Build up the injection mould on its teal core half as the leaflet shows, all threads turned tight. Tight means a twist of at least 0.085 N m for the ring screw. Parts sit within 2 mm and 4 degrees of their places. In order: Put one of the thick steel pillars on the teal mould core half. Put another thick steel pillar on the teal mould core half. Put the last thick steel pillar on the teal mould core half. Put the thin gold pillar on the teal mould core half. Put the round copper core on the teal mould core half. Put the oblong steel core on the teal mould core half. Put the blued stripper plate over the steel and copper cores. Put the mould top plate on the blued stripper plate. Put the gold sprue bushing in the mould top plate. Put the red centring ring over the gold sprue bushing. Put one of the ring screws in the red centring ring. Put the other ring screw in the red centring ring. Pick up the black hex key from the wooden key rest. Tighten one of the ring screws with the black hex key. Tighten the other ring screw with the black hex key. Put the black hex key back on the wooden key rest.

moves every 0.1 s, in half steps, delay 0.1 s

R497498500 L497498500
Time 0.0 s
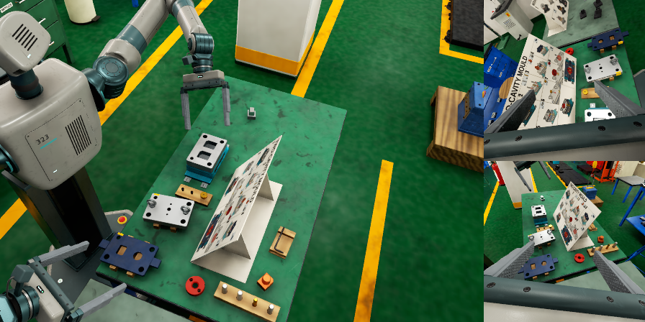C550 R433708343552555565573510433128e339733294 L485720467511565425407534516128e440676595

L499492501
L497482500
L499474501
L497470500
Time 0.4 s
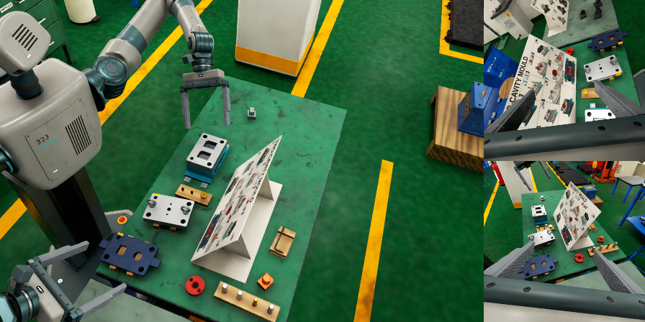C550 R433708343552555565573510433128e339733294 L485718467511565425407534516128e440676595

L497474500
hold
hold
hold
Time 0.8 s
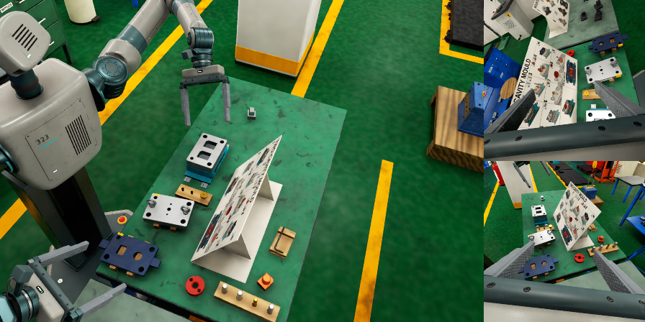C550 R433708343552555565573510433128e339733294 L485715467511565425407534516128e440676595

hold
hold
hold
L496498502
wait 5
L500496500500500497500
L505494497497500495500
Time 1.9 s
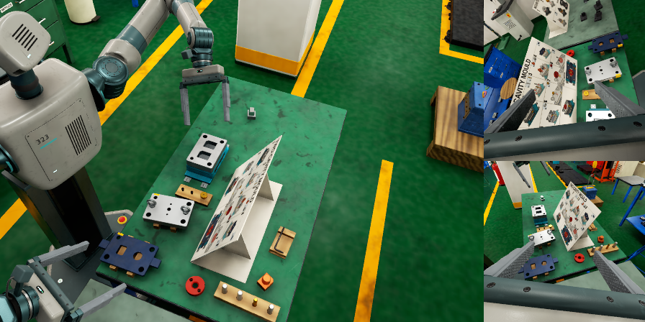C550 R433708343552555565573510433128e339733294 L484715467511565425407534516128e440676595

L512492495497500489500
L521488492495502485500
L526484489493502481500
L533480484492502476500
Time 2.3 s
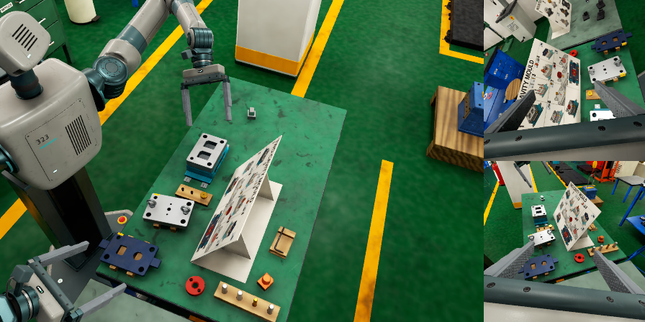C550 R433708343552555565573510433128e339733294 L487714466515563423410540516128e440677595

L540474482490502472500
L543470479490504467500
L547462478488504462500
L547456475486504458500
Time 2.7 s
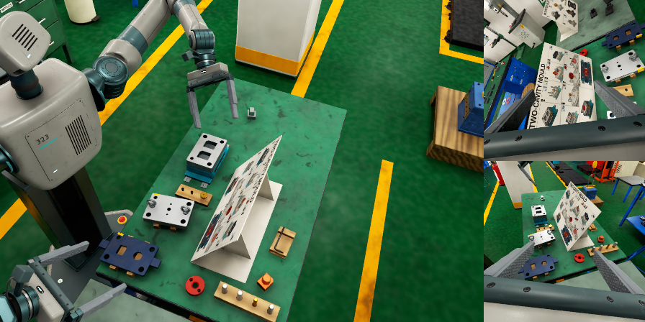C550 R433708343552555565573510433128e339733294 L494710463523555420418555515128e443678594

L547448472485506454500
L545442471483508450500
L541434469483510444500
L537426468483510441500
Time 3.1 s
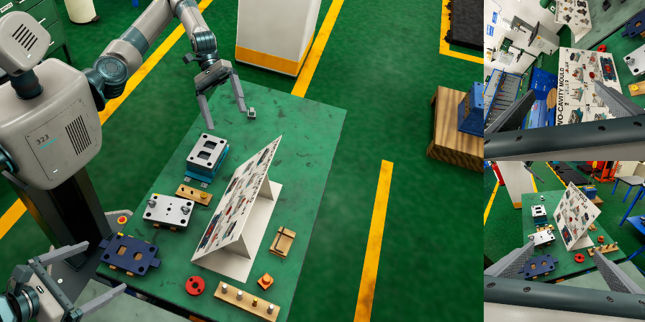C550 R433708343552555565573510433128e339733294 L502701458532541415436576512128e446680593

L528420466481512437500
L518414465481514434500
L504412466479518430500
L488408465479520427500
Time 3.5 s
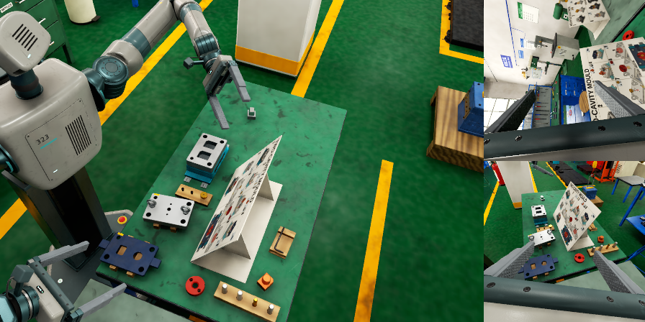C550 R433708343552555565573510433128e339733294 L507690453537521410464593507128e449682592

L474410466479522425500
L457412467479524422500
L440418471479526419500e533522484
L421428475478530416500e533524484
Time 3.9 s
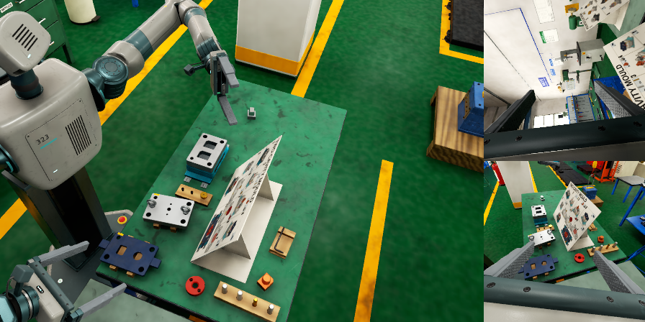C550 R433708343552555565573510433128e339733294 L503673446527493404513599496128e454685590

L404440478478532413500
L389456483480536412500
L376474488481538413500
L366496493484540413500
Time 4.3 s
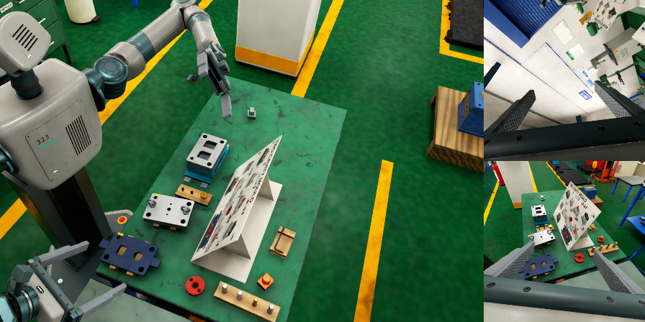C550 R433708343552555565573510433128e339733294 L487664443499474403557579478128e459689587

L360518495485544414500
L358540499485546414500
L363558503488548417500
L372578508490546418500
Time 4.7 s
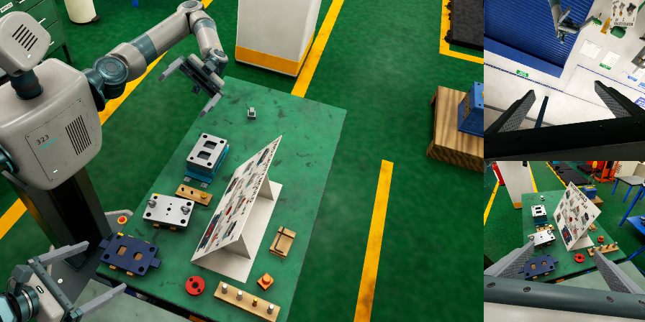C550 R433708343552555565573510433128e339733294 L465667442463475411580541455128e467692582

L383592513493546418500
L396606517493546418500
L411616522494548420500e560528451
L429626525496548421500
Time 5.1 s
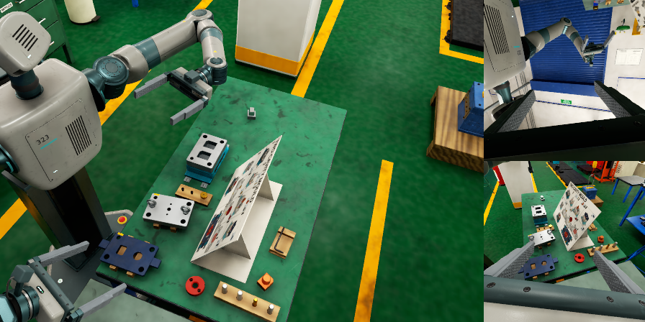C550 R433708343552555565573510433128e339733294 L445683444433496426575500433128e475697576

L449632527496546421500
L470638527497544422500
L490638526497542422500
L510638525500540422500
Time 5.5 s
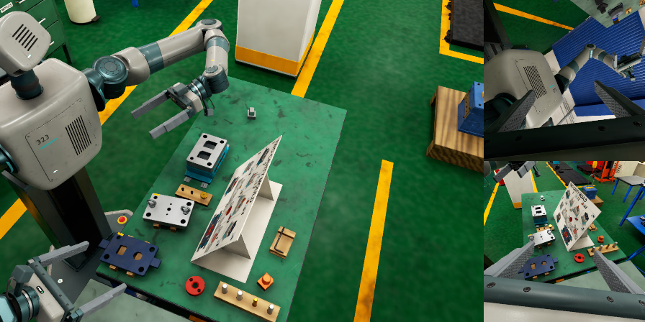C550 R433708343552555565573510433128e339733294 L437705448421527445547469417128e483701568

L527632521500538425500e544530445
L545626516502534426500e541532443
L559618512503532428500e539532441
L573606506503528430500e535526446
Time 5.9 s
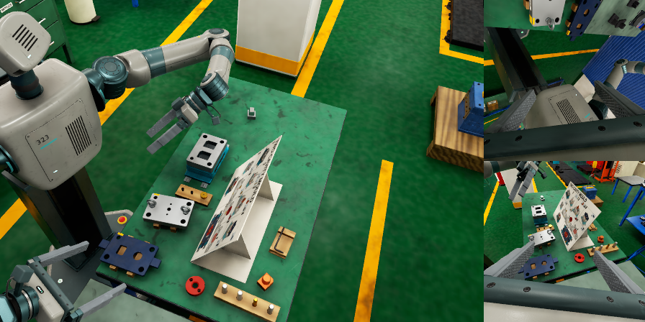C550 R433708343552555565573510433128e339732294 L442727451430560462511456411128e490706559

L581596503505526432500e534524447
L589582497505522435500e531524450
L593570492505520437500e530524449
L596556489505516440500e527522449
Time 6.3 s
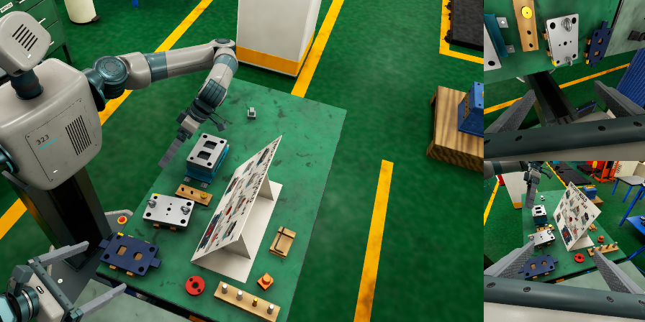C550 R433708342552555565573510433128e339732294 L456744451453584472481460410128e495710551

L597546488504514442500e523522453
L596534486504512445500e521522452
L591524485504510447500e520520454
L587514484505506453500e519520455
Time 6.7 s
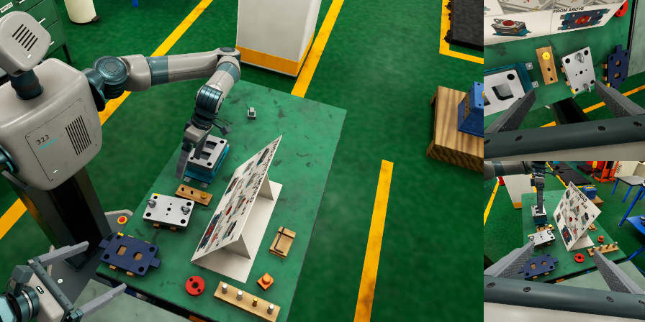C550 R433708342552555565573510433128e339732294 L473752449480595478462471412128e499713543

L581508484505504456500e517516457
L577502486502502459500e512516460
L571496486502502462500e511518467
L563492487502500464500e511516467
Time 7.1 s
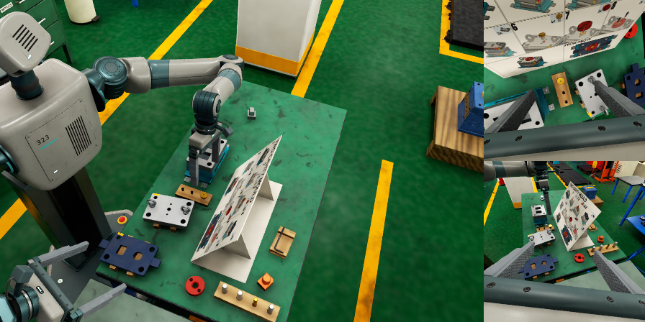C550 R433709342552555565573510433128e339733294 L487753446504598480454484413128e501716537

L556490488503500470500e510514468
L549490490503498473500e508514470
L543488491502498477500e507510474
L537488495500498479500e505508480
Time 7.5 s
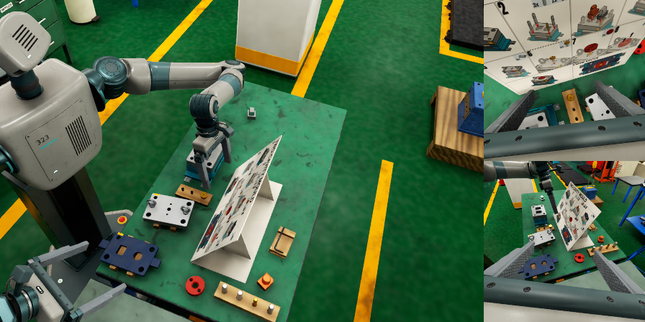C550 R433708342552555565573510433128e339732294 L497752444520596482452494412128e502718532

L529488494500498482500e505510483
L524490497501498484500
L517492496501498490500
L511494499
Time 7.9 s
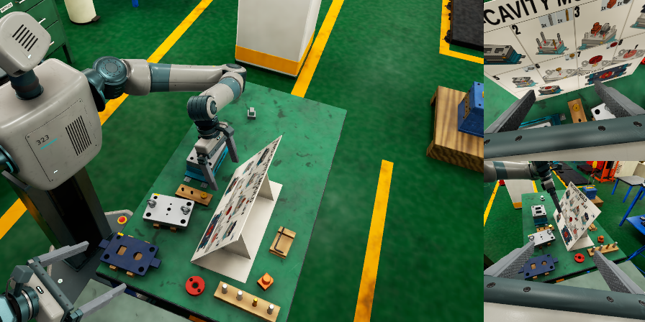C550 R433708342552555565573510433128e339732294 L502750443530594482453499412128e503719530

L506496500500500497500
L501498501500500497500
L499498501
hold
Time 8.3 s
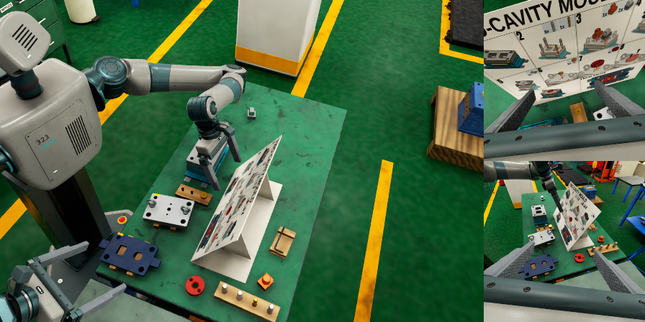C550 R433708342552555565573510433128e339732294 L503750443532593483453500412128e503719530

hold
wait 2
R499492501 L499492501
R499480501e504484501 L499480501e500486497
R497466503e504468501 L499466501e500470497
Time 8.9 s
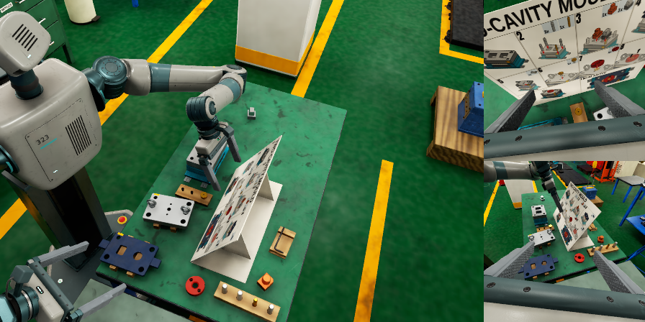C550 R433708342552555565573510433128e339732294 L503749443533593483453500412128e503718529

R497450503e503454500 L497452503e500454500
R497440503e507446498 L497440503e503446497
R499438501e508444497 L497436503e503446497
R499440501e507446498 L499440501e503448494
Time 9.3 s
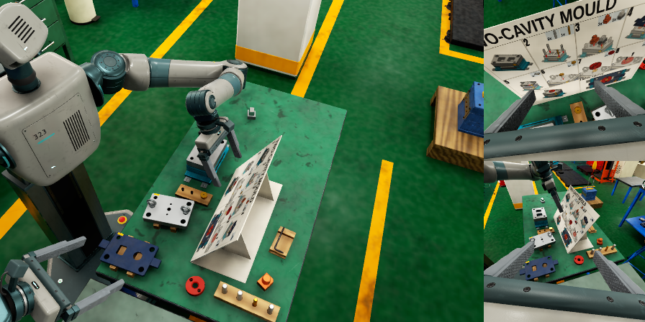C550 R433700343552555565573510433128e340723294 L503741443533593483453500412128e503710529

R499446501e506450500 L499446501e501450496
R499448501e504452501 L499450501e500452497
R497448503e504452501 L499448501e500450497
R497450503e501452501 L499448501e499452499
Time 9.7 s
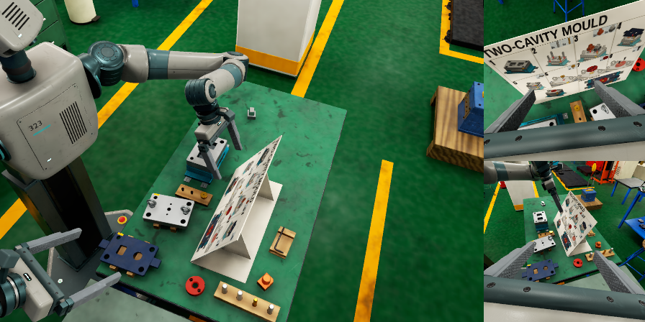C550 R433691342552555565573510433128e340714294 L503732443532593483453500412128e504701529

R497448503e501450501 L499446501e500448500
R499446501e503448500 L499446501e500448500
R499446501e503450500 L499448501e500450500
R499448501e504450501 L499448501e500452497
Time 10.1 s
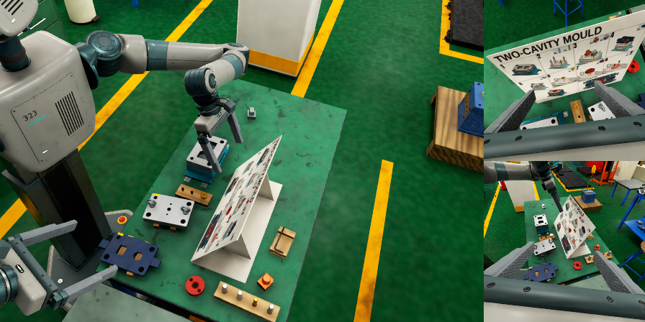C550 R433682342552555565573510433128e340706294 L503723443533593483453500412128e504692529

R499446501e504448501 L499446501e500450497
R497444503e504448501 L497444500e500448497
R497442503e503446500 L496444502e500446500
R497444503e503446500 L497444503e500446500
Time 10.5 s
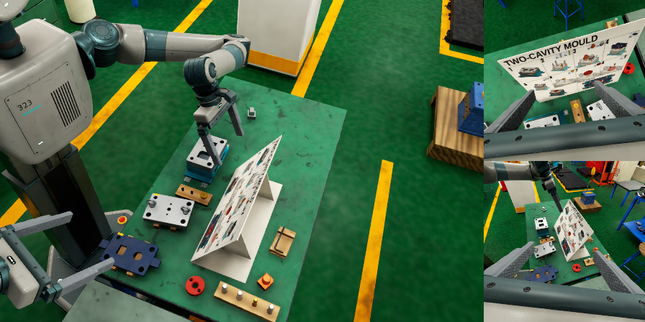C550 R433673342552555565573510433128e340697294 L503715443532593483453500412128e503684529

R499446501e503448500 L497446503e500448500
R499454501e500454503 L499454501e499452501
R499466501e497464503 L499466501e499462501
R497480503 L499480501
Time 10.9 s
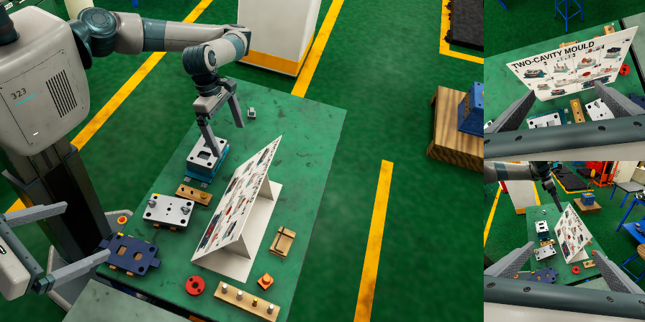C550 R433665342552555565573510433128e340688294 L503706443533593483453500412128e503675529

hold
hold
hold
B500500502
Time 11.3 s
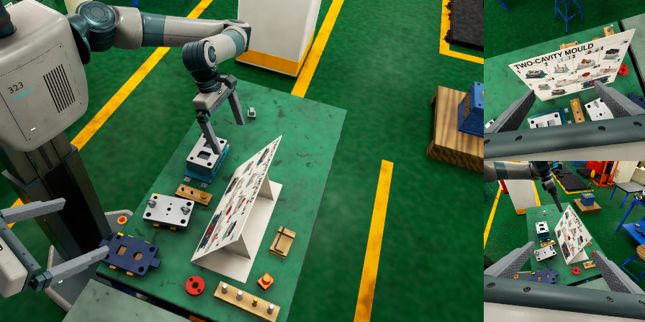C550 R433663343552555565573510433128e339687294 L503705443533593483453500412128e503674529

B499501510
B497501521
B495502534
B494502545
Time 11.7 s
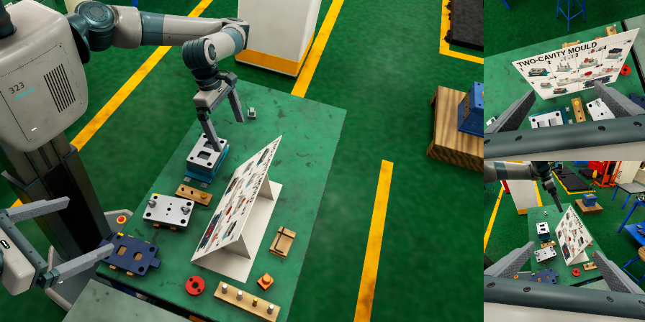C550 R437663346550555567576510436128e347687294 L503705449533593484457500410128e498674538

B493503555
B492504564
B491504572
B490504577
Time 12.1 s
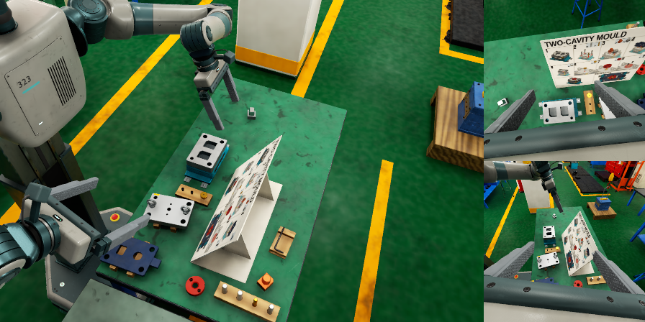C550 R452663364538555575586510449128e374687298 L500705476535593490472500404128e479674565

B490504580
B490504581
B490504581
B490504578
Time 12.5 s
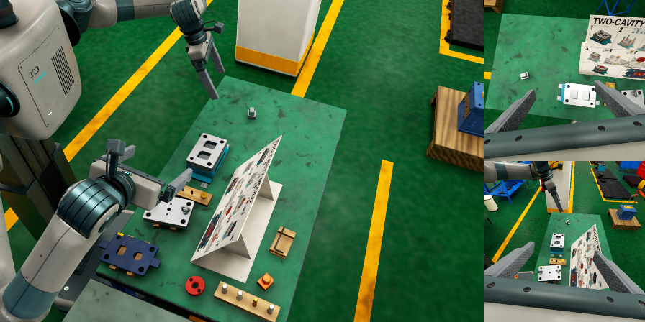C550 R466663388522555581594510468128e399687306 L490705508537593497492500400128e456674588

B490504573
B491504567
B492504559
B494503549
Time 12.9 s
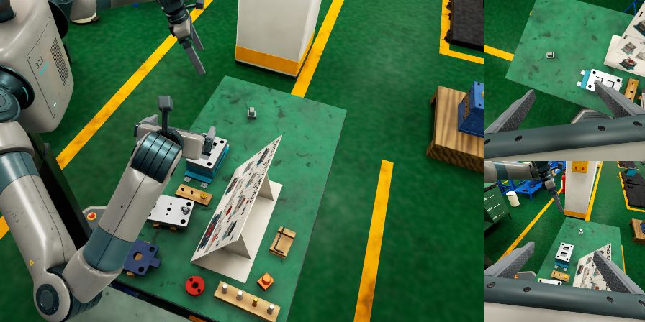C550 R475663420502555583599510491128e432687326 L471705542536593506515500401128e416674612

B495502538
B497501527
B498501514
hold
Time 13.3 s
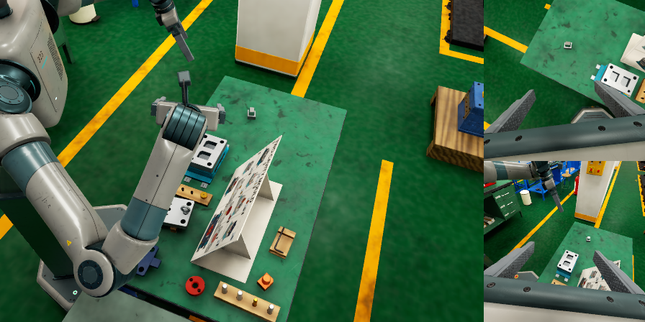C550 R477663434494555583600510501128e442687334 L461705554536593509525500403128e402674618

hold
hold
hold
hold
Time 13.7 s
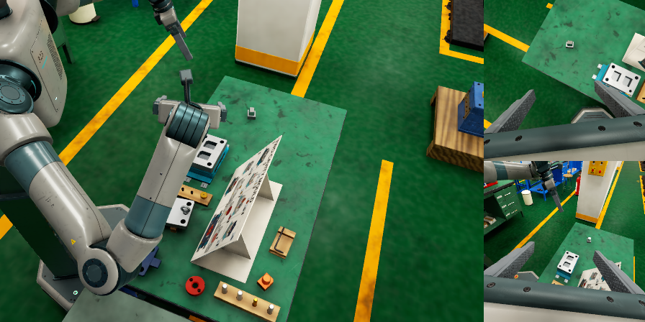C550 R477663433494555583599510501128e442687334 L461705554535593510526500403128e402674618

R501504490499502499477 L506504503500500500480
R506514476497504500460 L517514502500502500460e500492503
R516530450494508500460 L538530502500504500460e501488501
R524546428490512499460 L557542505499506501463e504492498
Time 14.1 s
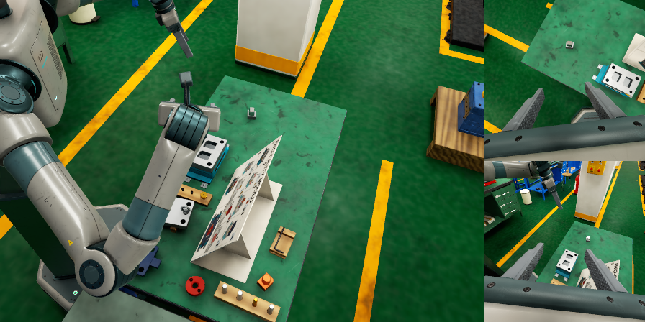C550 R479665430496556583599510499079e439687332 L463707555535593509525500403076e402673618

R533562406486516498460 L578556509499506501500e514506491
R538574392483520498488 L591568509500508503500
R541582386480524498500 L600576509500510503500
R540586383479528500500 L604580510499512501500
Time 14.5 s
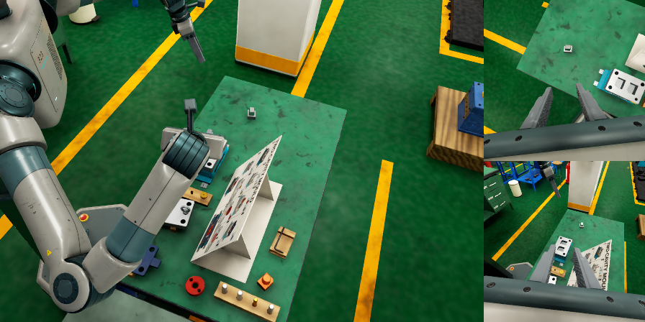C550 R485677413505563578599508487038e427687322 L478718556533594507520500402051e405675616

R539588385476530500500 L604580510499514501500
R539590385475530501500 L603580511499514501500
R536592388473530503500 L603582511500514503500
R538598389473532503500 L603582511500514503500
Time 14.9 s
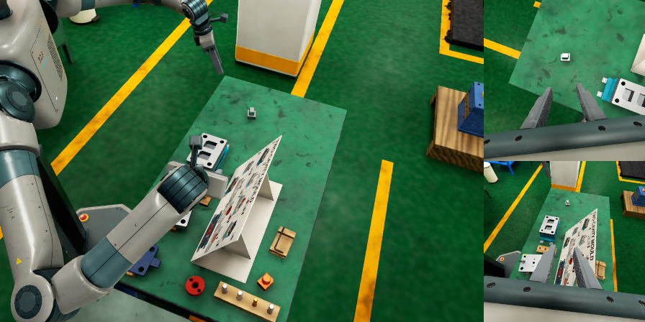C550 R492692394516573567595506470038e414683314 L496731557531595504513500401051e411681610

R535602392473532506500 L603582511500514503500
R534606396473532506500e462498485 L601584510499514501500
R529610402475530507500 L597588509499514501500
R526614408476530506500 L594590509499514501500
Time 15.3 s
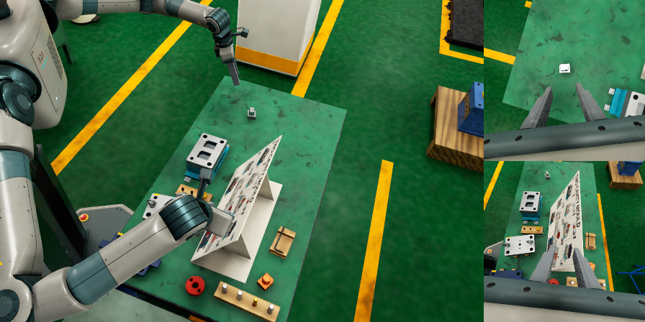C550 R499711376525582552588504452038e407682311 L513746559529596501505500400051e420686601

R524618417478528507500 L584598508500512503500
R520624427479526508500 L573602509501510501500
R514632443482524508500 L553600507501508501500
R509636460483522507500 L536590505501508499500
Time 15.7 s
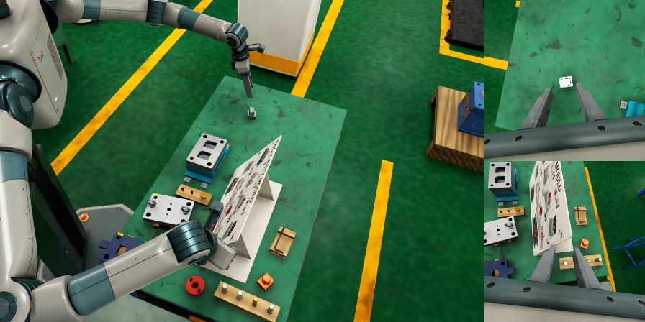C550 R503732363527588538579502439038e404685311 L526763560526597499498500400051e428691590

R502640477489516503500 L519568503
R498638490493508502500e495572530 L506548503
R497626497 L499526501
R497608500 L496510502500500500500
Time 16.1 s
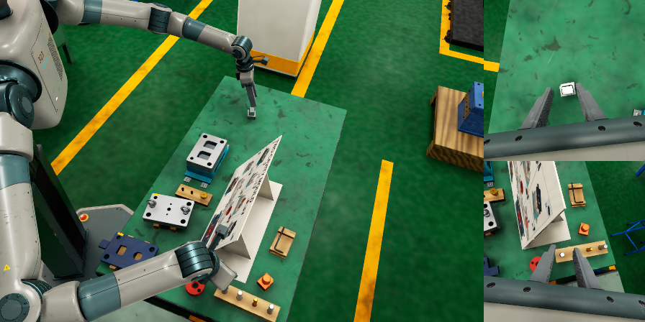C550 R504753360528591532575501434038e403692313 L529772560527596499496500400051e430694586

R499580501 L499502501
R496556502
R497528503
R496510502
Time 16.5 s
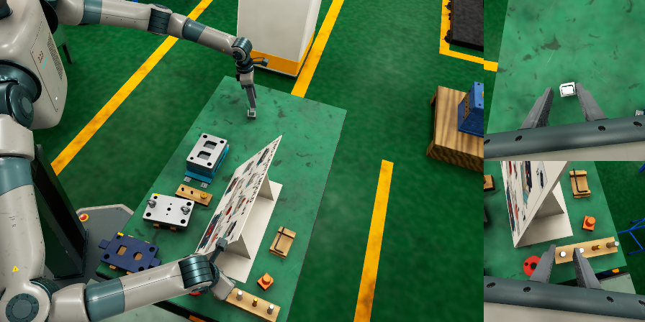C550 R504767360528591532575500434038e402701317 L529773561526596499496500400051e430695585

hold
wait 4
R497496503
R496494504 L496496504
hold
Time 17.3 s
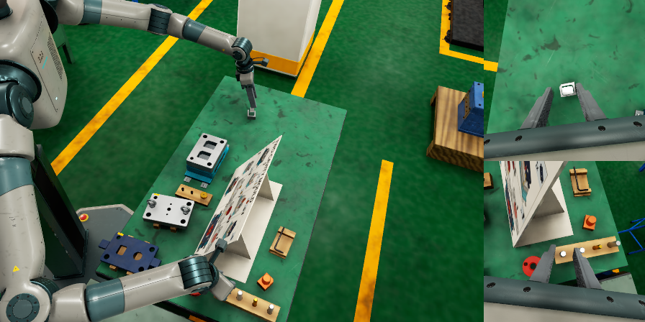C550 R504767360528591532575500434038e402701318 L529773560526596499496500400051e430695585

hold
hold
hold
R499504501
R500514500
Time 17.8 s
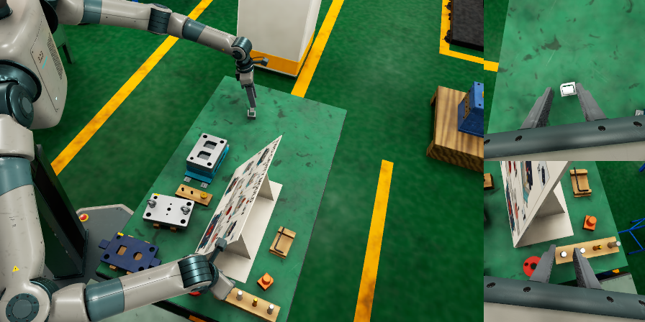C550 R504767360528591532575500434038e402701318 L529773561526596499496500400051e430695585

R500534500
R500550500499502499500
R499560501
R497558500
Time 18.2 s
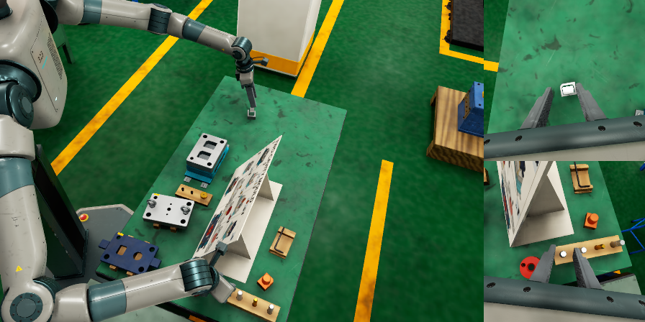C550 R504775360528591531575500433038e402704320 L529773561526596499496500400051e430695585

R497544500
R496530502
R497514503500500500500
hold
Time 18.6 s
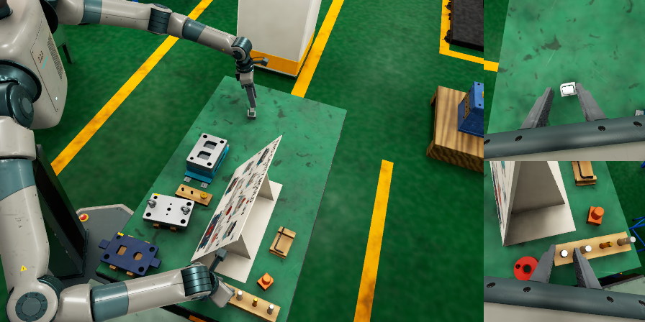C550 R504781360528591531574500433038e402707322 L529773561526596499496500400051e430695585

R499500501
hold
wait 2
R499496501500500500462
hold
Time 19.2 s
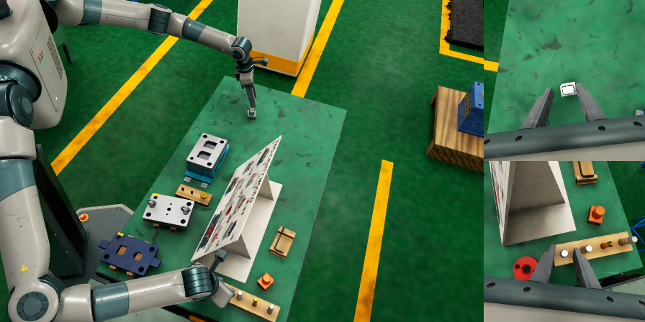C550 R504782360528591531575500433029e402708322 L529773561526596499496500400051e430695585

hold
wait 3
R496488502
R496480502
R497466500
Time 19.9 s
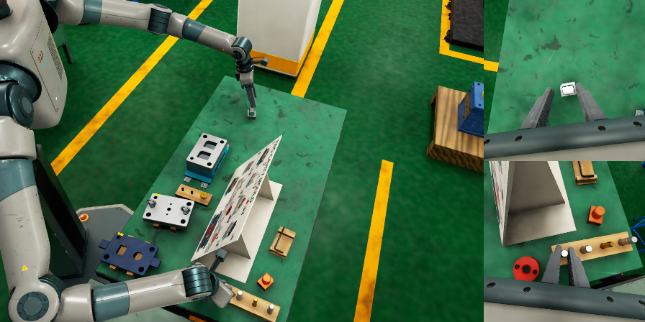C550 R504781360528591531575500433015e402707321 L529773561526596499496500400051e430695585

R497456500
R497432500e505476486
R491412498e502466480
R480390493500502500500
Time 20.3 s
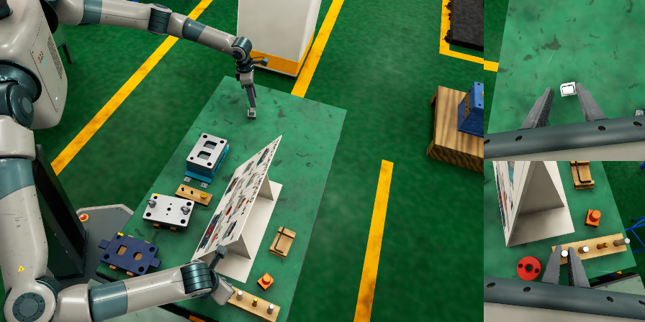C550 R504773359528591531574500433015e402703319 L529773561526596499496500400051e430695585

R467382483
R450400474500502500500
R439426466500502500500e459400447
R433450464e450418457
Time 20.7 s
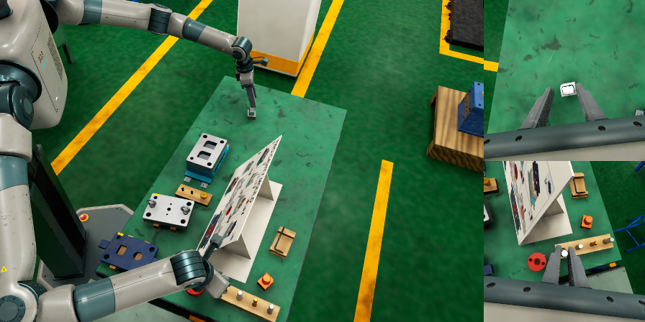C550 R499756356529591530574499432015e396688310 L529773561526596499496500400051e430695585

R424466483501502501500e439464475
R413482508501502501500e427516494
R424492552500504500500e448534504
R446496594499504501500e488528508
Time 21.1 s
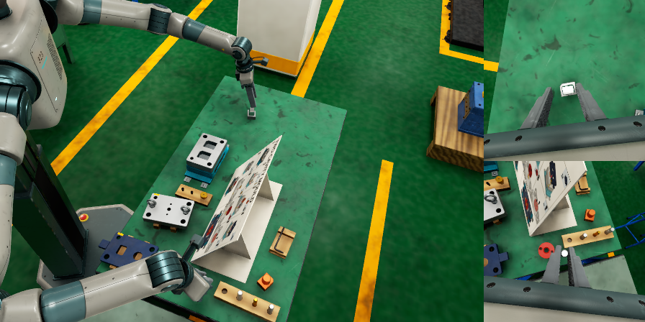C550 R486751354529591530573500431015e384686307 L529773561526596499496500400051e430695585

R473496626499504501500e533526514
R491498639500504500500
R502498642503504500500e570552533
R505498641503504500500e576574550
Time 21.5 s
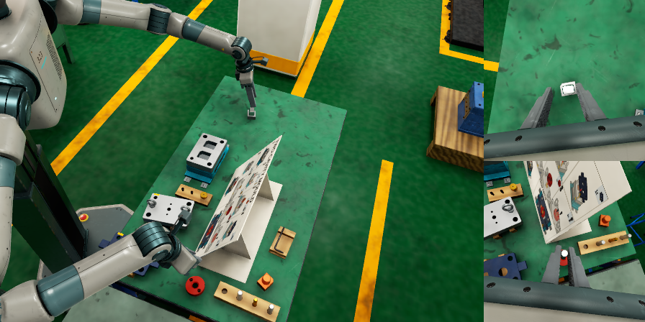C550 R481751374530591528571499429015e391691310 L529773561526596499496500400051e430695585

R508496641
R509496643501504499500
R513496644501504499500
R513496644501504499500
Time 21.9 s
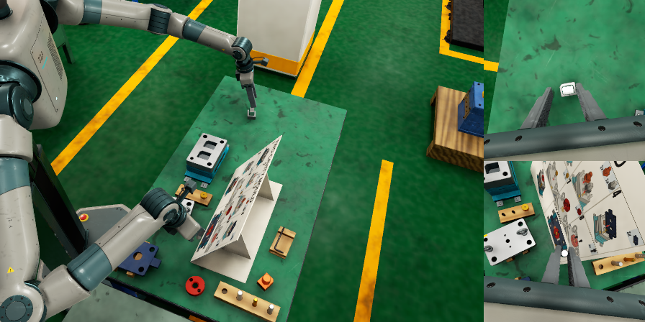C550 R483751397530591528569500428015e404707322 L529773561526596499496500400051e430695585

R516498644501504499500
R516498641500504500500
R516498641500504500500 L497498500
R517496639500504500500
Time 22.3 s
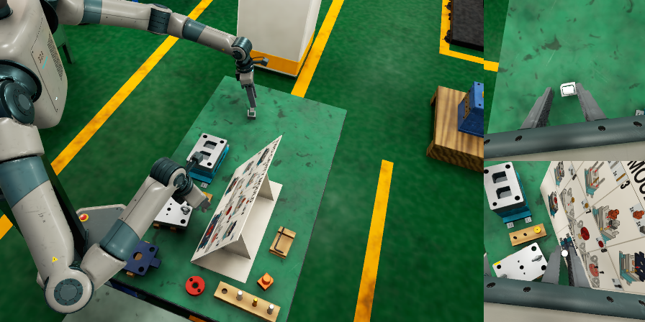C550 R486751421531591528567500426015e419721341 L529773561526596499496500400051e430695585

R517498639501504499500
R517498639501504499500
R517500639501504499500e569528629
R517500639500504500500e578502616
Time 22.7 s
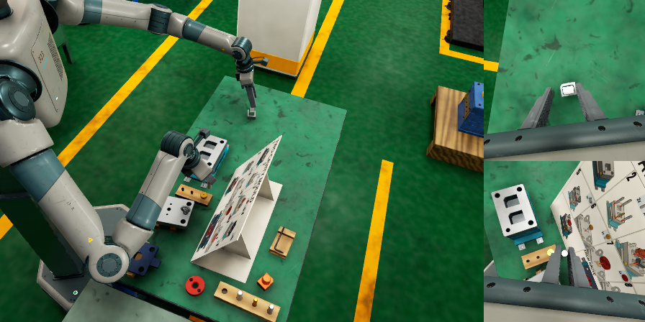C550 R489751441532591527565500424015e428727357 L529773561526596499496500400051e430695585

R517502639500504500500e581484605
R517504639501504499500e580472599
R516506638501504499500e565480607
R517508636e562474607
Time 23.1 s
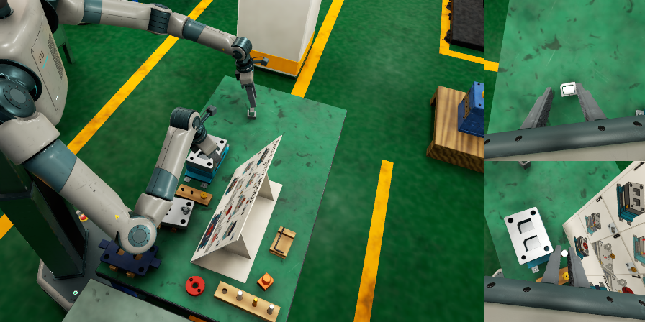C550 R493752468533591526563499422015e444725381 L529773561526596499496500400051e430695585

R517512636503502500500e553476612
R517516634501502499500
R515522621
R511526604501502499500
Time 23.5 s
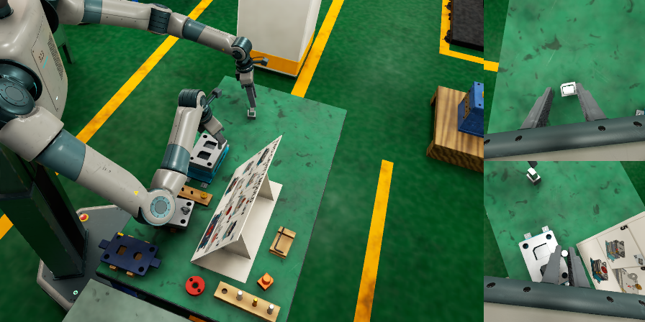C550 R496755491533591525562499421015e451723400 L529773561526596499496500400051e430695585

R508528572
R504528541503502500500
R499524516
R497518503
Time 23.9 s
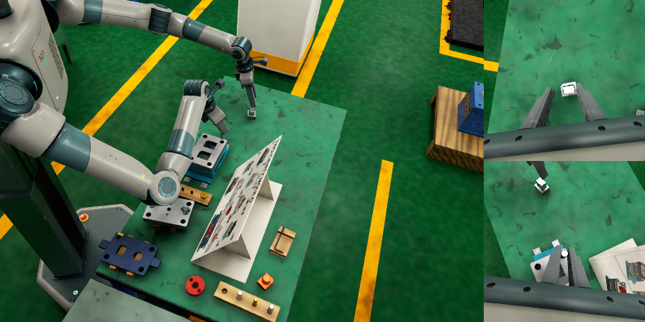C550 R498760504533591525561499421015e451723409 L529773561526596499496500400051e430695586

R499510499
hold
hold
hold
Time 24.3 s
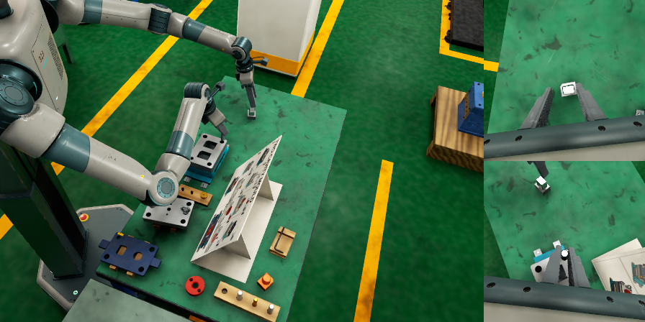C550 R498762504533591526561500421015e450724409 L529773561526596499496500400051e430695586

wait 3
R498498496
R497498495
R497498495
hold
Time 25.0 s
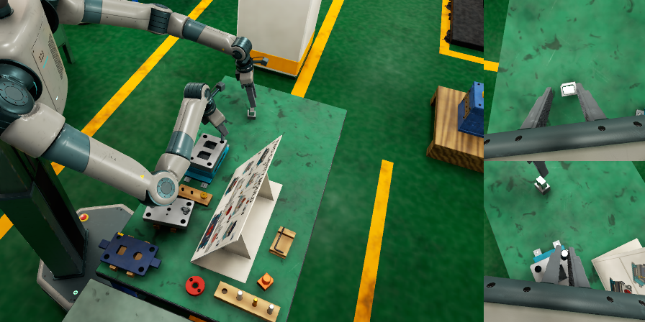C550 R498762504533591526561500421015e450724408 L529773561526596499496500400051e430695586

R498498496
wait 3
R496498496
R494500492499500499500
R492500488
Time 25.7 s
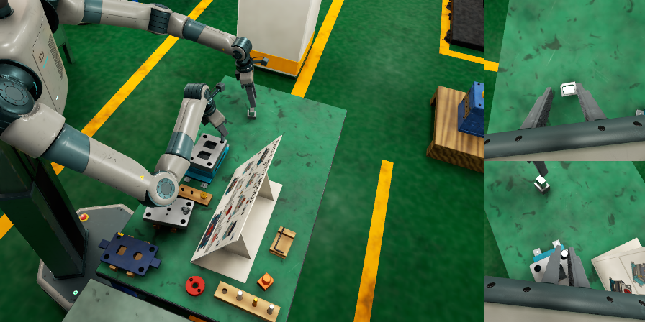C550 R498762503534591526561500421015e450724408 L529773561526596499496500400051e430695586

R494504489
R495508493
R496512496
R497512497
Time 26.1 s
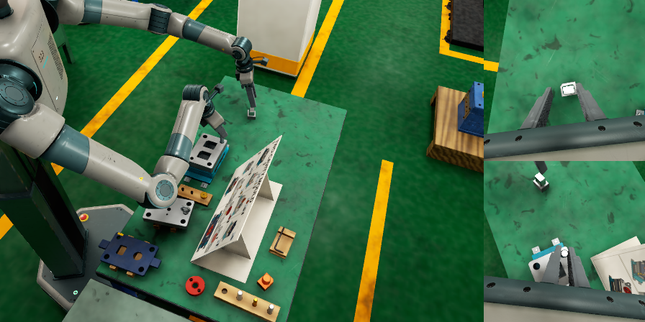C550 R497764502534591525561499421015e450725407 L529773561526596499496500400051e430695586

R497512497
R499514499
R499512499
R499512499
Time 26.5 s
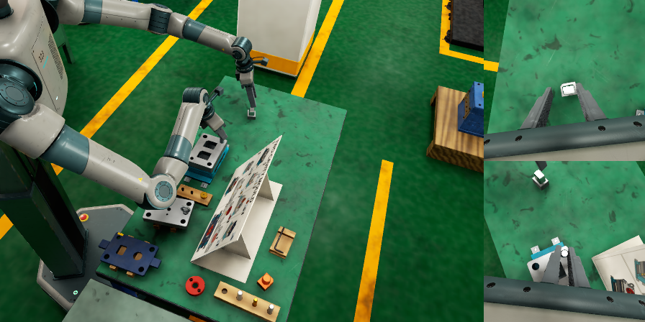C550 R497766502534591525561499421015e449726406 L529773561526596499496500400051e430695585

R499512499
R497512497
R497512497
R497512497
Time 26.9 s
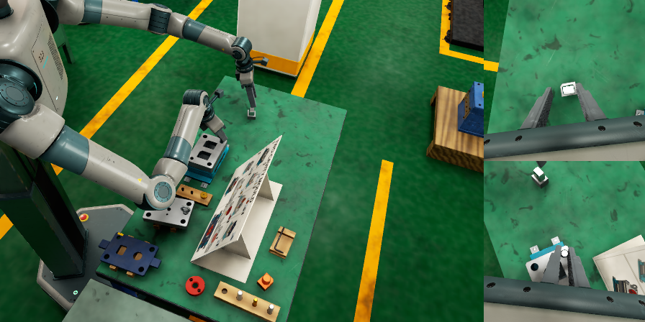C550 R497769502534591525561499421015e448726406 L529773561526596499496500400051e430695586

R499512499
R499512499
hold
R497506497
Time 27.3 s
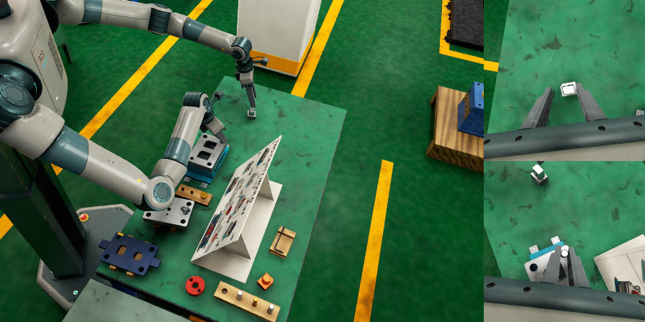C550 R497770502534591525561499421015e448727406 L529773561526596499496500400051e430695586

hold
hold
R499498499
hold
hold
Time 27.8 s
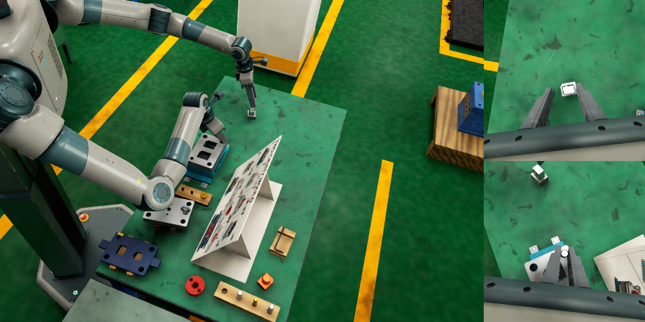C550 R497770502534591525561499421015e448727406 L529773561526596499496500400051e430695585

hold
hold
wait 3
R499498499500500500514
hold
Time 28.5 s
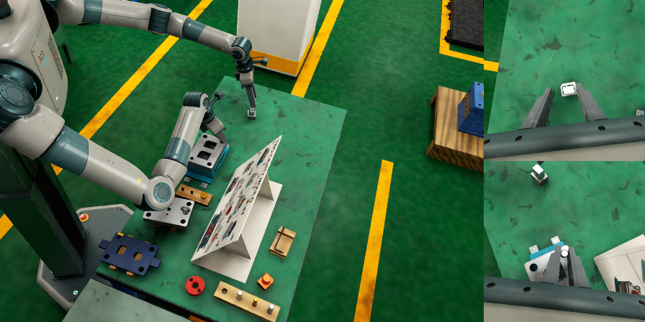C550 R497770502534591525561499421017e448727406 L529773561526596499496500400051e430695585

hold
hold
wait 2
R497488497
R497476497
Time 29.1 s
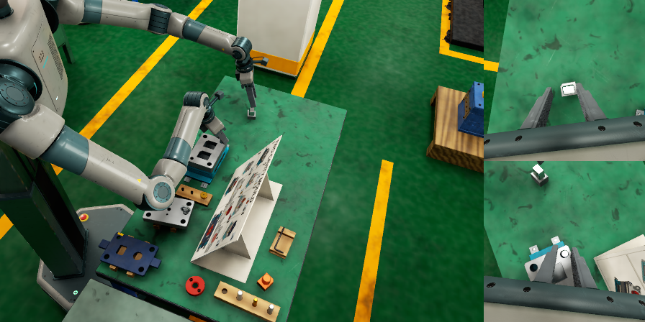C550 R497770502534591525561499421029e448727406 L529773561526596499496500400051e430695586

R497450489
R496430475
R491426438
R485440400500498503503
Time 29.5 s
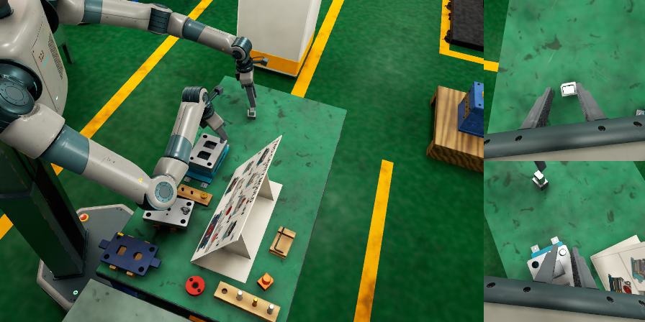C550 R497760499534591525561499421029e450724403 L529773561526596499496500400051e430695586

R479460371
R477472358500496503507
R475482354
R477486355500496500500
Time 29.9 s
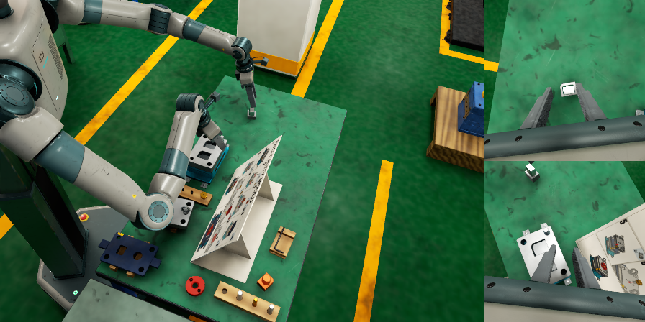C550 R494755476533591526562500422036e448722383 L529773561526596499496500400051e430695586

R477492355
R477492355500496500500
R477494355499496501500
R475494357499496501503
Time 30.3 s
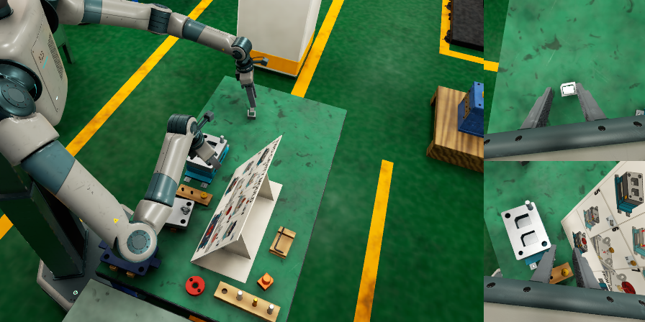C550 R490754455533591527564500423036e442720364 L529773561526596499496500400051e430695585

R475496357499496501500
R475496357
R475498357500496500500
R477498358500496500500
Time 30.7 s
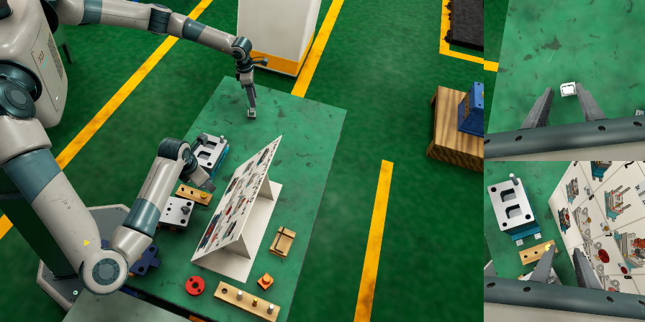C550 R486753428532591527565500424039e427708335 L529773561526596499496500400051e430695585

R477498358500496500500
R480498358499496501500
R480498358499496501500
R481498357499496501500
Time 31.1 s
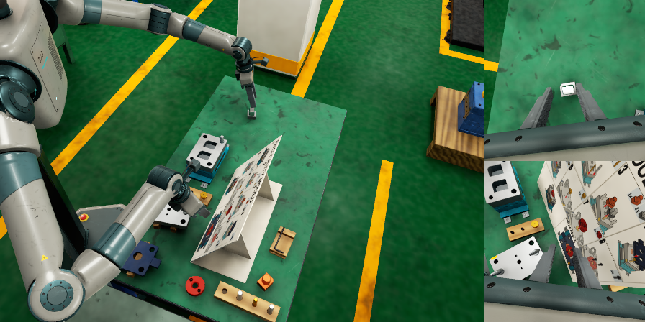C550 R483753404531591528567500426039e412691316 L529773561526596499496500400051e430695585

R482498358500496500500
R487496356500496500500
R491496357500496500500
R495496356500496500500
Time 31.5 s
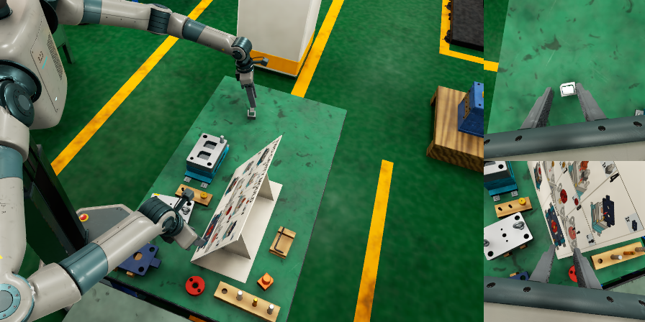C550 R481753380529591529569500428039e401667305 L529773561526596499496500400051e430695585

R501498358500496500500
R511498359500496500500
R531496367499496499500
R555496382499496499500
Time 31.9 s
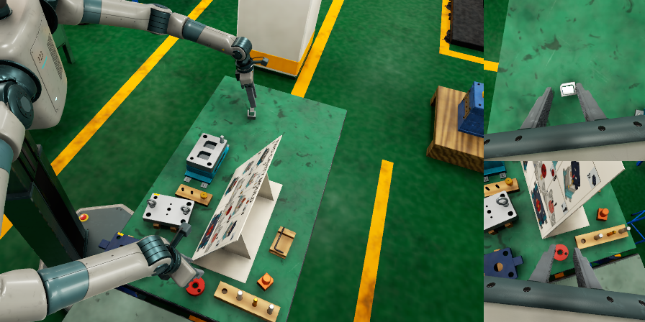C550 R483753356529591530571501429039e397650303 L529773561526596499496500400051e430695585

R585500429
R609504480500496500500
R623522522
R620538537497498500500
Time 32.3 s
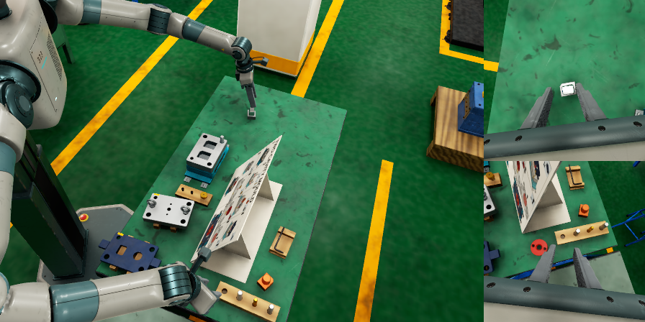C550 R499754348528591531572501431039e402667306 L529773561526596499496500400051e430695585

R594558539497498500500
R564566531
R532560518
R513548509
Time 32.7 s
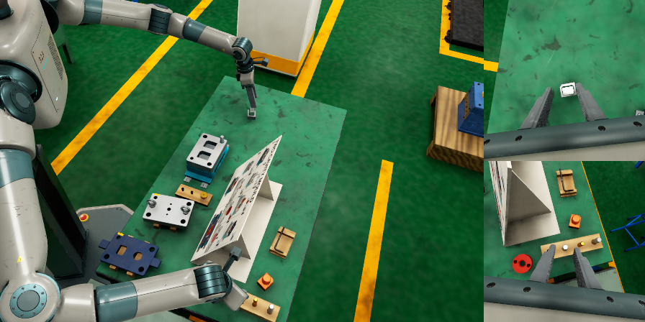C550 R513765352527591531573501432039e412686314 L529773561526596499496500400051e430695585

R502526504
hold
hold
hold
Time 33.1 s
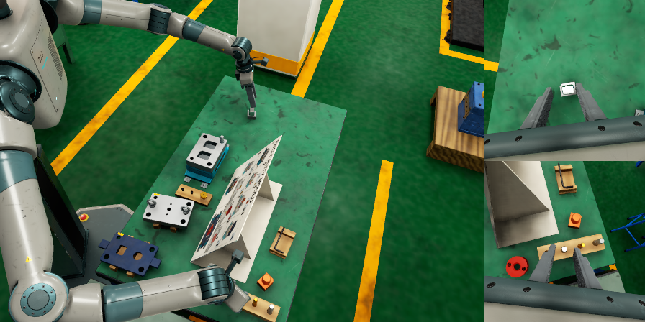C550 R513768353528591530573501432039e413688315 L529773561526596499496500400051e430695585

hold
hold
R497496503
R497496506
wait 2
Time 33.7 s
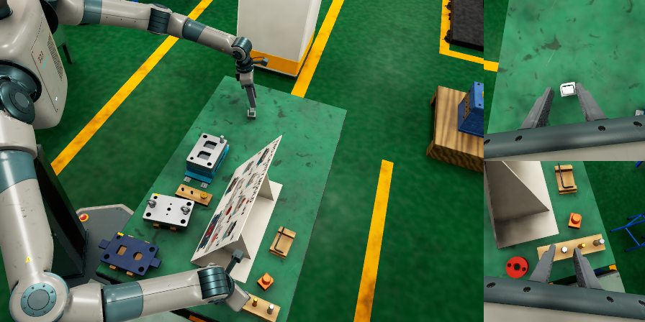C550 R513768353528591530573500432039e413688315 L529773561526596499496500400051e430695585

hold
hold
R502502504
R507510507
R510528509
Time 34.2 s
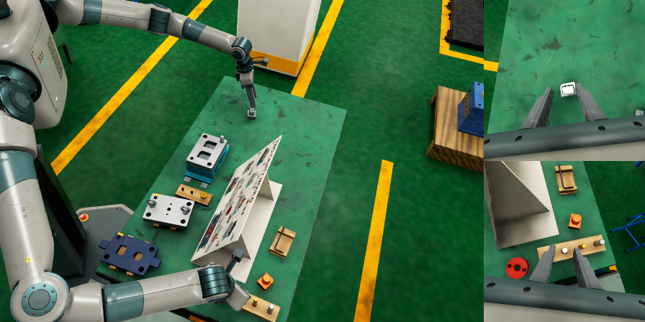C550 R514769354528591530573501432039e413689316 L529773561526596499496500400051e430695585

R510544509499500499500
R507558507
R502558504
R499546501
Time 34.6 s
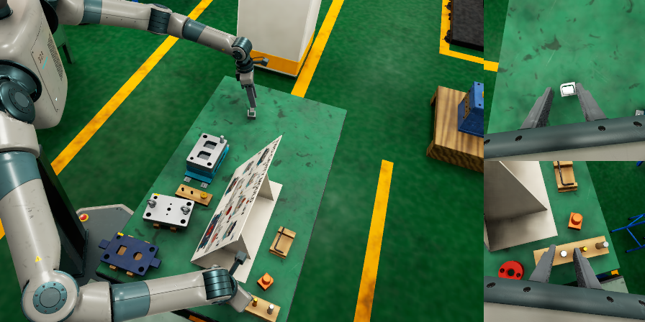C550 R516778355528591530573500432039e415694320 L529773561526596499496500400051e430695585

R496530502
R497514500
hold
R497500500
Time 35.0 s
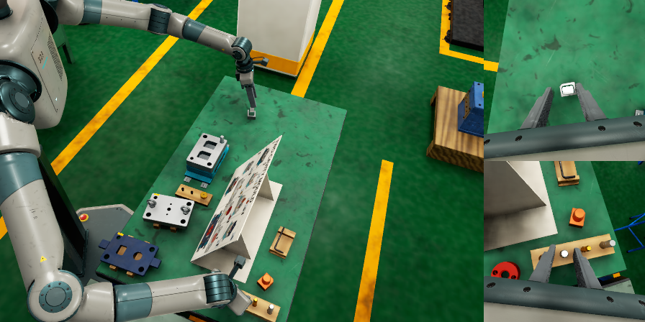C550 R516782355528591530573500432039e415696321 L529773561526596499496500400051e430695585

hold
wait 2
R499496501500500500461
hold
hold
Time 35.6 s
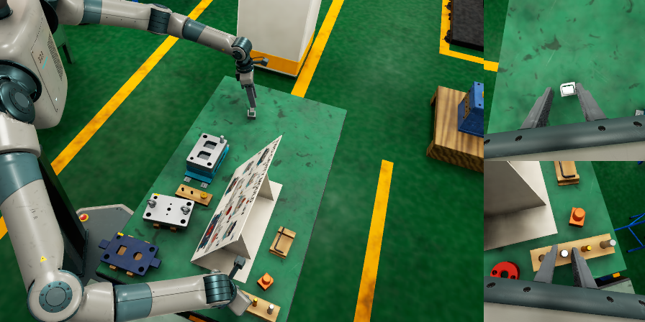C550 R516782355528591530573500432015e416697321 L529773561526596499496500400051e430695585

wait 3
R497488503
R496478502
R497466500
R497454500
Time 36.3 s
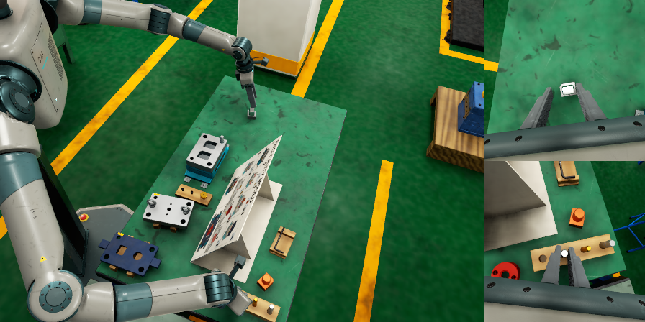C550 R516781355528591530573500432015e415695320 L529773561526596499496500400051e430695585

R494432500
R489408498
R470390492500502500500
R447386484500504500500
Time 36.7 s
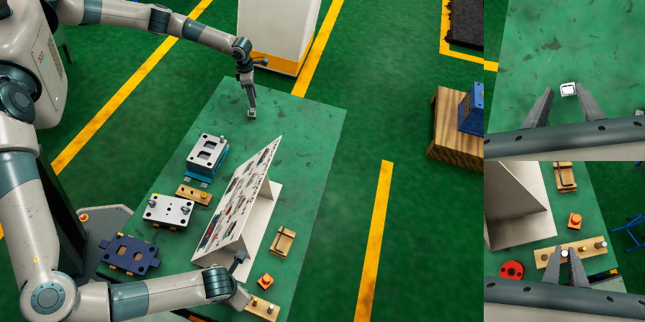C550 R515769354528591529573499432015e413688315 L529773561526596499496500400051e430695585

R416402473500506500500
R393424466501506501500
R374454467501506501500
R369476482501506501500
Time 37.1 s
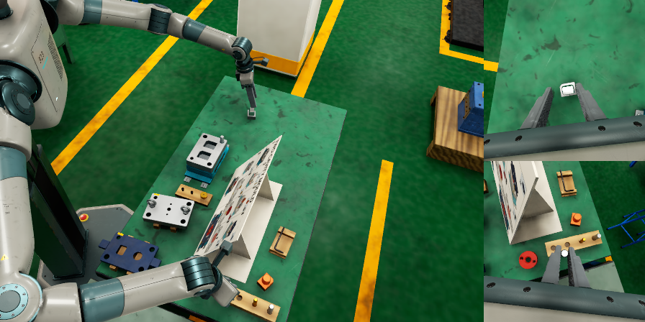C550 R502754349530591528570499429015e401665305 L529773561526596499496500400051e430695585

R381490522501506501500
R400496569501506501500
R429498609501506501500
R453500630501506501500
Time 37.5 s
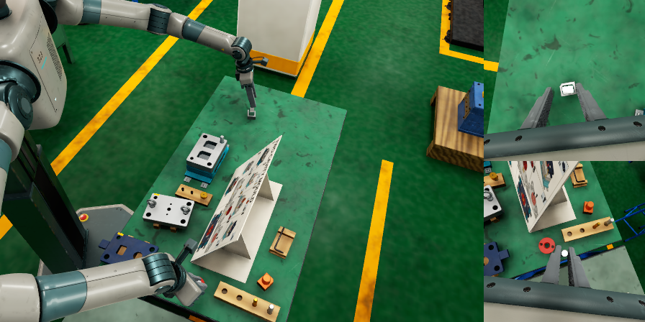C550 R483752354531591527568499426015e396647303 L529773561526596499496500400051e430695585

R474500640501508501500
R485498642500508500500
R493496642500508500500e538650529
R501496643501508499500e551658545
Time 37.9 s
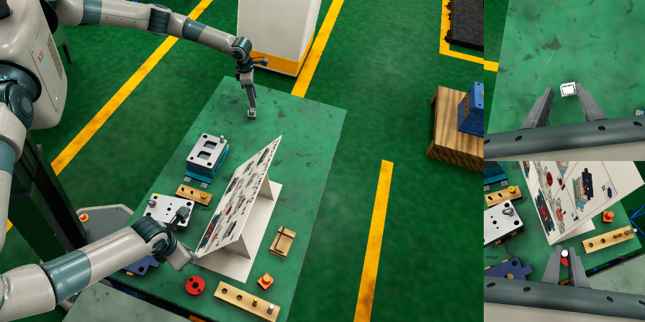C550 R478753377531592526564500424015e400666305 L529773561526596499496500400051e430695585

R505496644501508499500e563660562
R508498644501508499500e574660580
R509498643500508500500e582652595
R509498643500508500500e588640609
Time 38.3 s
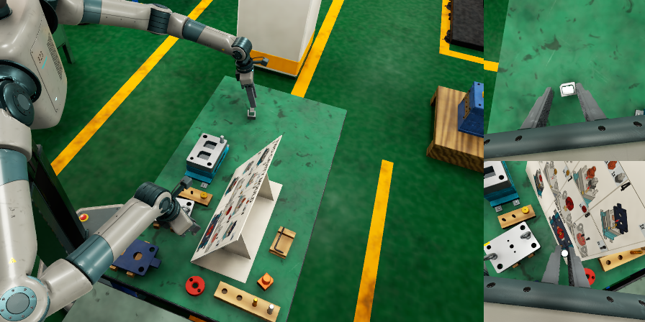C550 R479753401532591525561500421015e411692316 L529773561526596499496500400051e430695585

R511498644500508500500e590624621
R511498644500508497500e589610631
R511500644500508497500e587596640
R510502641500508500500
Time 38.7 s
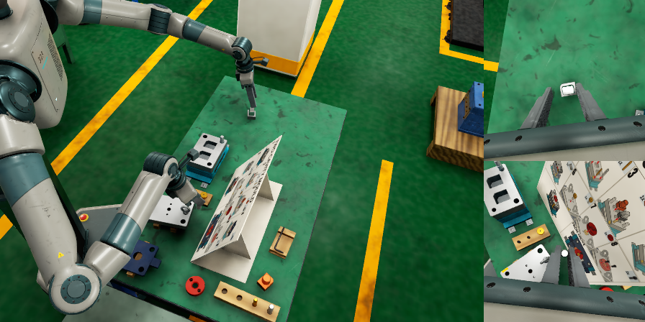C550 R482753424534591523557500418015e425711337 L529773561526596499496500400051e430695585

R510504641500508500500
R510506641500506500500
R510510641501506499500
R510512638501506499500e558530636
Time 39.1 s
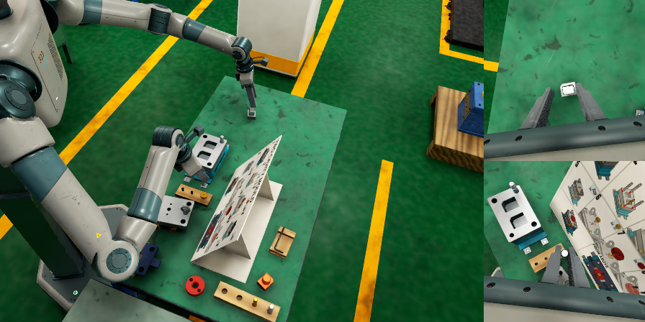C550 R484754448534591521553500415015e437723361 L529773561526596499496500400051e430695585

R510518627e557508616
R509524610501504499500e545504600
R504528576
R500528545
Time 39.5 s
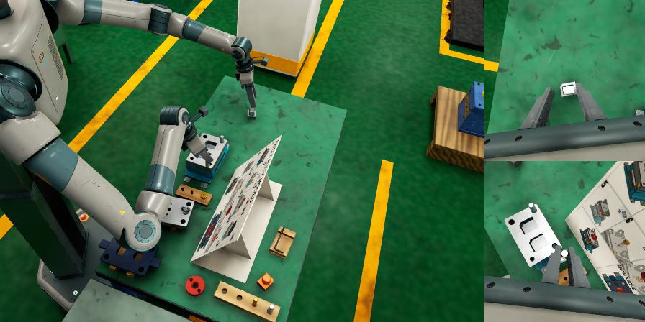C550 R486758469535591520551499414015e444725379 L529773561526596499496500400051e430695585

R498522520
R497518506500500500500
hold
hold
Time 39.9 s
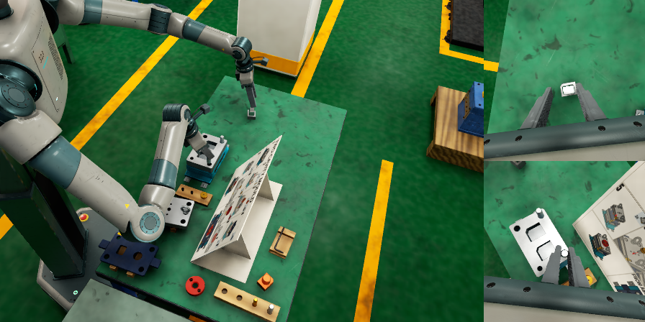C550 R486762474535591520550500414015e444726381 L529773561526596499496500400051e430695586

hold
hold
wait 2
R498498496
hold
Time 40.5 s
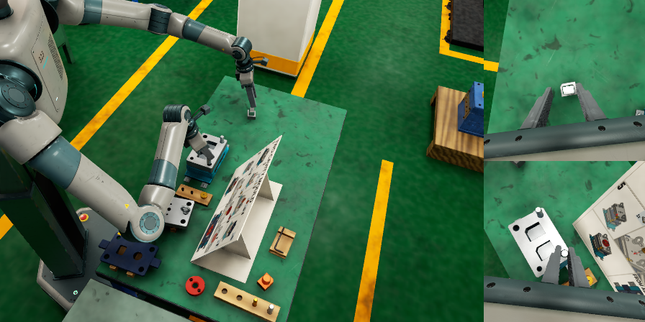C550 R486763473535591520550500414015e443726381 L529773561526596499496500400051e430695586

R498500496
hold
R497498497
hold
hold
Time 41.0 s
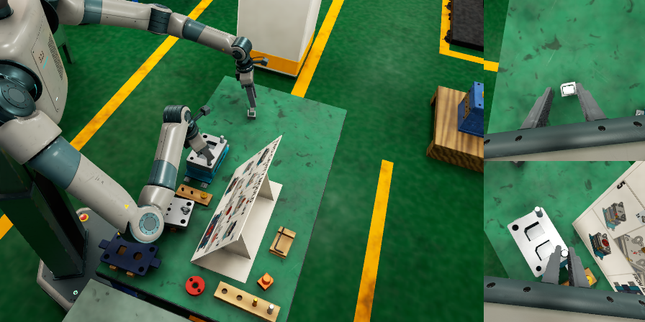C550 R486763473535591520550500414015e443726380 L529773561526596499496500400051e430695586

R499498499
R500500500
R500504500500502500500
R500506500
R499510499
R497510497
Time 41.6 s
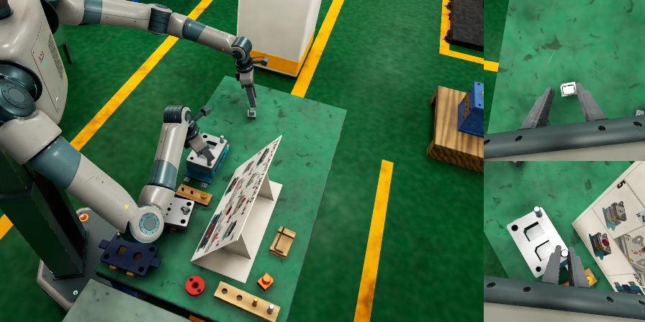C550 R487764473535591520550500413015e443727381 L529773561526596499496500400051e430695586

R497512497
R497512497
R496512499
R496510499
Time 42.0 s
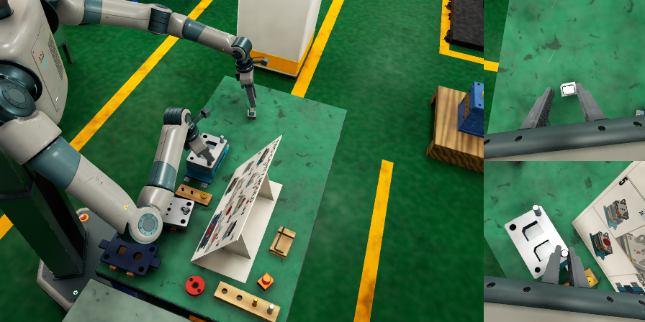C550 R487766473536591520549500413015e442728380 L529773561526596499496500400051e430695586

R497510500
R497512497
R497512497
R497512497
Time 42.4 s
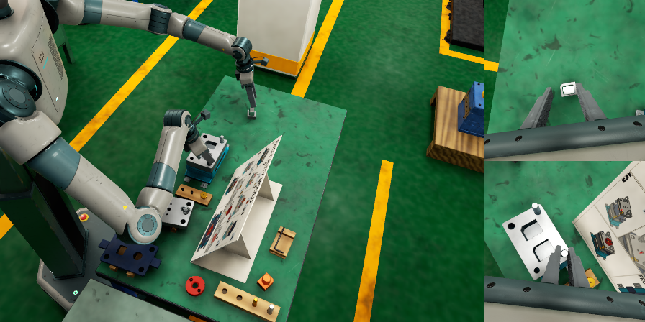C550 R487768473536591520550500413015e441728380 L529773561526596499496500400051e430695586

R497510497
R497510497
R496508499
R496506499
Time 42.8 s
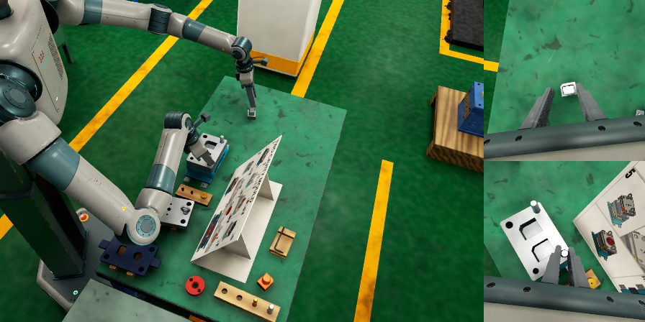C550 R487770473536591520550500413015e440729380 L529773561526596499496500400051e430695586

hold
hold
R497500497500500500513
hold
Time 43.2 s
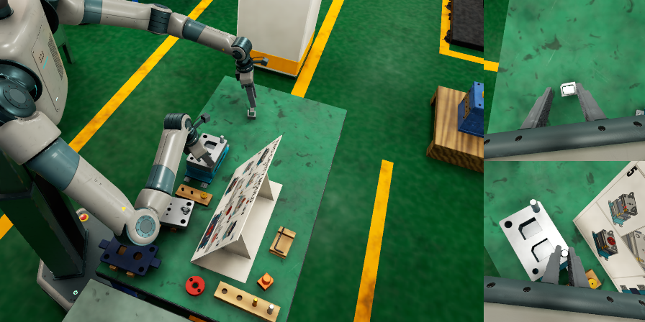C550 R487771473536591520549500413017e440729380 L529773561526596499496500400051e430695586

R499498499
hold
hold
hold
R499486499
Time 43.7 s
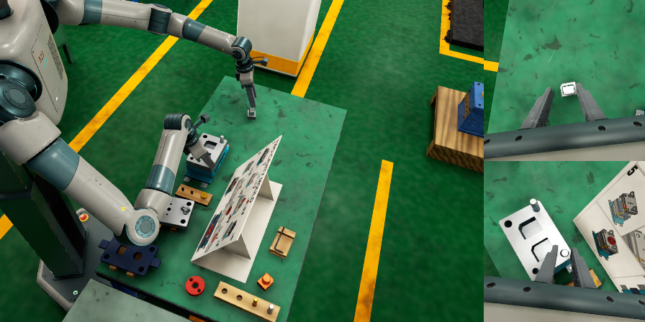C550 R486771473536591520549500413028e440729380 L529773561526596499496500400051e430695585

R499470499
R499440499
R500414497
R505388488e563432492
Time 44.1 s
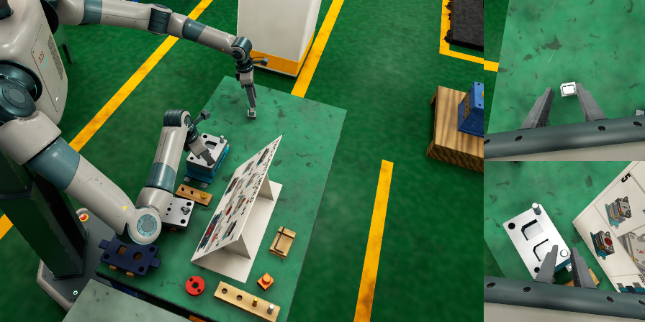C550 R486763473536591520549500413028e443727380 L529773561526596499496500400051e430695585

R507374477500500500503e584398476
R513368461e584384460
R517370448500502500505e572378449
R522374434e552390445
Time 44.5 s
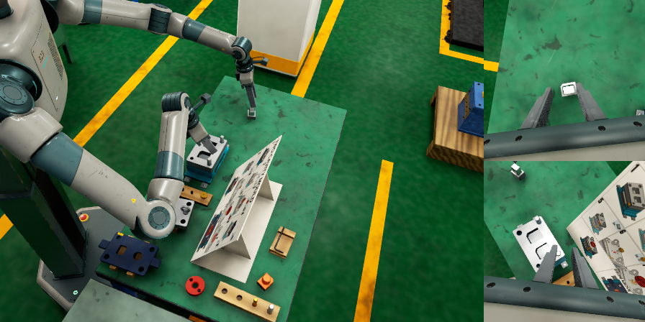C550 R489742468537591520549499413036e456710375 L529773561526596499496500400051e430695585

R526378426e535402437
R528386418500502503500
R532390413e512408424
R536400403500502500500e501400412
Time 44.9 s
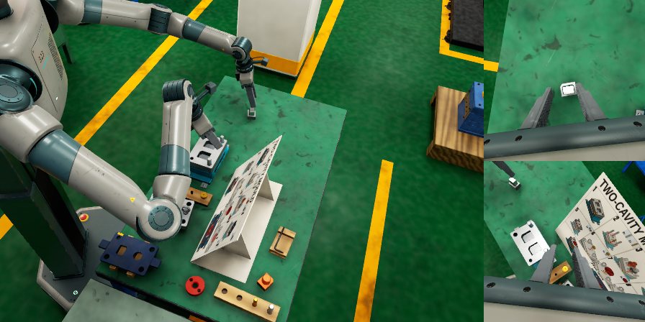C550 R494723455536591520548500412036e460694364 L529773561526596499496500400051e430695585

R540410396500502500503e488408406
R542424387500502500500e471428407
R543434383500502500500e460444410
R546448377
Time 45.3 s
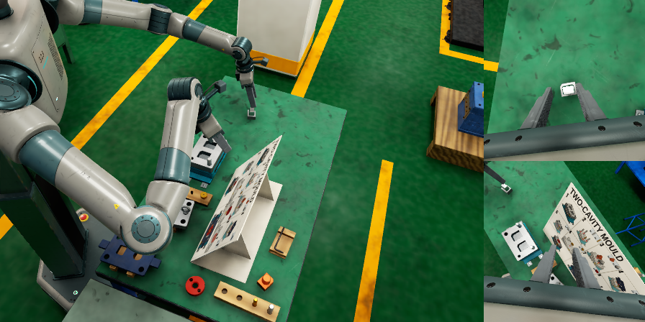C550 R501709437537591520547500412036e456680348 L529773561526596499496500400051e430695586

R547460373501502499500
R550472370501504499500
R548482369
R548492369
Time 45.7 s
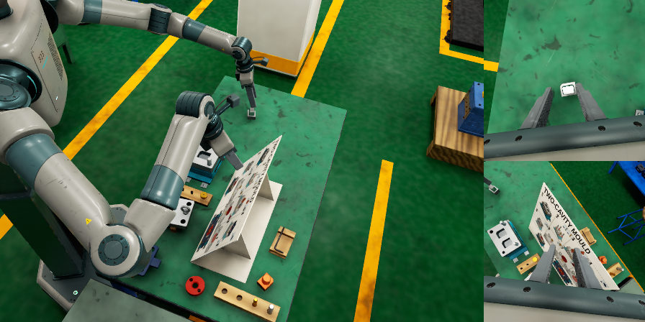C550 R510704415537591520546500411039e446674333 L529773561526596499496500400051e430695585

R548502369499502499500
R550512370499504499500e447496455
R550520370e450498460
R547532373
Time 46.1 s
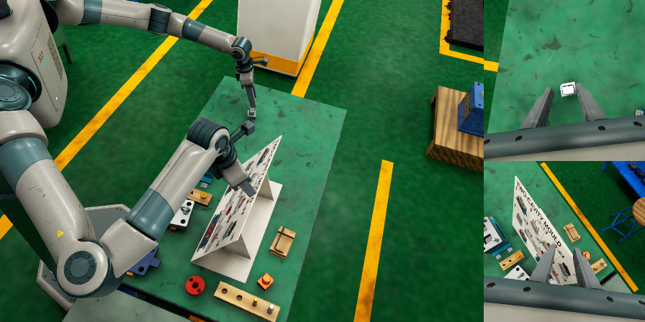C550 R518705393538591519545500411039e436672324 L529773561526596499496500400051e430695585

R546542374500502497500
R543556380500504497500
R541566386
R538580395
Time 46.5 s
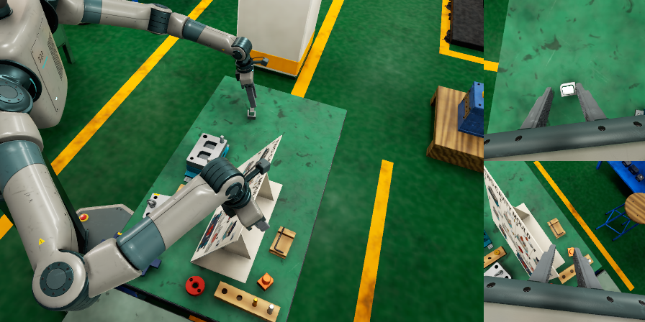C550 R526714372538590519544501410039e428672318 L529773561526596499496500400051e430695585

R537588402
R535598410499502499500
R531604418
R526614426499504499500
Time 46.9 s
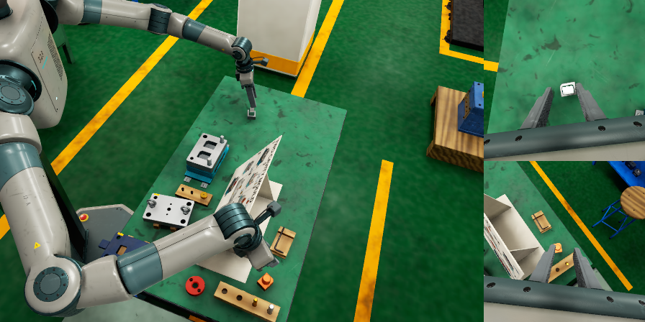C550 R533730356538590519543501410039e425675318 L529773561526596499496500400051e430695585

R522620434
R518624447
R515624457500502497500
R510614474
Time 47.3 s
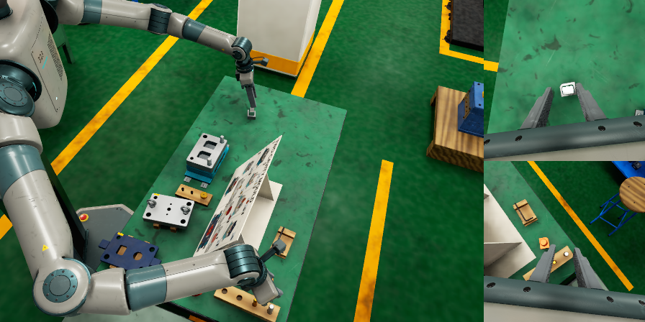C550 R537751346539590519542501409039e426682320 L529773561526596499496500400051e430695585

R505598483
R503572494499502499500
R499550499
R497528503
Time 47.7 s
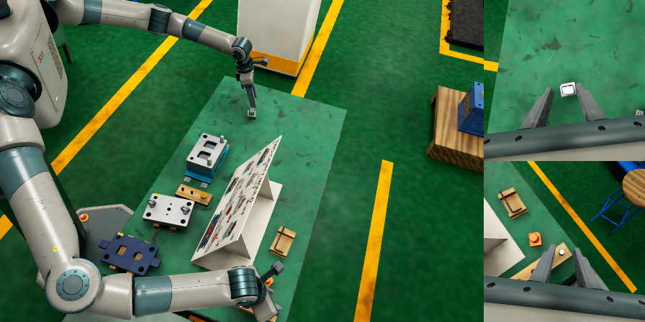C550 R538766343539590518541501409039e427689324 L529773561526596499496500400051e430695585

hold
hold
hold
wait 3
R497494506
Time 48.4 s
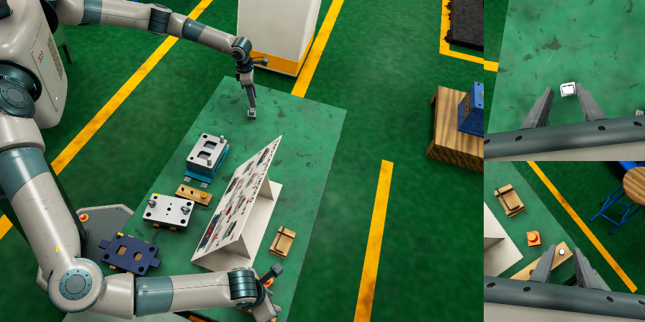C550 R538768343540590518541500409039e427690324 L529773561526596499496500400051e430695585

hold
hold
hold
R499504504
R502514507
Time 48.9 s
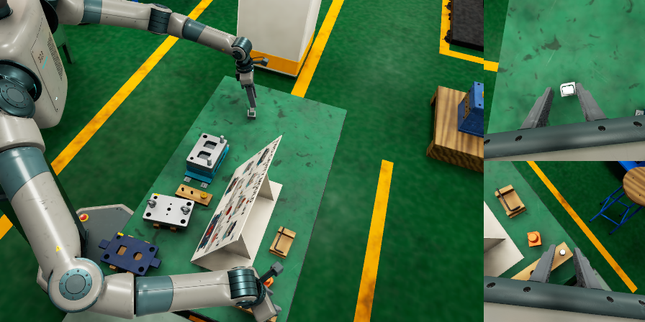C550 R538767344540590518541500409039e427690324 L529773561526596499496500400051e430695585

R503534508
R503550508
R502560507
R500558503
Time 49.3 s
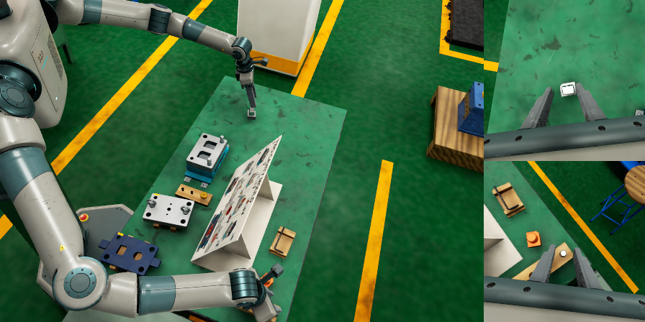C550 R539774345539590518541500409039e429693327 L529773561526596499496500400051e430695585

R499546501
R497530500
hold
R496504502
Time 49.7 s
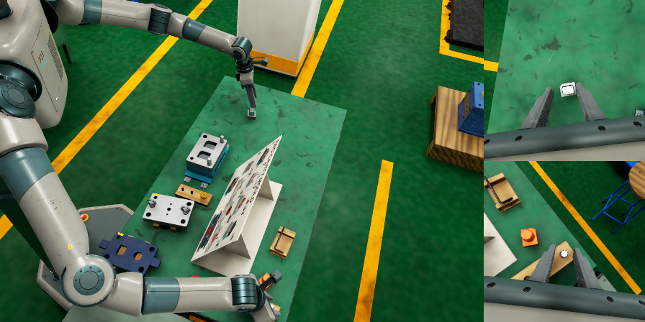C550 R539782345540590518541500409039e430697330 L529773561526596499496500400051e430695585

hold
hold
R499496501499500499461
hold
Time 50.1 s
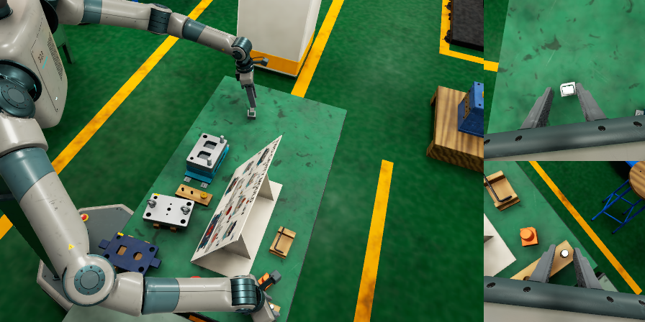C550 R539782345540590518541500409037e430697330 L529773561526596499496500400051e430695585

hold
hold
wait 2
R497490500
R497480500
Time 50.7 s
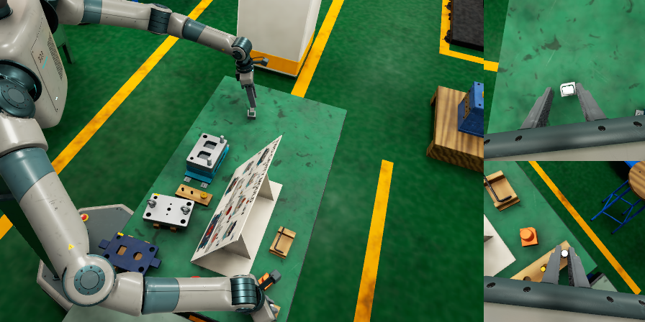C550 R539782345540590518541500409015e430697330 L529773561526596499496500400051e430695585

R497468503
R497454503
R497432503
R496410502
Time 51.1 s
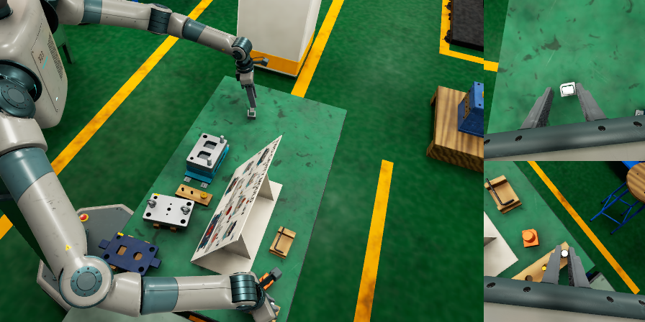C550 R539776345540590517541499409015e429694327 L529773561526596499496500400051e430695585

R496384504503498500500
R494368513503496500500
R489358525501492501500
R484358539500492500500
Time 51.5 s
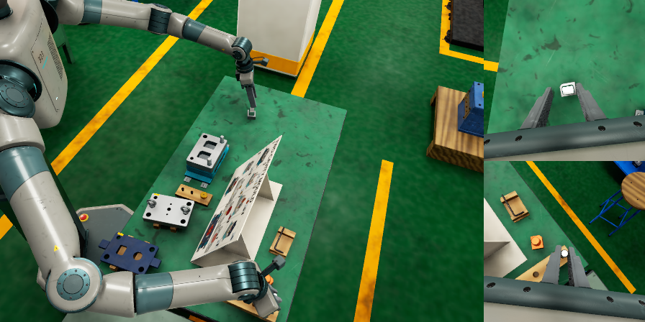C550 R539755346540590519543500409015e427685322 L529773561526596499496500400051e430695585

R479364554500490500500
R474368565500490500500
R471372574501488501500
R469378582501488501500
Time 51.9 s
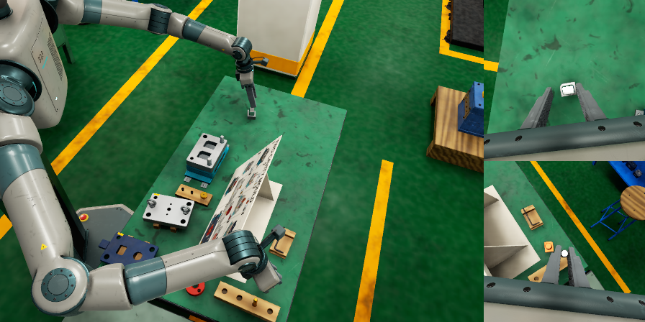C550 R535733356539590520548499412015e426677318 L529773561526596499496500400051e430695585

R465386590501488501500
R463392598500488500500
R460402607500488500500
R458414616501486501500
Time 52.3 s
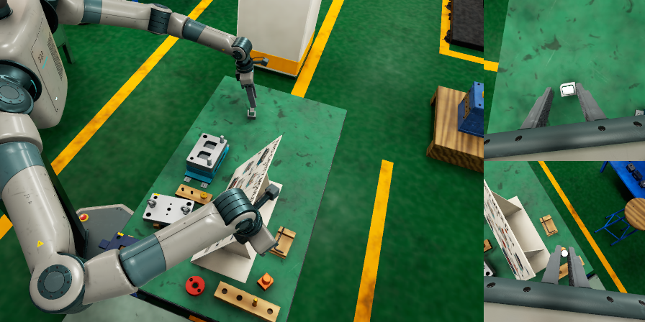C550 R529715371538590523553499415015e429672319 L529773561526596499496500400051e430695585

R456428624501486501500
R453438630501486501500
R452450634500486500500
R451458636501486501500
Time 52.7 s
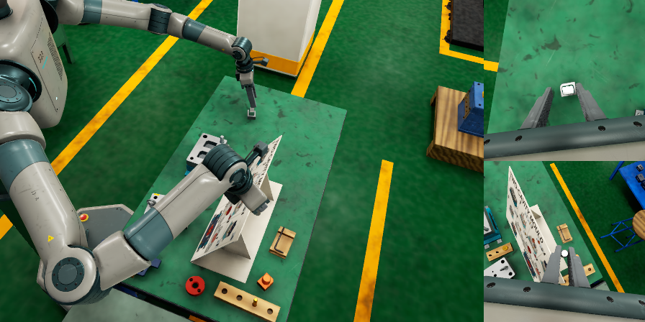C550 R522704392535590526560499420015e436672324 L529773561526596499496500400051e430695585

R449466637501486501500
R448474639501486501500
R447480640501484499500e564510563
R447488640501484499500
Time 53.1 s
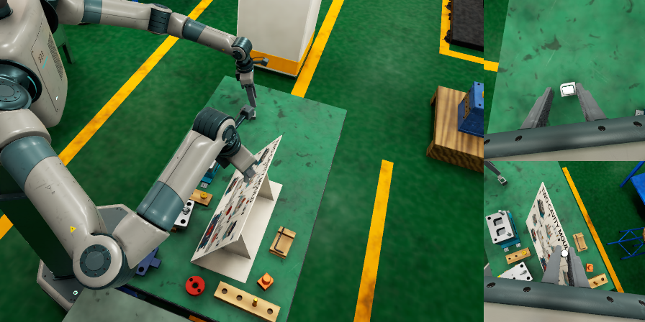C550 R514700415533590529566500425015e446674333 L529773561526596499496500400051e430695585

R448492639500484500500
R448496639501486501500
R448502639501486501500
R448506639500486500500
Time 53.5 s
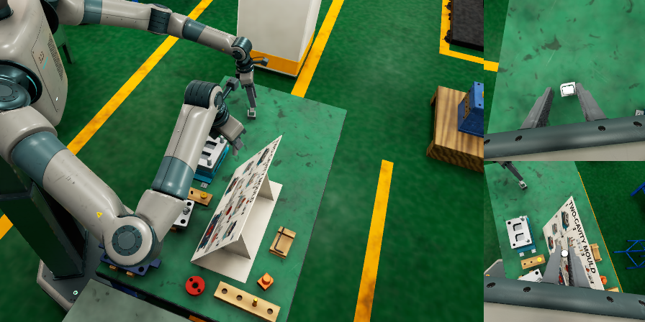C550 R506700438530590532572500431015e457676346 L529773561526596499496500400051e430695586

R447512637500486500500
R447518637500486500500
R448526636503486500500
R449532634503486500500
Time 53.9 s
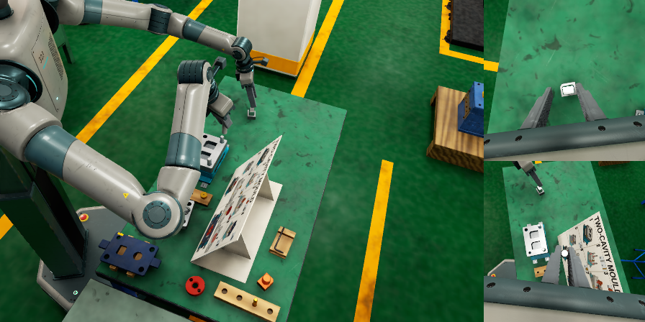C550 R498703461528590534577500437015e466680364 L529773561526596499496500400051e430695586

R450544630503486500500
R453554624500486500500
R454568617500486500500
R456580609500488500500
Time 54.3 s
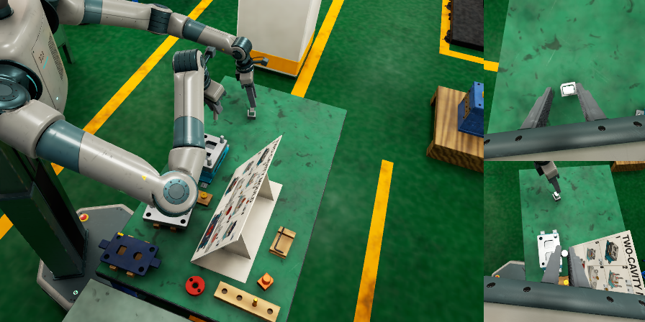C550 R490712483525590536582500443015e470686382 L529773561526596499496500400051e430695586

R460594598501488499500
R465602590501490499500
R467612578501490499500
R471618571501490499500
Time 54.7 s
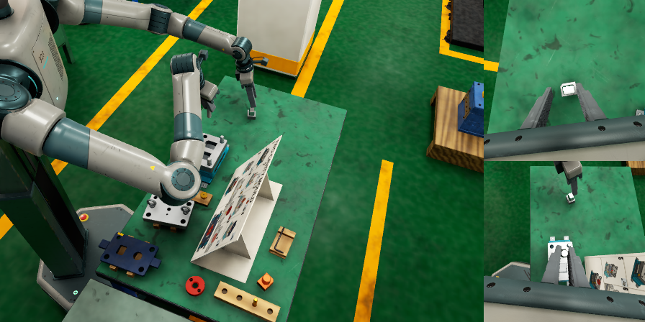C550 R484729499522590537586500448015e468697394 L529773561526596499496500400051e430695586

R476626557501490499500
R481626545501490499500
R486614528
R489596515501494501500
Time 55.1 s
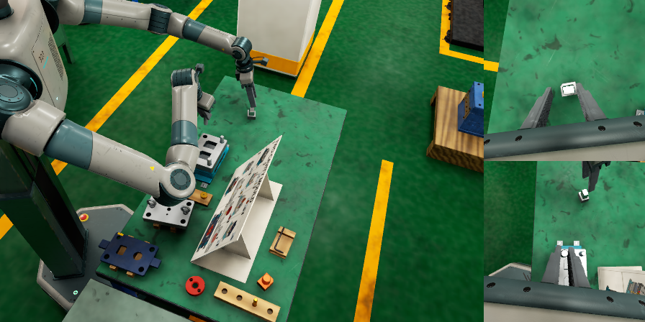C550 R481750508521590539588500453015e463708399 L529773561526596499496500400051e430695586

R493568505
R497546500
R500528497
R500518497
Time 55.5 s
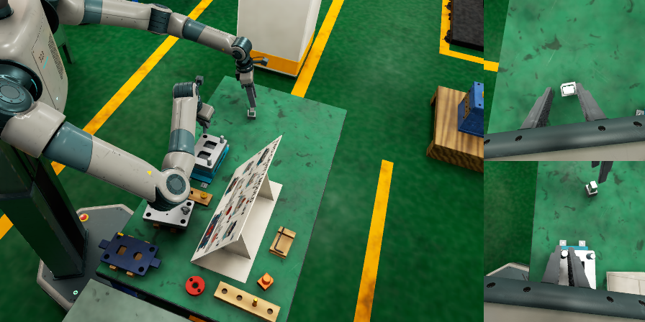C550 R480760509519590539589501455015e460712399 L529773561526596499496500400051e430695586

hold
hold
R497498497500500497500
hold
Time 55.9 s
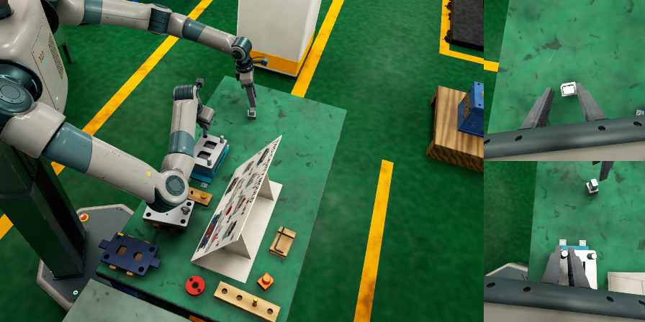C550 R480761509520590539589501455015e459713399 L529773561526596499496500400051e430695586

R497498497
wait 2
R497500495499500501500
R498504493
R498508493
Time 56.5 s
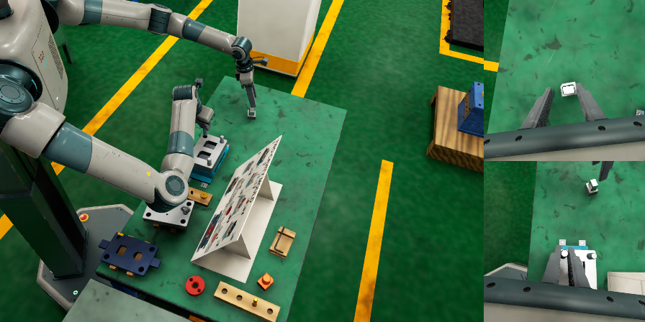C550 R480761509520590539589500455015e459713399 L529773561526596499496500400051e430695586

R498510496
R497512497
R497512497
R497512497
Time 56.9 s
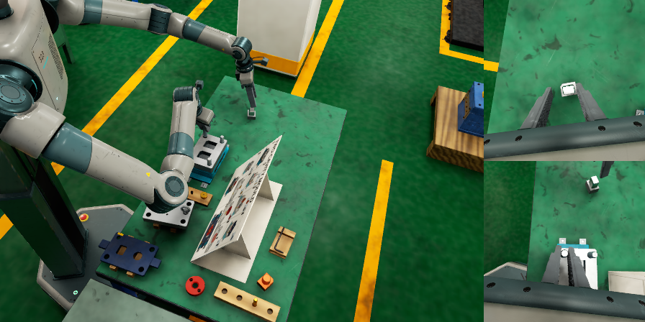C550 R480764509520590539589500455015e458714398 L529773561526596499496500400051e430695586

R499510499
R499512499
R499512499
R497512497
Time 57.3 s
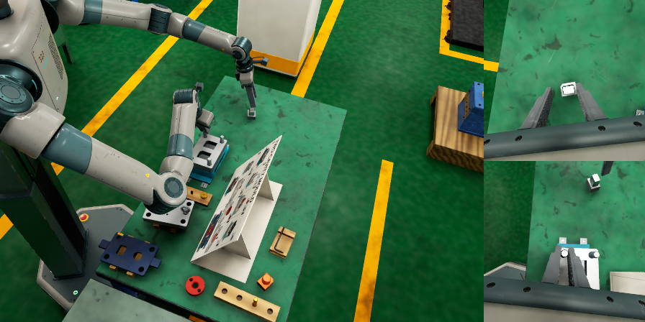C550 R480766509520590539589500455015e458715398 L529773561526596499496500400051e430695586

R497512497
R497510497
R497512497
R497512497
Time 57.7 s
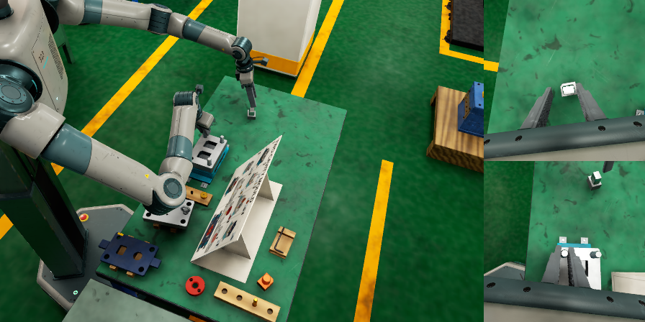C550 R480768509520590539589500455015e457716398 L529773561526596499496500400051e430695586

R497512497
R497512497
R497508497
hold
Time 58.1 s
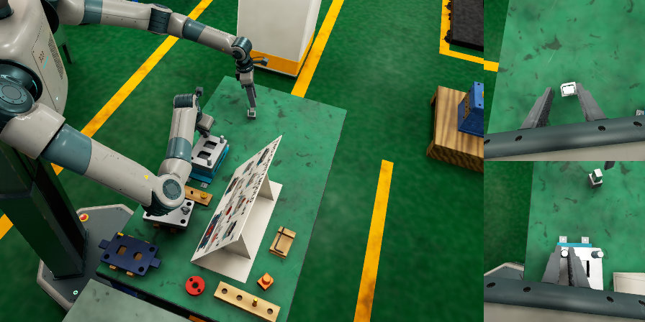C550 R480771509520590539589500455015e456717398 L529773561526596499496500400051e430695586

hold
R499502499500498500514
hold
hold
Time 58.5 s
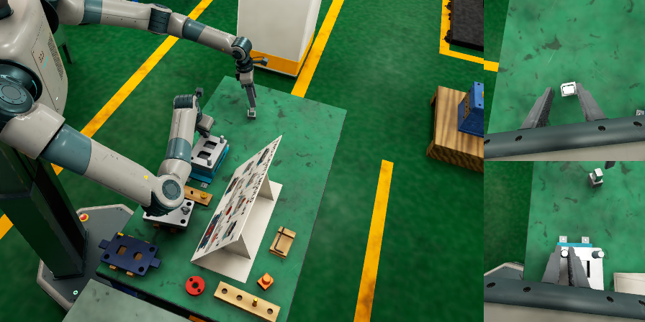C550 R480771509520590539589500455029e456717398 L529773561526596499496500400051e430695586

R499498499500500500500
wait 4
R498498493
hold
hold
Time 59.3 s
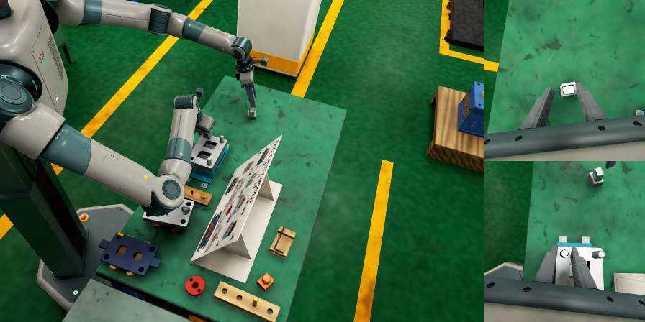C550 R480771508520590539589500455029e456717398 L529773561526596499496500400051e430695586

hold
hold
R499486499
R499468499
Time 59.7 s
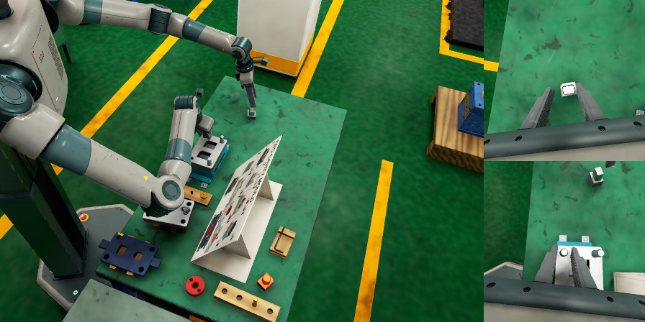C550 R480771508519590539589500455029e456717398 L529773561526596499496500400051e430695586

R500438497
R500410494
R506384487500502500500
R510370477
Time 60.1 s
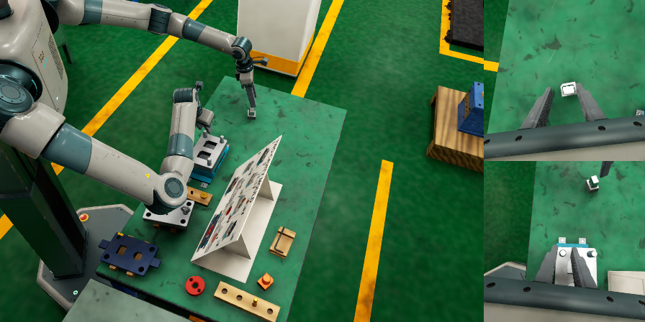C550 R480758507520590539589500455029e460712398 L529773561526596499496500400051e430695586

R519366461499504501500
R523366448499504501504
R528372436499504501500
R533376427500504500500e531420447
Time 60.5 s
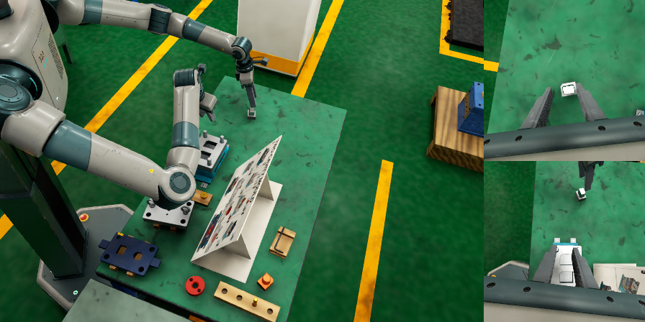C550 R484736500520590538588500453033e466700393 L529773561526596499496500400051e430695586

R537382420500504500500e524424441
R541388413500504500500e518424435
R544398406499504501500
R548406398499504501500
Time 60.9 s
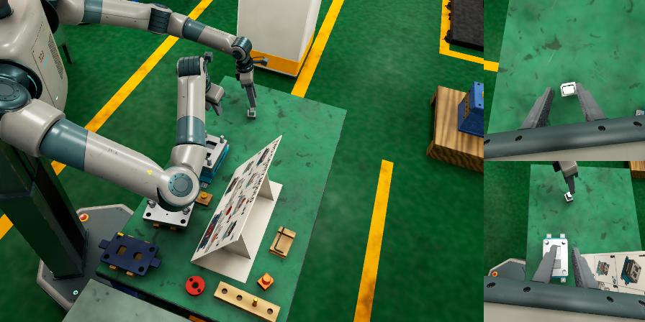C550 R491717486521590538587500451033e470688382 L529773561526596499496500400051e430695586

R552418391499506501500
R555430385
R557448379500506500500
R560462374500506500500
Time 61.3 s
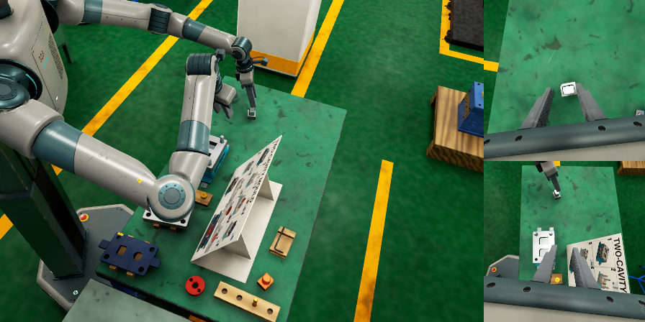C550 R501705467522590537586500448033e468679367 L529773561526596499496500400051e430695586

R560478371500506500500
R559488368499506499500
R556494365497506500500
R552496364497506500500
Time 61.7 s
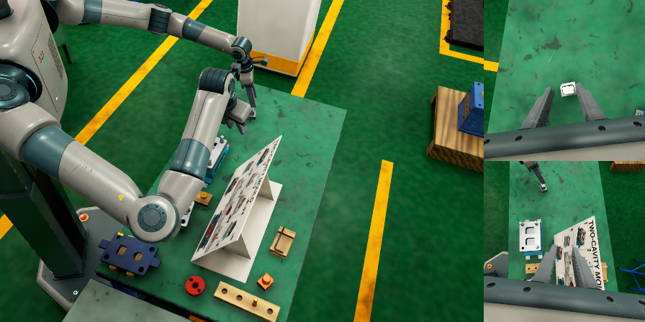C550 R511702445523590536584500445033e461676352 L529773561526596499496500400051e430695586

R547498364500506500500
R541498362500506500500
R533498358499506499500
R525500356497506500500
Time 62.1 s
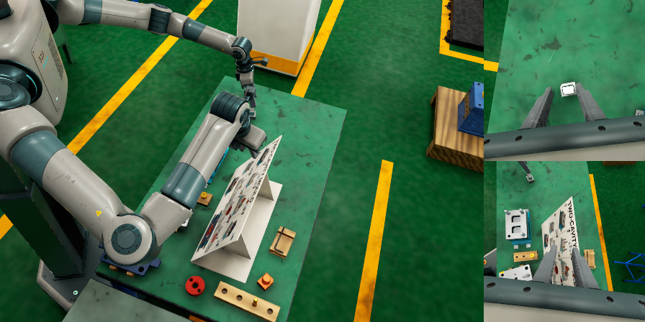C550 R519702422524591535582501443033e451673339 L529773561526596499496500400051e430695586

R518506357499506499500
R514514359500506500500
R512530363500506500500
R513544366497506500500
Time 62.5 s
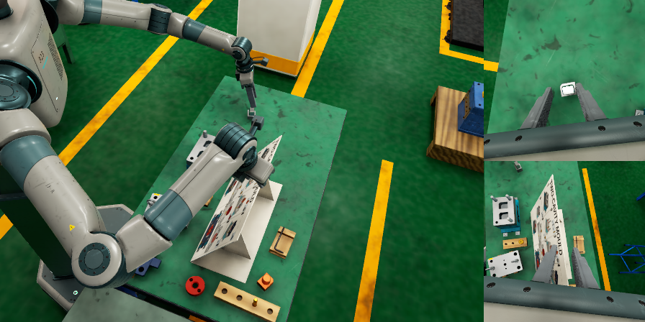C550 R522704398525591534580501440033e440671327 L529773561526596499496500400051e430695585

R510562372497506500500
R510574378499506499500
R510586388499506499500
R508594395499506499500
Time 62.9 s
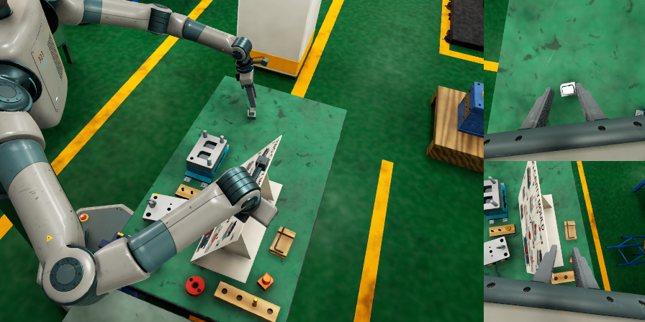C550 R525717377526591533578500438033e431672320 L529773561526596499496500400051e430695585

R507602402
R505608408497506500500
R505614416
R505618426500506500500
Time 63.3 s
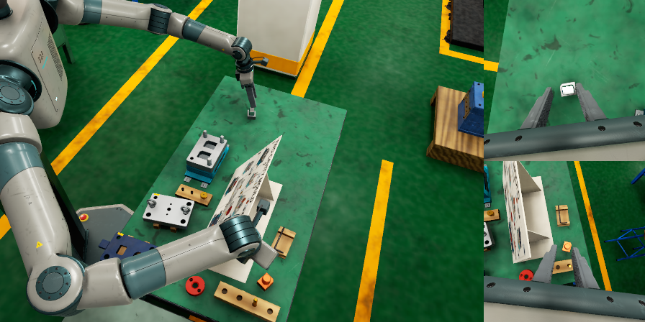C550 R526735361526591532576500435033e425675318 L529773561526596499496500400051e430695585

R504624439
R502628450499504499500
R501618466497504500500
R499600477
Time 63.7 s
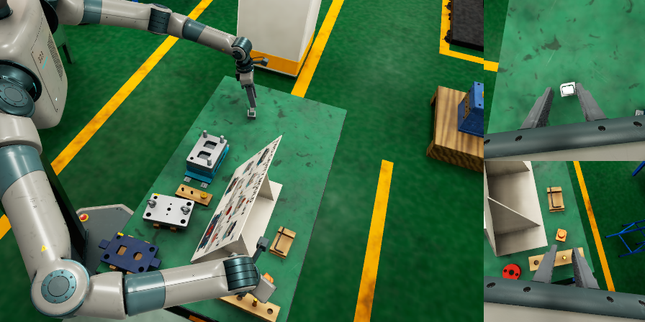C550 R527756351527591531575501434033e425682319 L529773561526596499496500400051e430695585

R498572490
R497550495499502499500
R497526500
hold
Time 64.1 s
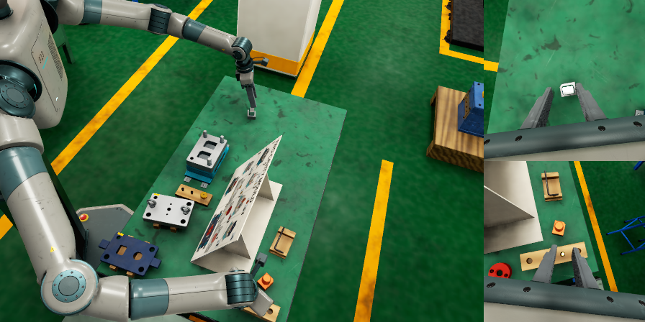C550 R527767350527591531574501433033e425687322 L529773561526596499496500400051e430695585

hold
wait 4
R496496504
hold
hold
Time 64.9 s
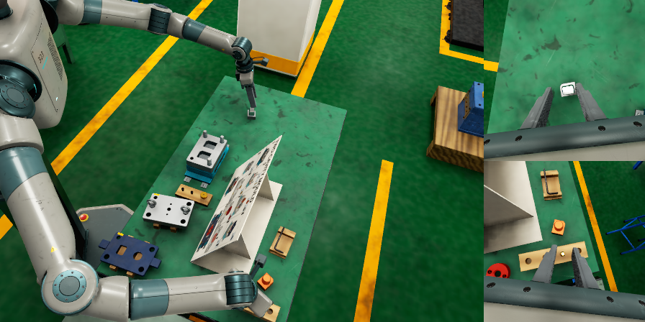C550 R527767350527591531574500433033e425687322 L529773561526596499496500400051e430695585

hold
hold
R497504503
R497514503
R497534503
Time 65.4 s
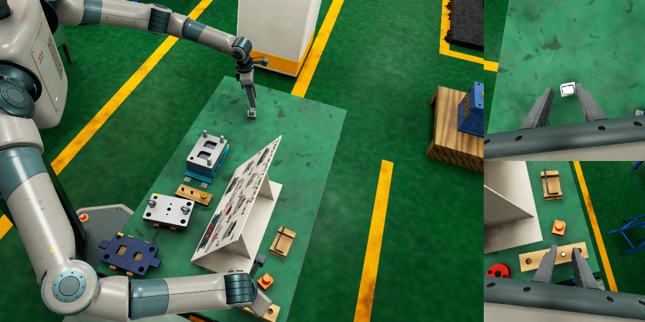C550 R527768350527591531574500433033e425688322 L529773561526596499496500400051e430695585

R496550502499500499500
R497558503
R496558502
R497544500
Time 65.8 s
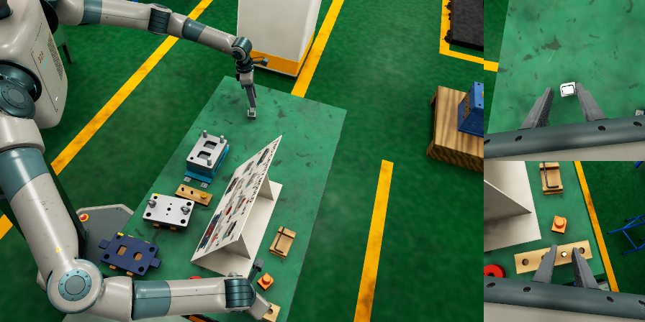C550 R527778350528591530574500433033e426692324 L529773561526596499496500400051e430695585

R496530502
R499514501
hold
hold
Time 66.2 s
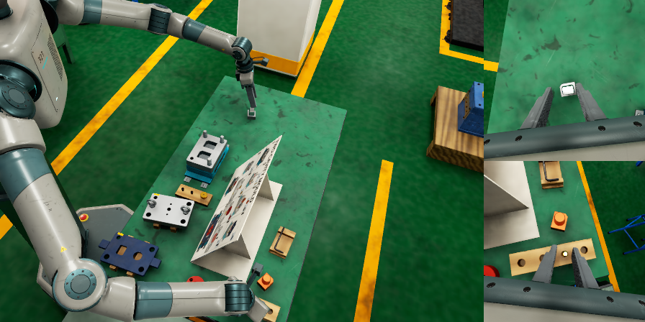C550 R527782350528591530574500433033e426694326 L529773561526596499496500400051e430695585

hold
R497496503500500500468
hold
hold
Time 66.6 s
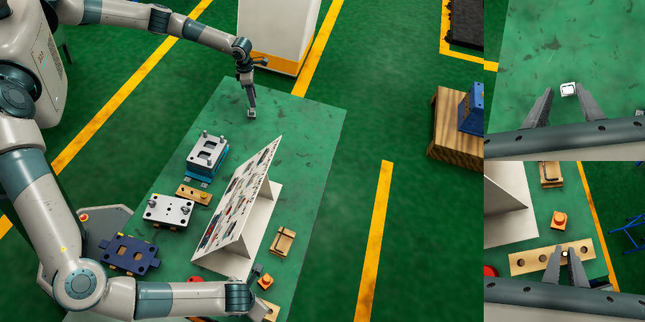C550 R527782350528591530574500433011e427694326 L529773561526596499496500400051e430695585

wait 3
R497488503
R497480503
R497466500
R497456500
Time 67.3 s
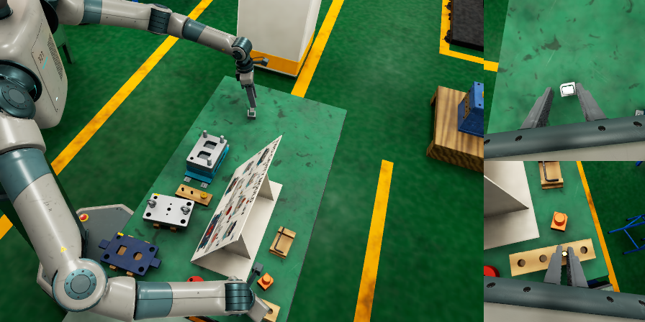C550 R527781350528591530574500433010e426693325 L529773561526596499496500400051e430695585

R494434500
R489416501
R471396496500502500500
R450388493
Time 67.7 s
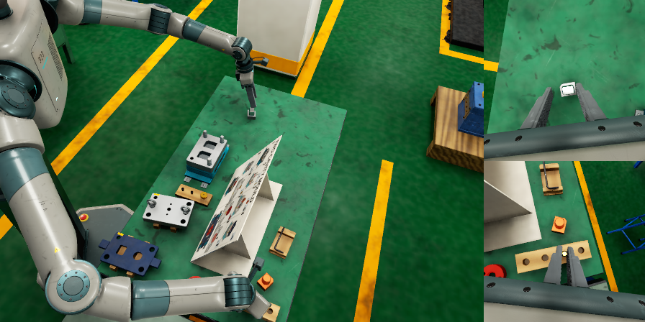C550 R526770350528591530574499433010e424686320 L529773561526596499496500400051e430695585

R420398487
R396416484503502500500
R377444478503504500500
R367466480
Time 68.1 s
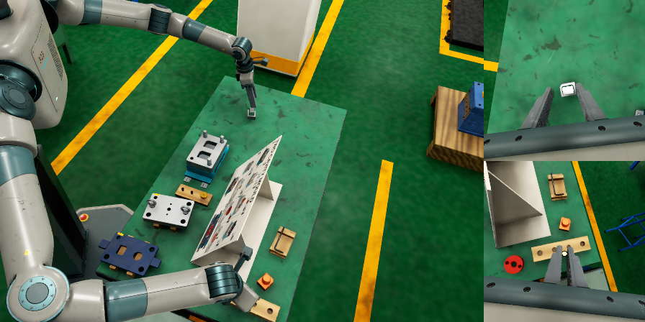C550 R514754348529591529573499431010e410671309 L529773561526596499496500400051e430695585

R364484496501504501500
R366494517
R380498553500504503500
R395498584501504501500
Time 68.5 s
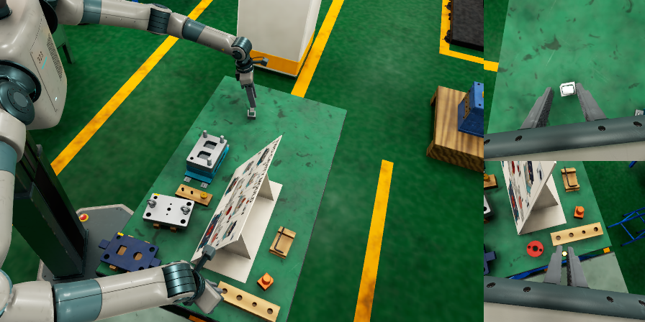C550 R492751347530591529571499430010e397652303 L529773561526596499496500400051e430695585

R417498611501504501500
R436498622501504501500
R450498630501504501500
R462498635
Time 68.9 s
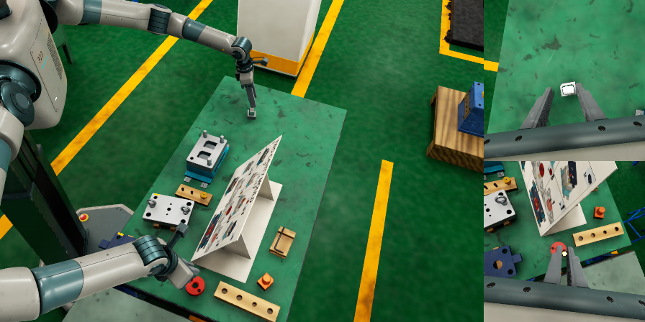C550 R478751365530591528569499428010e396651303 L529773561526596499496500400051e430695585

R471498638501504499500
R478498639501504499500
R481498638501506499500e560620538
R485496640e572626551
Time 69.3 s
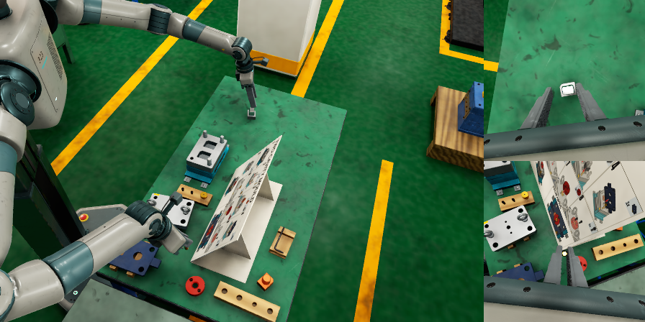C550 R474752387531591527567500426010e403667306 L529773561526596499496500400051e430695585

R489496641500504500500e583632566
R492496641500504500500e588634579
R492498641500506500500e590632594
R493498639
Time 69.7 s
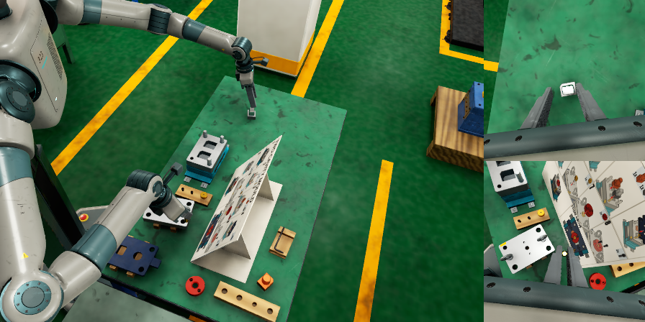C550 R472751411531591527565500424010e417689318 L529773561526596499496500400051e430695585

R492498641500504500500
R493500639500504500500
R493502639500504500500
R493504639500504500500
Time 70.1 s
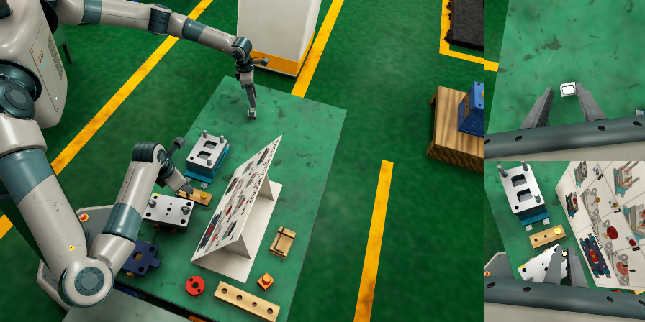C550 R471752434532591526563500423010e431708339 L529773561526596499496500400051e430695585

R493506639500504500500e570574649
R492508638500504500500e562562650
R492512638501504499500e550554647
R493516634501504499500e539544642
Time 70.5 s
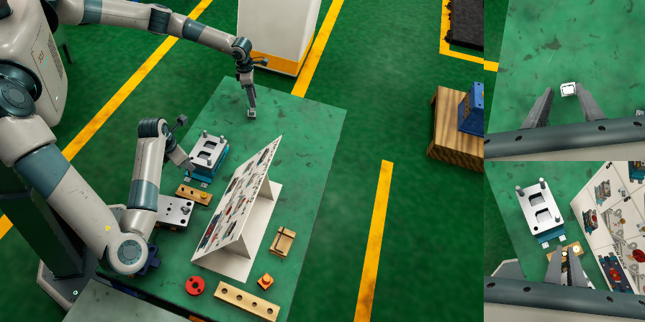C550 R471753457532591525561500421010e442720364 L529773561526596499496500400051e430695585

R494524618
R494528597e522518595
R494530564e516504557
R496528537e515494525
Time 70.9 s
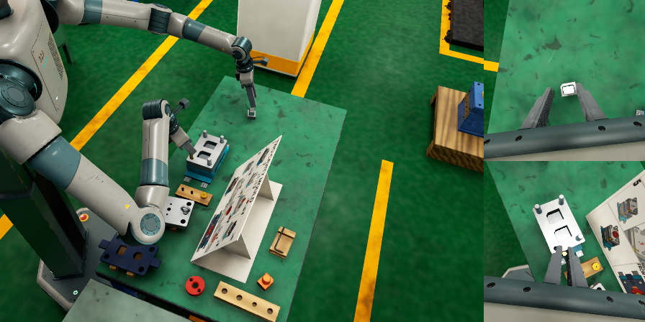C550 R470758477533591524560500420010e446724382 L529773561526596499496500400051e430695585

R498522514e507494507
R499516501e501496499
R497510497500500500500e500500497
hold
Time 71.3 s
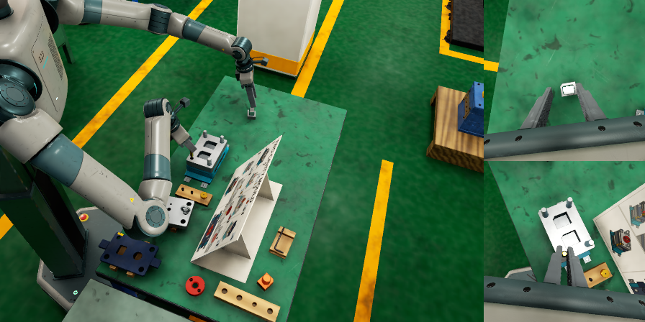C550 R470762480533591525560500420010e446724382 L529773561526596499496500400051e430695585

hold
hold
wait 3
R498498496
hold
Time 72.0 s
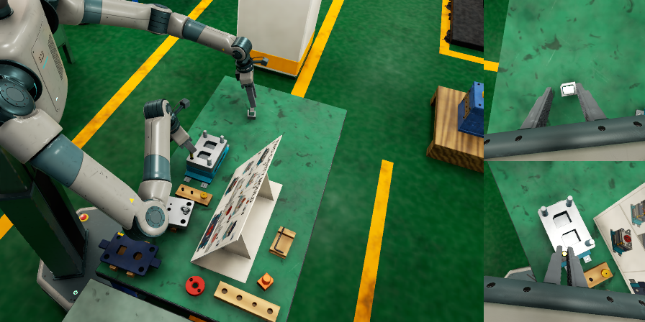C550 R470762480533591524560500420010e446724382 L529773561526596499496500400051e430695586

hold
hold
hold
R500500497500502500500
R498502496
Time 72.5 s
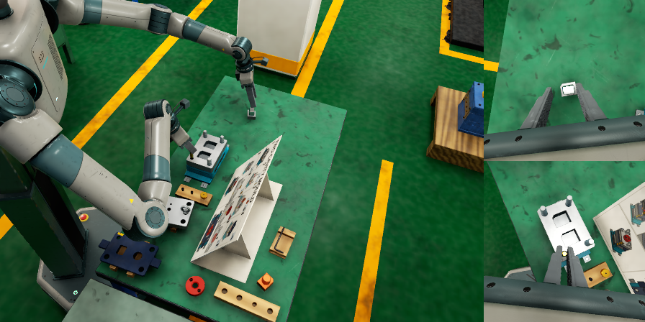C550 R470762480533591524560500420010e446724382 L529773561526596499496500400051e430695586

R498504496
R497508497
R499510499
R499512499
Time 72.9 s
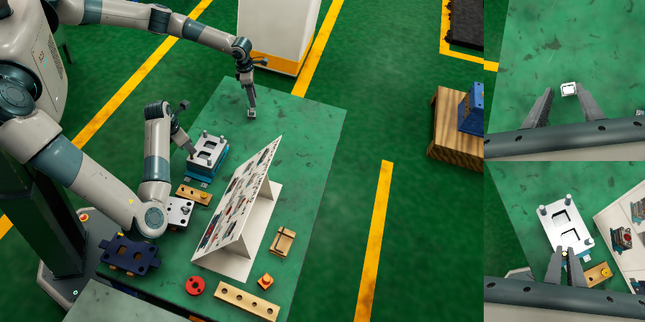C550 R470764479533591524559500419010e446725381 L529773561526596499496500400051e430695586

R499512499
R499512499
R499514499
R499514499
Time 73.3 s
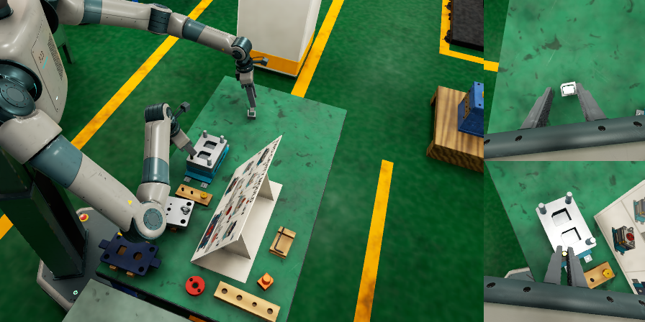C550 R470766480533591524559500420010e445725381 L529773561526596499496500400051e430695585

R499514499500500500500
R499514499
R499512499
R499512499
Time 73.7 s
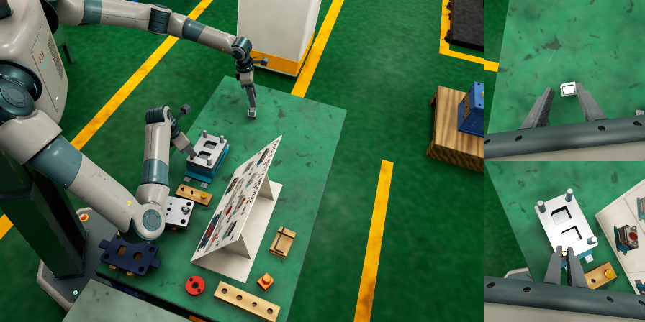C550 R470769480533591524559500420010e444726381 L529773561526596499496500400051e430695585

R499512499
R499512499
R499510499
hold
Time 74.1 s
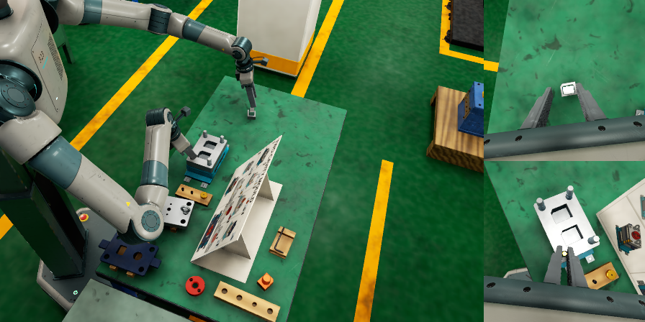C550 R470771480533591524559500420010e443727380 L529773561526596499496500400051e430695585

hold
R499502499500500500514
hold
hold
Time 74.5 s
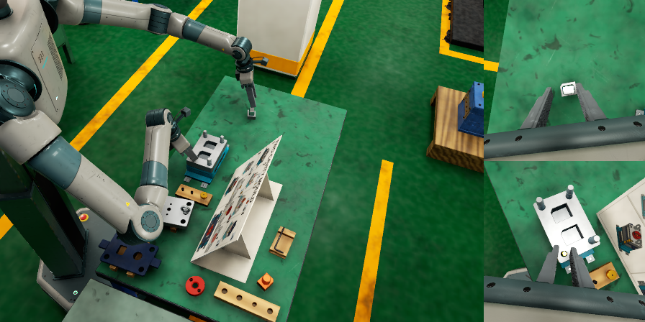C550 R470771480533591524559500420024e443727380 L529773561526596499496500400051e430695585

hold
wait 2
Re514484499
Re535462494
Re556438491
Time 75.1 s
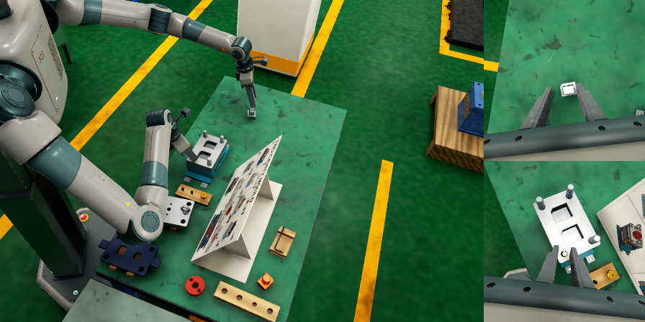C550 R470771480533591524559500420024e445725380 L529773561526596499496500400051e430695585

Re563426492
Re565422497
Re564420501
Re563418505
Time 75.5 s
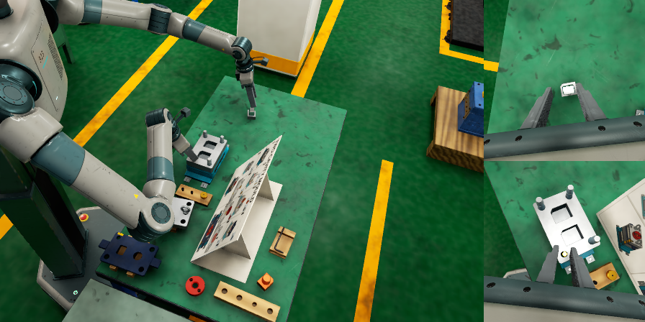C550 R470771480533591524559500419024e455713379 L529773561526596499496500400051e430695585

Re559416510
Re556414515
Re554412521
Re551412524
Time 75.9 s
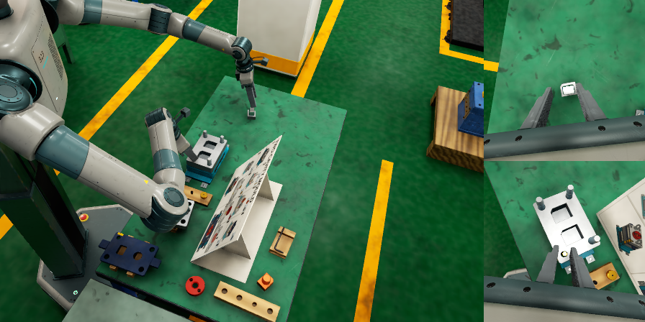C550 R470771480534591524559500419024e465699381 L529773561526596499496500400051e430695585

Re547412531
Re544412534
Re540412539
Re538410545
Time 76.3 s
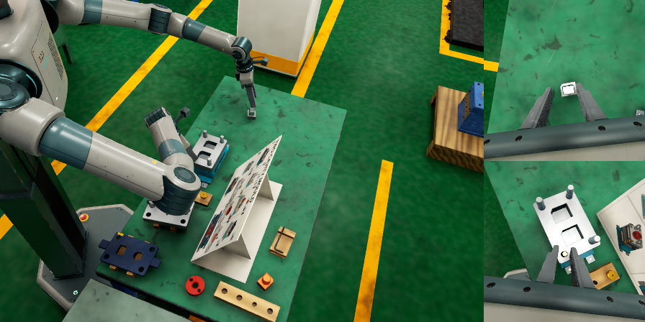C550 R470771480534591524559500419024e472684386 L529773561526596499496500400051e430695586

Re534410546
Re523432540
hold
hold
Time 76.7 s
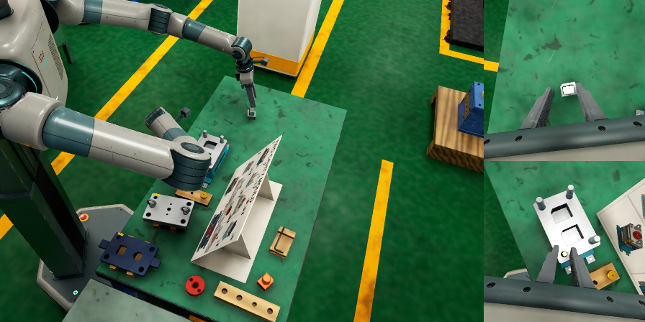C550 R470771480533591525559500420024e476674392 L529773561526596499496500400051e430695586

hold
hold
R499486499
R499468499
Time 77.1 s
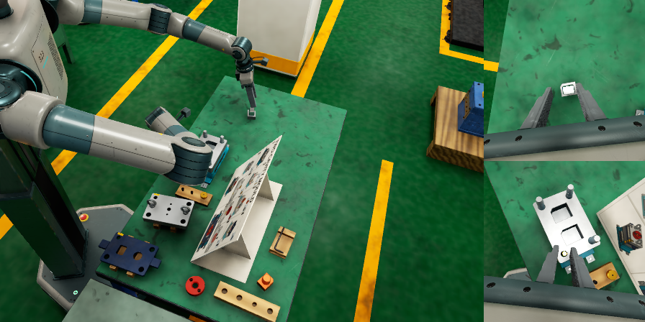C550 R470771480533591524559500420024e477672393 L529773561526596499496500400051e430695585

R499438499500502500500e508454497
R498412496499504501500e510434498
R501386493497510503500e511412497
R504370487496516504506e510396492
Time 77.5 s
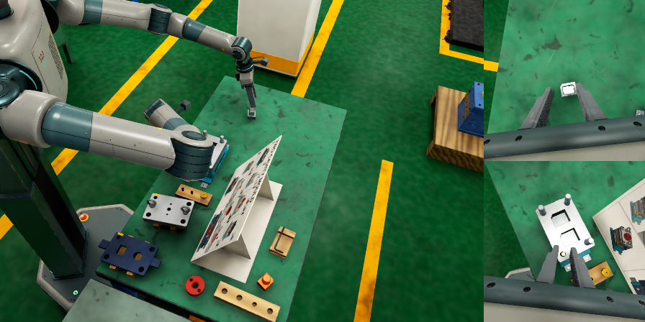C550 R470758479533592523558500418024e478663392 L529773561526596499496500400051e430695586

R509362478496520504500e503390484 Le507498493
R514362467497522506515e496386472
R522364455496524507500
R531370442496526507506
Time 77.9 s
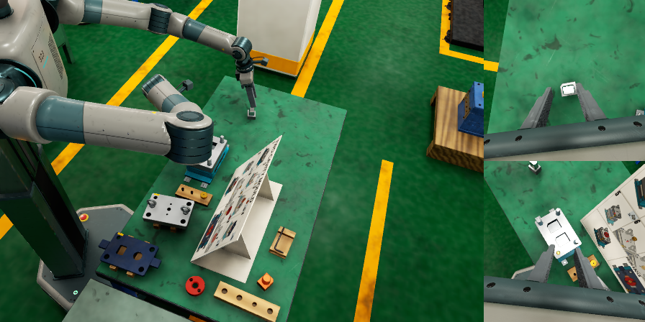C550 R473736475533593518547500412042e478644388 L529773561526596499496500400051e430695586

R537380429496528507500
R544392416496528507500e464418414
R551406404496528507500e458432406
R557418395498530509500e452448401
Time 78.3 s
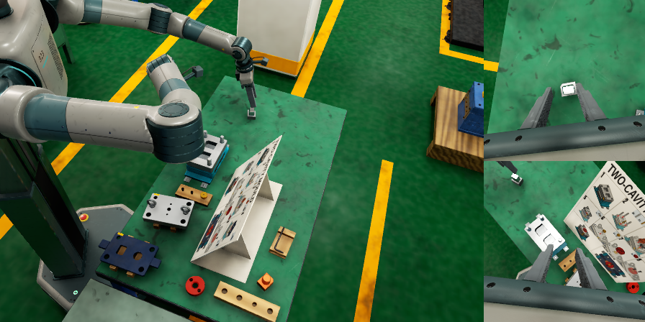C550 R480717462531594511532500405048e472629374 L529773561526596499496500400051e430695586

R562434386496532510500e451466399
R564448380496532510500e451482405
R567460377496532510500e451492411
R568470376498534509500e453500418
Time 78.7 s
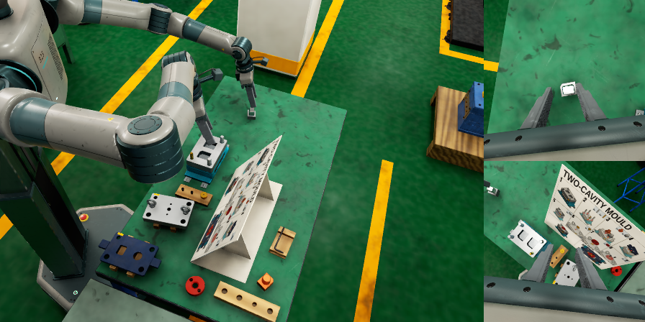C550 R491707442527596504515500401048e464625357 L529773561526596499496500400051e430695586

R567480375498534509500e455506425
R567488375499534510500e460514434
R568498373499534510500e464518444
R570504374500534508500e468522449
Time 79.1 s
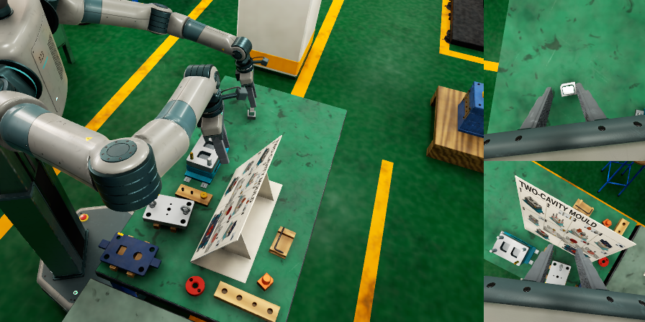C550 R503705421521598499495500400048e456626344 L529773561526596499496500400051e430695586

R568514376500534508500e475524462
R567522377500534508500e480526469
R563534379500534508500e487528478
R562544383500534508500
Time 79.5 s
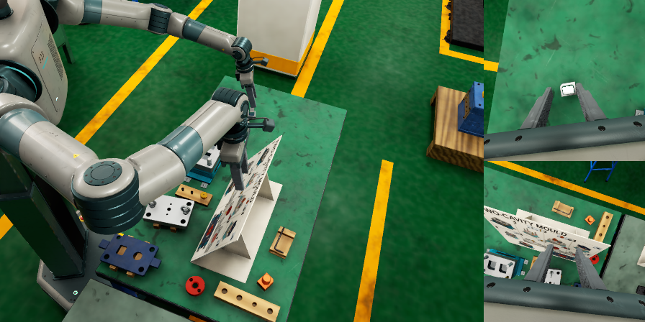C550 R515708400514599497475500403048e451630337 L529773561526596499496500400051e430695586

R559558389502534507500
R557572395502532507500
R551588404502532507500
R546600415500530506500
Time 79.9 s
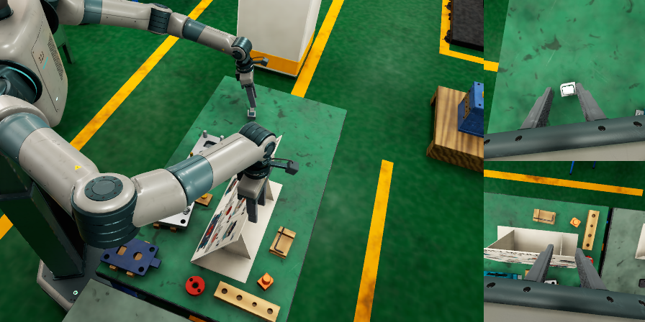C550 R525720382508600496457500410048e451637335 L529773561526596499496500400051e430695586

R540610428502530504500
R534620442502528504500e527556527
R526628453504526504500
R519632464504526504500
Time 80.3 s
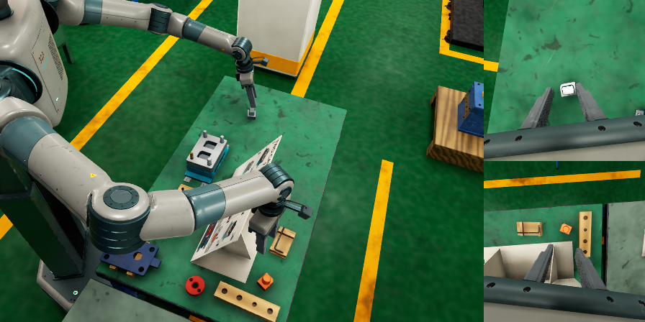C550 R531737372504600497444499417048e453644337 L529773561526596499496500400051e430695586

R513636474503524503500
R509636481503522503500
R504622490501518501500
R501602496501514501500
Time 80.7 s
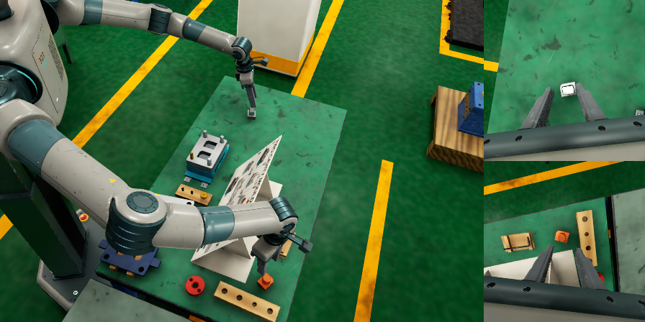C550 R534763366500600499432499427048e459659344 L529773561526596499496500400051e430695586

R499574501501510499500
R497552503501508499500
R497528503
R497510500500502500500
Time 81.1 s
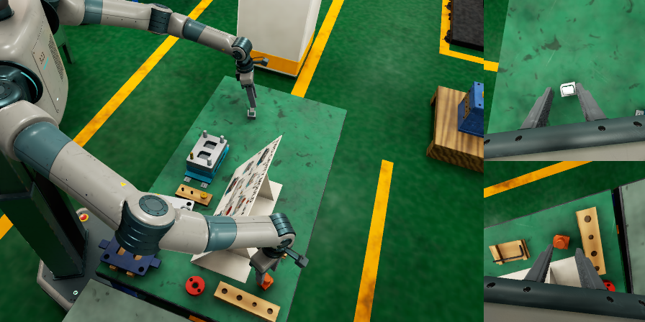C550 R534773366500600500428500430048e460666347 L529773561526596499496500400051e430695586

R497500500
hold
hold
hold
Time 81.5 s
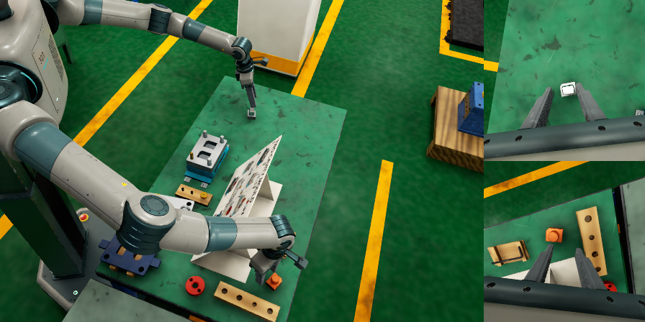C550 R534774366499600500428499430048e460667348 L529773561526596499496500400051e430695586

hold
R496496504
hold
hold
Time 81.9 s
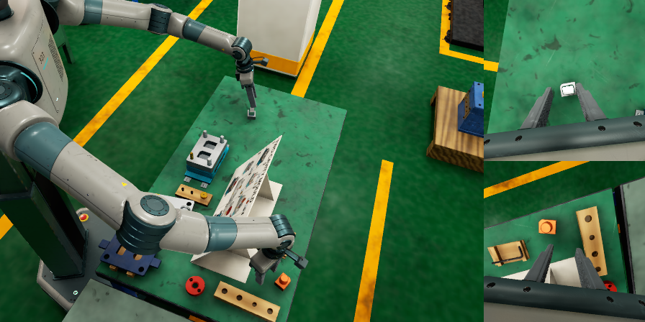C550 R534774367499600500428499430048e460666348 L529773561526596499496500400051e430695586

hold
R504490501499504499500
R515484498496508496500
R539480495491518492500
R562482491487528488500
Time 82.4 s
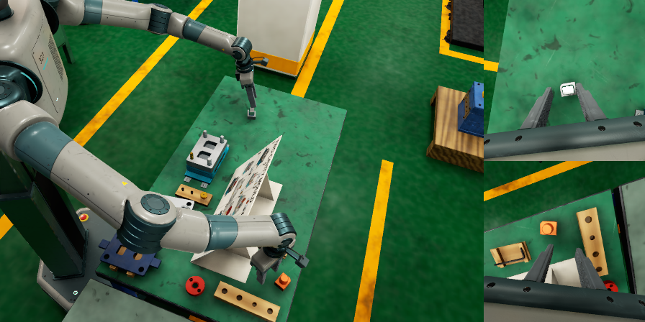C550 R536772366501600498425499433048e461666349 L529773561526596499496500400051e430695586

R583488488479540484500
R589492488475548483500
R562498502474548484500
R528500514475542486500
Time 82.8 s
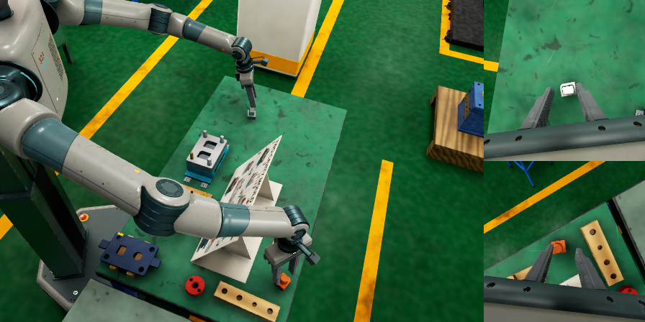C550 R550771364507599485411499454048e468668362 L529773561526596499496500400051e430695586

R498508517481530488500e519502541
R486512512488518492500e513504528
R488512505494510497500
hold
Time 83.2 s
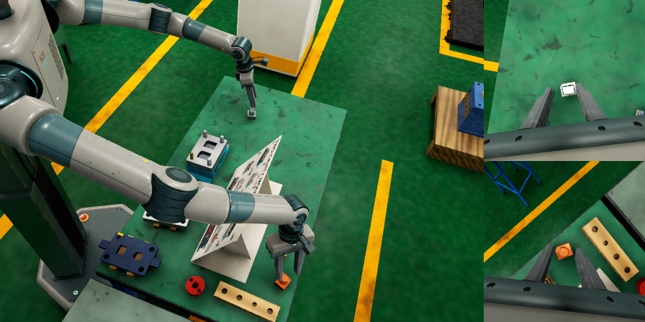C550 R550773367509596475406500467048e470667366 L529773561526596499496500400051e430695586

hold
hold
hold
hold
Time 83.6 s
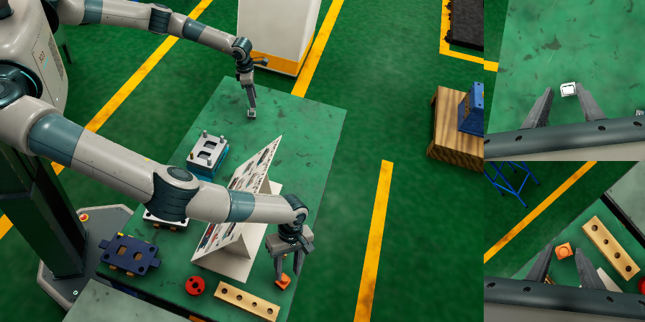C550 R550774367508596475405500468048e470668367 L529773561526596499496500400051e430695586

hold
hold
R494498500
R494498500
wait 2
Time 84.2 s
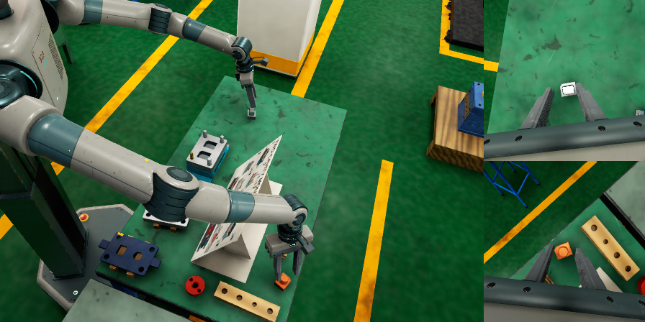C550 R550774367508596475405500468048e470668367 L529773561526596499496500400051e430695586

hold
R497502500
R497512500499500499500
R496528502499502499500
R496542502
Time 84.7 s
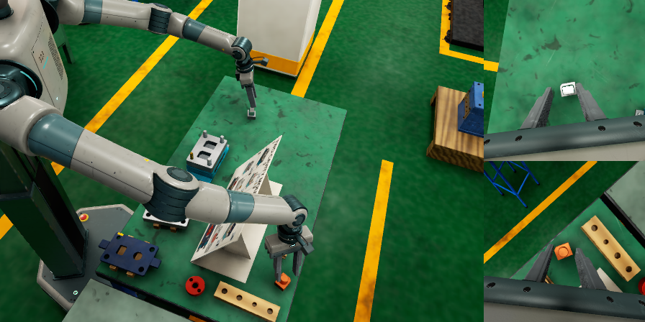C550 R550776367509596474405500468048e470669368 L529773561526596499496500400051e430695586

R497548500
R499548501
R497536500
R496524502
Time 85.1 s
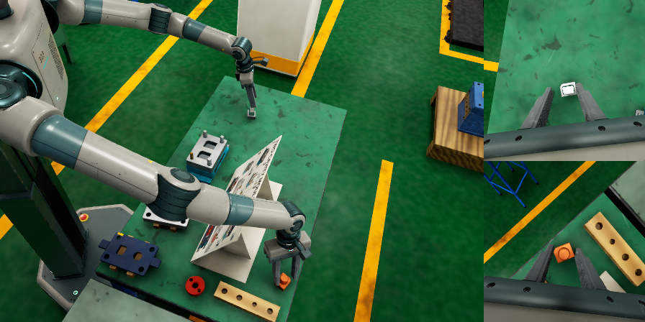C550 R550784367508596474405500469048e470676372 L529773561526596499496500400051e430695586

R496510502
hold
hold
hold
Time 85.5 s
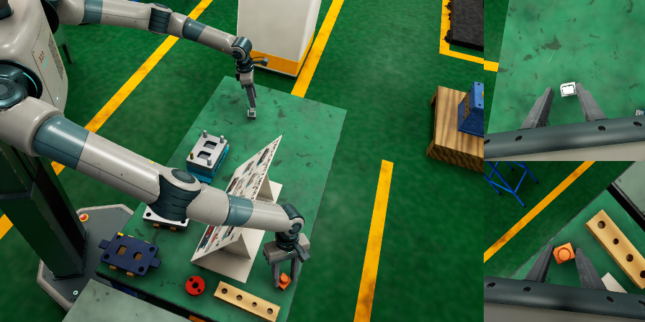C550 R550786367509596474405500469048e470678373 L529773561526596499496500400051e430695586

R497496500500502500460
R497496500500502500460
R496496502500500500464
hold
hold
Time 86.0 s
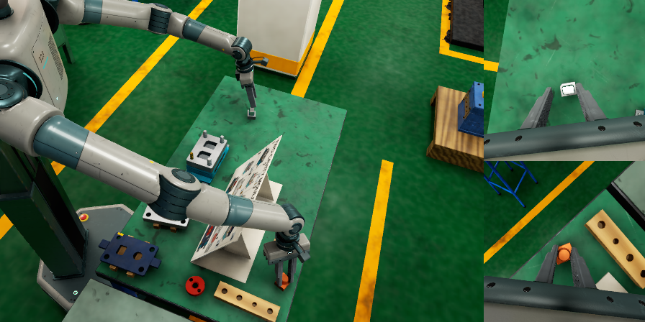C550 R550786367508596474405500469027e470678373 L529773561526596499496500400051e430695586

hold
R494484500
R494466500
R497432500
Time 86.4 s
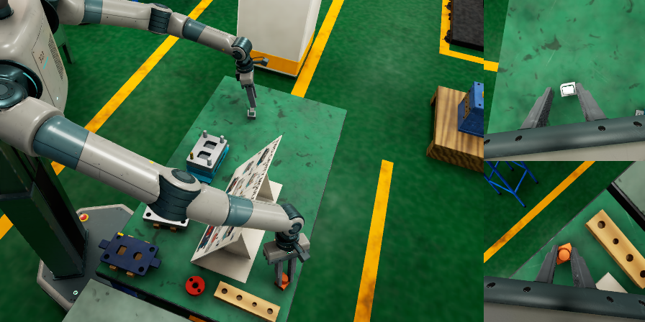C550 R550785367508596474405500469027e470677372 L529773561526596499496500400051e430695586

R496400502
R495370503500498500500
R493358505500494500500
R489352515500486500500
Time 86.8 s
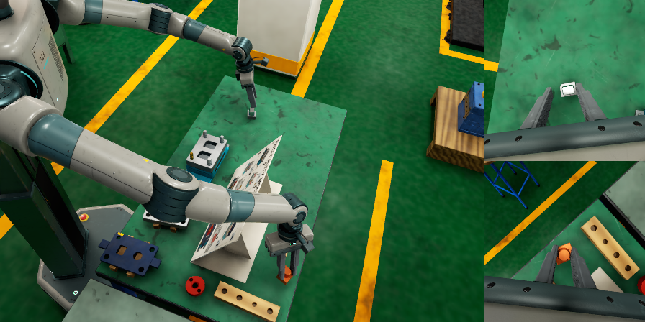C550 R550767367509596474405500468027e470663363 L529773561526596499496500400051e430695586

R486354525500478500500e488404460
R480358541500472500500e484408464
R472364553500470500500e486416471
R465370566499468501500e483420480
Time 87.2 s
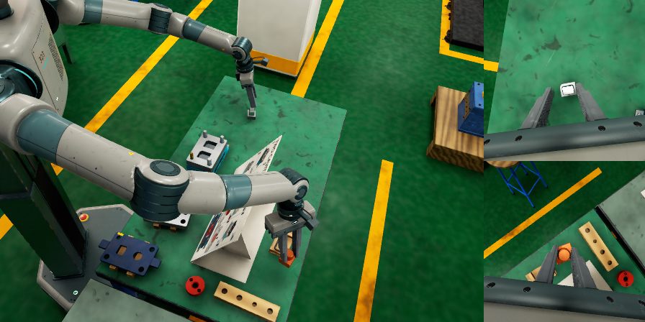C550 R548744372513596476411501455027e466646355 L529773561526596499496500400051e430695586

R463374571499466501500
R459380582501462501500
R457386587501462501500
R451396596501460501500
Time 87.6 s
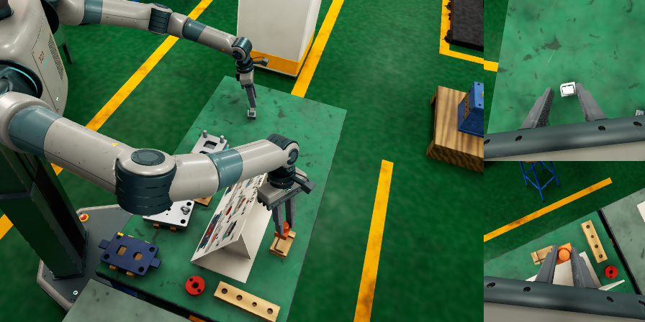C550 R541724385518596479422501437027e462634351 L529773561526596499496500400051e430695586

R449406605499458501500
R444418613499456501500e503454521
R441430619499456501500e507454531
R439444625501456501500e512460538
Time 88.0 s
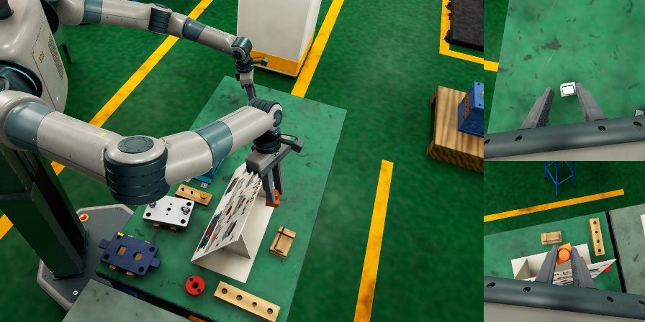C550 R533710402522596483440500420027e461626352 L529773561526596499496500400051e430695586

R436454628501454501500
R436466631500454500500
R433476631500454500500
R434486634500454500500
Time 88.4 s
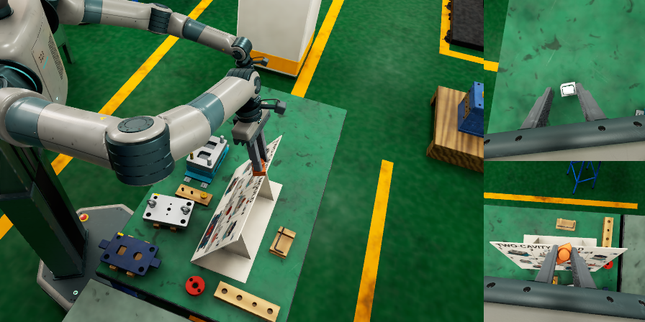C550 R523705424526596489463500407027e463620359 L529773561526596499496500400051e430695586

R434494634501454501500e528490565
R432504633501454501500e529492572
R432512630500454500500e531498576
R433522628500454500500e533506580
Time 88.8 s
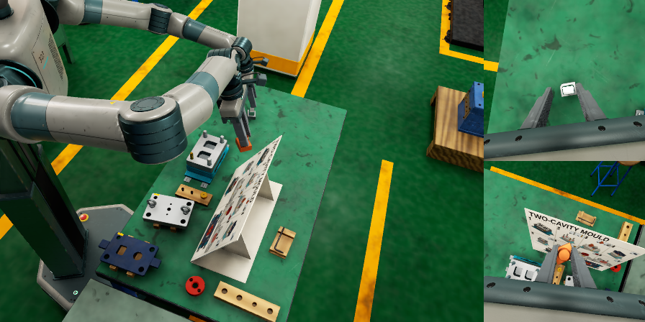C550 R512705446528596497489500401027e468619370 L529773561526596499496500400051e430695586

R435530627500454500500e534518587
R436542622501456501500e533524589
R438554619501456501500e532532590
R441568611501458501500e530542589
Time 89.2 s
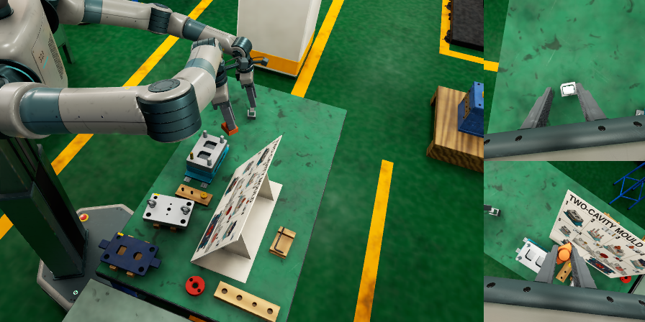C550 R502712467527596504515499401027e473621384 L529773561526596499496500400051e430695586

R443578605500458500500e529554588
R447590595501460499500e526564582
R452600586501462499500e523574577
R457610577503464500500e518580573
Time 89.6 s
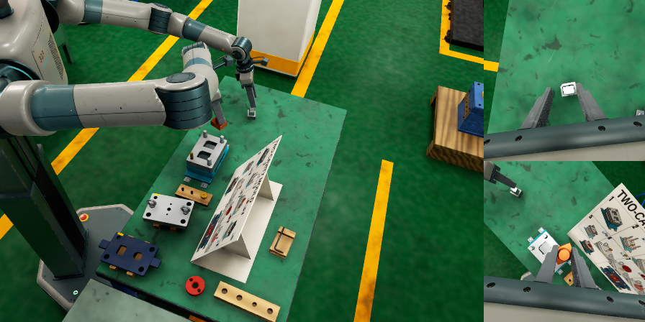C550 R493727485526596510538499407027e478631399 L529773561526596499496500400051e430695586

R463616569501466501500e514586571
R468622557500468500500e510594560
R473624545500470500500e507596549
R479614529501474499500e502588537
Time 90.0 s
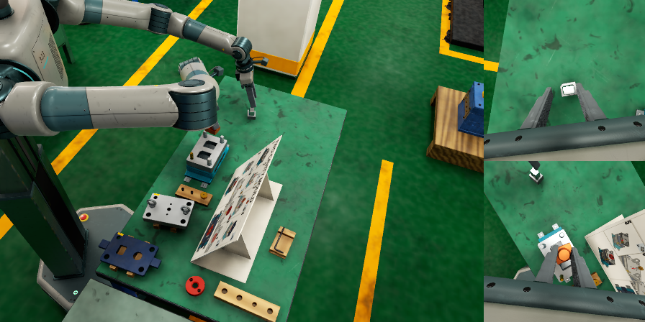C550 R488748496523596514555499416027e480645410 L529773561526596499496500400051e430695586

R487596515501480499500e500572521
R493570505501486499500e498552517
R497546500
R497526497500496500500
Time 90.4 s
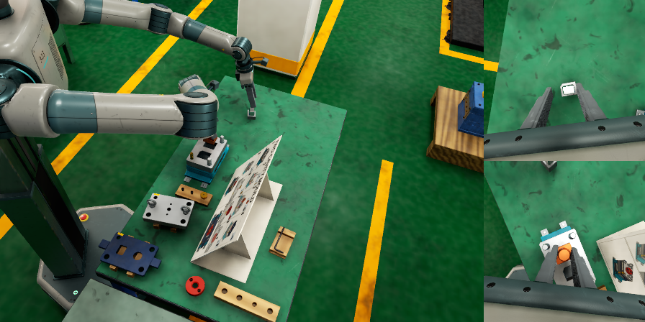C550 R486762498522596517563500422027e480655413 L529773561526596499496500400051e430695586

R498516496
hold
R500502497
hold
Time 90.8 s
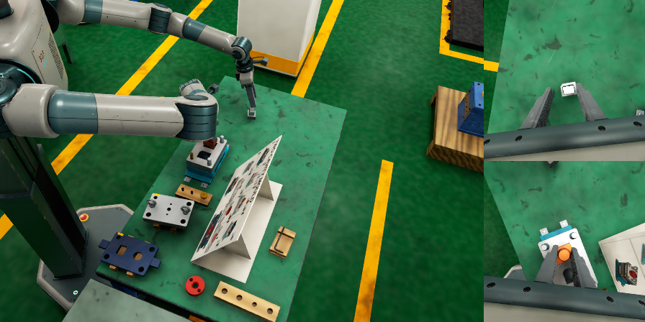C550 R486765498521596517564500423027e479657413 L529773561526596499496500400051e430695586

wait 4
R498496496
hold
hold
R497498495
R497500492
R497502492
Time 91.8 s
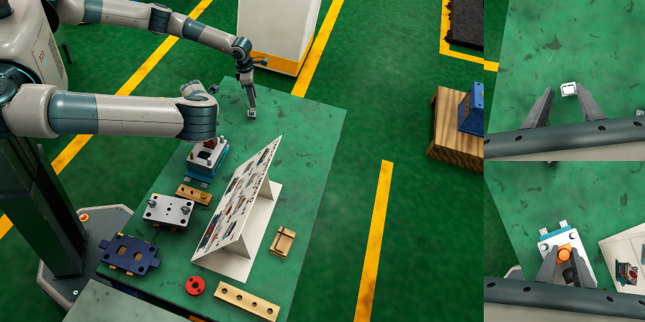C550 R486765498521596517564500423027e479657413 L529773561526596499496500400051e430695586

R497504495501502501500
R497506497
R497508497
R497510497
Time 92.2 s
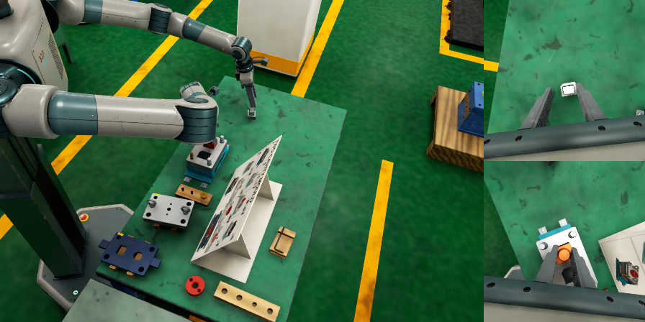C550 R486766497521596517563500422027e479659412 L529773561526596499496500400051e430695586

R497510497
R498512496
R498514496
R498510496
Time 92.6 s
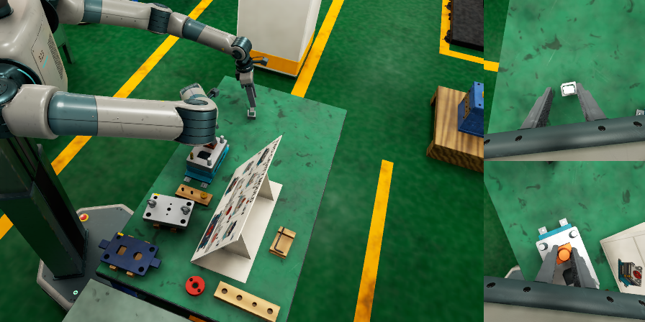C550 R486769498521596518563501422027e479661412 L529773561526596499496500400051e430695586

R498510496
R498510496
R498510496
R498506496
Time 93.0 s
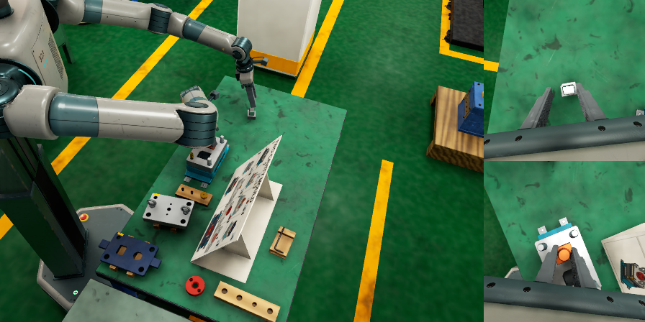C550 R486771498521596518563501422027e479662413 L529773561526596499496500400051e430695586

hold
R498500496
hold
hold
R497496497
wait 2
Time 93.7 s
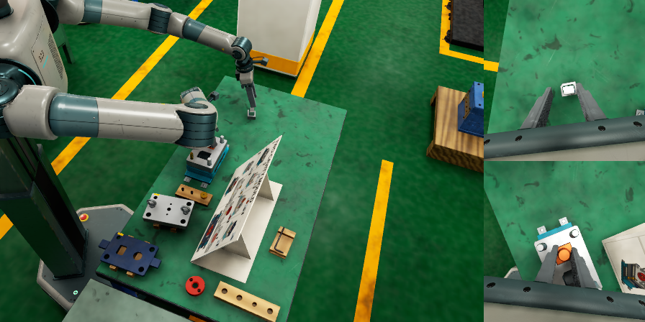C550 R486772498521596518563500422027e479663413 L529773561526596499496500400051e430695586

hold
hold
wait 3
R497498497500500500513
hold
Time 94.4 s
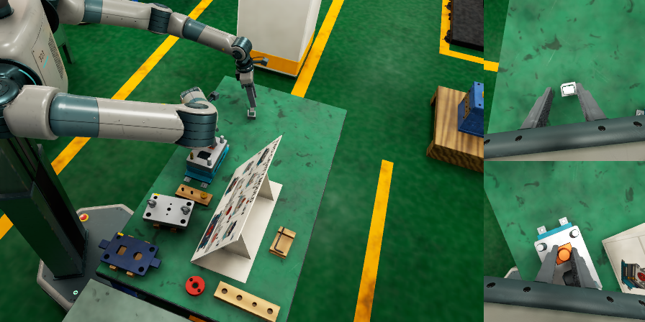C550 R486772498521596518563500422033e479663413 L529773561526596499496500400051e430695586

hold
hold
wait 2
R498488496 L497502495
R498476496 L495510490
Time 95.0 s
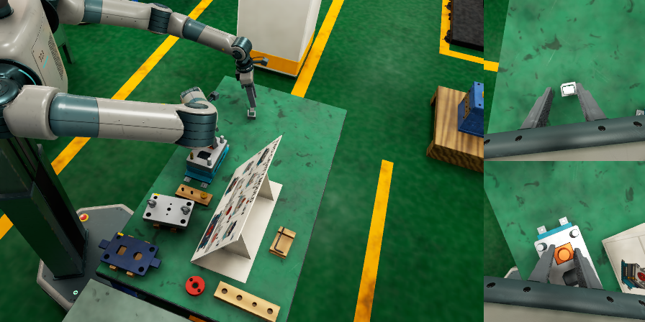C550 R486771497521596517563500422040e479663413 L529773561526596499496500400051e430695586

R500448494 L494528486500498500500
R501424490501504499500 L492542485500496500500
R501404469500510497500e505430464 L494552489500494500500
R501398442500516497500e501428445 L494552492
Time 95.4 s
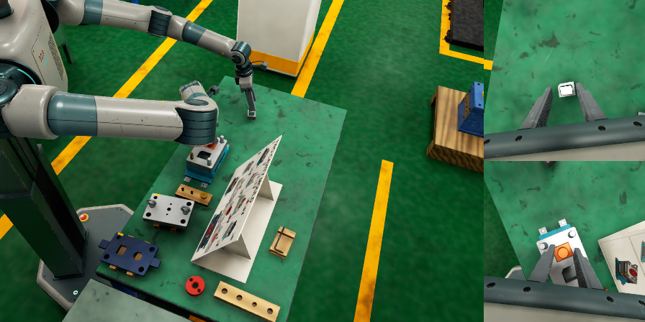C550 R487761496522596517561500421040e480655410 L528780559526597499497499400051e430698583

R501410412501522496500e499432421 L498540496501498499500
R503428389503526497500e493448394 L497526497
R502452372503528497500e487466386 L498514496
R503468365503528497500e481478378
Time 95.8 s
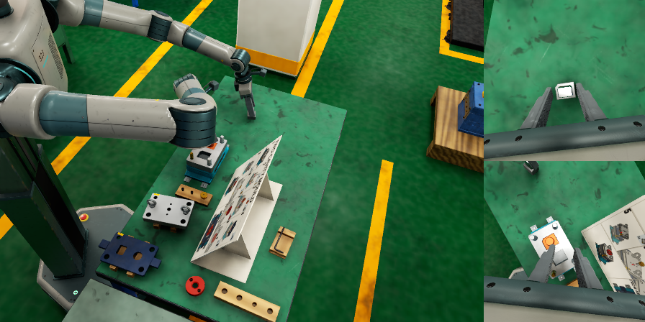C550 R487748480526595515550500413040e479645394 L528786559526596499498500400051e430700581

R503480362501528496500e475488381
R504488361501530496500e468500380
R502496360500530494500e462506380
R502500360500530494500e457506381
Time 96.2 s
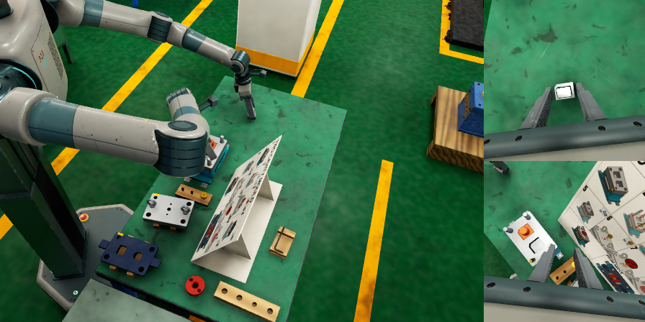C550 R488745456531594512534500406040e474644373 L528786559526596500498500400051e430701581

R502502360500528494500e451504386
R503506362500526494500e446504387
R500514371500524497500e443512395
R500520387500520497500e445518408
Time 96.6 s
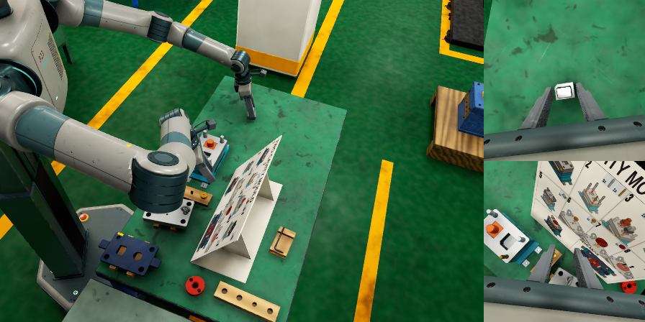C550 R489746433536593507520500402040e465645353 L528786559527596500498500400051e430701581

R501522418500514497500e460518437
R500524449
R497518476499504499500
hold
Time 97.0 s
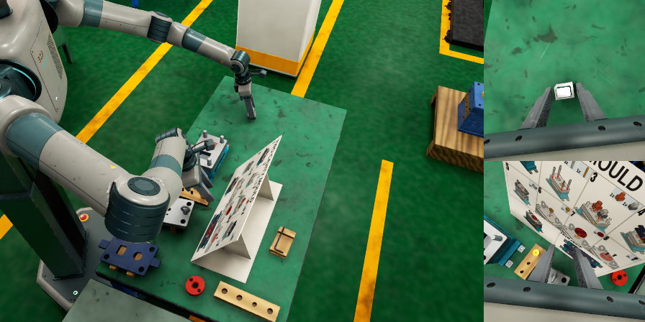C550 R489750422537593505513500401040e459648344 L528786559527596500498500400051e430700580

R499500499
hold
hold
hold
hold
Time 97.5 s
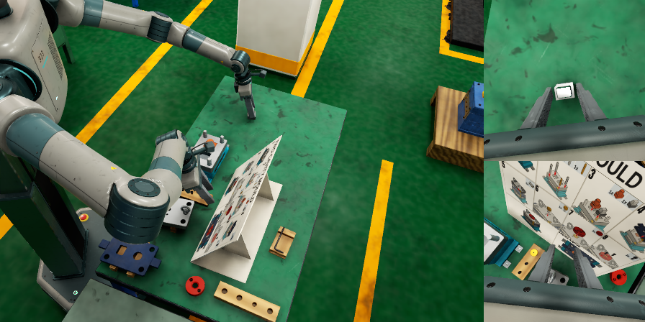C550 R489751422537593504513500401040e459648344 L528786559527596500498500400051e430700581

R497498503
R499498504 L499496499
hold
hold
hold
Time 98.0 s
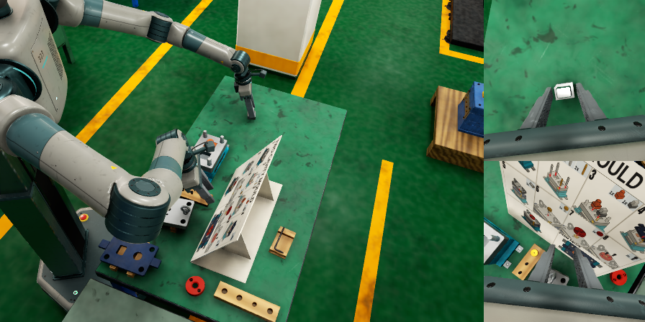C550 R490751422537593504513499401040e459648344 L528786559527596500498500400051e430700580

L496498502500500500496
L496500502499500499460
L495500503499500499460
L496500502500500500490
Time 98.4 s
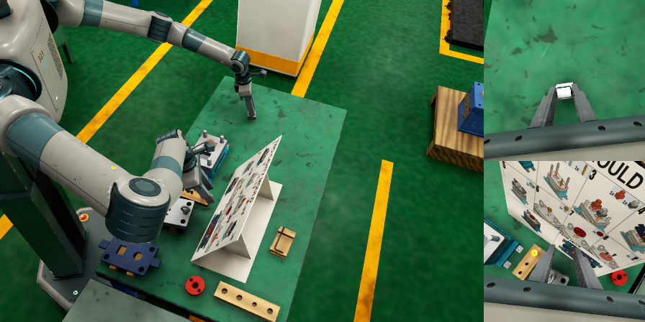C550 R489751422537593504513500401040e459648344 L528786559527596499498500400031e430700581

L496500502500500500490
L497500500500500500490
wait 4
L496486502
L496468502500498500500
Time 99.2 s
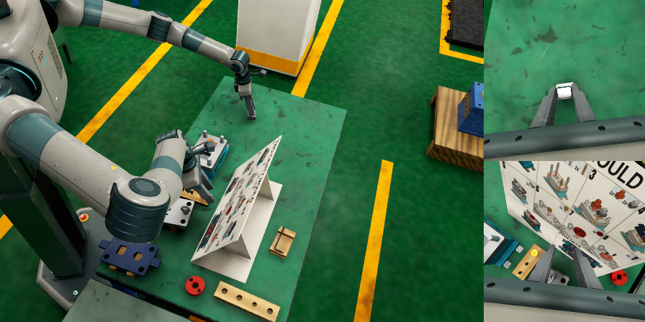C550 R489751422537593504513500401040e459649344 L528786559527596499498500400031e430700581

L494434497500490500500
L492402488500482500500
L480380471500472500500
L469374454500464500500
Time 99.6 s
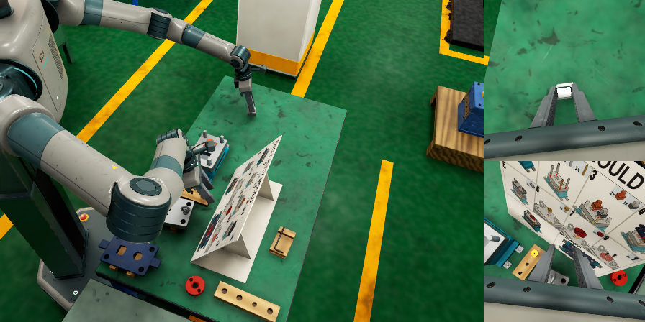C550 R490751422537593504513499401040e459648344 L527776558527596501505500400031e429696585

L454384432500458500500
L443402414500454500500
L434426397499450501500
L429444388499448501500
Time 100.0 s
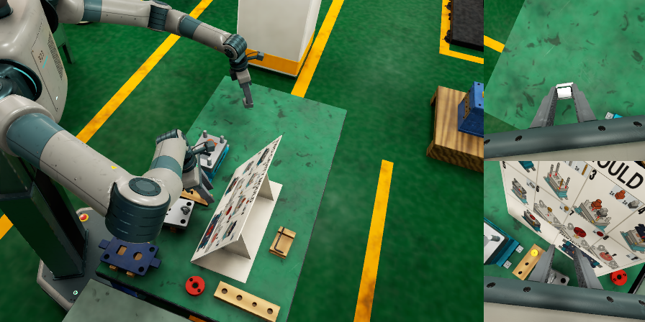C550 R489751422537593504513499401040e459648344 L520758547526596508528500404031e430693586

L424462384499446501500
L421474381500446500500
L418486378500446500500e533526427
L420492377500446500500e543502428
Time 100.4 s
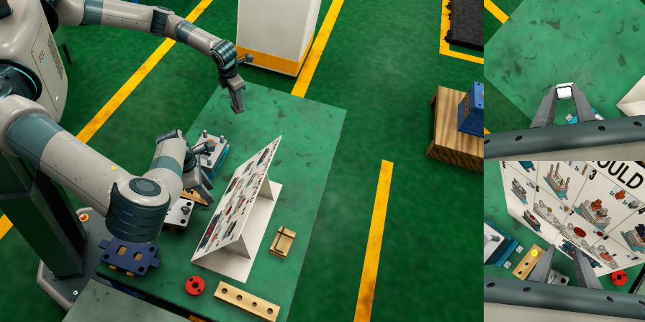C550 R490751422537593504513500401040e459649344 L508752528522596515556500417031e434697577

L420496377500446500500e551480428
L420500377500448500500e556464426
L418508376499450501500e555460421
L418514378499454501500e555456415
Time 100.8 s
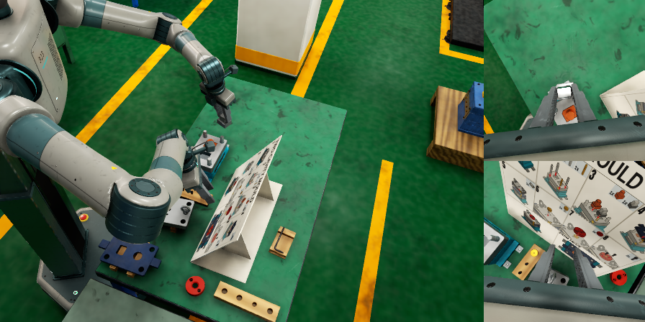C550 R490751422537593504513500401040e459649344 L495752507517596521579500438031e443693565

L423526385499458501500e545474411
L431536398499464501500e528504412
L448544424499472501500e510526429
L465544452500480500500
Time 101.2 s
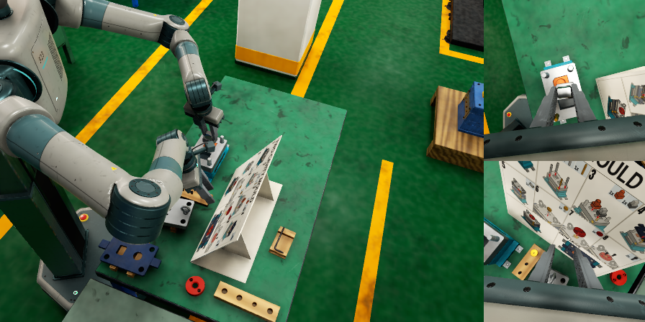C550 R490751422537593504513500401040e459649344 L483757488511596524591500459031e448692551

L481536480
L490526493
hold
L497504500
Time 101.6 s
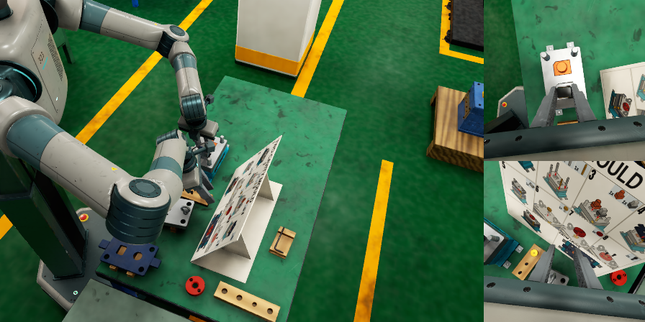C550 R490751422537593504513500401040e459649344 L480763484509596525594500465031e447695548

hold
hold
hold
hold
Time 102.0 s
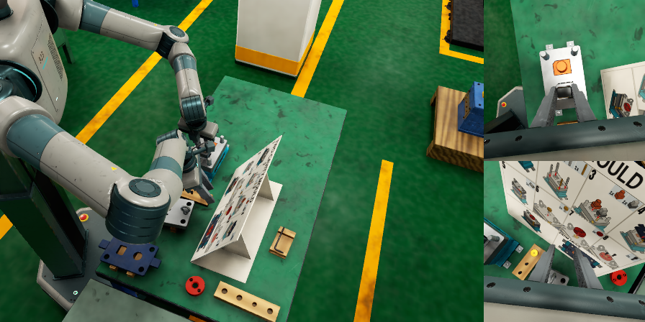C550 R490751422537593504513500401040e459649344 L480764484509596525594500465031e447695548

hold
hold
L497496503
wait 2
L497498503
L497500503500498500500
L497502503
L497506500
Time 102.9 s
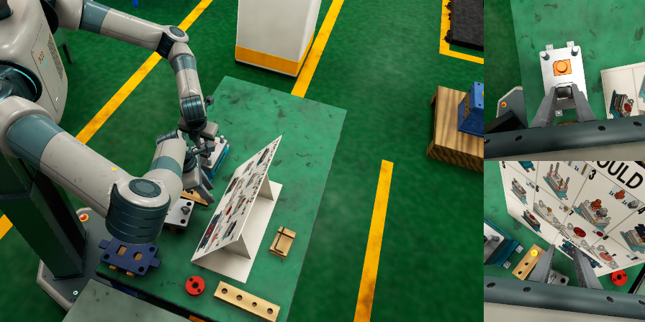C550 R490751422537593504513500401040e459649344 L480765484509596525594500465031e447696548

L497508500500498500500
L497510500
L499510501
L499510501
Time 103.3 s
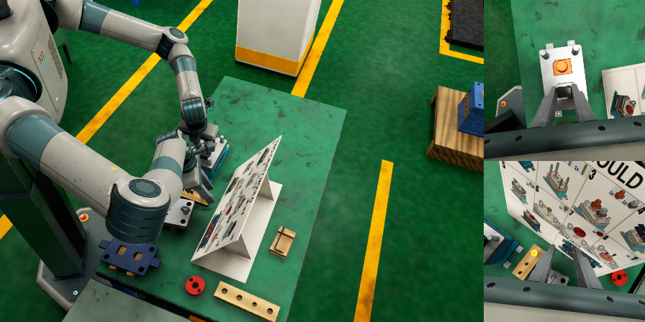C550 R490751422537593504513500401040e459649344 L480767484509596525594500466031e447697548

L497510503
L497514503
L499490501
hold
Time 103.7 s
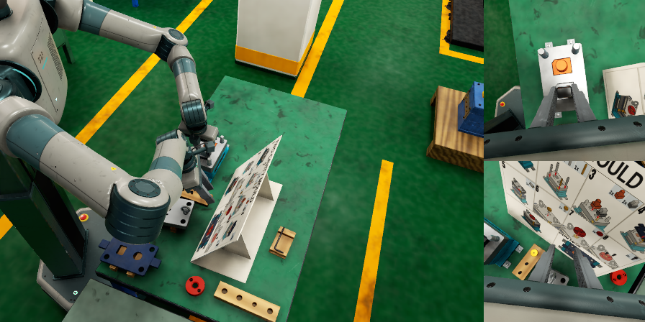C550 R490751422537593504513500401040e459649344 L480769484509596525594500466031e446698547

hold
hold
hold
hold
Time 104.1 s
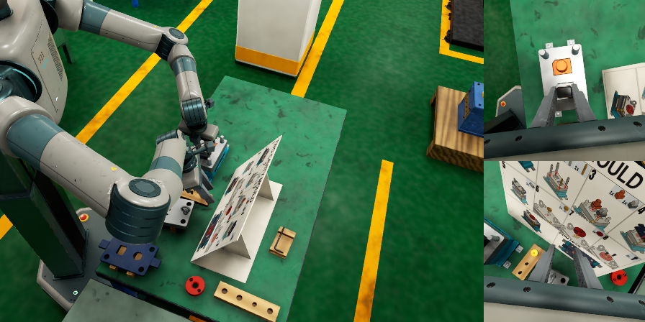C550 R490751422537593504513500401040e459649344 L480767484508596525594501466031e447697548

L497496503
L497500503
L497504503
L497506503
L497506503
hold
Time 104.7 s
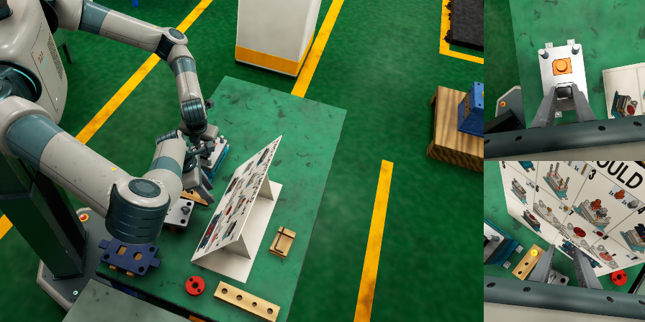C550 R490751422537593504513500401040e459649344 L480768484509596525594500466031e447697548

L497502503
hold
hold
L497500503
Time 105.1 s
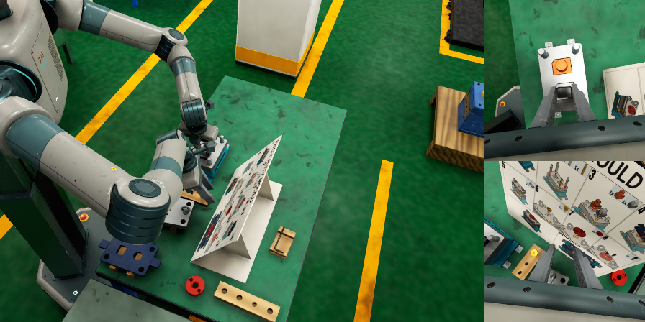C550 R490751422537593504513500401040e459649344 L480768484509596525594500466031e446698548

L497502503
hold
hold
L497500503
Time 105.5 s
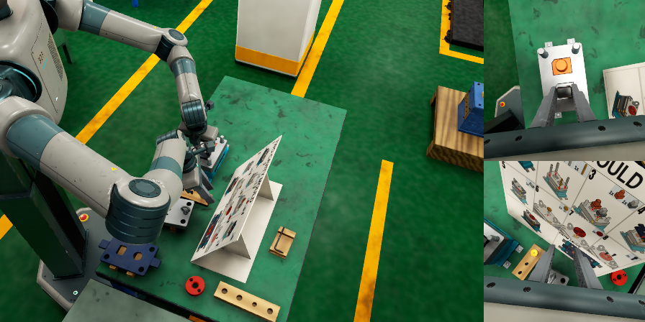C550 R490751422537593504513500401040e459649344 L480769484509596525594500466031e446698548

hold
L497502503
hold
hold
L497500503
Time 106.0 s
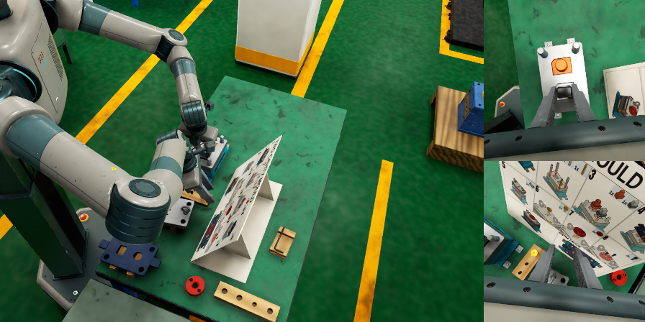C550 R490751422537593504513500401040e459649344 L480770484509596525594500466031e446698548

hold
L497502503
hold
L497500503
L497500503
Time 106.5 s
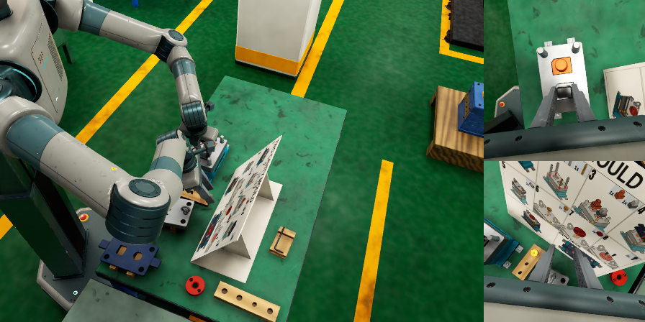C550 R490751422537593504513500401040e459649344 L480770484509596525594500466031e446699547

L497502503
hold
hold
L497500503
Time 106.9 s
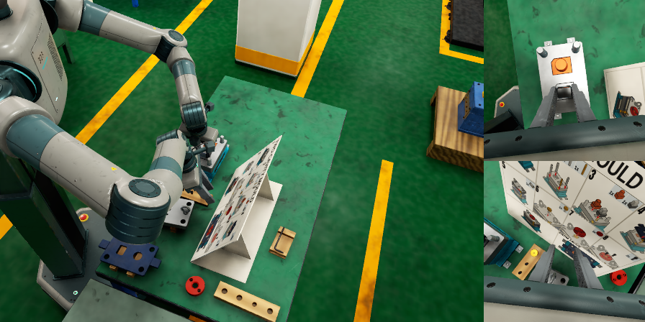C550 R490751422537593504513500401040e459649344 L480771484509596525594500466031e446699547

hold
L497502503
hold
hold
L497500503
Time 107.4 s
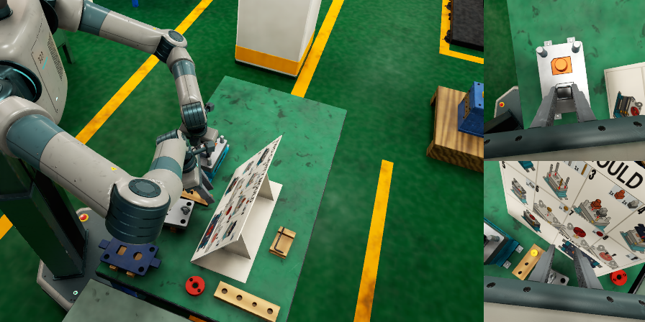C550 R489751422537593504513500401040e459649344 L480771484509596525594500466031e446699547

L497502503
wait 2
L499502504
L500502503
L499502501
L497502500
L496502502
L496502504
hold
L495502503
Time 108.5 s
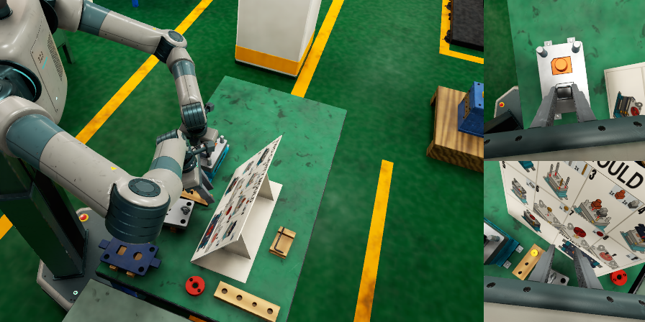C550 R490751422537593504513500401040e459649344 L480771484509596525594500466031e446699547

L496502504
L496502507
hold
L499502507
L500502506
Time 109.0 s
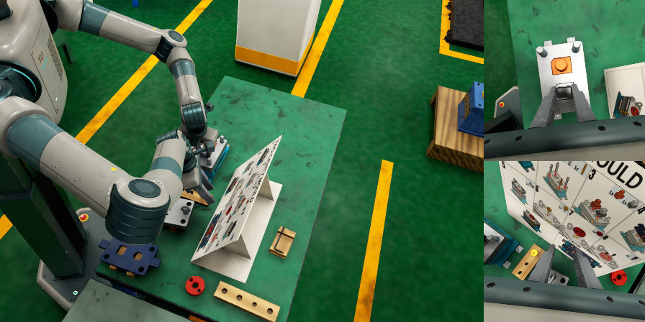C550 R490751422537593504513500401040e459649344 L480771484509596525594500466031e446699547

hold
hold
L502502504
L503502503
L501502501
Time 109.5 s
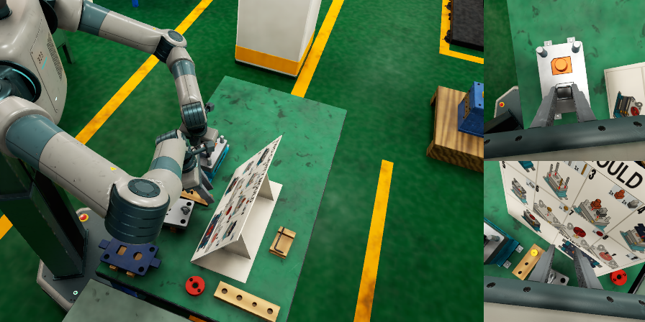C550 R489751422537593504513500401040e459649344 L480771484509596525594500466031e446699547

hold
L500502500
hold
L499502499
L496502499
hold
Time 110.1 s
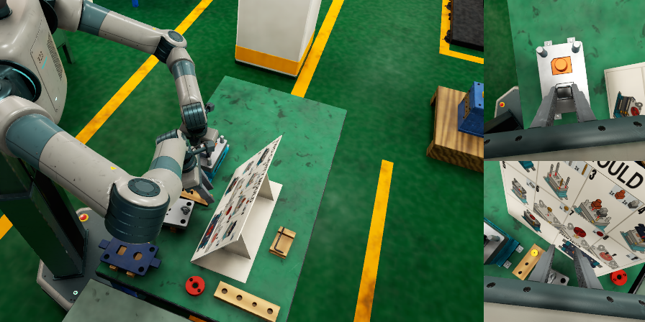C550 R489751422537593504513500401040e459649344 L480771484509596525594500466031e446699547

L494500500
L493500499
L492502500
hold
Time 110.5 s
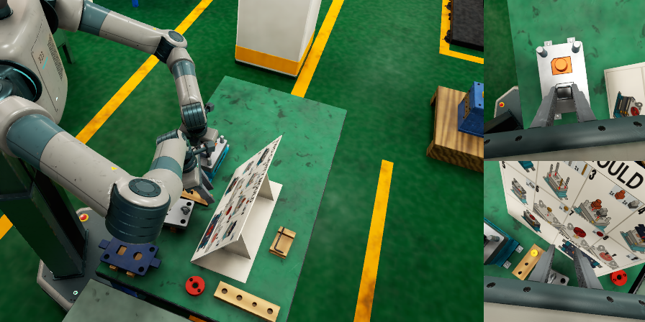C550 R490751422537593504513500401040e459649344 L480771484509596525594500466031e446699547

L492502503
L490502505
hold
L490502505
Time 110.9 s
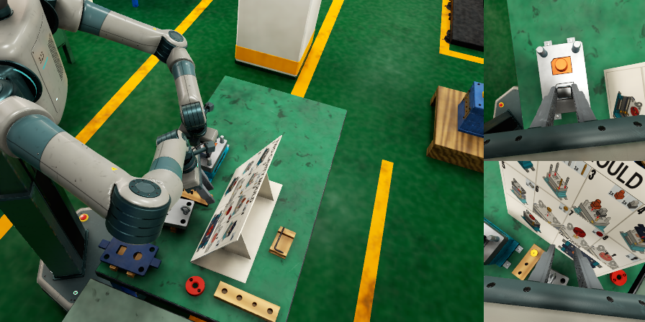C550 R490751422537593504513500401040e459649344 L480771484510596525594500466031e446699547

L490502508
L492502509
L495502509
hold
L495504512
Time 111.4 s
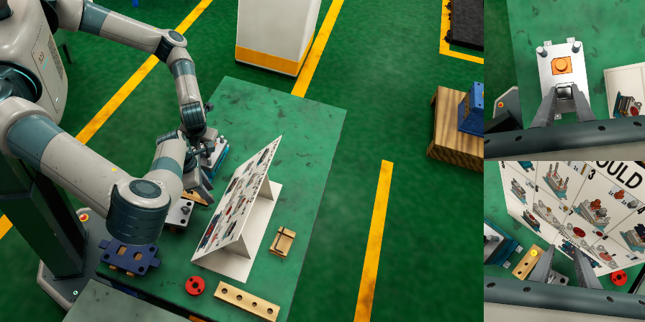C550 R490751422537593504513500401040e459649344 L480771484510596524594499466031e446699548

L498504511
L499504510
L502504510
hold
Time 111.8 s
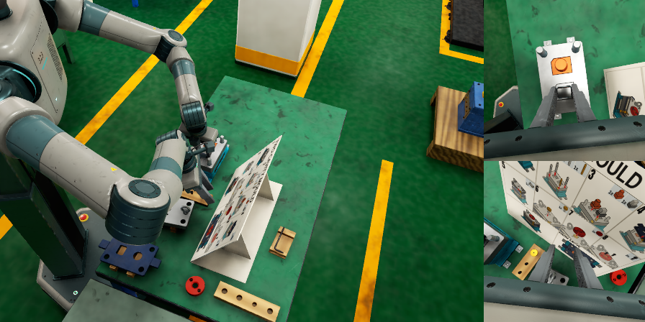C550 R489751422537593504513500401040e459649344 L480771484509597524594500465031e446699548

L503502508
L505502510
L507502507
L506502505
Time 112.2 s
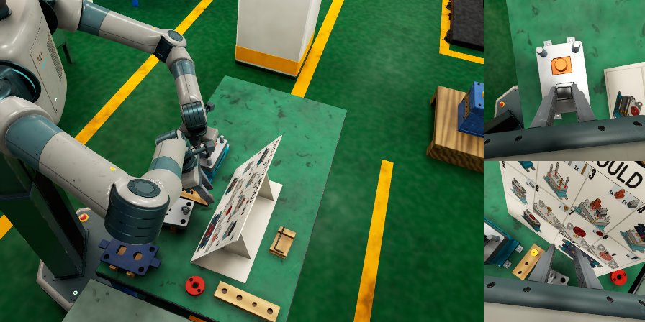C550 R489751422537593504513500401040e459649345 L480771484508597524594500466031e446699548

L504502504
L503502503500500497500
L500502500500502497500
L499502499500504497500
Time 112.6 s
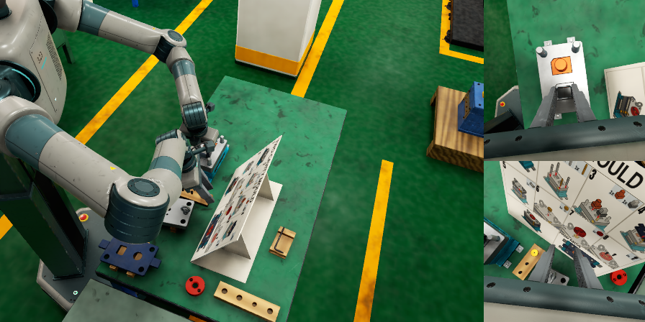C550 R489751422537593504513500401040e459649345 L480771484509597525594500465031e446699547

L496502499
L494502497
L491500498
L491500498500500500500
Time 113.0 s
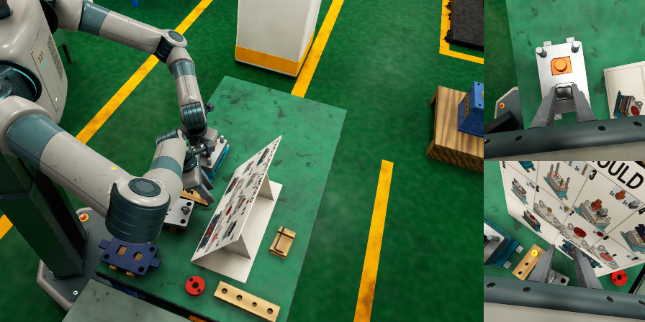C550 R490751422537593504513500401040e459649344 L480771484509596525593500464031e446699547

L493502499500498500500
L493502496
hold
L490502496
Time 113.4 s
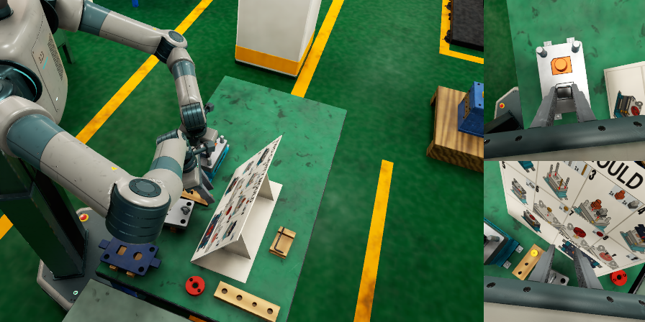C550 R490751422537593504513500401040e459649344 L480771484509596526594500465031e446699547

hold
L487502496
L486502495
L483502495
L496496502500500500500
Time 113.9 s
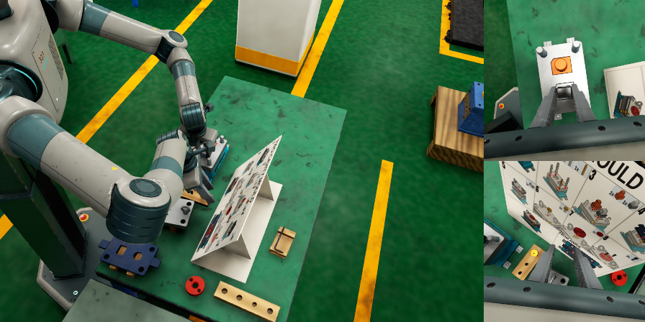C550 R490751422537593504513500401040e459649344 L480771484510596526594500465031e446699547

hold
hold
hold
hold
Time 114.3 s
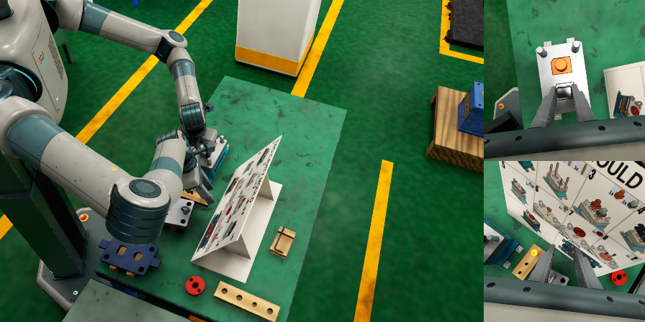C550 R489751422537593504513500401040e459649344 L480771484510596526594499465031e446699547

L497496503500500500500
hold
hold
hold
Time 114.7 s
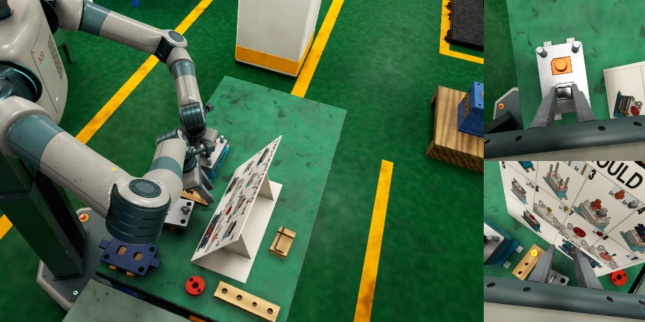C550 R490751422537593504513500401040e459649344 L480771484510596525594499465031e446699547

hold
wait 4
L497498503500500500512
hold
hold
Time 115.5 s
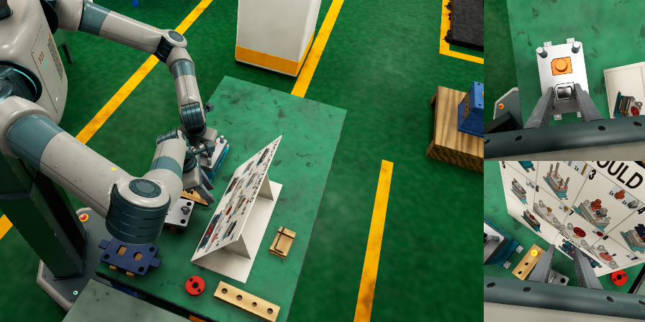C550 R490751422537593504513500401040e459649344 L480771484510596525594499465043e446699547

hold
hold
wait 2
L497488500
L497474500
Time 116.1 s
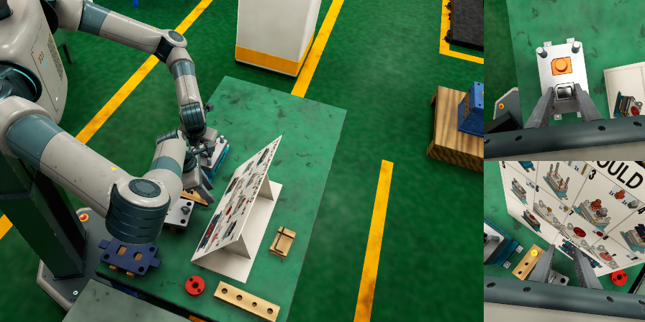C550 R490751422537593504513500401040e459649344 L480771484510596525594499465043e446699547

L497450500
L497432500
L497416500e527438506
L499412501e532424507
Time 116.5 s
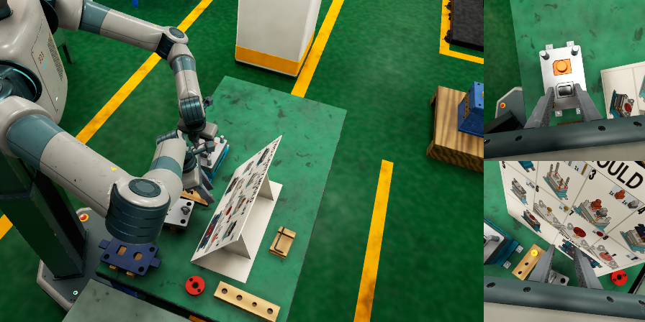C550 R490751422537593504513500401040e459649344 L480761484510596525594499465043e448694548

L497424503e529428504
L497446503e519448503
L497470503e511468499
L497486503
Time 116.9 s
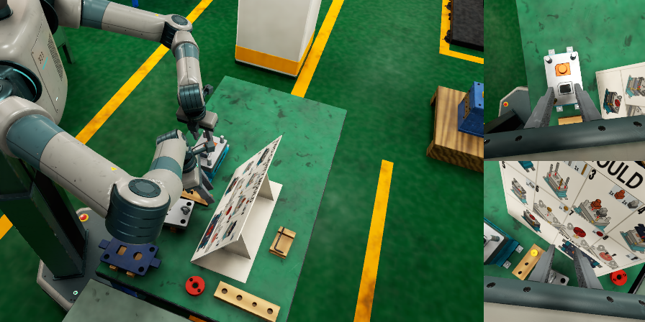C550 R490751422537593504513500401040e459649344 L480751484511596525594499465043e452684549

L496494502
hold
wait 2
B499500500
B491500500
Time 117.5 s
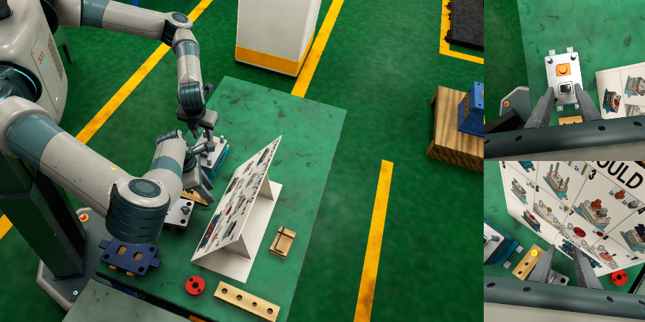C550 R490751422537593504513500401040e459649344 L480750484510596525594499465043e452683549

B476501500
B460503500
B449504499
B444504499
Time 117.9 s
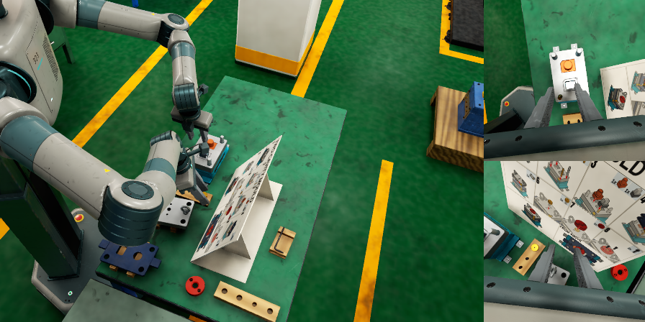C550 R483752421536593504513500401040e451649343 L473751483509596525594500465043e444683548

B446503499
B455503500
B469502500
B486501500
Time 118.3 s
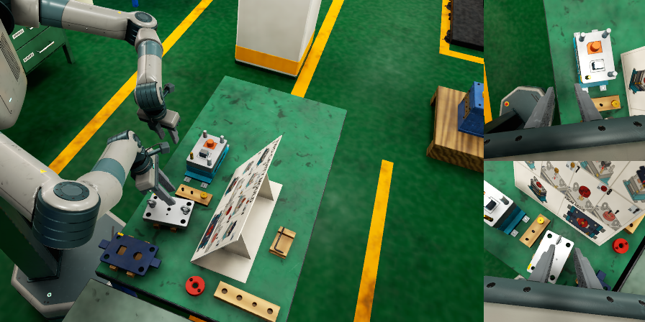C550 R456750418538593505513500401040e426649341 L446750480511596526594499465043e419683545

hold
hold
hold
hold
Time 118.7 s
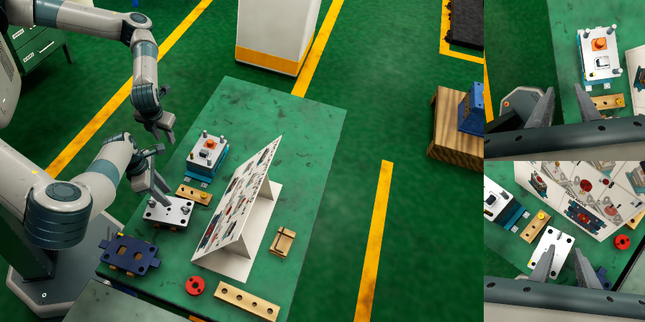C550 R457751419537593504513500401040e425649341 L448751480510596525594500465043e419683545

hold
hold
hold
hold
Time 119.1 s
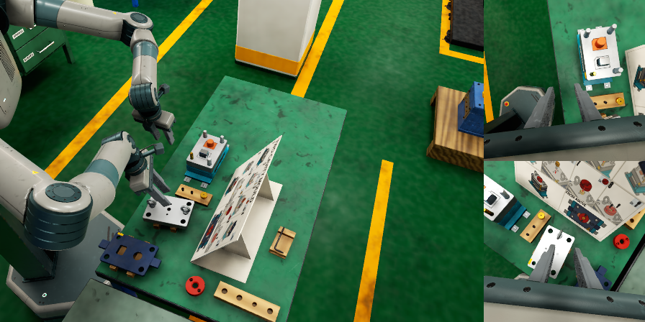C550 R455750418537593504513500401040e425649340 L446750480510596525594499465043e418683545

hold
hold
hold
R488500495500502500523 L493488507500502500500e503486505
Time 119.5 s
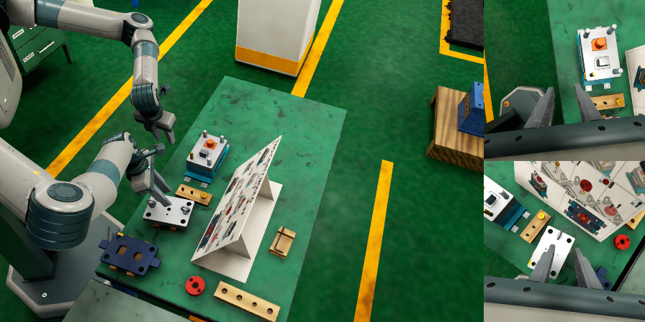C550 R456751418537593504513500401040e425649341 L446751480510596525594499465043e419683545

R482504487500504500540 L495482517500506500500e504474517
R469512469500508503540e476530470 L492476541501512499500e499468540
R455520454499514504540e465540455 L488474564501520499500
R439530437499522507540e455544446 L479476592503530500500
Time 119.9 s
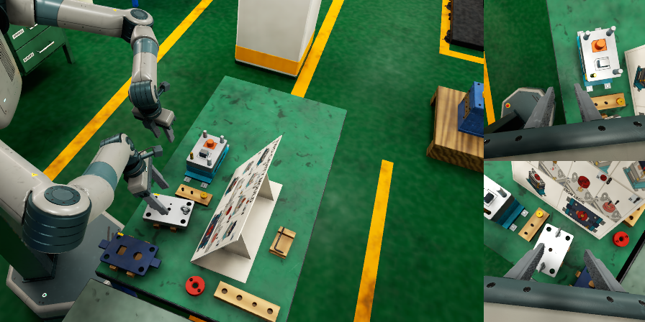C550 R453752415536593503510500400101e422652336 L446748484512596525592499461043e418679551

R426536423500530508513e450534447 L475480612504538498500
R419542417499536510500 L474486625504546498500
R418548415501538511500 L474492627505550497500
R419554417501538511500 L474496627505554497500
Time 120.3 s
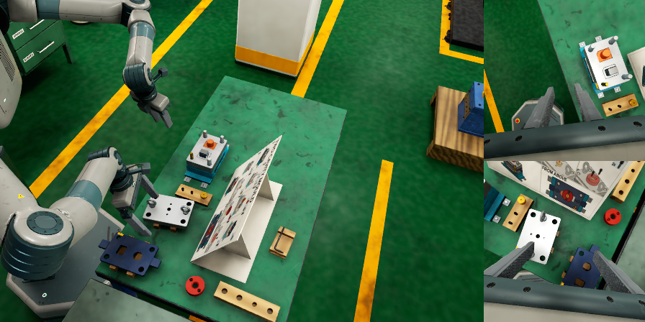C550 R441759402532595498493500400128e413658327 L442745502519595524581499441043e411674572

R423558421502536510500e432546447 L476498626505556497500
R436560434500530508500e441544458 L474498625504556496500e408466635
R451558450502522507500e457538473 L474500625504554496500e394464633
R469548469502514504500 L474504625504552496500e382466628
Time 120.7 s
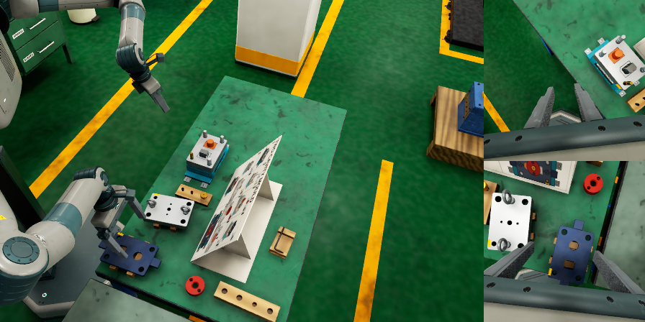C550 R429769389525597493473500404128e402665319 L438745523528594519557499418043e396668594

R481536485500510503500 L474508625503548497500e375472616
R491520495 L475516615503542497500e376482599
L477520600501534496500e387488578
L483522570501524496500e418494553
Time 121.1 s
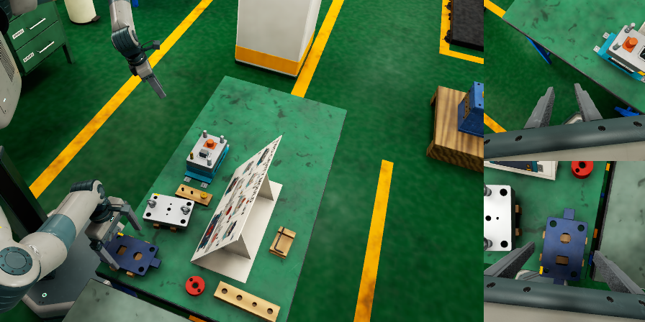C550 R426775387523597492468500405128e401667319 L435746541534593513535500406043e380665609

L488522543501514499500
L494514519500508500500
hold
hold
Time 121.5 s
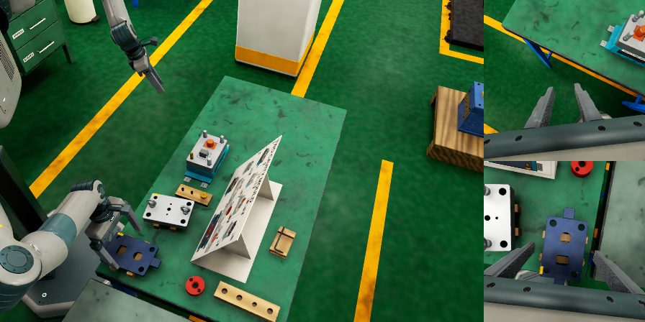C550 R426775387523597492467500405128e402668319 L433750550536593509524500403043e369664616

L497500500
R497498500
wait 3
L498500496
hold
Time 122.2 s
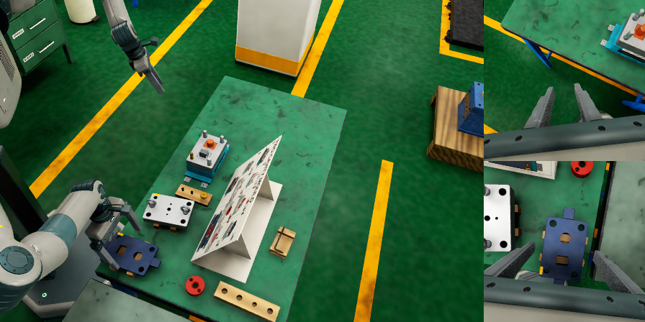C550 R426775387523597492467500405128e402667319 L433750551536593509524500403043e369664616

hold
hold
R500504500
R500512500
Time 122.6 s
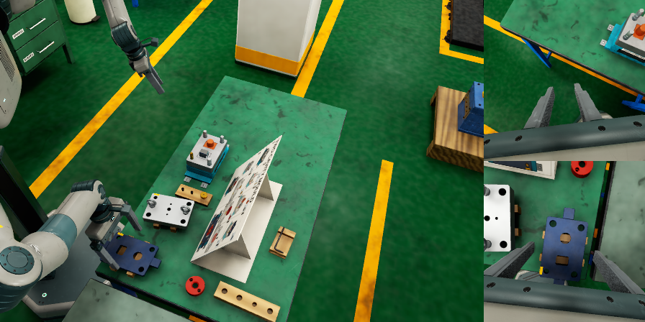C550 R426775387523597492467500405128e402668319 L433751550536593509524500403043e369665616

R500526500
R500536500
R500542500
R499542499
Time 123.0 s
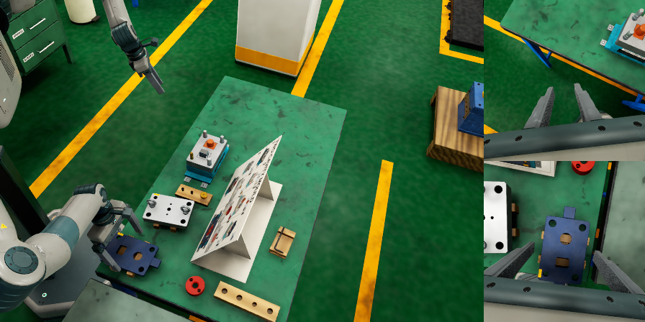C550 R427780387523597492467500405128e403671320 L433751550536593509524500403043e369665616

R499532499
R497522500
hold
R497504500
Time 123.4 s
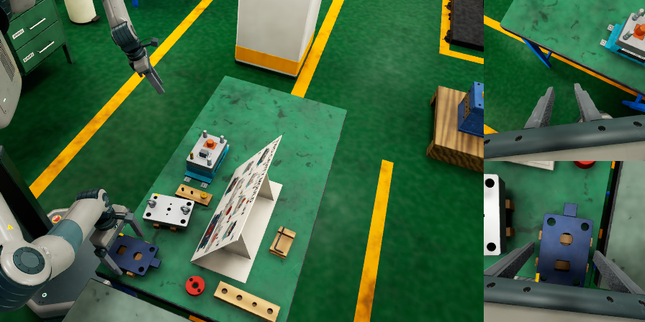C550 R427785386523597492467500405128e403673321 L433751550536593509524500403043e369665616

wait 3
R499498501501500499460
R499498501500500500460
R497498500500500500460
Re507494504
hold
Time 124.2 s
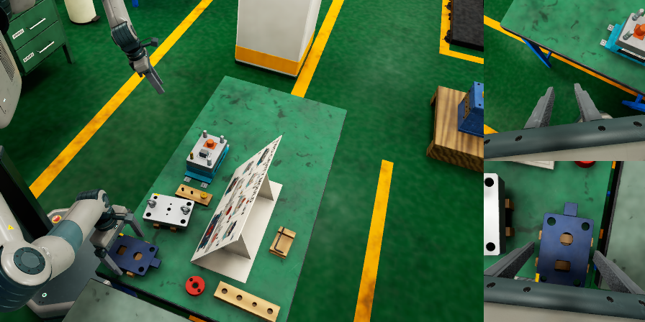C550 R427785386523597492467500405122e403673321 L433751550536593509524500403043e369665616

R500498500500500500460
R500498500500500500490
R500498500500500500490
R500498500500500500490
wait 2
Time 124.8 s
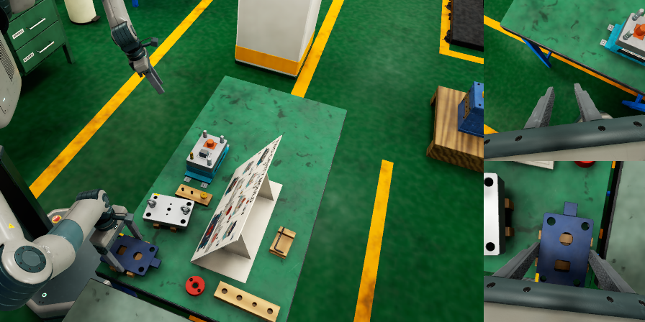C550 R427785386523597492467500405106e404673322 L433751550536593509524500403043e369665616

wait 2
R500486500
R499468501500498500500
R503436508501490499500
R508402521501482499500e493450483
R519378541500472497500e510440495
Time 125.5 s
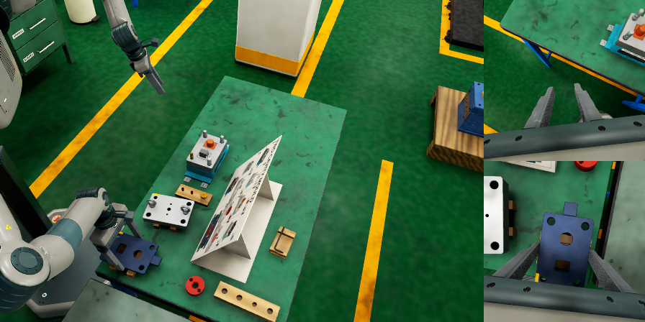C550 R428778387523597494472500404106e402669320 L433751550536593509524500403043e369665616

R530376565499466499500e533440514
R544390588500458497500e556448539 L497498503
R555412606501454499500e572454557
R562432617501452499500e583462575
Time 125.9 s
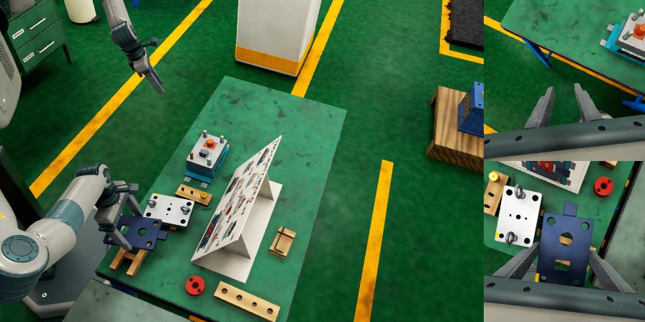C550 R434761400524597499494500400106e409660324 L433750550536593509524500403043e369665616

R565444623501450499500e585464585
R565456625500448497500e586466593
R563466627500446497500e580472596
R565474628500444497500e575476599
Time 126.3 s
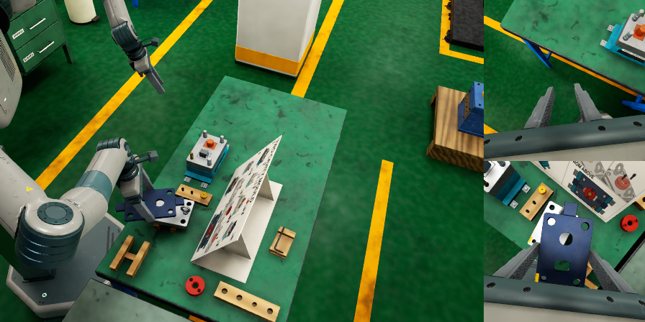C550 R445755420523597506524500403106e424655339 L433751550536593509524500403043e369665616

R565478628501444499500e568478604
R566482630501444499500e562478604
R566486627503446497500e555488606
R566490627503446497500e551490611
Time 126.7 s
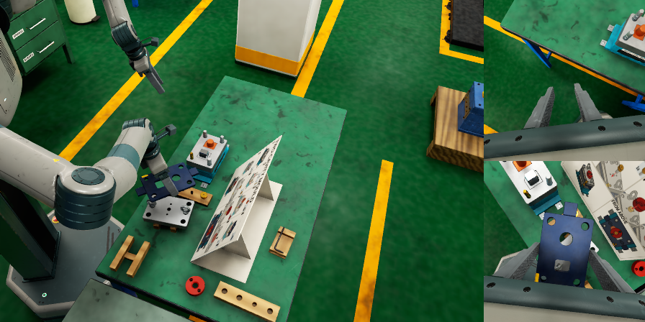C550 R457753442519597513555500416106e435652357 L433750550536593509524500403043e369664616

R565492625503446497500e546496614
R565492625503448497500e542498618
R565492625501450496500e534506614
R565496623501454496500e531516622
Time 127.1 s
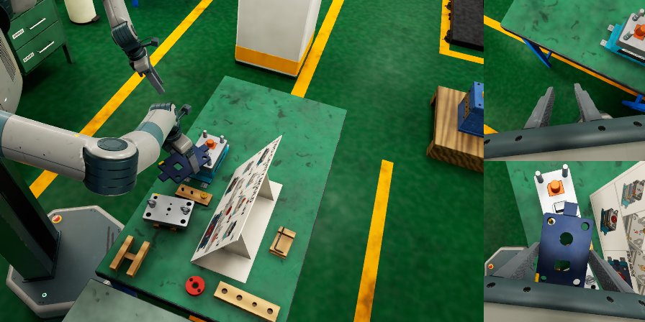C550 R468754463514597519578501437106e442651376 L433751550536593509524500403043e369665616

R563500621503458497500e523520618
R561508614501462499500
R557514605503468497500
R542520578501476499500
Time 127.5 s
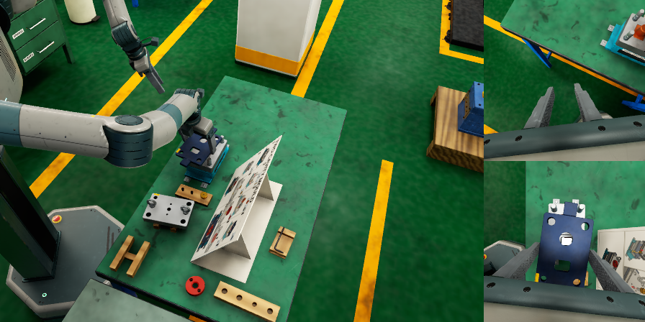C550 R479756484509597522591501458106e445656396 L433751550536593509524500403043e369664616

R528522549503484497500
R513518522
R503512503
R498504496
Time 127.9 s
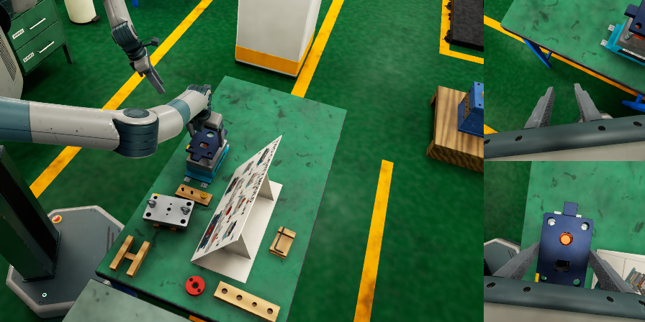C550 R483761491508597523594500465106e445661403 L433751551536593509524500403043e369664616

R498496493500500500500
R498492496
hold
hold
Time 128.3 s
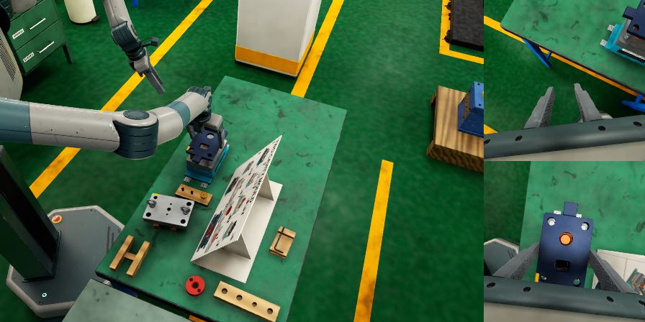C550 R483762491508597523594500465106e445662403 L433751550536593508524500403043e369664616

hold
hold
hold
R495490493
R495490493
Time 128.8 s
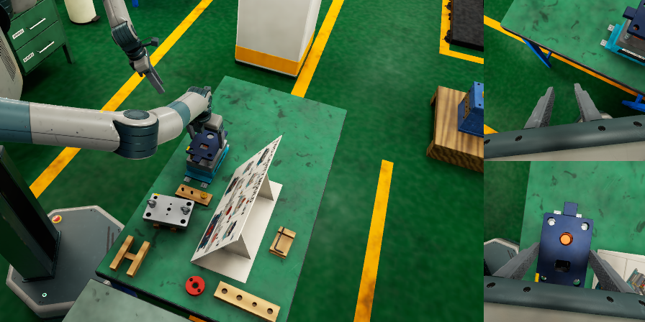C550 R483762491508597523594500465106e445662403 L433751550536593509524500403043e369664616

hold
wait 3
R496492496
R494494497500500497500
R494498497
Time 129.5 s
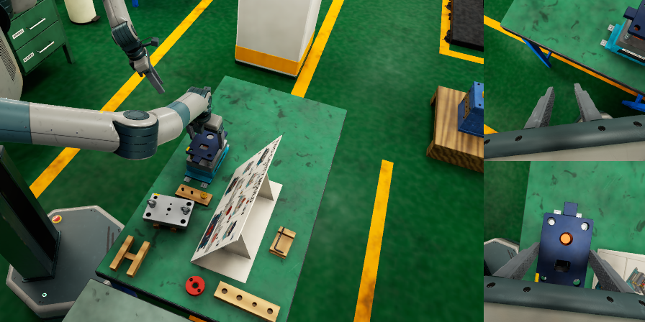C550 R483762490508597523594500465106e445662403 L433751550536593508524500403043e369664616

R497500497
R497502497
R497504497
R497504497
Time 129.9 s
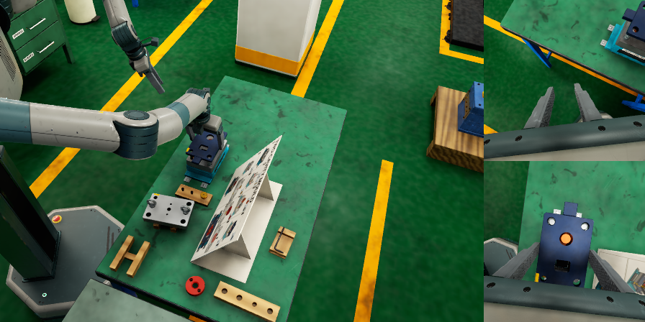C550 R483764490509597522594499465106e445663403 L433751550536593509524500403043e369664616

R497502497
R497502497
R496502496
R496502496
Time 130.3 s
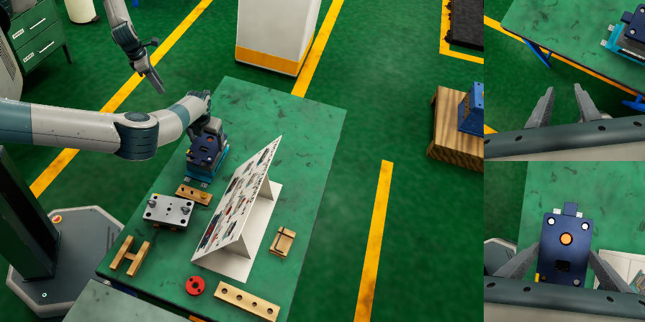C550 R483766490509597522594499465106e445664404 L433751550536593509524500403043e369664616

R497502497
R497502497
R497504497
R496504496
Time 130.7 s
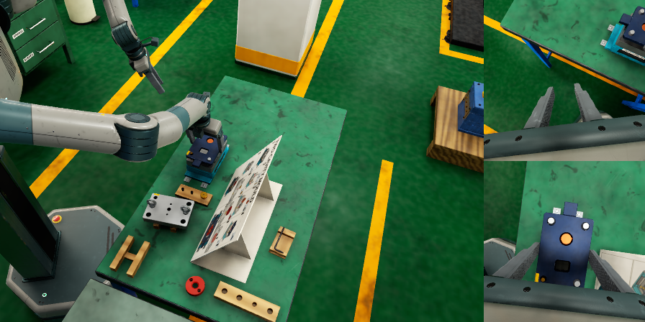C550 R483769490509597522594499465106e445666404 L433751550536593509524500403043e369664616

R496504496
R496502496
R496502496
R496502496
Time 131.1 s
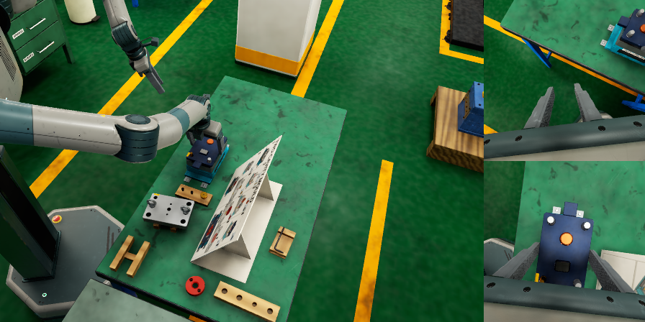C550 R483771490509597523594499465106e444668405 L433751550536593509524500403043e369664616

R496500496
R496498496
hold
hold
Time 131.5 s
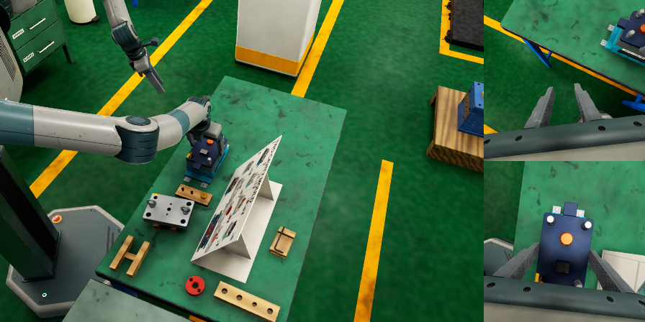C550 R483772490509597523594500465106e444668405 L433751550536593509524500403043e369664616

R496490496 L497498497
hold
hold
hold
R497496497500500500512
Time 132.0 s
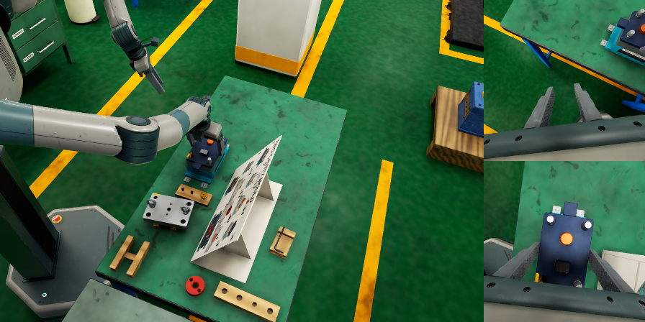C550 R483772490509597523594500465106e444668405 L433751550536593508524500403043e369665616

hold
hold
hold
hold
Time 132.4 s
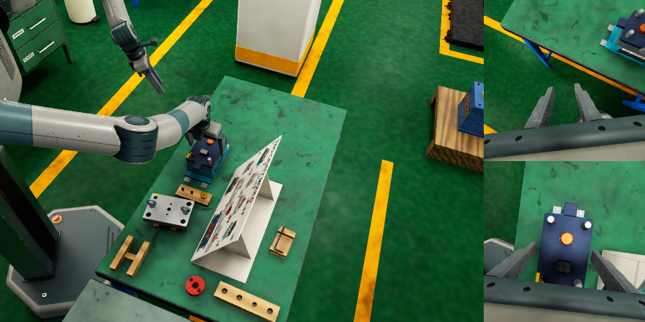C550 R482772490509597523594500465118e444668405 L433751550536593509524500403043e369665616

hold
R497500497
hold
hold
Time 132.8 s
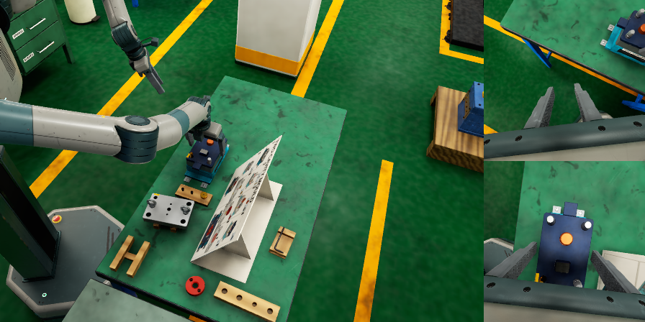C550 R482772490509597523594500465118e444669405 L433751550536593508524500403043e369665616

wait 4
R499498499
hold
hold
R499498499
hold
hold
R497488497
R498476496500502500500
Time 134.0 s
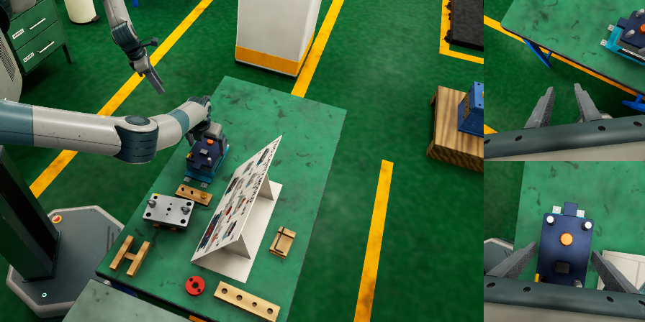C550 R483772490509597523594500465118e444669405 L433751550536593509524500403043e369665616

R495452488501510499500
R487434475503520497500
R473430446505536497500
R460438419505550497503
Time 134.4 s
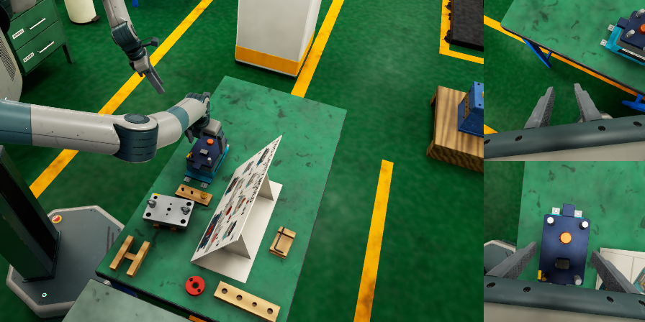C550 R482765488511597523591499458118e445661399 L433751551536593508524499403043e369665616

R451454396507560498500
R450468391507566495505
R450482391507568495500
R452490395507568495500e480500415
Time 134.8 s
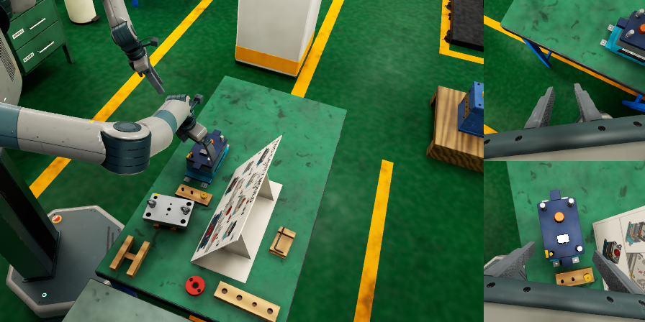C550 R474757472522595521571499430126e443655381 L433751550536593508524499403043e369665616

R452494398505568494500
R452496398504568493500
R450500394504570493500
R450502391504570493500e472530435
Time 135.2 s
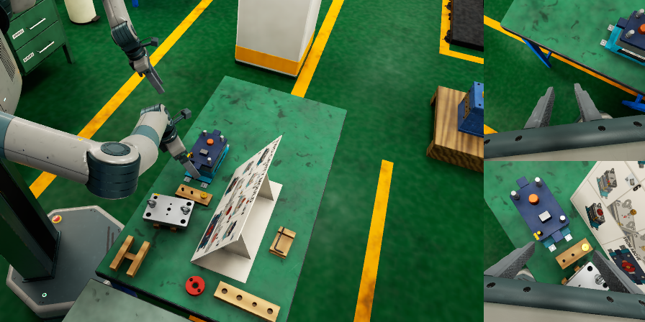C550 R467756455532594513539500408126e439658367 L433751550536593508524499403043e369664616

R447504385501568493500e471530436
R446508384500566492500e471528439
R449514392498556493500e472530448
R455518409500546494500e474528458
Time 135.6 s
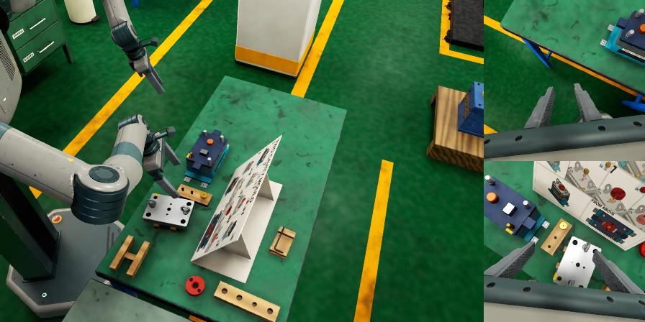C550 R458757436539592500500500400126e434663356 L433751550536593508524500403043e369665616

R468520437498532496500
R479522460499520499500
R490516481499510499500
hold
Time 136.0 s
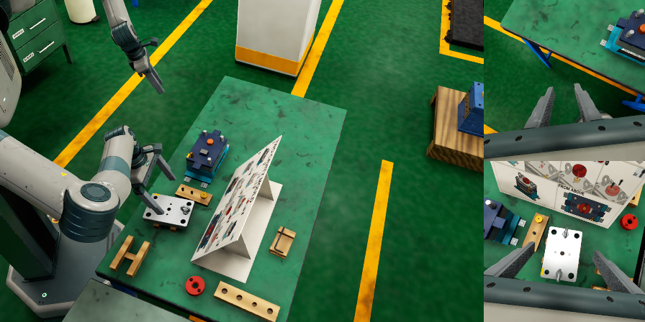C550 R453761425541591493482500402126e431667352 L433751550536593509524500403043e369664616

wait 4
R497498500
hold
hold
R500506503
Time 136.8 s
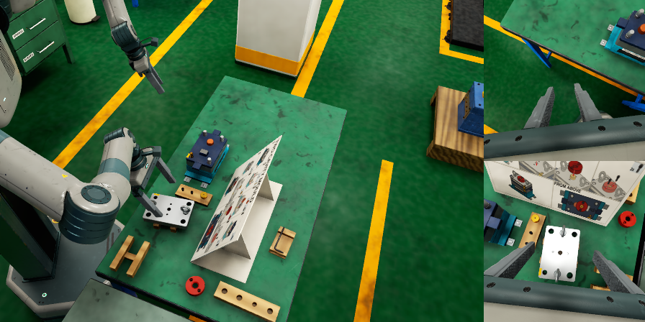C550 R453761425541591492481500402126e431667352 L433751550536593509524500403043e369664616

R502516507
R505536510
R503556511500498500500
R502572507e503542521
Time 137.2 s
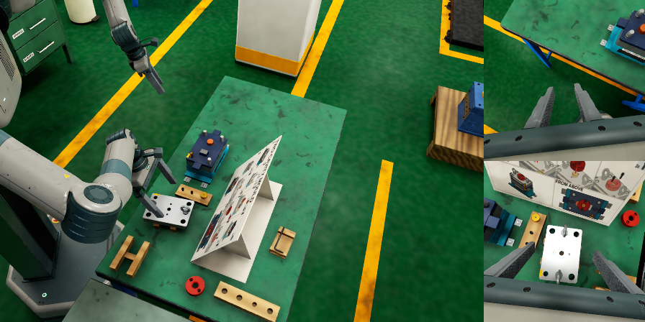C550 R454767427541591492481500402126e431671354 L433751550536593509524500403043e369664616

R499578501e500544518
R499576499e498542517
R499568499
R496552499
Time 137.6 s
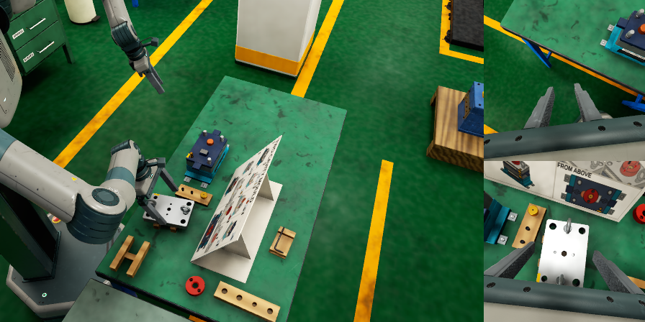C550 R454780427540591492481500402126e431678357 L433751550536593509524500403043e369665616

R496534499
R497518500
hold
hold
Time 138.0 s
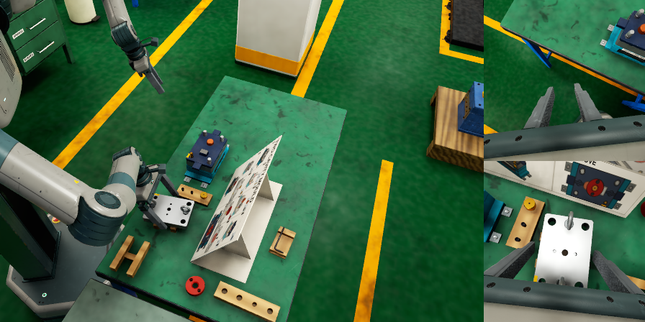C550 R454784427541591492481500402126e431682358 L433751550536593509524500403043e369665616

R499498499
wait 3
R498498496501500501460
R498498496501500501460
R500498497501500501460
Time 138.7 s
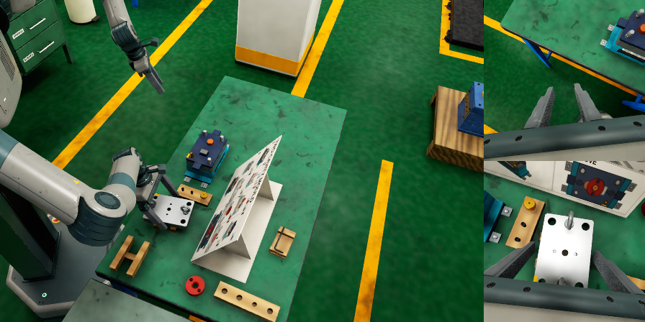C550 R454784427540591492481500402106e430681358 L433751550536593509524500403043e369665616

R500498497500500500490
R500496497500500500490
R500496497500500500490
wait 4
R499494499
R499490499
R499484499
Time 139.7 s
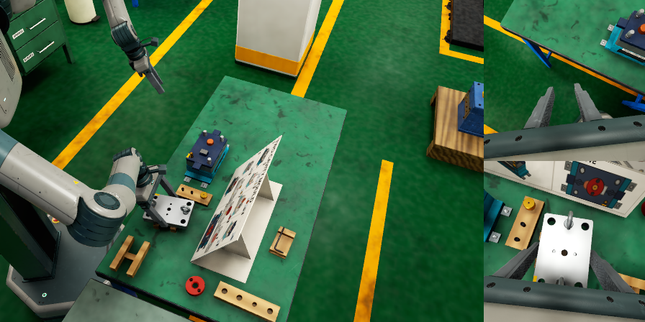C550 R454784427540591492481500402106e430681358 L433751550536593509524500403043e369665616

R499480499
R499474499
R499470499
R499466501
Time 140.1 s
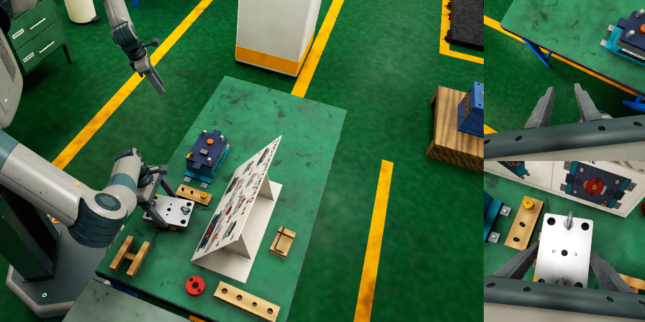C550 R454784426539592492481500402106e430681357 L433751550536593509524500403043e369665616

R497466503
R497468503
R493456505e506480503
R495458503e506480503
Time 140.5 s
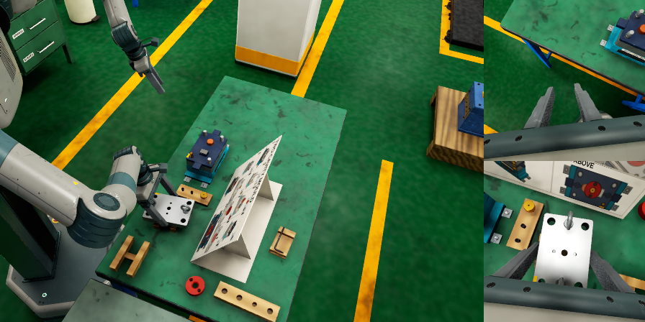C550 R454781426539592492481500402106e430679356 L433751550536593509524500403043e369664616

Re506486503
R494476500
R494482500500500497500
hold
hold
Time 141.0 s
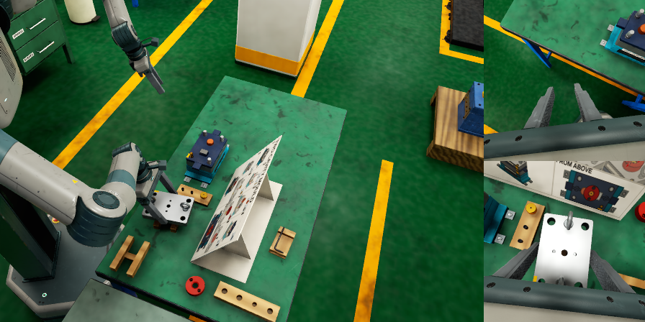C550 R454779426540592492481500402106e431678356 L433751550536593509524500403043e369664616

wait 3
R493482502
hold
hold
R495474503
R495464503500498497500
R497444506500490497500e504470496
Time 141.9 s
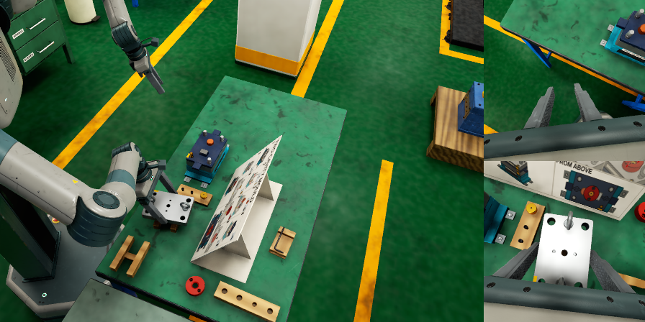C550 R454778427540592492482500402106e431677356 L433751550536593509524500403043e369665616

R501428511500482497500e508448488
R509408526500468497500e512428492
R515396546500458497500e517416499
R528396571500446497500
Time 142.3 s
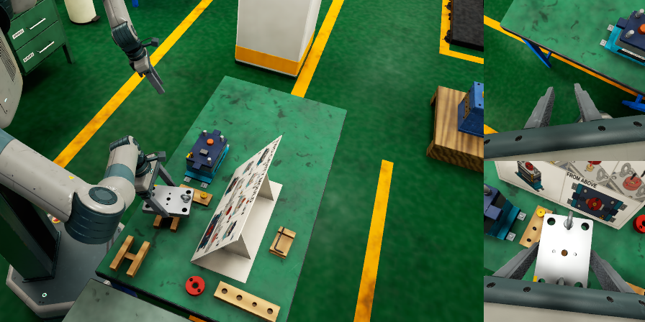C550 R456767430540592499497500400106e432668355 L433751550536593509524500403043e369664616

R538406593500438497500
R545426608500434497500e529432545
R549442614500432494500e531440558
R547458615501432496500e530448565
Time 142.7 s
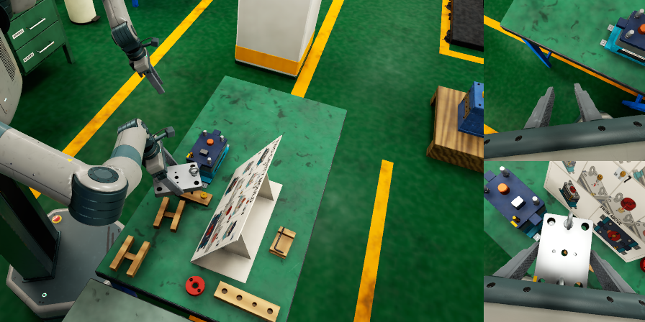C550 R463756447537592514535500406106e437657361 L433751550536593509524500403043e369664616

R546468614501432496500e529454569
R547474615501432496500e528466582
R547478615501432496500e529476590
R550480618501434496500e524470596
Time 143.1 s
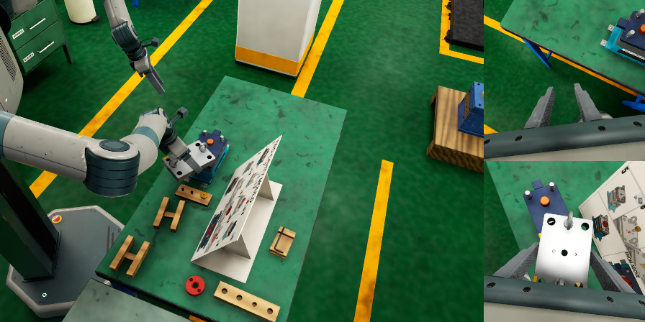C550 R471755466528592527570499428106e442651374 L433751550536593509524500403043e369664616

R550484615503438497500e522478601
R547490607504448496500e518496597
R542492591504458496500e513512581
R529498566504470496500e508526560
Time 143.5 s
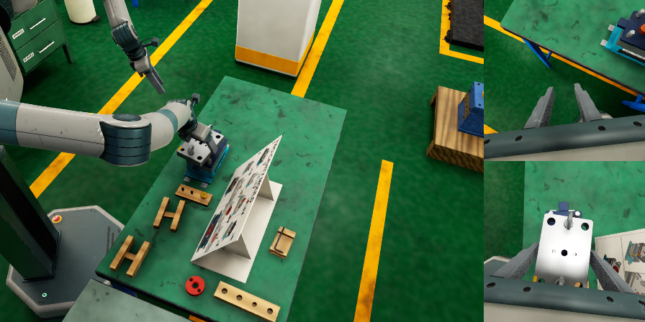C550 R480757485518592535590499456105e445650391 L433751551536593509524500403043e369665616

R516504542504480498500e503530538
R508504521504490498500e501524523
R503502505
hold
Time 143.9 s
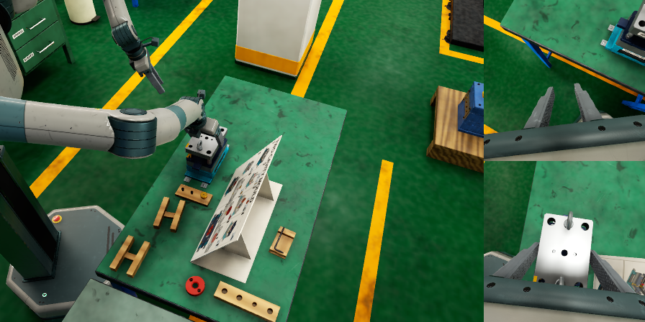C550 R483761491515592537594499465106e446655397 L433751550536593509524500403043e369664616

hold
R496482496
hold
hold
hold
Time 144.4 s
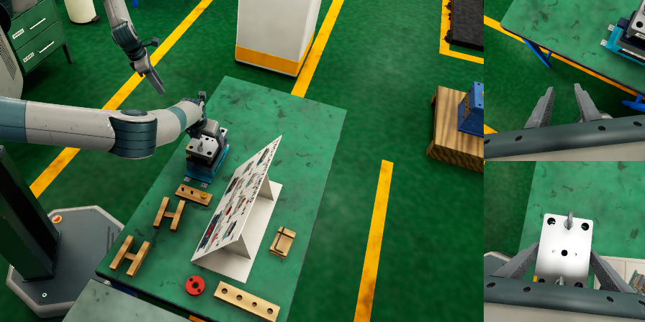C550 R483761491515592537593499464106e446655397 L433751551536593508524500403043e369664616

hold
R495480493
R494480492
hold
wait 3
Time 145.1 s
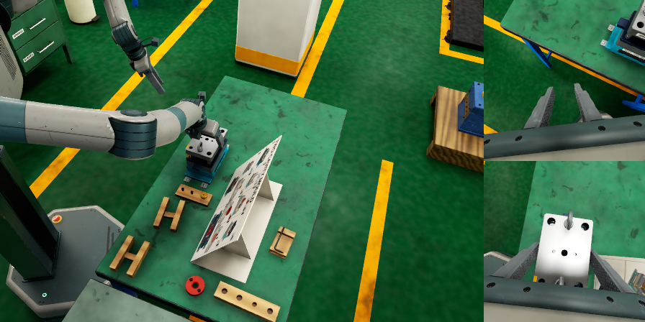C550 R483761491515592537593499464106e446655397 L433751550536593508524500403043e369664616

R496482496503500500500
hold
R496486496
R496490496
R496494496
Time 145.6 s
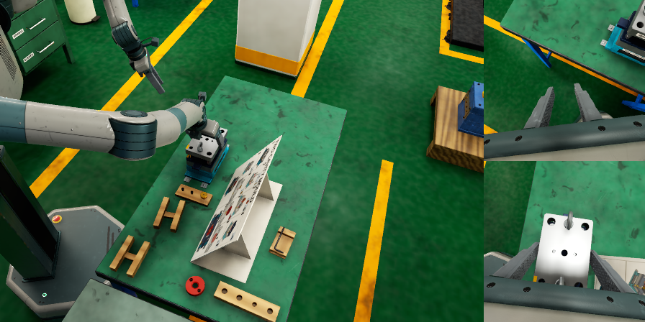C550 R483762491514591538593500464106e445656397 L433751550536593509524500403043e369664616

R494494495
R494494495
R494494495
R494494495
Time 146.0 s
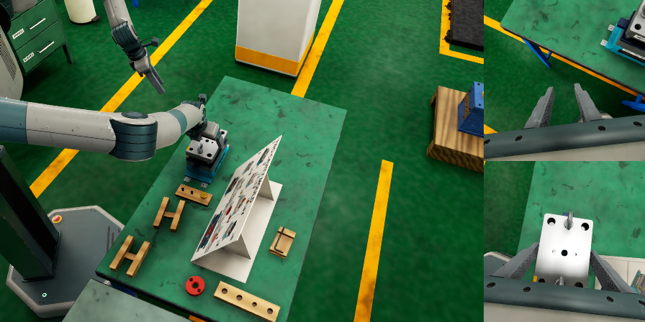C550 R483764491514591538593500464106e445657397 L433751551536593508524500403043e369664616

R494494495
R496494496
R496494496
R496494496
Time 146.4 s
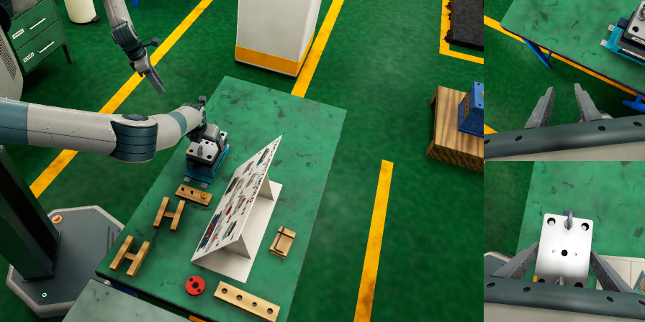C550 R483767491514591538593500465106e445659397 L433751550536593508524500403043e369664616

R496492496
R494494495
R494494495
R494492495
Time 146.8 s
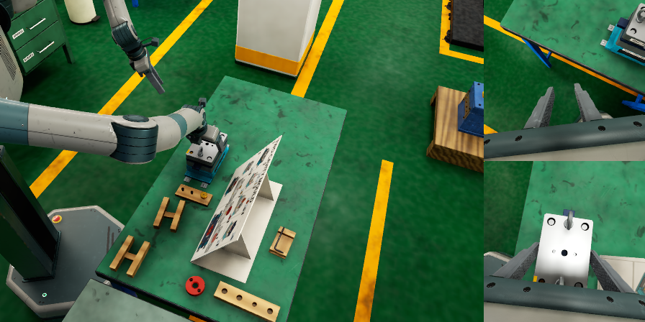C550 R483769491514591538593500465106e445661398 L433751550536593508524500403043e369664616

hold
R496488496
hold
hold
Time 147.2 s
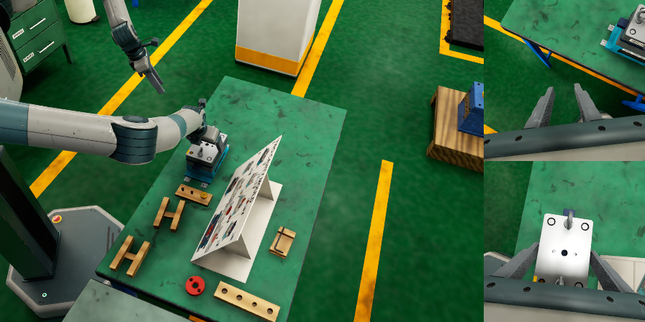C550 R483769491514591538593500464106e445661398 L433751550536593509524500403043e369664616

hold
R494482495
hold
hold
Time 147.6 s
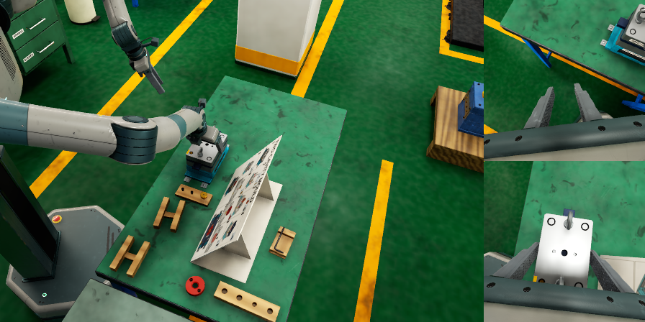C550 R483769491515591538593500465106e445661398 L433751550536593508524500403043e369664616

hold
R497496497500500500512
hold
hold
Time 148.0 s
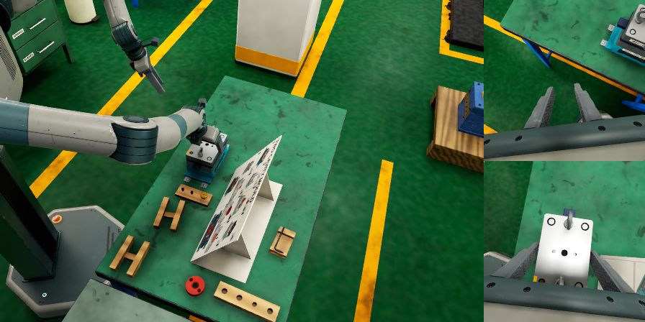C550 R483769491514591538594500465106e445661398 L433751550536593509524500403043e369664616

hold
hold
hold
R494504495
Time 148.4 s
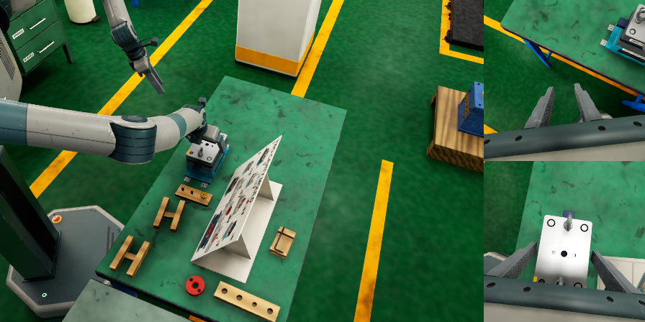C550 R483768491514591538594500465118e445661398 L433751550536593509524500403043e369664616

hold
hold
hold
hold
hold
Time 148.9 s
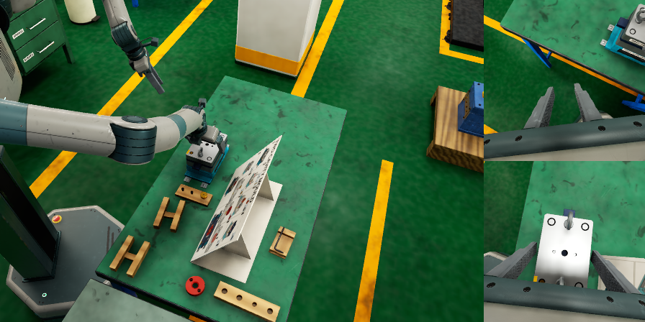C550 R483769491514591538594500465118e445661398 L433751550536593509524500403043e369664616

hold
R497498497
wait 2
R497490497
R497478497
R498450496500504500500
R500426492500508500500
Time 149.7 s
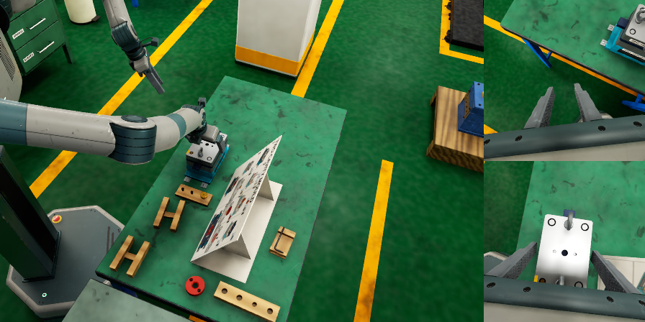C550 R483766491514591538593500464118e445659397 L433751550536593509524500403043e369664616

R500404470500520500500
R500400443501532499481
R499416411501544499500e490426427
R498442385501550499460e484442413
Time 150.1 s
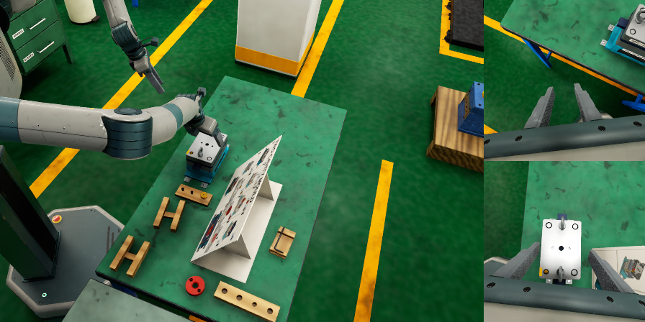C550 R483752485520591536588500453099e445650392 L433751551536593508524499403043e369664616

R499472367503556500466e479468406
R498496364503558500477
R500528368500560500500
R499554381500558500500
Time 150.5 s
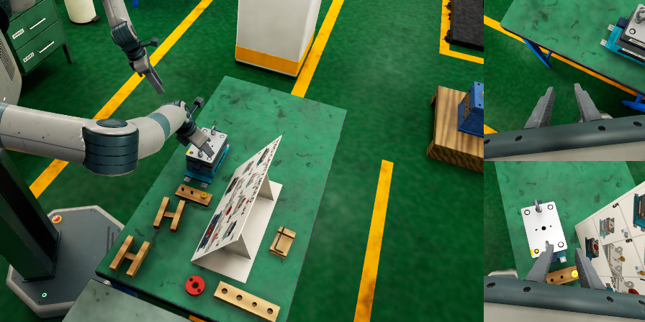C550 R483748461532591528565500424046e441644372 L433751550536593509524500403043e369664616

R499586405501556499500e486576458
R499604426501554499500e492590482
R499606453500546497500e497590506
R498594472499536499500e500582518
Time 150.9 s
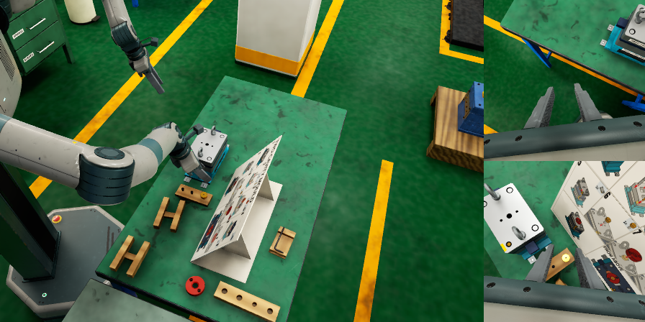C550 R483764447539590517539500408046e439657366 L433751550536593509524500403043e369665616

R499572486500524497500e500566521
R498550493500514497500
R497528497
R496510499500502500500
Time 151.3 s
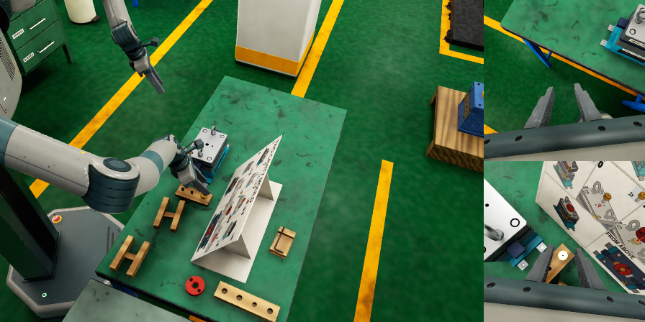C550 R484775446542590512528500404046e439666369 L433751550536593509524500403043e369664616

hold
R499498499
hold
hold
hold
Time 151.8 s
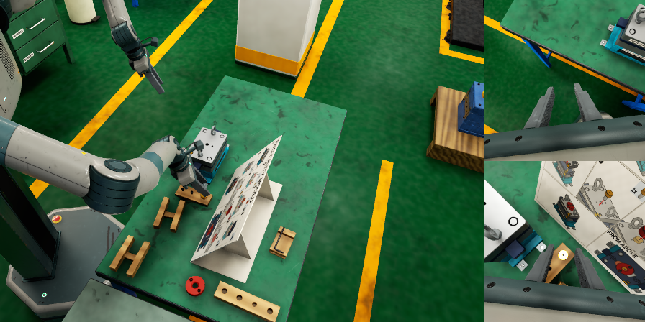C550 R484775446542590512528500404046e439666369 L433751550536593509524500403043e369664616

hold
R500498500
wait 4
R497506497
R497516497
R498534496
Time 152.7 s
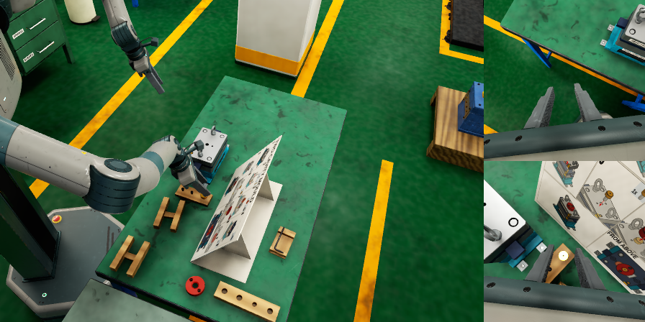C550 R484776446542590512528500404046e439667369 L433751550536593509524500403043e369664616

R500544497501502499500
R499544499e498534514
R499532499e499522513
R497518497
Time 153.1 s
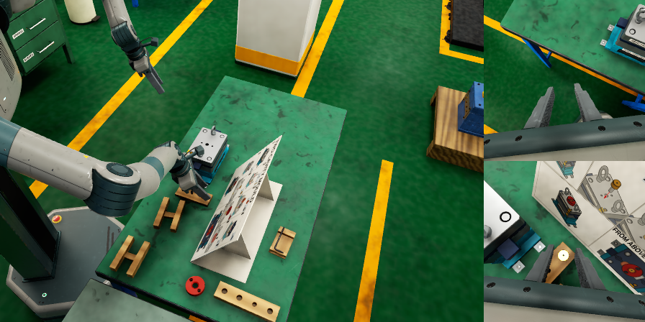C550 R484783446542590512527500404046e438672371 L433751550536593509524500403043e369664616

R497506497
hold
hold
R499498499500500500460
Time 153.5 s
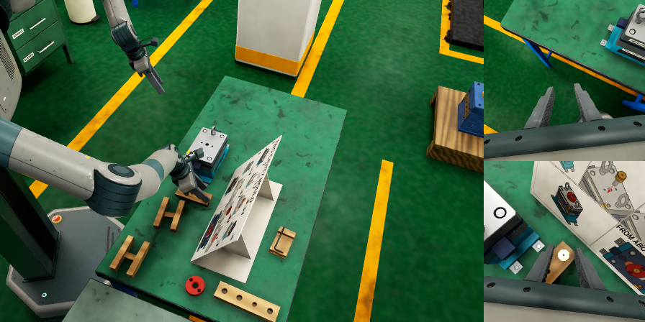C550 R484784446542590512527500404046e438673371 L433751550536593509524500403043e369664616

R499498499500500500460
R499498499500500500463
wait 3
R497488500
R497476500
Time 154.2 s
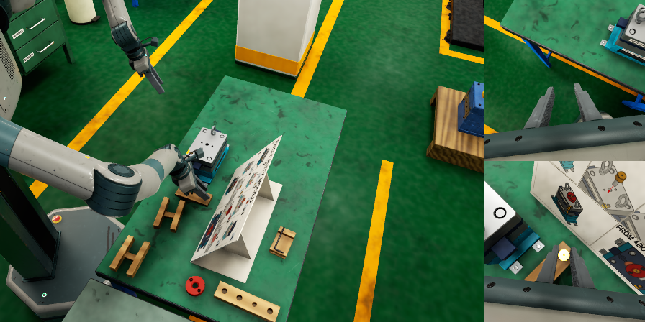C550 R484784446542590512527500404024e438673371 L433751550536593509524500403043e369664616

R499456501500498500500
R500438503
R507414517500494500500e511440502
R516394533500490500500e516424515
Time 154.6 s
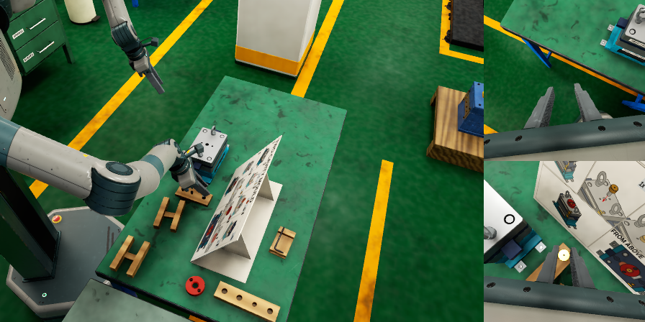C550 R484775447542590512528500404024e439667369 L433751550536593509524500403043e369664616

R526384555500486500500e520418531
R532388572499484501500e521422546
R540402590500484500500e524434570
R544418604500482500500
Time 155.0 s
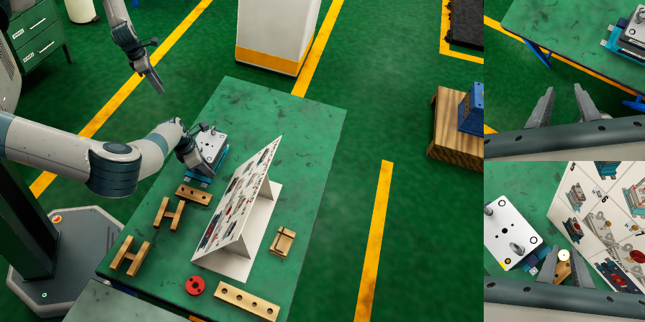C550 R490757458540590516537500407024e442654376 L433751550536593509524500403043e369664616

R533446619500482500500
R514470625500482500500
R475492623501484499500e514506601
R447502613501486499500
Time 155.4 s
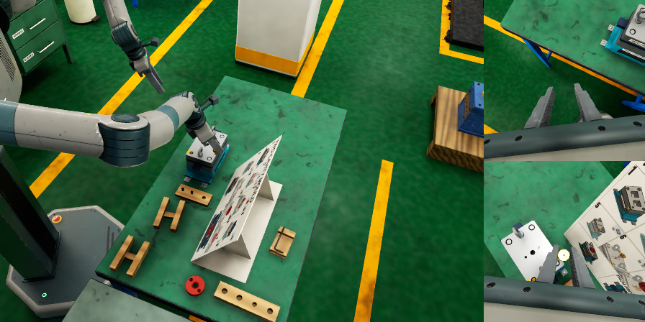C550 R493750478538590519546500411024e445650392 L433751550536593509524500403043e369664616

R438514587501488499500
R449524559
R470528530501494499500
R486524512
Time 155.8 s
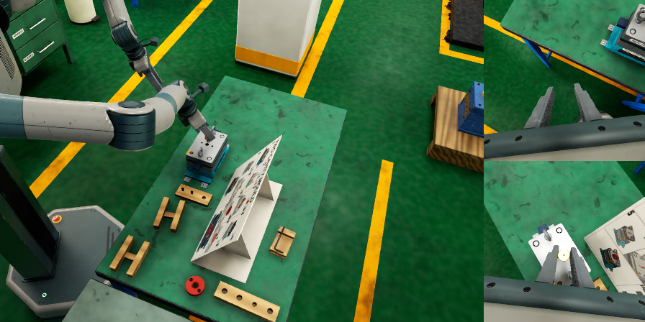C550 R485754491538590522551500414024e446653401 L433751551536593508524499403043e369664616

R494516500
hold
hold
hold
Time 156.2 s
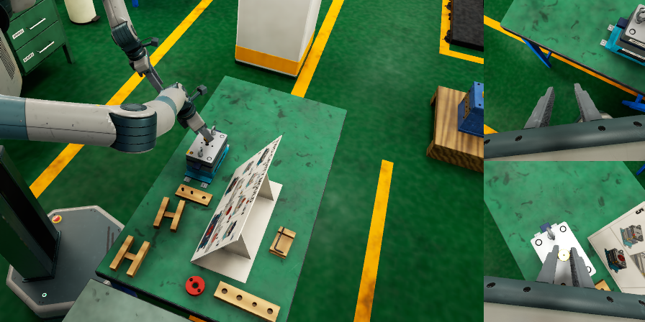C550 R484756491538590522551500414024e446655402 L433751550536593509524500403043e369664616

R497498497
R497500497
R497502495
R497506495499500501500
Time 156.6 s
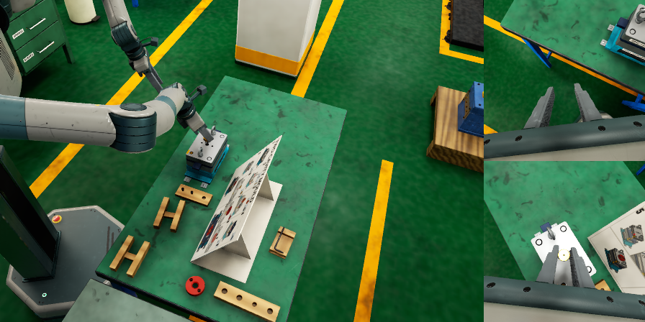C550 R484756491538590522551500414024e446655402 L433751550536593509524500403043e369664616

R497510497
R497512497
R499512499
R497510497
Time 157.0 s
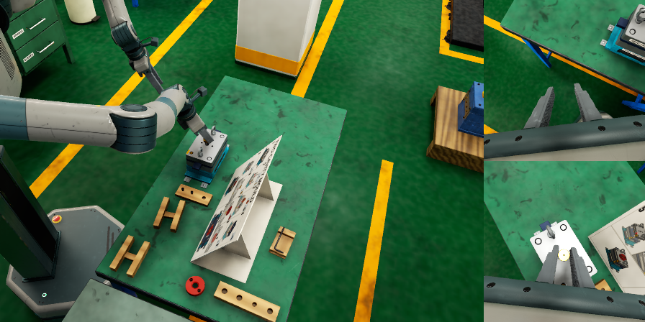C550 R484758491537590522551499414024e446657402 L433751550536593509524500403043e369664616

R497512497
R496512499
R496512499
R496510499
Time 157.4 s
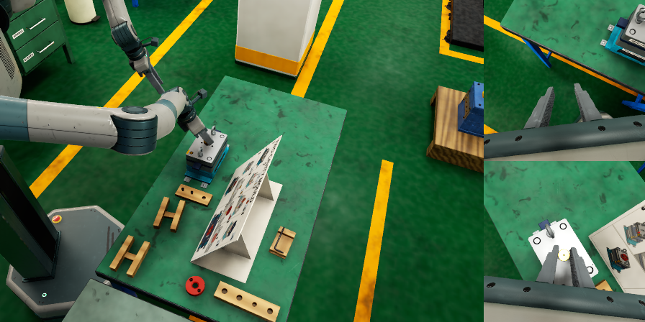C550 R484761491537590522551499414024e446659403 L433751550536593509524500403043e369664616

R496510499
R496512499
R496512499
hold
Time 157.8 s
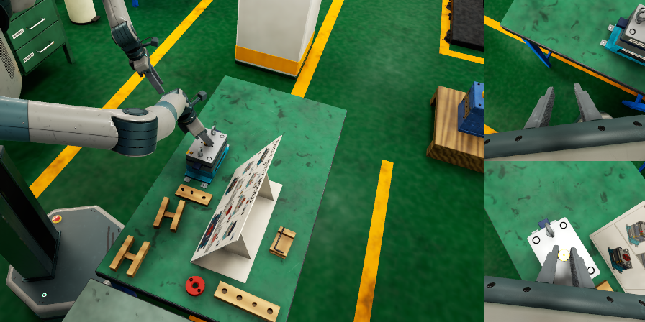C550 R484763491538590521551499414024e445660403 L433751550536593509524500403043e369664616

hold
hold
R497498497500500500500
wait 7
R497498497500500500514
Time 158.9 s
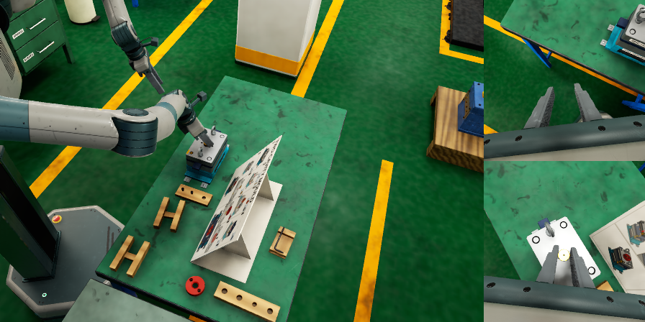C550 R484763491538590521551499414024e445661403 L433751550536593509524500403043e369664616

hold
hold
hold
hold
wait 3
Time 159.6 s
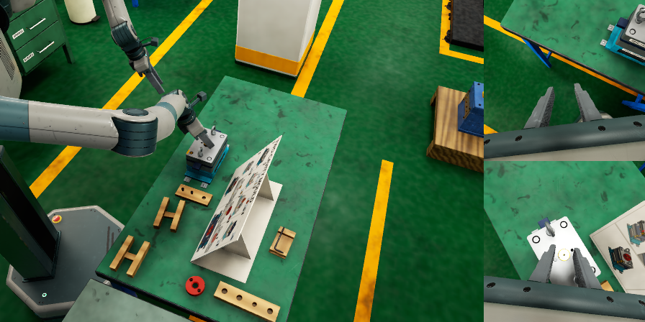C550 R484763491538590521551499414038e445661403 L433751550536593509524500403043e369664616

R498498496501500501500
hold
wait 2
R499496499
R497486500
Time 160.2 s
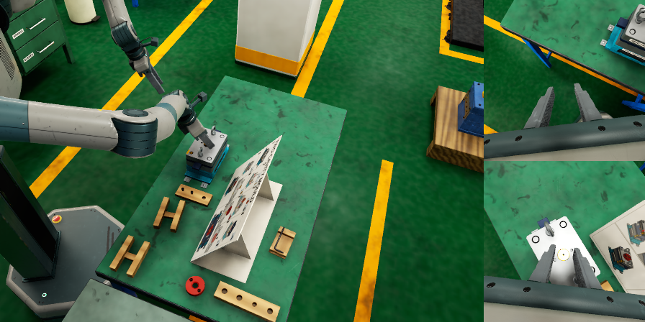C550 R484763491537590522551499414038e445661403 L433751550536593509524500403043e369664616

R496472496
R486454477503504500500
R476442449501506501500
R460446416500508500500e496460418
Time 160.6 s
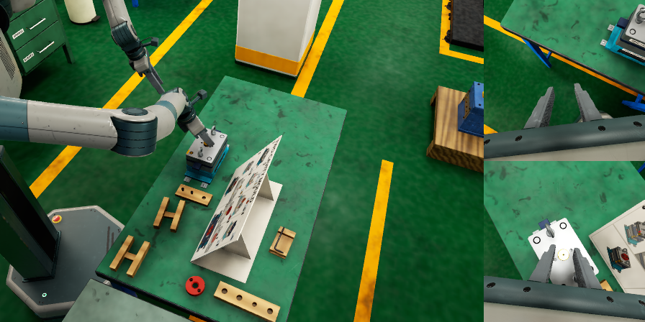C550 R483759489537590522551500414038e445657398 L433751551536593508524499403043e369664616

R449458389500510500511e490464400
R439476373500512500500e484476392
R438486366500514500529e477488382
R436492365499516501500e471492383
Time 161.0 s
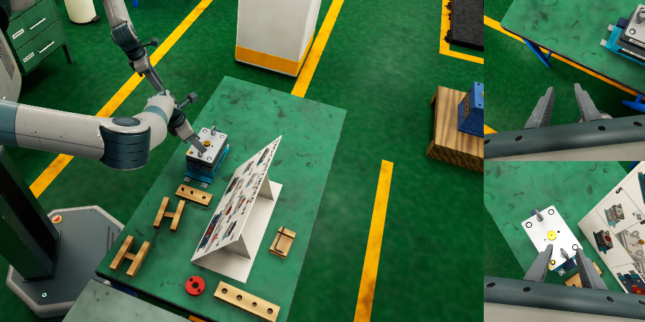C550 R475752471539590520545500411064e443652380 L433751550536593508524500403043e369665616

R439494364499516501510e464498382
R442500362499518501500e458502385
R446502360500518500500e450506382
R456502358500518500500e443500381
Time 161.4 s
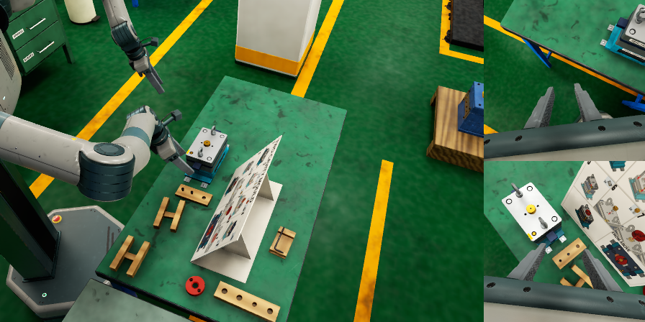C550 R465751449541590516537500407080e436652360 L433751550536593508524500403043e369664616

R465498356500518500500e433500380
R478500354499518501500e426494379
R489500353500518503500e413506381
R503500353499518501500e406512386
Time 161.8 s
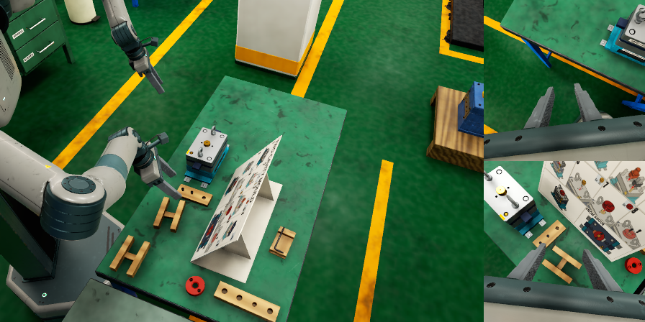C550 R460751425542590512527500404080e424652339 L433751550536593509524500403043e369664616

R516500353500520500500e405506396
R530500355500520500500
R541500359500518500500
R549504364500518500500
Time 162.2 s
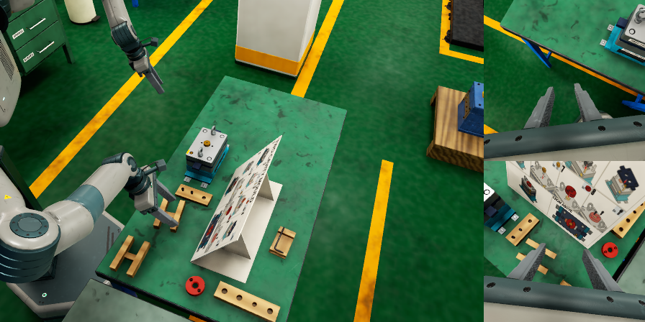C550 R463752400542590508516501401080e408652322 L433751550536593509524500403043e369664616

R555512367499518499500e447494458
R555530372499516499500e463498472
R554548380499516499500e476514484
R545576396500514500500e487540494
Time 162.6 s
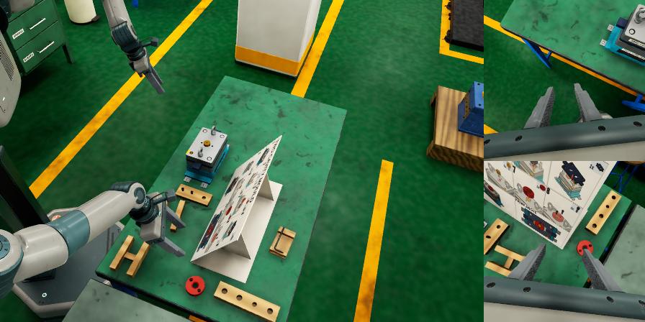C550 R473755378543590503506501400080e399652316 L433751550536593509524500403043e369664616

R536596414500514500500e505552507
R524604441500512500500e522550520
R512598465499510499500
R505576486
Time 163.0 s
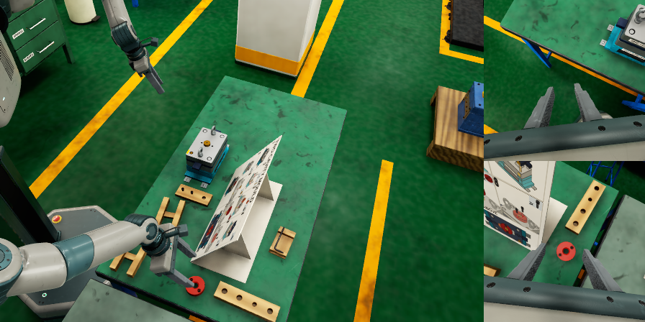C550 R479771364542591500498501400080e401660317 L433751550536593509524500403043e369664616

R498556496499504499500
R497528500
R497512500
hold
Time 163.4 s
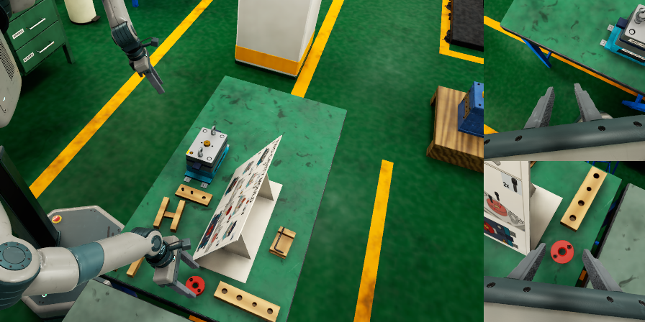C550 R480780362543590499496500400080e403664319 L433751550536593509524500403043e369664616

hold
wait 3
R497498503
R496498504
hold
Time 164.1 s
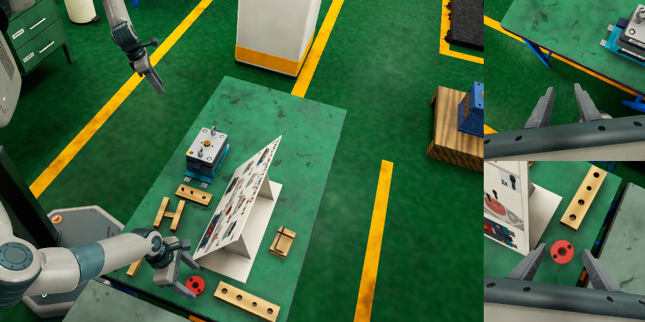C550 R480780363543590499496500400080e403664319 L433751550536593509524500403043e369664616

hold
R499496501
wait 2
R501502501
R504510501
R509524502500498500500
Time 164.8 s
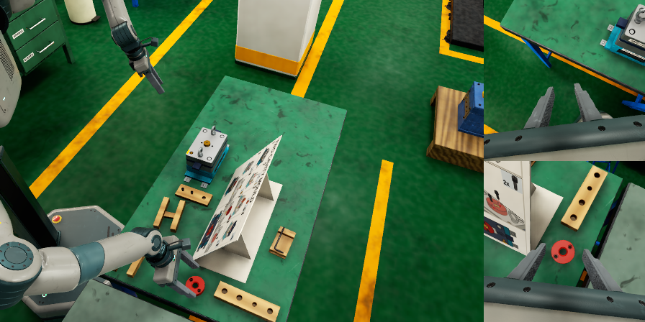C550 R480780363543590499496500400080e403665320 L433751550536593509524500403043e369664616

R509534502499496499500
R507542501
R501540501e521520522
R499532501e517518518
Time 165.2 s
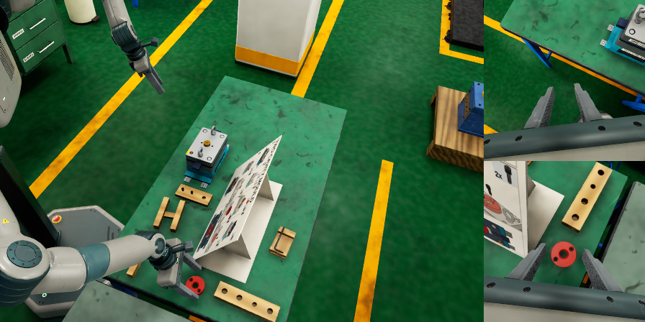C550 R482787363543590499498500400080e406668322 L433751550536593509524500403043e369664616

R499522501
hold
hold
hold
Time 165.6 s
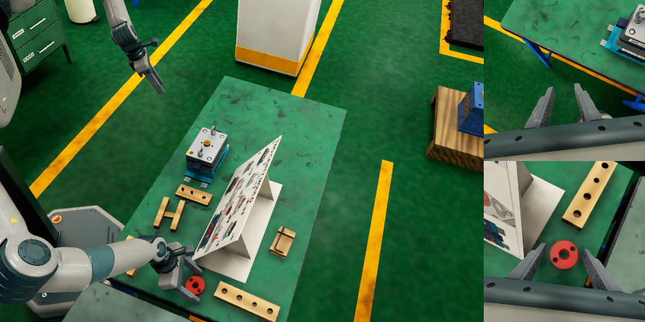C550 R482791363543590499498500400080e407670324 L433751550536593509524500403043e369664616

hold
R497498500500500500460
R497498500500500500460
R497498500500500500460
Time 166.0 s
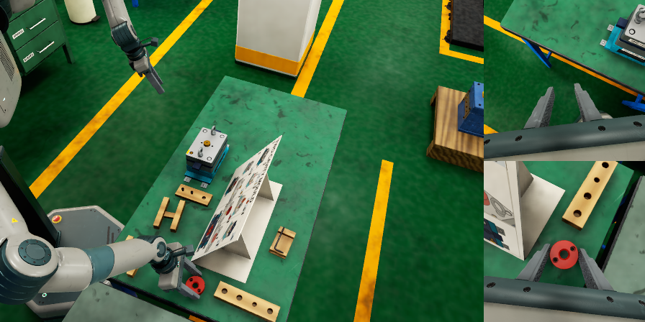C550 R482791363543590499498500400059e407670324 L433751550536593509524500403043e369664616

R497498500500500500490
R497498500500500500490
R497498500500500500490
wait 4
R499486501
R499470501
R500436503500498500500
R497408506500494500500e482450475
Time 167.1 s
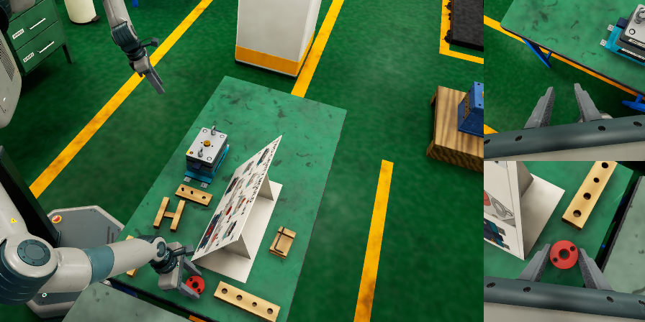C550 R482788363543590499498500400059e406668322 L433751550536593509524500403043e369664616

R495380509500492500500e476436470
R494368516500490500500e473434470
R491362525500490500500e475436474
R491364535500490500500
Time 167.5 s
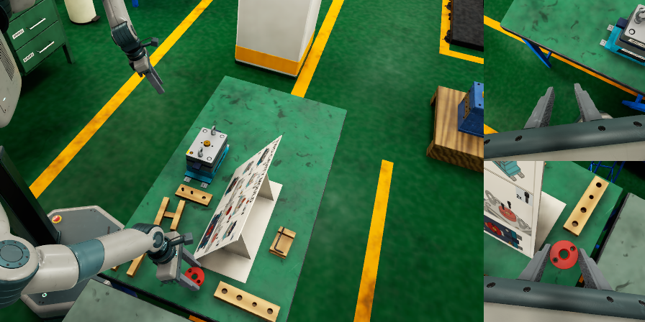C550 R482769365543590501502500400059e401657317 L433750550536593509524500403043e369664616

R487368550500488500500
R485376567500488500500
R479392586500488500500e510464507
R477410603500488500500e531468522
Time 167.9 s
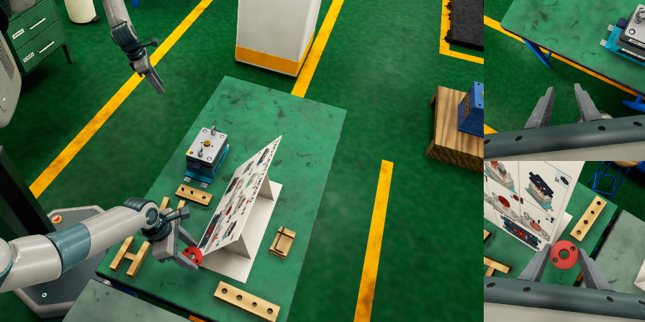C550 R480748373543590504509500400059e398650315 L433750550536593509524500403043e369664616

R471436619500486500500e552472538
R470458629500486500500e565480550
R471476638500484500500
R474490640500484500500
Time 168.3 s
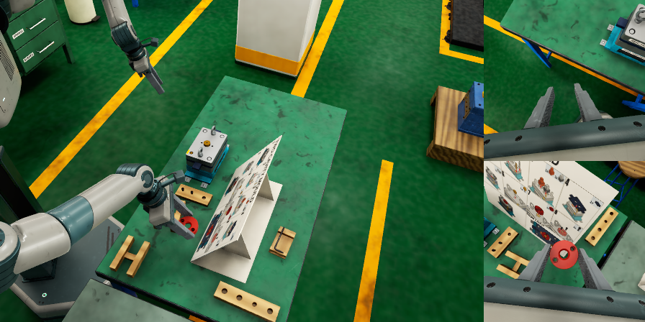C550 R475738393543590507516500401059e407646322 L433750550536593509524500403043e369664616

R476496640501484501500e584504580
R482498640503486500500e586498590
R489496641503486500500
R495494640501486499500
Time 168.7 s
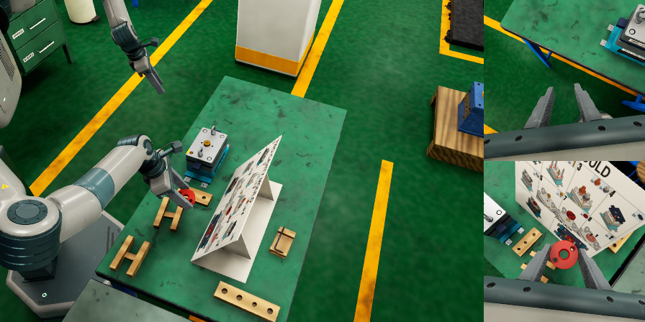C550 R472738416542590511525500403059e421646336 L433750550536593509524500403043e369664616

R500496640500484500500e578506613
R506496640500486500500e573504616
R515496639501486499500e566500618
R517496639501486499500e559502620
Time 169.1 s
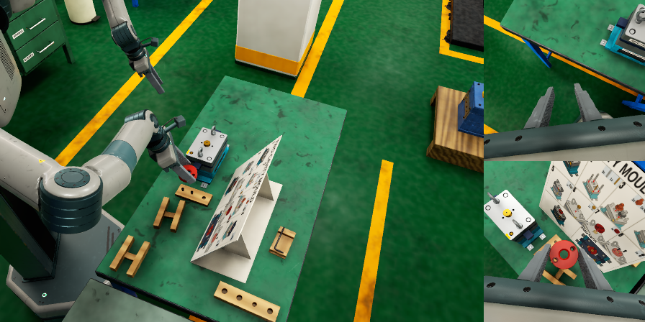C550 R473738440540590514533500406059e434647355 L433751550536593509524500403043e369664616

R522496638501486499500e552504622
R526498636501486499500e545508621
R527506635501488499500e539514627
R528518630501488499500e532522626
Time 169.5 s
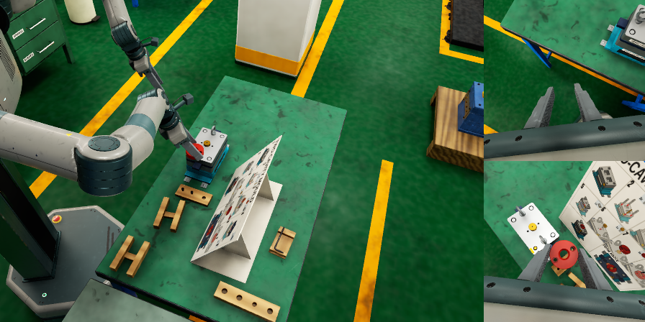C550 R477738463539590517540500409059e442647375 L433751550536593509524500403043e369664616

R527536626501488499500e525536625
R525554613501490499500e518548615
R519570590501490499500
R513576560
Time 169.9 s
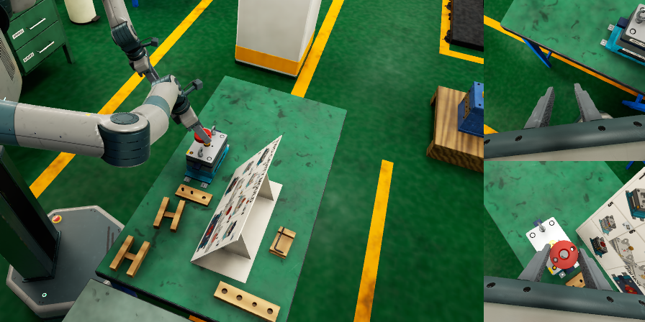C550 R482745485538590520546500411059e445654395 L433751550536593509524500403043e369665616

R506568529501494499500
R502552510
R499534499
R497520497
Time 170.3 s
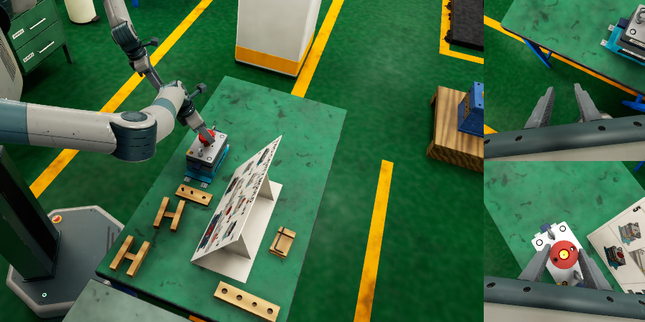C550 R484756491538590521549500413059e445662400 L433751550536593509524500403043e369665616

R497510497
hold
hold
R498496496
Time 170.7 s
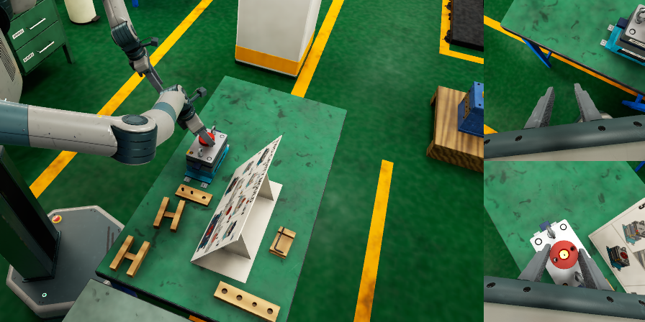C550 R484759491538590521549500413059e445663400 L433751550536593508524499403043e369665616

hold
hold
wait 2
R497496495
hold
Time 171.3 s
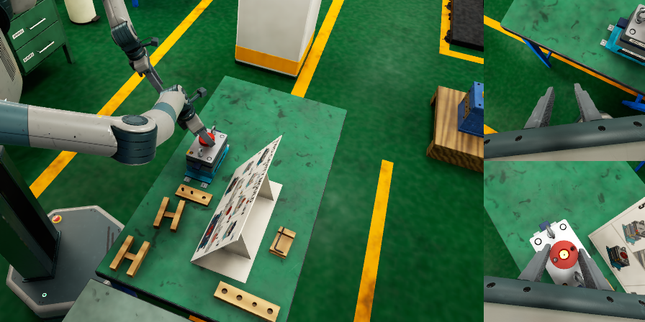C550 R484759491538590521549500413059e445663400 L433751550536593509524500403043e369665616

R498496493
R498496496
hold
hold
hold
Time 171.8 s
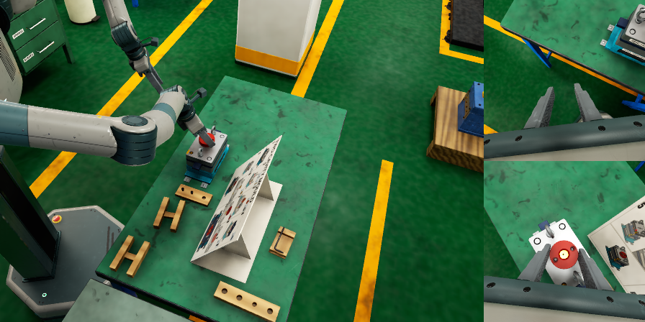C550 R484759491538590521549500413059e445663399 L433751550536593509524500403043e369665616

R499498499
R499500499
R499504499
R497508497
R497508497
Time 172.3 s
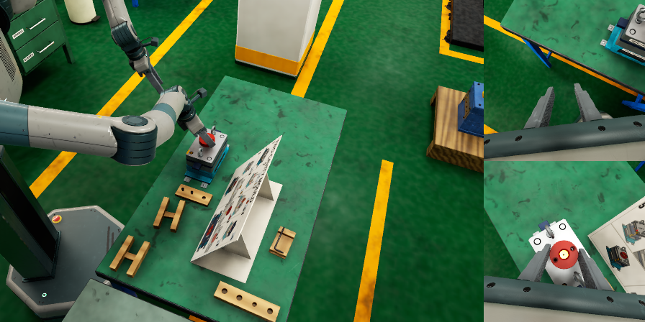C550 R484760491538590521549500413059e445664400 L433751550536593509524500403043e369665616

R497510497
R497508497
R497508497
R497508497
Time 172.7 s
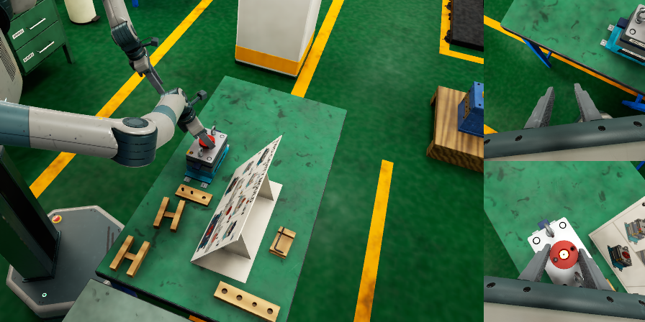C550 R484762491538590521549500413059e445665400 L433751550536593509524500403043e369665616

R497508497
hold
hold
hold
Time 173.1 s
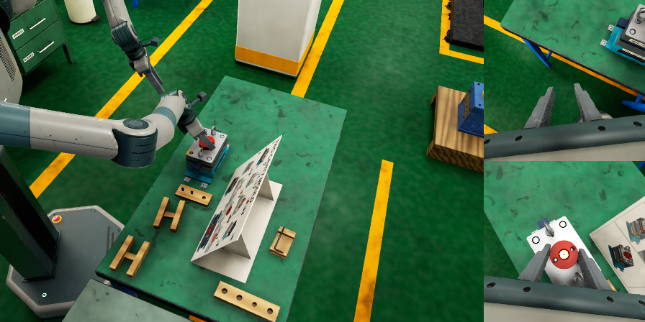C550 R484763491538590521549500413059e445666400 L433751550536593509524500403043e369665616

hold
R499500499500500500513
hold
hold
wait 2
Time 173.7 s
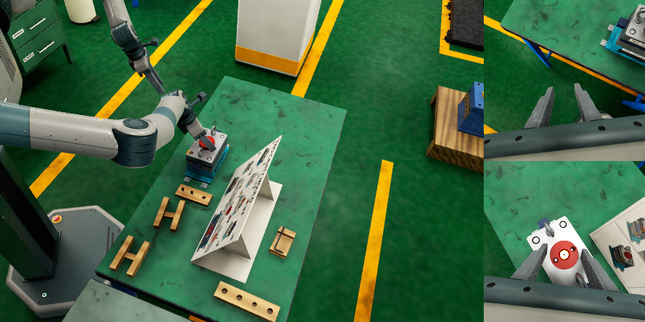C550 R484763491538590521549500413072e445666400 L433751550536593509524500403043e369665616

R498498496
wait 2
R497486497
R497472497
R495446488500502503500
R490430472496504507500e505448480
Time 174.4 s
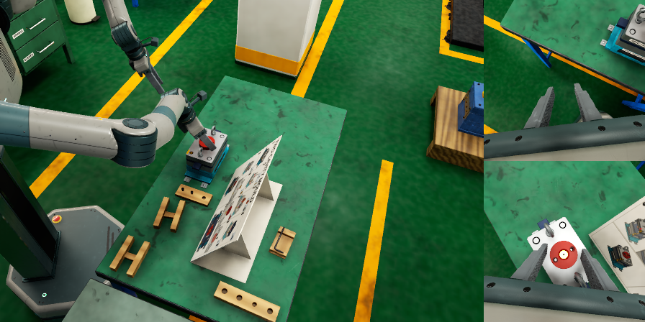C550 R484760490538590521549500413072e445664399 L433751550536593508524500403043e369665616

R480430436494506513500e502438453
R468446404491508519488e498446436
R459470375489510525500e491458414
R456492364486512528479e488472417
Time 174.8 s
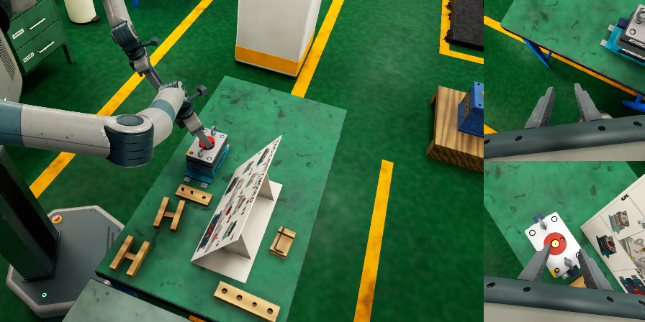C550 R480750477530594516545500411060e445655389 L433751550536593508524499403043e369665616

R456522366486512530500
R458552376485512532489
R463584400486512530500
R469604424487512529500
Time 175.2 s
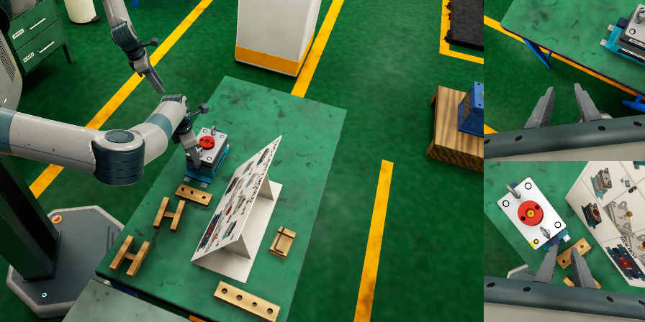C550 R473757457514599506539500408029e442656377 L433751550536593509524500403043e369665616

R477610450490510526500
R484600470493508520500
R491576486494506513500
R493552493496504507500
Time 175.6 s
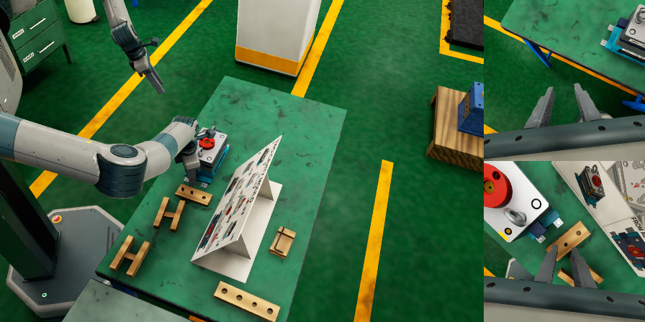C550 R470774450501600501534501406029e442667379 L433751550536593509524500403043e369665616

R496528496
R497510497e500504508
hold
R499498499
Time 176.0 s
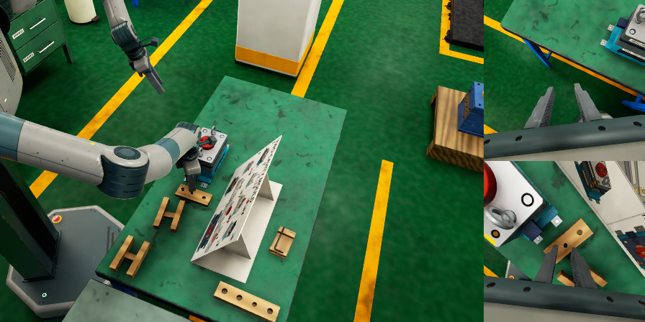C550 R470778450500600500533500406029e442669381 L433751550536593509524500403043e369665616

hold
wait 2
R500506497
R501516496
R501534496
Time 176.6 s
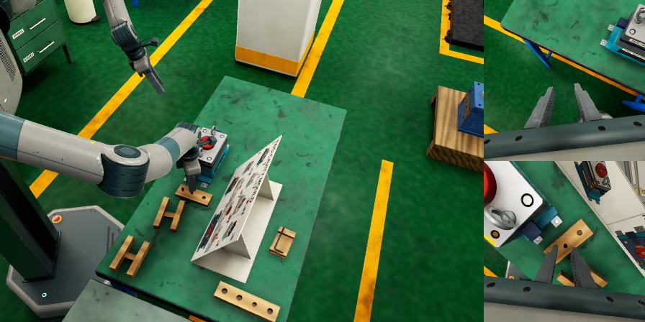C550 R470779450500600500533500406029e442669381 L433751550536593509524500403043e369665616

R501544496
R500542497
R499532499
R499518499
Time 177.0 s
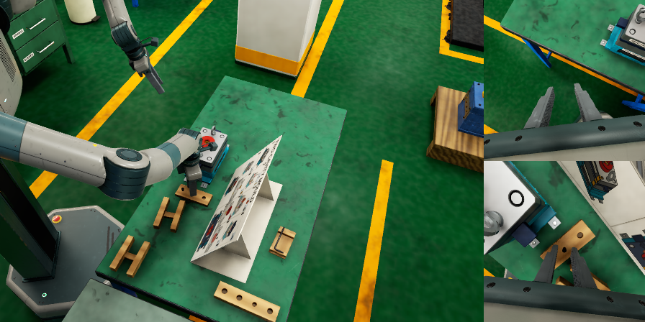C550 R471786450499600500533500406029e441674383 L433751550536593509524500403043e369665616

hold
hold
hold
R497498497500500500472
hold
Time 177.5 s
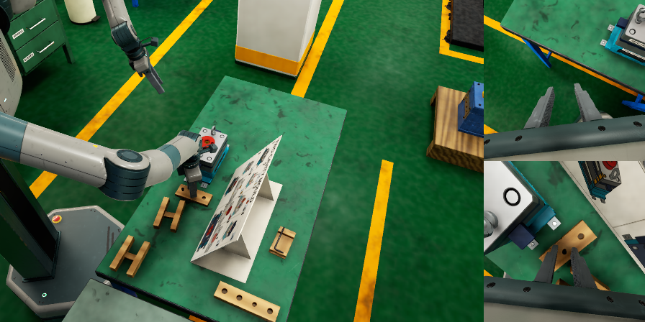C550 R471787450500600500533500406017e441675383 L433751550536593509524500403043e369665616

hold
hold
hold
hold
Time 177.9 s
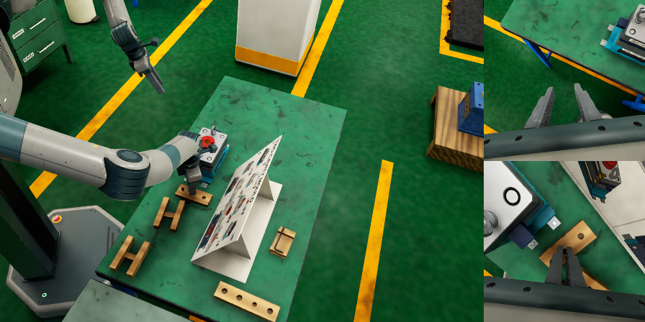C550 R471787450500600500533500406008e441675383 L433751550536593509524500403043e369665616

hold
hold
R497500500
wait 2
R497490500
R499480499
R499460499
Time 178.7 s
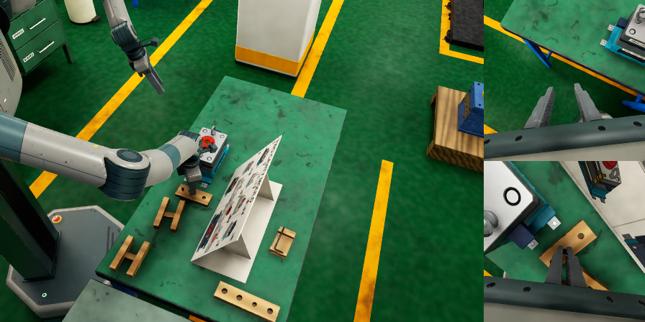C550 R471787450500600500533500406008e441674383 L433751550536593509524500403043e369665616

R501440501500498500500
R509414511500496500500
R520396523500494500500e512438511
R532384539500492500500
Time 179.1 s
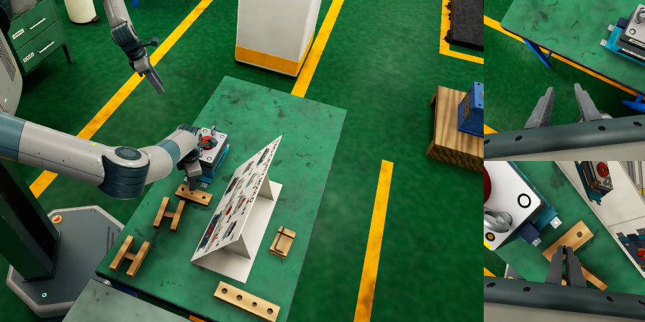C550 R471778450500600500534500406008e442669381 L433751550536593509524500403043e369665616

R542384552500490500500
R554392565500488500500
R563402573500488500500
R568426586500486500500
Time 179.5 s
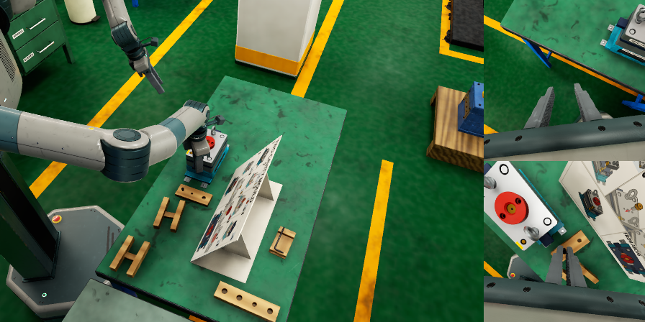C550 R479757460500600500540500408008e445657390 L433751550536593509524500403043e369665616

R569450597500488500500
R543476608499488499500
R515494613500490497500
R490512595500492497500
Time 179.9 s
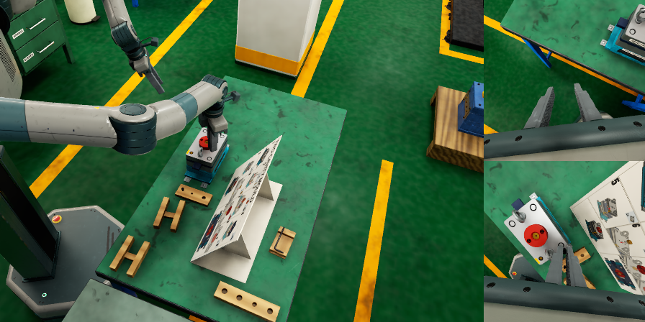C550 R490749476499600500546500411008e446657410 L433751550536593509524500403043e369665616

R482524568
R485528535501496499500
R491526513
hold
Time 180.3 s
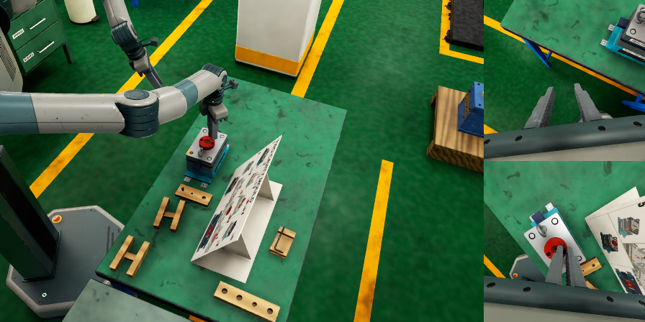C550 R488753488500600499549499413008e444661418 L433751551536593508524499403043e369665616

R499506499
hold
hold
hold
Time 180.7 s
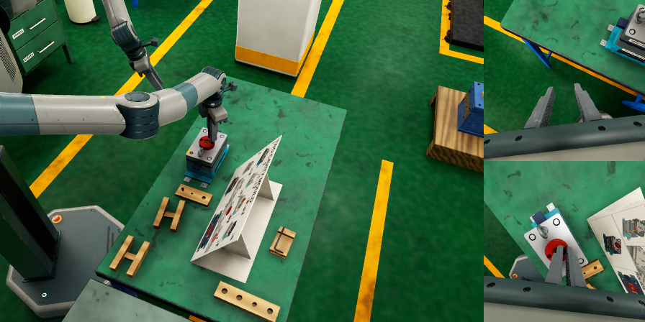C550 R488755488500600500549500413008e444662419 L433751550536593509524500403043e369665616

hold
hold
R498498496
hold
R498496496
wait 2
R498498496
R497502495500502500500
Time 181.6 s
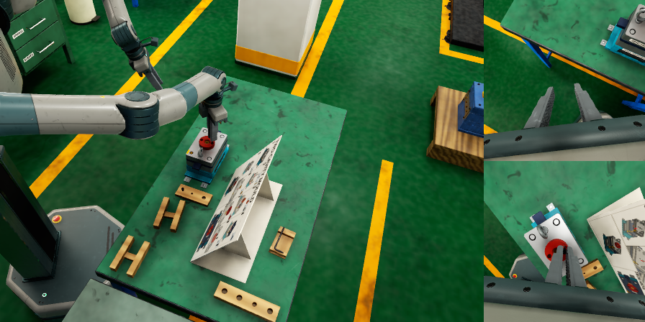C550 R488755488500600500549500413008e444661419 L433751550536593509524500403043e369665616

R497504495
R497508495
R497510497
R497512497
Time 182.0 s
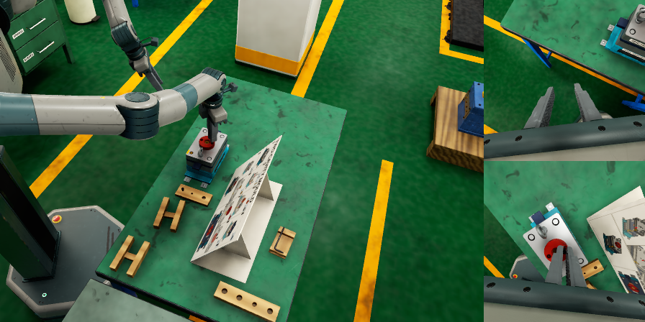C550 R488756488500600500549500413008e444662418 L433751550536593509524500403043e369665616

R497512497
R497510497
R497510497
R497510497
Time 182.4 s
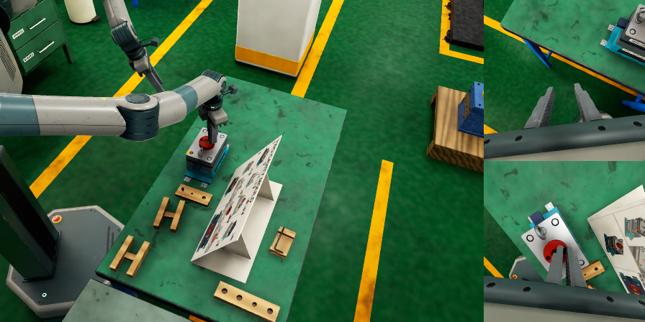C550 R488758488500600500548500413008e444664419 L433751550536593509524500403043e369665616

R497512497
R498512496
R498510496
hold
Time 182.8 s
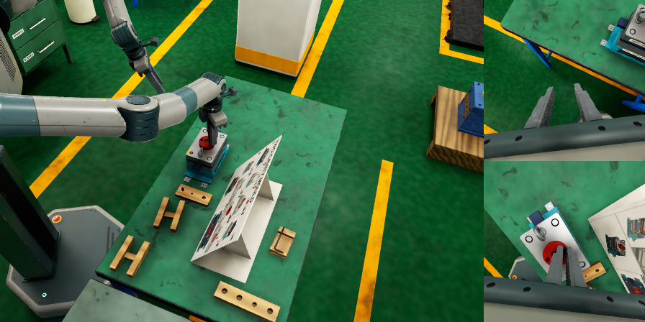C550 R488760488500600500549500413008e444665419 L433751550536593509524500403043e369665616

hold
hold
R498498496500500500510
hold
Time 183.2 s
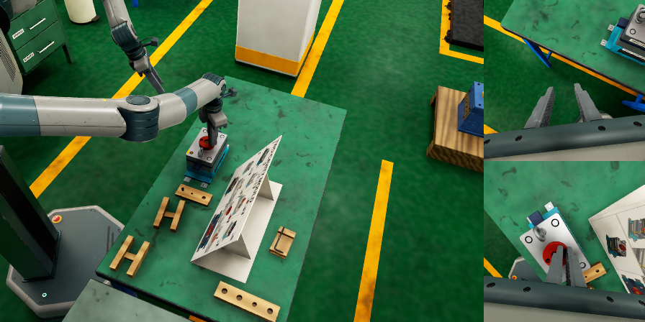C550 R488761488500600500549500413013e444665420 L433751551536593509524499403043e369665616

hold
hold
hold
hold
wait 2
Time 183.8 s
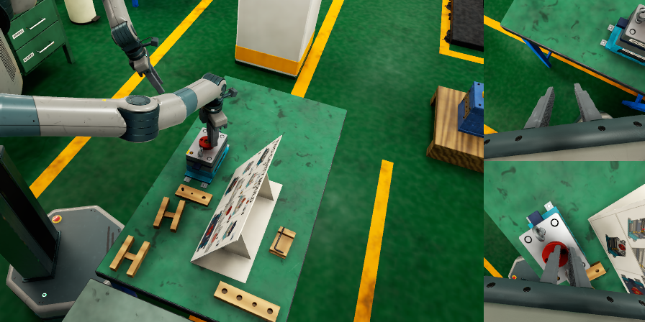C550 R488761488500600500549500413018e444665420 L433751550536593509524500403043e369665616

R496498499
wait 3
R497486497
R496470496
R489448485501502499500
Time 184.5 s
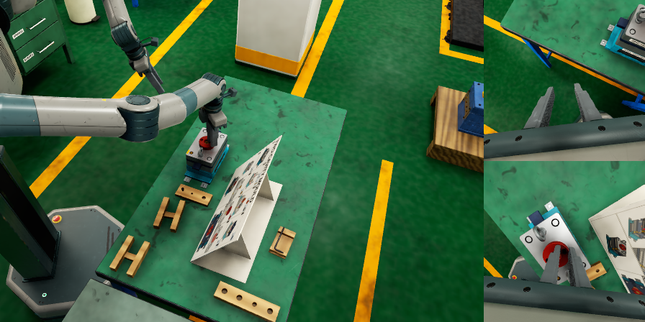C550 R487760488500600500549500413018e444664419 L433751550536593509524500403043e369665616

R476432467
R454438437500506500500
R437454411500506500503e507450391
R423482394499508501500e501462382
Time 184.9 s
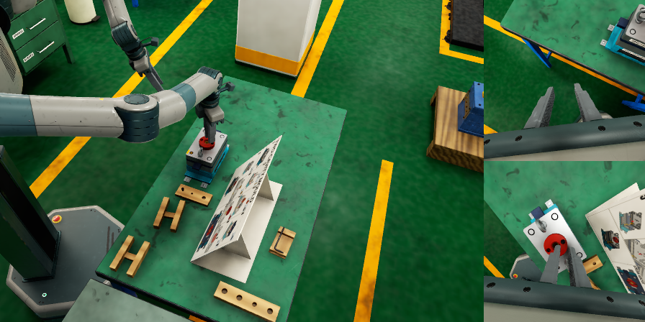C550 R483750482501600500547500412018e446656406 L433751551536593508524499403043e369665616

R419504387500508503508
R421534394500510503500
R427562402500510503500
R439590418500510503500
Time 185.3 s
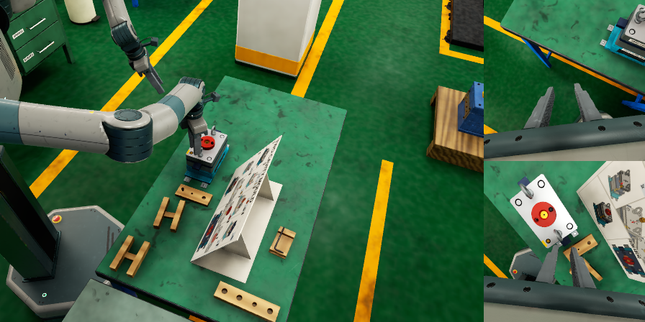C550 R471752464501600500543500410026e444654387 L433751550536593508524499403043e369664616

R451606435499508501500
R464608454500508500500
R476598470500506500503
R485576481
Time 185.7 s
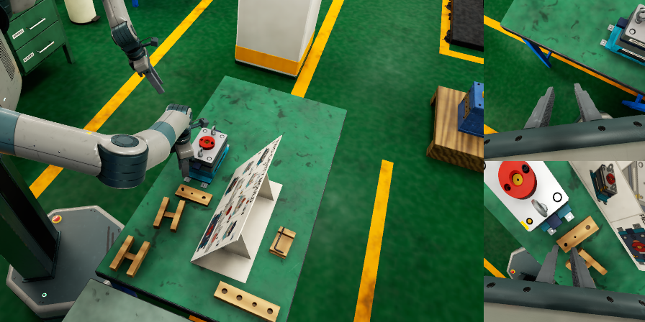C550 R463769454500600500538500407026e442664381 L433751550536593509524500403043e369664616

R492552490500502500500e498532509
R496528496e500516508
Re502504507
R499502499
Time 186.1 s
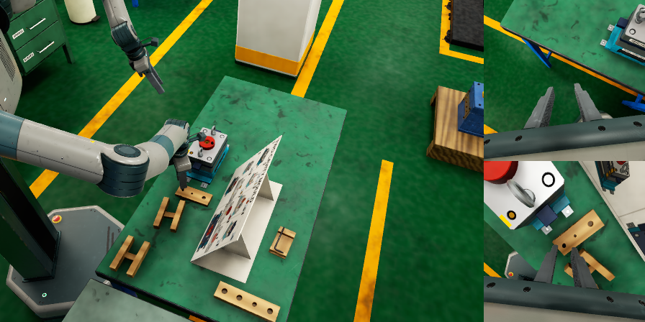C550 R462778453500600500537500407029e442668381 L433751550536593509524500403043e369665616

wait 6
R499498499
hold
hold
R499506499
R499516499
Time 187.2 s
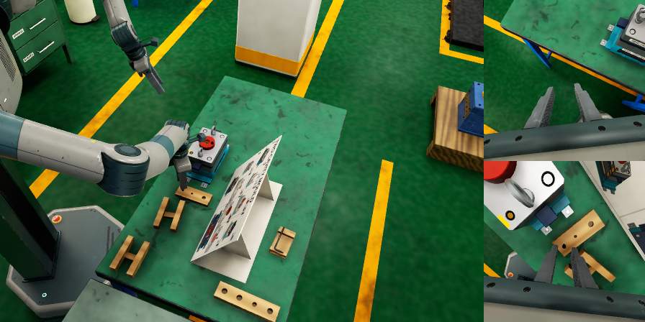C550 R462778453500600500537500407029e442668381 L433751550536593509524500403043e369665616

R499532499
R497542500
R497542500
R499530499
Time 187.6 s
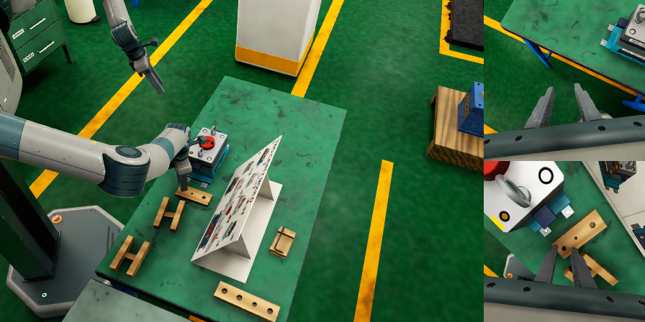C550 R462784453500600500537500407029e442673383 L433751550536593509524500403043e369665616

R500516497
R497506497
hold
hold
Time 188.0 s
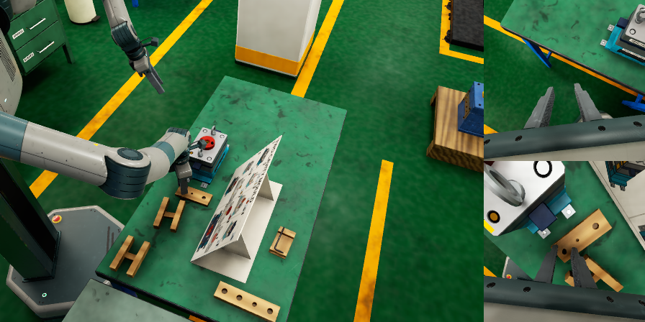C550 R462787453500600500537500407029e441674384 L433751550536593509524500403043e369665616

hold
R499498499500502500471
hold
hold
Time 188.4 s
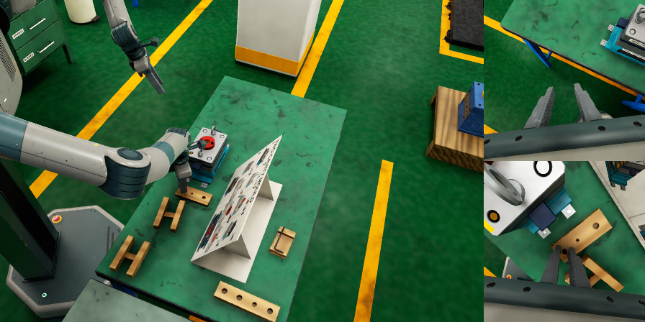C550 R462787453500600500536500407008e441674384 L433751550536593509524500403043e369665616

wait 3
R497490497
R497480497
R500462497
R499448499500498500500
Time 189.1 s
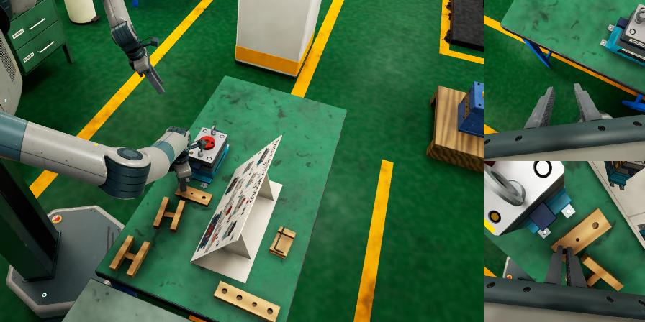C550 R462785453500600500536500407009e442672383 L433751550536593509524500403043e369665616

R502424504501496501500
R503402511501494501500e508438494
R507384522500492500500
R510378531500490500500
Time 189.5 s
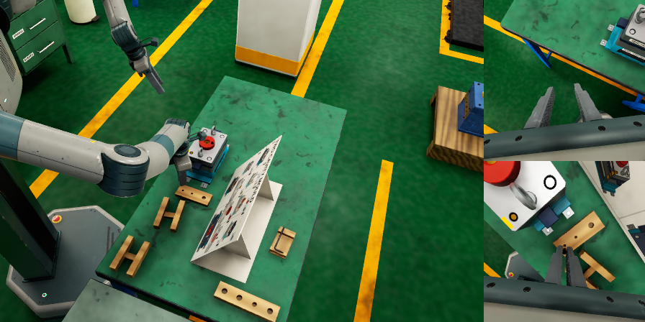C550 R463773454500600501538500408009e443663381 L433751550536593509524500403043e369665616

R515380543499490501500
R520384556499488501500
R528400574499488501500
R533420589500488500500
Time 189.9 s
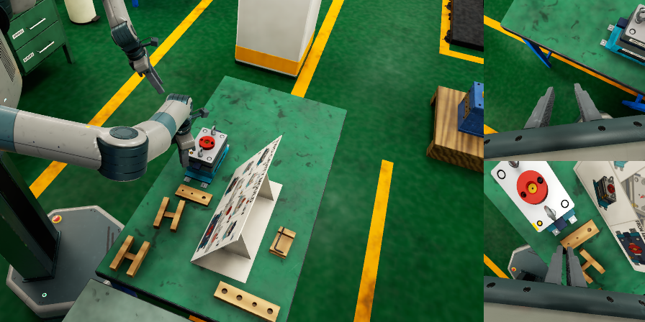C550 R466753462500600500544500410009e445652387 L433751550536593509524500403043e369665616

R538450604500488500500
R541476612501488499500
R543506611501490499500
R538530599501492499500
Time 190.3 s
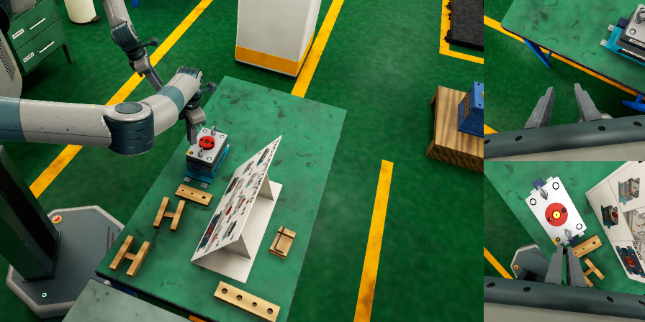C550 R472745479499600500550500413009e446652405 L433751550536593509524500403043e369665616

R526544569501494499500
R515548540
R507540517503496497500
R502530504
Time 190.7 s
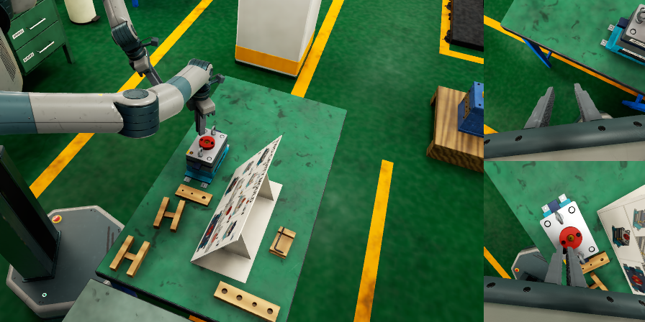C550 R477752491499600500553500415009e445659416 L433751551536593508524500403043e369665616

hold
hold
hold
hold
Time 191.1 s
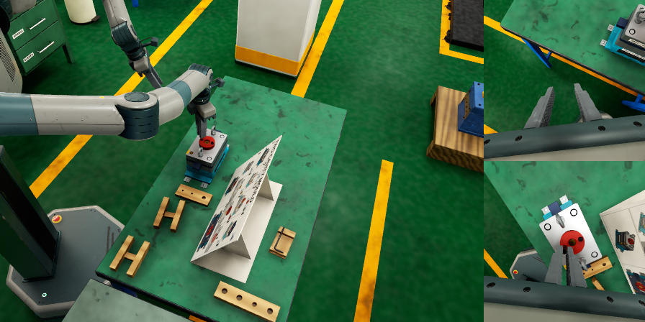C550 R477755492500600501554501416009e445660417 L433751550536593509524500403043e369665616

hold
R498498496
hold
hold
R497498495
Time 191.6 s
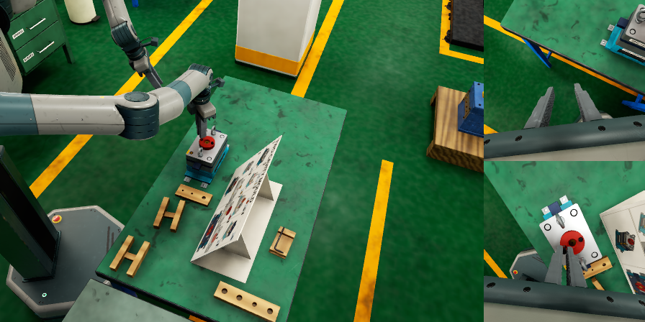C550 R477755492500600501554501416009e445660417 L433751550536593509524500403043e369665616

hold
hold
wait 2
R499498499
R500500500499502499500
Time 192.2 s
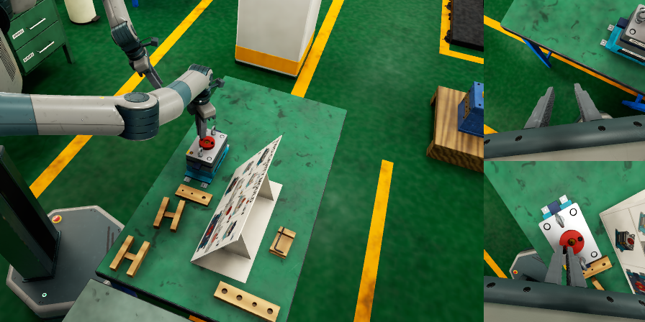C550 R477755491500600501554501416009e445660416 L433751550536593509524500403043e369665616

R499504501
R499508499
R497510497
R498512496
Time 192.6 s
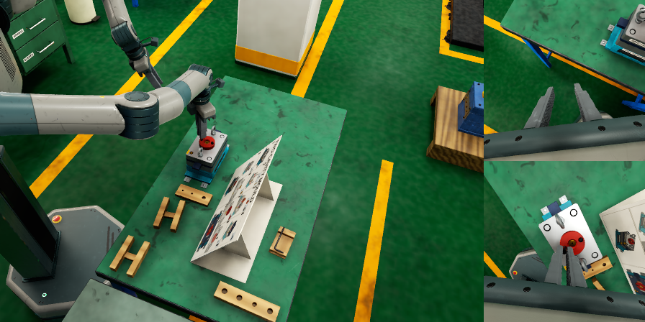C550 R477756492500600500553500415009e445661418 L433751551536593508524500403043e369665616

R498512496
R499512499
R499512499e498506514
R497512497
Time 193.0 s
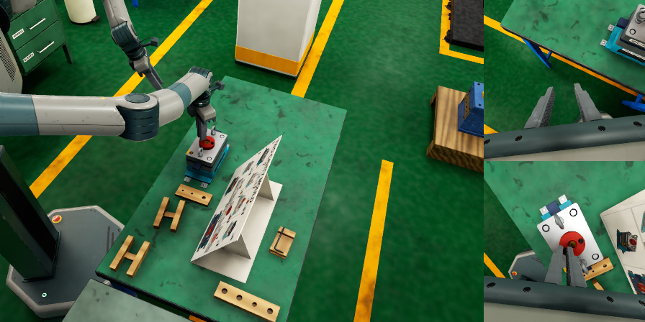C550 R478759492500600500553500415009e444662418 L433751550536593509524500403043e369665616

R497512497
R497510497
R497510497
hold
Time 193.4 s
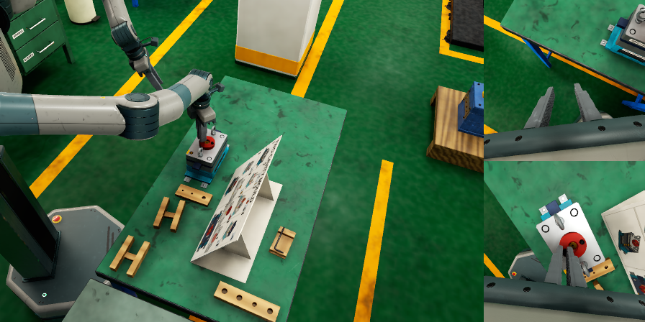C550 R478761492500600500553500415009e444663419 L433751550536593509524500403043e369665616

hold
hold
hold
hold
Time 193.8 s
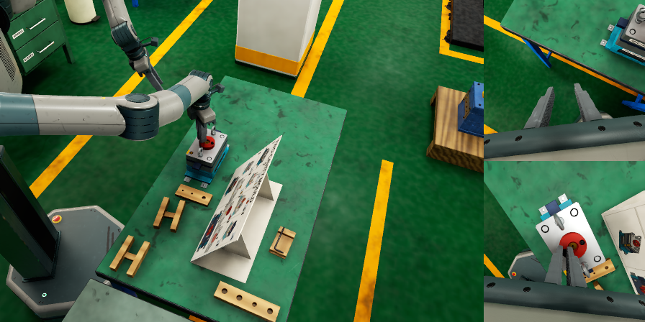C550 R478761492500600500553500415009e444663419 L433751550536593509524500403043e369665616

hold
R497500500
hold
hold
R497500500500500500510
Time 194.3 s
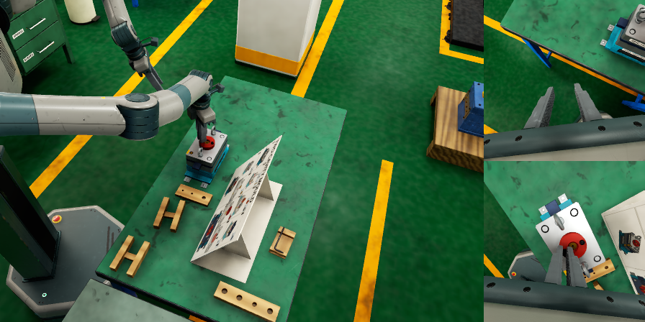C550 R478761492500600500553499415008e444663419 L433751550536593509524500403043e369665616

hold
hold
hold
hold
hold
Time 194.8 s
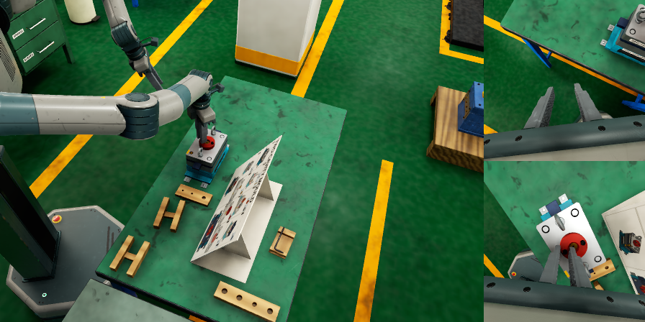C550 R477761492500600499553499415018e444663419 L433751550536593509524500403043e369665616

R498488496
R498476496
R498452496
R497432497
R497416497
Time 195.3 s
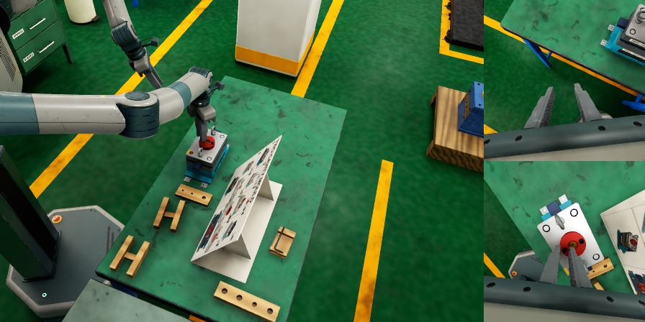C550 R478755492500600499553499415019e445659418 L433751550536593509524500403043e369665616

R497412497
R498426496
R498446496
R499470499
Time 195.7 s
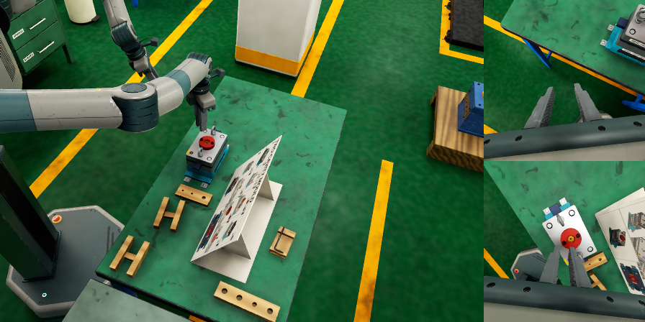C550 R478743492501600500553499415019e445652416 L433751550536593509524500403043e369665616

hold
hold
hold
hold
hold
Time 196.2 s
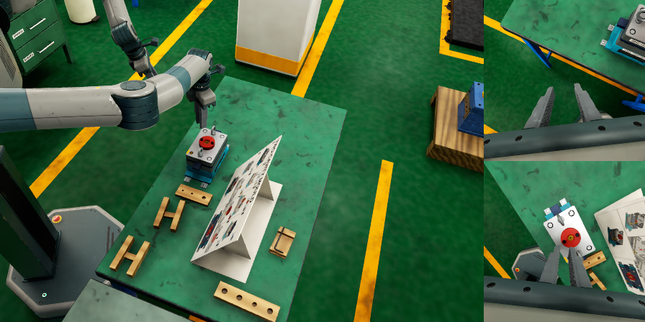C550 R478741492500600499553499415019e445651416 L433751550536593509524500403043e369665616

B504500500
B512501500
B521502500
B528503500
B535504500
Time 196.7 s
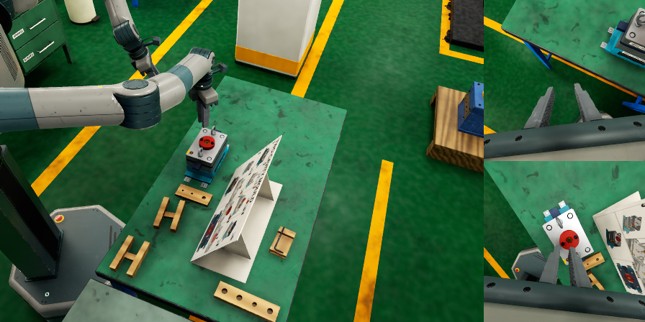C550 R482741493501600499553499415019e452651418 L438750552536593509524500403043e376665618

B542505500
B547505500
B550505500
B551505500
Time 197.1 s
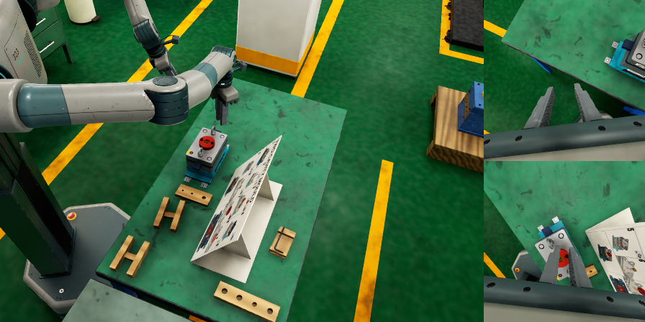C550 R500741498500600499553499415019e471651423 L456751557536593508524499403043e395665623

B552505500
B551505500
B548505500
B544505500
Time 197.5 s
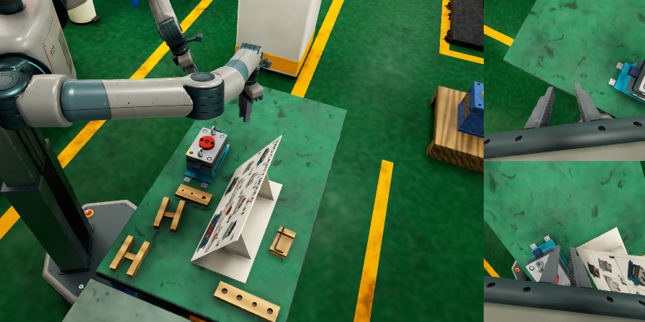C550 R521741504500600499553499415019e491651429 L477751562536593509524500403043e415665629

B539504500
B532503500
B524502500
R494496495 B516502500
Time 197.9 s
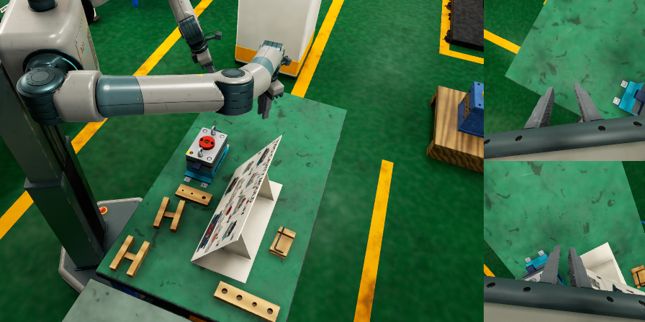C550 R536742508500600499553499415019e504651432 L491751567536593508524500403043e428665632

B508501500
hold
hold
hold
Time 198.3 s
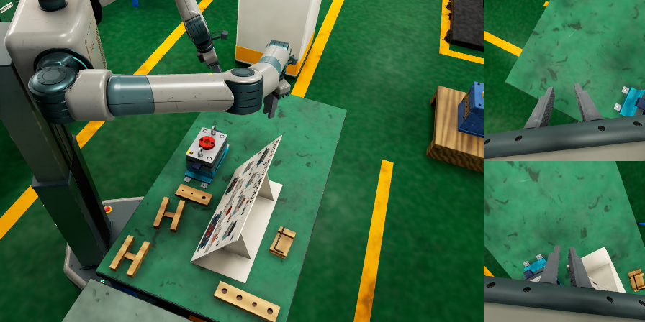C550 R539741509500600499553499415019e506651432 L494751567536593509524500403043e430665633

hold
hold
R500488497
R498470493500498500505
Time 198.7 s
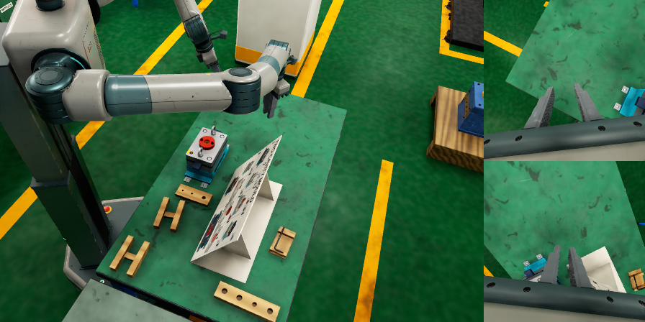C550 R539741509500600499553499415019e506651433 L494751567536593508524500403043e430665633

R498442482500496500500
R500420467500492500500
R504404445500490500500
R506398425500486500500
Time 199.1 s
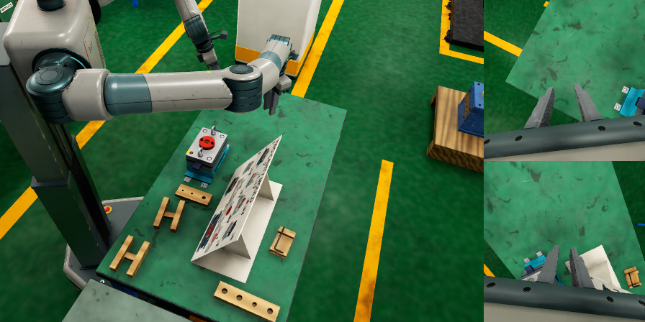C550 R539732506500600499555499417024e507644427 L494751567536593508524499403043e430665633

R509412400500484500500
R511430383501482501503
R511450368500482503500
R512464363500482503500
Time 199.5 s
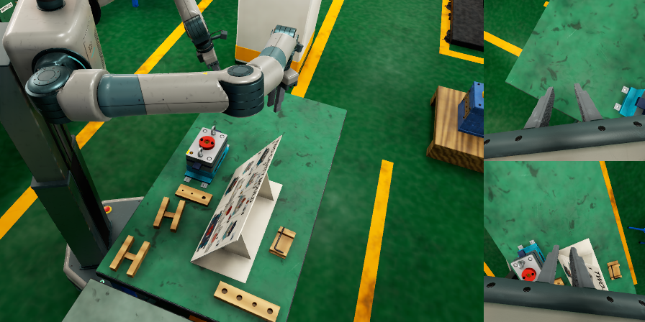C550 R541718490501600500563499422027e506636410 L494751567536593508524499403043e430665633

R514478359499480501500
R514488359500480500500e476496392
R512494358500480500500e472500394
R512496358500480500500e468502398
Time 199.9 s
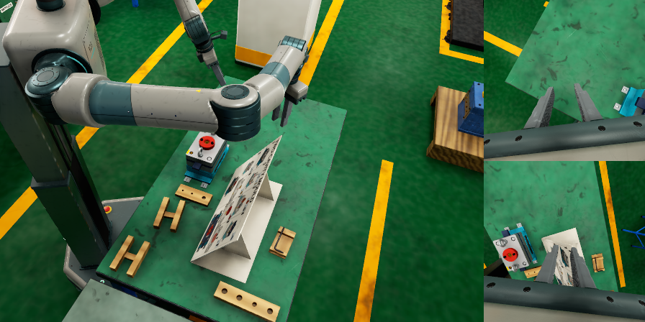C550 R544714466500600500572500430027e501635390 L494751567536593508524499403043e430665633

R512502358499480501500e465508404
R514508359499480501500
R512518361499480501500
R512528363500480500500
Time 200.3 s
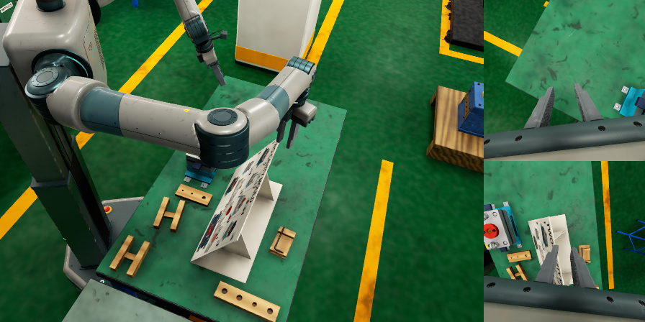C550 R546715446500600500578500438027e496636377 L494751567536593509524500403043e430665633

R511542368500480500500
R512558376500482500500
R510578390499482499500
R509598406499484499500e481544467
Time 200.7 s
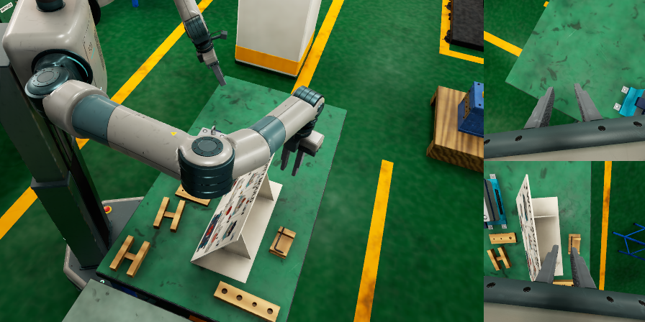C550 R549723421500600501586501448027e488643360 L494750567536593509524500403043e430665633

R505614429499486499500
R503624449500488500500
R500632470500490500500
R499636486
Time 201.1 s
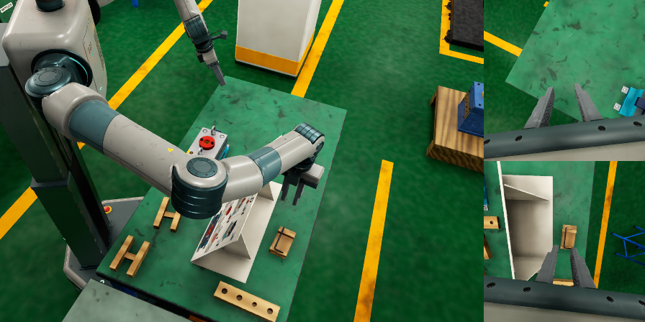C550 R550742409499600500590501456027e486652357 L494751567536593509524500403043e430665633

R498636496 L497498500
R497634500
R497620500
R497602500
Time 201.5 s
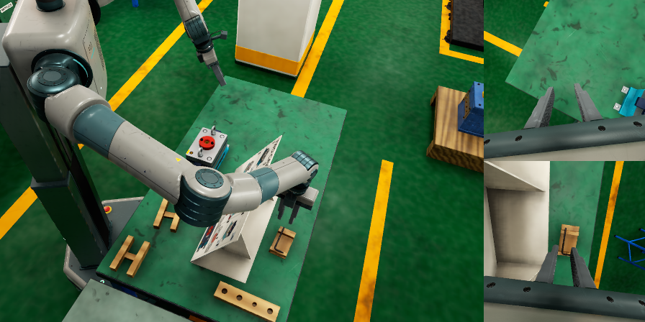C550 R550765408499600500591501458027e488664362 L494751567536593509524500403043e430665633

R497574500e511540526
R497550500
R497526500
hold
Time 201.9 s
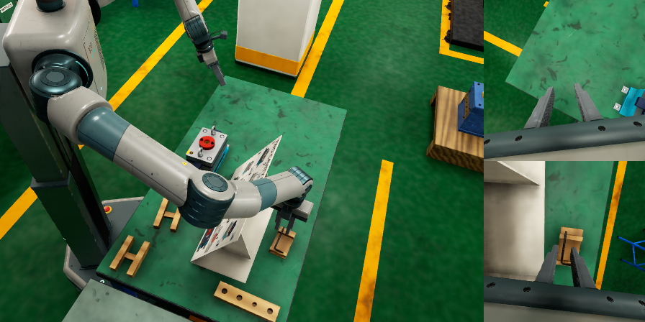C550 R550778408499600500591501457027e489669364 L494751567536593509524500403043e430665633

R497502500
hold
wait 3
R499496501
hold
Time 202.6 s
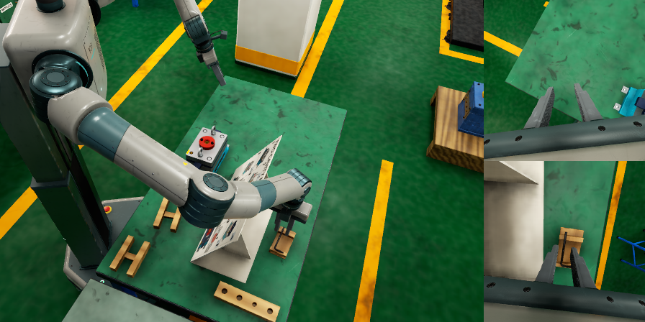C550 R550779408500600500591500458027e489670365 L494751567536593509524500403043e430665633

hold
R497502500
R497510500
R496524499
R496536499499500499500
R494542497
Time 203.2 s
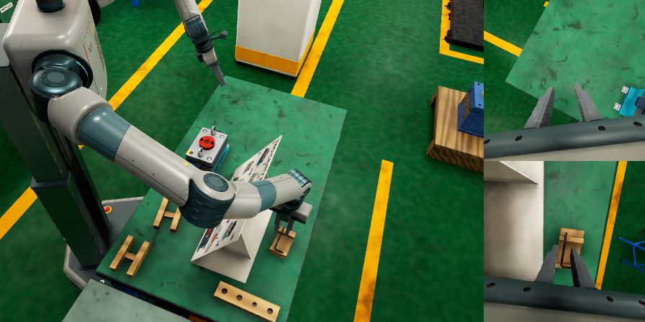C550 R550782408500600500591500458027e490672366 L494751567536593509524500403043e430665633

R494542497
R496534499
R499522499
R499512501
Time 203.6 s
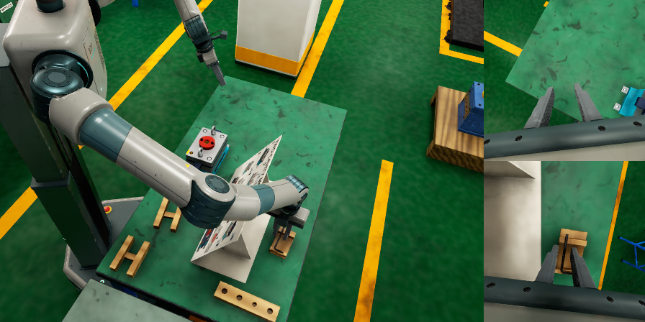C550 R550789408500600500591500458027e490675367 L494751567536593509524500403043e430665633

hold
hold
hold
R497498497500500500474
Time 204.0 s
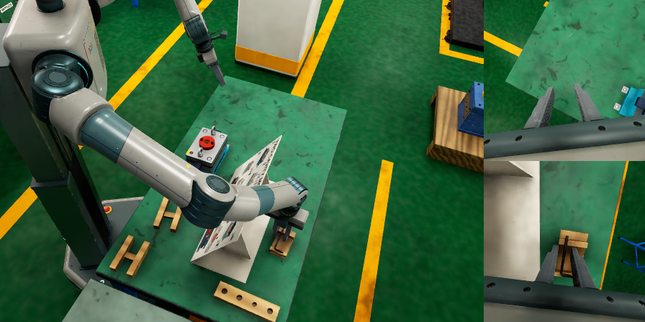C550 R550790408500600500591500458027e490676368 L494751567536593509524500403043e430665633

hold
hold
hold
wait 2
R499484501 L498492487499500499500
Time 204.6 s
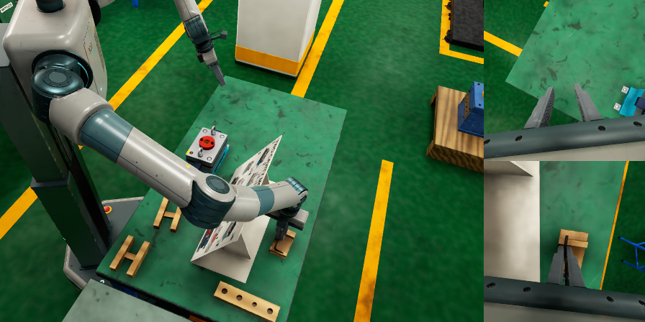C550 R550790408500600500591500458004e490676368 L494751567536593509524500403043e430665633

R499468501 L500482473496502499500
R499438501 L503464443491506498500
R497414500 L505448416487508496495e537486482
R497388500 L507436391480512495500e545480476
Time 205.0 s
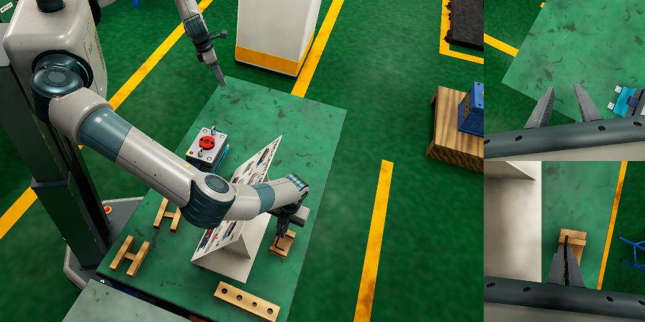C550 R550782408500600500591499458004e489671365 L495746559537593504522495403038e433664631

R497370497 L508428378476514494491e548478473
R497360500 L507424369471516493500e545482473
R496356499499502501500 L507424366470518492495
R494354500499508504500 L507422366467520492500
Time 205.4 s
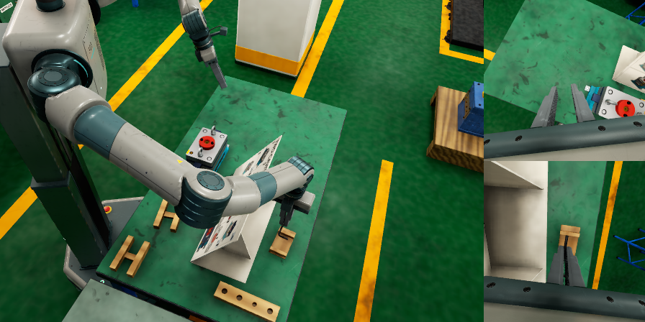C550 R550760408501600500590499457004e487659359 L496734538540590487513480403024e441661626

R493356502496520507500 L507424366466520493500e542492468
R488358508492540515500 L507422366466520496500e544490469
R481364512488560522500 L507424366466520496500e548490462
R474374523489574528500 L508424365466520496500e550496456
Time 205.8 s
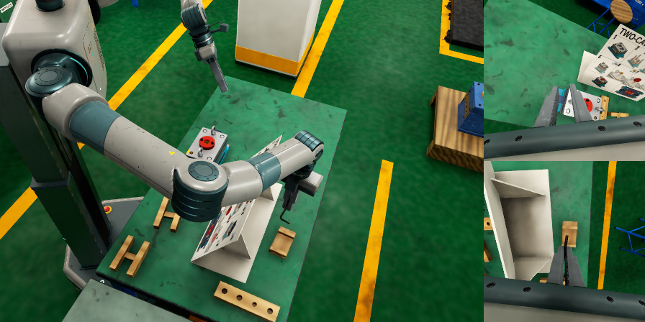C550 R548736409494600497581503441004e487648359 L498721516540585465501462408024e449659621

R466384532489580530500 L508426365467520495500e551498455
R458396543493582532500e524456543 L508426365469518496500
R452408551496582531500e517462534 L508430368470516497500
R448420558502580531500 L508442378474514499500
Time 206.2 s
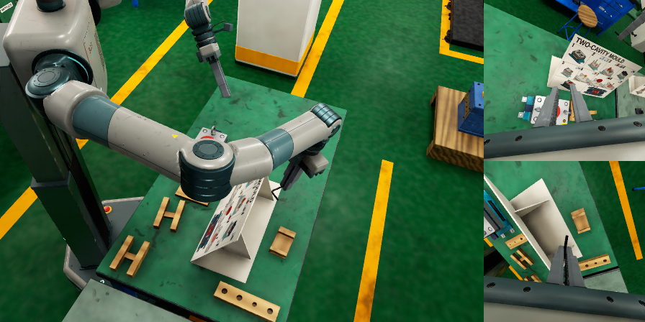C550 R542718415476597500544511411004e490640364 L500709493537576447491446416024e458659612

R445430564506580532500 L510458393480510498500
R443442572510580531500 L509484422
R442454580513582530500 L510502450
R441470584516582527500 L504510477
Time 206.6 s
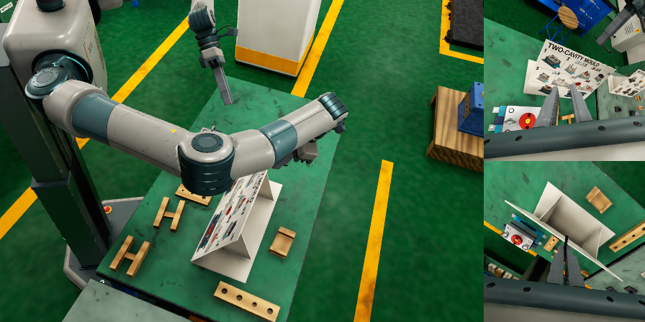C550 R534708426463591518496518402004e489638363 L502705478535571439487439422024e466661602

R441482590520582526500 L501506493
R441496590522582523500e462520444
R443508591525582520500
R445518591528582517500
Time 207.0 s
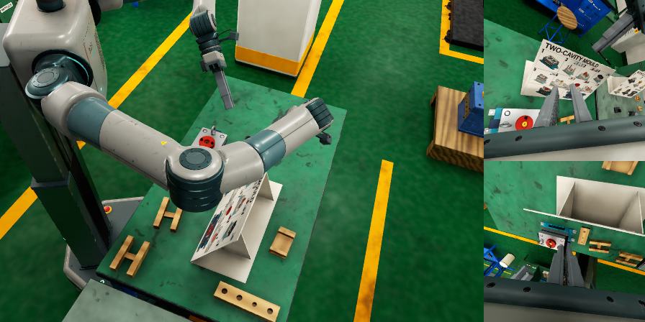C550 R524707441467583545449525418004e483640354 L503706477535571439487439422024e466663601

R448528591530582511500
R450536592532582510500
R450544589533580505500
R452544583530570503500
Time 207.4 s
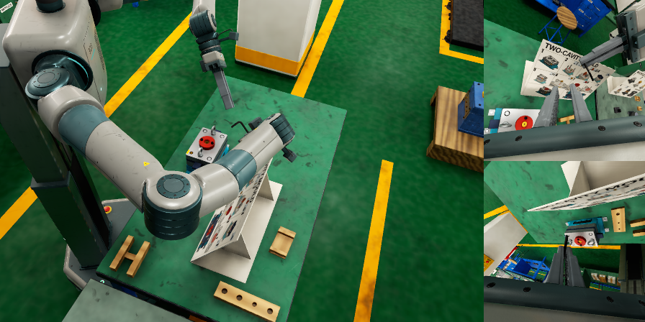C550 R516713456489572569416531455004e473646343 L503706476535571439487439422024e466663602

R459542573525560499500
R466532558518544498500
R473522543514528496500
R479510527508514500500
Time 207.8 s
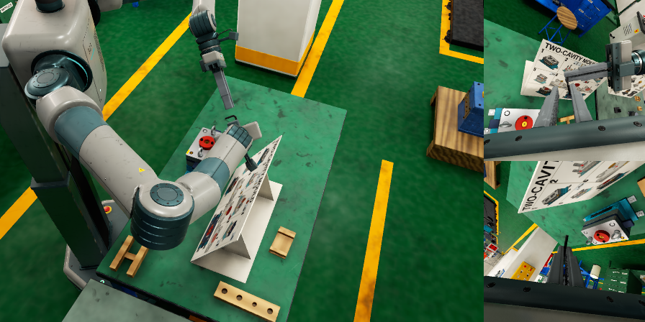C550 R511720466512563577408535485004e472645341 L503706477535571439487439422024e466663602

hold
hold
hold
hold
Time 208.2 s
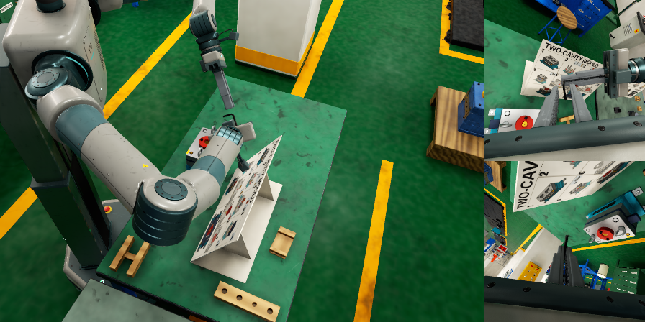C550 R510720467513561578407535488004e472645342 L503706476535571439487439422024e466663602

hold
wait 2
R496500504 L496498504
R495500506
hold
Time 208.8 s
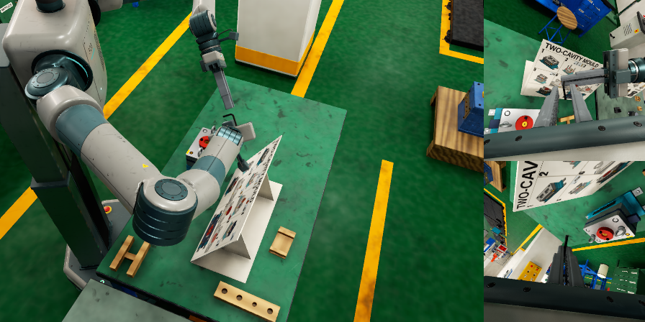C550 R509720467513561578407535488004e473645342 L503706477535571439487439422024e466663602

hold
hold
L499502499
L503508494
L508518485499502501500
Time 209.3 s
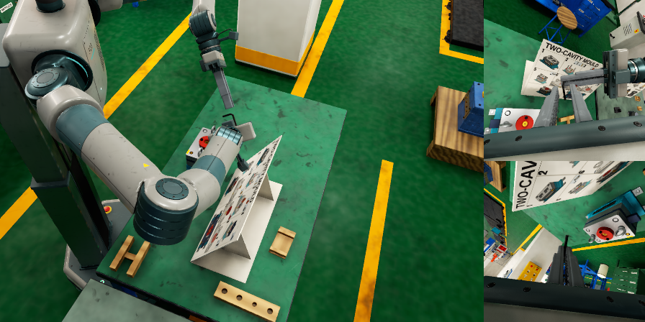C550 R509720468513561578407535488004e473645342 L503706477535571439487439422024e466663601

L512526478e512516478
L513532474e513522477
L513532474e513522477
L509526478
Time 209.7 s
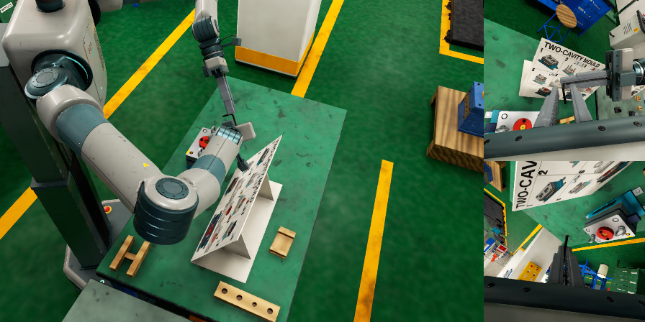C550 R509720468513561578407535488004e473645342 L505711473534571438487439422024e468666598

L508516485499500499500
L503508494
hold
hold
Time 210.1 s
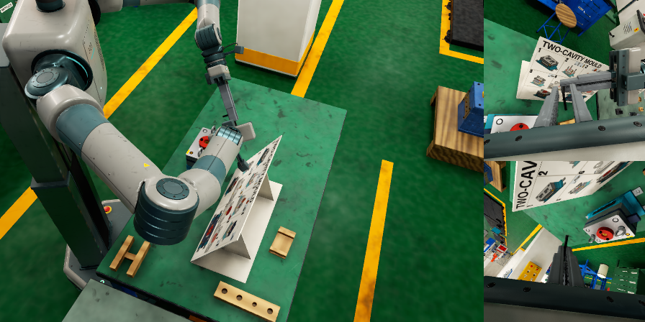C550 R509720467513561578407535488004e473645342 L507714470534570438486438423024e469668596

hold
L497498500500500500489
L497498500500500500475
hold
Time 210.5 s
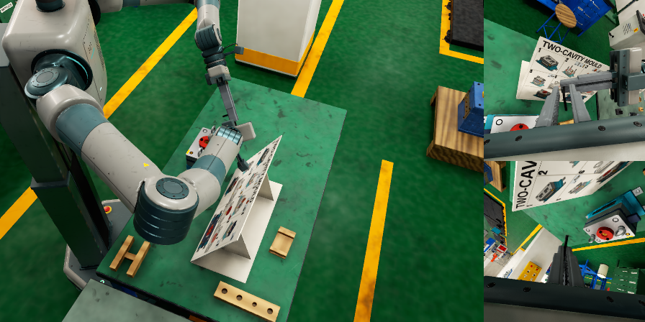C550 R509720468513561578407535488005e473644342 L507714470534571438486438423005e469669596

hold
L496498502500500500500
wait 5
L496498499
hold
hold
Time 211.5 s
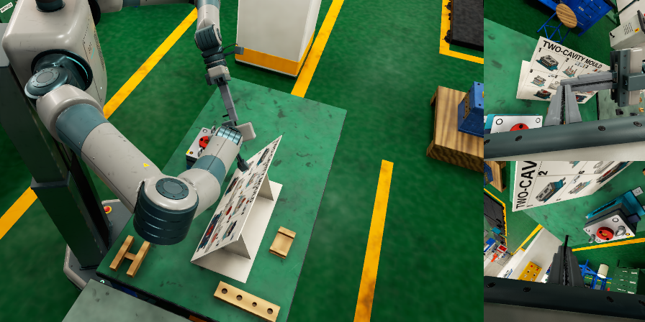C550 R509720467513561578407535488004e473645342 L507714470534571438487438422004e469668596

R496498504500500497520
hold
R496498504 L496498502499500501500
R496498504500500500500
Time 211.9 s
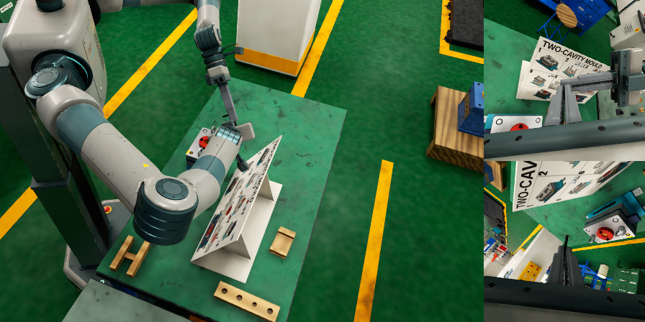C550 R509720467514561578407536488004e473645342 L506714470534571438487439422004e469669596

hold
hold
R497498500
R495492493
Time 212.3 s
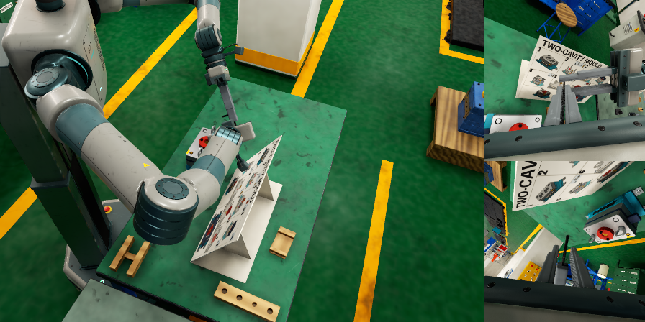C550 R509720468514561578407535488024e473645342 L506714470534571438487438423004e469669596

R493482483
R488466462
R486454444 L496500502
R485450427 L488508508506496503500
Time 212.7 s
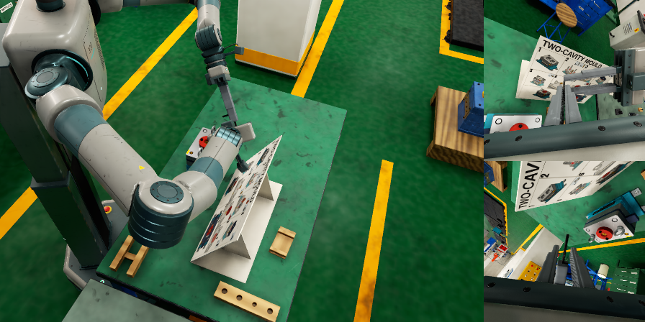C550 R509717463514561578407535489024e466644337 L506714470534571438487438423004e469669596

R489454423 L478520518515490508500
R491466435 L464538535529476518500
R496478453 L450556549543464530500e538462443
R497488476 L441568560555454544500
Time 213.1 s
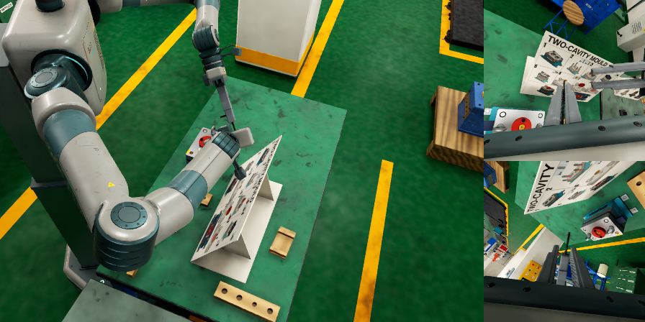C550 R507710451514561578407536489024e454646328 L503718473534578448497445416004e472667592

L437574564561448552500
L433576563558448558500
L434576556551450557500
L446566543536462546500
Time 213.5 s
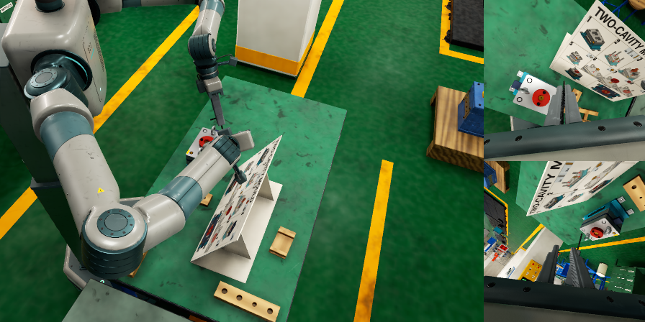C550 R507710449514561578407535488024e453647327 L493731483517597484534479408004e480662577

L463556529524474533500
L481542515
L490530508505494507500
hold
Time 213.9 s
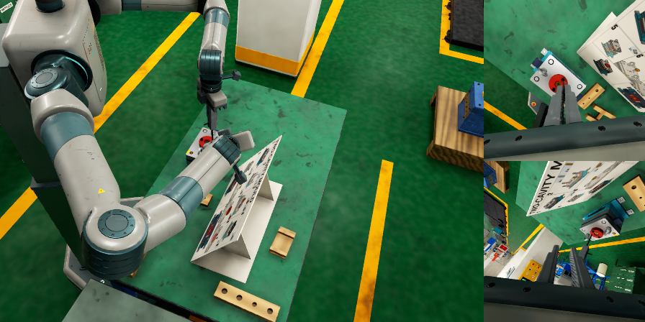C550 R507710449514561578407535488024e453647328 L487741487500600499550499413004e481667573

L496508502
L497502500
hold
hold
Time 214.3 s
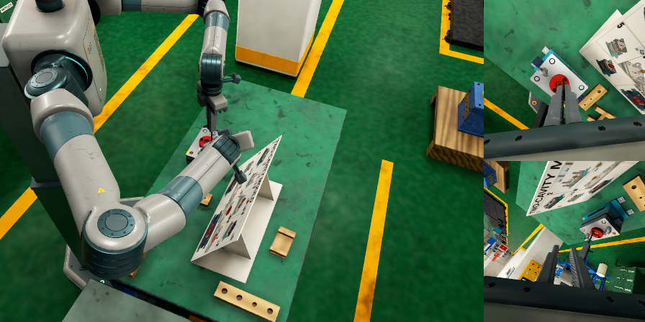C550 R507710449514561578407535488024e453647327 L487743488500600499550500414004e481667572

hold
L500498503
L500500503501500499500
L500504503
L499506501
L499506501
L499506501
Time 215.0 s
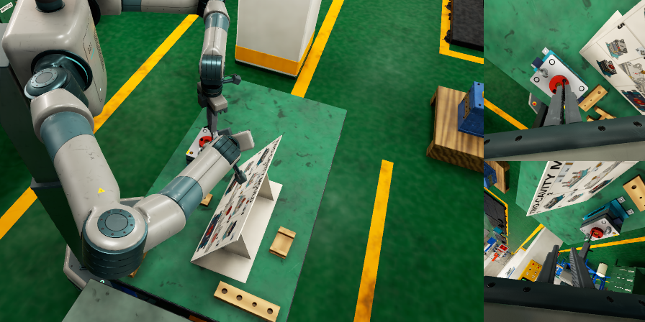C550 R507710449514561578407535488024e453647327 L487743488500600500550500414004e481668572

hold
hold
hold
hold
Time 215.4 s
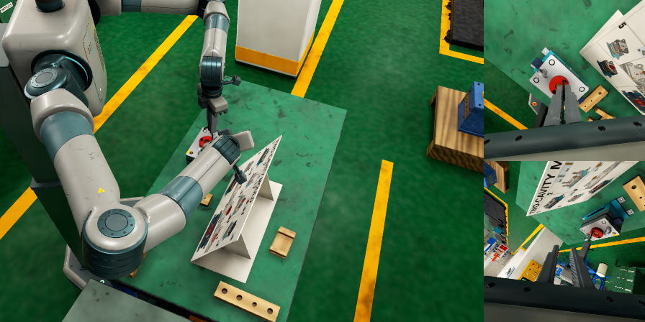C550 R507710449514561578407535488024e453647328 L487744488500600500550500414004e481668572

L499498501500508500500
L499498501500524500500e503490497
L499498501500560500500
L497498503500596500500
L497498503499622499500
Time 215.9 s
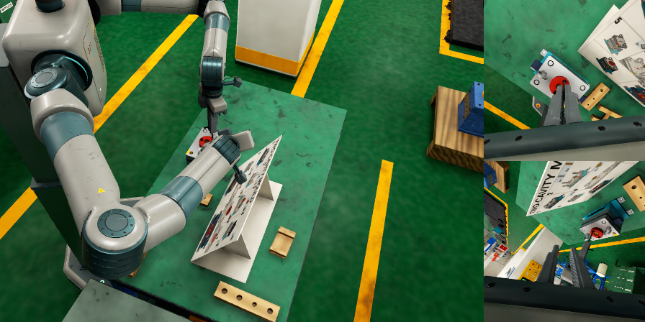C550 R507710449514561578407535488024e453647328 L488744488499600500532500405004e481666572

L497498503499632499500e504472498
L499498501499636499500
L499498501500636500500
L499498501501636499500
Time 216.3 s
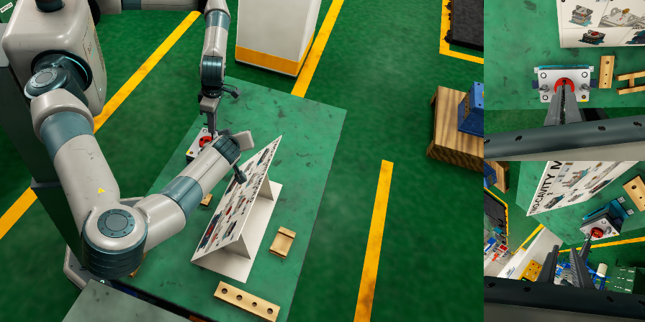C550 R507709449514561578407535488024e453647328 L487744488500600500458500409004e482662571

L499498501500636500500
L499498501499636499500
L499498501499636499500e503478497
L499498501499636499500
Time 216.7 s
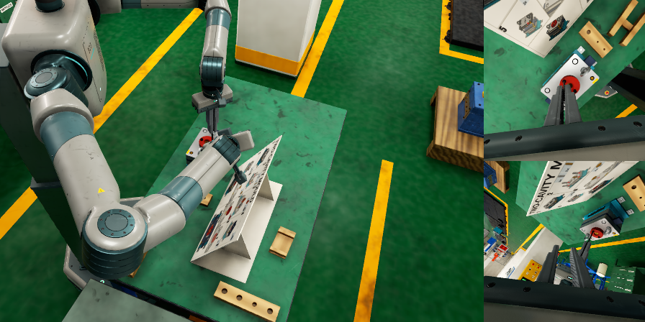C550 R507710449514561578407535488024e453647328 L487744488499600500406499466004e482659571

L497498500499636499500
L497498500499636499500
L497498500500636500500
L499498501500636500500e503480497
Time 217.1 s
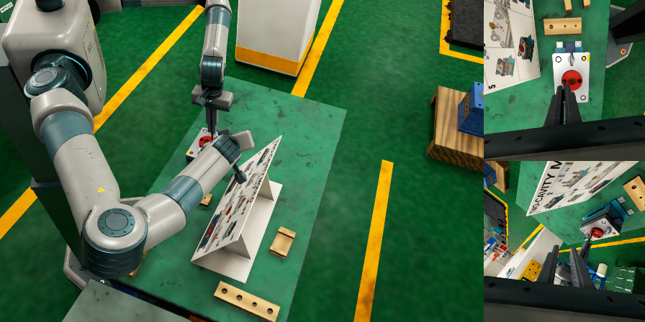C550 R507710449514561578407535488024e453646328 L487744488500600500410500544004e483656570

L499498501500636500500
L497498500499638499500
L497498500499638499500
L497498500499636499500e503480494
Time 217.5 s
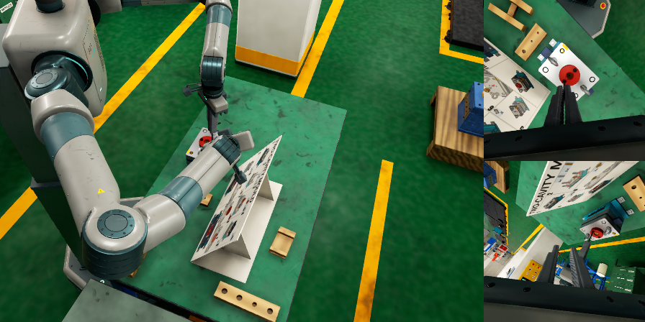C550 R507710449514561578407535488024e453647327 L487744488500600500468500595004e483653569

L499498501500636500500
L499498501500636500500
L499498501500636500500
L499498501499636499500
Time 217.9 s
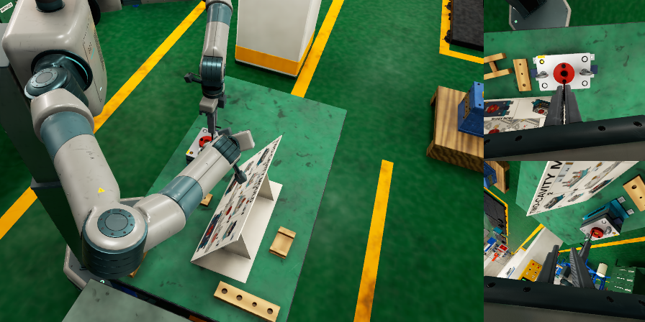C550 R507709449514561578407535488024e453647327 L487744488500600500537500593004e483650568

L497496500499628499500
L497496500499588499500
L497492500499542499500
L497490500499506499500
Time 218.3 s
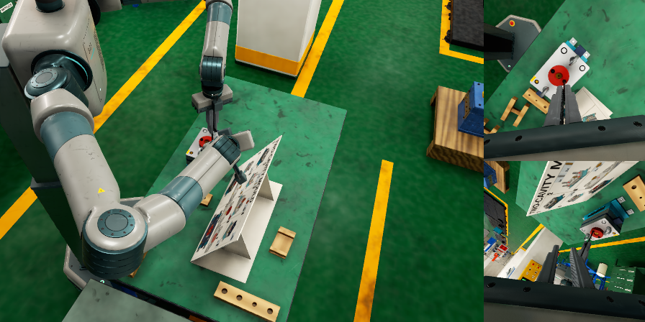C550 R507710449514561578407535488024e453647327 L487744488500600500590500543004e484649567

L499486501499488499500
L499490501499468499500
L497494503500444500500e500498500
L497498503500412500500
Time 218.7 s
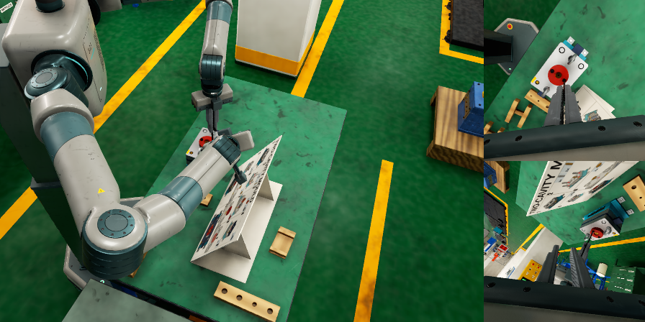C550 R507709449514561578407535488024e453647327 L488743488500600500586500551004e483648568

L496498502500384500500
L496498502500366500500
L496498502500358500500e500514500
L497498503500356500500
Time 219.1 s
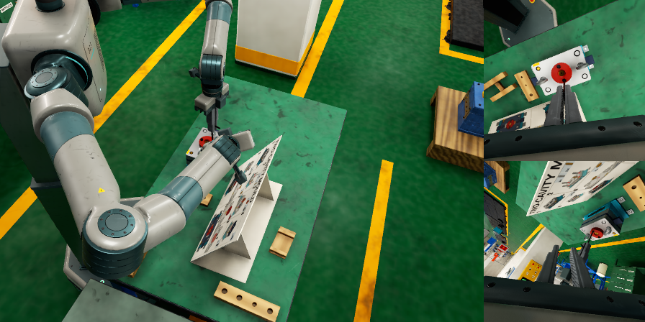C550 R507710449514561578407535488024e453646328 L488743488500600500537500593004e483649568

L497498503500356500500
L499498501500358500500
L499498501499358499500e499514504
L497500500499356499500
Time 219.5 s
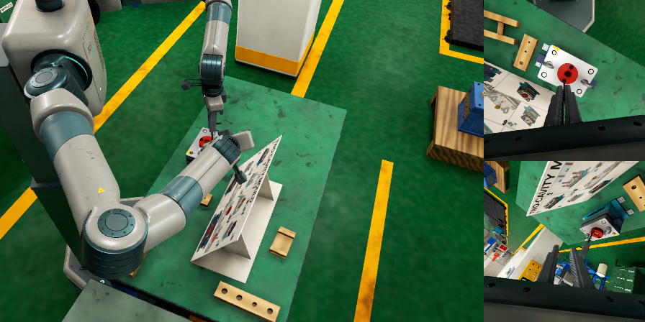C550 R507710449514561578407535488024e453646328 L488743488500600500456499590004e483652569

L496500502499356499500
L496498502500356500500
L497498503500358500500e499518501
L499498501500356500500
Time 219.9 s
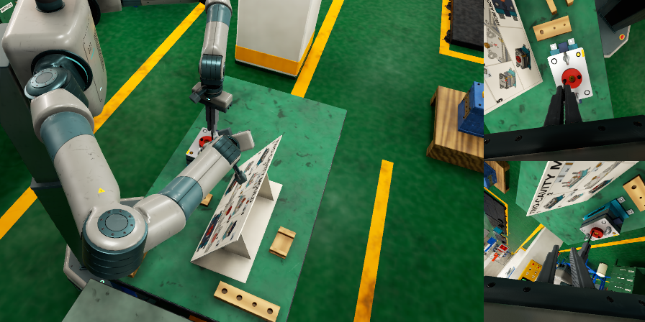C550 R507710449514561578407535488024e453647327 L487743488500600500404500527004e483655570

L497500503500356500500
L497498503500356500500
L497498503499358499500e497516503
L499498501500358500500
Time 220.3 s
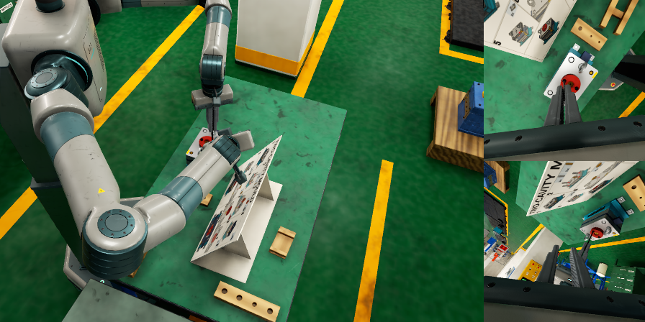C550 R507710449514561578407535488024e453647327 L488743488499600500415500447004e482658571

L497498500500356500500
L497498500500356500500
L497498500501356499500
L497498503501356499500
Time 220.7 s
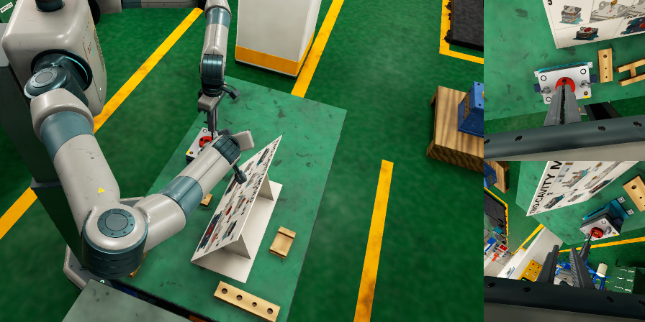C550 R507710449514561578407535488024e453646328 L488743488500600500483500402004e482662571

L496498502500356500500e497522500
L497498503500358500500
L496500502500366500500
L497500500500404500500
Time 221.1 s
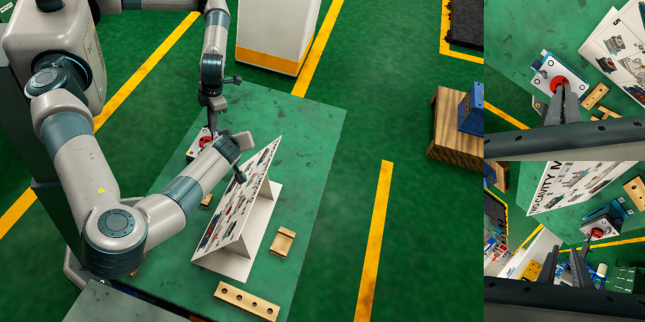C550 R507710449514561578407535488024e453647328 L488743488500600500561500421004e481665572

L497498503500448500500
L499498501
L497498503500496500500
hold
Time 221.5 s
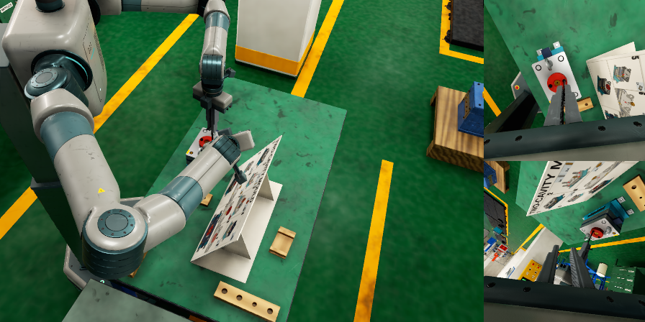C550 R507710449514561578407535488024e453647327 L488743488500600500583500444004e481667572

hold
L497498500
L497500500
L497504500
L496508502
L496508502499508499500
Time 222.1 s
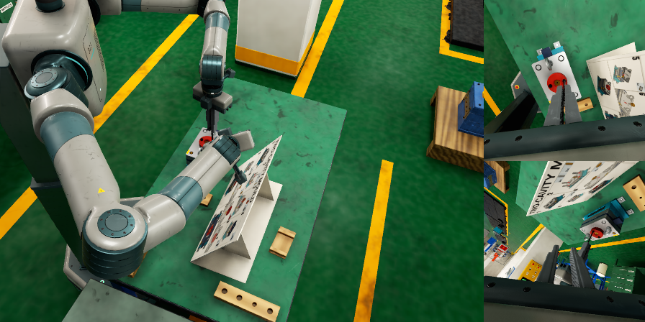C550 R507710449514561578407535488024e453647327 L487744488500600500583500445004e481667572

L496504502499524499500
L497502500500560500500
L497498500500596500500e505476494
L497498500500624500500
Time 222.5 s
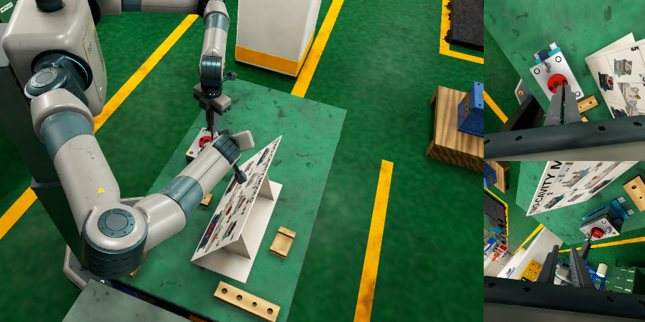C550 R507710449514561578407535488024e453647328 L487744488500600500564500424004e481666571

L496498502500634500500
L496498502500638500500
L497498503500638500500
L499498501500638500500e504476496
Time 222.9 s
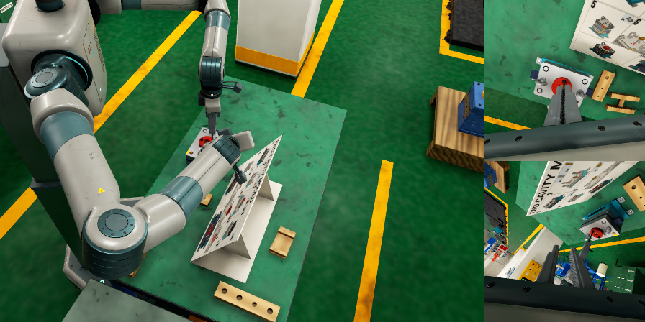C550 R507710449514561578407535488024e453647327 L487744488500600500491500400004e482662571

L499498501500636500500
L499498501500636500500
L499498501500638500500
L499498501500638500500e503480497
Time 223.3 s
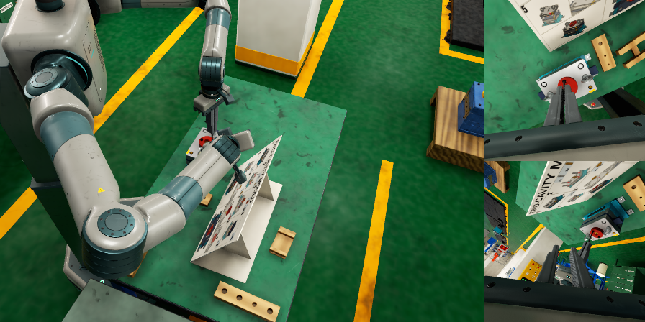C550 R507710449514561578407535488024e453647328 L487744488500600501422500437004e482658570

L499498501499638499500
L499498501499638499500
L499498501499638499500
L497498500500638500500e503482494
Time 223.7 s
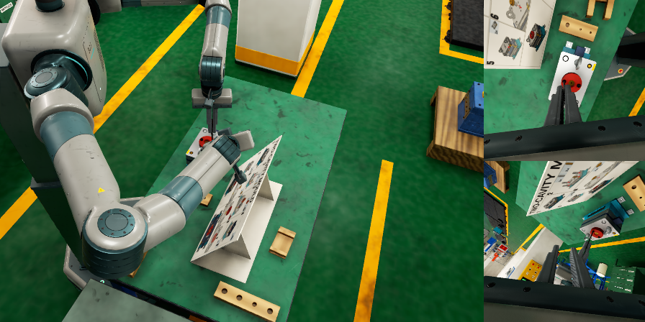C550 R507710449514561578407535488024e453646328 L487744488500600500401500512004e483655570

L497498500500638500500
L497498500500638500500
L497498500500638500500
L497498500500638500500e504482493
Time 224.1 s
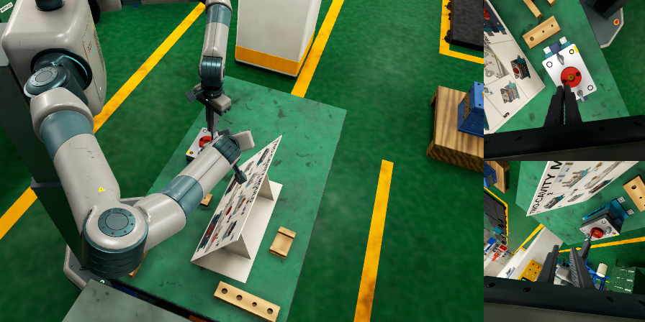C550 R507710449514561578407535488024e453646328 L487744488500600500440500580004e483652569

L497498500500638500500
L497498500500638500500
L497498500499638499500
L497498500497638500500e500486500
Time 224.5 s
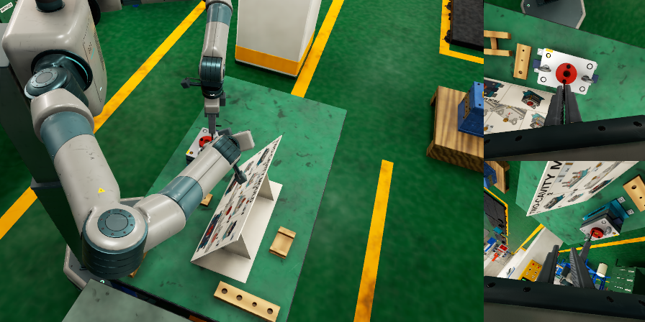C550 R507710449514561578407535488024e453647327 L487744488500600501516499599004e484649568

L499498501499636501500
L499496501500636500500
L497496500500630500500
L497494500499590499500
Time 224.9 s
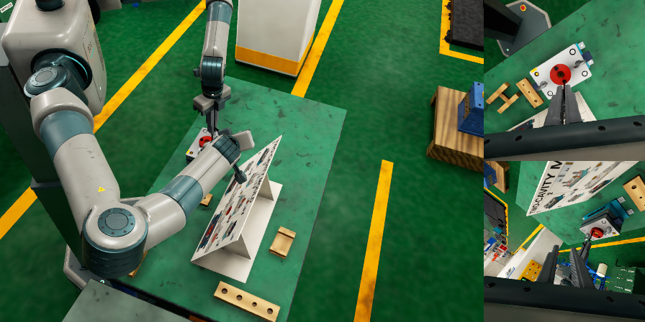C550 R507710449514561578407535488024e453646328 L487744488500600500581500558004e484647567

L497492500499542499500
L497490500499506499500
L497488500499488499500
L497490503500468500500
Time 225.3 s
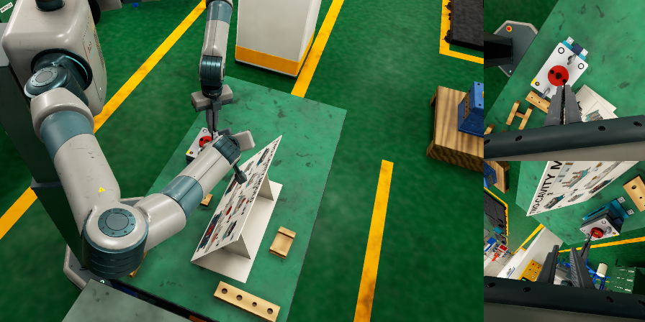C550 R507710449514561578407535488024e453646328 L487743487500600500590500544004e484646567

L497494503500444500500
L497498503500410500500e500506500
L497498503500384500500
L497498503500366500500
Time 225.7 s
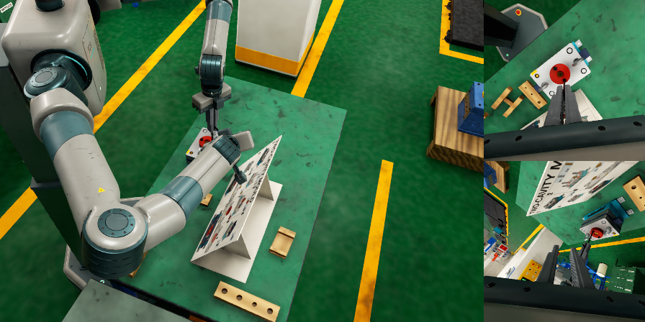C550 R507710449514561578407535488024e453646328 L487743488500600500562500578004e484647567

L497498503500360500500e499512507
L497498503499358499500
L496498502499356499500
L497498500499356499500e500516506
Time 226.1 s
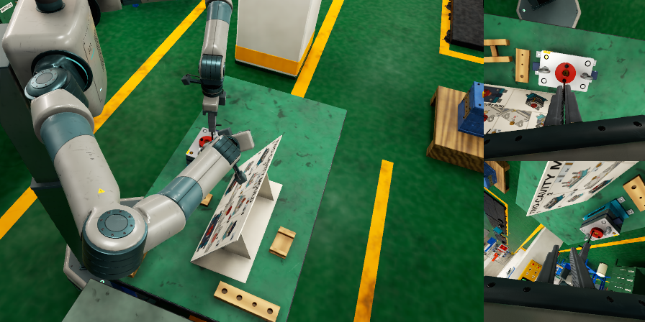C550 R507710449514561578407535488024e453647327 L487743488500600500485500599004e483649568

L497500500499356501500
L499500501500356500500e500512503
L497500503500356500500
L499498501499358499500
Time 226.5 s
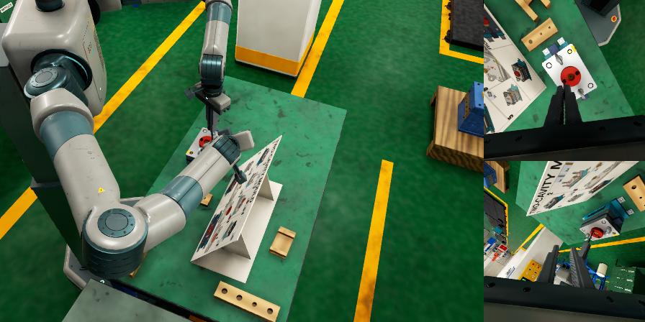C550 R507710449514561578407535488024e453647328 L487743488500600500416500555004e483651569

L497496500499358499500
L496498502499358499500e499516501
L496498502500356500500
L497498503500356500500
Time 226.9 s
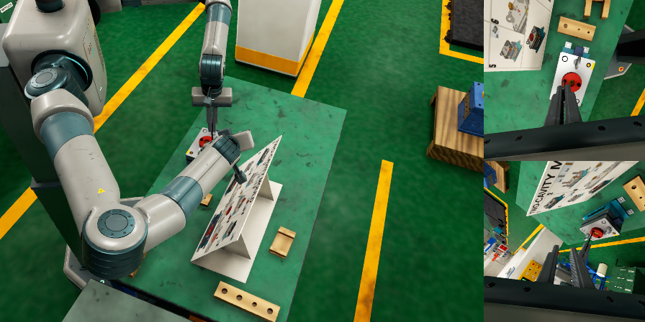C550 R507709449514561578407535488024e453647327 L487743488500600500403500476004e483654570

L499498501500356500500
L497500503500356500500e499516501
L497500503500356500500
L499498501499356499500
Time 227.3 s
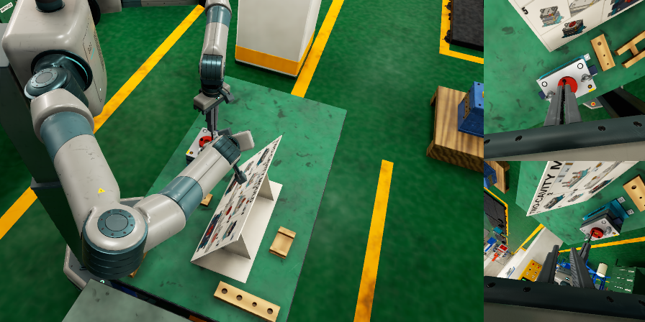C550 R507710449514561578407535488024e453647328 L487743488500600500453500411004e482657570

L497498500499356499500
L496498502500358500500
L496498502500358500500
L497498503500358500500e497522500
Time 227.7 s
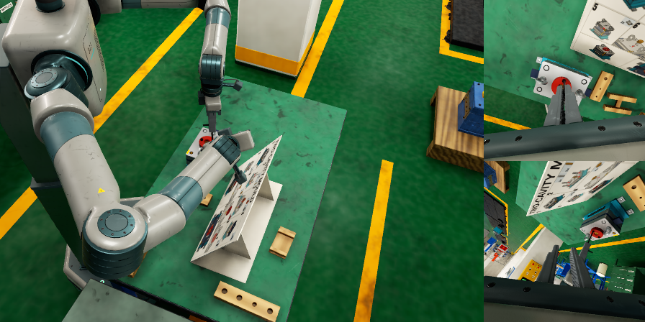C550 R507710449514561578407535488024e453647328 L487743488500600500534500406004e482661571

L497498503500364500500
L497498500500402500500
hold
L497498500500482500500
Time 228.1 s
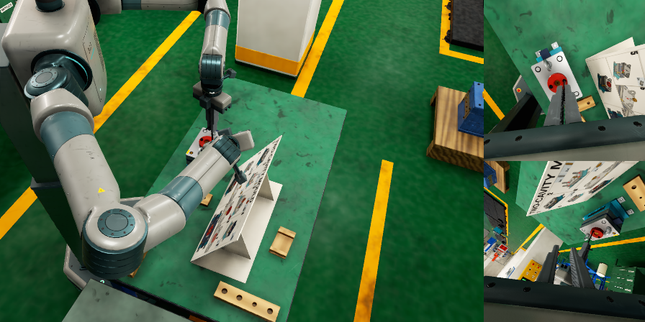C550 R507710449514561578407535488024e453646328 L487743488500600500583500444004e481664572

hold
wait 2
L497500503
L497504503
L497508503
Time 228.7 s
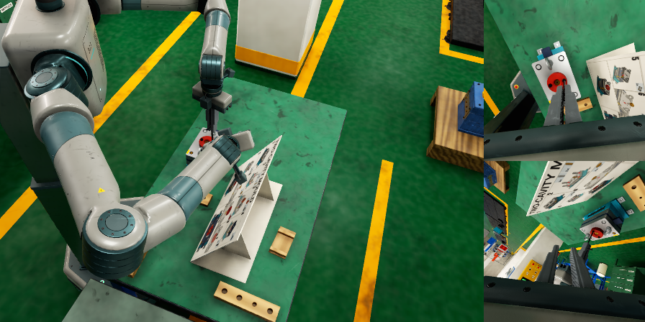C550 R507710449514561578407535488024e453646328 L487743488500600500584500445004e481664572

L497510503500502500500
L497508503500508500500
L497504503500524500500
L499500501500560500500
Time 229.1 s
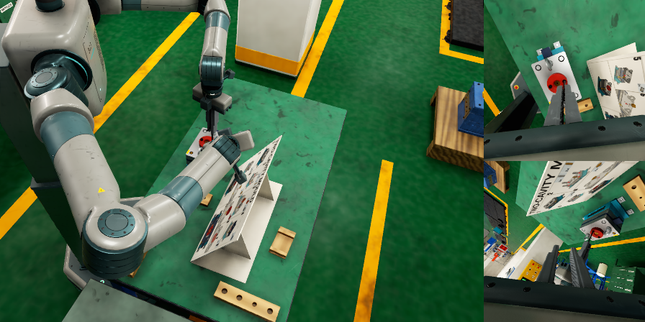C550 R507710449514561578407535488024e453646328 L487745488500600500582500443004e481665572

L497498500500598500500e504478498
L497498500500624500500
L496498502499634499500
L496498502499638499500
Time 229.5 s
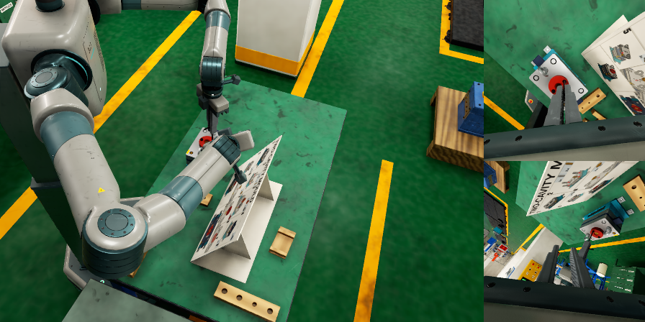C550 R507710449514561578407535488024e453646328 L487745488500600500540500409004e482661571

L497498503499638499500e503478497
L499498501500638500500
L499498501500638500500
L499498501500638500500
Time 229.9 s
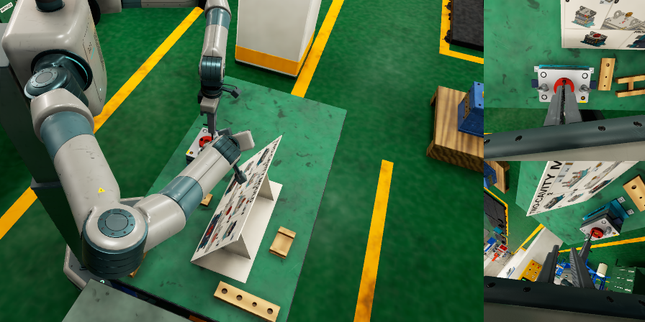C550 R507710449514561578407535488024e453647327 L487745488500600500462500407004e482658571

L499498501500638500500e504476493
L499498501499638499500
L499498501499638499500
L497498500499638499500
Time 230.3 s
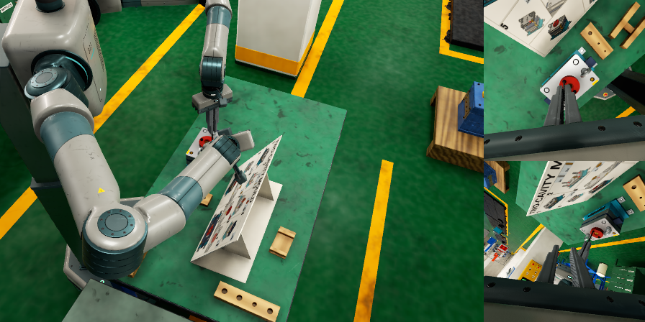C550 R507710449514561578407535488024e453647327 L487745488499600500407499463004e483654570

L497498500499638499500
L497498500499638499500e502482491
L497498500499638499500
L497498500499638499500
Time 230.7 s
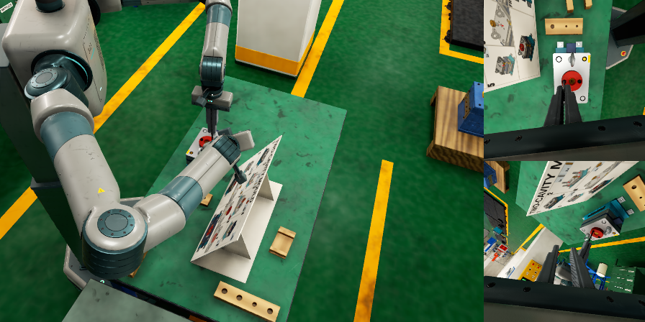C550 R507709449514561578407535488024e453647327 L487745488500600500409500541004e483651569

L497498500499638499500
L497498500500640500500
L497498500500640500500e502482491
L497498500500638500500
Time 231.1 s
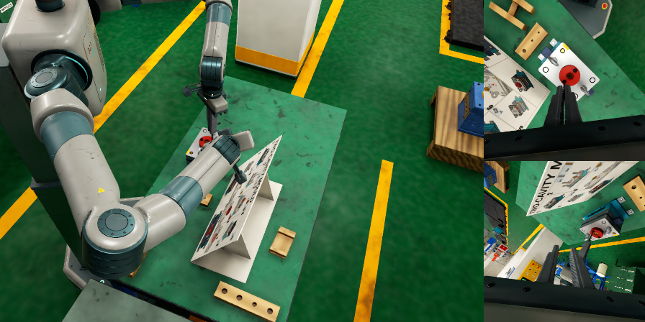C550 R507710449514561578407535488024e453647327 L487745488500600500467500594004e483649568

L497498503499638499500
L497498503499638499500
L497496503499638499500
L499496501500638500500
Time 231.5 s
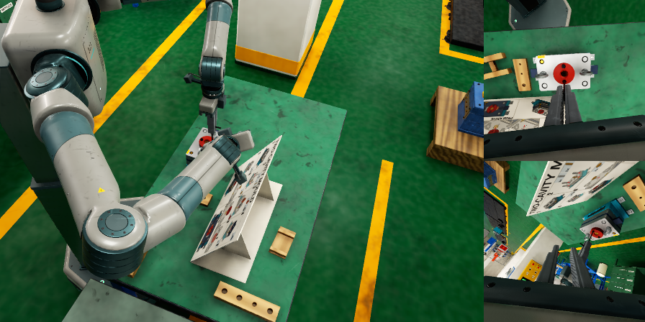C550 R507710449514561578407535488024e453646328 L487745488500600500546500589004e484647567

L499496501500630500500e501486493
L497496500500590500500
L497492500499542499500
L497490500499506499500
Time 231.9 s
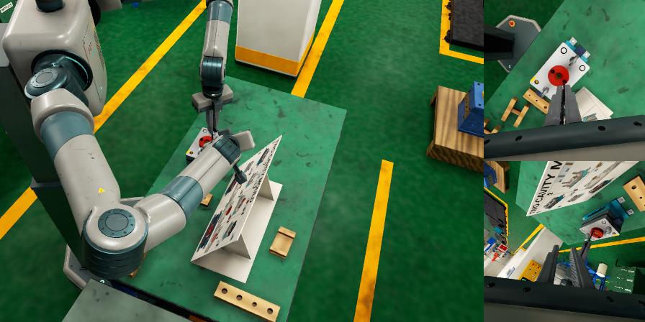C550 R507710449514561578407535488024e453647327 L488745488499600500591501542004e484645567

L497486500499490499500
L497490500500468500500
L497494503500444500500
L497498503500410500500
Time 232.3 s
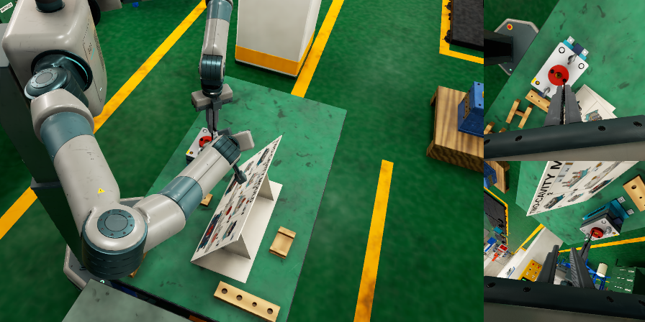C550 R507709449514561578407535488024e453647327 L487743488500600500587500550004e484644567

L497498503500384500500
L497498503500366500500e500512503
L497498503500360500500
L497498503500356500500
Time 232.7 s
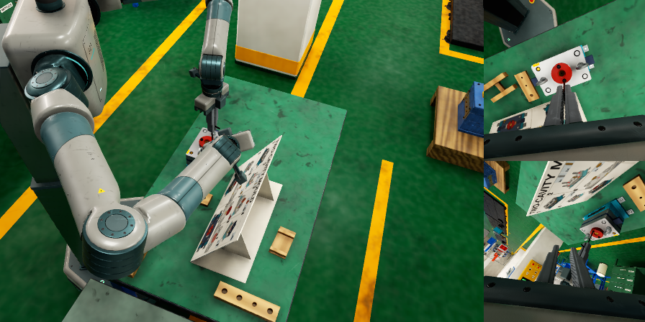C550 R507709449514561578407535488024e453646328 L488743488500600500538500593004e483646568

L496500502500356500500e500510503
L497500500500356500500
L497498500500356500500
L497498500500356500500
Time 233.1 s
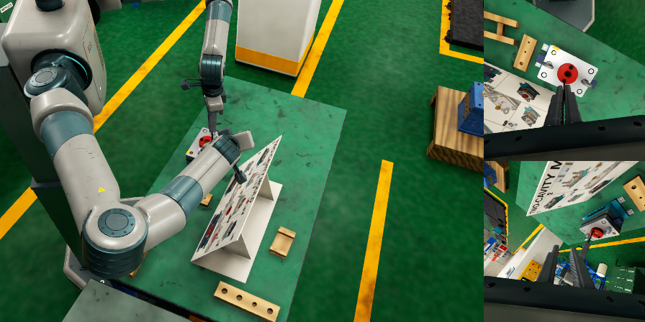C550 R507709449514561578407535488024e453646328 L487743488500600500457500590004e483648568

L497498503499356499500e499518507
L497498503499358499500
L497498503499358499500e499510504
L497498503500358500500
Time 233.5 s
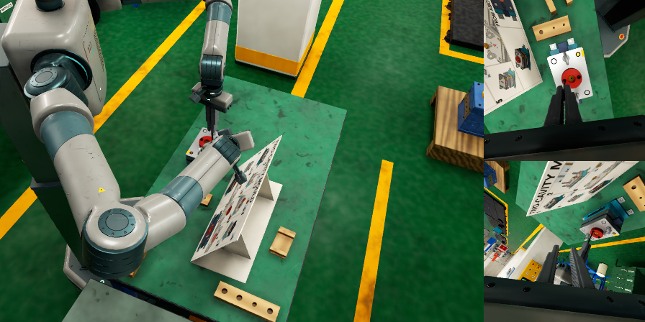C550 R507710449514561578407535488024e453646328 L487743488500600500404500528004e483651569

L497498500500356500500
L497498500500356500500
L497498500500356500500
L497500503500356500500e499518501
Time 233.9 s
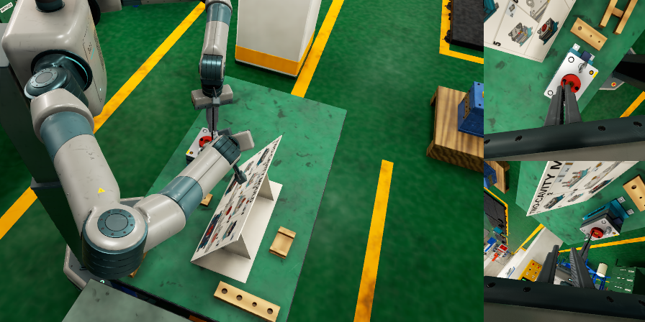C550 R507710449514561578407535488024e453647328 L487743488500600500415500448004e483654570

L497498503500356500500
L497498503500356500500
L496498502500358500500
L497500503500358500500e497518506
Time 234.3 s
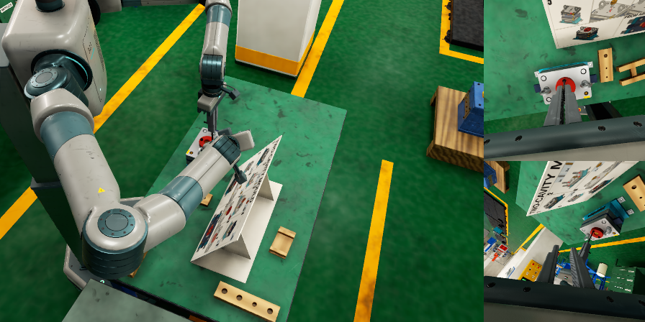C550 R507710449514561578407535488024e453646328 L487743488499600500482500402004e482657571

L499498501500358500500
L499498501500356500500
L497498500500364500500
L496498502500402500500
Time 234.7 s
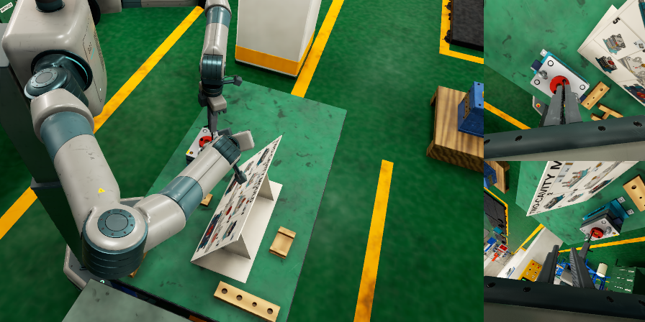C550 R507710449514561578407535488024e453647328 L488743488500600500560500420004e482660572

hold
hold
hold
hold
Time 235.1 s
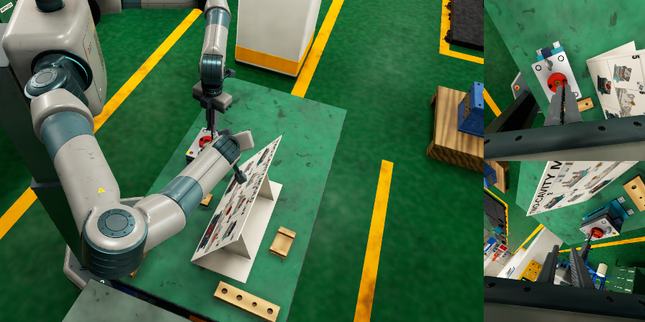C550 R507710449514561578407535488024e453647327 L487743488500600499583500444004e482661572

L499500501501500499500
L499502501
L499506501
L497510500
L497508500500508500500
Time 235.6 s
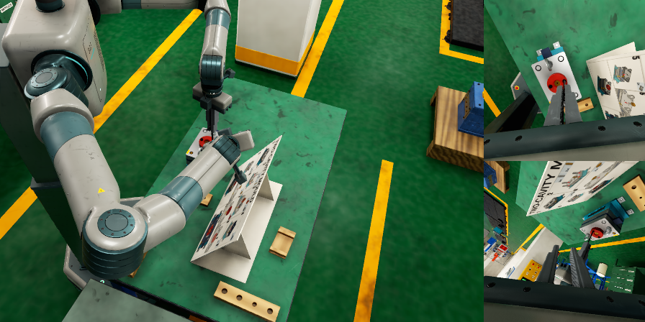C550 R507710449514561578407535488024e453647327 L488744488500600500583500444004e482662571

L499504501500524500500
L499500501500560500500e503486497
L499498501500596500500
L499498501499624499500
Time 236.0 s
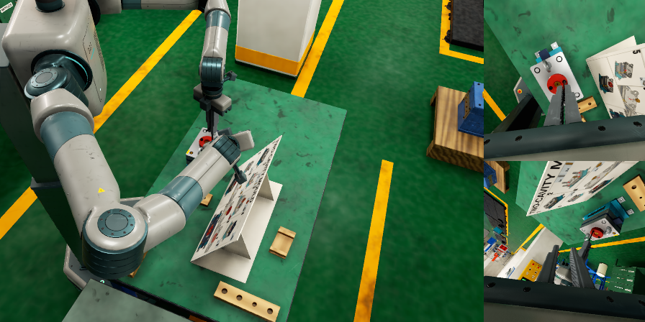C550 R507710449514561578407535488024e453647328 L488745488500600500570500428004e482660571

L499498501499634499500
L497498503499638499500e503478494
L499498501500638500500
L499498501501638499500
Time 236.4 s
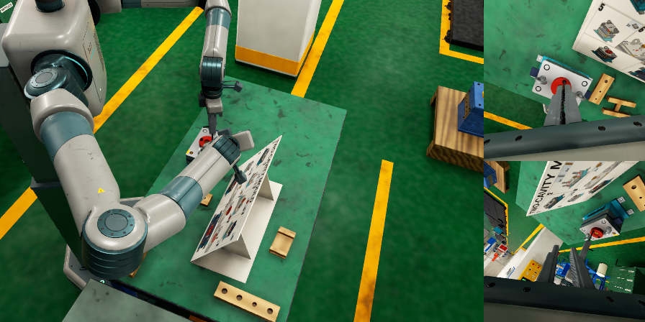C550 R507709449514561578407535488024e453646328 L487745488500600500500500400004e483657570

L499498501501638499500
L499498501499638499500
L499498501499638499500e502480491
L499498501499638499500
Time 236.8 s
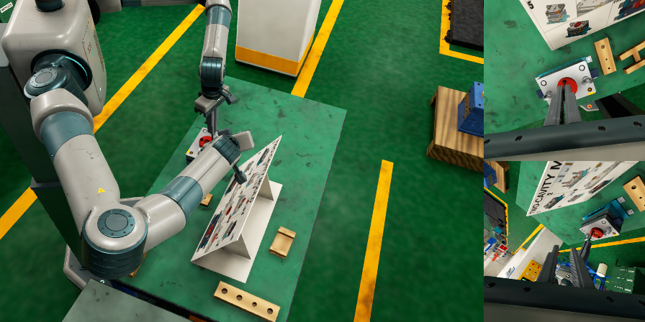C550 R507710449514561578407535488024e453646328 L487745488500600500428500431004e483654569

L499498501499638499500
L499498501500638500500
L499498501501638499500
L499498501501638499500e504484493
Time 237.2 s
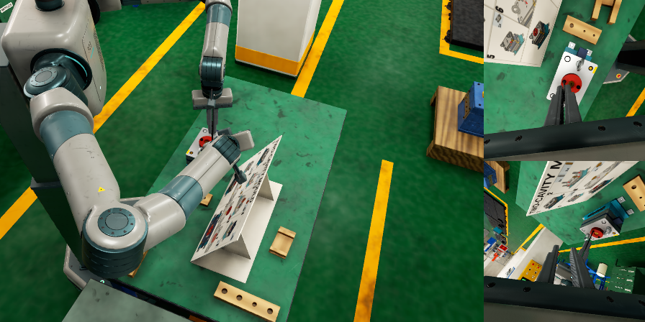C550 R507710449514561578407535488024e453646328 L487745488500600500400500504004e483651568

L499498501499638499500
L499498501500636500500
L499498501500636500500e501484496
Re503504503 L499498501499638499500
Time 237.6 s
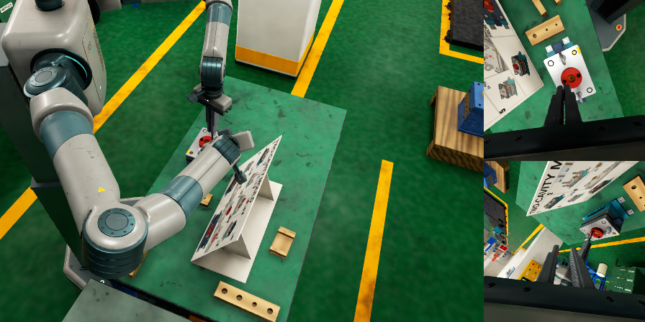C550 R507710449514561578407535488024e453646328 L487745488500600500433500574004e484649567

L499498501499638499500
L497498500500638497500
L499498501500638497500e502486489
L499498501500638497500
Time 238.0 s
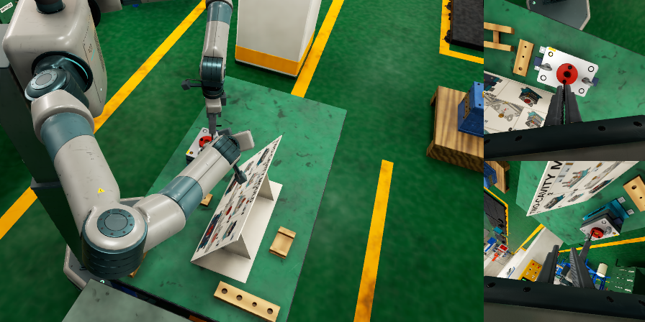C550 R507709449514561578407535488024e453646328 L487745488500600500507500600004e484647567

L499498501500638500500
L499498501500638500500
L499496501500630500500
L497494500499588499500
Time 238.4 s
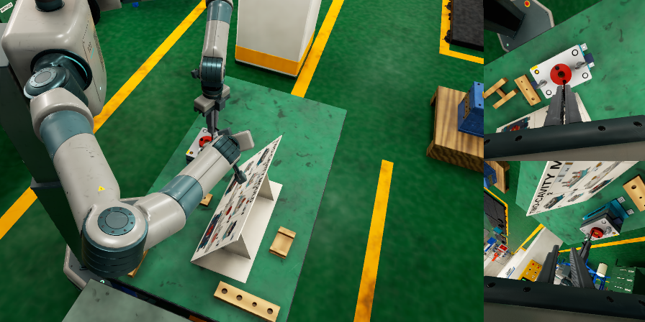C550 R507710449514561578407535488024e453646328 L488745488499600500577500564004e484645566

L497492500499542499500
L497490500500506497500
L497488500499490499500
L497490500499468499500e500492497
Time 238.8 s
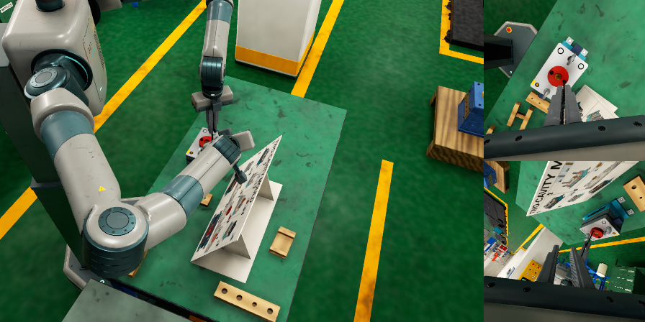C550 R507710449514561578407535488024e453645328 L488744488500600500591500542004e484644566

L497494503500444500500
L497496503500410500500
L497500503500384500500
L497498503500366500500
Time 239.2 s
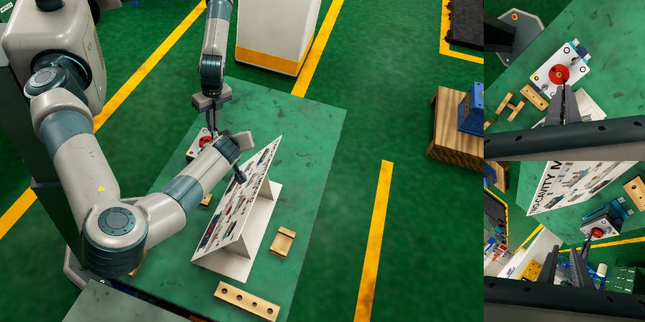C550 R507710449514561578407535488024e453645328 L488743488500600500570500571004e484643566

L497498503500360500500e500512500
L497498503500358500500
L497500500499356499500
L497498500499356499500e500510503
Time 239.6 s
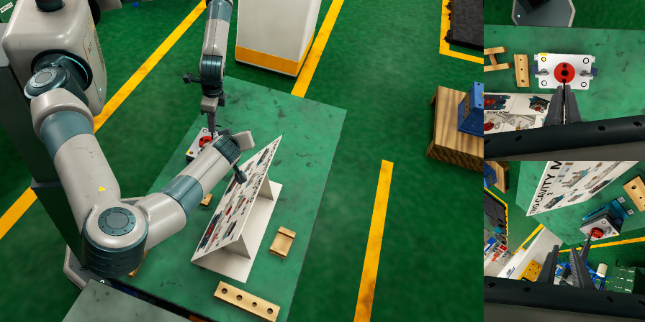C550 R507710449514561578407535488024e453646328 L488743488500600501497499600004e484645567

Re501504499 L496498502499356499500
L497498503500356500500
L497500503500356500500
L499498501499356499500
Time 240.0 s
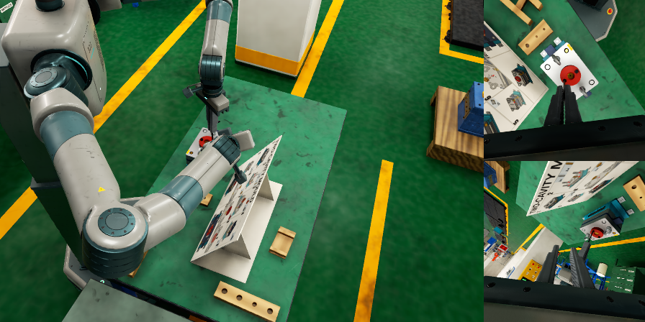C550 R507710449514561578407535488024e453646328 L487743488500600501424500565004e484647567

L499498501499358499500e499514504
L496498502499358499500
L496498502499358499500
L496498502500356500500e499514507
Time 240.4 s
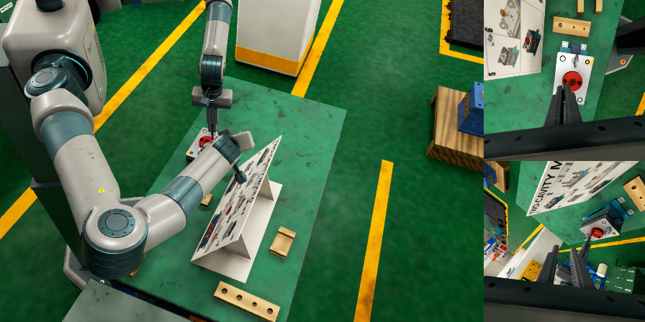C550 R507710449514561578407535488024e453647328 L488743488500600500401500487004e483650568

L499498501500356500500
L499498501500356500500
L499498501500356500500
L496498502499356499500e499516501
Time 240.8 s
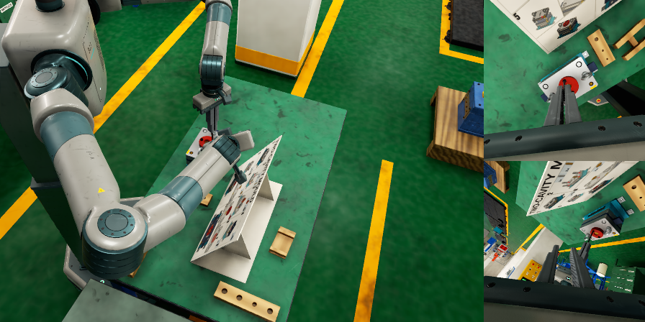C550 R507709449514561578407535488024e453646328 L488743488500600500435500424004e483652569

L496500502499356499500
L497498503500358500500
L497498503500358500500
L499498501500356500500e499518501
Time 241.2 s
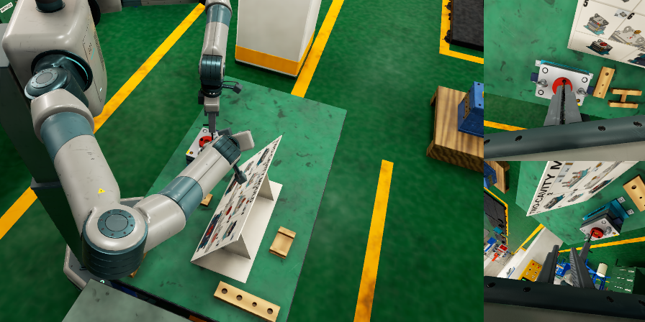C550 R507710449514561578407535488024e453647327 L487743488500600500513500401004e483655570

L496500502500364500500
L499498501500402500500
L496498502500448500500
hold
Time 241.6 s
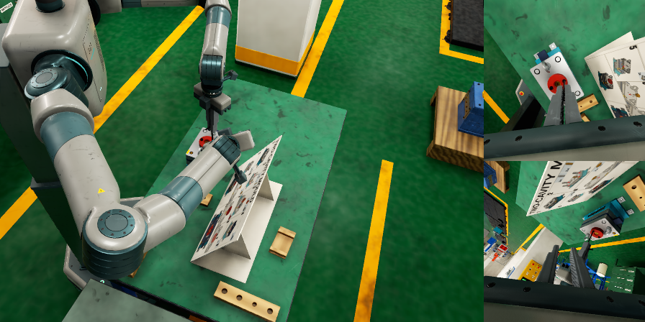C550 R507710449514561578407535488024e453647327 L488743488500600500581500441004e482658571

hold
hold
L499498501
L499500501
hold
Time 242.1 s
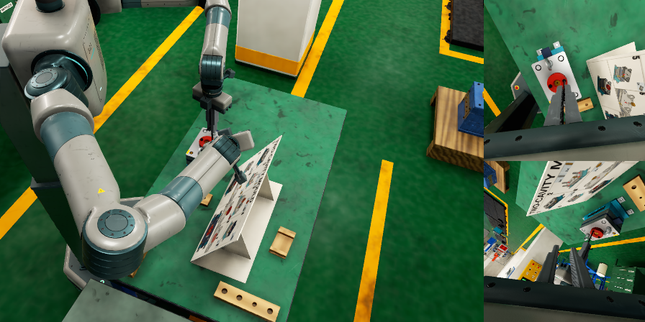C550 R507710449514561578407535488024e453647327 L488743488500600500583500444004e482658571

L497504503
L497508503
L497508503500504500500
L497506503500514500500
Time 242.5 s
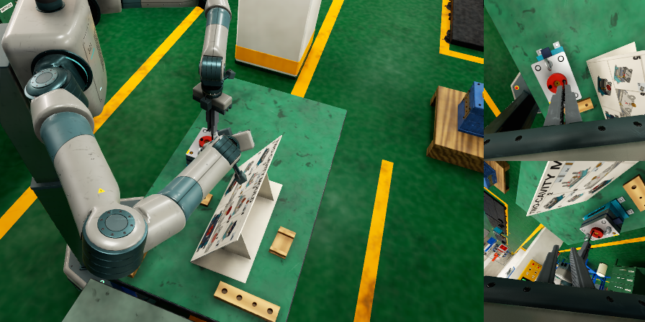C550 R507710449514561578407535488024e453647327 L488745488500600500583500444004e482659571

L499502501500540500500
L499500501500580500500e503488494
L497498500500612500500
L497498500499630499500
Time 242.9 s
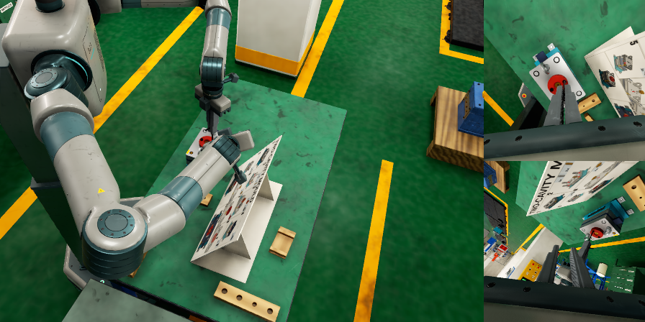C550 R507709449514561578407535488024e453647328 L488745488499600500556500417004e483658570

L497498500499636499500e503478497
L497498503499638499500
L499498501499638499500
L499498501500638497500
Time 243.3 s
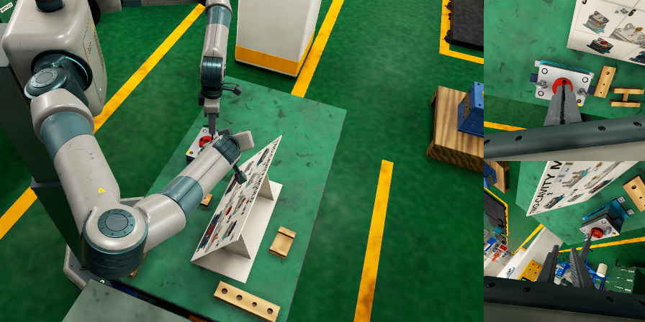C550 R507710449514561578407535488024e453647328 L487745488500600500480500402004e483654570

L499498501501638499500e504480490
L499498501501638499500
L499498501500638500500
L499498501500638500500
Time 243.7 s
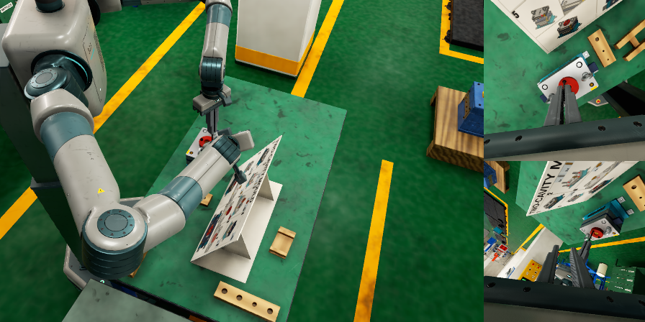C550 R507710449514561578407535488024e453647327 L487745488500600500416500446004e483651568

L499498501499640499500e501482496
L499498501499640499500
L499498501499638499500
L499498501500638500500
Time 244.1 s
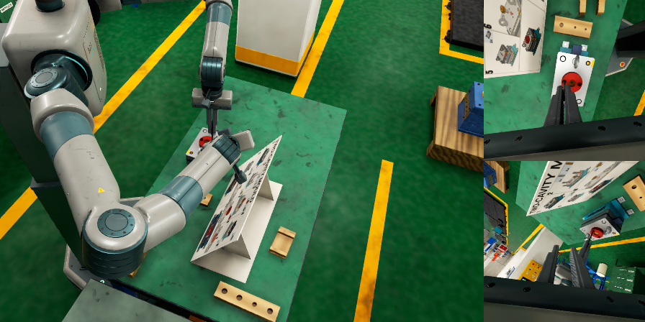C550 R507709449514561578407535488024e453646328 L487745488500600500403500524004e483649568

L499498501500638500500
L499498501499638499500e501486493
L499498501499638499500
L499496501500638497500
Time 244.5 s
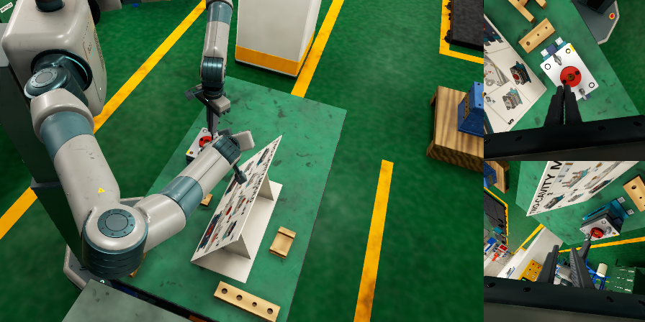C550 R507710449514561578407535488024e453646328 L488745488499600500450500587004e484646567

L499496501500638497500
L499496501500638497500
L499496501499638499500e501488490
L499496501499638499500
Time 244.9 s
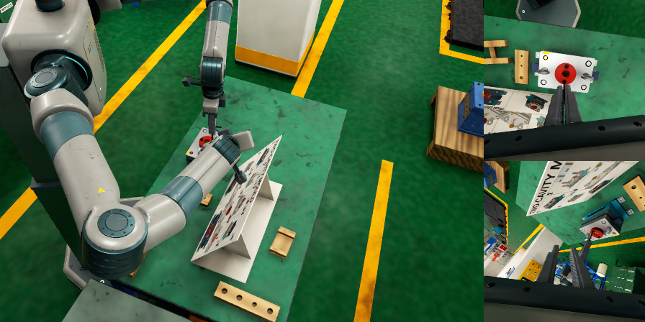C550 R507710449514561578407535488024e453646328 L487745488499600500528500596004e484645566

L499496501499638499500
L497496500500640497500
L497496500500612497500
L497494500
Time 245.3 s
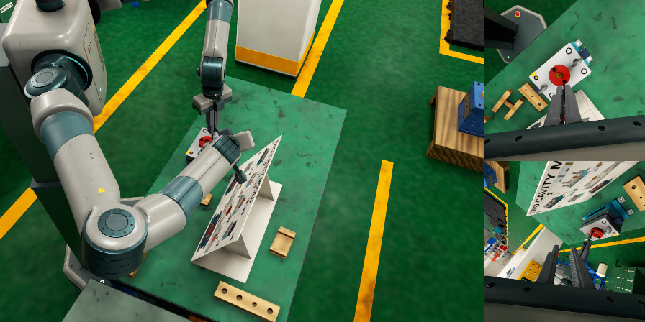C550 R507710449514561578407535488024e453647328 L487745488500600500587500548004e484643565

L499492501500522500500
L499488501499498499500
L499488501499480499500
L496492502500458500500e500496500
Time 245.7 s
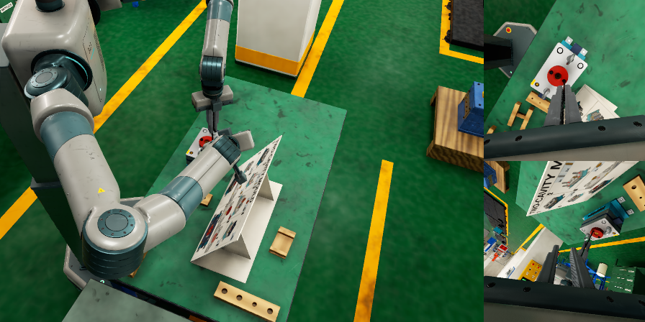C550 R507710449514561578407535488024e453646327 L488744488500600500591500541004e484643565

L496496502500426500500e500500500
L496498502500394500500
L497500503500372500500
L497498503500362500500e500508503
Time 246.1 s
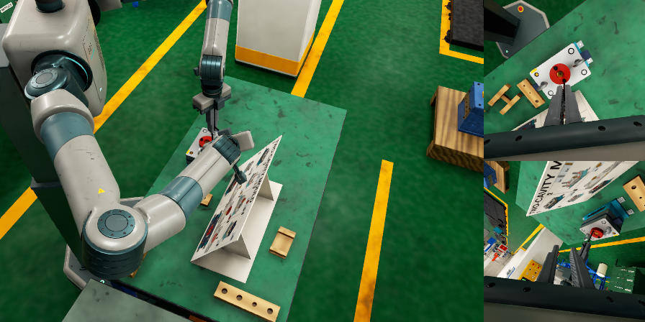C550 R507710449514561578407535488024e453647327 L488743488500600500557500582004e484643566

L497498503499358501500
L497498500500358500500
L497498500500356500500
L497498500500356500500e500510503
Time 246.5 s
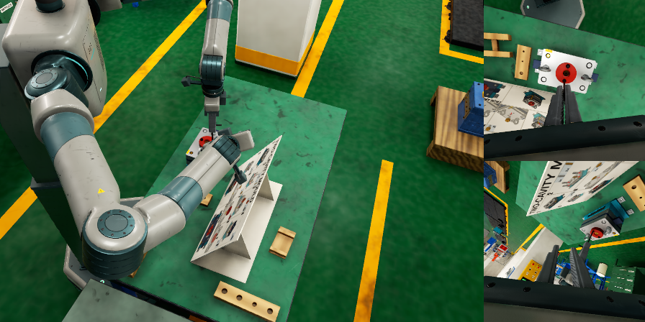C550 R507710449514561578407535488024e453647327 L488743488500600500478500598004e484644566

L497498503499356499500
L497498503499358499500
L497498503499358499500
L499498501500356500500e500514503
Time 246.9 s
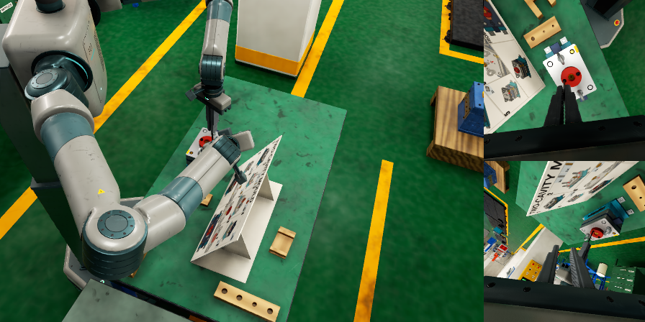C550 R507710449514561578407535488024e453647327 L488743488500600500413500549004e483646567

L499500501500356500500
L497500500500356500500e500510503
L496500502500356500500
L496498502500356500500
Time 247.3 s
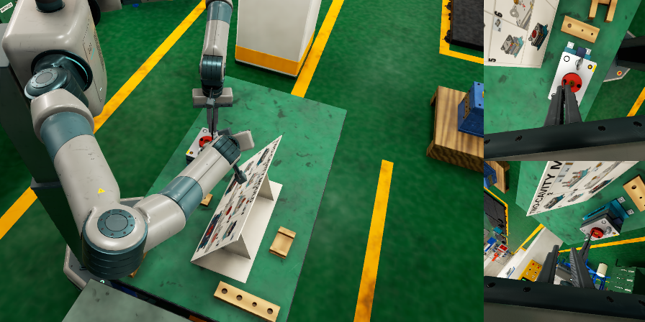C550 R507710449514561578407535488024e453647327 L488744488500600500405500468004e483648568

L497496503500356500500
L497498503500358500500e500512503
L497498503500358500500
L497498500500358500500
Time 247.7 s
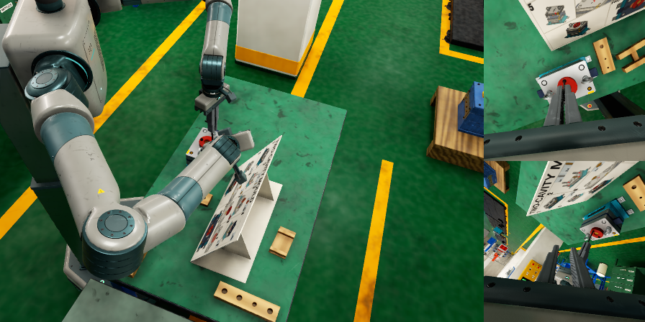C550 R507709449514561578407535488024e453646328 L488743488499600500460500408004e483650569

L497500500501356499500
L499498501501356499500e500516500
L497498503500356500500
L497498503500356500500
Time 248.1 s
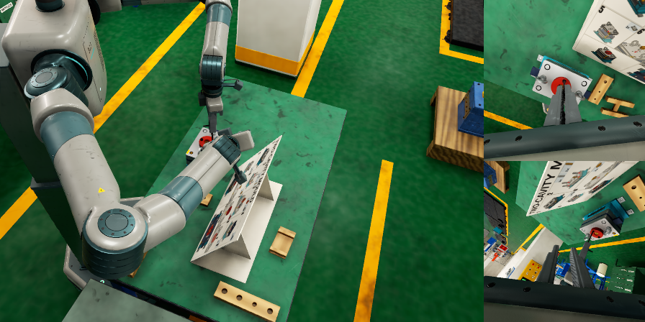C550 R507710449514561578407535488024e453647328 L488743488500600500541500409004e483653570

L496498502500382500500
L496498502500426500500
hold
hold
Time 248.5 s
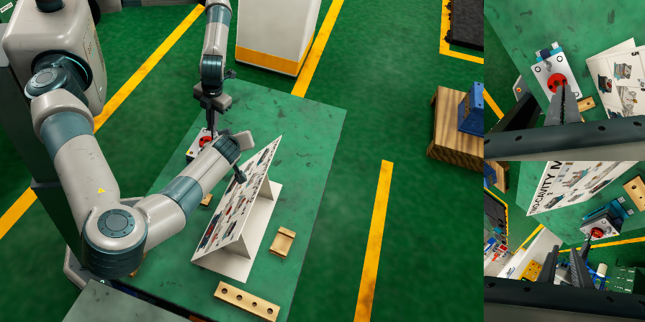C550 R507709449514561578407535488024e453647327 L487743488500600500582500442004e483656570

L499498501
hold
hold
L497500503
L497502503
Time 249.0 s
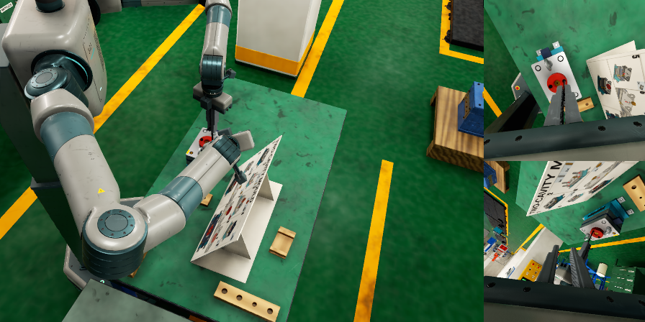C550 R507710449514561578407535488024e453647327 L488743488500600500582500443004e483656570

L497508503
L499510501
L499508501500508497500e501500496
L497504500500524497500e502494491
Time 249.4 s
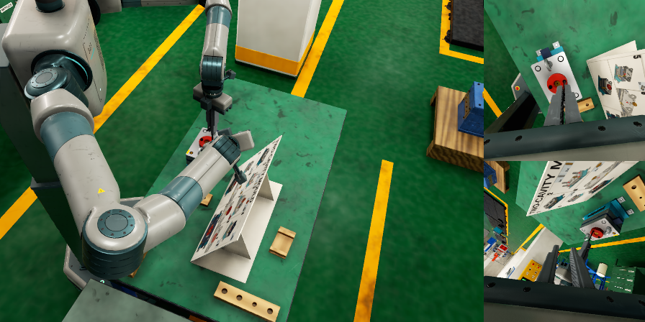C550 R507710449514561578407535488024e453647327 L488745488499600500582500443004e483657570

L499500501500560497500
L499498501500596500500
L499498501500624500500
L499498501500634500500e503482494
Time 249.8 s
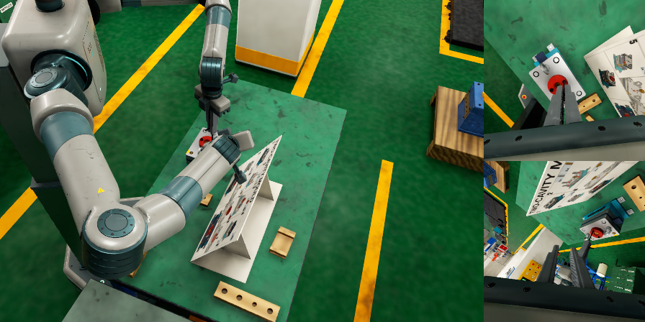C550 R507710449514561578407535488024e453647328 L488745488500600500555500417004e483655570

L499498501500638497500
L497498503500638497500
L499498501500638497500e504482490
L499498501501638499500
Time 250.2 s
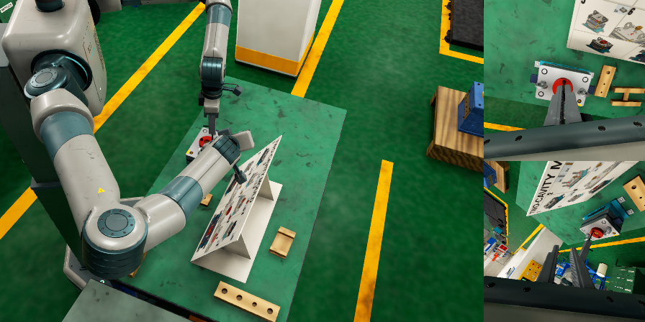C550 R507710449514561578407535488024e453647328 L487745488500600500479500402004e483652569

L499498501501638499500
L499498501500638500500
L499498501499638499500e501484493
L499498501499638499500
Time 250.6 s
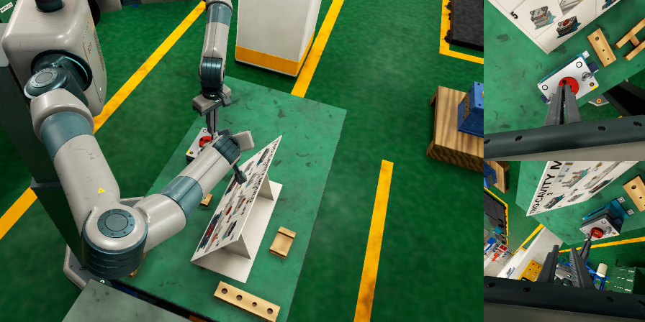C550 R507710449514561578407535488024e453647328 L487745488500600500415500448004e484649568

L499498501499638499500
L499498501500638497500
L499498501501638499500
L499498501501638499500e502482491
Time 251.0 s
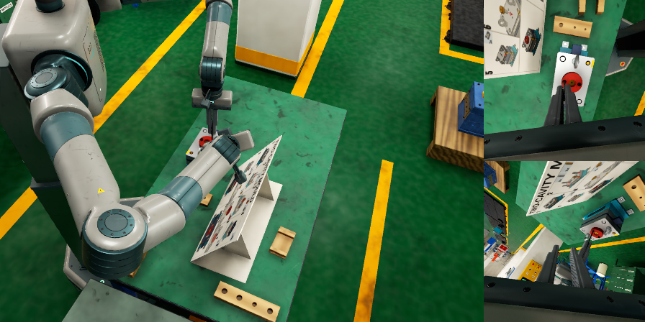C550 R507710449514561578407535488024e453647327 L487745488500600500403500525004e484647567

L499498501500636500500
L499498501499636499500
L499498501500638497500
L499498501500638497500
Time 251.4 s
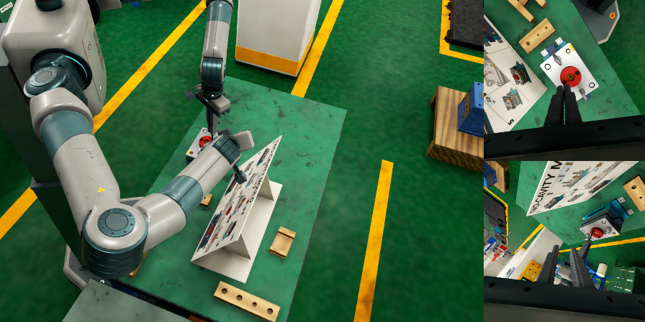C550 R507710449514561578407535488024e453646328 L487745488500600500450500587004e484645566

L499498501501638499500e501486493
L499498501501638499500
L499498501500638497500
L499496501500638497500
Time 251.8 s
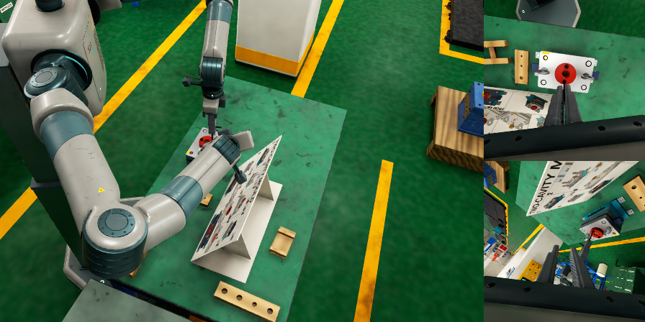C550 R507710449514561578407535488024e453647327 L487745488500600500528500596004e484643565

L499496501499638499500e500490497
L499496501500630500500
L499494501500588500500
L499492501500542497500
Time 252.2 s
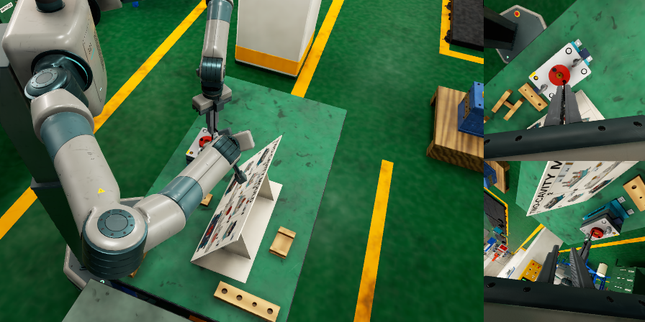C550 R507709449514561578407535488024e453647327 L488745488499600500587500549004e484641564

L499490501500506497500
L499488501499490499500
L499490501499468499500
L496496502500446500500
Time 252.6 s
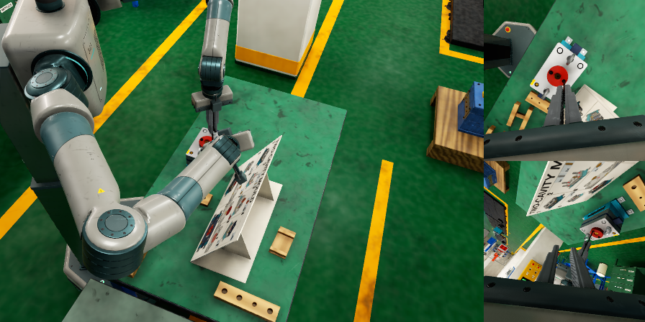C550 R507709449514561578407535488024e453647327 L488744488500600500590500543004e484640565

L496498502500416500500e501502496
L496498502499394501500
L496498502499378501500
L496498502499372501500
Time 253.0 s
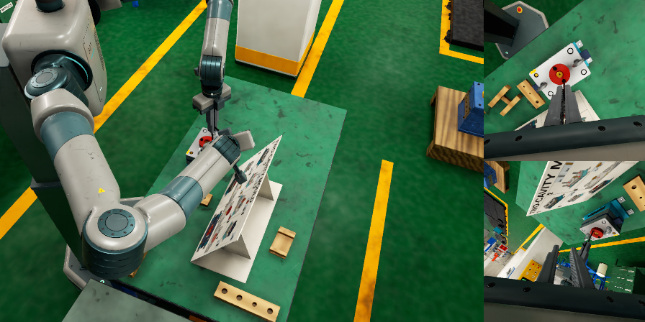C550 R507710449514561578407535488024e453647328 L488744488501600500567500574004e484640565

L496498502500372500500e500508503
L499498501500372500500
L499498501500372500500
L499498501500372500500
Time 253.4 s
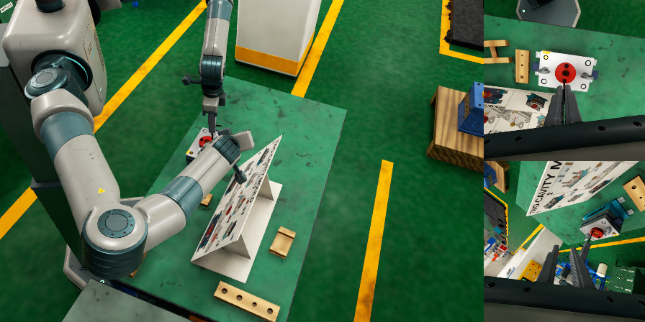C550 R507710449514561578407535488024e453647327 L488744488500600500489500599004e484642566

L497498503500372500500e500508503
L496500502499378499500
L496498502499412499500
hold
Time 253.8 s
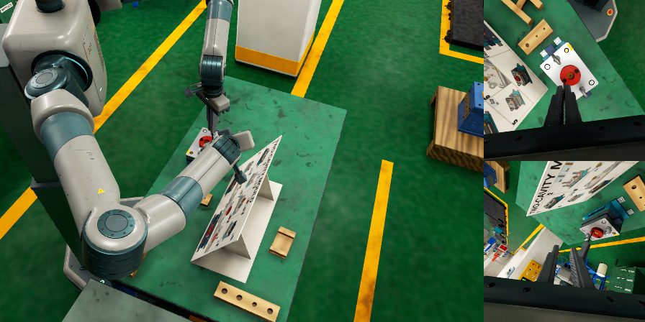C550 R507709449514561578407535488024e453647327 L488744488500600500426500567004e484644566

L499498501500484500500
hold
hold
hold
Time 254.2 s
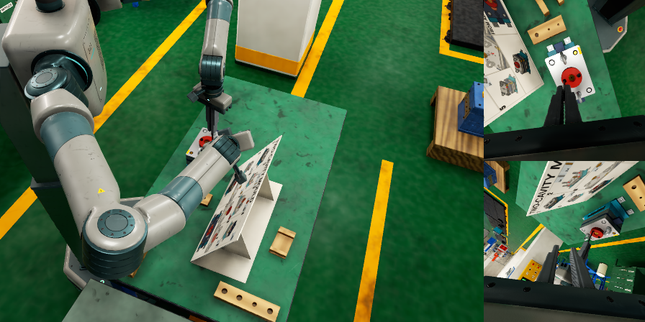C550 R507710449514561578407535488024e453647327 L488744488500600500418500557004e484644566

L496498502
L495500503
L495506503
L496510502
hold
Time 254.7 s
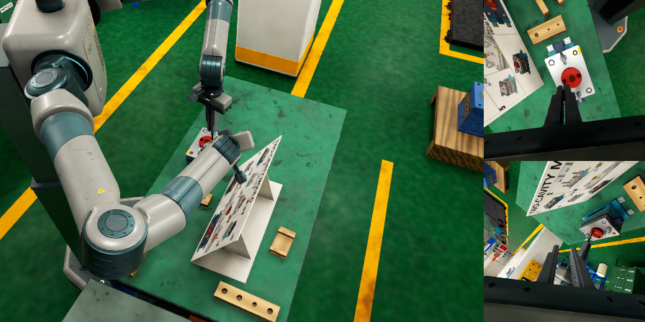C550 R507710449514561578407535488024e453647327 L487744488500600500418500557004e484644566

hold
hold
hold
L497498503500516500500
L497498503500534500500
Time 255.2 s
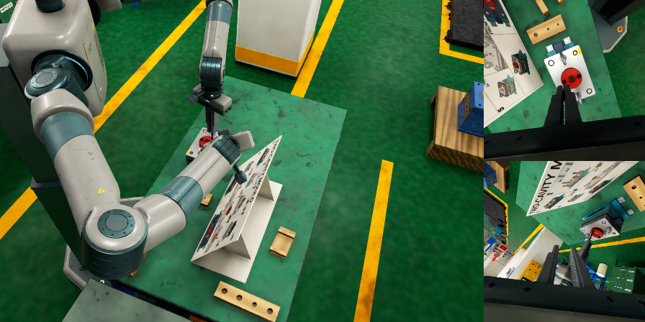C550 R507710449514561578407535488024e453647327 L487745488500600500418500557004e484645566

L499498501500546500500
L499498501500550500500
L499498501500550500500e501492496
L497498503499552499500
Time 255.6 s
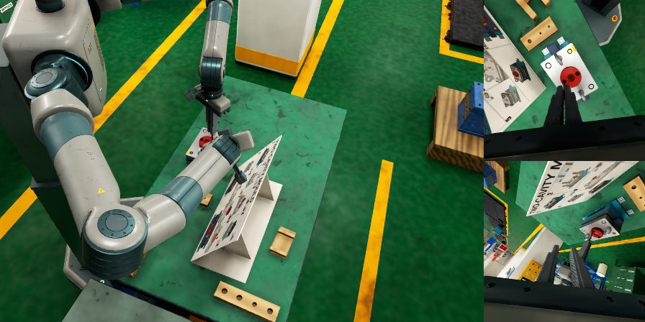C550 R507710449514561578407535488024e453647327 L487745488500600500435500576004e484644566

L497498503499552499500
L496498502500552497500
L497498500501550499500
L497498500501550499500
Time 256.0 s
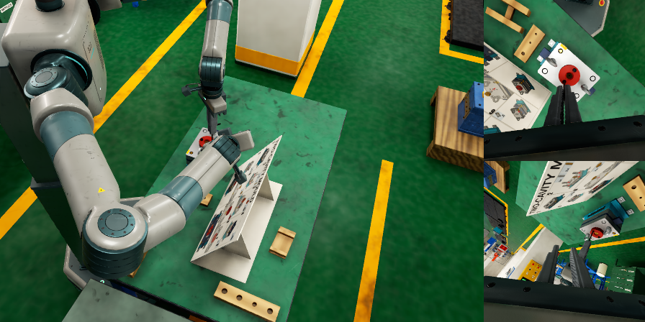C550 R507710449514561578407535488024e453646328 L487745488500600500461501592004e484643566

L499498501500550500500
L499498501500552500500
L499498501500552500500
L497498503500552500500
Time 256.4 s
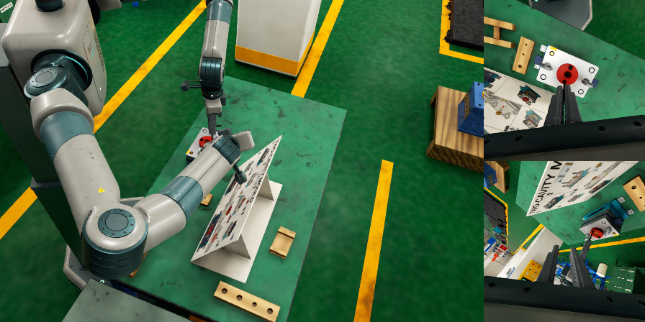C550 R507710449514561578407535488024e453646328 L487745488500600500490500599004e484643565

L497498503500552500500e500496497
L497498503500550500500
L496498502500540500500
L497498503500496500500
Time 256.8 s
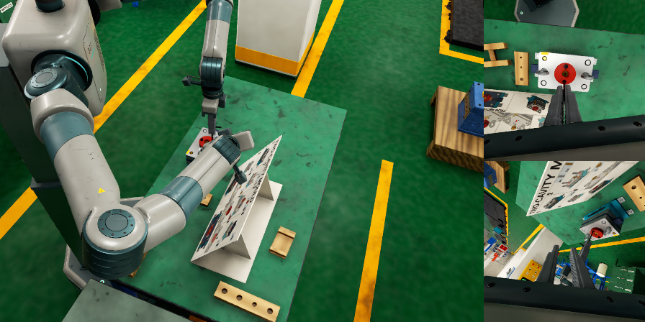C550 R507710449514561578407535488024e453647327 L487745488500600500519500598004e484642565

hold
hold
hold
hold
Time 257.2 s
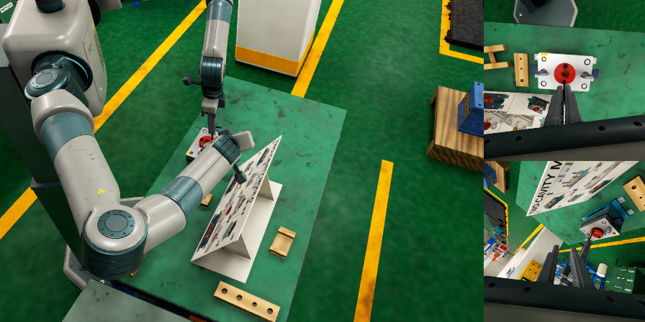C550 R507709449514561578407535488024e453647327 L487745488500600500514500599004e484643566

L497498500500492500500
L497496500500484500500
L497492500500484500500
L496486502
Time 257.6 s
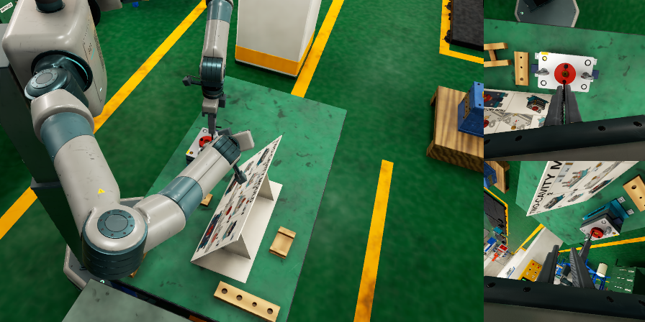C550 R507710449514561578407535488024e453647327 L487745488500600500509500600004e484643566

L497478503
L497476503500492500500
L497478503500470500500
L495482503500444500500
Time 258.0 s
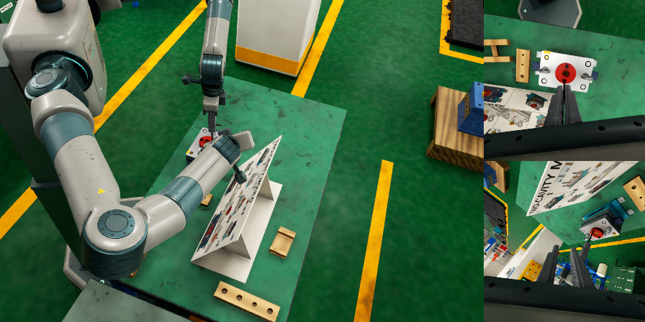C550 R507710449514561578407535488024e453647327 L487742488500600500504500600004e483641566

L490484505500412500500e499494501
L488486505499390499500e497490506
L485488505499376499500
L483492507500370500500
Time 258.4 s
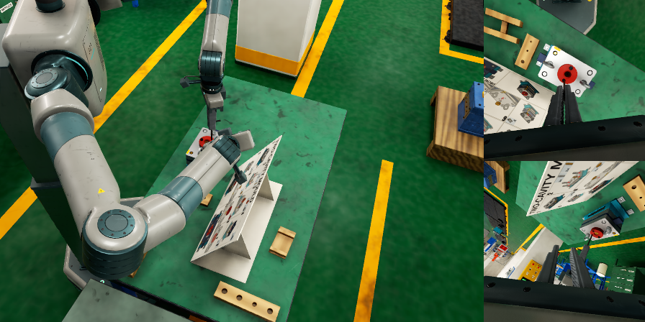C550 R507710449514561578407535488024e453647327 L486740488500600500455500589004e483639567

L483494507500366500500
L483496507500366500500e499504507
L483498507500366500500e499502507
L483498507500366500500
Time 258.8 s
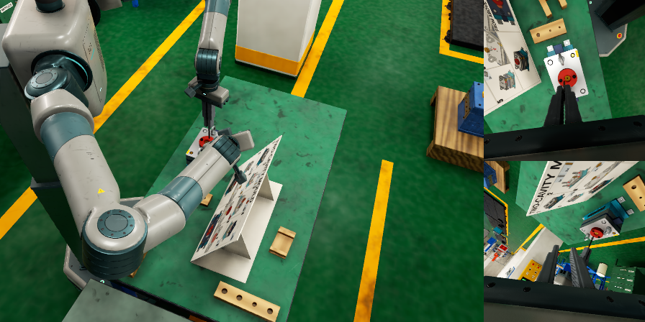C550 R507710449514561578407535488024e453647327 L484739489500600500405500532004e483640568

L482498508500364500500
L483498507500364500500
L483500507499364499500e499512510
L483500507499366499500e499510507
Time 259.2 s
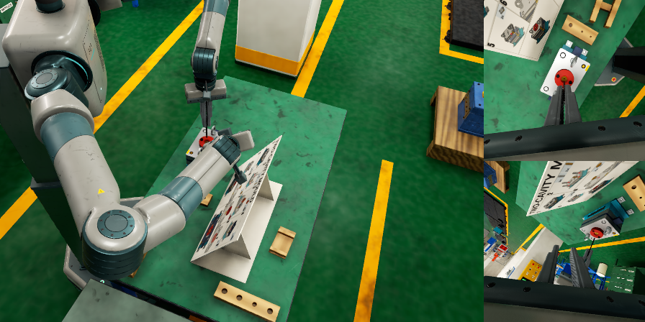C550 R507709449514561578407535488024e453647327 L482739490500600500411500455004e483641570

L483500507500366500500e499510510
L483502507500366500500e499516510
L483504507500368500500e500520506
L483506507500374500500e500520506
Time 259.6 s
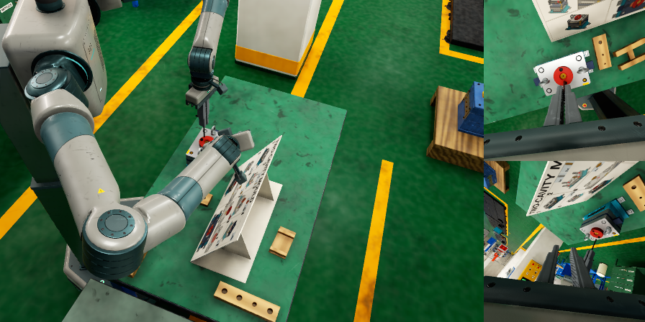C550 R507710449514561578407535488024e453647327 L479739491501600500468500405004e482643571

L486508506500390500500e500520503
L490510505500412500500e500520503
L493512505500440500500e500518500
L496510502500464500500
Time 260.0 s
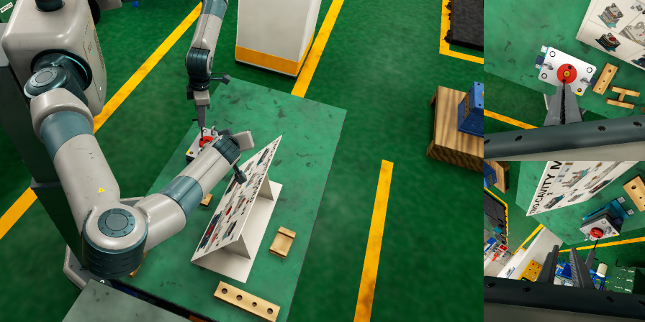C550 R507710449514561578407535488024e453647328 L478741491500600500529500404004e482646572

L496508502
hold
hold
hold
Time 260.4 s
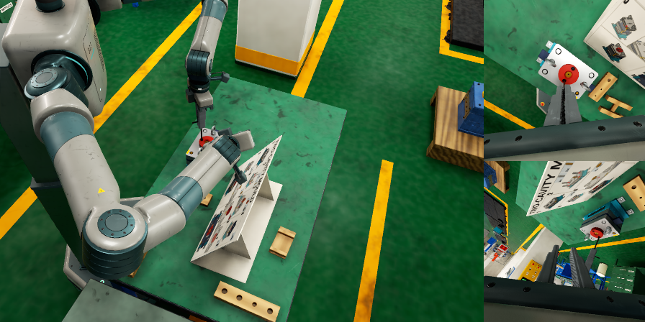C550 R507710449514561578407535488024e453647327 L477743491500600500539500408004e482648571

L499500501499500499500
L499502501497500500500
L497504503
L497506503
L497506503
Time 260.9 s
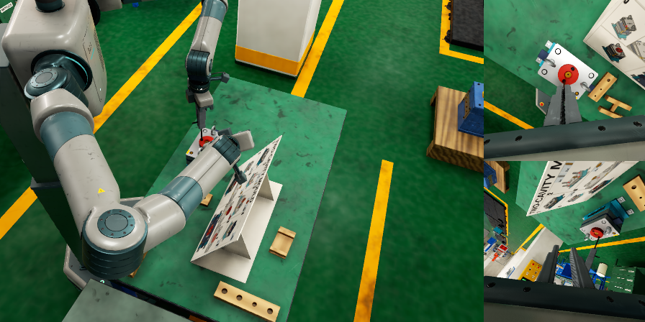C550 R507710449514561578407535488024e453647328 L477743492500600499539499408004e482648572

L497506503
hold
L497502500
hold
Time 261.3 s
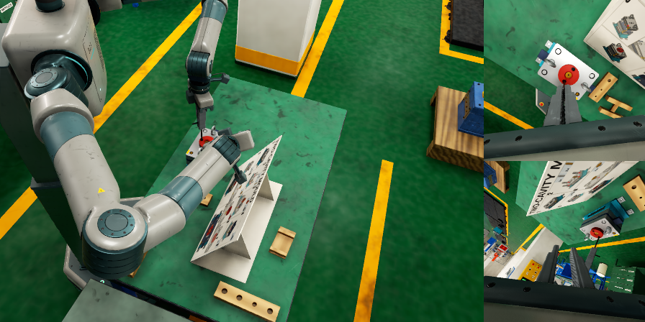C550 R507710449514561578407535488024e453647328 L477744492500600499539499408004e482649572

hold
hold
L499500501500508500500
L499500501500524500500
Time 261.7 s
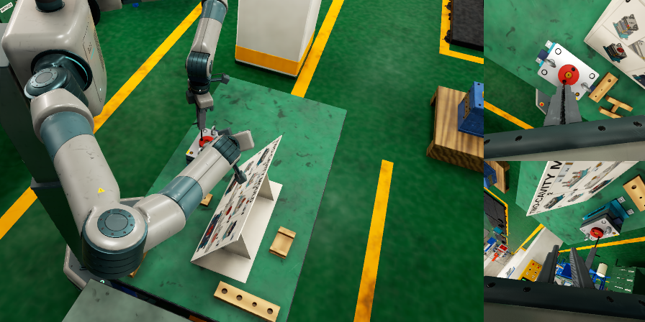C550 R507710449514561578407535488024e453647328 L477744492500600500539500408004e482649572

L497500503499560499500
L496500502499596499500e501484493
L496500502499624499500
L497500500501634499500
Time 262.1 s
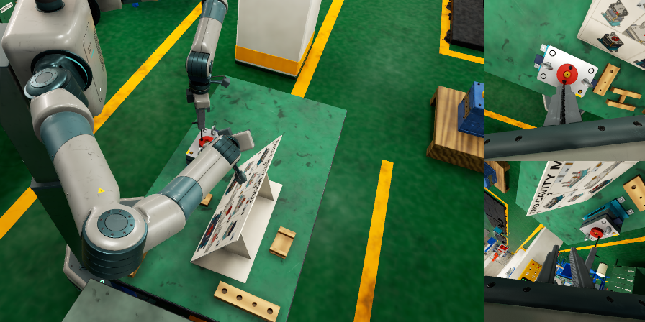C550 R507710449514561578407535488024e453647327 L477744492500600499503499400004e482647571

L499500501501636499500e502480491
L499498501500636500500
L499498501499636499500e500478494
R497498503 L499498501499638499500
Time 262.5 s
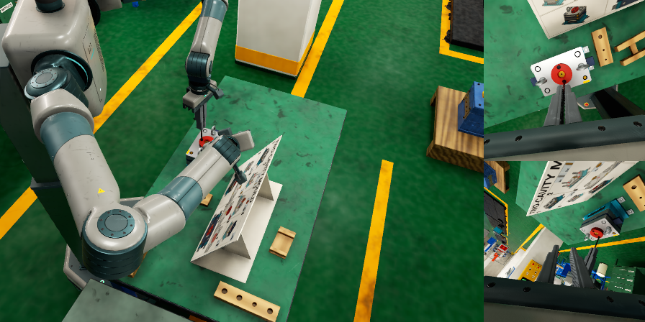C550 R507710449514561578407535488024e453647327 L477744492500600500431500428004e483644570

L499498501499638499500
L499498501500638497500e501482493
L499498501500636497500
L499498501500636497500
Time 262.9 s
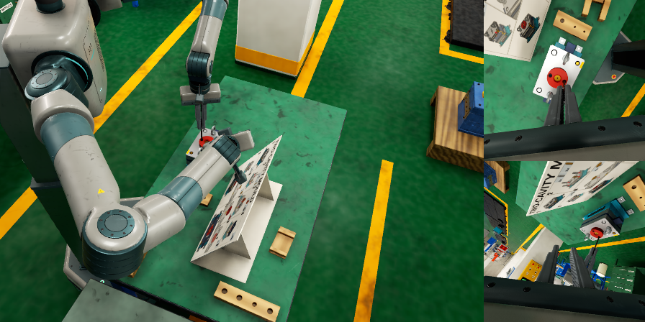C550 R507710449514561578407535488024e453647327 L477744492500600499400500500004e483640569

L499498501501636499500e502482486
L499498501501638499500
L499498501500638500500
L499498501499636499500e500484492
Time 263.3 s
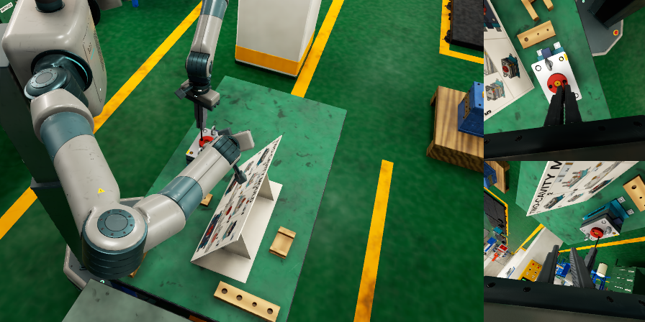C550 R507710449514561578407535488024e453647328 L477744492500600500430500571004e483638567

L499498501499636499500
L499498501500636497500
L497498500500638497500e501484490
L497498500500638497500
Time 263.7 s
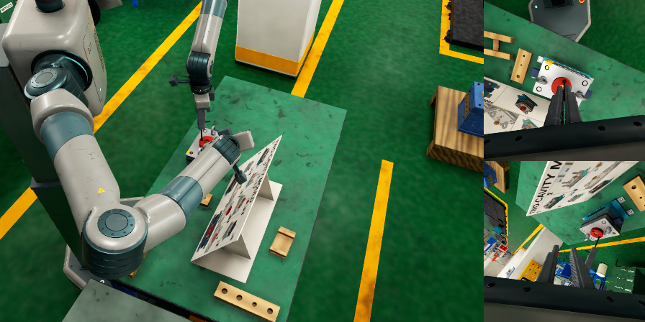C550 R507710449514561578407535488024e453647328 L477744492500600500502500600004e483635566

L499498501500638497500
L499498501500636497500e500486492
L499498501499636499500
L499498501499628499500
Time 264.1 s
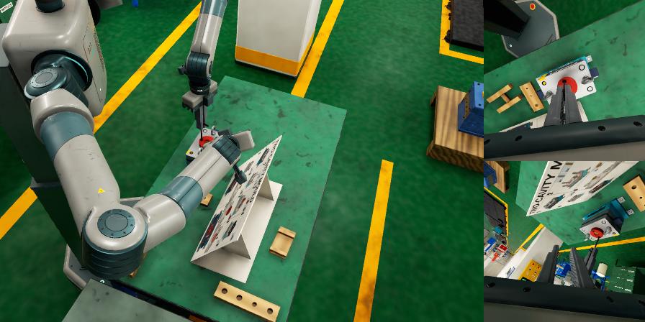C550 R507710449514561578407535488024e453647328 L477744492500600500573500568004e483633564

L499496501499588499500e500488494
L497494500499542499500
L497490500499506499500
L497488500500490500500
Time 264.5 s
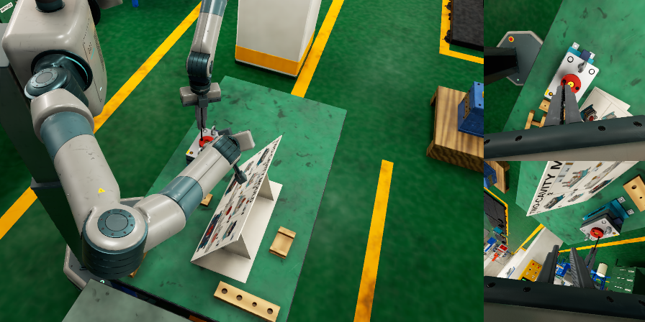C550 R507710449514561578407535488024e453646328 L477744492500600499596501528004e483631563

L497488500500468500500
L497494503500444500500
L497498503500410500500
L497500503500384500500e500512506
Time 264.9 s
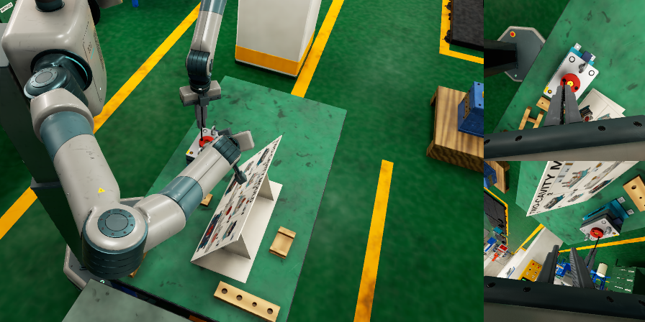C550 R507710449514561578407535488024e453646328 L478743491500600499588500547004e483631564

L497498503500366500500
L497498503500360500500
L496498502500358500500e501514511
L497498500499356501500
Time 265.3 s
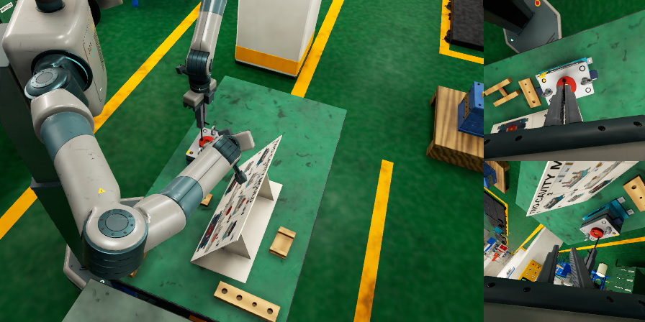C550 R507710449514561578407535488024e453647328 L478743492500600500532500595004e483633565

L497498500499356501500e500512506
L499500501499356501500
L497500503500356500500
L496500502500356500500e502514504
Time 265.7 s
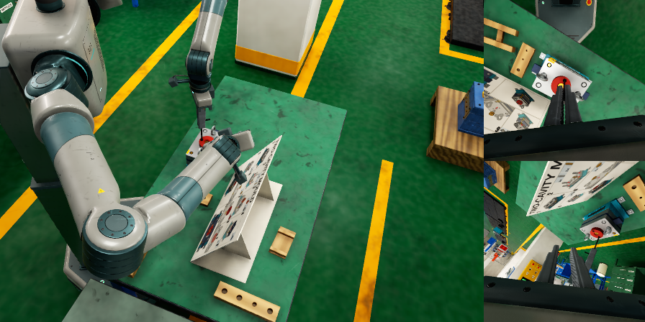C550 R507710449514561578407535488024e453647328 L478743492500600499451500587004e483635567

L496498502500356500500
L496498502500358500500
L497498503500358500500e499518513
L499498501500356500500
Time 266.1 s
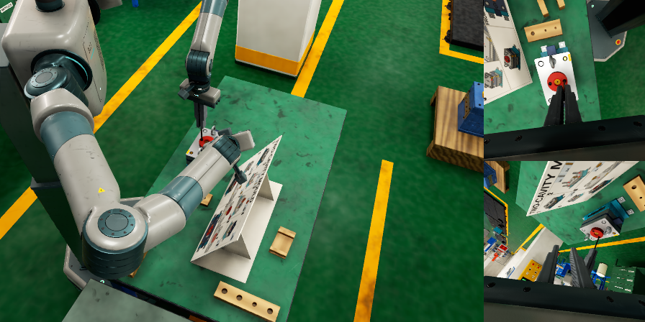C550 R507710449514561578407535488024e453647328 L477743492500600500402500522004e483638568

L499498501500356500500e500516506
L499498501500356500500
L496498502499358499500e499514510
L496500502499358499500
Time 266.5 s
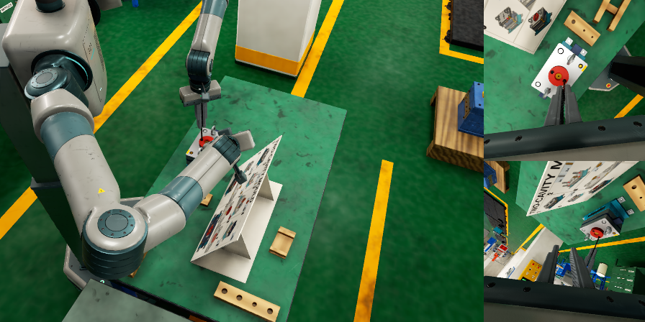C550 R507710449514561578407535488024e453647328 L478743492500600500419500442004e483641569

L496498502500356500500e499516510
L499498501499356501500
L499498501499356501500e499518507
L499500501500356500500
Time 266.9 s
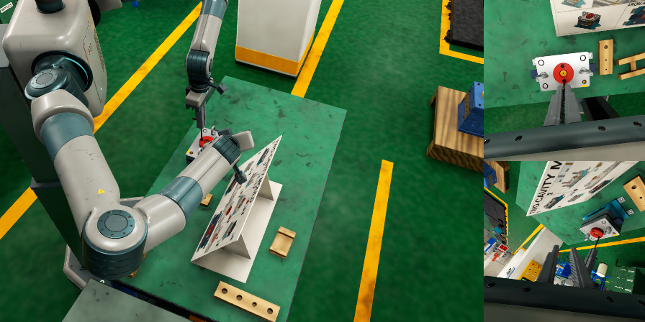C550 R507710449514561578407535488024e453647327 L477743492500600499488499401004e482644571

L497498503500356500500e500516503
L496500502500364500500
L497498503500404500500
L496500502500448500500
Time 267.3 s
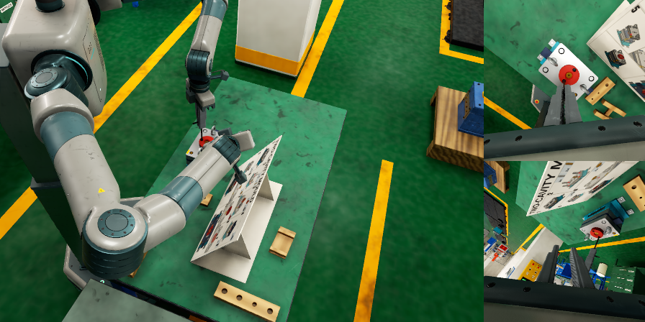C550 R507709449514561578407535488024e453646328 L477743492500600499564499423004e482647572

hold
hold
hold
hold
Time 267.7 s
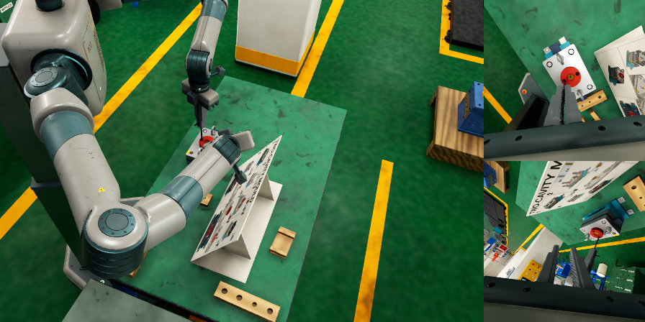C550 R507710449514561578407535488024e453646328 L477743492500600500574499433004e482647572

hold
L497500500
L497504500
L497508500500502503500
L499508501500508503500
L499504501500524500500
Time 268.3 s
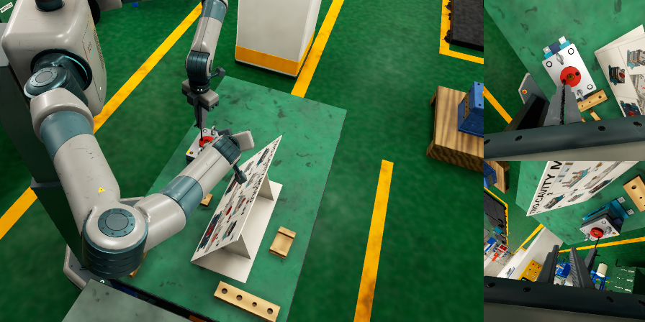C550 R507710449514561578407535488024e453646328 L478744492499600500573500432004e482648571

L497502500499560499500
L497498500499598499500e501484493
L497498500499624499500
L496498502499634499500
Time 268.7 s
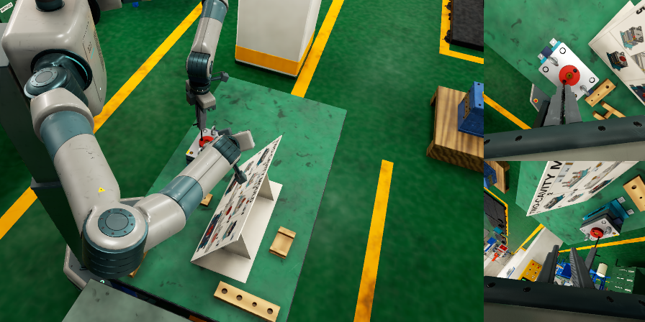C550 R507710449514561578407535488024e453647328 L478744492500600500535500406004e483646570

L496498502499636499500e500480497
L497498500500638500500
L499498501500638500500
L499498501500638500500e501482496
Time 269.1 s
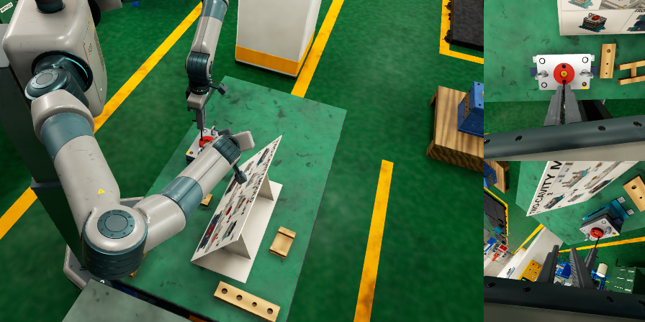C550 R507710449514561578407535488024e453647327 L477744491500600500457500409004e483643569

L499498501499638499500
L499498501499638499500e501480493
L499498501499638499500
L499498501499638499500
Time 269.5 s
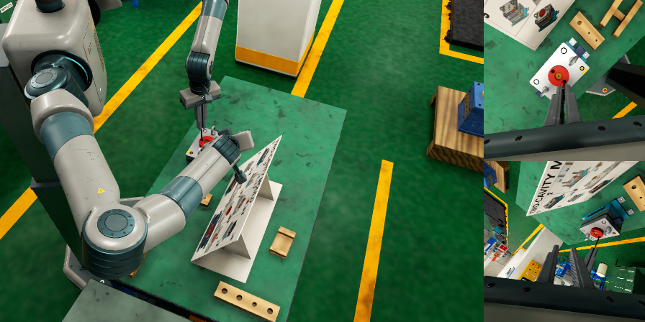C550 R507709449514561578407535488024e453647328 L477744492500600500405500468004e483640568

L499498501499638499500e500484492
L497498500499638499500
L497498500499638499500
L497498500499638499500e500486494
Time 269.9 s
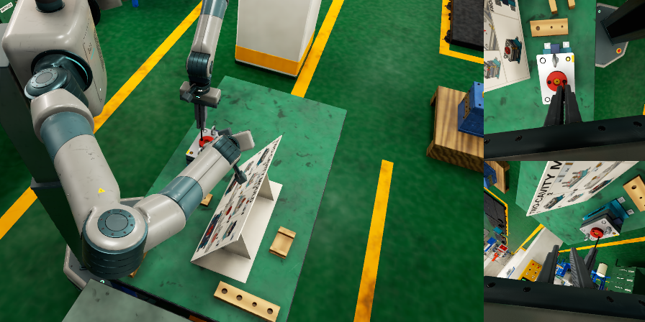C550 R507710449514561578407535488024e453647328 L477744492500600500411500546004e483637567

L497498500499638499500
L497498500499638499500
L497498500499638499500e501486487
L497498500499638499500
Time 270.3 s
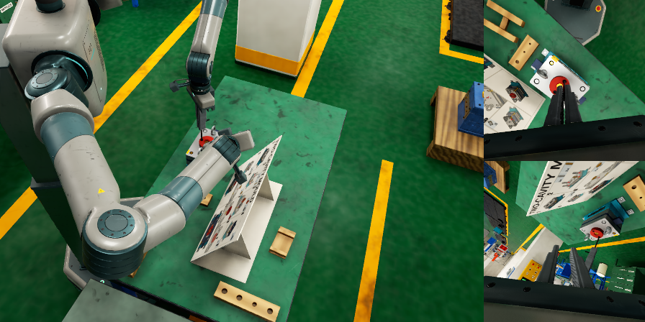C550 R507710449514561578407535488024e453647327 L477744492500600500472500596004e483635565

L497498500499638499500
L497498500499638499500
L499496501499638499500e498488496
L499496501499638499500
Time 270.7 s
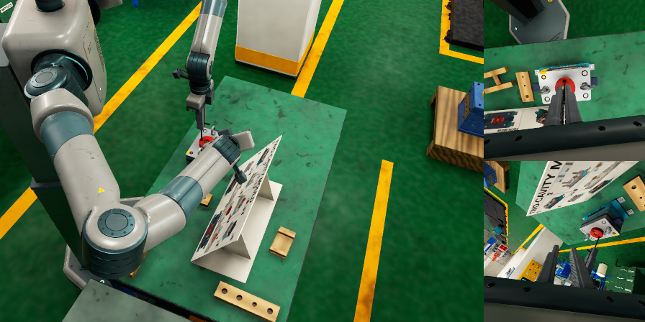C550 R507710449514561578407535488024e453647328 L477744492499600500549500587004e483633564

L497496500499638499500
L497496500499630499500e500490492
L497494500499590499500
L497492500499542499500
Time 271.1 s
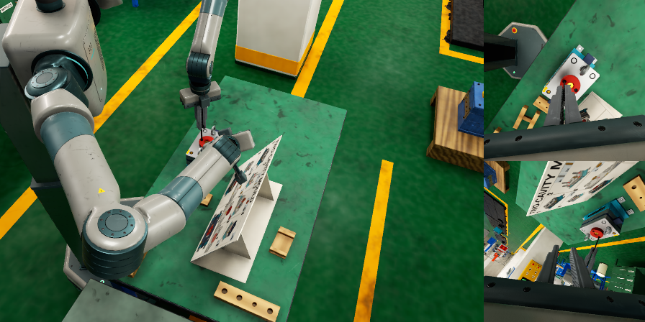C550 R507710449514561578407535488024e453647327 L477744492499600500595501531004e483631563

L497490500499506499500
L497488500499490499500
L497492503500470500500
L497494503500444500500
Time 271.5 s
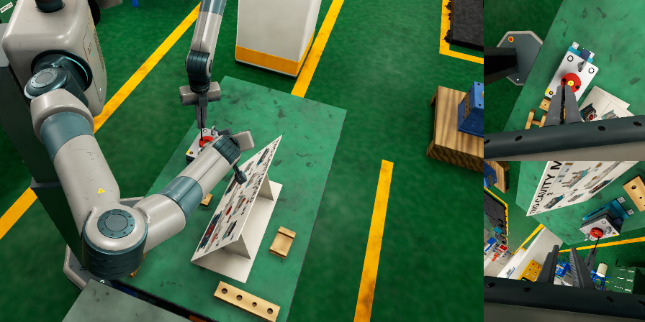C550 R507710449514561578407535488024e453647328 L477743491500600499595500532004e482630563

L497498503501410501500e501508501
L497498503500382500500
L499500501500366500500e501508501
L496500502500360500500
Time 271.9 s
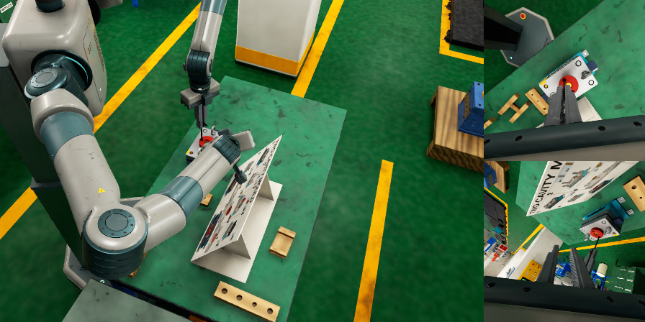C550 R507710449514561578407535488024e453647328 L477743491500600500559500580004e483631564

L496498502500358500500
L497498503499356501500e499510510
L499498501500356500500
L499498501500356500500
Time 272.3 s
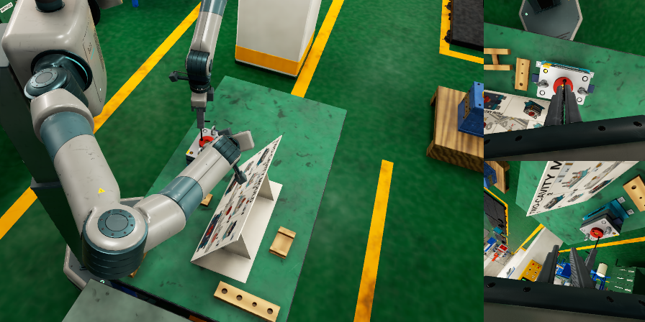C550 R507710449514561578407535488024e453647328 L477743492500600500480500598004e483632565

L497498500500356500500
L497498500500356500500e501514511
L497500503500358500500
L497498503500358500500e500510506
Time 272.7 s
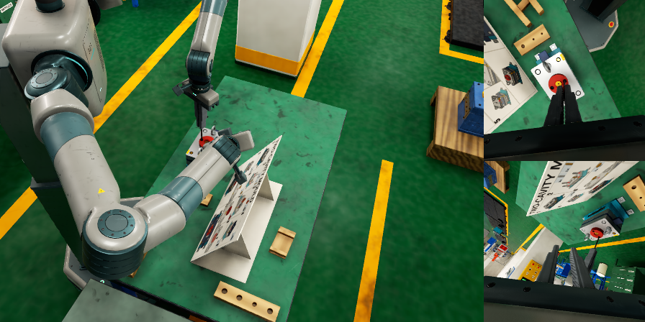C550 R507710449514561578407535488024e453647328 L478743491500600500414500551004e483635566

L496498502500358500500
L497498500500356500500e500512508
L496500502500356500500
L497500503500356500500e500514503
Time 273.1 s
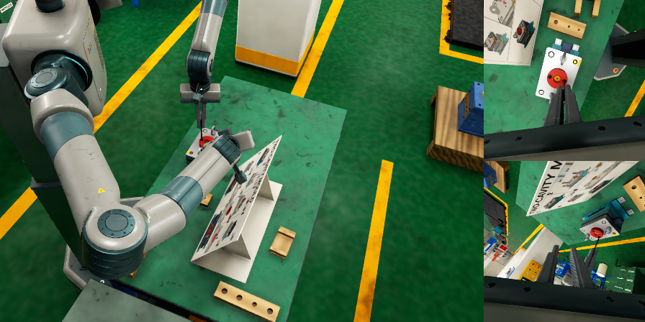C550 R507710449514561578407535488024e453647328 L477743491499600500404499471004e483637567

L497498503500356500500
L499498501500356500500
L499498501500356500500e500516503
L497498503500358500500
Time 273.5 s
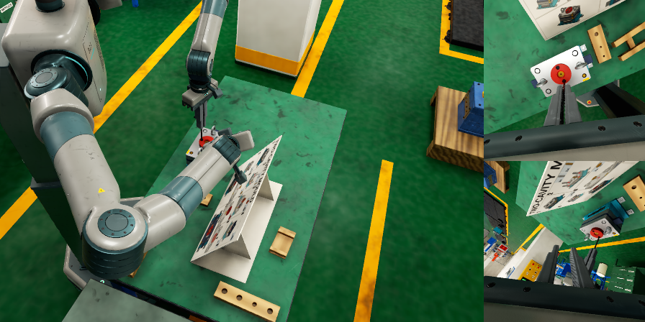C550 R507710449514561578407535488024e453647328 L478743491499600500458499409004e483639569

L496498502500358500500
L496498502500358500500e499518507
L497498500501356501500
L499498501501364501500
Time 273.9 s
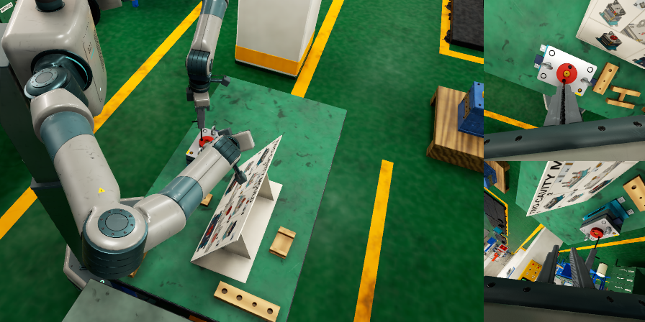C550 R507710449514561578407535488024e453647328 L477743492500600499538500408004e482642570

L499498501500402500500e500512500
L497500503500448500500
hold
L496498502500496500500
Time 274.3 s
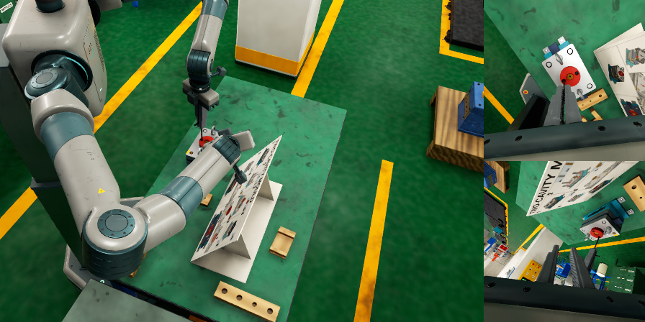C550 R507710449514561578407535488024e453647327 L478743492500600499573500432004e482643570

hold
hold
hold
L497502503
L497504503
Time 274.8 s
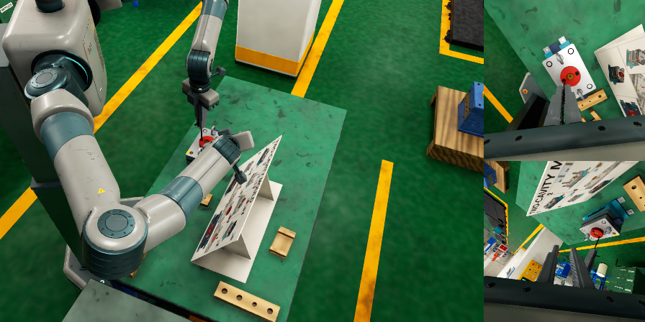C550 R507710449514561578407535488024e453647328 L477743491500600500574500432004e482643570

L497508503
L496510502501502499500
L496508502501508499500
L497504500501524499500
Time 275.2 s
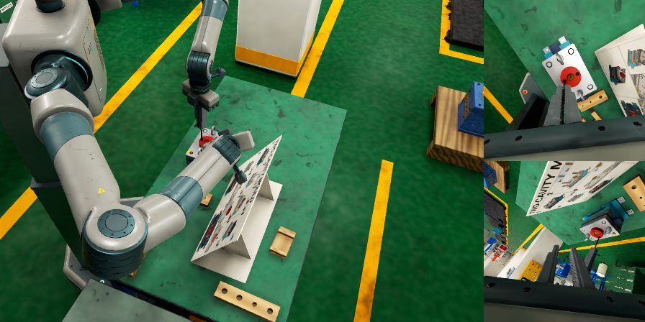C550 R507710449514561578407535488024e453647328 L477744492500600500573500432004e483644570

L497500500500560500500
L499498501500598500500e501486493
L497498503499624501500
L497498503499634501500e500480494
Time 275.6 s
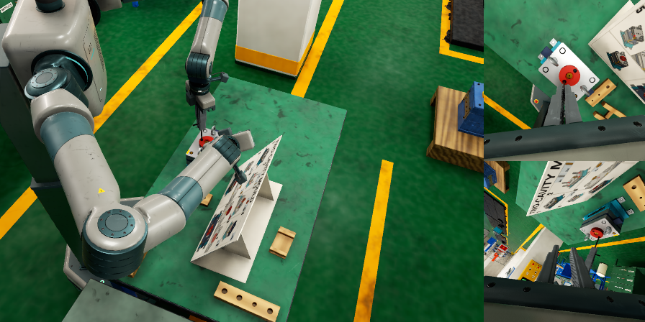C550 R507710449514561578407535488024e453647328 L477745492500600500534500406004e483643569

L496498502500636500500
L496498502499638499500e501480487
L496498502499638499500
L499498501500638500500
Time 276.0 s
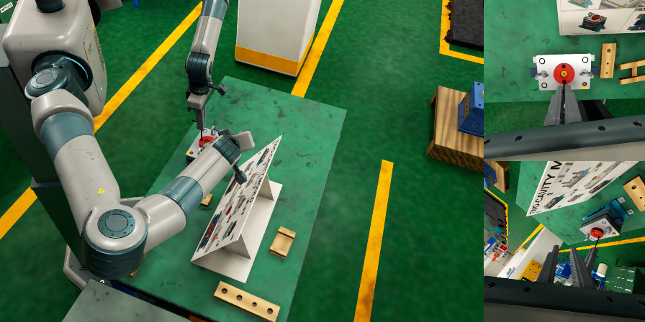C550 R507709449514561578407535488024e453647328 L477745492500600500457500410004e483639568

L499498501500636500500e501484487
L499498501500636500500
L499498501500638500500
L499498501499638499500e500486492
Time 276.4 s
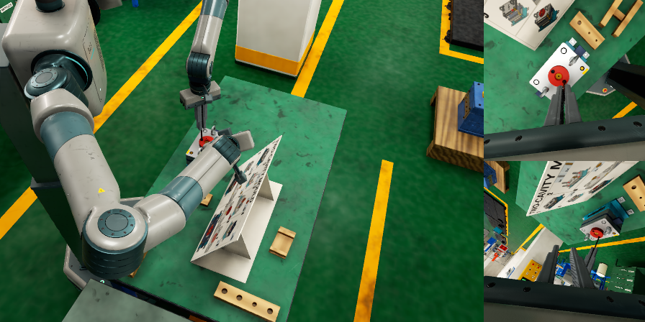C550 R507710449514561578407535488024e453647328 L477745492500600500405500468004e483637566

L499498501499638499500
L499498501499638499500
L497498500500638497500e501486490
L497498500501638499500
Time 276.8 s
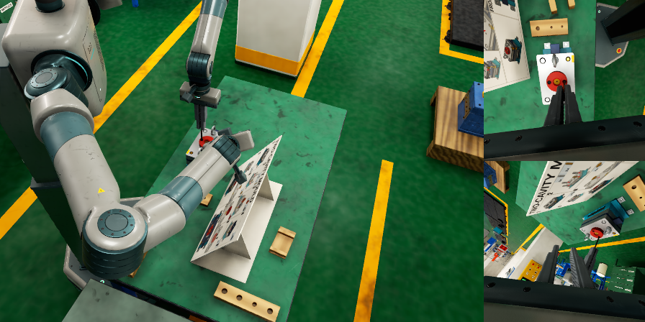C550 R507710449514561578407535488024e453647328 L477745492500600500411500546004e483635565

L497498500501638499500
L499498501500638500500e500486492
L499498501499638499500
L497498503499638499500
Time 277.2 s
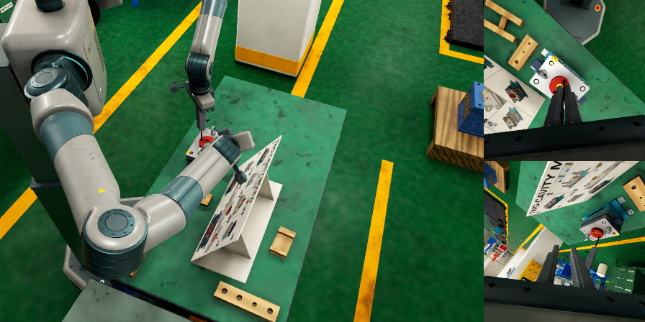C550 R507710449514561578407535488024e453647328 L477745492500600500472500596004e483632563

L499498501499638499500e500488492
L499498501500638500500
L499498501500638500500
L497498500500638497500e500488492
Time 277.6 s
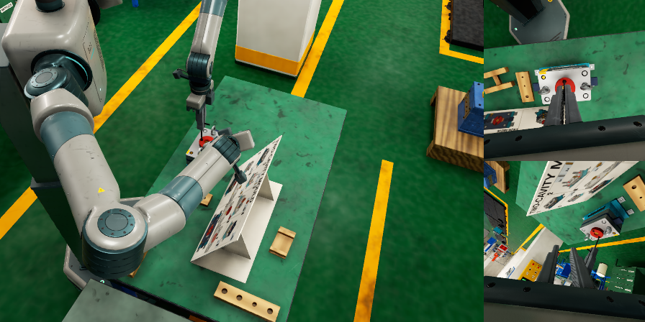C550 R507710449514561578407535488024e453647328 L477745492499600500550500587004e483630562

L497496500499638499500
L497496500499630499500
L497494500500588500500
L497492500499540499500
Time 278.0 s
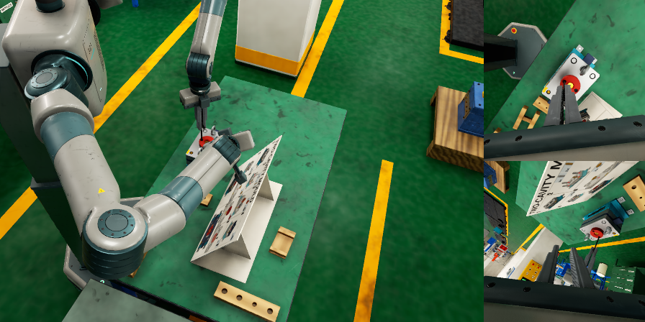C550 R507710449514561578407535488024e453647328 L477745492500600500595500531004e483629561

L497490500499506499500
L497488500499490499500
L497490503499468499500e497492503
L497494503500444500500
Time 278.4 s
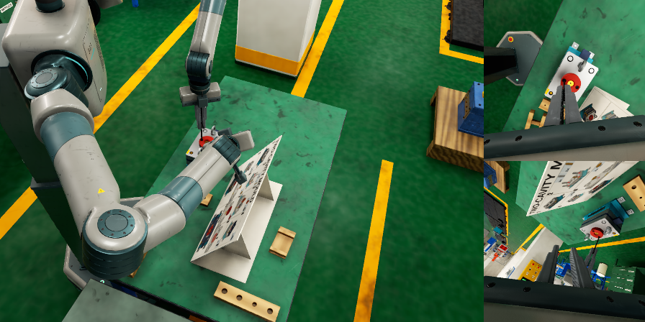C550 R507710449514561578407535488024e453647327 L477743491500600500594500533004e482627561

L497498503500410500500
L497500503500384500500e502510504
L497500503500366500500
L497498503500358500500e502512504
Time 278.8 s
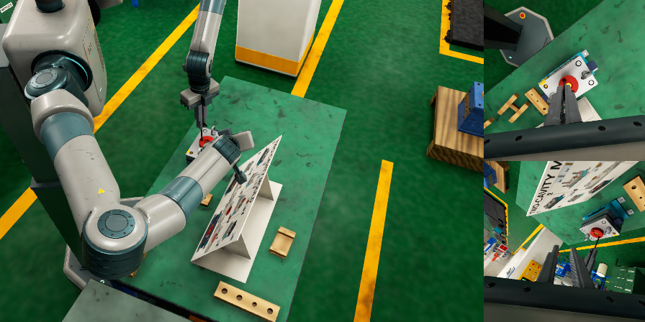C550 R507710449514561578407535488024e453647328 L477743492500600500559500581004e482628562

L496498502499356501500
L497498500500356500500e502510504
L497498500500358500500
L499498501500358500500e500506503
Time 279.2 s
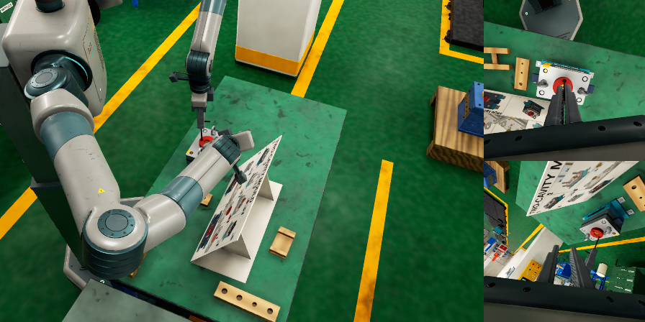C550 R507710449514561578407535488024e453647328 L477743492500600500480500598004e483630563

L496498502499358499500
L497500503499356499500
L496498502499356499500e500514508
L497500503500356500500
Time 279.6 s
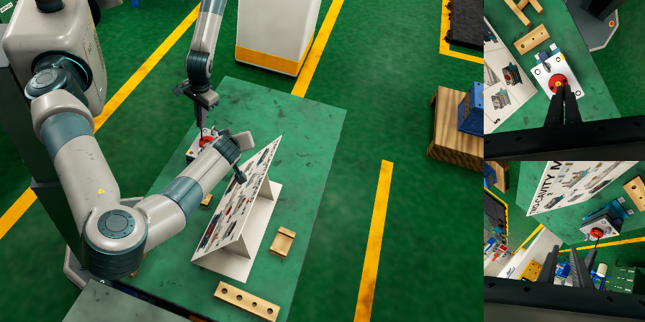C550 R507710449514561578407535488024e453647328 L477743492500600500414500551004e483632564

L499498501500356500500e502512504
L499498501500356500500
L499498501499356499500e500512506
L496500502499358499500
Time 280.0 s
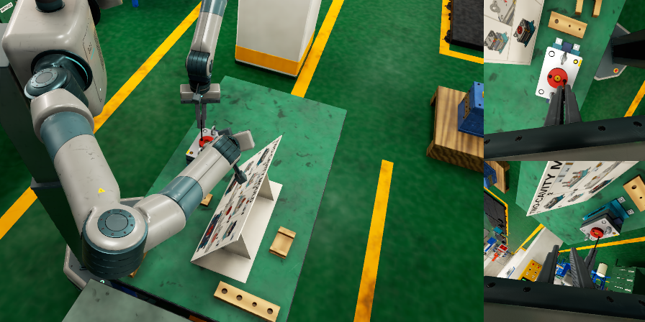C550 R507710449514561578407535488024e453647328 L478743491500600500405500470004e483634565

L496500502500358500500e500514508
L496498502500358500500
L499498501500356500500e500512508
L499498501500356500500
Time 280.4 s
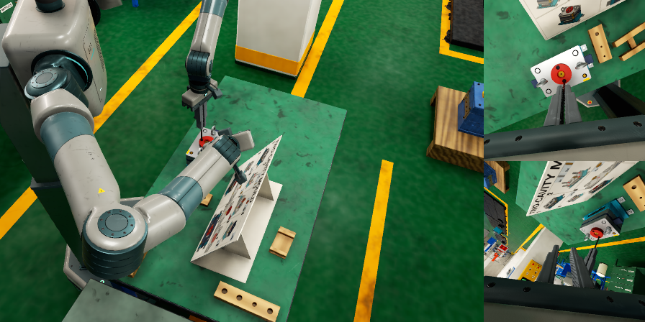C550 R507710449514561578407535488024e453647328 L477743492500600500458500409004e483636567

L497498503500356500500
L496498502500356500500e500516506
L496498502500356500500
L499498501500364500500
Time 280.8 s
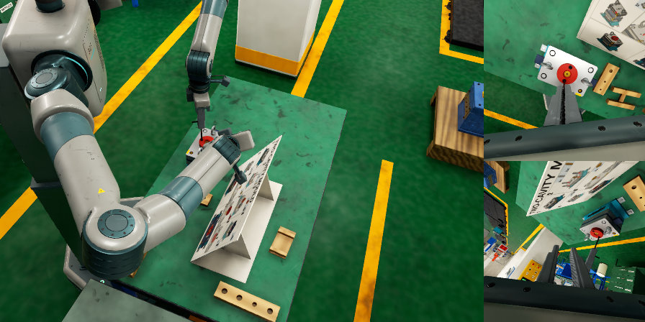C550 R507710449514561578407535488024e453647328 L477743492500600500530500404004e483638568

L499498501500404500500e500510503
L497500503500448500500
hold
L496498502
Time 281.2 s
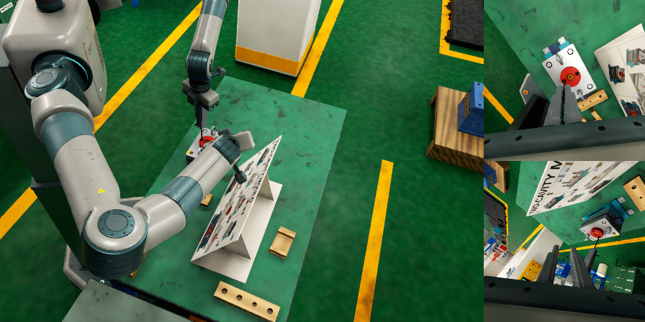C550 R507710449514561578407535488024e453647327 L477743492500600500574500433004e483640569

hold
hold
L497500500
L497502500
L497506500
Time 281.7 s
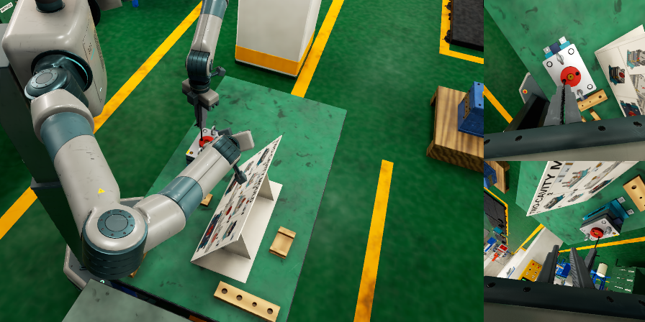C550 R507710449514561578407535488024e453647327 L477743491500600500574500433004e483640568

L497510503
L497508503500508500500
L497504503499524499500
L496500502499560499500
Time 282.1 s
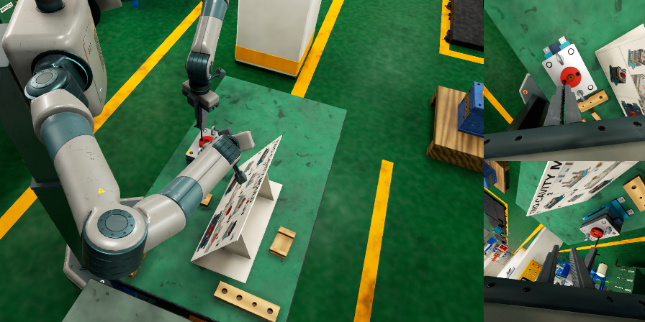C550 R507710449514561578407535488024e453647328 L477745492500600500571500430004e483641568

L497498500500598500500e501488496
L497498500500624500500
L497498500500634500500e501480490
L496498502499636499500
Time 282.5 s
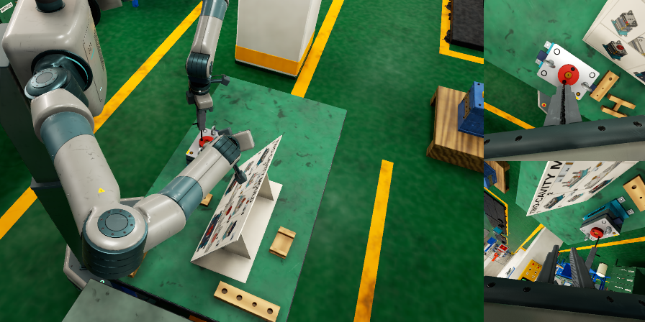C550 R507710449514561578407535488024e453647328 L477745492500600500516500401004e483639567

L496498502499638499500e500480492
L496498502500638500500
L497498500500638500500
L499498501500638500500e501486487
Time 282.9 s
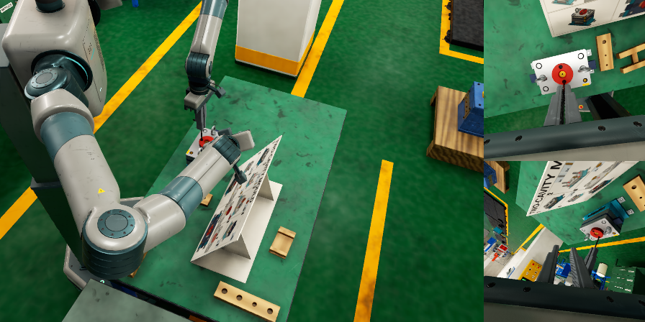C550 R507710449514561578407535488024e453647327 L477745492500600500440500420004e483636565

L499498501500638500500
L499498501500638500500
L499498501499638499500e499486489
L499498501499638499500
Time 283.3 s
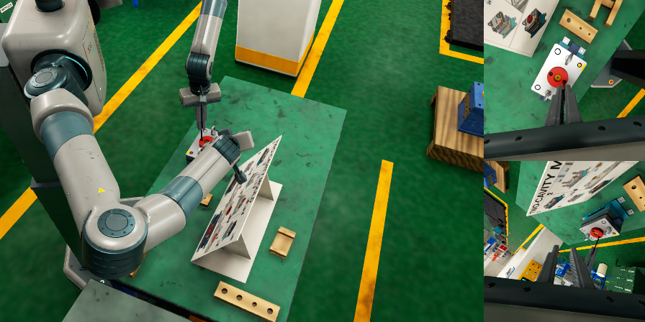C550 R507710449514561578407535488024e453647328 L477745492500600500401500488004e483633564

L499498501499638499500
L497498500499638499500
L497498500500638497500e499488489
L497498500500638497500
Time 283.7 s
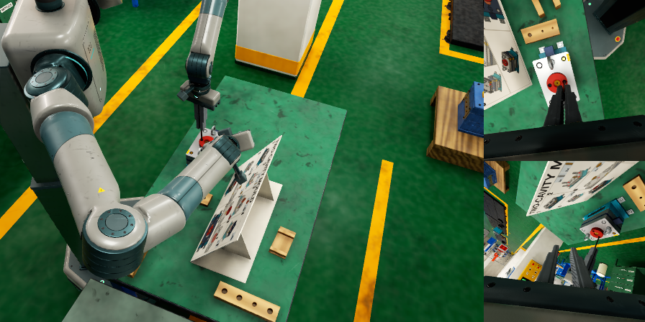C550 R507710449514561578407535488024e453647328 L477745492500600500422500563004e483631563

L497498500500640500500
L499498501500638500500e500488492
L499498501500638500500
L499498501499638499500
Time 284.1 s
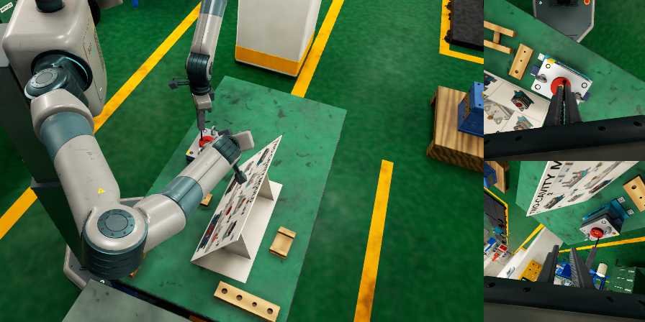C550 R507710449514561578407535488024e453647328 L477745492500600500492500600004e483629561

L497498500499638499500e500492492
L497496500499638499500
L497496500499638499500
L497496500499638499500e498490493
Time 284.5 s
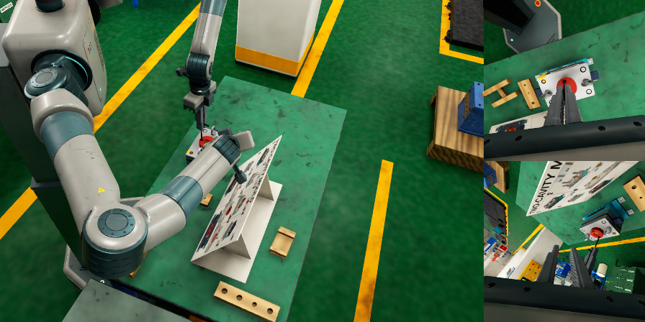C550 R507710449514561578407535488024e453647328 L477745492500600500566500575004e483627560

L497496500499630499500
L497496500499590499500
L497492500499542499500
L497490500499506499500
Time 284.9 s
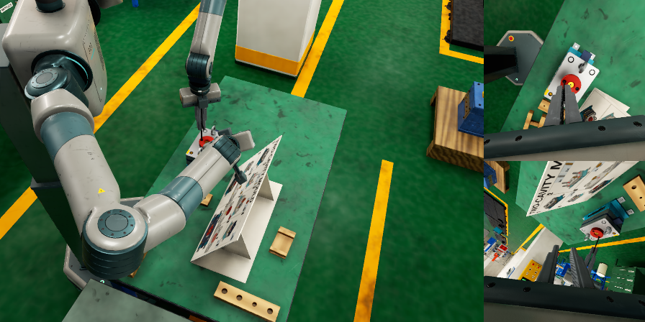C550 R507710449514561578407535488024e453647327 L477745492500600500596500527004e483626559

L497486500499490499500
L499490501500468500500
L497494503500444500500e500500500
L497498503500410500500
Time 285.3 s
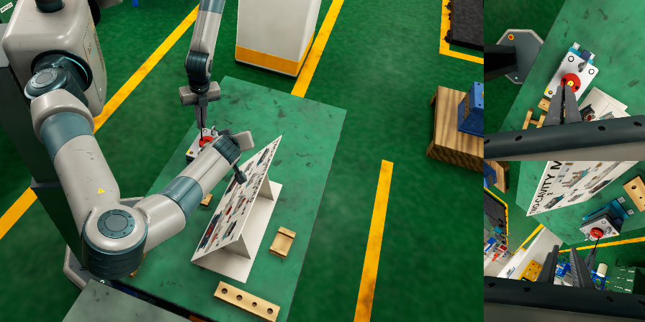C550 R507710449514561578407535488024e453647328 L477743491500600500591500541004e482625560

L497500503500384500500e501508501
L497500503500366500500
L497498503500360500500e502510504
L496498502500358500500e502510504
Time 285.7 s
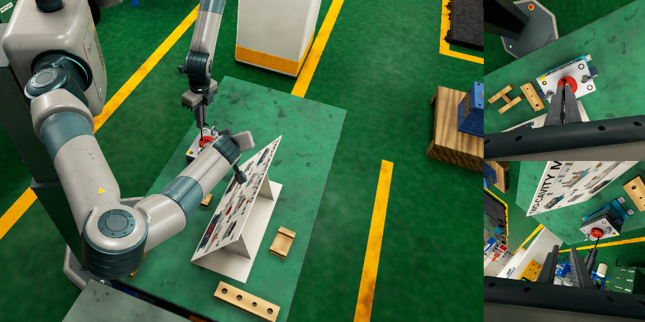C550 R507710449514561578407535488024e453647328 L477743492500600500542500591004e482626560

L496498502497356500500
L496498502497356500500e499508507
L497498503497356500500
L499498501500356500500
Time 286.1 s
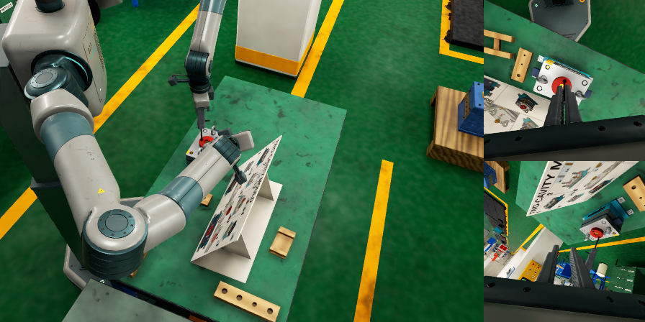C550 R507710449514561578407535488024e453647328 L477743492500600500461501592004e482627562

L499498501500356500500e502512504
L497500500500356500500
L496500502500358500500e502510504
L496500502500358500500
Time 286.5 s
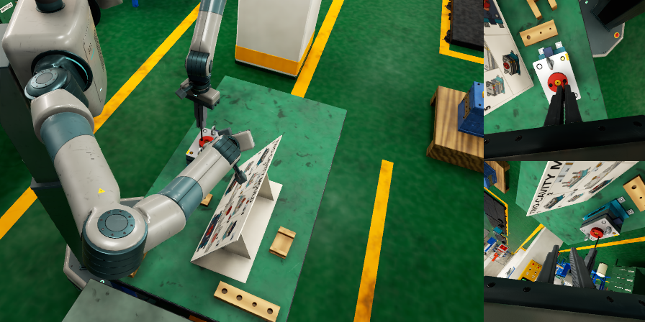C550 R507710449514561578407535488024e453647328 L477743491500600500405500532004e483629562

L499498501500358500500e502510504
L499498501499356499500
L499498501499356499500e500510508
L496498502499356499500
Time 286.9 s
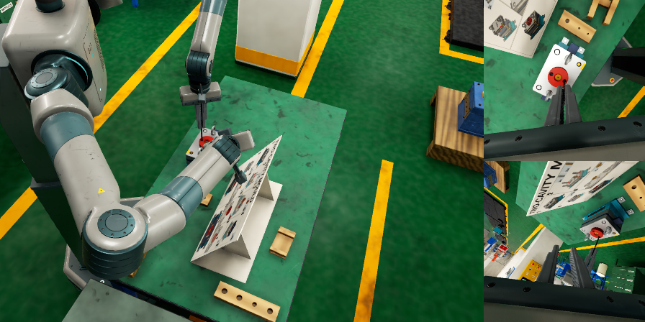C550 R507710449514561578407535488024e453647328 L477743491500600500412500452004e483631564

L496498502500356500500e502512504
L496498502500356500500
L499498501500356500500e502512504
L499498501500358500500
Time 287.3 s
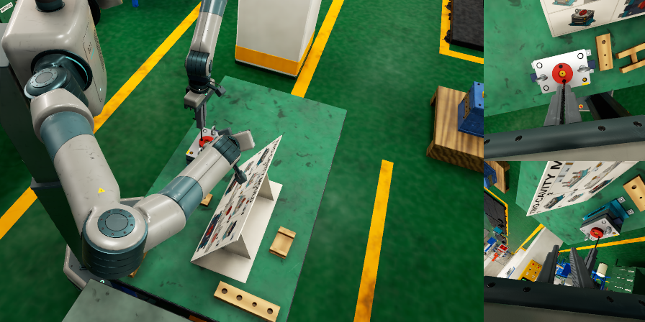C550 R507710449514561578407535488024e453646328 L477743491500600500477500403004e483633565

L497498503500358500500e500514506
L497500503500356500500
L496500502500364500500e500514508
L496498502499402499500
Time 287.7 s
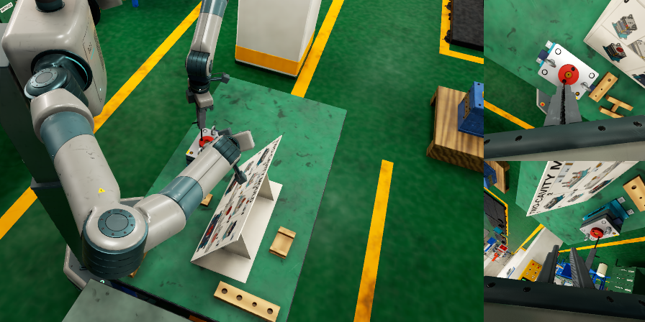C550 R507710449514561578407535488024e453647328 L477743492500600500556500417004e483636566

hold
L496498502500482500500
L499498501
hold
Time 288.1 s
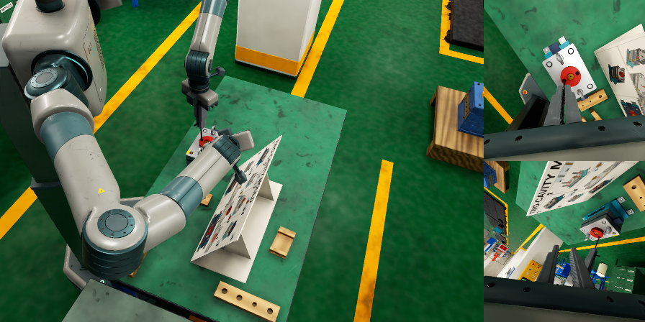C550 R507710449514561578407535488024e453647328 L477743492500600500574500432004e483636567

hold
L497502503
L497504503
L497508503
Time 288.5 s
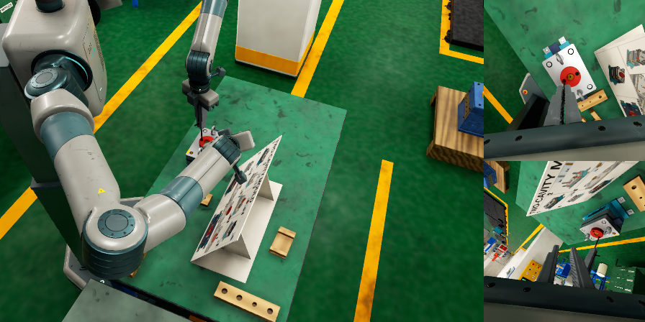C550 R507710449514561578407535488024e453647328 L477744492500600500574500432004e483636567

L499510501500502500500
L499508501500510500500
L497504500499524499500
L497500500499560499500
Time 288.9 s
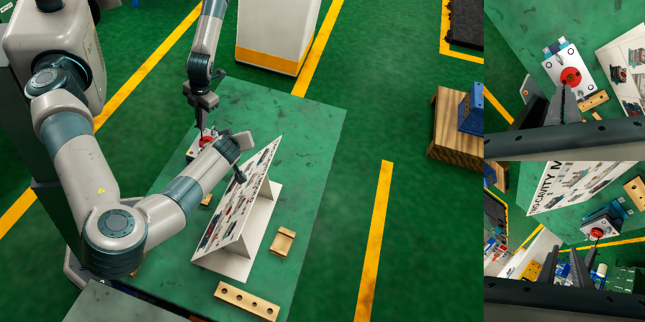C550 R507710449514561578407535488024e453647328 L478745492500600500570500429004e483638566

L499498501499596499500e500488494
L499498501500624500500
L499498501500634500500e501482487
L496498502500638497500
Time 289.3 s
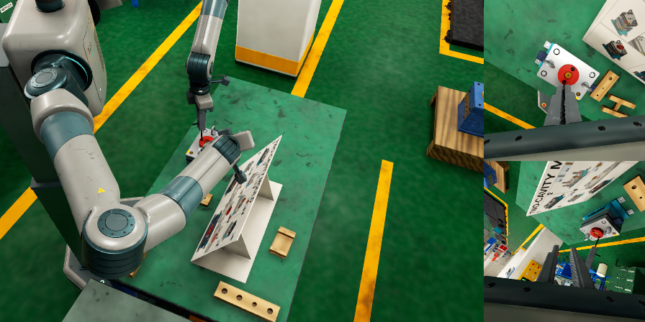C550 R507710449514561578407535488024e453647328 L478745492499600500515500401004e483636565

L497498503499638499500e499484489
L497498503499638499500
L499498501500638500500
L499498501500638500500e500488494
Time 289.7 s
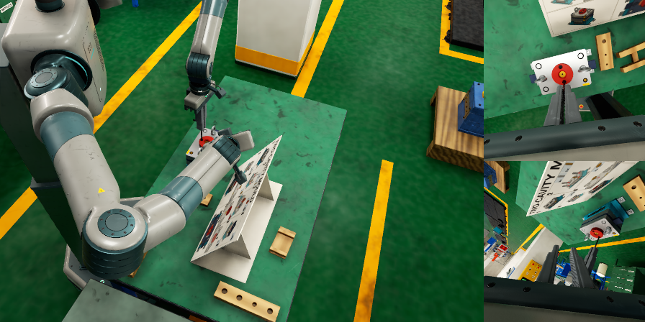C550 R507710449514561578407535488024e453647328 L477745492500600500439499421004e483633564

L499498501500638497500
L499498501500638497500e499484489
L499498501500638497500
L499498501500638500500
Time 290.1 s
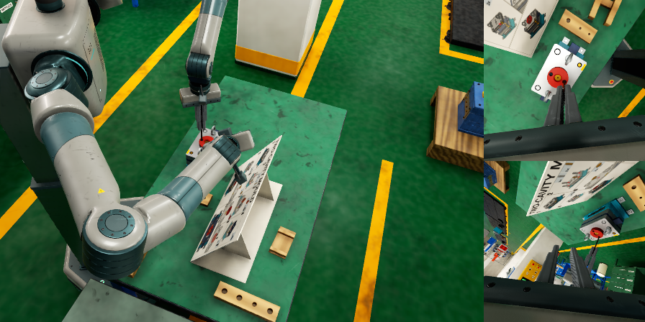C550 R507709449514561578407535488024e453647328 L477745492500600500401500489004e483631563

L499498501500638500500e500486492
L499498501499640499500
L499498501500640497500
L499498501500638497500e500486492
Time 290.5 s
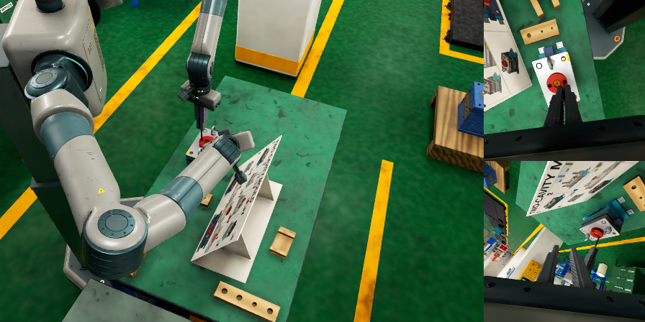C550 R507710449514561578407535488024e453647328 L477745492499600500423500564004e483629561

L499498501500638497500
L499498501499638499500
L499498501500638497500e500488492
L499498501500638497500
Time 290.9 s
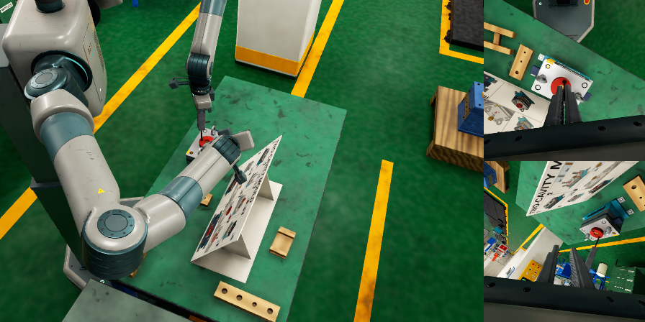C550 R507710449514561578407535488024e453647328 L477745492499600500493500600004e483627560

L499498501500638497500
L499498501500638497500e500492492
L499498501499638499500
L499496501499638499500
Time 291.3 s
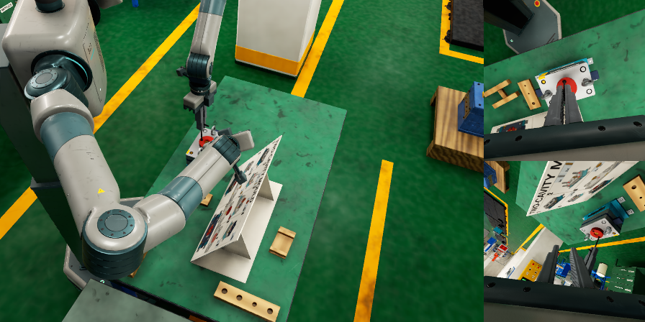C550 R507710449514561578407535488024e453647328 L477745492500600500567501574004e482626559

L499496501500630497500e500492492
L497494500500590497500
L497492500500542497500
L497490500500506500500
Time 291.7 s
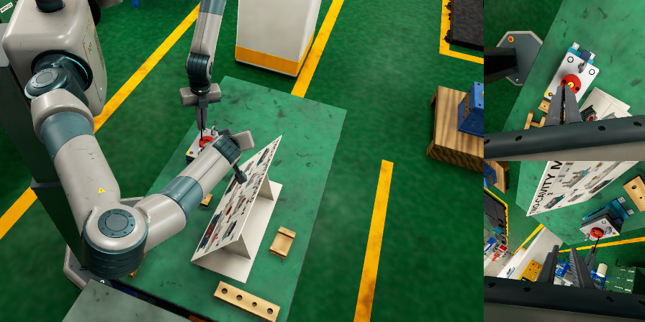C550 R507710449514561578407535488024e453647328 L477745492500600500597500525004e482624558

L499488501500490500500
L499492501500468500500
L497496503500444500500
L497498503500410500500e500502503
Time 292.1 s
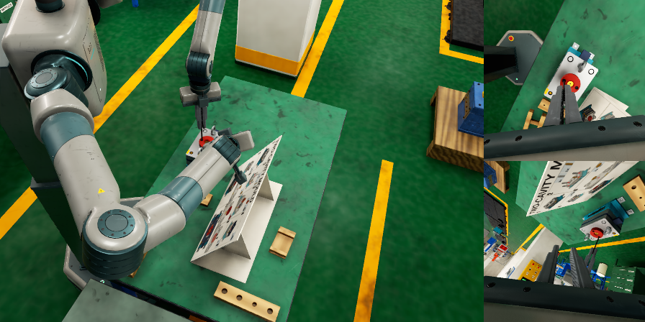C550 R507710449514561578407535488024e453647328 L478744491500600500592500539004e482624558

L497498503500384500500
L496498502500366500500
L496498502500360500500e502508504
L496498502499358499500
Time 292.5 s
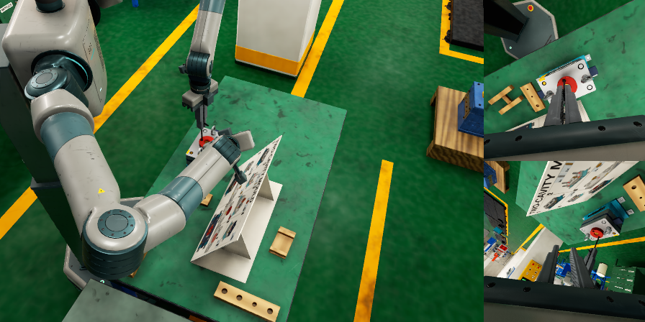C550 R507710449514561578407535488024e453647328 L478744492500600500543500590004e482624559

L497498500499356499500e502508504
L497500500499356501500
L497498500499356501500e500506506
L497498503499356501500
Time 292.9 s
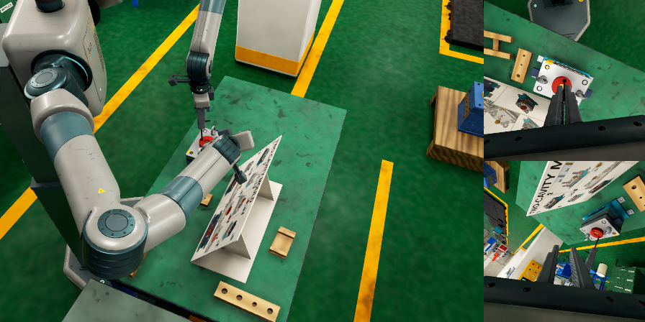C550 R507710449514561578407535488024e453647328 L477744491500600500462500593004e482626560

L497498503500358500500
L497498503500358500500e502512504
L497500503500358500500
L499498501500356500500e502508504
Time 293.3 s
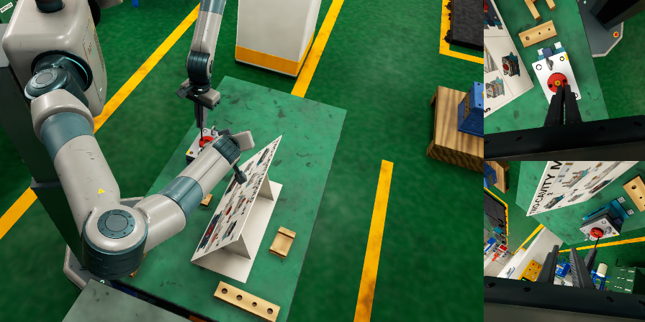C550 R507709449514561578407535488024e453647328 L478743492500600500406500534004e482627561

L496500502500356500500
L497498500500356500500e501510501
L496498502500356500500
L497498503500356500500e500508506
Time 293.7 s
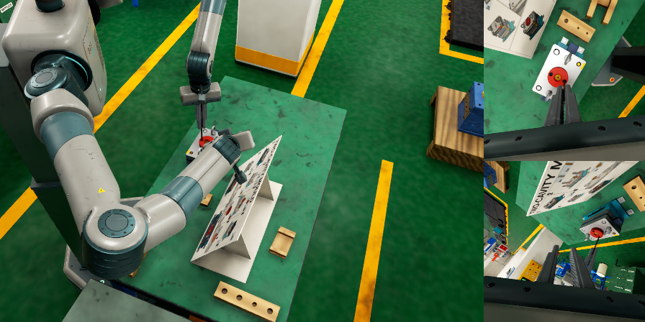C550 R507710449514561578407535488024e453647328 L478744491500600500412500453004e483628562

L497498503500356500500
L497498503500358500500
L497498500500358500500e502514504
L497498500500356500500
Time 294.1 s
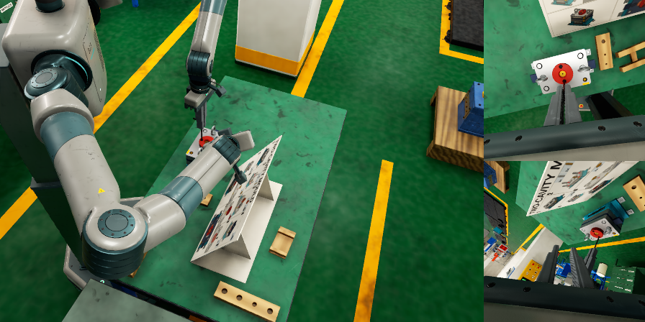C550 R507710449514561578407535488024e453647328 L478744492500600500475499403004e483630564

L497498500500356500500e501510501
L497500503500356500500
L497500503500364500500e500510503
L497498503500404500500
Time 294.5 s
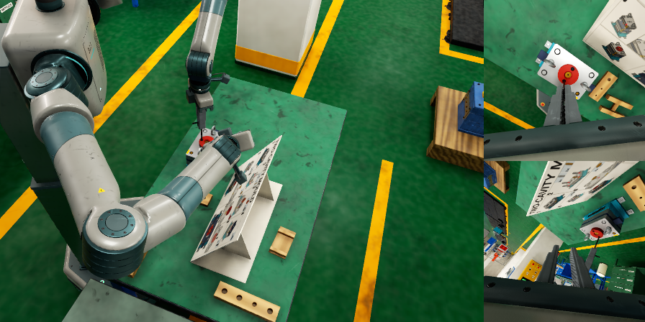C550 R507710449514561578407535488024e453647328 L478744492500600499555500416004e483632565

L497498503500448500500
hold
hold
hold
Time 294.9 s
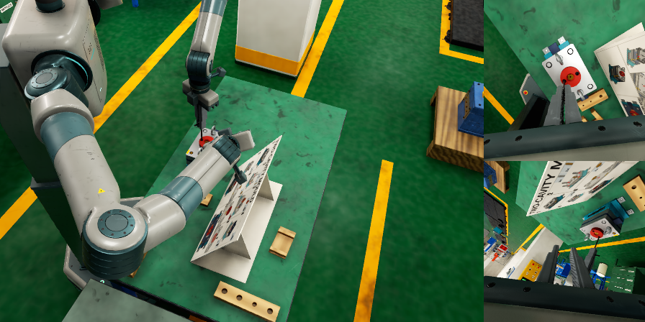C550 R507710449514561578407535488024e453647328 L478744492500600500572500431004e483632565

hold
L497500500
hold
L497506500
L497508500
L496508502501508499500
L496504502500524500500
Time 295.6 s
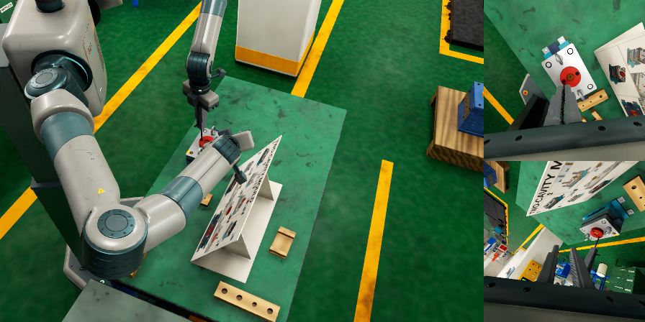C550 R507710449514561578407535488024e453647328 L478745492500600500572500431004e483633564

L497502500500560500500
L499500501500598500500e500492494
L497500500500624500500
L496500502500634500500e501486490
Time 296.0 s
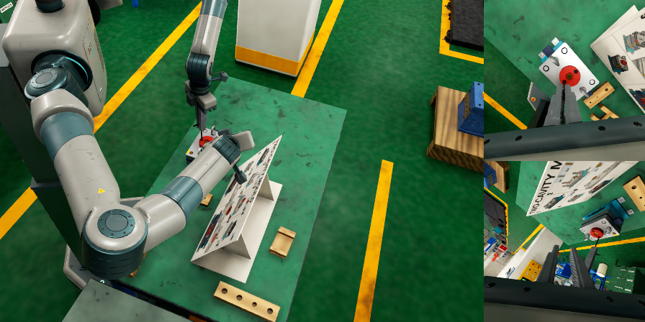C550 R507710449514561578407535488024e453647328 L478745492500600500542500409004e483632563

L496498502500636500500
L497498503500638500500e500488492
L497498503500638500500
L497498503500638500500e500492492
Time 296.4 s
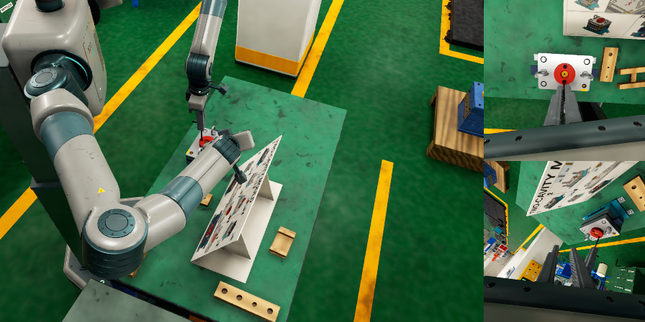C550 R507710449514561578407535488024e453647328 L477745491500600500464500407004e483630562

L499498501500638500500
L499498501500638500500e500486492
L499498501500638500500
L499498501500638500500e500488492
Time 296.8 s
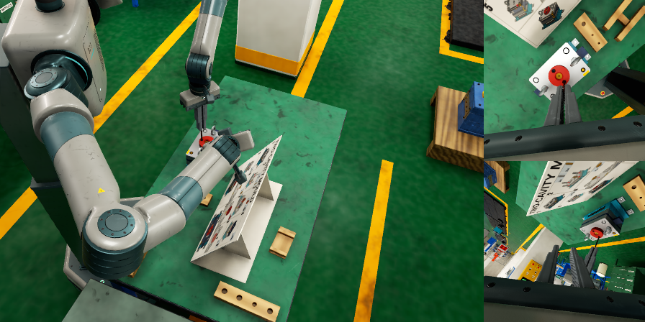C550 R507710449514561578407535488024e453647328 L477745492500600500408500461004e483628560

L499498501500638500500
L499498501499638499500e500490492
L499498501499638499500
L499498501499638499500
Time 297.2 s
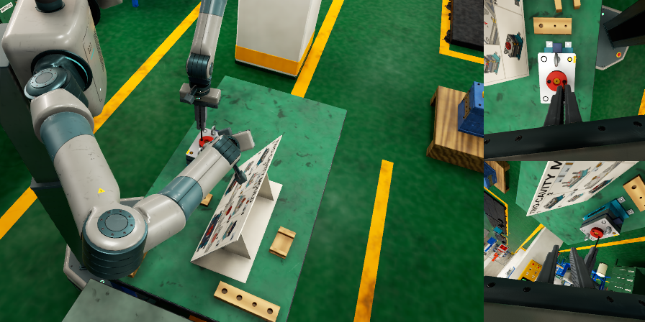C550 R507710449514561578407535488024e453647328 L477745492499600500408499539004e483627560

L499498501501638499500e500490492
L499498501501638499500
L499498501499638499500e498486490
L499498501499636499500
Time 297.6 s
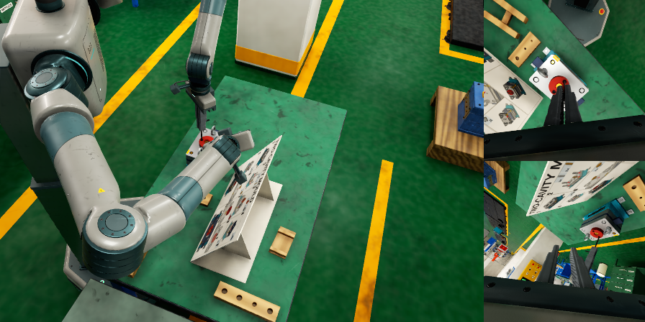C550 R507710449514561578407535488024e453647328 L477745492500600500464499593004e483625558

L499498501499636499500
L497498500500638497500
L497498500500638497500e500492492
L499498501499638499500
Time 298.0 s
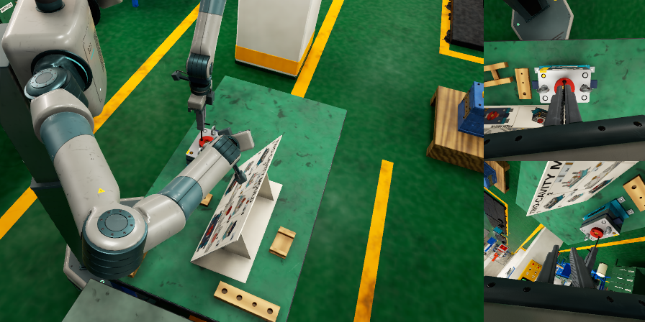C550 R507710449514561578407535488024e453647328 L477745492500600500542500591004e482624557

L499498501500638500500
L499498501500630500500e500494494
L497496500499590499500
L497494500499542499500
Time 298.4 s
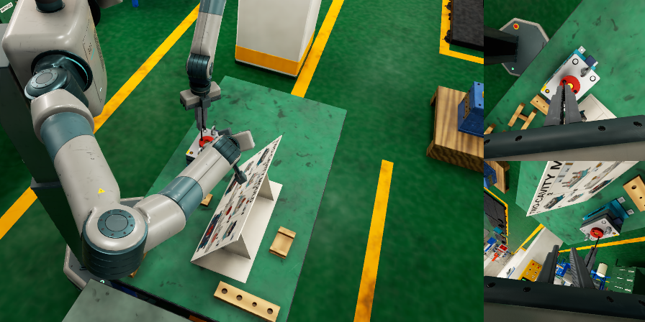C550 R507710449514561578407535488024e453647328 L477745492499600500594501535004e482623556

L497490500499506499500
L497486500499488499500
L497488500499468499500
L497494503500446500500
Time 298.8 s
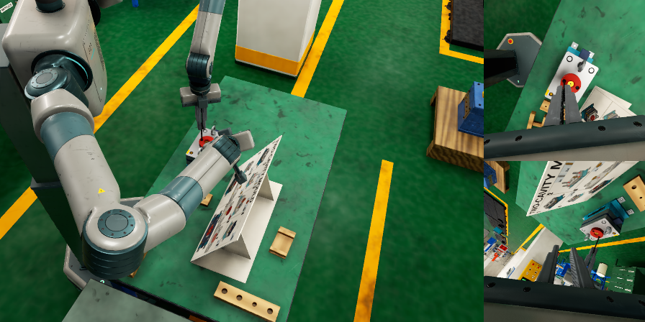C550 R507710449514561578407535488024e453647328 L478744491500600500596500529004e482622557

L497498503500416500500e501504501
L497500503500392500500
L496500502500378500500e501504499
L496500502500374500500
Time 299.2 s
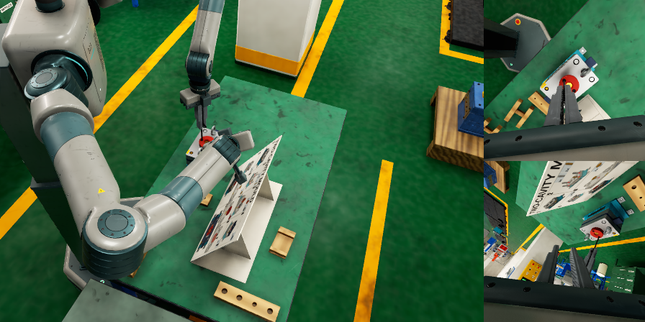C550 R507710449514561578407535488024e453647328 L478744492500600500571500571004e482622557

L497498500500372500500
L499498501500372500500e502506504
L497498503500372500500
L497498503500372500500e500500503
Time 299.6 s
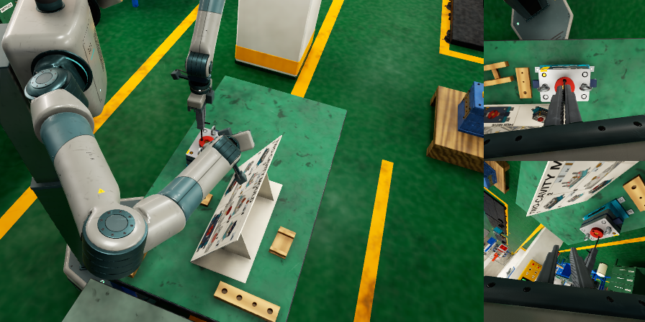C550 R507710449514561578407535488024e453647328 L478744491500600500504500600004e482623557

L496498502499372499500
L497498500499378499500
L496498502499412499500
L497498503
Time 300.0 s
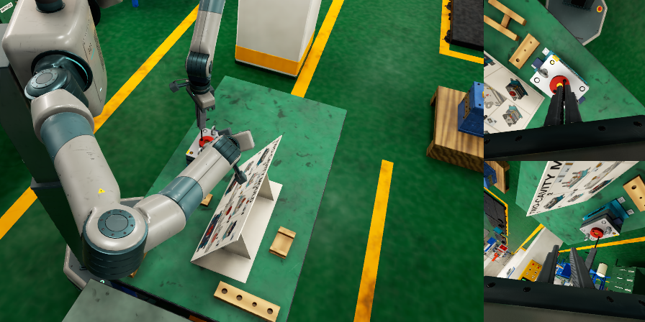C550 R507710449514561578407535488024e453647328 L477744491500600500437500577004e482624558

L497498503500484500500
hold
hold
hold
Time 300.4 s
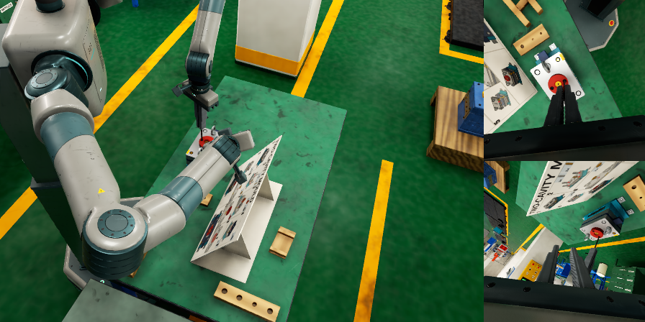C550 R507710449514561578407535488024e453647328 L477744492500600500427500569004e482624558

L497500503
L497504503
L497508503
L496510502
L496508502
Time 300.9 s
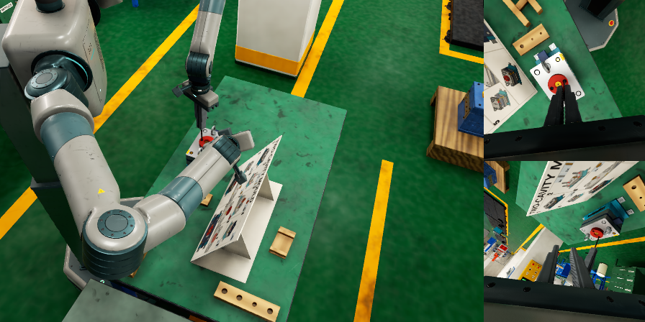C550 R507710449514561578407535488024e453647328 L477745492500600500427500569004e482625558

hold
hold
hold
L497498503500516500500e500496497
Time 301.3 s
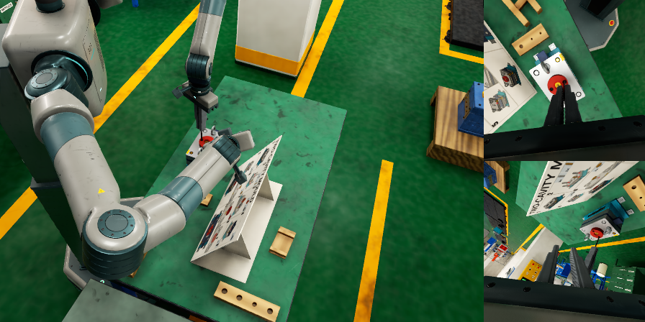C550 R507710449514561578407535488024e453647328 L477745492500600500427500569004e483626558

L497498503500534500500
L497498503500546500500
L497498503500550500500
L497498503500550500500e500496494
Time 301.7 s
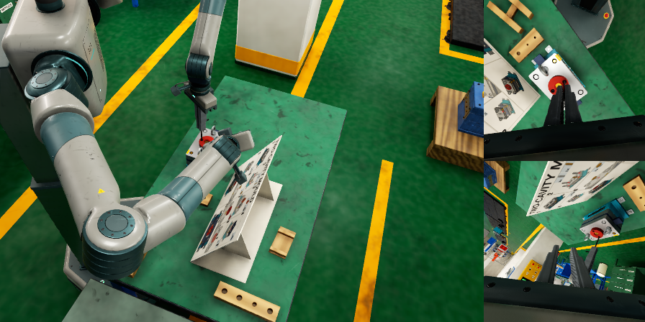C550 R507710449514561578407535488024e453647328 L477745492500600500444500583004e482625558

L497498503500552500500
L497498500500552500500
L497498500501552499500
L497498500501550499500
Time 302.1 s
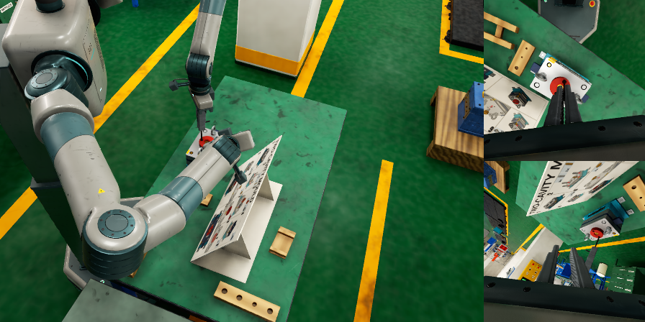C550 R507710449514561578407535488024e453647328 L477745492500600500471500596004e482624557

L497498500500550500500
L497498503500550500500e500498497
L497498503500552500500
L497498503499552499500
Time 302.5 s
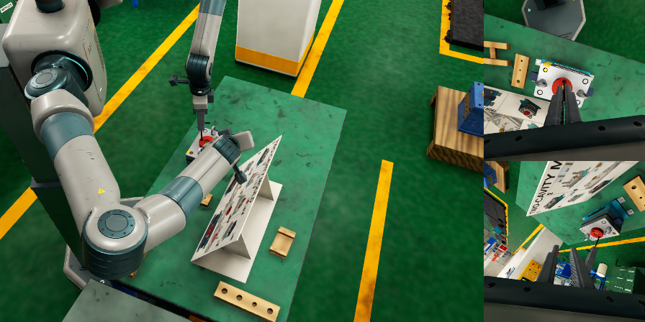C550 R507710449514561578407535488024e453647328 L477745492500600500500500600004e482624557

L496498502500552500500
L497498503500552500500e500494494
L497498503500550500500
L497498503500542500500
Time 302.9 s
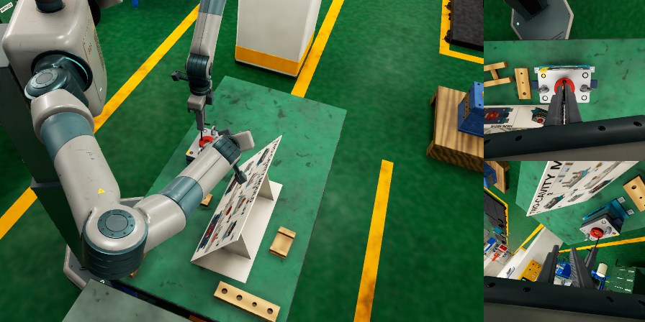C550 R507710449514561578407535488024e453647328 L477745492500600500530500596004e482623557

L496498502500488500500
hold
hold
hold
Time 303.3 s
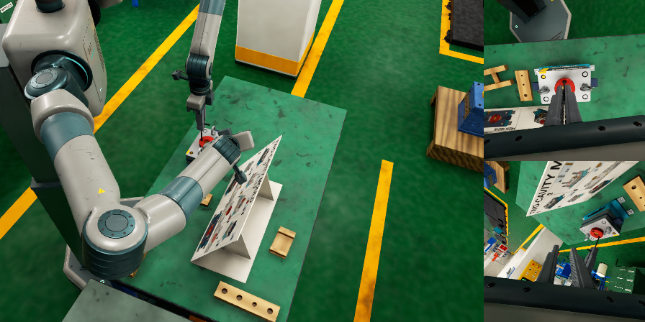C550 R507710449514561578407535488024e453647328 L477745492500600500525500597004e482623557

hold
L499498501500492500500
L499496501500484500500
L499492501500484500500
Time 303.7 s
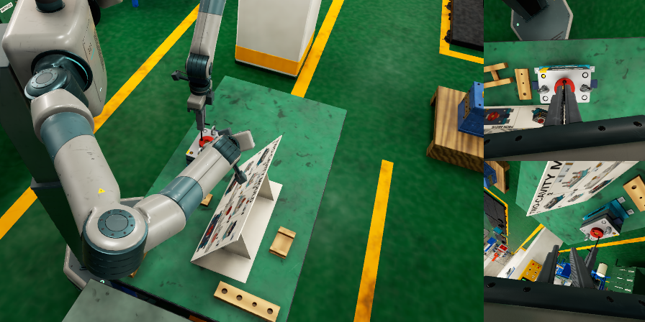C550 R507710449514561578407535488024e453647328 L477745492500600500521500598004e482623557

L496486502
L496476502500494500500
L497468503501490501500
L500458508503468505500
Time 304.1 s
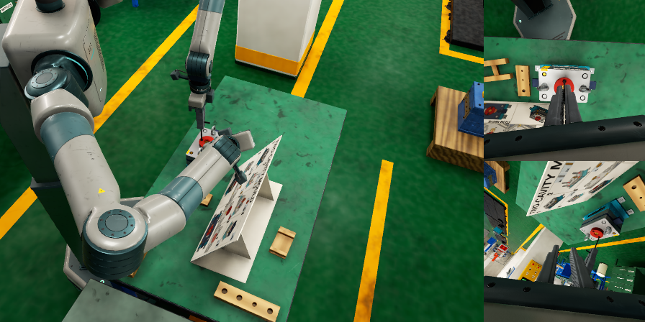C550 R507710449514561578407535488024e453647328 L477743492500600500516500599004e482622557

L505452512505446510500e488470513
L508446518505424512500
L510444519505412515500
L510446519505406518500
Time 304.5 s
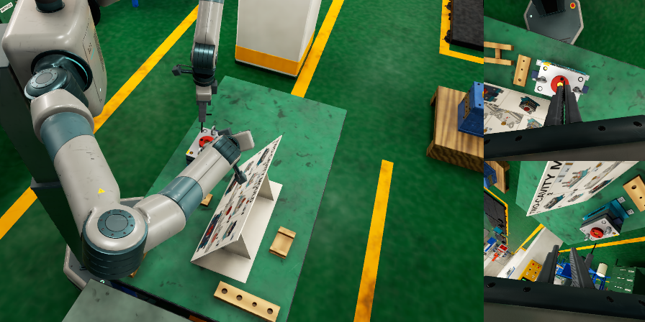C550 R507710449514561578407535488024e453647328 L479734494493600502478497597004e479616561

L510450519501404520500e483484543
L509454516498404520500e480484549
L511454515497404519500
L512456514494404519500
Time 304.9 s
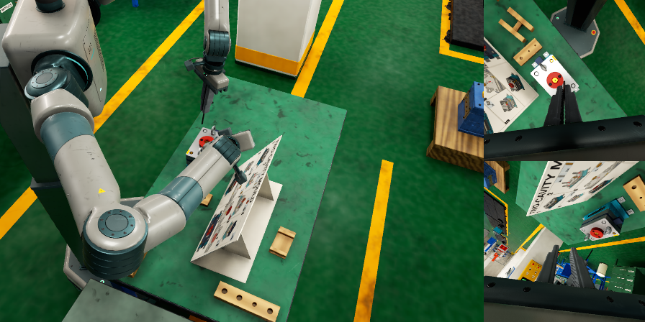C550 R507710449514561578407535488024e453647328 L481726497482598495430491571004e476612569

R496496504 L515456513491404516500
R495494514501500499500 L516458512488404516500e465484568
R492492530504500498500 L518458513485404514500e460476566
R487486556510502495500 L519458512484404512500
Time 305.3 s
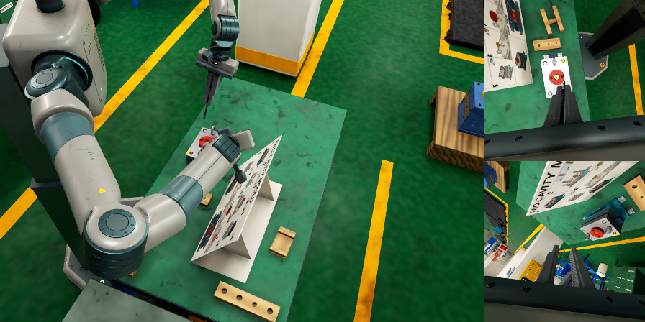C550 R507709451514561578407536489024e454647328 L484719498480596478404486523004e470609580

R484480580515504492500 L521458513484406509500
R482476589518504492500 L518464510485418508500
R482478583518502492500 L515470511488432505500e464480543
R483478576518502492500 L512474508489444503500e471498544
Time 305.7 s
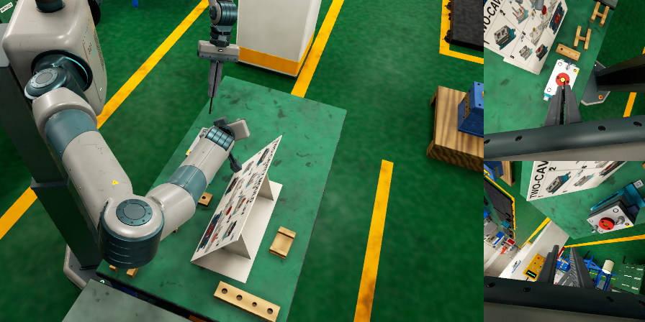C550 R505706464518553583409540494024e461645333 L487713500491592462405481475004e462603589

R483480570518502492500 L512476508490450499500e474506544
R482482565517502493500 L512478508490456499500e476498532
R483484558515502495500 L510480509493462499500
R486484552514502494500 L510482507493464499500
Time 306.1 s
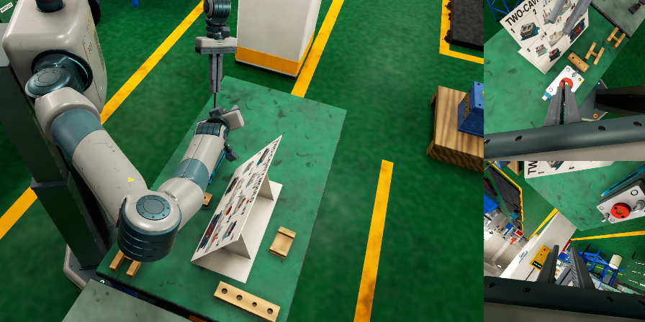C550 R503703475520544587410544498024e466652337 L490709501502590456415478452004e457602595

R488484549514502494500e511594518 L509482505493466499500
R488486549514502494500e507608519 L510482507493466499500
R491488543512502495500e501608520 L510482509493468499500
R494488537510502495500e501590520 L509484511496468499500
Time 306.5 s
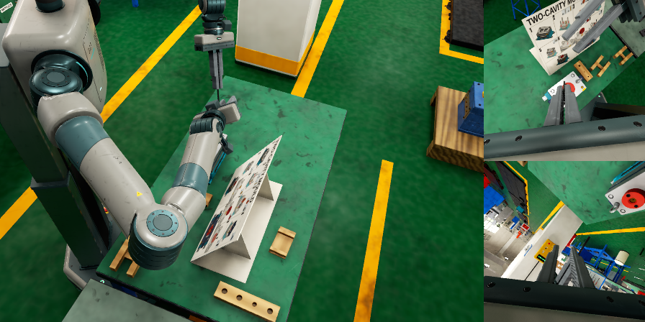C550 R501701483522537590412547503024e468668339 L492707502511588454426476437004e453594593

R493488532507502495500e503570521 L508484510496470499500
R493490529505502497500e504560522 L508484510497472497500
R492492527505502497500e504556522 L509484508496472496500e483448453
R492492527505502497500e504554525 L508484510496472496500e486468474
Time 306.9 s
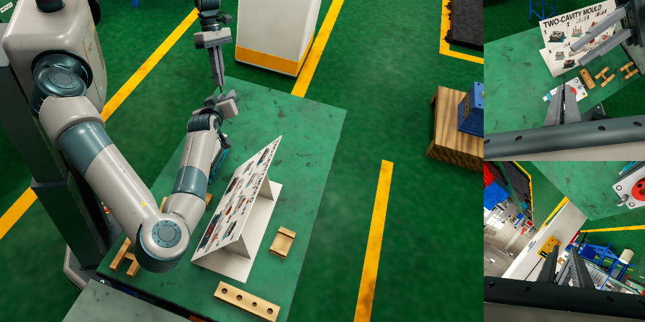C550 R501700487524533591413548505024e468679343 L494704504520587454438475426004e450583584

R492492527507502498500e504552525 L506484508494470497500e489492503
R492492530505502497500e504550525 L509480514494462497500e492538563
R493492532505500497500e504548528 L517472518491450495500e496584609
R493494529e504542525 L524464524490444493500e498604622
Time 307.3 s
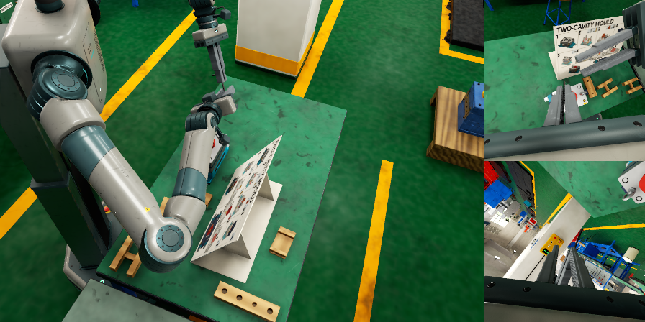C550 R500699492525530592413550507024e469688347 L496701505531585457454474415004e448587591

R495494520503500500500e502526518 L525464523490450491500e501594595
Re500512508 L519472517493464493500e502568561
L509484508e502540531
hold
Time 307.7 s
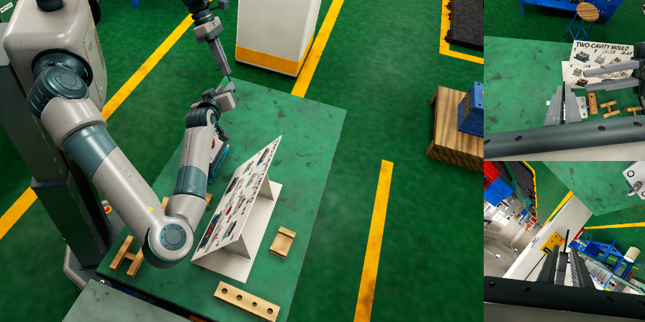C550 R500698494525529592413550508024e469691349 L500696509543582462474471408004e448599604

hold
hold
hold
hold
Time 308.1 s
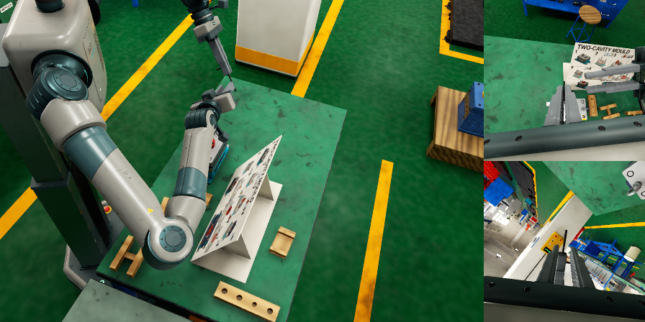C550 R500698494525529592413549508024e469691349 L500696509544582463475471408004e448600605

hold
hold
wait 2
R499502507
R502504515
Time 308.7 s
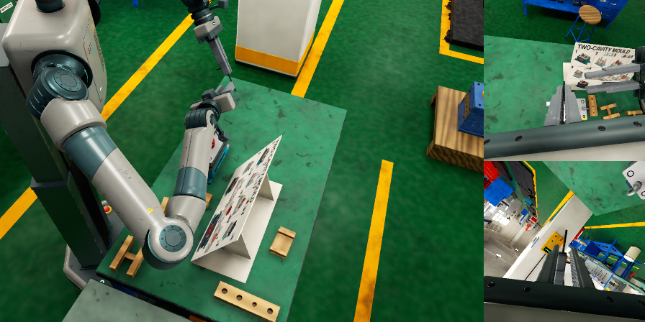C550 R500698494525529592413549508024e469691349 L500696509544582463475471408004e448600605

R507510534e512544540
R511512548e514564559 L497498500
R513516560500500497500e515578573
R513516560500502497500e512574573
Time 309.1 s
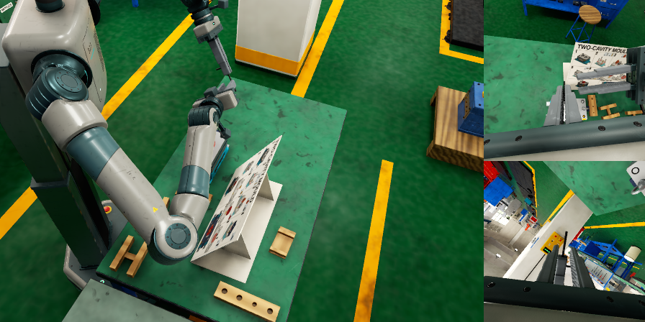C550 R501700500525529593413549508024e470697354 L500696508544582463475471408004e448600605

R510514549e508560563
R506510535e503544548
R502504518e500526527
Re501512514
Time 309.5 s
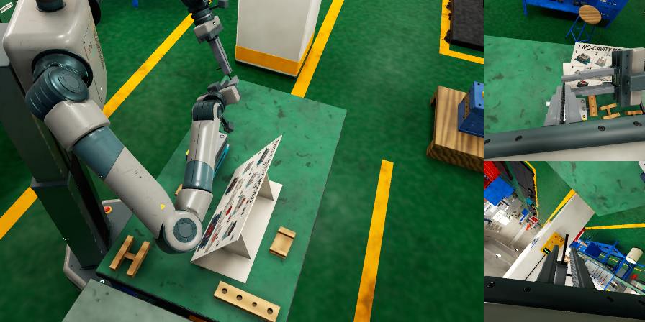C550 R503703508525529592414550508024e472707365 L500696509544582463475471408004e448600605

hold
hold
hold
hold
R497496500500500500490e499504504
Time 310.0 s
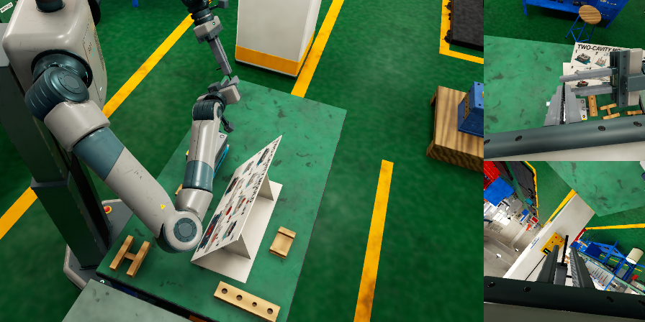C550 R504703508526529592414550508024e472709366 L500696509544582463475471408004e448600605

R497496500500500500476e497508506
Re497508506
hold
hold
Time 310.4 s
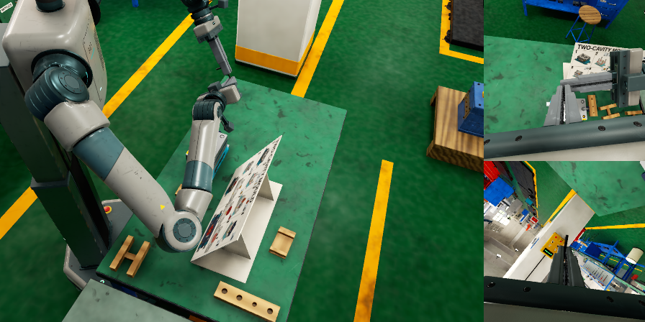C550 R504703508526529592414550508005e471710367 L500696509544582463475471408004e448600605

R497498500
hold
hold
L497500500500500500520
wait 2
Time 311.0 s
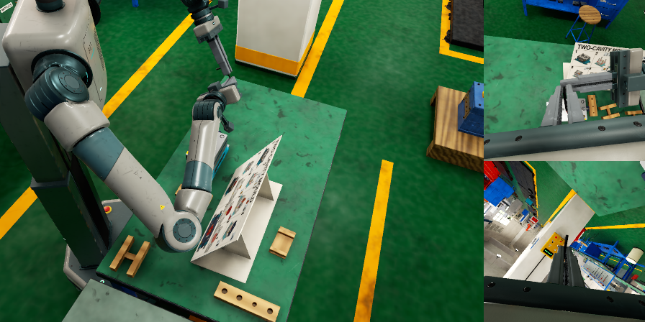C550 R503703508526529592414550508005e471711367 L500696509544582463475471408024e448600605

L497498500
L493492502
L489484506e489502512
L481468512e474502525
L470448524e454492536
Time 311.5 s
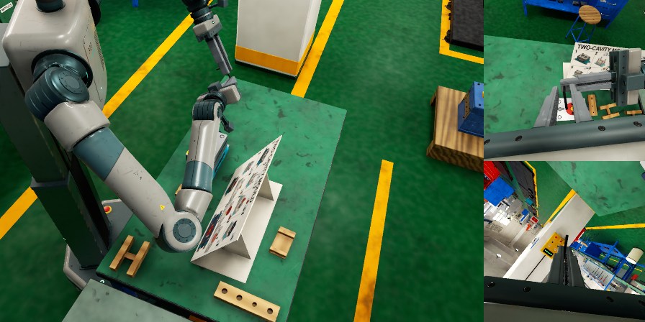C550 R504703508526529592414550508005e471711367 L499694509544582463475471408024e446600607

R500498494499496501500e501494496 L465458542501496501500e444490541
R503498484496492502500e502484486 L467496564506492503500
R511500467493484502500e509454465 L474542576510488504500e476552554
R519502449487476502500 L487568577510486504500
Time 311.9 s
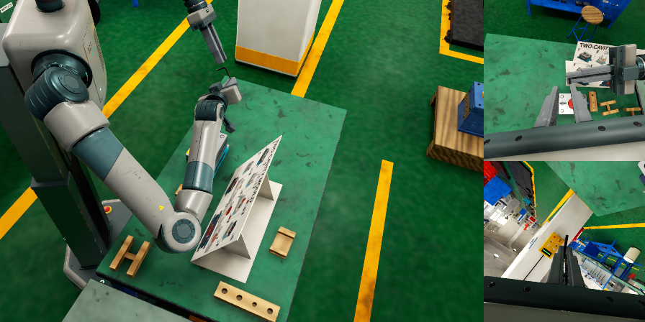C550 R504703506522530593413550504004e471708365 L494692519544583466478473406024e438601614

R526504435485470502500e520404442 L495578568512484505500
R531504423479464503500e515424457 L501578562512484505500e514570526
R529504413477456501500e512454481 L499578558513484504500e518574522
R528502406473450500500e520466499 L496580558514482505500
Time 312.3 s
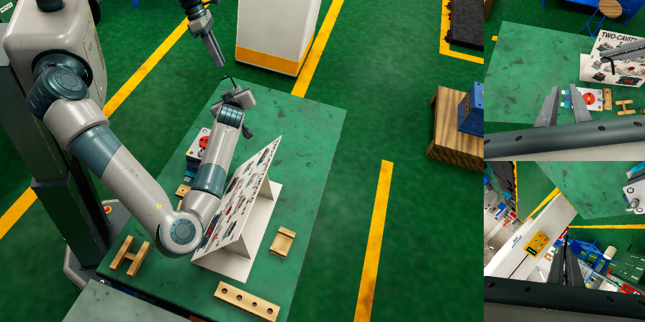C550 R510704494504541591414548482005e474695357 L494705530545586476487479403024e439614620

R529504399470440497500 L498590565514480505500e519580517
R532506389466432493500 L500602572516476509500e519590520
R536508382464424489500 L500610578516476509500e518592516
R537510380462422485500 L500614581518476510500e516592512
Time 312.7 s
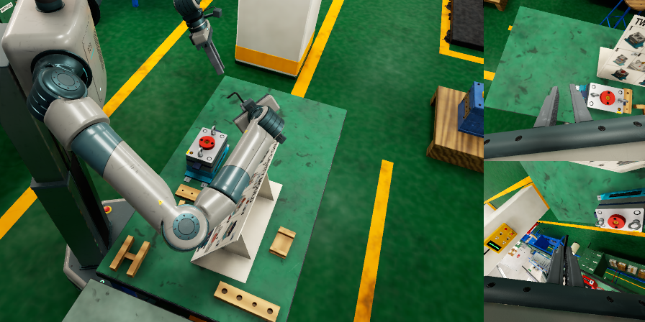C550 R516706476474557578429544445005e480688360 L494722541543590489501487401024e442628624

R537514380462422482500 L499614579516476509500e509592514
R539516379463422478500 L498612577515478508500
R540518380466422472500e558420558 L497600567513480506500
R543518383469422469500e549404544 L497586557510486507500e502566507
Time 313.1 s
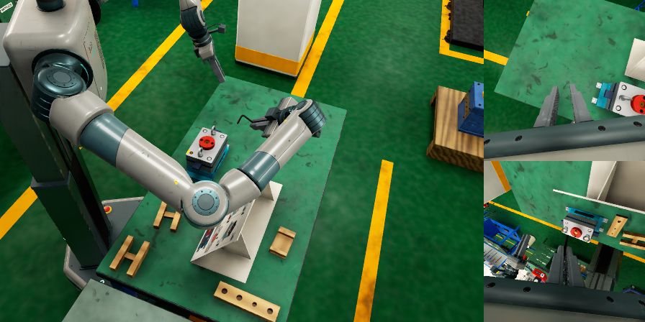C550 R523708456453574549467537413005e490677369 L494741554538592502514496401024e443642626

R547520381473424465500e538394529 L498564541507490504500e493554505
R552524382475424462500e528396520 L497544530504494501500e492550509
R555528382481424461500e513404506 L497524516503496500500e496530504
R556534384485424460500e504420496 Le500518503
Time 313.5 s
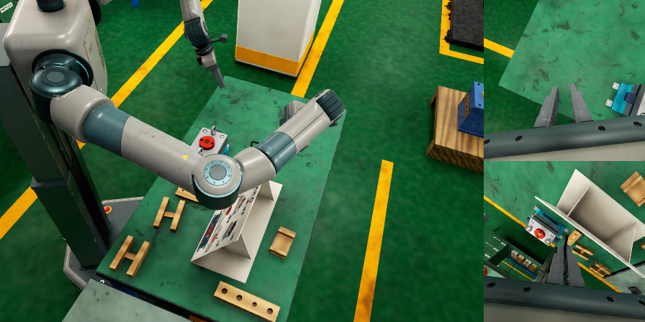C550 R532712437455588517515526405005e495660372 L494750560536593507519500402024e441650627

R560542385492424458500e493452481
R559556389496424456500e484484464
R558572399501424457500
R553590411505424459500
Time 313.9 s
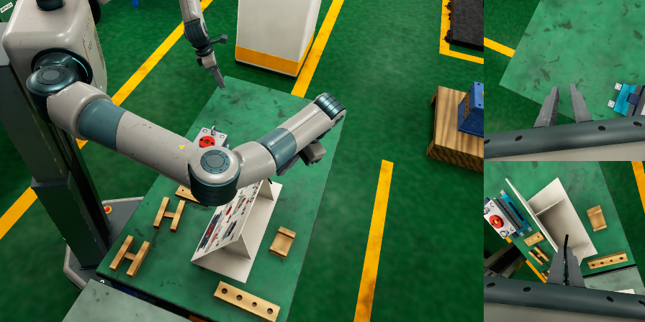C550 R542722418475597498559514421005e492654366 L494751560536593507519500402024e441652627

R544606430509428463500
R534620450512434465500
R521632471511448472500
R511636488509464481500
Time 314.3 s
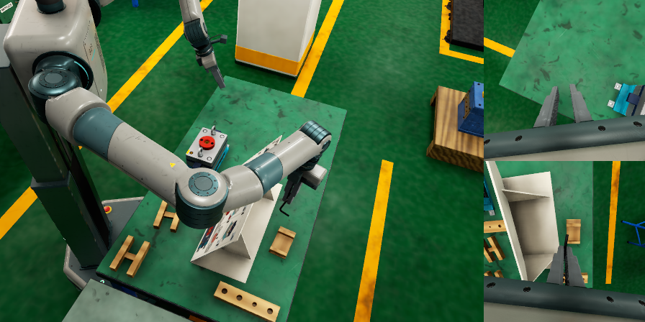C550 R549741408495600498587503450005e486662357 L494751560536593507519500402024e441652627

R503640497505480488500
R499640501
R497630503
R497614503
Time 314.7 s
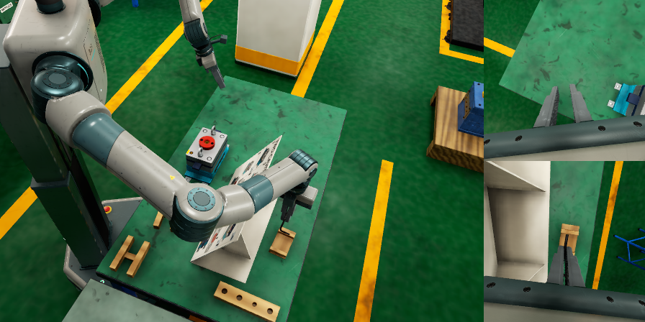C550 R550764408500600500591500458005e484673358 L494751560536593507519500402024e441652627

R497586500
R497560500 L497498500
R497532500
hold
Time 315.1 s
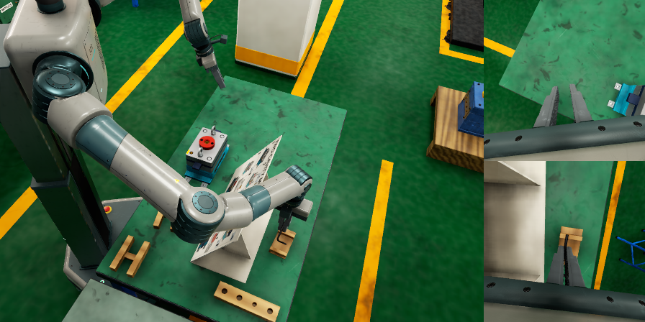C550 R550777408500600500591500458005e484680361 L494751560536593507519500402024e441652627

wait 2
R497498500
hold
L499498499
R499498499
L501498499
hold
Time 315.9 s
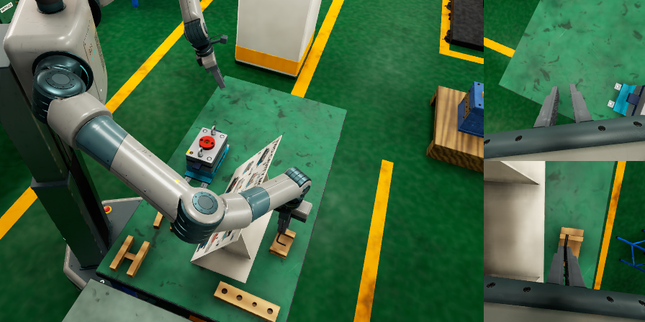C550 R550778408500600500591500458005e484680361 L494751560536593507519500402024e441652627

hold
L497498500
hold
Re503496511
R497502500
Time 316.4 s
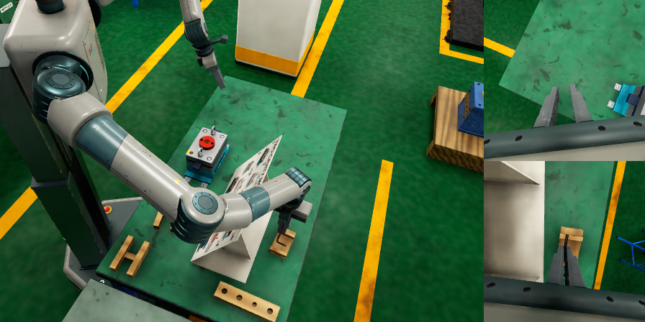C550 R550778408500600500591500458005e484680361 L495751560536593507519500402024e441652627

R499508501
R497524500
R497534500
R497540500
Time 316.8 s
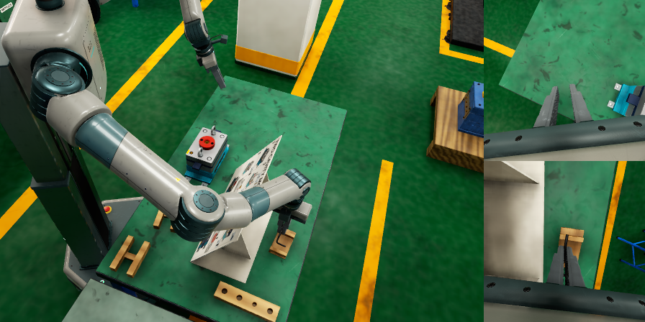C550 R550781408500600500591500458005e484681363 L495751560536593507519500402024e442651627

R497540500
R497532500
R497522500
hold
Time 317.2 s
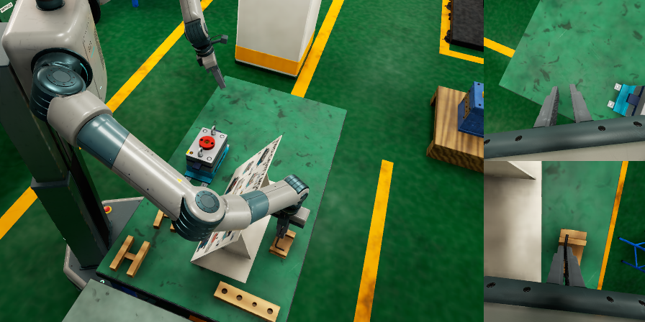C550 R550787408500600500591500458005e485684365 L495751560536593507519500402024e442651627

hold
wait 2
R497500500
R497506500499502501500
R497510500
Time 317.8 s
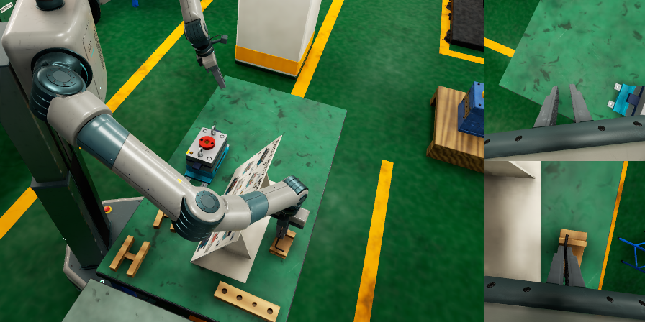C550 R550788408500600500591500458005e484685365 L495751560536593507519500402024e442651627

R497510500
R499508499
R497504500
hold
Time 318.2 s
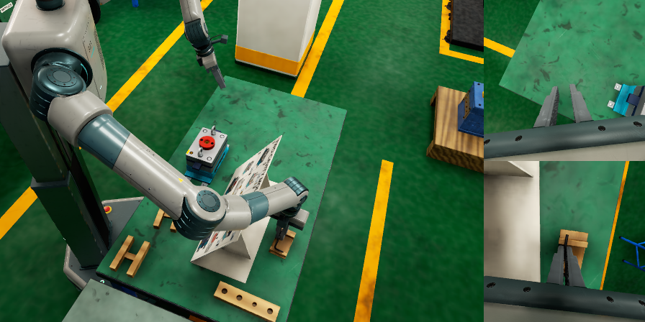C550 R550790408499600500590500457005e485686366 L495751560536593507519500402024e442651627

R497500500
hold
hold
R497500500500500500522
hold
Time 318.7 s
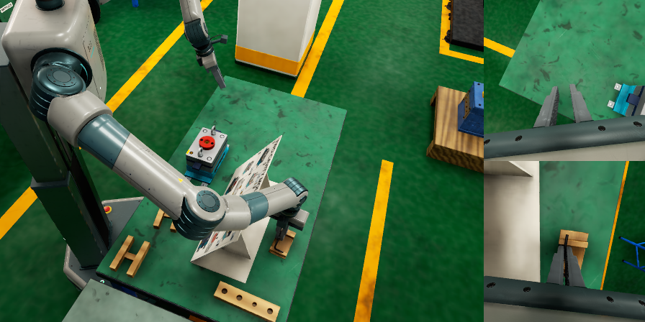C550 R550790408500600500590500457005e485686366 L495751560536593507519500402024e442651627

hold
hold
R499492501
R497482500
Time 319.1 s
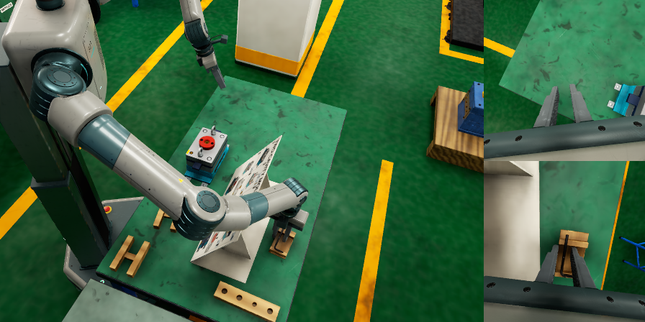C550 R549790408499600500590500457027e485686366 L495751560536593507519500402024e442651627

R499466499
R499440499
R499412499
R499386501
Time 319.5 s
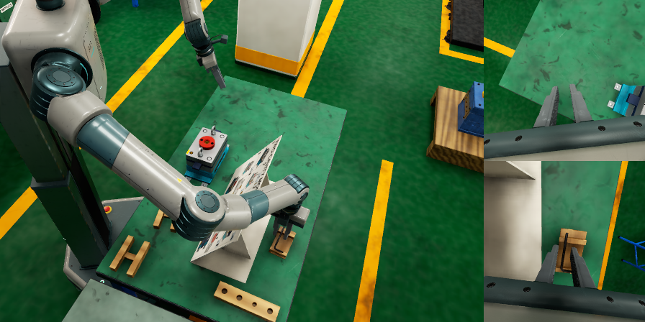C550 R550782408500600500590500457027e484682363 L495751560536593507519500402024e442651627

R499370501
R497362500
R497364500e503436481
R496370502e505438486
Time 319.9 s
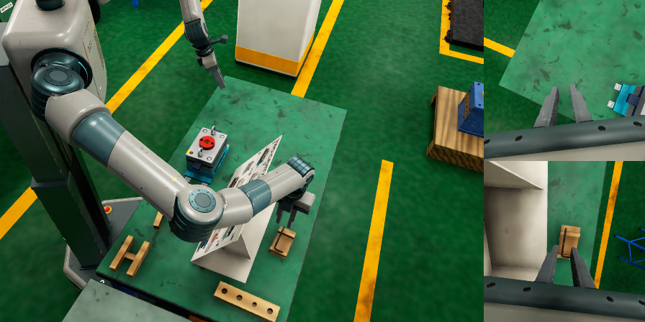C550 R550760408500600500590500457027e484671357 L495751560536593507519500402024e442651627

R497386500
R496414502
R497442500
R497470500
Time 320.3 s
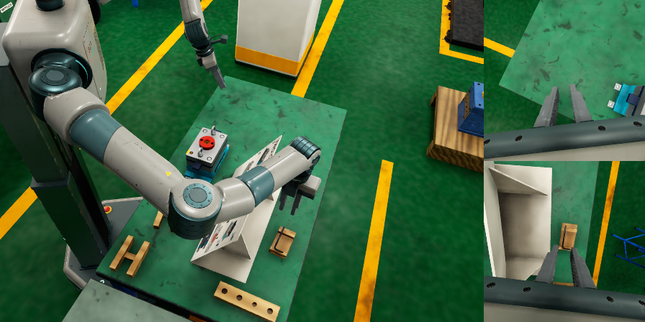C550 R550744408500600500590500457027e484664355 L495751560536593507519500402024e442651627

hold
R497496500
hold
hold
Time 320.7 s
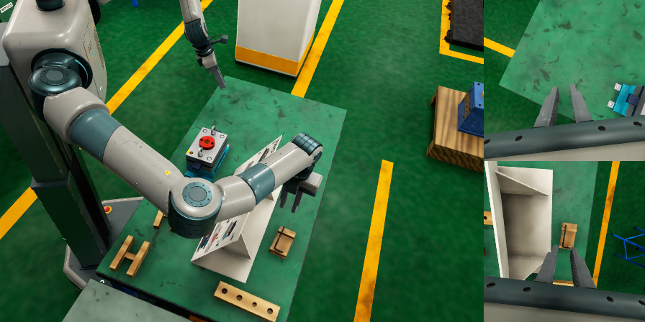C550 R550743408500600500590500457027e484663355 L495751560536593507519500402024e442651627

hold
hold
hold
hold
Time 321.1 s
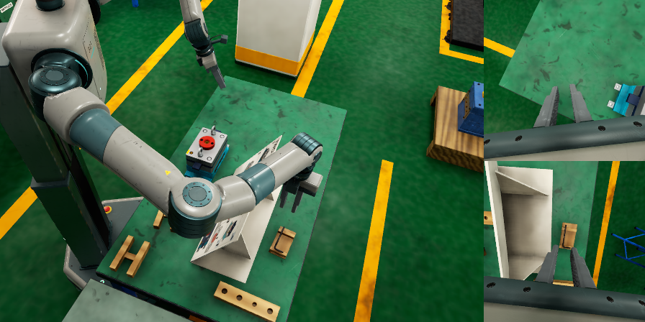C550 R550743408500600500590500457027e484663355 L495751560536593507519500402024e442651627

hold
hold
hold
hold
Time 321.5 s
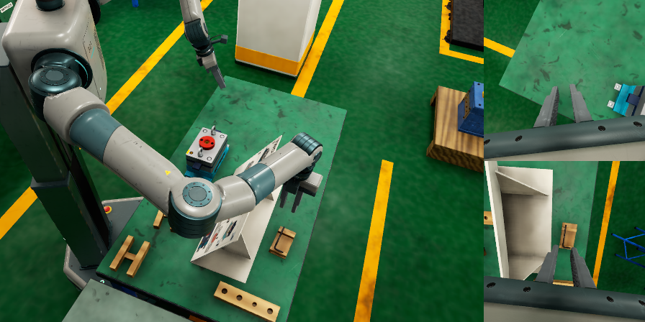C550 R550743408500600500590500457027e484663355 L495751560536593507519500402024e442651627

done
